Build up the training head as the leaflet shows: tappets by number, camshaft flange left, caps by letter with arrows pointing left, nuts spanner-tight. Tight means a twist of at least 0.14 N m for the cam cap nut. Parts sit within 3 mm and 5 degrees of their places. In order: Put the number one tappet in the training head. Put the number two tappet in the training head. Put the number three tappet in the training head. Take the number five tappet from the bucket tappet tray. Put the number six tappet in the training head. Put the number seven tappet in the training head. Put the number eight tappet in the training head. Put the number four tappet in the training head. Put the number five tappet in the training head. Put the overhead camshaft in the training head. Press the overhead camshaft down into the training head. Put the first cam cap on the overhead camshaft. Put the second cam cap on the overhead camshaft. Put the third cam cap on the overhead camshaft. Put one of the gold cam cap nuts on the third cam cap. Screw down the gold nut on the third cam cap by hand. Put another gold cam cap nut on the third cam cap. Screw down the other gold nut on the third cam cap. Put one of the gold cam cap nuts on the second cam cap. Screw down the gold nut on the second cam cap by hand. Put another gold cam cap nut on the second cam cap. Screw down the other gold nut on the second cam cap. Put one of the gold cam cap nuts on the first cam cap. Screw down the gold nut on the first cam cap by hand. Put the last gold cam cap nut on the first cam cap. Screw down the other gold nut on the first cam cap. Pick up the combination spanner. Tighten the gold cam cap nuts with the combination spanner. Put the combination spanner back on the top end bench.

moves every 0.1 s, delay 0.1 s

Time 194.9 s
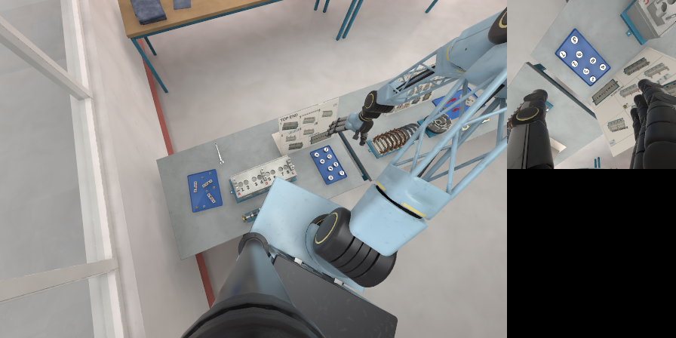C571 R624722369500600500410500545152t500408676i530590678m500590678r470590678e615546324

hold
Ri500503499r500503499
Ri500513494r500513494
Ri500520490r500520490
Ri500528482r500528482
Ri500522485r500522485
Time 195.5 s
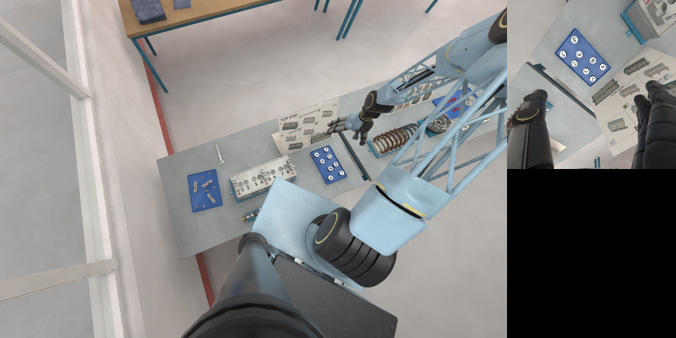C571 R624722369500600500410500544152t500408676i530605672m500590678r470605672e615546324

Ri500515489r500515489
Ri500508494r500508494
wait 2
R500499500t500504500m500497500
R500496500t500507500m500493500
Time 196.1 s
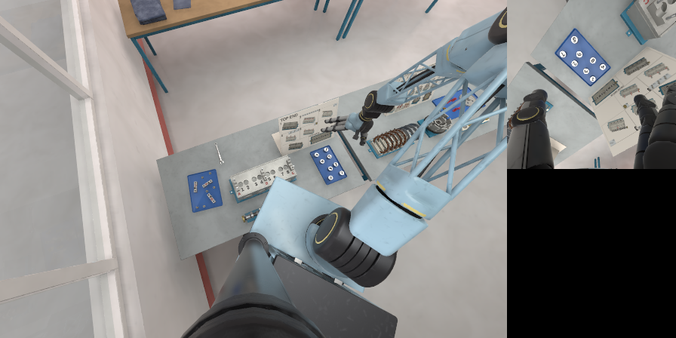C571 R624722369500600500410500544152t500407676i530625657m500590678r470625657e615546324

R500497500t500510500m500490500
R500501500t500511500m500489500
R500507500500501500500t500510499m500490499
R501511501500502500500t500508499m500490499
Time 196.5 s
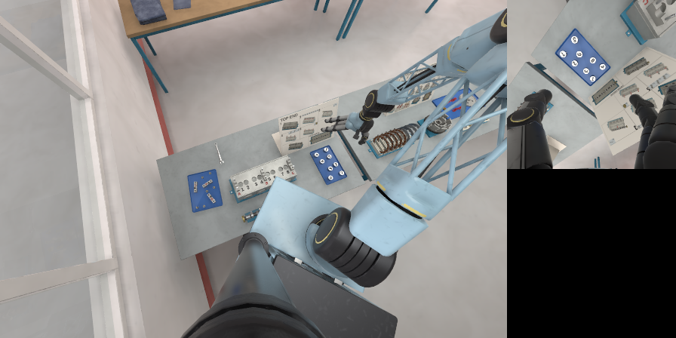C571 R624721369500600500410500544139t500417676i530625657m500580679r470625657e615546324

R501514502500505500500t500506499m500490499
R500517502500508500500t500506500m500489500
R500519503500511500500t500507500m500489500
R501521503500513500500t500508500m500488500
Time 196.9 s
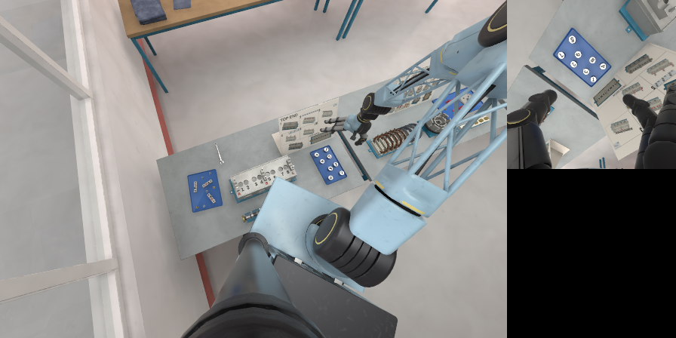C571 R624727370500600500414500550117t500426676i530625657m500567678r470625657e615550328

R501522504500516500500t500508500m500488500
R502521504500517500500t500509500m500488500
R502520504500518500500t500509500m500488500
R501519505501518500500t500509500m500488500
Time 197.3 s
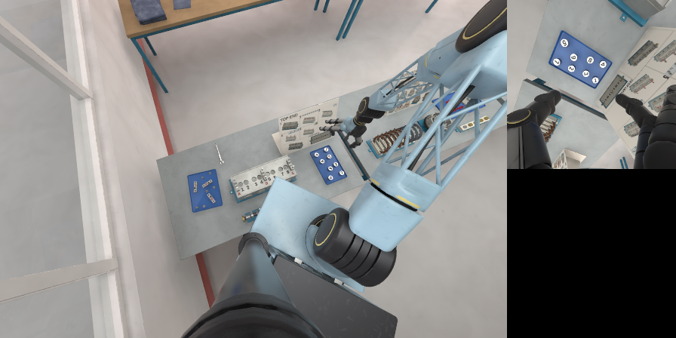C571 R625736371499600499426500568095t500434676i530625657m500553678r470625657e614558334

R501519504501518499500t500509500m500488500
R501519504500518499500t500509500m500488500
R501518505500518500500t500509500m500489500
R502518505500518500500t500510500m500495500
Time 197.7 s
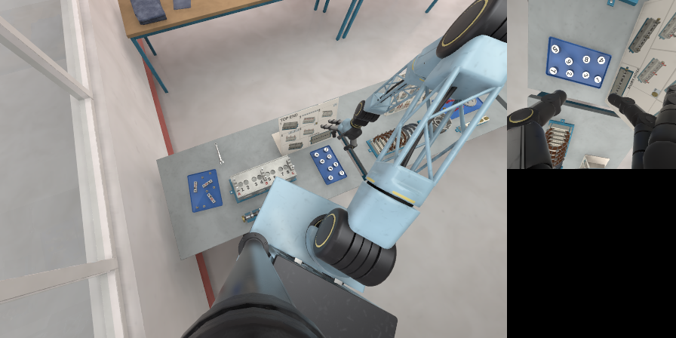C571 R625744373500600500447500585072t500444676i530625657m500539678r470625657e613565339

R503517504501518500500t500511500m500496500
R501517504501518500500t500512500
R501517504500519500500t500512500
R501517505500519500500t500503500
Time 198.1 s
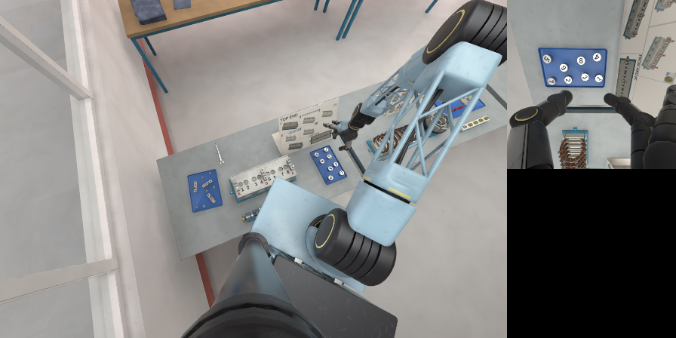C571 R626751375499600500471500596054t500455676i530625657m500532678r470625657e612571343

R501517505500519499500t500505499i500498502m500490498r500498502
R502516505500518499500t500502500i500499500m500500501r500499500
R501516504500518500500t500505500m500501501
R501517504501519500500t500502500i500501499m500504501r500501499
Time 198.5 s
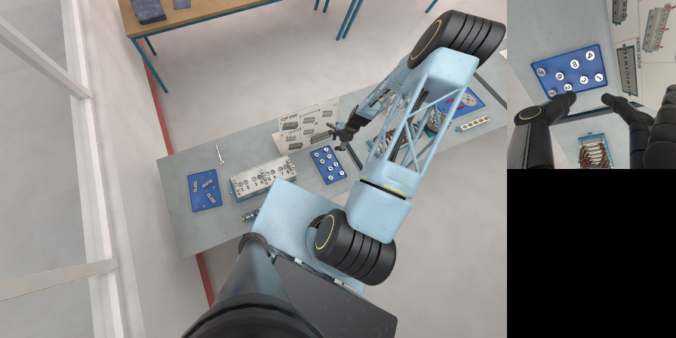C571 R627758377500600499497501600042t500461676i530624658m500527677r470624658e610578347

R502518504501519500500t500504500i500505496m500502500r500505496
R502517505500518500500i500505496r500505496
R501517505500518500500
R501518505500518500500
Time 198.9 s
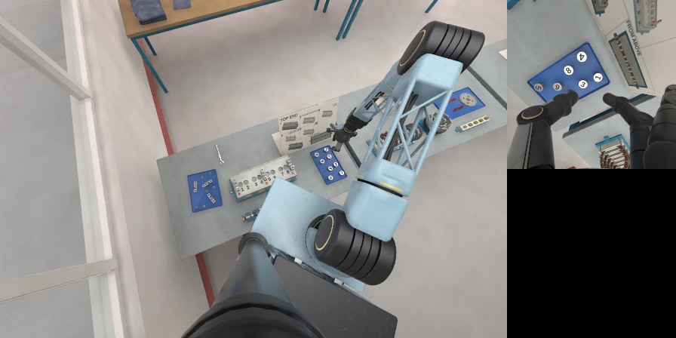C571 R627765379500600500524500597043t500465676i530624657m500531678r470624657e609585350

R501519504501518499500
R501519505501518499500
R501520504500517500500
R502520505500517500500
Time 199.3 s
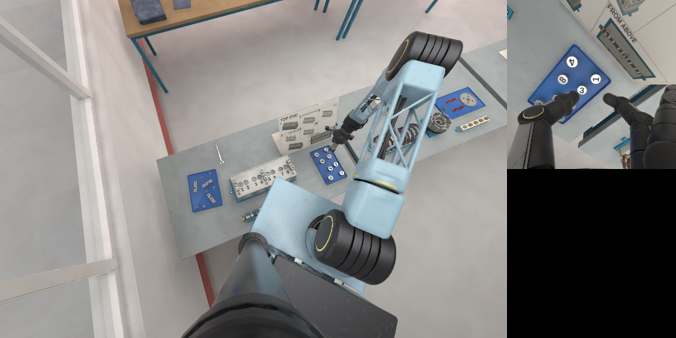C571 R628773381500600500549500587042t500466676i530623658m500531678r470623658e607593353

R502520504500515500500
R501519504501514500500
R501518503501512500500
R501516502501510499500
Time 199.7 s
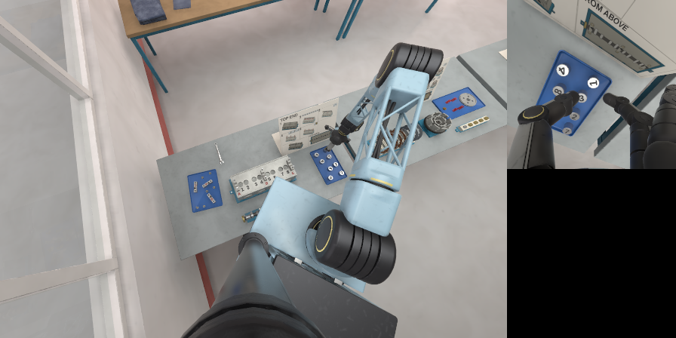C571 R628781383500600499567501574042t500466676i530623658m500531678r470623658e606602355

R501515502500507499500
R500514502500504500500
R500513501
R501511501
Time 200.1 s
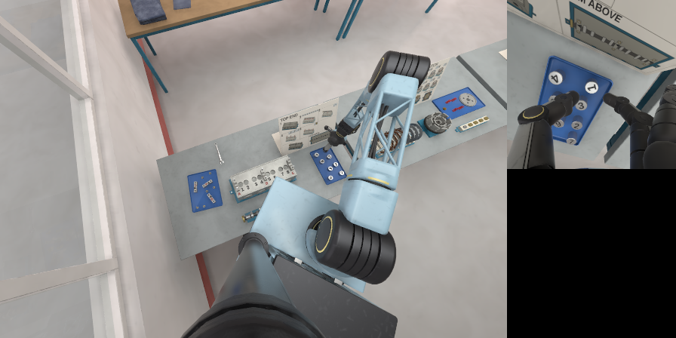C571 R629787384500600499575500566042t500466676i530623658m500531678r470623658e605608357

R501507500
R500503500
hold
hold
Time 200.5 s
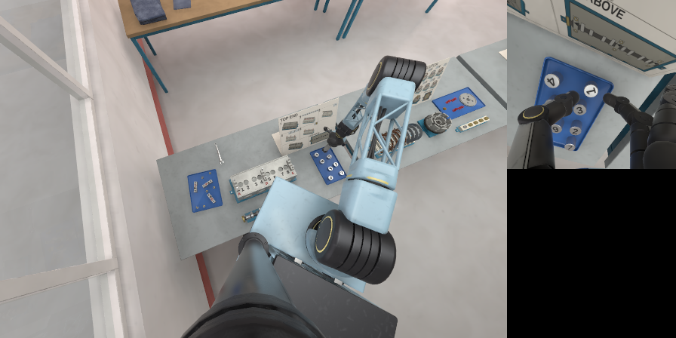C571 R629791384500600500575500566042t500466676i530623658m500531678r470623658e605611357

R500501500
R500508500
R499516499
R500519499
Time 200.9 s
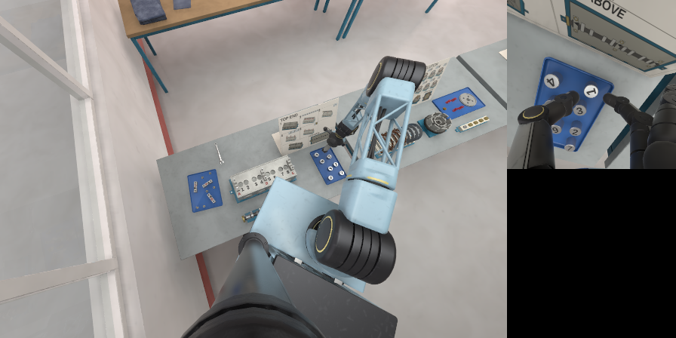C571 R629792384500600500575500566042t500466676i530623658m500531678r470623658e605612357

R500516499
R500509500
hold
hold
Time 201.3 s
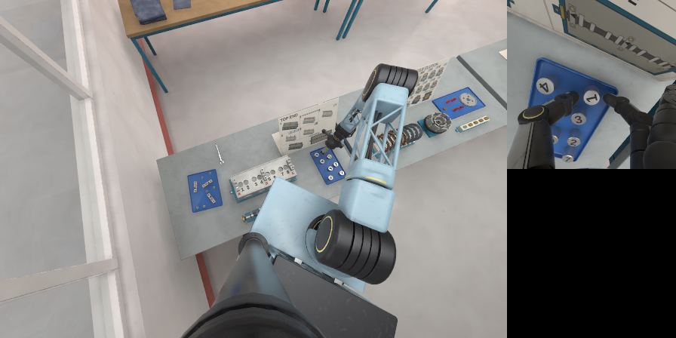C571 R629798384500600500575500566042t500466676i530623658m500531678r470623658e605619357

hold
Rt500503500m500496500
Rt500505500m500495500
Rt500505500m500495500
Rt500505500m500495500
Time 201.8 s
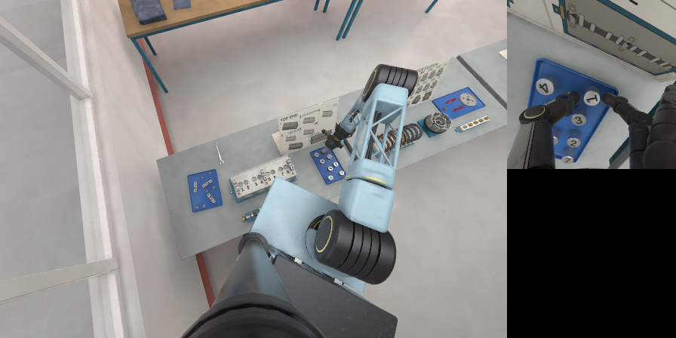C571 R629798384500600500575500566035t500469676i530623658m500528678r470623658e606619357

Rt500505500m500495500
Rt500505500m500495500
Rt500505500m500499500
Rt500504499i500500499m500493498r500500499
Rt500508497i500497503m500485495r500497503
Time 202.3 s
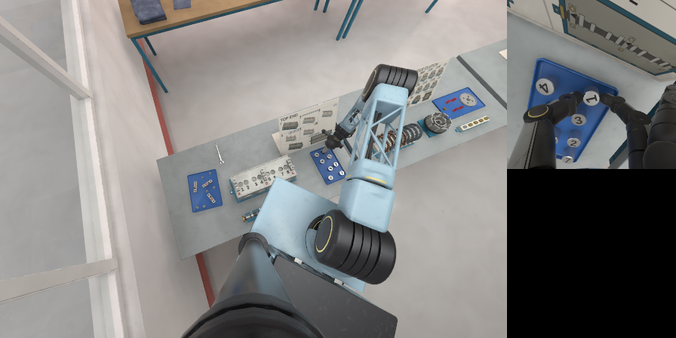C571 R629798384500600500575500566027t500473676i530623658m500524679r470623658e606619357

Rt500512495i500493506m500478491r500493506
R500497500i500492506r500492506
R500490500t500513496i500491507m500478492r500491507
R497483499i500493505r500493505
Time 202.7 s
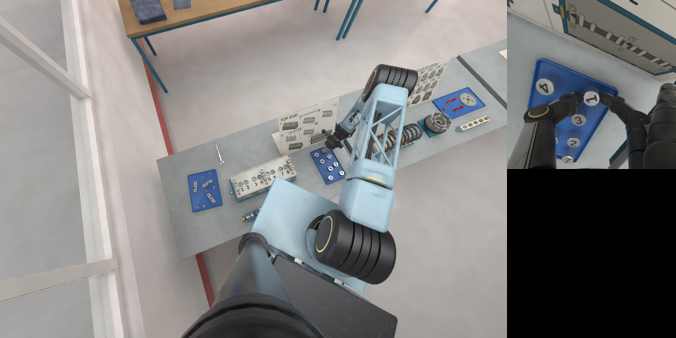C571 R629798384500600500575500566025t500474675i530617664m500523678r470617664e606618357

R492477495i500493505r500493505
R482471491500498500500i500496503m500479492r500496503
R471464487500495500500t500514495i500496502r500496502
R462460483500492500500i500499500r500499500
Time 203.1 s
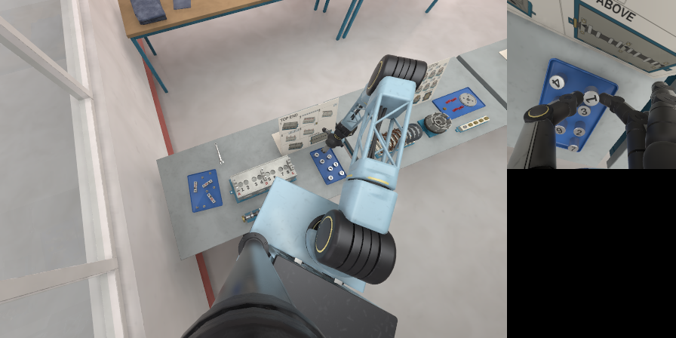C571 R625789382500600500574500567025t500474676i530609670m500522678r470609670e604609357

R458459481499491500500
R456460479499489500500
R454461479499488500500
R453463478499488501500
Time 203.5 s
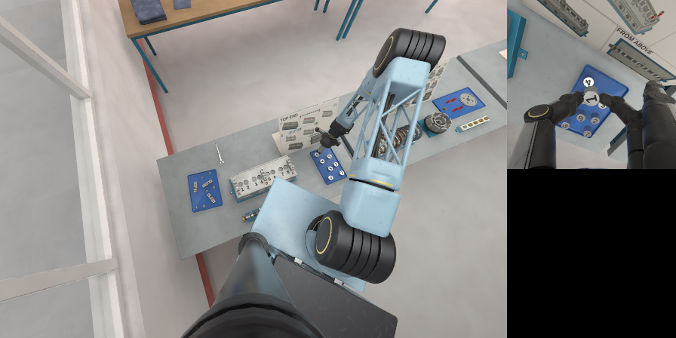C571 R609773375501600501565499576024t500475675i530602674m500523678r470602674e597590356

R453466478499487501500
R453468478499486500500
R452470478499486500500
R450472477499486500500
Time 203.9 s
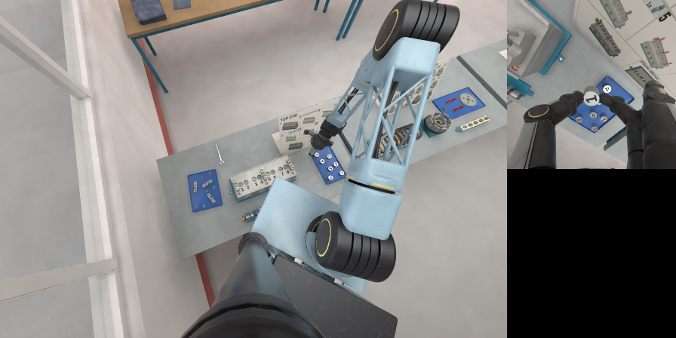C571 R590758366500600501550499587024t500475675i530602674m500523678r470602674e586574354

R450475477499486500500
R448479476499485500500
R447483476499485501500
R446487475499485501500
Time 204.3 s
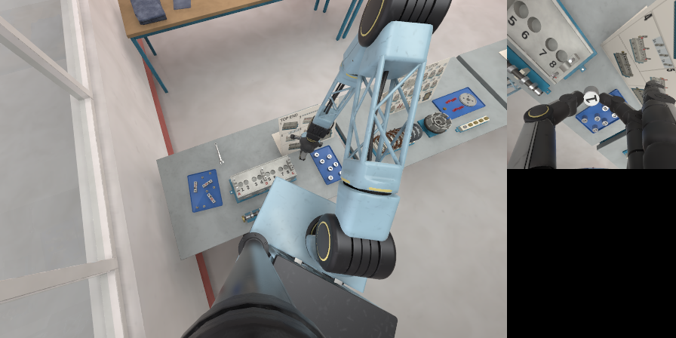C571 R569748357501600501531499595024t500475675i530602674m500523678r470602674e570563352

R447490475499485500500
R445493474499485500500
R444495474500485500500
R444497474500485500500e449499493
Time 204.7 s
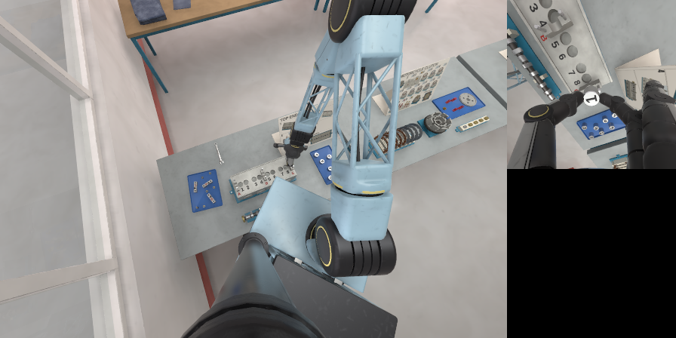C571 R547743347500600500510500599024t500475675i530602674m500523678r470602674e551558350

R445499474499486500500e447501491
R444500473499487500500e445502488
R443501473500487500500e442502484
R443501473500487501500e441502479
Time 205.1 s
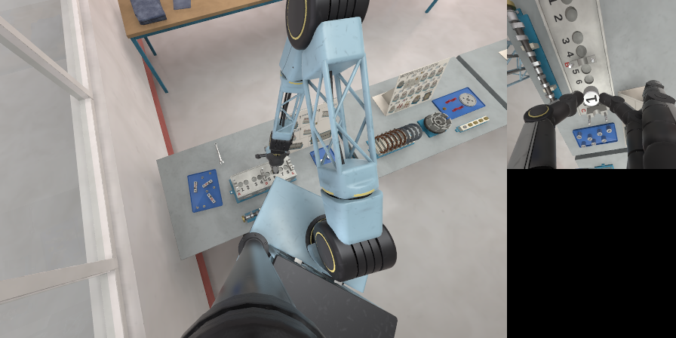C571 R524743336500600500490500599024t500475675i530602674m500522678r470602674e529558346

R443501473500488501500e441502475
R444502474500489500500e442502472
R445503475500490500500
R450504477500492500500
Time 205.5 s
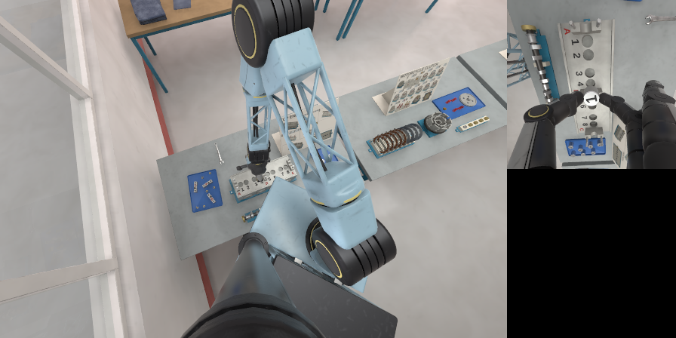C571 R504743326500600500475500597024t500475675i530602674m500522678r470602674e504559336

R458504480500494500500
R468506484500496501500
R478508489
R487507494
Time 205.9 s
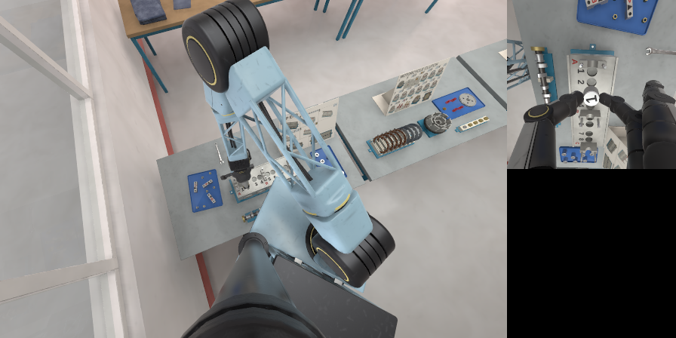C571 R484746317500600500464500593024t500475675i530602674m500522678r470602674e487561325

hold
R499500499500500500500
hold
hold
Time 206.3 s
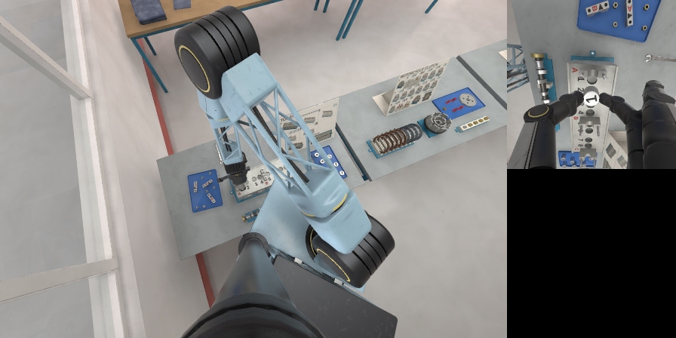C571 R480748315500600500464500593024t500475675i530602674m500522678r470602674e484563324

R501510501
R501521501
R503527501
R503527502
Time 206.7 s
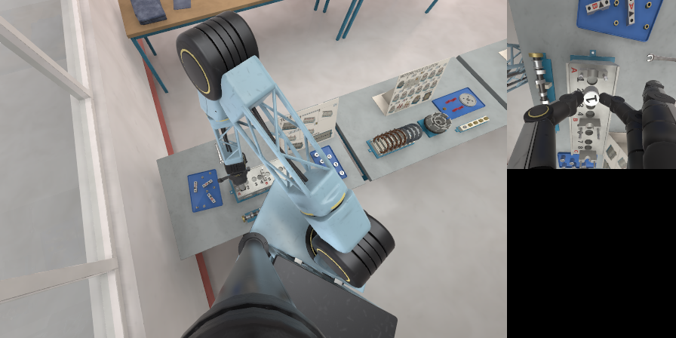C571 R480752316500600500464500593024t500475675i530602674m500522678r470602674e483567326

R503527501
R501528500
R500524499
R500519500
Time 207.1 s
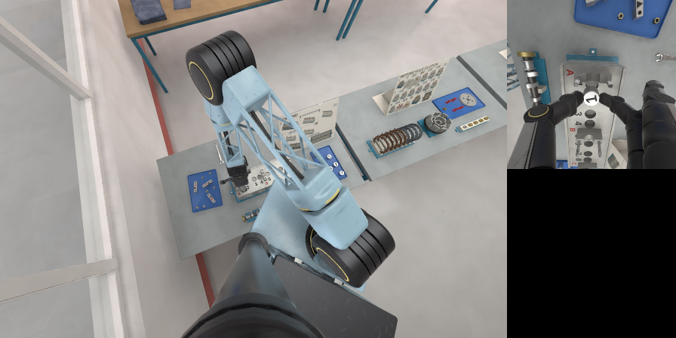C571 R481763316500600500464500593024t500475675i530602674m500522678r470602674e482579332

R501510500
hold
hold
hold
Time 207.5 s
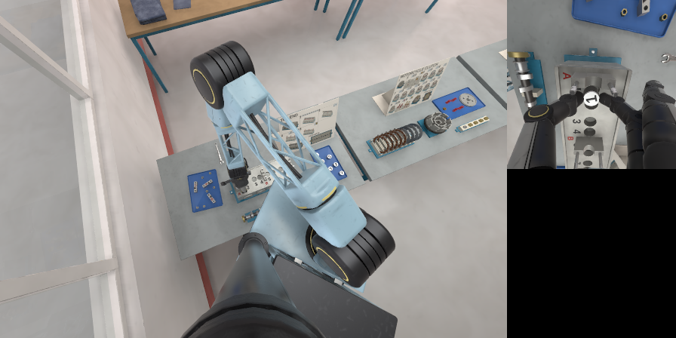C571 R481768316500600500464500593024t500475675i530602674m500522678r470602674e482585334

R499501500
R498502500
R498503500
R499504500
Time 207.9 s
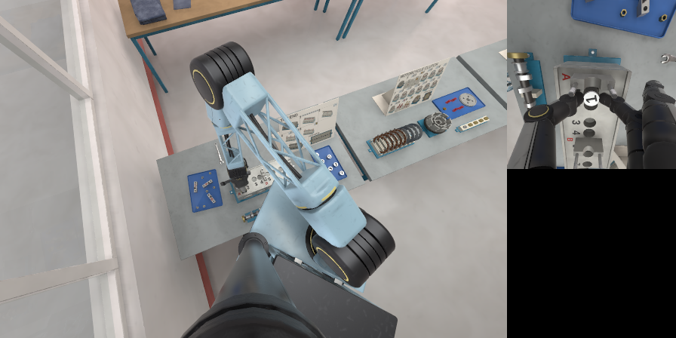C571 R480769316500600500464500593024t500475675i530602674m500522678r470602674e482585334

R500504500
R501504499
R501503499
R501503500
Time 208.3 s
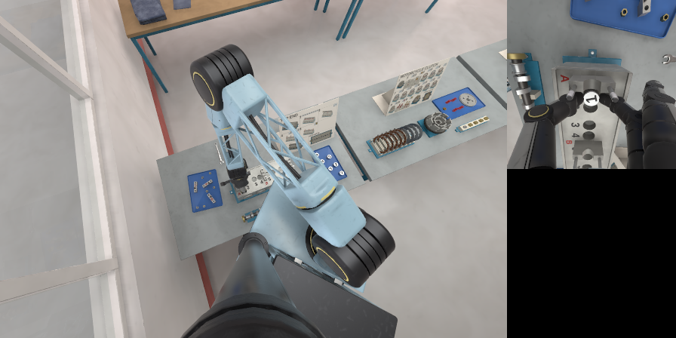C571 R480771316500600500464500593024t500475675i530602674m500523678r470602674e481587334

R500503500
R501503500
R500502500
hold
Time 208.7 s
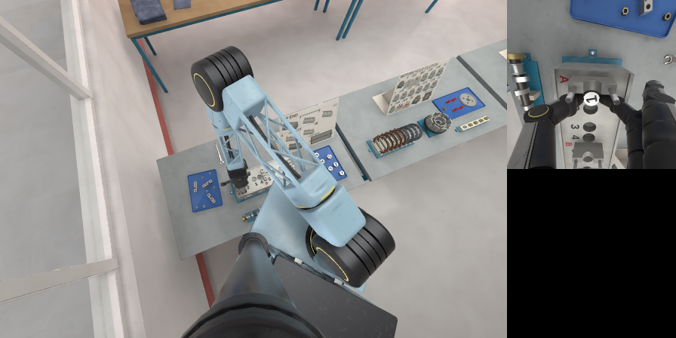C571 R480772316500600500464500593024t500475675i530602674m500523678r470602674e481588335

hold
hold
Rt500507498i500503498m500489497r500503498
Rt500501500i500501500m500499500r500501500
Rt500499500m500501500
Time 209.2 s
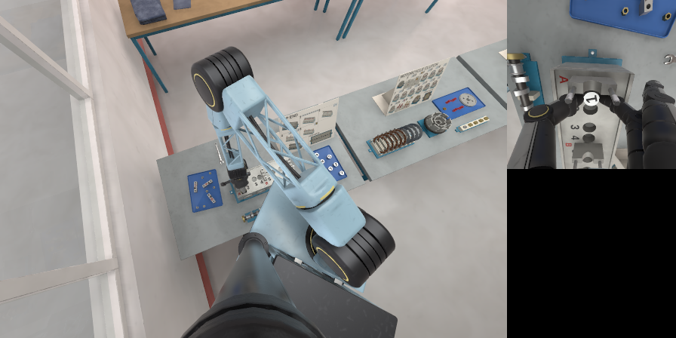C571 R480772316500600500464500593025t500475675i530601675m500523678r470601675e481589335

hold
Rt500499499m500500499
Rt500499500m500501500
Rt500495500i500505497m500505500r500505497
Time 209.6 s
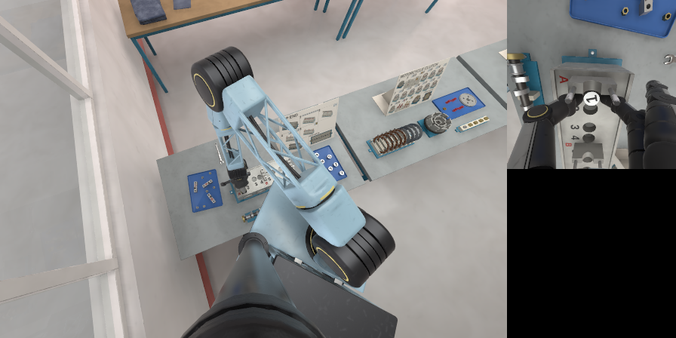C571 R480772316500600500464500593029t500473675i530602674m500525678r470602674e481589335

Rt500494500i500513491m500506500r500513491
Rt500495500i500515489m500504500r500515489
Rt500498500i500510493r500510493
Ri500511491r500511491
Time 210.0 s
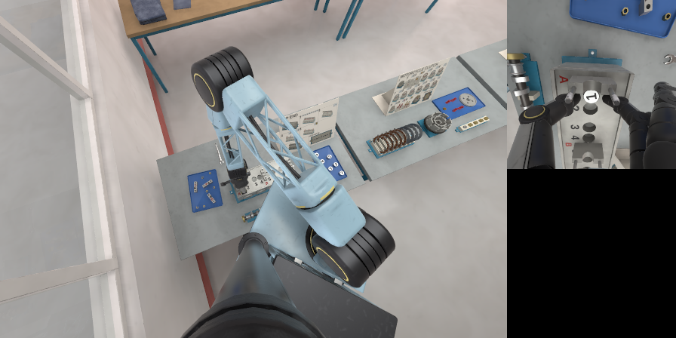C571 R480772316500600500464500593039t500468676i530614666m500530678r470614666e481588335

Ri500508493r500508493
Ri500506495r500506495
hold
hold
R501494499t500498500i500504497m500502500r500504497
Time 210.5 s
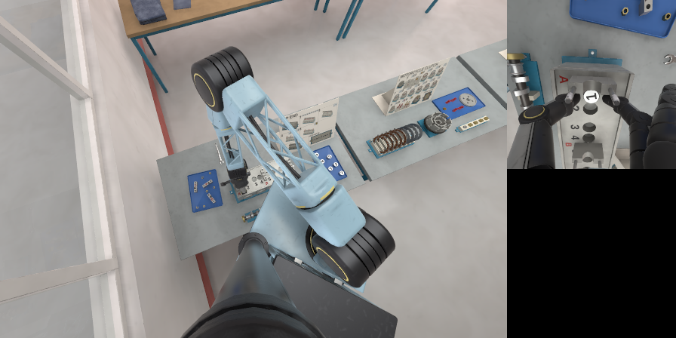C571 R480772316500600500464500593039t500468676i530622660m500530678r470622660e481588335

R502487500
R509480502
R519477504
R533473509
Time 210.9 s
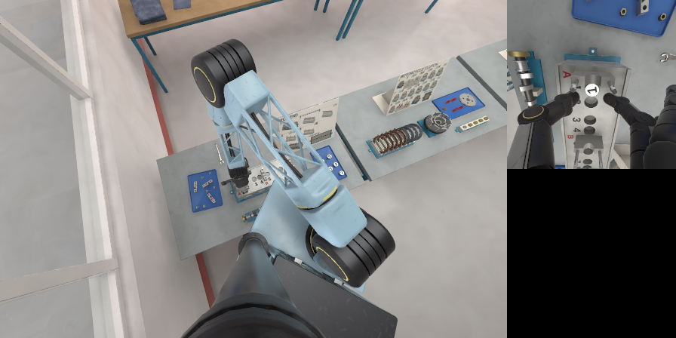C571 R483766317500600500464500593042t500466676i530624657m500532678r470624657e483584335

R546470511500501500500
R556469513
R560472514499502500500
R563477516499502499500
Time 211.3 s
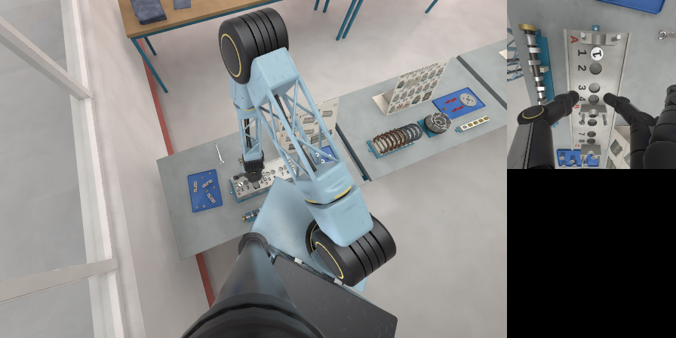C571 R501754321499600501465499594042t500466676i530625657m500532678r470625657e499573341

R564481516500502499500
R565486516500502500500
R566489516500503500500
R567494516
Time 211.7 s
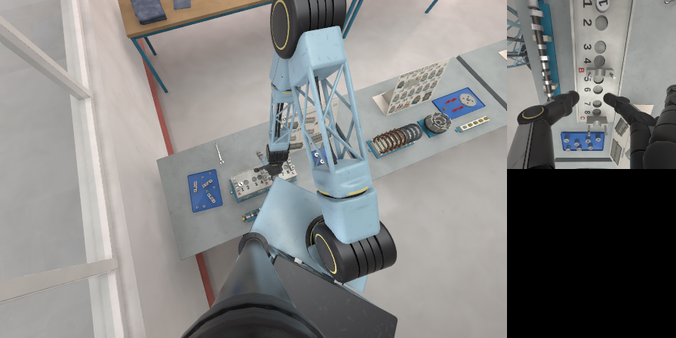C571 R527747328500600500467499595042t500466676i530625657m500532678r470625657e525564348

R566497516500502499500
R566501517500503499500
R566504517500503500500
R566508516500503500500
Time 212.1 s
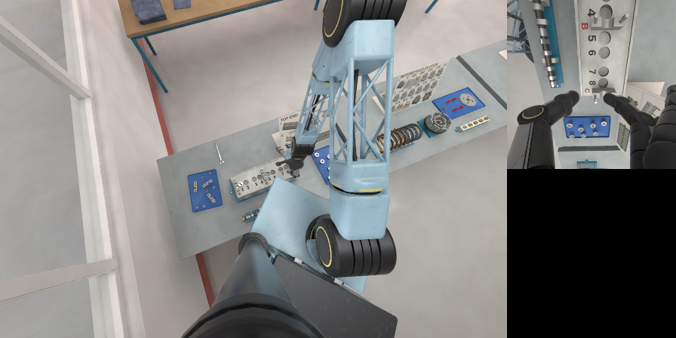C571 R554746334500600500471500596042t500466676i530625657m500532678r470625657e552562352

R566511516500503500500
R564515516
R564518516500502499500
R563521515500503499500
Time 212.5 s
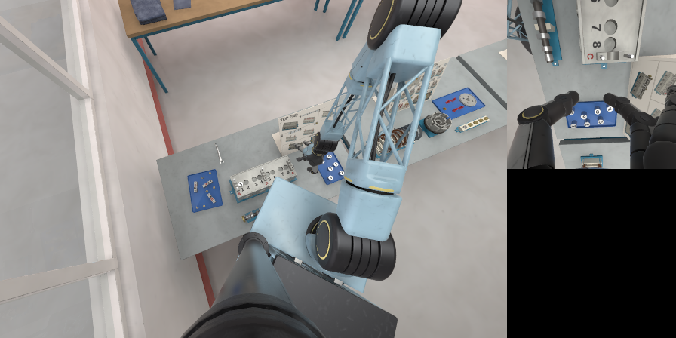C571 R581751341500600500474500596042t500466676i530625657m500532678r470625657e579566352

R562523515
R561526515500502500500
R560529515501502500500
R558532515501503500500
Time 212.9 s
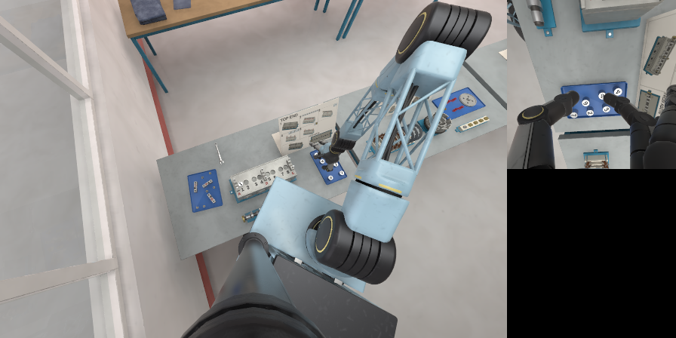C571 R606761347500600499477501597042t500466676i530625657m500532678r470625657e601575350

R556533514
R554534513
R551535512501501499500
R542534510501502499500
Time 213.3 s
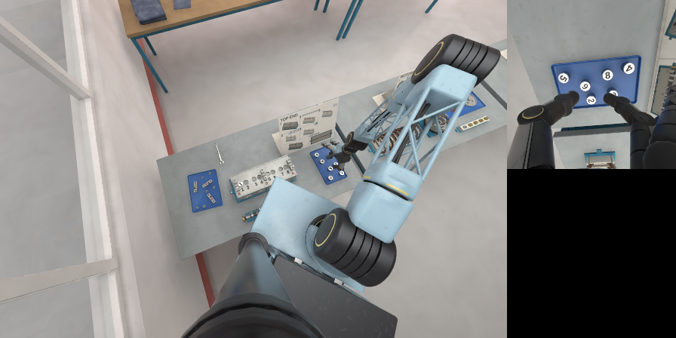C571 R629775353500600499479501598042t500466676i530625657m500532678r470625657e621589345

R533530508
R521524505
R512519503
R505511501
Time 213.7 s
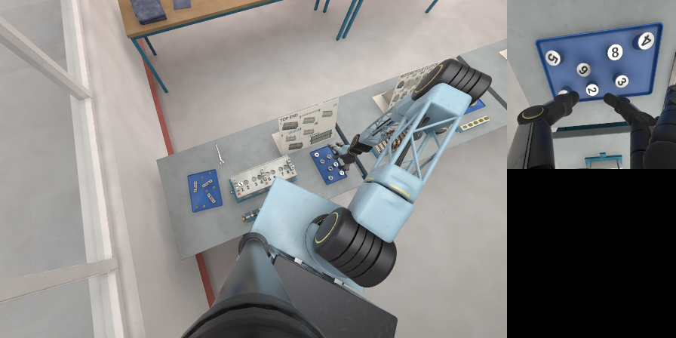C571 R641787356500600500480500598042t500466676i530625657m500532678r470625657e631602341

hold
hold
hold
hold
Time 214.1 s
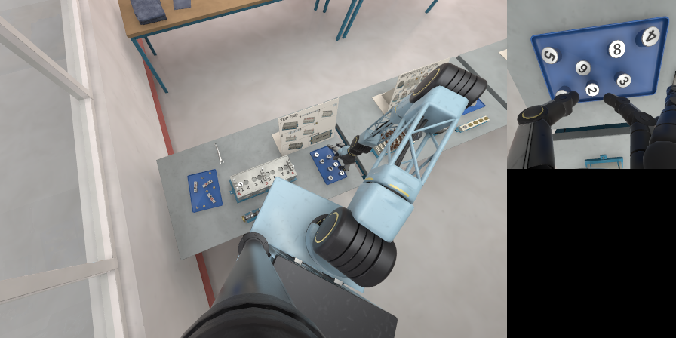C571 R642789356500600500480500598042t500466676i530625657m500532678r470625657e632605341

R500510501
R499520502
R499524501
R500519501
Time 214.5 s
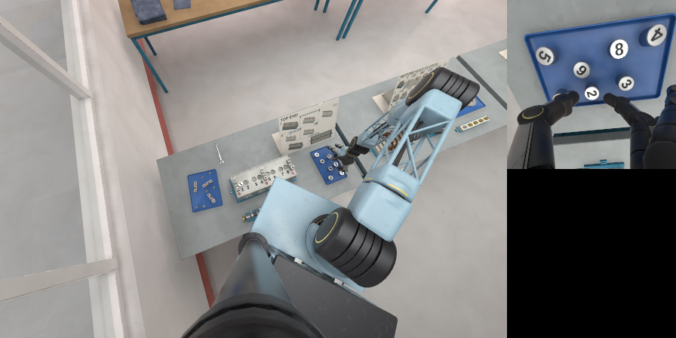C571 R642794356500600500480500598042t500466676i530625657m500532678r470625657e632609341

R500511500
hold
R500500500
hold
Rt500501500m500498500
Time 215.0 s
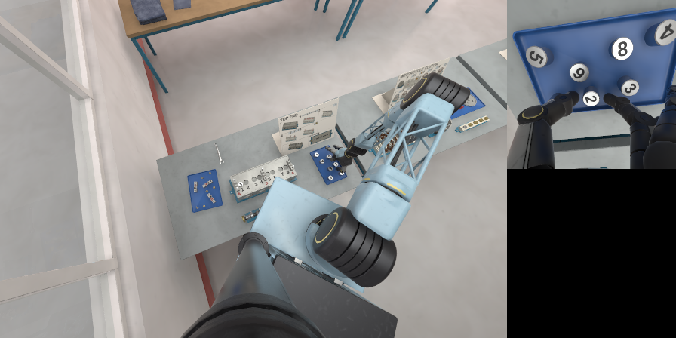C571 R642798356500600500480500598042t500466676i530625657m500532678r470625657e632614342

Rt500504500m500494500
hold
Rt500504500m500494500
Rt500504500m500494499
Rt500504501m500494500
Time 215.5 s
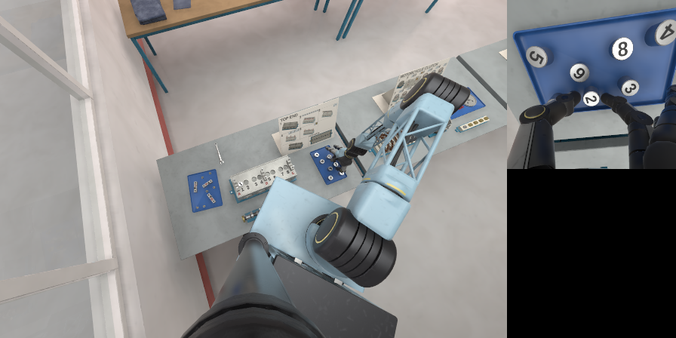C571 R642798356500600500480500598033t500469676i530625657m500526678r470625657e632614342

Rt500504500m500495500
Rt500501500m500499500
Rt500505498i500497502m500492497r500497502
Rt500510497i500493506m500484494r500493506
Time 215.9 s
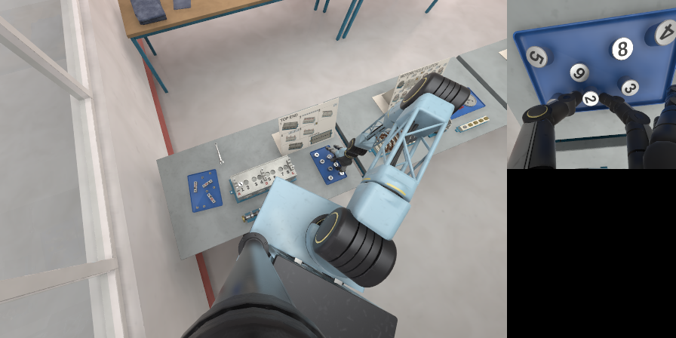C571 R642798356500600500480500598028t500472676i530625657m500523679r470625657e632614342

R500499500t500513495i500493506m500479491r500493506
R500494500i500492506m500481492r500492506
R499487500t500514495i500492506m500480492r500492506
R494479498t500513496i500492506r500492506
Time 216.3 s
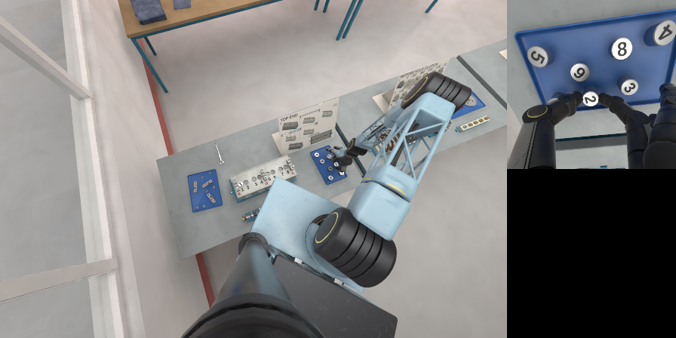C571 R642797356500600500480500598025t500473675i530616664m500521677r470616664e632614342

R486473496i500492505r500492505
R473465494i500492505r500492505
R462459491500499500500i500492505r500492505
R454456489i500492505r500492505
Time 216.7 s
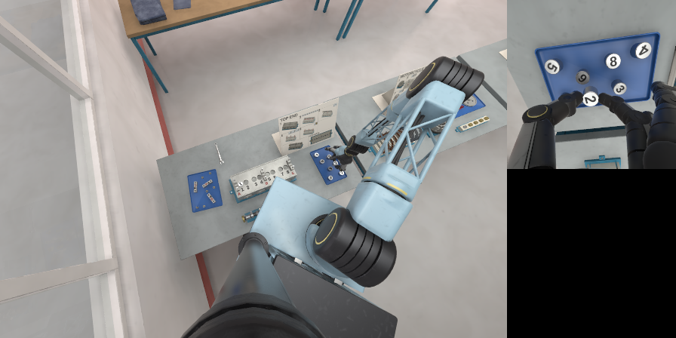C571 R634785354500600501480499598025t500473675i530607670m500521677r470607670e628603343

R450457488499498501500i500492504r500492504
R448458487
R447460487499498500500i500495502r500495502
R445462486499498500500i500496502r500496502
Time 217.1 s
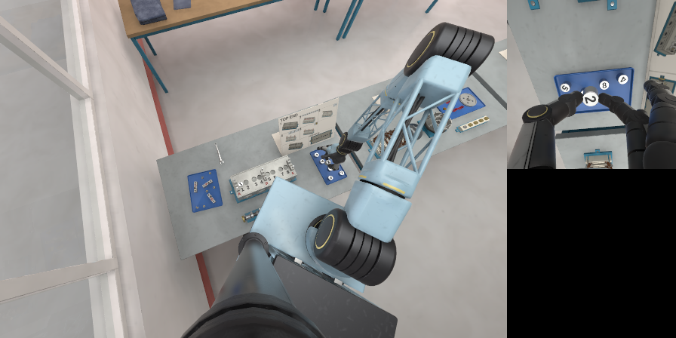C571 R614767349500600501478499598025t500473675i530598675m500521677r470598675e613584348

R443464486499498500500
R442467486499498501500
R441471486499497501500
R439475485
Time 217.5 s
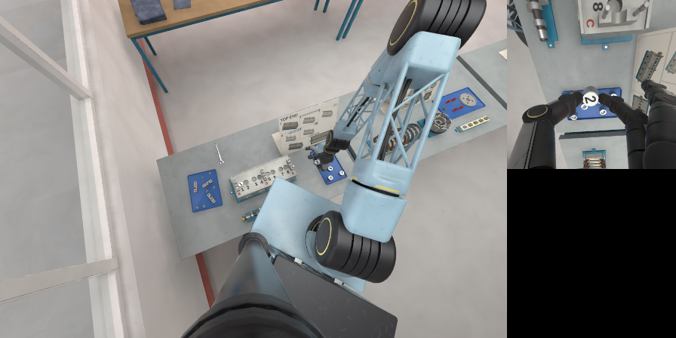C571 R591753344500600501475500597025t500473675i530595676m500521677r470595676e592569350

R436480484499497500500e443481501
R435485484500497500500e441487501
R435490484500497500500
R435495484
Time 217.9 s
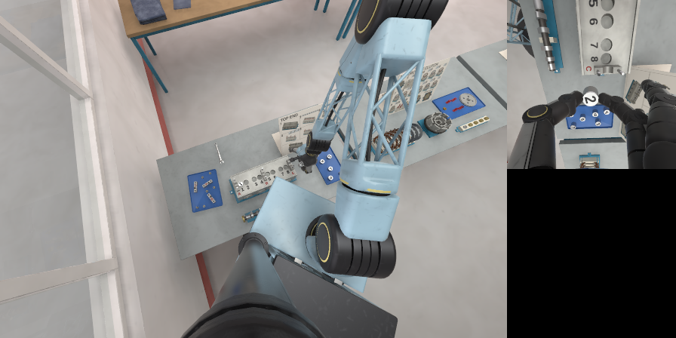C571 R565745338500600501472499596025t500473675i530594676m500521677r470594676e569561351

R433500484499498501500
R433502484499497501500
R434504483
R434506483500497500500
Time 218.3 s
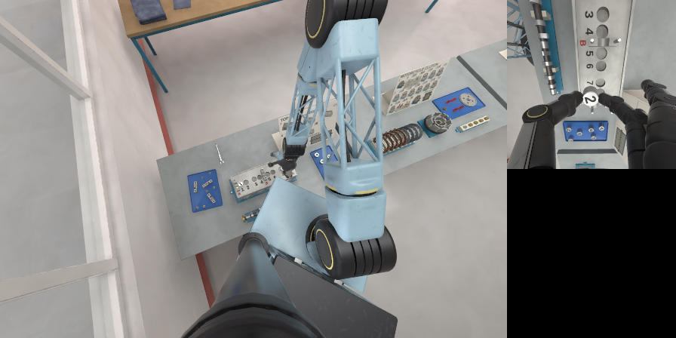C571 R538745331500600500469500595025t500473675i530594676m500521677r470594676e542561350

R434509483
R435511484500498501500
R436515484500498501500
R441521485
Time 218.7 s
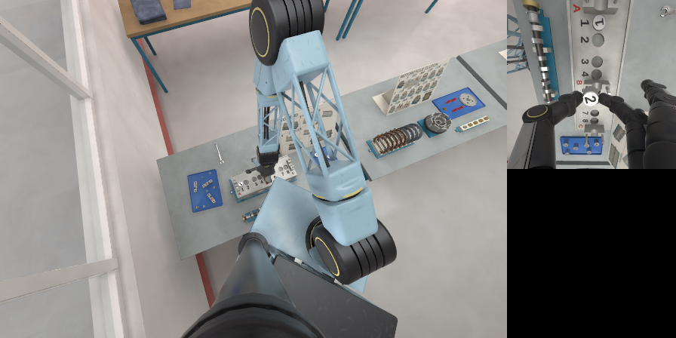C571 R511749325500600500466500594025t500473675i530594676m500521677r470594676e515565344

R446527486500498500500
R458531490
R472532493
R486528497
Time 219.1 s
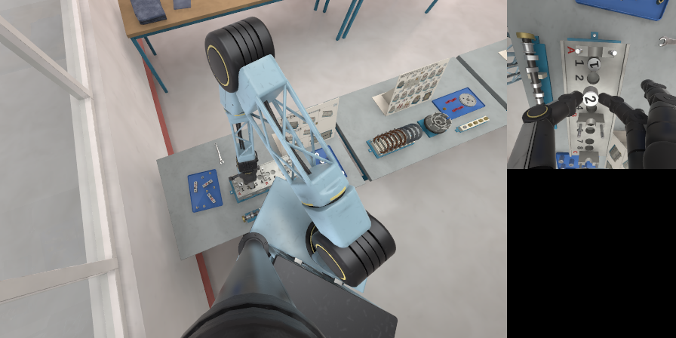C571 R491760320501600500464501593025t500473675i530594676m500521677r470594676e493575338

R494522499
R499512500
hold
hold
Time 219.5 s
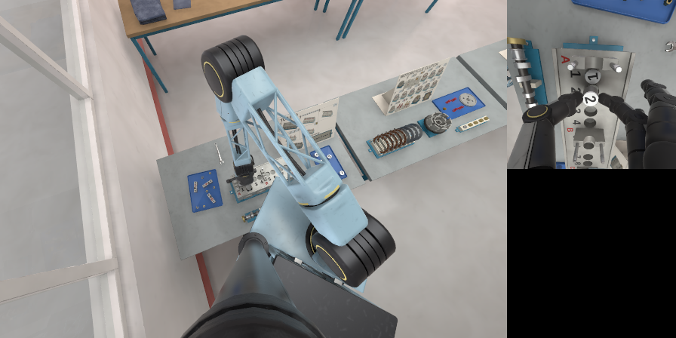C571 R488768319500600500464501593025t500473675i530594676m500521677r470594677e488585338

hold
hold
hold
R500501500
R500502501
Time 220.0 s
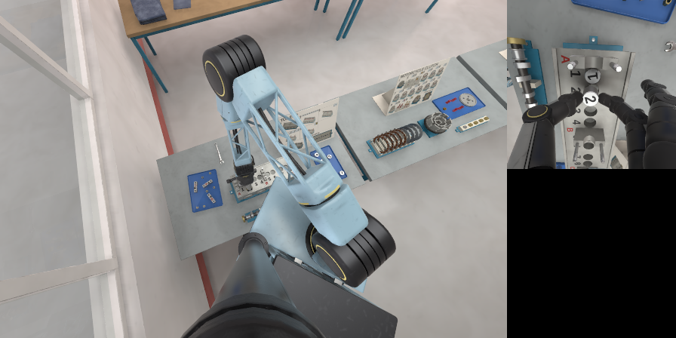C571 R488768319500600500464500593025t500473675i530594676m500521677r470594677e488585339

R499503501
R500504501
R500504500
R501504500
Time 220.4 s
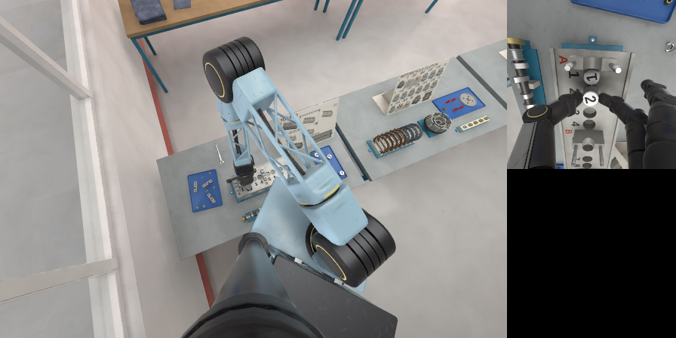C571 R488770320500600500464500593025t500473675i530594676m500521677r470594677e488586339

R500503500
R500503500
R500503500
R500503499
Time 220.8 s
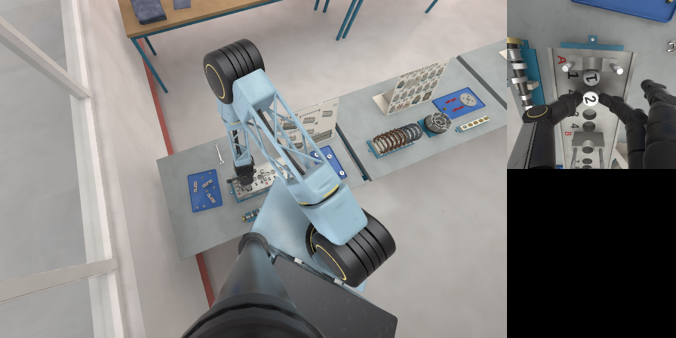C571 R488771320500600500464500593025t500473675i530594676m500521677r470594677e488588340

R500502500
R500501500
hold
hold
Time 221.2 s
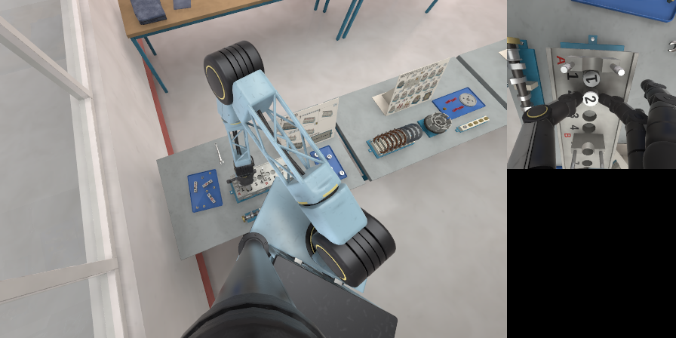C571 R488772320500600500464500593025t500473675i530594676m500521677r470594677e488589340

hold
Rt500507498m500490497
Rt500501500m500499500
Rt500499500m500501500
hold
Rt500499499m500500499
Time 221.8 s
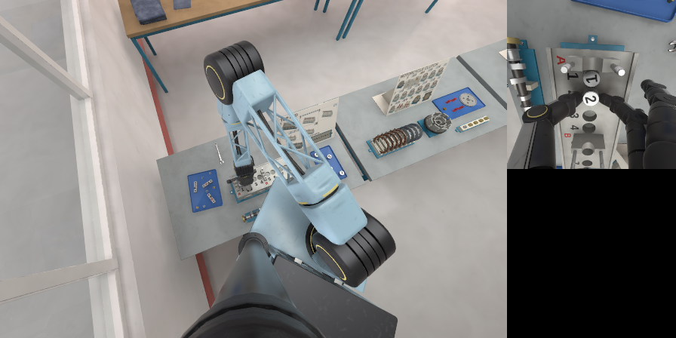C571 R488772320500600500464500593027t500472676i530594676m500523678r470594677e488589340

Rt500499500
Rt500495500m500504500
Ri500506497m500505500r500506497
Rt500497500i500516491m500506500r500516491
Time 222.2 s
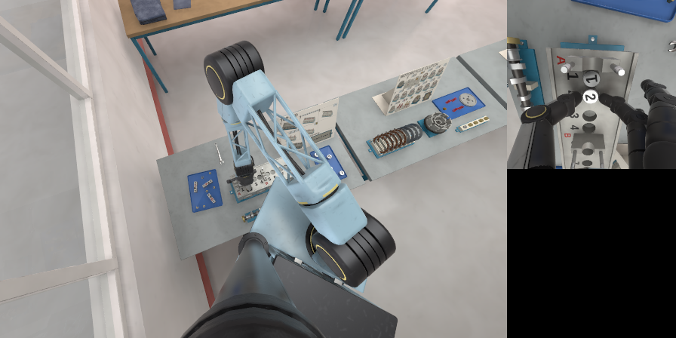C571 R488772320500600500464500593030t500471675i530594676m500524678r470594677e488589340

Ri500520489m500504500r500520489
Ri500519488r500519488
Ri500515489r500515489
Ri500510492r500510492
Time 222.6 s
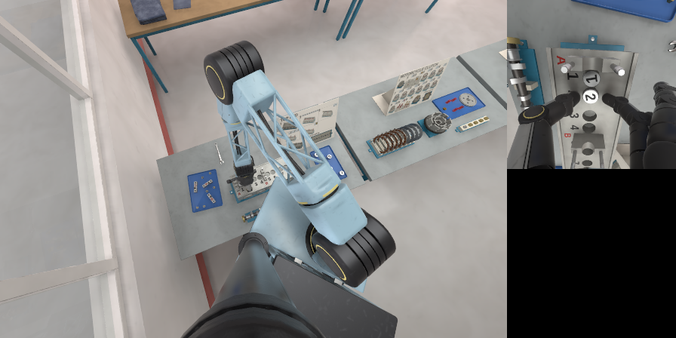C571 R488772320500600500464500593038t500468675i530614666m500530678r470614666e488589340

Ri500507494r500507494
hold
R500497500t500498500m500502500
R500491500i500501499r500501499
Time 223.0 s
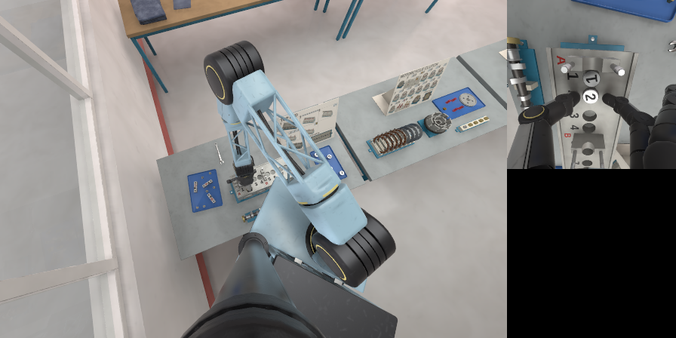C571 R488772320500600500464500593038t500468675i530624658m500530678r470624658e488589340

R501482500
R503475500
R510468502
R520461507
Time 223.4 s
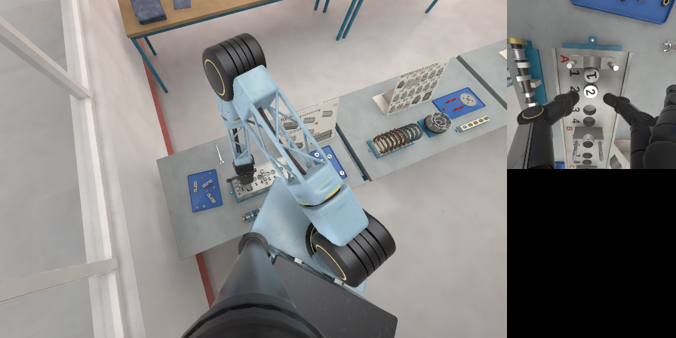C571 R488766320500600500464500593042t500466675i530624657m500532678r470624657e489582338

R533462512
R547469517
R557480520
R561489522
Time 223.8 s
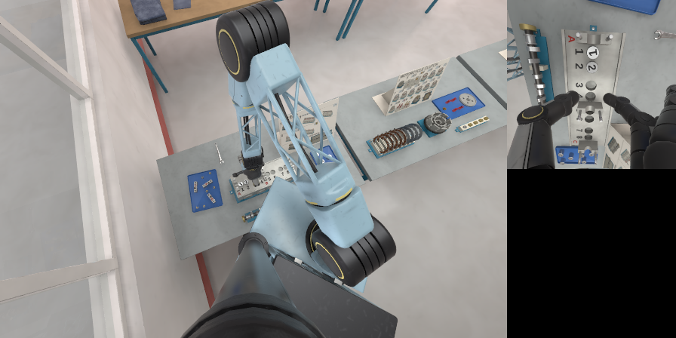C571 R500751324500600500464500593042t500466675i530624657m500532678r470624657e502567340

R562495522
R563499521
R563501522
R563502522
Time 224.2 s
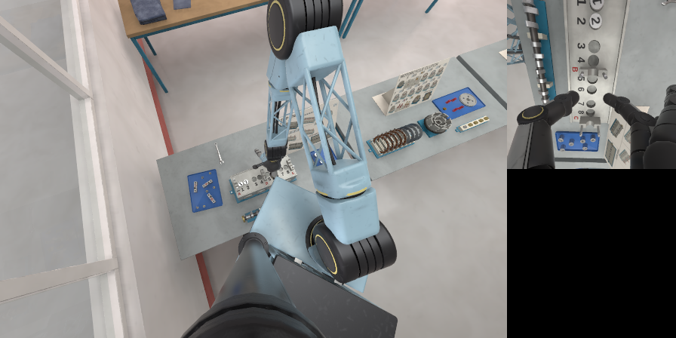C571 R525748333500600500464500593042t500466675i530624657m500532678r470624657e526564348

R562502522
R562503522
R562505522
R562507522
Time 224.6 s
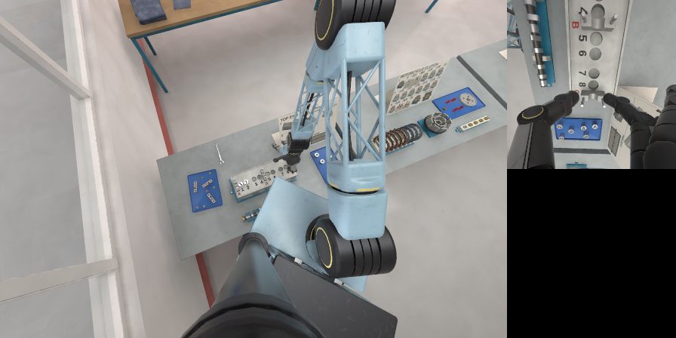C571 R551749342500600500464500593042t500466675i530624657m500532678r470624657e552564353

R561510522
R561513522
R560517521
R559521521
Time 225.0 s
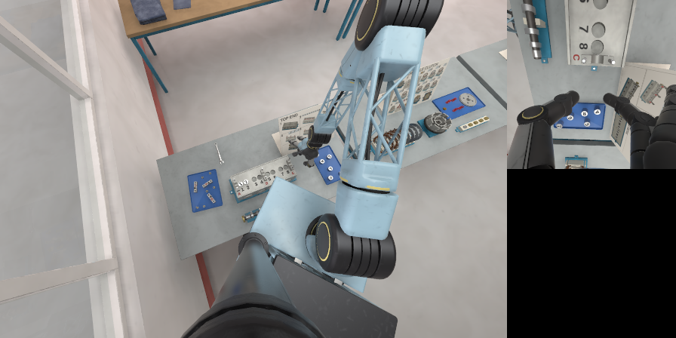C571 R576753351500600499464501593042t500466675i530624657m500532678r470624657e575568354

R558524520
R556526520
R555529520501500499500
R554531519
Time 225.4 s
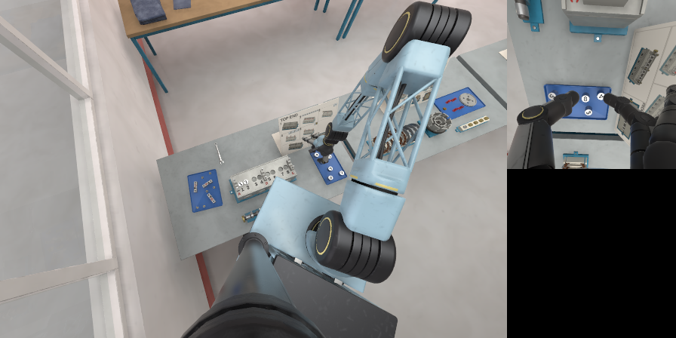C571 R599763359499600499464501593042t500466675i530624657m500532678r470624657e597578352

R552533518
R549534517
R542533515
R534530512
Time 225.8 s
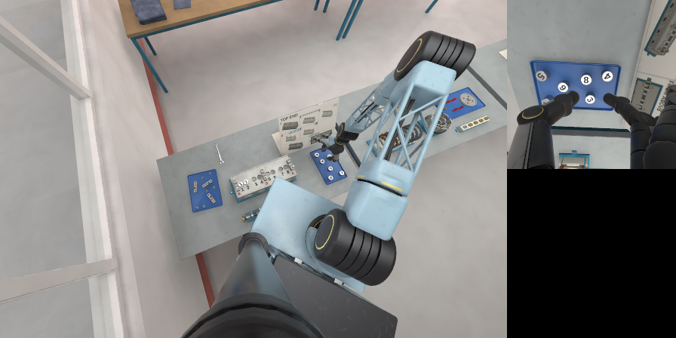C571 R621776367500600499464501593042t500466675i530624657m500532678r470624657e614593350

R524526509
R515521505
R507514503
R502506501
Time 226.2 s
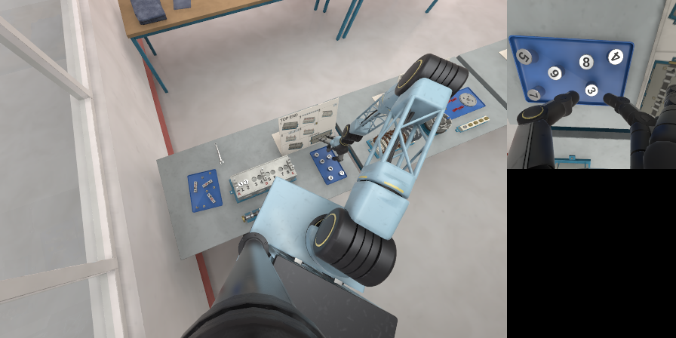C571 R632787370500600499464501593042t500466675i530624657m500532678r470624657e622605348

hold
R500500500
hold
R500505500
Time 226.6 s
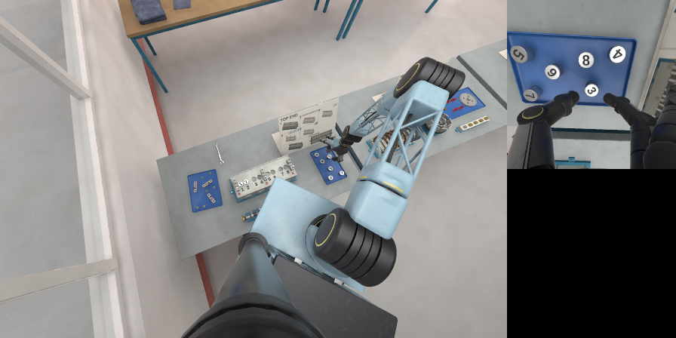C571 R632789371500600500464500593042t500466675i530624657m500532678r470624657e623607348

R500514500
R500521500
R500522500
R500516500
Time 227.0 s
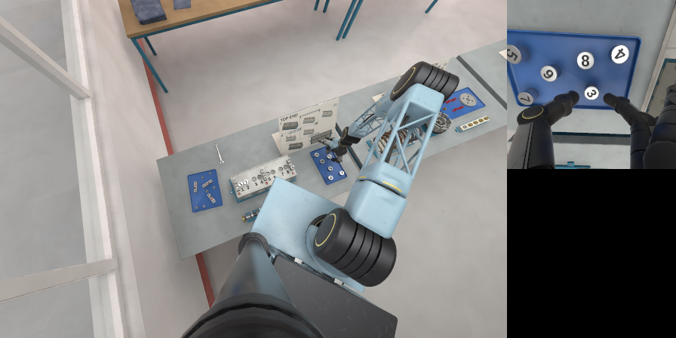C571 R633794371500600500464500593042t500466675i530624657m500532678r470624657e623612348

hold
hold
hold
hold
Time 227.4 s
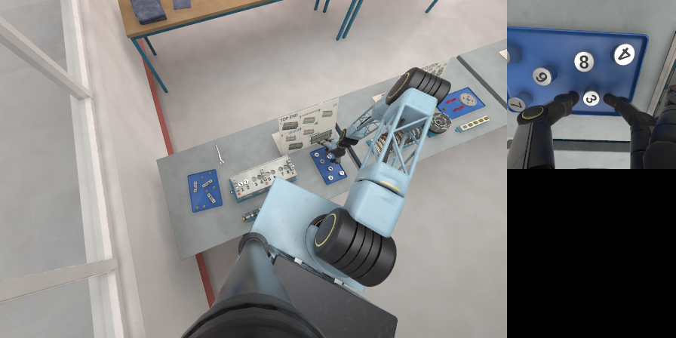C571 R633798371500600500464500593042t500466675i530624657m500532678r470624657e623616348

Rt500501500m500499500
Rt500504500m500496500
hold
Rt500504500m500496500
Rt500504500m500496500
Rt500504500m500496500
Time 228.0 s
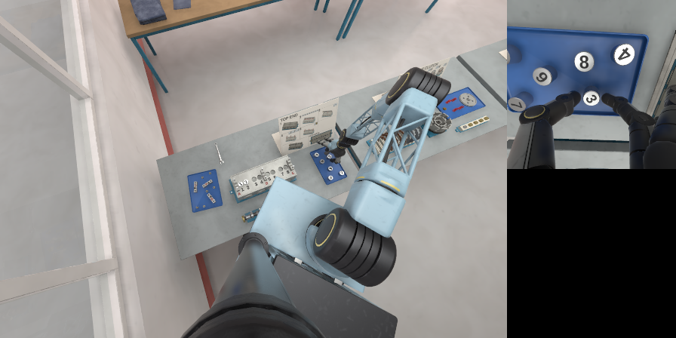C571 R633798371500600500464500593035t500469675i530624657m500528678r470624657e623616348

Rt500504500m500496500
Rt500504500m500496500
Rt500504500m500500501
Rt500503499i500499501m500494498r500499501
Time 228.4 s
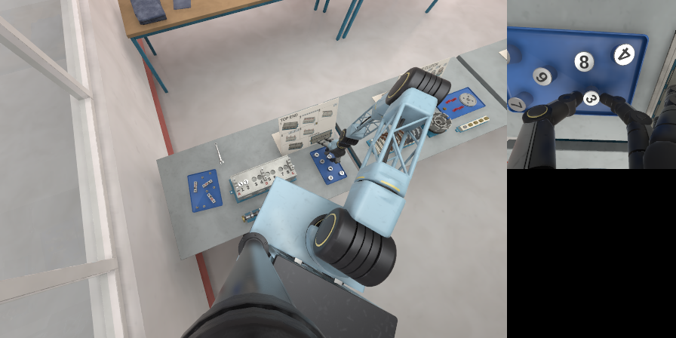C571 R633798371500600500464500593028t500473676i530624657m500524678r470624657e623616348

Rt500507497i500493506m500486495r500493506
Rt500511496m500479492
R500499500i500492506r500492506
R500494500t500512496i500492506r500492506
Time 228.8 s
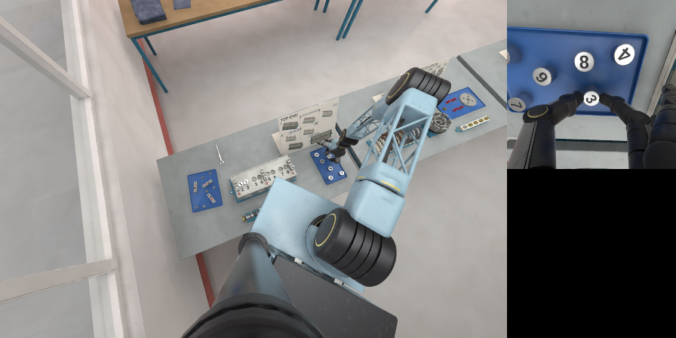C571 R633798371500600500464500593025t500474675i530619662m500523677r470619662e623616348

R499487499i500492506m500481493r500492506
R494479498i500492505r500492505
R487472495i500492505r500492505
R475464491i500492505r500492505
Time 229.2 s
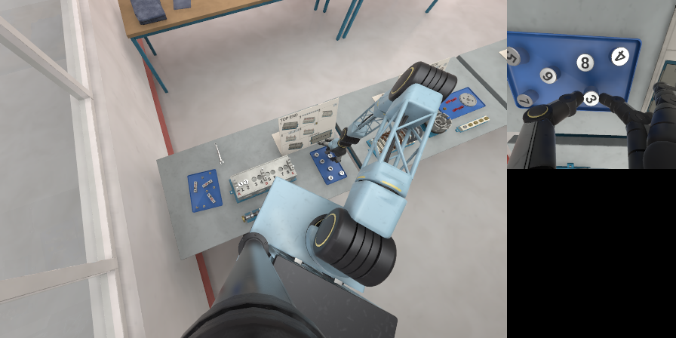C571 R631792370500600500464500593025t500474675i530609669m500522677r470609669e622611348

R464458487i500492505r500492505
R455456484i500492505r500492505
R451456483
R449459482
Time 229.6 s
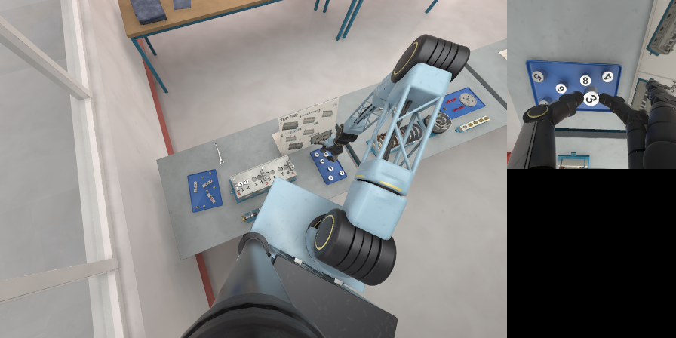C571 R616775365501600501464500593025t500474675i530600674m500522677r470600674e612593351

R447461481
R445464480
R443467480
R442471480
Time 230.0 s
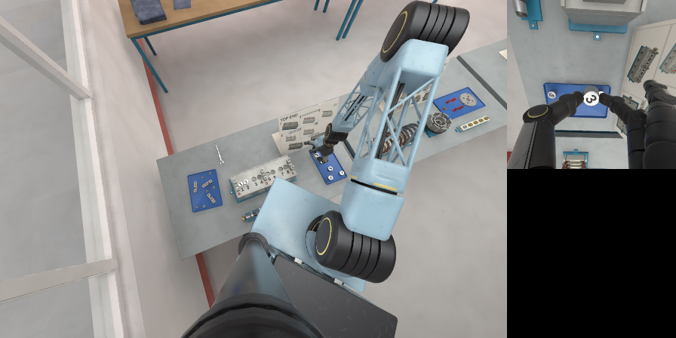C571 R594759357501600501464500593025t500474675i530598675m500522677r470598675e593576353

R441474479
R439478478
R437482477
R437486477e447487496
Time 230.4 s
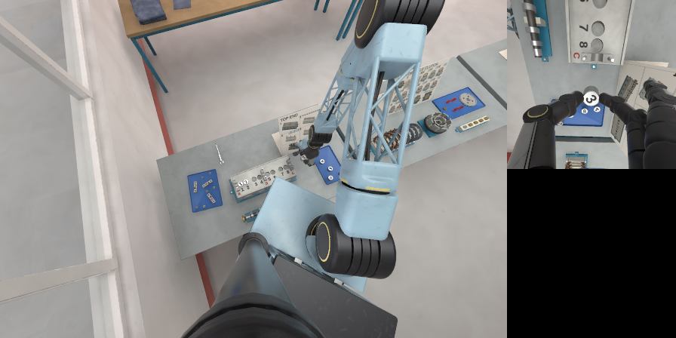C571 R570749349501600501464500593025t500474675i530598676m500522677r470598676e571565353

R437488477e447490494
R437492477e443493493
R435495477e438497491
R435499477e436501489
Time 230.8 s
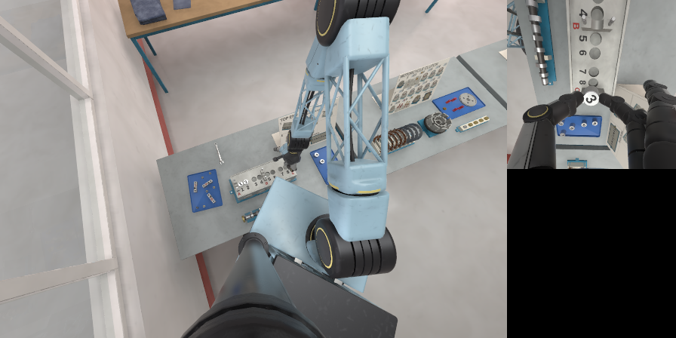C571 R544745339501600500464500593025t500474675i530598676m500522677r470598676e547560351

R435502477e437504487
R436507476e439509487
R439513477500499501500e440514486
R446522480e447524490
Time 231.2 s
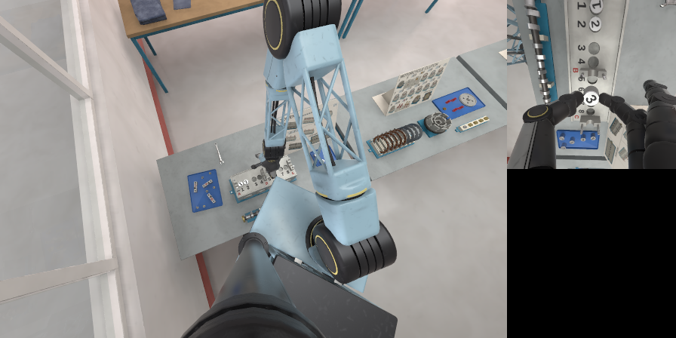C571 R518747330501600500464500593025t500474675i530598676m500522677r470598676e521562346

R455530484e456532495
R472536490
R486538495
R495533498
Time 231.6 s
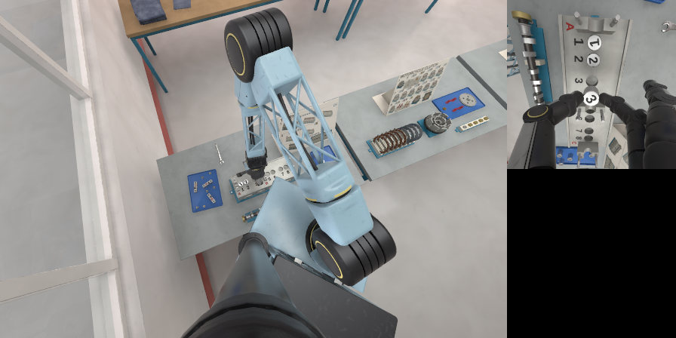C571 R502759325501600500463500593025t500474675i530598676m500522677r470598676e502574343

R499524499
R500512500
hold
hold
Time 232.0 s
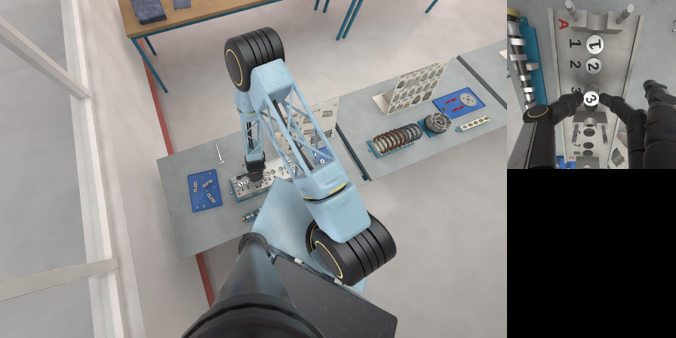C571 R501768324500600500463500593025t500474675i530598676m500522677r470598676e500585346

hold
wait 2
R501501500
R501503500
R501504500
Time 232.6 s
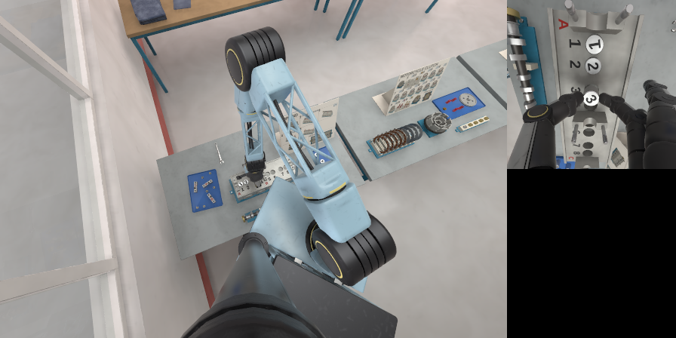C571 R501768324500600500463500593025t500474675i530598676m500522677r470598676e500585347

R501504500
R500503500
R500503500
R500503500
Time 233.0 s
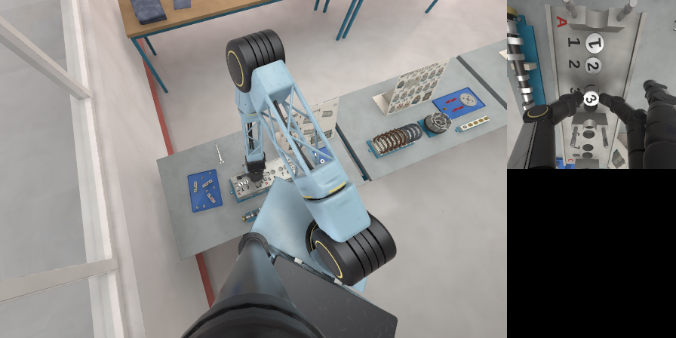C571 R501770324500600500463500593025t500474675i530598676m500522677r470598676e500587347

R501504500
R500504500
R500504500
hold
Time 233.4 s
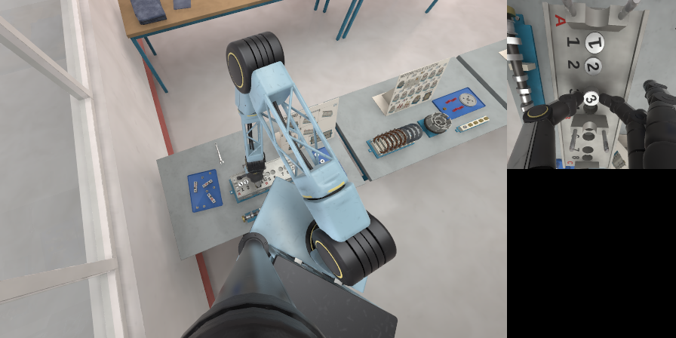C571 R501771324500600500463500593024t500474675i530598676m500522677r470598676e500589348

hold
hold
Rt500506498m500490497
Rt500499500m500499500
Rm500501500
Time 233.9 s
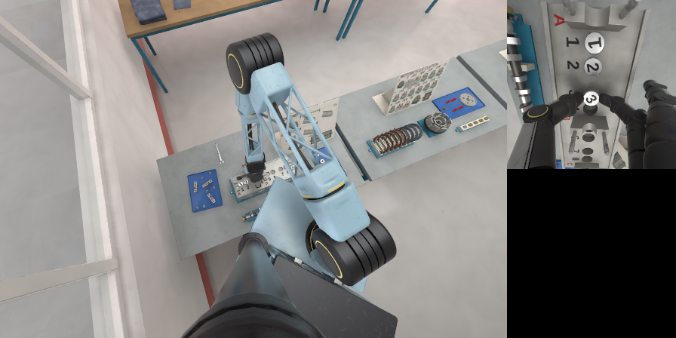C571 R501772324500600500463500593025t500474675i530598676m500523678r470598676e500589348

Rt500499500
Rm500501500
Rt500499500
Rt500496500m500503500
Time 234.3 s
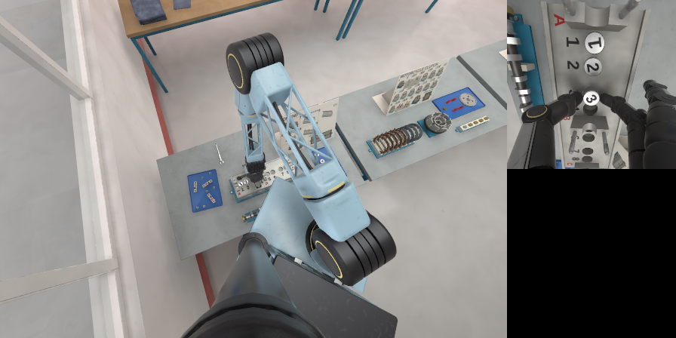C571 R501772324500600500463500593029t500473675i530598676m500525678r470598676e500589348

Ri500508496m500504500r500508496
Ri500515491m500504500r500515491
Ri500514491m500503500r500514491
Ri500517488r500517488
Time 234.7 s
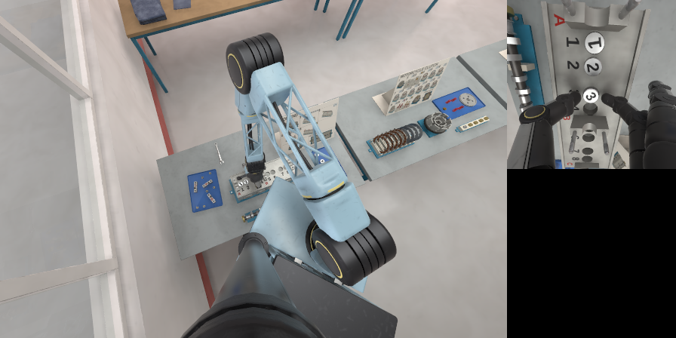C571 R501772324500600500463500593036t500469675i530608670m500528678r470608670e500589348

Rt500499501i500513489r500513489
Ri500510491r500510491
Ri500506495r500506495
hold
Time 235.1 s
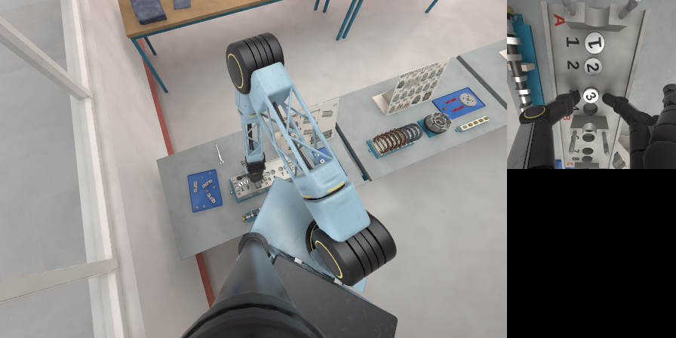C571 R501772324500600500463500593038t500468676i530622659m500530678r470622659e500589348

R501497500t500498500m500502500
R501491499
R501482500
R502474500
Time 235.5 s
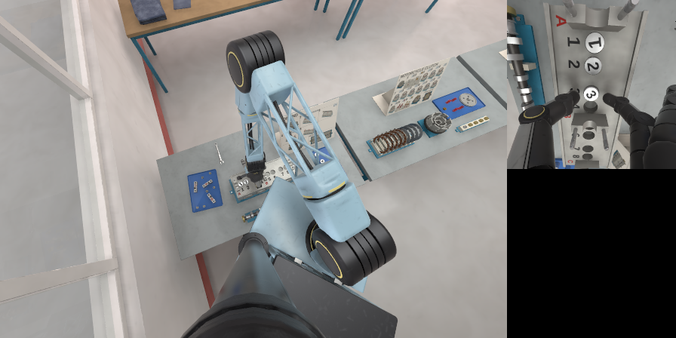C571 R501770324500600500463500593041t500467676i530625657m500531678r470625657e500588347

R509467500500497500500
R518461501500493500500
R532461502500489500500
R545469503500487500500
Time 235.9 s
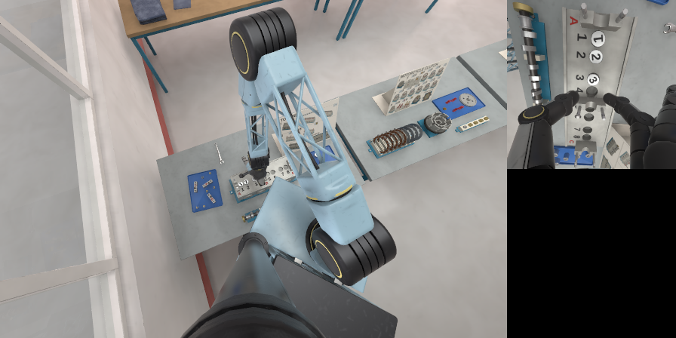C571 R506755325500600501457499590042t500466676i530625657m500531678r470625657e504574344

R555480504499485499500
R559490504499484499500
R559496504500483499500
R558500503500482500500
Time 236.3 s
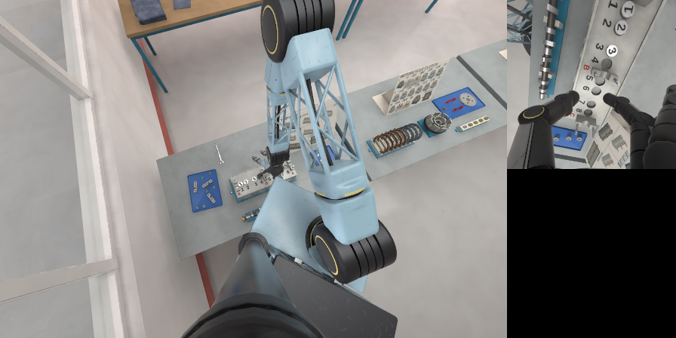C571 R528748326500600500439500579042t500466676i530625657m500531678r470625657e520565347

R558501504500481500500
R559502503500481499500
R558503503500482499500
R557505503500482500500
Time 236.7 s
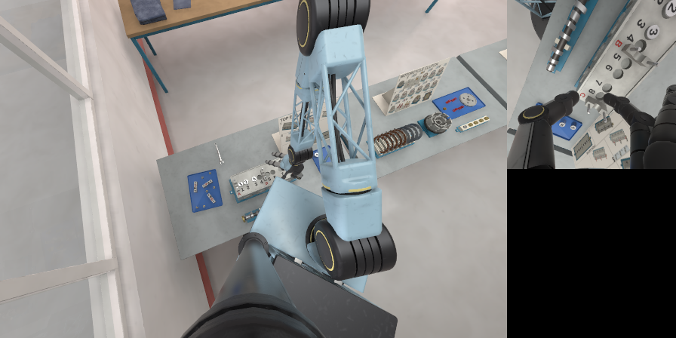C571 R551748327500600500420500560042t500466676i530625657m500531678r470625657e538567352

R558507504500483500500
R560510504500484499500
R559514504500485499500
R558518504500486499500
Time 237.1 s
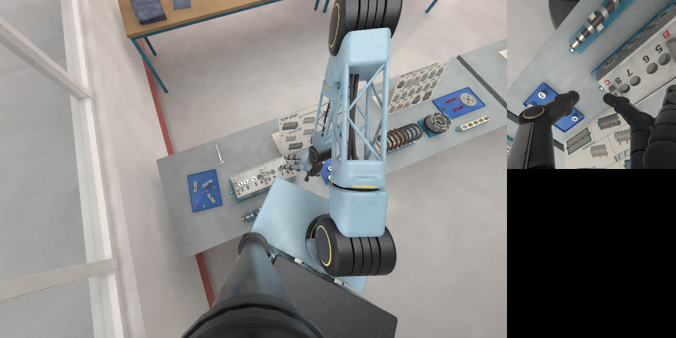C571 R575752329500600500408500538042t500466676i530625657m500531678r470625657e557570356

R558523503500489499500
R558527504500493500500
R557531503500496500500
R556534503
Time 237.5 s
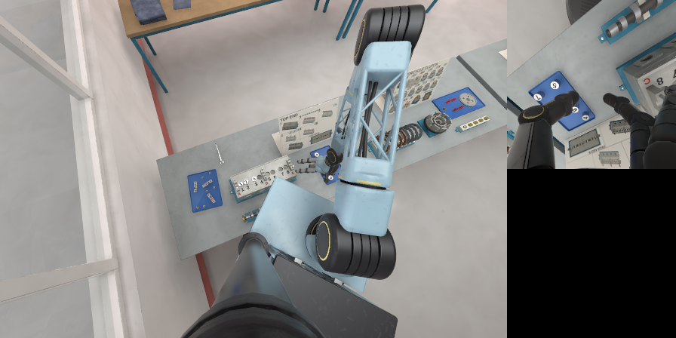C571 R599762330499600500403500525042t500466676i530625657m500531678r470625657e578580358

R553536503
R550537504
R543536503
R535533502
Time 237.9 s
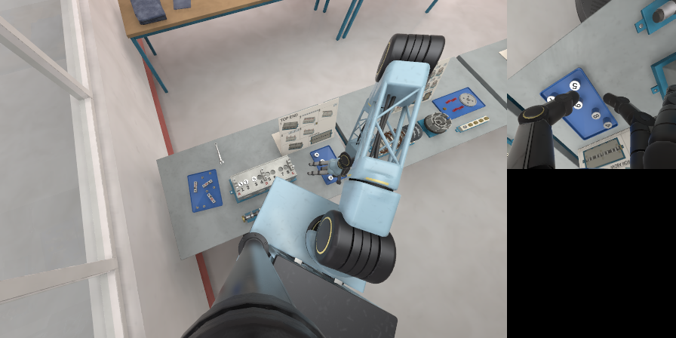C571 R620777332499600499403500524042t500466676i530625657m500531678r470625657e601594356

R524528502
R515522501501500499500
R508515500
hold
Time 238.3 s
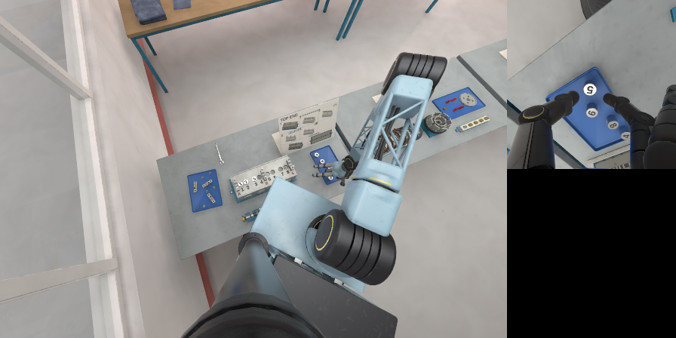C571 R629788332500600500403500524042t500466676i530625657m500531678r470625657e612605353

hold
hold
R500500500
R500502500
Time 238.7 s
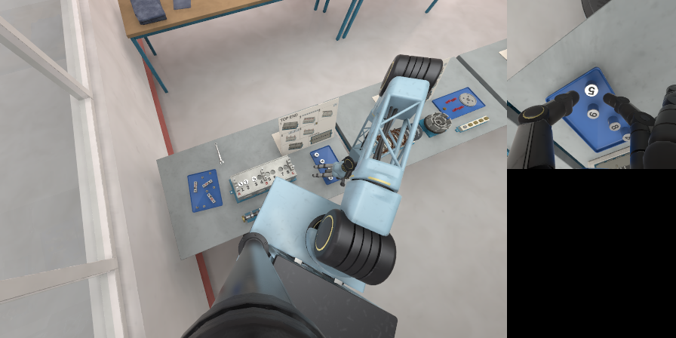C571 R630789332500600500403500524042t500466676i530625657m500531678r470625657e612607354

R500510501
R500519501
R500522501
R500519500
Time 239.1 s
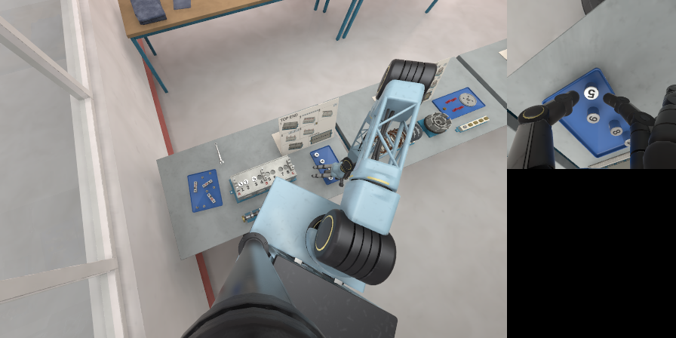C571 R630794332500600500403500524042t500466676i530625657m500531678r470625657e612611354

R500511500
hold
R500500500
hold
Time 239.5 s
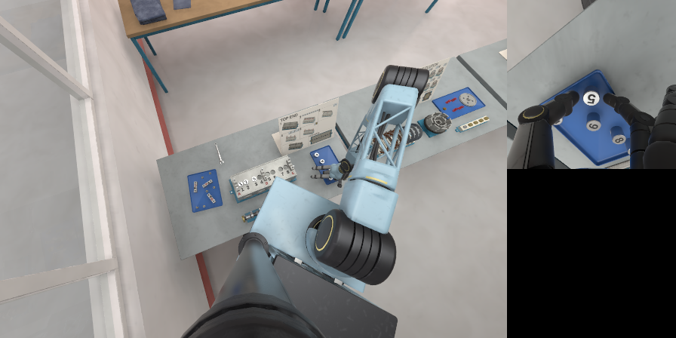C571 R630798332500600500403500524042t500466676i530625657m500531678r470625657e612616354

Rt500502500m500498500
Rt500506500m500495500
hold
Rt500506500m500495500
Rt500506500m500495500
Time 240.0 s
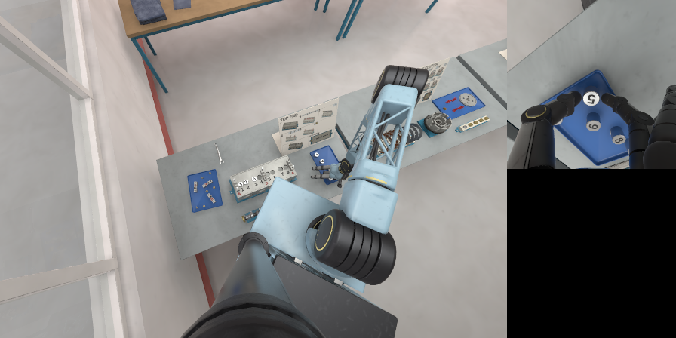C571 R629798332500600500403500524033t500471676i530625657m500527678r470625657e611616355

Rt500506500m500495500
Rt500506500m500495500
Rt500503499i500499501m500495499r500499501
Rt500507497i500496503m500487495r500496503
Rt500512495i500493506m500479492r500493506
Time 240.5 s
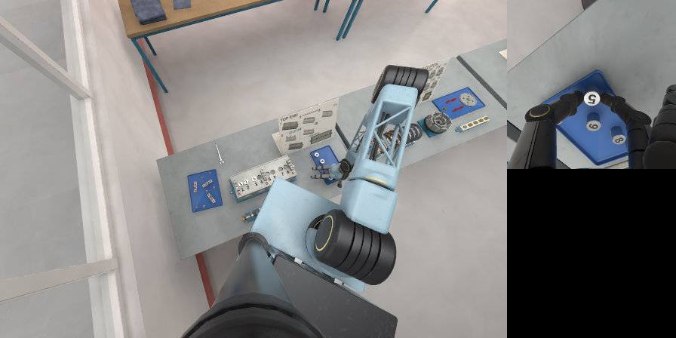C571 R630798332500600500403500524027t500475677i530625657m500525679r470625657e611616355

R500499500t500513495i500493506m500479492r500493506
R500494500t500514495i500492506m500479492r500492506
R500487500i500492506r500492506
R498479500500501500500i500492506r500492506
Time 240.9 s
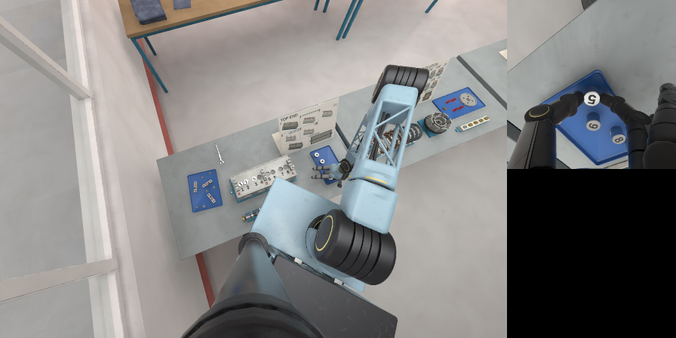C571 R629797332500600500403500524025t500475676i530617664m500524678r470617664e611616354

R495472500500502500500i500492505r500492505
R486463500500506500500i500492505r500492505
R477457500500510500500
R468455500500514500500i500494503r500494503
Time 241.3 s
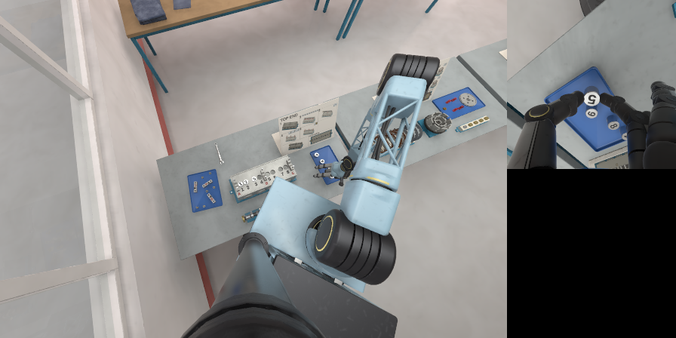C571 R627786332500600500404500528024t500476676i530606671m500524678r470606671e609605355

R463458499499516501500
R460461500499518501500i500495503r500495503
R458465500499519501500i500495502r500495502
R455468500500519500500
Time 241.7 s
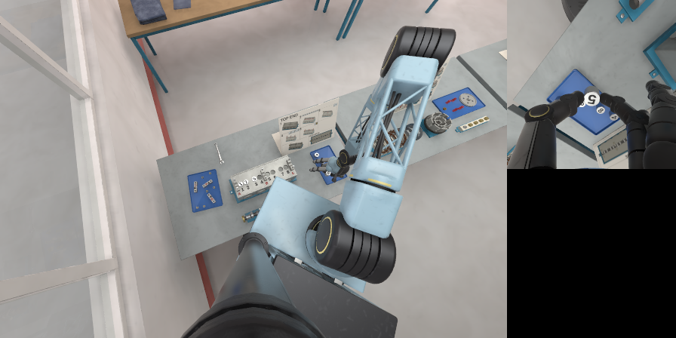C571 R613769332500600500412500548024t500476676i530601674m500524678r470601674e599587354

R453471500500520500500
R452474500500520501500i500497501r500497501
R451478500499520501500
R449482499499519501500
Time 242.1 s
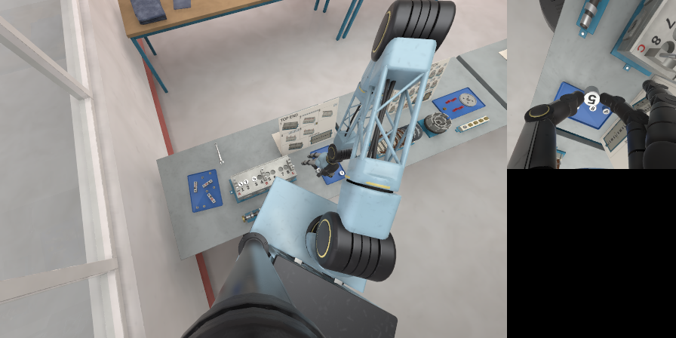C571 R594756332501600501429500571024t500476676i530596675m500524678r470596675e585574354

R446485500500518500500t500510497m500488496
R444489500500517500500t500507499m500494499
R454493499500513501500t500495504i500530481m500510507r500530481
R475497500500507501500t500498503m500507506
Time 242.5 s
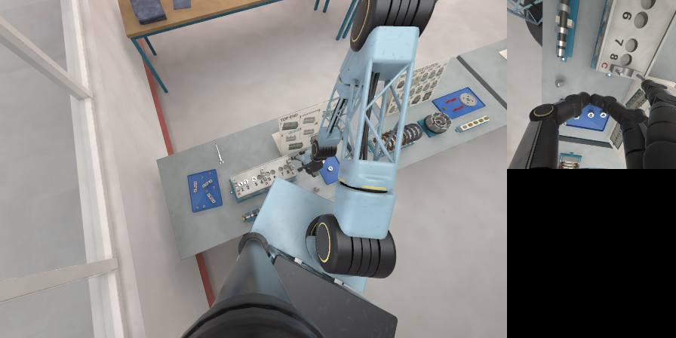C571 R573750332501600500451500587000t500487672i530595676m500506672r470595676e567567354

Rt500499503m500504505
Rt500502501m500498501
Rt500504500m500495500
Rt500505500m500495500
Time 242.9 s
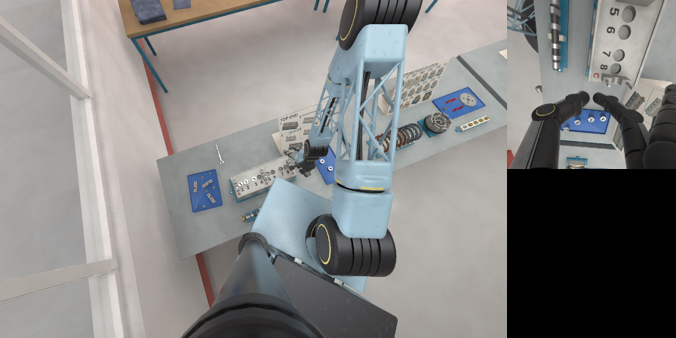C571 R566749332500600500456500590003t500485676i530624658m500512678r470624658e562566354

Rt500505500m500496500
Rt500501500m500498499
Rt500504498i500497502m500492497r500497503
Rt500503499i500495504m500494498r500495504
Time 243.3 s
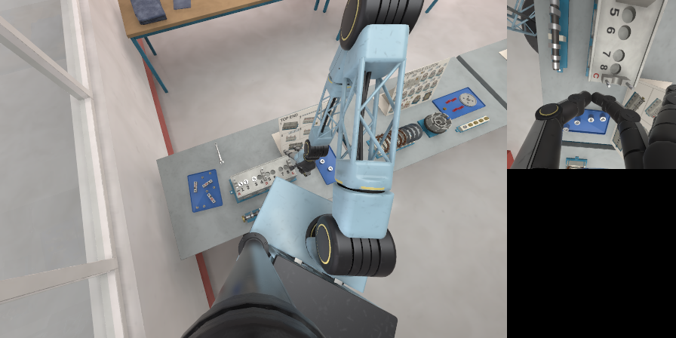C571 R566749332500600500456500590000t500488676i530624657m500509679r470624657e563566354

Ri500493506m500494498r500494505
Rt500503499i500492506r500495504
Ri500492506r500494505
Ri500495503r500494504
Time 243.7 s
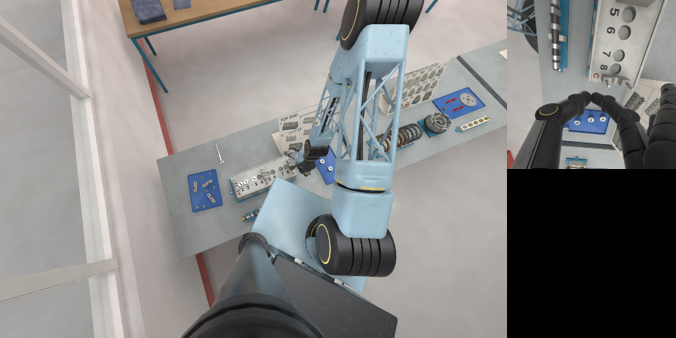C571 R566749333500600500456500590000t500488676i530618663m500508678r470619662e563566354

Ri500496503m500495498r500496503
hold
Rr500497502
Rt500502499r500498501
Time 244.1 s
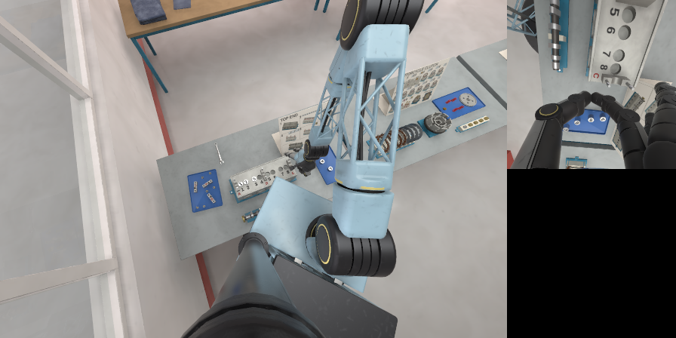C571 R566749333500600500456500590000t500488676i530612667m500508678r470613666e563566354

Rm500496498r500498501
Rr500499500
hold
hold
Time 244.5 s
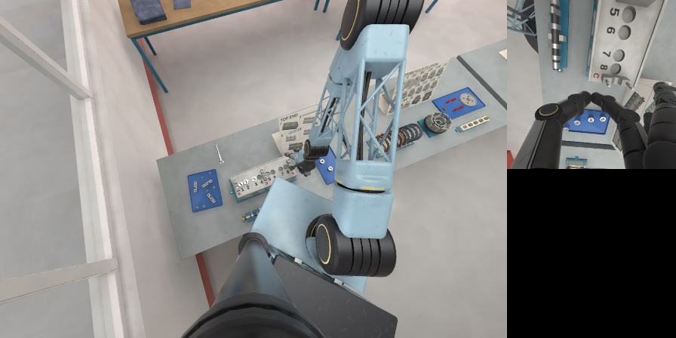C571 R566749333500600500456500590000t500488676i530611668m500508678r470611668e563566354

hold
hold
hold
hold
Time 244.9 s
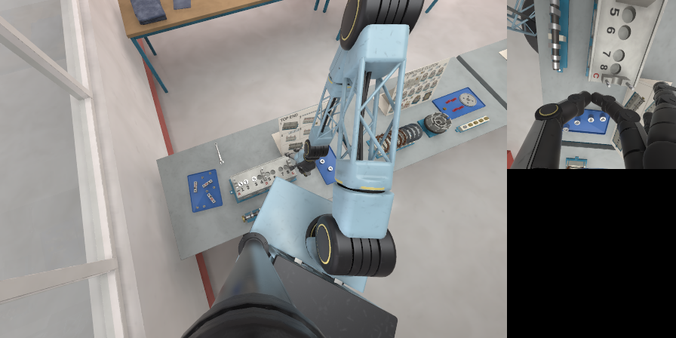C571 R566749333500600500456500590000t500488676i530611668m500508678r470610668e563566354

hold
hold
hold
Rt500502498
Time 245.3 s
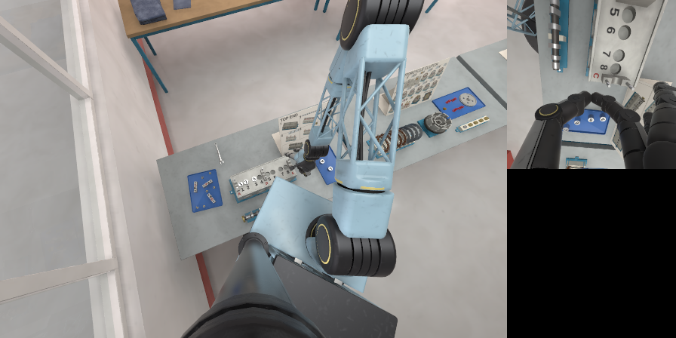C571 R566749333500600500456500590000t500488676i530611668m500508678r470610667e563566354

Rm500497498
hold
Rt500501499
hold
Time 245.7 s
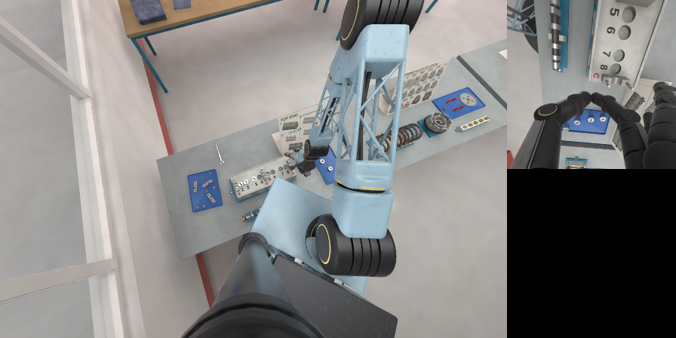C571 R566749333500600500456500590000t500488675i530611668m500508678r470610667e563566354

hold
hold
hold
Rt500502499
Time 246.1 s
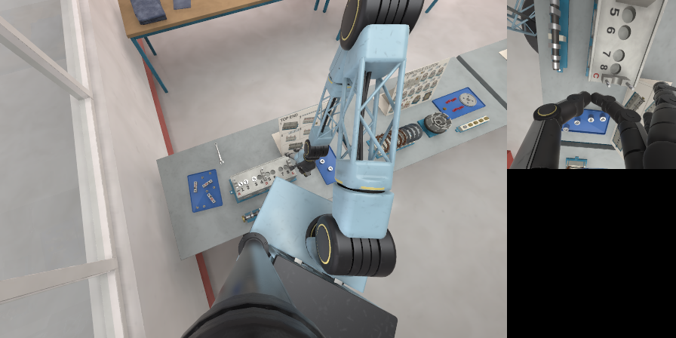C571 R566749333500600500456500590000t500487675i530611668m500508677r470610667e563566354

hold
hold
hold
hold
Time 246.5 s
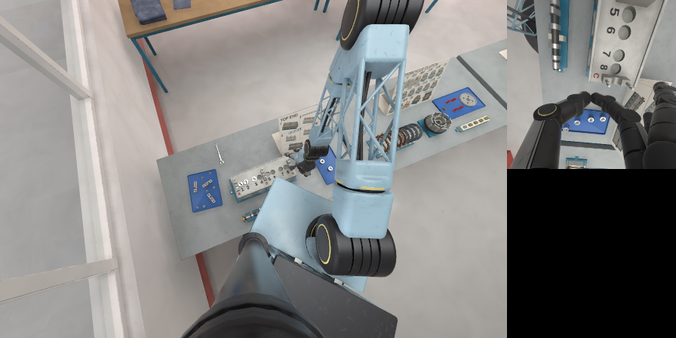C571 R566749333500600500456500590000t500488675i530611668m500508677r470610667e563566354

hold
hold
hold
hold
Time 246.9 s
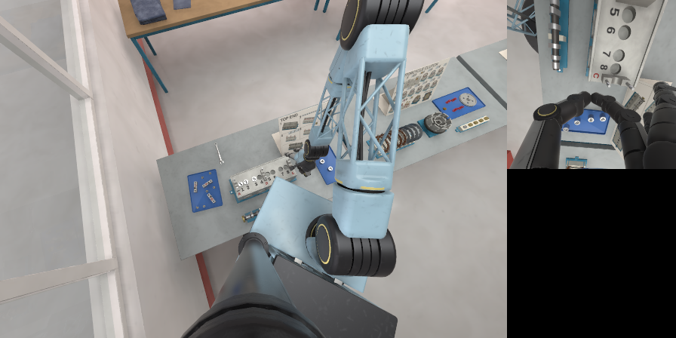C571 R566749333500600500456500590000t500488675i530611668m500508677r470610667e563566354

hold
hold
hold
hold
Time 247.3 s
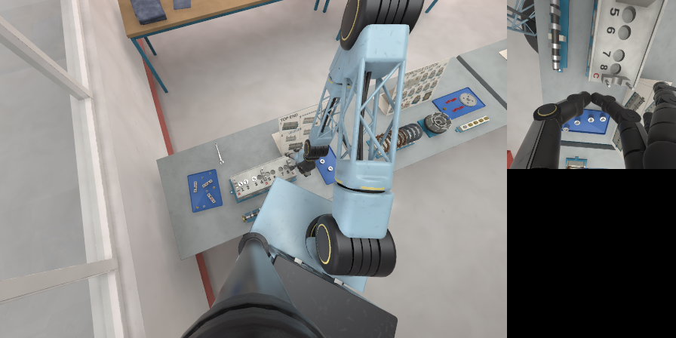C571 R566749333500600500456500590000t500488675i530611668m500508677r470610667e563566354

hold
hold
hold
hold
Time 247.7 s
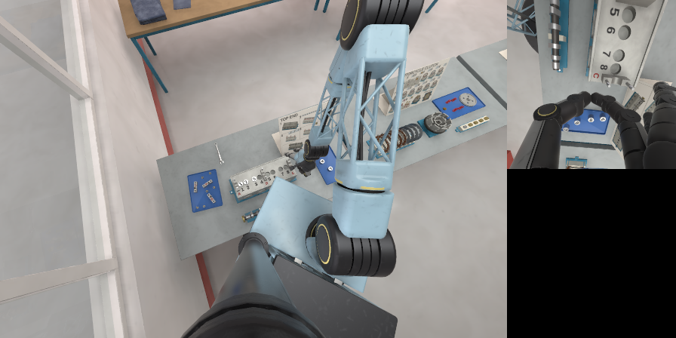C571 R566749333500600500456500590000t500488675i530611668m500508677r470610667e563566354

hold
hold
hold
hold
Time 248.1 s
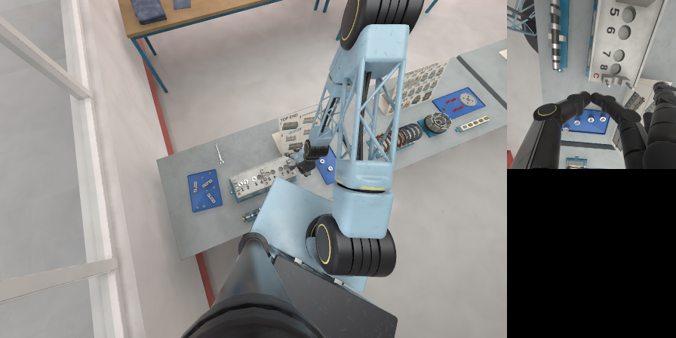C571 R566749333500600500456500590000t500488675i530611668m500508677r470610667e563566354

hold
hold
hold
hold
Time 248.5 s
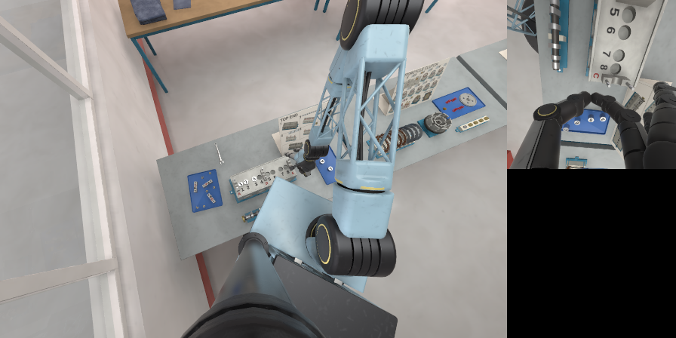C571 R566749333500600500456500590000t500488675i530611668m500508677r470610667e563566354

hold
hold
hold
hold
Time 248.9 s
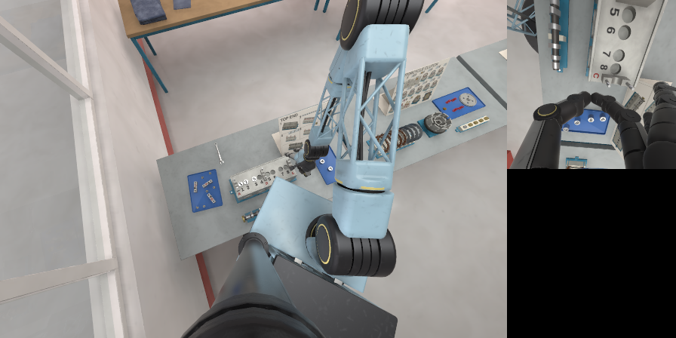C571 R566749333500600500456500590000t500488675i530611668m500508677r470610667e563566354

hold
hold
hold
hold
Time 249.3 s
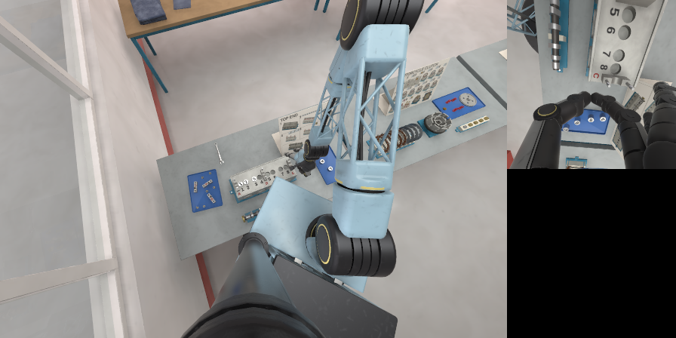C571 R566749333500600500456500590000t500488675i530611668m500508677r470610667e563566354

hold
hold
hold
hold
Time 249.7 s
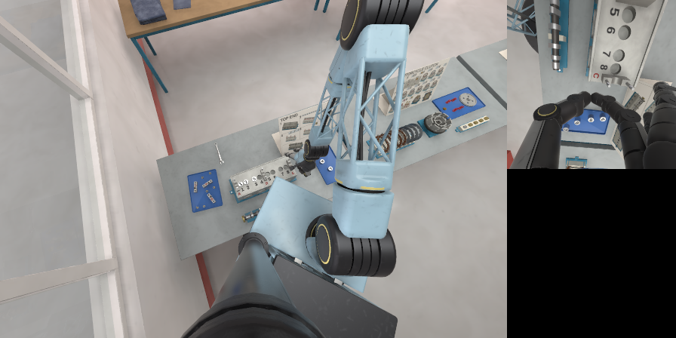C571 R566749333500600500456500590000t500488675i530611668m500508677r470610667e563566354

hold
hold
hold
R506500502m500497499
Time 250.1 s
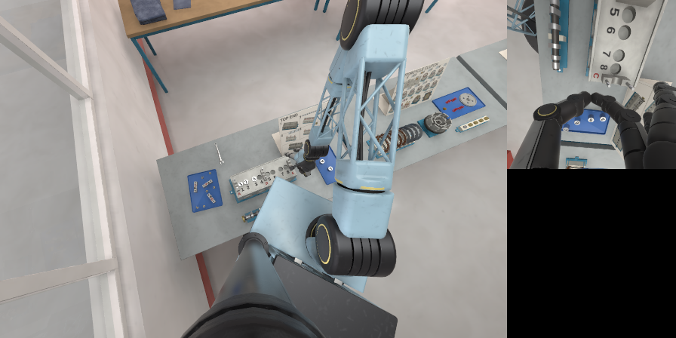C571 R566749333500600500456500590000t500488675i530611668m500508677r470610667e563566354

R514500505t500496500i500503498m500503500r500503498
R524500509t500486501i500509493m500515501r500509494
R530502511t500481501i500513490m500524501r500513490
R534506512t500480501i500511491m500522501r500512491
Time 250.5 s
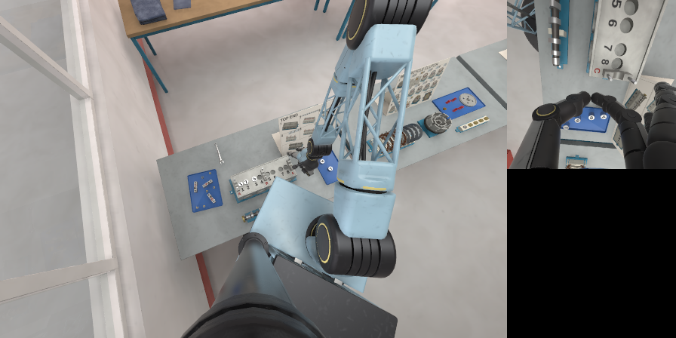C571 R571749334500600500456500590003t500484675i530613666m500511678r470613666e568566353

R535510512t500487500
R533514512i500502498
R528516510i500503497m500501500
R521517508
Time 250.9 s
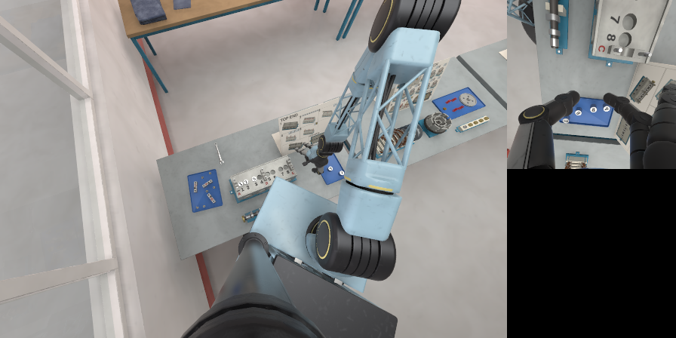C571 R585753339500600500456500590043t500466676i530622660m500532679r470625656e582569353

R516515506i500504496
R512513504t500501500
R509509503
R505505502i500503497
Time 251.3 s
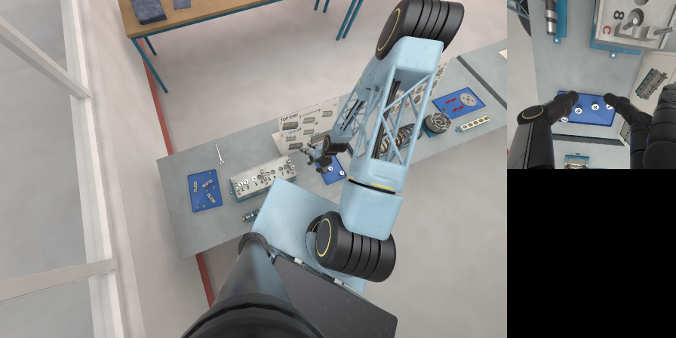C571 R592759342500600500456500590044t500465676i530622660m500532679r470625657e590575353

hold
Ri500503497
hold
R501499500
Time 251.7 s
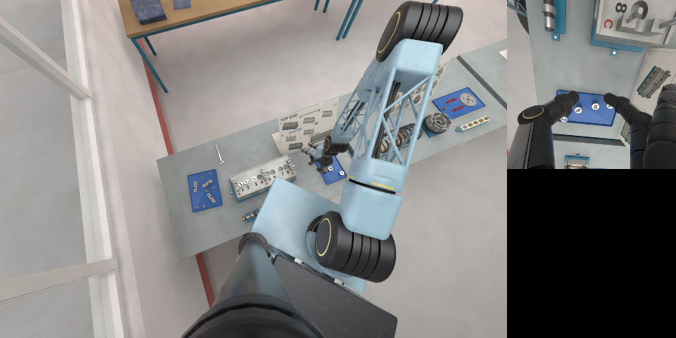C571 R594761343500600500456500590043t500466676i530621660m500532679r470625657e591576354

R504495500i500503497
R509492501
R520496503500502500500
R531504505500504500500i500503497
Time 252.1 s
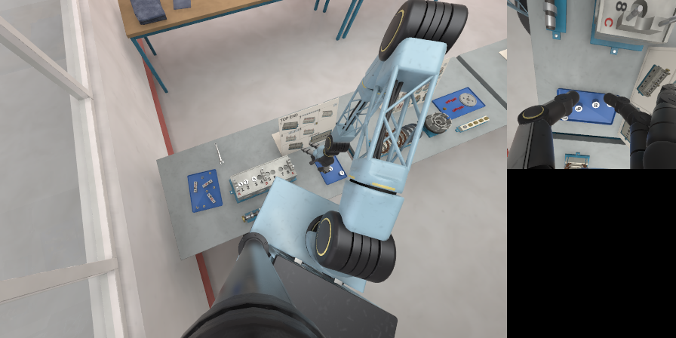C571 R595759343500600500456500590043t500466676i530620661m500532679r470625657e592574353

R543510507500506500500
R550514508500508500500i500503497
R550522507500510500500i500503497
R546531507500511500500i500503497
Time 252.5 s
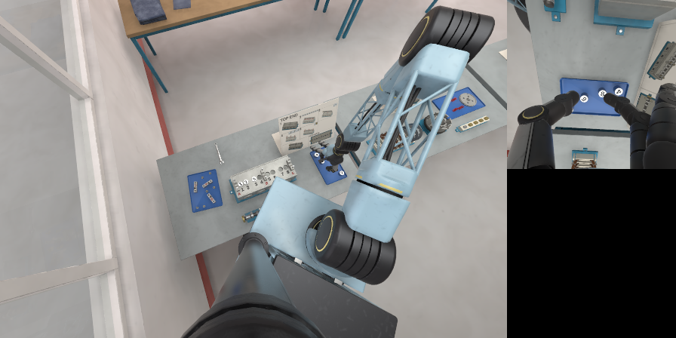C571 R611762345500600500463500593043t500466676i530619662m500532679r470625657e607577348

R538538506500510500500i500507494
R530540505501509500500
R521537503501507500500i500507494
R515533502501504499500
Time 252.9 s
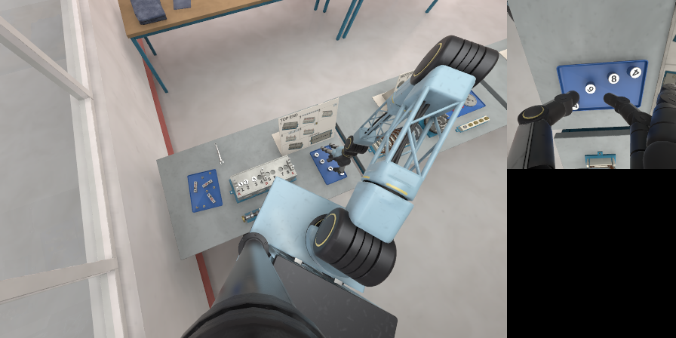C571 R627777348500600499477500597043t500466676i530622660m500532679r470625657e623592344

R509526502501502499500
R504519501
R502510500
hold
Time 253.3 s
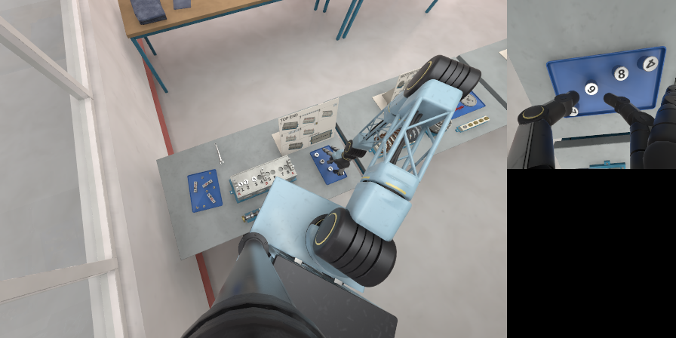C571 R631788348500600500481500598043t500466676i530625657m500532679r470625657e627603344

hold
R499499500500500500500
R499501500
R499509500
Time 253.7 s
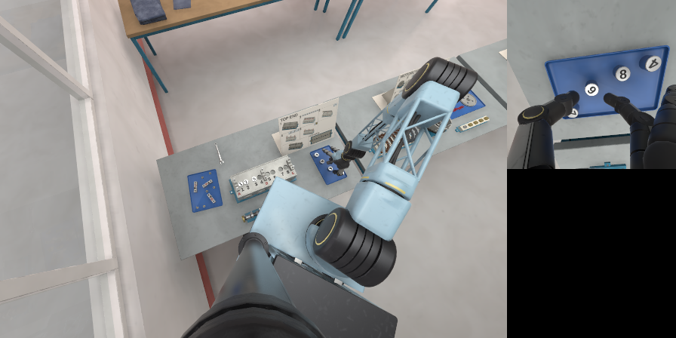C571 R632789348500600500481500598043t500466676i530625657m500532679r470625657e627604345

R499518500
R499522500
R500519501
R500511500
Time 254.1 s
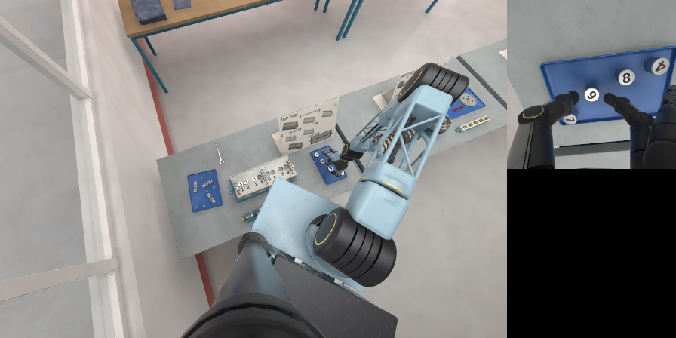C571 R631795348500600500481500598043t500466676i530625657m500532679r470625657e627610345

R500504500
hold
hold
Rt500503500m500495499
Rt500505500m500494499
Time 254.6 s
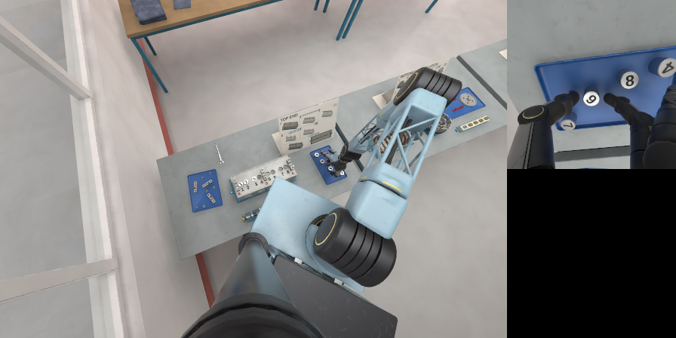C571 R631798349500600500481500598043t500466676i530625657m500532679r470625657e627613346

Rm500494500
Rt500505500m500495500
Rt500505500m500495500
Rt500505500m500495500
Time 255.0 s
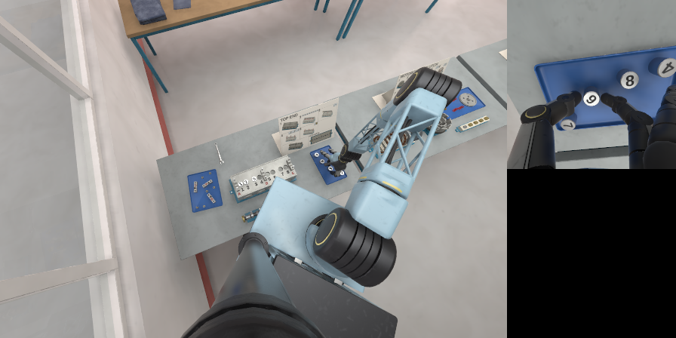C571 R631798349500600500481500598032t500471676i530625657m500526678r470625657e627613346

Rt500501500m500499500
Rt500504499i500499501m500493498r500498501
Rt500509497i500495504m500485494r500495505
Rt500513496i500491507m500479492r500492506
R500497500t500513495i500492507r500492506
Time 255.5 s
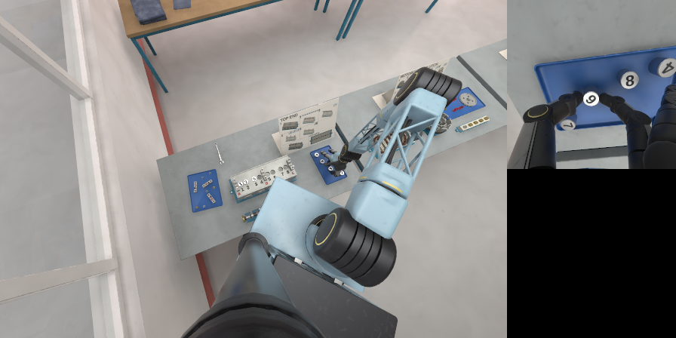C571 R631798349500600500481500598026t500474676i530622660m500523678r470622659e627613346

R500490500t500514496i500492506m500480493r500492506
R499482500i500492506r500492506
R497475500t500513496i500492506r500492505
R491467498i500492505r500492505
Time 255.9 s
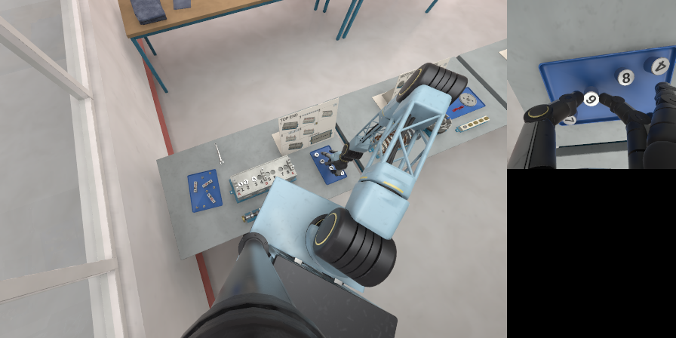C571 R631793349500600500481500598025t500474676i530612667m500523678r470612667e626609346

R483456498500499500500r500492505
R473449496500498500500i500498501r500492505
R465448496499497500500i500496502r500492505
R459450495i500495503r500492504
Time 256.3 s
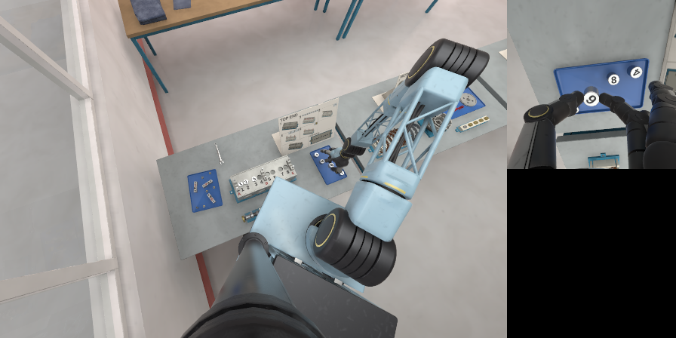C571 R623775347500600501479499598025t500475676i530606671m500523678r470603673e620593346

R456453494499498500500
R453456493499497500500
R450459493499497501500i500498501r500498501
R446464493499497501500
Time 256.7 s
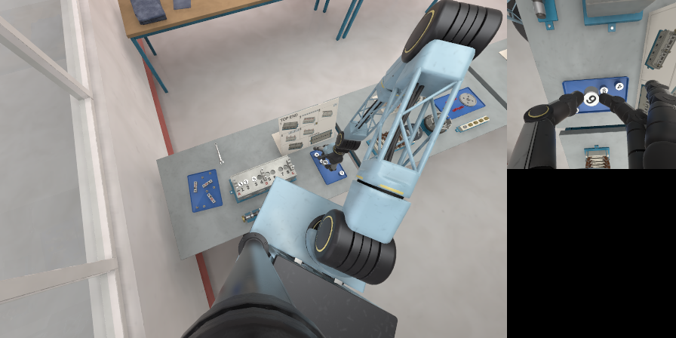C571 R605756345501600500475500597025t500475676i530600674m500523678r470596676e603573348

R443470492500497500500
R440479492500496500500
R437489492499497500500
R437499491499497501500
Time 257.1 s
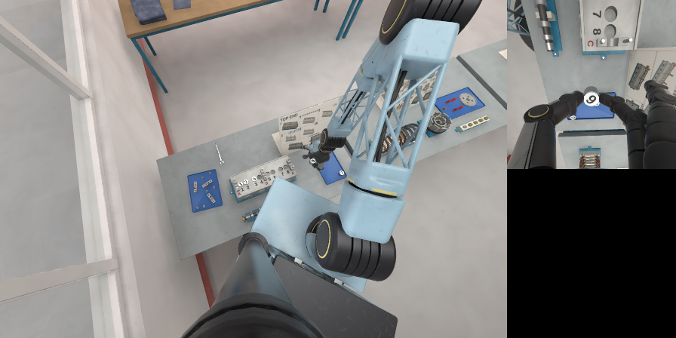C571 R581745342501600501471499596025t500475676i530599675m500523678r470595676e582560349

R437507492500497501500
R437513491500497500500
R437518492499497500500
R440522492500497500500
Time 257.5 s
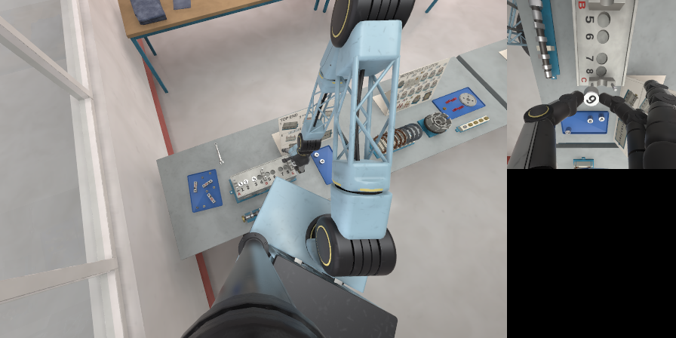C571 R555748339500600500467500595025t500475676i530599675m500523678r470595676e556563352

R446526492
R455529493500498501500
R465530496
R478527497
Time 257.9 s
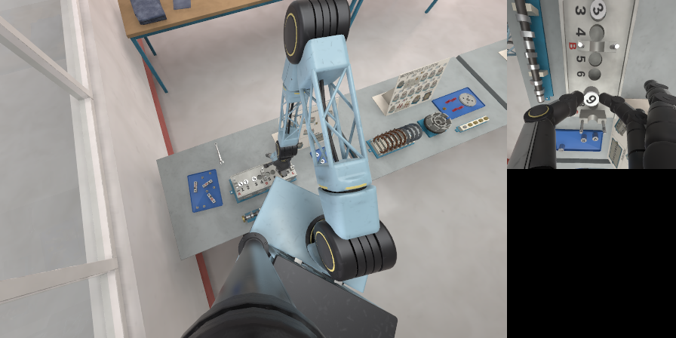C571 R535759336500600500464500593025t500475676i530599675m500523678r470595676e533574355

R488522498
R496515499
R499507500
hold
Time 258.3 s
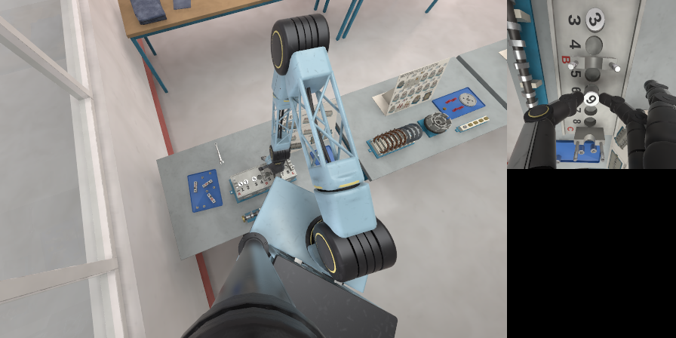C571 R530768335500600500464500593025t500475676i530599675m500523678r470595676e527584357

hold
hold
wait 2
R500502500
R500504500
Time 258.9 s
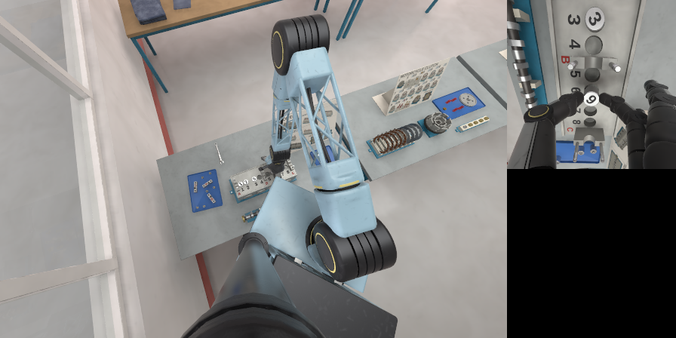C571 R530768335500600500464500593025t500475676i530599675m500523678r470595676e527585357

R500504500
R500504500
R500504499
R501504499
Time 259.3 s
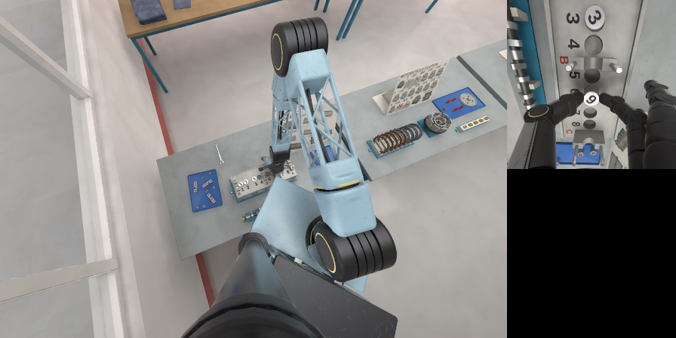C571 R530770336500600500464500593025t500475676i530599675m500523678r470595676e527586358

R501503500
R500504500
R500504500
R500504500
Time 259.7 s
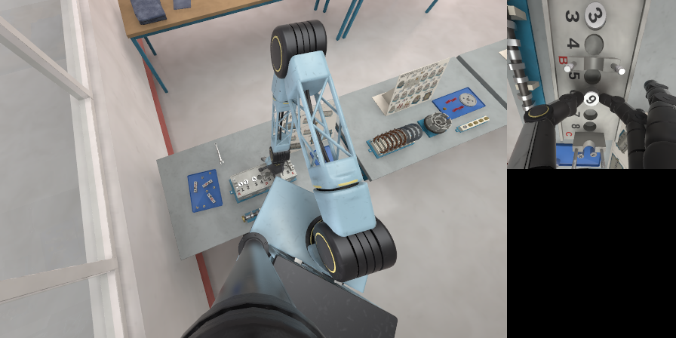C571 R530771335500600500464500593025t500475676i530599675m500523678r470595676e527588358

hold
hold
hold
Rt500507498m500490497
Rt500500501m500499500
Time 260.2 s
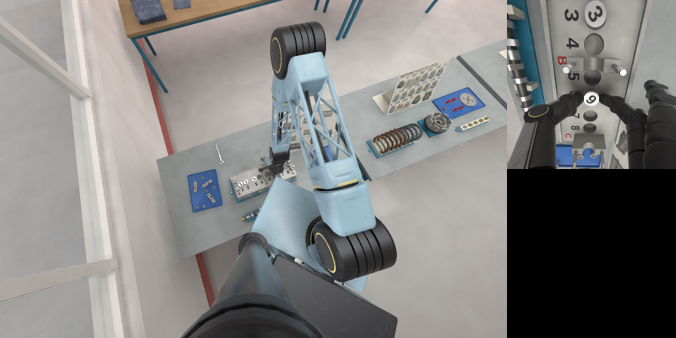C571 R530772336500600500464500593025t500474676i530599675m500523678r470595676e527589358

Rt500499500m500501500
hold
Rt500499499m500500499
Rm500500499
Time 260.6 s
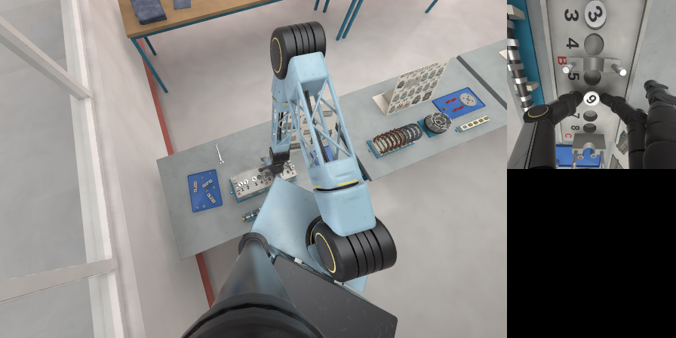C571 R530772336500600500464500593029t500473676i530599675m500525678r470595676e527589358

Rt500495500i500502499m500505500r500502499
Ri500513492r500515492
Ri500515490r500522487
Ri500515490r500522485
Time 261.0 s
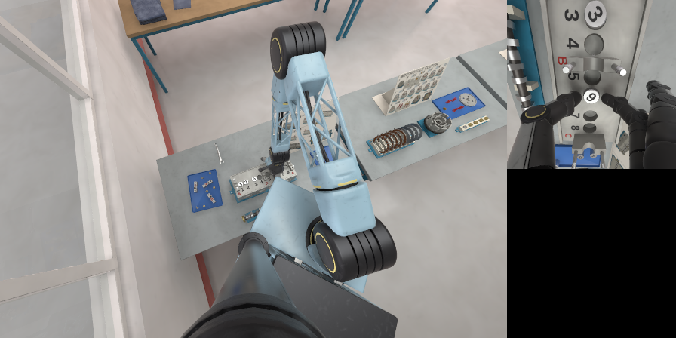C571 R530772336500600500464500593036t500469676i530605671m500529678r470603673e527589358

Ri500514489r500514489
Ri500511491r500510492
hold
Ri500504497r500504497
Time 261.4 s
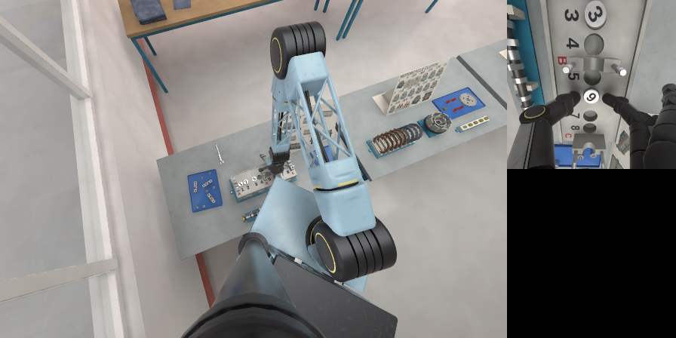C571 R530772336500600500464500593038t500468676i530621659m500530678r470622659e527589358

hold
R500497500i500501499
R500491499
R502483499
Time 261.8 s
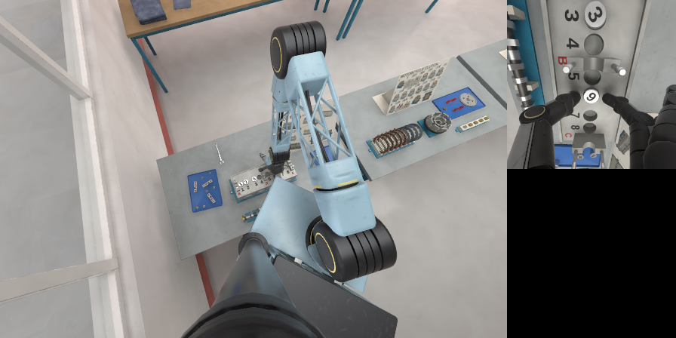C571 R530771335500600500464500593038t500468676i530624657m500530678r470624657e527589358

R505476500
R514471501500502499500
R528467501500504499500
R543469502500507500500
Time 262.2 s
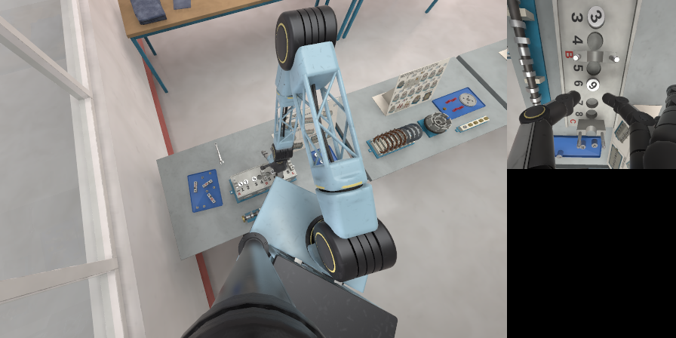C571 R534761336500600500466500594038t500468676i530624657m500530678r470624657e529580356

R554475503500508501500
R560482503500510500500
R561488503499510500500
R561492503499511500500
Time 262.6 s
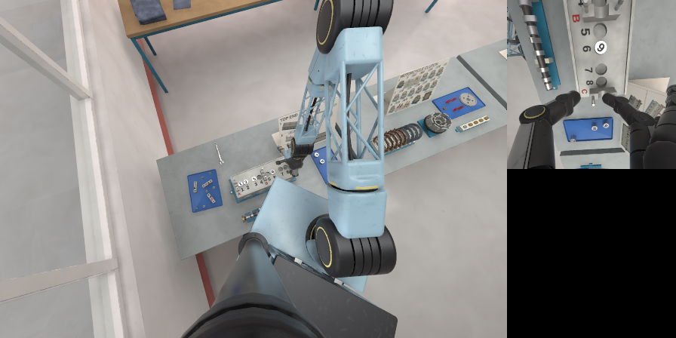C571 R555751336500600501477500597038t500468676i530625657m500530678r470624657e550569355

R562496502500512500500
R562500502500513500500
R561504503500512500500
R560507503500512500500
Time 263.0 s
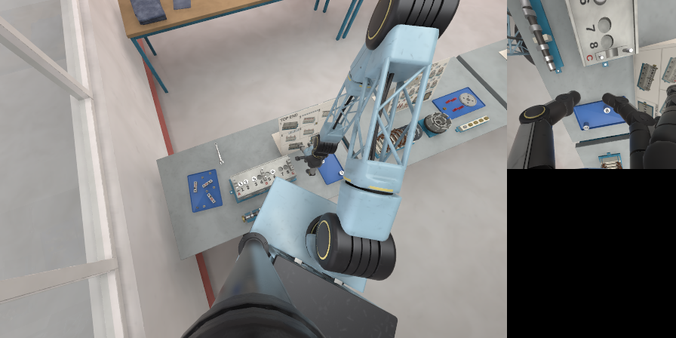C571 R580750338500600500494500600038t500468676i530625657m500530678r470624657e578566352

R559511503500513500500
R558515502500513500500
R558519502500512500500
R556522502500512499500
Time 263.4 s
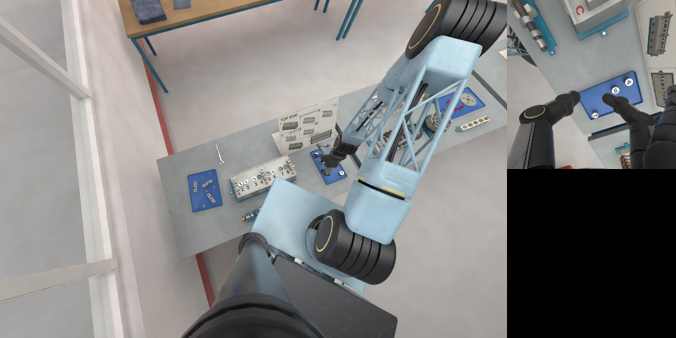C571 R604755339500600500512500599038t500468676i530625657m500530678r470624657e602570347

R555525502501512499500
R553529502501511500500
R552532502500511500500
R550534502500510500500
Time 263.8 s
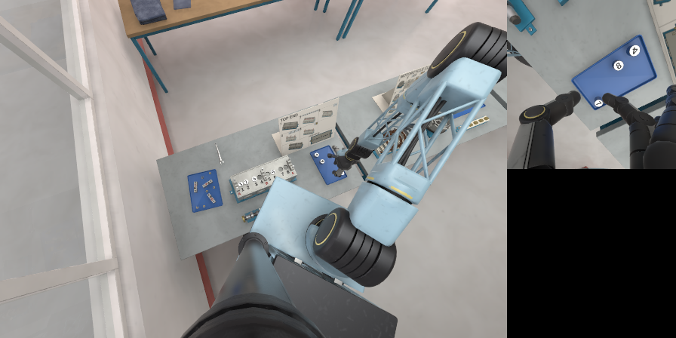C571 R627766339499600500528501596038t500468676i530625657m500530678r470624657e623580340

R546535502501508499500
R540535502501507499500
R532532501501505499500
R522527501501503499500
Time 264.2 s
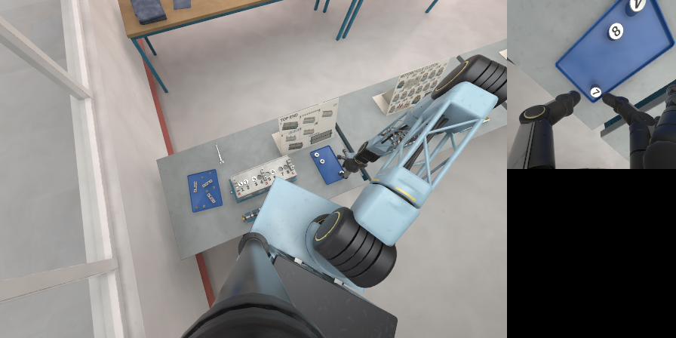C571 R644781340500600499539501592038t500468676i530625657m500530678r470624657e637594335

R513521501
R506514500
R502507500
R500501500500500500500
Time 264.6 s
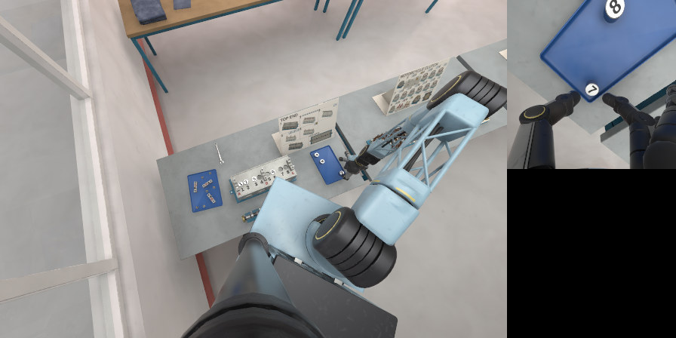C571 R649789340500600500540500591038t500468676i530625657m500530678r470624657e642604333

hold
hold
R500500500
R500505500
R500515501
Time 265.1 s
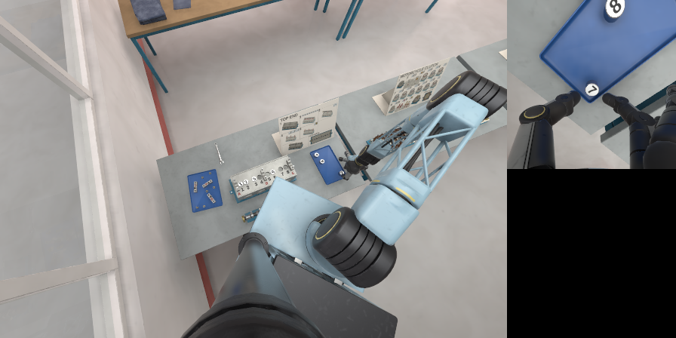C571 R649789340500600500540500591038t500468676i530625657m500530678r470624657e642604333

R500522501
R500523500
R500516500
hold
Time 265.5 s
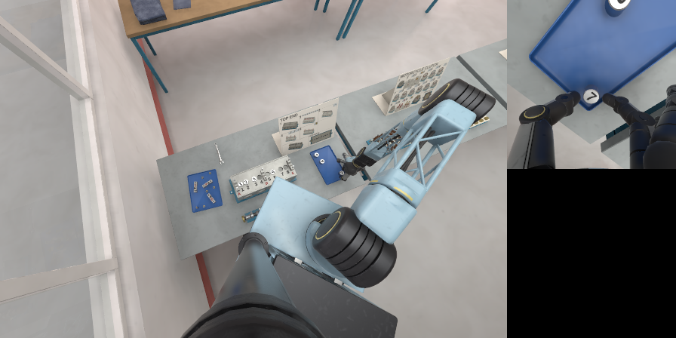C571 R649797341500600500540501591038t500468676i530625657m500530678r470624657e642612333

hold
hold
Rt500503500m500497500
Rt500505500m500495500
hold
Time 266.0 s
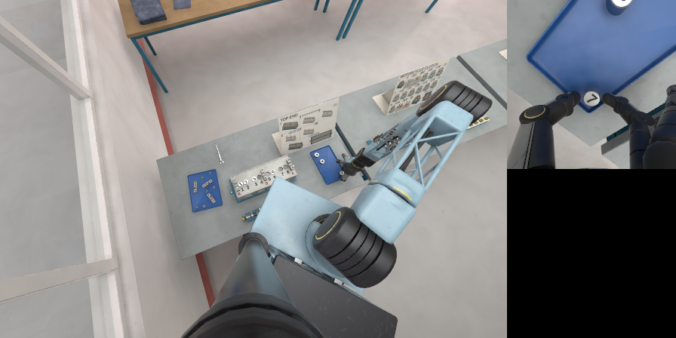C571 R649798341500600500540500591036t500469676i530625657m500529678r470624657e642613333

Rt500505500m500495500
Rt500505500m500495500
Rt500505500m500499500
Rt500504499i500498502m500493498r500499501
Rt500508497i500495505m500485495r500493506
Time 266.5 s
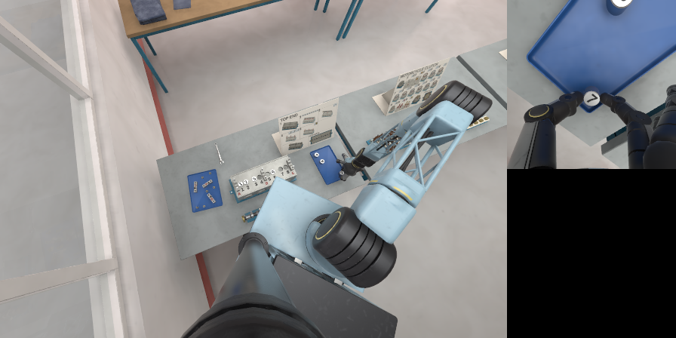C571 R649798341500600500540500591027t500474676i530625657m500525679r470624657e642613334

Rt500512495i500493506m500478491
Ri500492506m500479492r500492506
R500497500t500514495i500492506m500479492r500492506
R500491500i500492506r500492506
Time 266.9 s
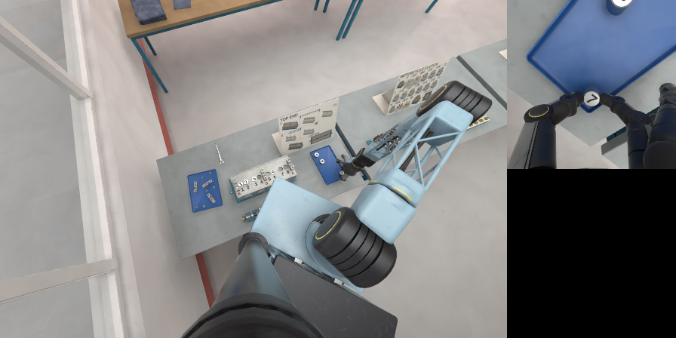C571 R649798341500600500540500591025t500475675i530616664m500523678r470616664e642613333

R498483500i500492505r500492505
R493476500i500492505r500492505
R485468500500498500500i500492505r500492505
R475460500500496500500i500492505r500492505
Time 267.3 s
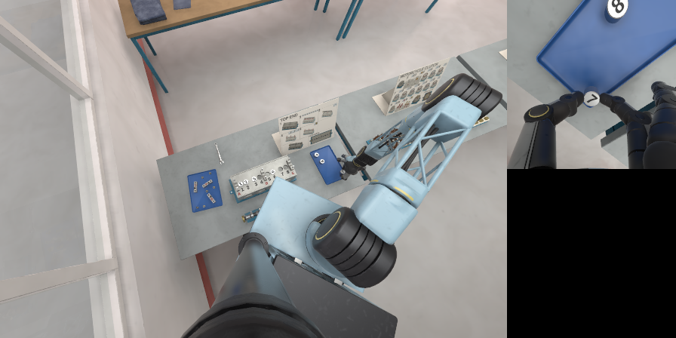C571 R647791341500600500540500592025t500475675i530607670m500523678r470607670e641607334

R467455500500493500500i500492505r500492505
R461453500499492500500
R459454499499491500500
R456456500499490500500
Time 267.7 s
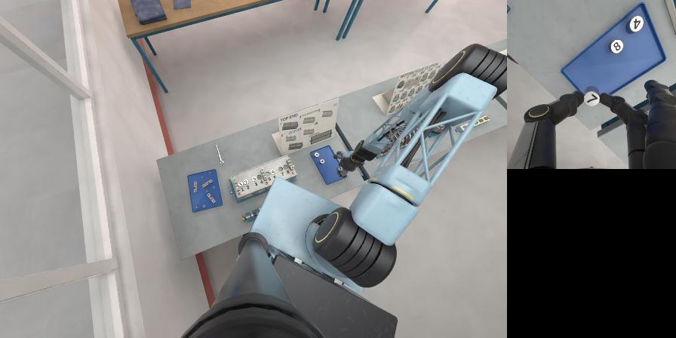C571 R634772341501600500531500595025t500475675i530599675m500523678r470599675e632590338

R454459499499489501500i500499500r500500499
R452461500500488501500
R450465500500488501500
R447470500499487500500i500497501r500497501
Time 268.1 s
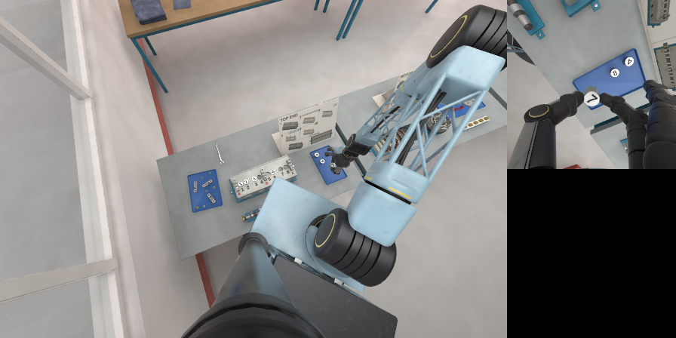C571 R615755340500600501515499599025t500475675i530598675m500523678r470598675e616572341

R444475500499487500500
R442480500499487500500
R441486499499488500500
R440491499500488501500
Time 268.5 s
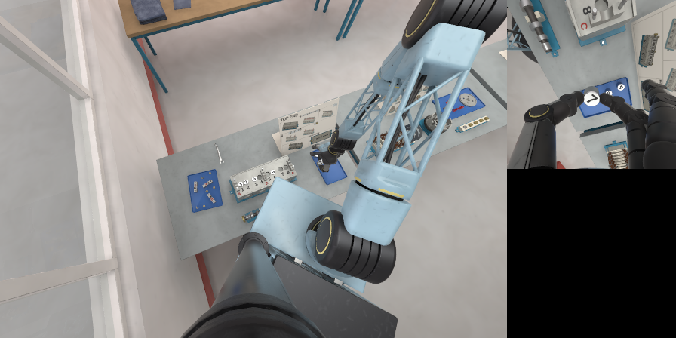C571 R593746340501600500497500600025t500475675i530595676m500523678r470595676e594561346

R438497499500488501500
R439501500500488500500
R439507500499489500500
R439512500499489500500
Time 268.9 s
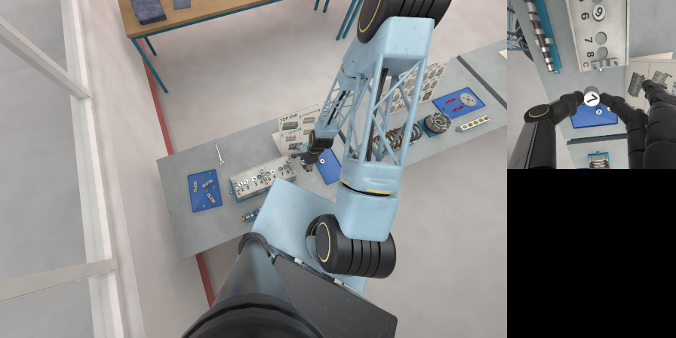C571 R567745340500600500480500598025t500475675i530595676m500523678r470595676e569560350

R444520499500490500500
R454529499500492500500
R467536499500494501500
R481538500500495501500
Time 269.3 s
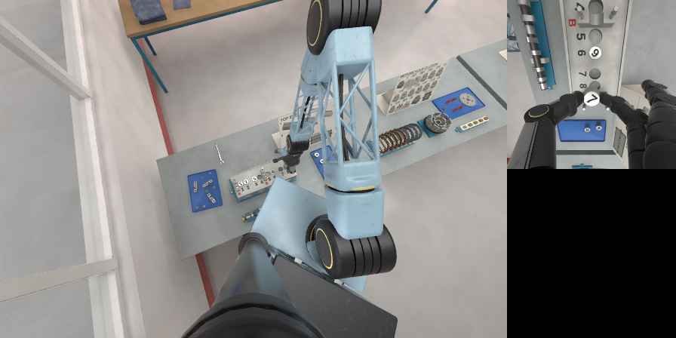C571 R547754340501600499468501595025t500475675i530595676m500523678r470595676e545568354

R491533500501496501500
R497526500
R499516500
R500507500
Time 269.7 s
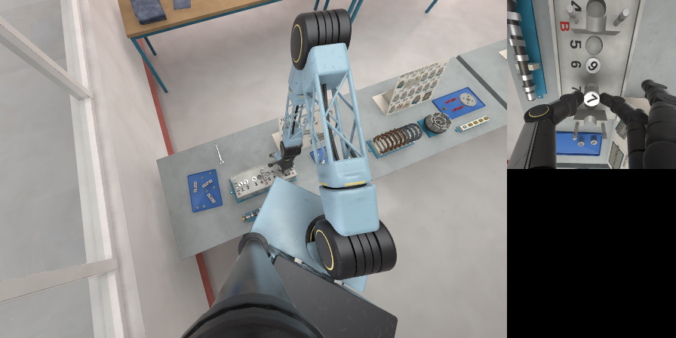C571 R543767340500600500464500593025t500475675i530595676m500523678r470595676e539583359

hold
hold
hold
R501500500
hold
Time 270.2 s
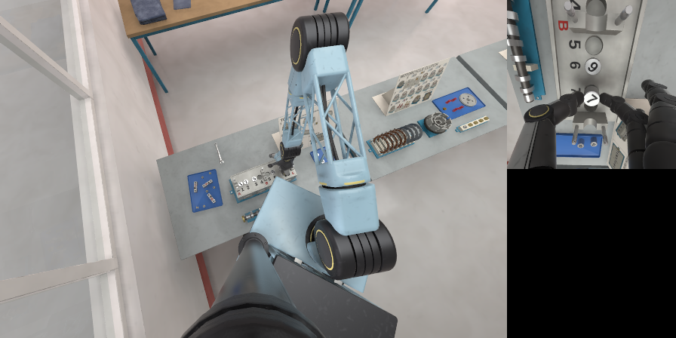C571 R542768340500600500464500593025t500475675i530595676m500523678r470595676e539585360

R502500500
hold
hold
hold
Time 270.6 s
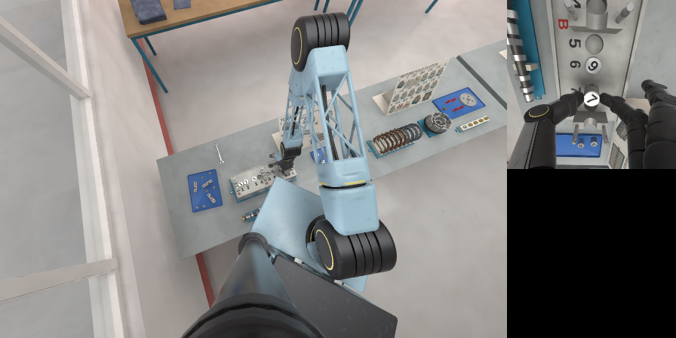C571 R543768340500600500464500593025t500475675i530595676m500523678r470595676e540585360

hold
R500501499
R499503499
R499504500
R500504500
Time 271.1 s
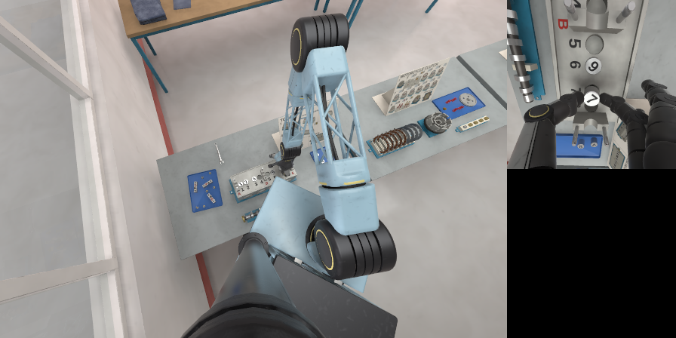C571 R543769340500600500464500593025t500475675i530595676m500523678r470595676e539586360

R500503500
R500503499
R500503499
R500504499
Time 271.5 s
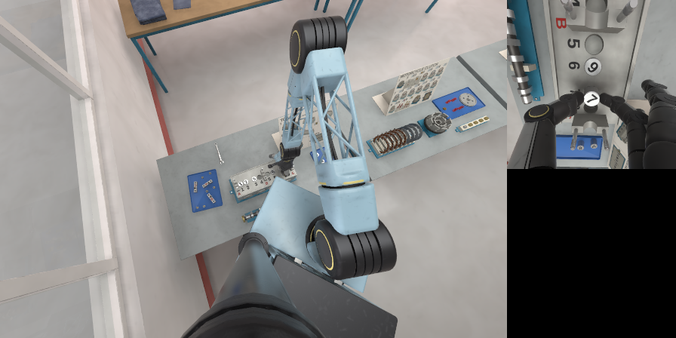C571 R542771340500600500464500593025t500475675i530595676m500523678r470595676e539587360

R500503500
R500503500
R500502500
hold
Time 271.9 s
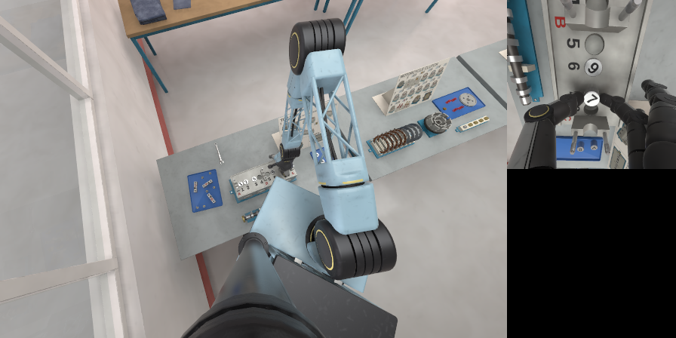C571 R543772340500600500464500593024t500475675i530595676m500523678r470595676e539589361

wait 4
R500499500
hold
hold
hold
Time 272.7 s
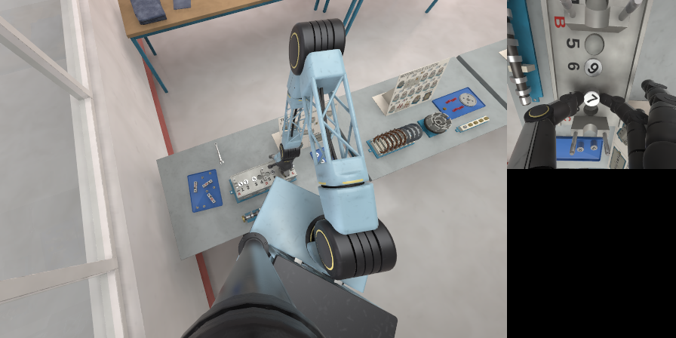C571 R542772340500600500464500593024t500475675i530595676m500523678r470595676e539589361

Rt500507498m500489497
Rt500501500m500499500
Rt500499500m500501500
hold
Rt500499499m500500499
Rt500499500
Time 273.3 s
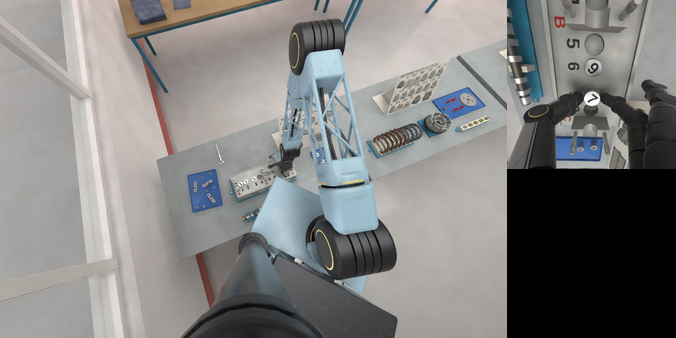C571 R542772340500600500464500593028t500474676i530595676m500526678r470595676e539589361

Rt500495500i500502499m500504500r500502499
Rt500494500i500515492m500505500r500515492
Rt500495500i500520489m500504500r500517491
Ri500520488m500502500r500516490
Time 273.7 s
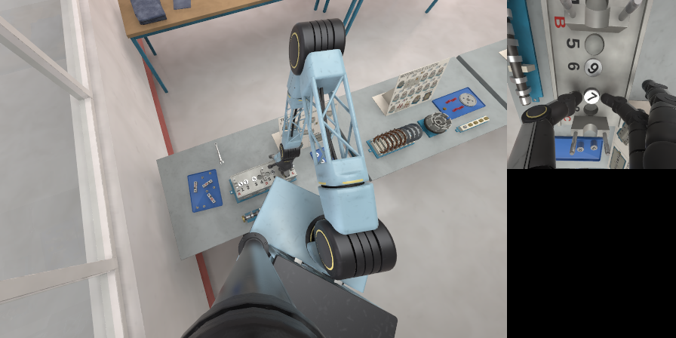C571 R542772340500600500464500593034t500470676i530598675m500528678r470598674e539589361

Ri500515489r500515489
Ri500510491r500513490
Ri500507494r500509493
Rr500506496
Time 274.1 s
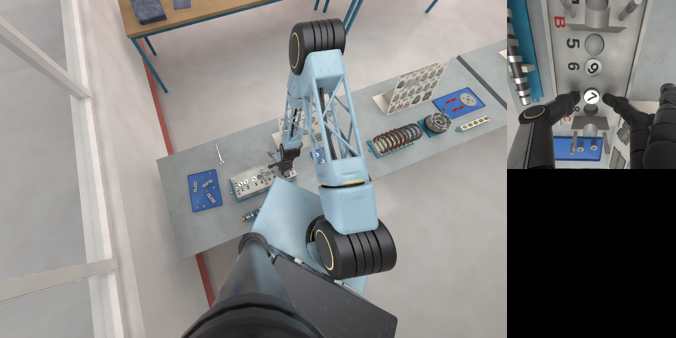C571 R542772340500600500464500593038t500468676i530620661m500530678r470619662e539589361

Ri500503498
R500496499t500498500m500502500
R500490499
R501482500
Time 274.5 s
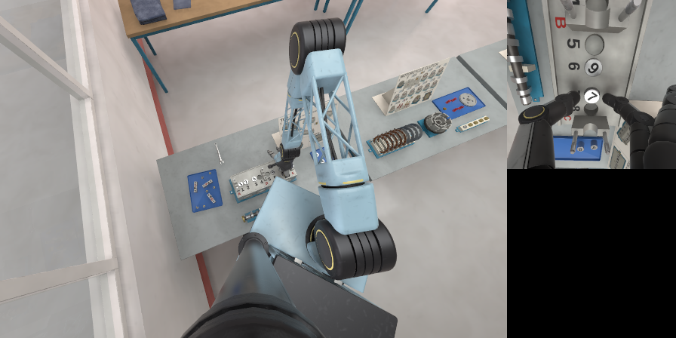C571 R542771340500600500464500593040t500467676i530625657m500531678r470625657e539588361

R503475500
R511466503500502499500
R523458507500503499500
R537457510499504500500
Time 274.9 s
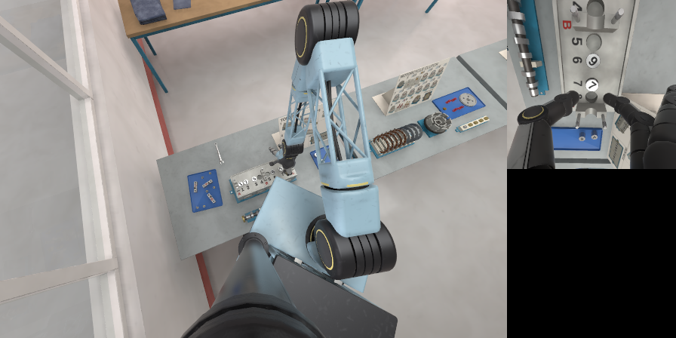C571 R545759341500600501465500594042t500466676i530625657m500532678r470624657e541578358

R549463513499506501500
R558475516499507500500
R562486518500507500500
R562499518500507500500
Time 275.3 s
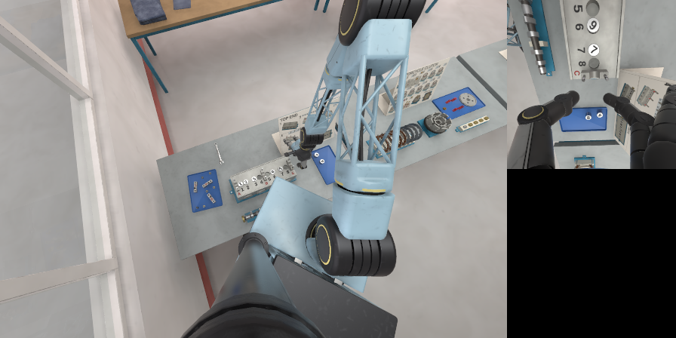C571 R565746347500600500473500596042t500466676i530625657m500532678r470624657e560562352

R562510518500508500500
R560522516500508500500
R555531515500508500500
R551538514500507500500
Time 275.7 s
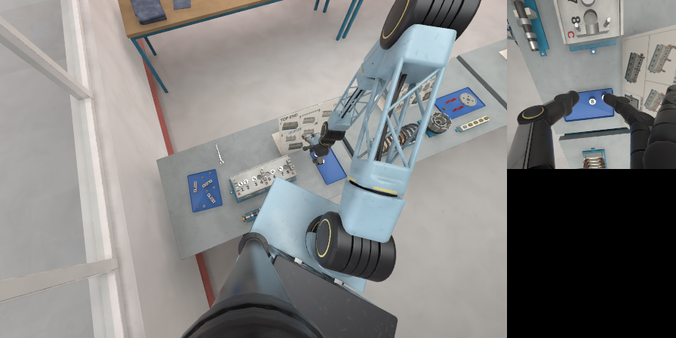C571 R590751354500600500484500599042t500466676i530625657m500532678r470624657e585565350

R547543514500507499500
R543547512501507499500
R538549511501506500500
R532547509501505500500
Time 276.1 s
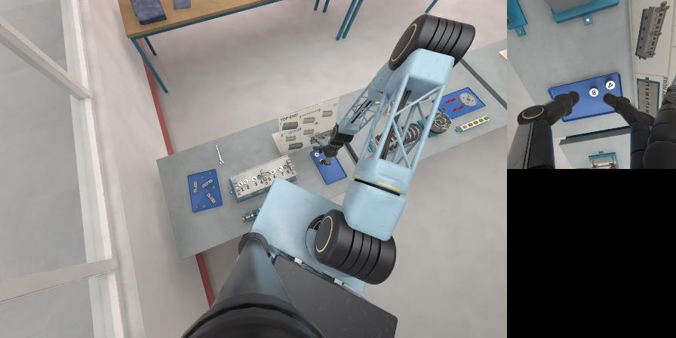C571 R609770359500600499494501600042t500466676i530625657m500532678r470624657e603582352

R526542507
R517534505501502499500
R509525503
R503516501
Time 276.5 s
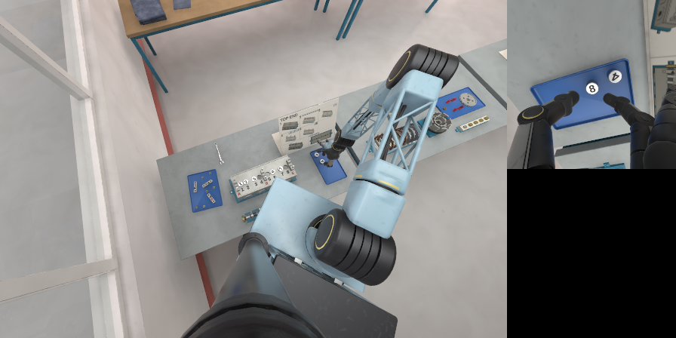C571 R618786361500600499498501600042t500466676i530625657m500532678r470624657e613600352

R501508500
hold
hold
R500499500
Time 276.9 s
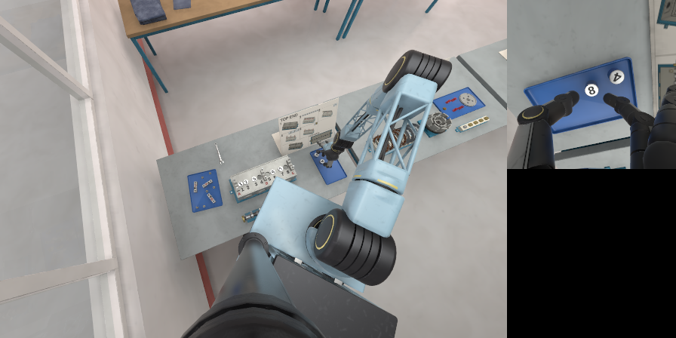C571 R619789362500600500498500600042t500466676i530625657m500532678r470624657e614605352

R500505500
R500514500
R500521499
R500521499
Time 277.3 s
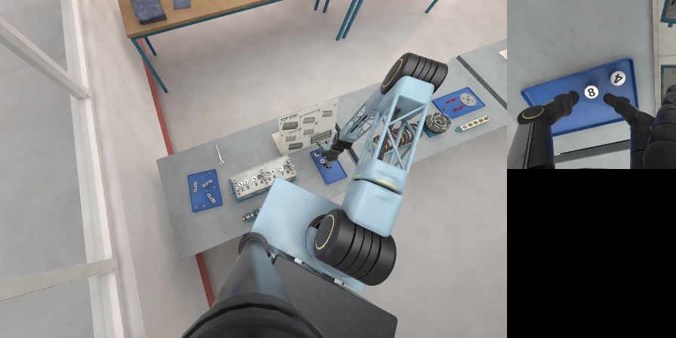C571 R619793362500600500498500600042t500466676i530625657m500532678r470624657e613607353

R501515500
R500507500
hold
hold
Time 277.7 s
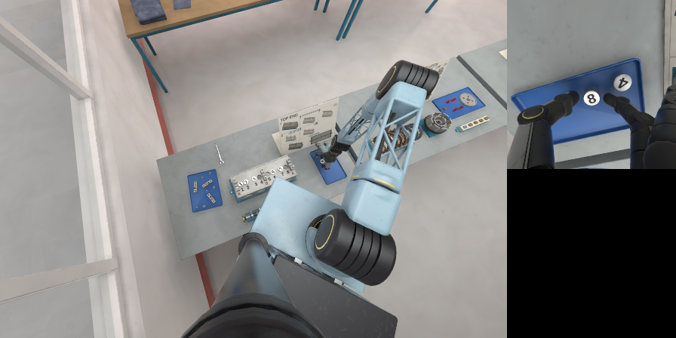C571 R619798362500600500498500600042t500466676i530625657m500532678r470624657e614613353

hold
Rt500503500m500497500
Rt500504500m500495500
Rt500504500
Rt500504500m500495500
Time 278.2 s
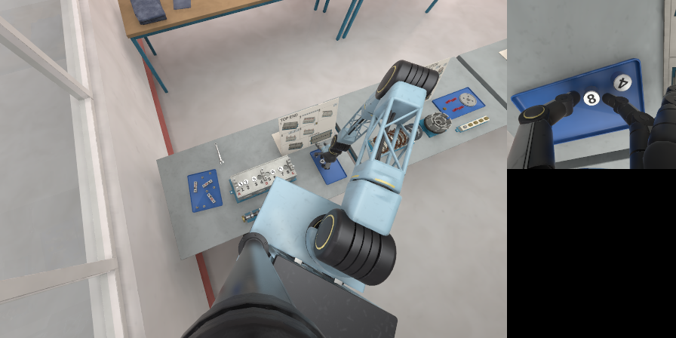C571 R619798362500600500498500600037t500468676i530625657m500529678r470624657e614613353

Rt500504500m500495500
Rt500504500
Rt500504500m500495500
Rt500500501m500499500
Rt500504498i500498502m500492497r500497502
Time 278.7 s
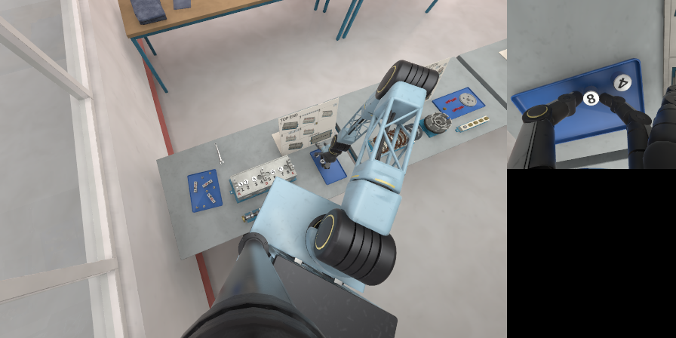C571 R619798362500600500498500600028t500473676i530625657m500524678r470624657e614613353

Rt500509497i500494505m500484494r500493506
Rt500513495i500491508m500480492r500493506
Ri500492507m500481493r500492506
R500497500t500513496i500492506m500481493r500492506
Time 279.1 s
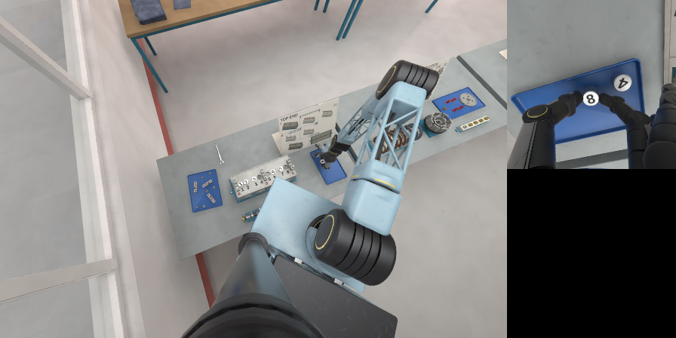C571 R619798362500600500498500600025t500473675i530619662m500522677r470618662e614613353

R500491500i500492506r500492506
R499482500i500494505r500492505
R498473499r500492505
R492463498500499500500i500499500r500492505
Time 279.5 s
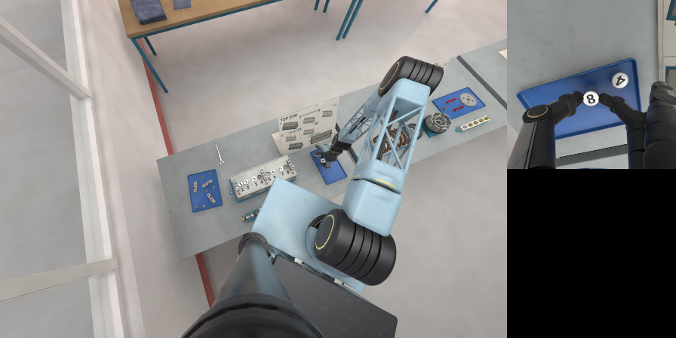C571 R619793362500600500498500600025t500474675i530608670m500522677r470608669e613610353

R484452496500497500500i500497501r500492505
R475446493500495500500i500495503r500493504
R468445491499494500500i500493504r500496502
R461448489499493501500i500493504
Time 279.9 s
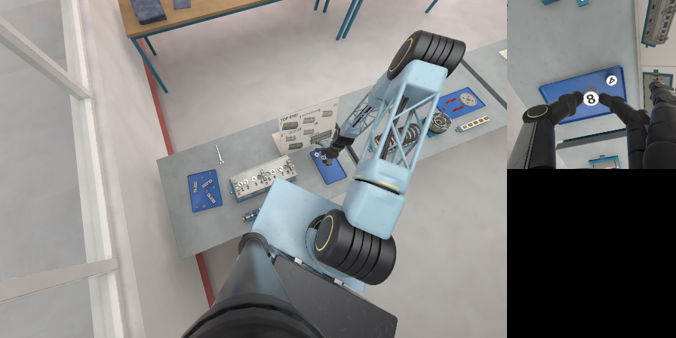C571 R611773360501600501493499600025t500474675i530605672m500522677r470600675e608591352

R456451488499493501500i500496502r500499500
R451458486499492500500i500497501r500498500
R446465486499492500500
R441474485499492500500i500497501r500497501
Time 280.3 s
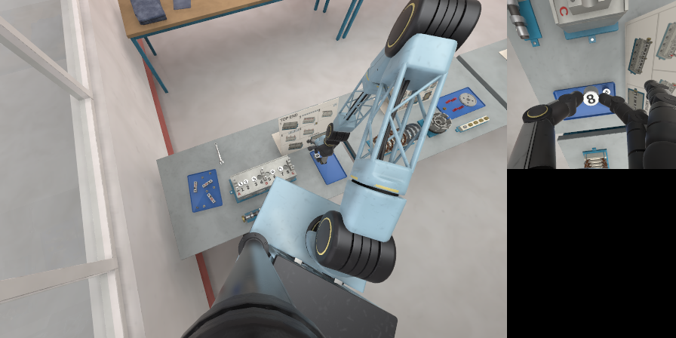C571 R593754355500600501482499598025t500474675i530599675m500522677r470597675e592571351

R438483484499492500500i500496501
R437492483499492500500
R438500483499493501500
R445509485500494501500
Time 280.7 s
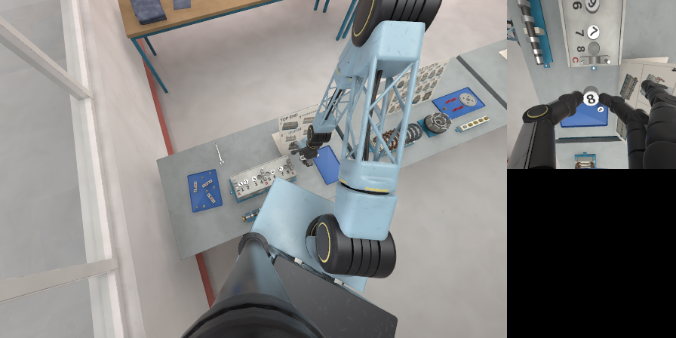C571 R568748348501600500472500596025t500474675i530594676m500522677r470595676e568563352

R456519487500495500500
R469529491500496500500
R481536496500497500500
R492535497500498501500e495537514
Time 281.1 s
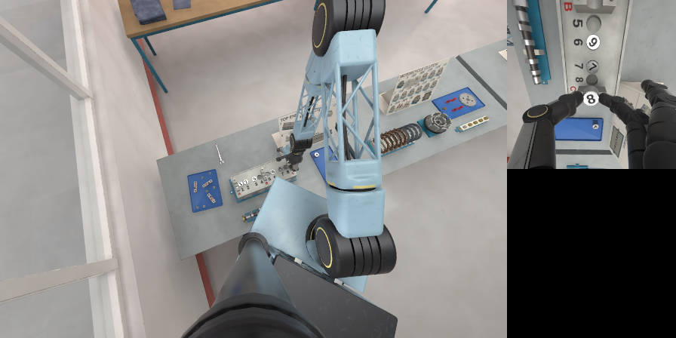C571 R552757344501600500466500594025t500474675i530594676m500522677r470595676e549571356

R498528499e501530511
R500518499e503519507
Re502508503
hold
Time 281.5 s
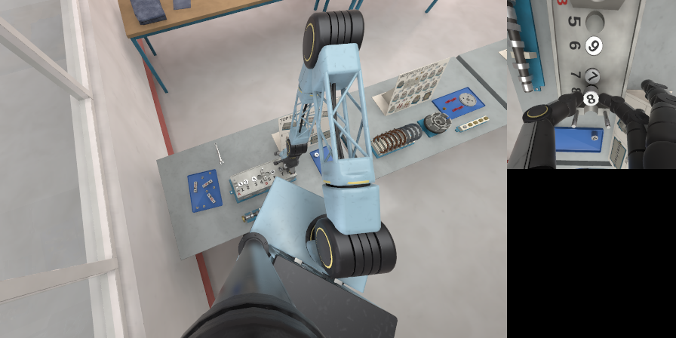C571 R550768343500600500464500593025t500474675i530594676m500522677r470595676e547584360

hold
hold
hold
R500500500
R501502501
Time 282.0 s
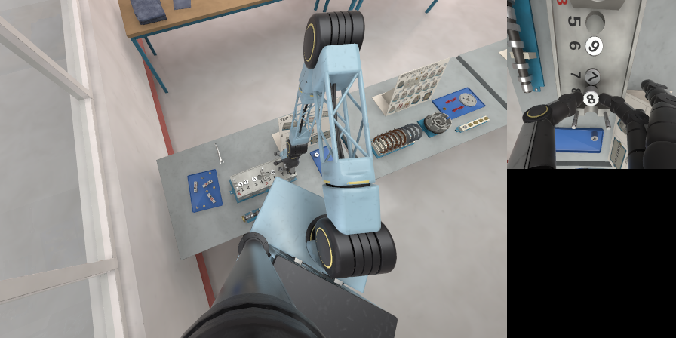C571 R550768343500600500464500593025t500474675i530594676m500522677r470595676e547584361

R502503502
R502504502
R501504501
R501504500
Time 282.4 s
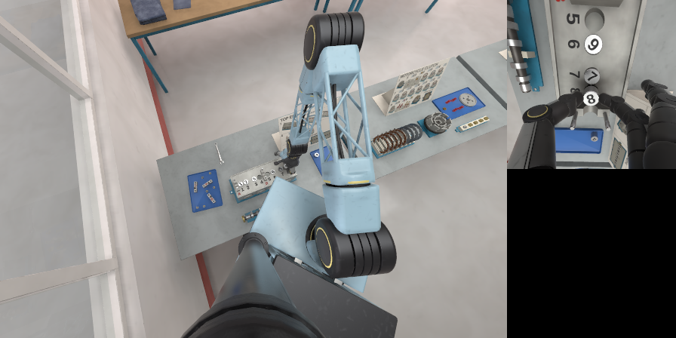C571 R551769344500600500464500593025t500474675i530594676m500522677r470595676e548585361

R500504500
R500504499
R500504499
R500504499
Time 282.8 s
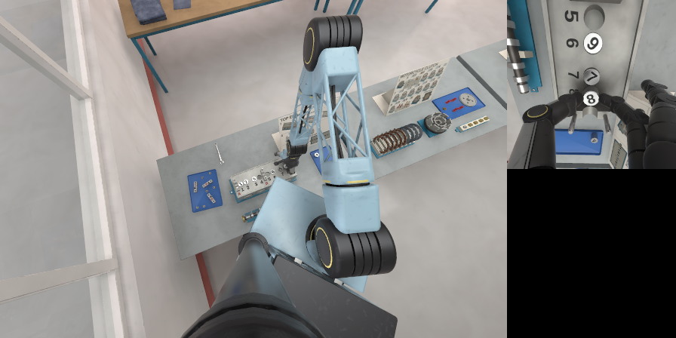C571 R551771344500600500464500593025t500474675i530594676m500522677r470595676e548587361

R500504500
hold
hold
hold
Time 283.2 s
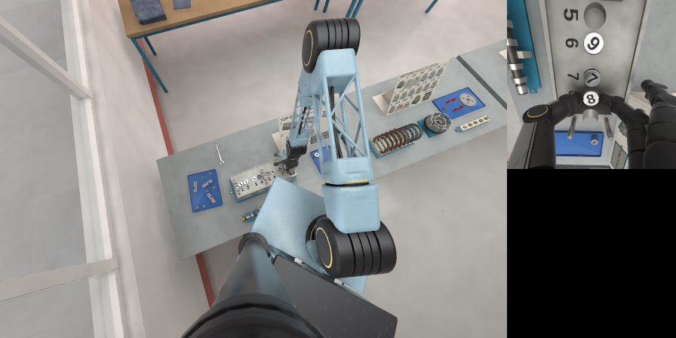C571 R551772344500600500464500593025t500474675i530594676m500522677r470595676e548589362

Rt500507498m500489497
Rt500501500m500499500
Rt500499500m500501500
hold
Rt500499499m500500499
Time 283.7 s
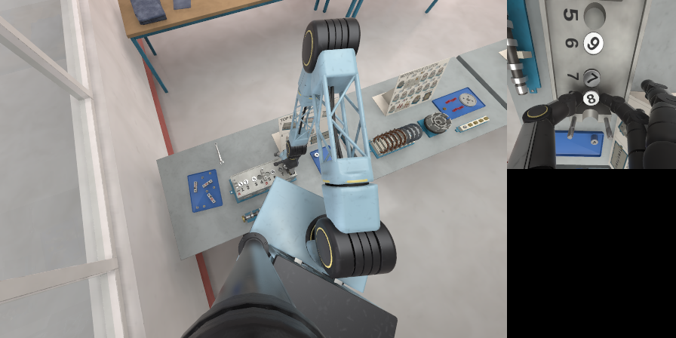C571 R551772344500600500464500593028t500473675i530594676m500524678r470595676e548589362

Rt500499500
Rt500496500i500502499m500504500r500502499
Ri500509496m500505500r500508496
Ri500516492r500516491
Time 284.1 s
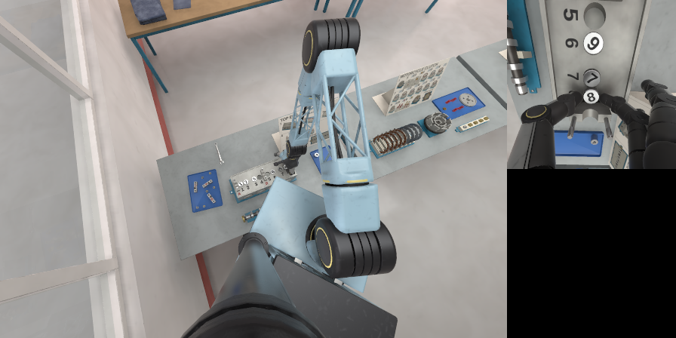C571 R551772344500600500464500593030t500471675i530594676m500525677r470595676e548589362

Ri500521488r500517490
Ri500519487r500516490
Ri500514489m500501501r500513491
Ri500509493r500510492
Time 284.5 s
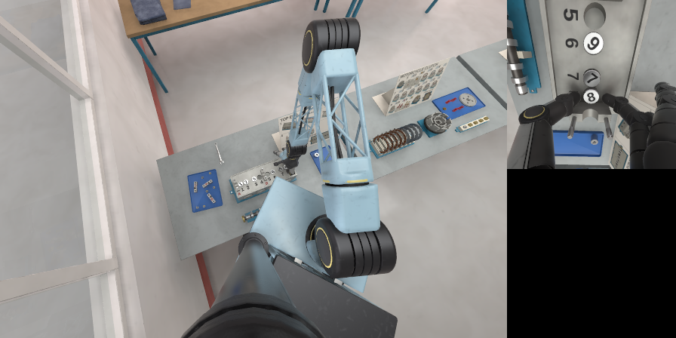C571 R551772344500600500464500593037t500468675i530615665m500529677r470613666e548589362

Ri500505496r500507494
Rr500505496
R501497500i500501499
R501491500
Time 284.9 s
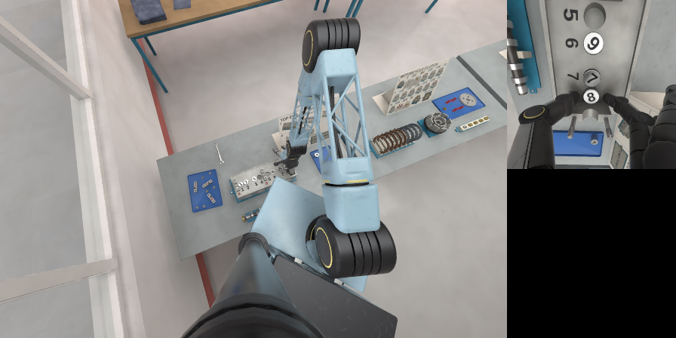C571 R551772344500600500464500593038t500468675i530624658m500530678r470623658e548589362

R500484500
R500477499
R502470500
R505462502
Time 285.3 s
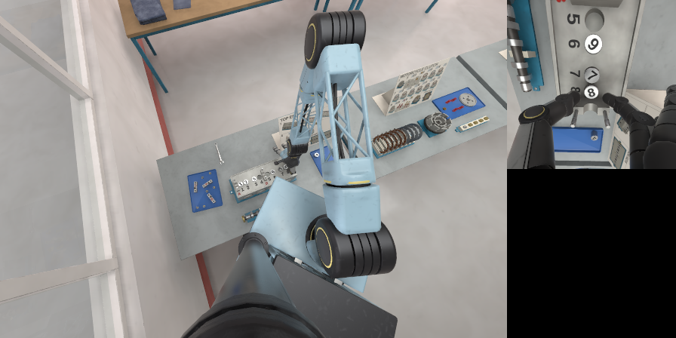C571 R551766344500600500464500593038t500468675i530625657m500530678r470625657e548583360

R510462506
R517471509
R527486514499499500500
R538499519499497500500
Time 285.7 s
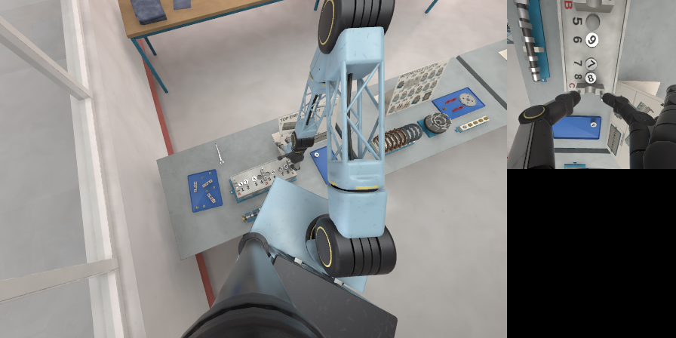C571 R555752346500600501464499593038t500468675i530625657m500530678r470625657e553568355

R545506522500493500500
R547507523500487500500
R545507523500481500500
R543508522500477499500
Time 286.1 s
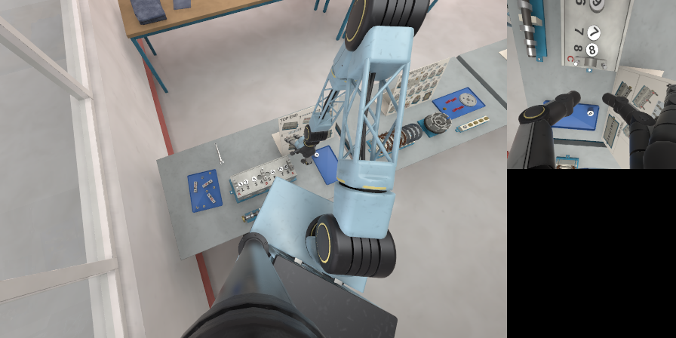C571 R571753354500600500455500589038t500468675i530625657m500530678r470625657e569568354

R541510521500476499500
R539511520501475500500
R537515519501474500500
R535520517500474500500
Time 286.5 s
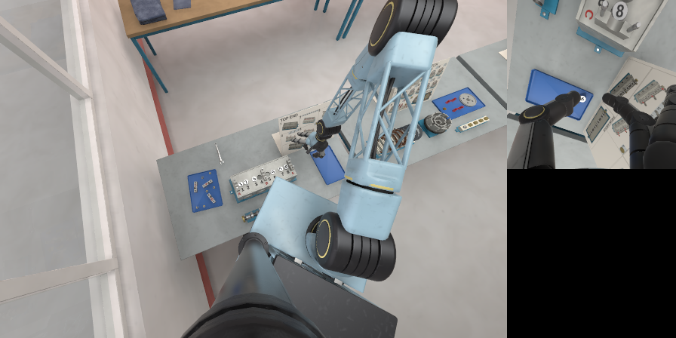C571 R588757363500600500428500569038t500468675i530625657m500530678r470625657e586572353

R531525516500474500500
R529529514501475500500
R526533513501476500500
R522536511501478500500
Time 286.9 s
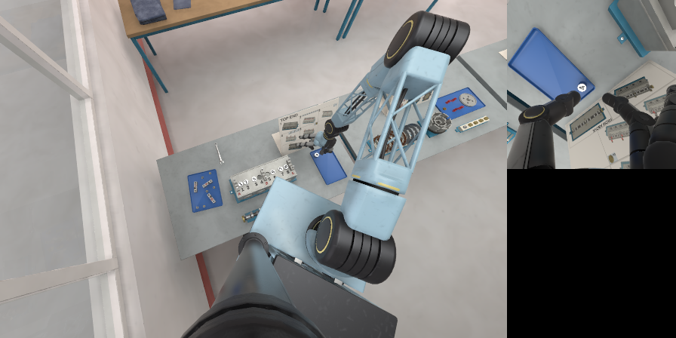C571 R602767369500600499407500537038t500468675i530625657m500530678r470625657e601583353

R518537509501482499500
R513535507501486499500
R508530505501491500500
R505524502501495500500
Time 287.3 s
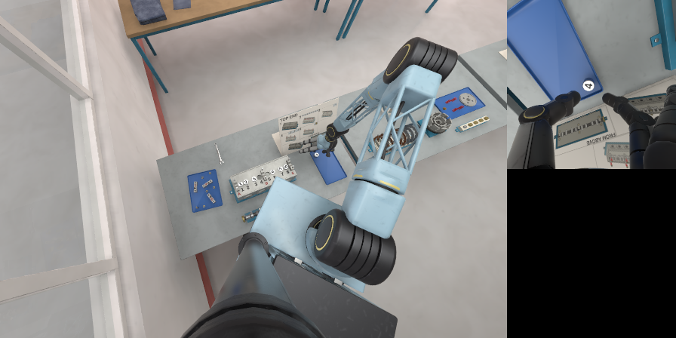C571 R609782373500600500401500511038t500468675i530625657m500530678r470625657e610598353

R504516501
hold
R500501501
R500500499
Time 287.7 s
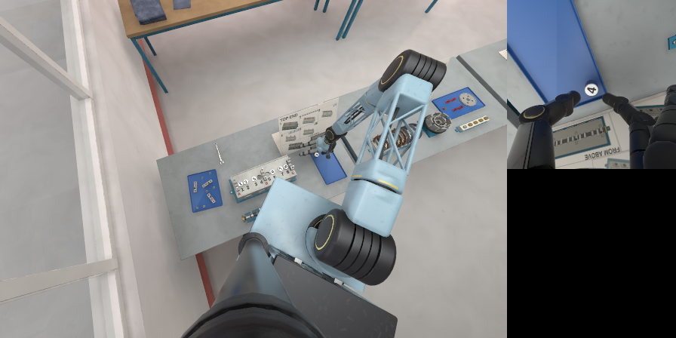C571 R611789374500600500400500506038t500468675i530625657m500530678r470625657e612606353

hold
hold
R500510500
R500519500
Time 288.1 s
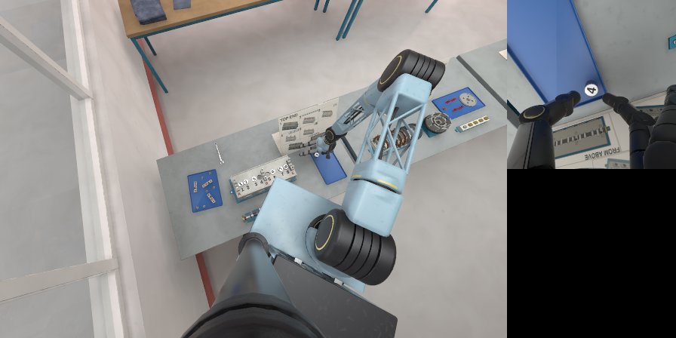C571 R611789374500600500400500507038t500468675i530625657m500530678r470625657e611606354

R500524499
R501519501
R500511499
hold
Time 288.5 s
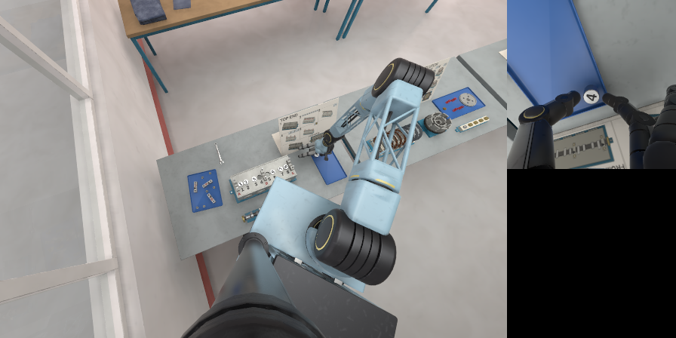C571 R611797374500600500400500507038t500468675i530625657m500530678r470625657e611614354

R500500500
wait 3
Rt500502501m500496500
Rt500504501m500495500
Rm500495500
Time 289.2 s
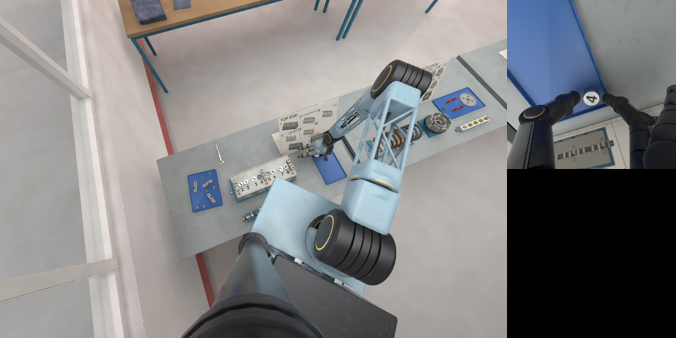C571 R611798374500600500400500507038t500468675i530625657m500529678r470625657e611614355

Rt500505500m500495500
Rt500506500m500495500
Rt500506500m500494500
Rt500503499i500499501m500495498
Rt500508497i500494505m500487495r500497503
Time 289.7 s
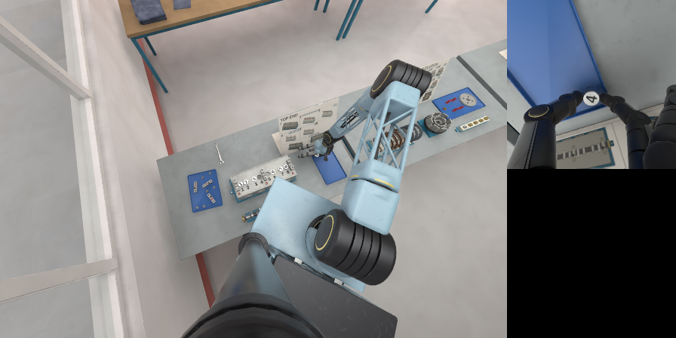C571 R611798374500600500400500507027t500474677i530625657m500524679r470625657e611614355

Rt500512495i500493506m500480492r500493506
Rt500514495i500493506m500479492r500491507
R500497500t500514495i500492506m500478492r500492506
R500490500i500492506r500492506
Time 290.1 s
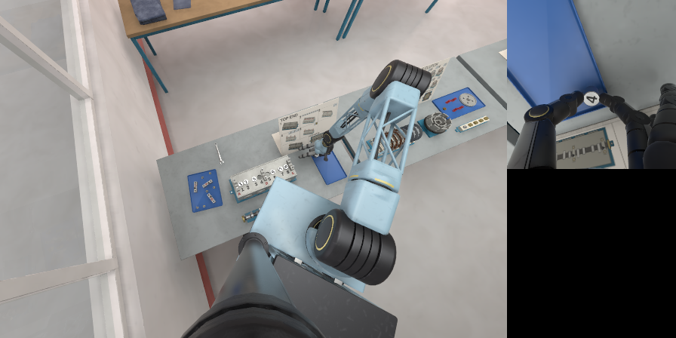C571 R611798374500600500400500507025t500475676i530618663m500523678r470617663e610615355

R500482500500501500500i500492506r500492505
R499473499500502500500i500492505r500492505
R495463497500504500500i500492505r500492505
R490453496499508500500i500493504r500492505
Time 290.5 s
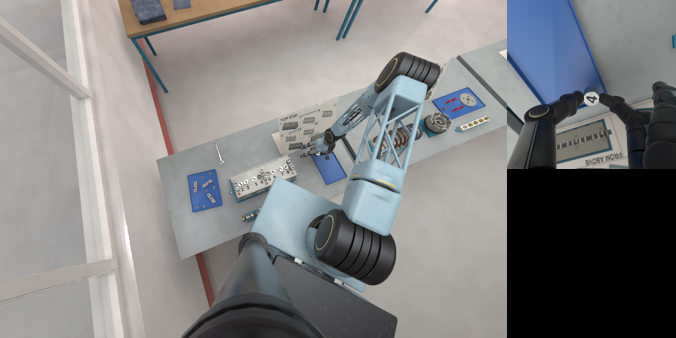C571 R610790374500600501400500509024t500475676i530608670m500523678r470608669e610608354

R484447493499513500500i500493504r500492505
R478446489499516500500i500494503r500493504
R471449486500518501500
R466454484500520501500i500496502
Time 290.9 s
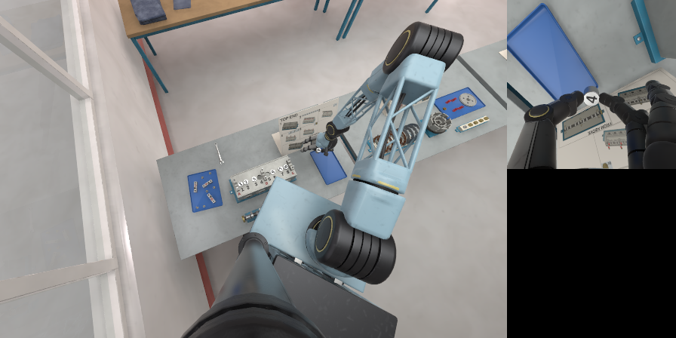C571 R603769371500600501404500527024t500475676i530600674m500523678r470599675e603587353

R462459483499521500500
R459464481498521500500i500496501r500498500
R456468480499521500500
R455472479499521501500
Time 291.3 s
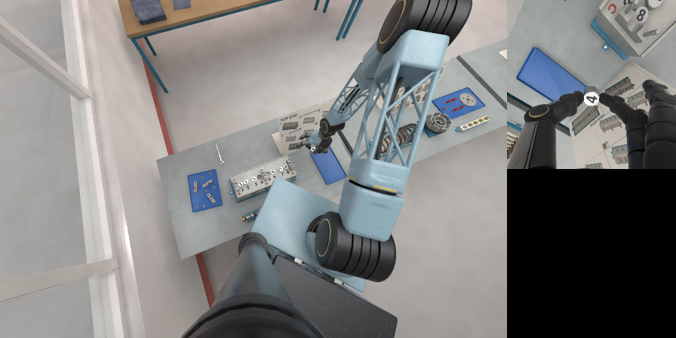C571 R588752363500600500416500554024t500475676i530596676m500523678r470597676e587569352

R453476478499521501500i500499500r500498501
R451479477499521500500
R449483476499520500500
R447487476500519500500
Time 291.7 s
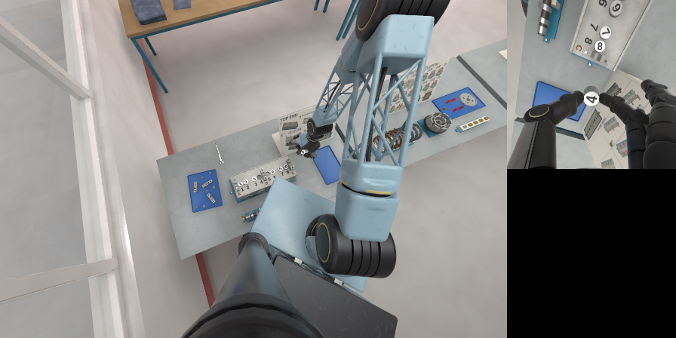C571 R568742354500600500436500577024t500475676i530594676m500523678r470595676e567558350

R446491475500518500500
R445495474500517501500
R442499473499514501500
R441505472499509500500
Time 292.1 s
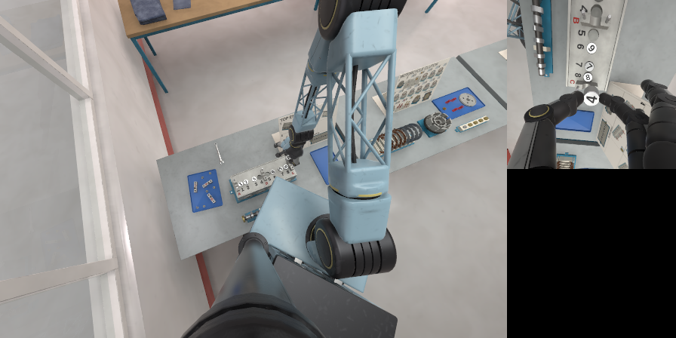C571 R546739344500600501458499591024t500475676i530594676m500523678r470594676e546554347

R440511472499505500500
R440517472
R445525475
R453536478
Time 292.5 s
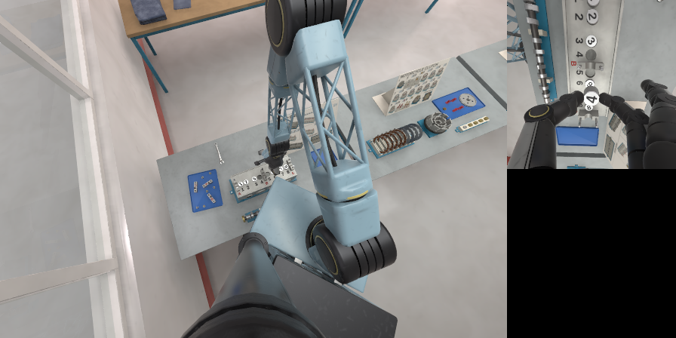C571 R522744333501600500464501593024t500475676i530594676m500523678r470594676e522558344

R465543484
R479543490
R490537495
R497528498
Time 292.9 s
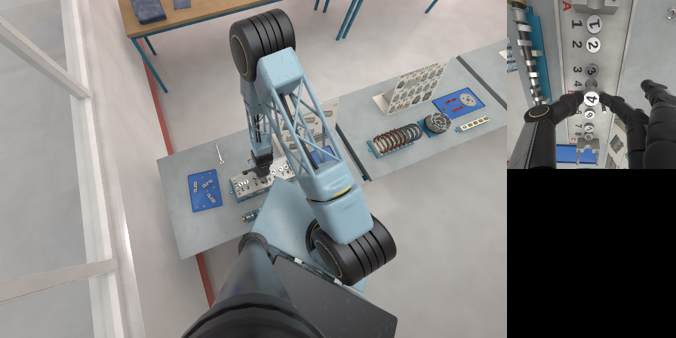C571 R509761327501600499464501593024t500475676i530594676m500523678r470594676e504576345

R499518499
hold
hold
R500499500
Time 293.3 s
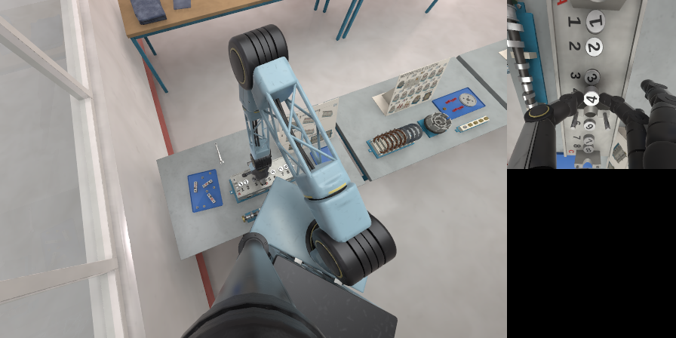C571 R508768327500600499464501593024t500475676i530594676m500523678r470594676e502585347

hold
R501501501
R503502501
R504503501e506504504
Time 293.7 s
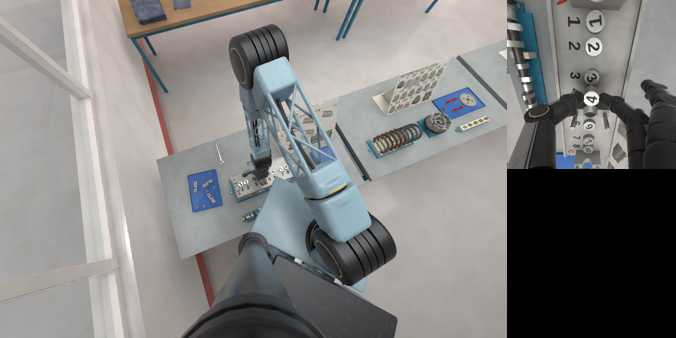C571 R509768327500600500464500593024t500475676i530594676m500523678r470594676e502585348

R502504500e505505504
R501504500
R500503500
R501503500
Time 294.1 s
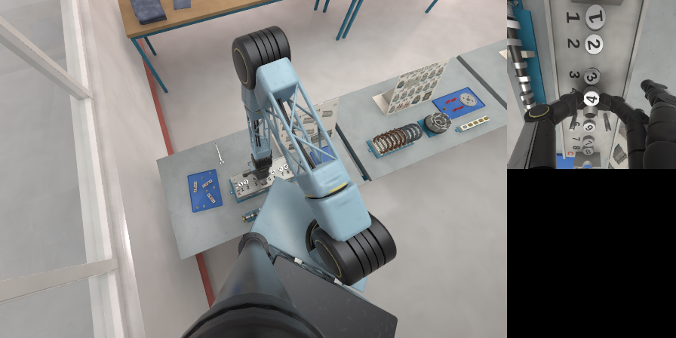C571 R509770327500600500464500593024t500475676i530594676m500523678r470594676e504586349

R501504499
R501504499
R500504500
R500503500
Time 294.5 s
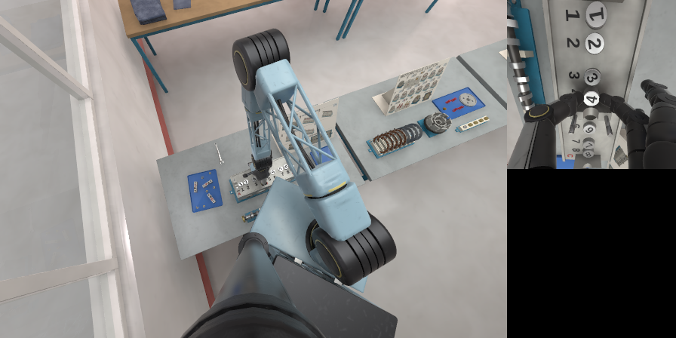C571 R509771327500600500464500593024t500475676i530594676m500523678r470594676e504588349

hold
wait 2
R500500500t500508498m500487496
Rt500501500m500498500
Rt500499500m500501500
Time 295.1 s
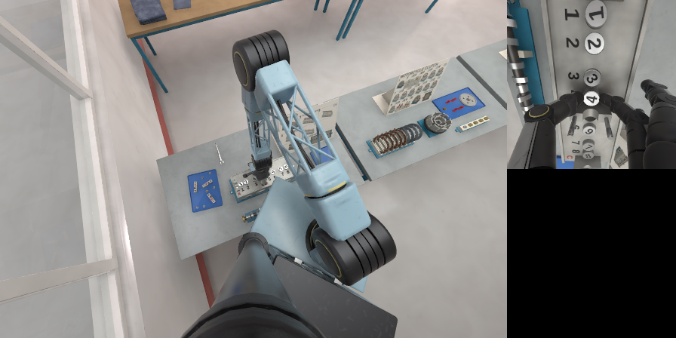C571 R509772327500600500464500593025t500475676i530594676m500523678r470594676e504589350

hold
Rt500499499m500500499
Rm500500499
Rt500496500i500504498m500504500r500504498
Rt500494500i500516492m500506500r500515492
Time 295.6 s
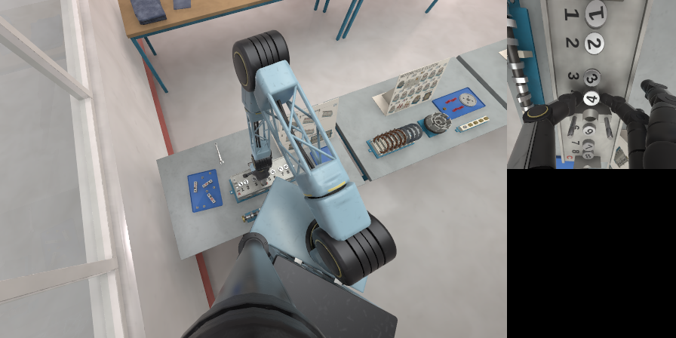C571 R509772327500600500464500593029t500473676i530594676m500525678r470594676e504589350

Rt500495500i500520489m500505500r500520489
Rt500497500i500517490r500520488
Ri500516489r500516489
Rr500511491
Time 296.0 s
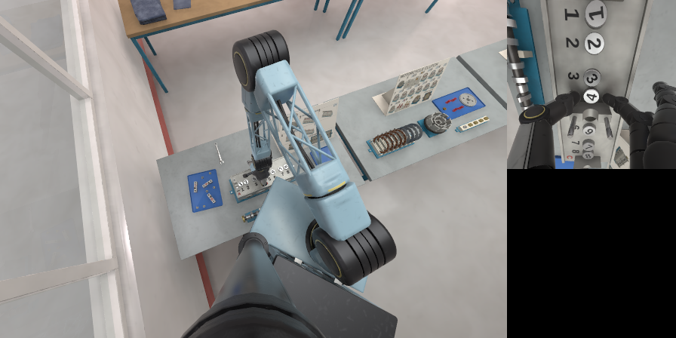C571 R509772327500600500464500593039t500468676i530612667m500530678r470613666e504589350

Ri500508493
Ri500504497r500504496
Rr500505496
hold
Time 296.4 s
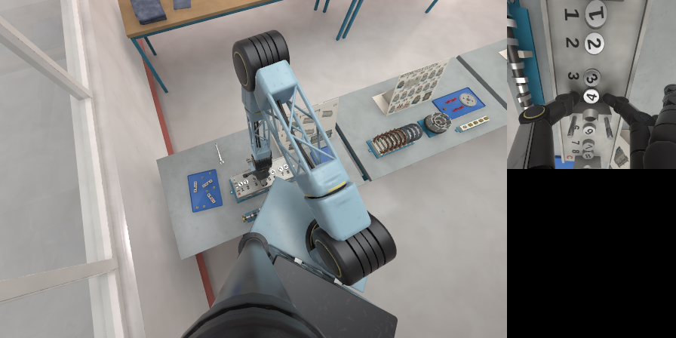C571 R509772327500600500464500593039t500468676i530623658m500530678r470621660e504589350

hold
R500493500r500501499
R501486500
R502477498
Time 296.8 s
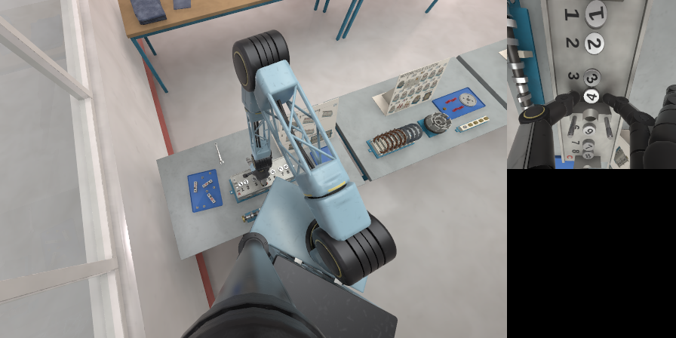C571 R509771327500600500464500593039t500468676i530624657m500530678r470625657e504588349

R506470494
R515460487
R527456478
R537463469
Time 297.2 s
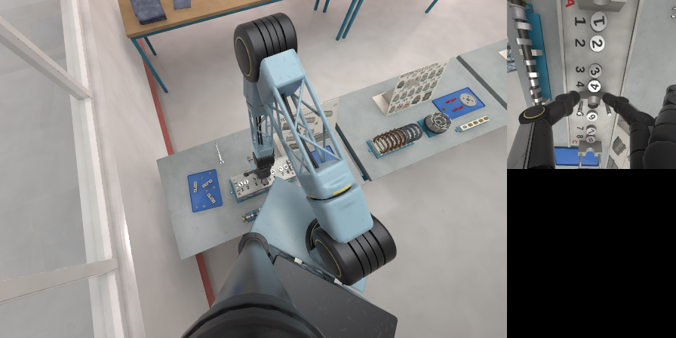C571 R512759325500600500464500593039t500468676i530624657m500530678r470625657e507576346

R543476465
R544498463
R542515465
R536526469
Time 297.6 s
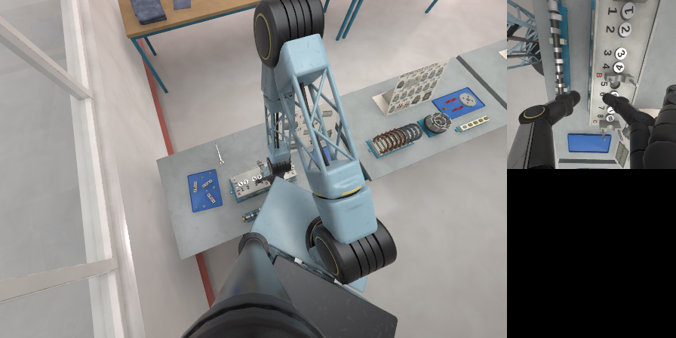C571 R528749312500600500464500593039t500468676i530624657m500530678r470625657e518571349

R529528475
R521524481
R515518488
R508509494
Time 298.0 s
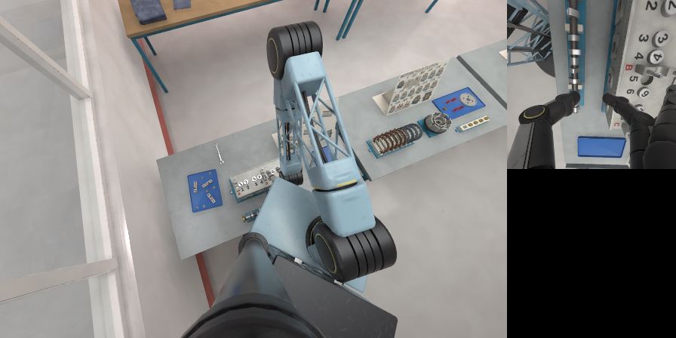C571 R540759301500600500464500593039t500468676i530624657m500530678r470625657e525590358

hold
R500500499
hold
R501501499
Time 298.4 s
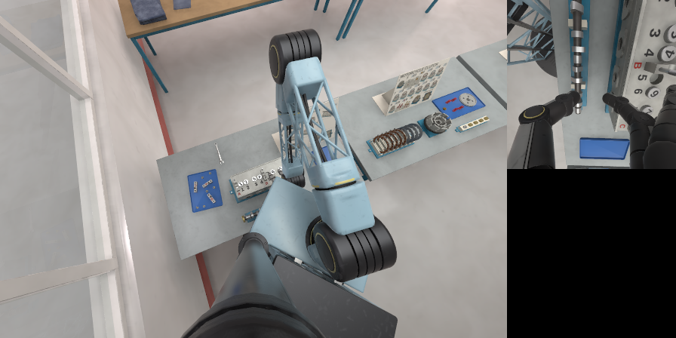C571 R542762300500600500464500593039t500468676i530624657m500530678r470625657e526595360

R510504496
R522508490500498500500
R536513484500494500500
R545516480501489500500
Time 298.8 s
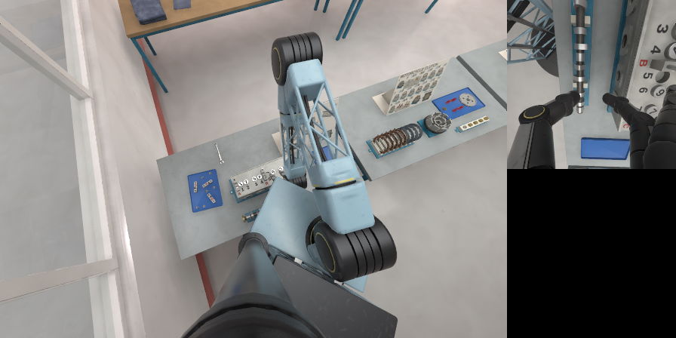C571 R546763298500600500463500593039t500468676i530624657m500530678r470625657e530599361

R550517478501485500500e524549510
R552516477500483500500e521549507
R552515477500482500500
R551513477500481499500
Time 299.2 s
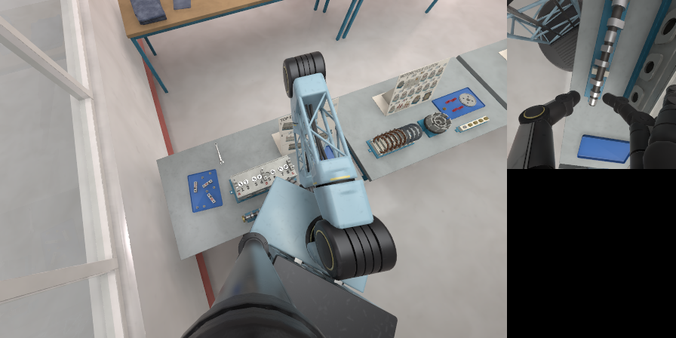C571 R565771289500600500446500584039t500468676i530624657m500530678r470625657e540618365

R550512477500480499500
R550511478500479499500
R550511477500479499500e512554493
R550511477501479499500e512556491
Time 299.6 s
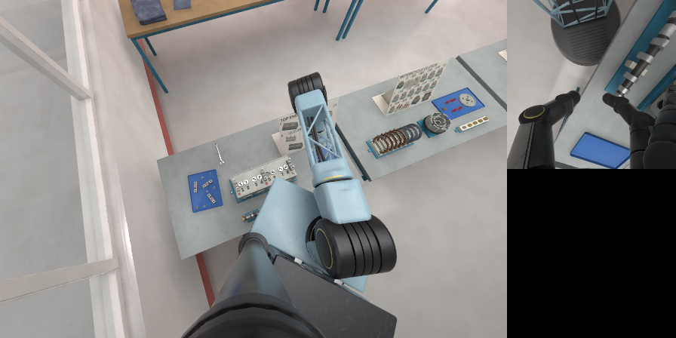C571 R586776280499600500424500565039t500468676i530624657m500530678r470625657e547638365

R550510477501479499500e515555489
R550509477500479499500e517552486
R549509478500481499500e528543487
R547508479500483499500e543529489
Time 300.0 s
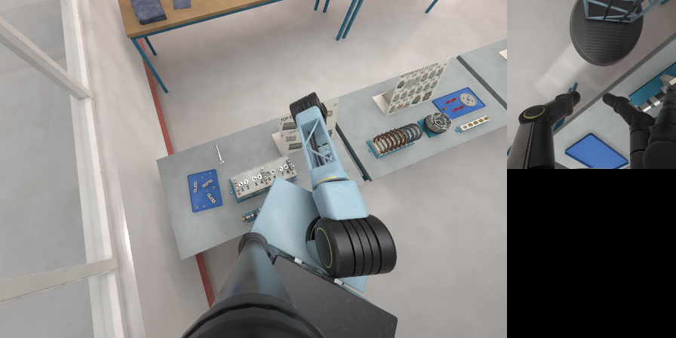C571 R606779270500600500408500539039t500468676i530624657m500530678r470625657e554659360

R545507480500485499500e555516491
R543506481500487500500e555511490
R541505482500488499500e557504489
R539505482500490499500e549505488
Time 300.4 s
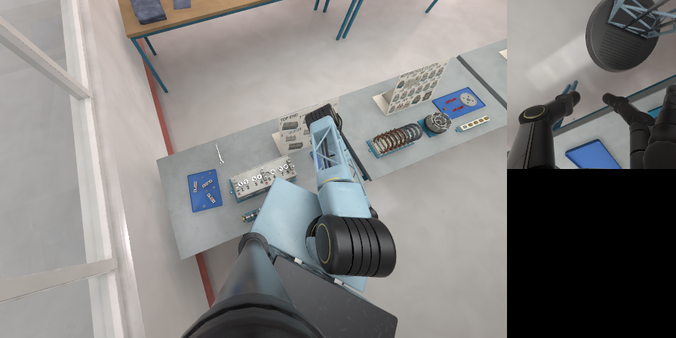C571 R624782262499600500402499518039t500468676i530624657m500530678r470625657e574668356

R534504484500493499500e540505488
R527503488e535498491
R518502493e532490494
R509501496e520491497
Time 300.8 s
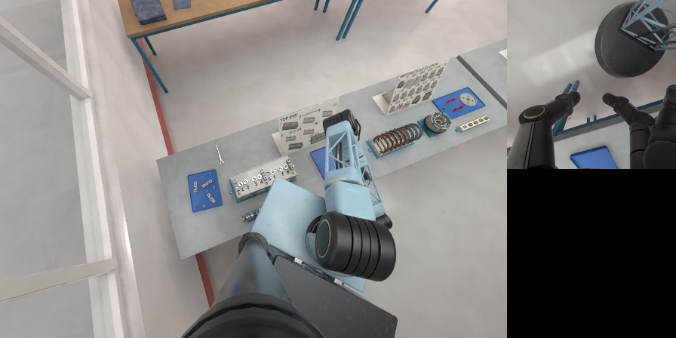C571 R637784256499600500400499507039t500468676i530624657m500530678r470625657e592669352

hold
hold
hold
hold
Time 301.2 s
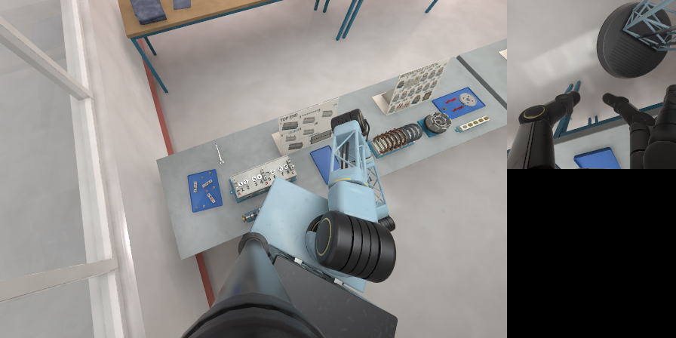C571 R641784255500600500400500507039t500468676i530624657m500530678r470625657e598667351

hold
B497500495
B490500485
B480501471
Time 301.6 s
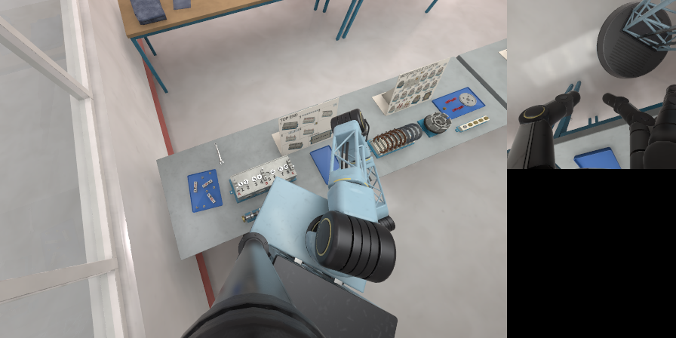C571 R641784254500600500400500507039t500468676i530624657m500530678r470625657e597667350

B471501458
R500499498 B464502448
B458502439
R500500499 B453503432
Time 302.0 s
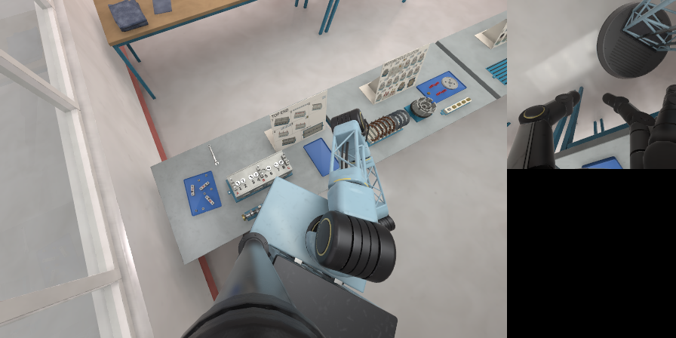C571 R641784255500600500400500507039t500468676i530624657m500530678r470625657e597667351

B449503427
B448504424
B448504425
B450503429
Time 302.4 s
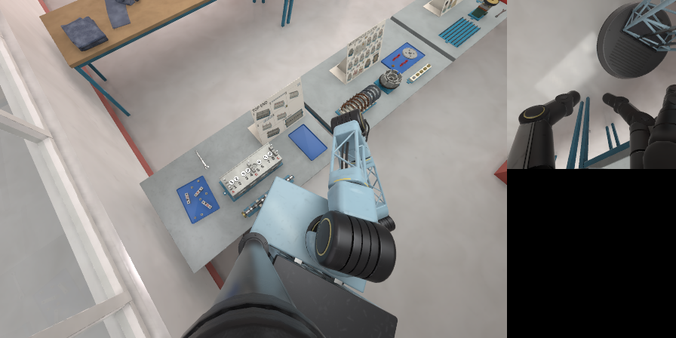C571 R641784255500600500400500507039t500468676i530624657m500530678r470625657e597667351

B454503435
B459502441
B466502450
B474501463
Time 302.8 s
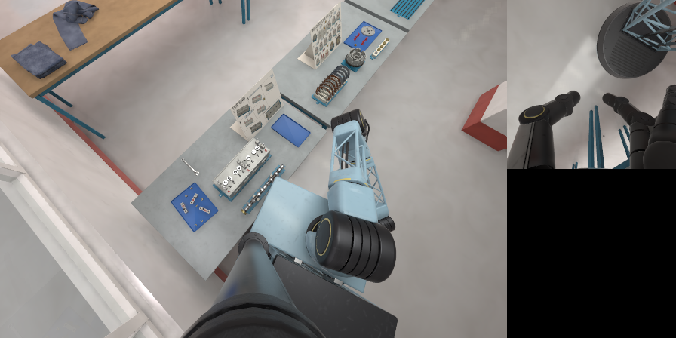C571 R641784255500600500400500507039t500468676i530624657m500530678r470625657e598667351

B483501475
R500500502 B492501489
B500500495
B506500496
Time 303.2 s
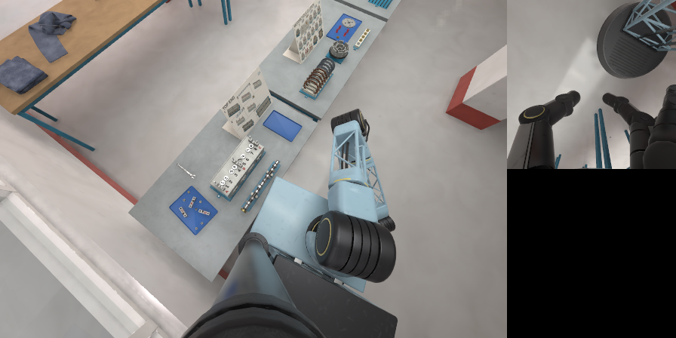C571 R641784255500600500400500507039t500468676i530624657m500530678r470625657e598667351

B511500492
B515500488
B520500485
B524500482
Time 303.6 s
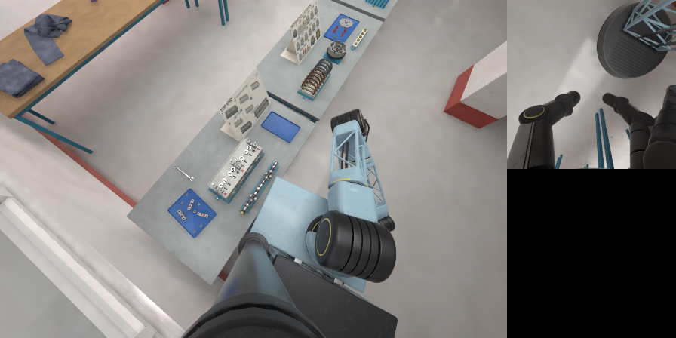C571 R641784255500600500400500507039t500468676i530624657m500530678r470625657e599667352

B529500479
B533500475
B537499473
B541499470
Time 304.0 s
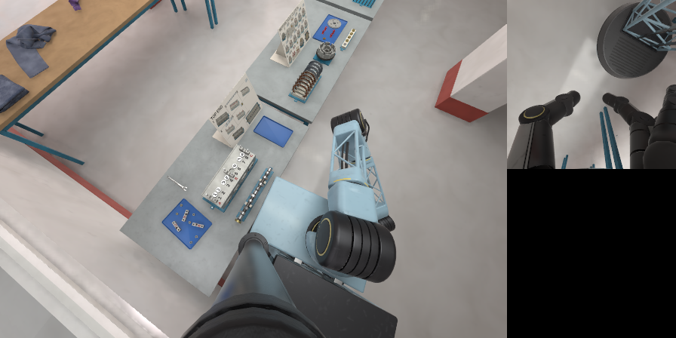C571 R641784255500600500400500507039t500468676i530624657m500530678r470625657e598667351

B545499469
B549499467
B552498463
B556498460
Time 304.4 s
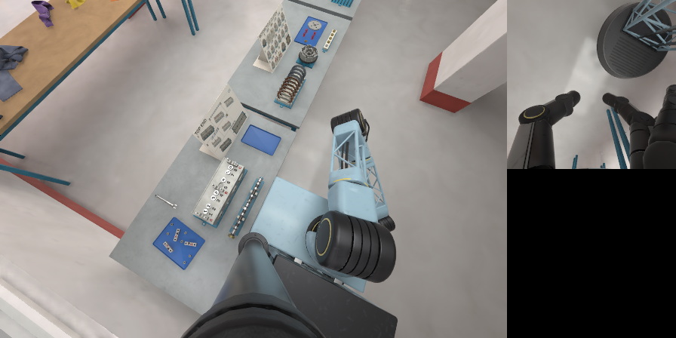C571 R641784255500600500400500507039t500468676i530624657m500530678r470625657e598667351

B559498459
B563498458
B566497455
B568497453
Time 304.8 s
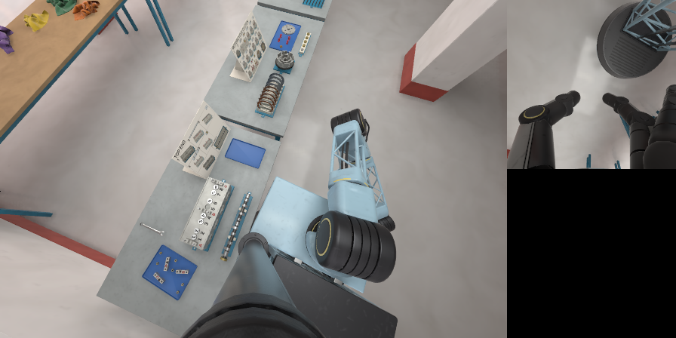C571 R641784255500600500400500507039t500468676i530624657m500530678r470625657e598667351

B570497452
B572496452
B575496450
R501500500 B576496450
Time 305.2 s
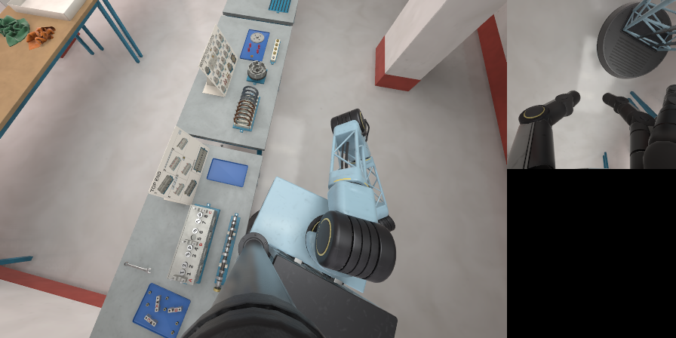C571 R641784255500600500400500507039t500468676i530624657m500530678r470625657e598667351

B578496449
B579496448
B580496448
B580496447
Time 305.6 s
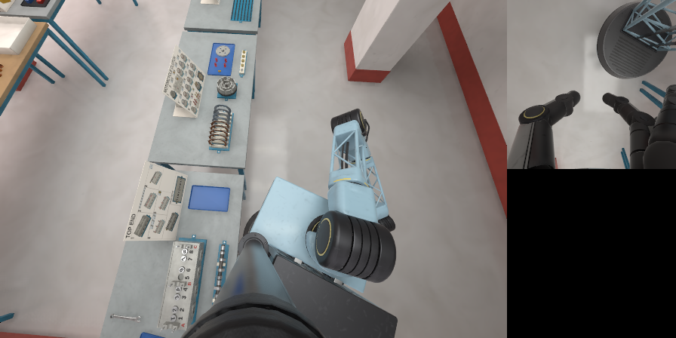C571 R641784255500600500400500507039t500468676i530624657m500530678r470625657e598667351

B581496446
B581495446
B581495446
B580496448
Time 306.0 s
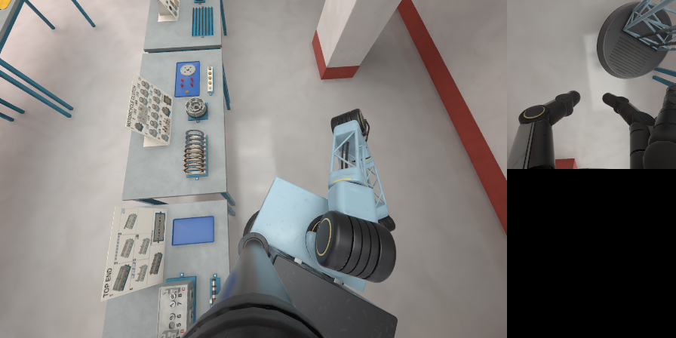C571 R641784255500600500400500507039t500468676i530624657m500530678r470625657e598667351

R500500499 B579496449
B578496447
B577496448
B576496450
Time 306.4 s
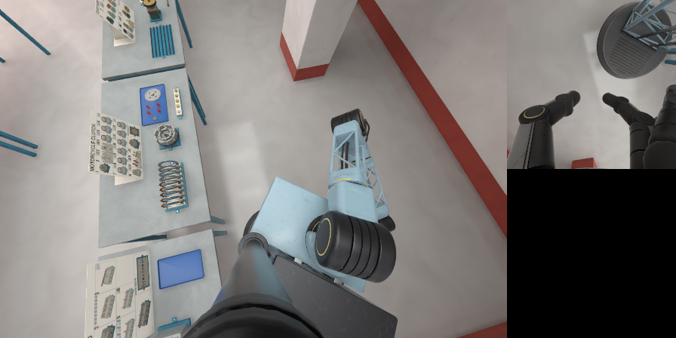C571 R641784254500600500400500507039t500468676i530624657m500530678r470625657e598667351

B574496451
B572496453
B570496455
B568497456
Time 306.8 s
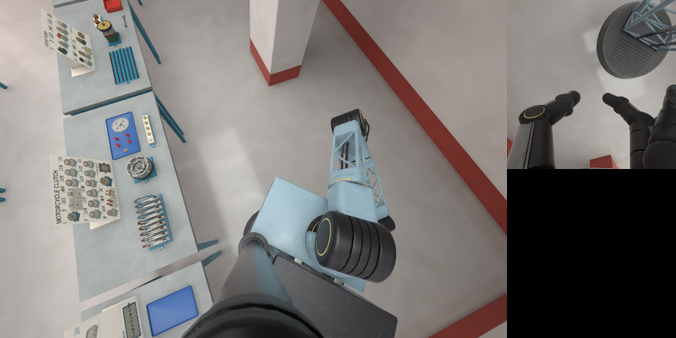C571 R641784254500600500400500507039t500468676i530624657m500530678r470625657e598667351

B565497458
B562497459
B558497461
B555498465
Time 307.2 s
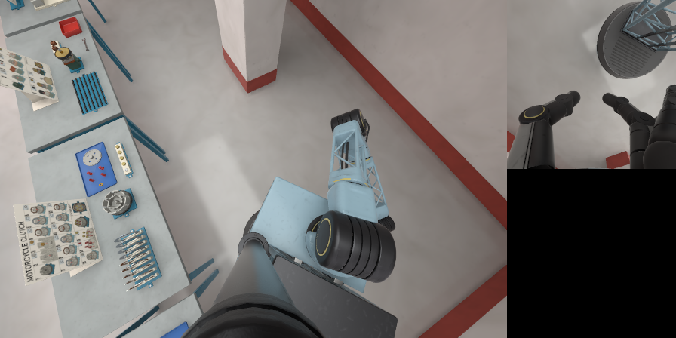C571 R641784254500600500400500507039t500468676i530624657m500530678r470625657e598667350

R500500500 B552498467
B549498469
B544498471
B540499476
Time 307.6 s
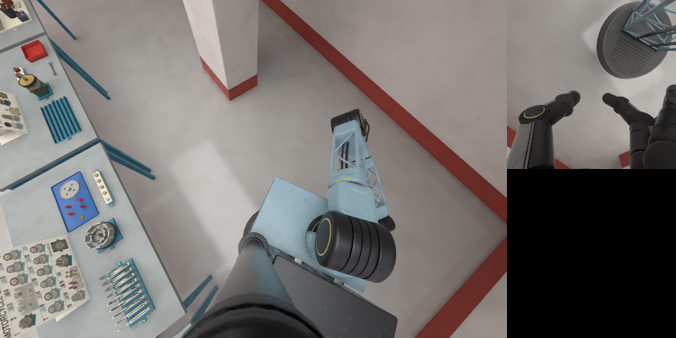C571 R641784254500600500400500507039t500468676i530624657m500530678r470625657e600667352

B536499479
B532499481
B528499483
R500500500 B523499487
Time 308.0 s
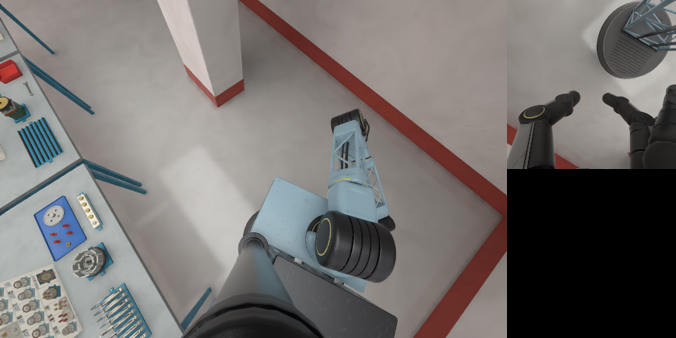C571 R641784254500600500400500507039t500468676i530624657m500530678r470625657e598667350

B519499490
B514500493
B510500495
hold
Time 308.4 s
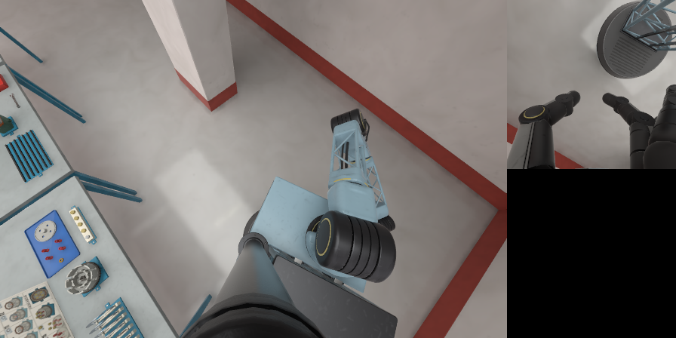C571 R641784255500600500400500507039t500468676i530624657m500530678r470625657e597667351

B502500498
B501500501
B503500506
B504500511
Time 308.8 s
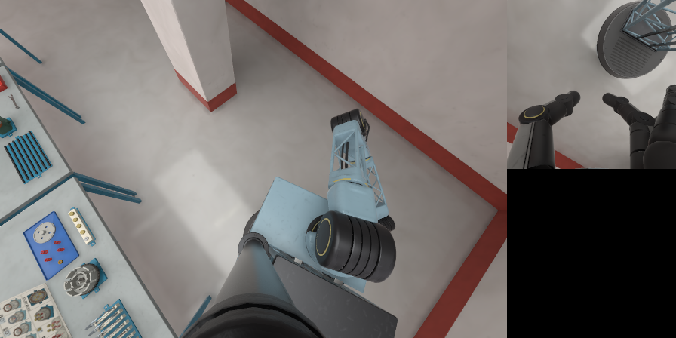C571 R641784255500600500400500507039t500468676i530624657m500530678r470625657e598667351

B506500516
B507500521
B509500526
B510500530
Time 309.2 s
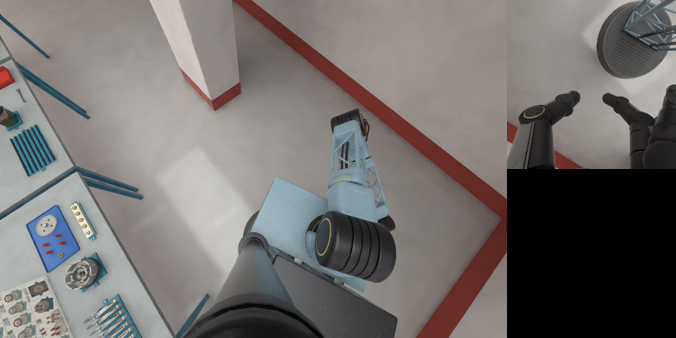C571 R641784255500600500400500507039t500468676i530624657m500530678r470625657e597667351

B511500533
B513500537
R500500500500499500500 B515500541
R500500501 B516500546
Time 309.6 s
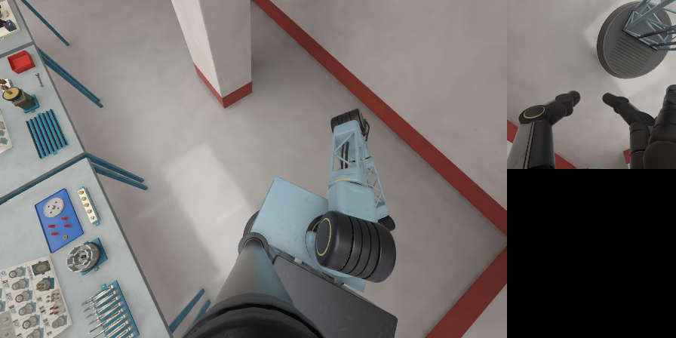C571 R641784255500600500400500507039t500468676i530624657m500530678r470625657e597667351

B517501550
B518501554
B519501557
B521501560
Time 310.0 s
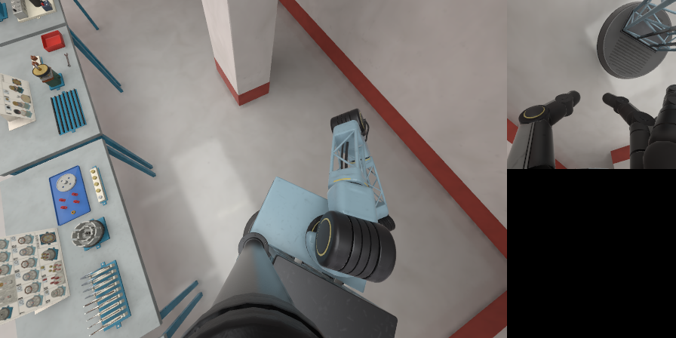C571 R641784255500600500400500506039t500468676i530624657m500530678r470625657e597667351

B522501564
B523501567
B524502570
B525502573
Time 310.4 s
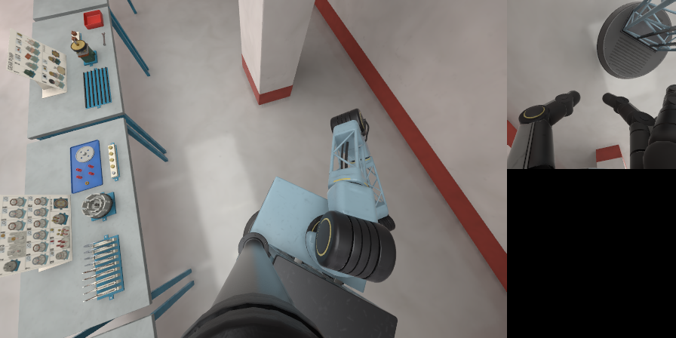C571 R641784255500600500400500506039t500468676i530624657m500530678r470625657e597667351

R500500501 B526502576
B527502577
B528502580
B528502582
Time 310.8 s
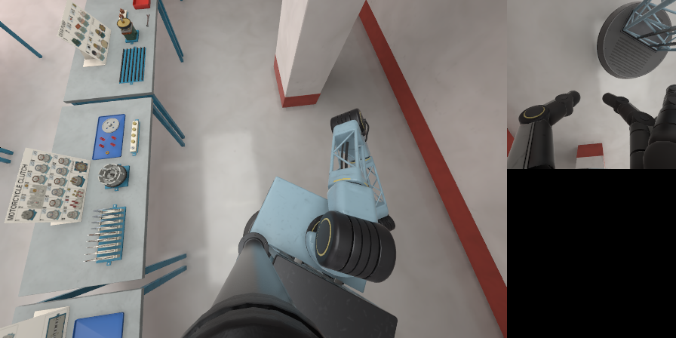C571 R641784255500600500400500506039t500468676i530624657m500530678r470625657e597667351

B529503584
B530503585
B530503585
B530503585
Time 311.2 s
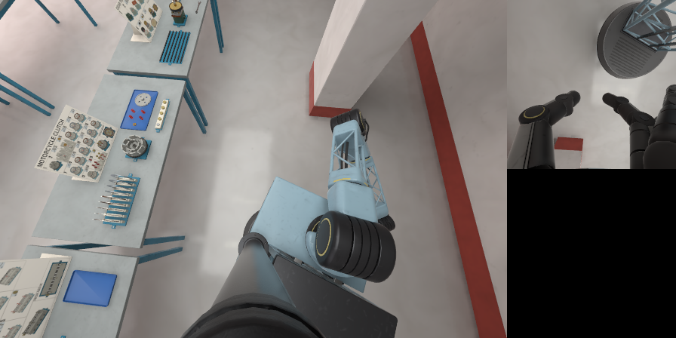C571 R641784255500600500400500506039t500468676i530624657m500530678r470625657e597667351

B531503587
B531503587
B531503587
B532503587
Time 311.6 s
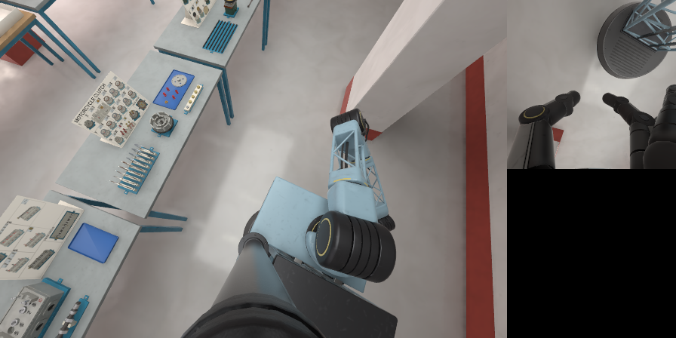C571 R641784255500600500400500506039t500468676i530624657m500530678r470625657e597667351

B532503588
B532503588
B531503587
B531503587
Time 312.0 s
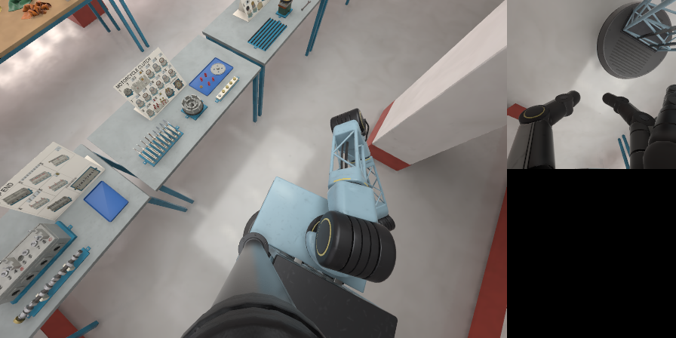C571 R641784255500600500400500506039t500468676i530624657m500530678r470625657e597667351

B531503587
B531503586
B531503585
B530503584
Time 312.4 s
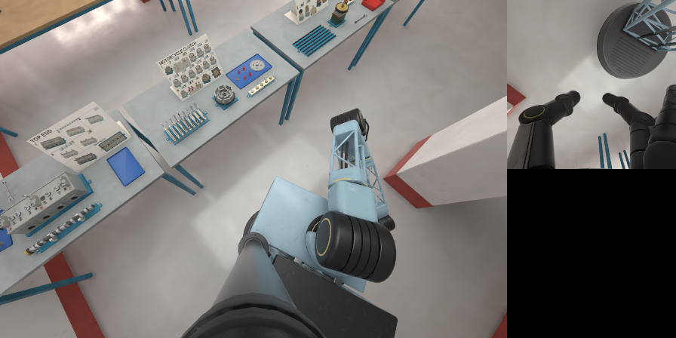C571 R641784255500600500400500506039t500468676i530624657m500530678r470625657e597667351

B530503582
B529503580
B529503579
B528503577
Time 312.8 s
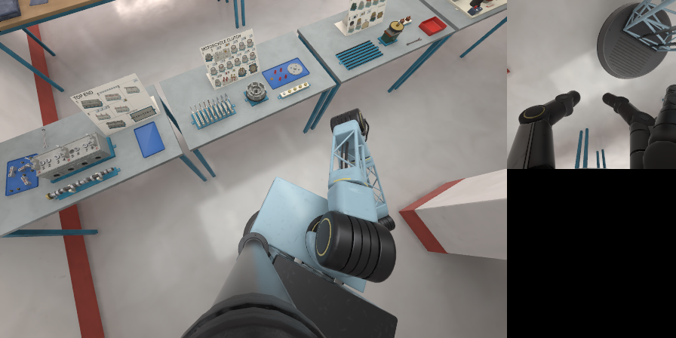C571 R641784255500600500400500506039t500468676i530624657m500530678r470625657e597667351

B527503575
B526503573
B525503571
B524503567
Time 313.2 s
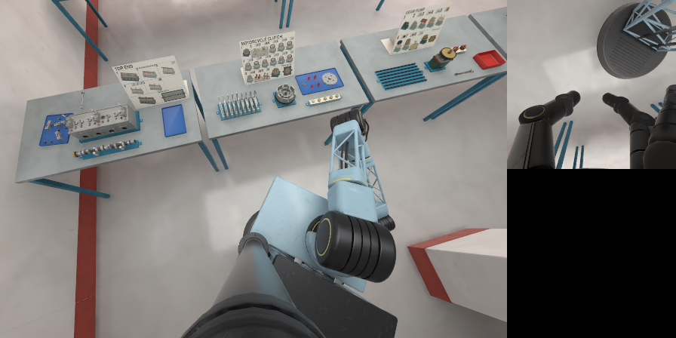C571 R641784255500600500400500506039t500468676i530624657m500530678r470625657e597667351

B524503564
B523502562
B521502558
B520502555
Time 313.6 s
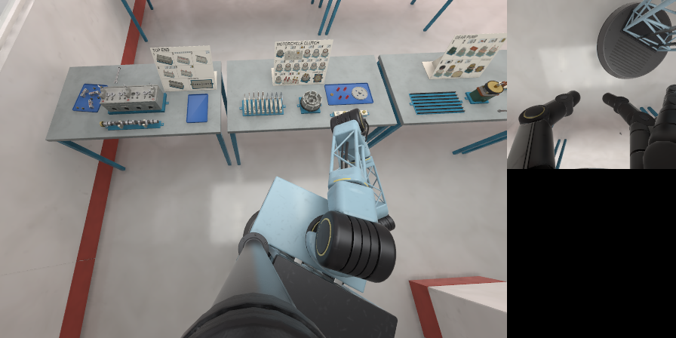C571 R641784255500600500400500506039t500468676i530624657m500530678r470625657e597667351

B519502553
B518502549
B517502545
R500500499 B515502542
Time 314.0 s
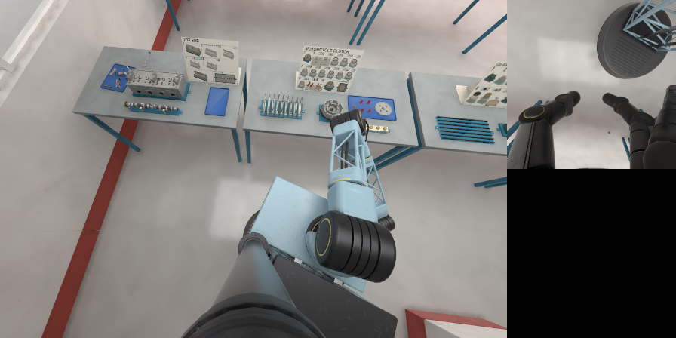C571 R641784255500600500400500506039t500468676i530624657m500530678r470625657e597667351

B514502538
B513502535
B512502531
B510501527
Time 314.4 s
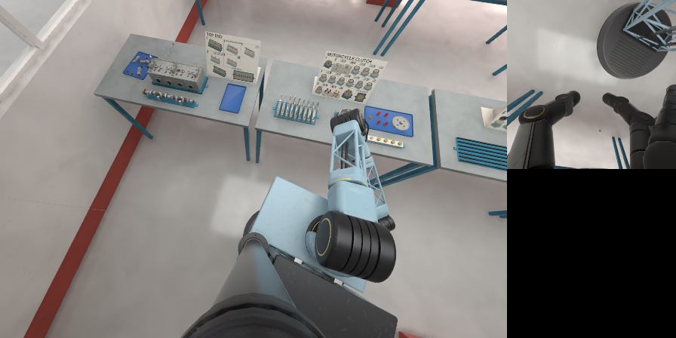C571 R641784255500600500400500506039t500468676i530624657m500530678r470625657e597667351

B508501523
B507501520
R500500499 B505501518
B504501514
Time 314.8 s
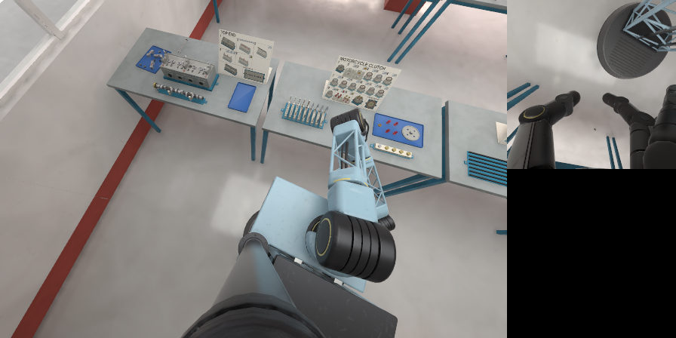C571 R641784255500600500400500506039t500468676i530624657m500530678r470625657e597667351

B503501510
B501501506
hold
hold
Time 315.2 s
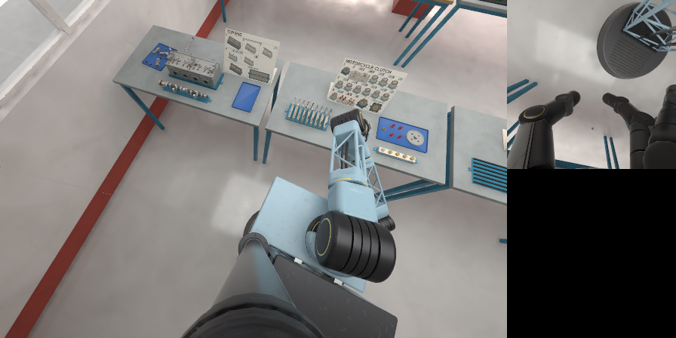C571 R641784255500600500400500506039t500468676i530624657m500530678r470625657e597667351

hold
hold
hold
hold
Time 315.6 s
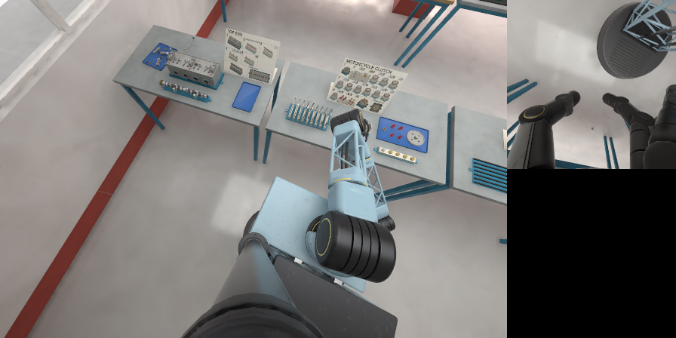C571 R641784255500600500400500506039t500468676i530624657m500530678r470625657e597667351

R495496510500501500500 B500500500
R488493523
R481488538500502500500
R475484547500503500500
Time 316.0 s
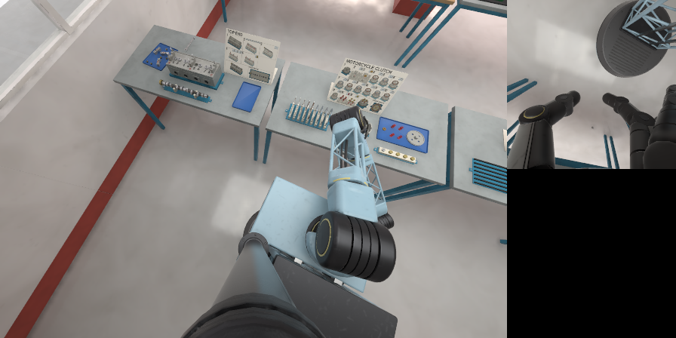C571 R638783259500600500400500507039t500468676i530624657m500530678r470625657e594663354

R472482554500504500500e455449525
R471481557500504500500e453446521
R470481558500504501500e455443517
R470481558500503501500
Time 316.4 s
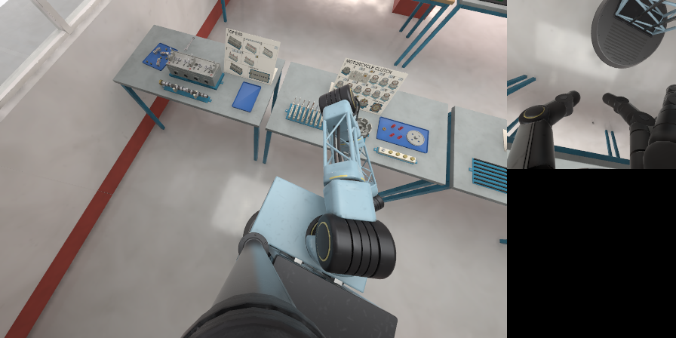C571 R628776280501600500401501512039t500468676i530624657m500530678r470625657e577644363

R470482558500503501500
R471481558500504501500
R470481557500504501500
R471481557500504500500e469441496
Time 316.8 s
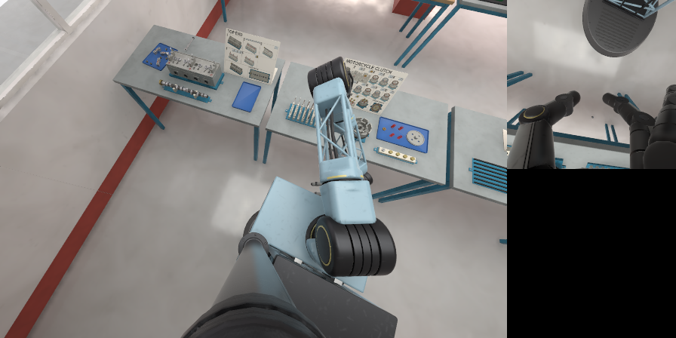C571 R616769304500600500401500517039t500468676i530624657m500530678r470625657e561620366

R471481558500503500500e473445492
R470481558500503501500e481445490
R471482556499504501500
R473482554500504500500
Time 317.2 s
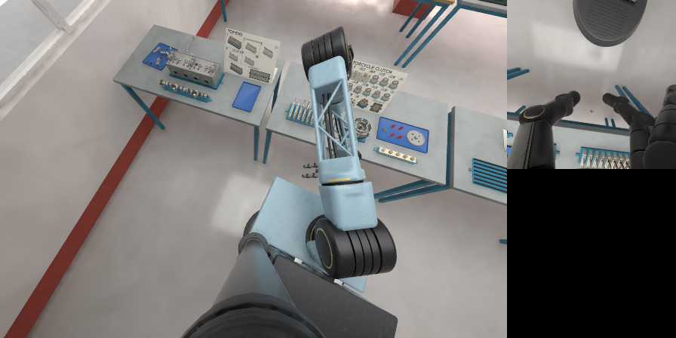C571 R604761327500600500402500522039t500468676i530624657m500530678r470625657e550596364

R477484548500503500500
R479486541500502501500e506467490
R485489532500502501500e507476492
R489492523e506484494
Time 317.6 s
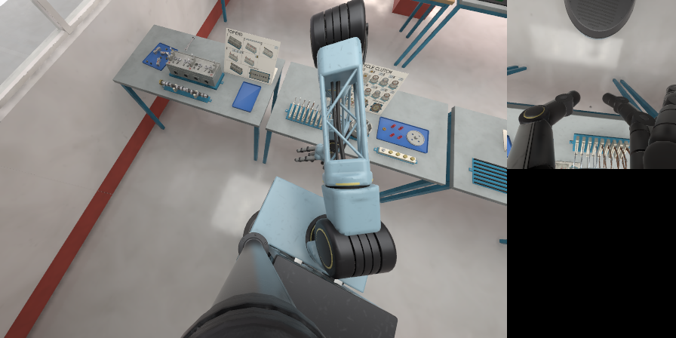C571 R594754347500600500404500527039t500468676i530624657m500530678r470625657e550579359

R494496512e505492497
Re502497499
hold
hold
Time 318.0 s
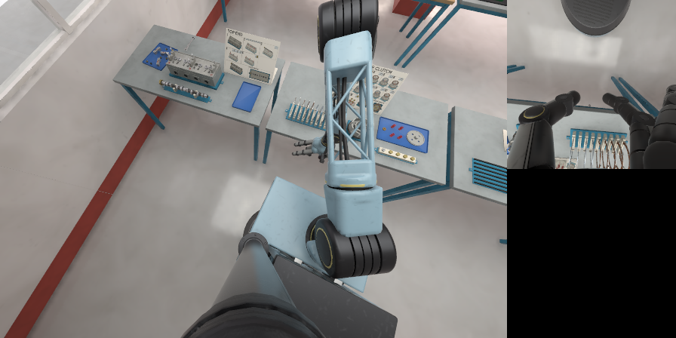C571 R591752354500600500404500528039t500468676i530624657m500530678r470625657e551574357

hold
R500502500
R500505500e500505500
R500509500e500508500
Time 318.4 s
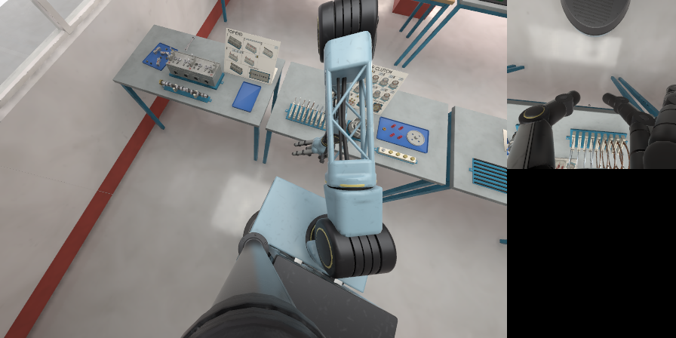C571 R591752354500600500404500528039t500468676i530624657m500530678r470625657e551574358

R500512499e500511500
R500514499e500514500
R500518500e500518500
R500521500e499521500
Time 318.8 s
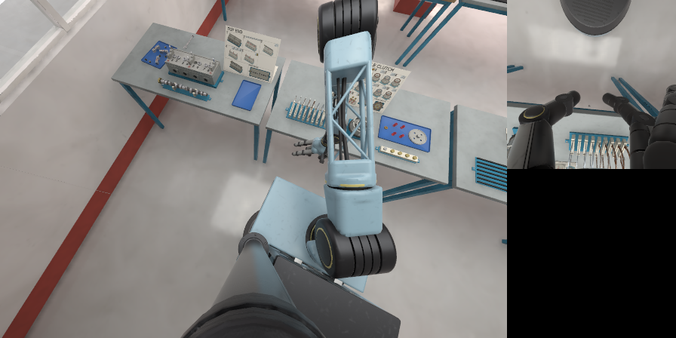C571 R591753353500600500404500528039t500468676i530624657m500530678r470625657e551574358

R500524500e499524501
R500527500e499527502
R500526500e500526501
R500525500e500525501
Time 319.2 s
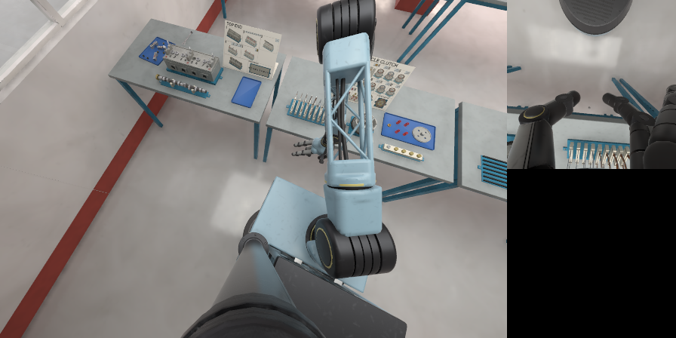C571 R591754354500600500404500528039t500468676i530624657m500530678r470625657e551575358

R500521500e500521500
R500520500e499520500
R500520500e499520500
R500520499e500520500
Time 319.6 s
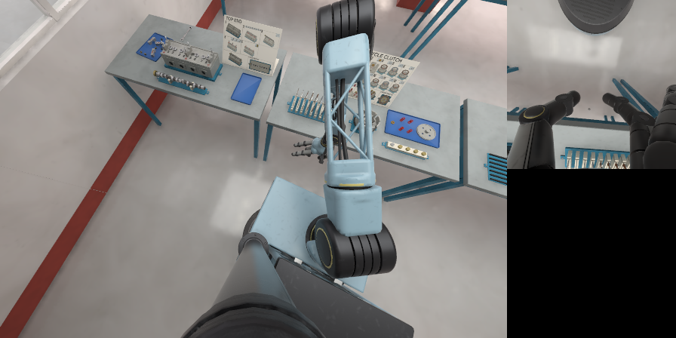C571 R591754354500600500404500528039t500468676i530624657m500530678r470625657e551575358

R500520500e500519500
R500519500e500519499
R500521500e500521500
R500521500e500521500
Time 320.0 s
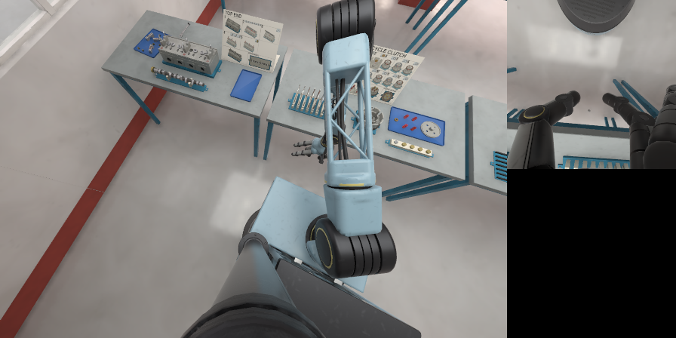C571 R591754354500600500404500528039t500468676i530624657m500530678r470625657e551575358

R501521500e500521500
R501520500e500521499
R500522499e499522500
R500522500e499522500
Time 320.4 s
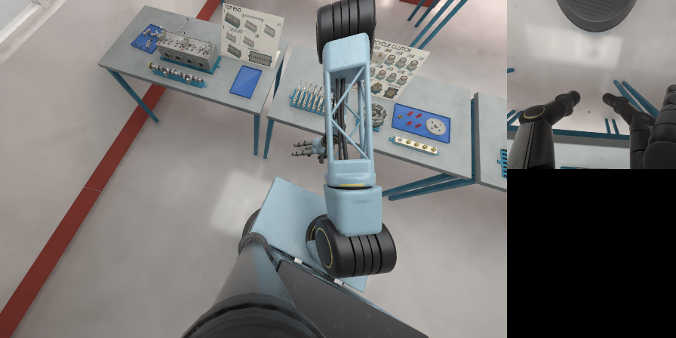C571 R591754354500600500404500528039t500468676i530624657m500530678r470625657e551575358

R500522500e500522500
R500523500e500523500
R500523499e500522500
R500523500e500523500
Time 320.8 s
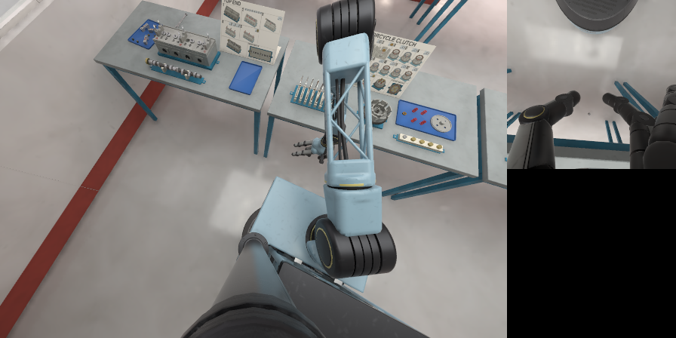C571 R591754353500600500404500528039t500468676i530624657m500530678r470625657e551575358

R500522500e500522500
R500521500e500521500
R500521500e500521500
R500522500e500522500
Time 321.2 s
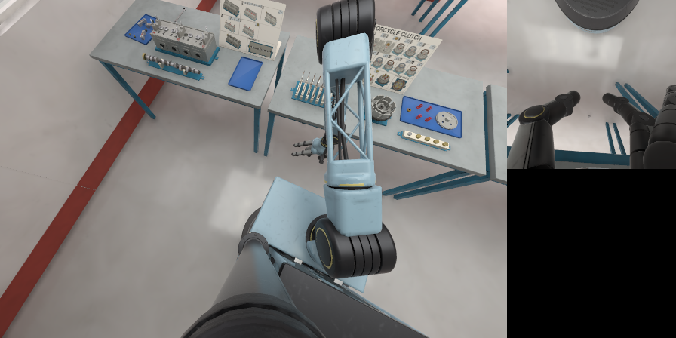C571 R591754353500600500404500528039t500468676i530624657m500530678r470625657e551575358

R500522500e500522500
R500522500e499522500
R500522500e499522500
R500523500e500523500
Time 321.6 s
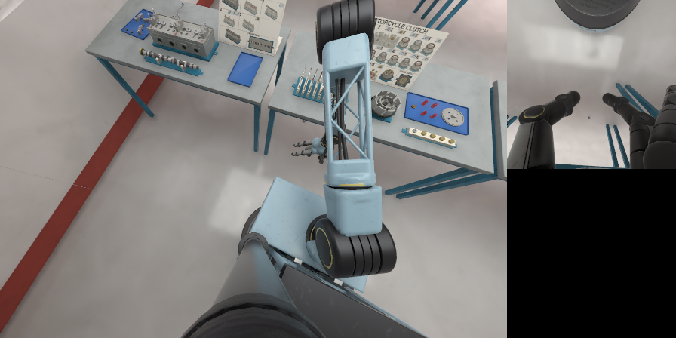C571 R591754354500600500404500528039t500468676i530624657m500530678r470625657e551575358

R500522500e500522500
R500521500e500521500
R500520500e500521500
R500520500e500520500
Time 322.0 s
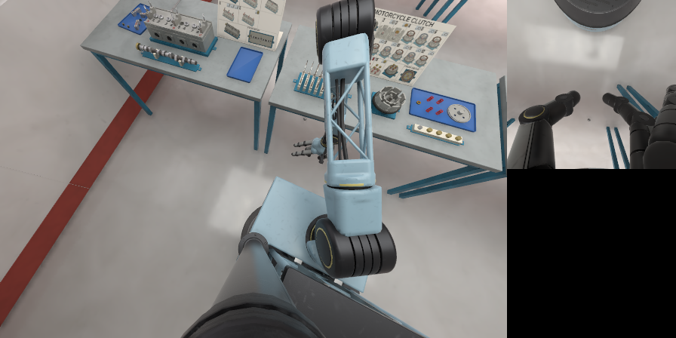C571 R591754354500600500404500528039t500468676i530624657m500530678r470625657e551575358

R501520500e500520500
R500520499e500520499
R500522500e500522499
R500523500e500523500
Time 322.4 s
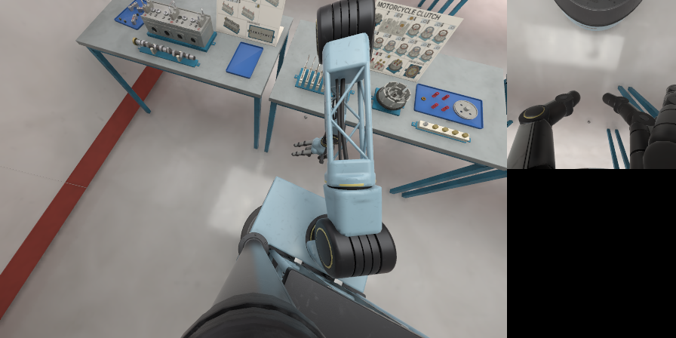C571 R591754353500600500404500528039t500468676i530624657m500530678r470625657e551575358

R500523500e500523500
R500521500e500521499
R500518500e500517498
R500513500e500513498
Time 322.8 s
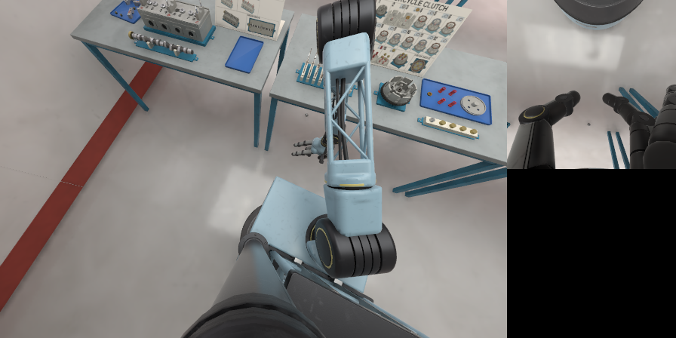C571 R591753354500600500404500528039t500468676i530624657m500530678r470625657e551575358

R500510499e500510499
R500507500e500507500
Re500504500
hold
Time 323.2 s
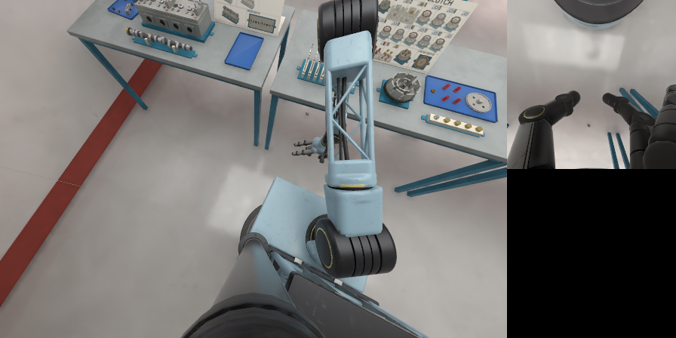C571 R591752354500600500404500528039t500468676i530624657m500530678r470625657e551574357

hold
hold
R500502500
R500503500
R500506500e500506500
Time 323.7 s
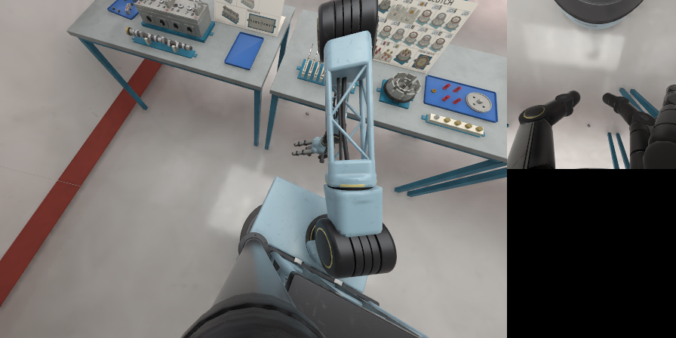C571 R591752354500600500404500528039t500468676i530624657m500530678r470625657e551574357

R500509499e500509500
R500513499e500513500
R501516500e500516500
R501520500e500520500
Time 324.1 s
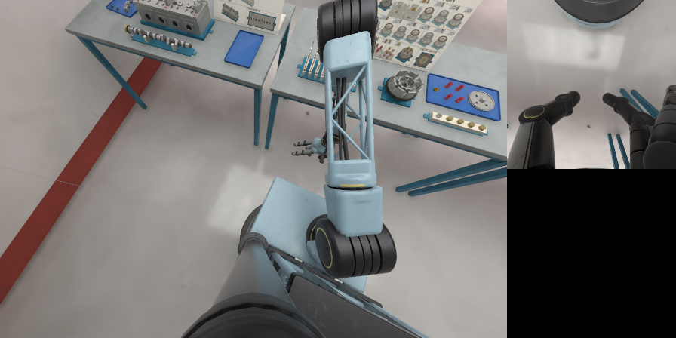C571 R591753354500600500404500528039t500468676i530624657m500530678r470625657e551574358

R500522500e500522500
R500525500e500525501
R500528500e499528502
R500527500e499527502
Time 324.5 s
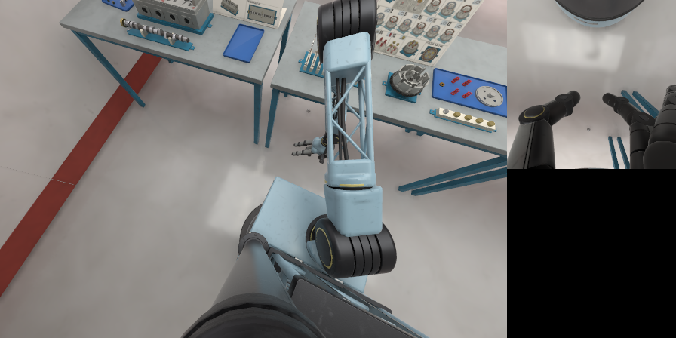C571 R591753354500600500404500528039t500468676i530624657m500530678r470625657e551574358

R500523500e499523500
R500522500e500522500
R500522500e500522500
R500520500e500520500
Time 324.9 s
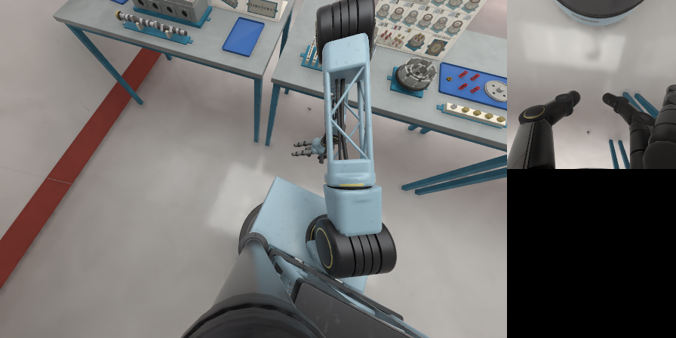C571 R591754353500600500404500528039t500468676i530624657m500530678r470625657e551575358

R500519500e500519499
R500521500e500521499
R500525500e500525500
R500525500e500525501
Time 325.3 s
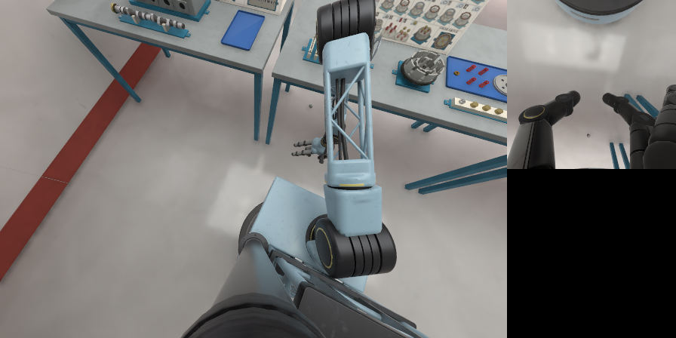C571 R591754354500600500404500528039t500468676i530624657m500530678r470625657e551575358

R500521500e500521500
R500519500e500519499
R500521500e500522500
R500523500e499523501
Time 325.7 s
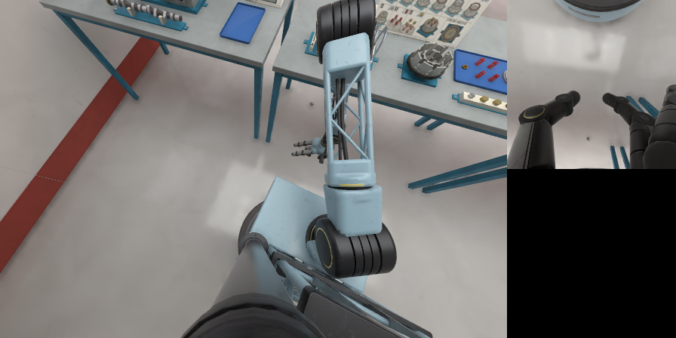C571 R591754354500600500404500528039t500468676i530624657m500530678r470625657e551575358

R500520500e500520500
R500519499e500519499
R500522500e500522500
R500523500e500523500
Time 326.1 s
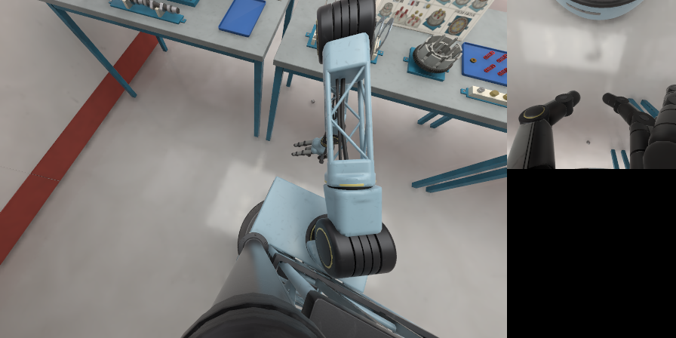C571 R591754353500600500404500528039t500468676i530624657m500530678r470625657e551575358

R500524500e500524500
R500523500e500524500
R500523500e500523500
R500523500e500523500
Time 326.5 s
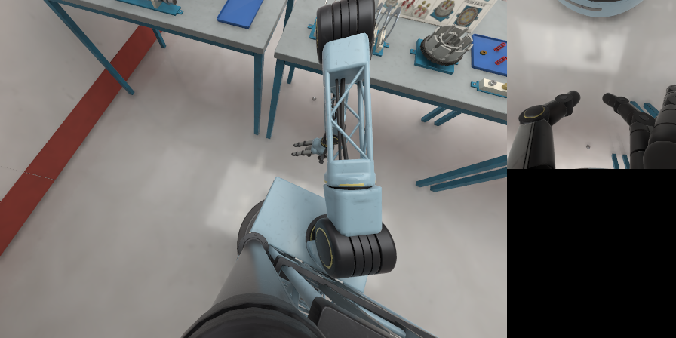C571 R591754353500600500404500528039t500468676i530624657m500530678r470625657e551575358

R500523500e500524500
R500522500e500522500
R500520500e500520499
R500522500e500522500
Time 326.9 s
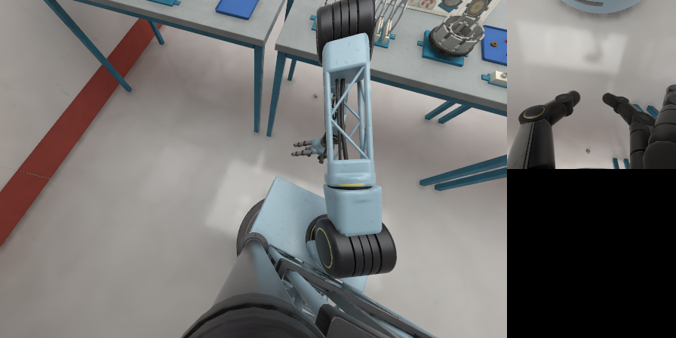C571 R591754354500600500404500528039t500468676i530624657m500530678r470625657e551575358

R500523500e499524500
R500524500e500524501
R500521500e500521500
R501521500e500521500
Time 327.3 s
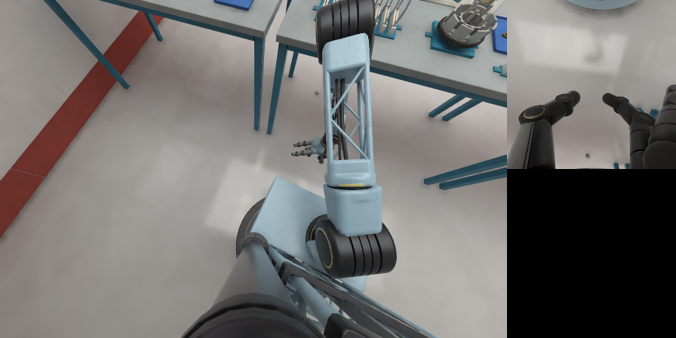C571 R591754354500600500404500528039t500468676i530624657m500530678r470625657e551575358

R500521500e500521500
R500522499e500521500
R500521500e499521500
R500520500e499521499
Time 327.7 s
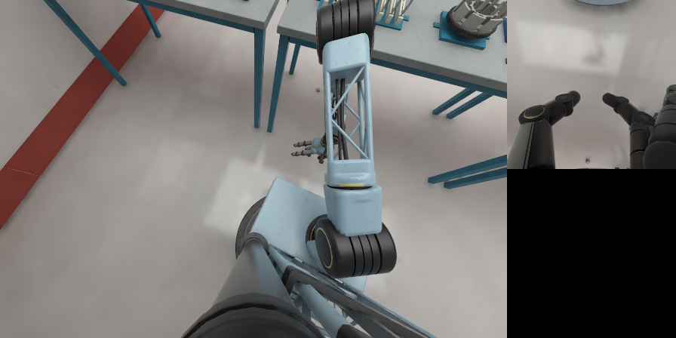C571 R591754353500600500404500528039t500468676i530624657m500530678r470625657e551575358

R500521500e500521499
R500520500e501520499
R500518500e501518499
R500514500e500514498
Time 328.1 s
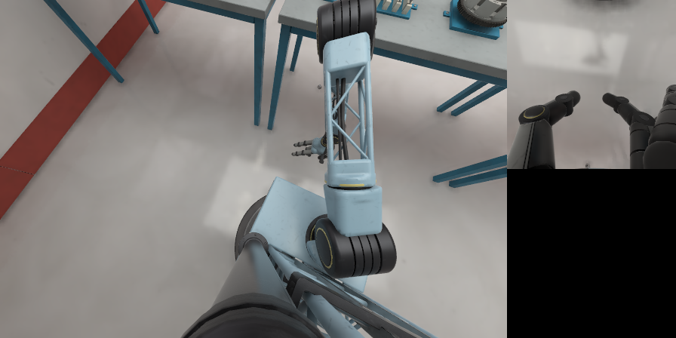C571 R591753354500600500404500528039t500468676i530624657m500530678r470625657e551575358

R500512500e500512499
R500508500e500508500
R500504500e500504500
Re500502500
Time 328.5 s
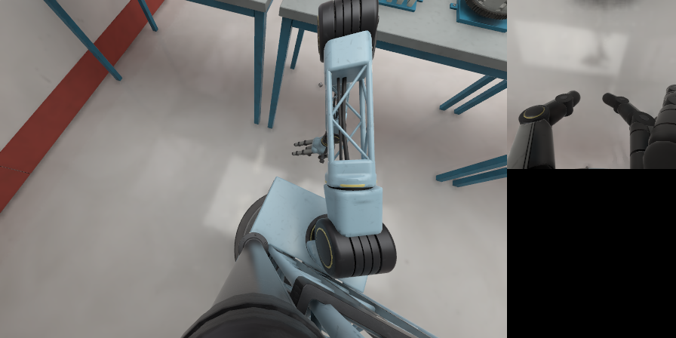C571 R591752354500600500404500528039t500468676i530624657m500530678r470625657e551574357

hold
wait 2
R500501500
R500505500e500505501
R500512500e500512500
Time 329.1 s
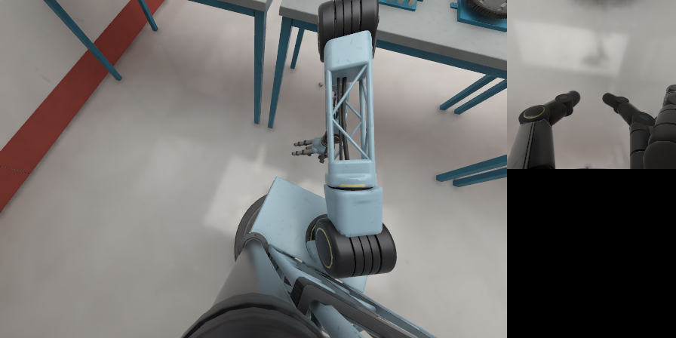C571 R591752354500600500404500528039t500468676i530624657m500530678r470625657e551574357

R500520500e500520500
R500526500e499526501
R500529500e499529502
R500528500e499528502
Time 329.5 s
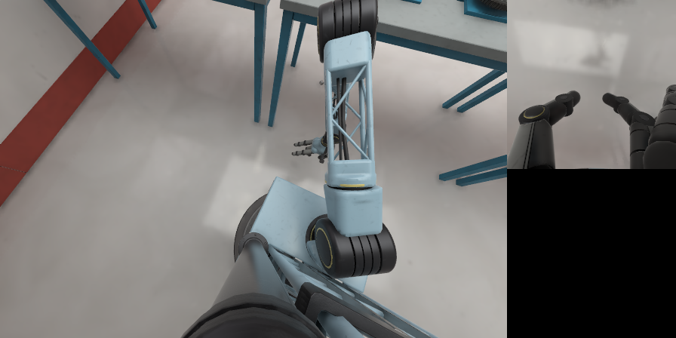C571 R591753354500600500404500528039t500468676i530624657m500530678r470625657e551575358

R500523500e500523500
R500521500e500521500
R500521500e500521500
R500522500e500522500
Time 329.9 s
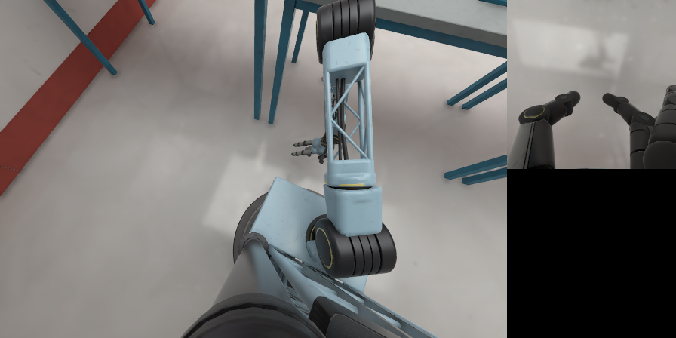C571 R591754354500600500404500528039t500468676i530624657m500530678r470625657e551576358

R500522500e500522500
R500520500e500520499
R500513500e500513497
R500506500e500506498
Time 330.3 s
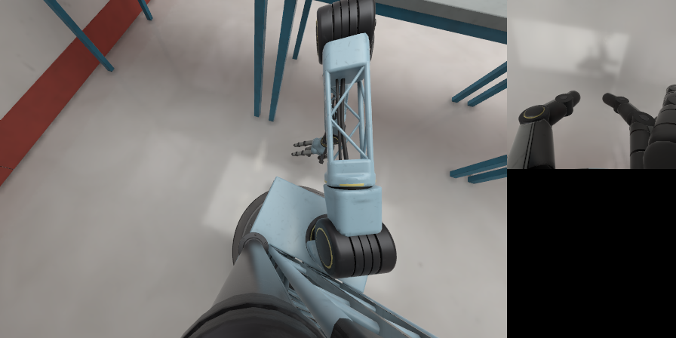C571 R591754353500600500404500528039t500468676i530624657m500530678r470625657e551576358

Re500501499
hold
hold
hold
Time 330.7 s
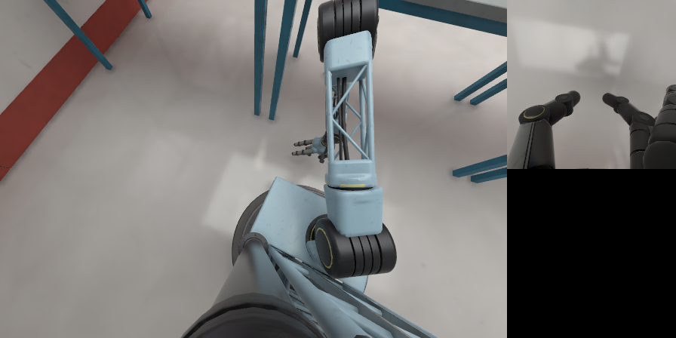C571 R591752354500600500404500528039t500468676i530624657m500530678r470625657e551574357

R507501510501499499500
R514502523503498499500
R523503537504496499500
R529503546505495499500
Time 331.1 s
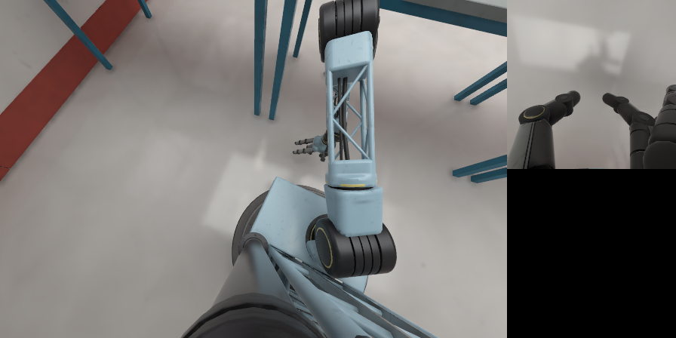C571 R593752358501600502404500526039t500468676i530624657m500530678r470625657e552575358

R533504553506494499500e517512505
R534504556507494499500
R534504558507493498500
R536503558507494498500
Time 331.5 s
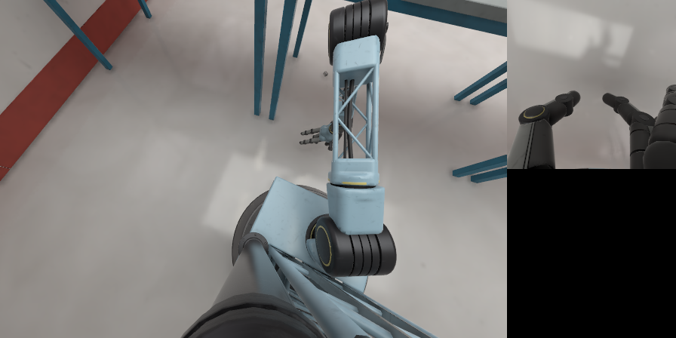C571 R606754378501600509402499518039t500468676i530624657m500530678r470625657e560579359

R534504558507493499500
R535504557508493499500
R535504557508494499500
R535503558508494499500
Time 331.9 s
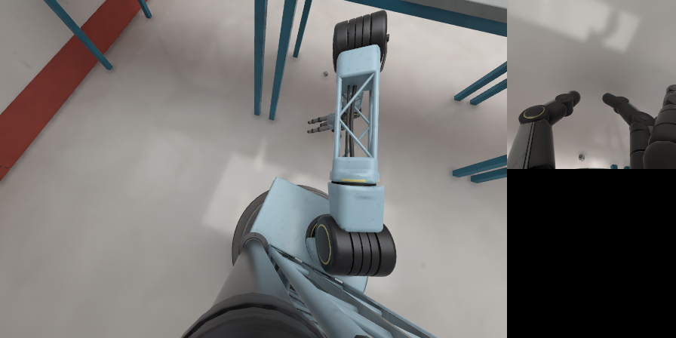C571 R620756402501598518400500509039t500468676i530624657m500530678r470625657e567588362

R535504558508494500500
R536504557508493500500
R535504556508493500500
R533504555508494500500
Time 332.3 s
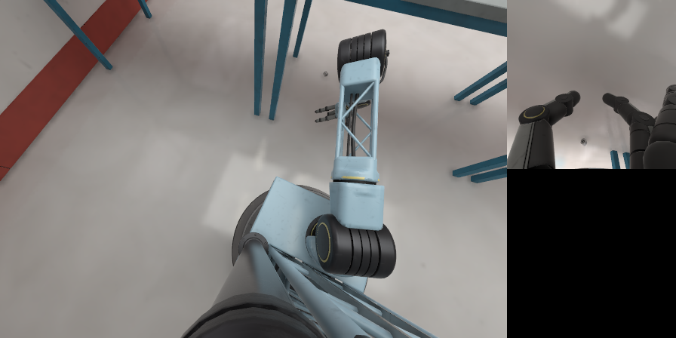C571 R635758425500596527400500500039t500468676i530624657m500530678r470625657e576601364

R530503549507495500500
R526503541506496500500
R519502532506497500500
R514502523505497500500
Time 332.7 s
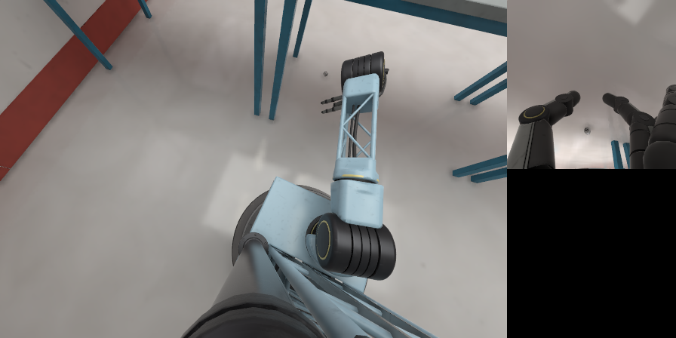C571 R647759445497594534400500492039t500468676i530624657m500530678r470625657e586616363

R507501513
R503500505
hold
hold
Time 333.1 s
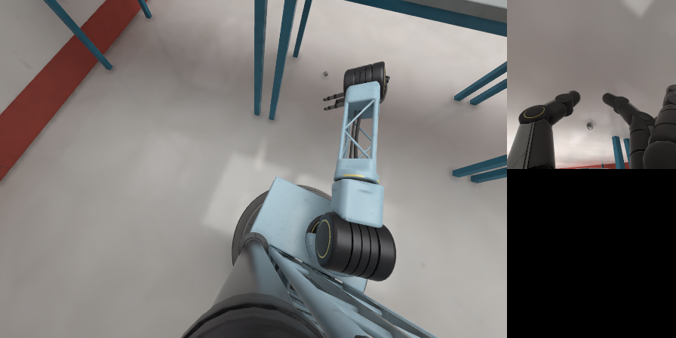C571 R651760451496593537401500489039t500468676i530624657m500530678r470625657e590622362

hold
hold
Re486509503
Re478516505
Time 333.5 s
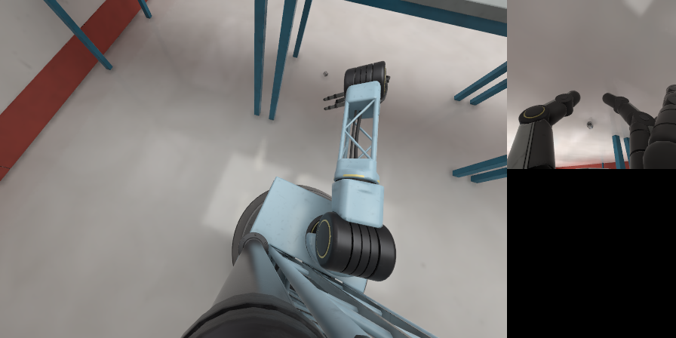C571 R651759452496593538401500490039t500468676i530624657m500530678r470625657e590622362

R499501500e478519505
R501501500e480519503
Re481518502
Re483519502
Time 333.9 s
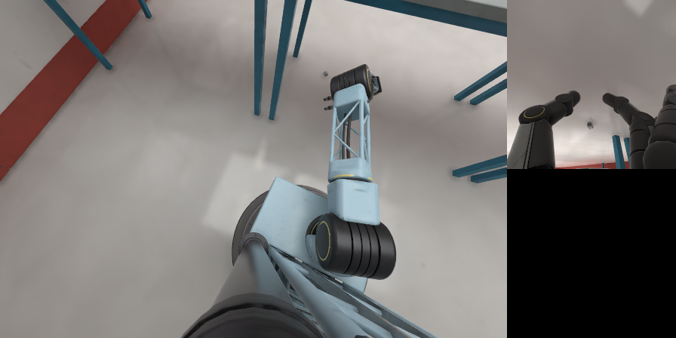C571 R651759451496593537401500490039t500468676i530624657m500530678r470625657e582628364

Re484519501
Re483520500
Re484519499
Re484521498
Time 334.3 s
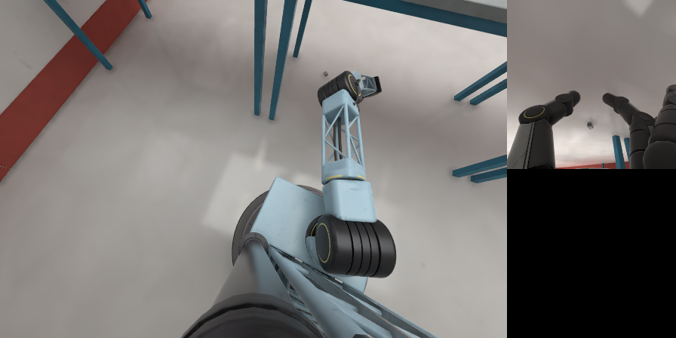C571 R651760452496593537401500490039t500468676i530624657m500530678r470625657e575636364

Re487523498
Re487524497
Re488523496
Re489524495
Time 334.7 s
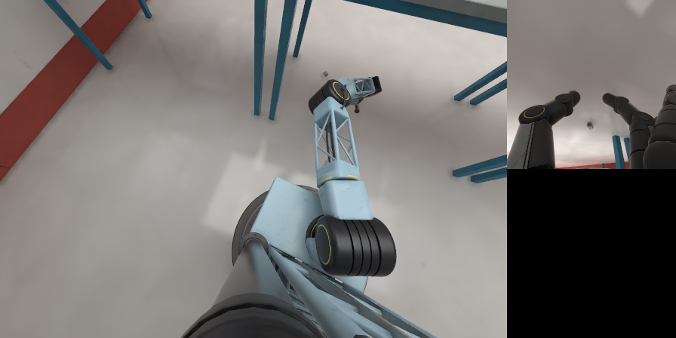C571 R651759452496593537401500490039t500468676i530624657m500530678r470625657e570645364

Re492521495
hold
hold
hold
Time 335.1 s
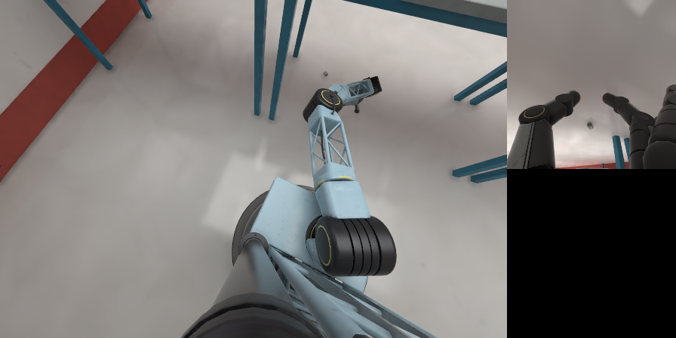C571 R651760452496593537401500490039t500468676i530624657m500530678r470625657e566653362

hold
B503500500
B512500500
B525500500
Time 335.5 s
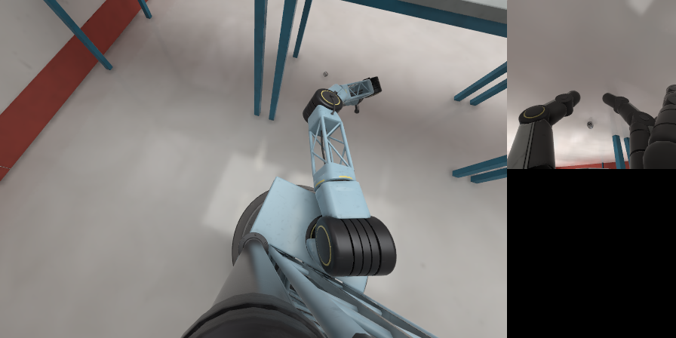C571 R651759452496593538401500490039t500468676i530624657m500530678r470625657e566653362

B537500499
B548500499
B557500500
B564500500
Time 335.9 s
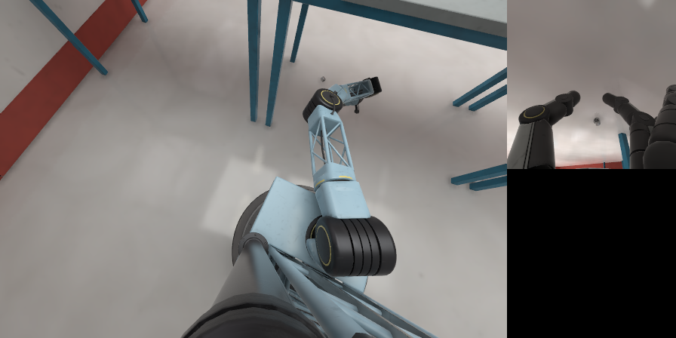C571 R651759452496592538401500490039t500468676i530624657m500530678r470625657e565653359

B567500499
B569500499
R499500500 B569500500
B566500500
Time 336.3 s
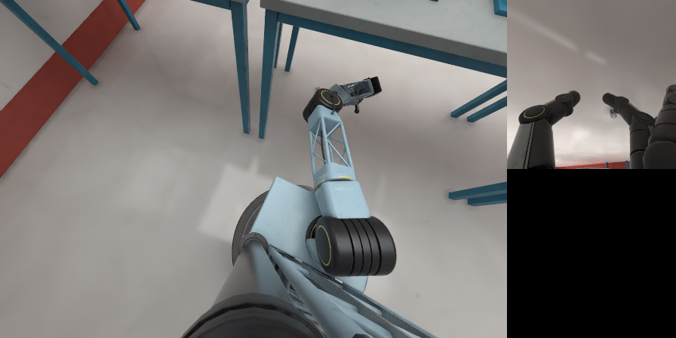C571 R651760452496593538401500490039t500468676i530624657m500530678r470625657e565653359

B559500500
B551500500
B541500500
B529500499
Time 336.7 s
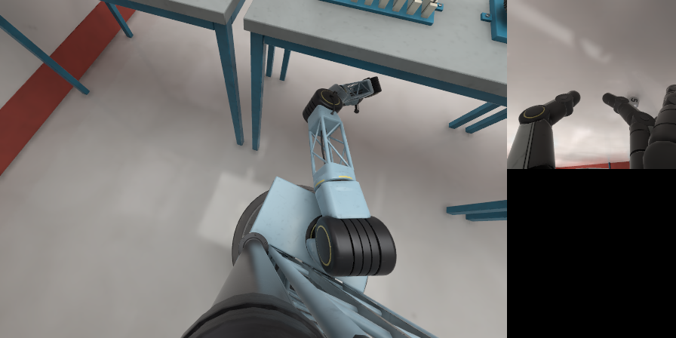C571 R650760452496593537401500490039t500468676i530624657m500530678r470625657e565653360

B516500499
hold
hold
hold
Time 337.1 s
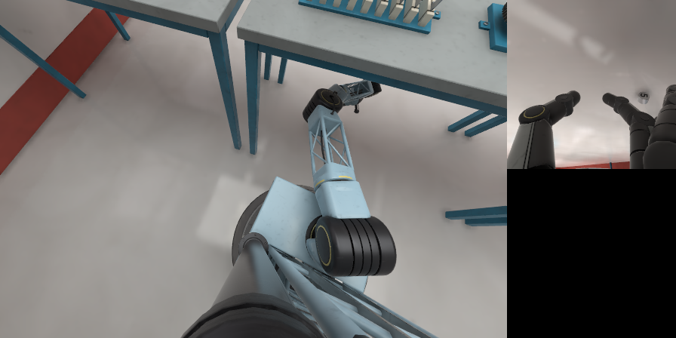C571 R651760452496593537401500490039t500468676i530624657m500530678r470625657e566653362

R492502503501498501500t500497500m500503500e499494501
R482504507502496501500e497487503
R470506512503494502500t500497500e497479505
R461507516504492503500e499476505
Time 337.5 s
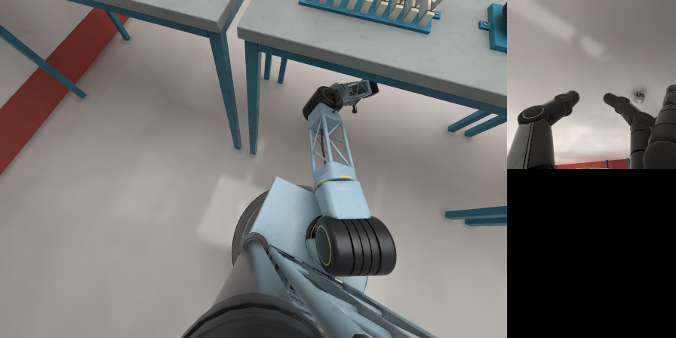C571 R646761453494592539401499486043t500466676i530624657m500532678r470625657e566651363

R454509518505491504500e499480504
R451509519505490504500e500486503
R451510519504490504500
R455509518504490504500e500500500
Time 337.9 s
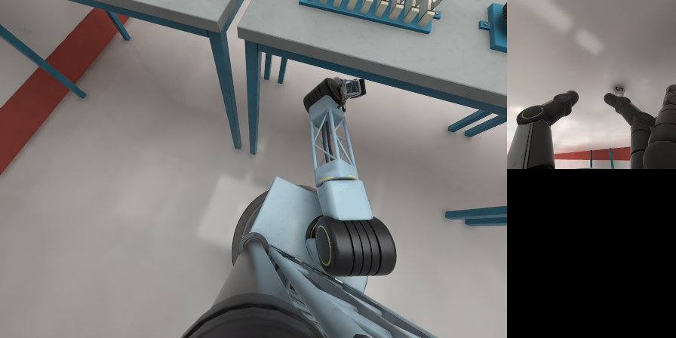C571 R627765461484588544404496473045t500465676i530624657m500533678r470625657e565643364

R461508515504491504500e504500500
R469505513503493503500e504500500
R476504510502495502500
R481504508502496502500
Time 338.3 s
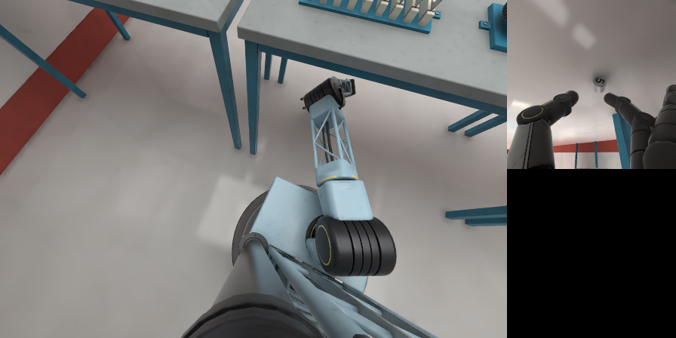C571 R612768467475586546408494462045t500464676i530624657m500533678r470625657e565643364

R490502504
hold
hold
hold
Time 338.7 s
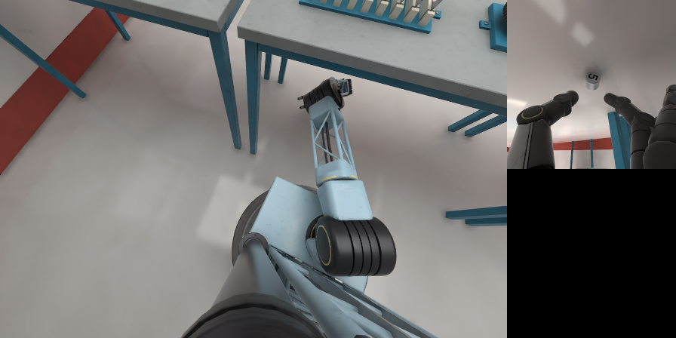C571 R608769469473585546409493460045t500464676i530624657m500533678r470625657e565644364

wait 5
R499506499502500500500
R498512497505501499500
R498517496505501499500
R498516498504500499500
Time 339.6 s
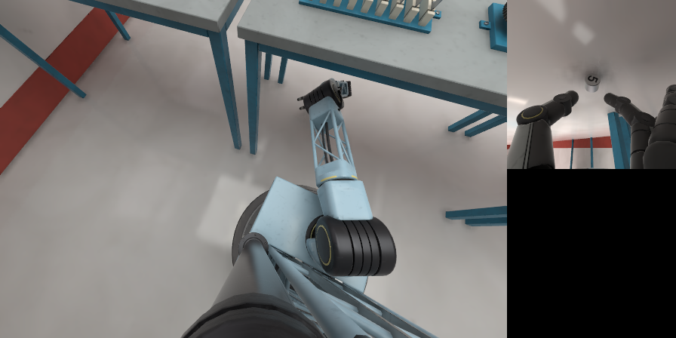C571 R608771468473583549409494460045t500464676i530624657m500533678r470625657e565645364

R499516499
R499514499
R500507500
hold
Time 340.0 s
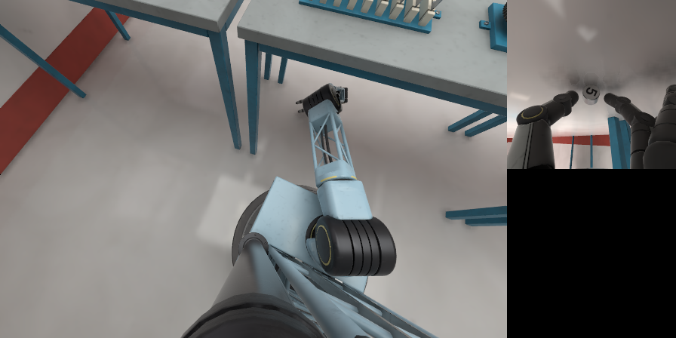C571 R607777468474582551409496459045t500464676i530624657m500533678r470625657e565649363

R501500500
hold
hold
hold
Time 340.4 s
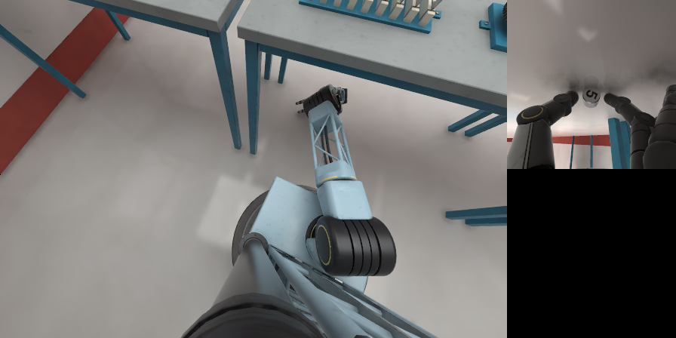C571 R607778468474582551409497460045t500464676i530624657m500533678r470625657e566650363

Rt500512501m500493501
hold
Rt500512501m500493501
Rt500512500m500491500
Rt500513499m500491499
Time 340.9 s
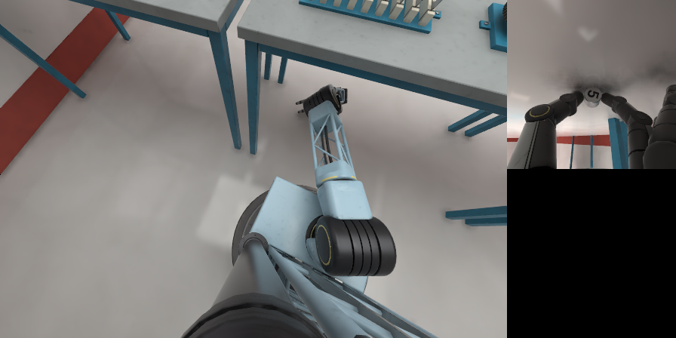C571 R607778468474582552409497460029t500475677i530624657m500527679r470625657e566650363

Rt500515498m500489498
Rt500517495
Rt500519493
Rt500517492
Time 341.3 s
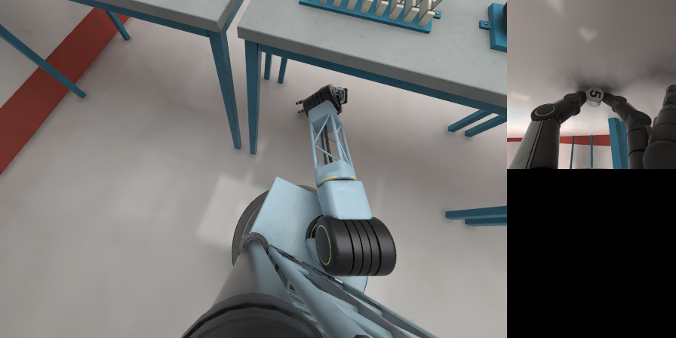C571 R607778468474582552409497460025t500481677i530624657m500529681r470625657e566650363

Rt500513492
Rt500509493m500484496
Rt500505495
R500499500
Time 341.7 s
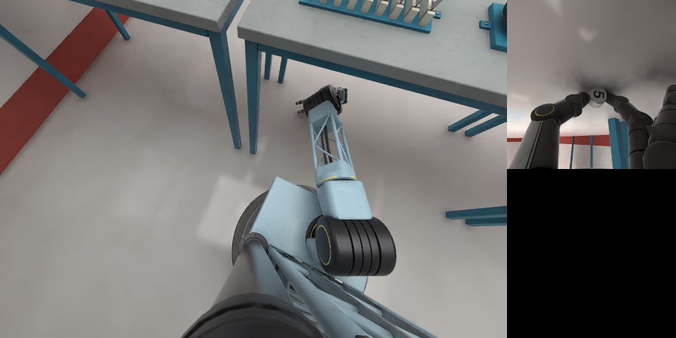C571 R607778468474582551409497460024t500485674i530624657m500533682r470625657e566650363

R500497500
R500494500
R500490500
R500487501
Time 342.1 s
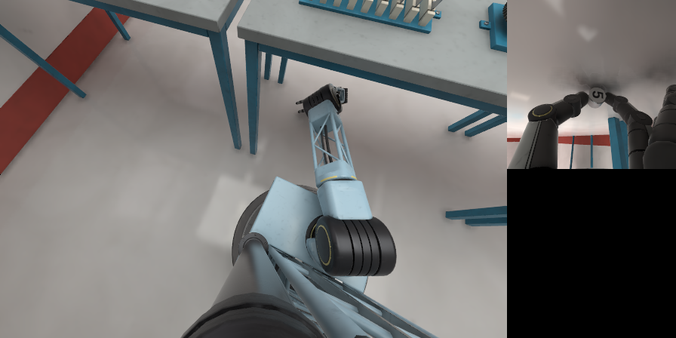C571 R607777468474582552409497460025t500483673i530624657m500531681r470625657e565649363

R500485501
R500485500e498484503
R499487500e501483503
R500490500e504485502
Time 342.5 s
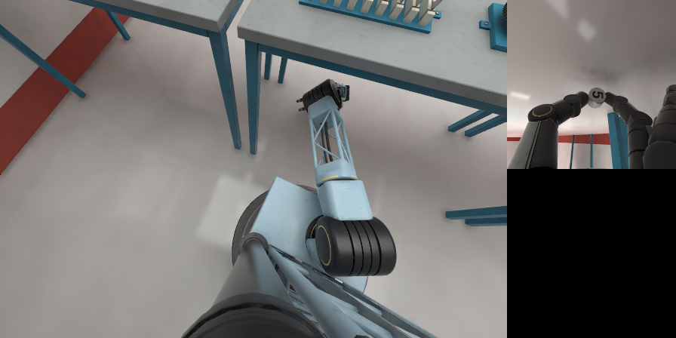C571 R607771468474582552409497460025t500483673i530624657m500531681r470625657e564644364

R500495500e503492501
hold
hold
hold
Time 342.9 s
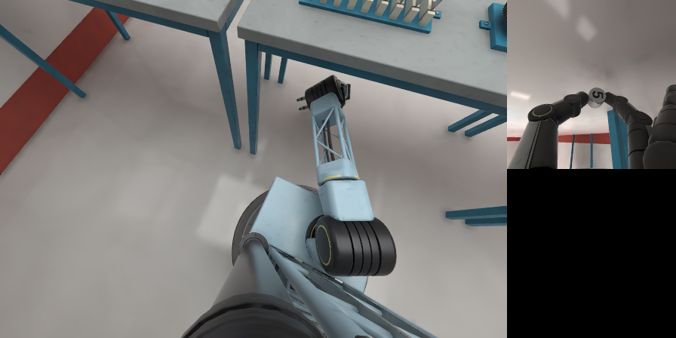C571 R607769468474582552409497460025t500483673i530624657m500531681r470625657e565640365

hold
B495500500
B484500500
B471500500
B459500500
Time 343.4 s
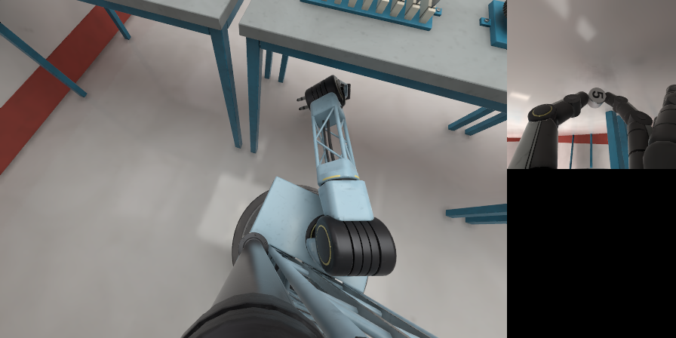C571 R607769468474582551409496459025t500483673i530624657m500531681r470625657e566640366

B450500500
B441500500
B435500500
B431500500
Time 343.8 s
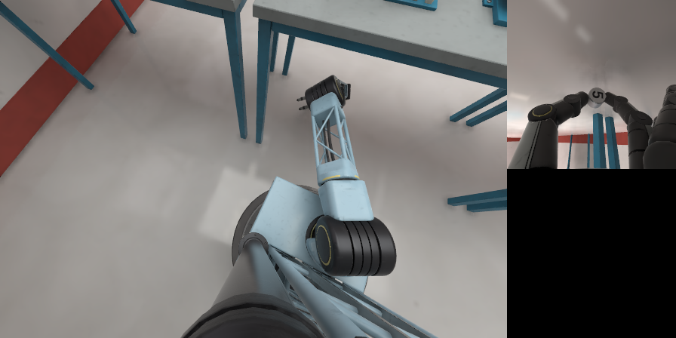C571 R607769468474582551409496460025t500483673i530624657m500531681r470625657e566640368

B431500500
B432500500
B435500501
B441500501
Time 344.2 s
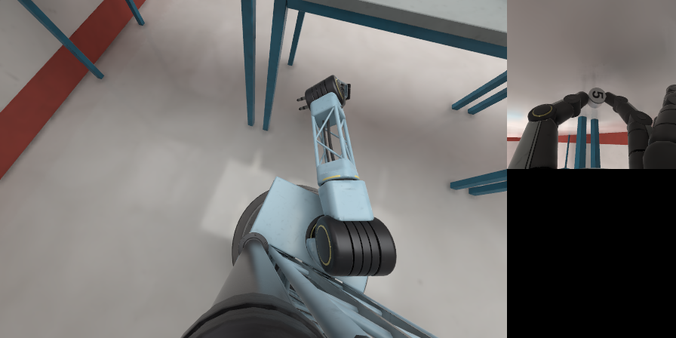C571 R607769468474582552409497460025t500483673i530624657m500531681r470625657e566640368

B449500500
R500500500 B459500500
B470500500
B483500500
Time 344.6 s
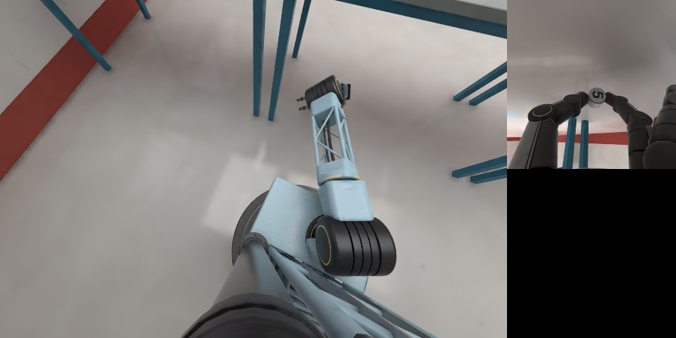C571 R607769468474582552409497460025t500483673i530624657m500531681r470625657e566640366

hold
hold
hold
R503496490499503500500e497483501
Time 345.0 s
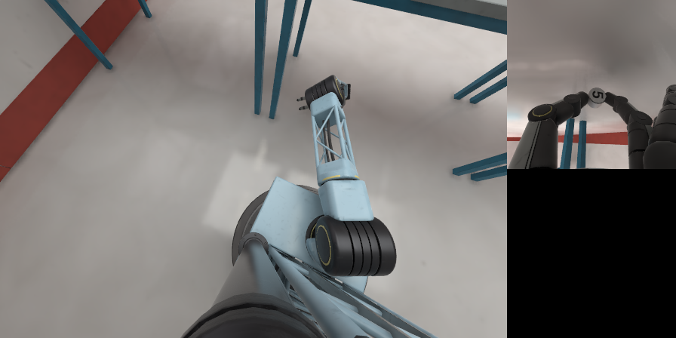C571 R607769468474582552409497460025t500483673i530624657m500531681r470625657e565640365

R506492478498507499500e495467504
R509487468497511499500e492455504
R509487462495512498500
R510486459495513498500
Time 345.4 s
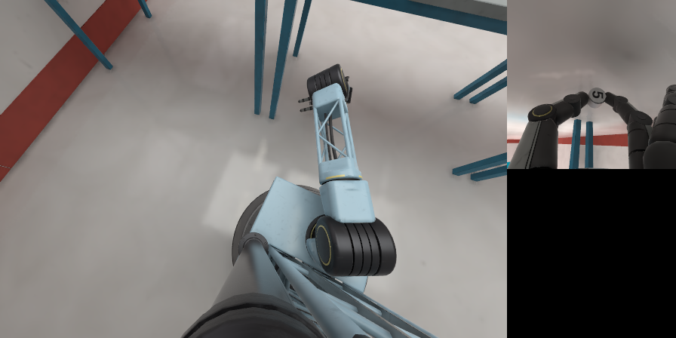C571 R610766458481583552405497470024t500483673i530624657m500531681r470625657e563629366

R510486459495514499500e506450499
R511487459495514499500e514449497
R511485460494513500500e506460497
R509487459494513500500e498466496
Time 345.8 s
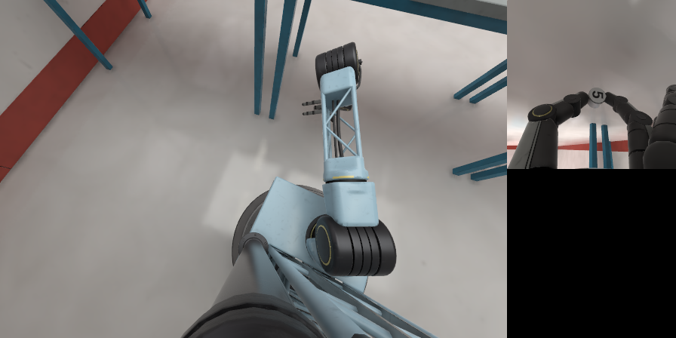C571 R614760442492586550401498489024t500483673i530624657m500531681r470625657e563610366

R512486459494514500500e507463494
R511486459494514500500e508466494
R511486460494513500500e503470494
R511486459495513500500
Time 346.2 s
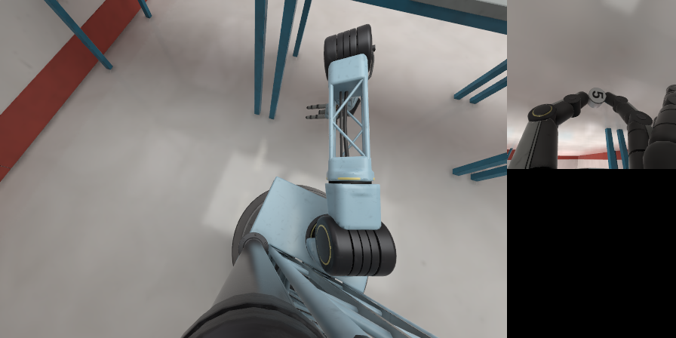C571 R619755425501590544400497508024t500483673i530624657m500531681r470625657e564597364

R512486459495513501500
R512486459494514501500
R512486460494514501500
R511486460495514501500
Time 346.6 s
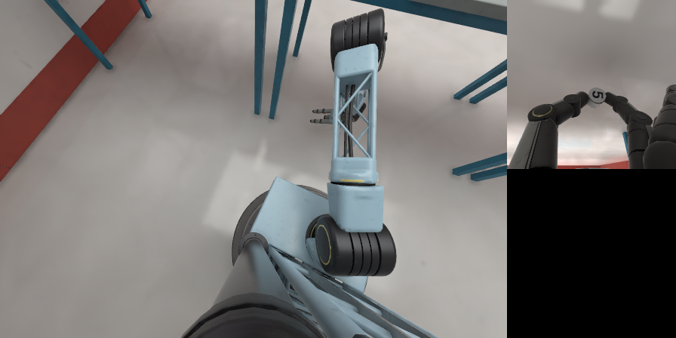C571 R624749408508593537404498527024t500483673i530624657m500531681r470625657e564586362

R512487459495514502500
R512487459495513502500
R512486460495513502500e512478490
R512486460495513502500e515477489
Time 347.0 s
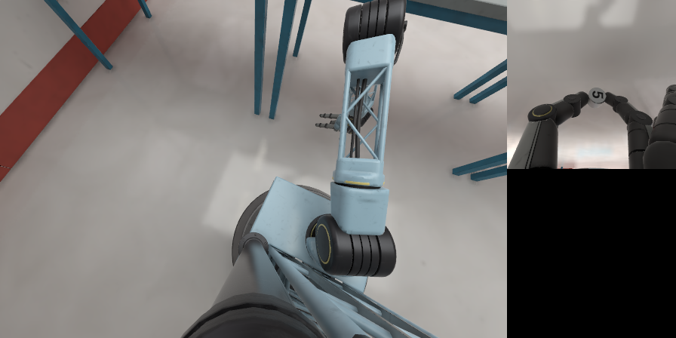C571 R629744391512595529411498545024t500483673i530624657m500531681r470625657e567577358

R513486460495514502500e519477488
R513486460495514502500
R512487459495514503500
R511487460496513503500
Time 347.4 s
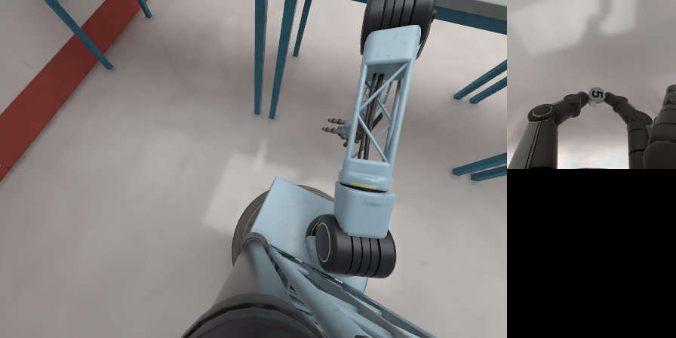C571 R634738375515597521421499561024t500483673i530624657m500531681r470625657e573568354

R512487460496513503500
R512486460496513503500
R513486459496514504500e528479480
R512487459496514504500
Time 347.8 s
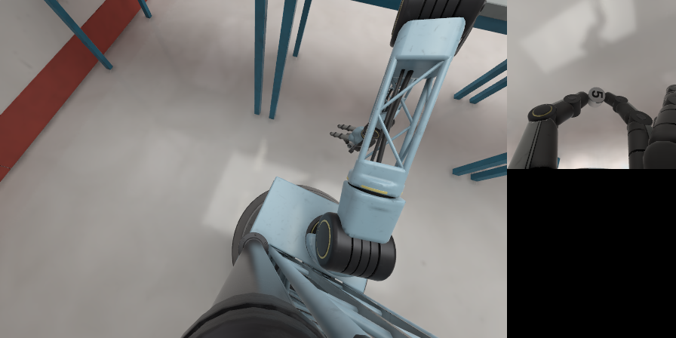C571 R638733358514598514434499575024t500483673i530624657m500531681r470625657e584559347

R513487459497514504500
R513486459497514504500
R512487459497513504500
R512487459497513504500
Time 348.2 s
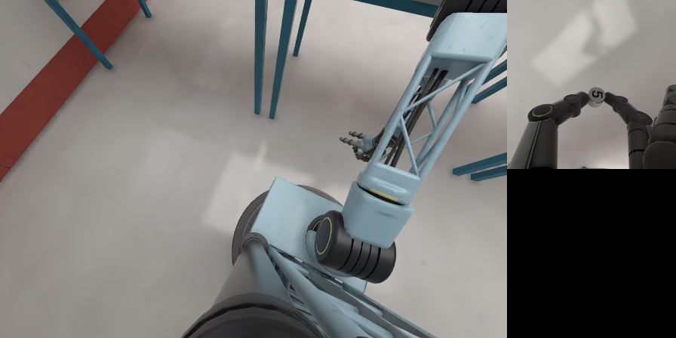C571 R643727342511599507450499587024t500483673i530624657m500531681r470625657e594550338

R512487459497513505500
R513487459497514505500
R512487459498514505500
R512488461498513504500
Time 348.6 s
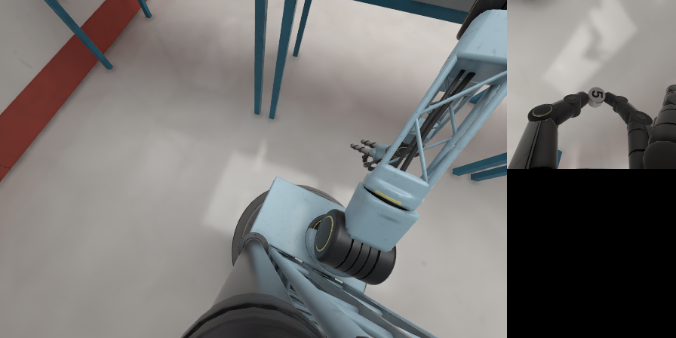C571 R648721325506600503467499595024t500483673i530624657m500531681r470625657e601545331

R511489464498512504500
R509491470498509503500
R507492477499507502500
R504496488499504502500
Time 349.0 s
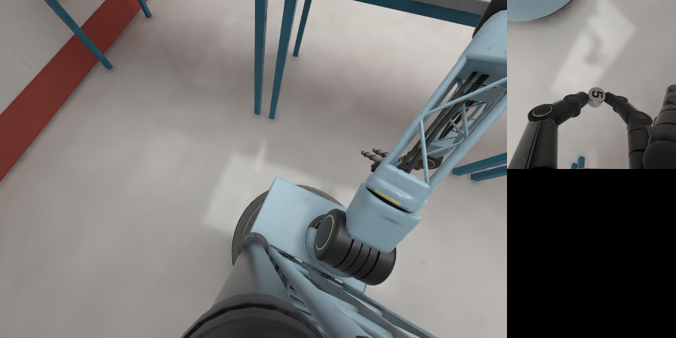C571 R652717312501600501481500598024t500483673i530624657m500531681r470625657e605543328

hold
hold
hold
hold
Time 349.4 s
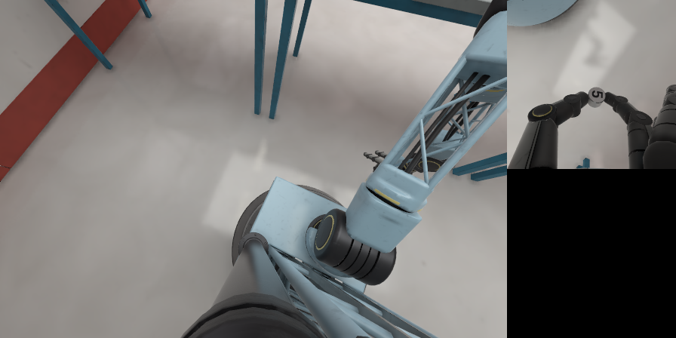C571 R653716309499600500485500599024t500483673i530624657m500531681r470625657e605543327

hold
R500500499
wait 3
Re505496495
Re512492486
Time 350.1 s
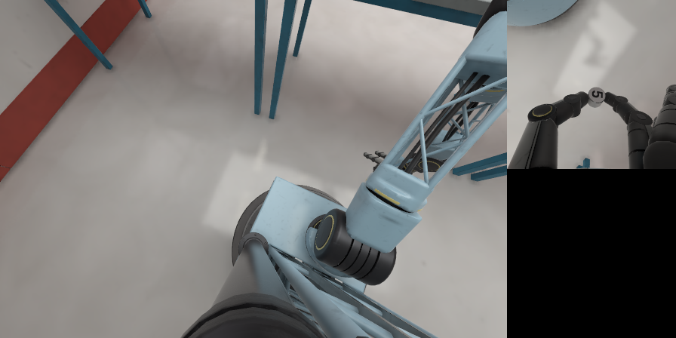C571 R653717309499600500484500599024t500483673i530624657m500531681r470625657e605543328

Re518489479
Re518489478
R500499500e517490479
Re516492480
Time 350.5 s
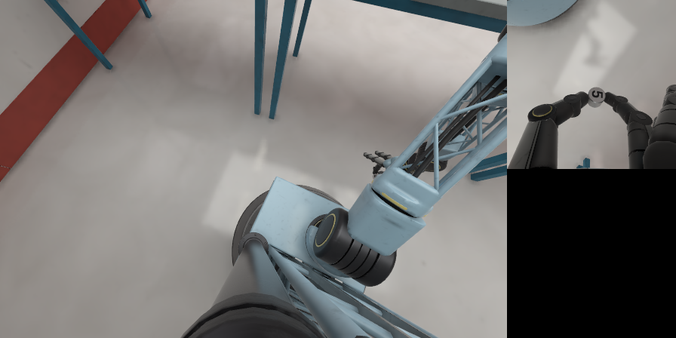C571 R653717309500600500484500599024t500483673i530624657m500531681r470625657e611540321

Re515493481
Re514494482
Re513495483
Re512495485
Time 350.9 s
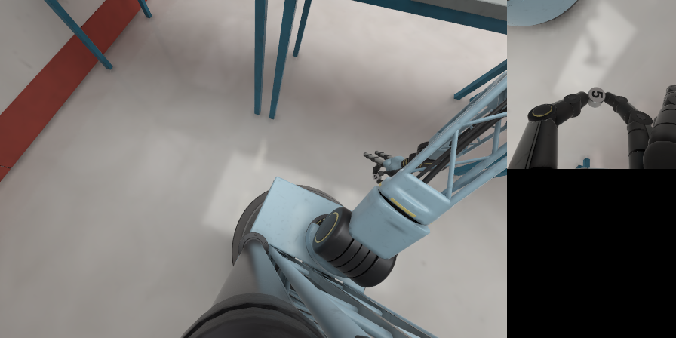C571 R652717309500600500484500599024t500483673i530624657m500531681r470625657e617537313

Re511496486
hold
Re506498492
hold
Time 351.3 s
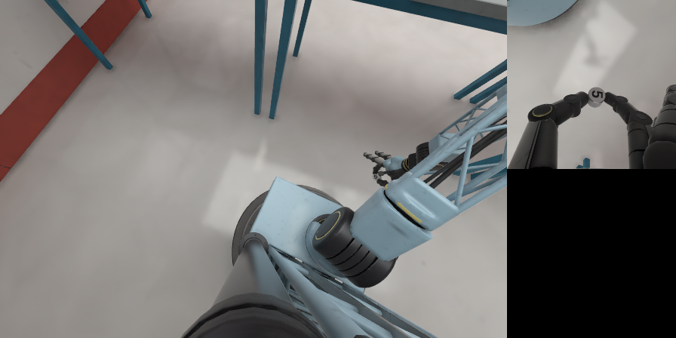C571 R653717309500600500484500599024t500483673i530624657m500531681r470625657e621536308

hold
hold
hold
R500499499
R500498499
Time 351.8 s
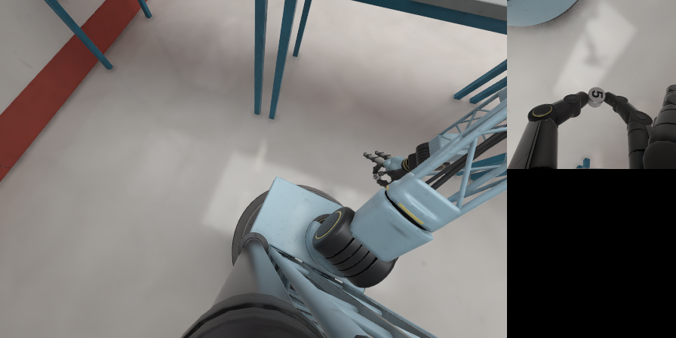C571 R652717309500600500484500599024t500483673i530624657m500531681r470625657e623536307

R500494500e500494500
R500491500e500490500
R500487500e501487500
R500485500e501485500
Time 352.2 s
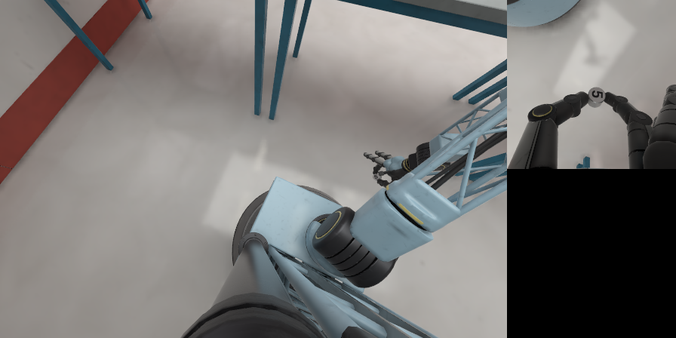C571 R653716309500600500484500599024t500483673i530624657m500531681r470625657e622536307

R500480500e500480500
R500478500e499478500
R500475500e496476501
R500474500e494475501
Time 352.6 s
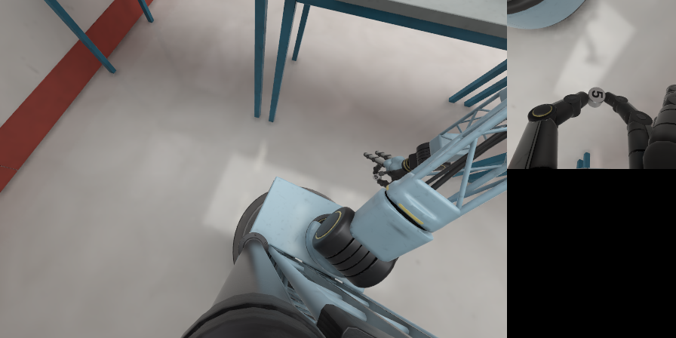C571 R652716309500600500484500599024t500483673i530624657m500531681r470625657e622536307

R500476500e496477501
R499478500e498478501
R500479500e500478500
R500478500e500478500
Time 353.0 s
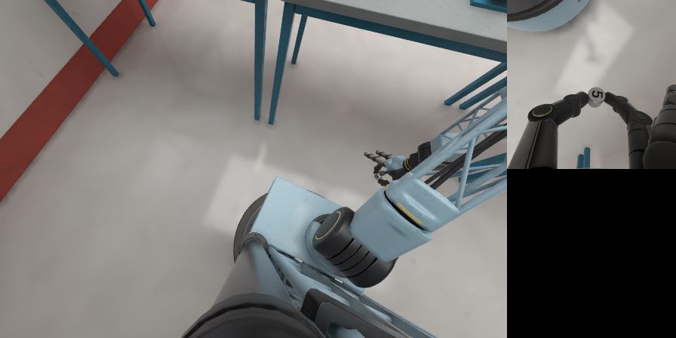C571 R652715309499600500484500599024t500483673i530624657m500531681r470625657e621536307

R500478500e500478500
R500477501e499477500
R500479500e500479500
R500480500e501480500
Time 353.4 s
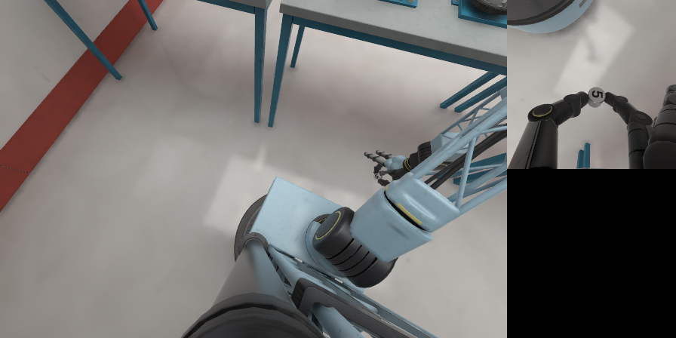C571 R652715309500600500484500599024t500483673i530624657m500531681r470625657e621535307

R500479500e500479500
R500478500e499478500
R500478500e499478500
R500479500e500479500
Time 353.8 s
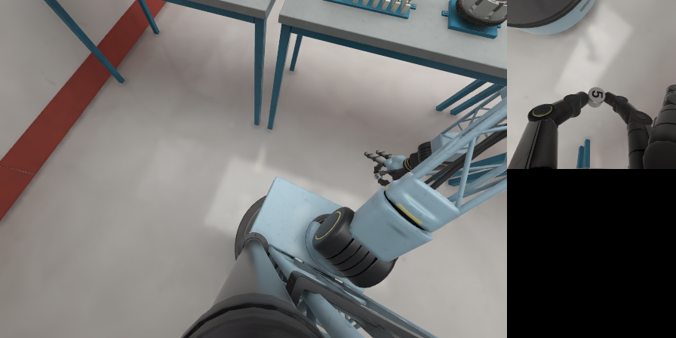C571 R652715309500600500484500599024t500483673i530624657m500531681r470625657e621535307

R500479500e500479500
R500479500e500479501
R500479500e501479500
R500479500e501479500
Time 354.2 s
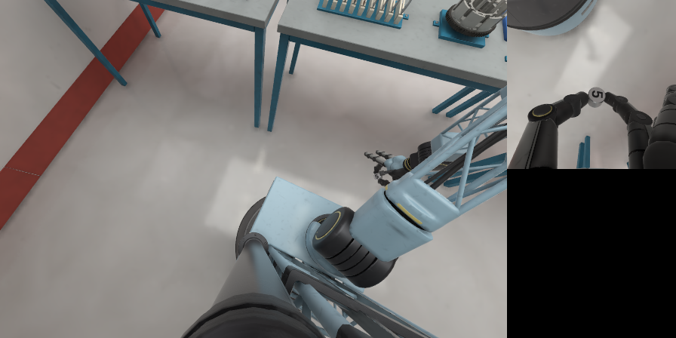C571 R652715309500600500484500599024t500483673i530624657m500531681r470625657e620535307

R500479500e500479500
R500479500e500479500
R500479500e500479500
R500479500e500479500
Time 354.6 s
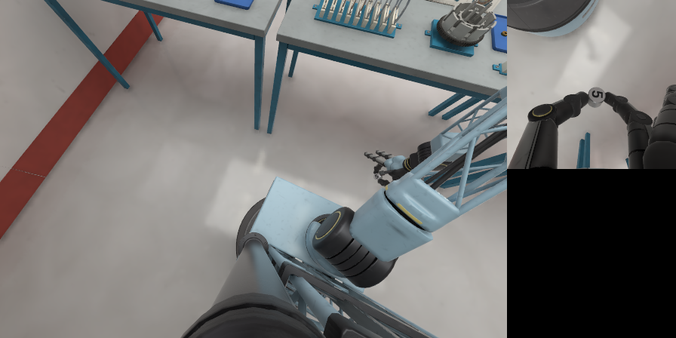C571 R652715309500600500484500599024t500483673i530624657m500531681r470625657e621535307

R500479500e500479500
R500479500e500479500
R500479500e500479500
R500478500e499478500
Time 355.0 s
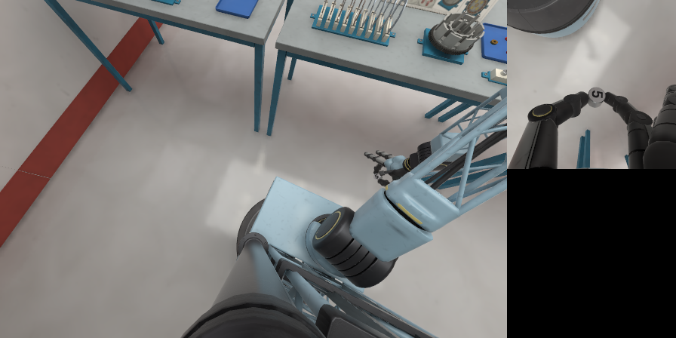C571 R652715309500600500484500599024t500483673i530624657m500531681r470625657e621535307

R500479500e500479500
R500480500e501479500
R500479500e500479500
R500478500e499478500
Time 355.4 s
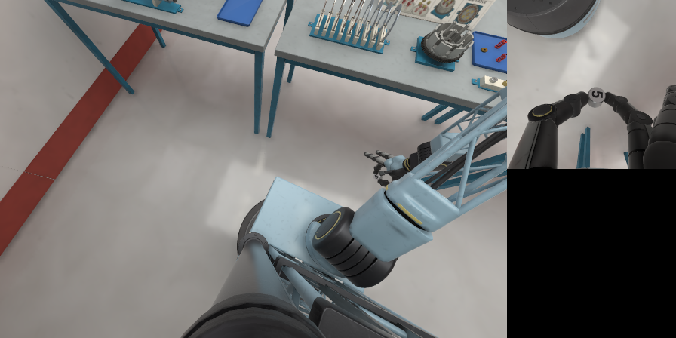C571 R652715309500600500484500599024t500483673i530624657m500531681r470625657e621536307

R500478500e499478500
R500479500e500479501
R500479500e500478501
R500478500e500478500
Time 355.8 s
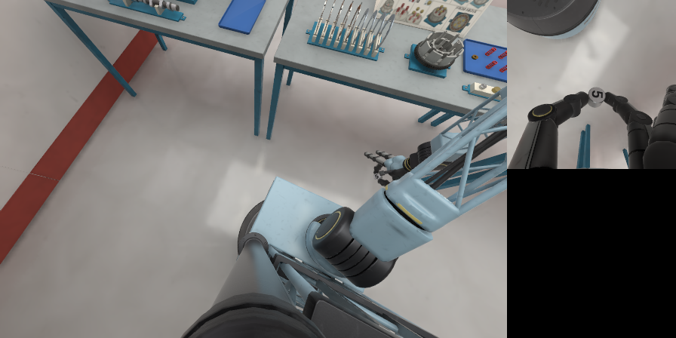C571 R652715309499600500484500599024t500483673i530624657m500531681r470625657e621536307

R500479500e500478500
R500479500e500478500
R500479500e500478500
R500478500e500478500
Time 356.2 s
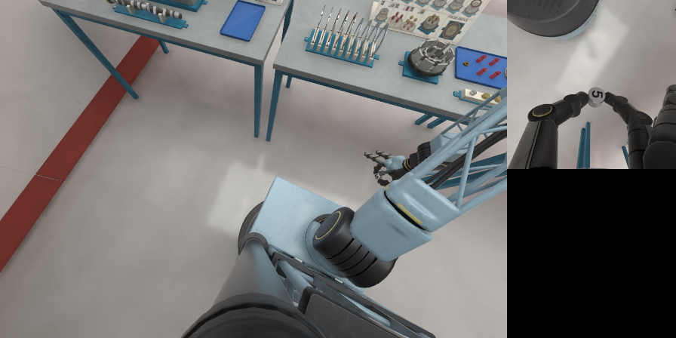C571 R652715309500600500484500599024t500483673i530624657m500531681r470625657e621536307

R500479500e502479500
R500482500e505481499
R500487500e506485499
R500490499e503489500
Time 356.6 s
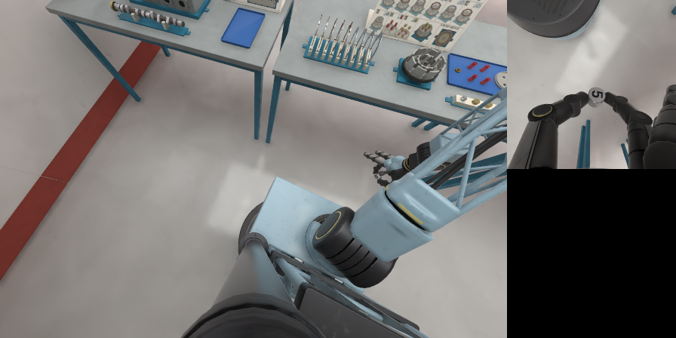C571 R652716309500600500484500599024t500483673i530624657m500531681r470625657e622536307

R500493500e500493500
R500496500e499496499
Re499499499
hold
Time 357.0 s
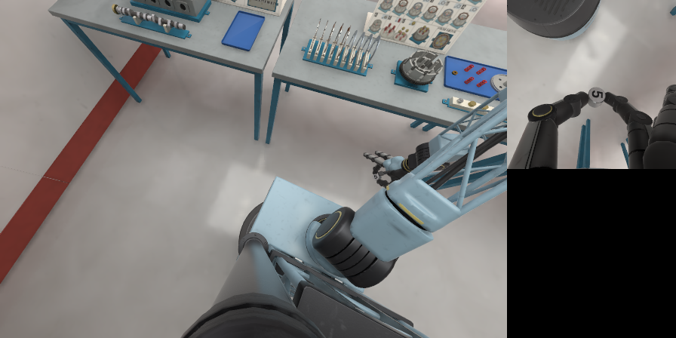C571 R652717309499600500484500599024t500483673i530624657m500531681r470625657e623536307

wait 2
R500499500
R500496500e499496500
R500493500e500493500
R500490500e500489500
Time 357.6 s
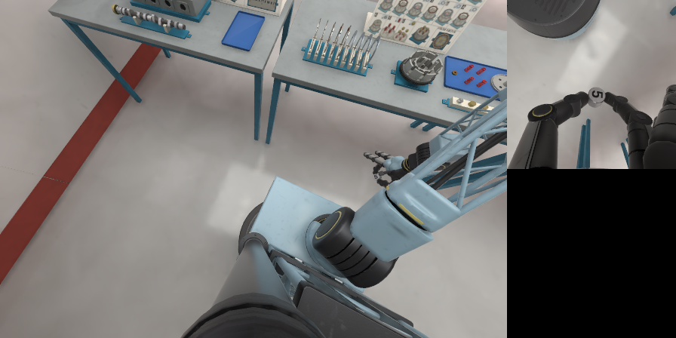C571 R652716309500600500484500599024t500483673i530624657m500531681r470625657e622536307

R500487500e500487500
R500483500e500483500
R500480500e500480500
R500477500e498478501
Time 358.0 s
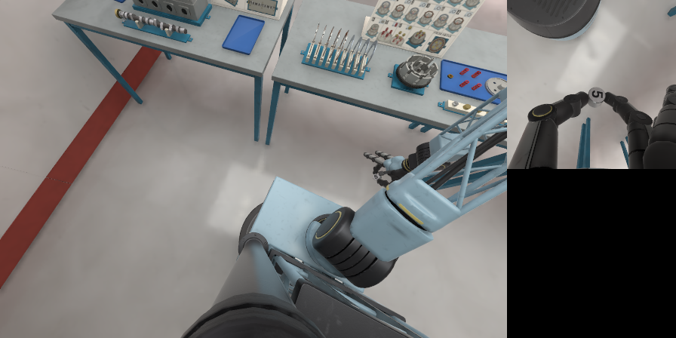C571 R653716309500600500484500599024t500483673i530624657m500531681r470625657e622536307

R500474500e495475501
R499474500e495475501
R499476499e497476501
R500477500e498477500
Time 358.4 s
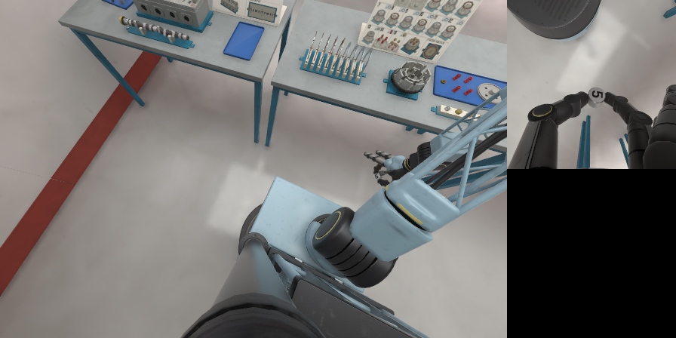C571 R652715309500600500484500599024t500483673i530624657m500531681r470625657e621536307

R500479500e500479500
R500479500e500479500
R500479500e500478501
R500477500e499477500
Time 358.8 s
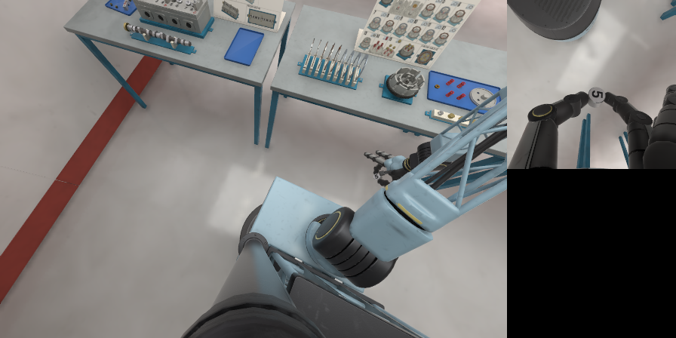C571 R652715309500600500484500599024t500483673i530624657m500531681r470625657e621536307

R500478500e500478500
R500478500e499478500
R500479500e500479500
R500479500e500479500
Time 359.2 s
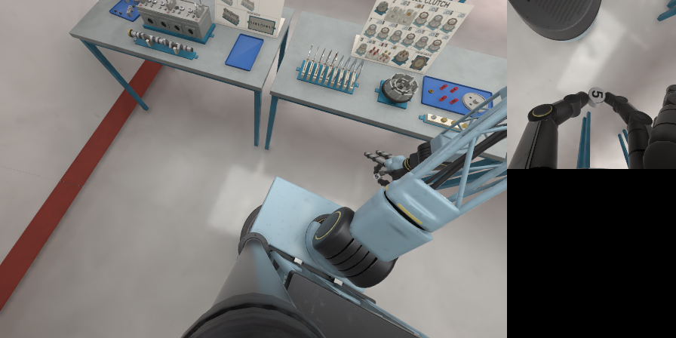C571 R652715309500600500484500599024t500483673i530624657m500531681r470625657e621535307

R500479500e500479500
R500479500e500479500
R500479500e500479500
R500479500e500479500
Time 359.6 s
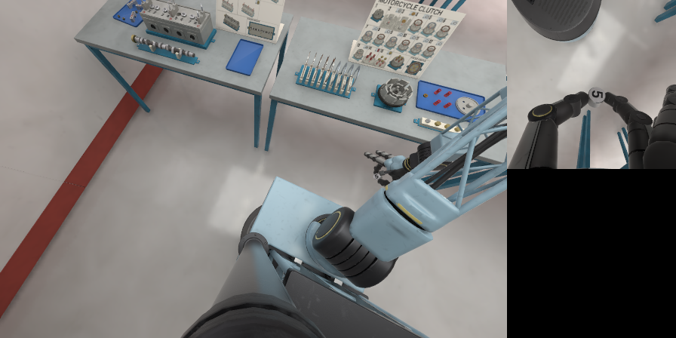C571 R652715309500600500484500599024t500483673i530624657m500531681r470625657e621535307

R500479500e499479500
R500480500e500480500
R500480500e500480500
R500480500e500479500
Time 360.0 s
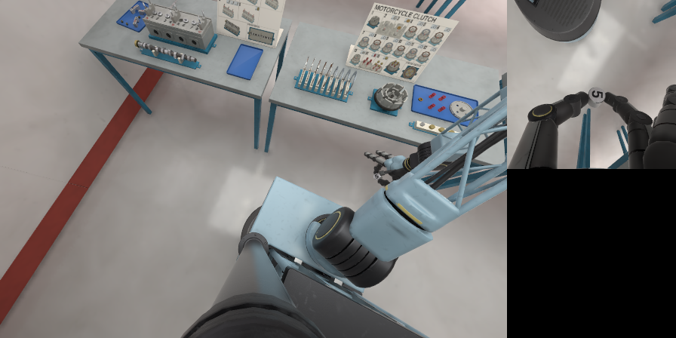C571 R652715309500600500484500599024t500483673i530624657m500531681r470625657e621535307

R500479500e499479501
R500479500e500479501
R500479500e501478500
R500478500e500477500
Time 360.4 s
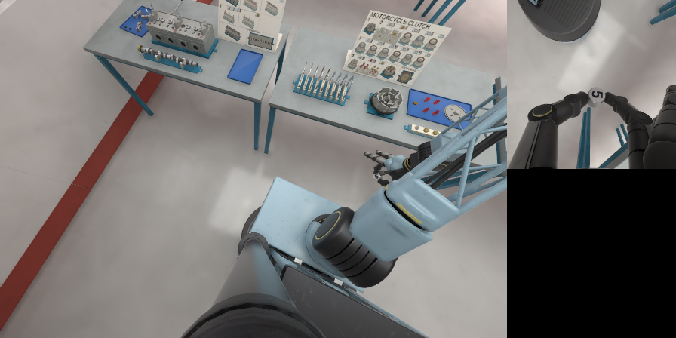C571 R652715309500600500484500599024t500483673i530624657m500531681r470625657e621536307

R500478500e500477500
R500477500e499477500
R500478500e500478500
R500478500e500478500
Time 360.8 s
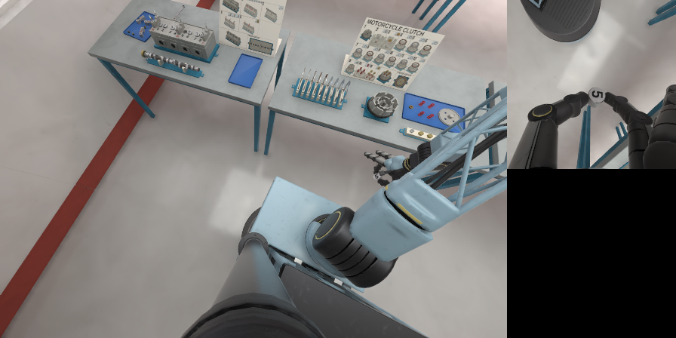C571 R653715309500600500484500599024t500483673i530624657m500531681r470625657e621536307

R500478500e500478500
R500478500e500478500
R500477500e499477500
R500478500e500478500
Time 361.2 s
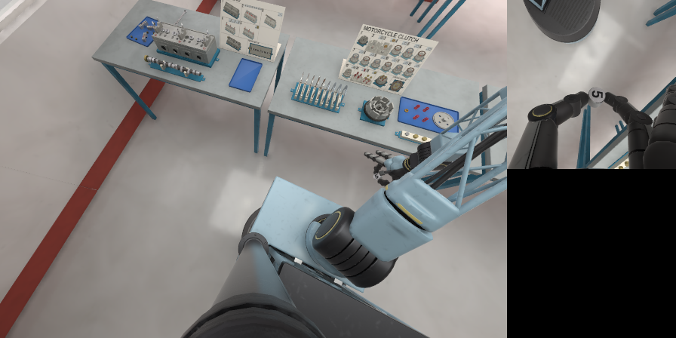C571 R652715309500600500484500599024t500483673i530624657m500531681r470625657e621536307

R500478500e500478500
R500479499e500478500
R500478500e499478500
R499479500e499478500
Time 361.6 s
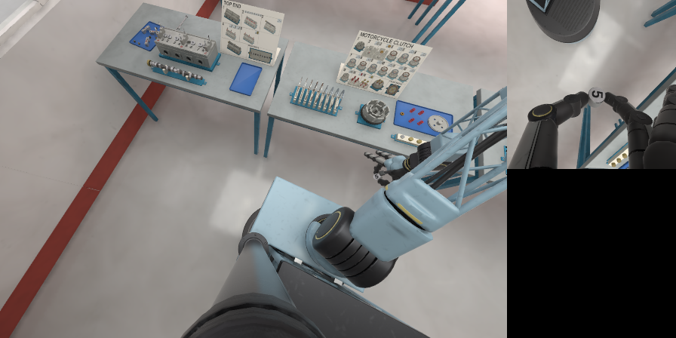C571 R652715309500600500484500599024t500483673i530624657m500531681r470625657e621536307

R500479500e499479500
R500480500e500480500
R500481500e502480500
R500484500e506482500
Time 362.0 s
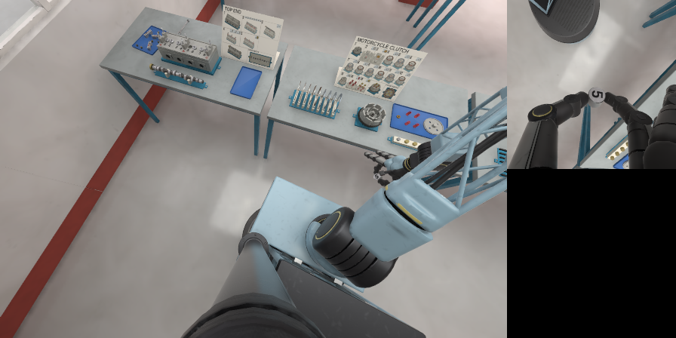C571 R652715309500600500484500599024t500483673i530624657m500531681r470625657e621535307

R500487500e506485499
R500491500e503490499
R500494499e500494500
Re499497500
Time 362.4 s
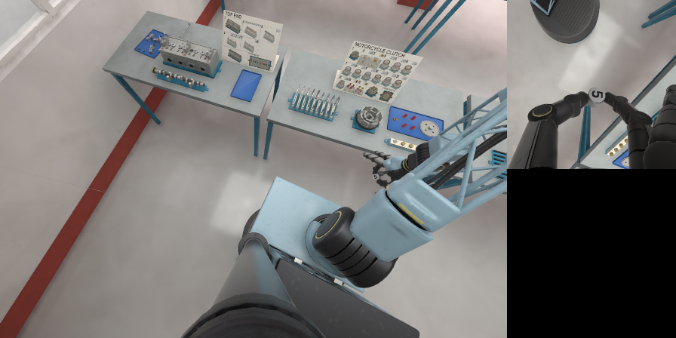C571 R652717309499600500484500599024t500483673i530624657m500531681r470625657e623536307

hold
hold
hold
hold
B500500502
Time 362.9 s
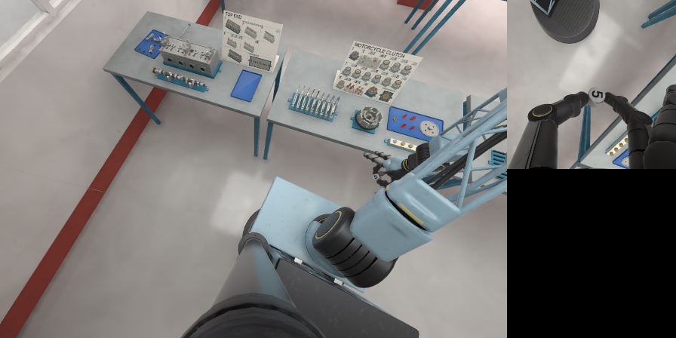C571 R652717309499600500484500599024t500483673i530624657m500531681r470625657e623536307

B501500507
B502500514
B503500522
R499500501 B504500529
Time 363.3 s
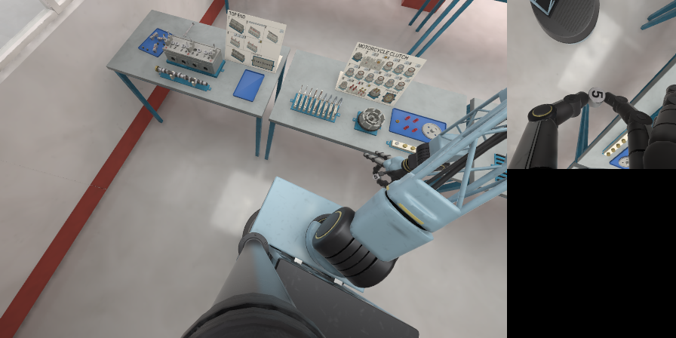C571 R652717309499600500484500599024t500483673i530624657m500531681r470625657e623536306

B506500535
B507500541
R500499501 B508500547
B509500554
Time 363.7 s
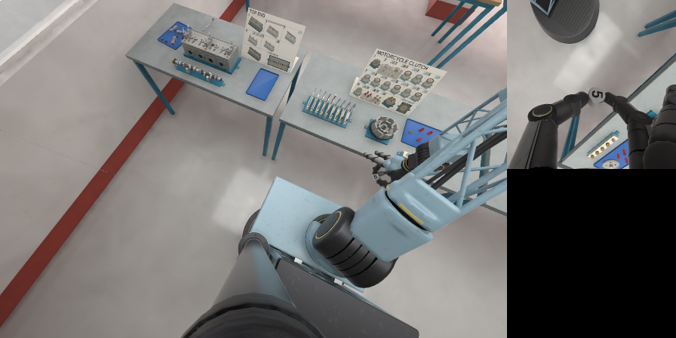C571 R652717309499600500484500599024t500483673i530624657m500531681r470625657e624536305

R499499500500500499500 B510501559
R499500501 B510501564
B511501568
B512501572
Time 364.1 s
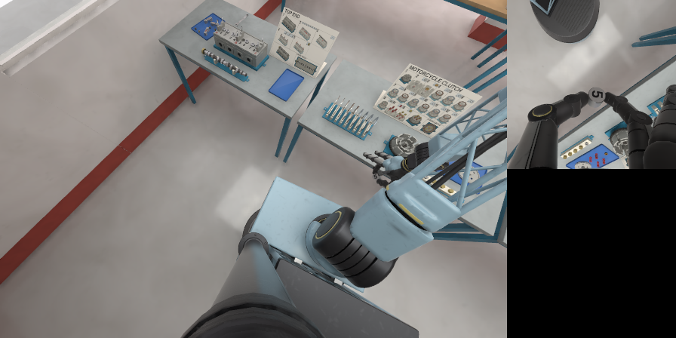C571 R652717309500600500484500599024t500483673i530624657m500531681r470625657e624536304

B513501575
B513501578
B514501581
B514501584
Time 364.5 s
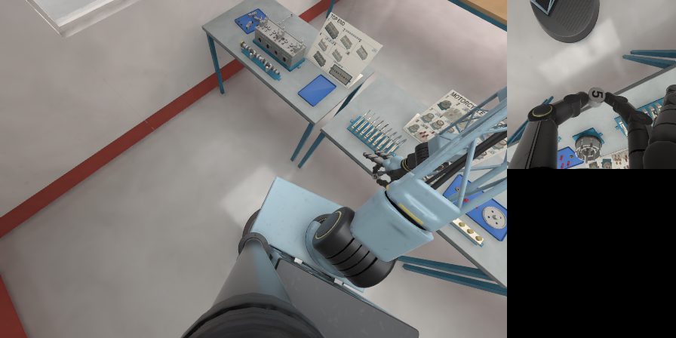C571 R652717309500600500484500599024t500483673i530624657m500531681r470625657e624536304

B514501585
B514501585
B514501585
B514501585
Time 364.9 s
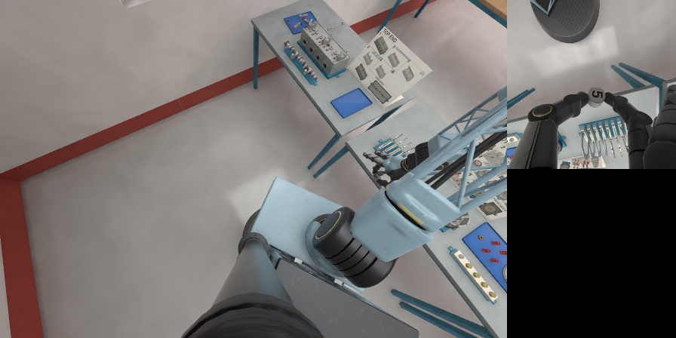C571 R652717309500600500484500599024t500483673i530624657m500531681r470625657e624536304

B514501584
B514501582
B513501580
B512501577
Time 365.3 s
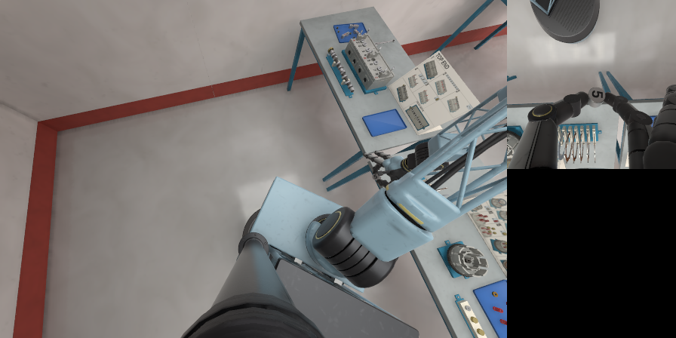C571 R652717309500600500484500599024t500483673i530624657m500531681r470625657e624536304

B512501573
B512501569
B511501565
B510501561
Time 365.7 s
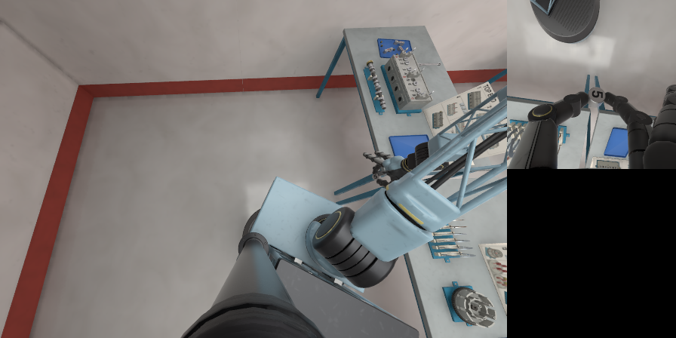C571 R652717309500600500484500599024t500483673i530624657m500531681r470625657e624536305

B509501555
B508501549
B507501543
B506501538
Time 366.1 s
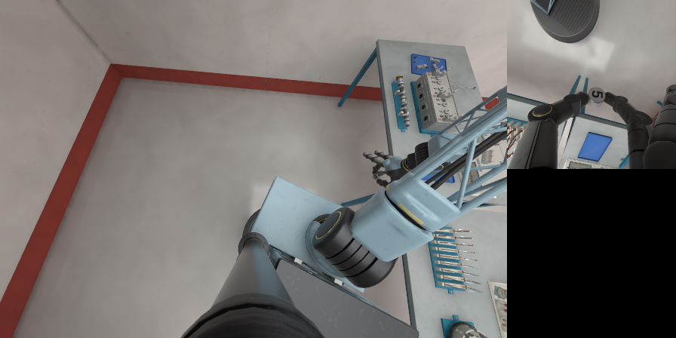C571 R652717309500600500484500599024t500483673i530624657m500531681r470625657e623536305

R500499499 B505501531
B504501524
R501500499 B503501517
R501500499 B502501510
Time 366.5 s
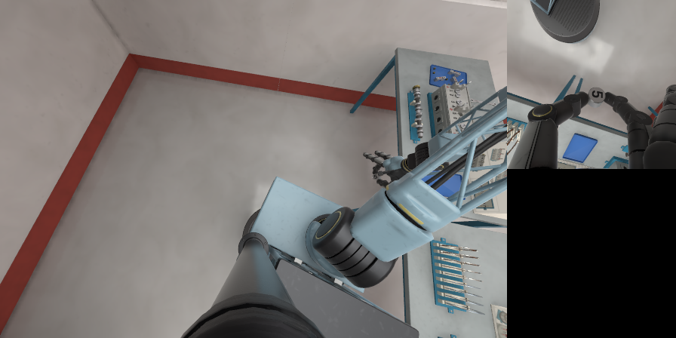C571 R652717309500600500484500599024t500483673i530624657m500531681r470625657e623535306

R501500499
B504501501
B508501501
B514501501
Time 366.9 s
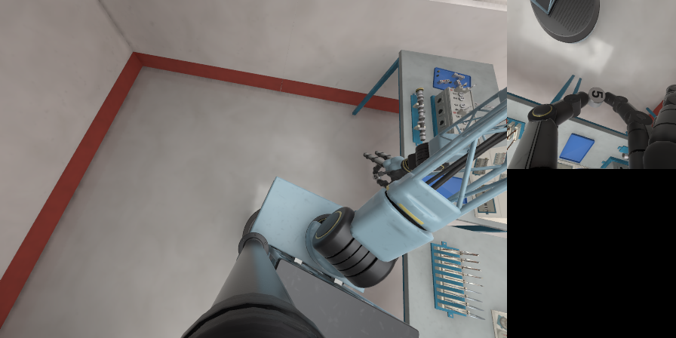C571 R653717309500600500484500599024t500483673i530624657m500531681r470625657e623536307

B519500500
B524500500
B529500501
B534500502
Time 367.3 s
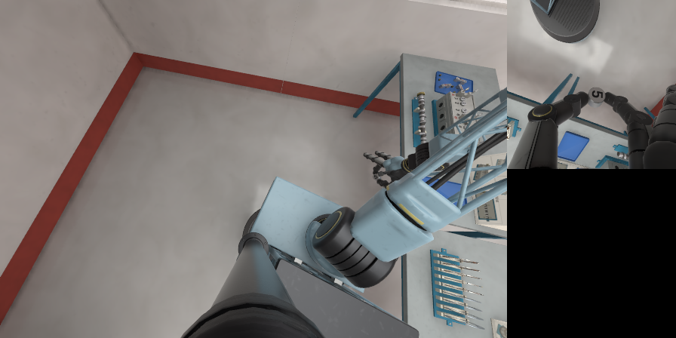C571 R652717309500600500484500599024t500483673i530624657m500531681r470625657e622536305

B540500502
B544500504
B548500505
B552500505
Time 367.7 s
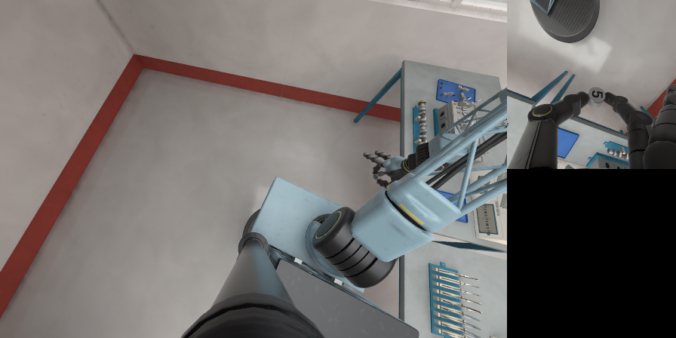C571 R652717309500600500484500599024t500483673i530624657m500531681r470625657e622536304

B557500506
B560500508
B564500509
B567500509
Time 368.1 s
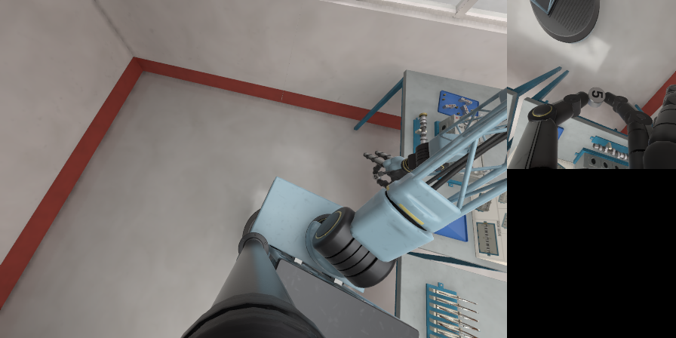C571 R652717309500600500484500599024t500483673i530624657m500531681r470625657e621536303

B570500510
B572501511
B574501512
B576501511
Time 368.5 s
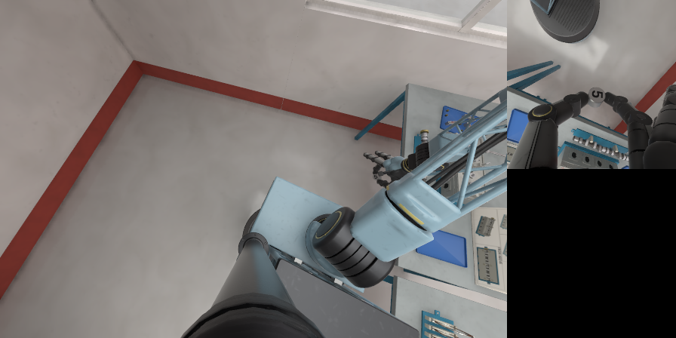C571 R652717309500600500484500599024t500483673i530624657m500531681r470625657e621536303

B577501511
B579501511
B580501511
B580501512
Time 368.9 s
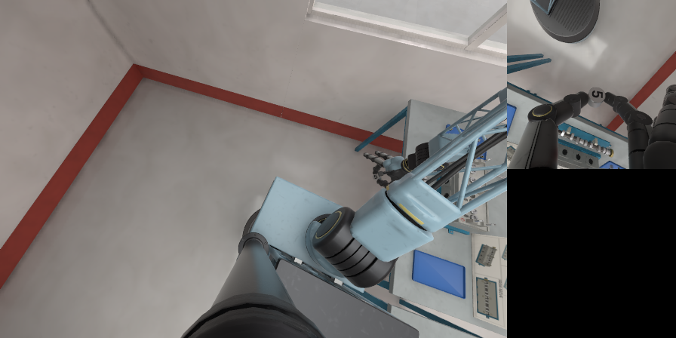C571 R653717309500600500484500599024t500483673i530624657m500531681r470625657e621536303

B580501512
B580501511
B579501511
B578501512
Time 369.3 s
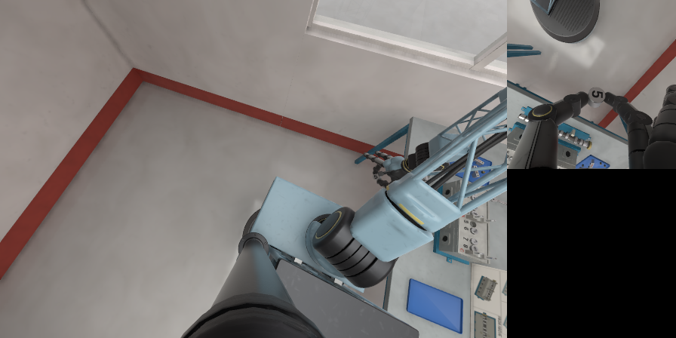C571 R652717309500600500484500599024t500483673i530624657m500531681r470625657e621536303

B577501511
B575501511
B573501510
B571501510
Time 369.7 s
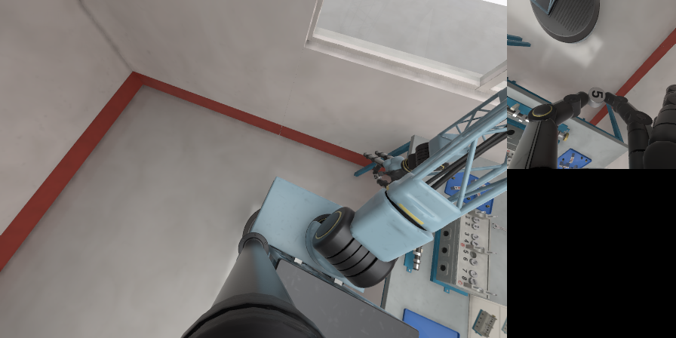C571 R652717309500600500484500599024t500483673i530624657m500531681r470625657e622536306

B568500509
B565500509
B561500510
B558501510
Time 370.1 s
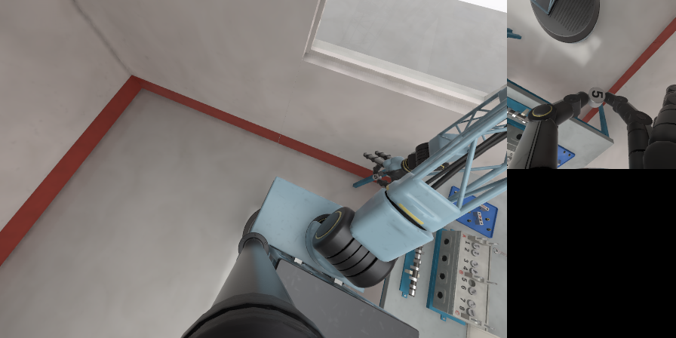C571 R652717309500600500484500599024t500483673i530624657m500531681r470625657e621536304

B554500508
B551500507
B546500507
B541500507
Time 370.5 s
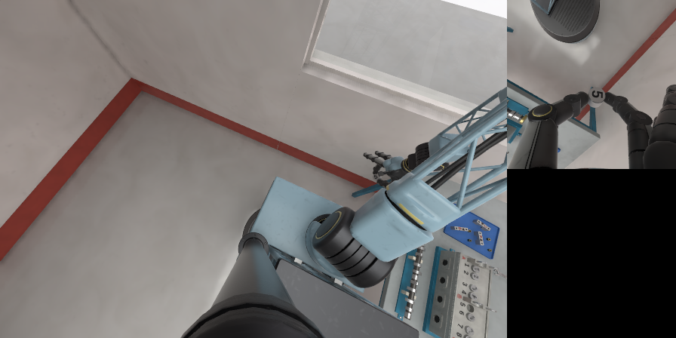C571 R652717309500600500484500599024t500483673i530624657m500531681r470625657e621536304

B536500506
B532500506
B527500505
B522500503
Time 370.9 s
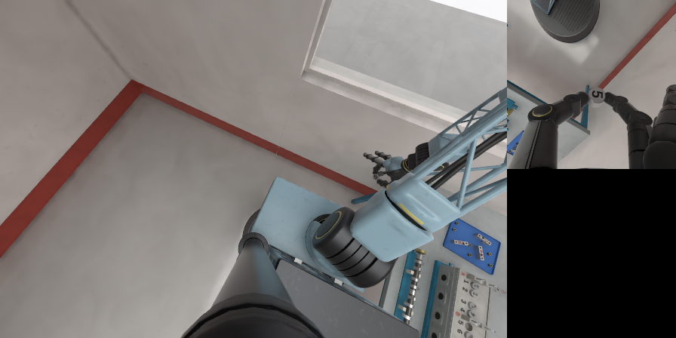C571 R652717309500600500484500599024t500483673i530624657m500531681r470625657e622536305

B517500503
B511500502
B506500502
B502500500
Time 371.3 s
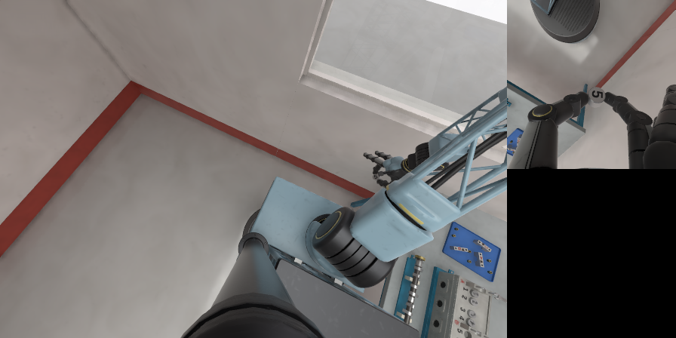C571 R652717309500600500484500599024t500483673i530624657m500531681r470625657e622536306

B502500495
B503500488
B505500482
B507500476
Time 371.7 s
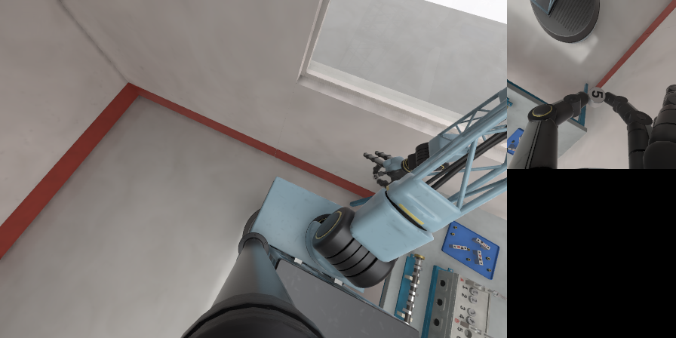C571 R653717309500600500485500599024t500483673i530624657m500531681r470625657e622536307

B509500469
B510500463
R501500499 B512500457
B514499452
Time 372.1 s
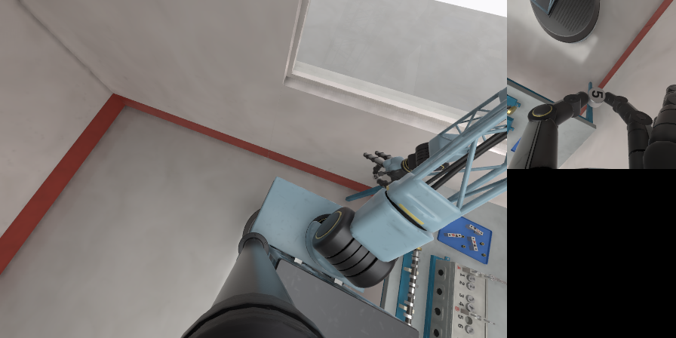C571 R653717309500600500484500599024t500483673i530624657m500531681r470625657e621536307

B515499446
B516499442
B518499438
B520499433
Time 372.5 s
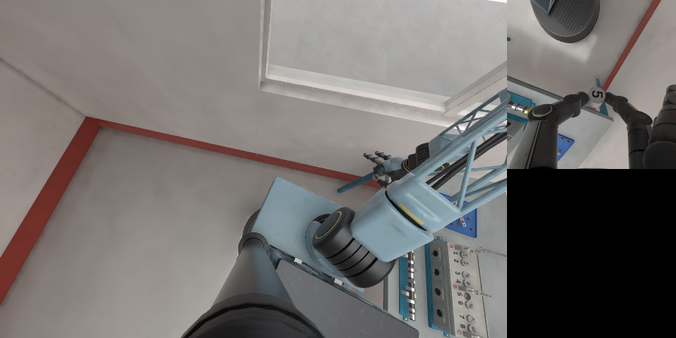C571 R653717309500600500484500599024t500483673i530624657m500531681r470625657e621536307

R501500500 B521499429
B522499426
B522498423
R500499499500501500500 B523498419
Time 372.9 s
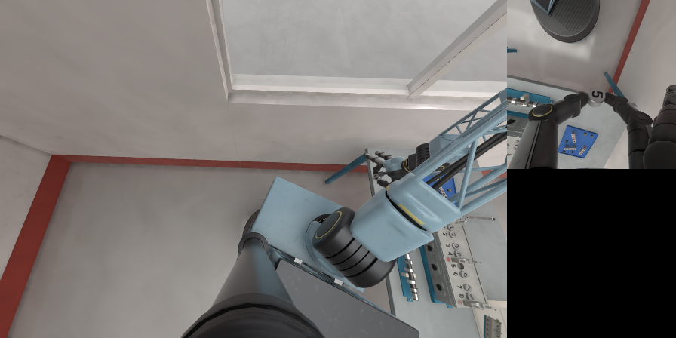C571 R653717308500600500484500599024t500483673i530624657m500531681r470625657e620536307

B524498418
R500500500 B525498417
B525498415
B525498414
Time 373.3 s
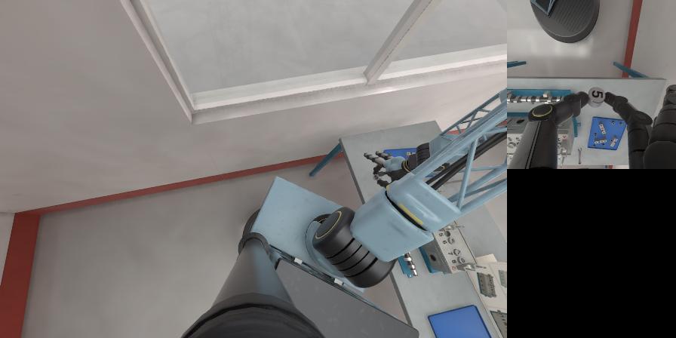C571 R653717308500600500485500599024t500483673i530624657m500531681r470625657e620536307

B525498414
B525498414
B525498414
B525498415
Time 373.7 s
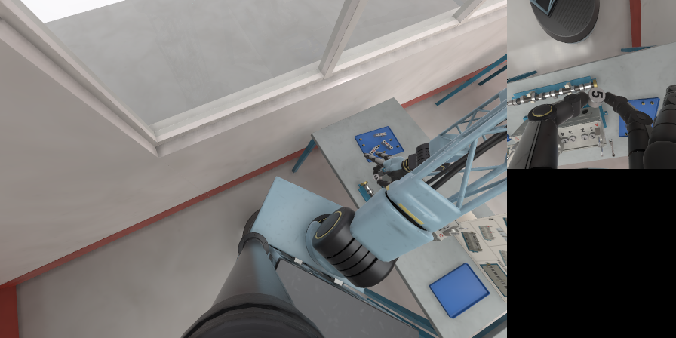C571 R653717308500600500485500599024t500483673i530624657m500531681r470625657e620536307

B524498417
B523498419
B523498422
B522498425
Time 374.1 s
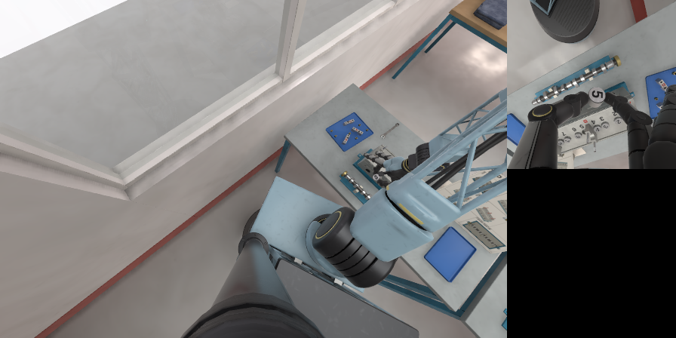C571 R653717308500600500485500599024t500483673i530624657m500531681r470625657e620536307

B521498428
B520498431
B519498435
B518498440
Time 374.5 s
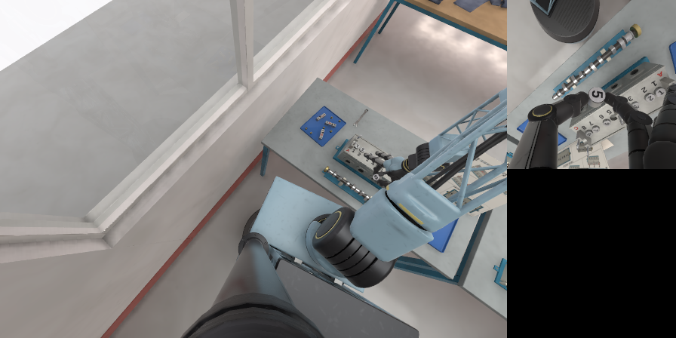C571 R653717308500600500485500599024t500483673i530624657m500531681r470625657e620536307

B516498445
B515499450
B513499455
B512499460
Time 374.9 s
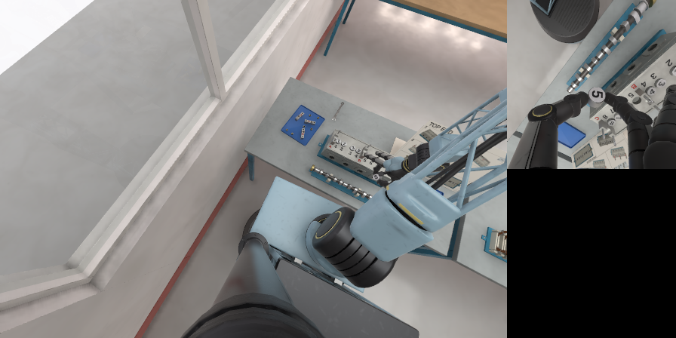C571 R653717308500600500485500599024t500483673i530624657m500531681r470625657e621536307

B510499465
R499499500 B508499471
B506499477
R499500501500499500500 B505499483
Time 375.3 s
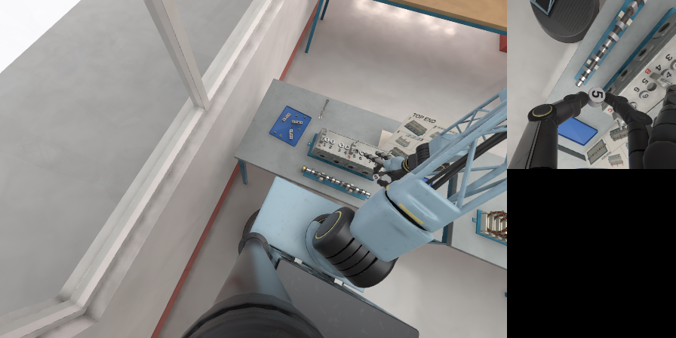C571 R652717309500600500485500599024t500483673i530624657m500531681r470625657e622536307

R499500501 B503499489
hold
hold
hold
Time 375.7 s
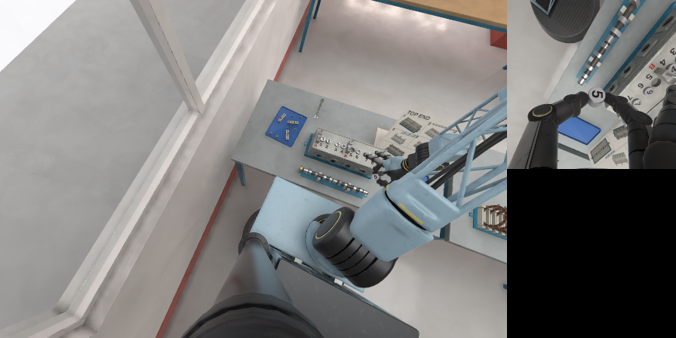C571 R652717309500600500484500599024t500483673i530624657m500531681r470625657e622536307

hold
R502501500 B500500500
R508505498500501501500
R517509497500502502500
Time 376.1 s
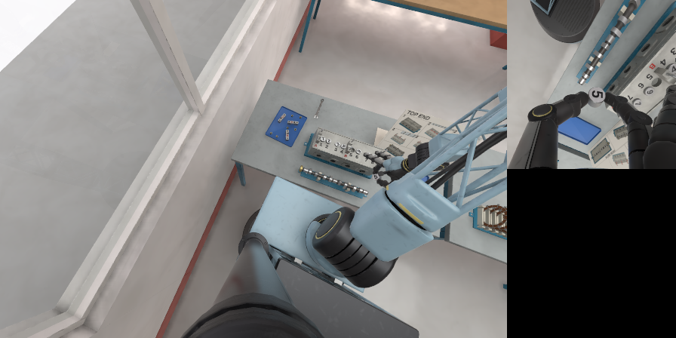C571 R653717309500600500485500599024t500483673i530624657m500531681r470625657e622536307

R525513497500505506500
R528515496500509510500
R528516496500512513500e525531509
R527516496501513515500
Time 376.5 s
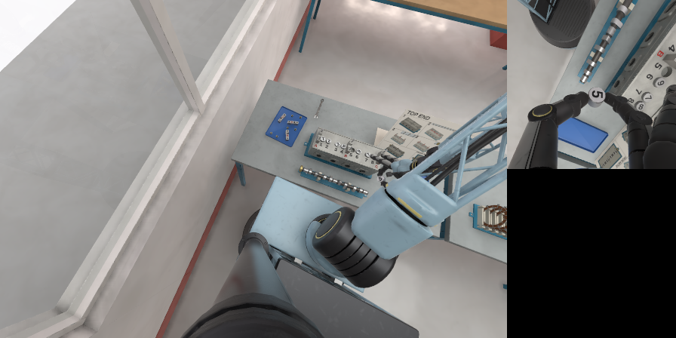C571 R662722307490599500494499600024t500483673i530624657m500531681r470625657e628543310

R527516495502514516500
R526516495503514516500
R524516496503515515500
R523515496504515515500
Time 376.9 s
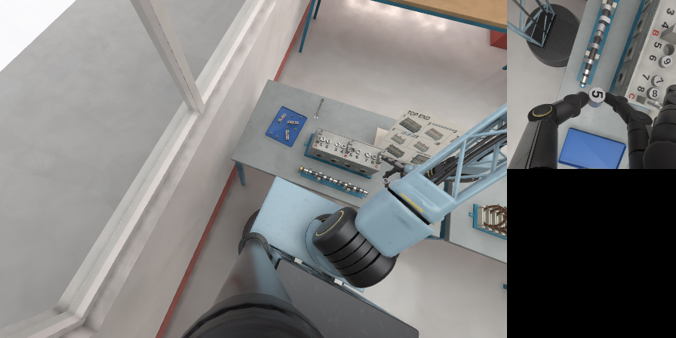C571 R671728306471596505511498599024t500483673i530624657m500531681r470625657e641558311

R523515496506515516500
R523516495507515516500e541539469
R523517494507515515500e540541465
R524517495507514514500e537542464
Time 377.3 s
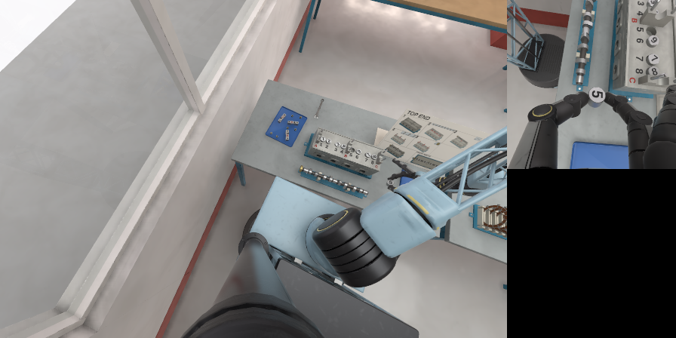C571 R681735304451585521535497594024t500483673i530624657m500531681r470625657e656574303

R524518495508514513500
R524520495509514512500
R518523495508512510500
R512527497507510508500
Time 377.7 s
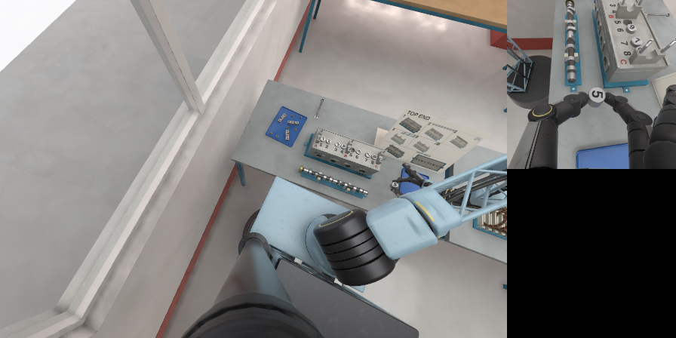C571 R691743303443572539552496585024t500483673i530624657m500531681r470625657e670591289

R506535500504506504500
R503542500e510543489
R500544501e506540494
R499541500e505538494
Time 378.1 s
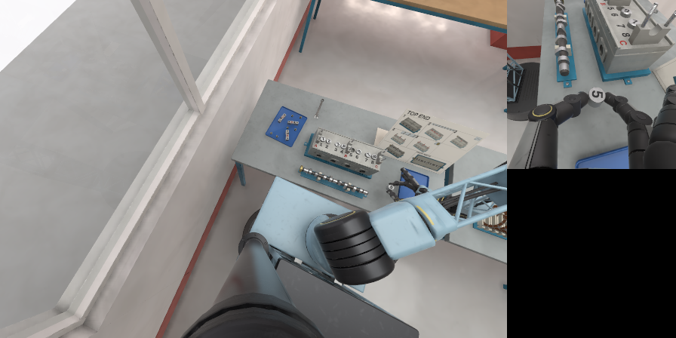C571 R693757302441567546558495581024t500483673i530624657m500531681r470625657e676609281

R500533500
R500524500
R500512500
hold
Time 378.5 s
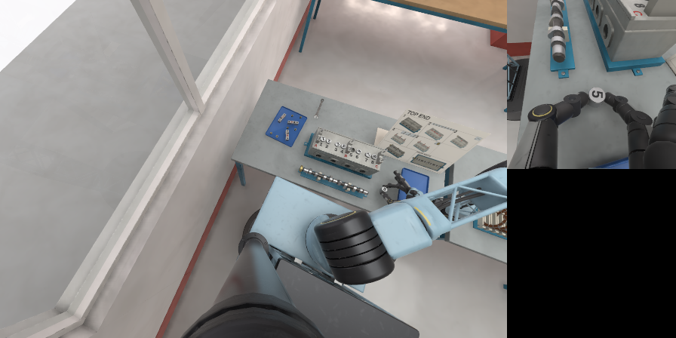C571 R693770302441567546558495581024t500483673i530624657m500531681r470625657e677622280

hold
hold
hold
R500500500
R500501500
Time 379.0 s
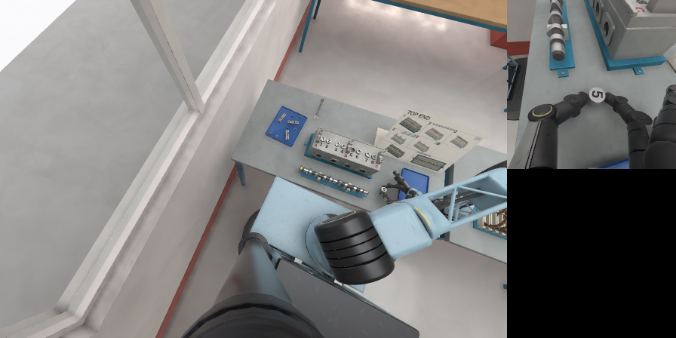C571 R693770302442567546558494581024t500483673i530624657m500531681r470625657e677623280

R500503500
R500504500
R500504500
R500503500
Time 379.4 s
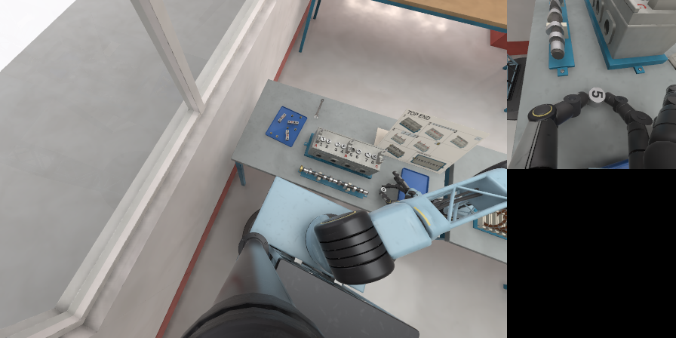C571 R693771302442567546558494581024t500483673i530624657m500531681r470625657e677624280

R499503500
R499503500
hold
R500502500
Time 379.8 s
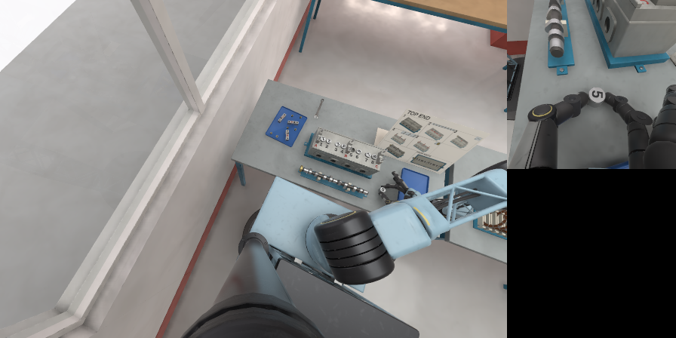C571 R693772302442567546558494581024t500483673i530624657m500531681r470625657e677625280

R500502500
R500503500
R500502500
R500502500
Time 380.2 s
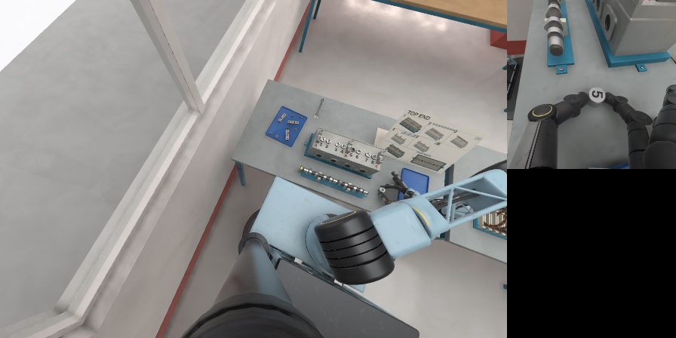C571 R693773302442567546558495581024t500483673i530624657m500531681r470625657e677626280

R500502500
R500500500
hold
hold
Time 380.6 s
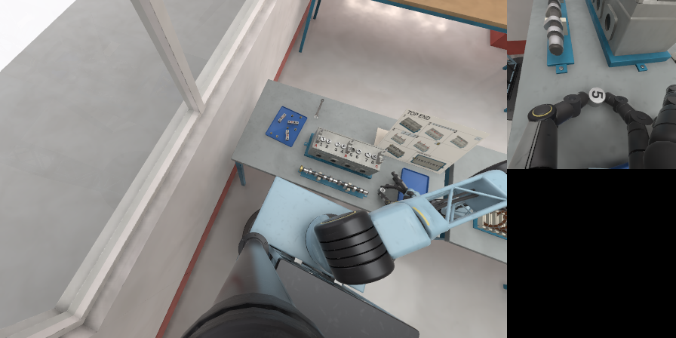C571 R693774302442567546558494581024t500483673i530624657m500531681r470625657e677627280

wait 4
R500499500
hold
hold
hold
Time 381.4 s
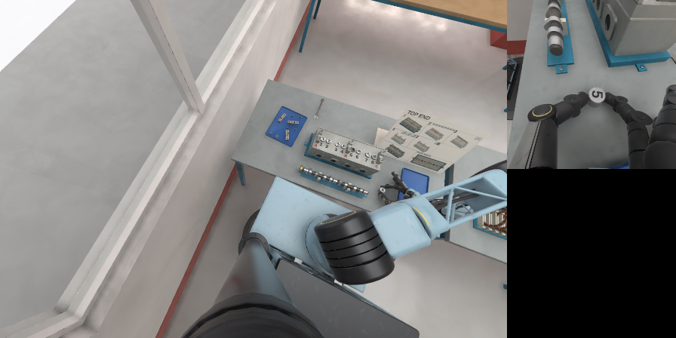C571 R693773302442567546558494581024t500483673i530624657m500531681r470625657e677626280

R499500500t500499501m500492498
Rt500499500m500499500
Rm500501500
hold
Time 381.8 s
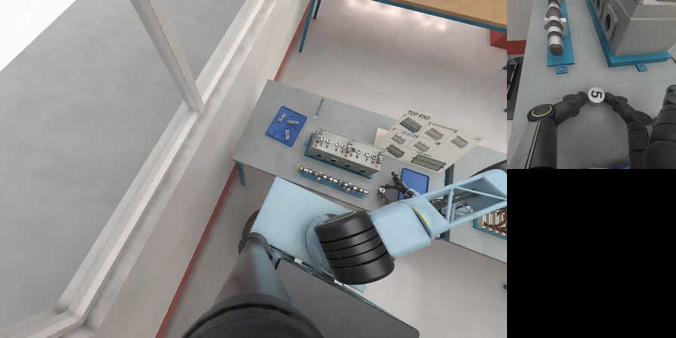C571 R693773302442567546558494581027t500481674i530624657m500531681r470625657e677626280

Rt500500499m500501500
Rm500501500
Rt500494500m500505499
Rt500487502m500504498
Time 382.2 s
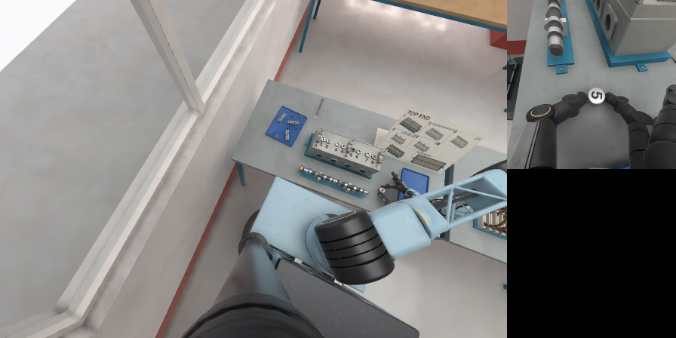C571 R693773302442567546558494581029t500481673i530624657m500533681r470625657e677626280

Rt500484502m500504497
Rt500484502m500504498
Rt500485501
Rt500487501m500502499
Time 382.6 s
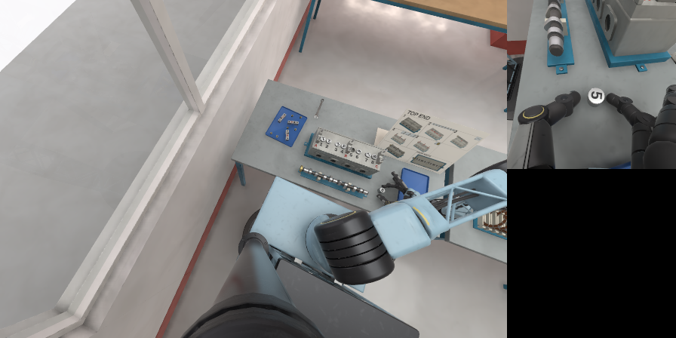C571 R693773302442567546558495581048t500467675i530624657m500538679r470625657e677626280

Rt500489501
Rt500491501m500499500
R500499500t500493501
R500497500
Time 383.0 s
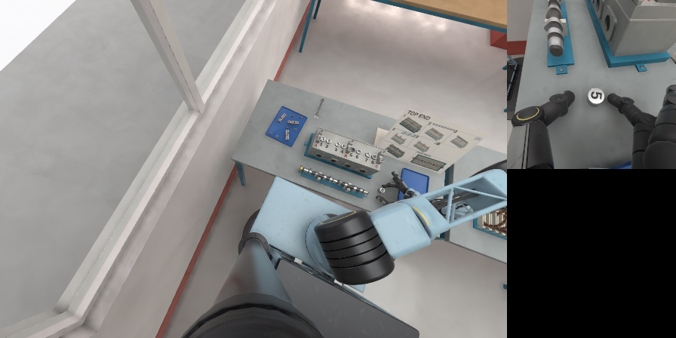C571 R693773302442567546558495581058t500457676i530624657m500539678r470625657e677626280

R500492500t500499501
R499485500t500504500
R499481500t500505500
R500481500
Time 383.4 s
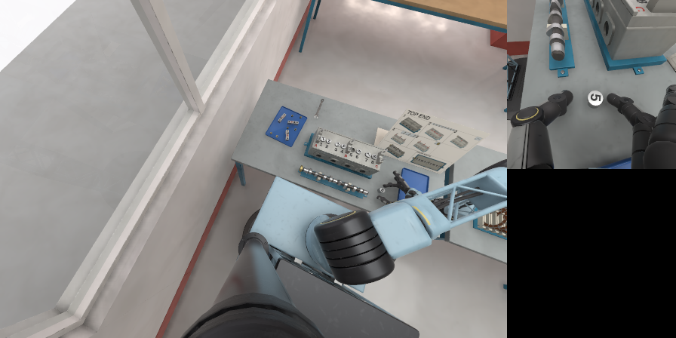C571 R693769302442567546558494581060t500455676i530624657m500538678r470625657e677623280

R500487500500500501500t500503500
R500493500
hold
hold
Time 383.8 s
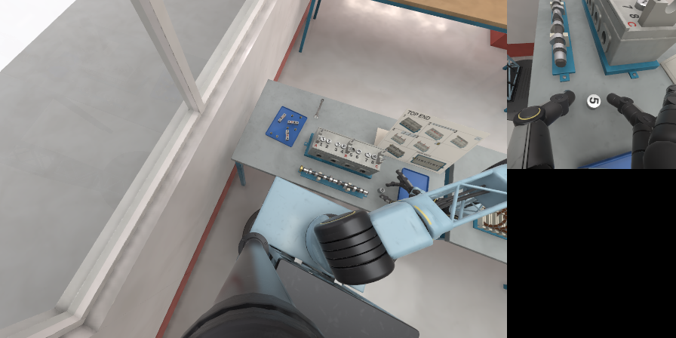C571 R693764302442567546558495581056t500459676i530624657m500538678r470625657e677618281

hold
R500493501t500504500m500496500
R500486502499500499500t500506500m500494500
R500486503495499494500e494472512
R499490503490499488500t500502499m500498499
R497492503485499481500t500506498i500498502m500492498r500498502
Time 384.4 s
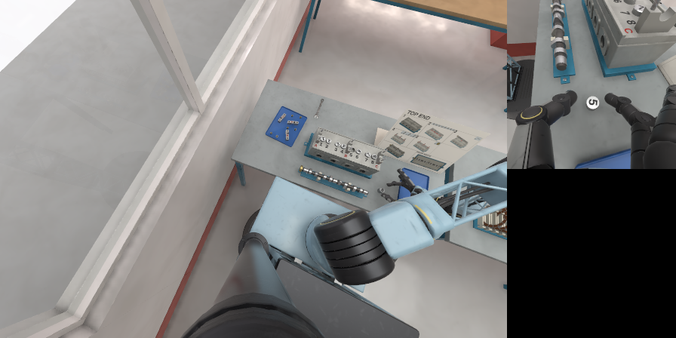C571 R693761303444570545558495581047t500463676i530624657m500534678r470625657e675612283

R497492503481499476500t500502500i500500499m500499500r500500499
R496492504479498473500t500503500i500499500m500496500r500499501
R497493505479498473500t500500501i500501499m500502501r500500499e456455554
R497495505482498476500i500505496r500504497
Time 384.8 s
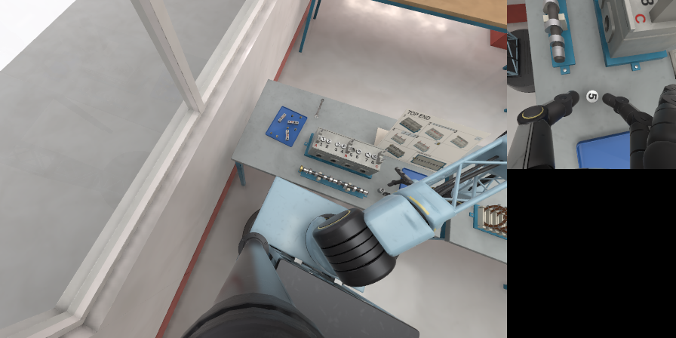C571 R693758303468591525556497583041t500466676i530622660m500530678r470622659e664592301

R498498504485498480500i500505496
R498502502488499485500r500504497
R499504503491499489500r500501499
R499509502495499494500
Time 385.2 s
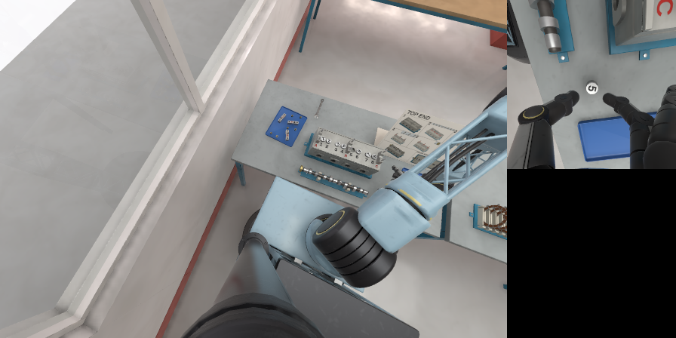C571 R693757305494600505554499584042t500466676i530625657m500531678r470625657e651583316

R500513502
R500510501r500502498
R500504501
hold
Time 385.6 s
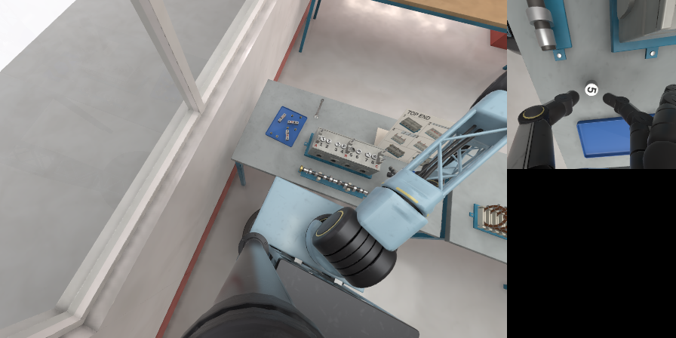C571 R692761305499600500553500585042t500466676i530623658m500531678r470622659e649586320

hold
R501510500
R500520499e509515496
R499524499e511519495
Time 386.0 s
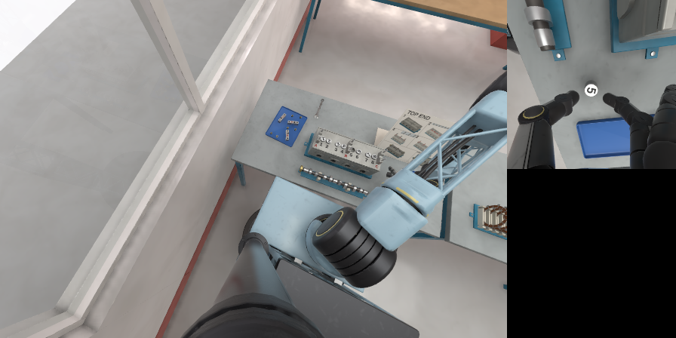C571 R693763306500600500553500585042t500466676i530623658m500531678r470623659e649587320

R501519500
R500511500
R500504500
hold
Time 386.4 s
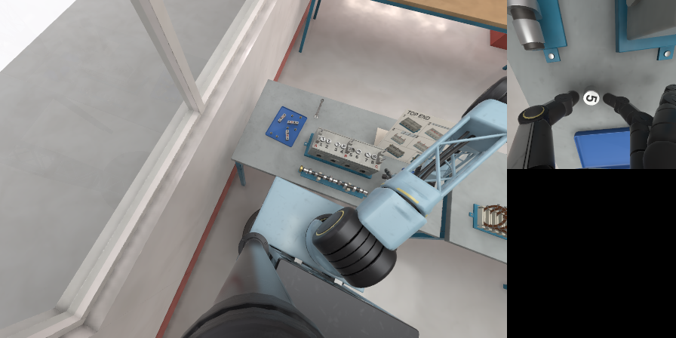C571 R693771305499600500553500585042t500466676i530623658m500531678r470623659e652594319

hold
Rt500503500m500498500r500502498
Rt500506500m500495500
hold
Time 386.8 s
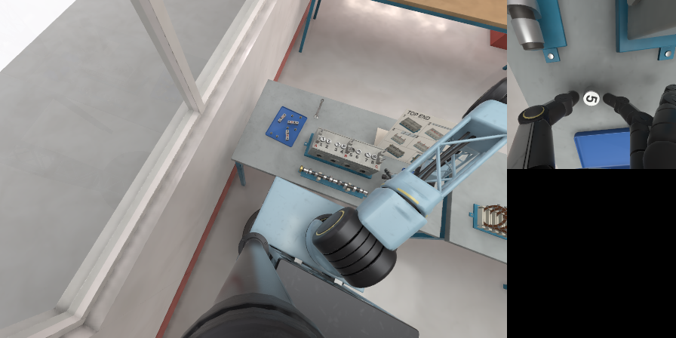C571 R693771305500600500553500585041t500466676i530623658m500531678r470623659e653594319

Rt500506500m500495500
Rt500506500m500495500
Rt500506500m500495500
Rt500501500m500499500
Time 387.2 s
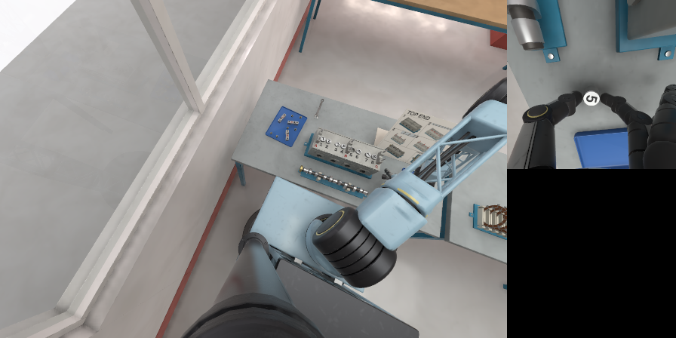C571 R693771305500600500553500585029t500473676i530623658m500525678r470622659e653594319

Rt500505498i500500499m500492497r500501499
Rt500510496i500497503m500484494r500498502
Rt500514495i500493506m500479492r500494505
R500499500i500492506r500491507
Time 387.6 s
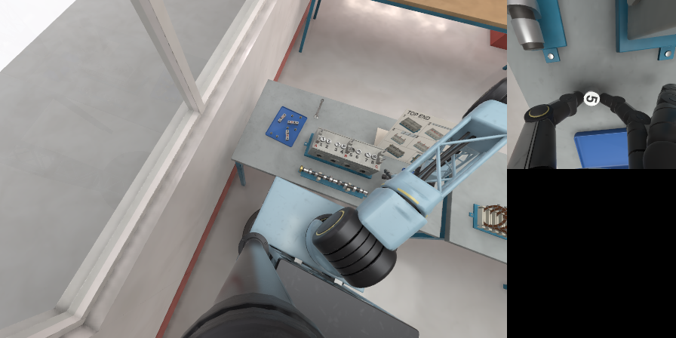C571 R693771305500600500553500585025t500475676i530620661m500524678r470620661e653594319

R500493500i500491507m500479492r500491507
R499486500i500493505r500494504
R499478500i500493505r500497502
R498470502i500496503
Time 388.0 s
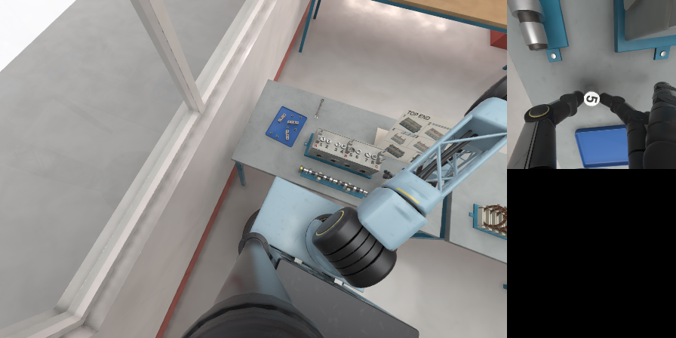C571 R692768305500600500553500585025t500475676i530611668m500523678r470610669e652592319

R496458506500499500500i500496502r500496502e480463506
R492448510500498500500i500499500e473456508
R488441514499498500500e464453512
R483441519499497500500r500495503e457454515
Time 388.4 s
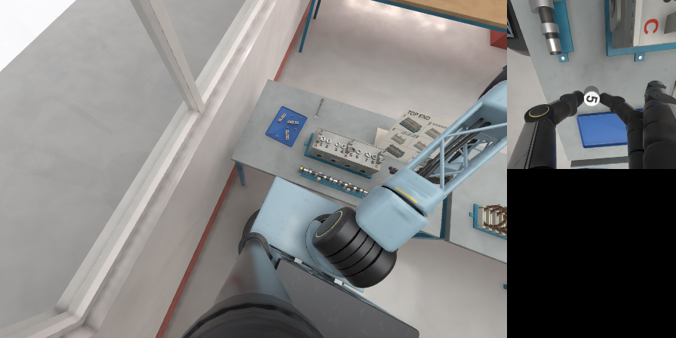C571 R690749308500600501552499585024t500475676i530603673m500523678r470605671e645578321

R478444525499496501500r500494503
R474449530500496501500
R469459537500496501500
R464470543499496500500r500497501e449478520
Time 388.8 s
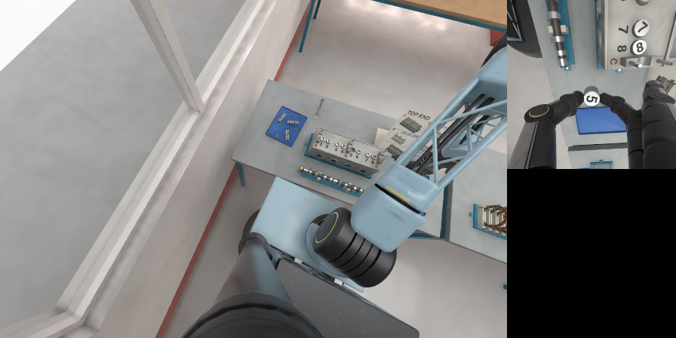C571 R681727318500600501548499588024t500475676i530602674m500523678r470599674e627559326

R460484548499496500500r500496501e452488522
R458494550499496500500e456497523
R458505549499496501500e460505525
R459512549500497501500e464511524
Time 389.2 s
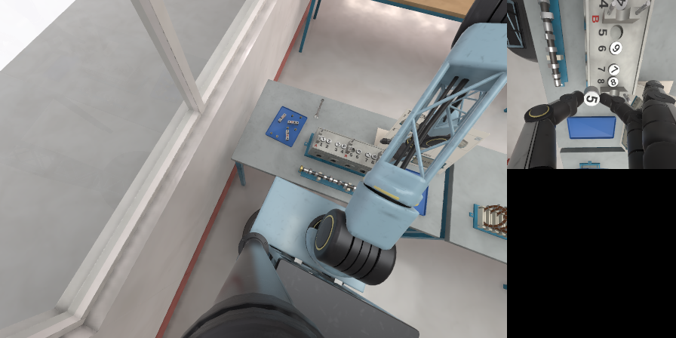C571 R665721338501600500543500590024t500475676i530602674m500523678r470595676e607553334

R461519546500497501500e470516523
R465523542500497500500e476519521
R473527532
R481529523501499500500
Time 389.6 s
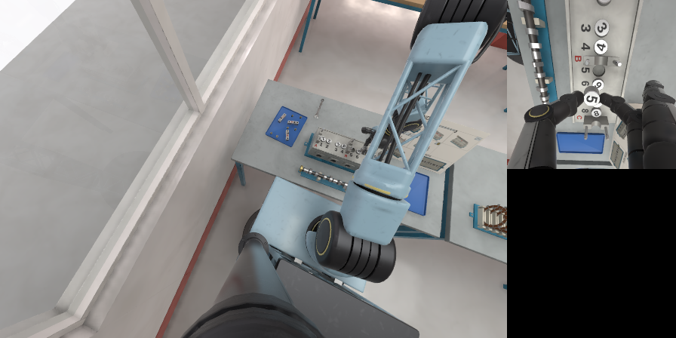C571 R650729356500600499539501592024t500475676i530602674m500523678r470595676e594559344

R489526512501499500500
R495520506
R498511502
R500504500
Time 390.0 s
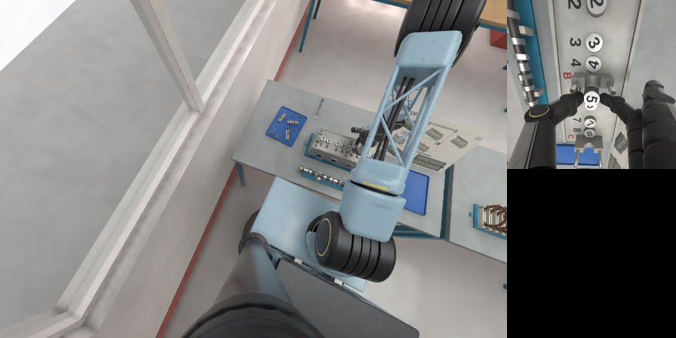C571 R646739361500600500538500593024t500475676i530602674m500523678r470595676e592567349

hold
hold
hold
R499501500
R499503500
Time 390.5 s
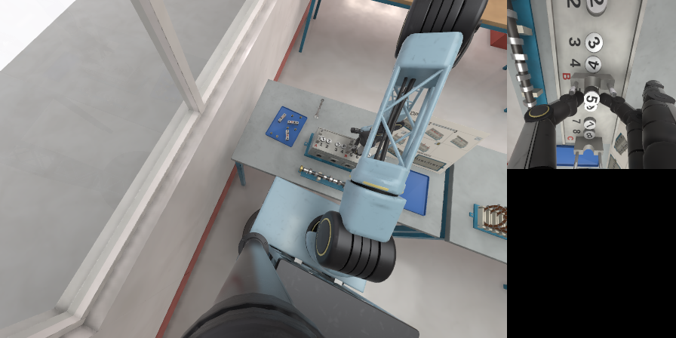C571 R646740361500600500538500593024t500475676i530602674m500523678r470595676e593568349

R499504500
R499504500
R500504500
R500504500
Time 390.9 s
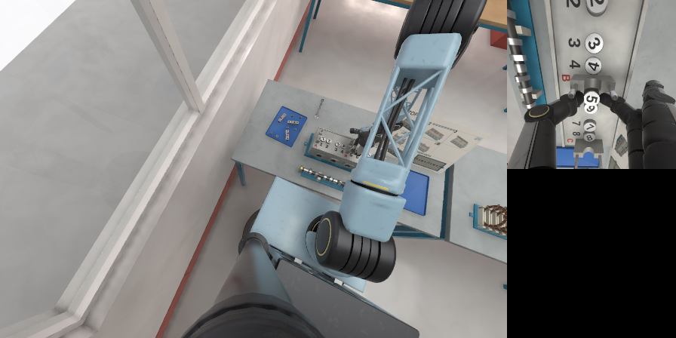C571 R646741361500600500538500592024t500475676i530602674m500523678r470595676e594569349

R500503500
R500503500
R501503500
R501503500
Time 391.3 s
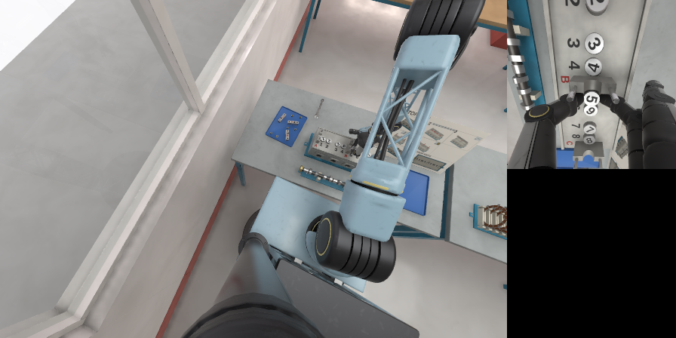C571 R646743361500600500538500593024t500475676i530602674m500523678r470595676e594570350

R500502499
hold
hold
hold
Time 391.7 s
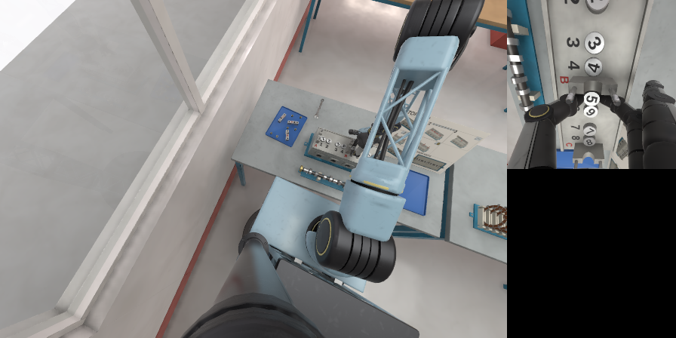C571 R646744361500600500538500593024t500475676i530602674m500523678r470595676e595571350

Rt500493500i500504498m500504500r500496502
Rt500494499m500503499
Rt500495498m500504499r500496502
R500500500t500494498i500503498m500504499
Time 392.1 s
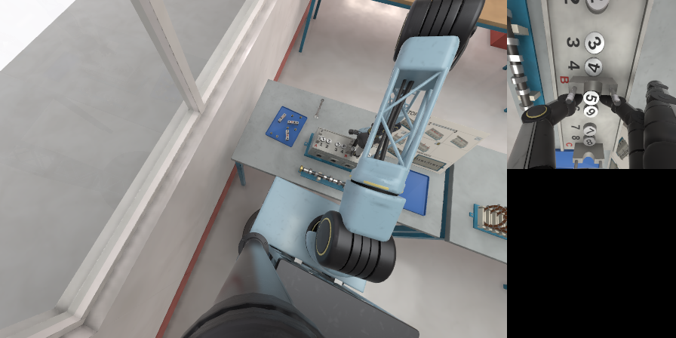C571 R646744361500600500538500593031t500471675i530604673m500525677r470592677e595571350

Rt500493501i500501500m500507501
Rt500495501i500499500
Ri500499501
Rt500500501i500503498
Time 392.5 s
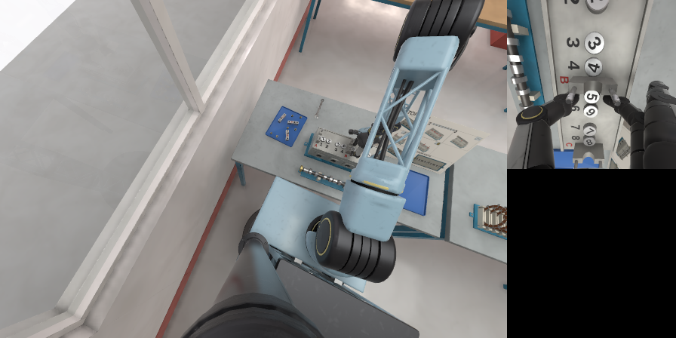C571 R646744361500600500538500593043t500465675i530604673m500532678r470591678e595571350

Ri500504498
hold
Ri500503498
Ri500500499
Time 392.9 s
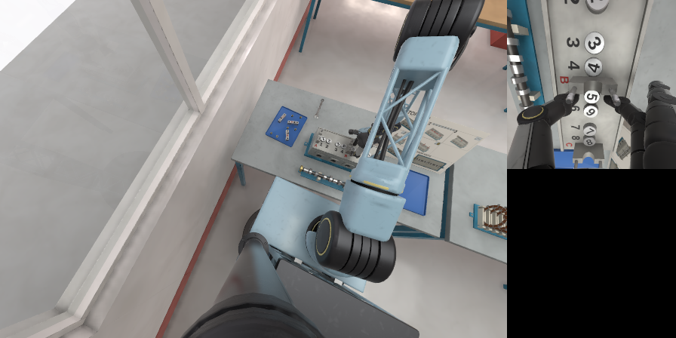C571 R646744361500600500538500593044t500465676i530605672m500532678r470591678e595571350

Ri500503498
Ri500496502
Ri500493504
Ri500494504
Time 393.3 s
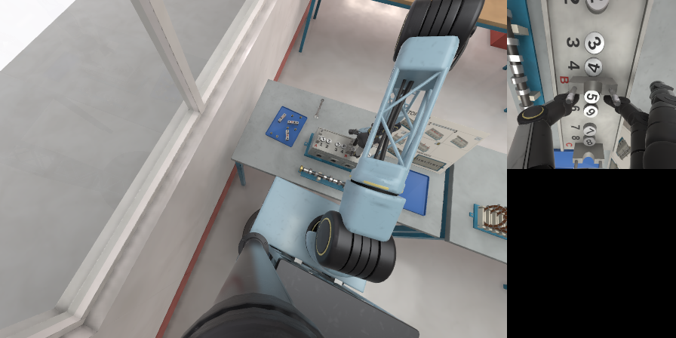C571 R646744361500600500538500593043t500465676i530606672m500532678r470591678e595571350

Ri500495503
Ri500498501
Ri500502499
Ri500501499
hold
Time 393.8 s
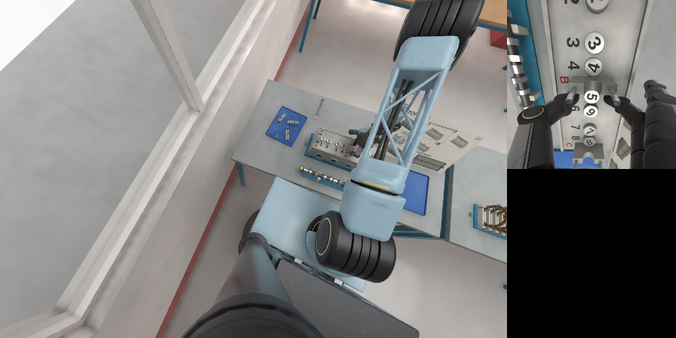C571 R646744361500600500538500593043t500465676i530601674m500532678r470591678e595571350

Ri500501499
Ri500499500
Ri500497501
Ri500496502
R500499500i500494503
R500494500i500494502
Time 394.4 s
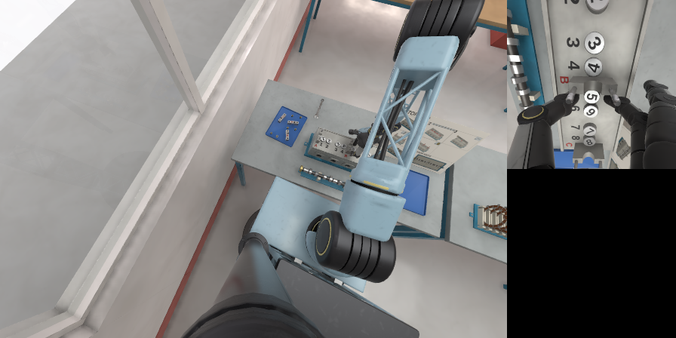C571 R646744361500600500538500593043t500465676i530598675m500532678r470591678e595571350

R500487499i500496502e497489496
R499479498500501500500i500497501e494483494
R496473495500502501500i500498501
R490468487500507501500
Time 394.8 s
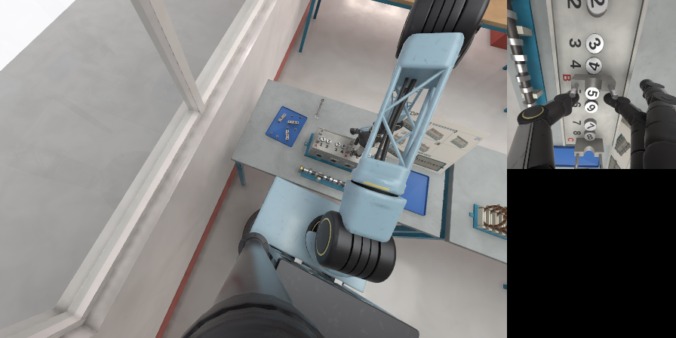C571 R646739360500600500538500592043t500465676i530593678m500532678r470591678e594567348

R484464479501513502500
R479467471501518502500i500499500e489464480
R475475465501520502500e494467479
R472488462501521503500e503474480
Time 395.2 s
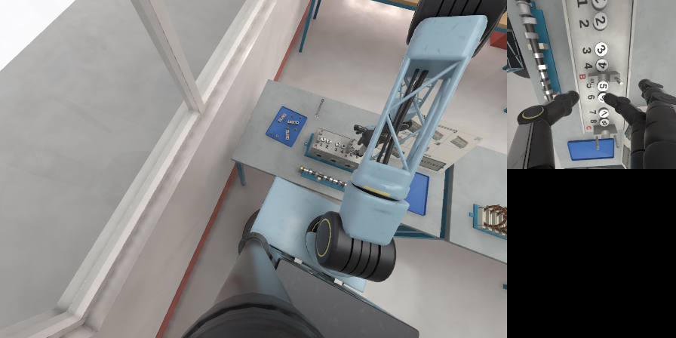C571 R640725353499600502553499585043t500465676i530591678m500532678r470591678e589553342

R471497461501520503500e514480481
R475506465501516502500e522489484
R480511472501512502500e526496487
R482514475500510502500e520504495
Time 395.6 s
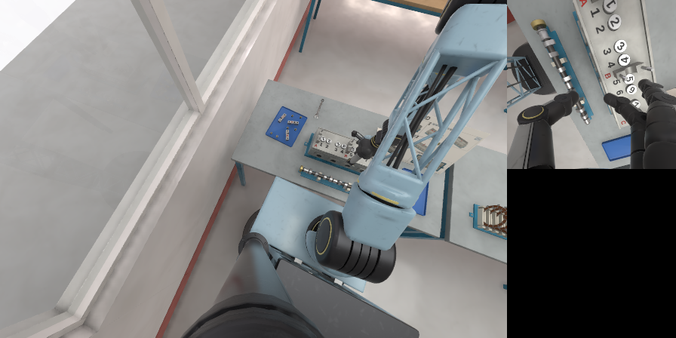C571 R629723338497600505574499567043t500465676i530590678m500532678r470591678e594544334

R481517476500508502500e502514510
R481521476e488524524
R481525477500502500500
R484527479e489533527
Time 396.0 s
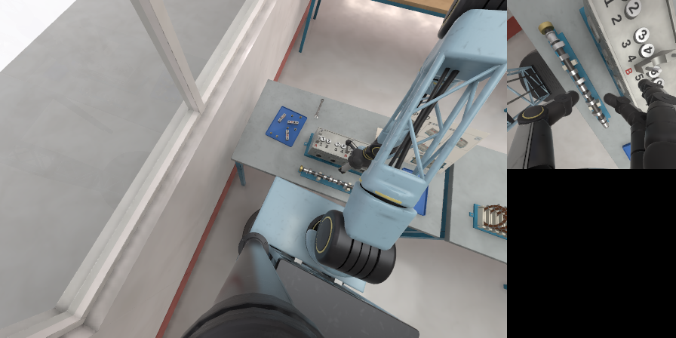C571 R621730328496600506581500559043t500465676i530590678m500532678r470591678e596549337

R486528479e491536526
R490525484e491534523
R493521490e492529518
R496513496e495518510
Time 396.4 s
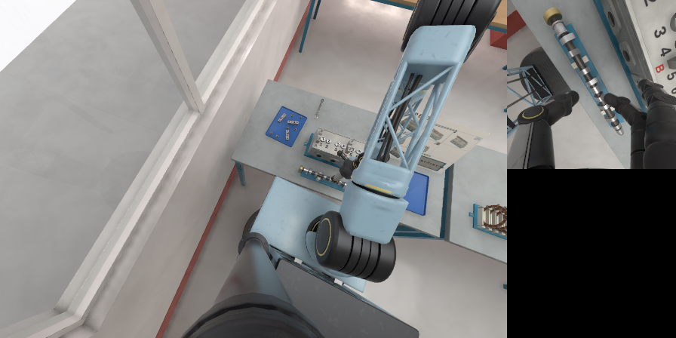C571 R615741320496600505581500558043t500465676i530590678m500532678r470591678e591563348

Re498508504
hold
R500500500
hold
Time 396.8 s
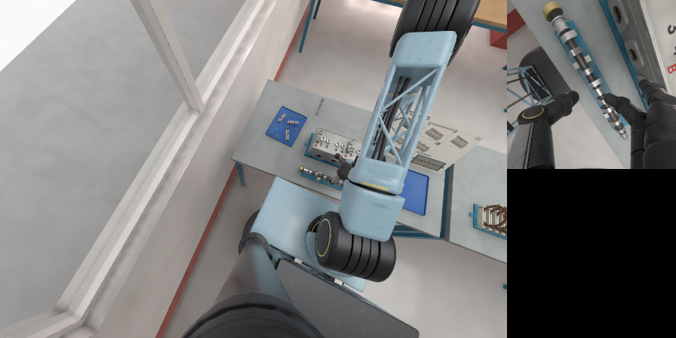C571 R614744319496600506581500558043t500465676i530590678m500532678r470591678e590568350

hold
Re504499498
Re514495493
Re523491488
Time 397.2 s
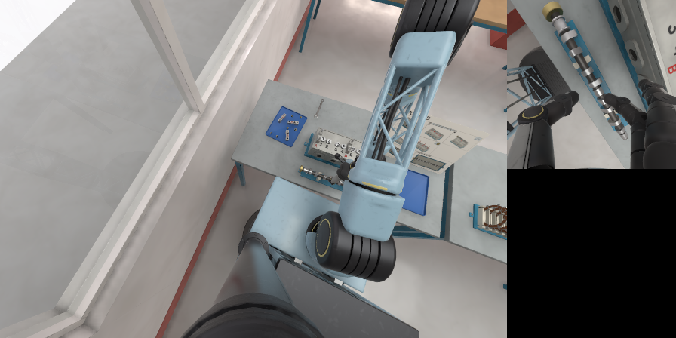C571 R614744319496600505581500558043t500465676i530590678m500532678r470591678e591568350

Re527490485
Re527491484
Re526492485
Re525494485
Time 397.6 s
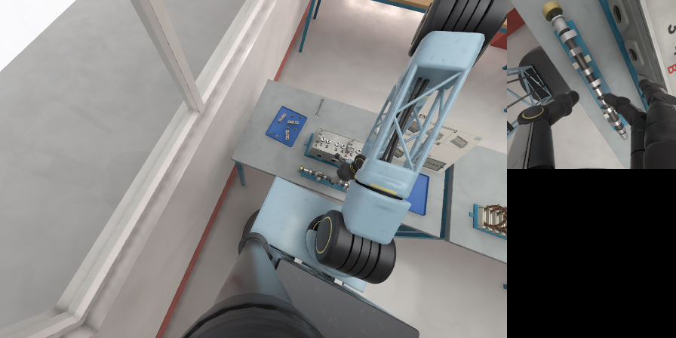C571 R614744319496600505581500558043t500465676i530590678m500532678r470591678e600564345

Re524494486
Re522495486
Re521496486
Re519497487
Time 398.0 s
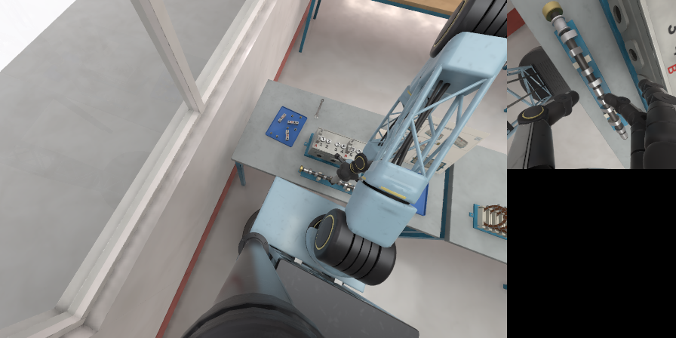C571 R614744319496600505581500558043t500465676i530590678m500532678r470591678e609562339

Re513498491
hold
hold
Rt500502500i500503498m500511501r500501499
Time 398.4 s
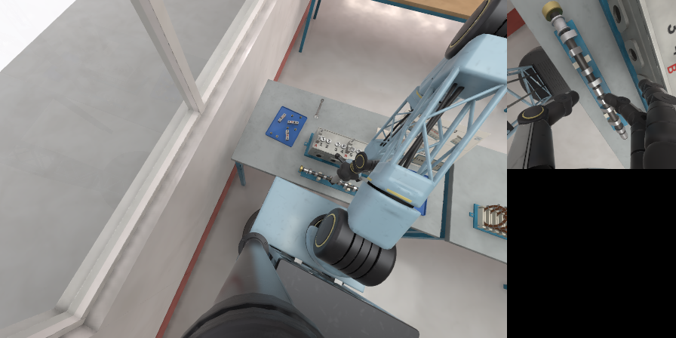C571 R614744319496600505581500558043t500465676i530590678m500532678r470591678e614561336

Ri500493502m500513502r500498500
Ri500486505m500513502r500497500
Ri500486505m500513501r500496501
Ri500486504m500514500r500496501
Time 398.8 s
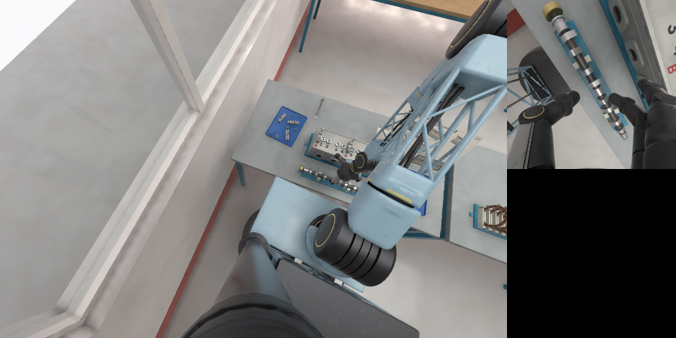C571 R614744319496600505581500558053t500467676i530586680m500544680r470589678e614561336

Ri500486503m500514500r500495501
Ri500486503m500514499
Ri500486502m500514499r500496500
Ri500486502m500512499r500496500
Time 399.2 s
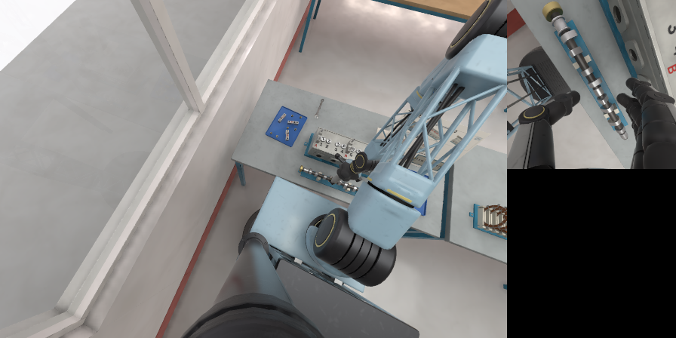C571 R614744319496600505581500558069t500467676i530568684m500559680r470584679e614561336

Ri500488501m500509499r500496500
Ri500490500m500507500r500495500
Rm500506500r500495500
R500502500i500495499m500505500r500495500
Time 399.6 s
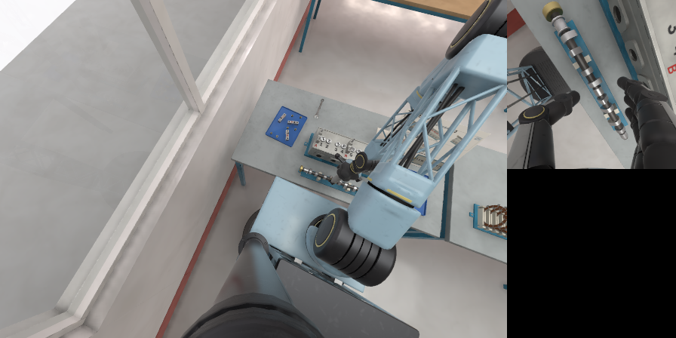C571 R614744319496600505581500558081t500467676i530554686m500572679r470578679e614561336

R500510499i500495499m500505500r500495500
R499520499i500495499m500505500r500495500
R499529500i500495499m500505500r500495500
R499534500i500495499m500505499r500495500
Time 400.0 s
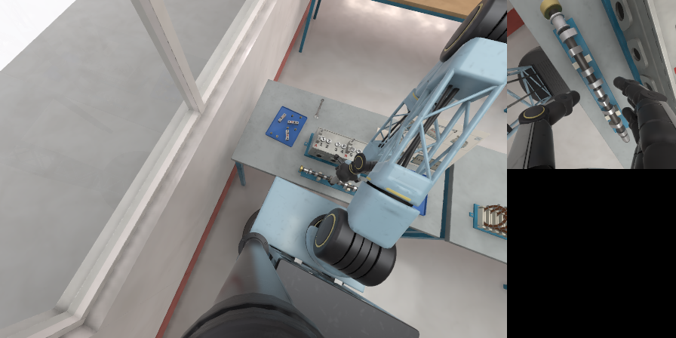C571 R614748319496600505581501558088t500467676i530547685m500579679r470572679e615566338

R499535499i500495499m500504499r500495500
R500533500i500496499r500496499
R500528500i500496498r500497499
R500521500i500496498
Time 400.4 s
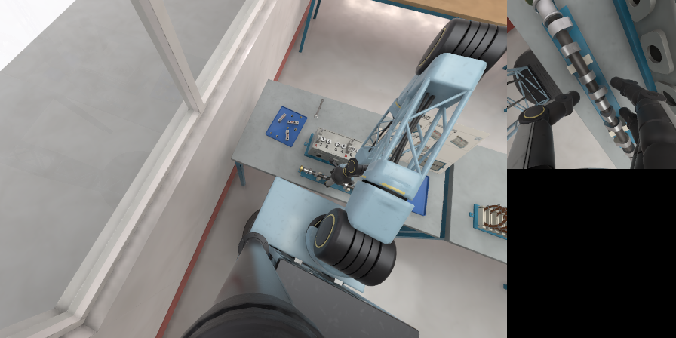C571 R613762319495600505581501558093t500467676i530542683m500584678r470566679e616581345

R500511500i500496498
Ri500496498
Ri500496498
Ri500496498
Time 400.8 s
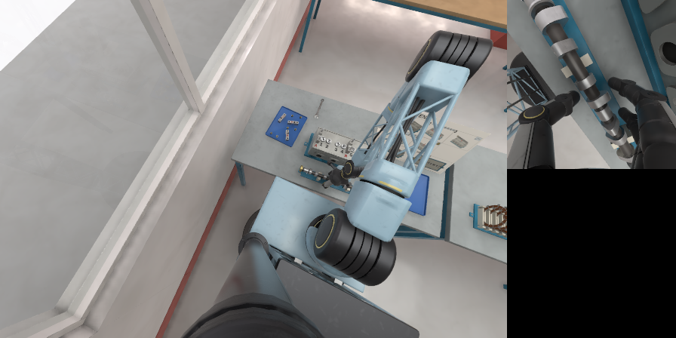C571 R613768319496600505581501558094t500467676i530537681m500584678r470565678e616587347

Rt500511500i500492498r500490500
Rt500518496i500487497r500488500
Rt500524491i500487497
Rt500523489i500487496
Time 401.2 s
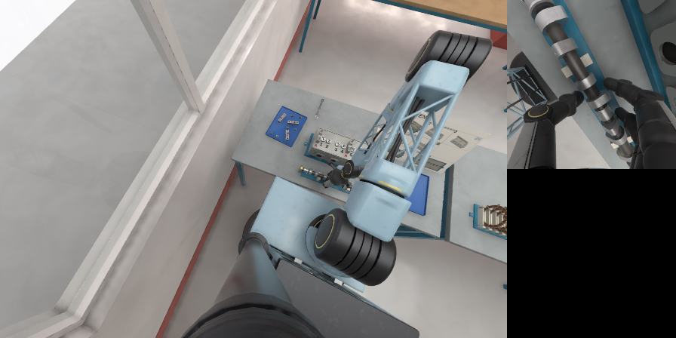C571 R613768319496600505581500558083t500478675i530526678m500584678r470556678e616587347

Rt500522488i500488496r500495500
Rt500522487i500488495r500492500
Rt500521487i500488495r500489500
Rt500520487i500488495r500488500
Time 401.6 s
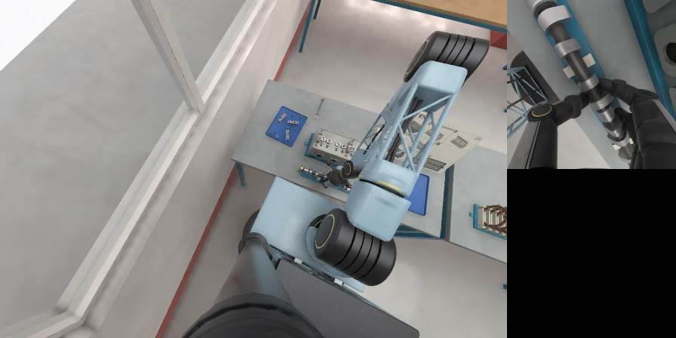C571 R613768318496600505581501559075t500486670i530517675m500584678r470556678e616588348

Rt500520488
Rr500487500
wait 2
R503489502
R503482502
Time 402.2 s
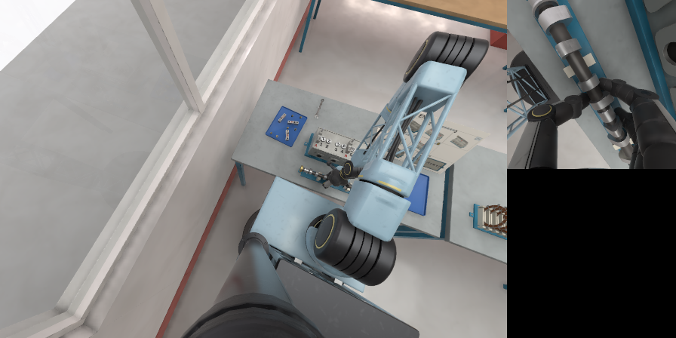C571 R613768318495600505581501559074t500487670i530517675m500584678r470556678e616588348

R502477502
R500471500
R500477500501500499500
hold
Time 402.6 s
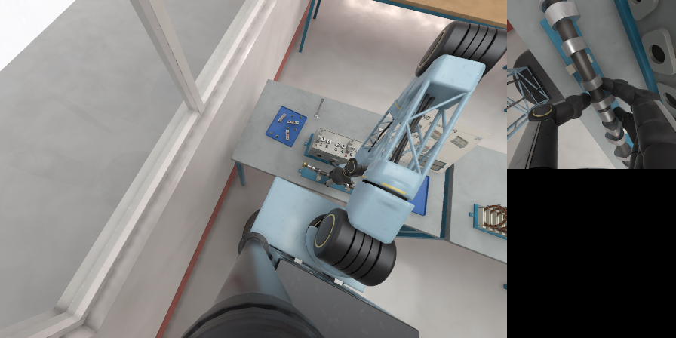C571 R613760319495600505581501558073t500488669i530520676m500584678r470554679e617581344

Rr500497499
Rr500496499
hold
Rr500493499
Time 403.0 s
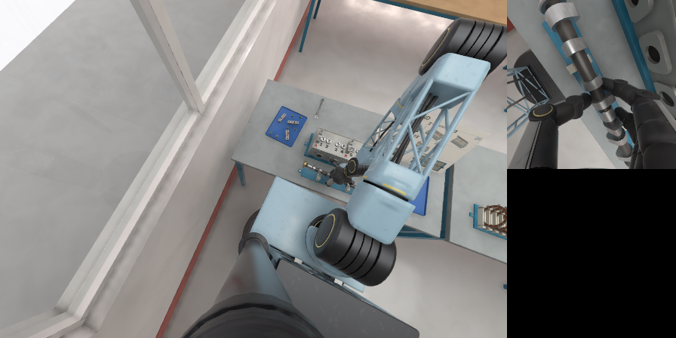C571 R613760319495600505581501558071t500489669i530520676m500584678r470557678e617579343

R500491499r500490499
R500485500r500488500
R500477500
R501469502
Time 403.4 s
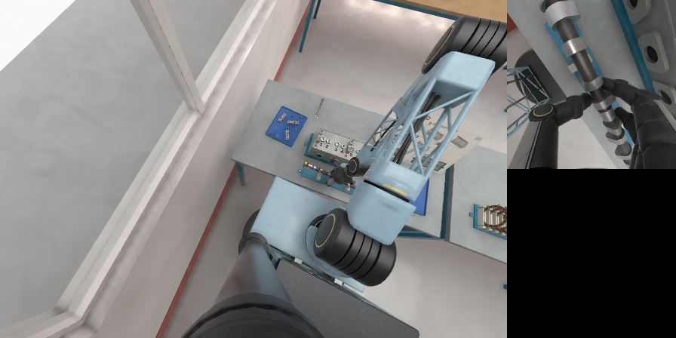C571 R613758318495600505581501558071t500489669i530521676m500584678r470557679e617577342

R502462506501500498500e488458485
R504455511502499498500e486451480
R506452517503499497500e486447476
R508452520503499497500e487448472
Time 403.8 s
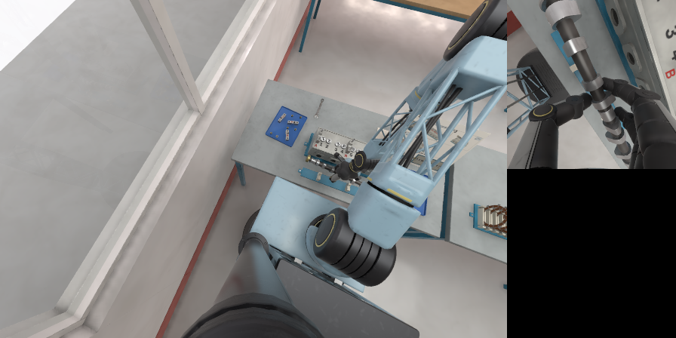C571 R615744322496600507581499559071t500489669i530521676m500584678r470557679e615563336

R510456524503499497500e488453471
R511459528503498497500e490459471
R512463532503498496500e493465473
R514469536504498496500e495473477
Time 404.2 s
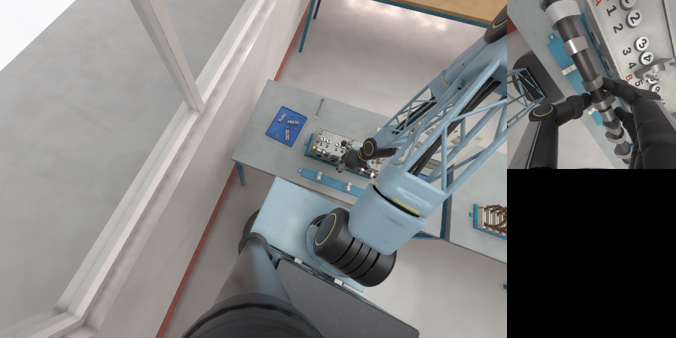C571 R619728332499599510580495560071t500489669i530521676m500584678r470557679e612545325

R514477538504499497500e497483485
R516485541504499497500e498492493
R516493542504499497500
R516502541503498497500
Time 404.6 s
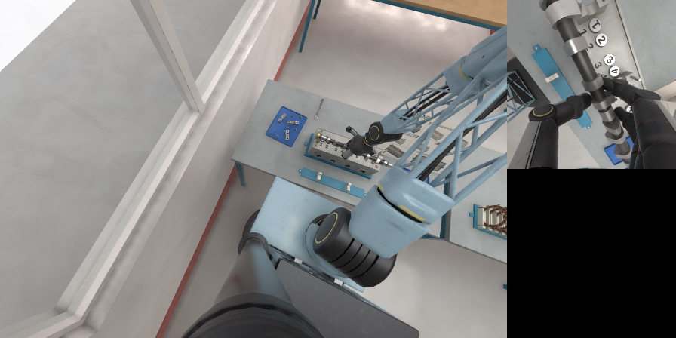C571 R625722348502599514578489561071t500489669i530521676m500584678r470556679e613539318

R513511535503498497500
R510521526503499497500
R505524515
R502521506
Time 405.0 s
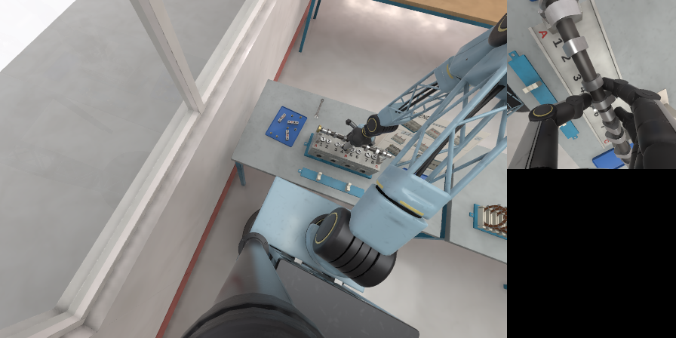C571 R630730362504598517577486563071t500489669i530521676m500584678r470556679e616547324

R501512500502500498500
R500502498
hold
hold
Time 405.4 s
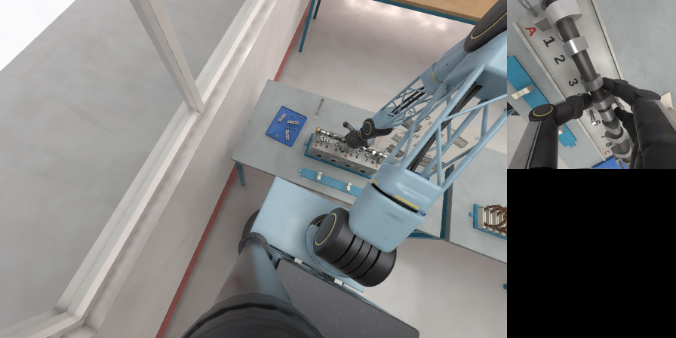C571 R630736363504598518577485563071t500489669i530521676m500584678r470556679e615554330

hold
hold
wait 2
R500493499
hold
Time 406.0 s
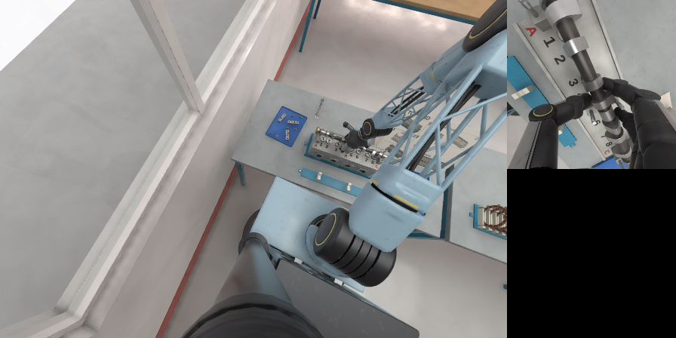C571 R630736363505598518577485562071t500489669i530521676m500584678r470556679e614554331

hold
hold
R499495498
R498497498501499496500
R498497498502498493500
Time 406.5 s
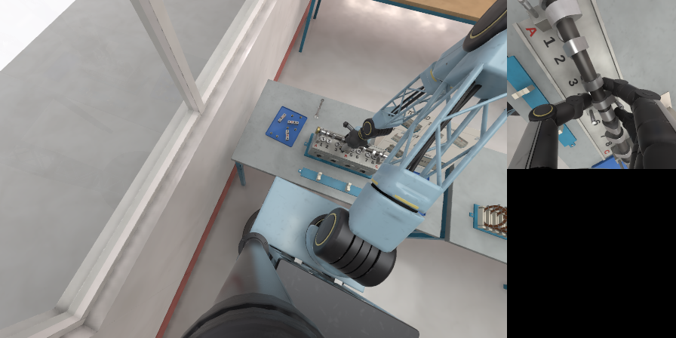C571 R630736363505598518577485562071t500489669i530521676m500584678r470556679e614554331

R498498500503498493500e459506524
R499498500
R502499498
R501499499
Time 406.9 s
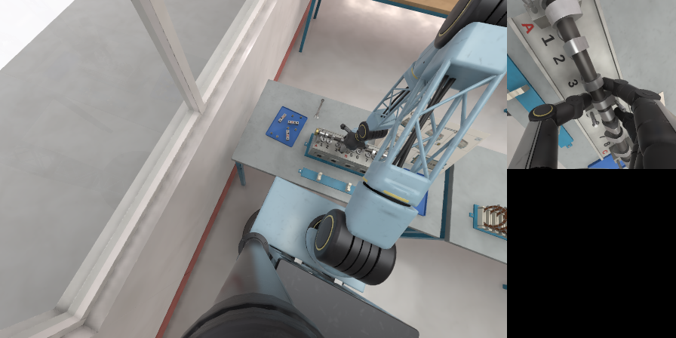C571 R631738362510597520574479564072t500489669i530521676m500584678r470556679e605556338

R499500500
R498500500
R500500498
R501499498
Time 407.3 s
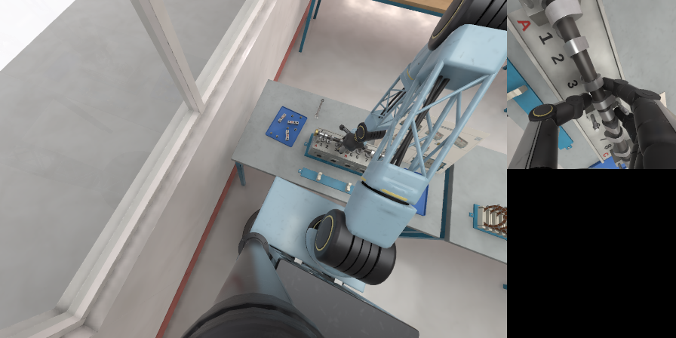C571 R630740362510597521574479564072t500489669i530521676m500584678r470556679e604559340

R500498499
R499498500501500498500
R499498499
R499499498
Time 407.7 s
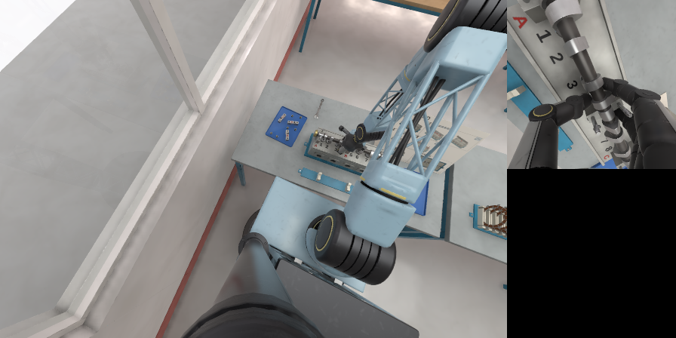C571 R630742363511597521574478564071t500489669i530521676m500584678r470556679e602560341

R500499499
R500500499
hold
R500494499
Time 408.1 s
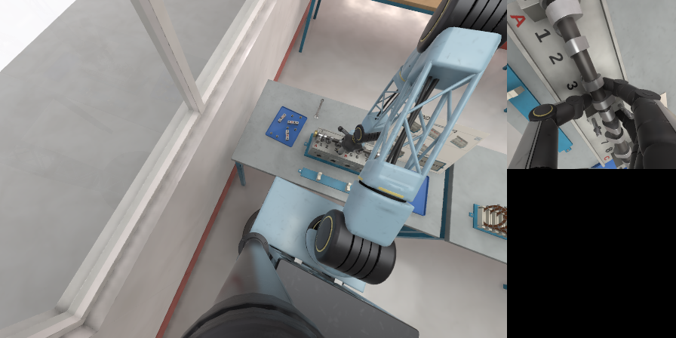C571 R630743363511597521574477564071t500490668i530521676m500584678r470556679e601562343

R500494499
hold
hold
hold
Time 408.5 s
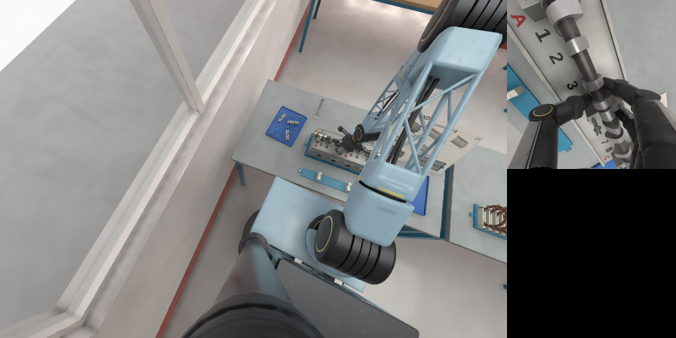C571 R630742363511597521574478564071t500490668i530521676m500584678r470557679e601561342

hold
Rt500489501i500507500r500510500
Rt500490499i500505499r500514499
Rt500491498i500506498
Rt500489500i500506499r500511499
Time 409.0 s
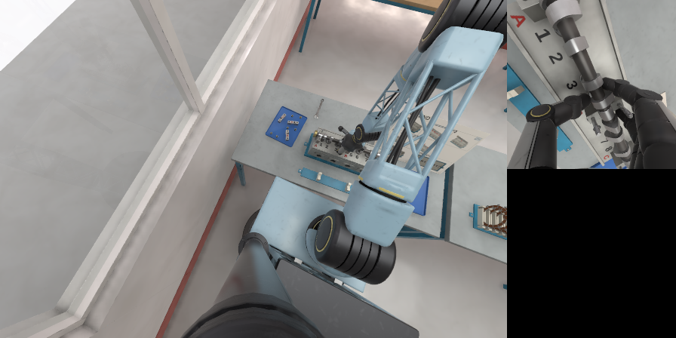C571 R630742363512597521574477564076t500485668i530524676m500584678r470563679e601561342

R500506500499500501500t500490505i500510501r500504500
Rt500493506i500510503r500501500
Rt500496505
Rt500496504r500498500
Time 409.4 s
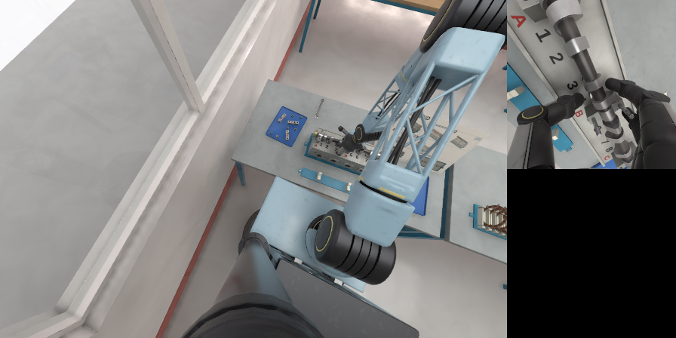C571 R631743363511597520574478564087t500474671i530533676m500584678r470572678e602561342

Rt500497503
Rt500497503
hold
hold
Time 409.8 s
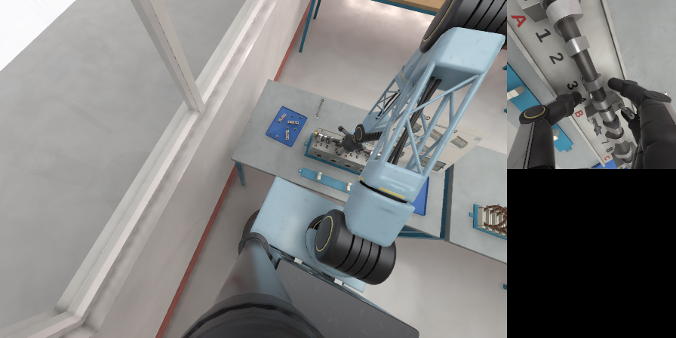C571 R630743363511597520574478564091t500470675i530536678m500584678r470571678e602561342

Rt500499501
hold
R500499500t500498501
R501495502
R502492502t500498500
R504489501t500499500
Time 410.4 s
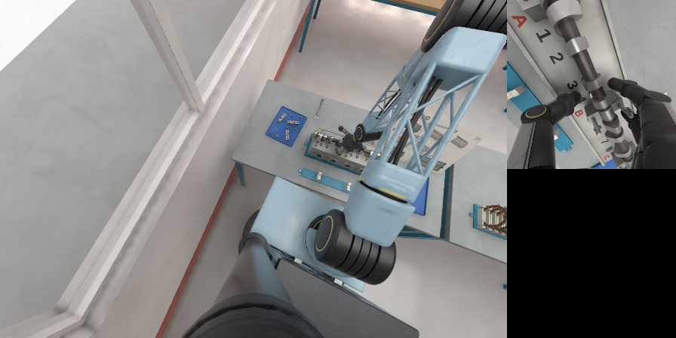C571 R630742363511597520574478564092t500469676i530536678m500584678r470570678e603560342

R505488499t500500499
R506489498t500501500
R504492497
R502496498
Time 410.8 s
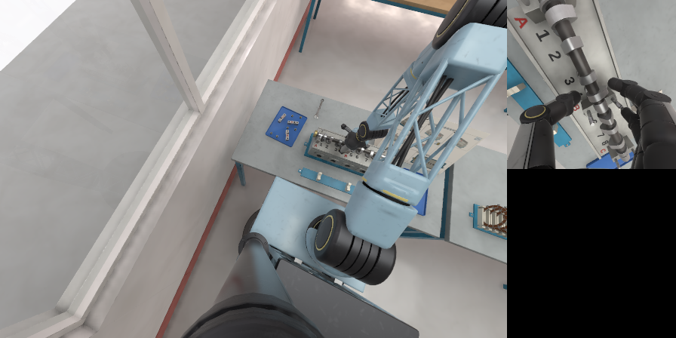C571 R632737363511597521574478564092t500469676i530537678m500584678r470570678e604556338

hold
hold
hold
hold
hold
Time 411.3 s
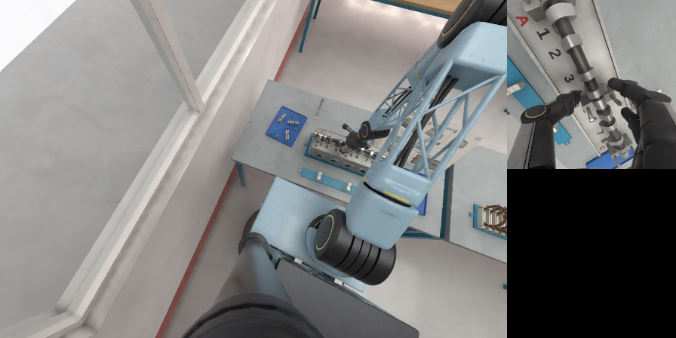C571 R633736362511597520574478564091t500469676i530537678m500584678r470570678e605555337

R501500500
hold
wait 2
Rr500486501
hold
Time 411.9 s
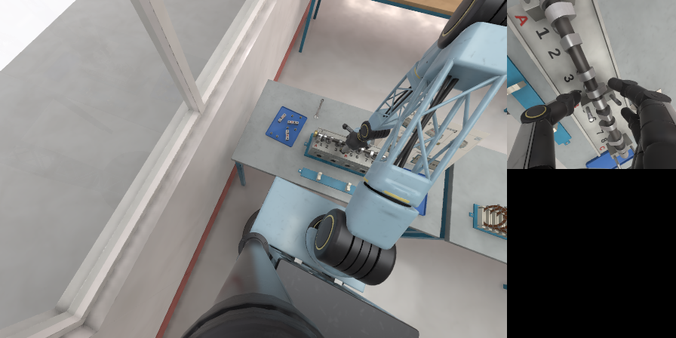C571 R633736362511597520574478564091t500469676i530537678m500584678r470570678e605556337

R500500500r500486501
Rr500490500
Rr500492499
Rr500494499
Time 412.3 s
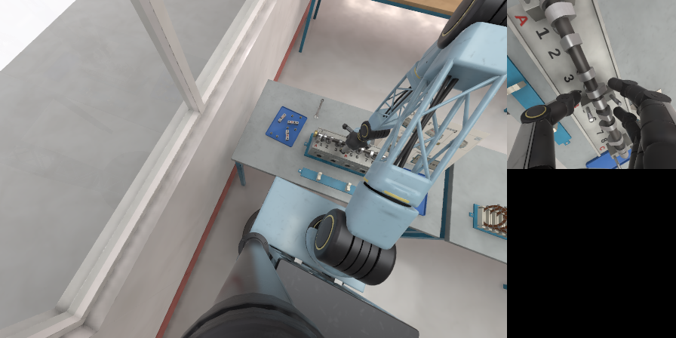C571 R633736362511597520574478564092t500469676i530537678m500584678r470554679e605556337

R500500500r500496499
Rr500496499
Rr500495499
Rr500494499
Rr500494499
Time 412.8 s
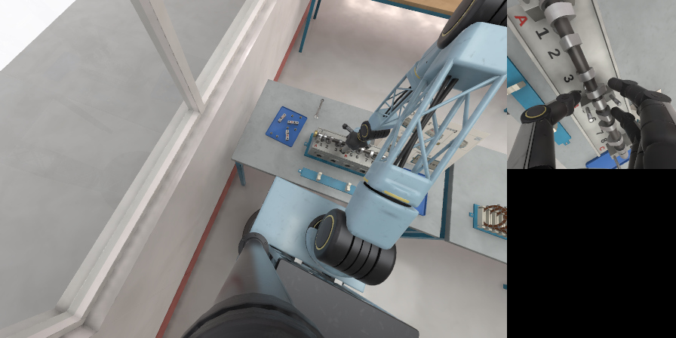C571 R633737363511597520574478564092t500469676i530537678m500584678r470549678e605556337

hold
Rr500490500
Rr500490500
hold
R499500499500501500500r500490500
Rr500489500
Rr500489499
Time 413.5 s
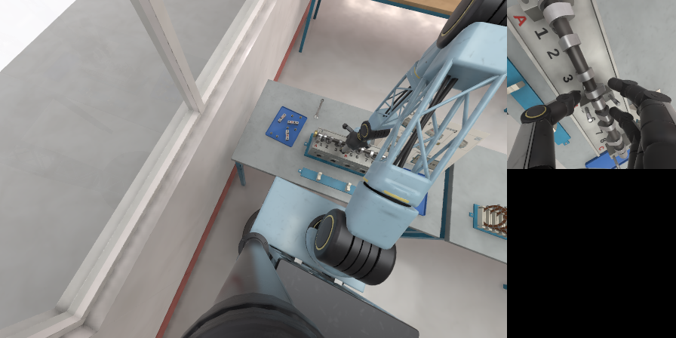C571 R633736363511597521574478564092t500469676i530537678m500584678r470546678e605556337

Rr500488499
Rr500488498
hold
hold
Rr500487498
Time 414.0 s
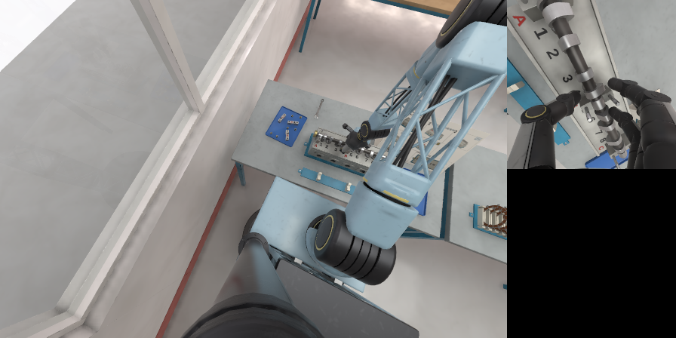C571 R633736363511597521574478564092t500469676i530537678m500584678r470545678e604556337

hold
Rr500487498
Rr500487498
hold
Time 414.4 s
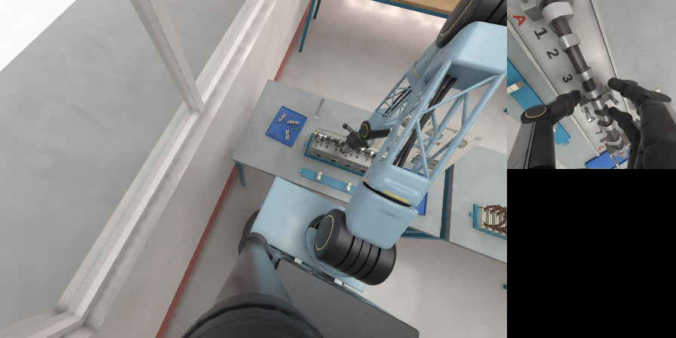C571 R633736363512597521574478564092t500469676i530537678m500584678r470544678e604556338

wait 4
Rr500513500
hold
Rr500513500
Rr500513499
Rr500511500
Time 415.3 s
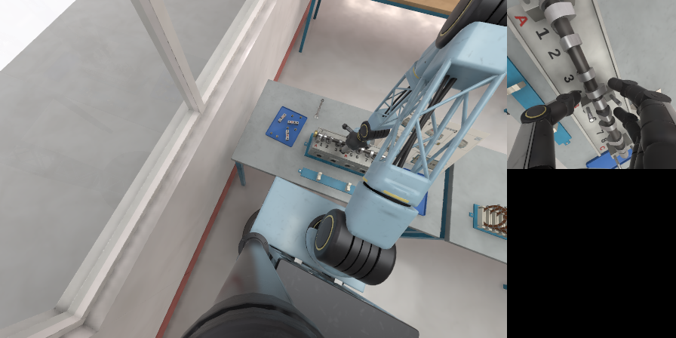C571 R633736362511597521574478563092t500469676i530537678m500584678r470556678e605556338

Rr500507500
hold
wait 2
R500478500
R499459501
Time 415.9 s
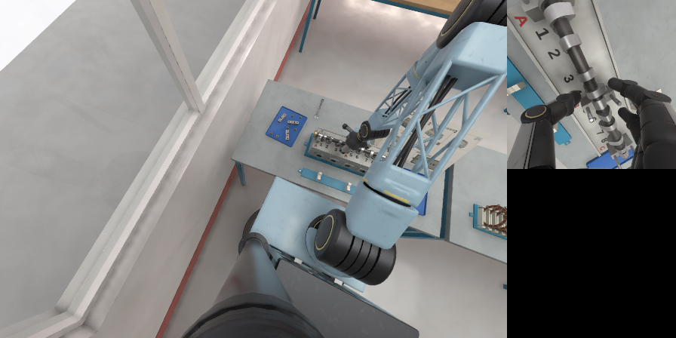C571 R633736363511597521574478563092t500469676i530537678m500584678r470565678e605556337

R494459505
R486476511500499500500
R476486524498497501500
R467487533497495501500
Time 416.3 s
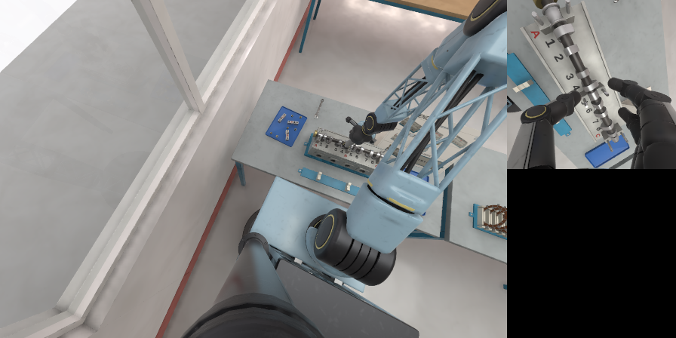C571 R630723365511597521574478563092t500469676i530537678m500584678r470565678e603544330

R462486537497493502500
R458488539496492502500
R458491542496491502500
R457494543496490502500e501508507
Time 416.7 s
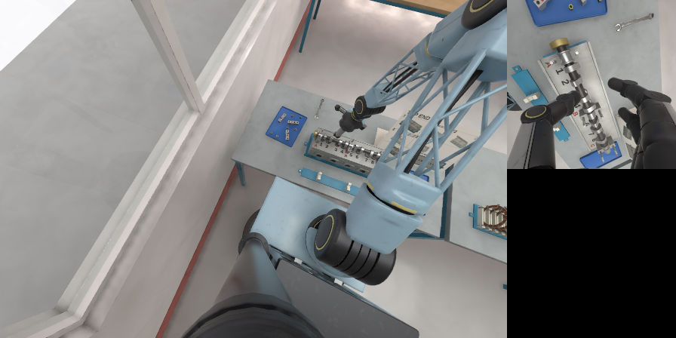C571 R616718379508598517569482571092t500469676i530537678m500584678r470565678e599541329

R457500541495490502500
R459505541495490502500
R459513541495489502500
R459520540495489502500
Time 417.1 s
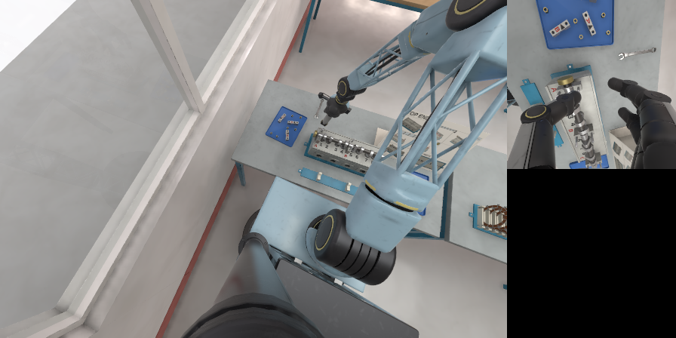C571 R598717396504599511558489580092t500469676i530537678m500584678r470565678e598546334

R461526537495490501500
R464530536496491501500
R465533533497492501500e490544528
R469534529497493500500e490544525
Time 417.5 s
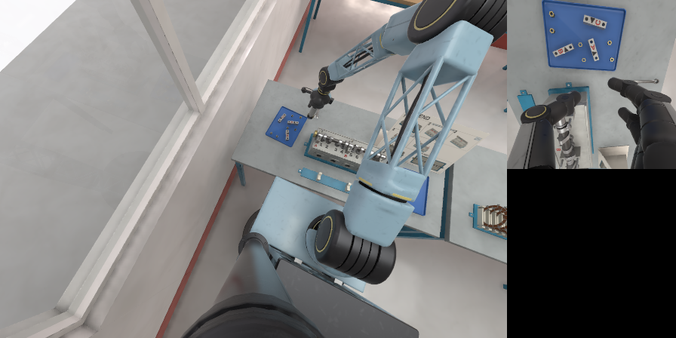C571 R584726410501600504547496588092t500469676i530537678m500584678r470565678e595562346

R474531524498494500500e488539521
R480527520499496500500e488532516
R486522513
R492517508
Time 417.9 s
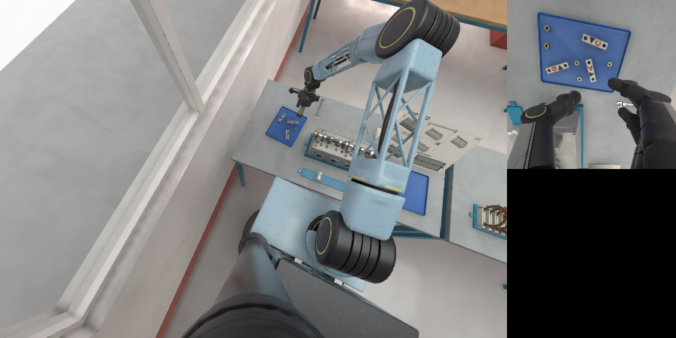C571 R571740422500600499538501592092t500469676i530537678m500584678r470565678e591579354

R497509503
hold
hold
hold
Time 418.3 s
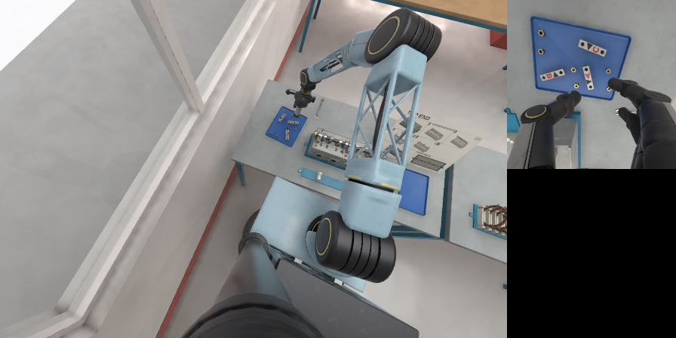C571 R569745424500600499538501592092t500469676i530537678m500584678r470565678e589584357

hold
R500496500t500478500i500570492m500496500r500555483
R500493500i500588479m500493500r500560479
R500496500m500490500
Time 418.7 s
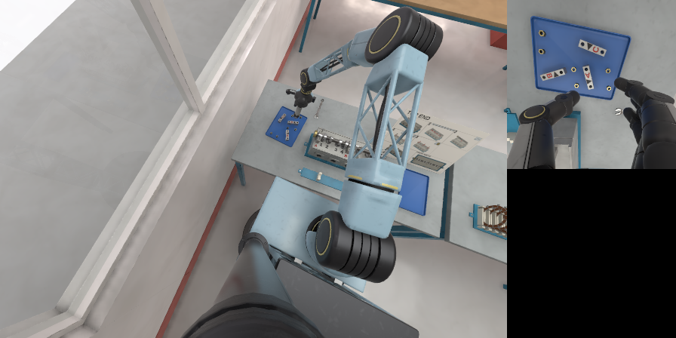C571 R569744424500600500538500592097t500462677i530569682m500582678r470592675e589583356

R499504499500503500500t500490499m500489500
R498509498500509500500m500489500
R497509497500516500500m500489500
R497509497500525500500t500496500m500489500
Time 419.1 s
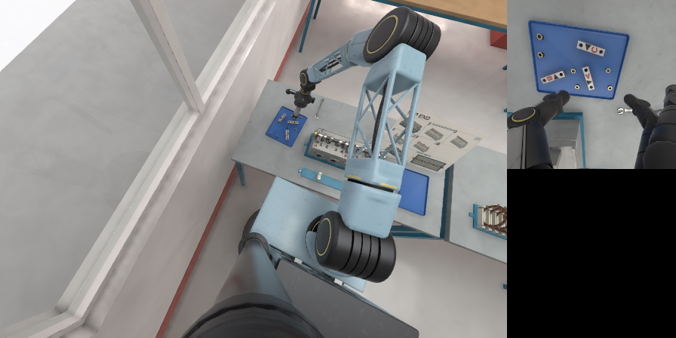C571 R569745424500600500546500589098t500448676i530624658m500569678r470624657e588583357

R497511498500532500500t500499500m500489500
R499512499500536500500t500496500m500488500
R499511499500537500500t500498500m500495500e483505505
R500510499501537500500t500499500m500495500e484506505
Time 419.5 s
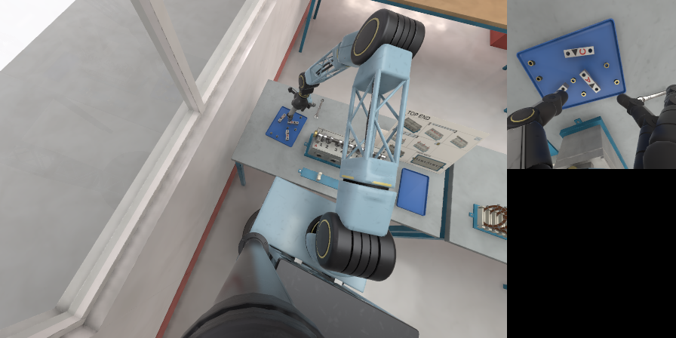C571 R568750423500600499581500559087t500445676i530624657m500556678r470625657e581584359

R499511499501536500500t500501500m500496500
R499512499500534500500
R499511499500531500500t500508499i500496503m500488499r500498502
R500511499500526500500t500502500i500501500m500499500r500500499
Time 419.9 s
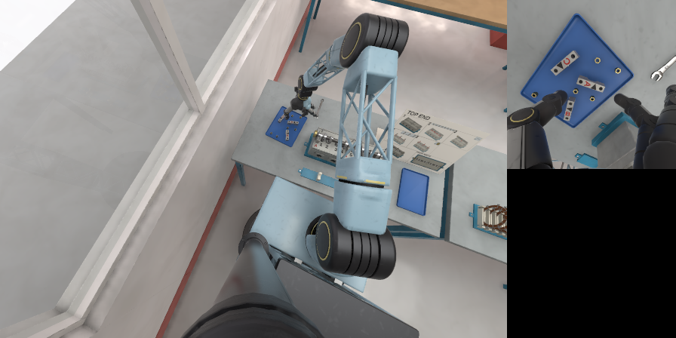C571 R568754423500600500599500512083t500445676i530624657m500552678r470625657e574587361

R500510500500520500500t500505500i500499501m500493500r500499500
R500513500500511500500t500499500i500503498m500505500r500502498
R500515500500504499500t500499500r500505496
R500511499r500505496
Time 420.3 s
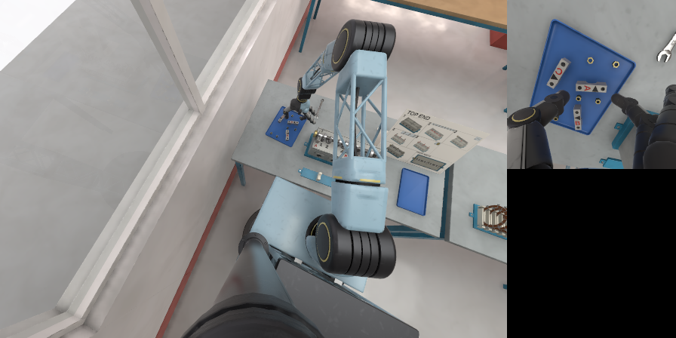C571 R567758423500600500599500488074t500449676i530624658m500546678r470620661e570590362

R500504500501500500500m500502500
hold
hold
R499510500
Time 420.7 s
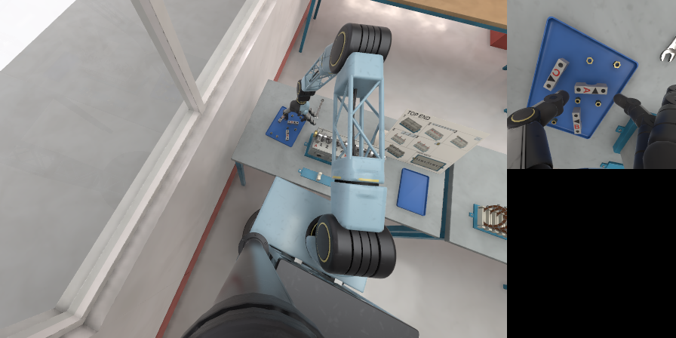C571 R567761422500600500599500488080t500447676i530625657m500551678r470624658e569593363

R499520499
R499525499
R500520500
R500512499
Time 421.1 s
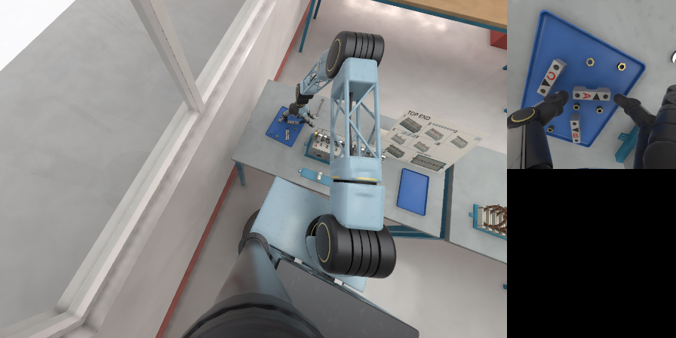C571 R567769422500600500599500488080t500447676i530625657m500551678r470623658e569598364

hold
hold
hold
R500500500t500502500m500498500
Rt500505500m500495500
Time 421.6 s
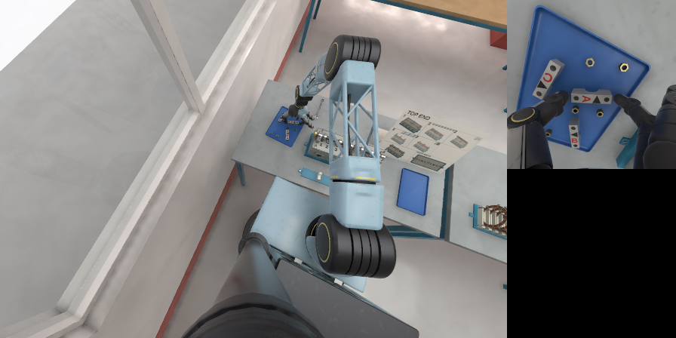C571 R567771422500600500599500488080t500447676i530625657m500551678r470623658e568601365

hold
Rt500505500m500495500
Rt500505500m500495500
Rt500505500m500495500
Rt500502500m500497500
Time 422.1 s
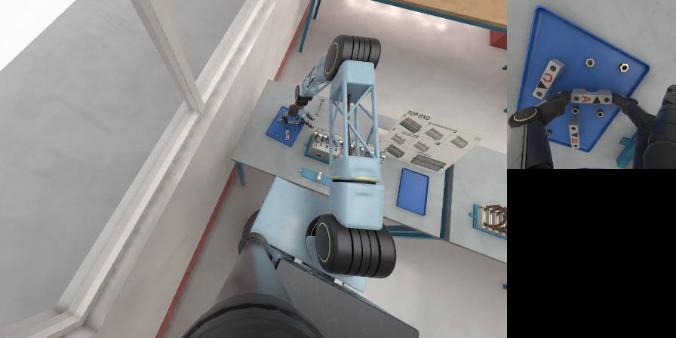C571 R567771422500600500599500488069t500453676i530625657m500545678r470623658e568601365

Rt500508499i500497503m500487499r500499501
Rt500514498i500493506m500478496r500495504
Rt500516497i500491508m500475495r500491507
R500499500t500518497i500492507m500475495r500491507
R500493500i500492506r500492506
R500486500i500492506r500492505
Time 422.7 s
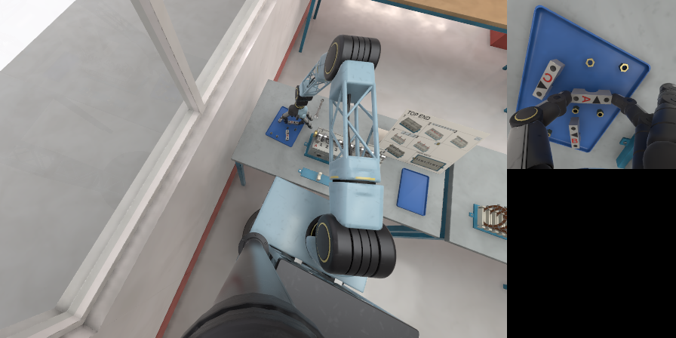C571 R567771422500600500599500488066t500454676i530617664m500543678r470616664e568601365

R501478499500499500500i500494504r500492505e505481496
R502472498500496500500r500492505
R505463494499491500500r500492505
R507456491499485500500i500497502r500492504
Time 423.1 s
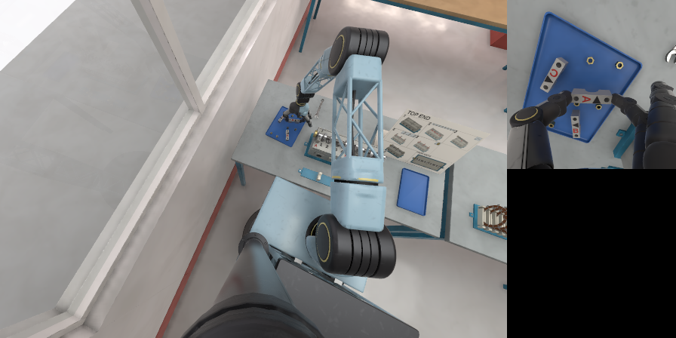C571 R568763422500600500599500490066t500454676i530608670m500544678r470606671e570594363

R510454487500479500500i500495503
R512455484500476500500
R513458482499475500500i500498501r500496502
R514460481499474500500i500498501
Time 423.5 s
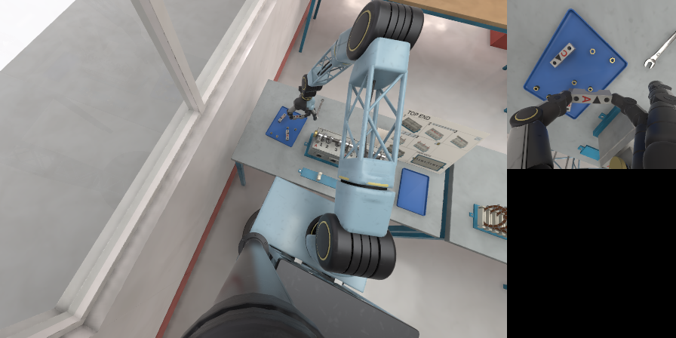C571 R571745417500600501599500517066t500454676i530604672m500544678r470598675e575576357

R515464479499473500500e529467479
R518466476499473500500
R520471473499473500500i500498501r500499500
R522476471499473500500
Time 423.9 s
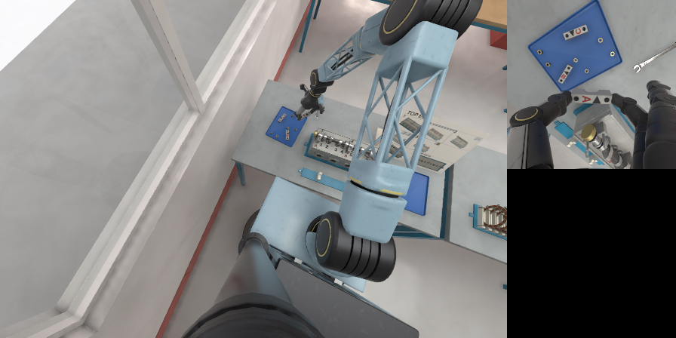C571 R577730408500600501585499552066t500454676i530603673m500544678r470595676e585562348

R525482467499474500500
R527486464499475500500
R527488463499477500500i500498501
R525490466499480500500
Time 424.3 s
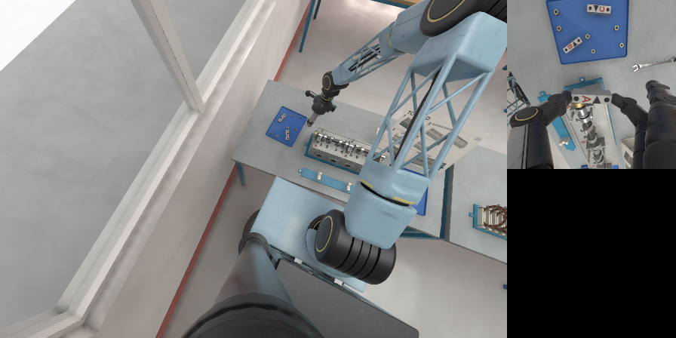C571 R587722395501600501560499580066t500454676i530601674m500544678r470594676e596552338

R522495470499485501500
R519500475499490500500e521496486
R513508483499495500500e514503495
R506513491
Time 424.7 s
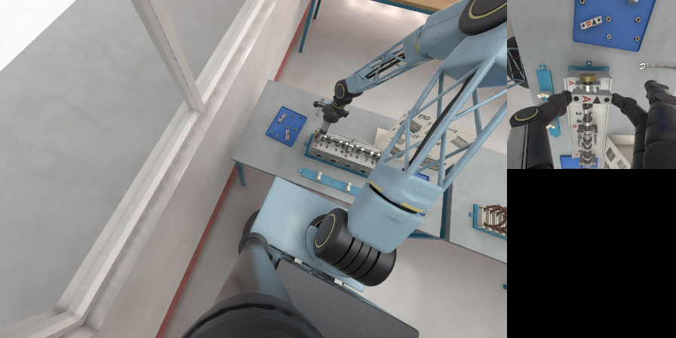C571 R596719383500600501540499592066t500454676i530600675m500544678r470594676e606547331

R502511497
hold
hold
hold
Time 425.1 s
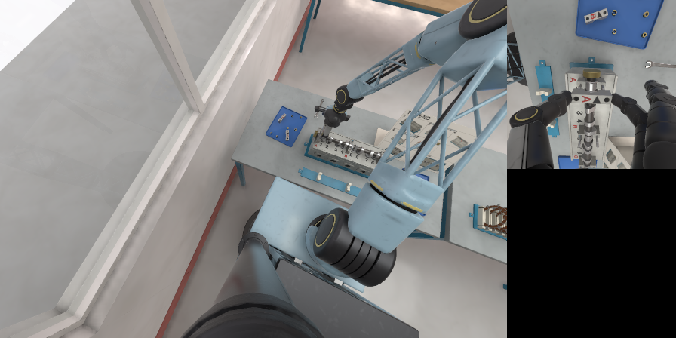C571 R598723380500600500538500592066t500454676i530600675m500544678r470594676e607549331

hold
R500501500500499500500
R500502499
R500503499
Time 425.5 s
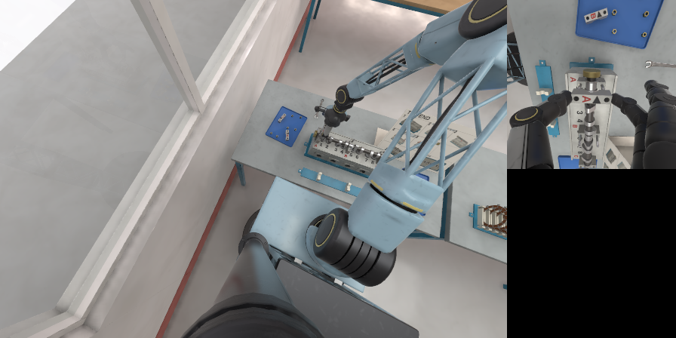C571 R598723380500600500538500593066t500454676i530600675m500544678r470594676e607549332

R499503500501500500500
R499503500
R500503499
R500503499
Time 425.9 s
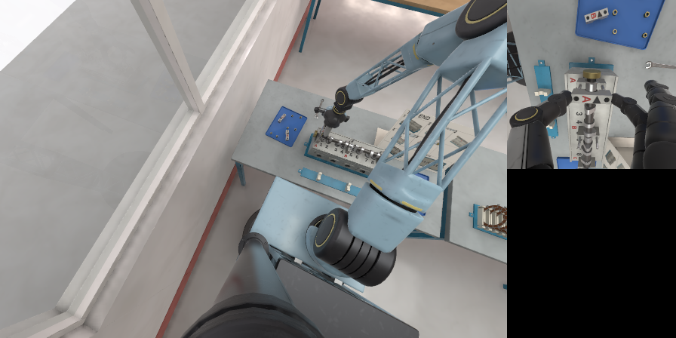C571 R597725380500600501537499593066t500454676i530600675m500544678r470594676e607550332

R500504500
R500505500
R500505500
R500506500
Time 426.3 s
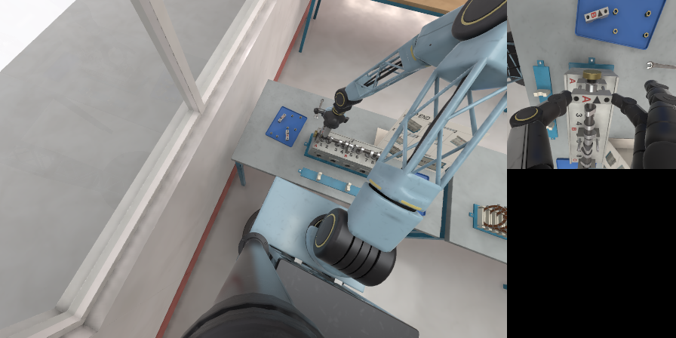C571 R598726380500600501537499593066t500454676i530600675m500544678r470594676e607551333

R500506500
R500506500
R500505500
R500505499
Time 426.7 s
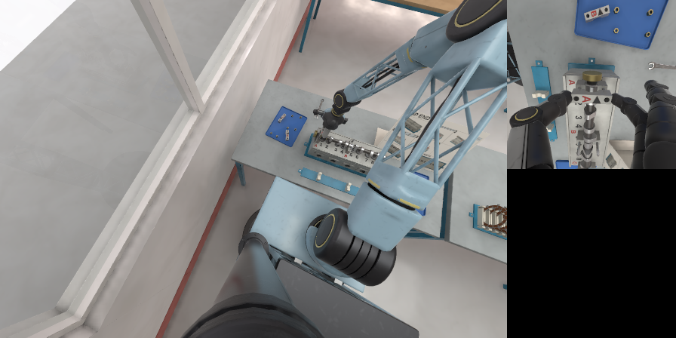C571 R597729380500600501537499593066t500454676i530600675m500544678r470594676e606553335

R500506499
R500506500
R500505500
R500504500
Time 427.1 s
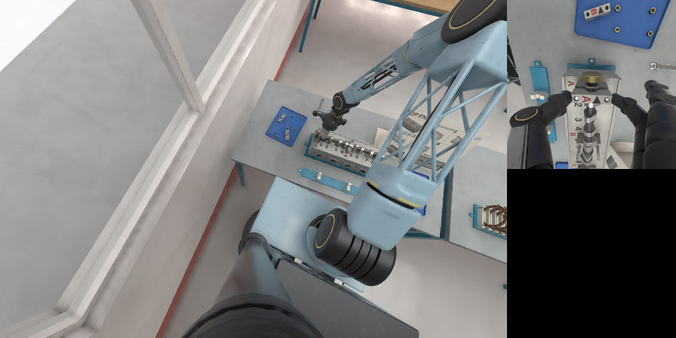C571 R598731380500600501538499593066t500454676i530600675m500544678r470594676e606555336

R500504500
R500503500
R500503500
hold
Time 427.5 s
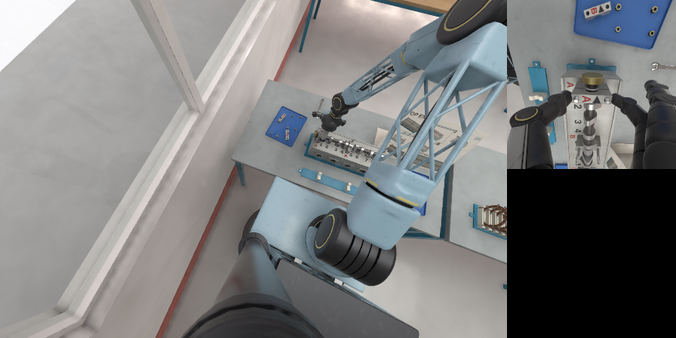C571 R597733380500600501538499593066t500454676i530600675m500544678r470594676e606556337

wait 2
Rt500509499m500487498
Rt500499500m500499500
Rm500501500
Rt500499500
Rt500499500m500501500
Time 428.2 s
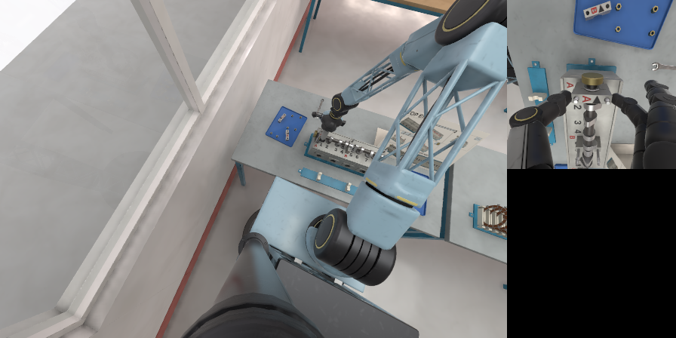C571 R597734380500600501538499593069t500453676i530600675m500545678r470594676e605557338

hold
Rt500495500i500502499m500504500r500502499
Rt500494500i500513492m500505500r500515492
Rt500495500i500515490m500504500r500517491
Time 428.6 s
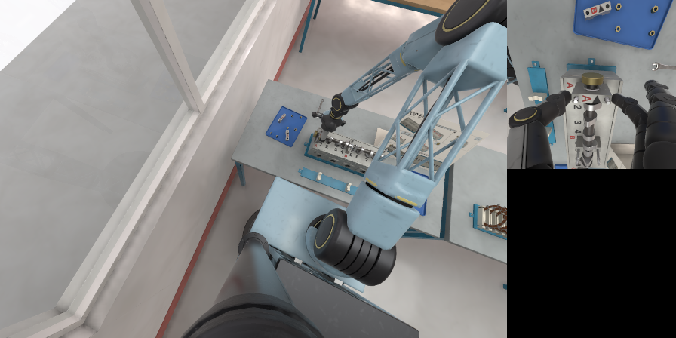C571 R597734380500600501538499593072t500452676i530600675m500547678r470595676e605557338

Ri500515490r500517490
Rt500499500i500514490r500515489
Ri500511492r500513490
Ri500507494r500510492
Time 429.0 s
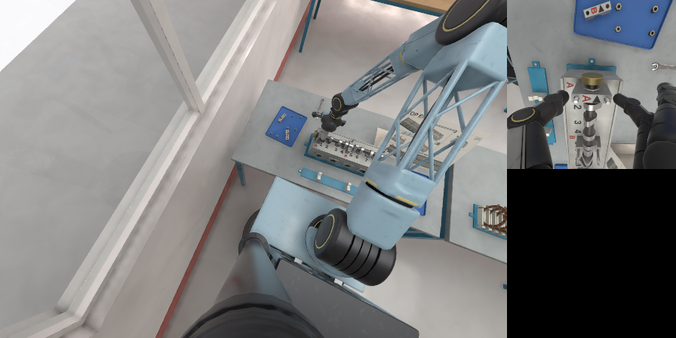C571 R597734380500600501538499593080t500447676i530617663m500550678r470614665e605557338

hold
Ri500502498r500503498
R500497500i500504496
R500491500
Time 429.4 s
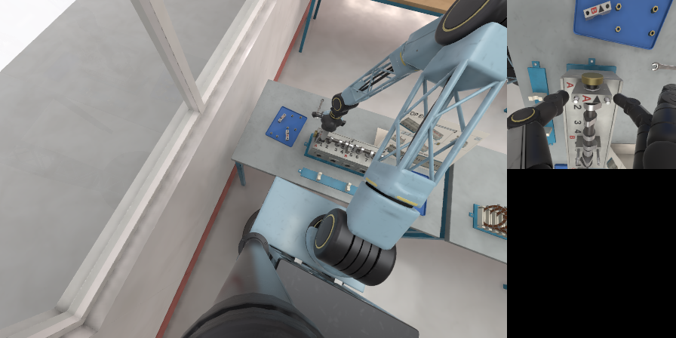C571 R597734380500600501538499593080t500447676i530621660m500550678r470624657e605557338

R499487500
R496489501
R487495505
R475501511499498500500
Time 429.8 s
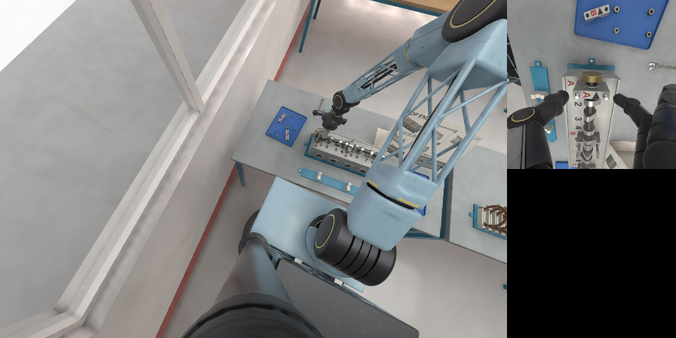C571 R597730381500600501538499593080t500447676i530622659m500550678r470625657e605554336

R462506517499495500500
R452510521500491500500e472513520
R448516523500489500500e469519523
R448524522500487500500e468526526
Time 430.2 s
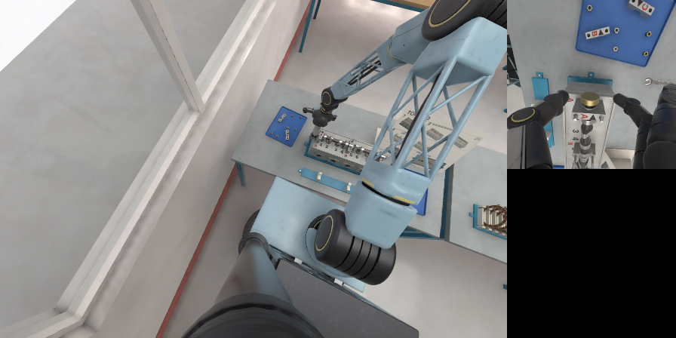C571 R583731387500600500531500595080t500447676i530622659m500550678r470625657e597556341

R452533520500487500500e469533528
R459540518501488500500e471538527
R468543515501490500500e475540524
R476541511501493500500e480538520
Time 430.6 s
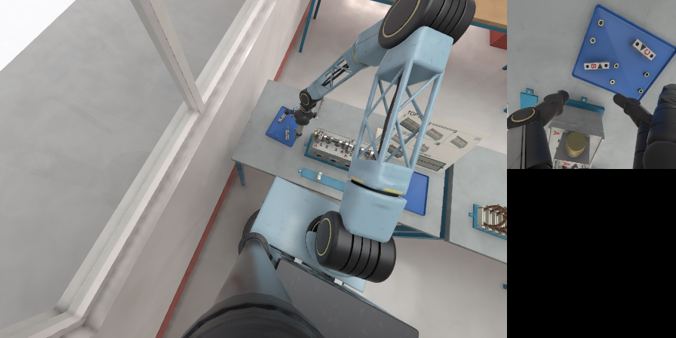C571 R566742394500600499516501599080t500447676i530622659m500550678r470625657e585569352

R485534507501496500500
R492526503501498500500
R497517501
hold
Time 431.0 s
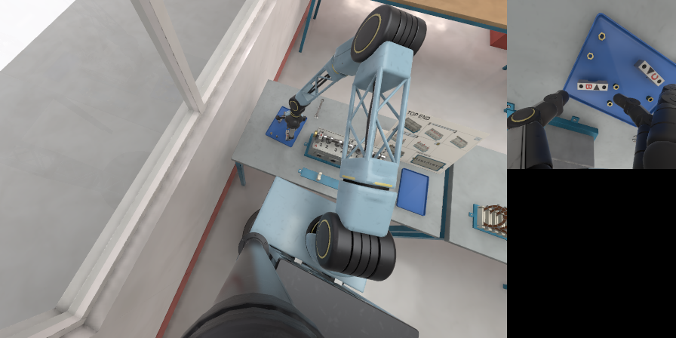C571 R556759398500600499507501600080t500447676i530622659m500550678r470625657e579583359

hold
hold
R500500500
R500506501
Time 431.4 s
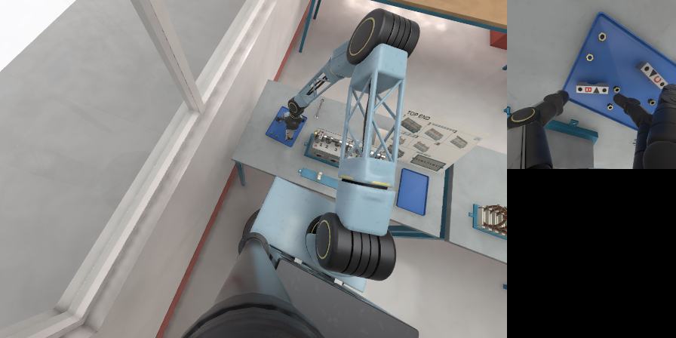C571 R556761398500600500507500600080t500447676i530622659m500550678r470625657e578585360

R501516501500499500500
R502523501
R501524500
R500517500
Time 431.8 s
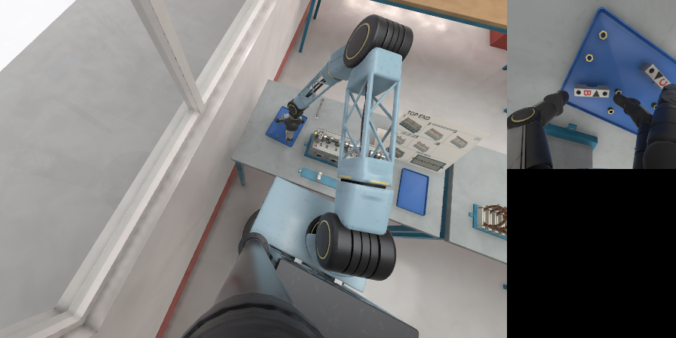C571 R556766399500600500506500600080t500447676i530622659m500550678r470625657e578590361

R500509500
R500502500
hold
hold
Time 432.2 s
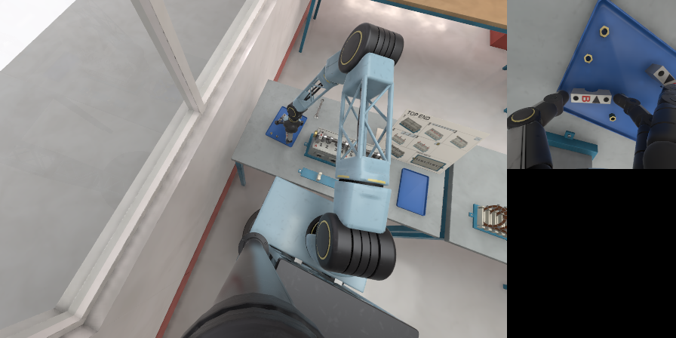C571 R556771399500600500506500600080t500447676i530622659m500550678r470625657e577594362

hold
Rt500502500i500503497m500498500
Rt500505500m500495500
hold
Rt500505500m500495500
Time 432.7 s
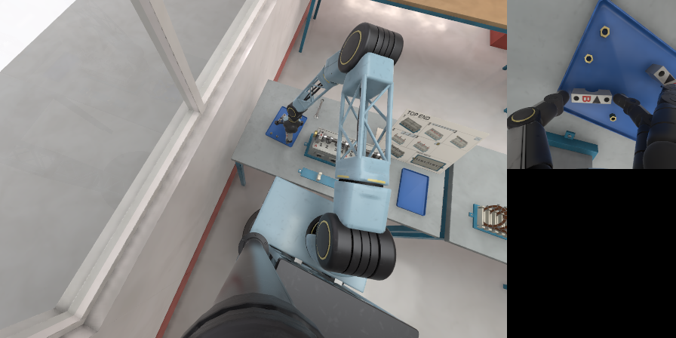C571 R556771399500600500506500600077t500448676i530621660m500549678r470625657e576594362

Rt500505500m500495500
Rt500505500m500495500
Rt500502500
Rt500508499i500501499m500487498r500497502
Rt500514498i500497503m500478496r500493506
Rt500516497i500493505m500475494r500492507
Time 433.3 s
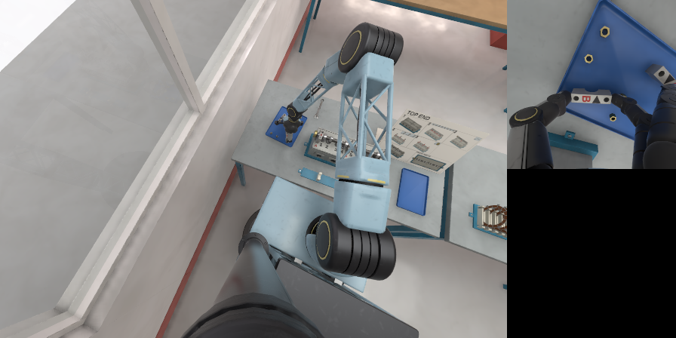C571 R556771399500600500506500600067t500453676i530620661m500544678r470622659e576594362

R500498500t500518497i500492506m500475495r500492506
R500493500i500492506r500492506
R501487500i500492505r500492506
R502479499i500492505m500475494r500492505
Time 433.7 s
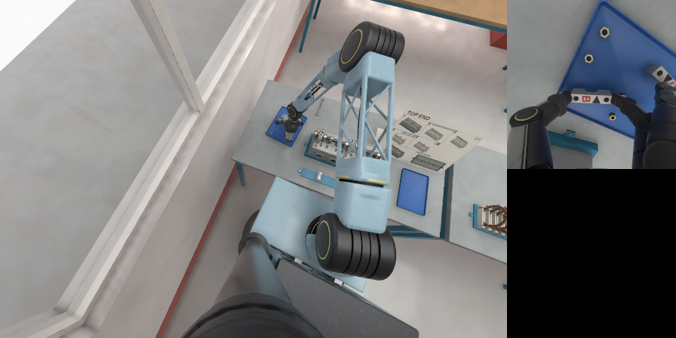C571 R556769399500600500506500600066t500454676i530612667m500543678r470613666e576593362

R505471498500501500500r500492505
R511461495500503500500i500493504r500496502
R519453492500505500500r500495503e522460482
R527449489499506500500i500495503r500495503e529456477
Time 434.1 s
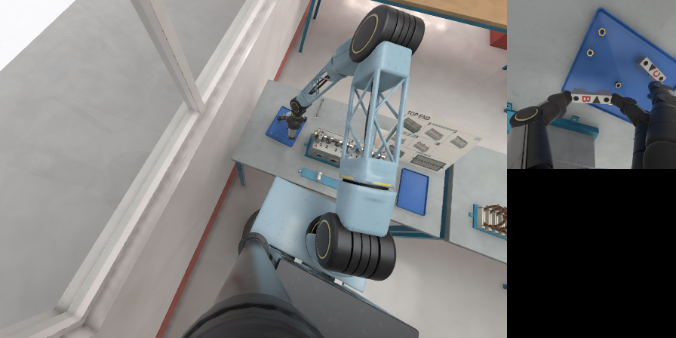C571 R558759398500600501507499600066t500454676i530605672m500543678r470605671e579582359

R533450486499507500500i500496502r500495503e531456473
R536452485499508501500
R539455483499509500500
R543458482499510500500
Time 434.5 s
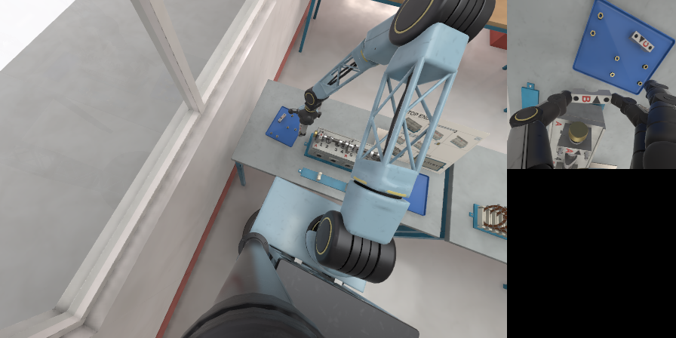C571 R573736392500600501519499598066t500454676i530598675m500543678r470601674e590563348

R545462481499509500500i500498500
R549468479499509500500
R553475477499508500500i500498501r500499500
R555483477499507501500e539486468
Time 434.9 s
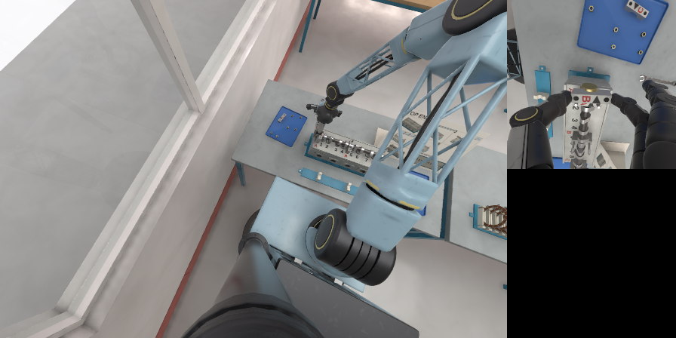C571 R591721384501600500531499595066t500454676i530596675m500543678r470600674e601549335

R557489476500506501500e541492469
R559493476500504500500i500498501r500497501e539495470
R559496475e537498471
R556498475e535501472
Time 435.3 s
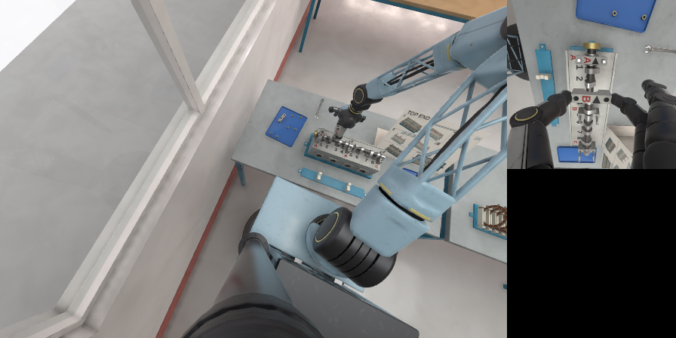C571 R614717374500600501538500593066t500454676i530595676m500543678r470598675e616545322

R553501477r500497501e533503474
R545505481
R535509485
R522513491
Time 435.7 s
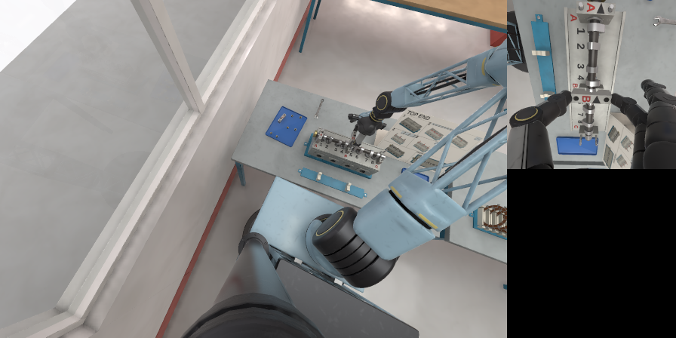C571 R634718365500600500538500593066t500454676i530595677m500543678r470594676e630546312

R512514495
R504510498
hold
hold
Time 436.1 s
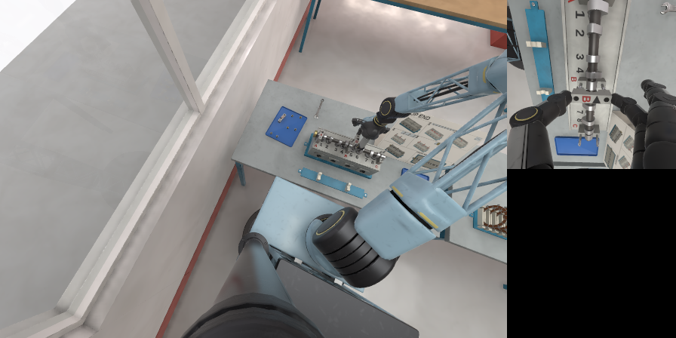C571 R639723363500600500538500593066t500454676i530595677m500543678r470594676e634550311

hold
R500501500
R499502500500500499500
R499503500
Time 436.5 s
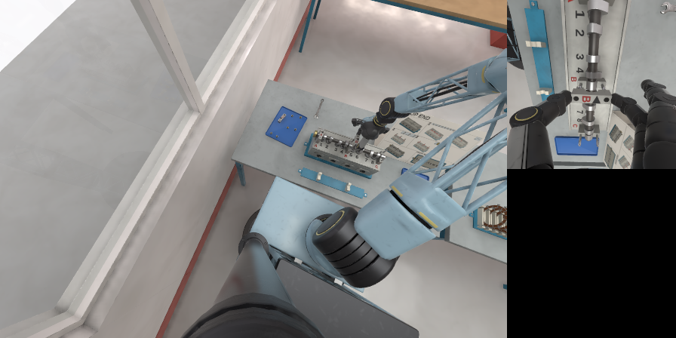C571 R639723363500600500538500593066t500454676i530595677m500543678r470594676e634550311

R499503501
R500504500
R500504500
R500504500
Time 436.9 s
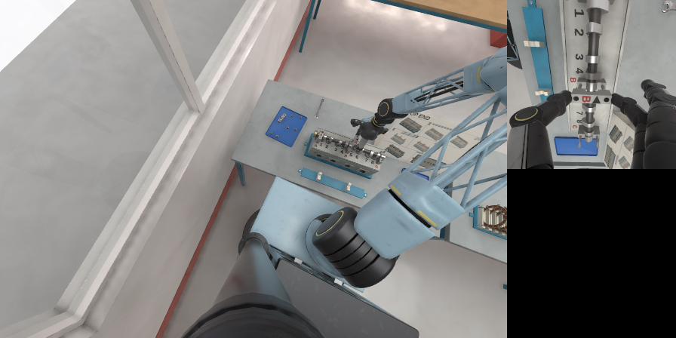C571 R639724363501600500538500593066t500454676i530595677m500543678r470594676e633551313

R499504500
R500504500
R500505500
R500506500
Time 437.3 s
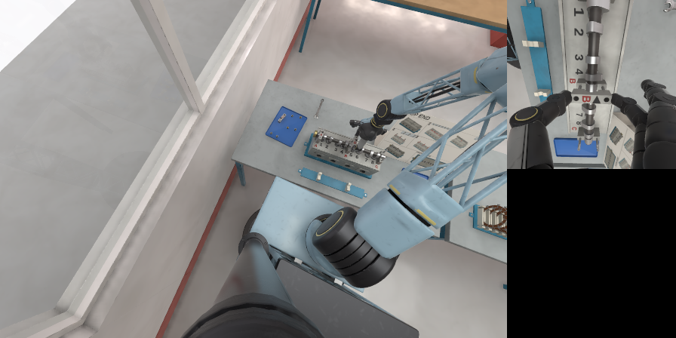C571 R639726363501600500538500593066t500454676i530595677m500543678r470594676e633552314

R500506500
R500505500
R500505499
R500506500
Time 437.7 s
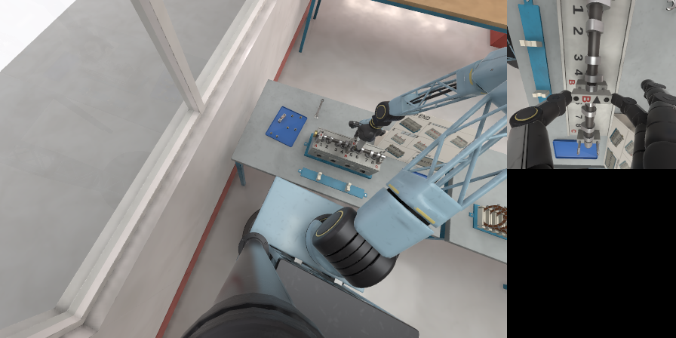C571 R639729363501600500538500593066t500454676i530595677m500543678r470594676e633554316

R500506500
R500506500
R500505499
R500505499
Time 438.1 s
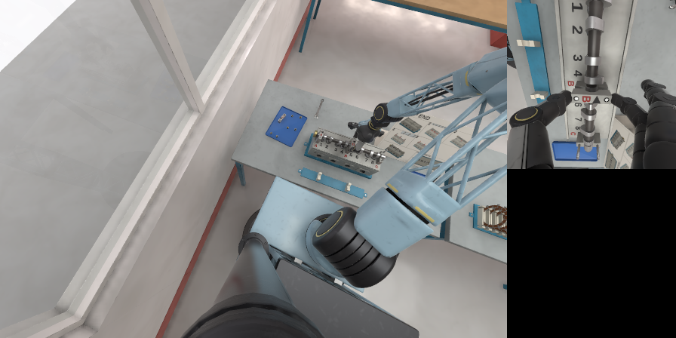C571 R639731363501600500538500593066t500454676i530595677m500543678r470594676e634556317

R499504500
R499504500
R499503500
R500502500
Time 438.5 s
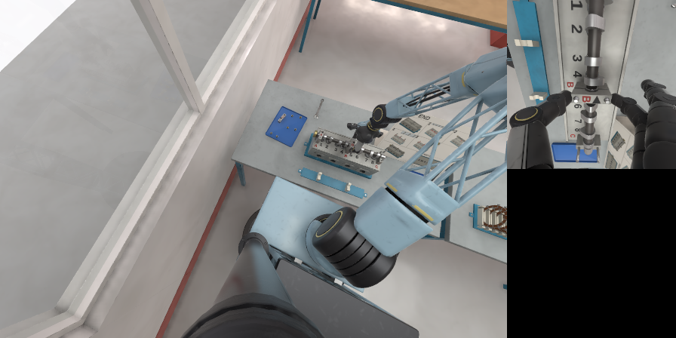C571 R639733363501600500538500593066t500454676i530595677m500543678r470594676e633557318

R500501500
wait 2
Rt500513498m500481497
Rt500504499m500493499
Rt500499500m500501500
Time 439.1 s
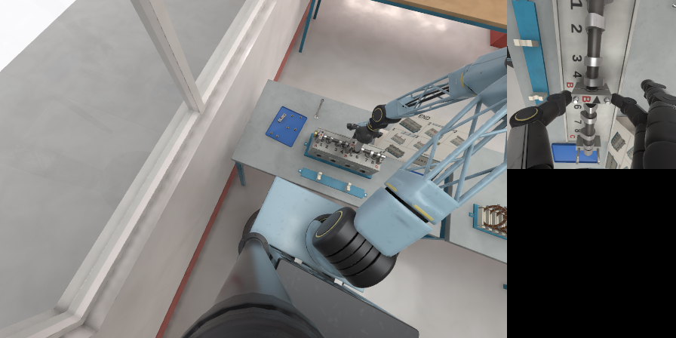C571 R639734363501600500538500593066t500454676i530595677m500544678r470594676e634558319

hold
Rt500499500
Rt500499500m500501500
Rt500489500i500529481m500493499r500529482
Rt500495500i500523486m500484497r500523486
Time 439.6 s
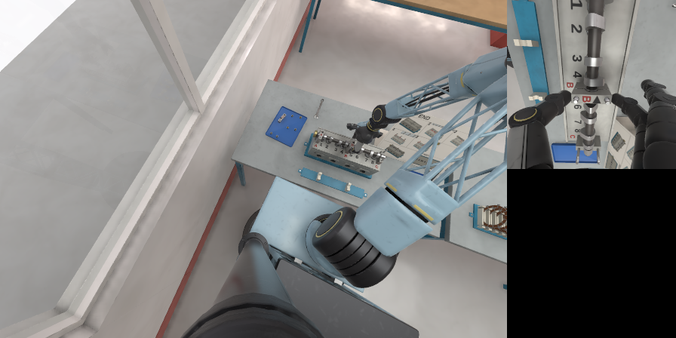C571 R639734363501600500538500593070t500452676i530595677m500546678r470594676e634558319

Rt500503500i500511493m500475495r500511494
R499500499t500508500i500492505m500476495r500492505
Ri500492505r500492505
Ri500492505m500481496r500492505
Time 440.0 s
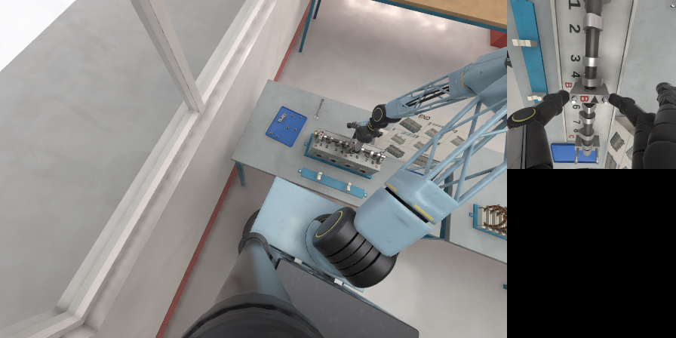C571 R639734364501600500538499593067t500449676i530612667m500540677r470612667e633558318

Rt500501500i500492505m500487498r500492505
Rt500497500i500492505m500491499r500492505
Rt500495500i500491504m500494499r500491504
Rt500494500i500496502m500496500r500496502
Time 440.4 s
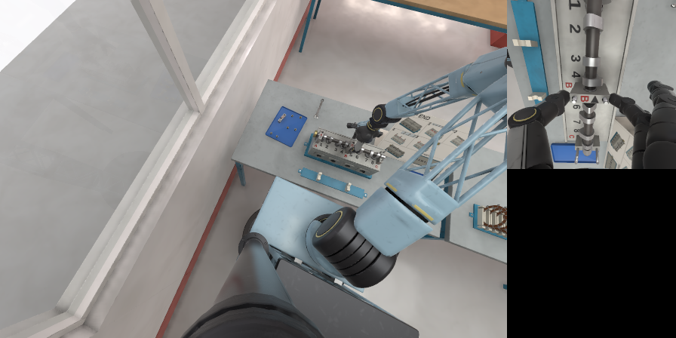C571 R639733364501600500538499593068t500449676i530602673m500541678r470602673e633558318

Rt500494500i500502499m500497500r500503498
Rt500503499i500523486m500508500r500528482
R499499498t500504500m500509500
R500494499t500503500i500518487m500511500r500518487
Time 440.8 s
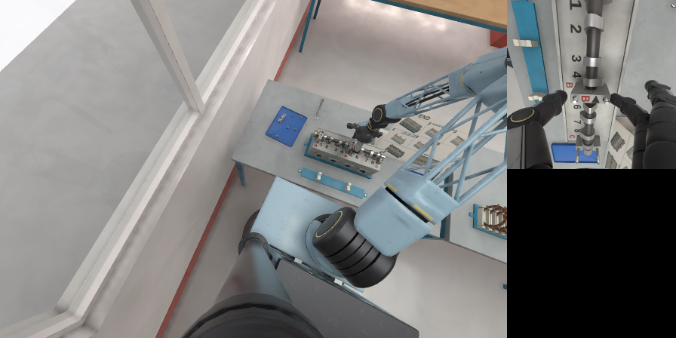C571 R639733364501600500538499593076t500444676i530604672m500544678r470605671e633557319

R499488501i500510491m500506500r500507494
R493486505500499500500m500501500
R485486511500497500500i500504497e493492500
R475488519500490500500m500498500e490494504
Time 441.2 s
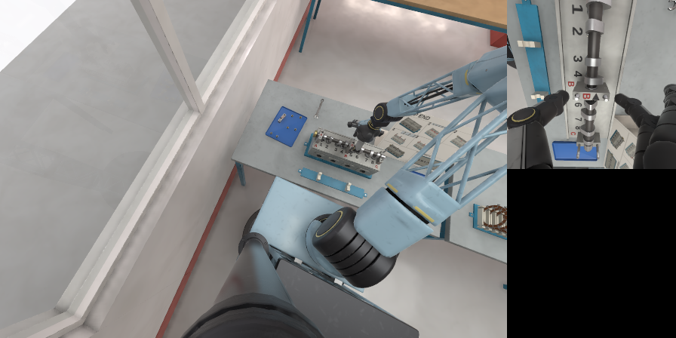C571 R638730364501600500537499593082t500447676i530623658m500553678r470624657e632555317

R467489525500483500500e489497508
R463490528500478500500
R462490529500475500500
R464492528500472500500
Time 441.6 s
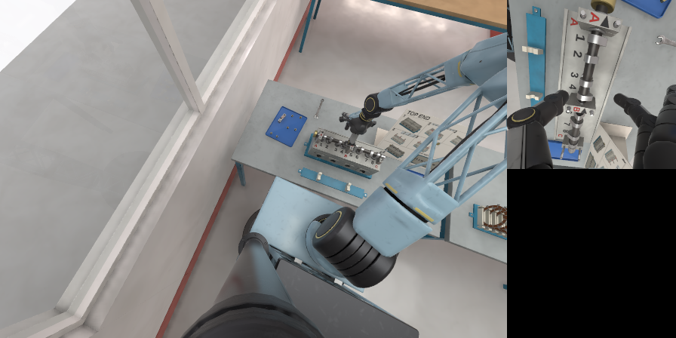C571 R626725373501600501517499598081t500447676i530625657m500551678r470625657e628553320

R465494526500471500500
R466495525500470500500
R467495525500470500500e500511508
R468496525500470500500
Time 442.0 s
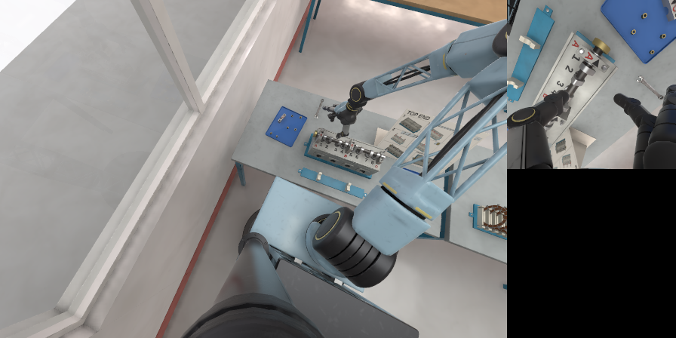C571 R611722384501600501476500597081t500447676i530625657m500551678r470625657e625555324

R469498524500469500500
R469501524500469500500
R468502524500469500500
R469504523500469501500
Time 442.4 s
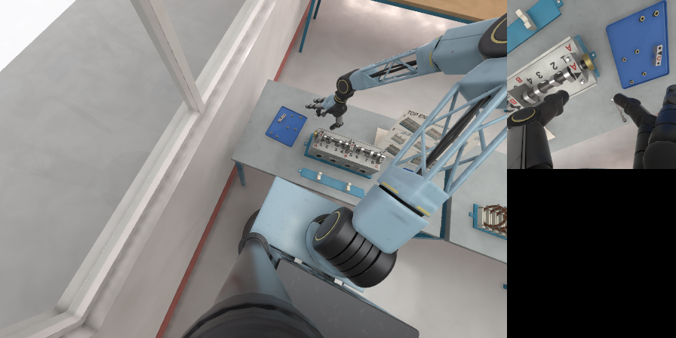C571 R598721395501600501437500577081t500447676i530625657m500551678r470625657e624560329

R471506523500469500500
R471510522500469500500e499526516
R470512522500468500500
R472515521500469500500
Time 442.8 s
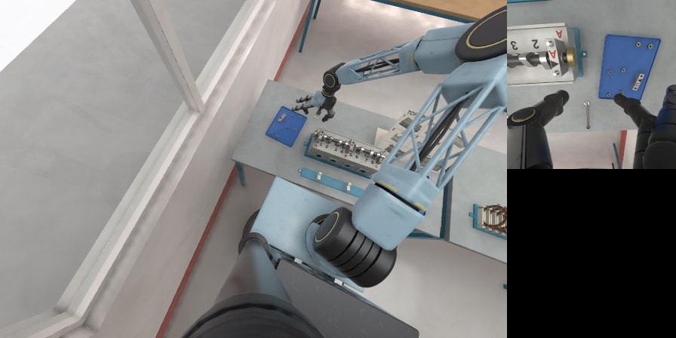C571 R586724404500600500409500542081t500447676i530625657m500551678r470625657e623569335

R473516521501469500500
R472519521501469500500
R473521520501469500500
R472523521501470500500e490534517
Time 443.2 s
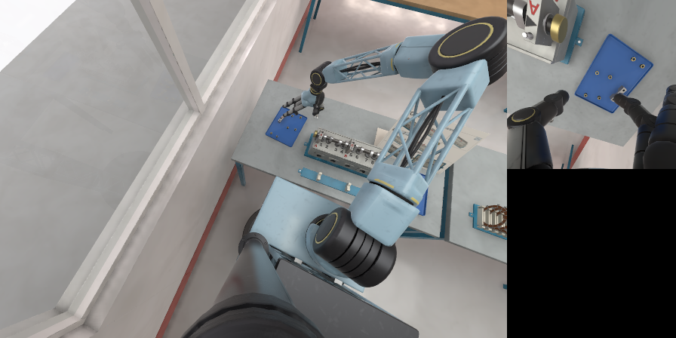C571 R575731413500600500400500498081t500447676i530625657m500551678r470625657e620581343

R473524520500470500500
R472526521500471500500
R473528521501472500500
R473531520501474500500
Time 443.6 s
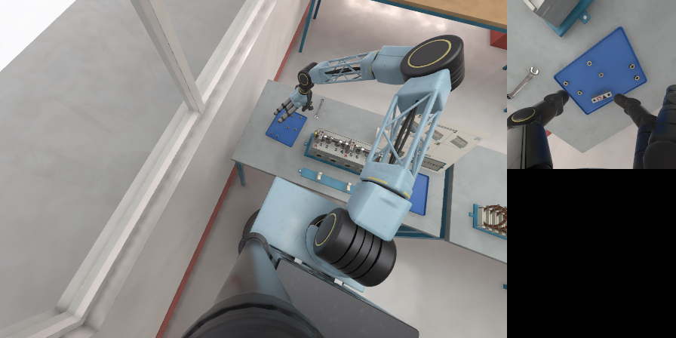C571 R563740421500600499410499456081t500447676i530625657m500551678r470625657e615596350

R474532519501476500500e479538515
R477530517501480500500e481536512
R482528514501485500500e482531510
R488524509501492500500e487524506
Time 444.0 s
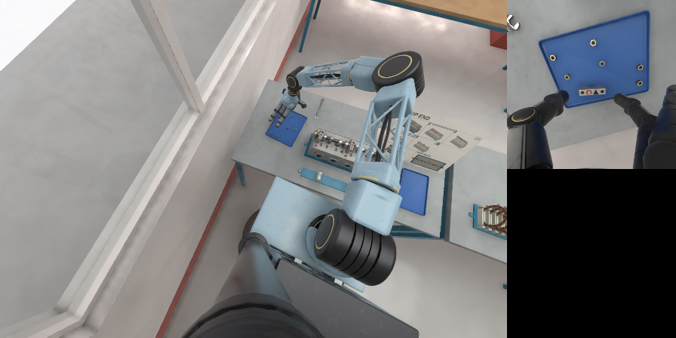C571 R553753429500600499430499428081t500447676i530625657m500551678r470625657e607612356

R493519505502497500500
R497511502
R499503501501500500500
hold
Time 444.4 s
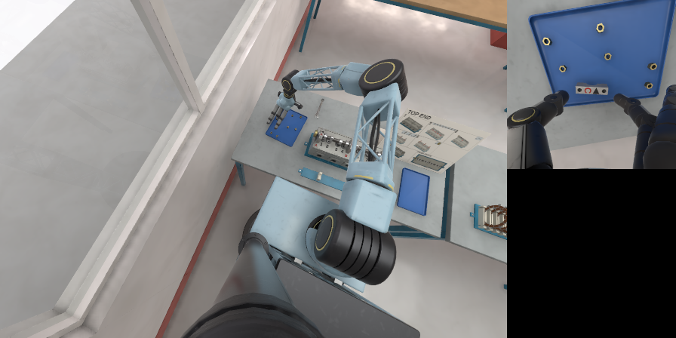C571 R549760432500600500436500423081t500447676i530625657m500551678r470625657e602619358

hold
R500510500
R499520500
R499525499
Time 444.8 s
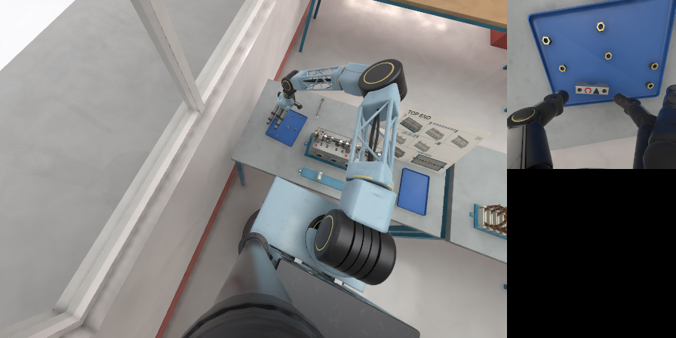C571 R549761432500600500436500423081t500447676i530625657m500551678r470625657e602620359

R500521500
R501512499
R500504500
hold
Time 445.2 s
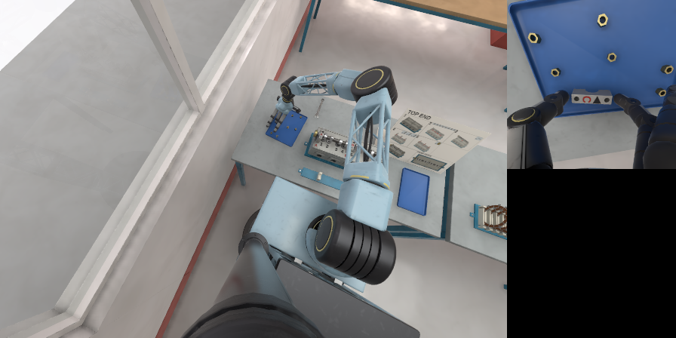C571 R549770432500600500436500423081t500447676i530625657m500551678r470625657e600626359

R499500500500499500500
R500500499
hold
Rt500501500m500498500
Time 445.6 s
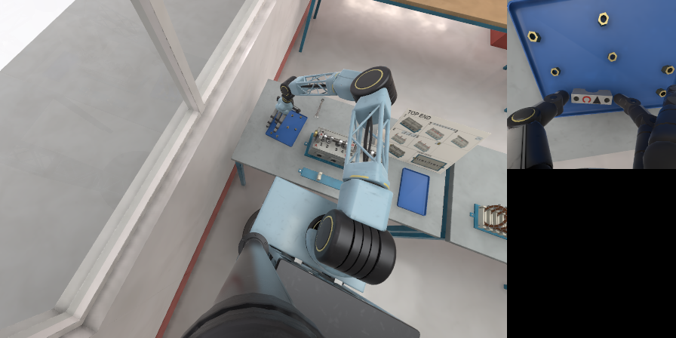C571 R549770432500600500437500423081t500447676i530625657m500551678r470625657e599626359

Rt500505500m500495500
hold
Rt500505500m500495500
Rt500505500m500495500
Rt500505500m500495500
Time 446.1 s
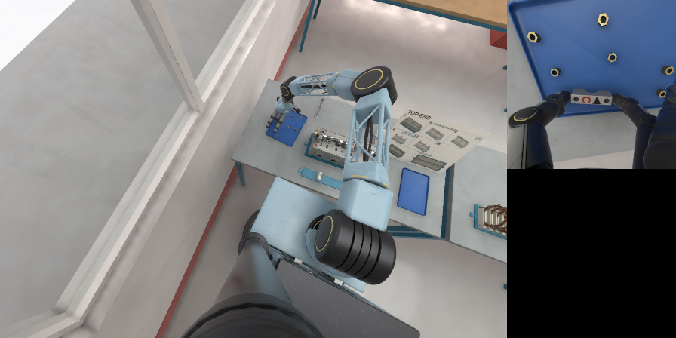C571 R549770432500600500437500423071t500451676i530625657m500546678r470625657e600626359

Rt500500499m500499500
Rt500505499i500498501m500491499r500497502
Rt500511498i500495505m500482497r500494505
Rt500517497i500493506m500475494r500493506
R500498500i500492506r500492506
R500493500t500518497i500492506m500475494r500492506
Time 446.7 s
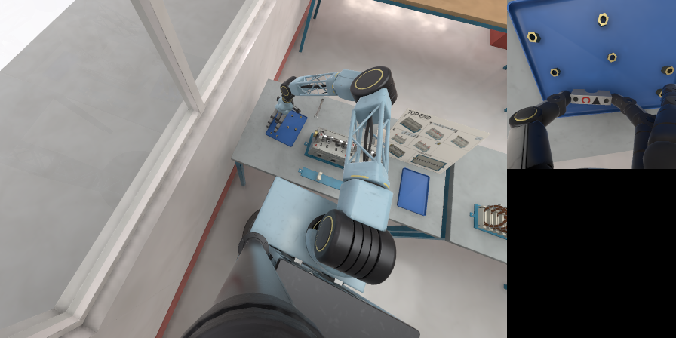C571 R549770432500600500437500423066t500453676i530619662m500543678r470619662e600626359

R501487500i500492506r500492506e506493498
R506480496500502500500i500492505r500492505
R513474492500504500500i500492505r500492505
R522467487500509500500i500492505r500492505
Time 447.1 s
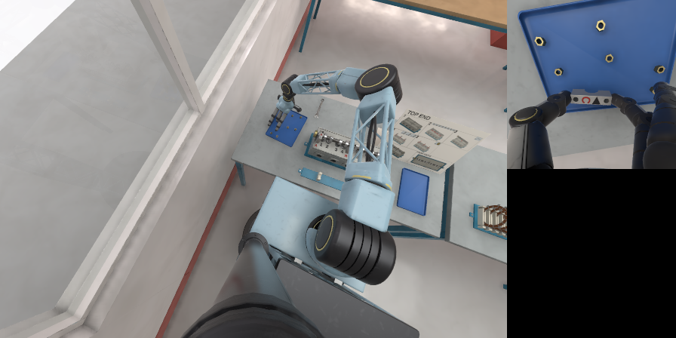C571 R550766431500600500436500423066t500454676i530611668m500543678r470611668e602623358

R529463481499514500500i500492505r500492505
R535462478499519500500i500492505r500492505e532458482
R537463476499522500500e532458479
R537465476499523501500e531460477
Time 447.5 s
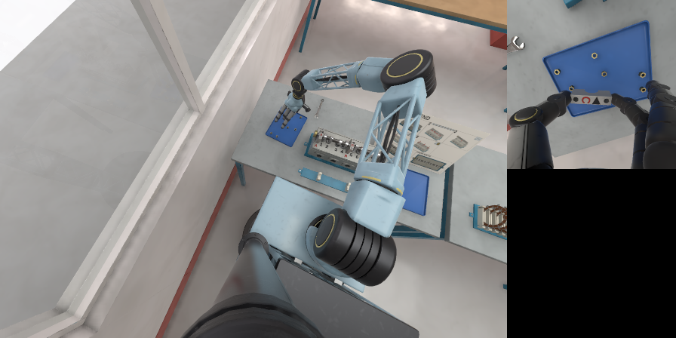C571 R562751423500600501421501439066t500454676i530600674m500543678r470600674e612608354

R537467476499524501500e526461477
R537469477499525500500e523463477
R536471477499526500500e521464476
R536473477499527500500e519467476
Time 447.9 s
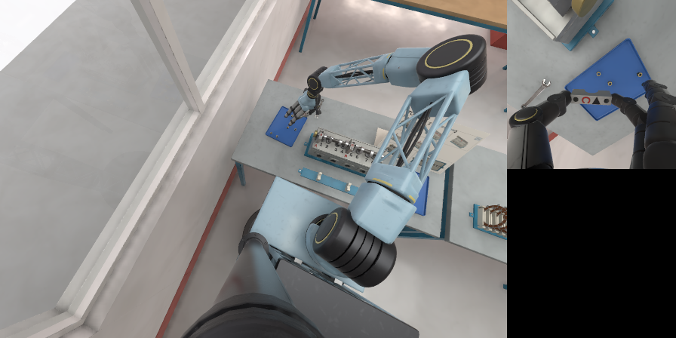C571 R577737414500600501405500470066t500454676i530598675m500543678r470598675e623591344

R537475477499527500500
R537477476499528500500
R536479476499528500500
R537481476499528500500e514474475
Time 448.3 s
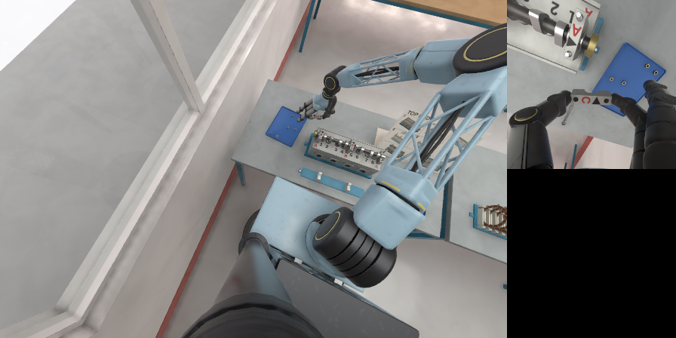C571 R592727404500600501400500509066t500454676i530598676m500543678r470598675e629577334

R538484476499528500500
R538486476500528501500
R538488475500528500500
R539490475499528500500
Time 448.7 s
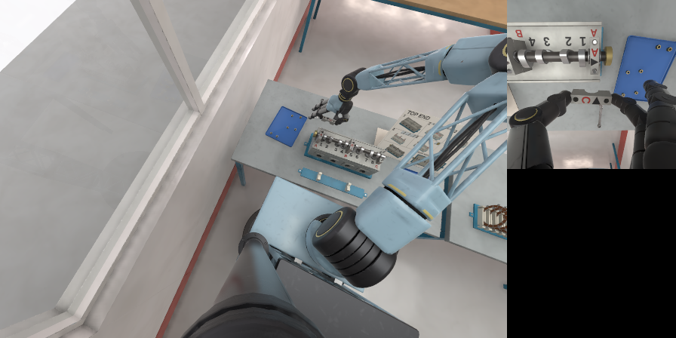C571 R607721394500600501412499548066t500454676i530598676m500543678r470598675e634566324

R539492475499528500500e511485478
R540495475499528500500
R541496473499528500500
R541497474500527500500
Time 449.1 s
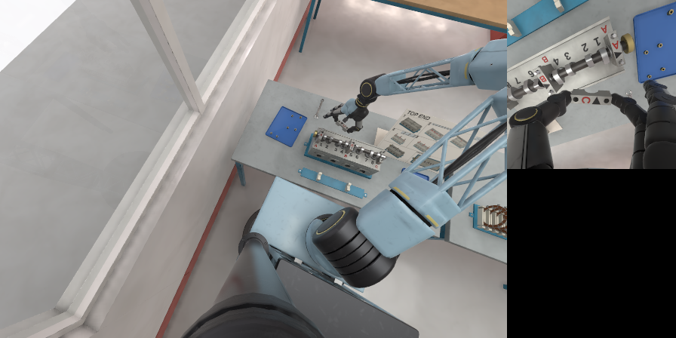C571 R623719384500600500438500578066t500454676i530598676m500543678r470598675e638559315

R541497474500527500500
R541498473500527500500
R542498472500526500500e511493479
R543498472500526500500e512495478
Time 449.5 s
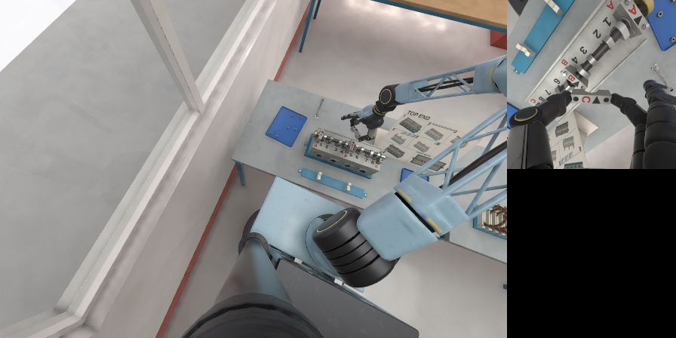C571 R640718373500600500473500596066t500454676i530598676m500543678r470598675e641554307

R544499472500525500500e512496478
R545499472500525500500e512497479
R545499470499524500500e513498478
R546501470499521500500
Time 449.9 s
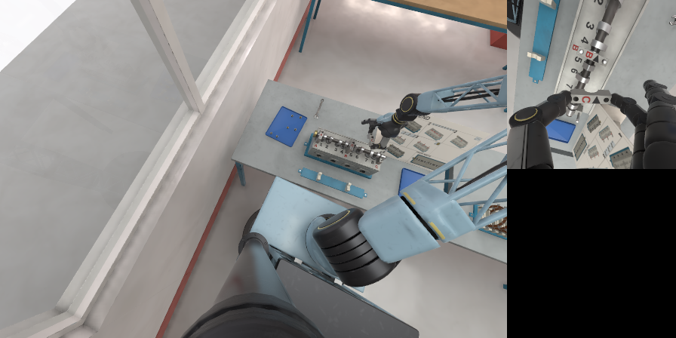C571 R658717361500600500509500600066t500454676i530598676m500543678r470598675e646552298

R545503471500519500500
R540506475500516499500
R533509478500512499500
R523512485500507500500
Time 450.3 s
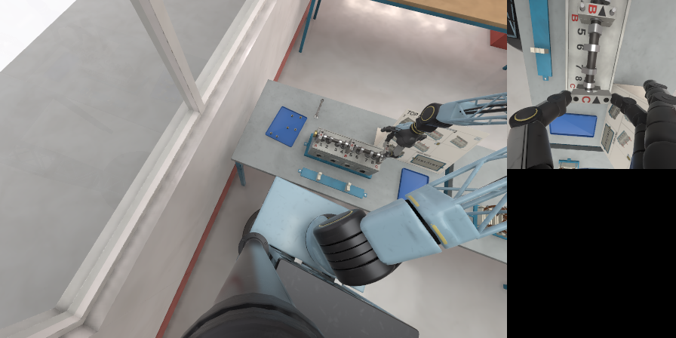C571 R675719350500600500534500594066t500454676i530598676m500543678r470598675e652553290

R514513491
R506509496
R502503499500500499500
hold
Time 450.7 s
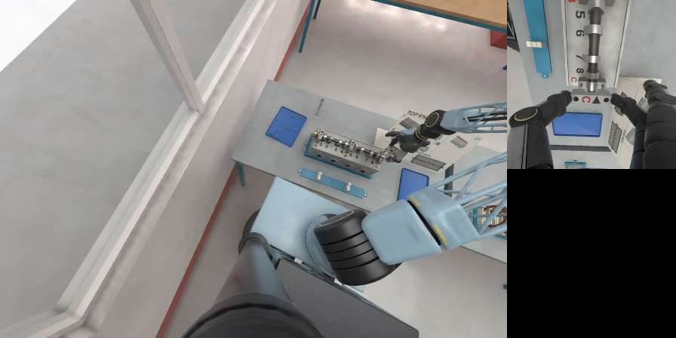C571 R680723346499600500538500593066t500454676i530598676m500543678r470598675e655557288

hold
hold
R499501501501500500500
R498502501
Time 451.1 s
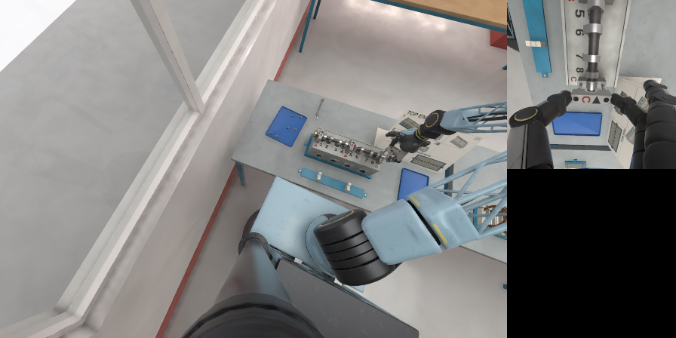C571 R681723346500600500538500593066t500454676i530598676m500543678r470598675e655557288

R498503500501500500500
R499504500
R500504500
R500503500
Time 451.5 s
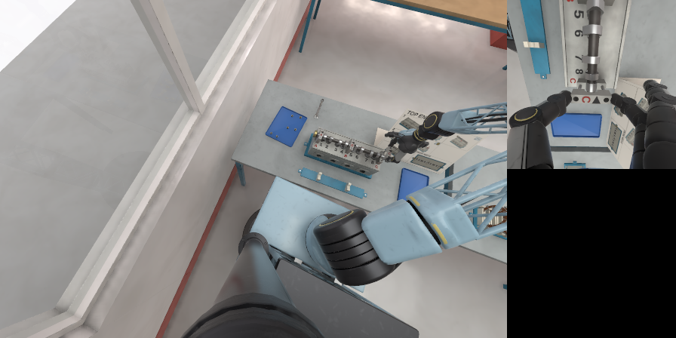C571 R680725347500600501538499593066t500454676i530598676m500543678r470598675e655558288

R500503500
R500504500
R500505500
R500506500
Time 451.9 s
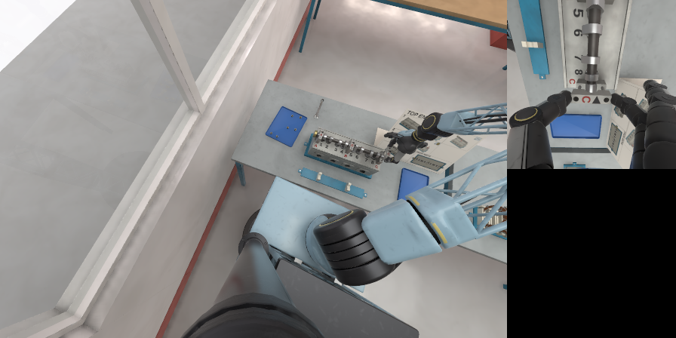C571 R680726347500600501538499593066t500454676i530598676m500543678r470598675e656559289

R500506500
R499505500
R499505500
R500506500e503505500
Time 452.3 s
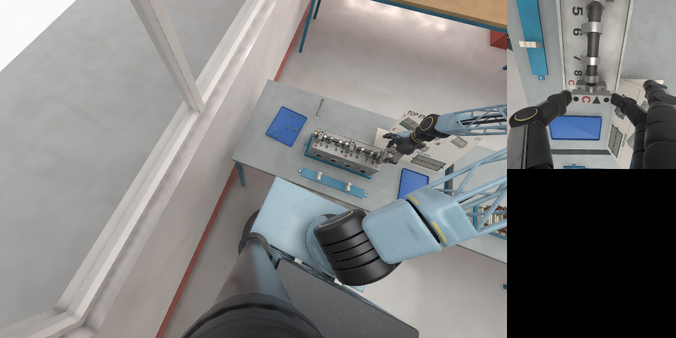C571 R680729347500600501538499593066t500454676i530598676m500543678r470598675e656561290

R500506500e503506500
R500506499e502505501
R499505500e501503502
R499505500
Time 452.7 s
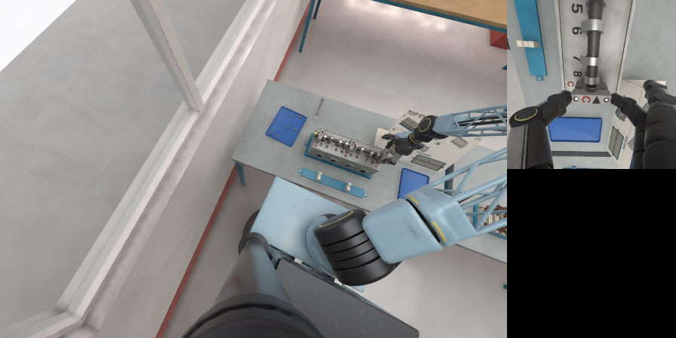C571 R680731347500600501538499593066t500454676i530598676m500543678r470598675e657563290

R500505500
R500505500
R499504500
hold
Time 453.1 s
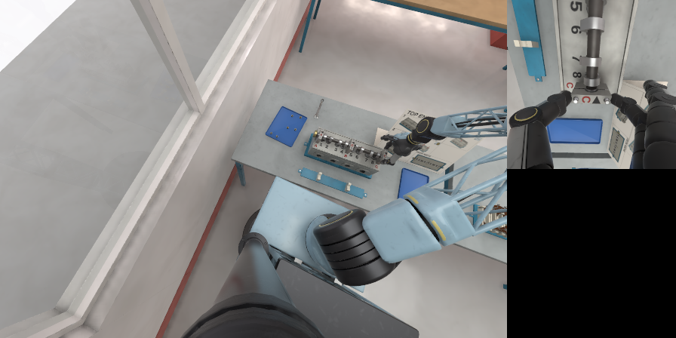C571 R680733347500600501538499593066t500454676i530598676m500543678r470598675e658564291

R500501500
hold
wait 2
Rt500514499i500502499m500479496r500501499
Rt500501504i500509495m500495503r500508495
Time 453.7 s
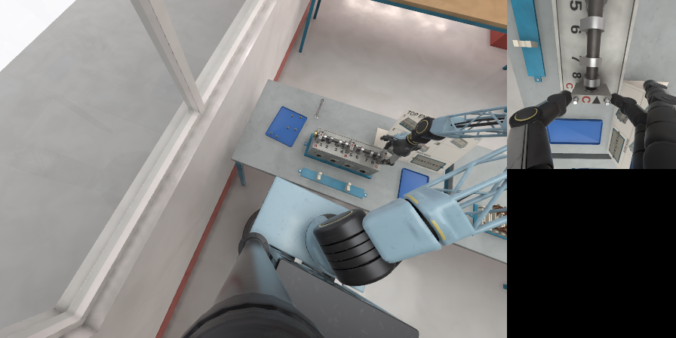C571 R680734347500600501538499593066t500454676i530598675m500543678r470598675e658565292

Rt500477506i500514492m500521505r500518489
Rt500459501i500522485m500536502r500521486
R499501499t500458497i500517487m500541498r500519486
Rm500527496
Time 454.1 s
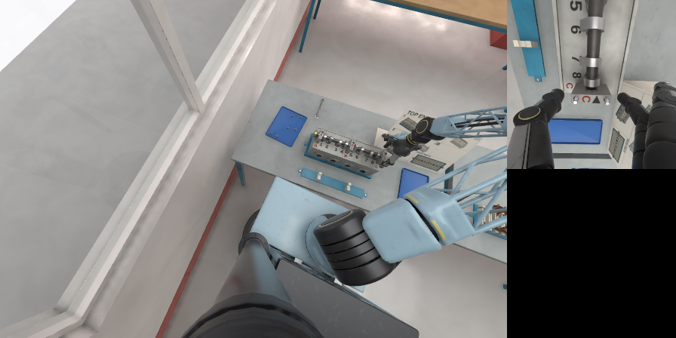C571 R680734347500600501538499593115t500429681i530616665m500567683r470616664e658565292

Rt500487496m500516496
Rt500495498i500505496m500508498
Rt500496499i500503497
R500496500t500501499i500506495m500497500r500501499
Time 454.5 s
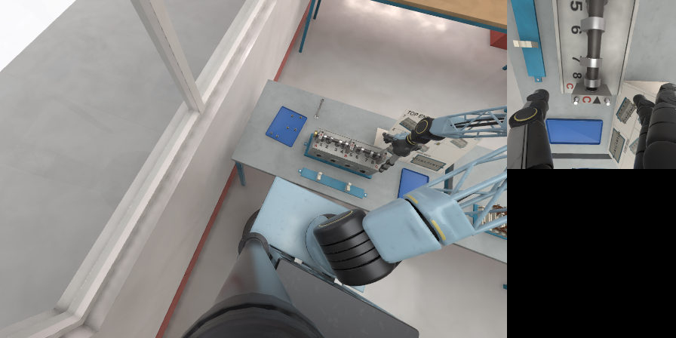C571 R680734347500600501538499593152t500410677i530619662m500589679r470624658e658565292

R500490500t500505499m500491500
R498487502t500509500m500489500
R494489504t500510499m500490499
R489492509500499500500t500510499m500490499
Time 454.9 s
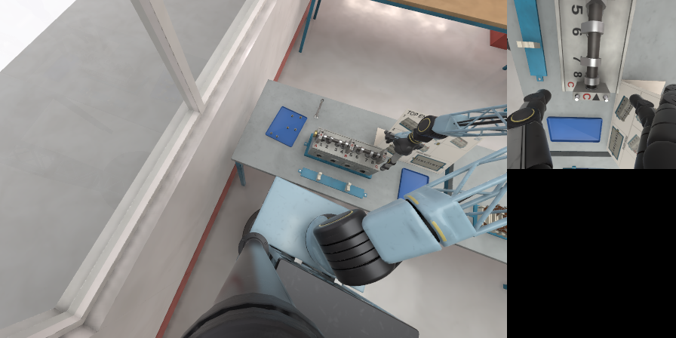C571 R680730347500600501538499593141t500415676i530623658m500580679r470625657e657562291

R484493513500497500500t500508500m500490500
R479493517500495500500t500507500m500489500
R474493521500492500500t500507500m500489500
R471493523500490500500t500507500m500488500
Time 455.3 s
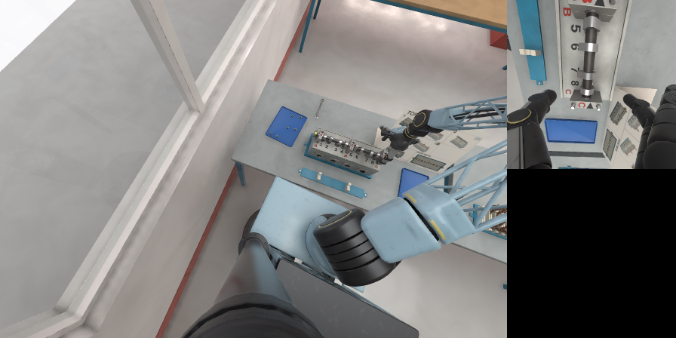C571 R673727353500600502533498594119t500425676i530624658m500568678r470625657e654560294

R470493524500489500500t500508500m500489500e489497514
R471494524500488500500t500508500m500489500e490498513
R471495524499487500500t500508500m500489500e491499513
R471495523499486500500t500509500m500488496e491500514
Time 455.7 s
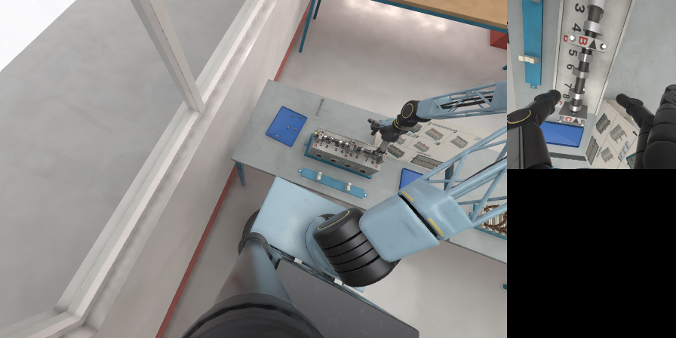C571 R661725363500600501517498598097t500433676i530624658m500554678r470625657e649558300

R471495524500486500500t500509500m500488491
R472496522500486500500t500510500m500488487
R472496522500485500500t500510500m500490486
R472497522500485500500t500509499m500490490
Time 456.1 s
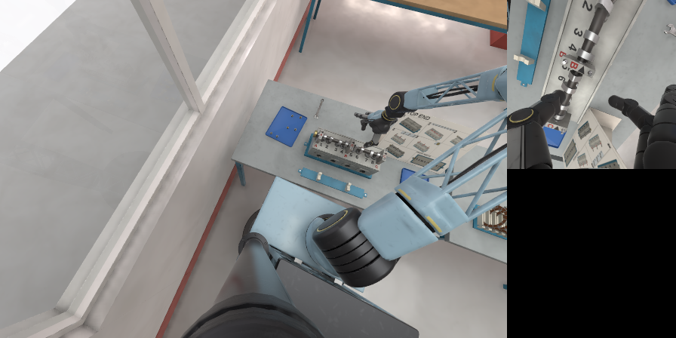C571 R649723372500600501497499600072t500443676i530624658m500538667r470625657e645558306

R473497522500485500500t500509496m500490495
R473497522500485500500t500510491m500490498
R473498522500485500500t500511487m500495500
R473499522500485500500t500511485m500495500e496509512
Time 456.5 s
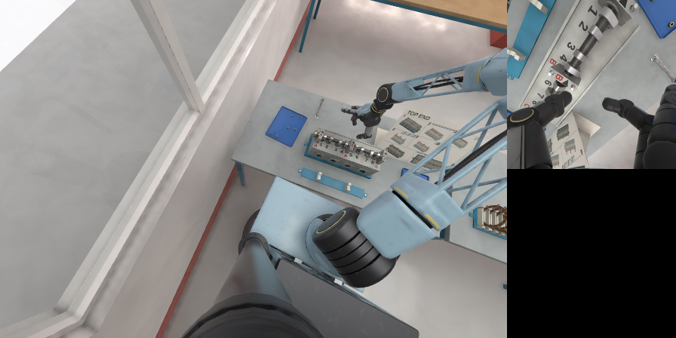C571 R638722381500600501475499597048t500455671i530624658m500527660r470625657e641559312

R472500522500484500500t500510489m500496500e496509512
R473501521500484500500t500509494
R473502522500485500500t500507498
R472504522500485500500t500506500
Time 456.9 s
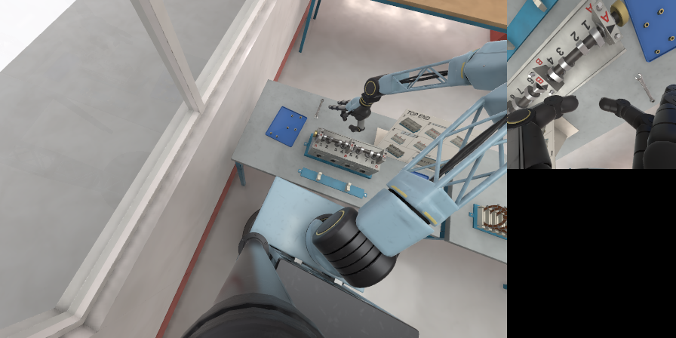C571 R627722390500600500454500589031t500468657i530624658m500522660r470625657e638562317

R472506522500485500500t500506501
R472507522500486500500t500506500
R472509522500486500500t500505500
R472511522500486500500t500501499i500500499m500496499r500499501e492518518
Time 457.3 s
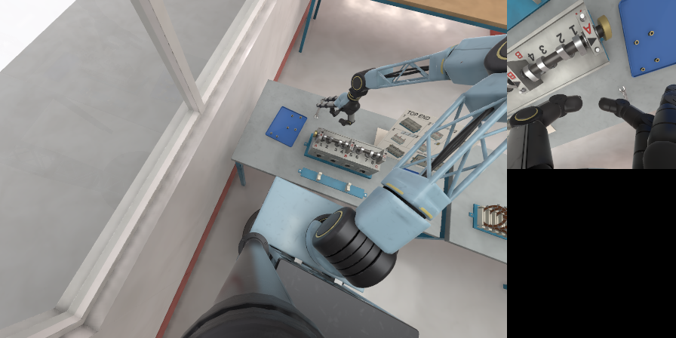C571 R616724399500600500437500578024t500474658i530624658m500522660r470625657e634567325

R472513522500487500500t500499500i500501499m500499500r500500501e492520518
R473514522501488500500t500499500m500499500
R473516522501489500500t500501500m500502500
R472518522501490500500t500502500i500504496
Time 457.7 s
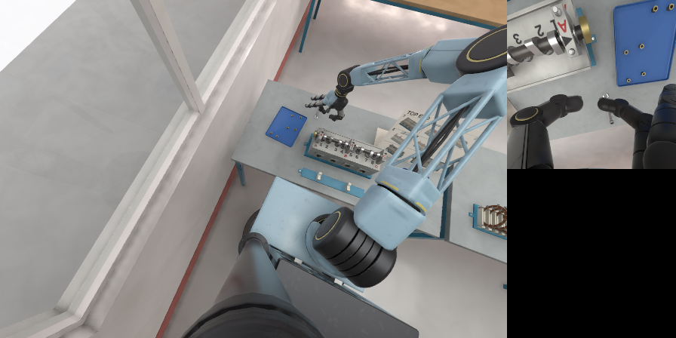C571 R606729407500600500425500566022t500474658i530622660m500520660r470625657e630575333

R472520522500491500500i500503497r500501499
R472522522500493500500
R471524522e482526520
R471525522e480528521
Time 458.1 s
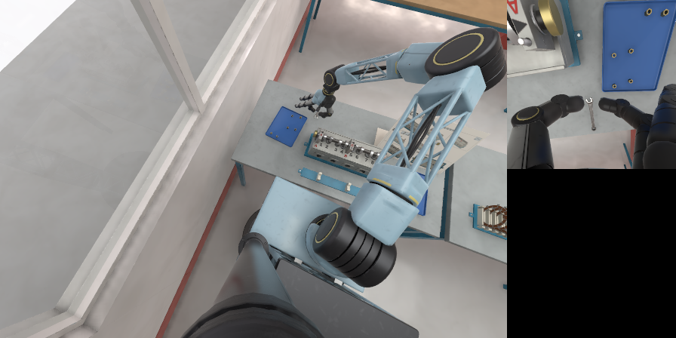C571 R593739417500600499417500555022t500476658i530622659m500522660r470624658e624585342

R472525522e478529521
R473526522e478529519
R473528521e477530518
R474528520e476530517
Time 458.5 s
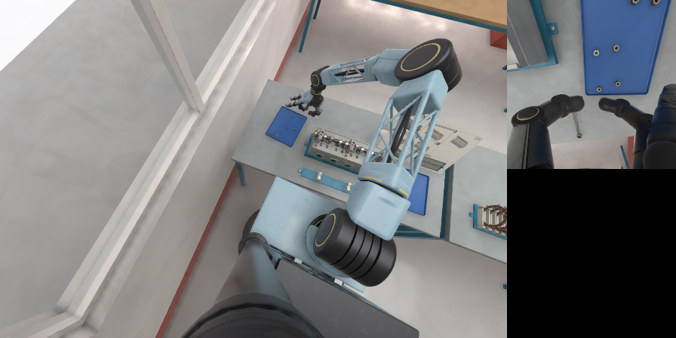C571 R582749426500600499417500555022t500476658i530622659m500522660r470623658e616597350

R476527519e477530515
R479525517e481528511
R483522515e483525509
R486520512e484522508
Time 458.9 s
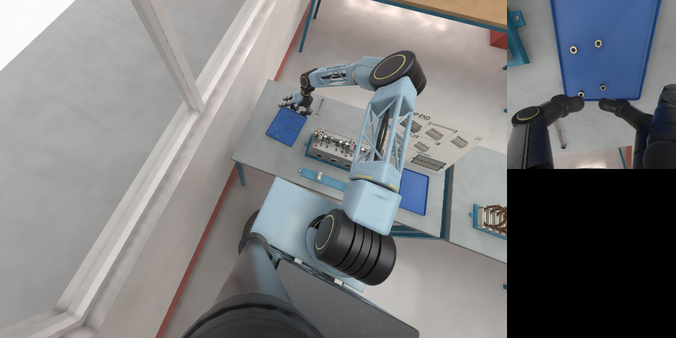C571 R572760434500600499417500556022t500476658i530622659m500522660r470623658e607610356

R488518509e488519507
R491515506e491515505
R495513504e494512502
R497508503e495508502
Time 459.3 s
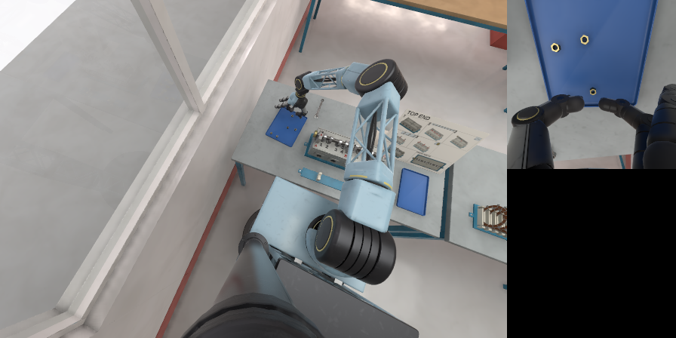C571 R568767437500600499417500556022t500476658i530622659m500522660r470623658e601619359

Re500503499
R500500500
hold
hold
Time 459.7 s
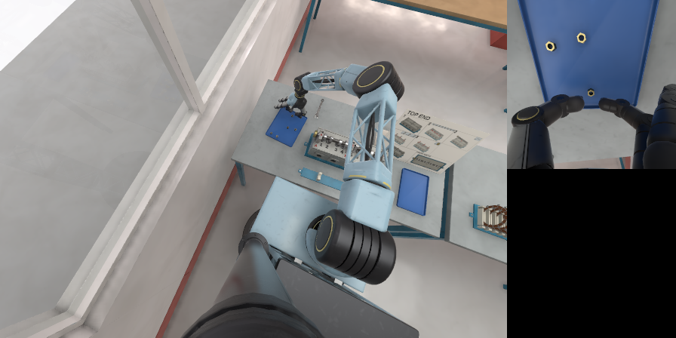C571 R568769438500600500417500556022t500476658i530622659m500522660r470623658e600621359

R500508500500499500500
R500515499
R500519499500499500500
R500516500
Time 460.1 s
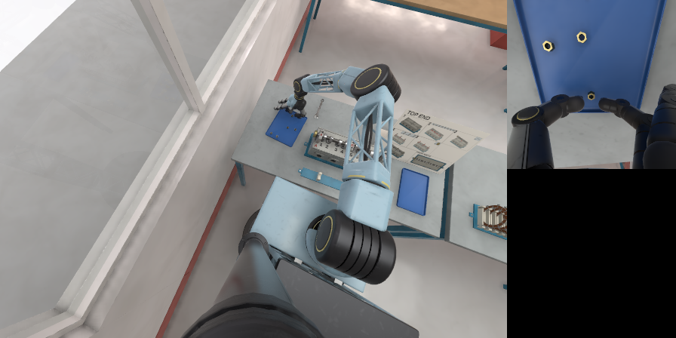C571 R568773438500600499416500555022t500476658i530622659m500522660r470623658e600624359

R500509500
R500503500
hold
R500500499
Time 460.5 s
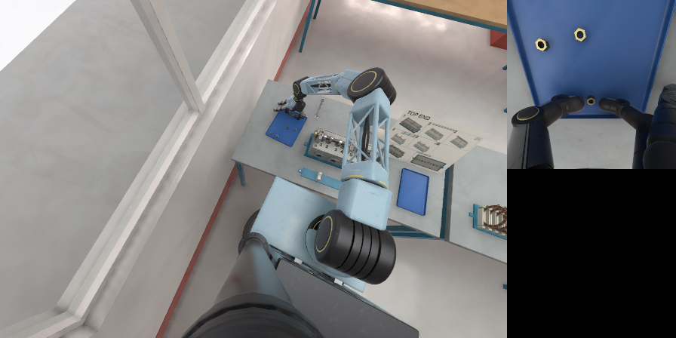C571 R567776438500600500416500554022t500476658i530622659m500522660r470623658e598628360

Rt500501500i500503498m500499500
Rt500505500m500496500
hold
Rm500496500
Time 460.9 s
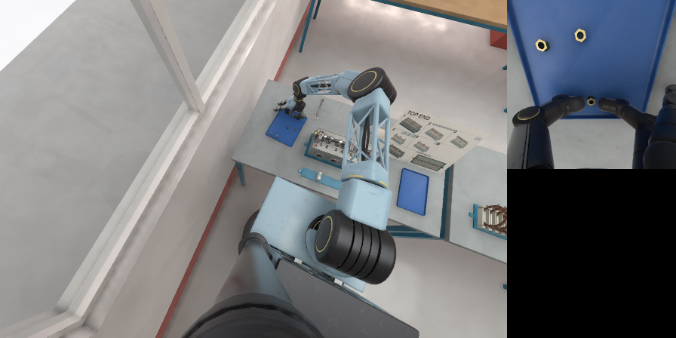C571 R567776438500600500416500554018t500478658i530624658m500520660r470623658e598627360

Rt500503500m500496500
Rt500503500m500496500
Rt500503500m500496500
Rt500504500m500496500
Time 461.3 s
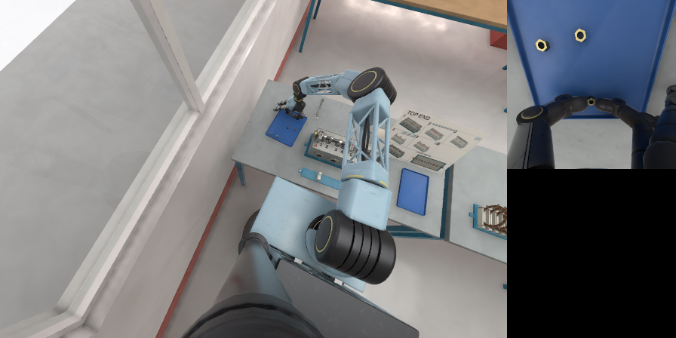C571 R567776438500600500416500554010t500482658i530625657m500515660r470623658e599627360

Rt500504500m500496500
Rt500500499m500499500r500501499
Rt500501498i500497503m500496497r500499500
Ri500493506r500497503
Rt500503499i500493506m500495498r500496504
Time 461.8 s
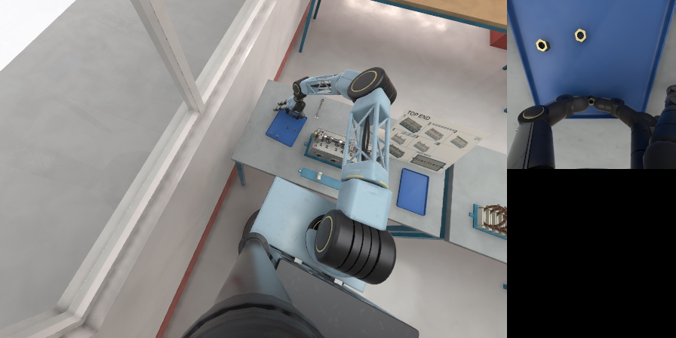C571 R567776438500600500416500554007t500483658i530624657m500514660r470622659e599627360

Ri500492506r500497502
Ri500492506r500497503
Ri500492505
R500500500i500493505r500500499
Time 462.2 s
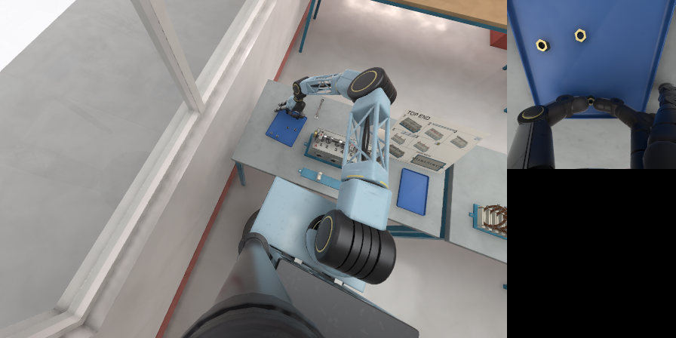C571 R567776438500600500416500554006t500484658i530615665m500513659r470615665e599627360

R500495500i500494504r500499501
R501488499r500496503
R506480495t500504498i500497502m500494497r500493504
R512474490i500496502r500498502
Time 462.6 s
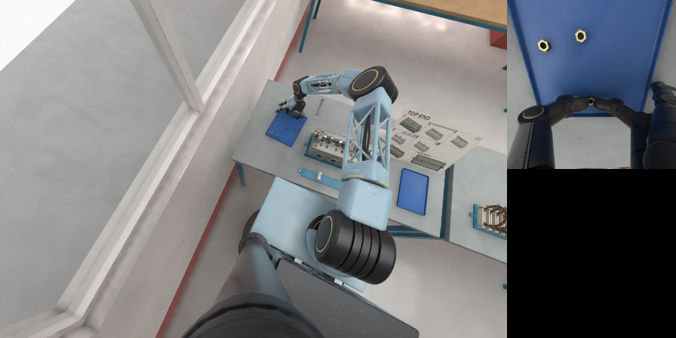C571 R567774438500600500416500554005t500484658i530608670m500513660r470615665e599625359

R521465482500499500500t500505497i500495503m500493496r500501499
R528458476i500494503m500492496r500503498e531452484
R535454471500498500500i500493503r500501499e537449478
R537454468e537450474
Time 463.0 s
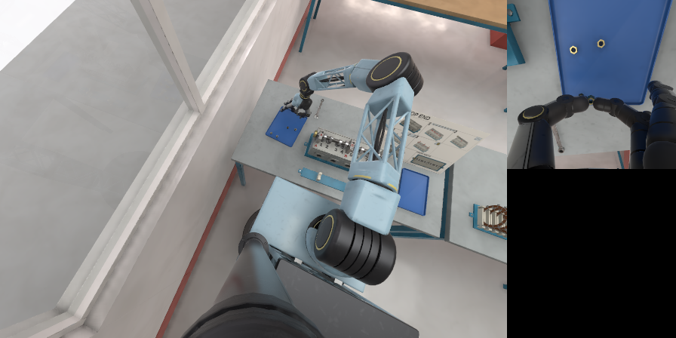C571 R575761431500600501416500554005t500484658i530603672m500513660r470608670e608609356

R538454467499498500500i500495502r500501499e536452471
R538456466498498500500e533455469
R540458465498497500500e532457466
R542460464499497501500e532460463
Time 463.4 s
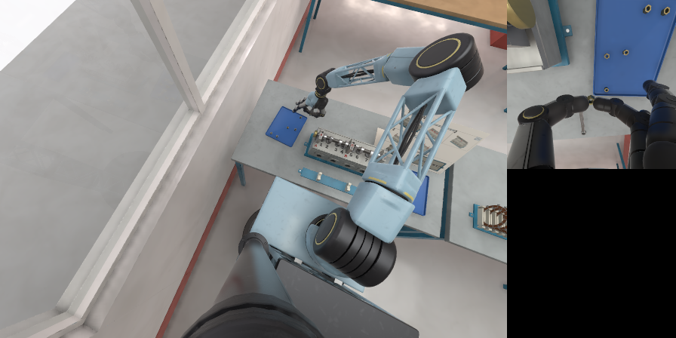C571 R590742418501600501414500551005t500484658i530597675m500513660r470604673e622589344

R543463463499498501500e532464461
R545467461499498500500i500498501e530466459
R546472460499497500500e530472458
R548478459499497500500
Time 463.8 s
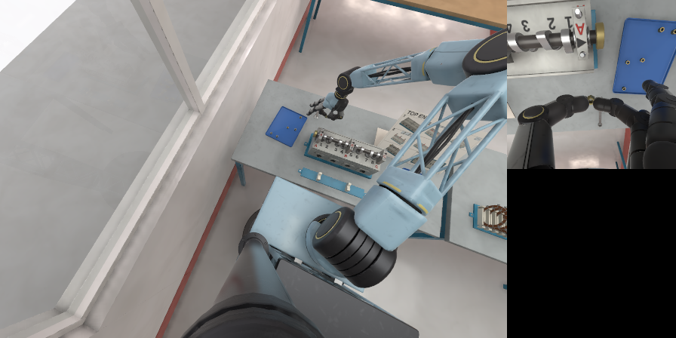C571 R607727403500600501412500548005t500484658i530596675m500513660r470603673e634573329

R550484457499497500500
R551489457499497500500
R550494456e528491457
R551498456499498500500
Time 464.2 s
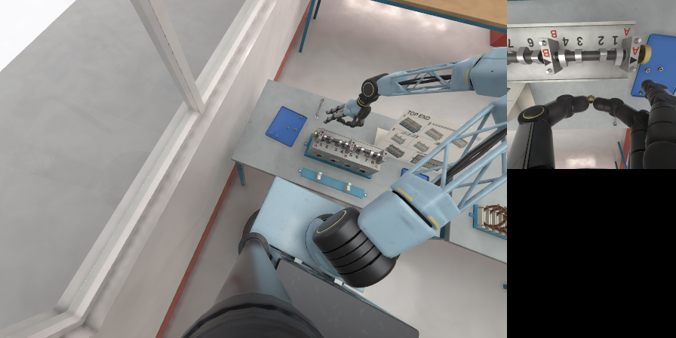C571 R627720386500600501410500544005t500484658i530594676m500513660r470603673e644563311

R551501455499498500500
R551503456499497500500
R550504456e523501458
R550505456500498500500e523504457
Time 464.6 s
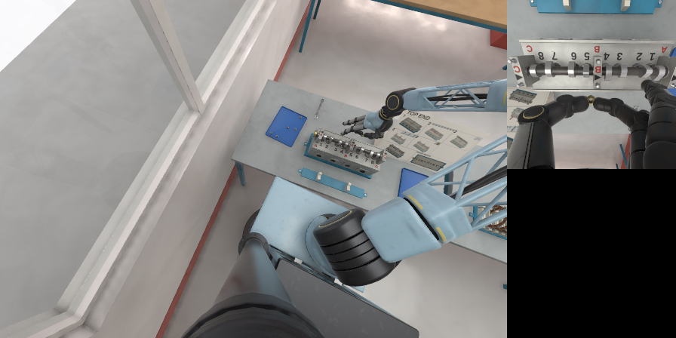C571 R648720367500600500409500541005t500484658i530594676m500513660r470603673e655561294

R549506457e520505459
R546508460500499500500e517506464
R540511466499499499500e515509470
R533513472499499499500e513510477
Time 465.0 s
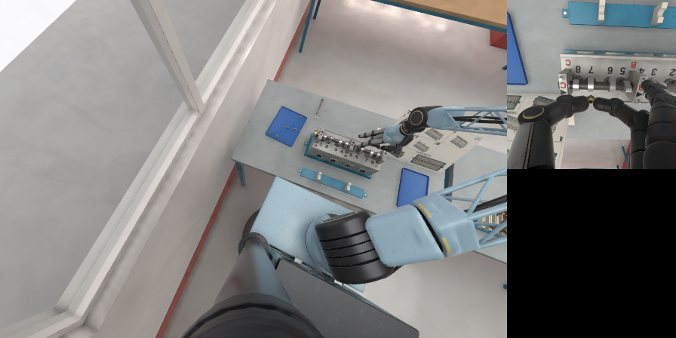C571 R667722350500600500408499539005t500484658i530594676m500513660r470603673e663563277

R522514480e509510487
R513513488e506508495
R505509495e503506500
Re500501501
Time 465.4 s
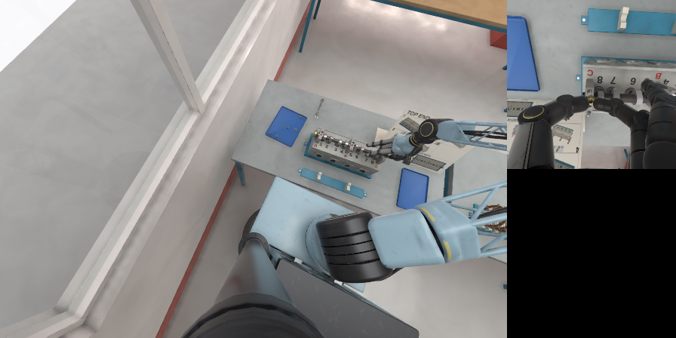C571 R677728341500600500408500538005t500484658i530594676m500513660r470603673e668568270

hold
hold
hold
hold
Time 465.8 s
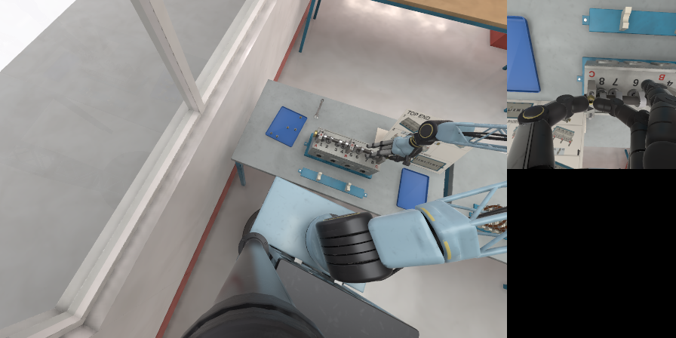C571 R678728341500600500408500538005t500484658i530594676m500513660r470603673e668568270

R500501500t500504498m500493497
R500503500m500494497
R500504501i500501500
R500505500t500503498i500502499m500495497r500506496
R499504500i500504499m500495498r500507496
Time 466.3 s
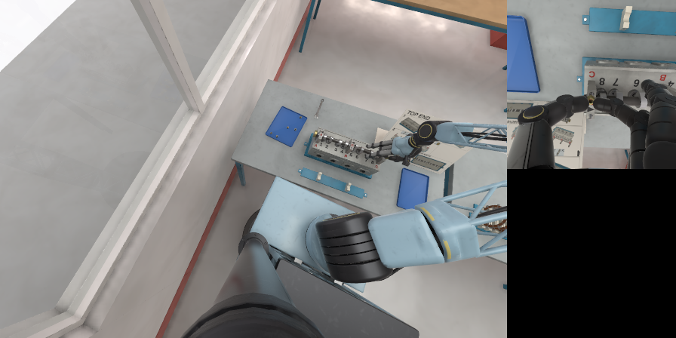C571 R678729341500600500408500538005t500484658i530595676m500513660r470603673e668569271

R499504499i500504498m500496498r500507495
R500504500i500505498r500507495
R500504500i500504498r500504497
R500503500t500503499i500504498r500499500
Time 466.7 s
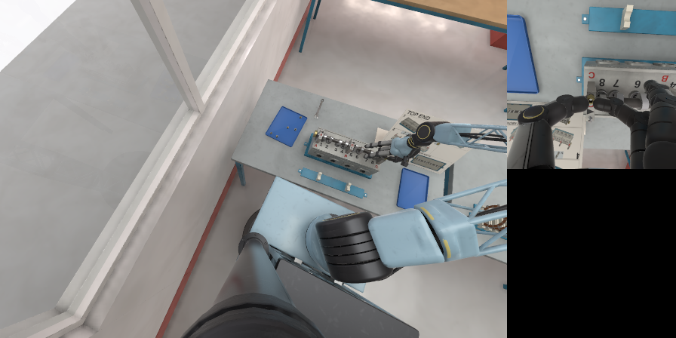C571 R678731341500600500408500538005t500484658i530599674m500513660r470609669e668570272

hold
R500500500i500502498r500497502
Ri500502499r500496502
Ri500502499
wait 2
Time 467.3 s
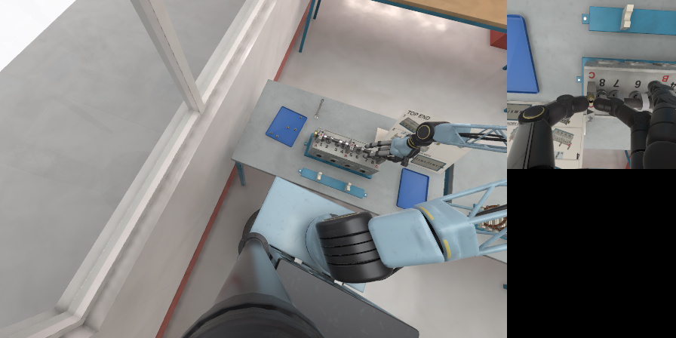C571 R678731341500600500408500538007t500483658i530605671m500514660r470604671e668570272

hold
Rt500502499m500497499
Rt500501500m500499500
Rt500499500m500501500
hold
Rt500498500m500502500
Rt500498500m500502500
Rt500496500m500504500
Ri500510494m500504500r500510494
Ri500515490r500514491
Ri500515489r500515490
Ri500511491m500501500r500511491
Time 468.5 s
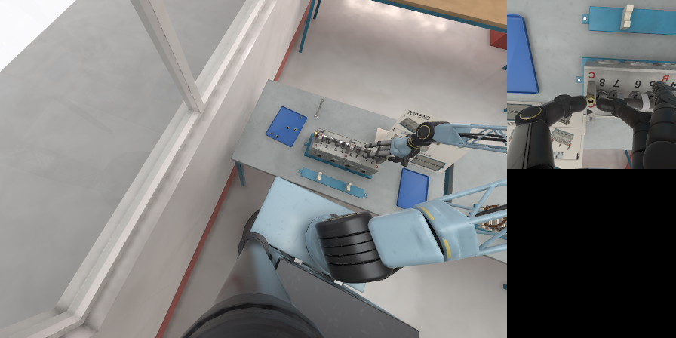C571 R678731341500600500408500538014t500480658i530612667m500518660r470612667e668570272

Rr500507494
R500501500i500504496
R500505500r500505496
R499509500i500502499
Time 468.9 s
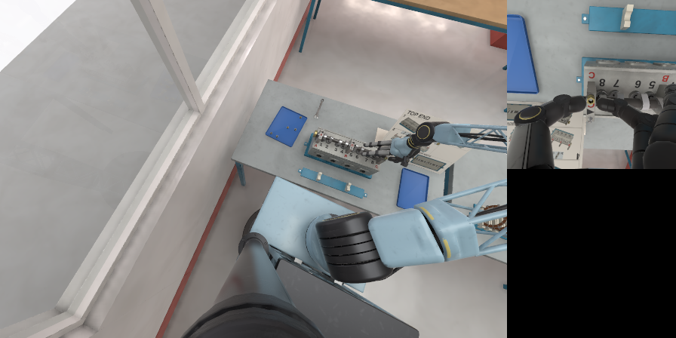C571 R678731341500600500408500538016t500479658i530623658m500519660r470620661e668570272

R499507500
hold
hold
R500500500
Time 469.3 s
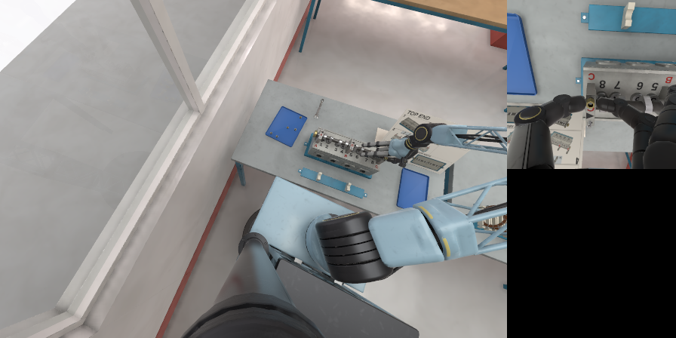C571 R678734341500600500408500538016t500479658i530625657m500519660r470624657e668571273

R500500499
R502500493
R505499488
R508499499
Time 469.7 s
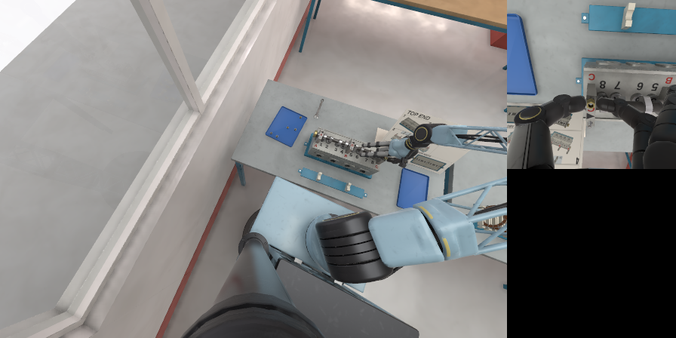C571 R678734340500600500408500538016t500479658i530625657m500519660r470625657e669571272

R509500515
R500501522m500497499
R488500515m500496499
R482499495e497493501
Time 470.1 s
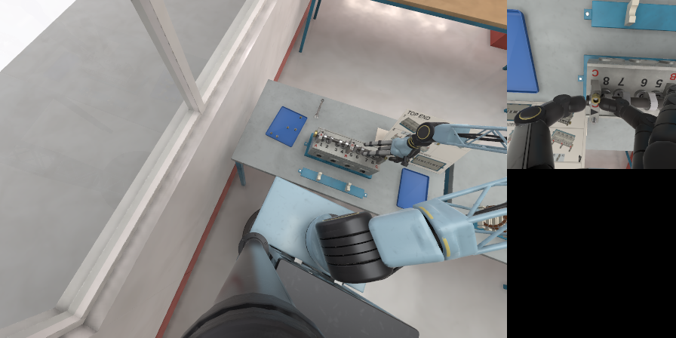C571 R680734343500600499408500538018t500479658i530625657m500520661r470625657e669573273

R486499479501500500500e499490490
R499501476
R510500487t500504498
R517500506
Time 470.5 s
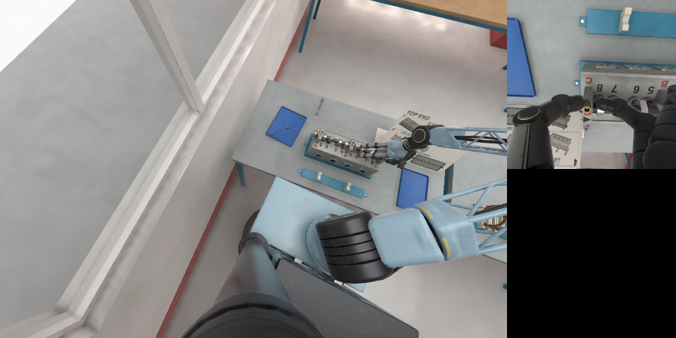C571 R676734339500600500407500538018t500477659i530625657m500518660r470625657e668570273

R513501519
R500500522m500499500
R488500514m500497499
R482500495m500499499
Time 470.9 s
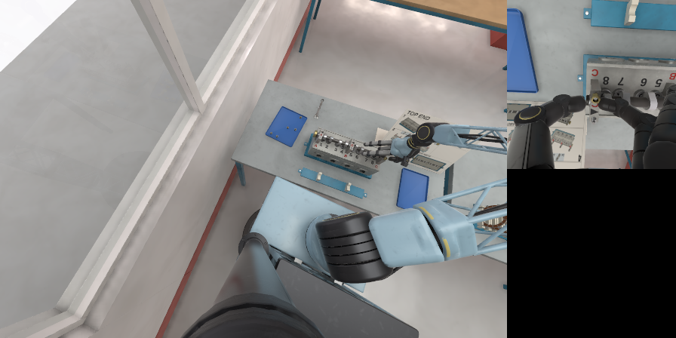C571 R680734343500600500408500538017t500479658i530625657m500520661r470625657e669573273

R486499480e497489493
R499500476
R510500486
R518499506
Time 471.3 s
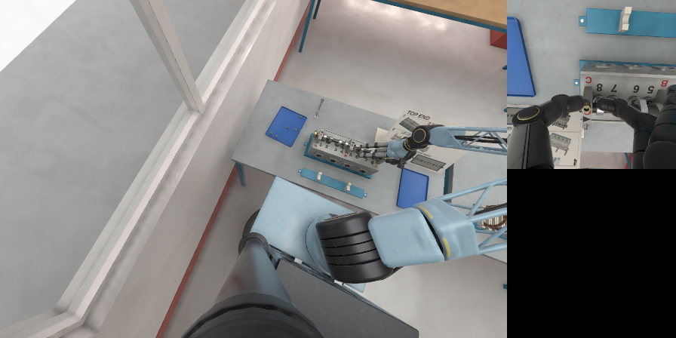C571 R676734339500600500407500538018t500477659i530625657m500519660r470625657e668570272

R513501520
R500500522
R488500513m500496499
R482500494m500499500
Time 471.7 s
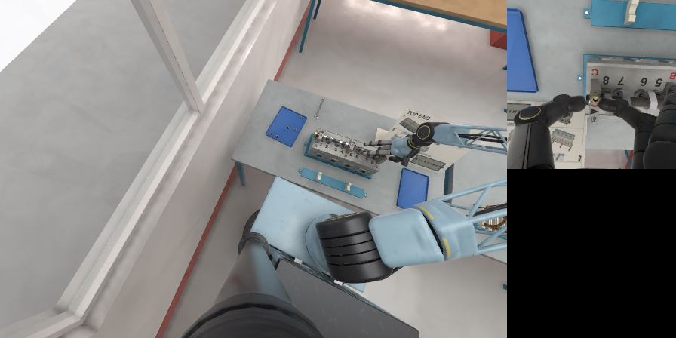C571 R680734343500600500408500538018t500479658i530625657m500520660r470625657e669573273

R486499480e497489493
R499500477
R510500486
R517500505
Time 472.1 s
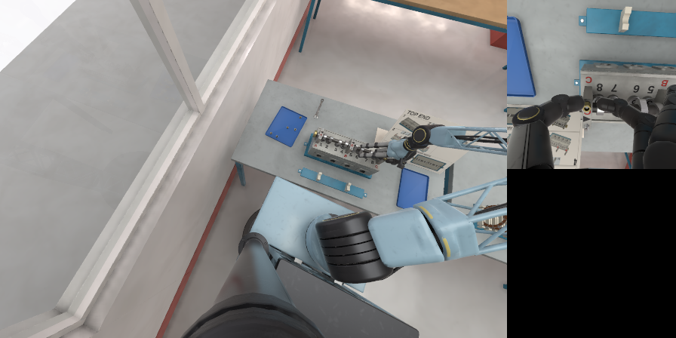C571 R676734339500600500408500538018t500477658i530625657m500519660r470625657e668570272

R513501519
R500500522
R488499514m500496499
R482499495m500498499
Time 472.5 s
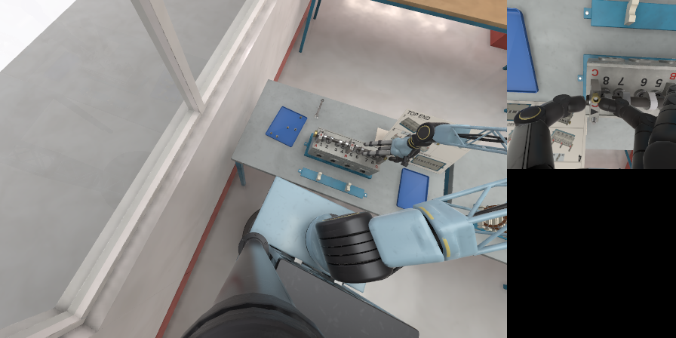C571 R680734343500600500408500538018t500479658i530625657m500520661r470625657e669573273

R486499480e497489493
R499500476
R510501486
R517500506
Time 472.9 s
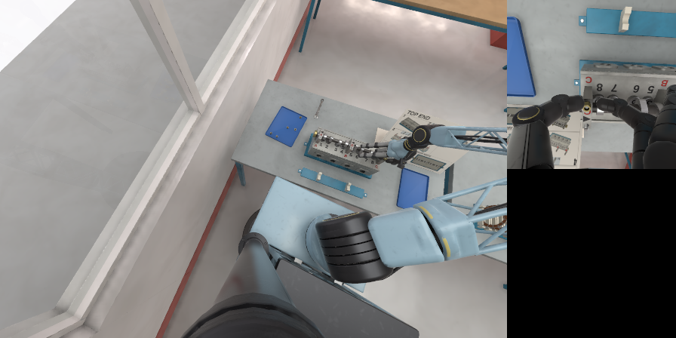C571 R676734339500600500408500538018t500477659i530625657m500518660r470625657e668570272

R513501520
R500499522m500499500
R488499513m500497499
R482500494
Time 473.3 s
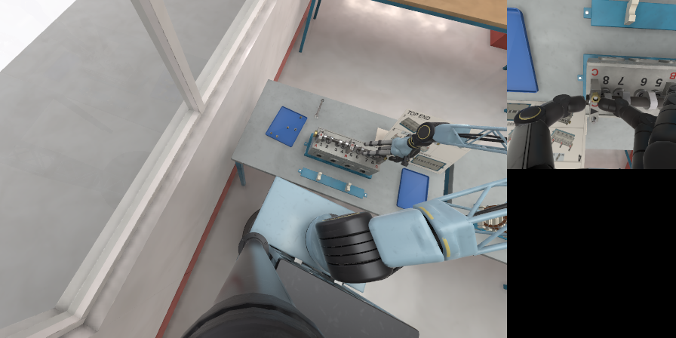C571 R680734343500600500408500538017t500479658i530625657m500520660r470625657e669573273

R486500480e498490493
R499500476e502495485
R510500486
R517500506
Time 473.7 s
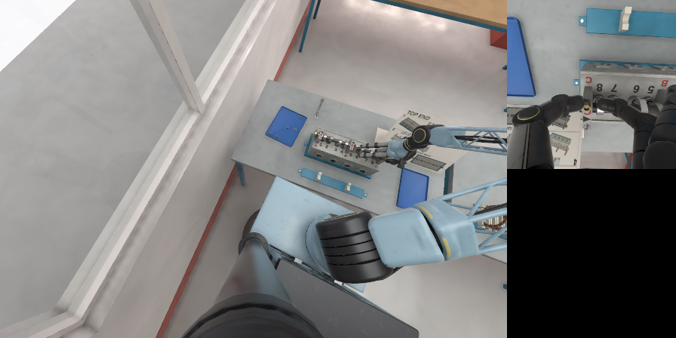C571 R676734339500600500408500538018t500477658i530625657m500519660r470625657e668570272

R513501520
R500500522
R488499514
R482500495
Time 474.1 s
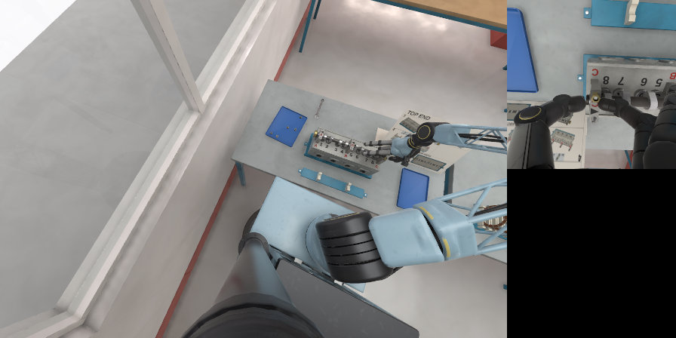C571 R680734343500600500408500538017t500479658i530625657m500520660r470625657e669573273

R486499479e498490492
R499500476e503495484
R510500485e505502486
R518500506
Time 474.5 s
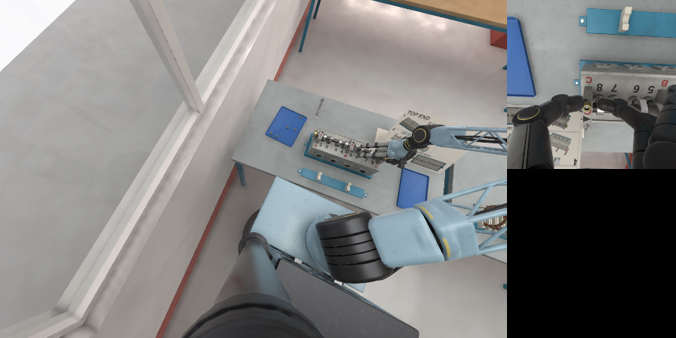C571 R676734339500600500407500538018t500477658i530625657m500519660r470625657e668570272

R513501520
R500500522
R488500513
R482500494
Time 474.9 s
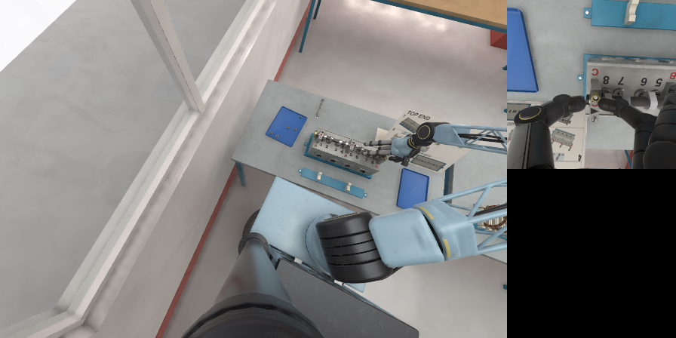C571 R681734342500600500408500538018t500479658i530625657m500521661r470625657e669573273

R486499480
R499500477
R510500486
R517499506e507511492
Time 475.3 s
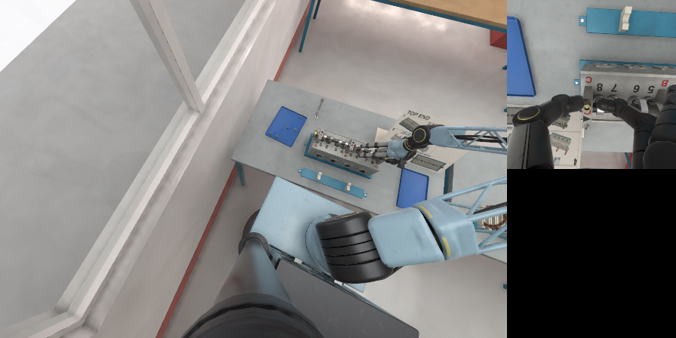C571 R676734339500600500408500538018t500477658i530625657m500519660r470625657e668570273

R514500520e505513502
R500500522e500508511
R488500514
R482500494
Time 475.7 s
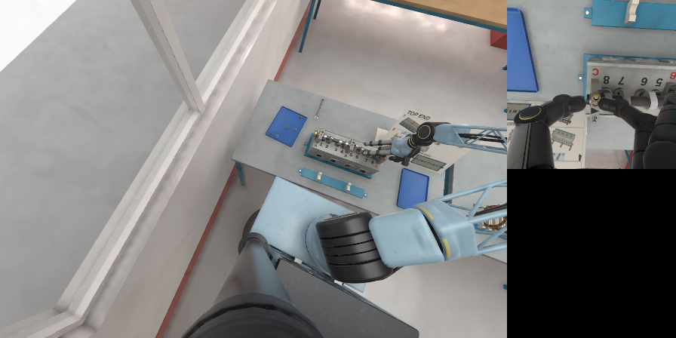C571 R681734343500600500408500538018t500479658i530625657m500521661r470625657e669573273

R487499479
R499500476
R510501486
R517500506
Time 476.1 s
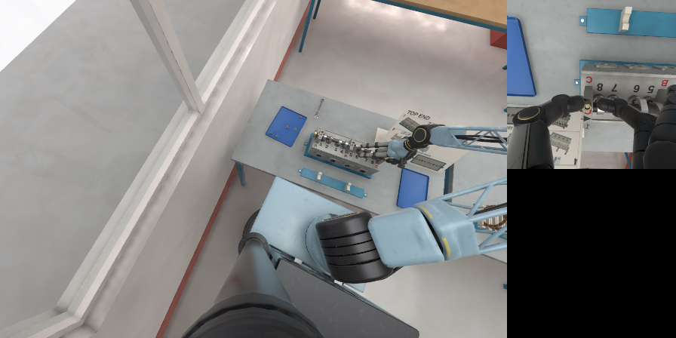C571 R675734339500600500408500538018t500477659i530625657m500519660r470625657e668570272

R514501518
R502500514
R492499501
R490499495
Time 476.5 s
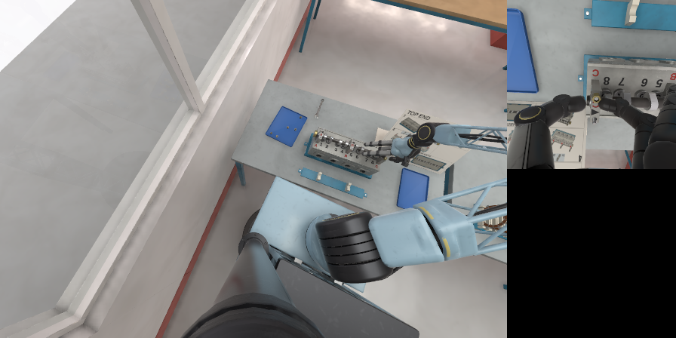C571 R680734342500600500408500538018t500479658i530625657m500520661r470625657e669572272

R495499497
hold
hold
R502500492e503501492
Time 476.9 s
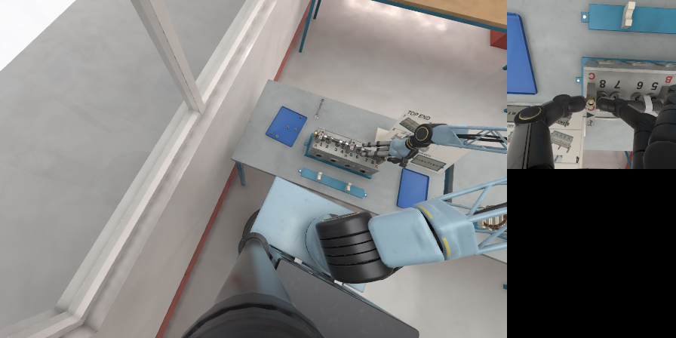C571 R678734341500600500408500538016t500479658i530625657m500519660r470625657e668571273

R504500488
R508501499
R508500516
R499500522
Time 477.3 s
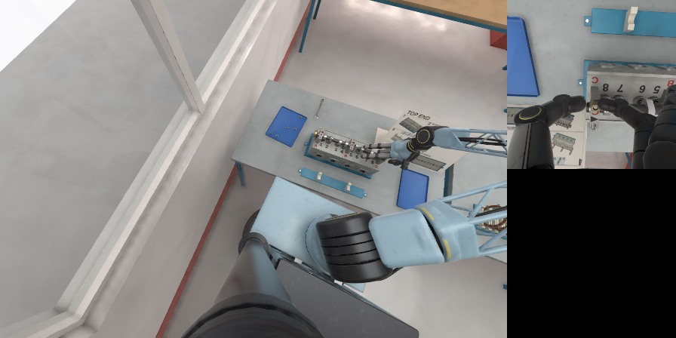C571 R679734339500600500408500538019t500479658i530625657m500521661r470625657e669572271

R488500515m500496499
R482500495
R486499479
R499500476e502495485
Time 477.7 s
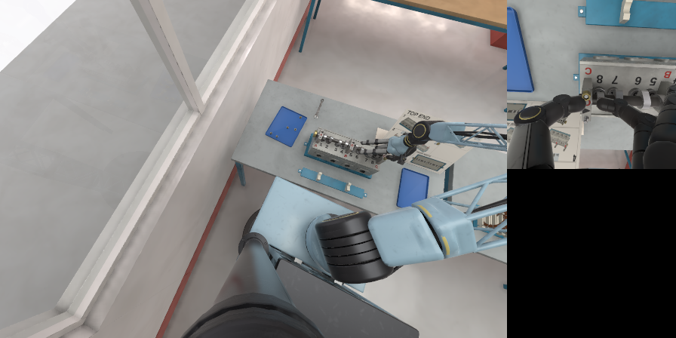C571 R677734344500600500408500538018t500477658i530625657m500519660r470625657e668571275

R510500486m500501500
R518500506
R514501520
R499500522m500498499
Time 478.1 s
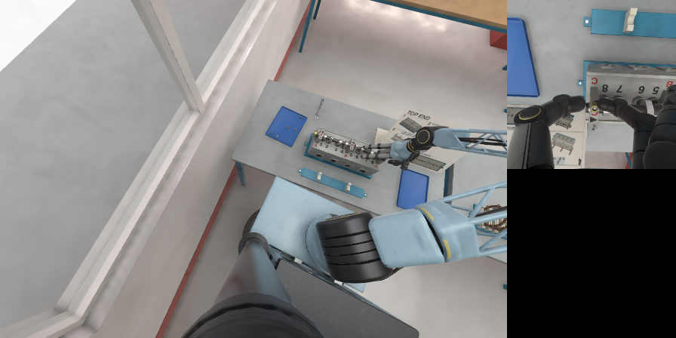C571 R679734338500600500408500538019t500479658i530625657m500521661r470625657e669571271

R488500514m500496499
R482500494
R486499480m500499500e497489493
R499500476
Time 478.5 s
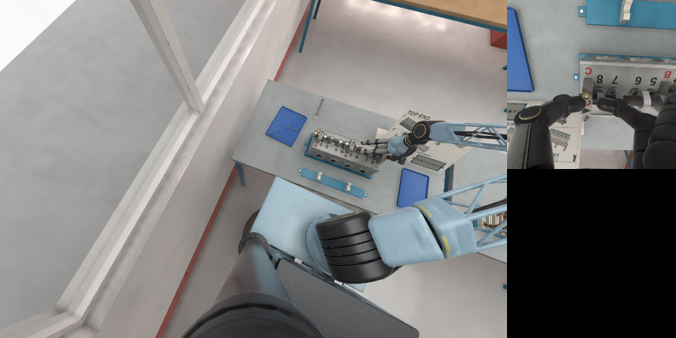C571 R677734344500600500408500538017t500479658i530625657m500519660r470625657e668572275

R510501486
R517500506
R513501520
R500500522
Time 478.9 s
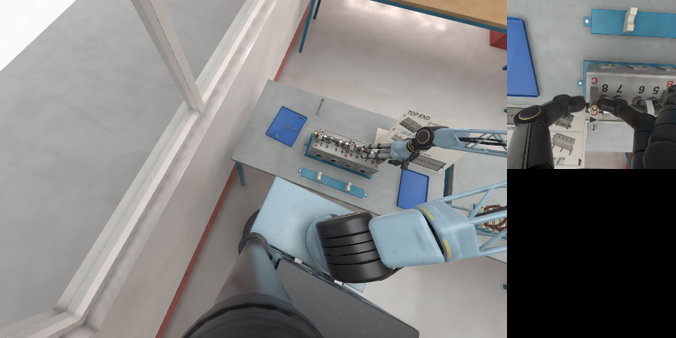C571 R679734339500600500408500538018t500479658i530625657m500520661r470625657e669571271

R488499513
R482499494
R486499479e497489493
R499500476
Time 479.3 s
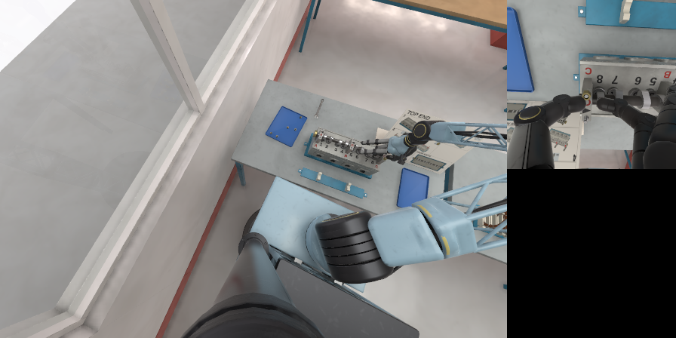C571 R677734343500600500408500538018t500477659i530625657m500519660r470625657e668571275

R510501486
R518500506
R513501520
R500500522
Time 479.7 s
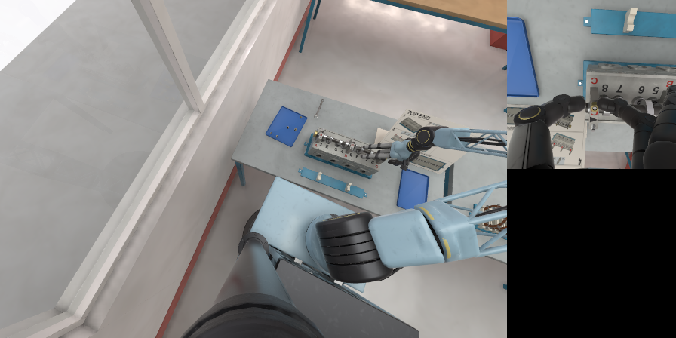C571 R679734338500600500408500538018t500479658i530625657m500521661r470625657e669571271

R488500514
R482500495
R486499479e497489494
R499500476e503496485
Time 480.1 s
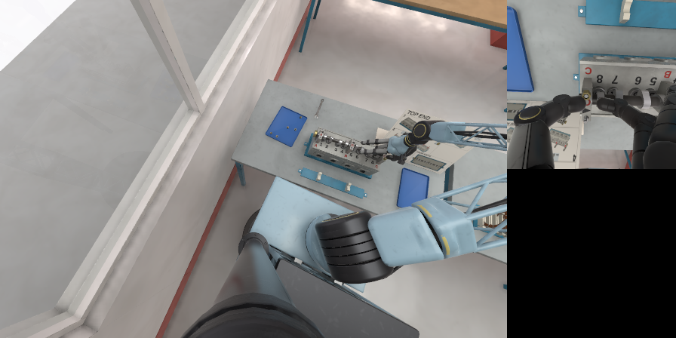C571 R677734344500600500408500538018t500478658i530625657m500519660r470625657e668571275

R510500485e506503485
R518500506
R514501520
R500500522
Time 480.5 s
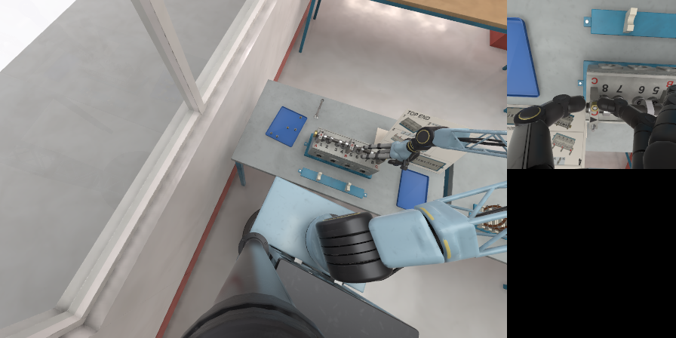C571 R679734338500600500408500538019t500479658i530625657m500521661r470625657e669572271

R488500513
R482500494
R486499480
R498500477
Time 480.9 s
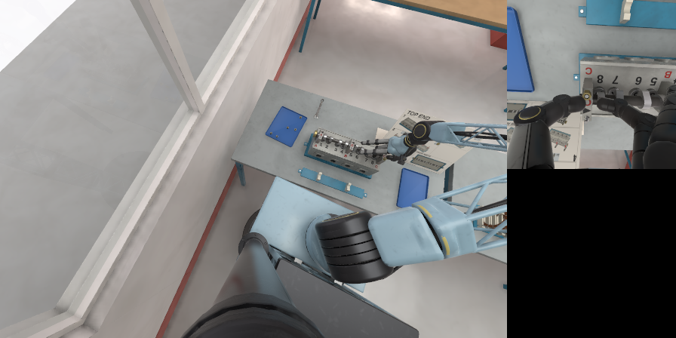C571 R677734343500600500408500538018t500477659i530625657m500519660r470625657e668572275

R510500486
R518500506e507511492
R514501519
R500500521
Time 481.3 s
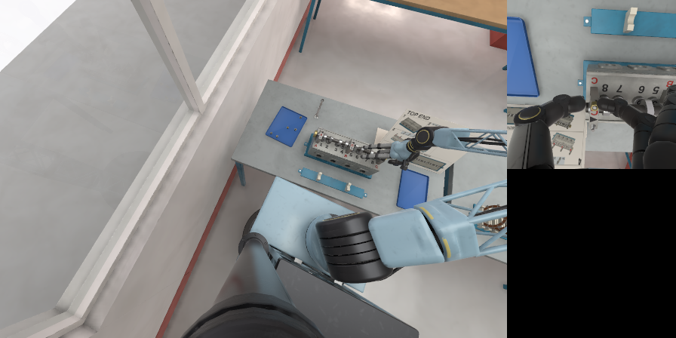C571 R679734339500600500408500538019t500479658i530625657m500521661r470625657e669571271

R488500514
R482500495
R486499479
R499500476
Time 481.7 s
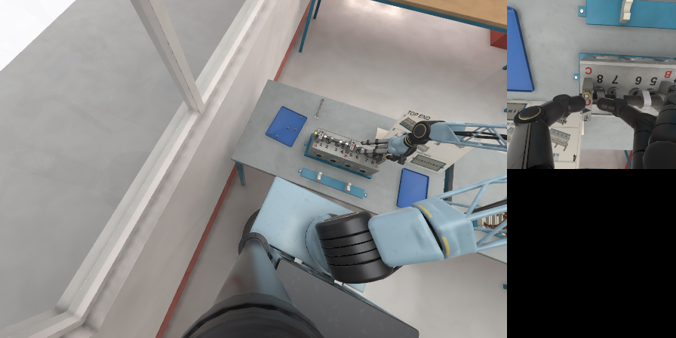C571 R677734343500600500408500538018t500477659i530625657m500519660r470625657e668572275

R511500486
R517500506e507511493
R513501520
R500500522
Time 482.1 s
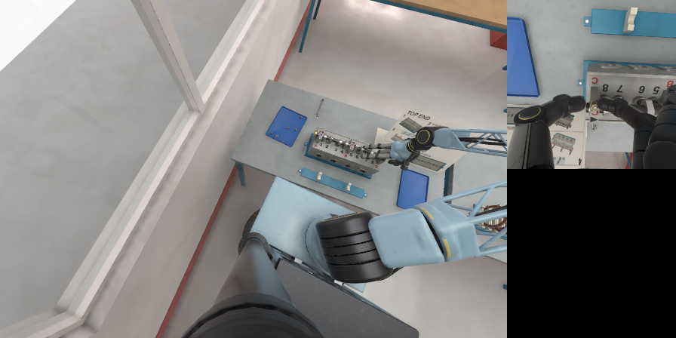C571 R679734338500600500408500538019t500479658i530625657m500521661r470625657e669571271

R488500514
R482500494
R487499479
R499500476
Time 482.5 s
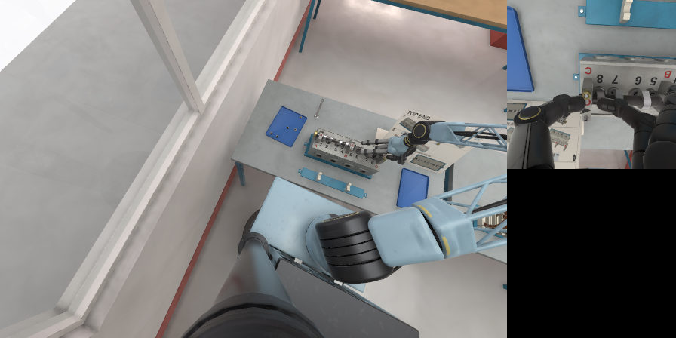C571 R677734344500600500408500538018t500477659i530625657m500519660r470625657e668572275

R511500486
R517500506e507512493
R513501518
R503500515500500500500
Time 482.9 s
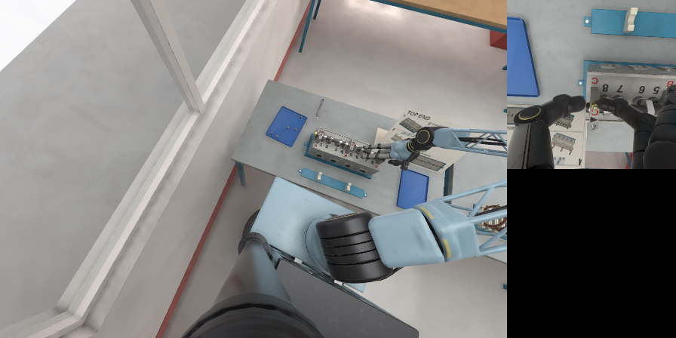C571 R679734338500600500408500538019t500479658i530625657m500521661r470625657e669571271

R493500502
R490500495
hold
hold
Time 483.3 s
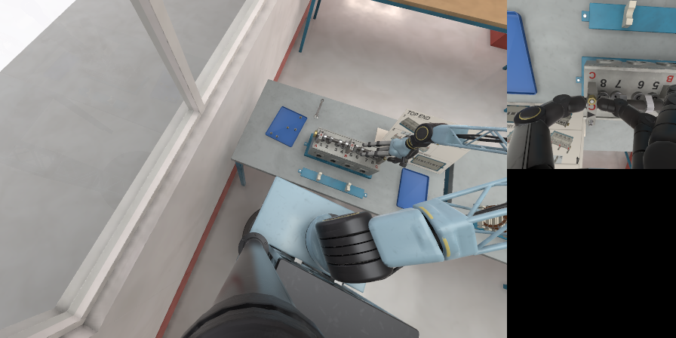C571 R678734341500600500407500538016t500479658i530625657m500519660r470625657e669572273

hold
R500493499t500498500m500502500
R498487499t500497500m500503500
R490486501
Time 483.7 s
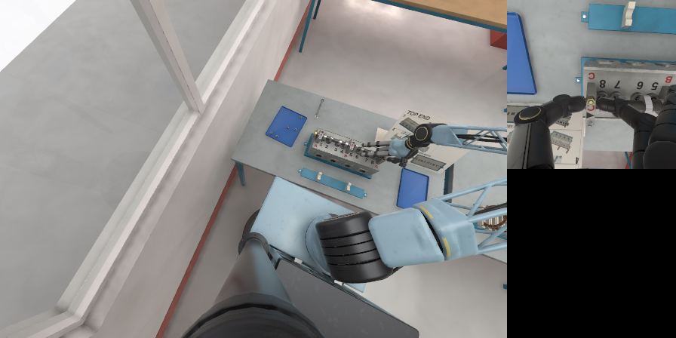C571 R678733341500600500408500538016t500479658i530625657m500519660r470625657e669571272

R478490502
R462492503500499500500
R448493504e482480522
R438495505500498500500e478480529
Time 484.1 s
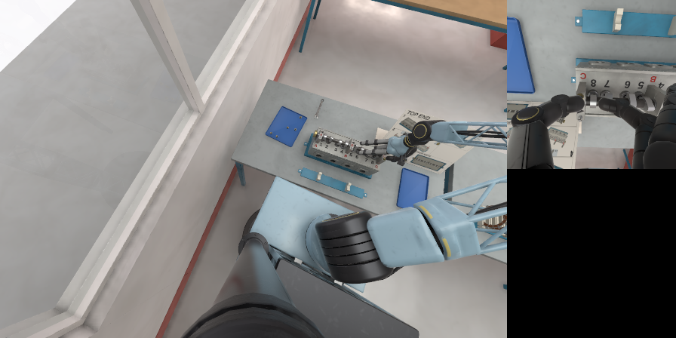C571 R670729342500600500407500538022t500476658i530625657m500521660r470625657e664565275

R434496507e475481534
R433496509499498500500e472483538
R432497509499498501500
R433498511500497501500
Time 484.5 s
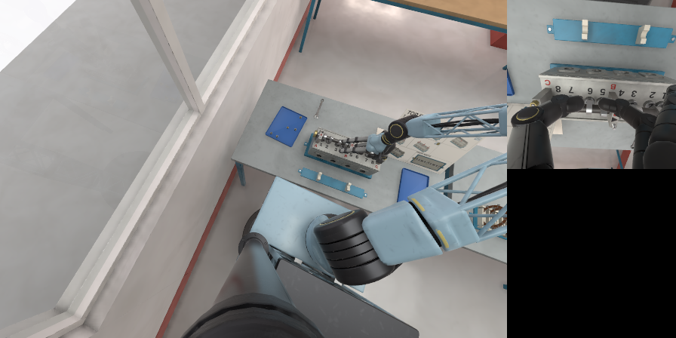C571 R644727344501600500407501536022t500476658i530625657m500522660r470625657e654556289

R434499513500497501500e467491541
R434500516e468496541
R434502518499498500500e469501540
R436504522500497500500
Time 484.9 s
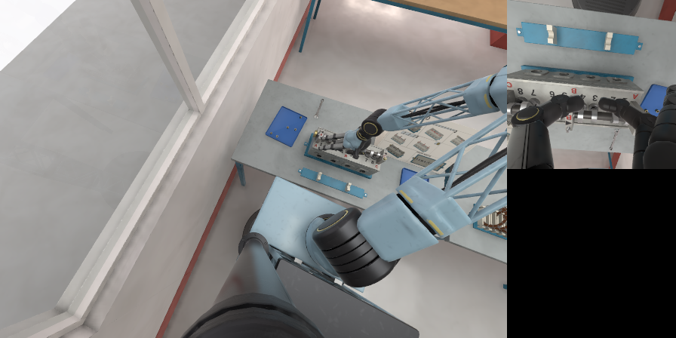C571 R617726350500600500405500533022t500476658i530625657m500522660r470625657e641552306

R438508524500497501500
R440513528500497501500e471517541
R443517530500497500500e472523541
R445521533500497500500
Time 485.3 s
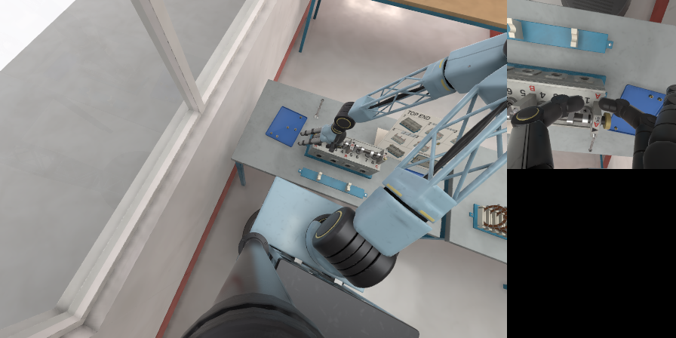C571 R592729359500600500404500529022t500476658i530625657m500522660r470625657e627556323

R447524534500497501500
R450528534500497501500e472536538
R452531535501498500500e472538536
R454533535501498500500
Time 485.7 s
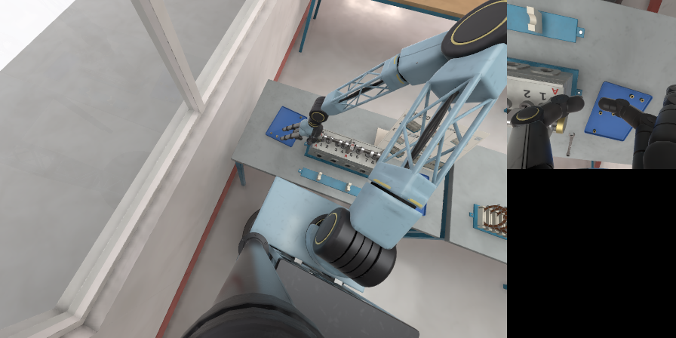C571 R570739373500600499403500525022t500476658i530625657m500522660r470625657e616569340

R455535535501498500500
R458536534501498500500
R461536532501498500500e472543524
R468533528e478539518
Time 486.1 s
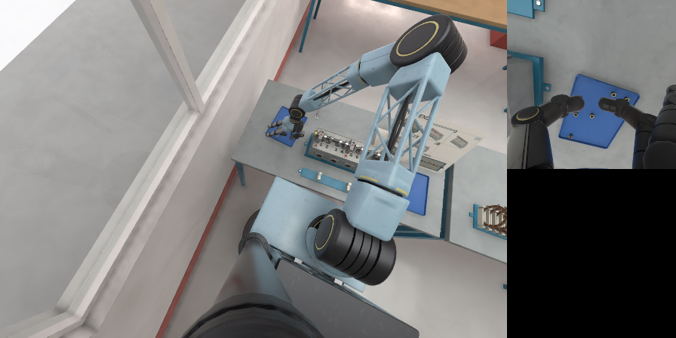C571 R551754387500600499403501523022t500476658i530625657m500522660r470625657e603587353

R475529522502499501500e480534514
R484523515e486525509
R490518509
R497510505
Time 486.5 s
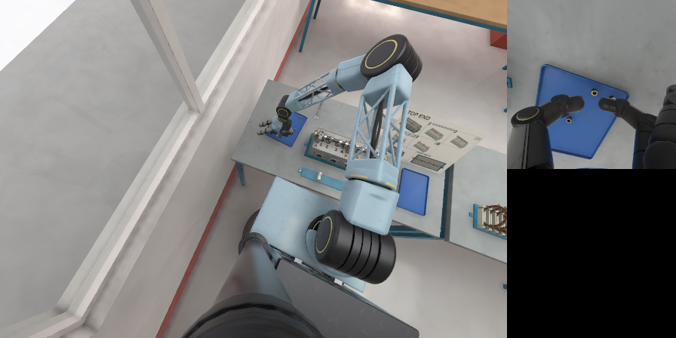C571 R540766397500600499402500521022t500476658i530625657m500522660r470625657e595602359

hold
hold
hold
R500508500
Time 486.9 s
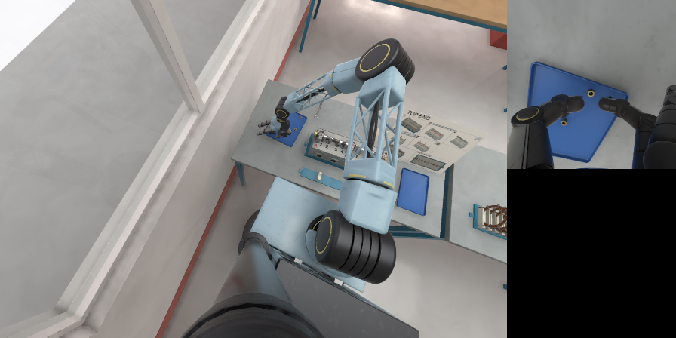C571 R539769398500600500402500521022t500476658i530625657m500522660r470625657e594605360

R500516500
R500519500
R500515501
R500509500
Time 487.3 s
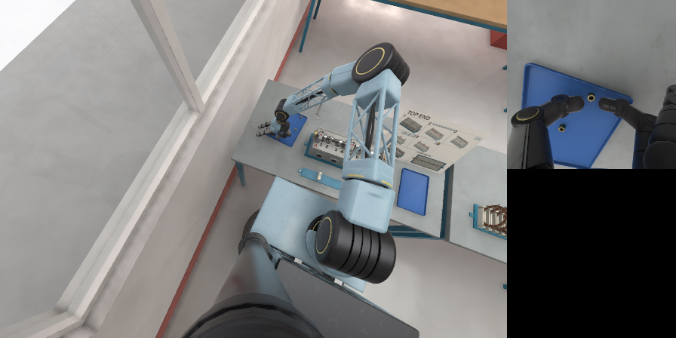C571 R539774398500600500402500521022t500476658i530625657m500522660r470625657e593608361

hold
hold
hold
Rt500505500m500496500
Rt500506500m500495500
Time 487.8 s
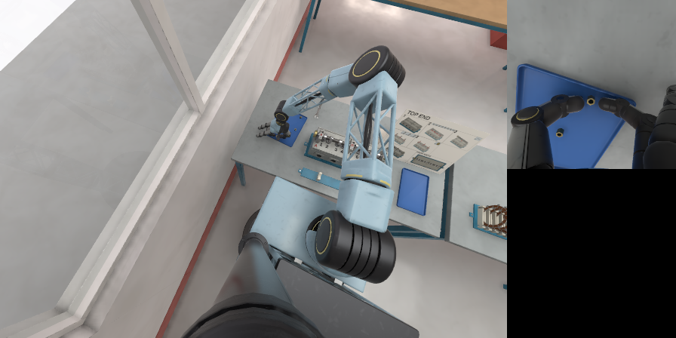C571 R539776398500600500402499521022t500476658i530625657m500522660r470625657e592610361

Rt500506500m500495500
Rt500504500m500495500
Rt500503500m500495500
Rt500503500m500495500
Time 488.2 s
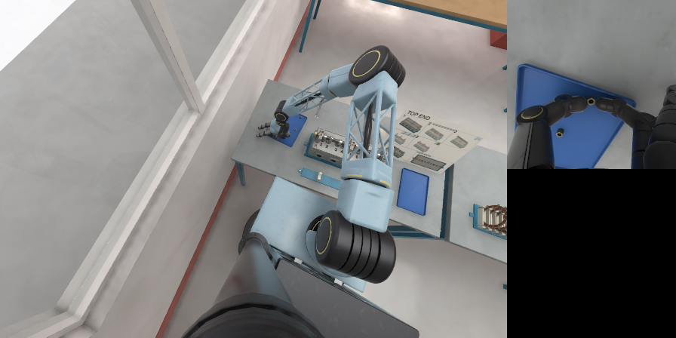C571 R539776398500600500402500521011t500482658i530625657m500516660r470625657e592610361

Rt500504500m500495500
Rt500500499i500499501m500498498r500499501
Rt500501498i500496503m500495497r500497503
Ri500494505r500494505
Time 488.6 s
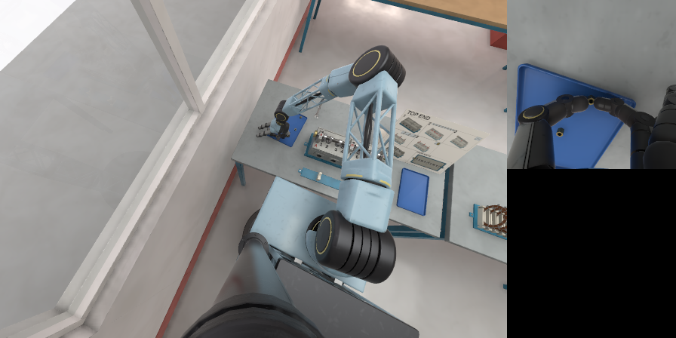C571 R539776398500600500402499521007t500483658i530624657m500514661r470625657e592610361

Rt500503498i500493506m500495498r500493506
Ri500492506
Ri500492506r500494504
Rt500504499m500495498r500495504
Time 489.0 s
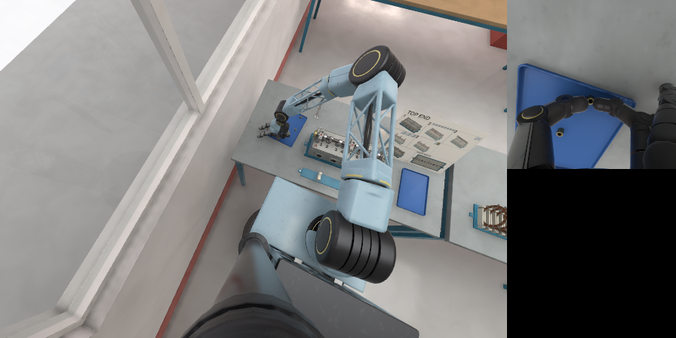C571 R539776398500600500402500521006t500483657i530616664m500512660r470618663e592610361

R500498500t500504498i500492505m500494497r500494505
R500492500t500505498i500492505m500493497r500492505
R500483500i500492505r500495503e506487497
R502474499i500492505r500498501e509480495
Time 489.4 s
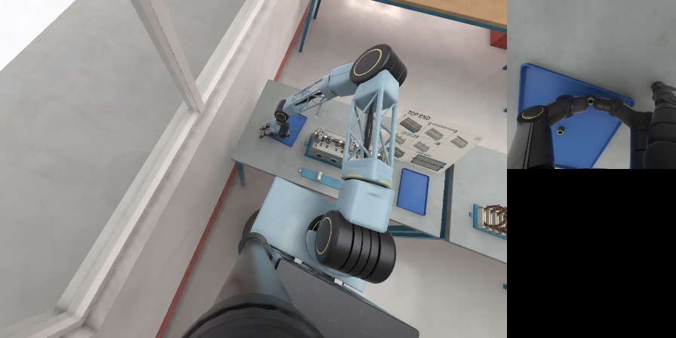C571 R539774398500600500402500521005t500483658i530607670m500512660r470608670e592609361

R507465497i500492504r500503498e512470492
R514454495499501500500e517462488
R524448493e525455482
R534447490499502500500i500496502m500492496e532453476
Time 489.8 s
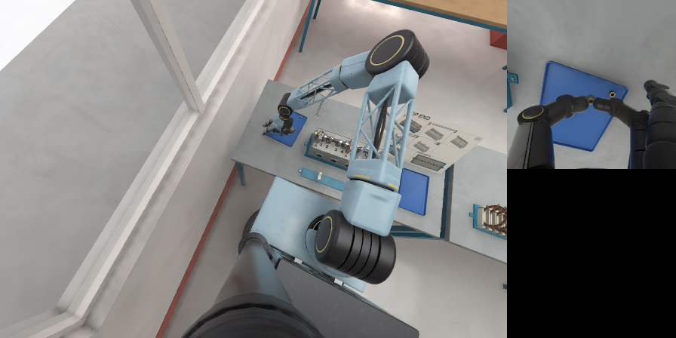C571 R543758397500600500402500522005t500483658i530598675m500512660r470605672e597597358

R542451487e536457472
R547456486499502500500e538460469
R550461484499502500500e538465467
R553465484500502500500e539468464
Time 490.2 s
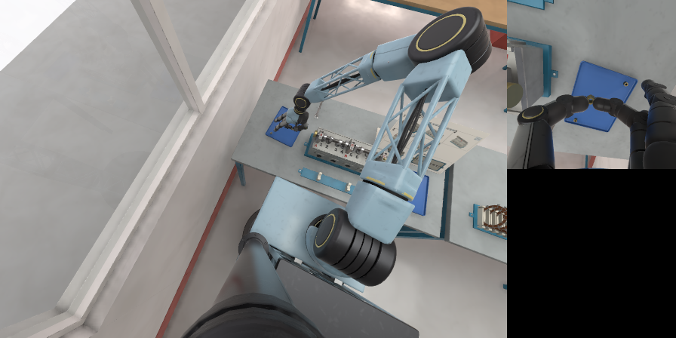C571 R560739392500600501403500524005t500483658i530595676m500512660r470605672e610579347

R556470483499502500500e539473462
R558473482499503500500e537476461
R559476482e536479460
R560479482500502500500e534482460
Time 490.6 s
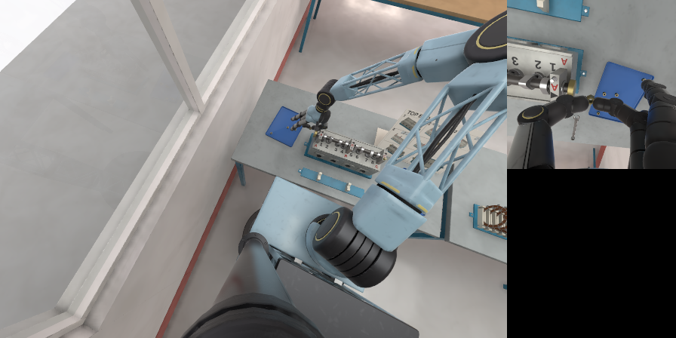C571 R582726384500600501404500527005t500483658i530595676m500512660r470605672e625566332

R561483481499503500500e533487460
R562487481499503500500e532491460
R563491482499503499500e531494461
R563495481500502499500
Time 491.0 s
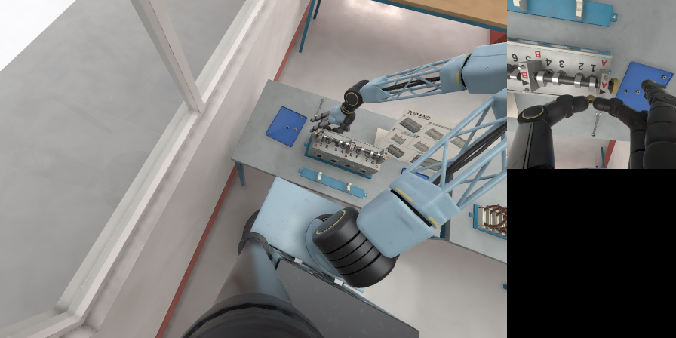C571 R607720377499600500405499530005t500483658i530595676m500512660r470605672e639560315

R563498481500502500500
R563500481500502500500e527504464
R563501481500503500500e526507465
R563503480500503499500e524508466
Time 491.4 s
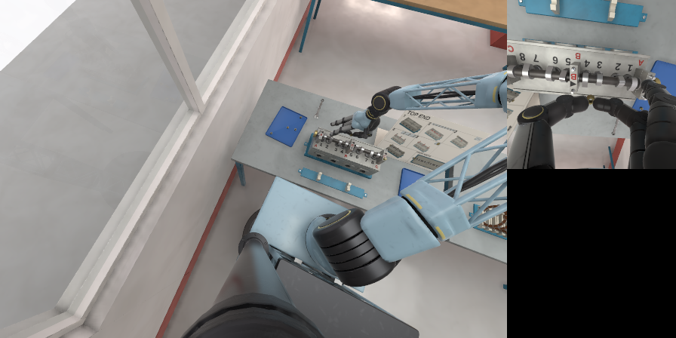C571 R633719369499600500406499533005t500483658i530595676m500512660r470605672e651560300

R563503480e523510467
R562504480500502499500
R561506481
R559508482
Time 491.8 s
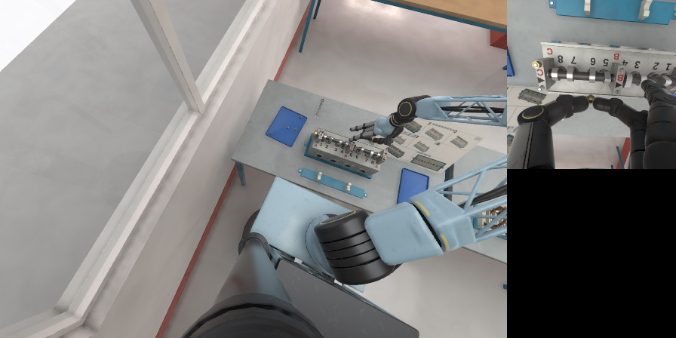C571 R659720361500600500407500536005t500483658i530595676m500512660r470605672e660564286

R553509484500501500500e518519476
R545511487e515518481
R533513490500501499500e511517489
R521514494
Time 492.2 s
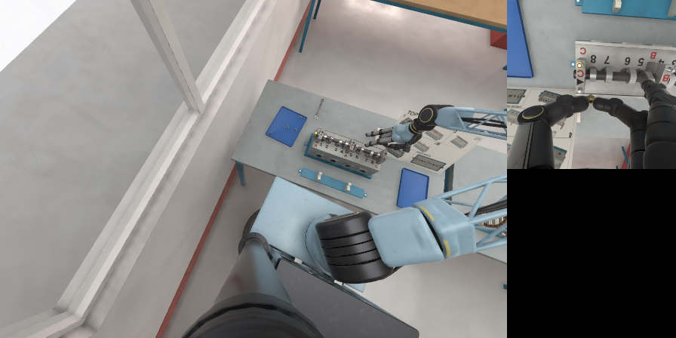C571 R679725355499600500407499537005t500483658i530595677m500512660r470605672e668571276

R510511497
R504505499
hold
hold
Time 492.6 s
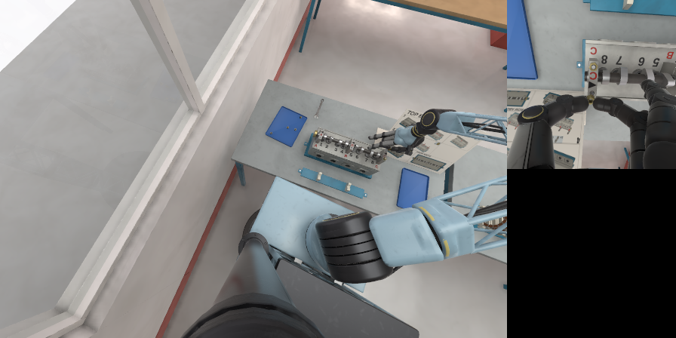C571 R683728353500600500407500537005t500483658i530595677m500512660r470605672e670576274

hold
hold
hold
R499502500t500504498m500494497r500503498
R498504500t500503498m500495497
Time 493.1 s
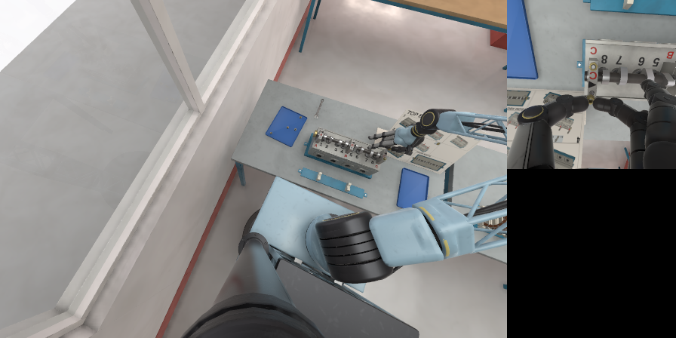C571 R683728353500600500407500537005t500483658i530595677m500512660r470605672e670575274

R498505500i500501499m500495498
R499504500i500503498r500504497
R500504500i500504498m500496498r500505497
R500504500i500505498r500506496
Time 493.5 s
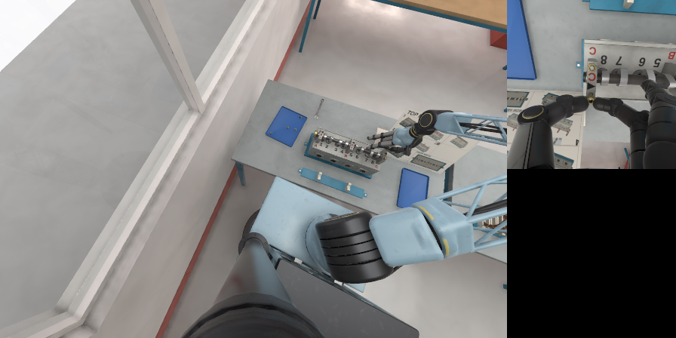C571 R683730353500600500407500537005t500483658i530596675m500512660r470605672e670576275

R500504500i500505498
R500503500i500504498r500505496
R500502500t500502499i500503498
Rr500503498
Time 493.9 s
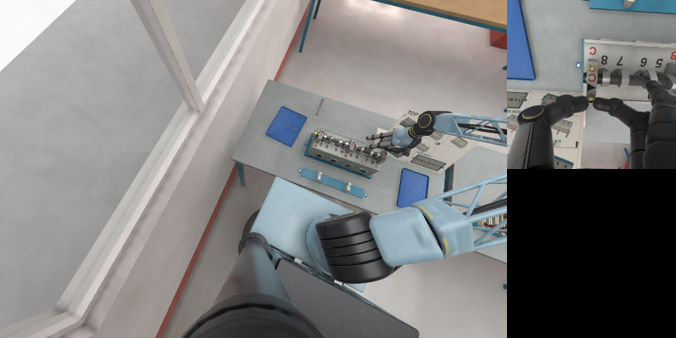C571 R683731354500600500407500537005t500483658i530602673m500512660r470609669e670577276

Ri500502499
Rr500506496
R500500500
hold
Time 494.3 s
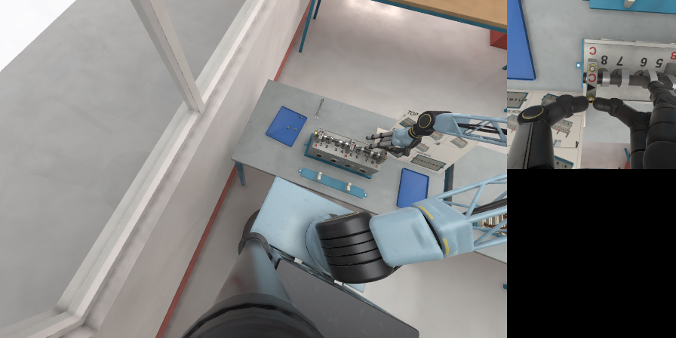C571 R683731354500600500407500537005t500483658i530604672m500512660r470612668e670577276

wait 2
Ri500501499m500497499
Rt500501500i500501500m500499500
Rt500499500i500500501m500501500
Ri500499500
Rt500498500
Rm500502500
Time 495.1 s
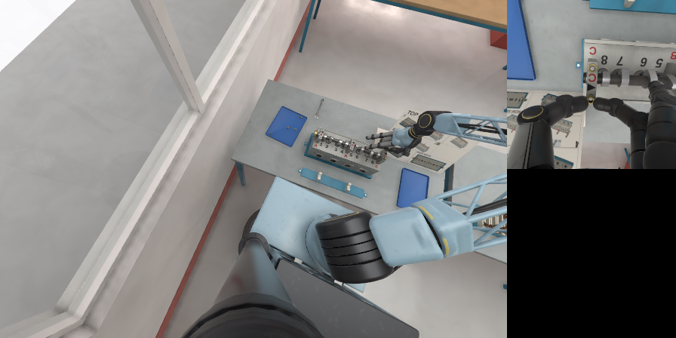C571 R683731353500600500407500537007t500483658i530604672m500513660r470613667e670577276

Rt500497500m500503500
Rt500496500i500504498m500505500r500501499
Rt500498500i500512493m500505500r500506495
Ri500516490
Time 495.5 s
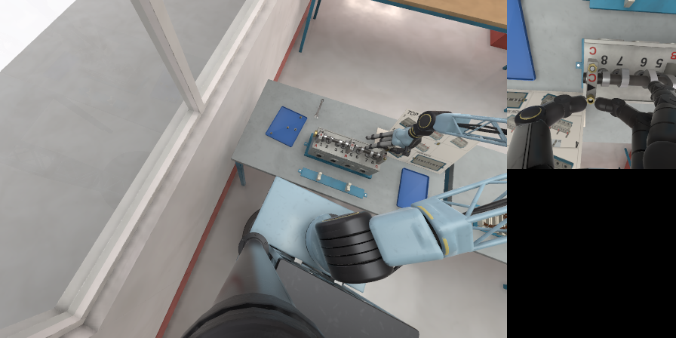C571 R683731353500600500407500537012t500480658i530604671m500515660r470613667e670577276

Ri500514490r500510492
Ri500510492
Rr500509493
R500504500i500505496
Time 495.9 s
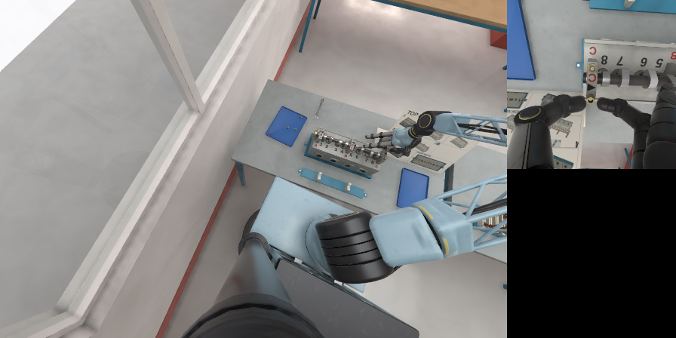C571 R683731353500600500407500537016t500479658i530620662m500519660r470621661e670577276

R500509499i500505496r500503497
R499509499
Rr500502498
Rr500504497
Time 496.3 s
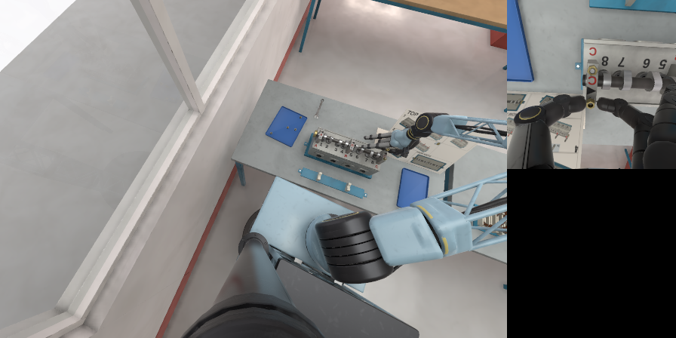C571 R683734353500600500407500537016t500479658i530623658m500519660r470622660e670579276

Ri500502498
R501500499r500502498
R503500494
R505499487
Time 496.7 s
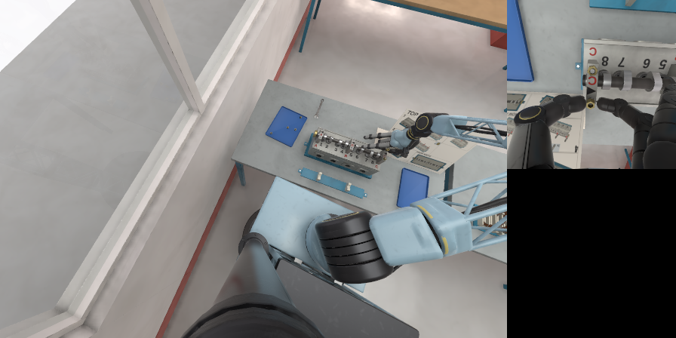C571 R683734353500600500407500537016t500479658i530623659m500519660r470625657e670579276

R508498497
R509499514
R501500523m500497499
R490500518m500494498
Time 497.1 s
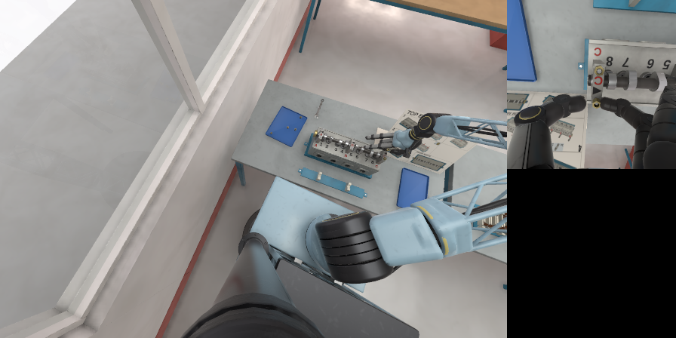C571 R686734354500600500407500537020t500479658i530623659m500522661r470624657e671579276

R482500498m500497499e498496502
R484499481m500499500e499490491
R497500477
R509500484t500504498
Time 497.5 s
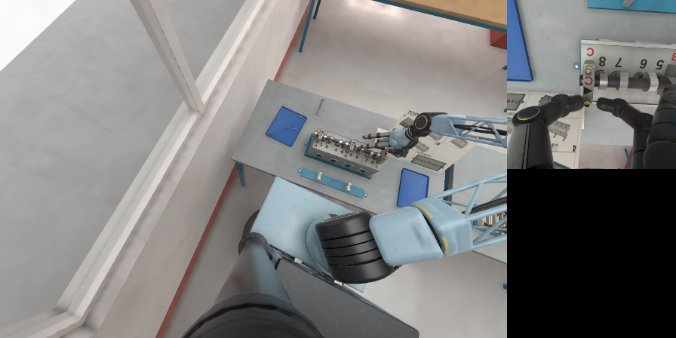C571 R680734352500600500407500537018t500476659i530623659m500518660r470624657e670578277

R517500503
R515501518
R502500523
R490499517
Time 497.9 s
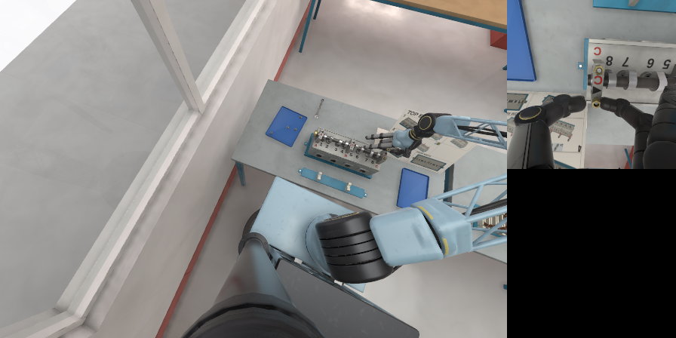C571 R686734354500600500407500537019t500479658i530623659m500522662r470624657e671580275

R482500498m500498499
R484500481e499489492
R497500476t500501500e502492485
R508500483e504500486
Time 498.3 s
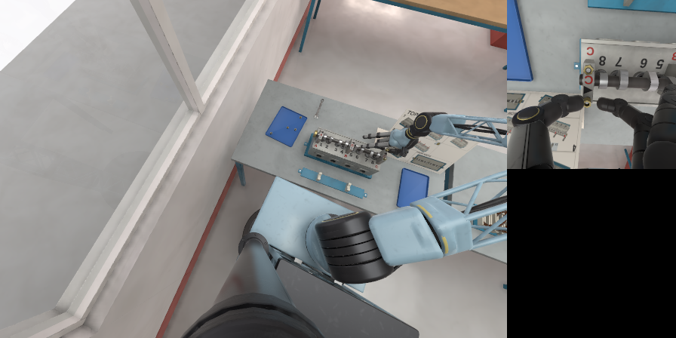C571 R680734352500600500407500537019t500476659i530623659m500519660r470624657e670578277

R517499503t500502499
R515501519
R502500522
R490499516
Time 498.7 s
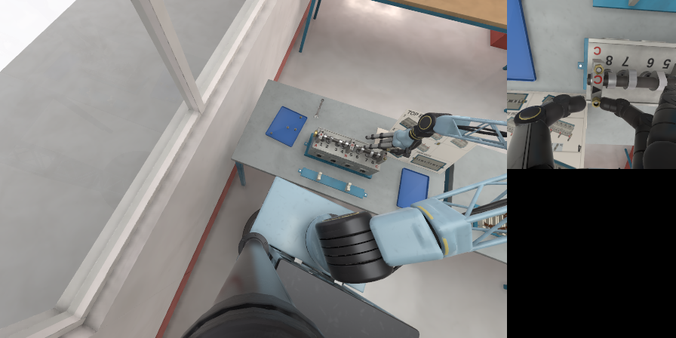C571 R686734354500600500407500537019t500479658i530623659m500522661r470624657e671580275

R482500498
R485500481
R497500477t500501500e502492485
R508500483t500504499
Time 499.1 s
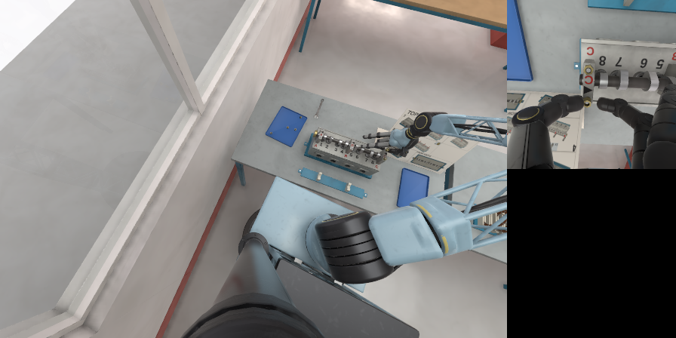C571 R681734352500600500407500537019t500476659i530623659m500519660r470624657e669577278

R517500502
R515501518t500501500
R502500523
R490499517
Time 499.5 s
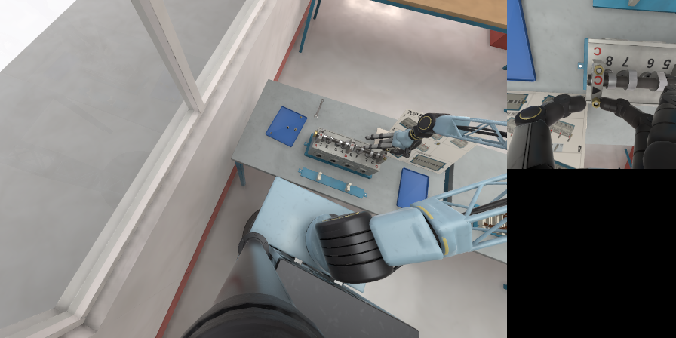C571 R686734354500600500407500537019t500479658i530623659m500522661r470624657e671580276

R483500498
R485499481e499490492
R497499476e503494484
R508500483t500504498e505501485
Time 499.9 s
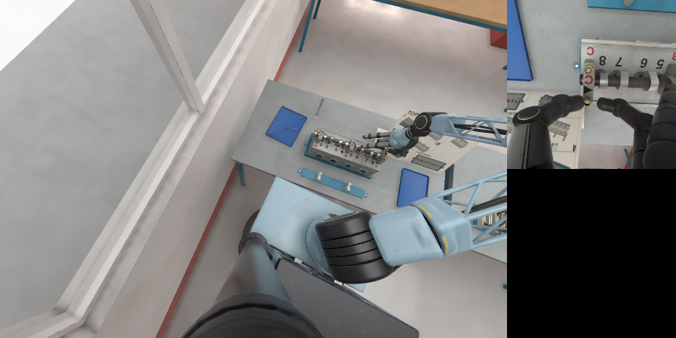C571 R681734353501600500407501537019t500476660i530623659m500519660r470624657e670578277

R517500502e504507496
R515501519t500501499
R502500523
R490499517
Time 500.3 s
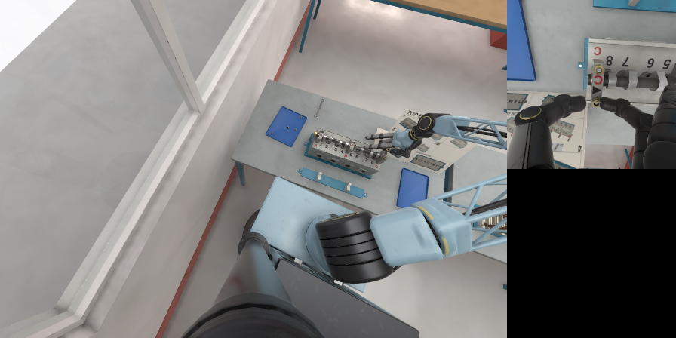C571 R686734354500600500407500537019t500479658i530623659m500522661r470624657e671580275

R482500498
R485499481
R497500476
R508501483e505501484
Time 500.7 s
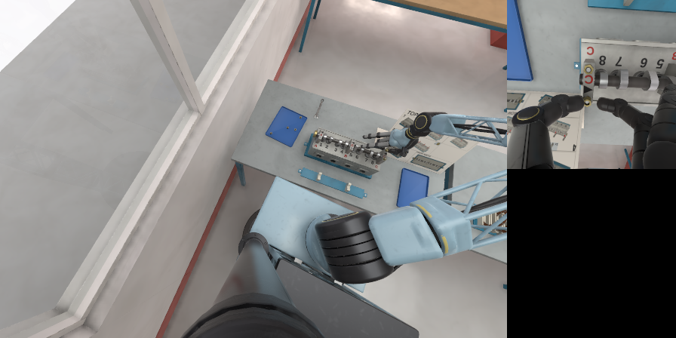C571 R681734352500600500407500537019t500476659i530623659m500519660r470624657e669578278

R517500502
R516500518
R502499523
R490499517
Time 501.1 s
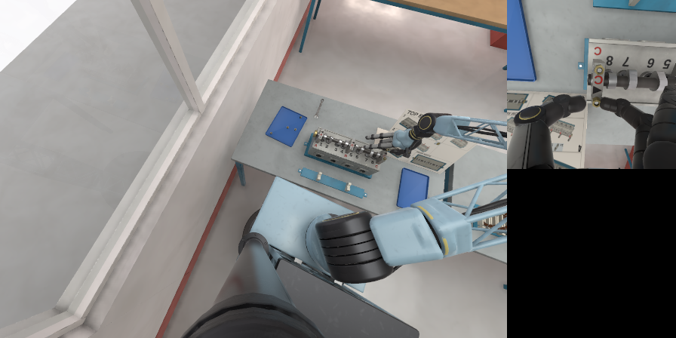C571 R686734354500600500407500537020t500479658i530623659m500522661r470624657e671580275

R482501498
R485500481
R497499477
R508500483e505501484
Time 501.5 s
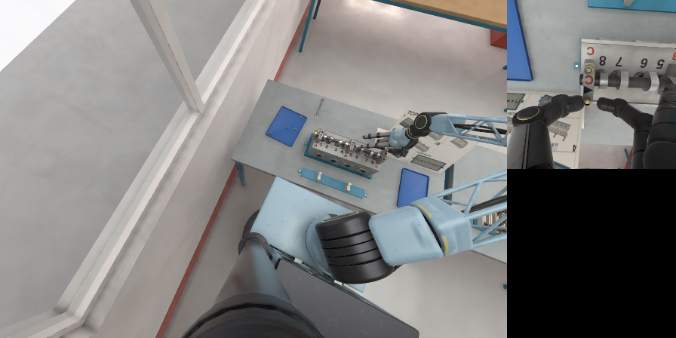C571 R681734352500600500407500537019t500477659i530623659m500519660r470624657e669578278

R517500502
R516501518
R502500523
R490499518
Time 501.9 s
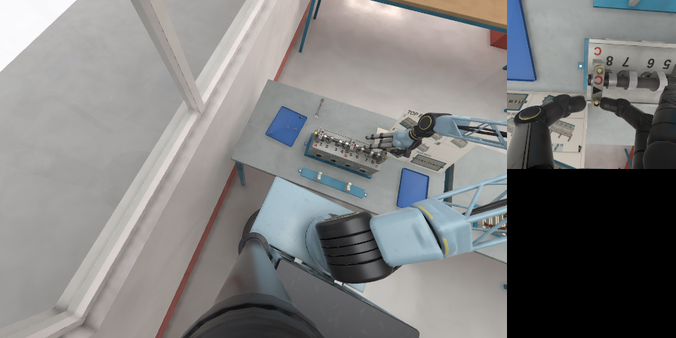C571 R686733354500600500407500537020t500479658i530623659m500522661r470624657e671580275

R482500498
R485499481
R497499476
R508500483e506501484
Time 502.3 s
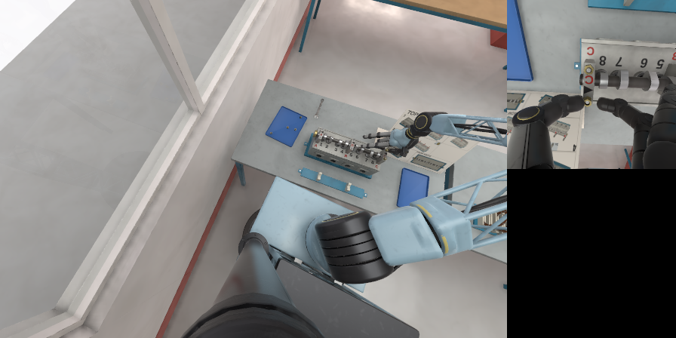C571 R681734352500600500407500537019t500477659i530623659m500519660r470624657e669577278

R517500502
R516501518
R502500523
R490499518
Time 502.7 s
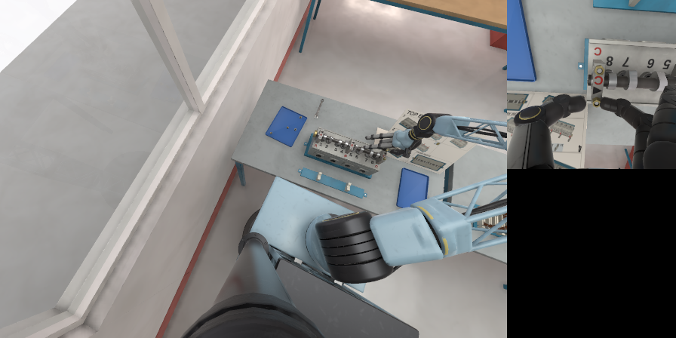C571 R686734354500600500407500537020t500479658i530623659m500523662r470624657e671580275

R482500498
R485499481
R497500477
R509501484e505502485
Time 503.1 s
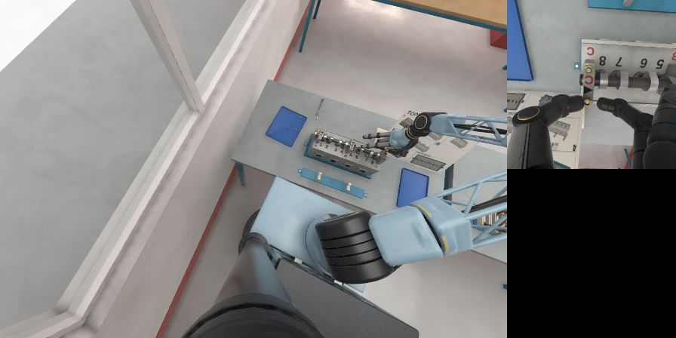C571 R681734352500600500407500537018t500477658i530623659m500519660r470624657e670578278

R517500502
R516500517
R504499516
R494499505
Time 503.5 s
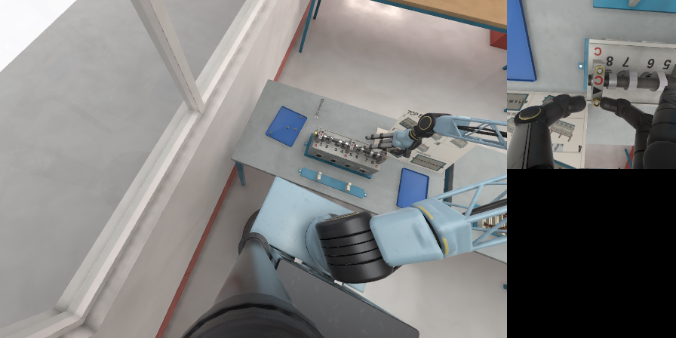C571 R686734354500600500407500537020t500479658i530623659m500523662r470624657e671580276

R490500495m500496498
R494499496m500499499
hold
Rm500501500
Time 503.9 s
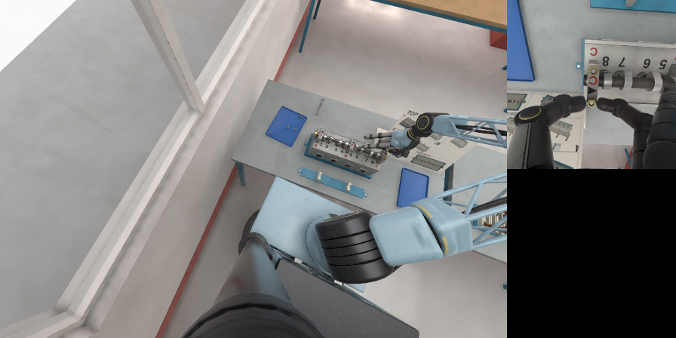C571 R683734353500600500407500537015t500479658i530623659m500518660r470624657e671579277

hold
R501500494
R503500488
R507500497
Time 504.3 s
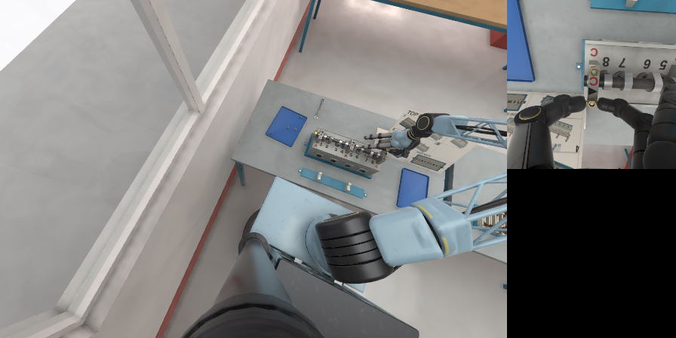C571 R683734352500600500407500537016t500479658i530623659m500519660r470624657e670578276

R509500514
R501501522m500497499e501512511
R490500518m500495499e498504511
R483500498
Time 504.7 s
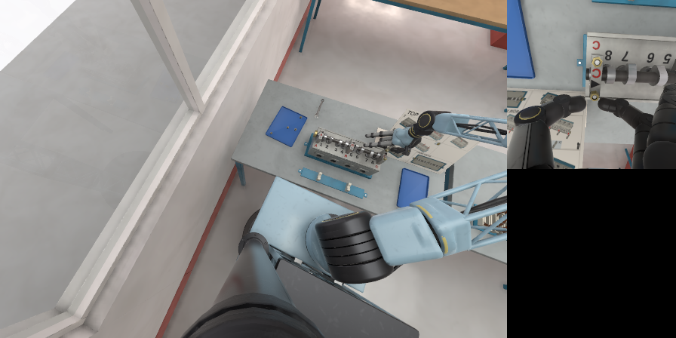C571 R685734356500600500407500537017t500479657i530623659m500520660r470624657e671580276

R484499481m500499500
R496500476t500501500
R508500484
R517500502
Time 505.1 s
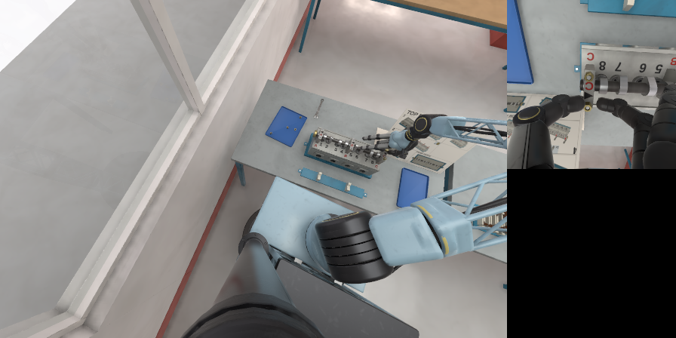C571 R681734351500600500407500537017t500478658i530623659m500518660r470624657e670577277

R515501518
R502500523
R490500518
R482500499e497495503
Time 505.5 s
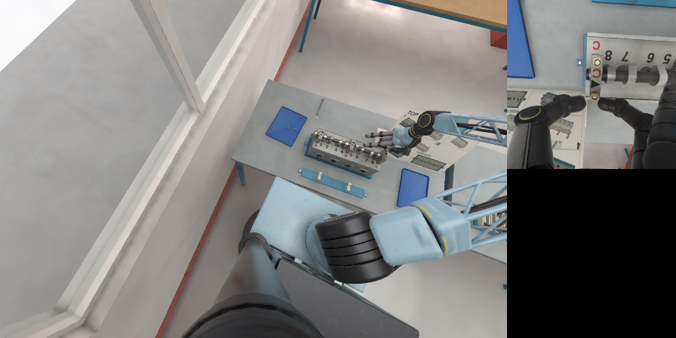C571 R685734356500600500407500537017t500479658i530623659m500519660r470624657e671580277

R484499481
R497499476
R508501483t500504498
R517500502
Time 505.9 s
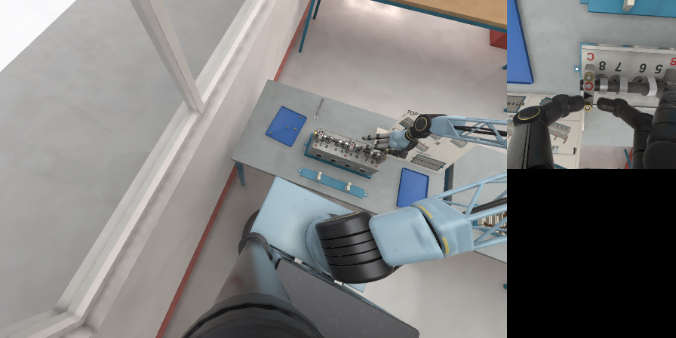C571 R681733351500600500407500537017t500478659i530623659m500519660r470624657e670577277

R516501518
R502500522
R490499517
R482500499e497494503
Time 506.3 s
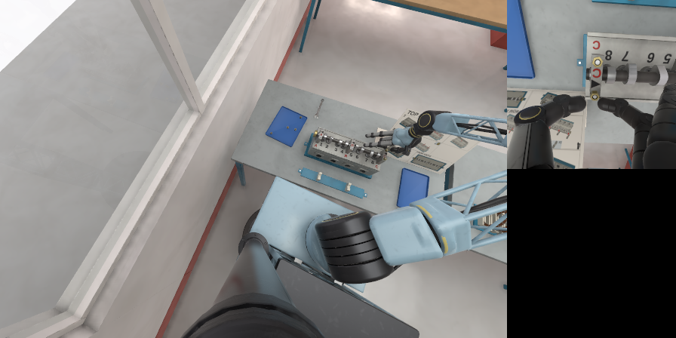C571 R684734356500600500407500537017t500479658i530623659m500519660r470624657e671580277

R484499481
R496500475
R509500483
R517500503
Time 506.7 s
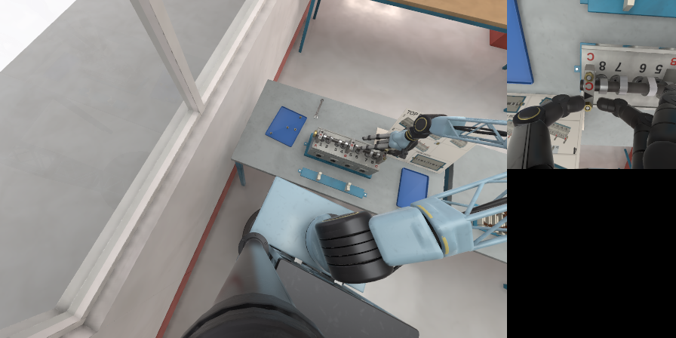C571 R681734351500600500407500537017t500478658i530623659m500519660r470624657e670577277

R515501518t500501500
R502500523
R490499517
R482500498e497494502
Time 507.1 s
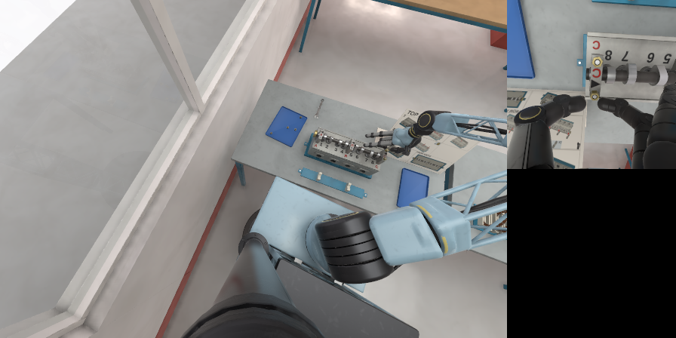C571 R685734356500600500407500537017t500479658i530623659m500519660r470624657e671580277

R484500481
R497500475
R509500484
R517500502
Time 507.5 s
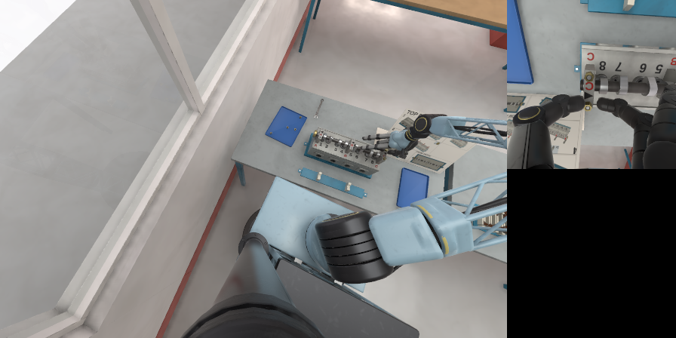C571 R681734351500600500407500537017t500478658i530623659m500519660r470624657e670577277

R515501518
R502500522
R490499517
R482500499e497494503
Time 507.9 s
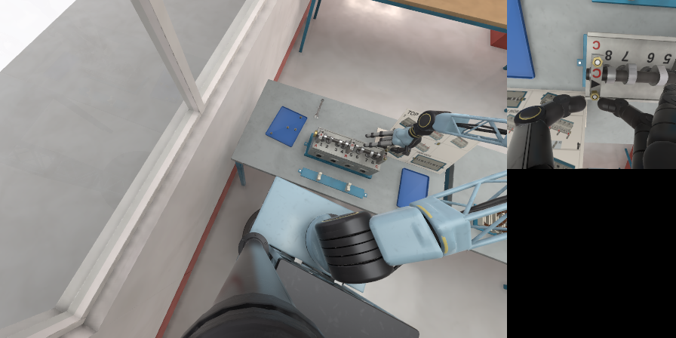C571 R685734356500600500407500537017t500479658i530623659m500519660r470624657e671580277

R484499481
R497500475
R509500483
R517500503
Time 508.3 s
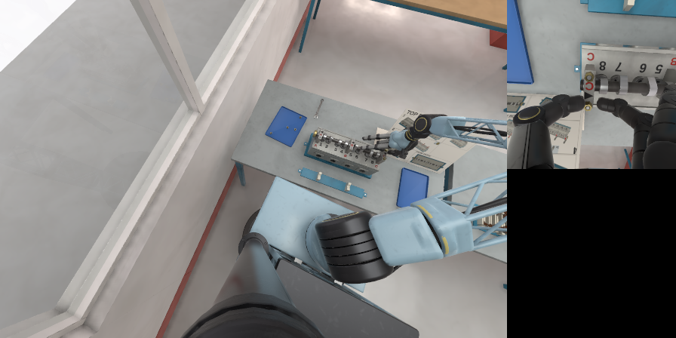C571 R681734351500600500407500537017t500478658i530623659m500519660r470624657e670577277

R515501518
R502500523
R490500517
R482500499e497494502
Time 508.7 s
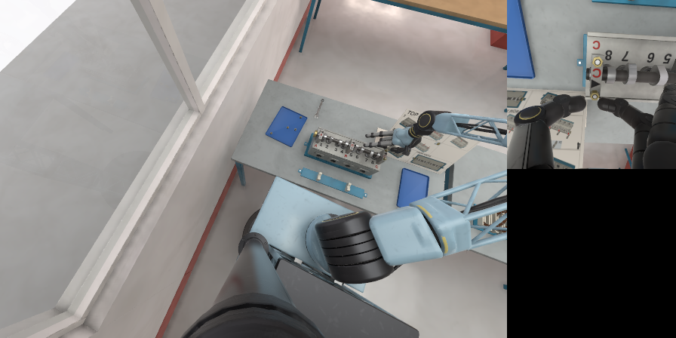C571 R685734356500600500407500537017t500479658i530623659m500519660r470624657e671580277

R484499481
R497499475
R509500483
R517501502
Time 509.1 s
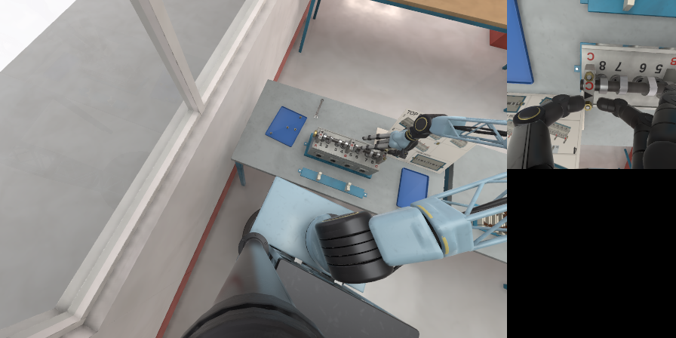C571 R681733351500600500407500537017t500478658i530623659m500519660r470624657e670577277

R515501518
R503500523
R490499517
R482500498e497494503
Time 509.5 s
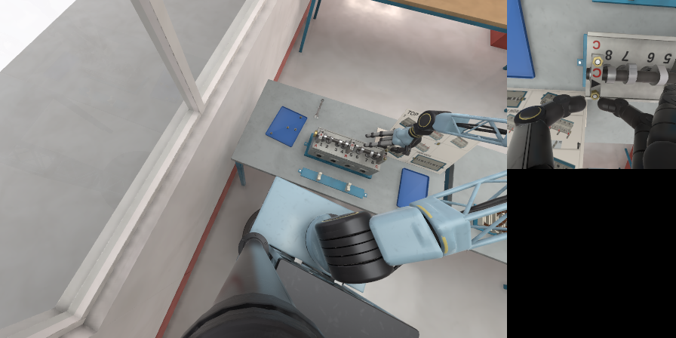C571 R685734356500600500407500537017t500479658i530623659m500519660r470624657e671580277

R484499481
R497500475t500501499
R508500482t500504498
R517500502
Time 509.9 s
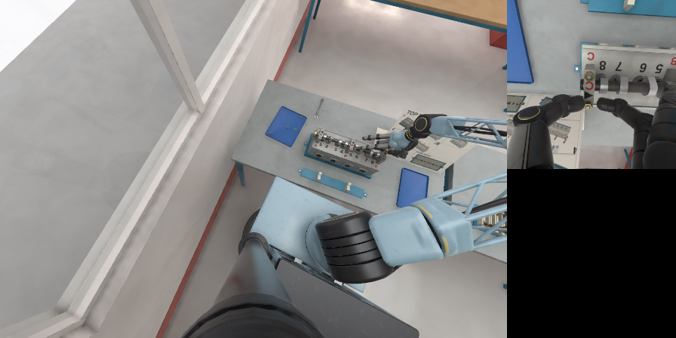C571 R681734351500600500407500537017t500478658i530623659m500519660r470624657e670577277

R516501518t500501500
R504500516
R494500503
R489500495
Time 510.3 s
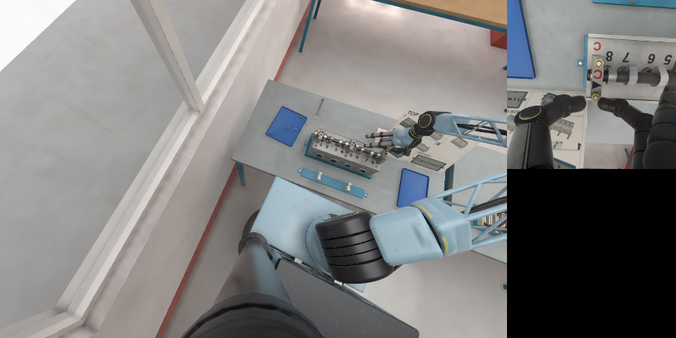C571 R685734354500600500407500537017t500479658i530623659m500519660r470624657e671580276

hold
hold
hold
R500493499t500499500m500501500e501498495
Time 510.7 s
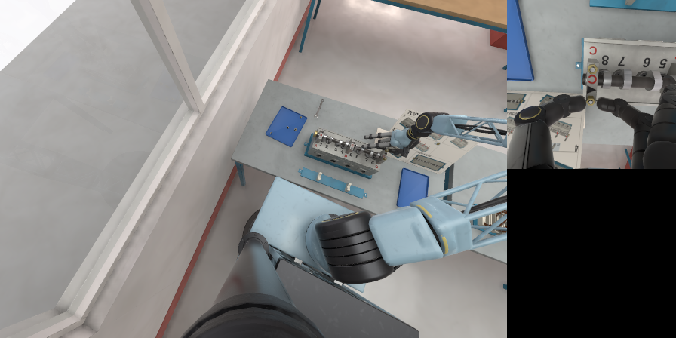C571 R683734353500600500407500537016t500479658i530623659m500519660r470624657e670578277

R498487500t500497500m500503500
R491485504500501500500
R481487510
R466489518500504500500
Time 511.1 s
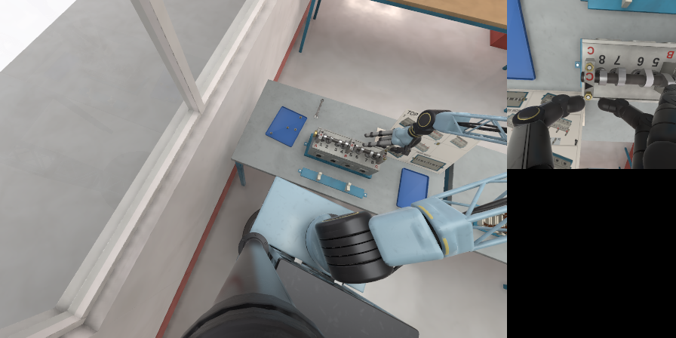C571 R681730355500600500408500538021t500477658i530623659m500521660r470624657e669576277

R454488523500507500500e483484526
R445489527500509501500
R443490529500511501500
R442492529500512500500
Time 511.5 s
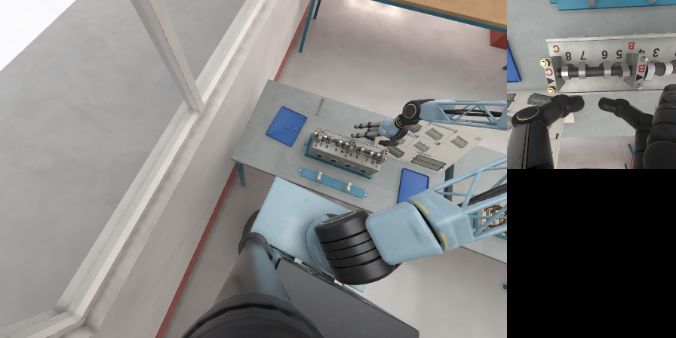C571 R662725364500600501412500547022t500476658i530623659m500521660r470624657e663569286

R441493528500513500500e472487539
R442494528500514501500e472491537
R443495527500515501500e471493536
R444497528500516500500e468494537
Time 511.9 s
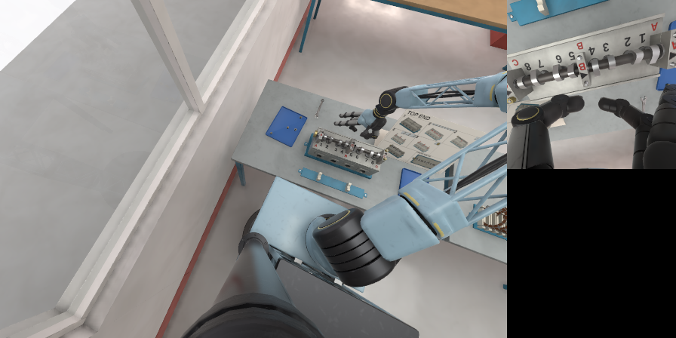C571 R639722376500600500423500564022t500476658i530623659m500521660r470624657e651563302

R443498528500516500500e467496537
R444500528500516501500
R445503528500516501500
R445507528500516500500
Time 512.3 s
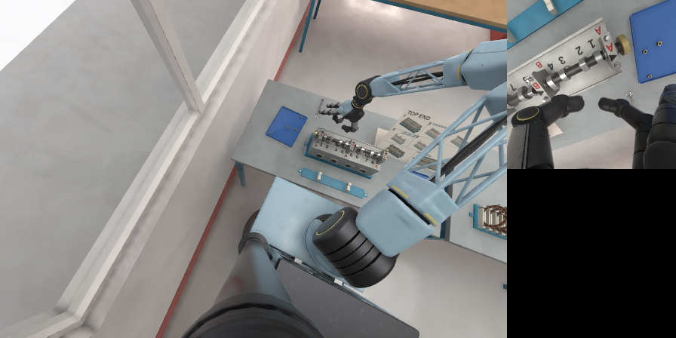C571 R616722387500600500440500580022t500476658i530623659m500521660r470624657e638561317

R444511527500516500500
R445516526500515500500e463513536
R448521525500515500500
R450528524500515501500
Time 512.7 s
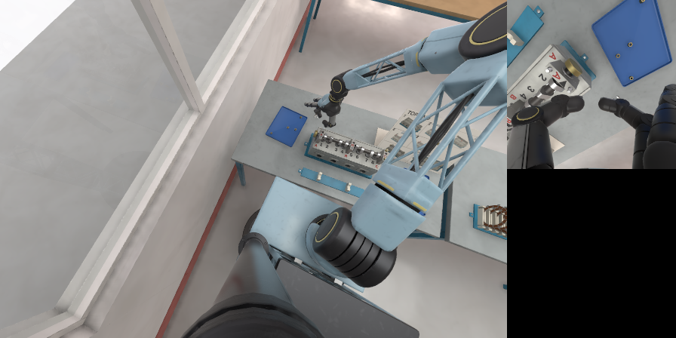C571 R594727398500600499460501591022t500476658i530623659m500521660r470624657e622564333

R452533524501515500500
R455540522501514500500
R458544520501513500500e463537532
R464547518501511500500e468541528
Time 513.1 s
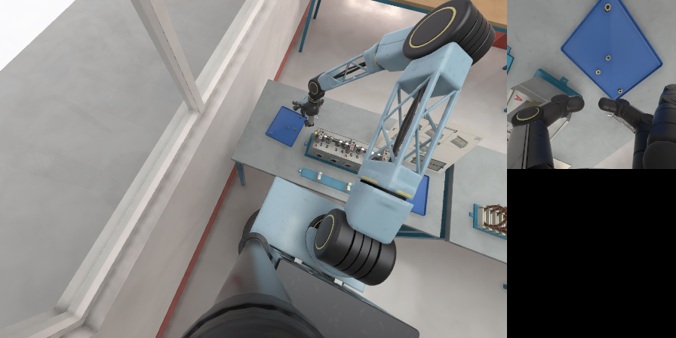C571 R574741408500600499480501598022t500476658i530623659m500521660r470624657e605575348

R468548516501510500500
R474545513501507500500
R480540510501505500500
R489531506502503500500
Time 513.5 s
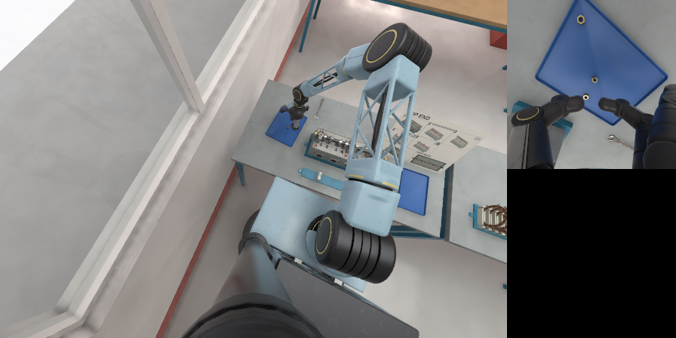C571 R562761414500600499493501600022t500476658i530623659m500522660r470624657e593593358

R494522503
R498511501
hold
R501500500
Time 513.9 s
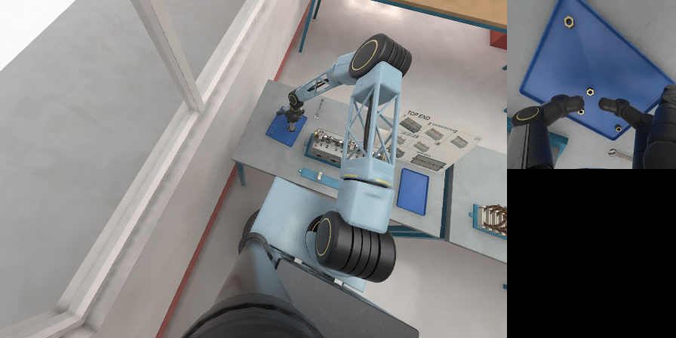C571 R559769415500600500495500600022t500476658i530623659m500522660r470624657e588601361

R500500500500500500500
hold
hold
R499508498500501500500
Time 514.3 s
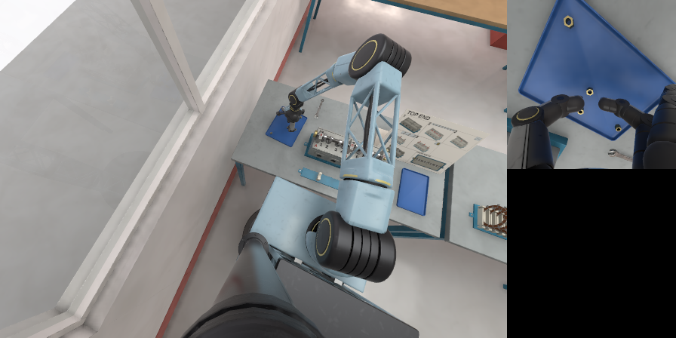C571 R559769415500600500495500600022t500476658i530623659m500522660r470624657e588601361

R498516498500502500500
R498519498
R499515500e499514502
R500509499
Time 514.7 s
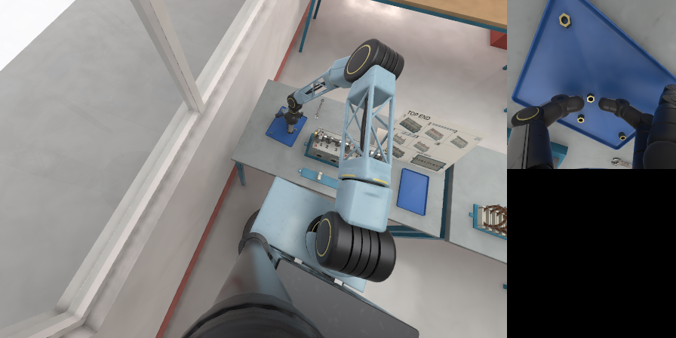C571 R558774415500600500497500600022t500476658i530623659m500522660r470624657e586605362

hold
hold
R500500500
Rt500503500i500502498m500498500
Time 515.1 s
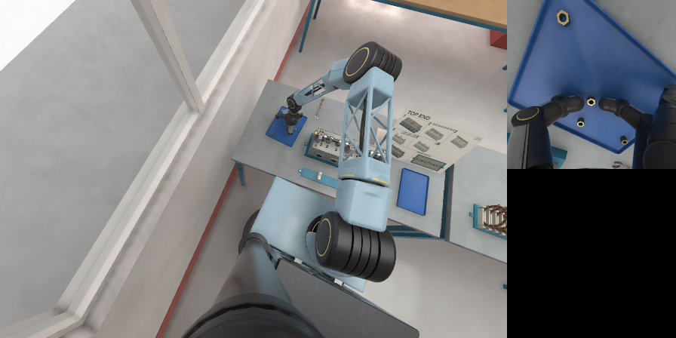C571 R558776415500600500497500600022t500476658i530623659m500522660r470624657e587607362

Rt500506500m500495500
Rt500506500
Rm500495500
Rt500503500m500495500
Rt500503500m500495500
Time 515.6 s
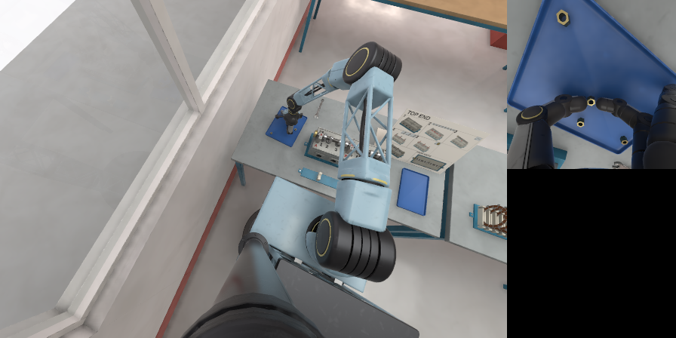C571 R558776415500600500497500600012t500481658i530622660m500517660r470624657e587607362

Rt500503500m500495500
Rt500500499m500499499
Rt500501498i500501499m500496497r500497503
Ri500498502r500493506
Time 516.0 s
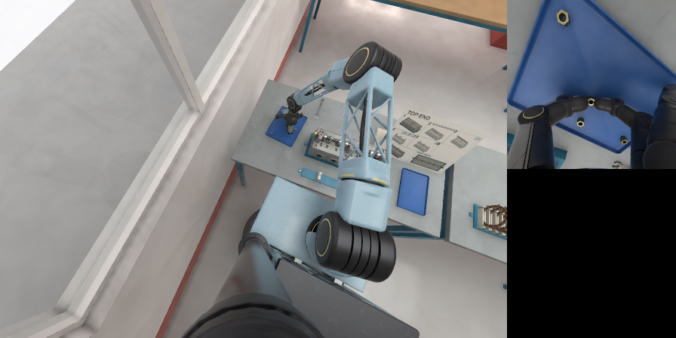C571 R558776415500600500497500600008t500483659i530622660m500514661r470624657e587607363

Rt500503498i500496503m500495497r500493506
Ri500496503m500496499
Rr500495504
Ri500495504r500495504
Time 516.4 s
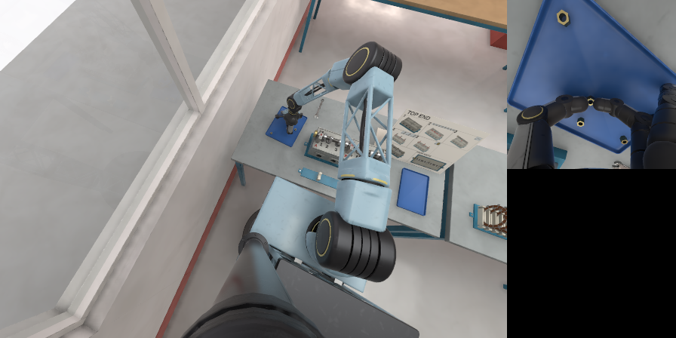C571 R558776415500600500497500600006t500483657i530618663m500513659r470618663e587607363

R500499500i500494504m500496499r500495504
R500494500
R501487500
R503478498t500504498i500494504m500494497
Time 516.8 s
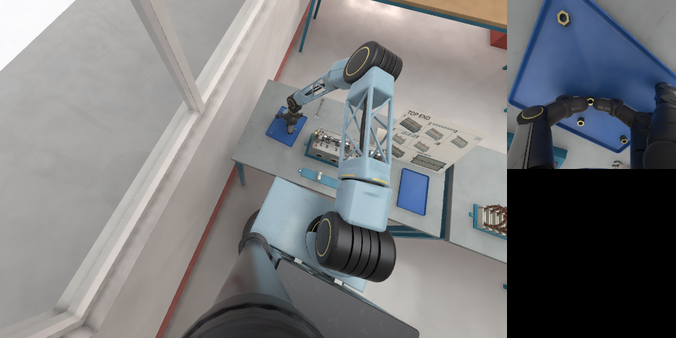C571 R558775415500600500497500600006t500483657i530611667m500512660r470613667e587606362

R506470495t500505498i500492505r500499501
R513460490i500492505m500493497r500497502
R521452485i500494504e522455484
R529447480i500495503r500497502
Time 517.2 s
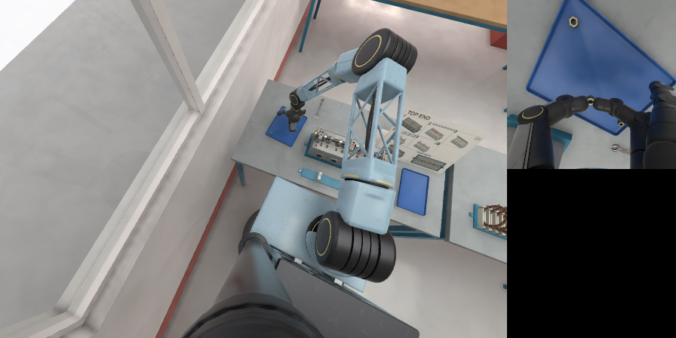C571 R561763413500600501497499600005t500483658i530604672m500512660r470611668e589595360

R534447476499499500500
R535451474499495500500
R536456473499491500500
R538461472499485500500e540467466
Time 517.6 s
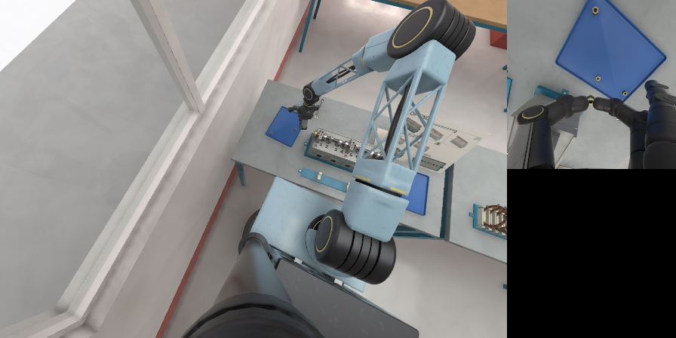C571 R573743404500600501494499600005t500483658i530600675m500512660r470606672e599574350

R539466472499481500500
R539473472499478500500
R539478472499476500500
R540484471499475500500
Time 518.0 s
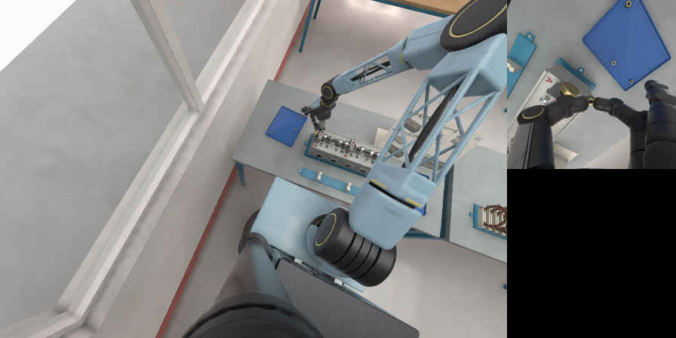C571 R588728393500600501470499595005t500483658i530600675m500512660r470606672e614561336

R541489470499475500500
R541494471499475500500e539498467
R541497470499475500500e539501466
R542499470499476500500e537501465
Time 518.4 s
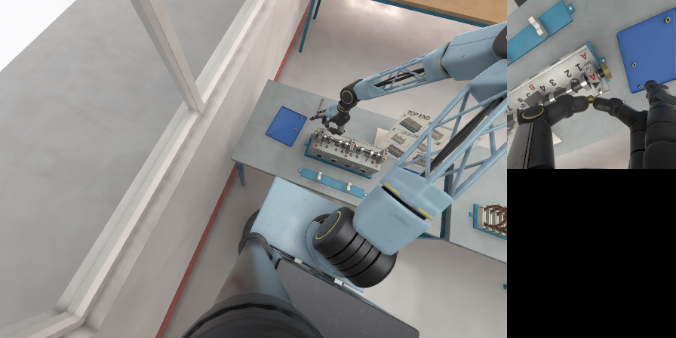C571 R605723381500600501438499578005t500483658i530600675m500512660r470606672e629557322

R543499469499477500500e533501465
R543500469500479500500e531501464
R542502469500481500500e529502465
R537505472500484500500e524504470
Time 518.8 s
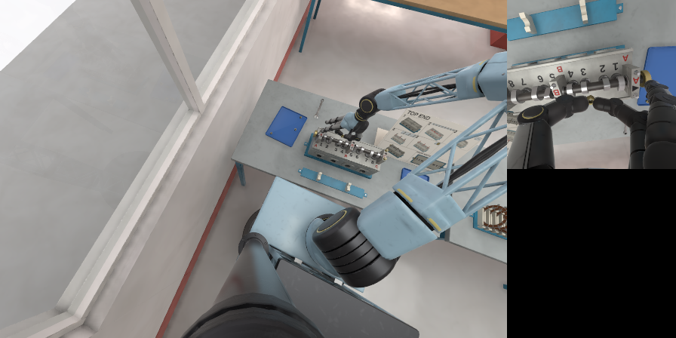C571 R622723368500600500416500553005t500483658i530600675m500512660r470606672e643557308

R532508478500489499500e519506478
R521511485500494499500
R513513491
R505510496
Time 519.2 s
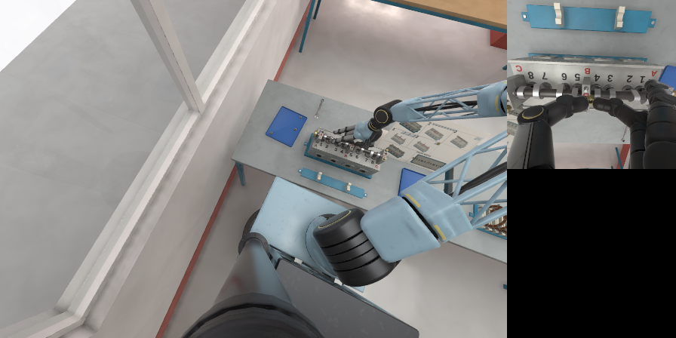C571 R635726359500600501408500538005t500483658i530600675m500512660r470606672e651559298

hold
hold
hold
Rt500504498i500499500
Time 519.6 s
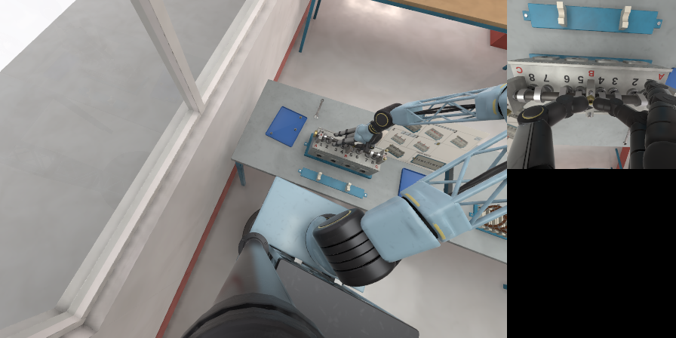C571 R636728358500600500407500538005t500483658i530600675m500512660r470606672e652561298

R500503499m500494497
R500504499t500503499m500495497
R500504499i500499500r500503498
R500503500r500504497
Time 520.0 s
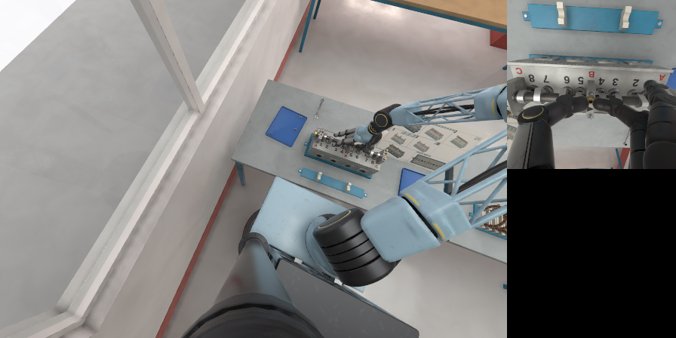C571 R636729357500600500407500538005t500483658i530598675m500512660r470606672e652561299

R500503500i500501499m500496498r500505497
R500503500i500503498
R500504500i500504498r500505496
R500503500t500502499i500504498
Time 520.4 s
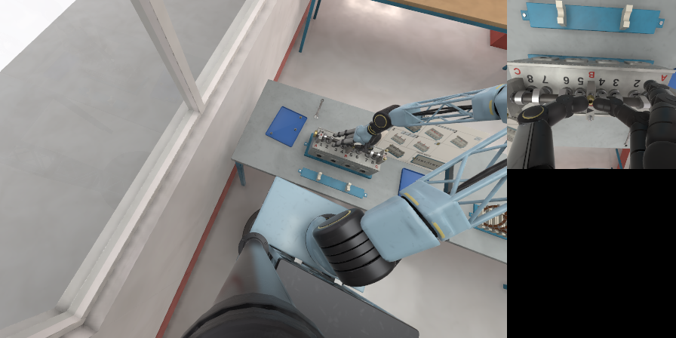C571 R636730357500600500407500538005t500483658i530599674m500512660r470609670e652562299

Ri500503498
R500500500i500503499r500497502
Ri500502499r500495503
hold
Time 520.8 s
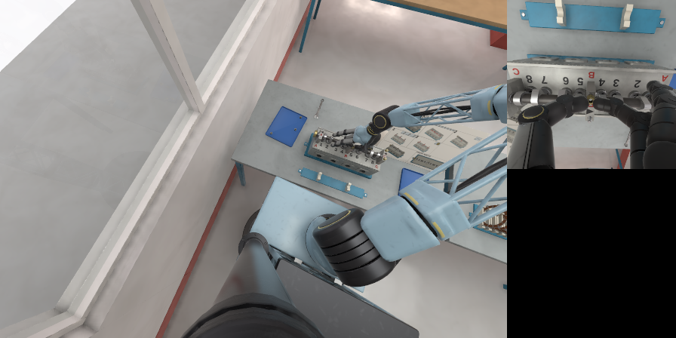C571 R636731358500600500408500538005t500483658i530603672m500512660r470611668e652563300

hold
Rr500498501
hold
Rm500497498
Rt500501500m500499500r500501500
Rt500499500m500501500
hold
Rt500498500m500502500
Rt500497500i500505497m500504500r500504497
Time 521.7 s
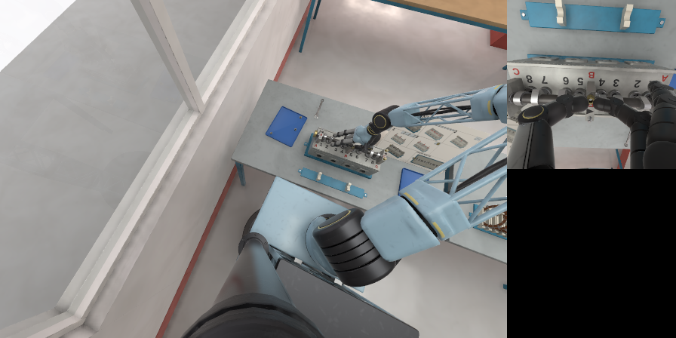C571 R636731358500600500407500538006t500483658i530604672m500513660r470607671e652563300

Rt500496500i500513492m500506500r500510493
Ri500514490r500512492
Ri500514490m500503500r500513490
Ri500509493r500509493
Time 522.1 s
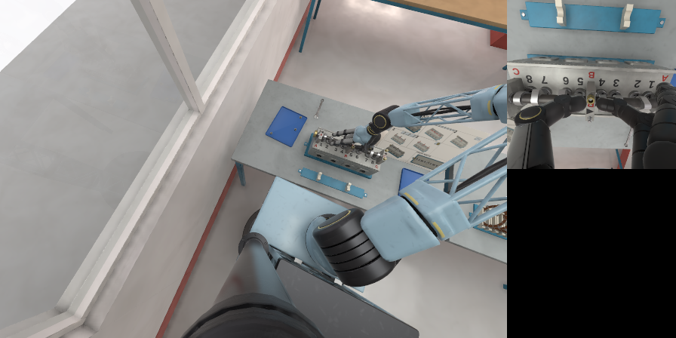C571 R636731358500600500407500538015t500479658i530616664m500518660r470617664e652563300

Ri500507495
Rr500505496
R500501500
R500506500i500501499
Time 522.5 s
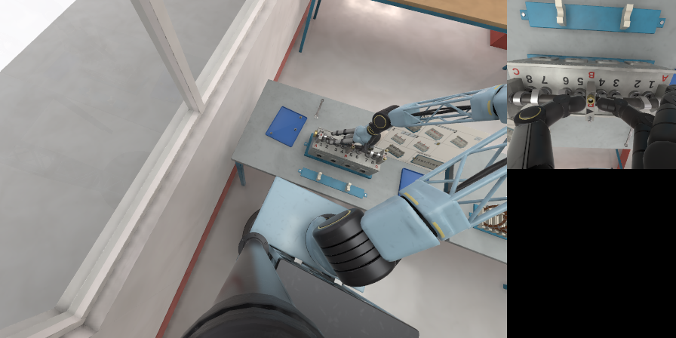C571 R636731358500600500407500538016t500479658i530623658m500519660r470624658e652563300

R500510499r500501499
R500508499r500502498
hold
hold
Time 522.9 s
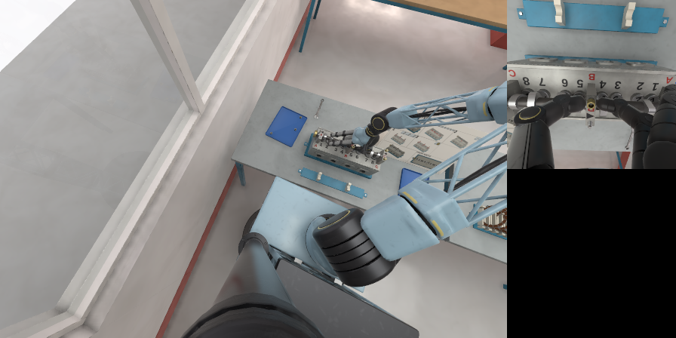C571 R636734357500600500408500538017t500479658i530623659m500519660r470623659e652565301

hold
R502499493r500503497
R505499489
R508498500
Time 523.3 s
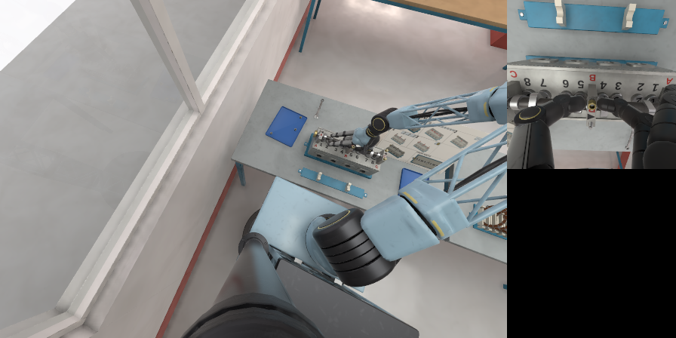C571 R637734355500600500408500538017t500479658i530623659m500519660r470623659e652564301

R509499517
R500500522m500497499
R488501514m500495498
R481500494m500498499e493496507
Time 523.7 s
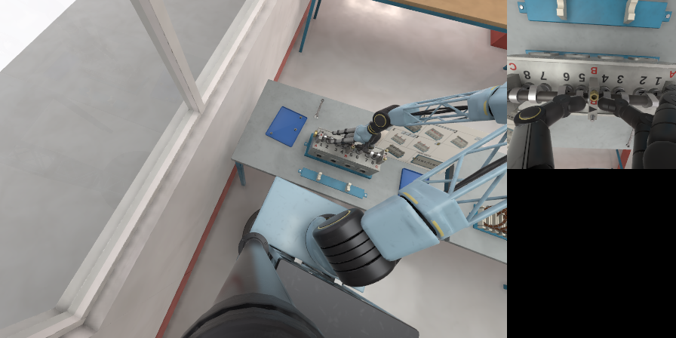C571 R637734360500600500407500538017t500479658i530623659m500520660r470622659e653566301

R486499479e495491499
R500500476t500502499e501493492
R511500486t500505497m500501500
R517500506t500503498
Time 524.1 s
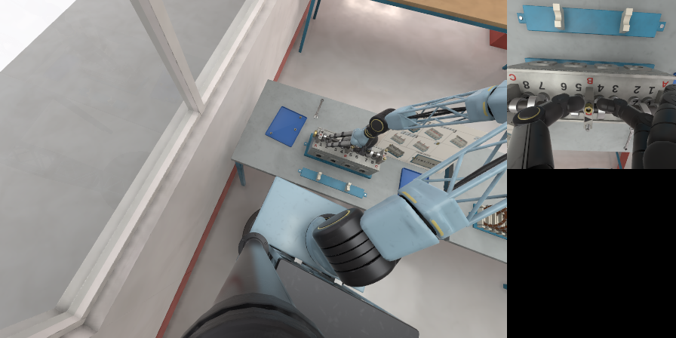C571 R635734355500600501407500538017t500477659i530623659m500518660r470622659e651563302

R513501520t500501499
R500500523m500499500
R488500514m500496499
R482500494m500498500
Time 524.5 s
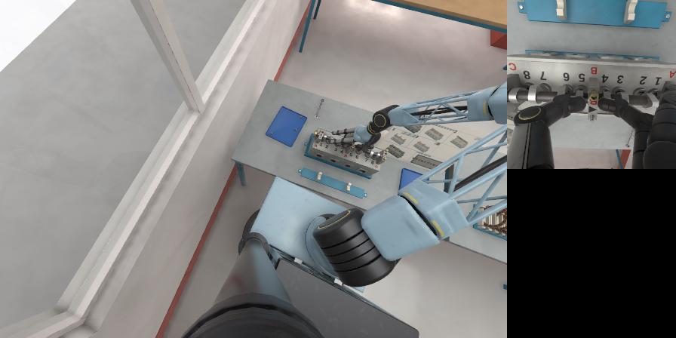C571 R637734361500600500407500538017t500479657i530623659m500520660r470622659e653566301

R486499479m500499500
R499500476t500502500e502493491
R510499486e509500486
R518500505e511508490
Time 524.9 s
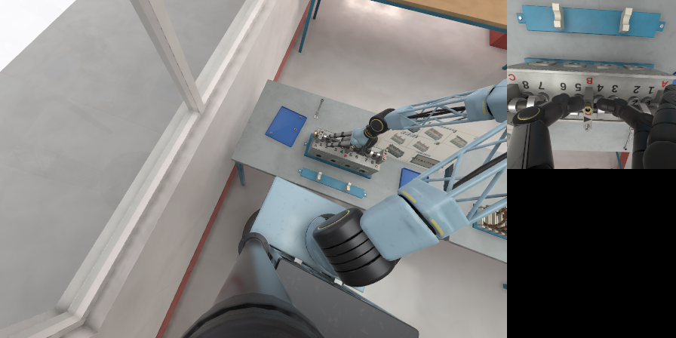C571 R635734355500600501407500538017t500478658i530623659m500518660r470622659e651563303

R514501520
R500500523
R488500514
R482500494
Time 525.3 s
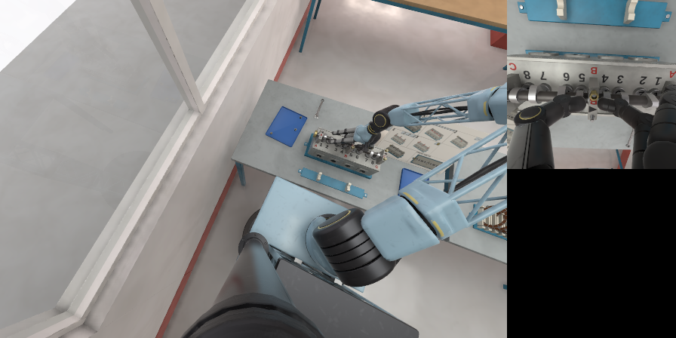C571 R639734360500600500407500538017t500479658i530623659m500520661r470622659e653566301

R486499479
R499500476
R510500487t500504498
R518500506
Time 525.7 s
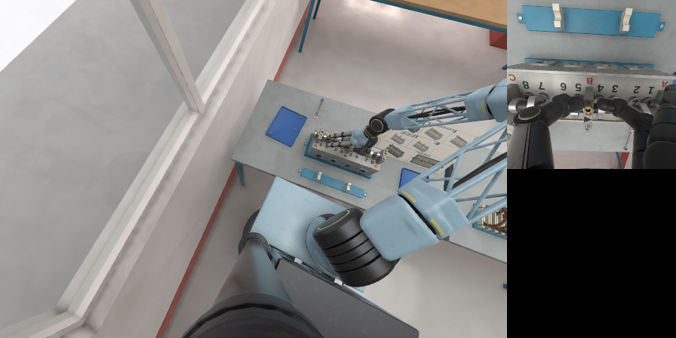C571 R635734355500600501407500538017t500478659i530623659m500519660r470622659e651563303

R514500520e510513496
R500500522t500500499
R487500513t500499500
R481500494
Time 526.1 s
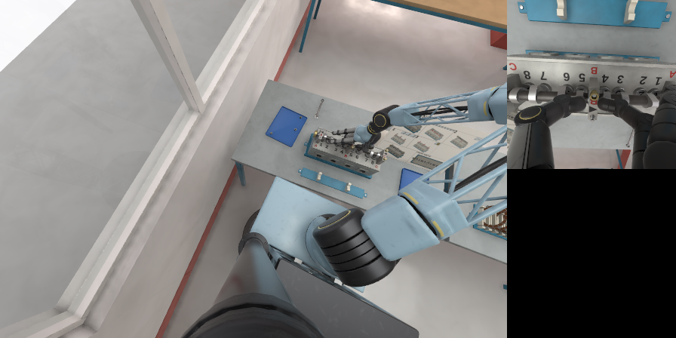C571 R638734361500600500407500538016t500479657i530623659m500519660r470622659e653566301

R486499479t500500501
R500500476
R511500487t500505499
R518500506
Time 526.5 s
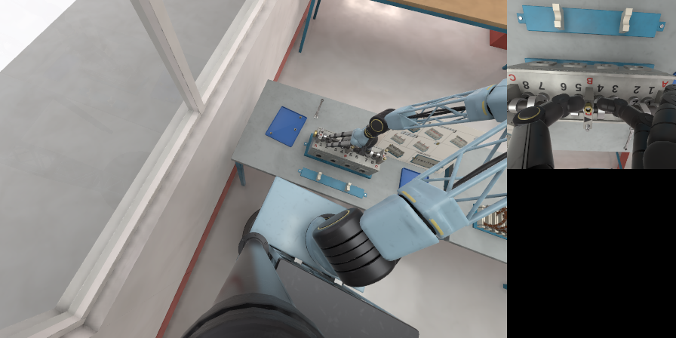C571 R635734355500600501407500538017t500478659i530623659m500519660r470622659e651563303

R513500520t500501499
R500500522e503510505
R487500514e497505509
R482500494e492495507
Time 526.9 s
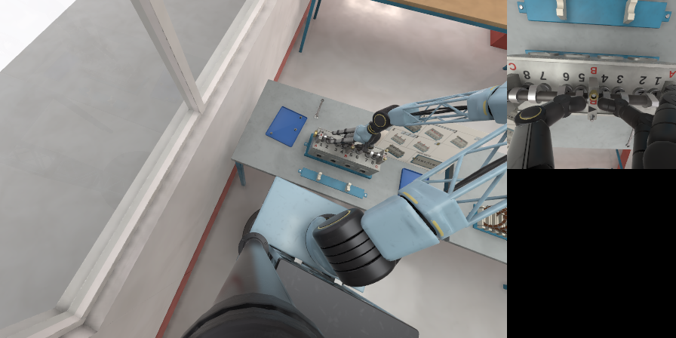C571 R638734361500600500407500538016t500480658i530623659m500519660r470622659e653566301

R486499479e491488502
R499500476
R510500486
R518500505
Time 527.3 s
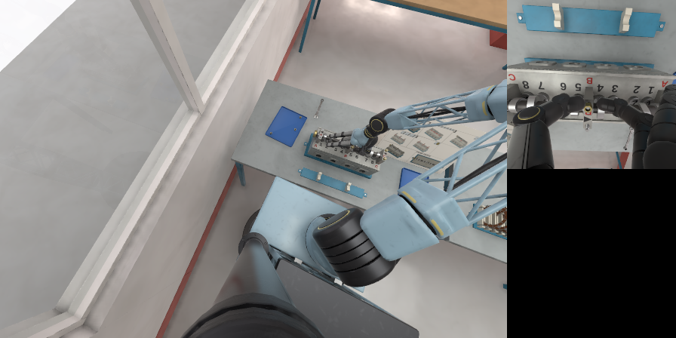C571 R635733355500600501407500538017t500478658i530623659m500519660r470622659e651563302

R514501519
R500500522
R488500514
R482500495
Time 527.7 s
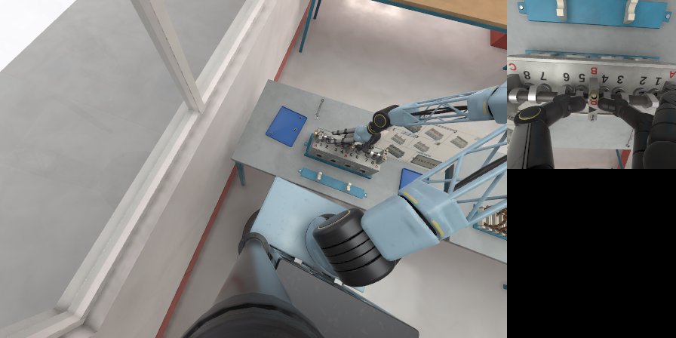C571 R638734361500600500407500538017t500479658i530623659m500519660r470622659e653566301

R487499479e494490500
R499499477
R510500486
R517500506
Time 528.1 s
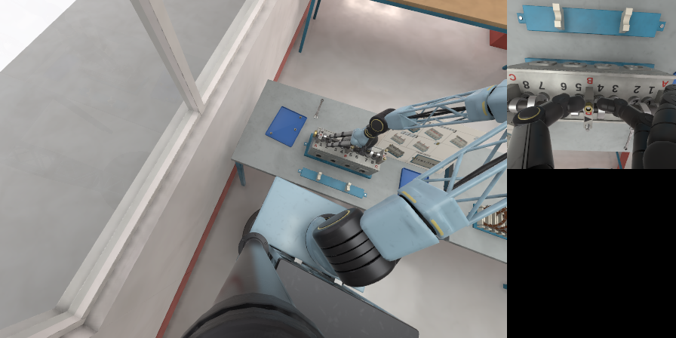C571 R635734355500600501407500538017t500478658i530623659m500519660r470622659e651563303

R513501519
R500500522
R488500514
R482500495
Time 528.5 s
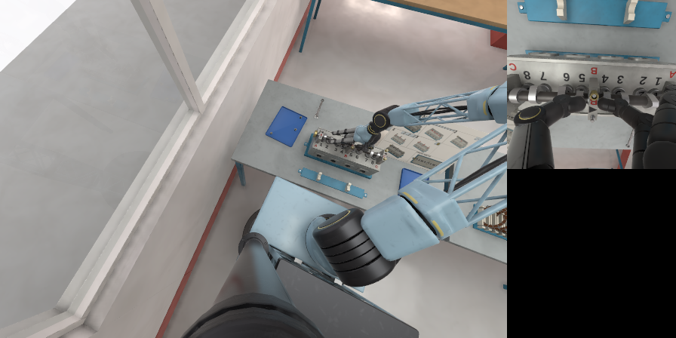C571 R637734361500600500407500538017t500479658i530623659m500519660r470622659e653566301

R487499479e494490499
R499499477e502494491
R510500486e507500488
R517500506e509507492
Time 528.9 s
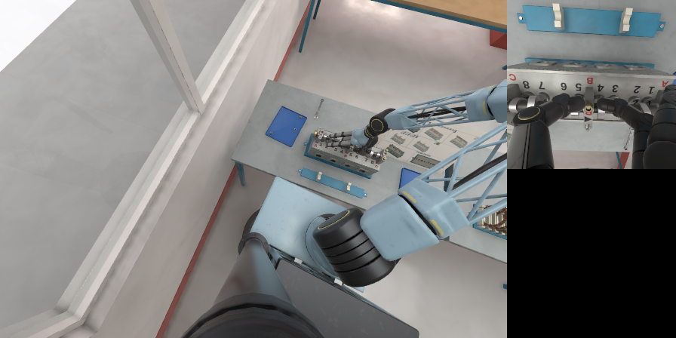C571 R635733355500600501407500538017t500478658i530623659m500519660r470622659e651563303

R513501519e508512498
R501500522e500508508
R488500513
R481500495
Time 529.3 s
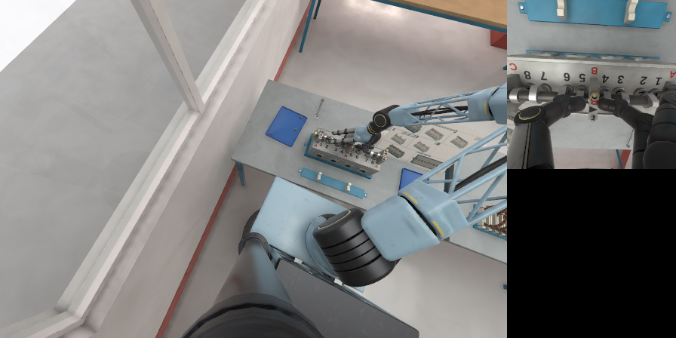C571 R638734361500600500407500538017t500479658i530623659m500519660r470622659e653566301

R486499480
R500500477
R510500486
R517500506
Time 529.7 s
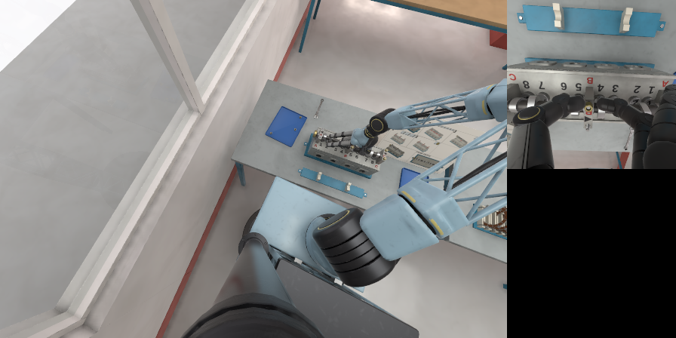C571 R635734355500600500407500538017t500478658i530623659m500519660r470622659e650563303

R514500518
R503500513
R492500501e499501502
R489500495m500498499e497497502
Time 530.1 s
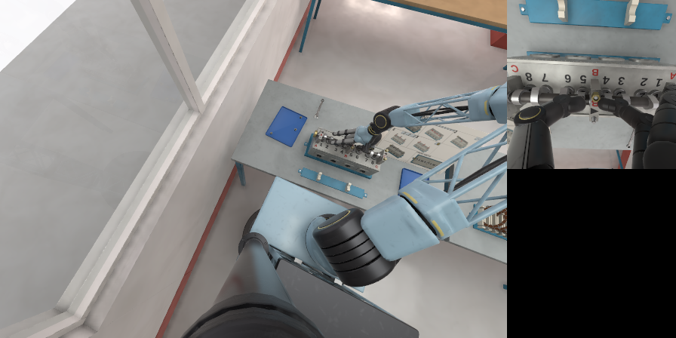C571 R638734358500600500407500538017t500479658i530623659m500520660r470622659e652565301

R495499497500500500500e499499501
hold
hold
R502501492
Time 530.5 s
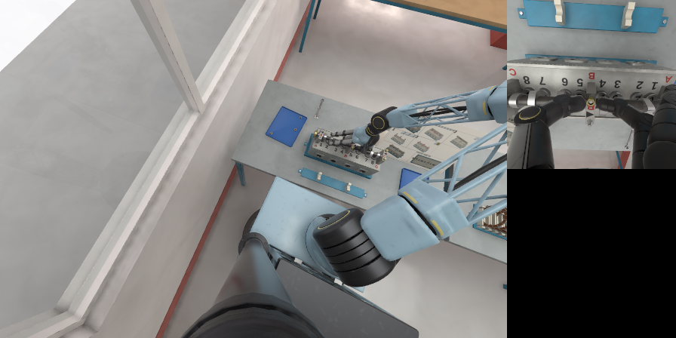C571 R636734358500600500407500538016t500479658i530623659m500519660r470622659e652564302

R505501488
R509501500
R509500516
R500500521
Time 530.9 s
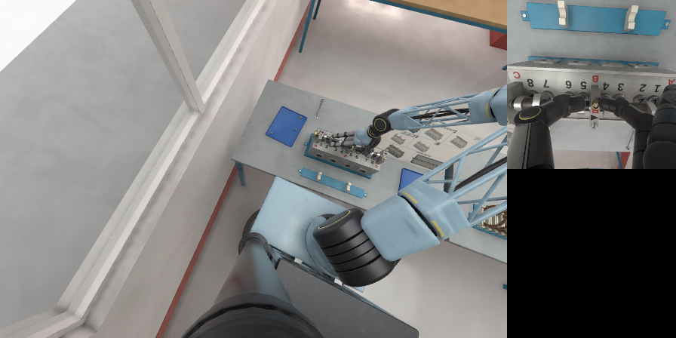C571 R638734357500600500407500538020t500479658i530623659m500522661r470622659e653564301

R488500514
R482500494
R486500479
R499500477e501493492
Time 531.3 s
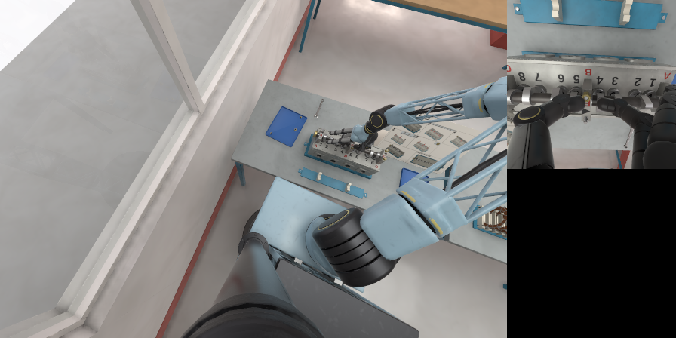C571 R635734359500600500407500538018t500477659i530623659m500519660r470622659e651565303

R511500487
R518500506
R514501519
R500500522
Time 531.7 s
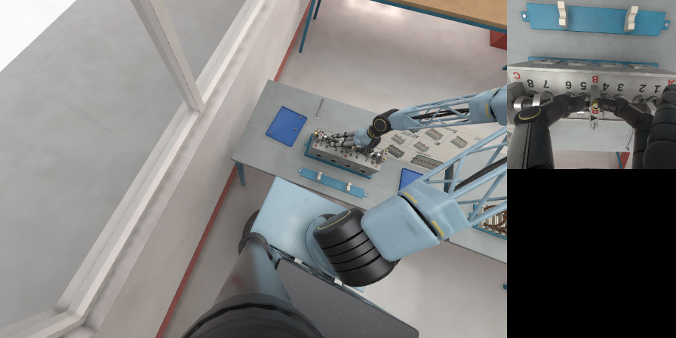C571 R638734357500600500407500538020t500479658i530623659m500522661r470622659e653564301

R488500515
R482500495
R486500479e493490500
R499500477
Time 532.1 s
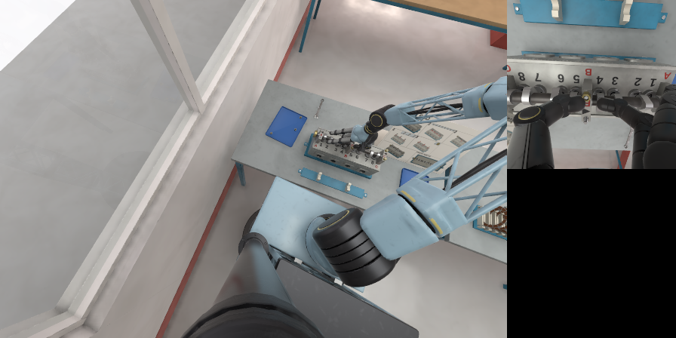C571 R635734359500600500407500538018t500477659i530623659m500519660r470622659e651565304

R510500486
R518499506
R514501519
R501501522m500498499
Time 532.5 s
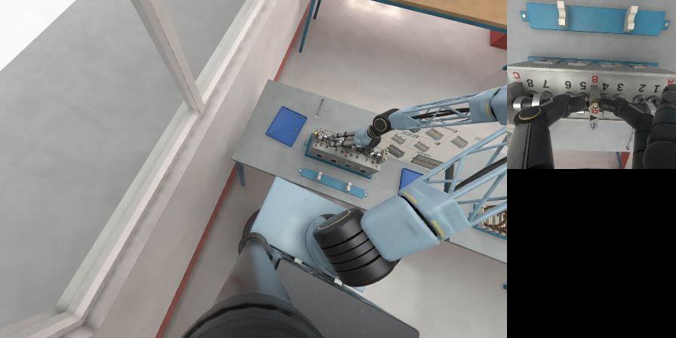C571 R638734357500600500407500538020t500479658i530623659m500522661r470622659e652564301

R488500514m500496499
R481499495
R486499479e494489500
R499500477
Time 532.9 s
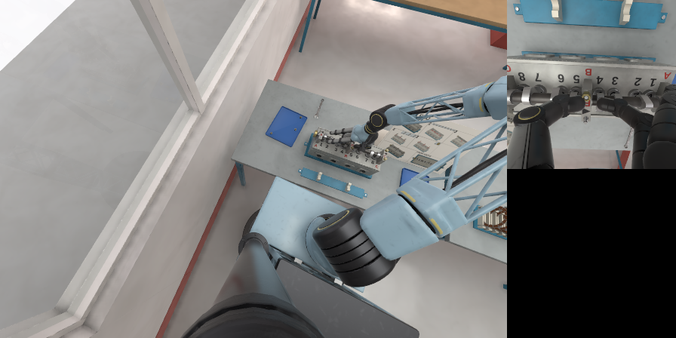C571 R635734360500600500407500538017t500478658i530623659m500519660r470622659e651564304

R511501485
R518500505
R513500520
R500500523m500498499
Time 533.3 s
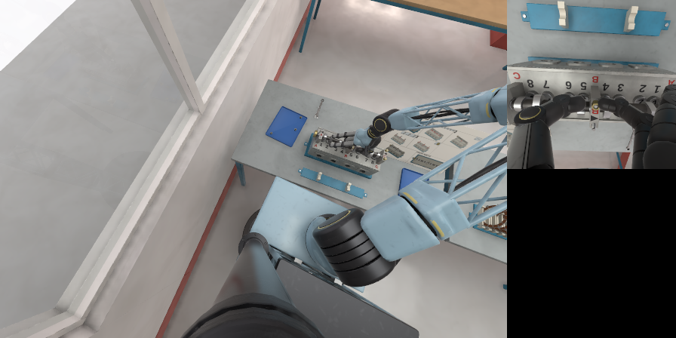C571 R638734356500600500407500538020t500479658i530623659m500522662r470622659e653564301

R488500514m500496498
R482500494
R487499479e493489500
R499500477
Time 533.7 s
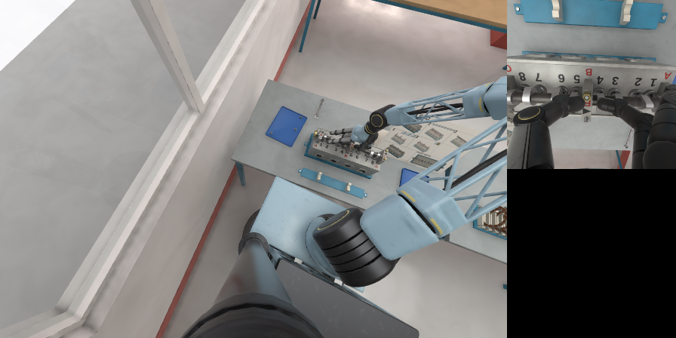C571 R635734359500600500407500538019t500476659i530623659m500519660r470622659e651565304

R511501486
R517500506
R513500520
R501500523
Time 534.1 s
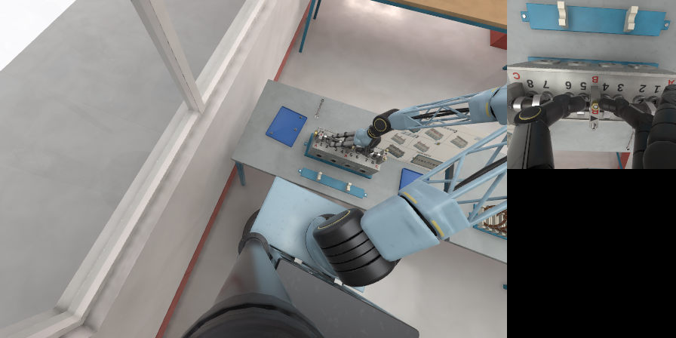C571 R638734357500600500407500538020t500479658i530623659m500522661r470622659e652563301

R488500514
R481500494e492494507
R486499479
R499500477
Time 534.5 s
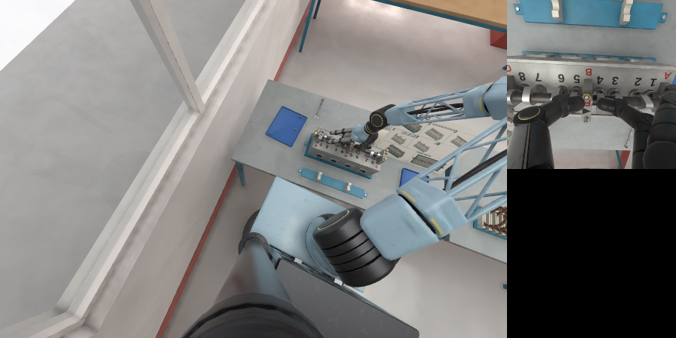C571 R635734359500600500407500538019t500476659i530623659m500519660r470622659e651565303

R511500487
R517500506
R513500519
R501500522
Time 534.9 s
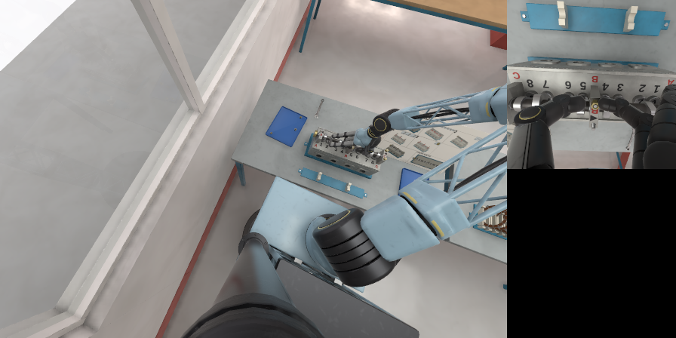C571 R638734357500600500407500538020t500479658i530623659m500522661r470622659e652563301

R488501514m500496499
R482500495e492495508
R487499479e494490500
R499500476
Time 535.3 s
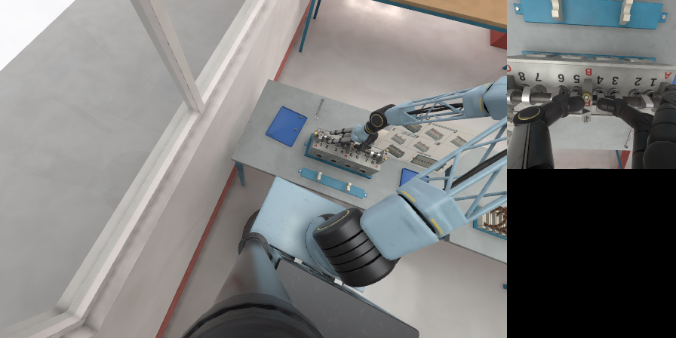C571 R635734359500600500407500538019t500476659i530623659m500518660r470622659e651565303

R511500487
R517500506
R513500520
R501500522m500498499
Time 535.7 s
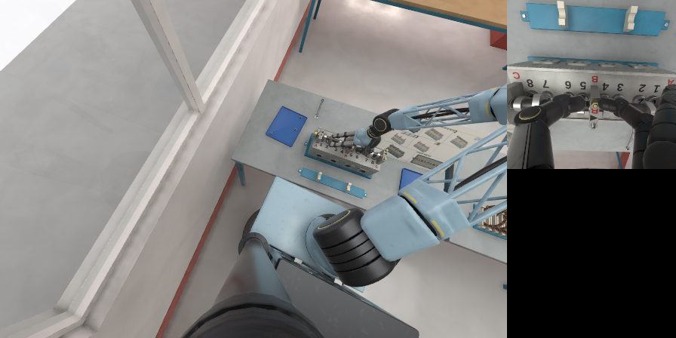C571 R638734357500600500407500538020t500479658i530623659m500522661r470622659e652564301

R488501514m500496498
R482500494m500499499
R487499479e494489500
R499500477
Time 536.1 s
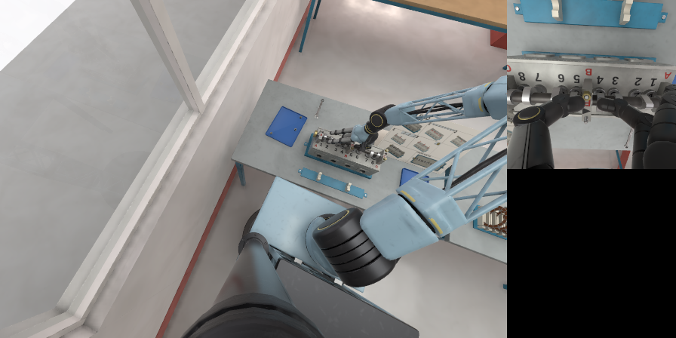C571 R635734359500600500407500538019t500476659i530623659m500519660r470622659e650564304

R511501486
R517501506
R513500518
R504499515
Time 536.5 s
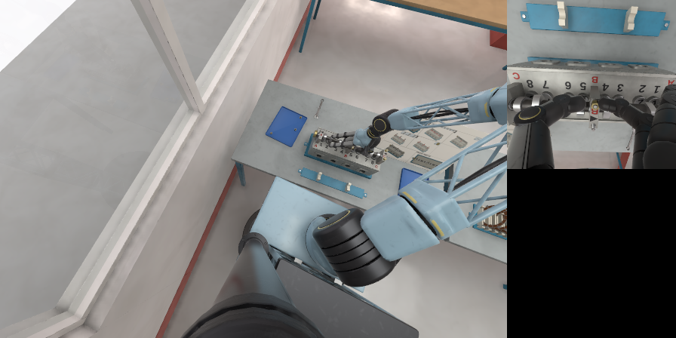C571 R638734357500600500407500538020t500479658i530623659m500522661r470622659e652564301

R493501501m500496499
R490500495
R494499497m500499500
hold
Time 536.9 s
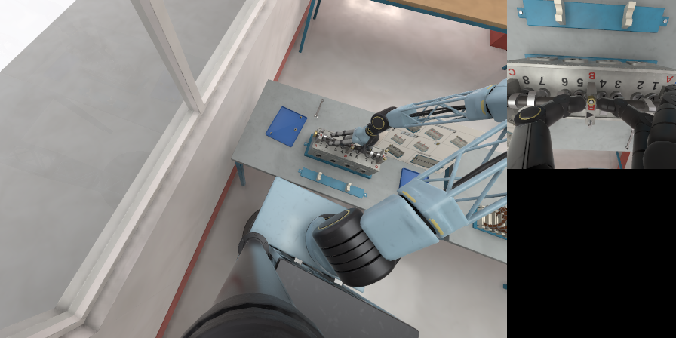C571 R637734358500600500407500538016t500479658i530623659m500518660r470622659e652564303

hold
R500494499t500498500m500502500
R499487500t500497500m500503500
R492486503
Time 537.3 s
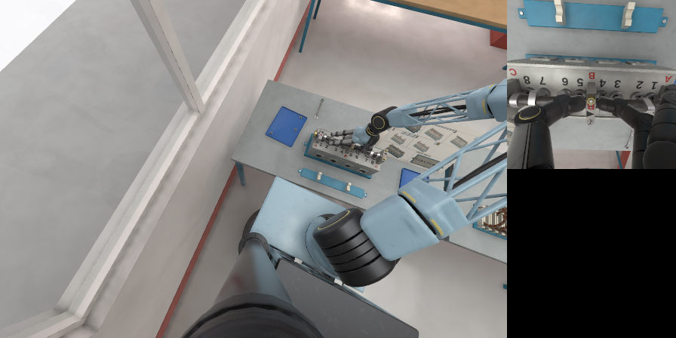C571 R636733358500600500407500538017t500479658i530623659m500519660r470622659e651564302

R482489508e493494503
R468492515
R456493520500500501500
R446494523
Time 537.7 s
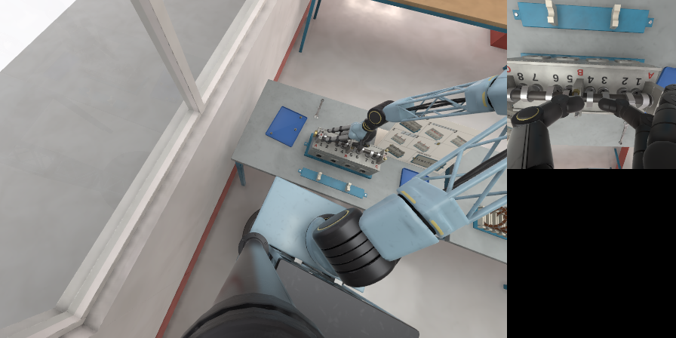C571 R627728362500600500407500538021t500476658i530623659m500521660r470622659e647560304

R442496524500499502500e475499530
R440497525501499502500e476502529
R441497525501500502500
R441499525501500502500
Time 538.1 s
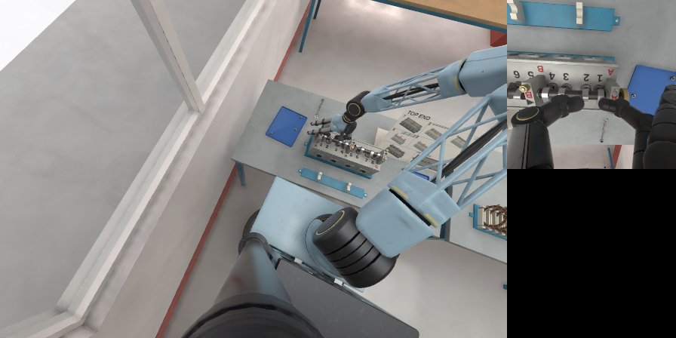C571 R604726372498600501407498537021t500476658i530623659m500521660r470622659e637559316

R441502526501500503500
R441507525501500503500e474513531
R443511525501499503500e474517531
R444518524501499503500e471521533
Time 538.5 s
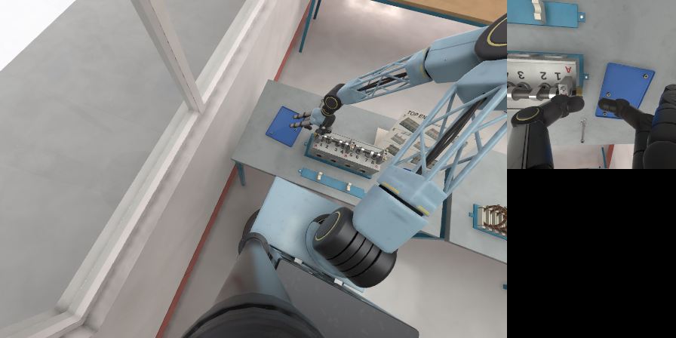C571 R580728382495600502408494538021t500476658i530623659m500521660r470622659e625562329

R445524523e469526534
R448529522502500502500
R451533521502500502500
R453537520502500503500
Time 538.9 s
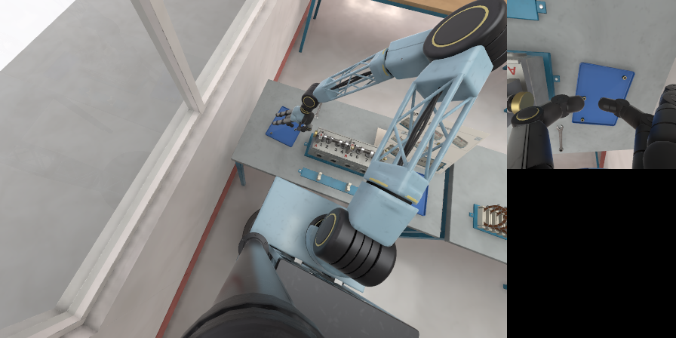C571 R558738392492600503408491537021t500476658i530623659m500521660r470622659e613572343

R454539520e469540528
R458541519501499502500e470541525
R462540517e469539522
R469536514502500501500e473533517
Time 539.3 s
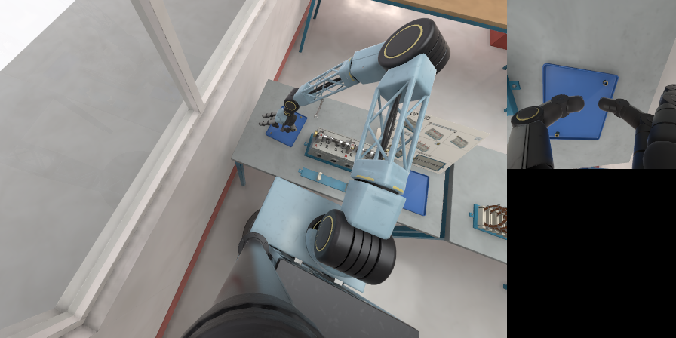C571 R540755400489599503408489536022t500476658i530623659m500521660r470622659e600589355

R476531511502500501500e478530513
R485525507e483522509
R491519505e488516506
R496510502e494509503
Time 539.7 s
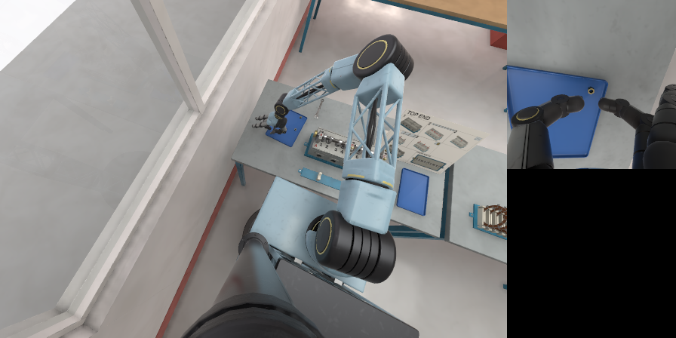C571 R530767404488599504408488536022t500476658i530623659m500521660r470622659e591602361

hold
hold
hold
R500509500500501500500
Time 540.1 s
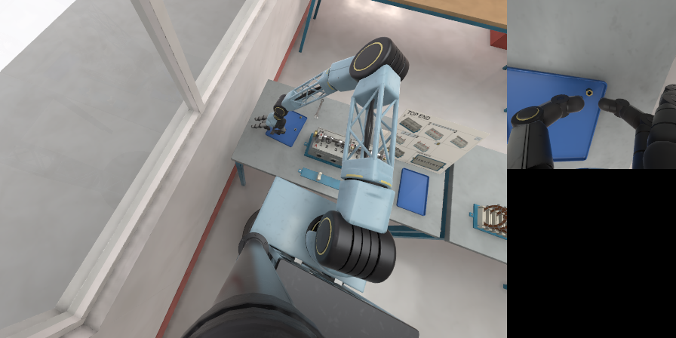C571 R530768404488599505408487536022t500476658i530623659m500521660r470622659e590604361

R500517500500502500500
R500520499
R500515501
R500509500
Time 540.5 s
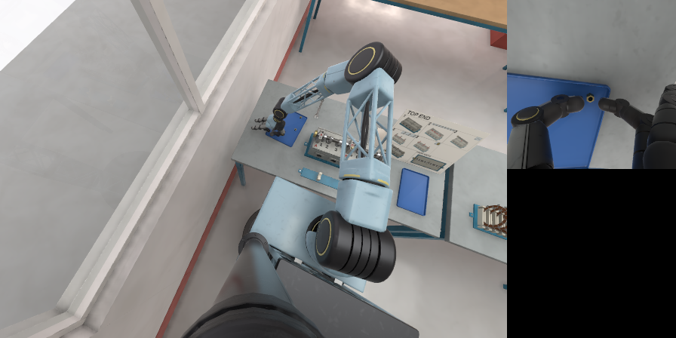C571 R530775404488599504408487538022t500476658i530623659m500521660r470622659e588608362

hold
hold
hold
Rt500503500m500499500r500502498
Rt500506500m500495500
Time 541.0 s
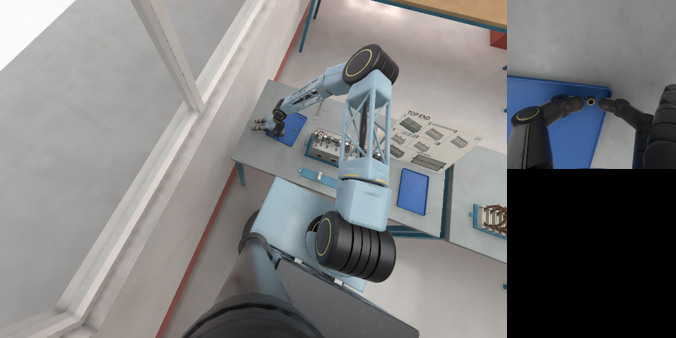C571 R530776404488599505408487538021t500476658i530623659m500521660r470622659e587610363

hold
Rm500495500r500503497
Rt500503500m500495500
Rt500503500m500495500
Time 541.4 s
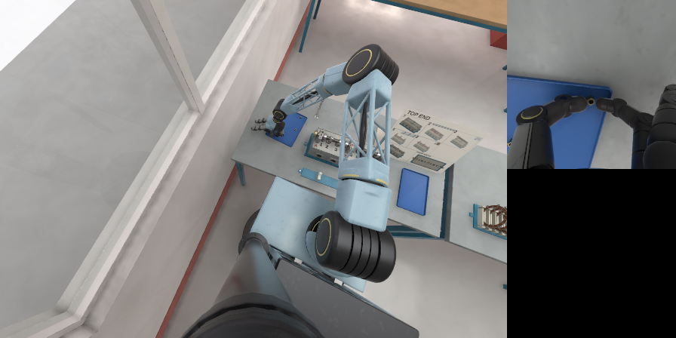C571 R530776404488599505408487538012t500481658i530623659m500517660r470621660e587610363

Rt500503500m500495500
Rt500499500m500499500
Rt500501499i500500499m500497498r500502498
Rt500502498i500497502m500496497r500499500
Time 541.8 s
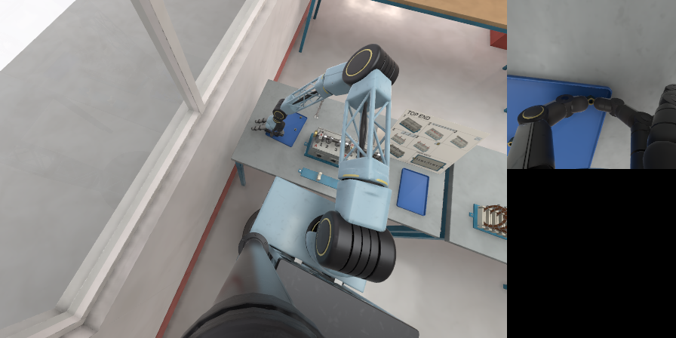C571 R530776404488599505408487538008t500482658i530623659m500514660r470621660e587610363

Rt500503498i500496504m500495497r500498502
Ri500497502m500495498r500498502
Ri500499500m500496499r500499501
Rt500503499i500498502r500499501
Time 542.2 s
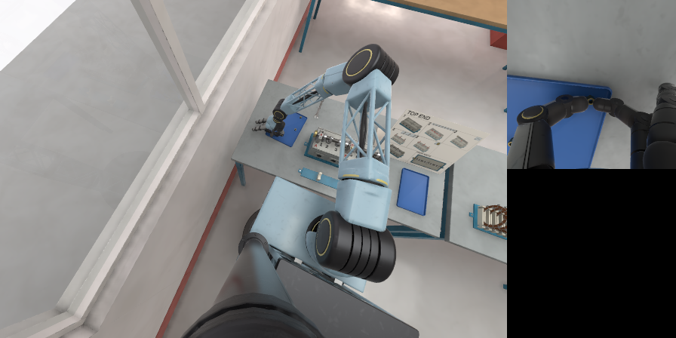C571 R530776404488599505408487538006t500483658i530616664m500513659r470617664e587610363

R500499500t500504498i500492505m500495498r500497502
R500494500m500494498r500496503
R501488499t500505497i500492505m500493497r500495503
R506480498i500492505r500493504
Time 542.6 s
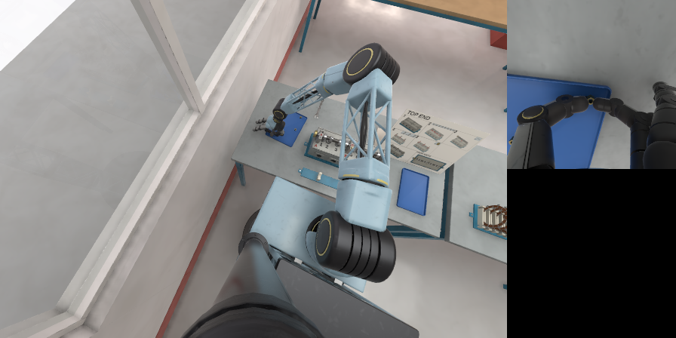C571 R530774404488599505408487538006t500483658i530609669m500512660r470613666e587609362

R513474495i500492505r500494504
R524465493i500492505r500492505e525468488
R533458490499500499500i500494503r500492505e532462483
R540453488r500494503e537458478
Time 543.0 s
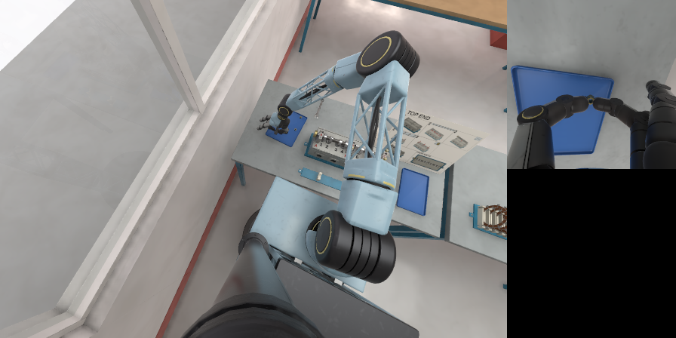C571 R537763402488599505408487538005t500483658i530601674m500512660r470605672e592599360

R542452487499500499500e539458474
R545453486499500498500i500497501r500498501e539460471
R547455486498500498500i500497501r500496502
R549458486498500498500
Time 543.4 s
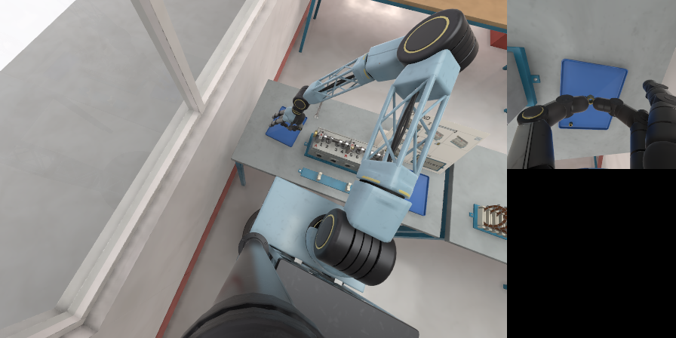C571 R554743397491599505408489538005t500483658i530596676m500512660r470600674e606581350

R552461485498500498500
R554466484498500498500
R558472483498500498500e537478463
R560480482498500498500e537485464
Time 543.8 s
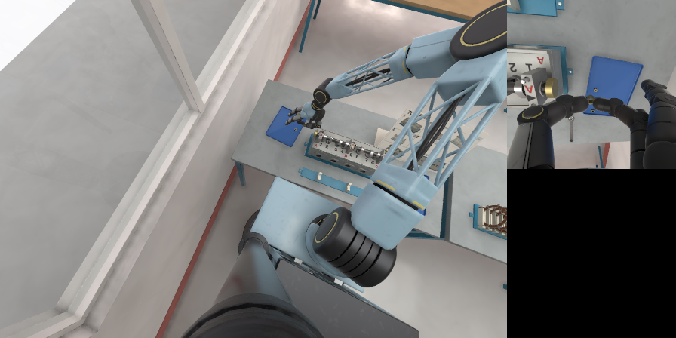C571 R575728390493600503408493538005t500483658i530595676m500512660r470597676e620567336

R563487481498500497500e535489465
R563492481
R563496481499500498500
R563498481499500498500
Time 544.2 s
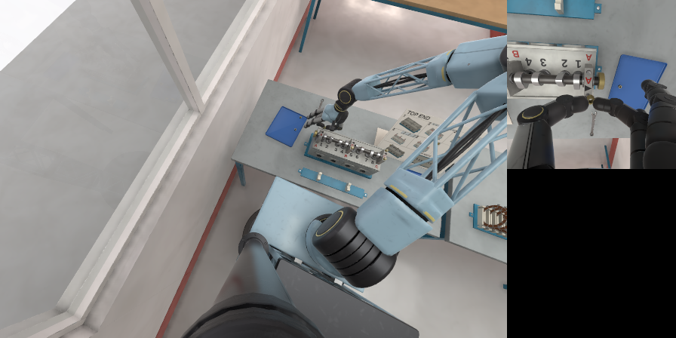C571 R600723383496600502408496538005t500483658i530595676m500512660r470597676e634562321

R563499482499500497500e527500469
R562500482
R558502482499500498500
R550505484
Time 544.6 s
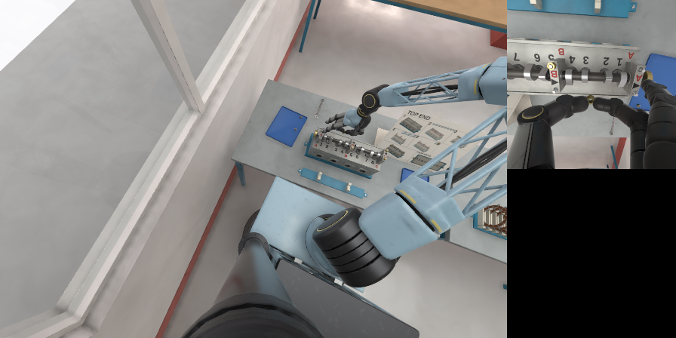C571 R626723375499600501407498538005t500483658i530595676m500512660r470597676e646562308

R540508488
R527512492
R517513495
R507509499e504507501
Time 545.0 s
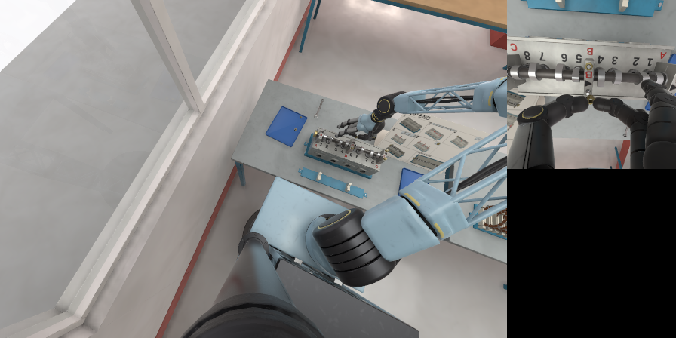C571 R640727370499600500407499537005t500483658i530595676m500512660r470597676e653565301

Re502503501
hold
R500500499500500499500
hold
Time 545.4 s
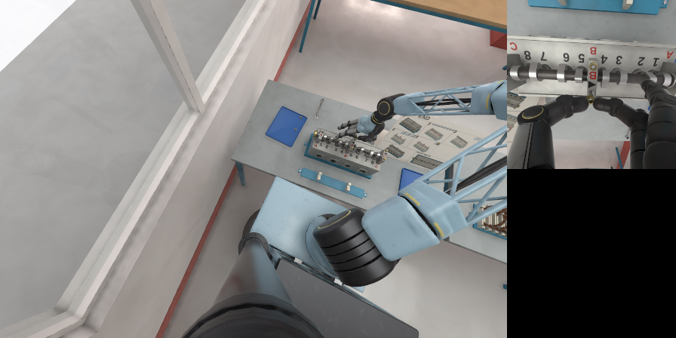C571 R642729370500600500407500538005t500483658i530595676m500512660r470597676e654567301

hold
hold
R499501500t500504498m500494497r500499500
R498503501t500503499
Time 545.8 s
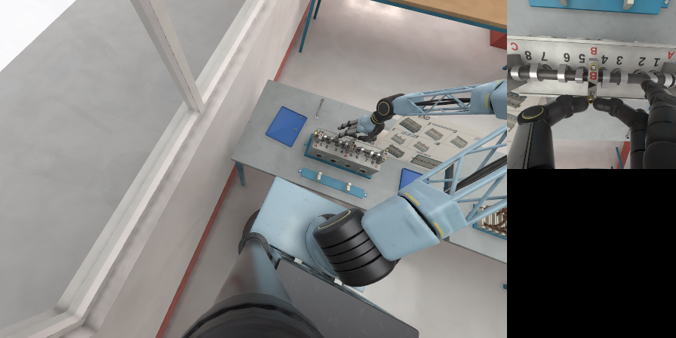C571 R642729370500600500407500538005t500483658i530595676m500512660r470597676e654567301

R498504501i500501500m500495498
R499504501i500503499r500502499
R500504500i500504498m500496498r500503498
R500503500i500504498r500504498
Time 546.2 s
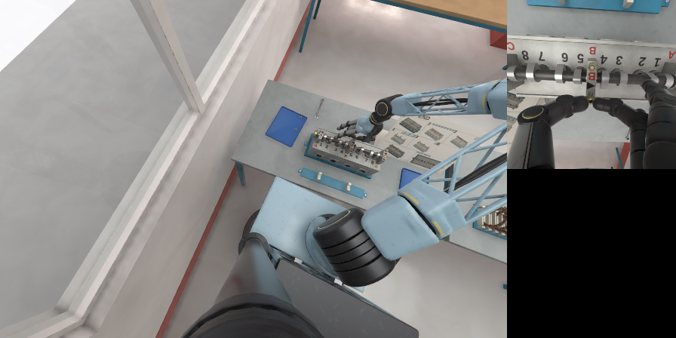C571 R641730370500600500407500538005t500483658i530597676m500512660r470596676e654568302

R500503500i500504498r500504498
R500503500i500504498r500504498
Ri500504498r500504498
hold
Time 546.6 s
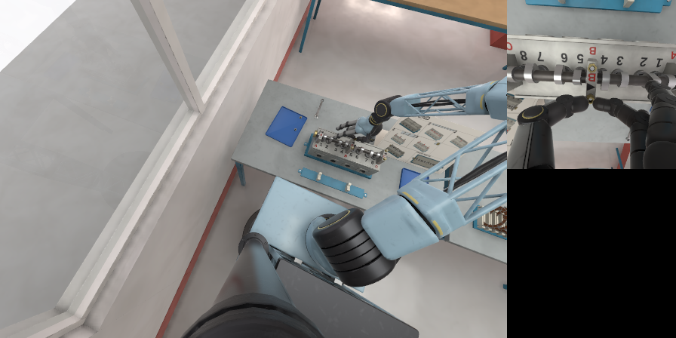C571 R641731370500600500407500538005t500483658i530602673m500512660r470601673e654569303

Rr500503499
Ri500502499r500502499
Rt500502499i500501499m500497499
Rt500501500i500500499m500499500r500499500
Rt500499500i500499501m500501500
hold
Rt500498500m500502500
Rt500498500i500499500
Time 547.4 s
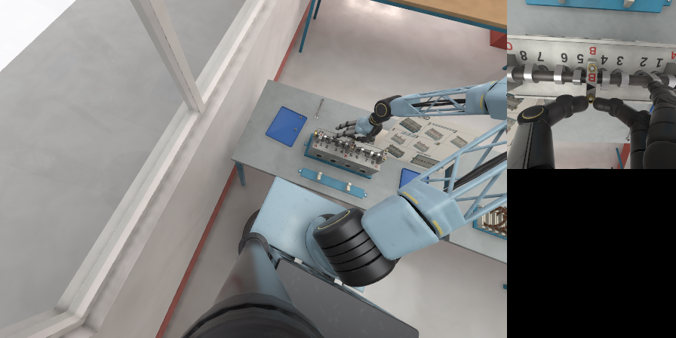C571 R641731370500600500407500538006t500483658i530604672m500513660r470603672e654569303

Rt500496500m500504500
Rt500496500i500503498m500505500r500502499
Rt500498500i500513492r500511493
Ri500517489r500514491
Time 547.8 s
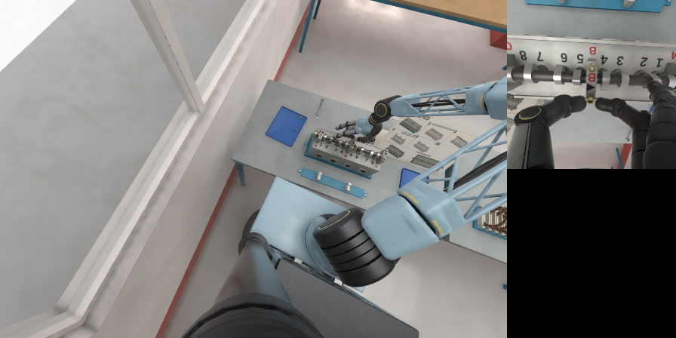C571 R641732370500600500407500538014t500479658i530604672m500517660r470604671e654569303

Ri500515489r500514490
Ri500511492r500511492
R500501500r500508494
R500505499i500504496r500506496
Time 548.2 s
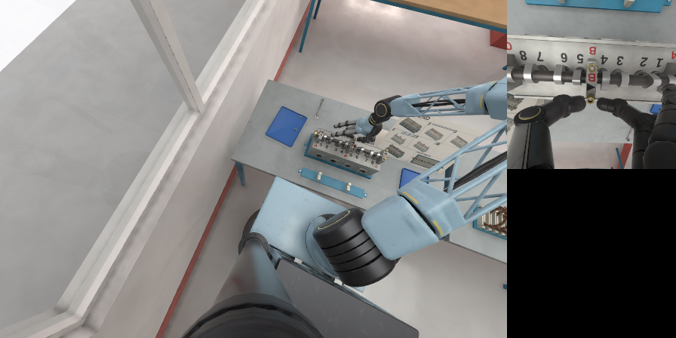C571 R641732370500600500407500538016t500479658i530621660m500518660r470620660e654569303

R500509499
R500508499
hold
Rr500501498
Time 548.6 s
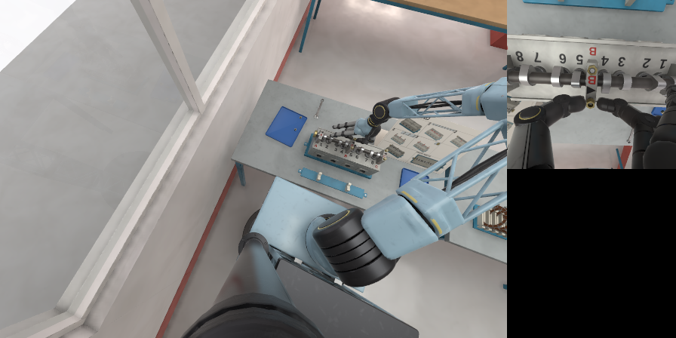C571 R641734370500600500407500538016t500479658i530624657m500519660r470623658e654571304

Ri500501500
R501500499r500503497
R503499493
R505498488r500505496
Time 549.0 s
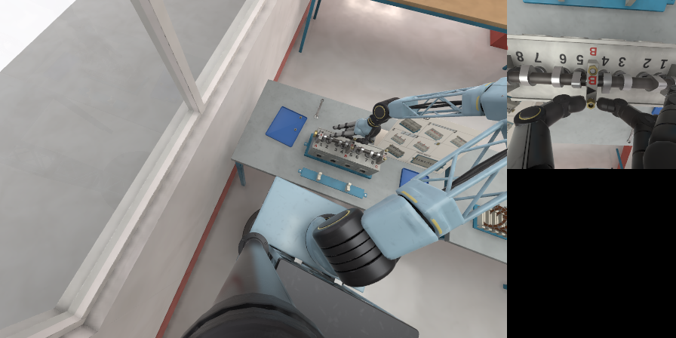C571 R641734370500600500407500538016t500479658i530626656m500519660r470621660e654571304

R508499500r500505496e506504493
R508500515r500503497
R500501521r500500499
R488500514m500495498r500501499
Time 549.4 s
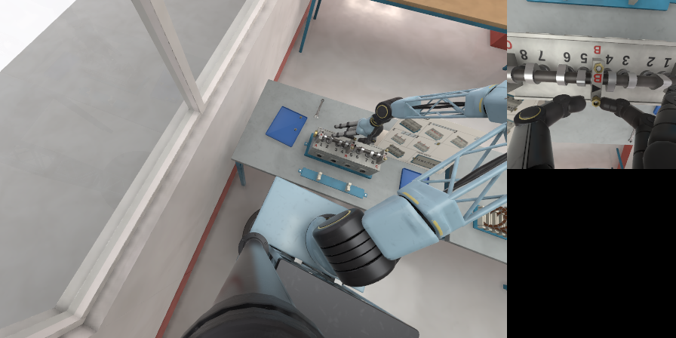C571 R644734371500600500407500538019t500479658i530625657m500522661r470624658e655571302

R481499495m500498499r500503497
R486499480r500503497
R499500477r500504497
R511500487t500504498
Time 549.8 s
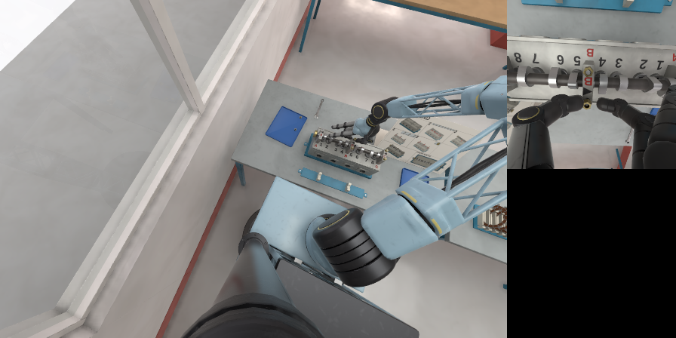C571 R639734369500600500407500537019t500476659i530625657m500518660r470622660e653570305

R518499506r500503497
R514500520r500501499e508514499
R500500522
R488501514m500496499
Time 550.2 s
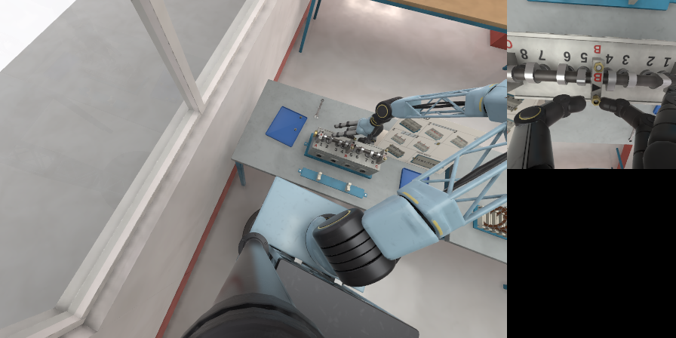C571 R644734372500600500407500538018t500479658i530625657m500521661r470625657e655571303

R482500495
R486499479
R499500476
R510500486
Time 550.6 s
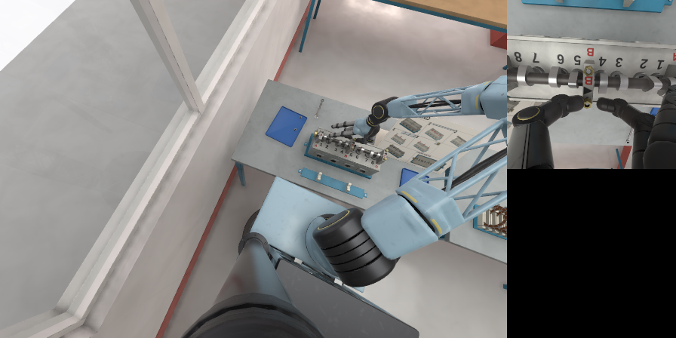C571 R639734369500600500407500537018t500477659i530625657m500518660r470625657e653570305

R518500506
R514500520
R500500522m500498499e501511507
R487500514
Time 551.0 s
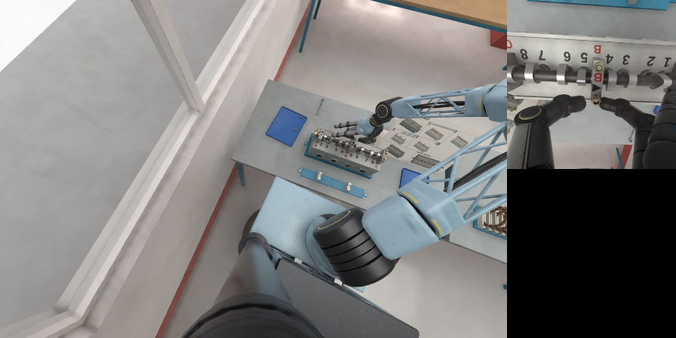C571 R644734372500600500407500537018t500479658i530625657m500521661r470625657e655571303

R482500495
R487499479
R499500476
R510500486
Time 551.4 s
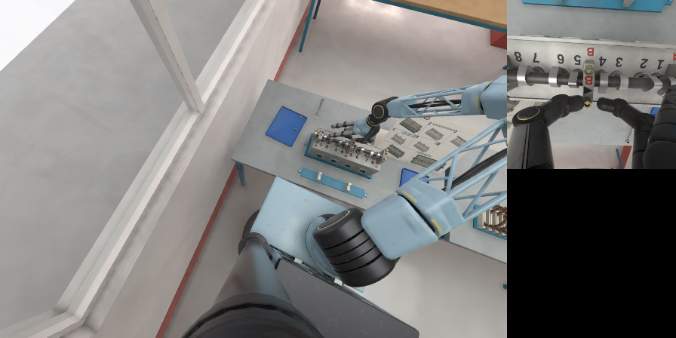C571 R639734369500600500407500537018t500477659i530625657m500519660r470625657e653570305

R518500506
R514501520
R500500522
R487500513e496504510
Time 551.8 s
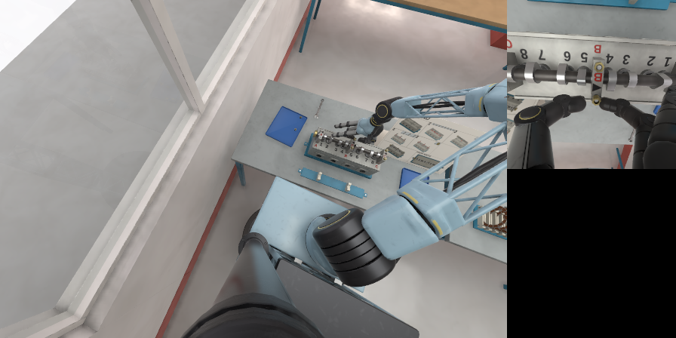C571 R644734372500600500407500537018t500479658i530625657m500521661r470625657e655571303

R481499494
R486500479
R499500477
R511500487
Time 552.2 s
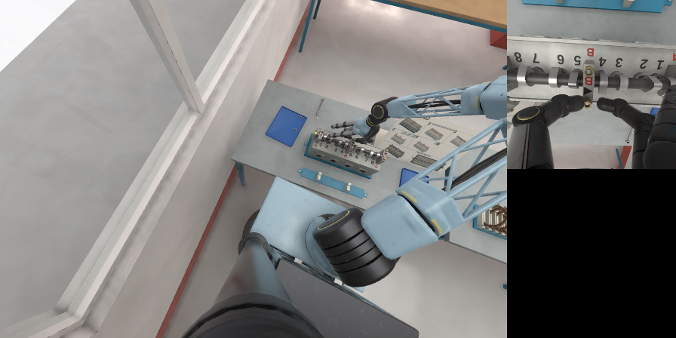C571 R639734369500600500407500538018t500477659i530625657m500519660r470625657e653570305

R518500506
R514501519
R500500522
R487500514
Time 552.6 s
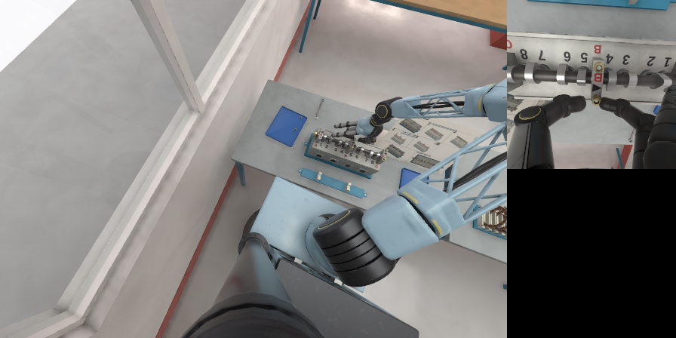C571 R644734372500600500407500538019t500479658i530625657m500521661r470625657e655571303

R481500495e495496504
R486499479e497490496
R500500476e502492490
R511500486
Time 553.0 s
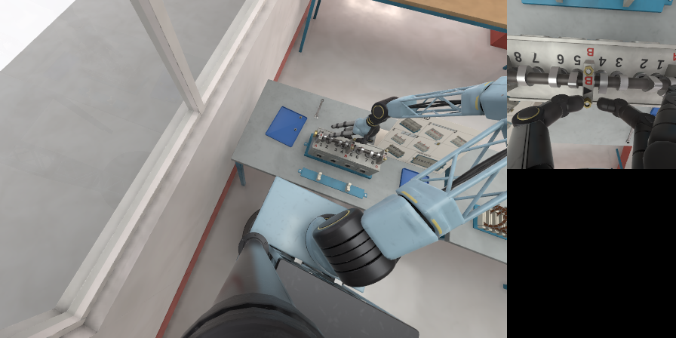C571 R639734369500600500407500538019t500477659i530625657m500519660r470625657e653570305

R517500506
R513500520
R500500522
R488500514m500496499
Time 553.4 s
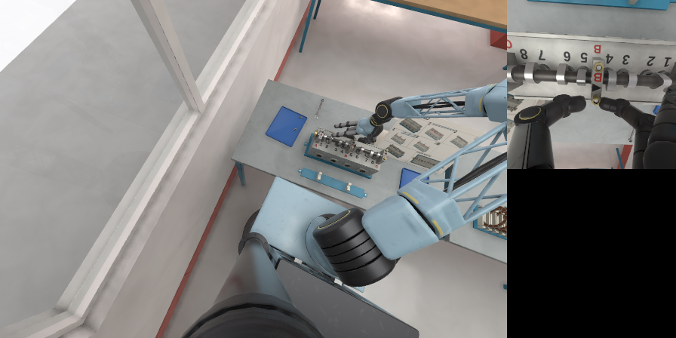C571 R644734372500600500407500538018t500479658i530625657m500521661r470625657e655571303

R482500495
R487499479
R499500476t500501500e503493490
R510500486t500503499
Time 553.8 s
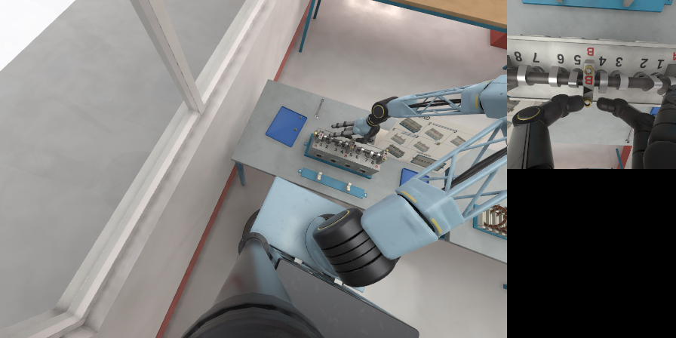C571 R639734369500600500407500537018t500477659i530625657m500518660r470625657e652569305

R517500506
R514501520
R500500522m500498499
R488500514m500496498
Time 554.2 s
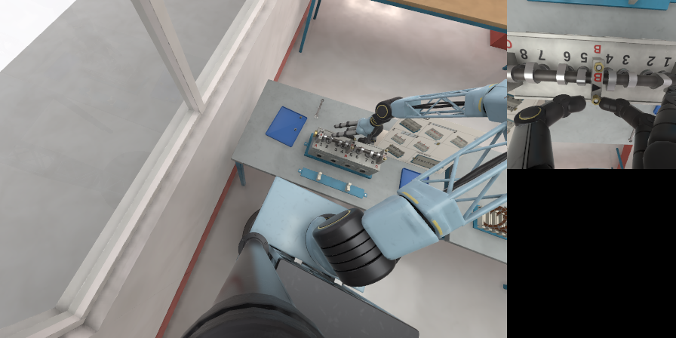C571 R644734372500600500407500538018t500479658i530625657m500521661r470625657e655571303

R482500494
R486499479
R499500477e504494489
R511500486e509501487
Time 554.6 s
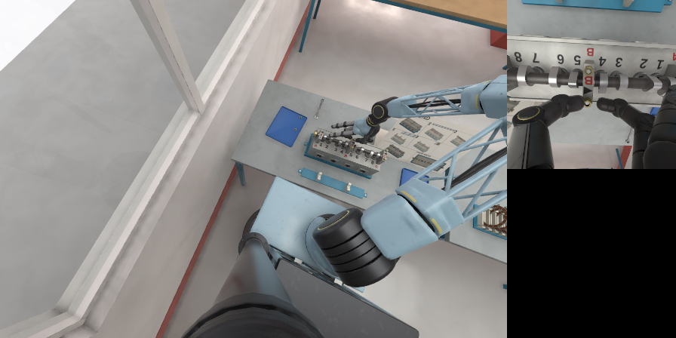C571 R639734369500600500407500537018t500477659i530625657m500519660r470625657e652569305

R518500505
R514500520
R500501523
R488501514
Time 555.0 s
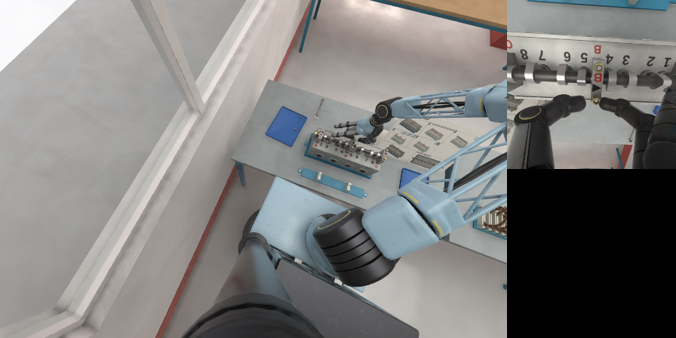C571 R645734372500600500407500538019t500479658i530625657m500521661r470625657e655571303

R482500494
R486499479
R499499477
R511500487e509500486
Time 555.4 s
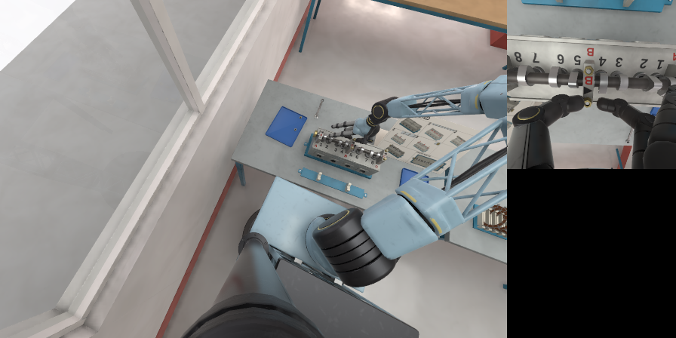C571 R639734369500600500407500537018t500477659i530625657m500519660r470625657e653570305

R518500506
R514501518
R502500514
R492500502
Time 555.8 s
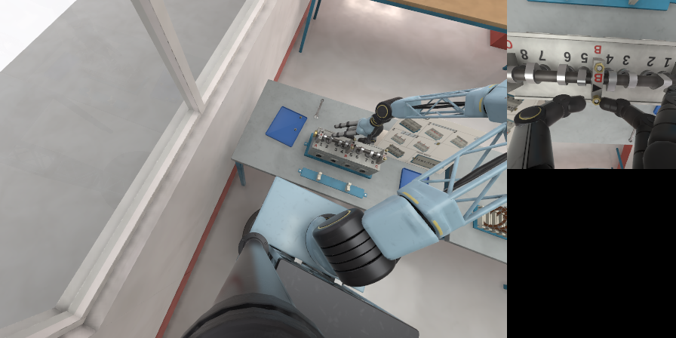C571 R644734371500600500407500538019t500479658i530625657m500522661r470625657e655571303

R490500495
R495499496
hold
hold
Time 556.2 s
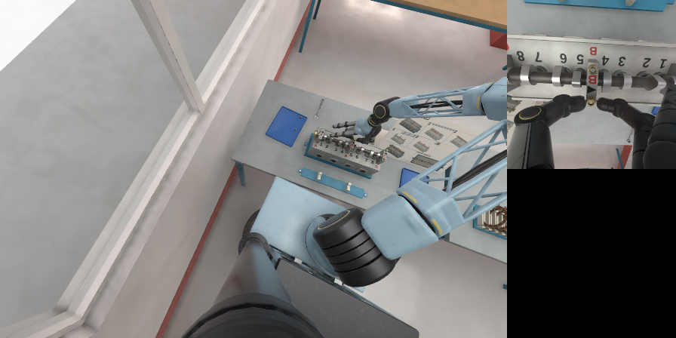C571 R642734370500600500407500538016t500479658i530625657m500519660r470625657e654570304

R502501492
R504501488
R508500500
R509500516m500499500
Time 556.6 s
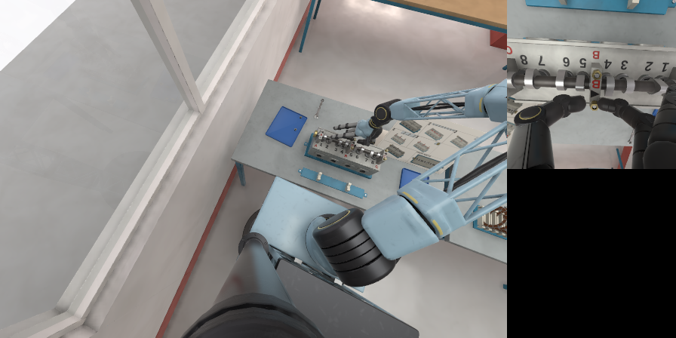C571 R643734367500600500407500538018t500479658i530625657m500520660r470625657e655570303

R500500521
R488501514m500496499
R481499495e494495505
R486499480
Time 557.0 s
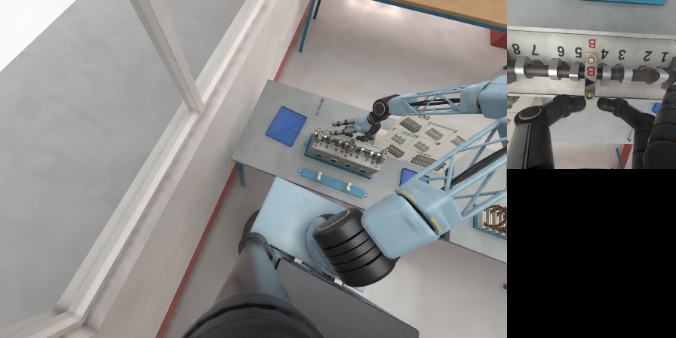C571 R641734373500600500407500538016t500479658i530625657m500519660r470625657e653572305

R499500477
R511501486
R517500506
R514500520
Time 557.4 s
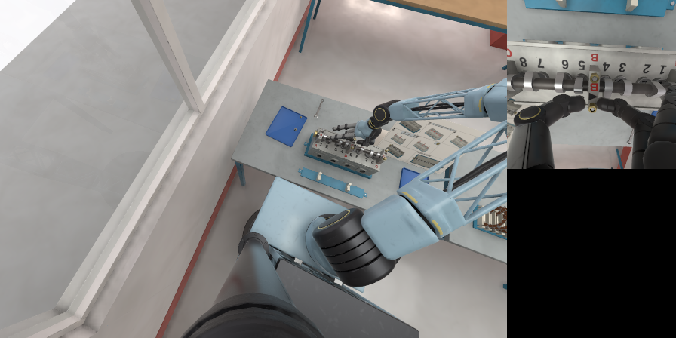C571 R643734367500600500407500538017t500479658i530625657m500519660r470625657e654569303

R500500522m500498499
R488500514
R481499495
R486499479e497489496
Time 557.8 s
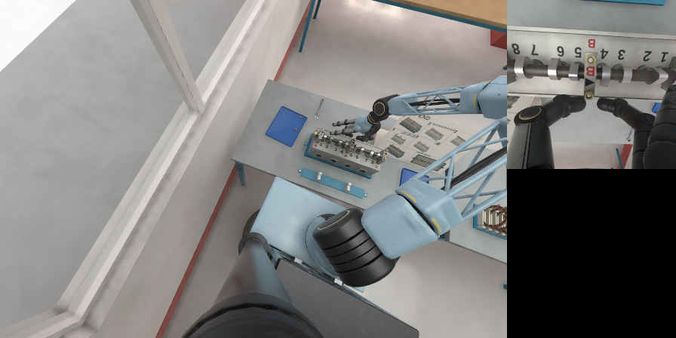C571 R641734374500600500407500538017t500479658i530625657m500519660r470625657e654572305

R499500477e504493489
R511501486
R518500506
R513501519
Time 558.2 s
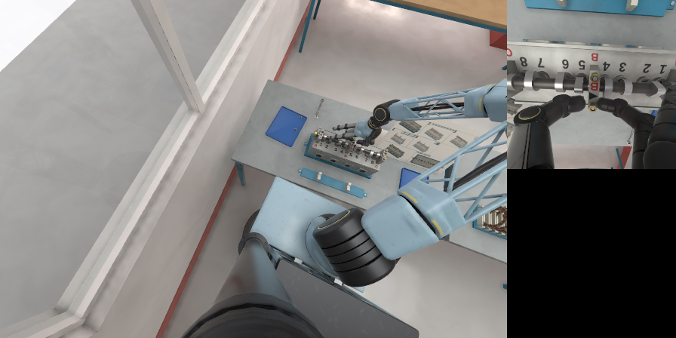C571 R642734367500600500407500538017t500479658i530625657m500519660r470625657e654569303

R500500522
R488500514m500496499
R481500495
R486499479
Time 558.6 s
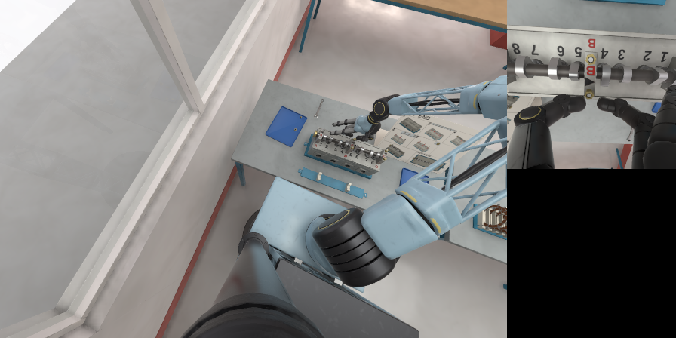C571 R641734374500600500407500538016t500479658i530625657m500519660r470625657e654572305

R499500477
R511501486e509501487
R517500506
R514500519m500501500
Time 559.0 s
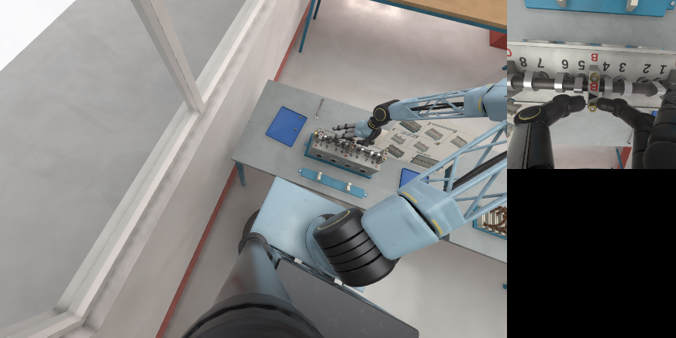C571 R643734367500600500407500538017t500479658i530625657m500519660r470625657e654569303

R500500522m500498499
R488500514m500496498
R482500495
R487499479m500499500
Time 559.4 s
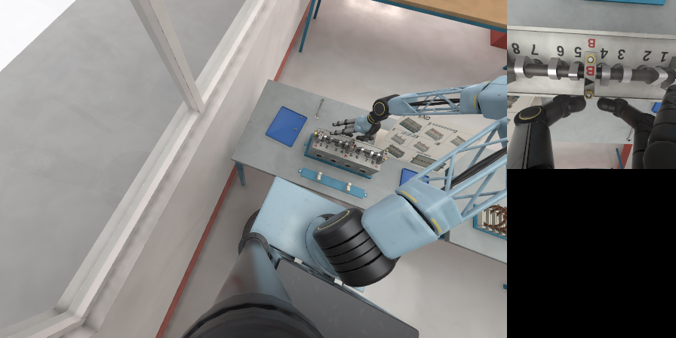C571 R641734374500600500407500538017t500479658i530625657m500519660r470625657e654572305

R499500477
R510500486
R517500506e510509491
R514500520
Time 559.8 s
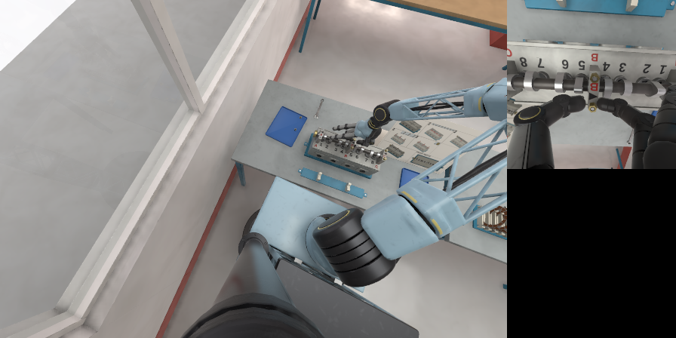C571 R642734367500600500407500538017t500479658i530625657m500519660r470625657e654569304

R501500521
R488500513
R481500495
R486500480
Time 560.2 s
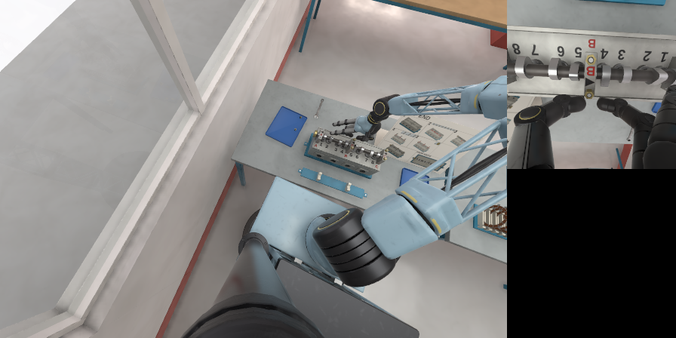C571 R641734373500600500407500538017t500479658i530625657m500519660r470625657e654572305

R499500477
R511501486
R518500506e511509491
R513500519
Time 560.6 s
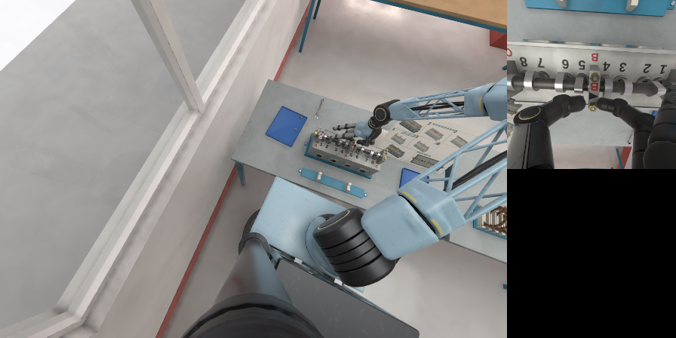C571 R642734367500600500407500538017t500479658i530625657m500519660r470625657e654569304

R501500522
R488500514m500496498
R481500495
R486499479
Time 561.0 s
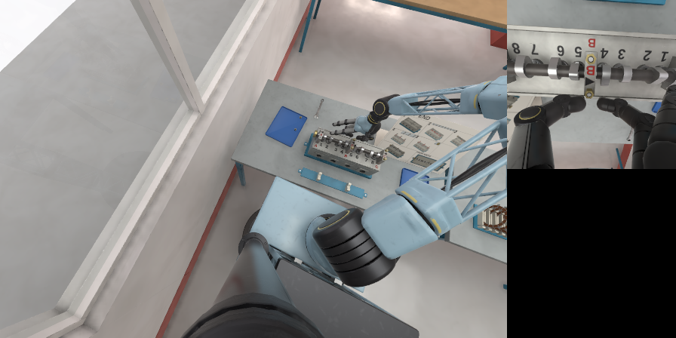C571 R641734374500600500407500538016t500479658i530625657m500519660r470625657e654572305

R499501474
R511500485
R517500505
R513501520e508514499
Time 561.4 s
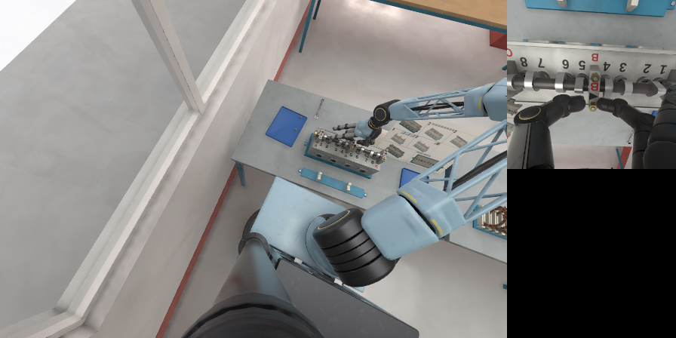C571 R643734367500600500407500538017t500479658i530625657m500519660r470625657e654569304

R501500521e501511507
R488501513
R482500495m500499500
R486499480
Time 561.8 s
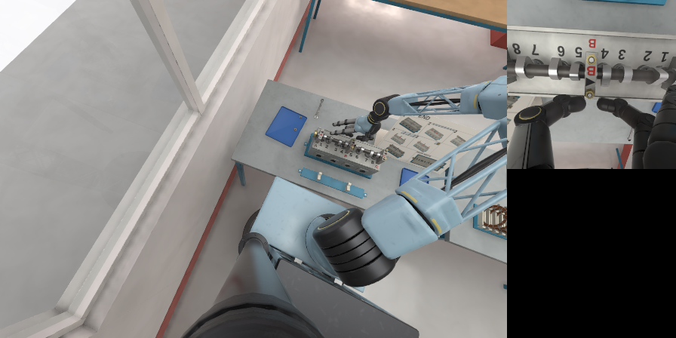C571 R641734374500600500407500537016t500479658i530625657m500519660r470625657e654572305

R499500476
R510500485
R517500506
R514500519e508513498
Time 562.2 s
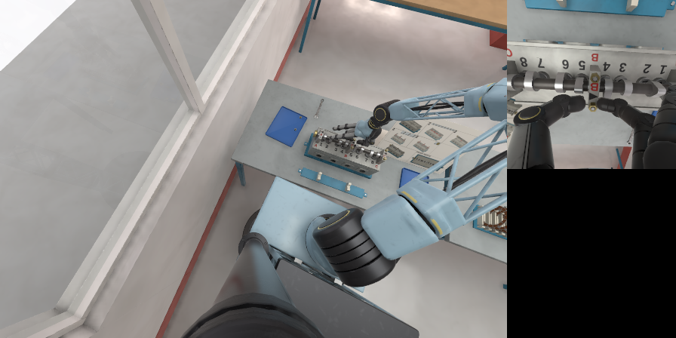C571 R642734367500600500407500538017t500479658i530625657m500519660r470625657e654569304

R503500513
R492501500
R490500495m500498499
Rm500499500
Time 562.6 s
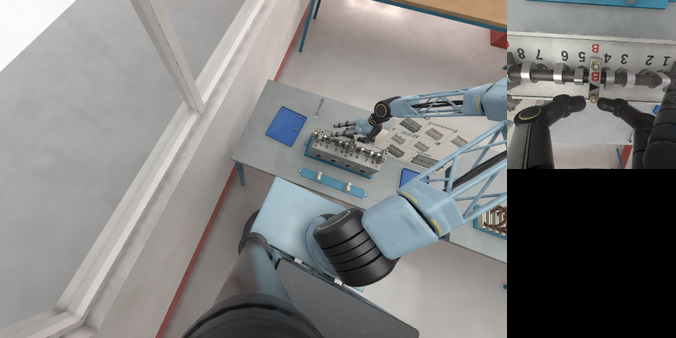C571 R642734371500600500407500538017t500479658i530625657m500519660r470625657e654571304

hold
hold
R500493499t500498500m500502500
R498487501t500497500m500503500
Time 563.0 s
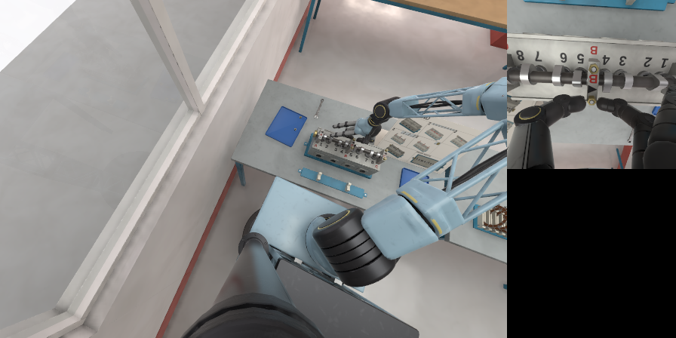C571 R642734370500600500407500538016t500479658i530625657m500518660r470625657e654571304

R493485507
R486488514
R476491526500502500500
R467493536500504500500e484504526
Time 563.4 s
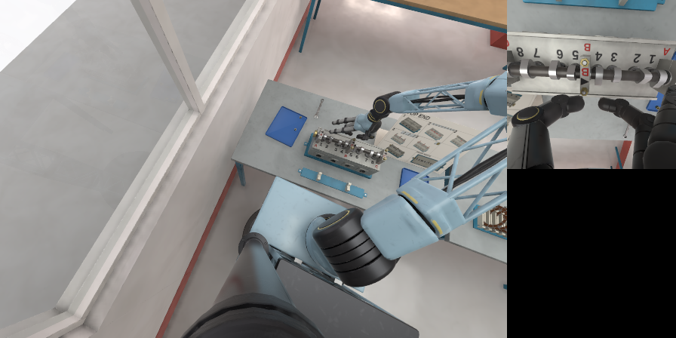C571 R638728374500600500407500538021t500476658i530625657m500521660r470625657e652567304

R460494544500505500500
R457496546500506500500
R456498548500506500500
R455502547500507500500e473515537
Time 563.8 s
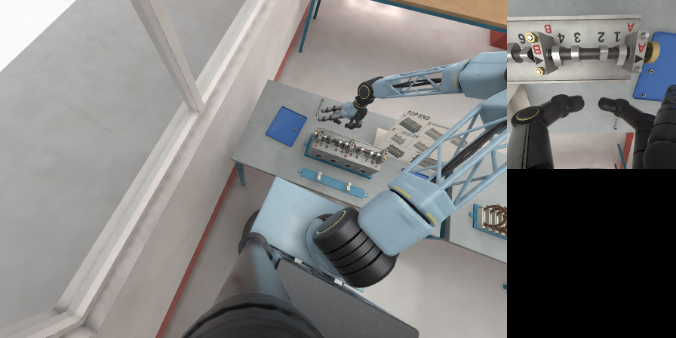C571 R622727392500600500411500545022t500476658i530625657m500521660r470625657e644569317

R457509546500507500500
R459517544500508500500
R461527542501508500500
R463535539501508500500
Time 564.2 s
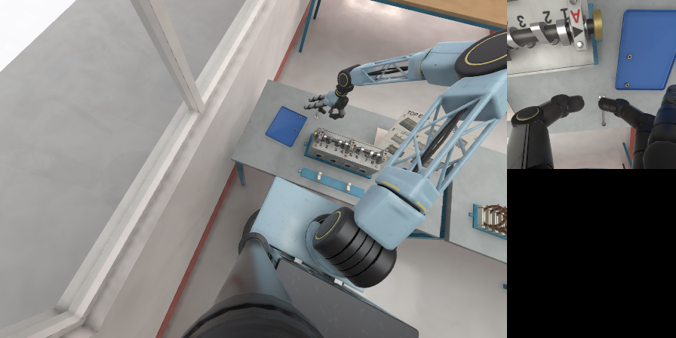C571 R605731411500600499416501554022t500476658i530625657m500521660r470625657e632578333

R466541536501507500500e473544533
R469544534501507500500
R472546531501506500500
R475545528502505500500
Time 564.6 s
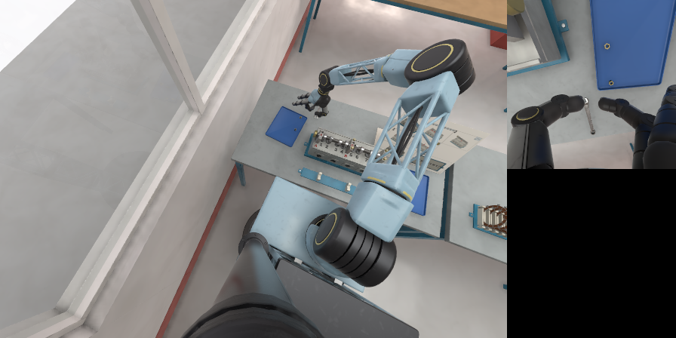C571 R591748425500600499422501563022t500476658i530625657m500521660r470625657e620595347

R480542522502504500500
R485536517
R491528511501501499500
R495521506e492520504
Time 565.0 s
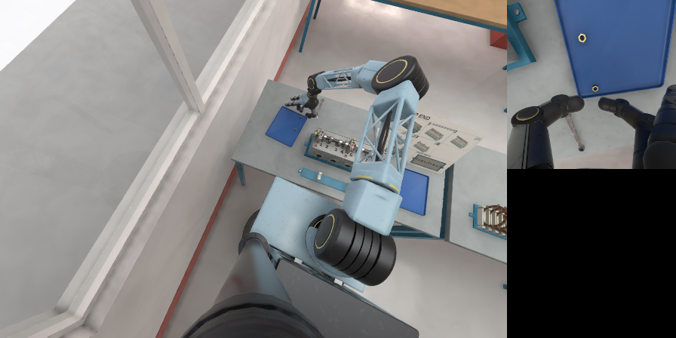C571 R583764434499600499426500567022t500476658i530625657m500521660r470625657e610613355

R498511503
hold
hold
hold
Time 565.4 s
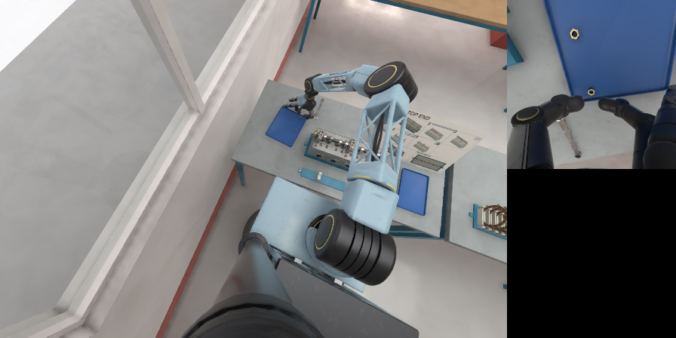C571 R582768435500600500426501567022t500476658i530625657m500521660r470625657e607619356

R500509499500499500500
R499517498500498500500
R498520498500498500500
R499516500
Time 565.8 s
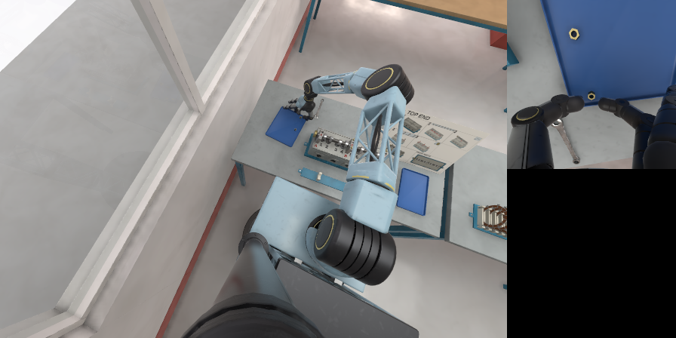C571 R582773435500600499425501566022t500476658i530625657m500521660r470625657e607622356

R501509500
R501504499
hold
hold
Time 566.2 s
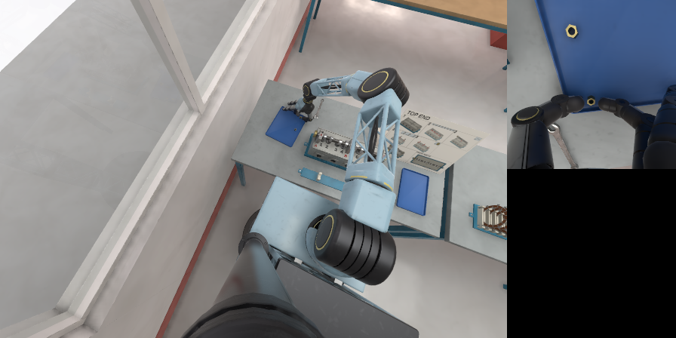C571 R582776435500600500424501565022t500476658i530625657m500521660r470625657e606625357

Rt500505500m500496500
Rt500507500m500495500
Rt500506500m500495500
Rt500504500m500495500
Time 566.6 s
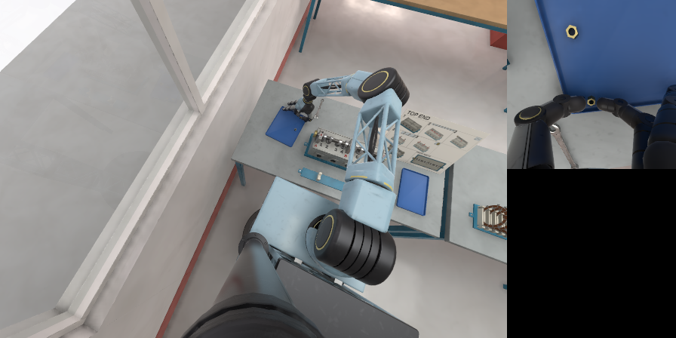C571 R582776435500600500424500565014t500480658i530625657m500518660r470625657e606625357

Rt500503500m500495500
Rt500503500m500495500
Rt500500499m500498500
Ri500499501m500497498r500499501
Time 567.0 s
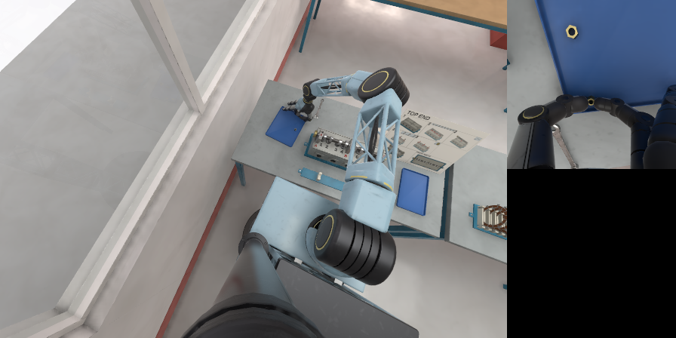C571 R582776435500600500424500565007t500483659i530625657m500514661r470625657e606625357

Rt500501498i500496503m500495497r500494505
Ri500494505r500493506
Rt500503499i500494505r500493506
Ri500492506r500492506
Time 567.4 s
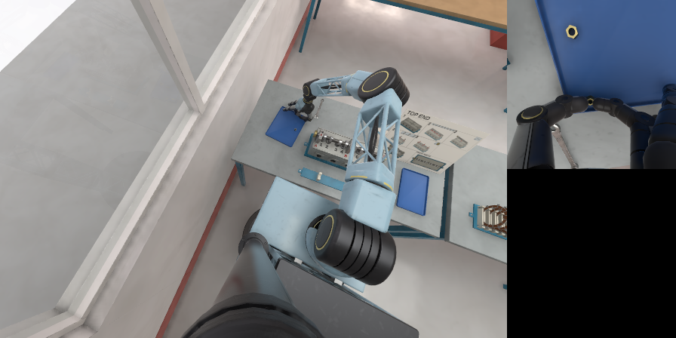C571 R582776435500600500424500565006t500483657i530620661m500512659r470620661e606625357

Rt500503499i500492506m500496498r500493505
Rt500504499i500492506m500495498r500493505
R500497500t500504498i500492505m500494497r500492505
R500491500i500492505r500492505
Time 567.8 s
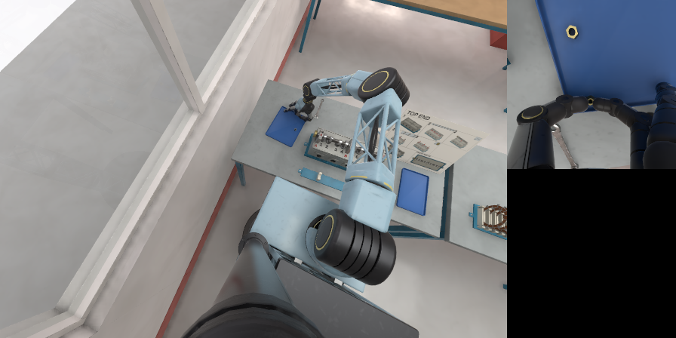C571 R582776435500600500424500565006t500483658i530613666m500512660r470612667e606625357

R500483499t500505498i500492505m500493497r500492505
R501476497i500492505r500492505
R502467493500498500500i500492504r500493504e512470494
R503457487500497501500
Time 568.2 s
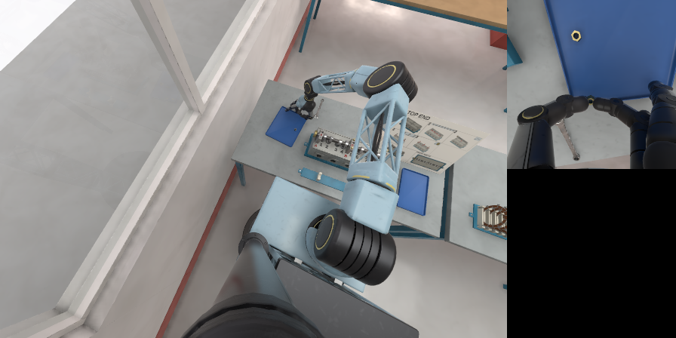C571 R582768434501600500424500565005t500483658i530603673m500512660r470602673e607619356

R505450480500495501500
R506447474499494500500i500496502m500492496r500498501
R506448468499493500500
R507451464499492500500e520448475
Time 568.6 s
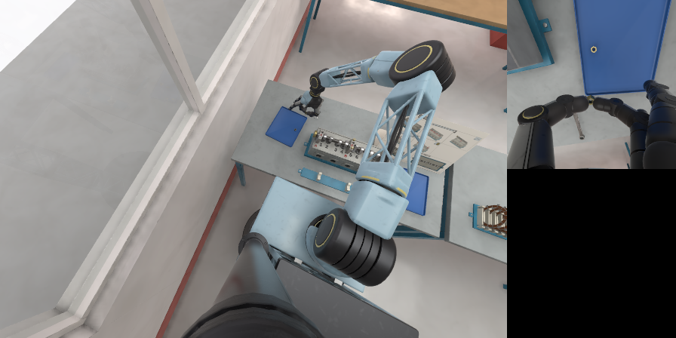C571 R584749425500600501420500559005t500483658i530597675m500512660r470598675e614599351

R509455459499491500500
R511461454498491500500
R511470449498492501500
R512480445499492501500
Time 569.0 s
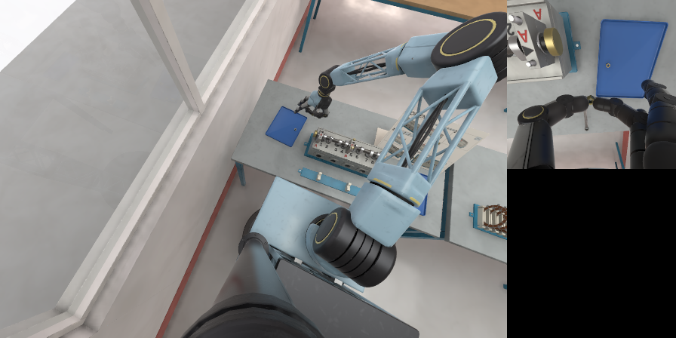C571 R588731408501600501413500549005t500483658i530595676m500512660r470598675e621577341

R513486443499492500500e515468472
R513489445499493500500
R511493451498495500500
R509497459498497500500
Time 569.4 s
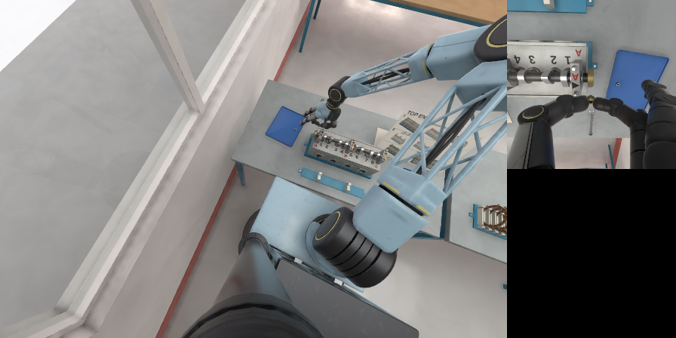C571 R593725386500600501408500540005t500483658i530595676m500512660r470598675e626563329

R506503470499498500500
R504510481
R502511491
hold
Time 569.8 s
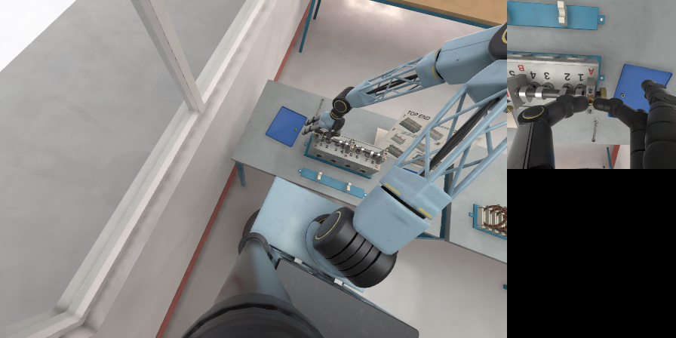C571 R595727375500600501407500538005t500483658i530595676m500512660r470598675e627558325

hold
R500500500
hold
hold
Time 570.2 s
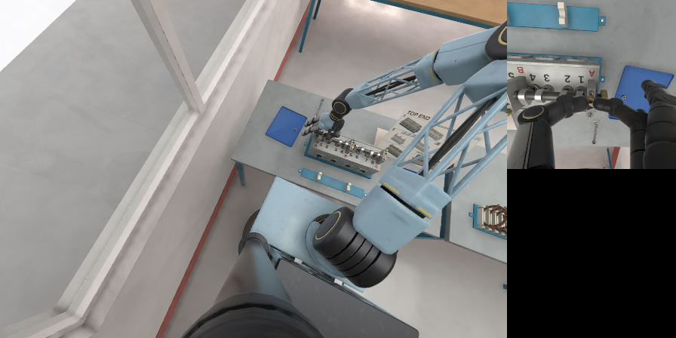C571 R595728375500600500407500538005t500483658i530595676m500512660r470598675e626559326

hold
R499501499t500504498m500494497r500499500
R499503498t500503498m500495497
R499505499i500501499m500495498
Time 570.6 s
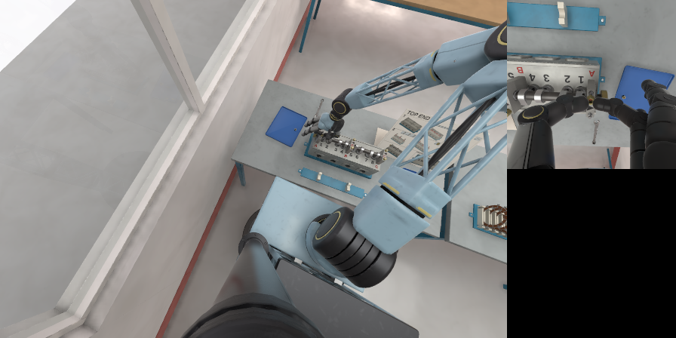C571 R595729374500600500407500538005t500483658i530595676m500512660r470597676e626559326

R500505500i500502499r500501499
R500504500i500504498m500496498r500502499
R500503499i500505498r500504498
R500503499i500505498r500504498
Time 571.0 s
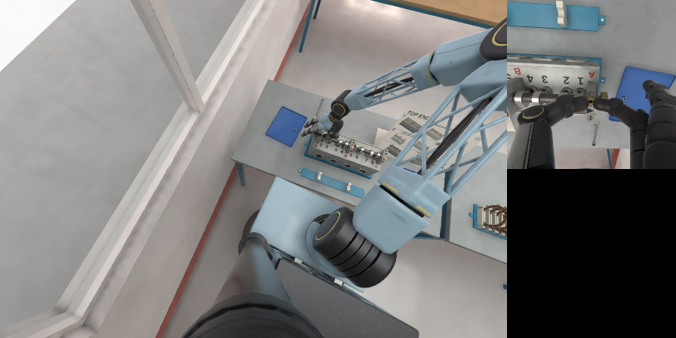C571 R595731374500600500407500538005t500483658i530597675m500512660r470598675e626560327

R500503500t500502498i500504498r500504498e504505500
R500503500i500503498r500504498e504504499
Re502502500
R500500500t500502499i500502499
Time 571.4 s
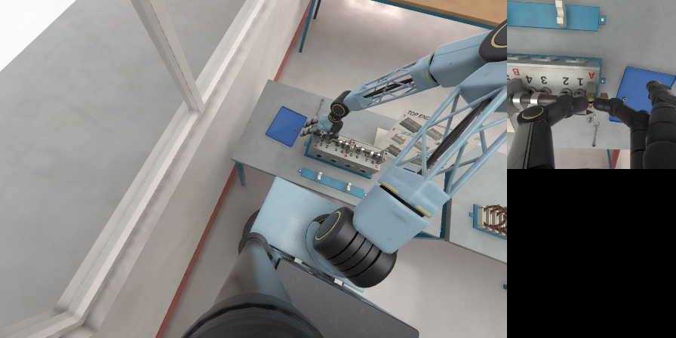C571 R594731374500600500407500538006t500483657i530602673m500512660r470602673e627561327

Ri500502499r500502499
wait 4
Rm500497499
R501500500t500501500m500499500
Rt500499500m500501500
hold
Rt500498500m500501500
R500500500t500498500m500502500
Rt500497500m500503500
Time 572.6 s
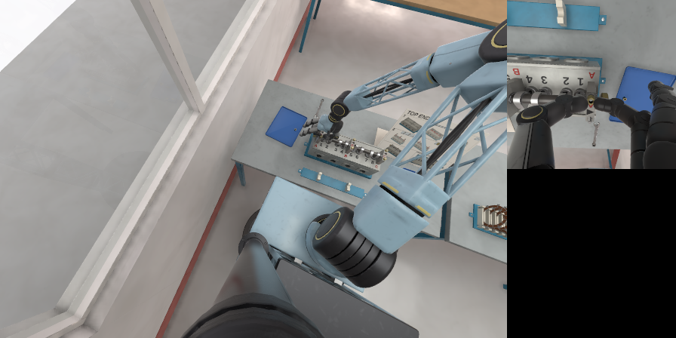C571 R595731374500600500407500538008t500482658i530604672m500513660r470604672e627561327

Rt500497500m500505500
Ri500508495r500508495
Ri500514491r500514491
Ri500516489r500516489
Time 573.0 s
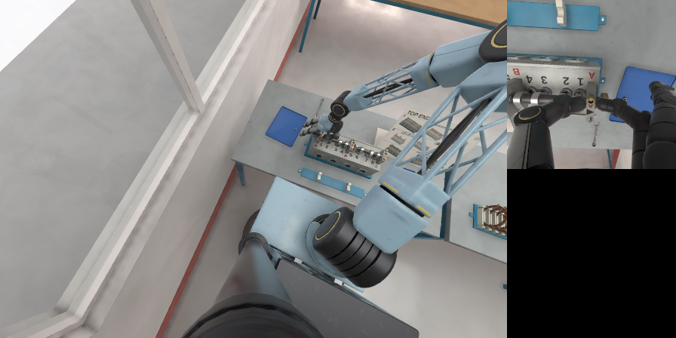C571 R595731374500600500407500538015t500479658i530608670m500518660r470608670e627561327

Ri500512491r500512491
Ri500507494r500507494
R500504500i500504496r500504496
R500508500
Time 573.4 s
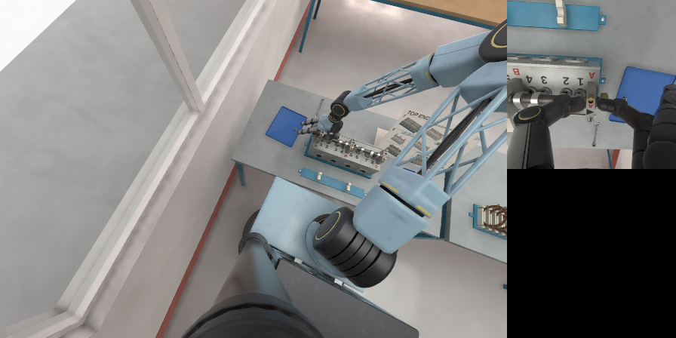C571 R595731374500600500407500538016t500479657i530622659m500518660r470622659e627561327

R501508500i500502498r500503497
Rr500503497
Rr500503497
Rr500503497
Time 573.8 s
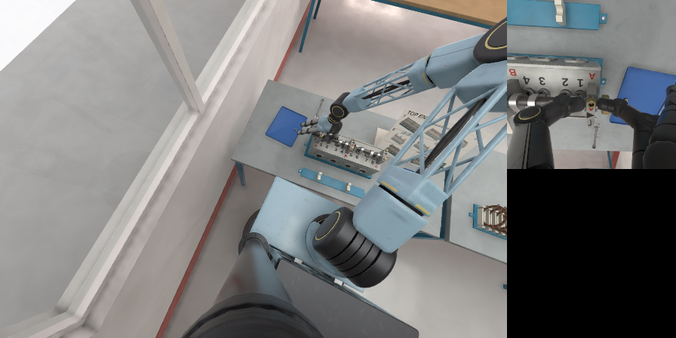C571 R595734374500600500407500538016t500479658i530624657m500518660r470620661e627563329

Rr500503497
R501500494r500503497
R503499487
R506499496r500503497
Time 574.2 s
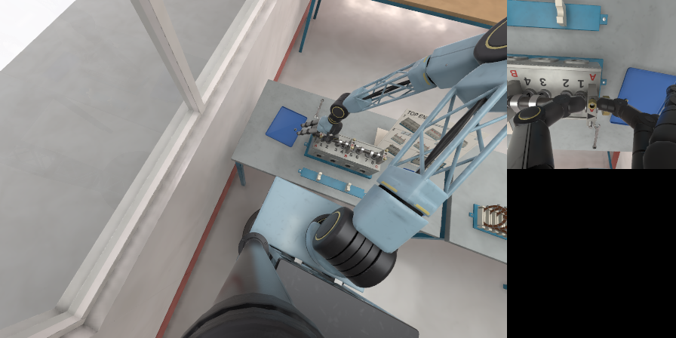C571 R595734373500600500407500538016t500479658i530624657m500519660r470618663e627563328

R509500514r500503497
R502500522r500503497
R491500518r500504496
R482500498
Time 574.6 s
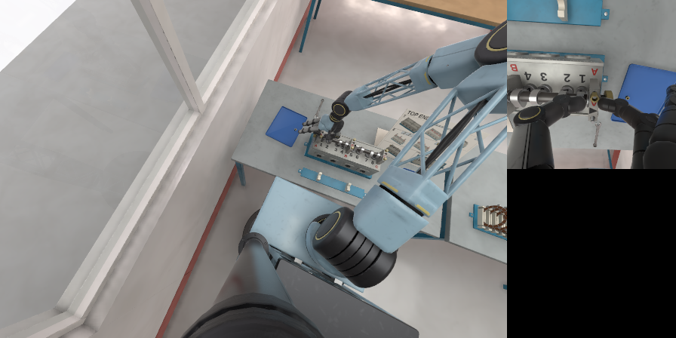C571 R596734377500600500407500538017t500479658i530624657m500519660r470616665e627564328

R483499481r500506495e489492503
R496500477e497493497
R509500483t500505498e505496493
R518499503r500505496e512502492
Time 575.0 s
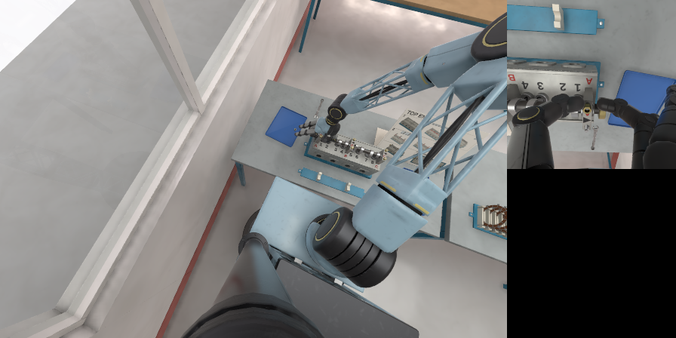C571 R593734372500600500407500538018t500477658i530624657m500519660r470617663e625562330

R516500518r500505496
R502500522r500505496
R490501516r500505496
R482500498
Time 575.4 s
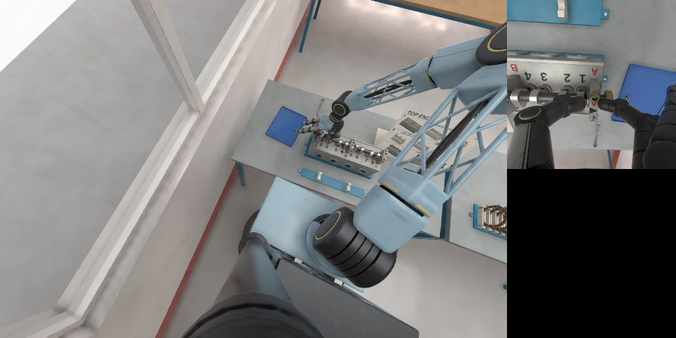C571 R596734377500600500407500538017t500479657i530624657m500520660r470622659e628564328

R484499481
R496499476t500501500r500502498
R508500483t500504499
R517500502
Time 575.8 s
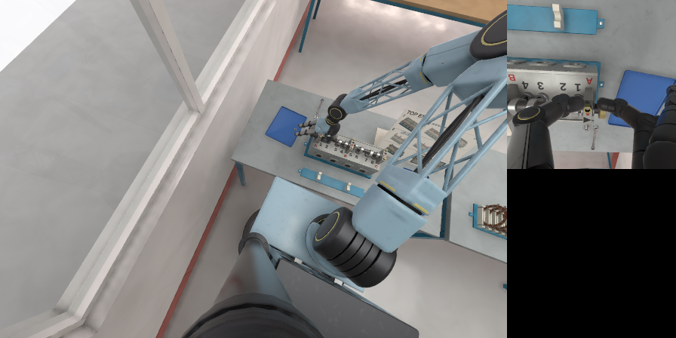C571 R593734372500600500407500538018t500478658i530624657m500519660r470623659e624562330

R516501517
R503500521e509512500
R490500517e500508505
R482500498e491499507
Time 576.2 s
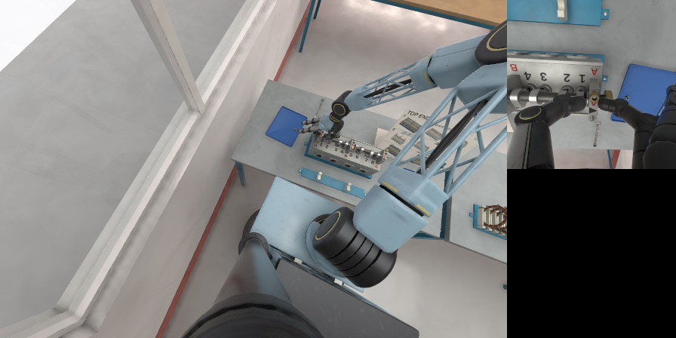C571 R596733377500600500407500538017t500479658i530624657m500520660r470623659e628564328

R484499482e485489505
R496500476
R508500482t500504498
R517499502
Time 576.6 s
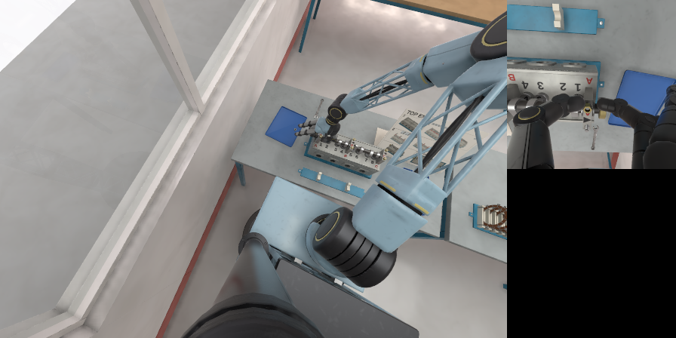C571 R593734372500600500407500538018t500478659i530624657m500519660r470623659e625562330

R516500518
R502501522
R490500517
R482500498
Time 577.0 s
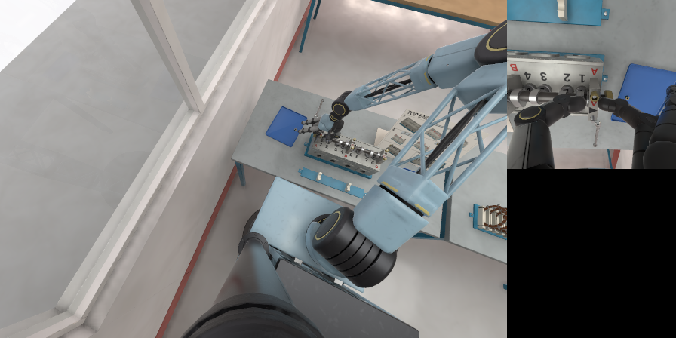C571 R596734377500600500407500538017t500479658i530624657m500520660r470623659e628564328

R484499481e488491503
R496500476e497491497
R508500482e505495493
R517500502e512502492
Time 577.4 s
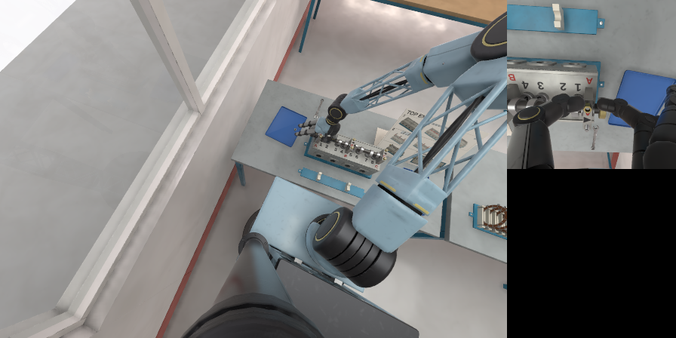C571 R593734372500600500407500538018t500478658i530624657m500519660r470623659e625562330

R516501517e514510495
R502500522e505510502
R490500516e495505508
R481500498e488497508
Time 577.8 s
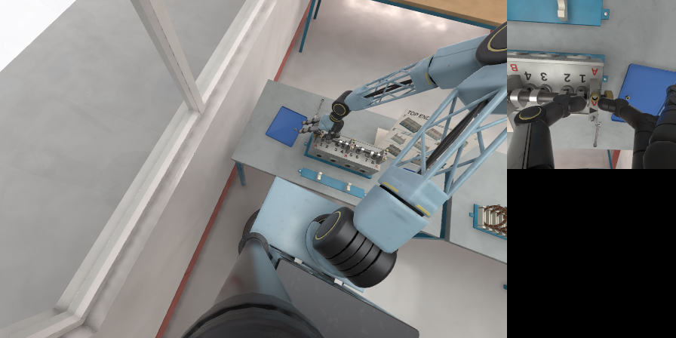C571 R596733377500600500407500538017t500479658i530624657m500520660r470623659e628564328

R484499481e485489504
R496500476e493489498
R508500483e503494494
R517499503e512502493
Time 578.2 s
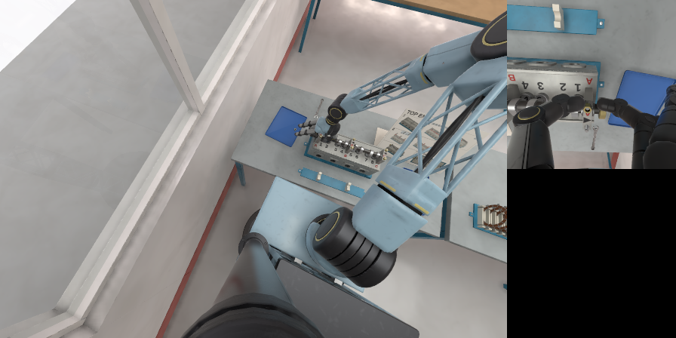C571 R593734372500600500407500538018t500478658i530624657m500519660r470623659e625562330

R517500518e514509495
R503500521
R489501516
R481501498
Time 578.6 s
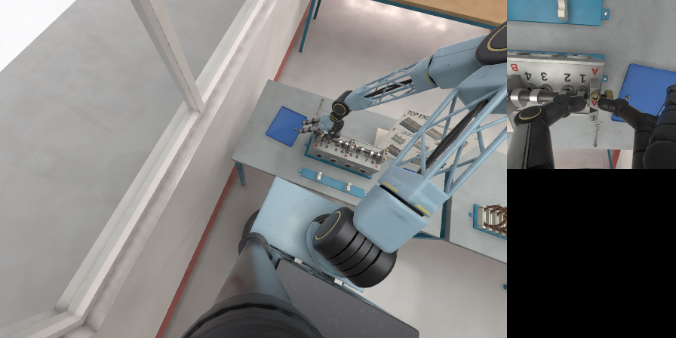C571 R596734377500600500407500538017t500479658i530624657m500520660r470623659e628564328

R484500481
R496499476
R508500482
R517499502
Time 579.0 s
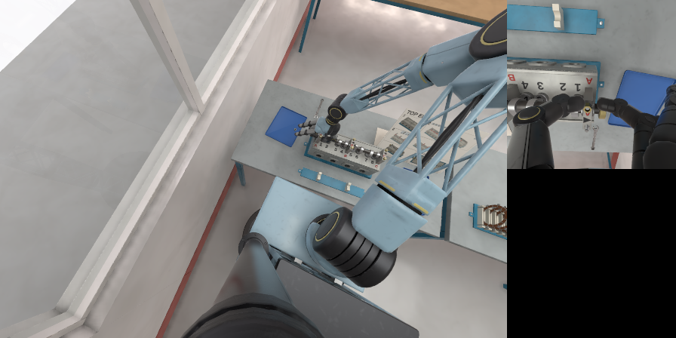C571 R593733372500600500407500538017t500478658i530624657m500519660r470623659e624561330

R516500517
R503500522
R490500517e500508506
R482501498e492500506
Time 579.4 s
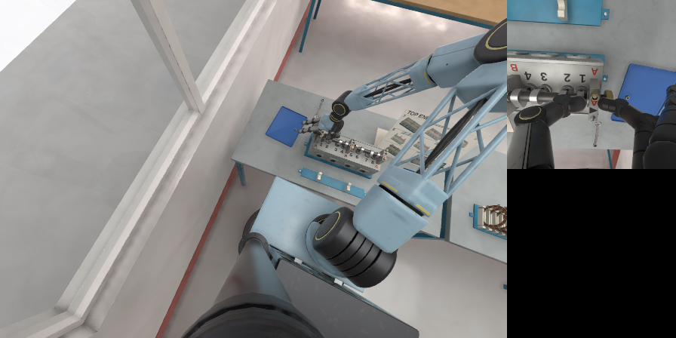C571 R596734377500600500407500538017t500479658i530624657m500520660r470623659e627563328

R484500481
R496499476t500501500
R508500483
R517500502
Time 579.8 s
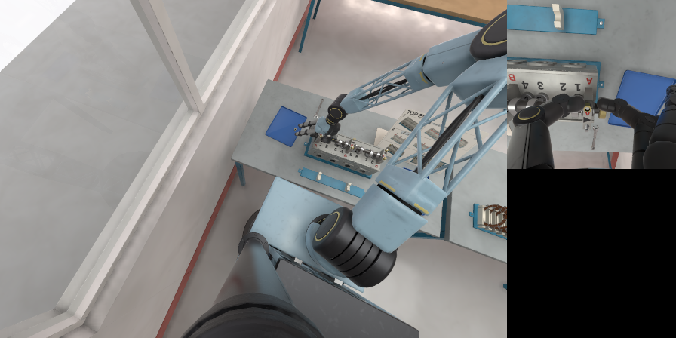C571 R593733372500600500407500538017t500478658i530624657m500519660r470623659e624561330

R516501517
R503500521
R489499517
R482500498
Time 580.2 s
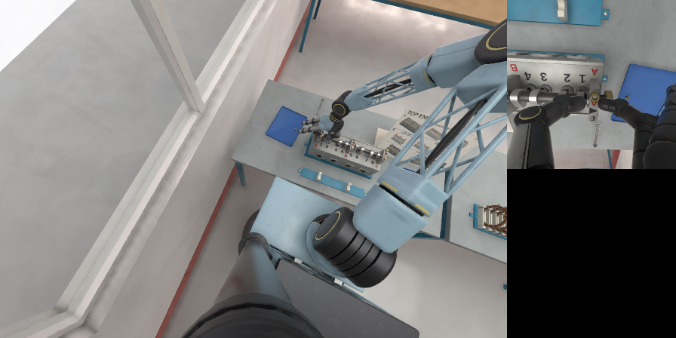C571 R596734377500600500407500538017t500479658i530624657m500520660r470623659e627563328

R484500481e488492504
R497500476e497491497
R508500483t500504498
R517499503
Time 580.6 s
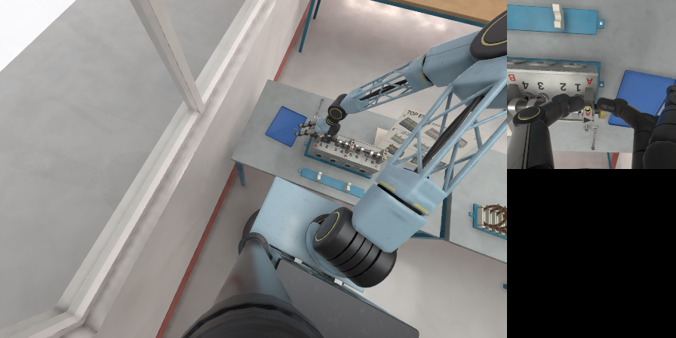C571 R593734372500600500407500538018t500478659i530624657m500519660r470623659e624562330

R516500517
R504500515
R493500503
R489500494
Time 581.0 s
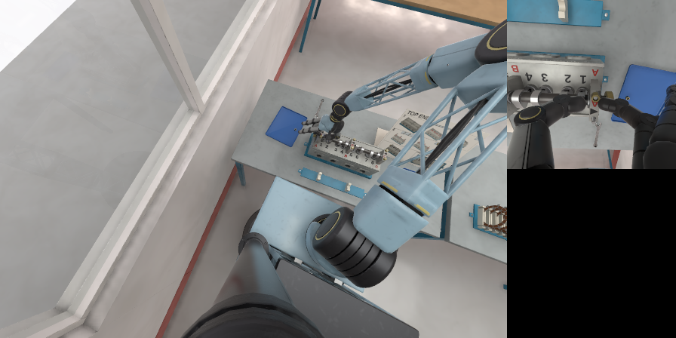C571 R596734375500600500407500538017t500479657i530624657m500520660r470623659e627563328

hold
R499500500
hold
hold
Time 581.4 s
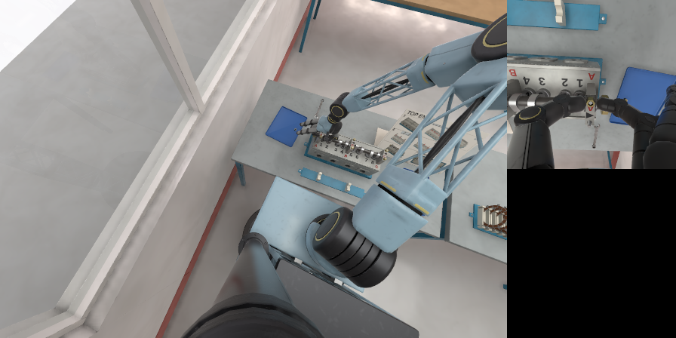C571 R594734374500600500407500538016t500479657i530624657m500519660r470623659e625562329

hold
hold
hold
R499499500
hold
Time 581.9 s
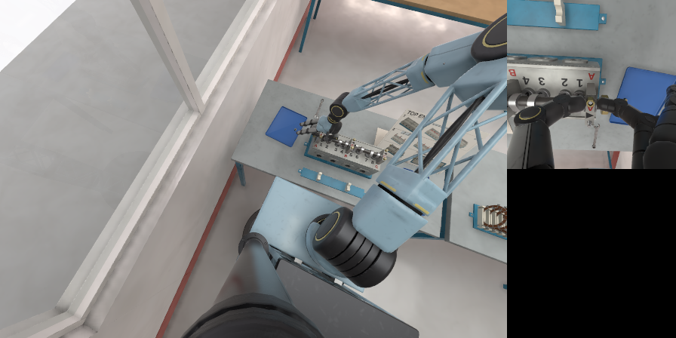C571 R594734374500600500407500538016t500479657i530624657m500519660r470623659e625562329

hold
Rt500500501
R501501497
R504501490
R507501490
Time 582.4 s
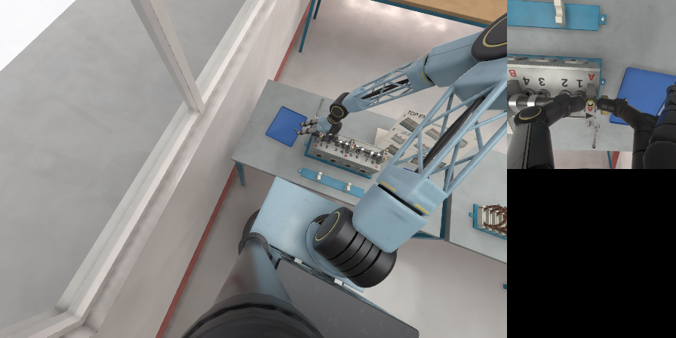C571 R595734373500600500407500538016t500479658i530624657m500519660r470623659e625562329

R510500505
R507500519
R497500521e504510503
R485500509
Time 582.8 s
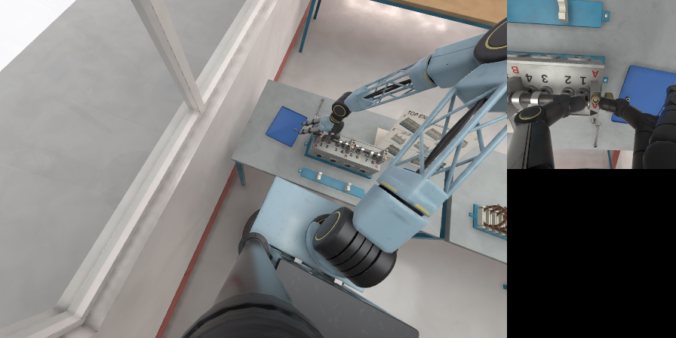C571 R597734376500600500407500538018t500479658i530624657m500520661r470623659e627563328

R482500488
R489499478
R502501478t500503498
R514500493
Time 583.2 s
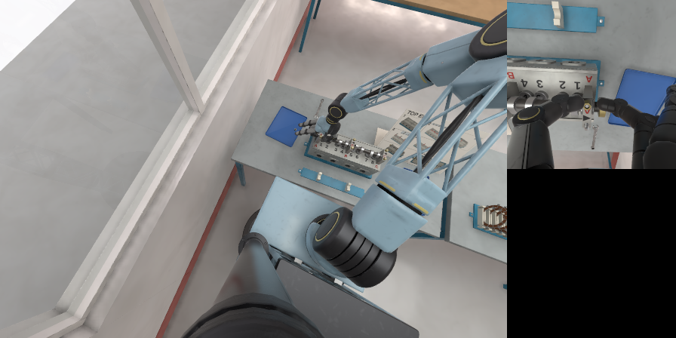C571 R592734372500600500407500538018t500477659i530624657m500519660r470623659e624562330

R519500510
R510500520
R496500520
R485500509m500496498
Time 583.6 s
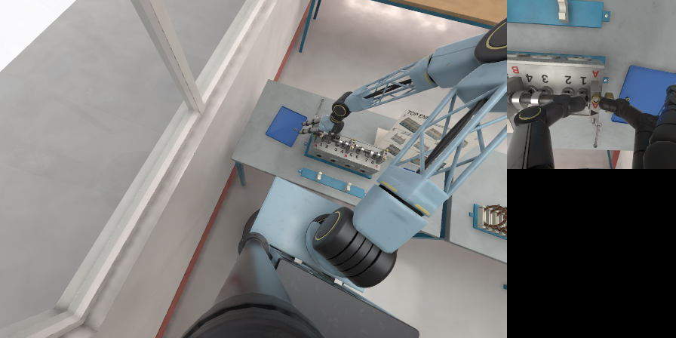C571 R597734376500600500407500538018t500479658i530624657m500521661r470623659e627563328

R482500489e489495505
R490500478m500499500e492491500
R502500477m500500501e501493495
R514499493t500504499e508498493
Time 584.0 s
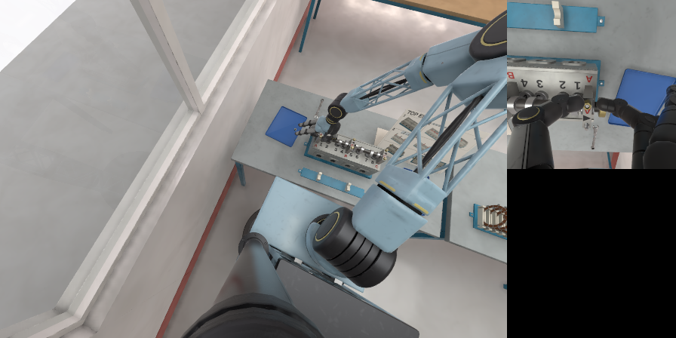C571 R592734372500600500407500538017t500477658i530624657m500518660r470623659e624562330

R518500511t500501500
R510501520
R496500520m500497498
R485500509
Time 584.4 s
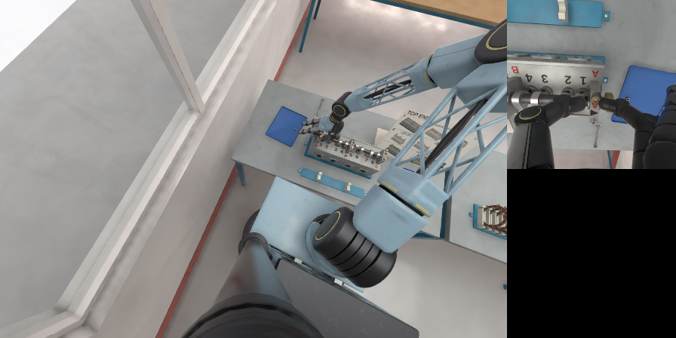C571 R597734376500600500407500538018t500479658i530624657m500520661r470623659e627563328

R482500489m500499499
R490500478
R502500477
R514499492t500504498
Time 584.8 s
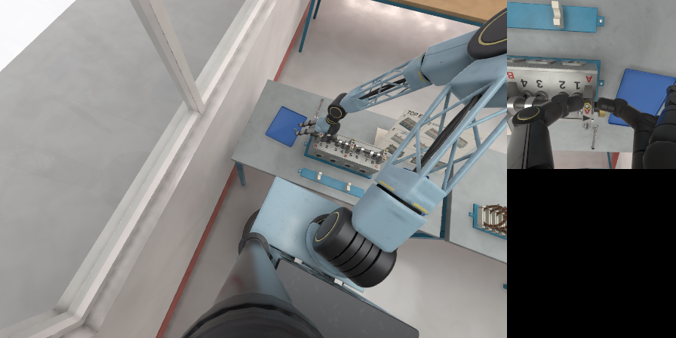C571 R592734372500600500407500538018t500477659i530624657m500519660r470623659e623562331

R518500511t500502499e519508491
R510501521e515513497
R497500520
R485500508
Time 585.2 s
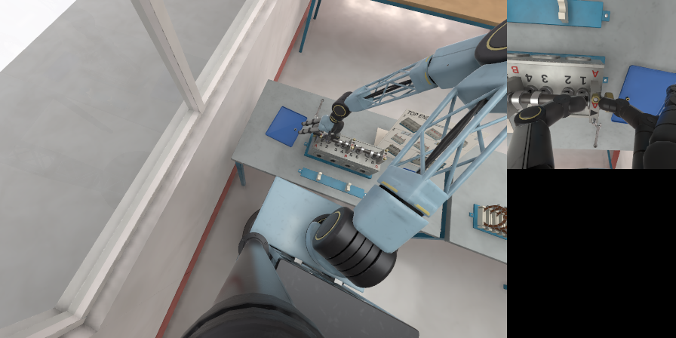C571 R597734376500600500407500538017t500479658i530624657m500520660r470623659e627563328

R481500489
R490500478
R502500478
R514500493
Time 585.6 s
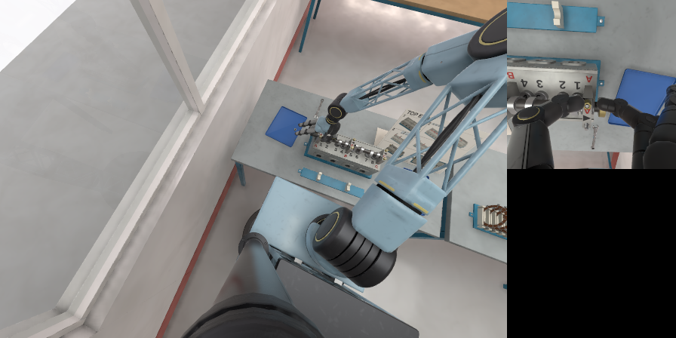C571 R592734372500600500407500538018t500478658i530624657m500519660r470623659e623562331

R518500511
R510501520
R497500520
R485500508m500496499e495504506
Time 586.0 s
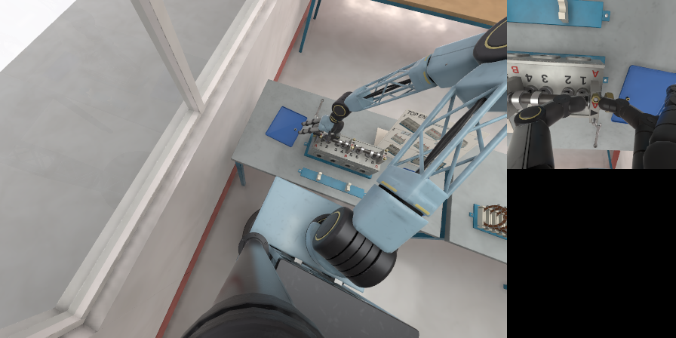C571 R597734376500600500407500538017t500479658i530624657m500520660r470623659e626563329

R482499489m500499500e489495505
R490499477e490490501
R502500478e498492496
R513500493e508498493
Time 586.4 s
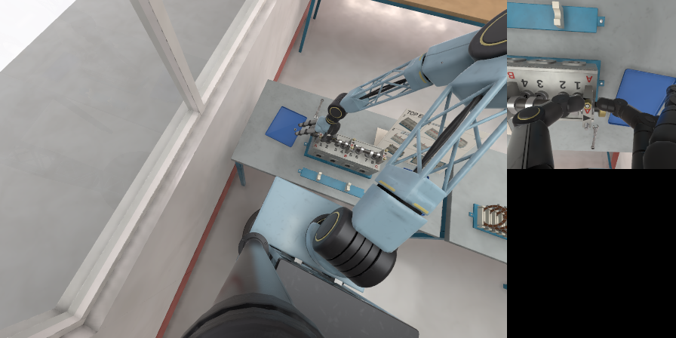C571 R592734372500600500407500538017t500478658i530624657m500518660r470623659e624562330

R519500511e515507493
R511500520e512511498
R497500520e501509505
R485501509e491502508
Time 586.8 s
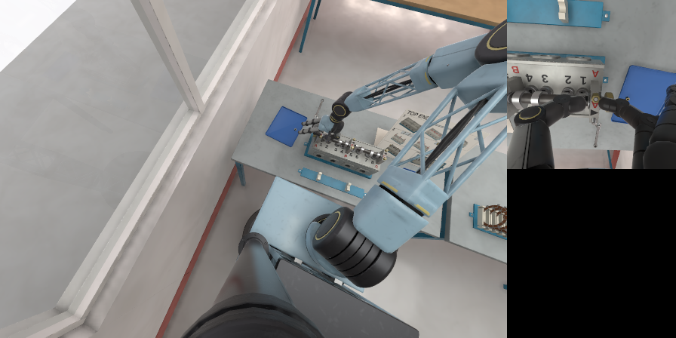C571 R597734376500600500407500538018t500479658i530624657m500520661r470623659e627563328

R482500489e485493507
R490499478e488487501
R502500477e498491496
R513500492e508499493
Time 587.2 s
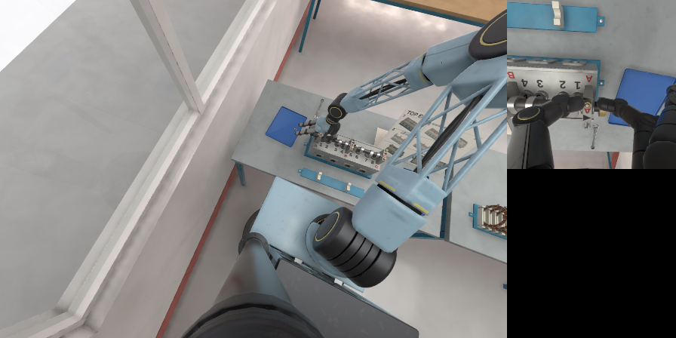C571 R592734372500600500407500538018t500478658i530624657m500519660r470623659e624562330

R518500511t500501500e515507493
R510500521e511511498
R497500521e500508505
R485501508m500497499
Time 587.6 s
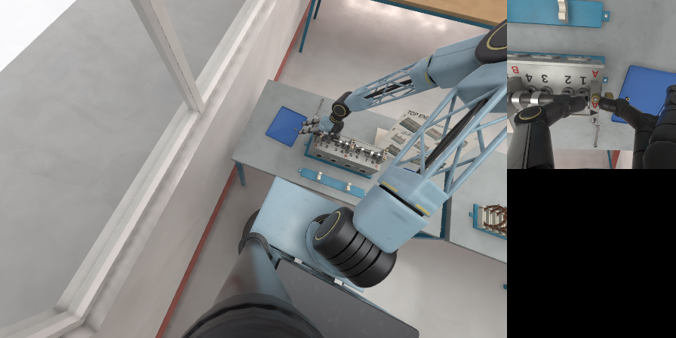C571 R597733376500600500407500538017t500479658i530624657m500520661r470623659e627563328

R482500489
R490499478
R502500476
R514500492t500504498
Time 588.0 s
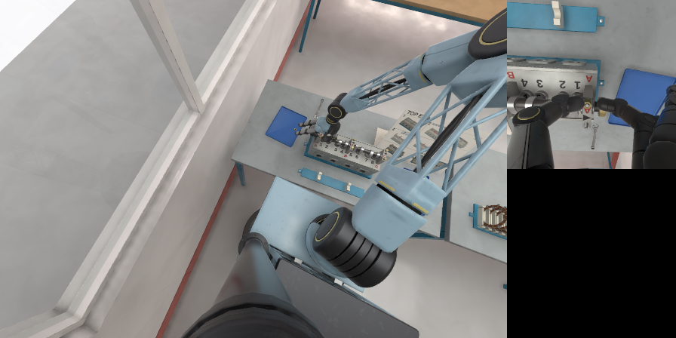C571 R592734372500600500407500537018t500477659i530624657m500519660r470623659e623562331

R518501511t500501499
R510501518
R499500510
R491500498m500496498
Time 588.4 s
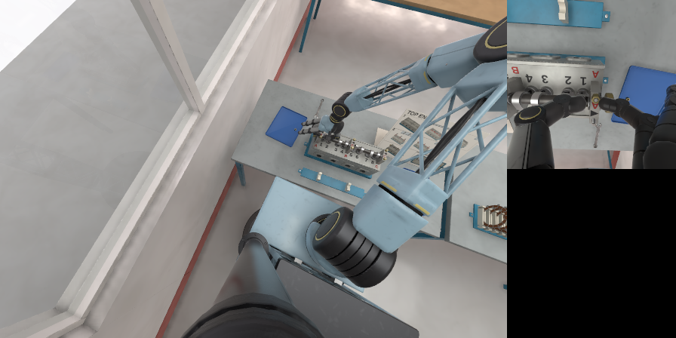C571 R597734375500600500407500538018t500479658i530624657m500521661r470623659e626563329

R491499495
Rm500499500
Rm500500501
hold
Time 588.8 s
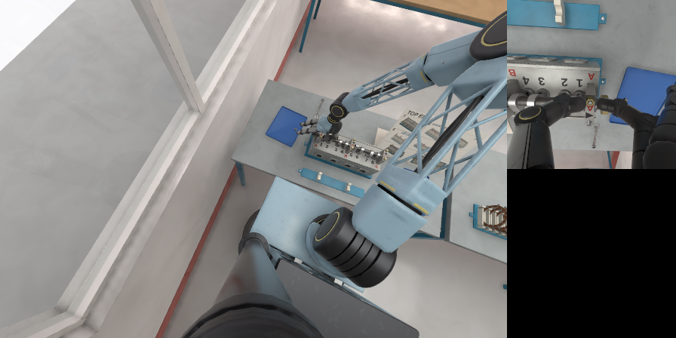C571 R595734374500600500407500538015t500479658i530624657m500518660r470623659e624562330

hold
R500494500t500499500m500501499
R500487500t500497500m500503499
R498482503e505491490
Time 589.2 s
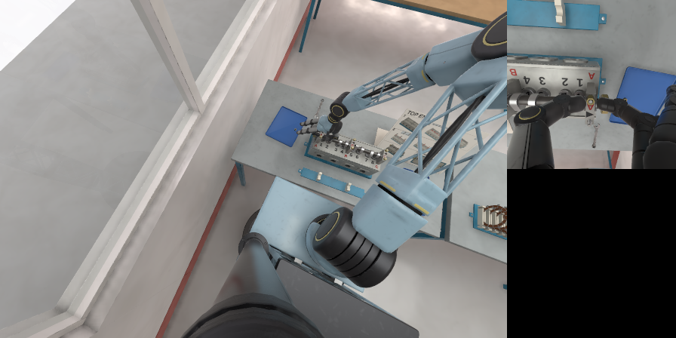C571 R595732374500600500407500538016t500479658i530624657m500519660r470623659e624561329

R494483508500499500500e505494492
R487488519500495500500e501502501
R479495531500490500500e496511511
R473505539500485500500e494524520
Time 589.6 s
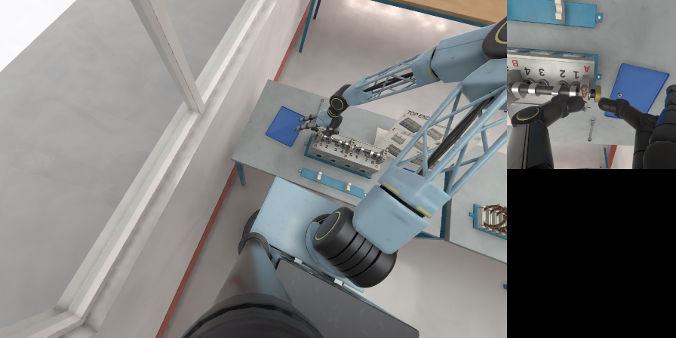C571 R591726380500600500406500533021t500476658i530624657m500521660r470623659e625559327

R472516542499481500500e493534526
R474526540500479500500
R477533535501478500500
R480540529501477500500
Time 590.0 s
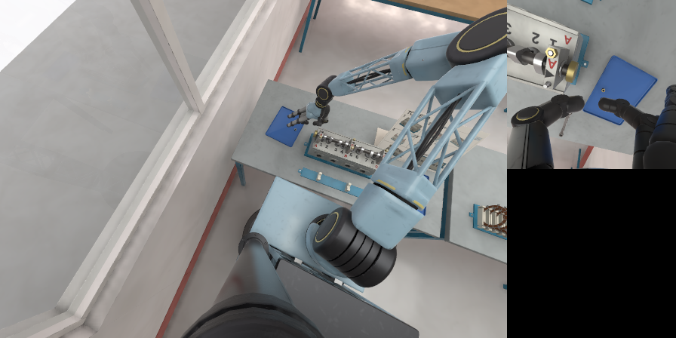C571 R580734396500600499400500507022t500476658i530624657m500521660r470623659e623572336

R483544525501477500500
R486548522501478500500e492551521
R488548519501481500500e492550518
R490544515501485500500e491545515
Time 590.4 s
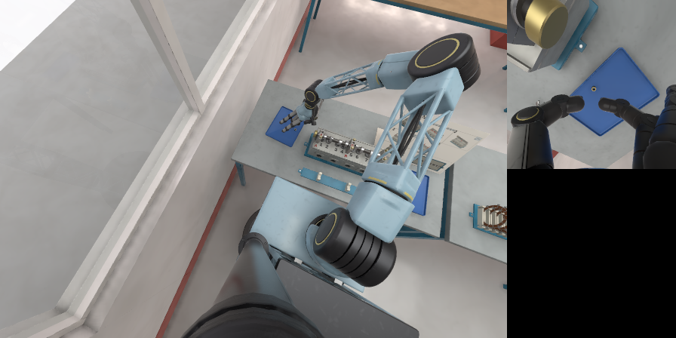C571 R574752406500600499403500475022t500476658i530624657m500521660r470623659e619591346

R492538512502489500500e490536512
R495531507502494500500e492526508
R498523504e495519505
R500512502
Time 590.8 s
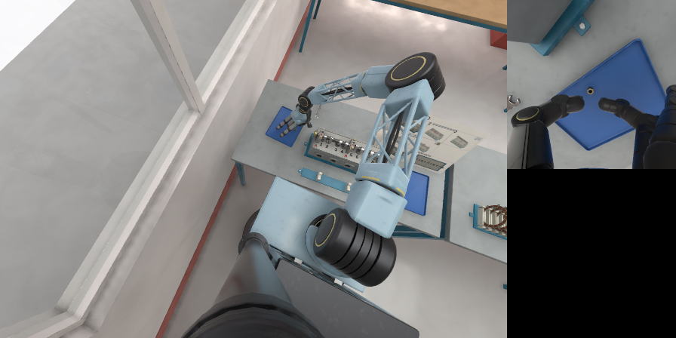C571 R571767410500600499407500463022t500476658i530624657m500521660r470623659e616608351

R500504500
hold
hold
R500508500500499500500
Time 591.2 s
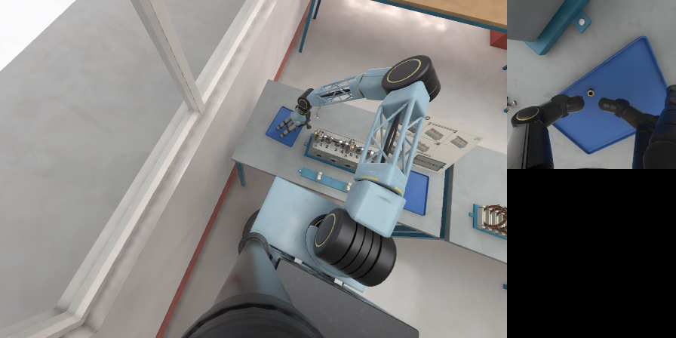C571 R571769411500600500407500463022t500476658i530624657m500521660r470623659e616610352

R500516500
R500519499
R500516500
R500509499
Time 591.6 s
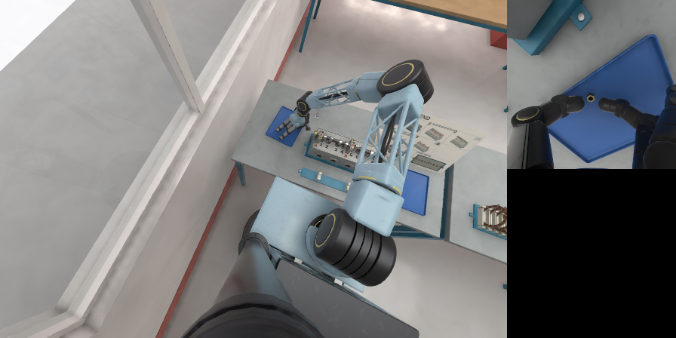C571 R571775411500600500408500462022t500476658i530624657m500521660r470623659e615615353

hold
hold
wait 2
R501500500
hold
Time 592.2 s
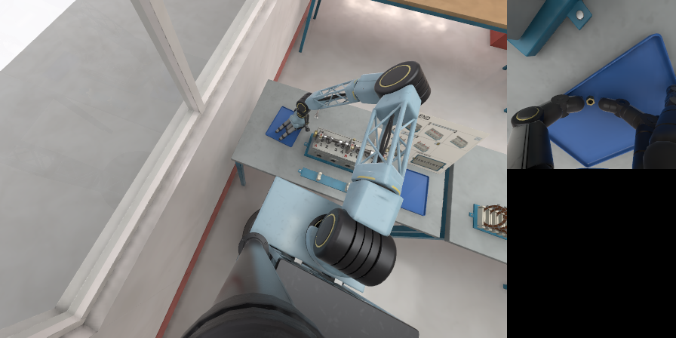C571 R570776411500600500407500462022t500476658i530624657m500521660r470623659e614616353

R501500500
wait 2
Rt500505500m500497500r500502498
Rt500506500m500496500
Rm500496500
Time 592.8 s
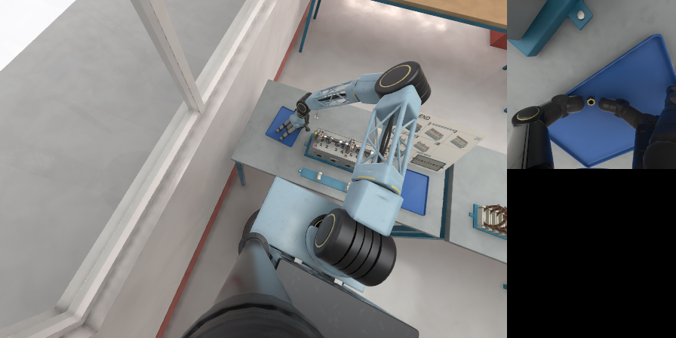C571 R571776411500600500407500462019t500478658i530624657m500520660r470623659e614616353

Rt500504500m500496500
Rt500503500m500496500
Rt500503500m500496500
Rt500503500m500495500
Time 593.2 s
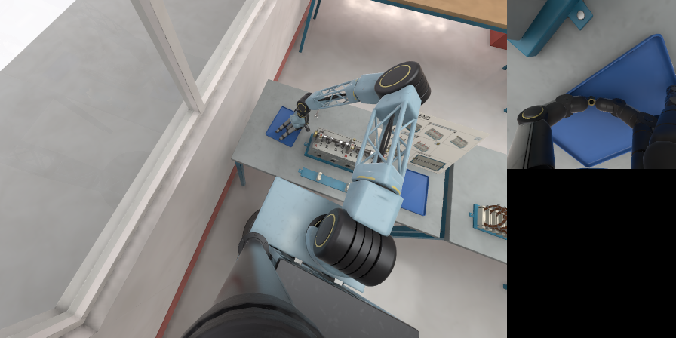C571 R571776411500600500407500462010t500483658i530624657m500516660r470622659e614616353

Rt500499499m500499499
Rt500501498i500497503m500496498r500500499
Ri500493506m500496497r500497502
Rt500503498m500496498r500496503
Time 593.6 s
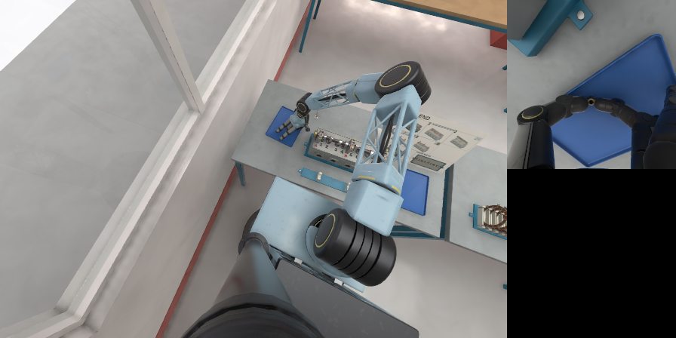C571 R571776411500600500407500462008t500483657i530624658m500514659r470620661e614616353

Rt500502499i500493506r500498501
Ri500493505r500501499
Rr500501499
R500497500i500498502
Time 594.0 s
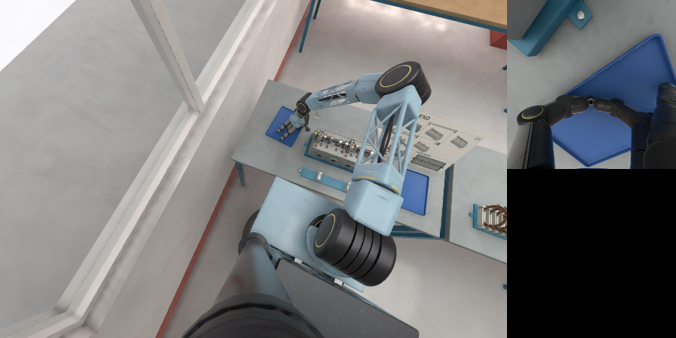C571 R571776411500600500408500462006t500483657i530615665m500513659r470614666e614616353

R500491500i500496503
R501483500t500503499i500496503m500497499
R501475499500502500500i500497502m500496499r500502498
R502465499500505500500t500504499i500497502r500501499e506471494
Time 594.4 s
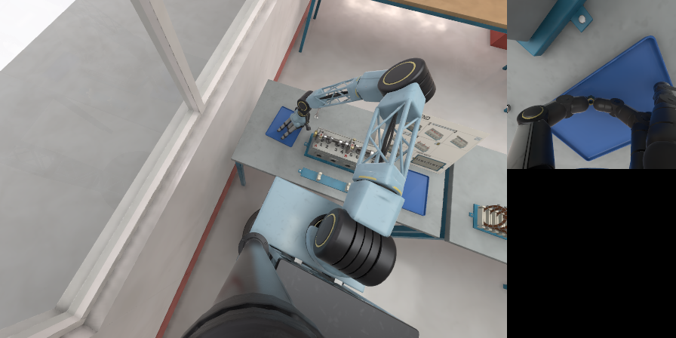C571 R571771410500600500407500462006t500484657i530611668m500513659r470611668e615613353

R503455498500509500500i500496503m500494497r500501500e508463491
R505447496499514500500t500505498i500495503m500493497r500501499e509455487
R509444493499518500500r500501499e510453484
R513446489499520500500i500498501r500498501e511453481
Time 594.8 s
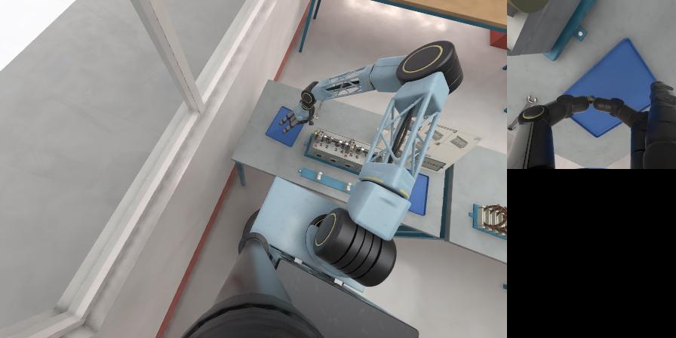C571 R572753409500600501403500477006t500484658i530606671m500513660r470609669e617598349

R517449486499521500500i500497502r500494503
R521454483499521500500i500496502
R526459479499521500500r500494503
R531466475499520501500i500498501r500494503
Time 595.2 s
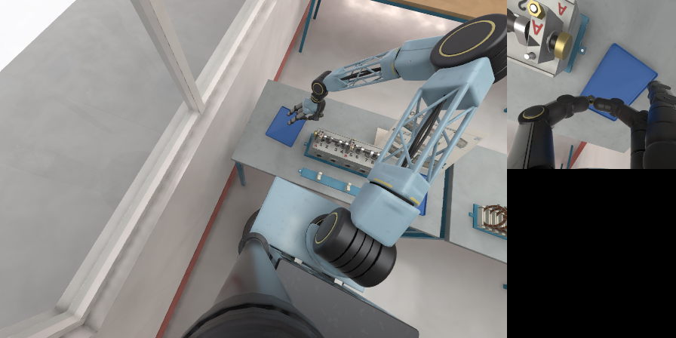C571 R580733403500600501400500506005t500484658i530602673m500513660r470603672e621578341

R536475471499519501500i500497501r500493503e519470470
R535484471499516500500e519478473
R531492475499512500500r500495502e516485478
R525498480499508500500i500497501
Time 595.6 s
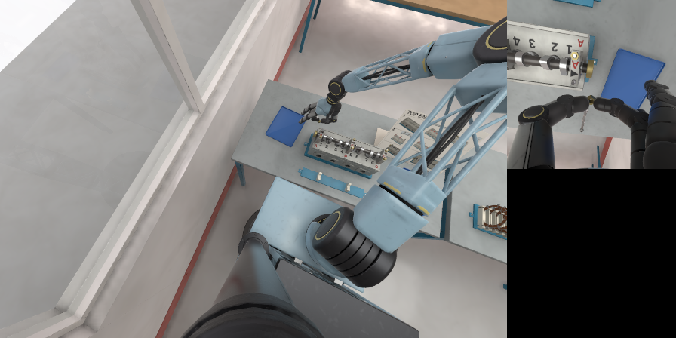C571 R593723392500600501405500531005t500484658i530599675m500513660r470596675e627565329

R518504485499506500500i500496502
R511509492
R504514496
R501514499
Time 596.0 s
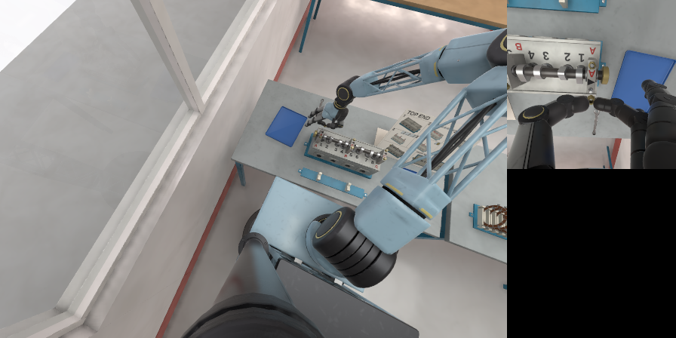C571 R600725387500600500407500537005t500484658i530595676m500513660r470595676e630562325

R500508500
hold
hold
hold
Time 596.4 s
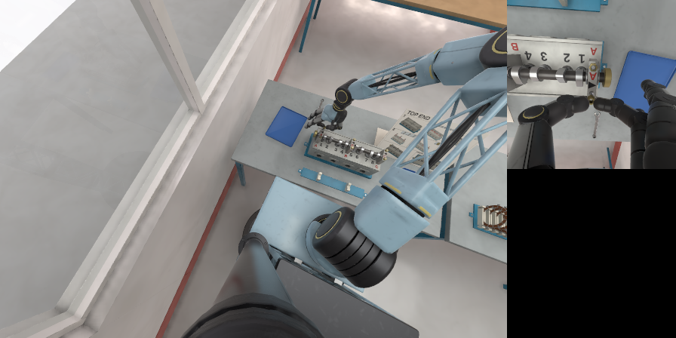C571 R600728387500600500407500537005t500484658i530595677m500513660r470595676e630565327

R500501500t500504498
R499503500t500503498m500494497
R499504500t500503499i500501499m500495498r500501500
R500504500i500502499r500502499
R500503500i500504498m500496498r500503499
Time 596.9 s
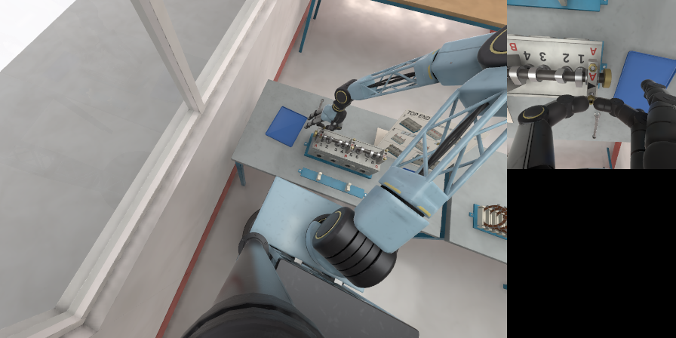C571 R600729387500600500407500537005t500484658i530594677m500513660r470595676e630565327

R500503499i500505498r500504498
R500503499i500505497r500505498
R500504500t500502498i500504498r500505498
R500503500i500504498r500504498
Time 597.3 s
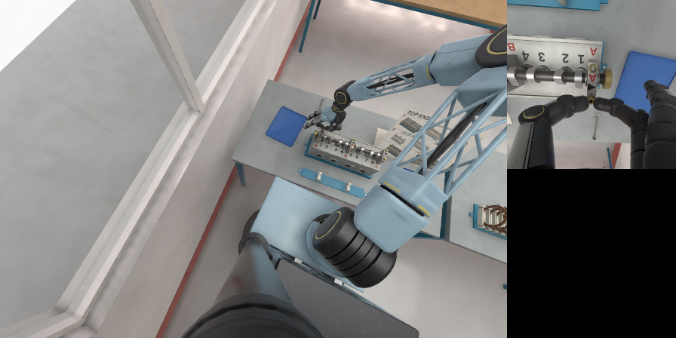C571 R600730387500600500407500537005t500484658i530599675m500513660r470598675e630566328

hold
Ri500502499r500502499
Ri500501499r500502499
Ri500501499
Rt500501499m500498499
Rt500500501i500500501m500499500r500499500
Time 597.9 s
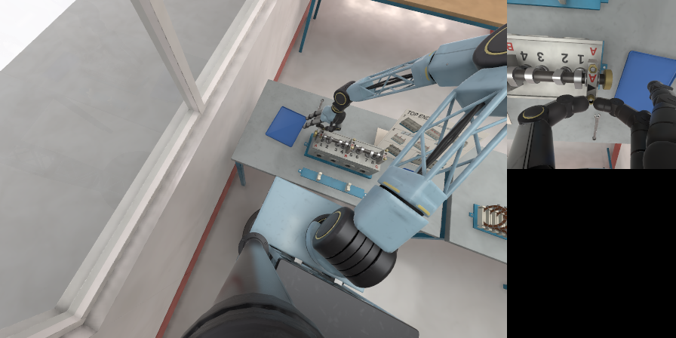C571 R600731387500600500407500537005t500484658i530603672m500513660r470604672e630567328

Rt500499500i500499501m500501500
Ri500499501
Rt500498500m500502500
Rt500498500m500502500
Rt500496500i500501499m500505500r500501500
Ri500511493r500511494
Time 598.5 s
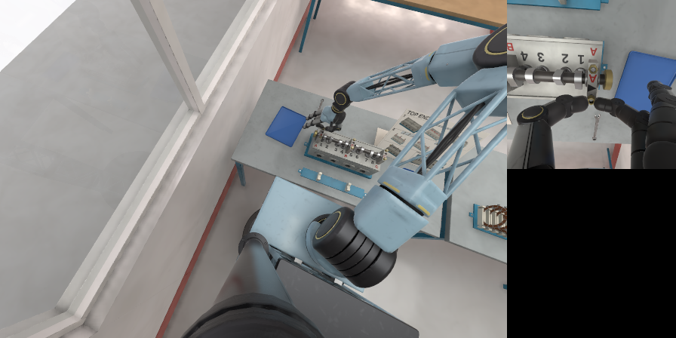C571 R600731387500600500407500537009t500482658i530603673m500515660r470603672e630567328

Ri500515490r500514491
Ri500516489r500515489
Ri500511491r500511491
Ri500507494r500508493
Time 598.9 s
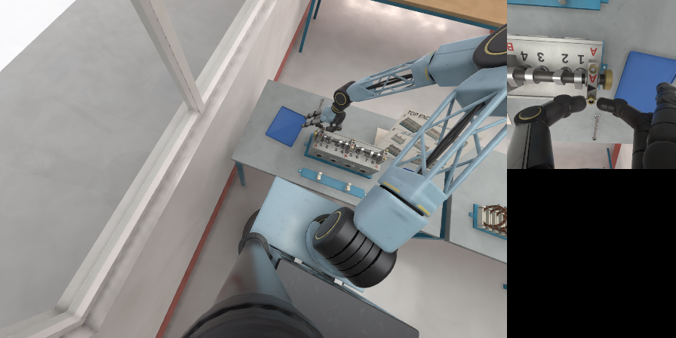C571 R600731387500600500407500537016t500480658i530617664m500519660r470615665e630567328

R500502500i500504497r500505496
R500507500
R500509500i500504496r500502499
hold
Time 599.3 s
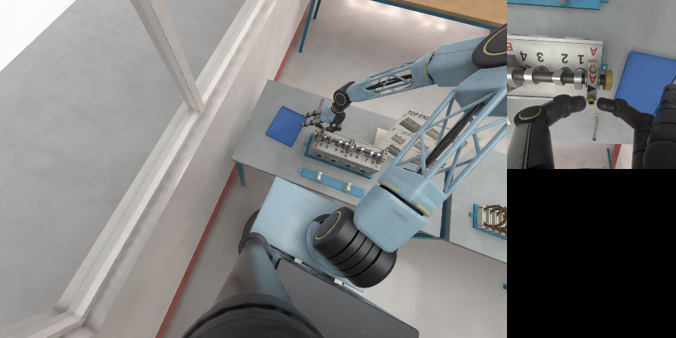C571 R600732387500600500407500537016t500479658i530622659m500519660r470624657e630568329

hold
hold
hold
R502500493r500502498
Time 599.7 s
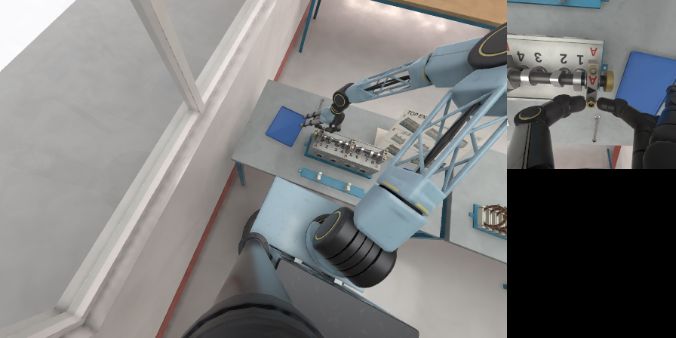C571 R600734387500600500407500537016t500479658i530624657m500519660r470623658e630568330

R504499488
R508499500
R509500516e508510499
R500501522e503511504
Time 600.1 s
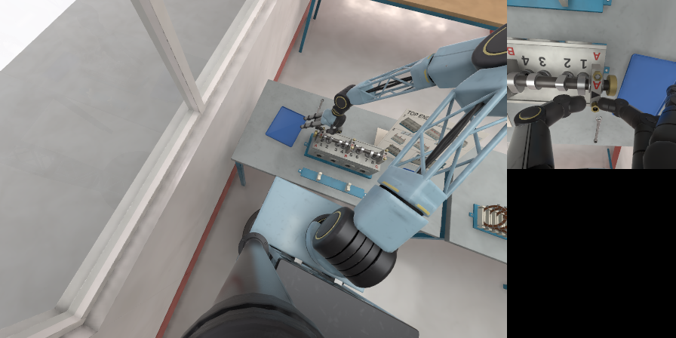C571 R601733385500600500407500537019t500479658i530625657m500521661r470623659e630567329

R488500514500501500500m500496499e495505507
R481499494
R485500479m500499500
R499501476
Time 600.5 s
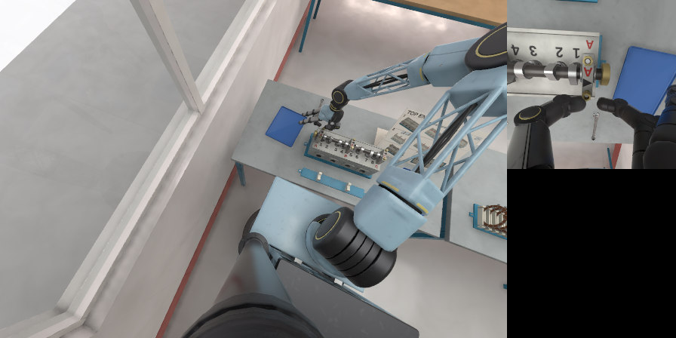C571 R599733390500600500407500538018t500477659i530625657m500519660r470623659e629569330

R511499487t500504498
R517500506
R514500520
R500500521
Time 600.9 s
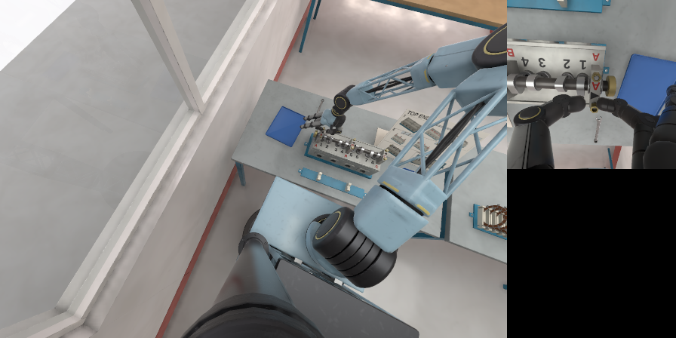C571 R601733385500600500407500538017t500479658i530625657m500520660r470623659e630567329

R488500513
R481500495e492497505
R486500480e493490500
R499500476
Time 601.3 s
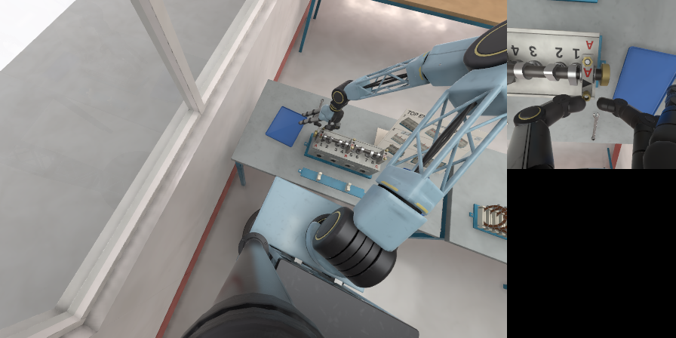C571 R599733389501600500407501538018t500477658i530625657m500519660r470623659e629569330

R510499486
R517500506
R514501519t500501500
R500500521
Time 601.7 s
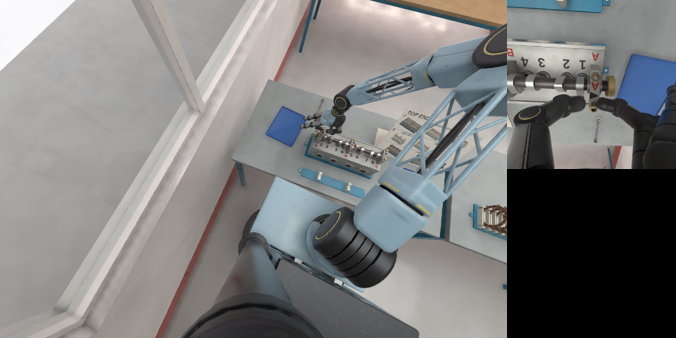C571 R601733385500600500407500538017t500479658i530625657m500520660r470623659e631567329

R487500514
R481500495
R486500479e492489500
R499500476
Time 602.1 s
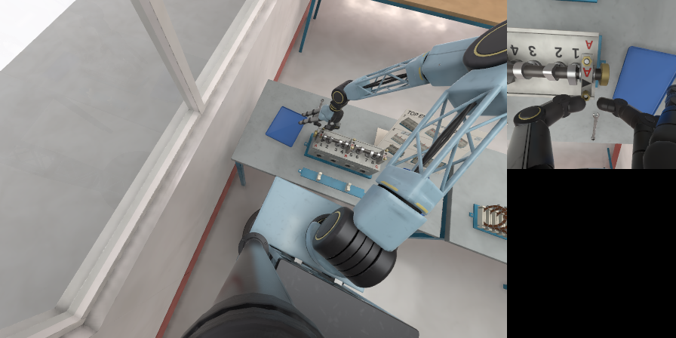C571 R599734390500600500407500538018t500477659i530625657m500519660r470623659e629569331

R510499486t500505498
R517499506t500502499
R514501519
R500500521
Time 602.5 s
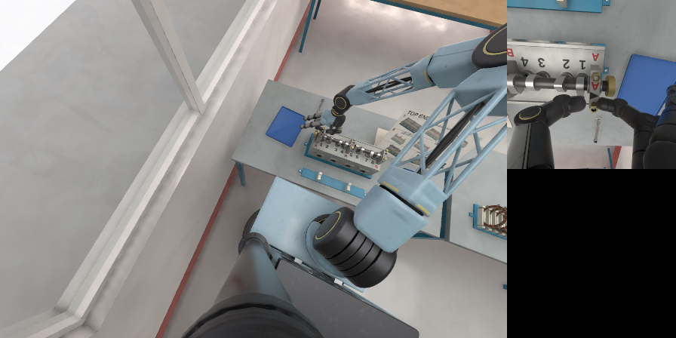C571 R601733385500600500407500538017t500479658i530625657m500519660r470623659e630567329

R488500513
R481500495
R486500479e493490500
R498500477e501491494
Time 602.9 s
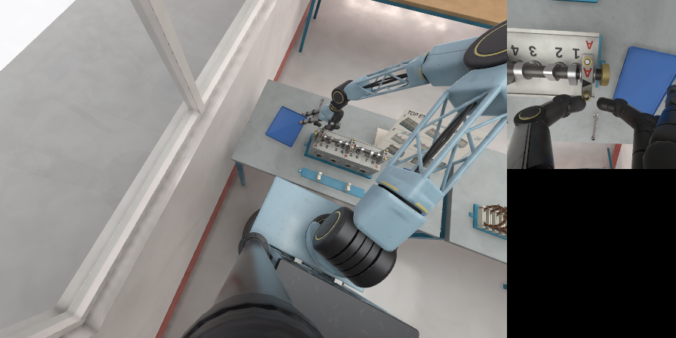C571 R599734389500600500407500538018t500477658i530625657m500519660r470623659e629569331

R510499486
R517500506
R514501519
R500500521
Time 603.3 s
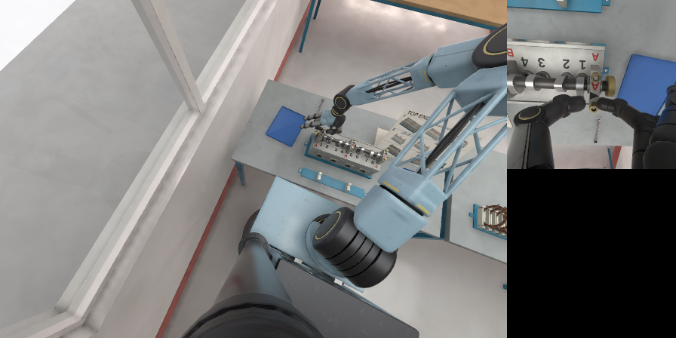C571 R601733385500600500407500538017t500479658i530625657m500519660r470623659e630567329

R488499513
R481499495
R486500479
R498500476e501491494
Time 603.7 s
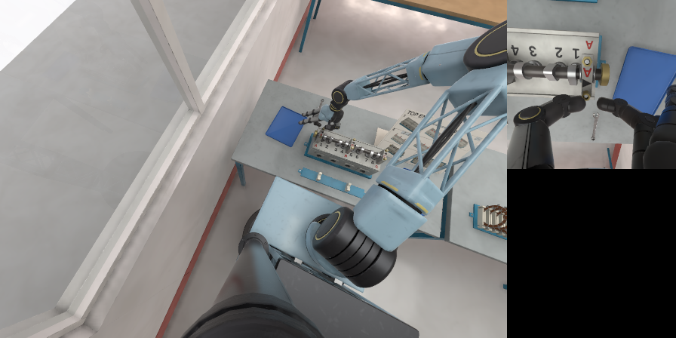C571 R599733389500600500407500538018t500477658i530625657m500519660r470623659e629569331

R510500486
R518500506
R514501519
R499500521
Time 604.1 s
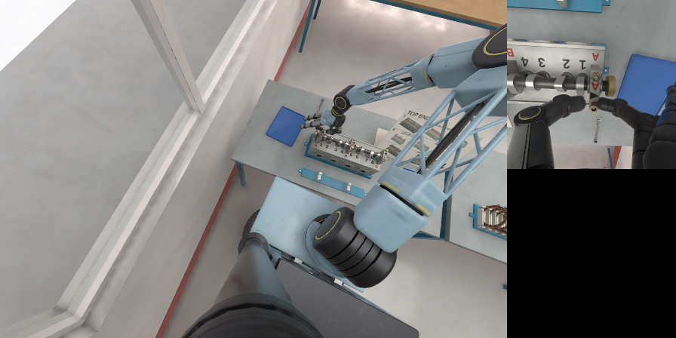C571 R601733385500600500407500538018t500479658i530625657m500520661r470623659e631567329

R487500514
R482500495
R487500479
R498500476
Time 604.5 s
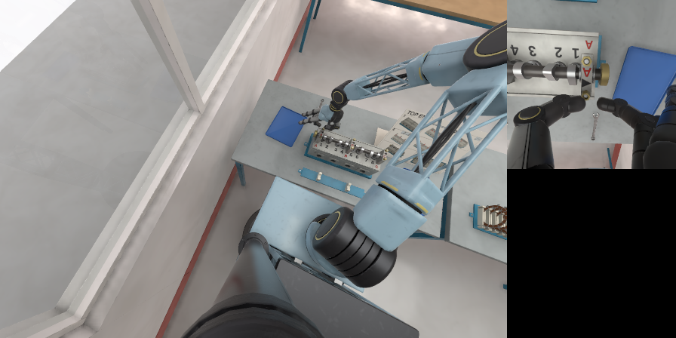C571 R599734390500600500407501538018t500477658i530625657m500519660r470623659e629569331

R509499486t500504499e509497491
R517500506e514506492
R515501519
R500500521
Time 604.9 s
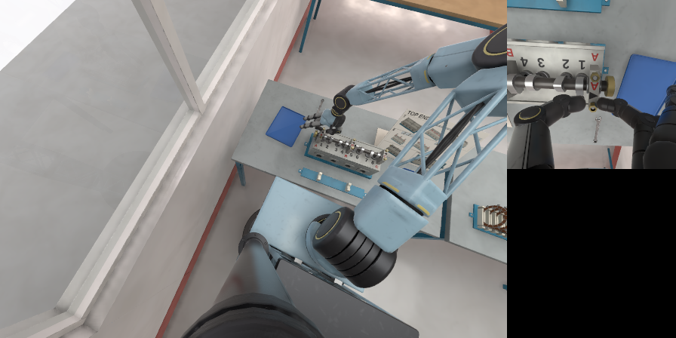C571 R601733385500600500407500538017t500479658i530625657m500520660r470623659e631568328

R487499514
R481500495
R486500479
R498500476t500502499
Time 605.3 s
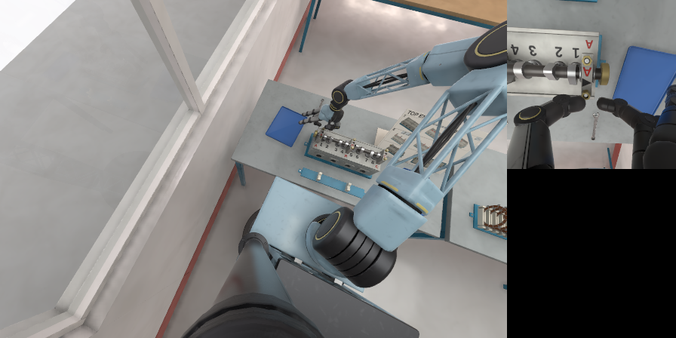C571 R599733390501600500407501538018t500477659i530625657m500519660r470623659e629569331

R509500486
R517500505
R514501519e514513497
R500500521e505512504
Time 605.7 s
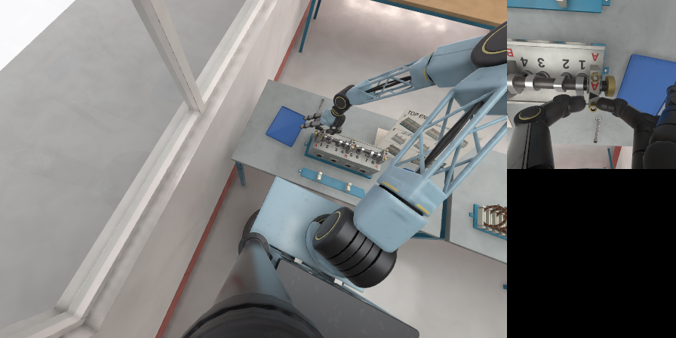C571 R601733385500600500407500538017t500479658i530625657m500520661r470623659e630567329

R488500513
R481500495
R486500479
R499500476
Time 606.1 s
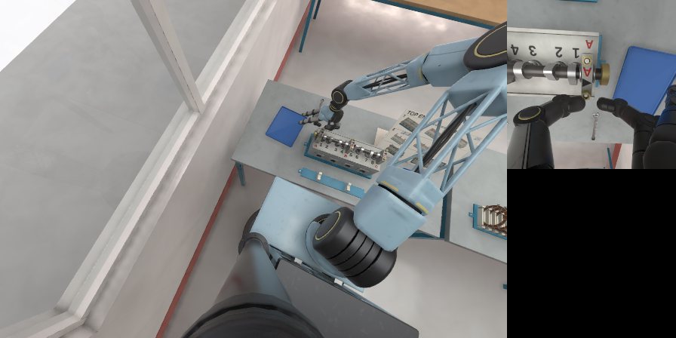C571 R599734390500600500407500538018t500477659i530625657m500519660r470623659e629570331

R509500486
R517500505
R514501518
R502500513
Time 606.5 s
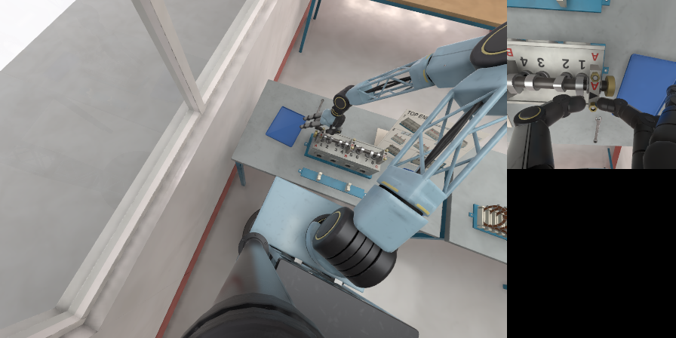C571 R601734385500600500407500538017t500479658i530625657m500519660r470623659e630567329

R492499501
R489499495
hold
hold
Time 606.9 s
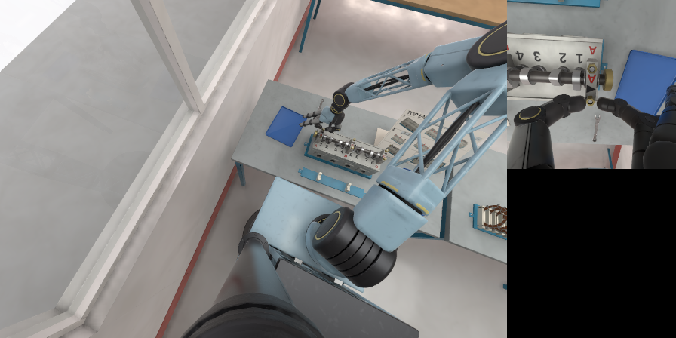C571 R600734387500600500407500538016t500479658i530625657m500519660r470623659e629568330

hold
hold
hold
hold
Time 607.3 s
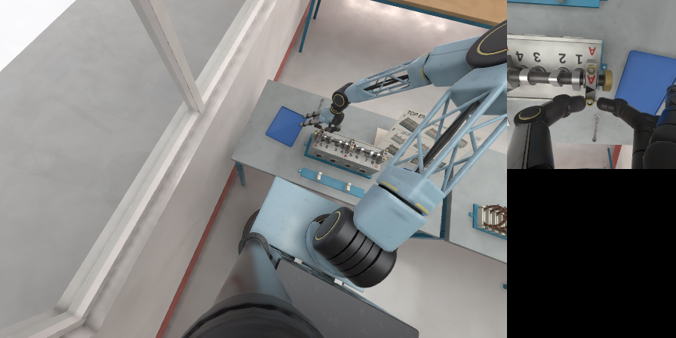C571 R599734387500600500407500538016t500479658i530625657m500519660r470623659e629568330

R499500500
hold
hold
hold
R503500492e505499495
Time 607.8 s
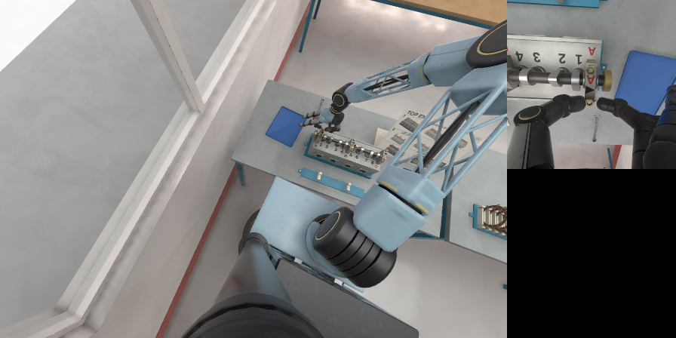C571 R599734387500600500407500538017t500479658i530625657m500519660r470623659e629568330

R506501487
R510500498
R509500516
R499500521
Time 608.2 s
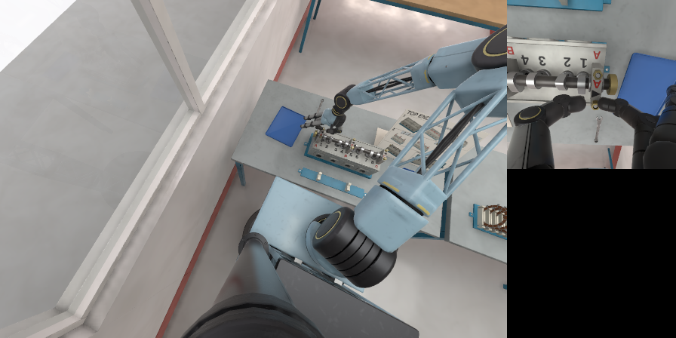C571 R601734386500600500407500538019t500479658i530625657m500521661r470623659e631568329

R489500514
R482500495
R486500479
R498501476
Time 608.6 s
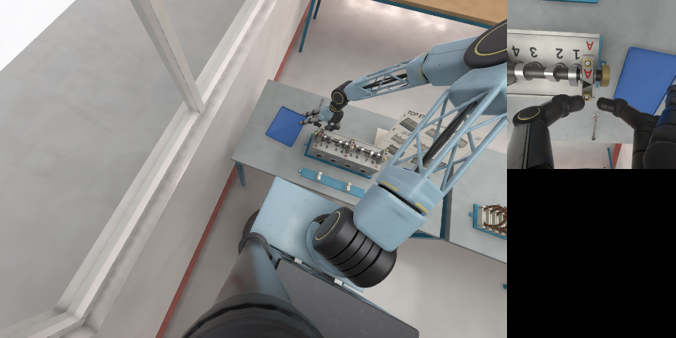C571 R598734388501600500407501538019t500476659i530625657m500519660r470623659e629569331

R510500487
R517500506e515507492
R514500520e513513497
R501500521
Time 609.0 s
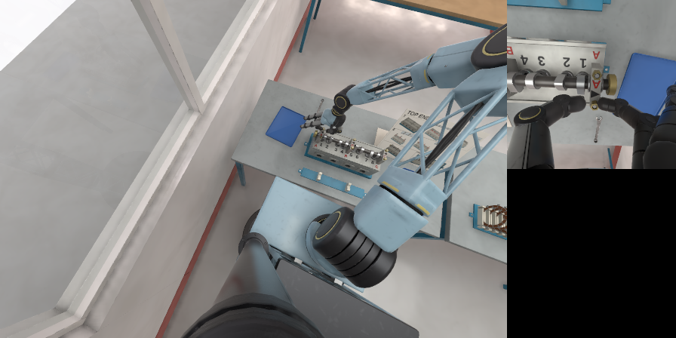C571 R601734386500600500407500538019t500479658i530625657m500521661r470623659e630567329

R488500514
R481500494
R486499479
R499500476
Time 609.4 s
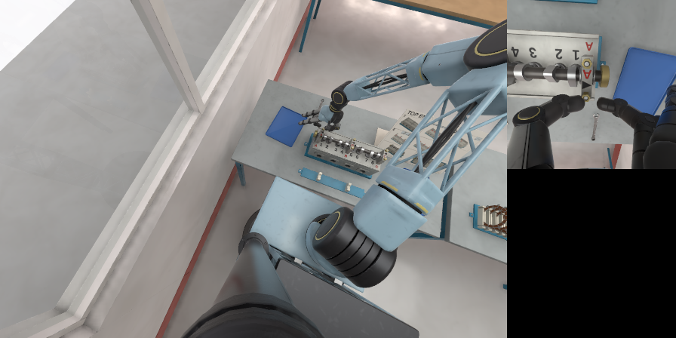C571 R598734388501600500407501538019t500476659i530625657m500519660r470623659e629569330

R510500487
R517500506
R514500520
R500500521e505512503
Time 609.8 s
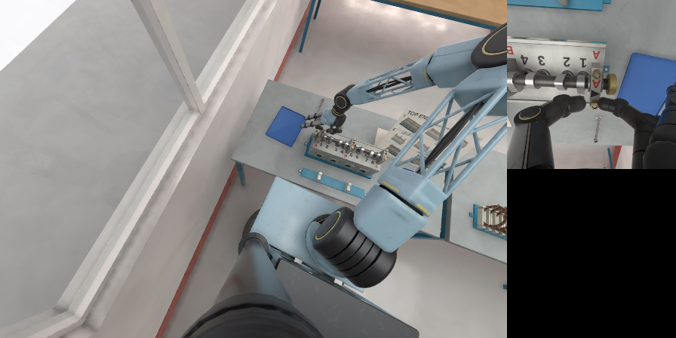C571 R601734386500600500407500538019t500479658i530625657m500521661r470623659e629567329

R488500513e497507507
R482500494e490496506
R486500479
R498501475
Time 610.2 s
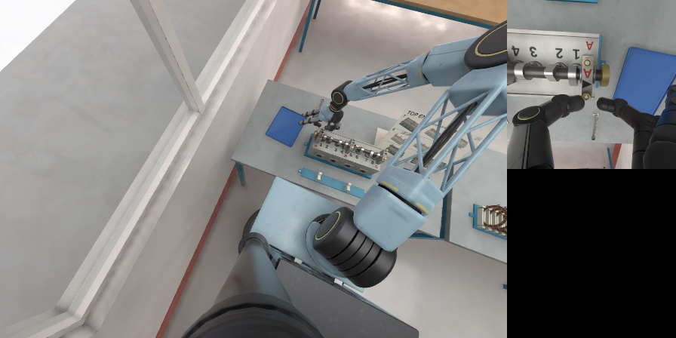C571 R598734388501600500407501538019t500476659i530625657m500519660r470623659e629569330

R510499487
R518500506
R514501519
R500500521
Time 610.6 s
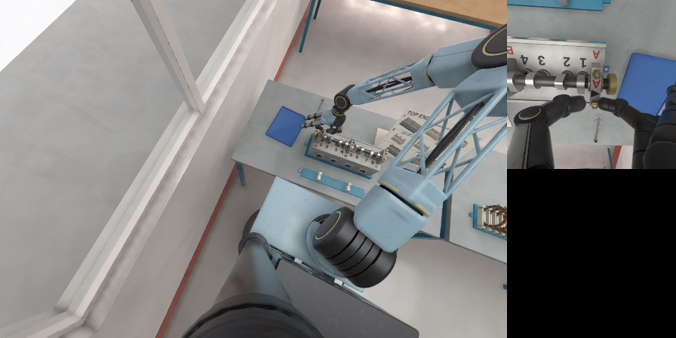C571 R601734386500600500407500538019t500479658i530625657m500521661r470623659e630567329

R487500513
R481500495
R486500479e493490500
R498500476e502491493
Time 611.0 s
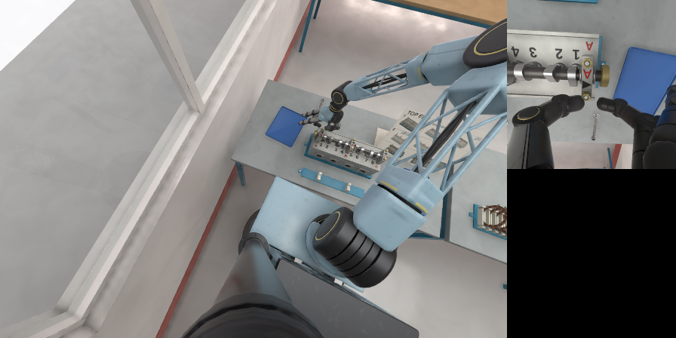C571 R598734388501600500407501538020t500475659i530625657m500519660r470623659e628569331

R511500486t500505498e508496491
R518500506
R514500519t500501500
R500500521
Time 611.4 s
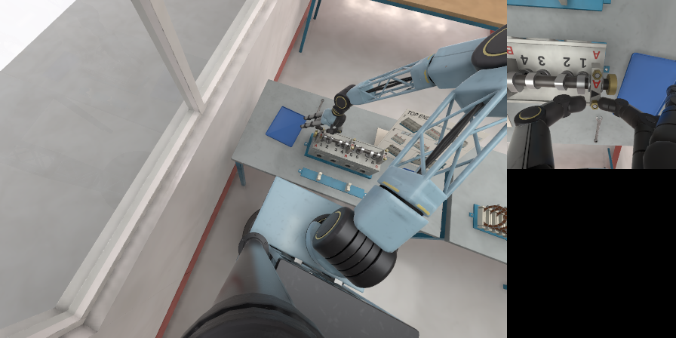C571 R601734386500600500407500538018t500479658i530625657m500521661r470623659e630567329

R487500513
R481500495
R486500479
R498500476
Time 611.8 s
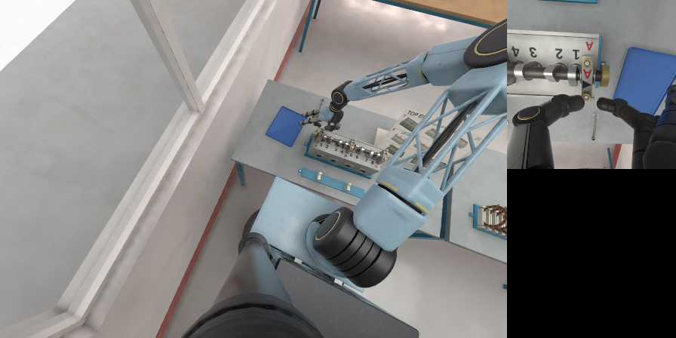C571 R598734388501600500407501538020t500476660i530625657m500519660r470623659e628569331

R510500487t500504498
R517500506e515507492
R514500519e514512496
R500500521
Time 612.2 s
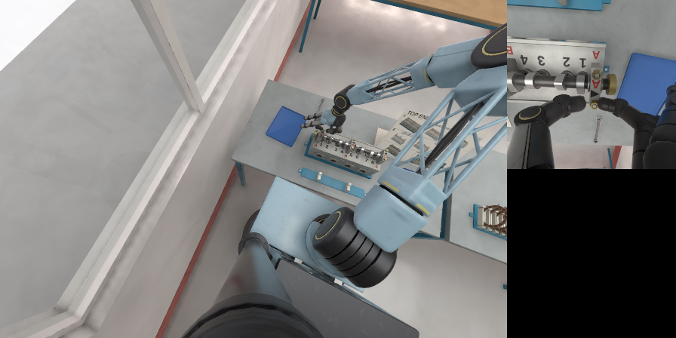C571 R601734386500600500407500538018t500479658i530625657m500521661r470623659e630567329

R488500514
R481500495
R487500479
R498501474
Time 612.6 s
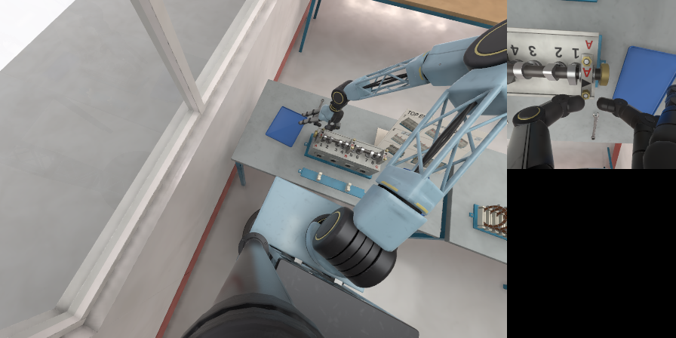C571 R598734388501600500407501538020t500475659i530625657m500519660r470623659e629569330

R510499486
R517500506
R514501519
R500500521
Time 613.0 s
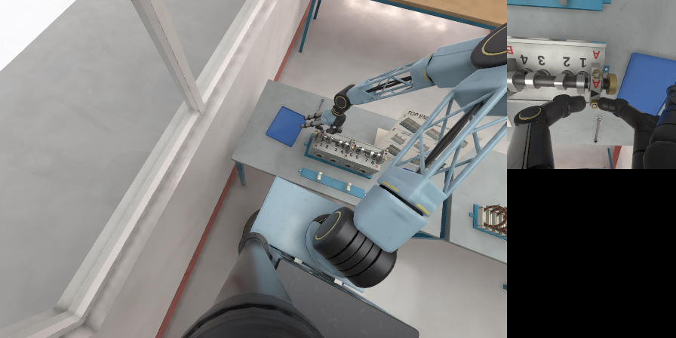C571 R601734386500600500407500538018t500479658i530625657m500521661r470623659e629567329

R487500513e496506507
R481500495e491496505
R487500478
R498501473
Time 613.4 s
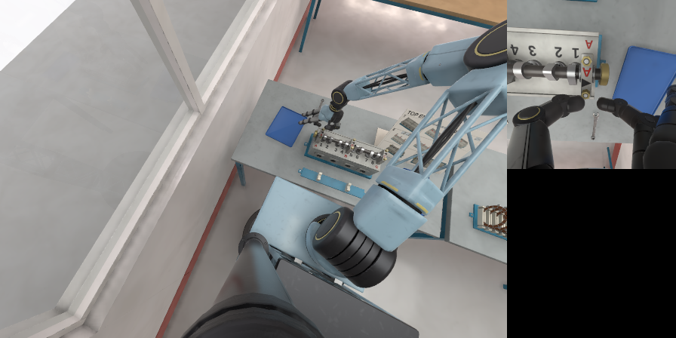C571 R598734388501600500407501538020t500476659i530625657m500519660r470623659e629569330

R509499486
R517500506
R514501518
R502500513
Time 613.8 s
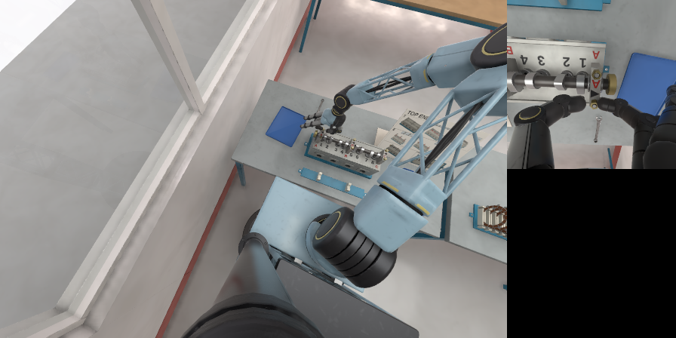C571 R601734386500600500407500538018t500479658i530625657m500521661r470623659e629567329

R492500500
R490499495
hold
hold
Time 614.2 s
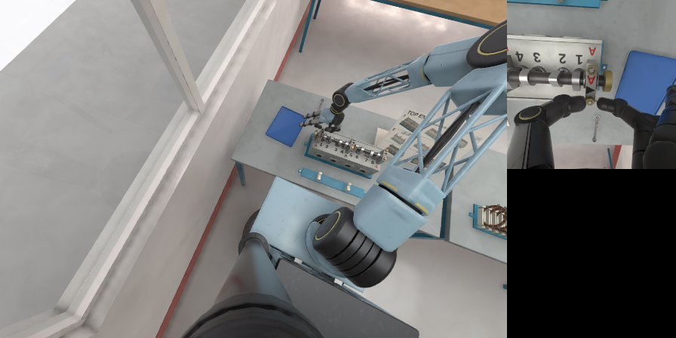C571 R600734387500600500407500538016t500479658i530625657m500519660r470623659e629568330

hold
hold
R500493500
R500486500
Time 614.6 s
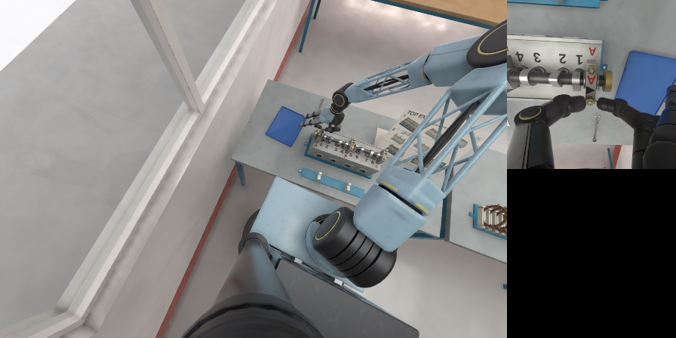C571 R599734387500600500407500538016t500479658i530625657m500519660r470623659e629568330

R500479500e504487489
R500478499
R500480500
R499485500
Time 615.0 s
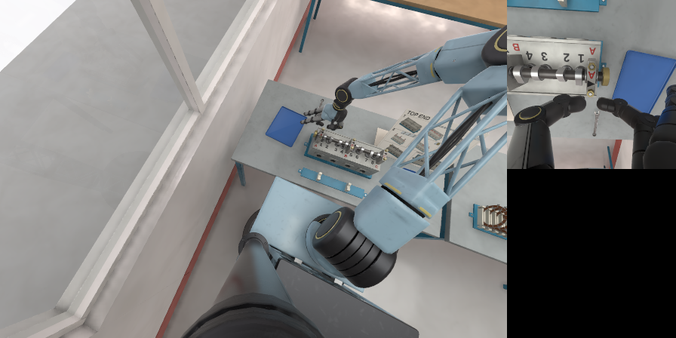C571 R600725387500600500407500538016t500479658i530625657m500519660r470623659e629563327

R499492500
hold
hold
hold
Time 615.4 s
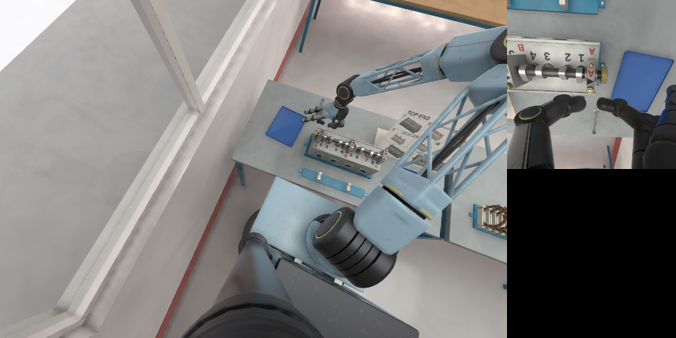C571 R599723387500600500407500538016t500479658i530625657m500519660r470623659e629560325

hold
R499500498 B501500500
R499500496 B504500500
R497500494 B507500500
R496500492 B509500500
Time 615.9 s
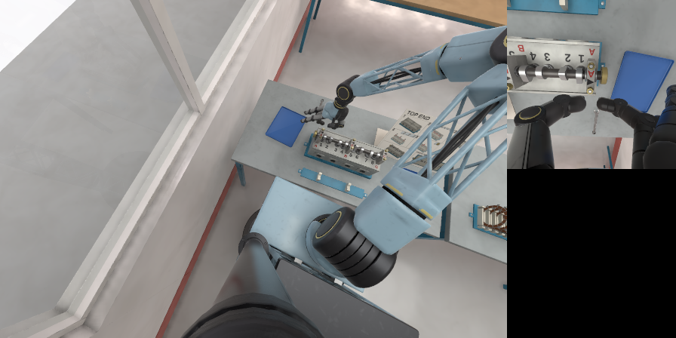C571 R599723386500600500407500538016t500479658i530625657m500519660r470623659e629560325

R495500490 B511500500
R494499488 B514500500
R494500487 B515500500
R493500486 B516500500
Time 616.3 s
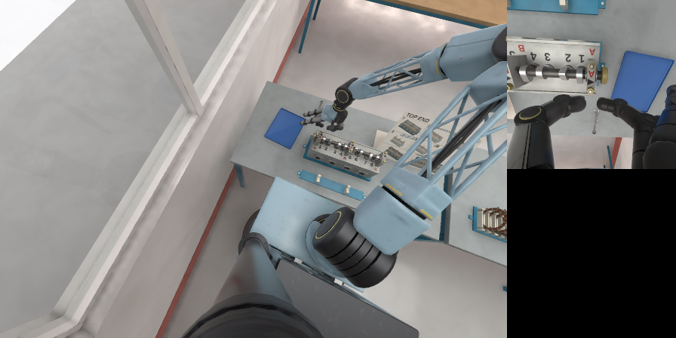C571 R597723383500600500407500538016t500479658i530625657m500519660r470623659e628558325

R492500485 B516500500
R493499486 B516500500
R494500487e498496498 B515500500
R494500488 B513500500
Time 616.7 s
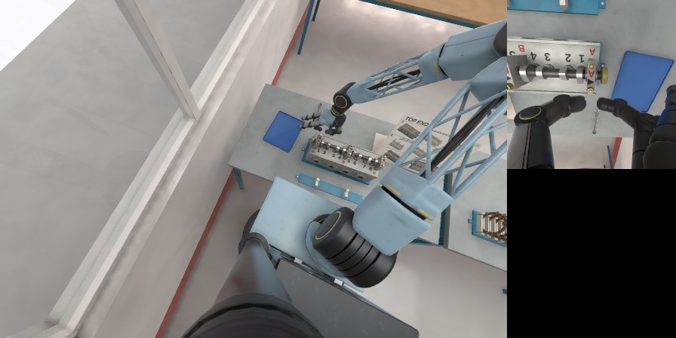C571 R594723376500600500407500538016t500479658i530625657m500519660r470623659e625555324

R495500489 B511500501
R495500491 B509500500
R497500494 B508500500
R499500497
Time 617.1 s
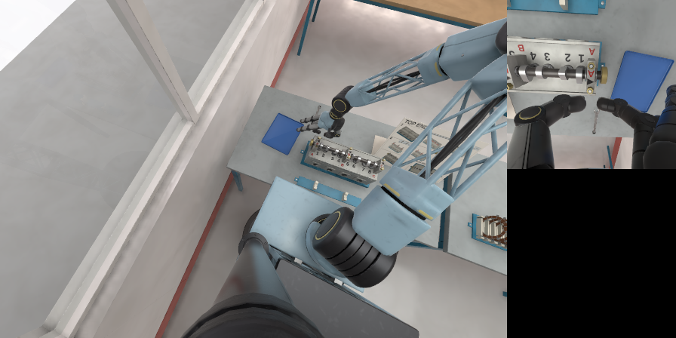C571 R592722372500600500407500538016t500479658i530625657m500519660r470623659e624553324

hold
hold
hold
hold
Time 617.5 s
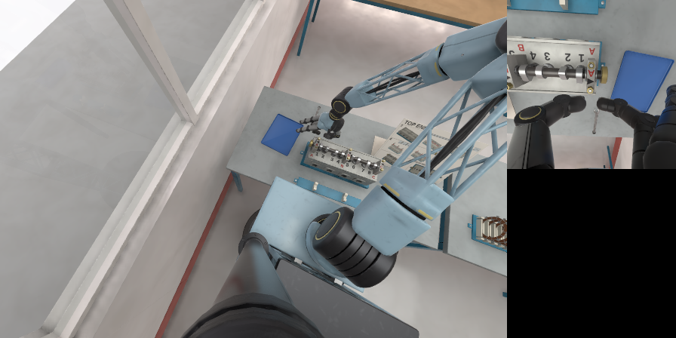C571 R592722371500600500407500538016t500479658i530625657m500519660r470623659e623553324

hold
hold
R501498506t500498500m500501500
R504498514t500496500m500504500
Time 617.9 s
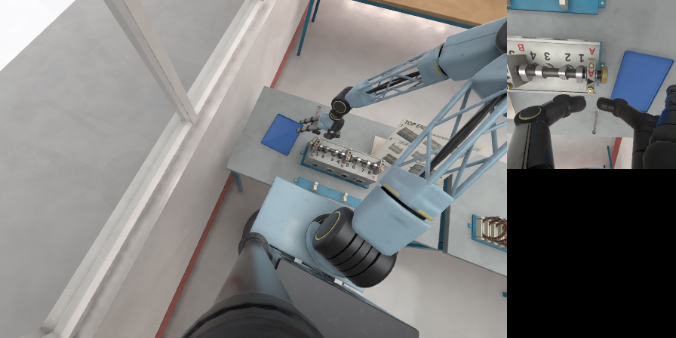C571 R592722371500600500407500538016t500479658i530625657m500519660r470623659e623553324

R507504525
R509513535
R512521545
R513527550500501499500e508543522
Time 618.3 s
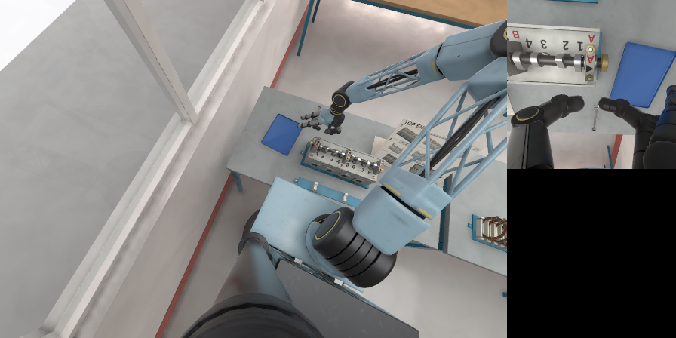C571 R594724381500600500407500538023t500476658i530625657m500522660r470623659e626558326

R514531551
R514532551
R513533551501500499500
R512534551
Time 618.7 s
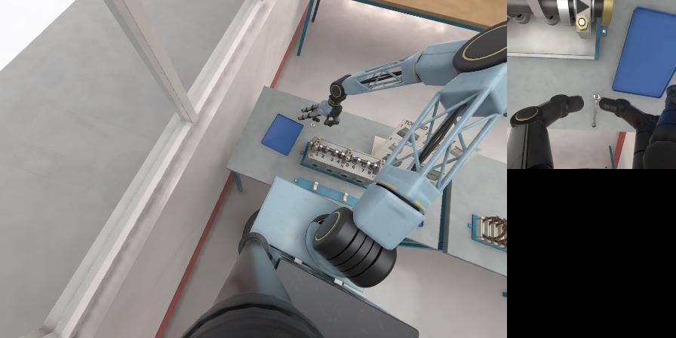C571 R600736401500600499408501539024t500475658i530625657m500522660r470623659e629577335

R513535550501501499500e494553521
R513536548e491554520
R513536545501501498500e488555519
R510535541
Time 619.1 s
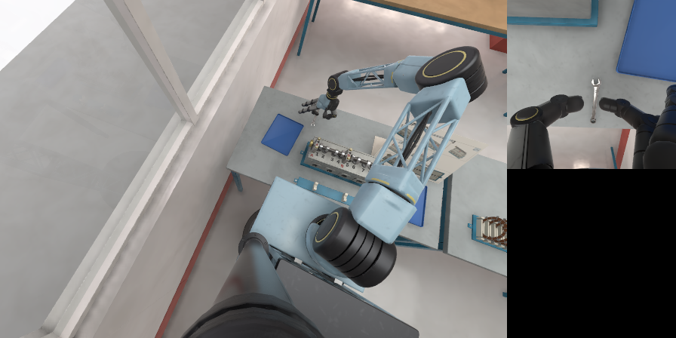C571 R605750421501600498408501540024t500475658i530625657m500523660r470623659e627599343

R508532533
R506529525
R504524516
R502519509
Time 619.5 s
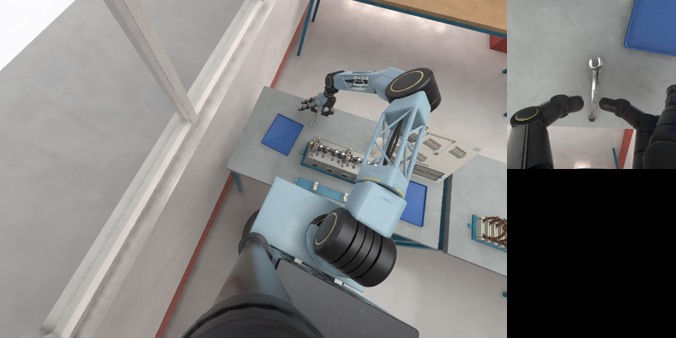C571 R609764435502600498408502540024t500475658i530625657m500523660r470623659e622620349

R501510504
hold
R500499500
hold
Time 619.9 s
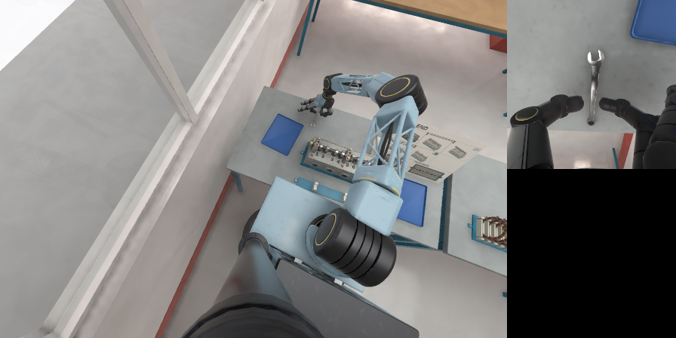C571 R609769437502600498408503540024t500475658i530625657m500523660r470623659e619625350

R499501501
R499506503
R498512504
R498518504
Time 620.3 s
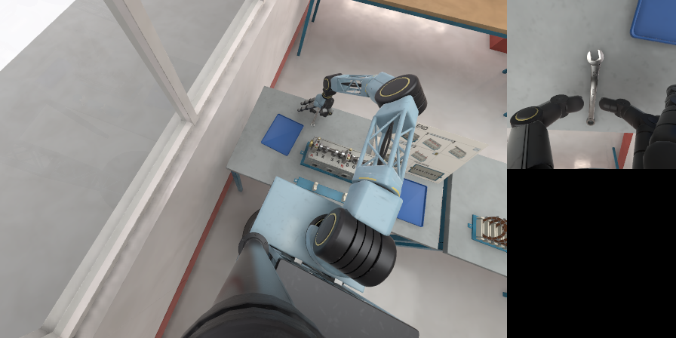C571 R609770438502600499408503540024t500475658i530625657m500523660r470623659e619626351

R498520502
R499517501
R500512500
R500506500
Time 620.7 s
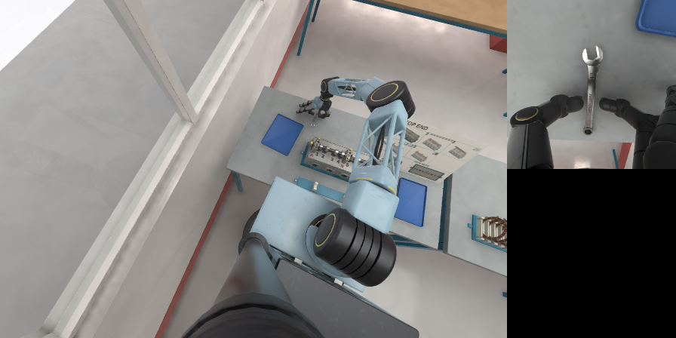C571 R609777439502600498408503540024t500475658i530625657m500523660r470623659e616633351

Rr500502498
hold
Rr500503498
Rt500503501m500499501
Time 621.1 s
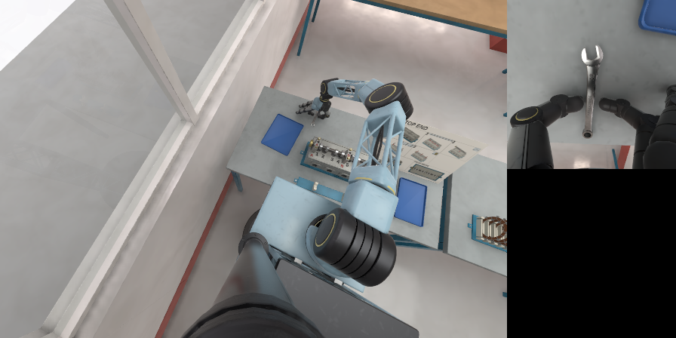C571 R609778439502600499408502540023t500475657i530625657m500522659r470623659e616634352

Rt500505500m500496500r500502498
Rt500505500r500501499
Rt500504500m500496501
Rt500503500m500496501
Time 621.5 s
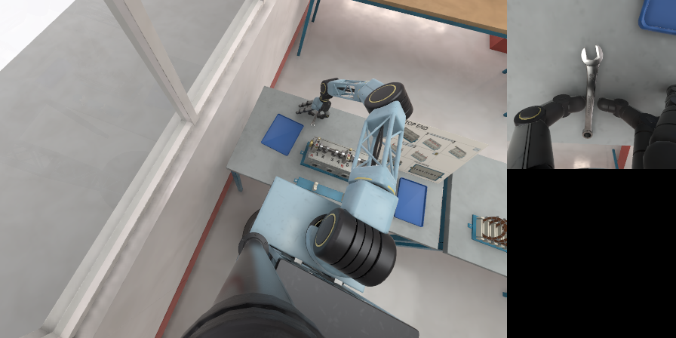C571 R609778439502600499408502540016t500479658i530625657m500519659r470625656e616634352

Rt500503500m500496501
Rt500503500m500496501
Rt500504500m500496501
Rt500504500m500496501
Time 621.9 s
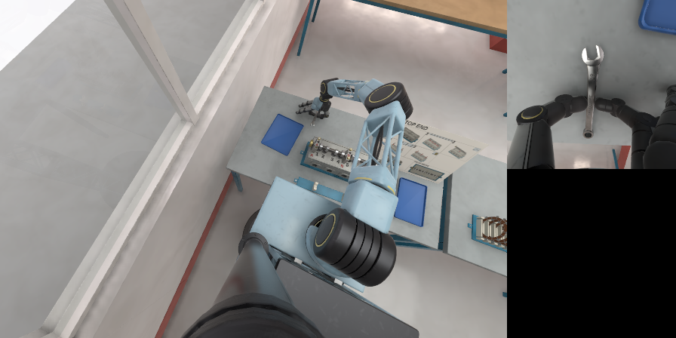C571 R609778439502600499408502540009t500482658i530625657m500514660r470625656e616634352

Rt500499500m500500501
Rt500501498i500498502m500497498r500498502
Ri500494505m500496497r500493506
Rt500502498i500493506r500493506
R501500499t500503499i500493506m500496499r500493506
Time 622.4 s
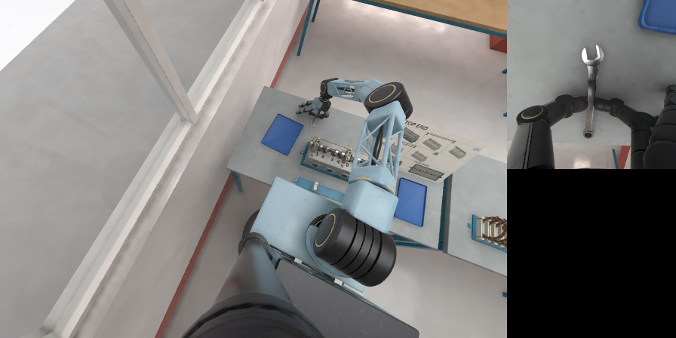C571 R608778439502600499408502540007t500482657i530623658m500513659r470623658e616634352

R501499499i500492506r500492506
R501497499i500492506r500492506
R501496499t500503499i500492506m500496498r500492506
R501495499i500492506r500492506
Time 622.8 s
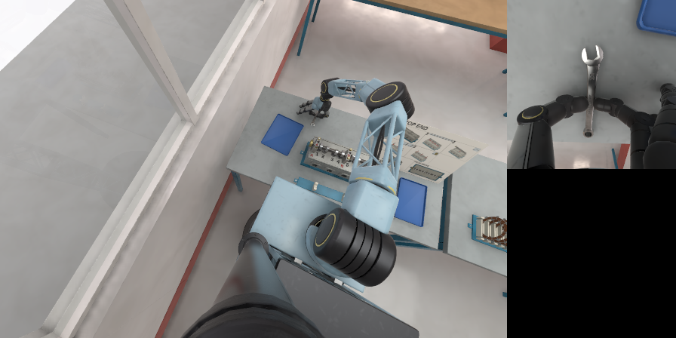C571 R609777439501600499408502540006t500483658i530617663m500512660r470617663e616634351

R500493500i500492505r500492505e502496499
R500490500i500492505m500495498
R500488500r500495503
R500491500t500504498i500496503m500494497r500496503
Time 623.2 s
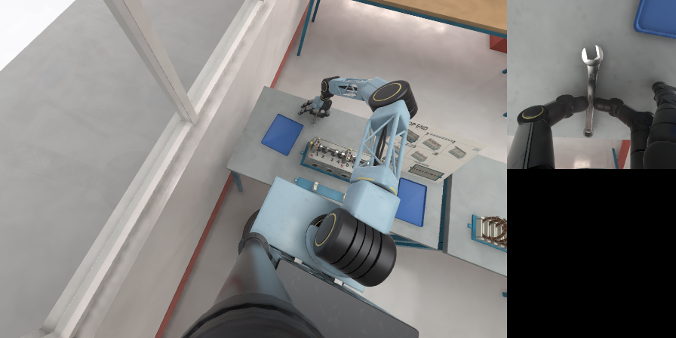C571 R609775439502600499408502540005t500483658i530608669m500512660r470608669e617632351

Rt500503499i500496503m500495498r500495503
Ri500498501r500498501
hold
Rt500504498i500505497m500494497r500505497
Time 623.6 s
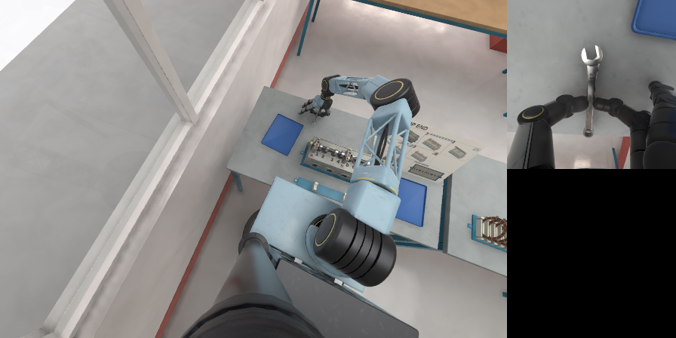C571 R609773439502600499408503540005t500483658i530604671m500512660r470604671e618630351

Rr500505497
Ri500505497r500505497
Ri500505497r500505497
Ri500505497r500505497
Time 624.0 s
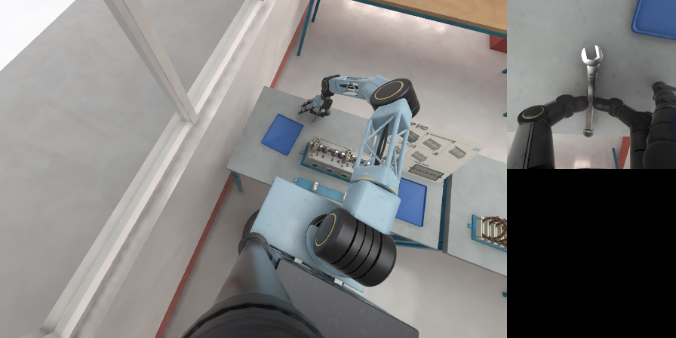C571 R609773439502600499408503540005t500483658i530610668m500512660r470609668e618630351

Ri500505496r500505497
Ri500505496r500505496
Ri500505496r500505496
hold
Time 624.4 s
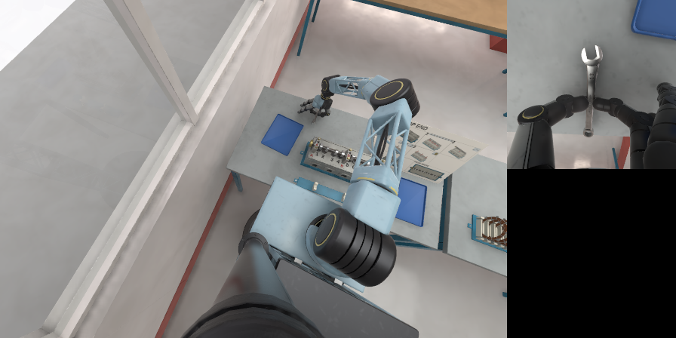C571 R609773439502600499408503540005t500483658i530616664m500512660r470615664e618630351

hold
R500489496
R501479491500501500500
R502467481500505500500
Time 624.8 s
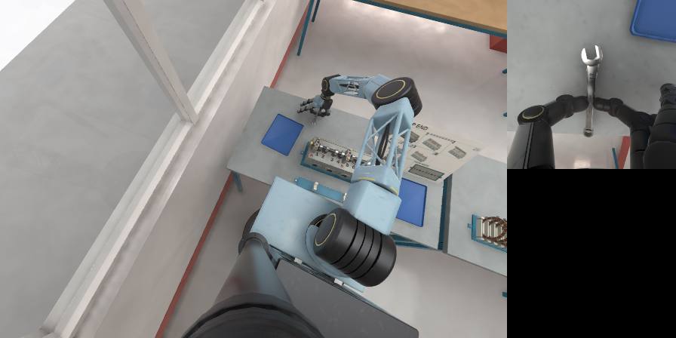C571 R608771437503600499408503540005t500483658i530618662m500512660r470618662e618629350

R501464470500509500500
R502461463499512500500
R502462459499514500500e515444483
R503463458499516500500e513447482
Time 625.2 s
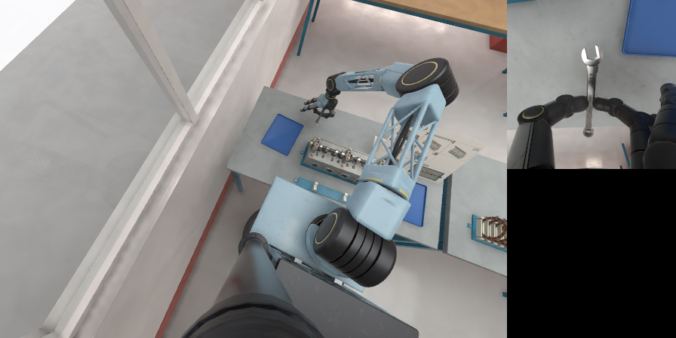C571 R609756426503600499415503552005t500483658i530618662m500512660r470618662e624608347

R503464457499516500500
R502464457498516500500
R502466457498516500500
R502469459498514500500
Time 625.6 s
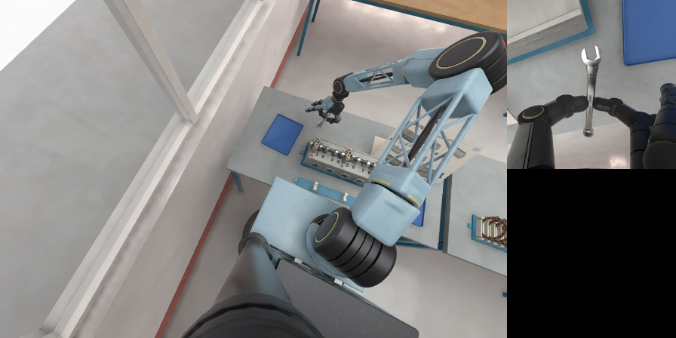C571 R610742408503600498428504570005t500483658i530618662m500512660r470618662e627586340

R502472461498511500500
R502478465498508501500e504470481
R501484471499505501500e505478483
R501493479499503500500e504488489
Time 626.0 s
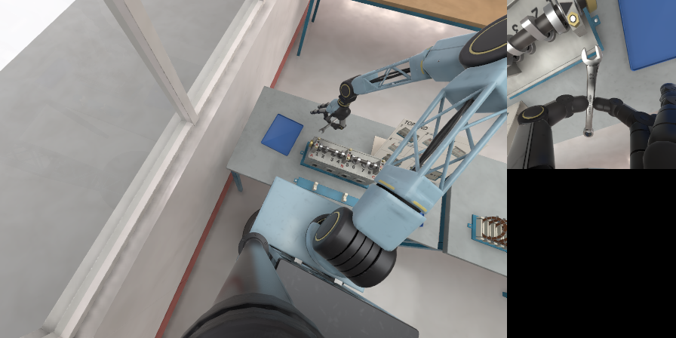C571 R611731393503600497439504579005t500483658i530618662m500512660r470618662e627569332

R501500486499501500500e502496496
hold
R500501498
hold
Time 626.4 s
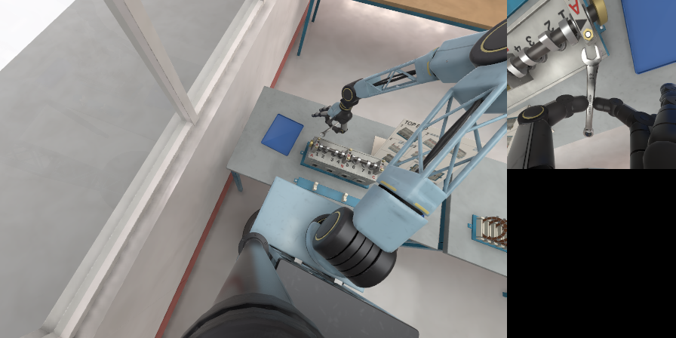C571 R611731388503600497440505580005t500483658i530618662m500512660r470618662e628565329

hold
R500500500
R499502499499500500500
R498504499498500499500
R497504498
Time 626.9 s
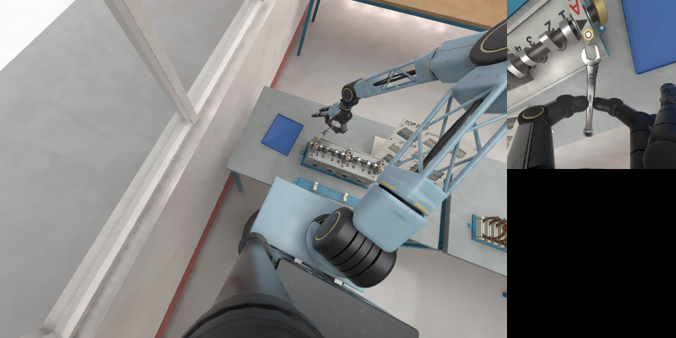C571 R611731388503600496440505580005t500483658i530618662m500512660r470618662e628566330

R497503497
R497501495
R498499496
R497499497
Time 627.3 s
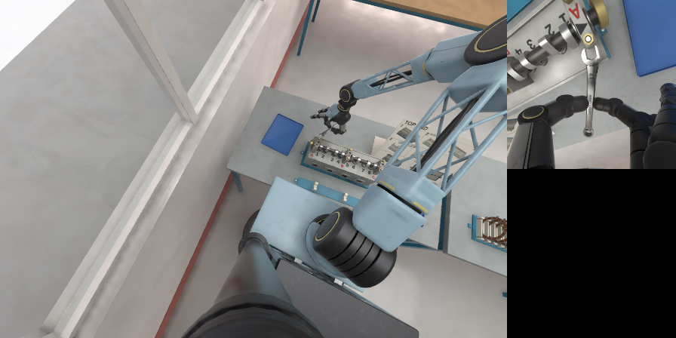C571 R610733387504600494440507580005t500483658i530618662m500512660r470618662e626566331

R497499497
R497500496
R497500496
R496501496
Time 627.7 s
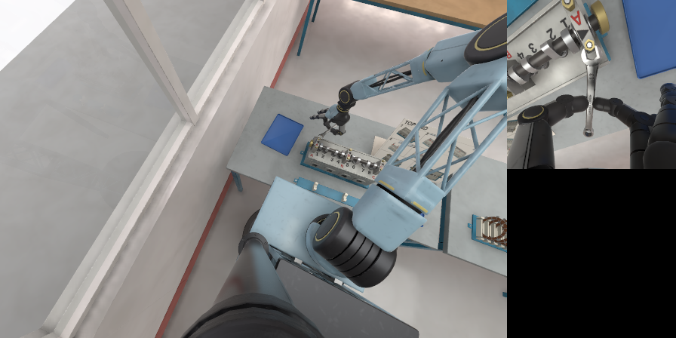C571 R609732385504600495440507580005t500483658i530618662m500512660r470618662e625565331

R496501495
R497501495
hold
hold
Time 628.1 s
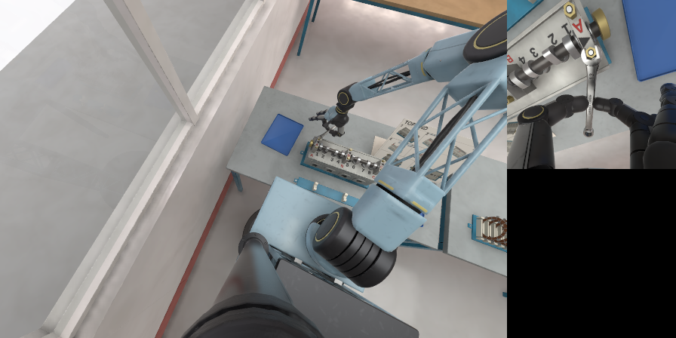C571 R607733384504600495440507580005t500483658i530618662m500512660r470618662e624564331

hold
hold
R503499496500507500500
R506499492500515500500
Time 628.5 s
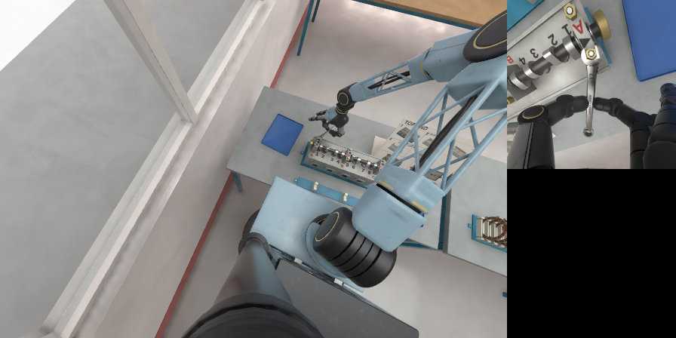C571 R607733383504600495441507580005t500483658i530618662m500512660r470618662e624564331

R507500488500522500500
R507500485500525500500
R507500483500527500500
R505499482500528500500e499492495
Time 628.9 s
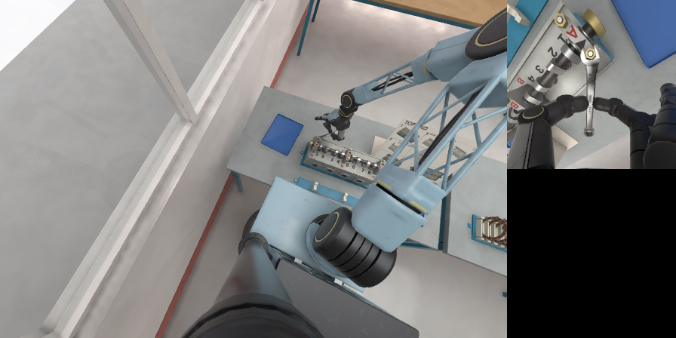C571 R610733378502600494469507595005t500483658i530618662m500512660r470618662e623562331

R504499481500528500500e499493496
R502500481499526501500e496492498
R500500484500523500500e493492499
R499500487500519500500e494494499
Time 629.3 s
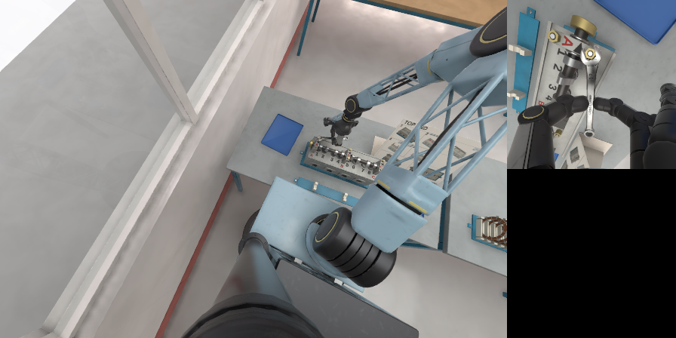C571 R611733372500600493503507600005t500483658i530618662m500512660r470618662e621559329

R499499492500511500500e497496499
R499499496i500505496r500505496
hold
Rt500503498i500505496r500505496
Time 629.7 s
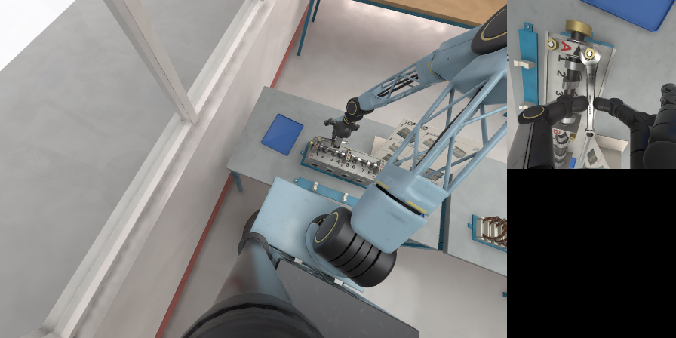C571 R611733369499600494521506598005t500484658i530621660m500512660r470620660e620557329

Ri500503497r500505496
R499500501500496500500i500502498
R501500504500493500500
R506500504500494500500
R512499503
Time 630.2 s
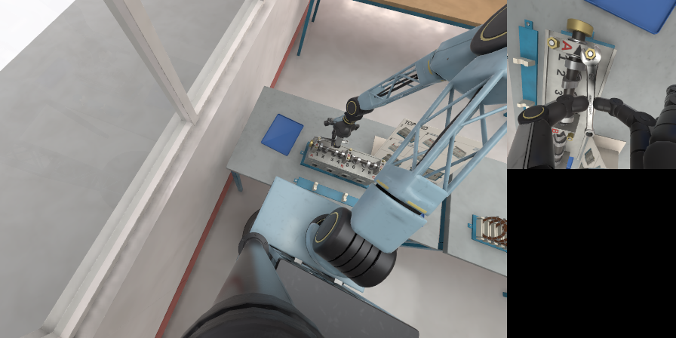C571 R611733369499600494516506598005t500484658i530625657m500512660r470626656e620557329

R514497502
R514494502
R514490501500499500500
R517486500500497500500
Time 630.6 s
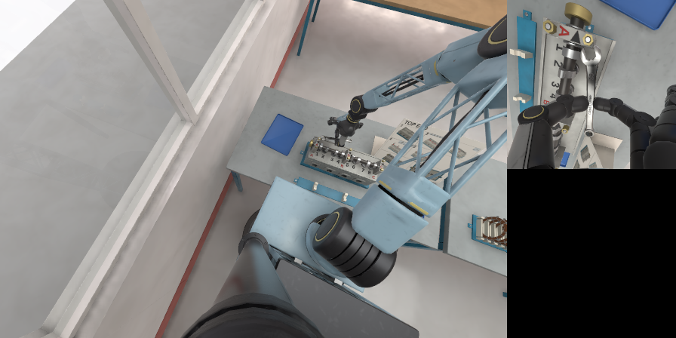C571 R616732370499600493514507599005t500483658i530625657m500512660r470625656e624558327

R527487498500491500500
R537491497500485500500
R544496496499480500500
R545498496499477500500
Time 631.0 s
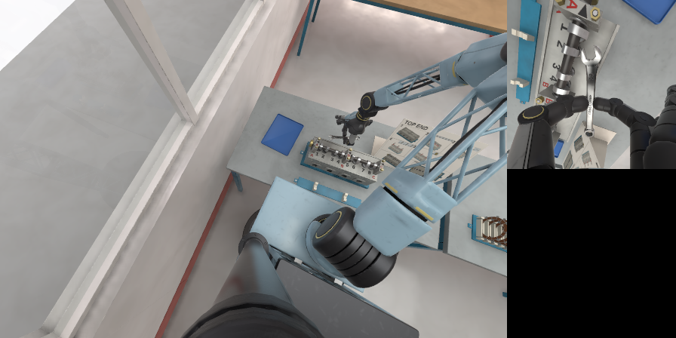C571 R627727370500600493503507600005t500483658i530625657m500512660r470625656e631556320

R544500496500477500500e531512477
R542502496500478500500e528513478
R538505496500482499500e523513483
R532508497500487499500
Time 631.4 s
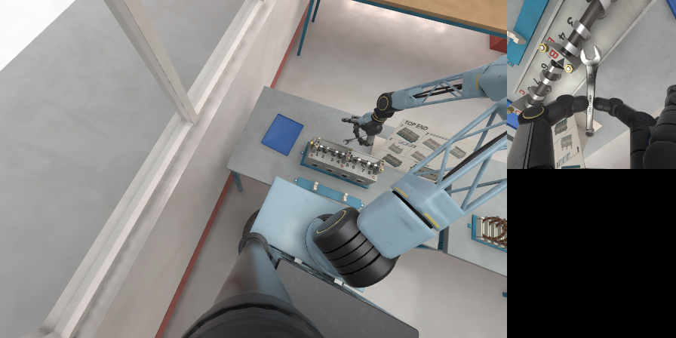C571 R645727368502600493471507595005t500483658i530625656m500512660r470625656e643561310

R523509499
R514512499500498500500
R506508500
hold
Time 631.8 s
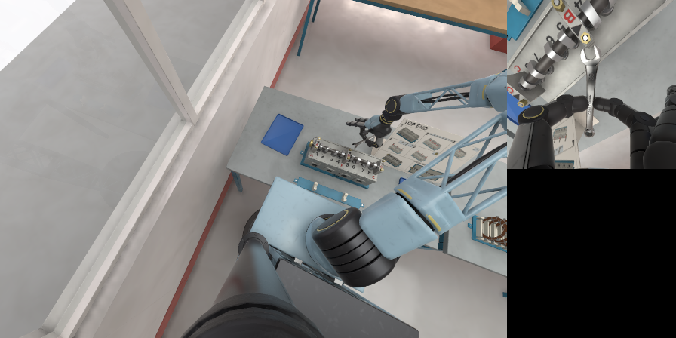C571 R655731367503600493459508591005t500483658i530625656m500512660r470625656e649566307

hold
hold
hold
R498501499500499499500
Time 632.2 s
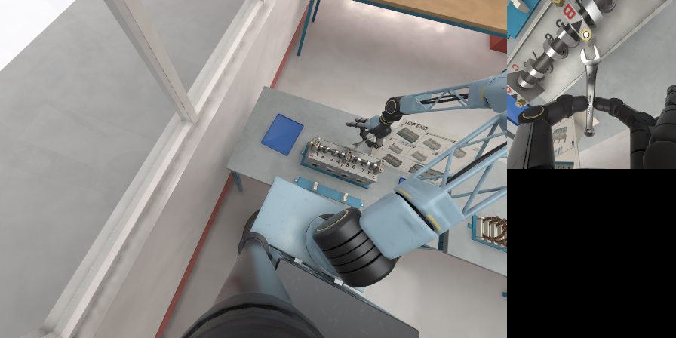C571 R655732367503600493459508591005t500483658i530625656m500512660r470625656e650567307

R496502499501498499500
R495501498
R496500496
R497499496
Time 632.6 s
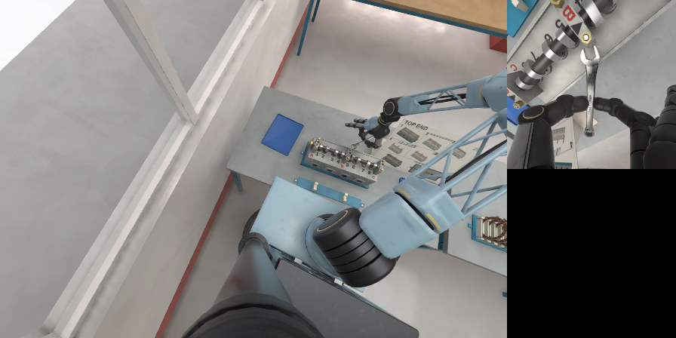C571 R654732367504600494458507590005t500483658i530625656m500512660r470625656e649566308

R497499497
R496499498
R496500497
R496500496
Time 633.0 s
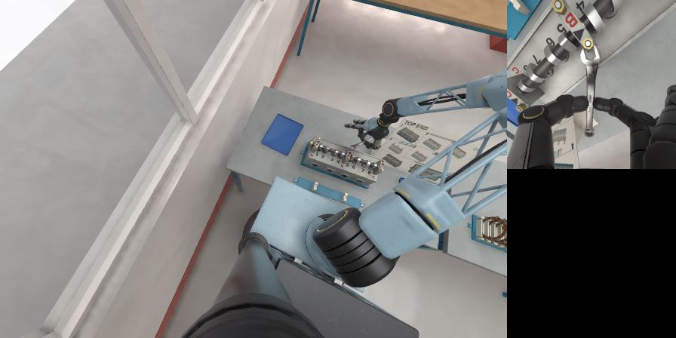C571 R653732366504600494458507590005t500483658i530625656m500512660r470625656e648565308

R496501496
R496501497
R496501497
R497500498
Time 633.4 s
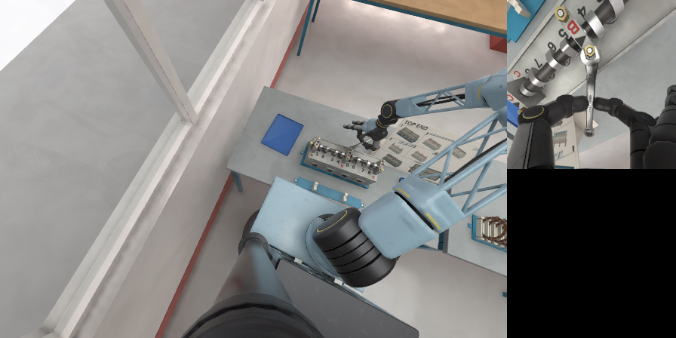C571 R651733364504600494458507590005t500483658i530625656m500512660r470625656e647564309

hold
hold
hold
R502500495499507500500
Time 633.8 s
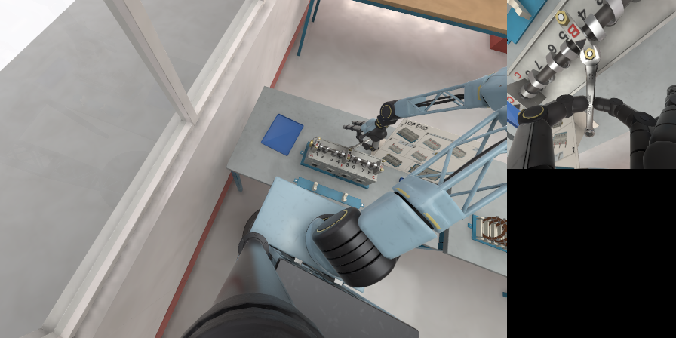C571 R650733364504600494458507590005t500483658i530625656m500512660r470625656e647564309

R504500491499515500500
R505500487500522500500
R505499484501525500500
R504499482500526500500e500494494
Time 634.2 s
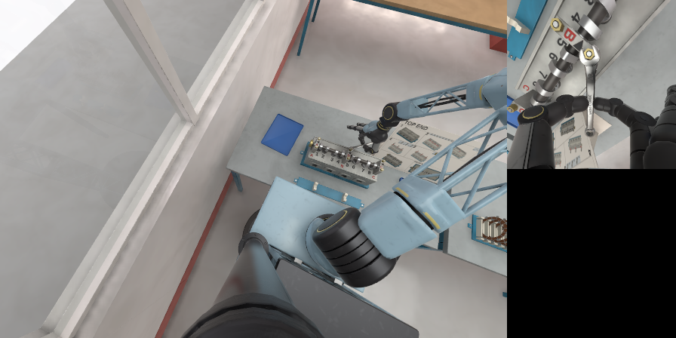C571 R652733360503600493479508598005t500483658i530625656m500512660r470625656e646563309

R502499483500526500500
R501500484500524500500
R499500487500519500500
R499500492500511500500
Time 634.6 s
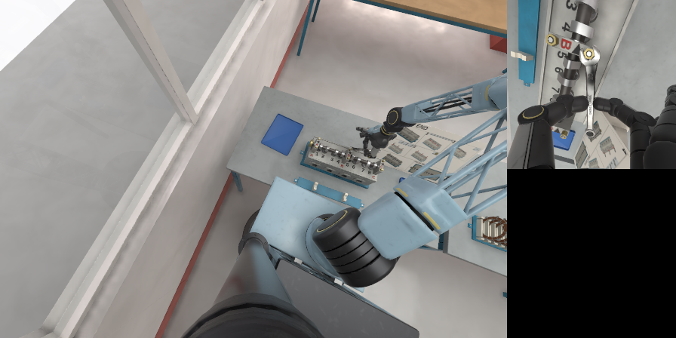C571 R653733353500600493514507599005t500483658i530625656m500512660r470625656e645560307

hold
hold
hold
R500499502500496500500
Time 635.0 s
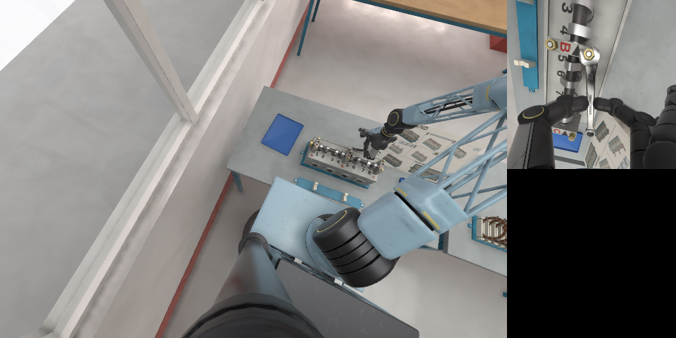C571 R653733352500600493521507598005t500483658i530625656m500512660r470625656e645559307

R501499504500493500500
R506500505500494500500
R512500504
R515497502
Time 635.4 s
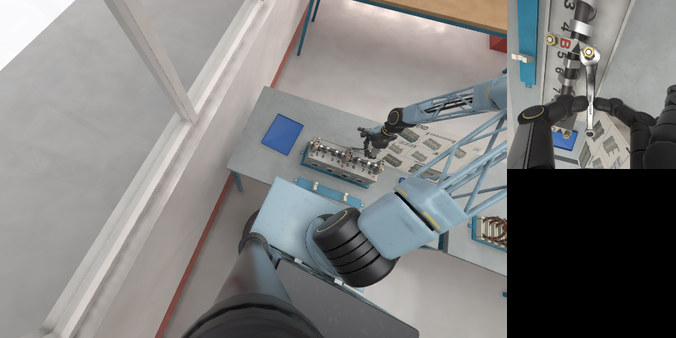C571 R654733354500600493514507599005t500483658i530625656m500512660r470625656e646560307

R514494501
R513488498
R513483493500501500500
R521481484500506500500
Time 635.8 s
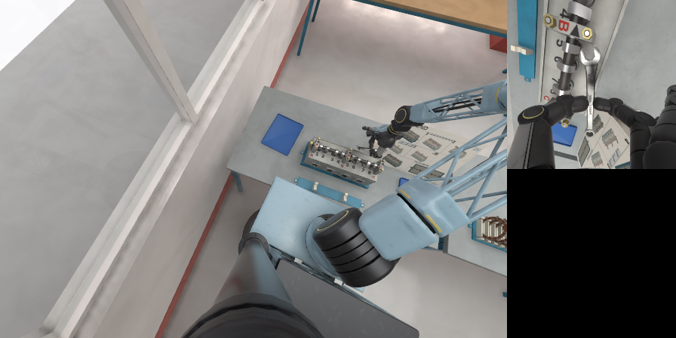C571 R660729353500600493514507599005t500483658i530625656m500512660r470625656e648560304

R530481477500511500500
R537485472500515501500e515493467
R539490470500517501500e517497467
R540496469500519501500e516502471
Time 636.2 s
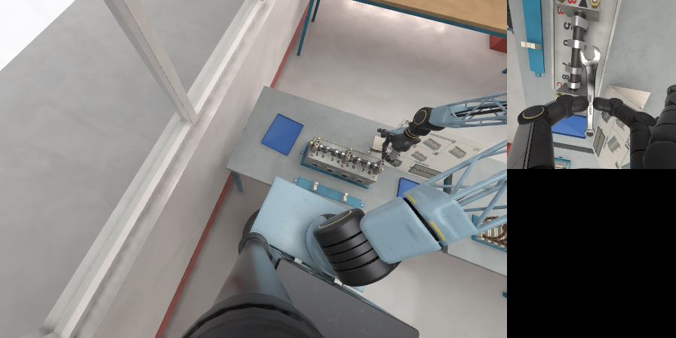C571 R672723344498600493530507595005t500483658i530625656m500512660r470625656e651555293

R539501470500519500500e515505476
R537507472500518500500
R535511473500515500500
R530515477500512500500
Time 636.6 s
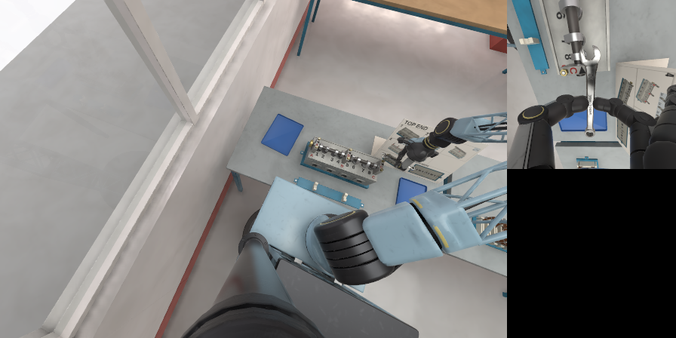C571 R688724332496600494554508584005t500483658i530625656m500512660r470625656e658557283

R524515482500508499500
R515515488500504499500
R510513493
R504508497
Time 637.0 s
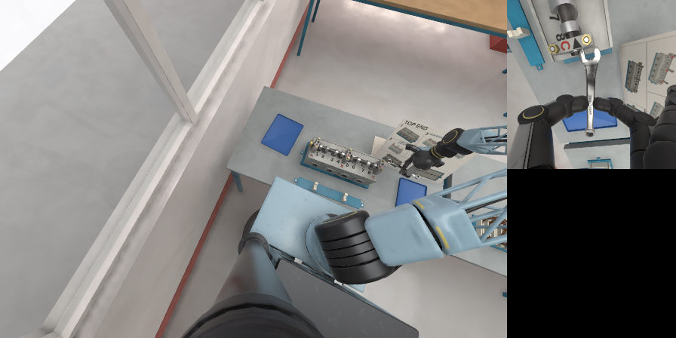C571 R696730325496600494562507578005t500483658i530625656m500512660r470625656e663563279

R501503499
hold
hold
hold
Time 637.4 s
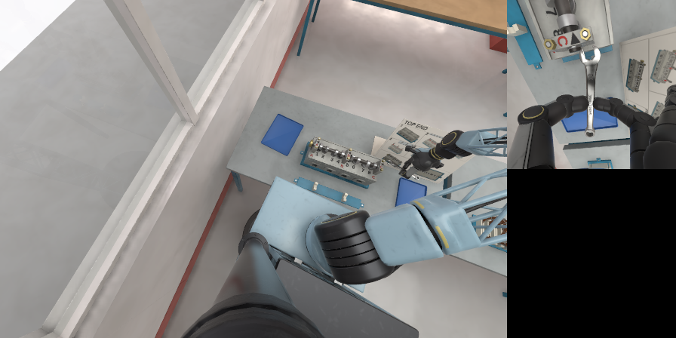C571 R697732325496600494562507578005t500483658i530625656m500512660r470625656e664565279

hold
R498500500500501500500
R496501500500501501500
R495502501
R495501502
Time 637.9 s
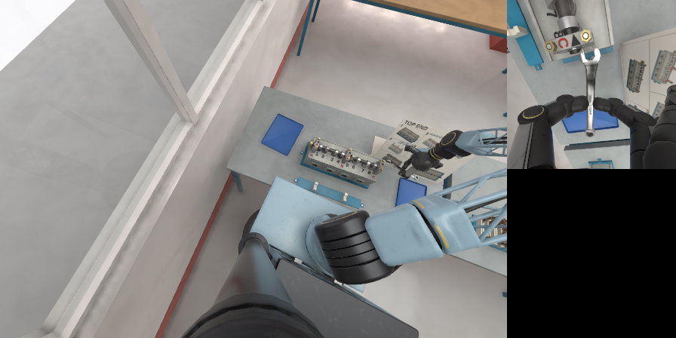C571 R696732325495600494562508578005t500483658i530625656m500512660r470625656e664565279

R495500502
R495499502
R495499502
R496499502
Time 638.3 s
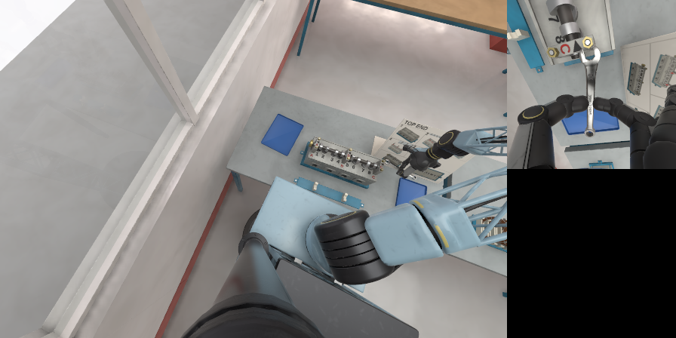C571 R694732326495600494562508578005t500483658i530625656m500512660r470625656e663565280

R495500502
R495501502
R495501502
R495501502
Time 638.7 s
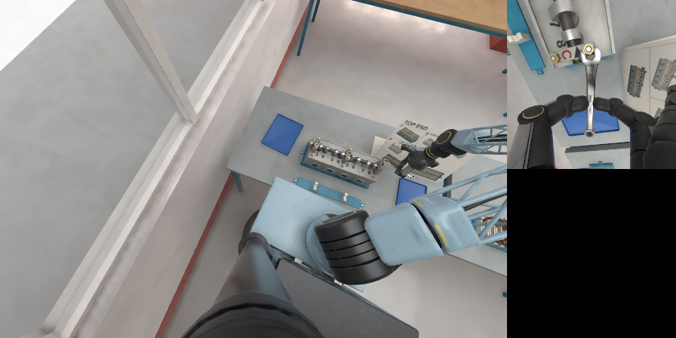C571 R693733326495600494562508578005t500483658i530625656m500512660r470625656e662564281

hold
hold
hold
R497500496500508500500
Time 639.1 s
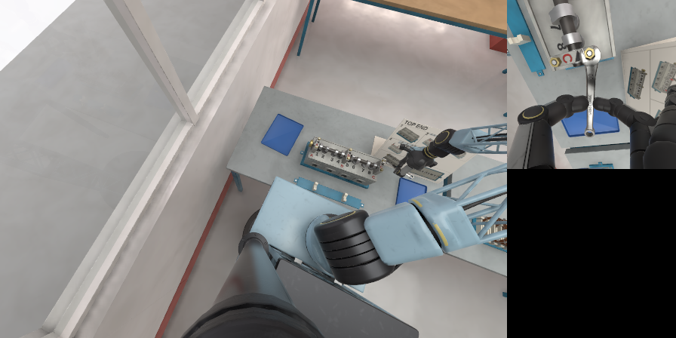C571 R691733327495600494562508578005t500483658i530625656m500512660r470625656e662564282

R494500492500515500500
R491499490500521500500e496493499
R489499490500523500500
R487499489500524500500
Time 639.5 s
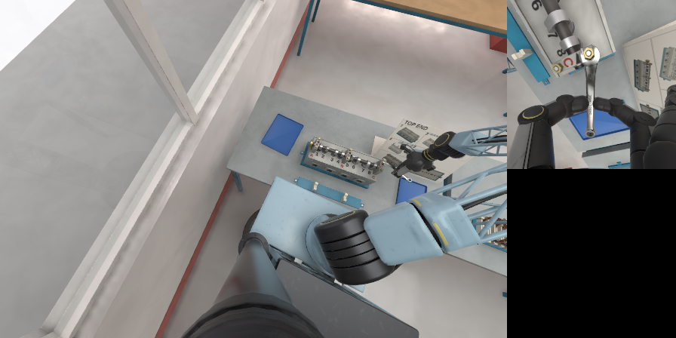C571 R689733324494600495578508562005t500483658i530625656m500512660r470625656e661562282

R486500491500524500500
R487500492500522500500
R489500495500518500500
R493499497500511500500
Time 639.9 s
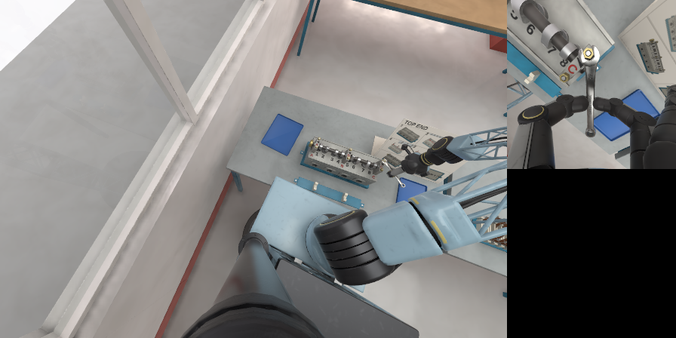C571 R684733321493600497593507537005t500483658i530625656m500512660r470625656e658559284

hold
hold
hold
R501500501500496501500
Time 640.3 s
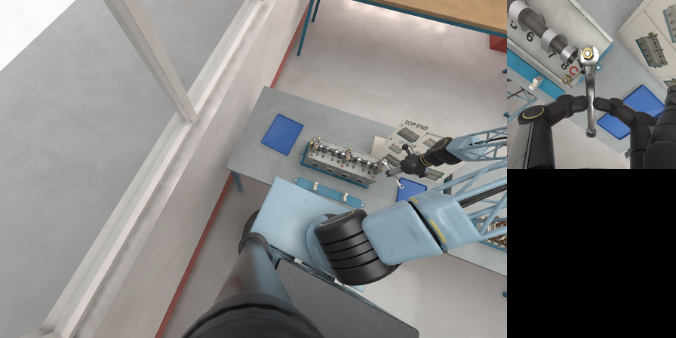C571 R683733320493600498596507528005t500483658i530625656m500512660r470625656e657558285

R503500501500493501500
R507500497500494500500
R509499492
R510497489
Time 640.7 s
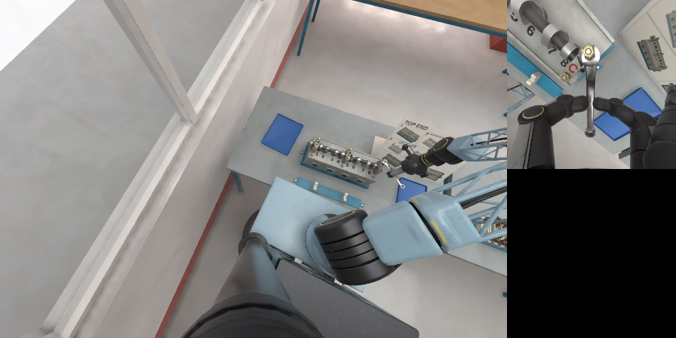C571 R685733319493600497594508534005t500483658i530625656m500512660r470625656e658559283

R509494488
R504489490
R497485491500501500500
R490487487500506500500
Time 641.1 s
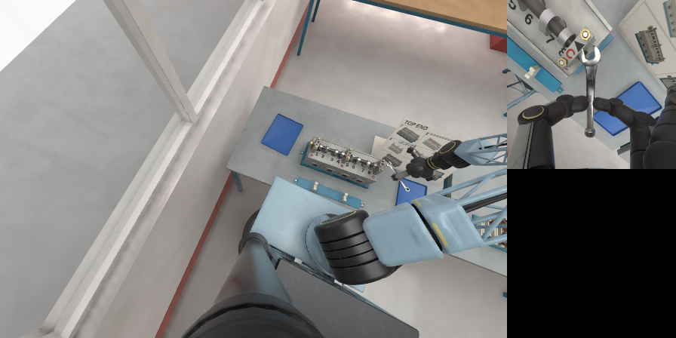C571 R687730315493600498594508534005t500483658i530625656m500512660r470625656e659557279

R485491482499511500500
R482497477499515500500
R482500476500517501500
R483504477500516501500e500496492
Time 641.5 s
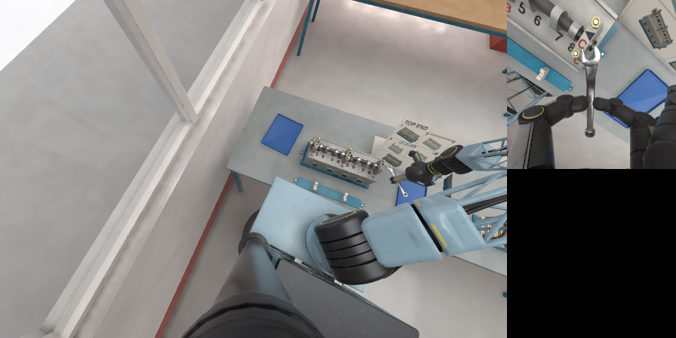C571 R681727307493600498598507518005t500483658i530625656m500512660r470625656e655551278

R486507480500512501500e502500495
R490511488e503505500
R494512494499502500500e505508503
R497509497e503506503
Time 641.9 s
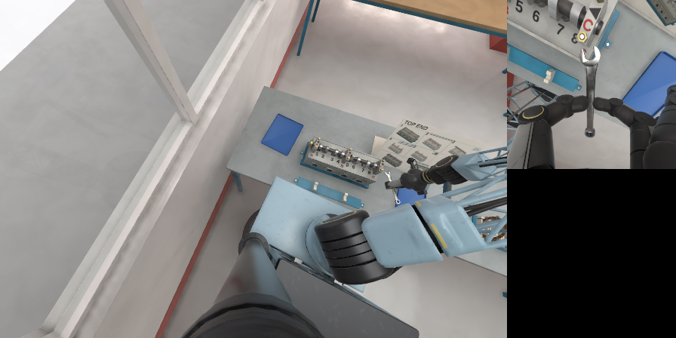C571 R676730301492600499600508504005t500483658i530625656m500512660r470625656e656550276

hold
hold
hold
hold
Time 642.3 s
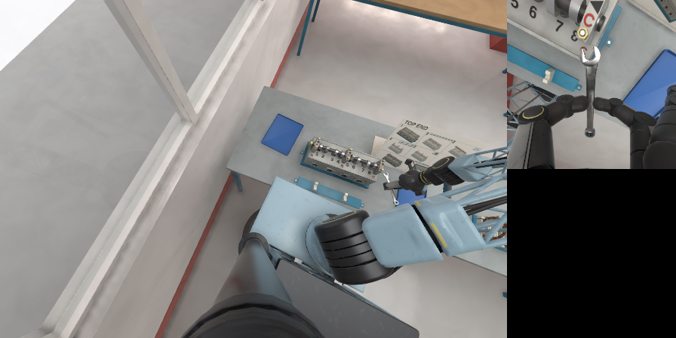C571 R676732300492600499600508504005t500483658i530625656m500512660r470625656e657552276

R500500503501498500500
R499501505501497500500
R499501505501497500500
R499500505
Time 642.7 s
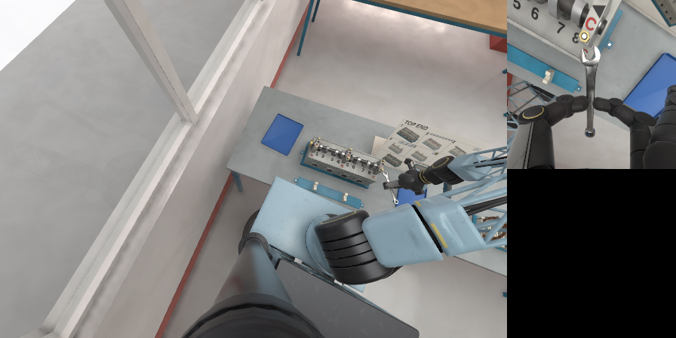C571 R675732301492600499599508507005t500483658i530625656m500512660r470625656e657552276

R498500505
R498500504
R498500504
R499499504
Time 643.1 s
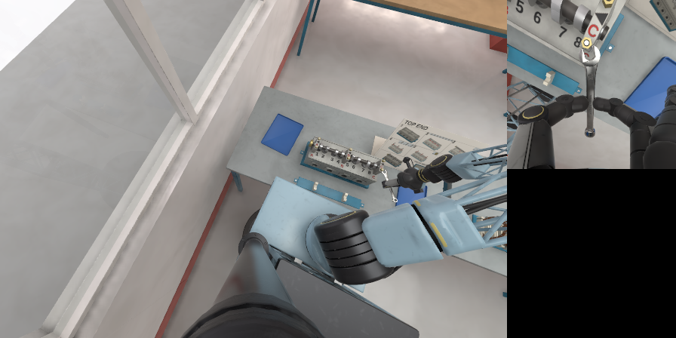C571 R675732303492600500599508508005t500483658i530625656m500512660r470625656e657553277

R498500505
R498500505
R498501505
R498501505
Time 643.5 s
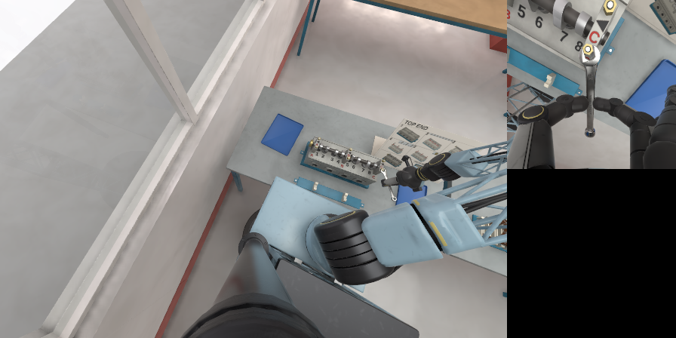C571 R674732305492600500599508508005t500483658i530625656m500512660r470625656e656553279

R498501504
hold
hold
R499499500500501500500
R495499499500507500500
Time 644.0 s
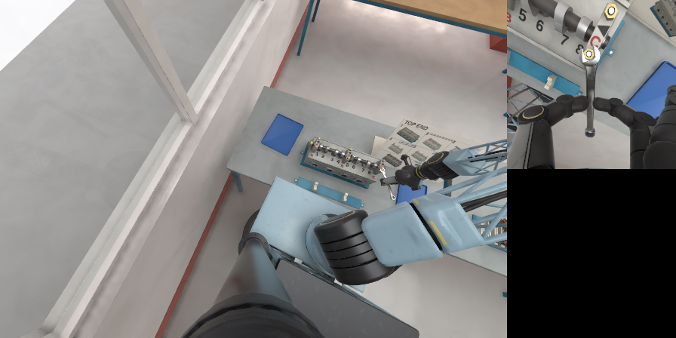C571 R674733306492600500599508508005t500483658i530625656m500512660r470625656e656553280

R491499499500514500500
R487500499500520500500
R485500500500524500500
R483500502500526500500
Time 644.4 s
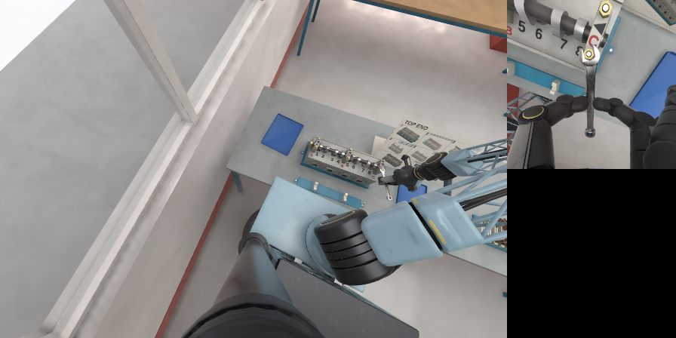C571 R670733306492600501599508490005t500483658i530625656m500512660r470625656e655552282

R482499504500527500500
R483499505500526500500
R484500507500525500500
R487500507500522500500
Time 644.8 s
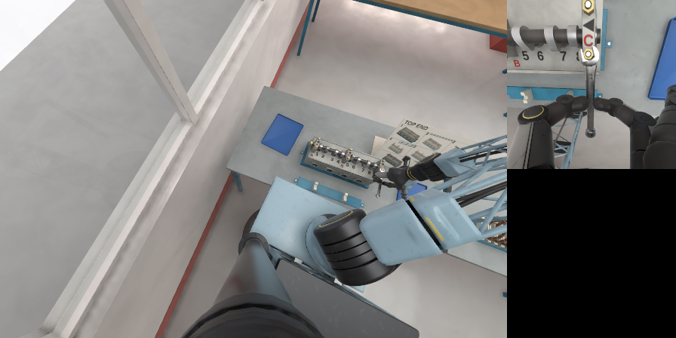C571 R664733307493600504589508454005t500483658i530625656m500512660r470625656e651550286

R489500507500518500500
R494499504500511500500
hold
hold
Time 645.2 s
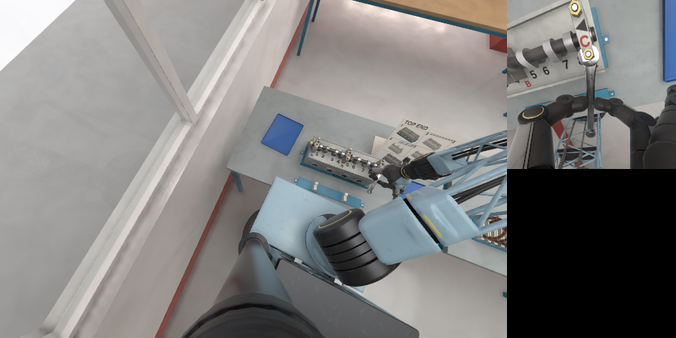C571 R659733310494600505574508433005t500483658i530625656m500512660r470625656e649550289

hold
R502500499500496500500
R503500497500493500500
R501500493500494500500
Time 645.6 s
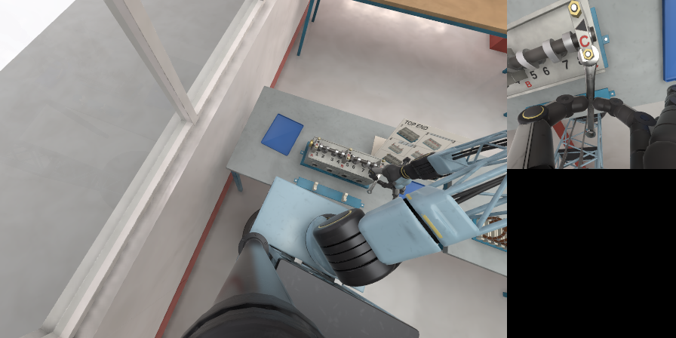C571 R659733309494600505575508434005t500483658i530625656m500512660r470625656e649550289

R498499488
R495497485
R495494487
R493489495
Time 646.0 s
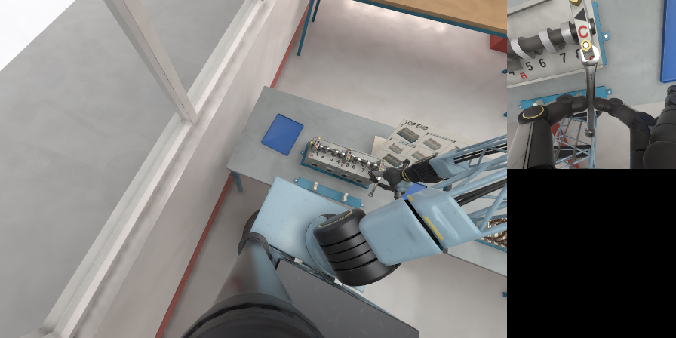C571 R659732305494600505578508438005t500483658i530625656m500512660r470625656e650549286

R489486502500497500500
R483488509500491500500
R477492512500484501500
R472496515499477501500
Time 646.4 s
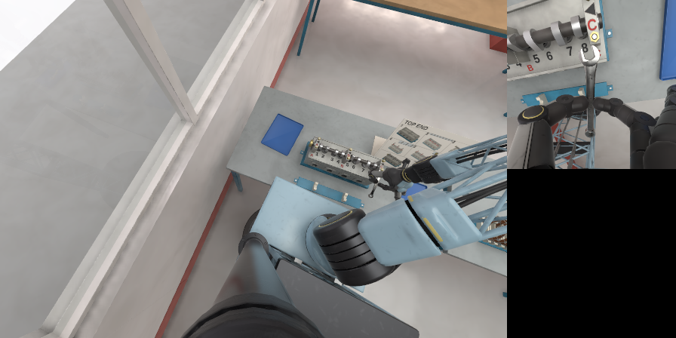C571 R655728305494600505581508443005t500483658i530625656m500512660r470625656e647544286

R471498516499472500500
R470500517499471500500
R472501515500473501500
R476504513500478501500
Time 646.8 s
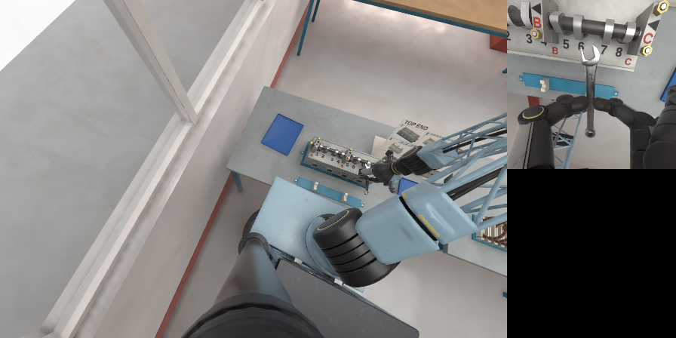C571 R643727311492600501597508475005t500483658i530625656m500512660r470625656e640543295

R479507511500484500500
R483510509500491500500
R488512506
R495509502
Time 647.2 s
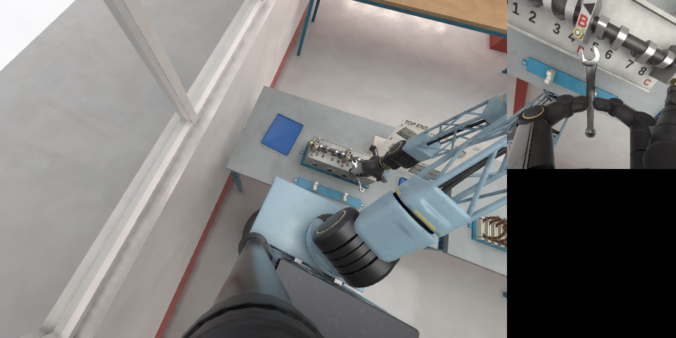C571 R634729316492600499600508500005t500483658i530625656m500512660r470625656e636545304

hold
R500500500500500500500
hold
hold
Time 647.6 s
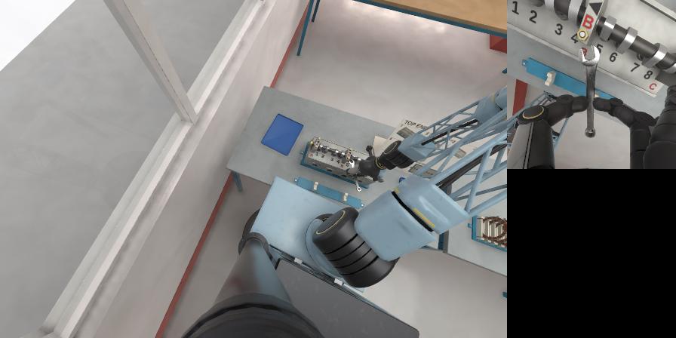C571 R633732317492600499600508500005t500483658i530625656m500512660r470625656e636547306

R500501502500499500500
R500502503500497500500
R499502505
R499501505
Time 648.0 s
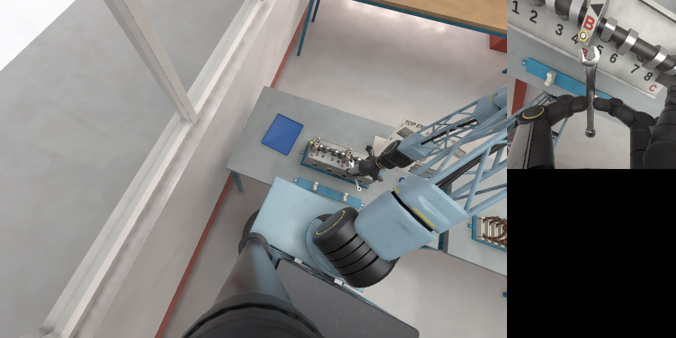C571 R633732318492600499600508502005t500483658i530625656m500512660r470625656e636548307

R498500505
R498500504
R498500504
R499500504
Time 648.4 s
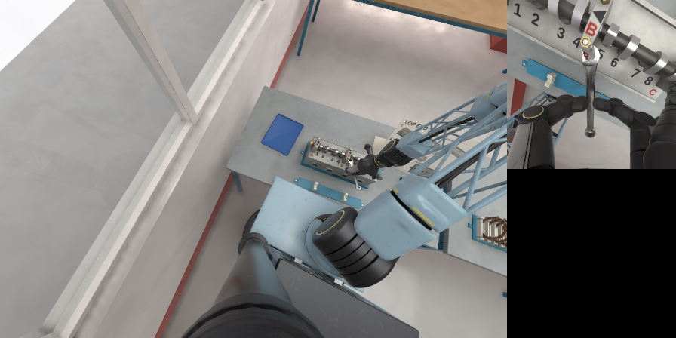C571 R632733319492600499600508503005t500483658i530625656m500512660r470625656e635548308

R499500505
R498500505
R498500505
R498501505
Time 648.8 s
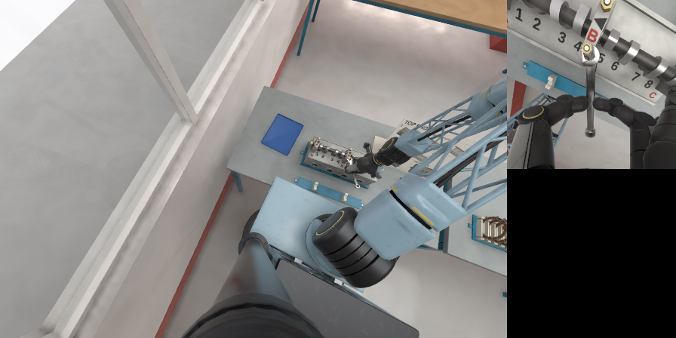C571 R632733321492600499600508503005t500483658i530625656m500512660r470625656e635549309

hold
hold
hold
R500499500
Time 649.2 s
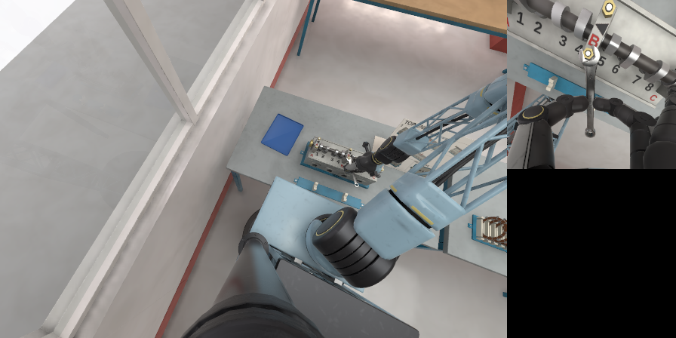C571 R631733323492600499600508503005t500483658i530625656m500512660r470625656e634549310

hold
hold
R501499500
hold
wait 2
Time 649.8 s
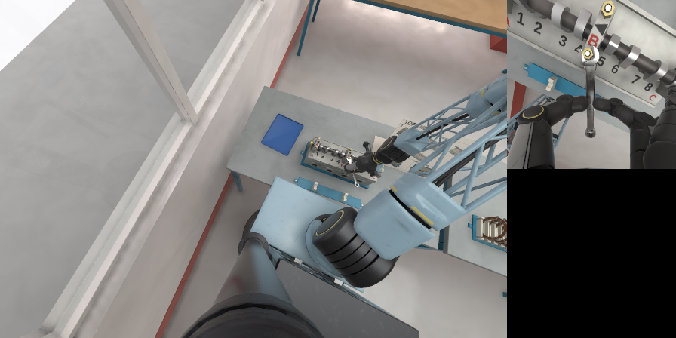C571 R632733323492600499600508503005t500483658i530625656m500512660r470625656e634549310

R495500500500507500500
R491500499500514500500
R487500500500520500500
R485499501500523500500
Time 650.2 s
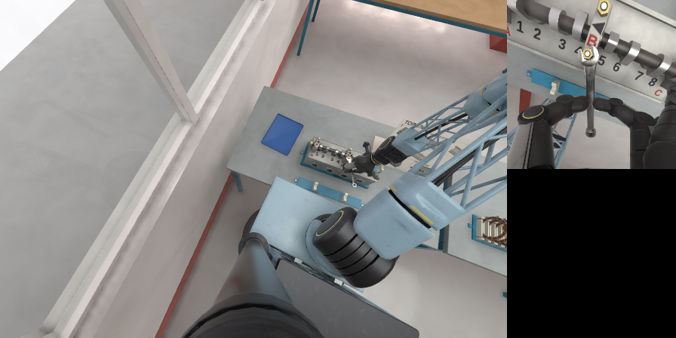C571 R629733323492600500599508490005t500483658i530625656m500512660r470625656e633549311

R484499502500525500500
R483500504500526500500
R484500505500525500500
R485500506501524500500
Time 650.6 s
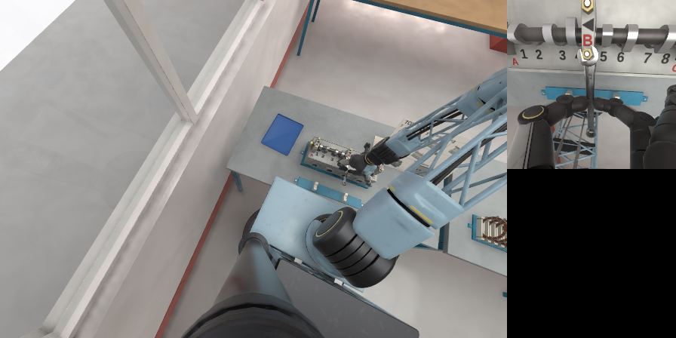C571 R623733324492600503589508456005t500483658i530625656m500512660r470625656e632548312

R487499507501521500500
R490500506500518500500
R494500504500510500500
R497500502
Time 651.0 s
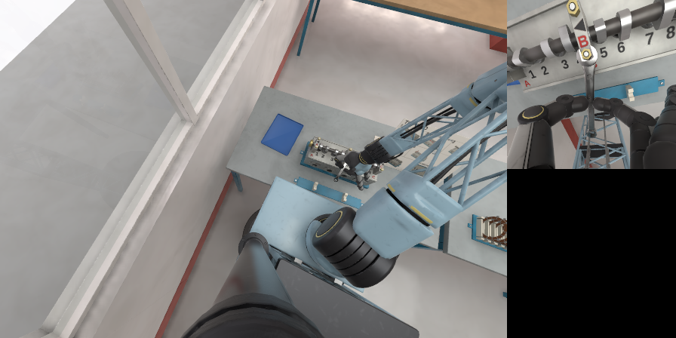C571 R618733326494600505574508433005t500483659i530625656m500512660r470625656e630549314

hold
R500499501500500501500
hold
hold
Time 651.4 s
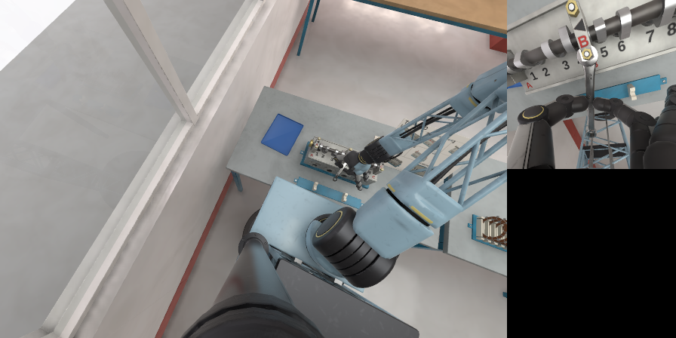C571 R618733326493600505573508432005t500483659i530625656m500512660r470625656e630549314

R502500499500496500500
R503500497500493500500
R501500492500494500500
R498499488
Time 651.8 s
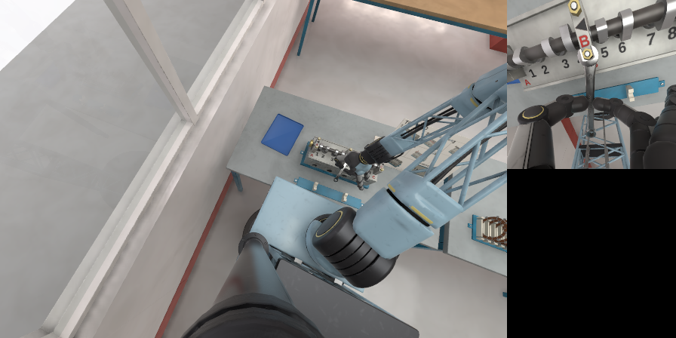C571 R618733325493600505576508436005t500483659i530625656m500512660r470625656e631549313

R496497486
R495494488
R492490494
R488486501500498500500
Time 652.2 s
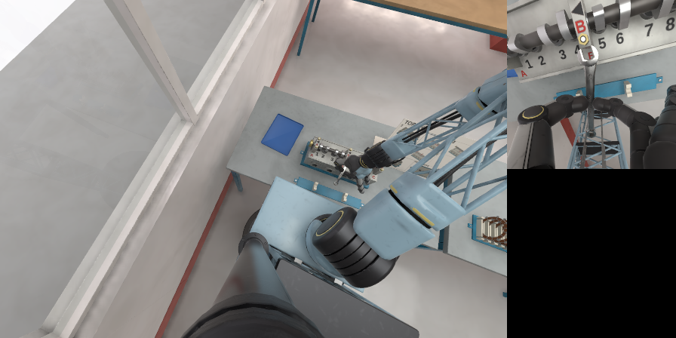C571 R617731321493600505577508437005t500483659i530625656m500512660r470625656e632548311

R481487508500492500500
R474491513500486500500
R467496515500480500500
R465498517500477500500
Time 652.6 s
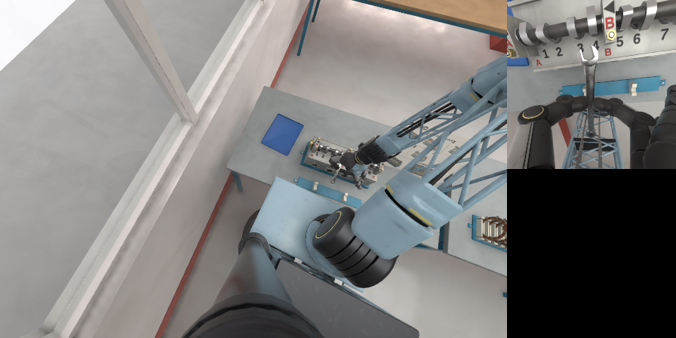C571 R608727324493600504585509448005t500483659i530625656m500512660r470625656e625543313

R466500516499477500500
R469502516500479500500
R472505514500483500500
R476507511500487500500
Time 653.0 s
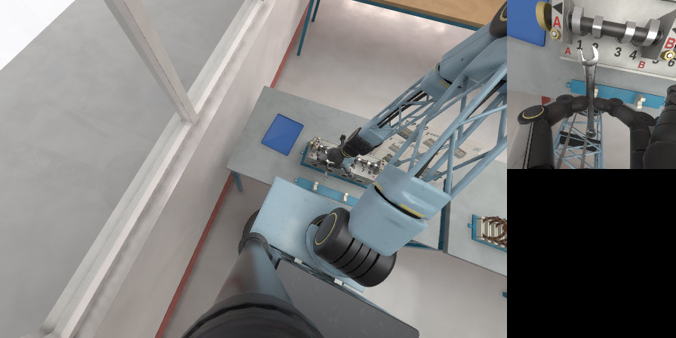C571 R595727331492600501597508477005t500483659i530625656m500512660r470625656e611543324

R482510508
R489512505
R496508502e498509509
Re499503503
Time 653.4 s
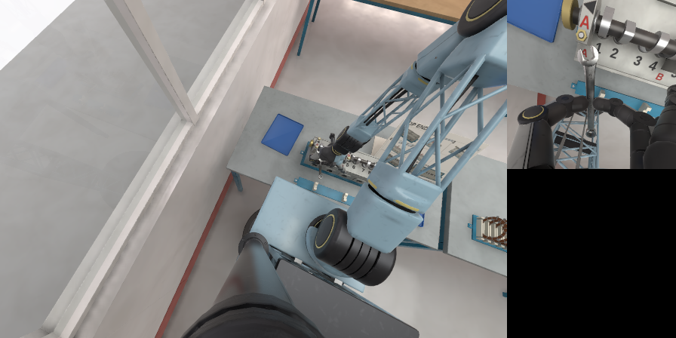C571 R588732333492600500599508485005t500483659i530625656m500512660r470625656e605547331

hold
R500500499
hold
hold
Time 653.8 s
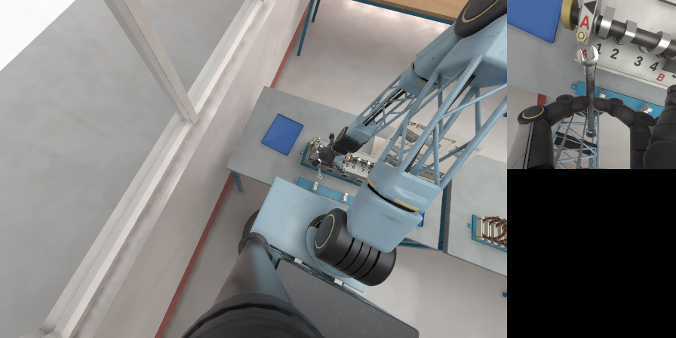C571 R588732334492600501599508485005t500483659i530625656m500512660r470625656e604548332

R500500499500499500500
hold
hold
R500500500
hold
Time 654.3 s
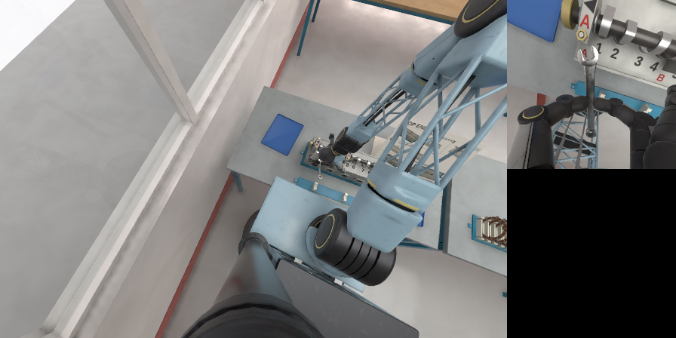C571 R588732333492600500599508486005t500483659i530625656m500512660r470625656e604548332

hold
R501500501500499500500
R501501503500497500500
R501501504500497500500
R500501505
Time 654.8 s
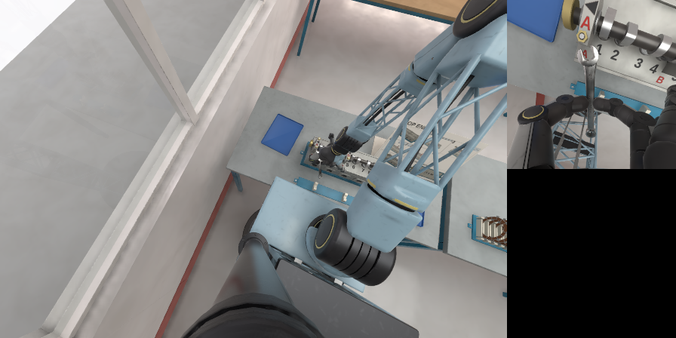C571 R588733334492600500599508488005t500483659i530625656m500512660r470625656e604548332

R500500505
R499500504
R499499504
R499499505
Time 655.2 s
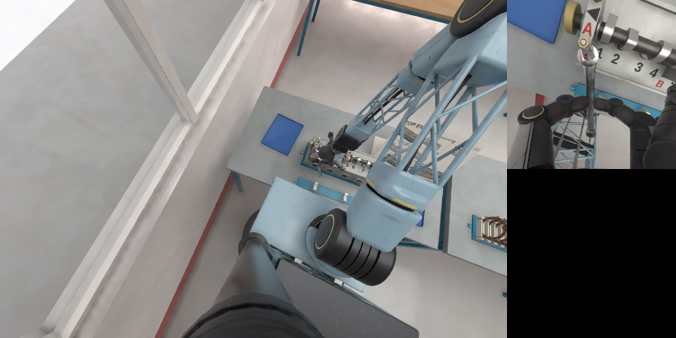C571 R588733336492600500599508489005t500483659i530625656m500512660r470625656e603548333

R499500505
R499501505
R498501505
R499501505
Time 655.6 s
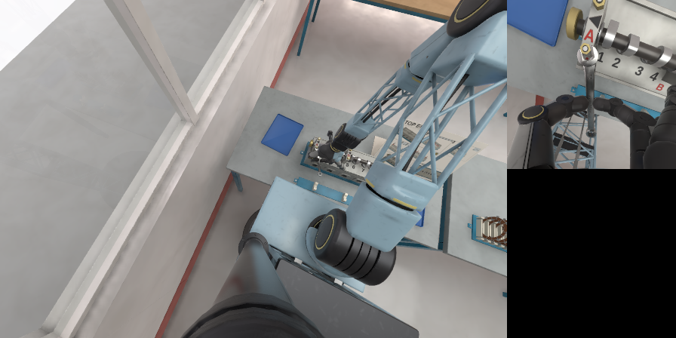C571 R588733338492600500599508489005t500483659i530625656m500512660r470625656e602549334

R499500504
hold
hold
R500500500
hold
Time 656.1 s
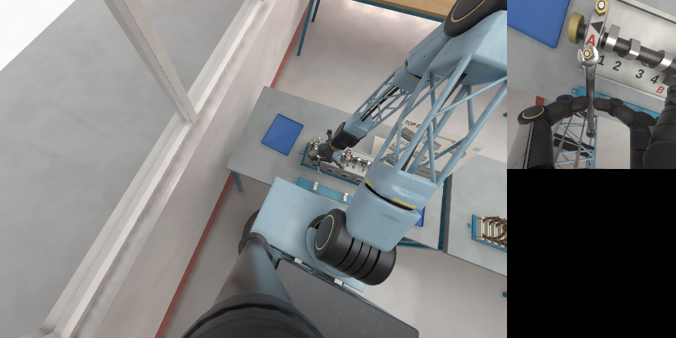C571 R588733339492600500599508489005t500483659i530625656m500512660r470625656e601549334

R498500500500504500500
R493500500500511500500
R488500501500518500500
R485499502500523500500
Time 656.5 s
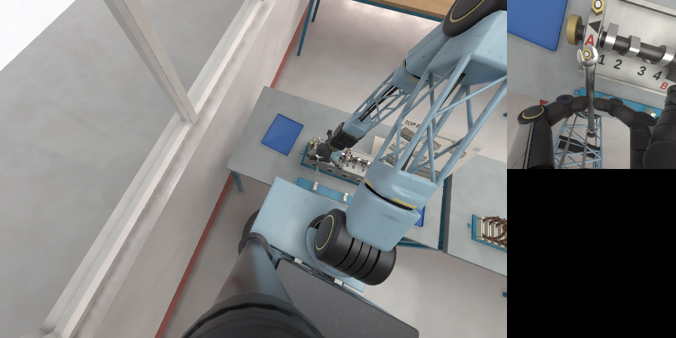C571 R586733340492600501597508479005t500483659i530625656m500512660r470625656e601549335

R484499504500526500500
R483499506500526500500
R485500507500525500500
R487500507500522500500
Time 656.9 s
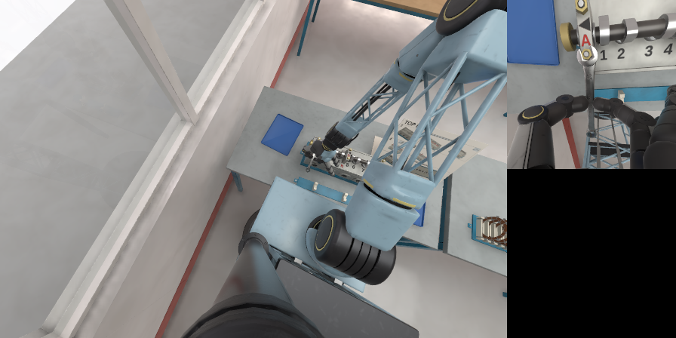C571 R579733341493600503584508446005t500483659i530625656m500512660r470625656e598549336

R491500506501516500500
hold
hold
hold
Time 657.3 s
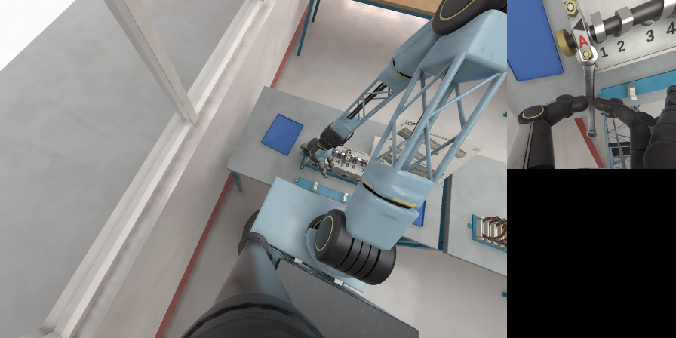C571 R576733343494600505572508431005t500483659i530625656m500512660r470625656e597550337

R502500499500496500500
R504499498500492500500
R504499498500493500500
hold
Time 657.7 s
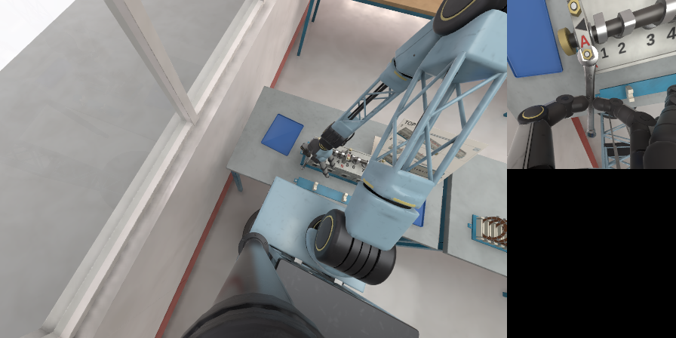C571 R577733342494600505577508437005t500483659i530625656m500512660r470625656e598550336

hold
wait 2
R499500494e498500501
R497500488e501500500
R495497485e503499498
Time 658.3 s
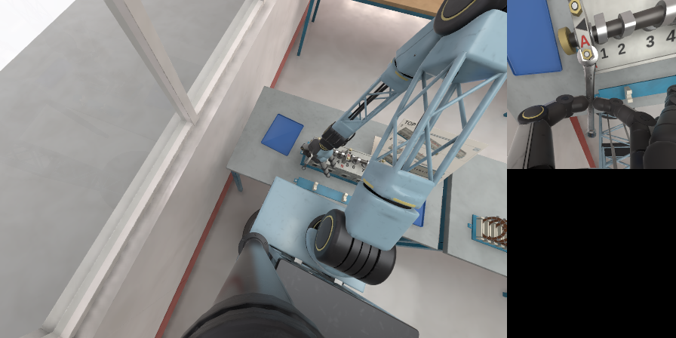C571 R577733342494600505578508437005t500483659i530625656m500512660r470625656e598550336

R496494488e502495495
R500490500500499500500
R504487513499496500500
R508486528499489500500
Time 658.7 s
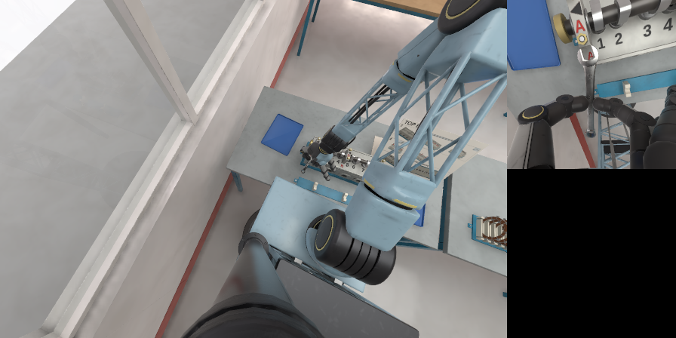C571 R576731338494600505578508438005t500483659i530625656m500512660r470625656e598548335

R511487537499481500500
R513489541500476500500
R514491542500473499500
R513493541500471499500
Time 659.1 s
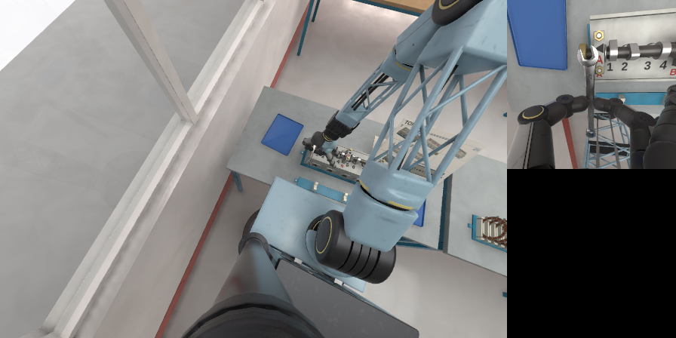C571 R580726351493600503590508457005t500483659i530625656m500512660r470625656e589542334

R512494539500470499500
R512495537500470499500
R513496536500469499500
R512497535501469499500
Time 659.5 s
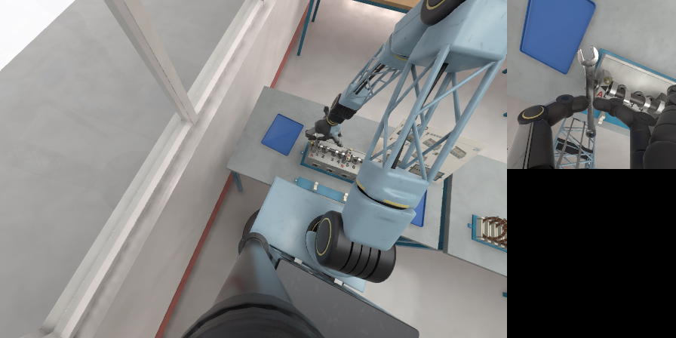C571 R585723367493600499600507498005t500483659i530625656m500512660r470625656e585543336

R511499535501469499500
R510501533501468499500
R510502533501468499500e515514506
R510504532501468499500e516516507
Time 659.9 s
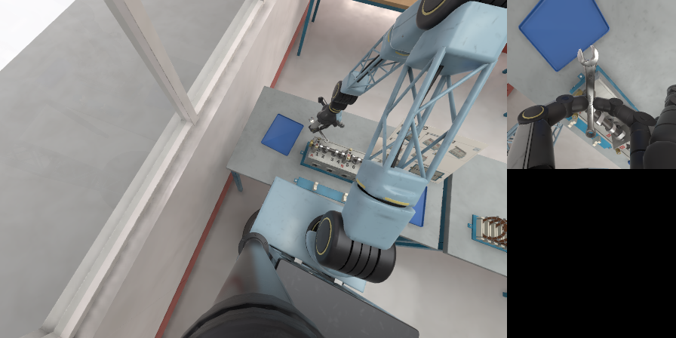C571 R590723381495600497590505542005t500483659i530625656m500512660r470625656e588547338

R511507531501468499500
R510510531501468499500
R509512530501468499500
R509514528501468499500
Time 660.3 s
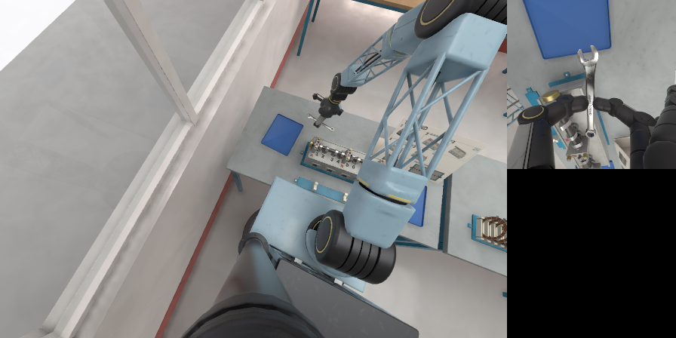C571 R594726394498600496562504579005t500483659i530625656m500512660r470625656e594555342

R509516527501468500500
R508518526501468500500
R508520525501468500500
R508522525502468500500
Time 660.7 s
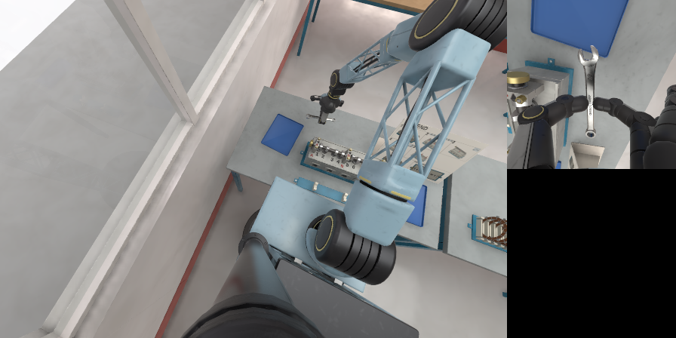C571 R598733406500600496520504598005t500483659i530625656m500512660r470625656e601566345

R508524525502468500500
R508525524502469500500
R508526523502469500500
R507527523501469500500
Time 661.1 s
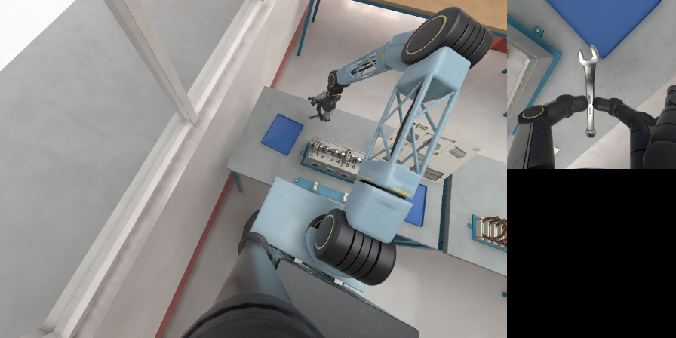C571 R601742416501600498474503597005t500483659i530625656m500512660r470625656e608580349

R508528523501469500500e516542504
R508530524501470500500
R509532524502471500500
R508533524502473500500
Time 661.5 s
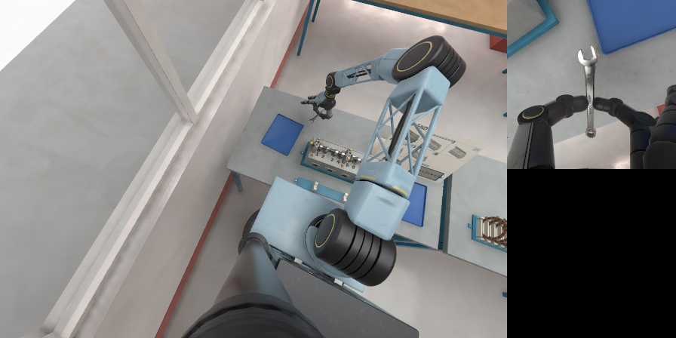C571 R605754426501600498435502576005t500483659i530625656m500512660r470625656e614598351

R507534523501475500500
R506532520501480500500
R505529517501484500500
R503523512502491500500
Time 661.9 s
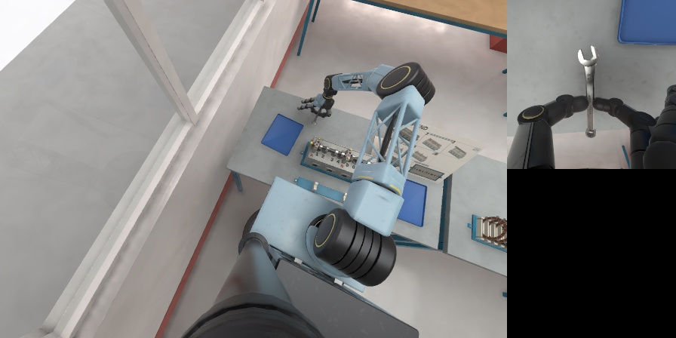C571 R608768435500600499413501549005t500483659i530625656m500512660r470625656e616618352

R502519508
R501511504501500500500
hold
hold
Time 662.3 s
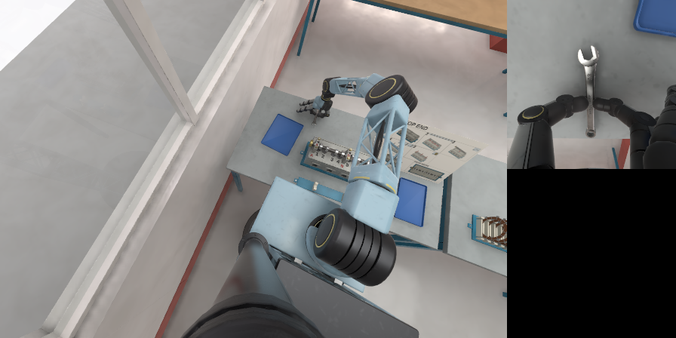C571 R609776439500600500409500541005t500483659i530625656m500512660r470625656e614629353

hold
hold
hold
R500502500
R500504500
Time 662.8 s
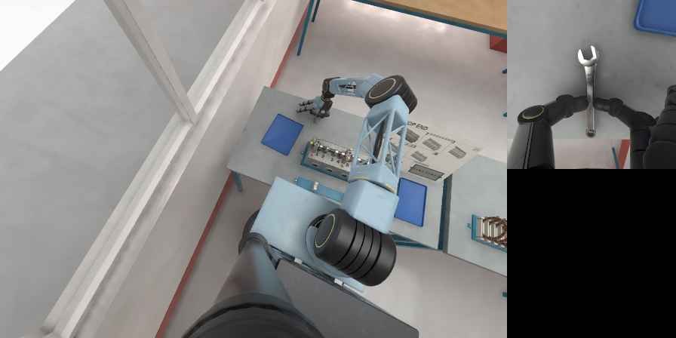C571 R609776439500600500409500541005t500483659i530625656m500512660r470625656e614629353

R500505500500499500500
R500504500
R500504499
R500504499
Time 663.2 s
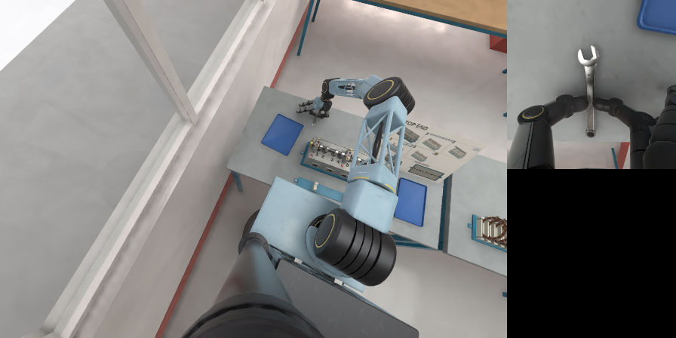C571 R609778439500600500409500540005t500483659i530625656m500512660r470625656e613631353

R500504500
R500499500
hold
hold
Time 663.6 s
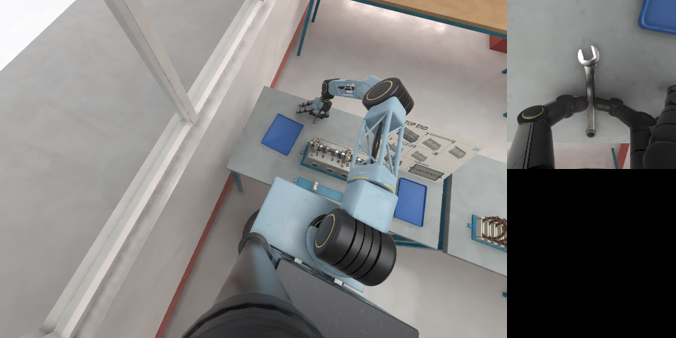C571 R609778439500600500409500540005t500483658i530625656m500512660r470625656e613631353

hold
hold
hold
Rt500502499m500497498
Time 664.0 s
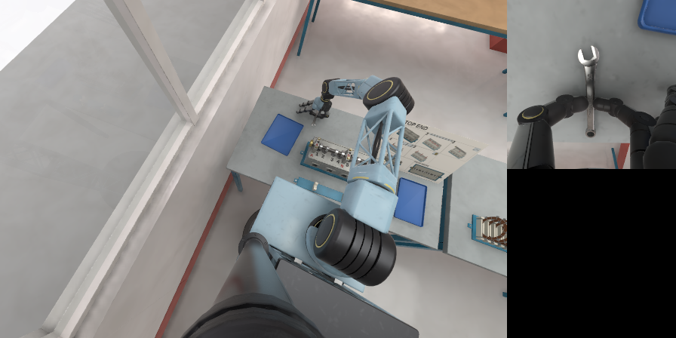C571 R609778439500600500409500540005t500483658i530625656m500512660r470625656e613631353

Rt500501500m500499500r500501500
Rt500499500m500501500
hold
Rt500498500m500502500
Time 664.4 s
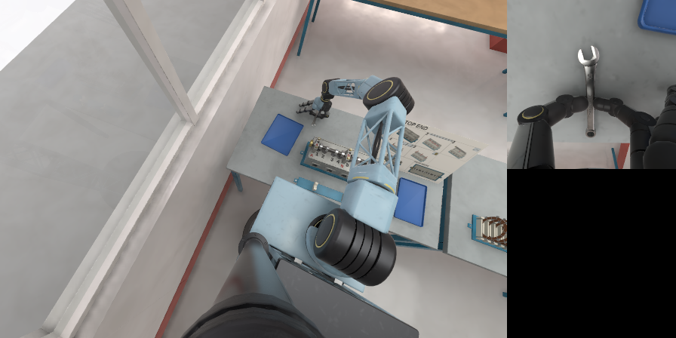C571 R609778439500600500409500540006t500483658i530625656m500512660r470625656e613631353

Rt500498500m500502500
Rt500495500m500506500
Rt500493500m500509500r500499501
Rt500490500m500511500
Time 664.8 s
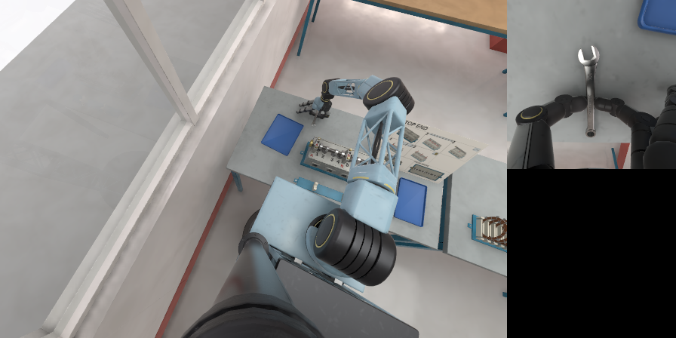C571 R609778439500600500409500540011t500481658i530625656m500515660r470626656e613631353

Rm500509500
Rm500506500
hold
Rt500499500
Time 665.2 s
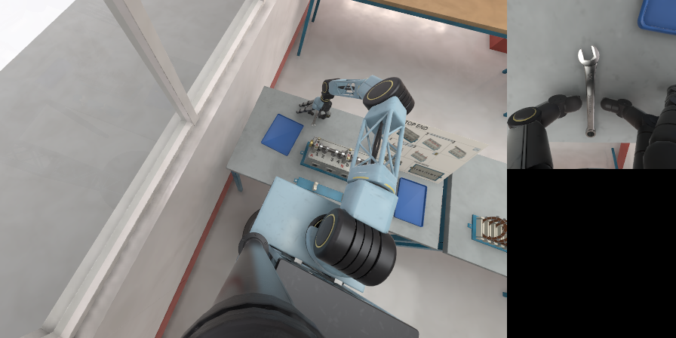C571 R609778439500600500409500540030t500472658i530625656m500526660r470625657e613631353

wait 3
R500499500
R500497500
R500492500
R500485499
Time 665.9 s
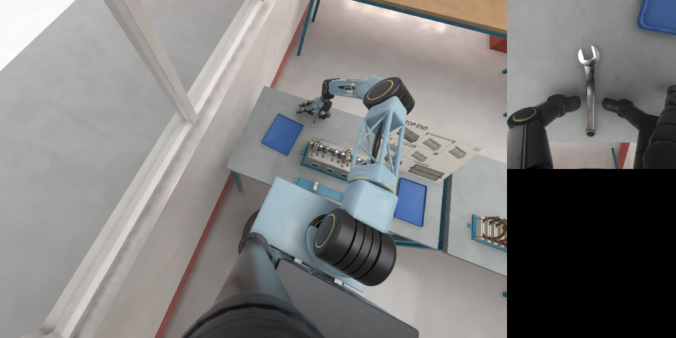C571 R609777439500600500409500540033t500471658i530625656m500527660r470625657e613631353

R500477500
R500468500
R500460500
R500454500
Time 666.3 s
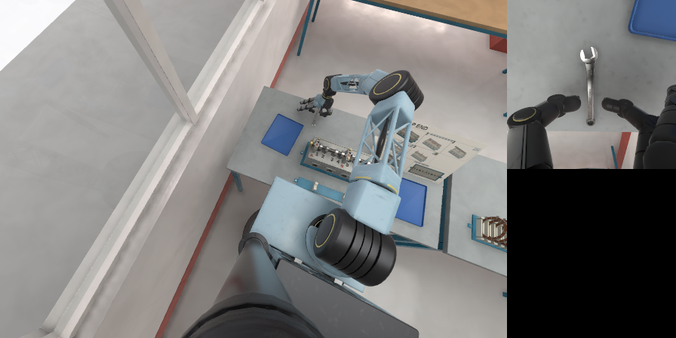C571 R609769439500600500409500540033t500471658i530625656m500527660r470625657e615622353

R500453500
R500455500
R500460499e506471493
R500466499e506477493
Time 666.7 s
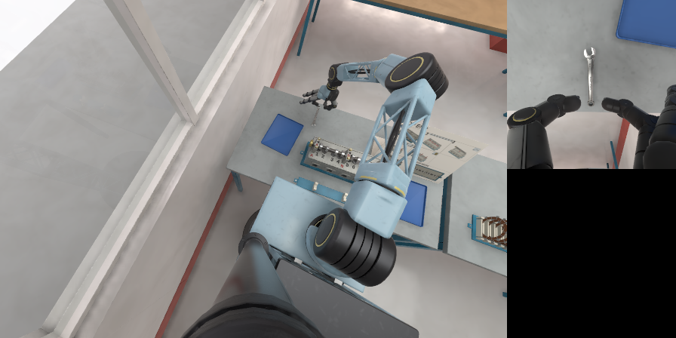C571 R609750439500600501409500540033t500471658i530625656m500527660r470625657e617606351

R500474500
R500482500
R500490500
hold
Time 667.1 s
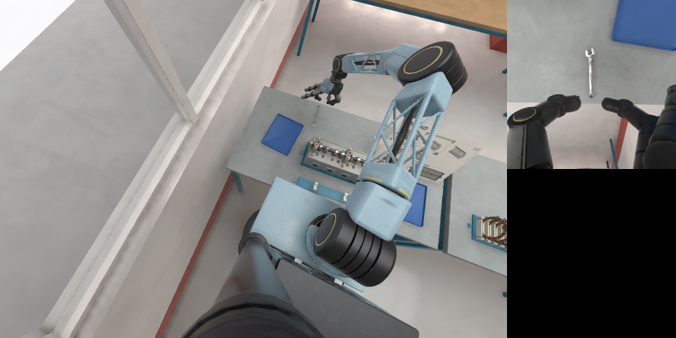C571 R609739439500600500409500540033t500471658i530625656m500527660r470625657e618597349

R500499500
hold
hold
hold
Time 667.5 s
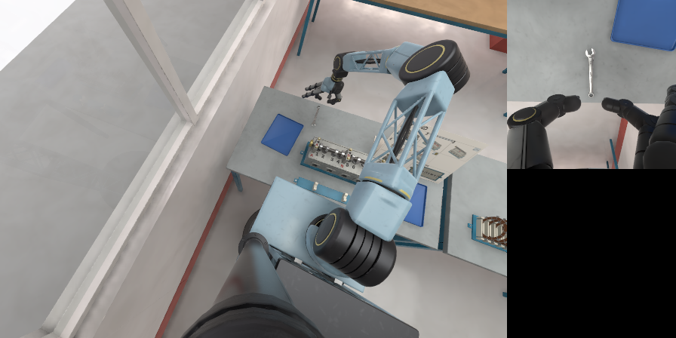C571 R609738439500600500409500540033t500471658i530625656m500527660r470625657e618597348

hold
hold
hold
R500500500
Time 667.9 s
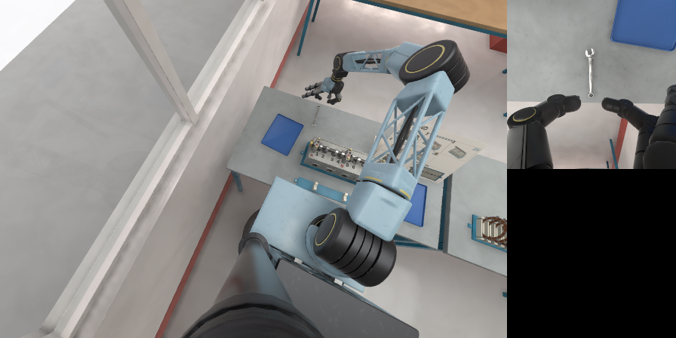C571 R609738439500600500409500540033t500471658i530625656m500527660r470625657e618597348

hold
hold
hold
hold
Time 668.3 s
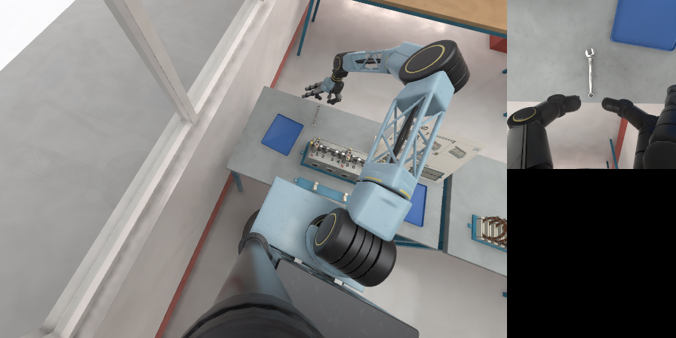C571 R609738439500600500409500540033t500471658i530625656m500527660r470625657e618597348

done
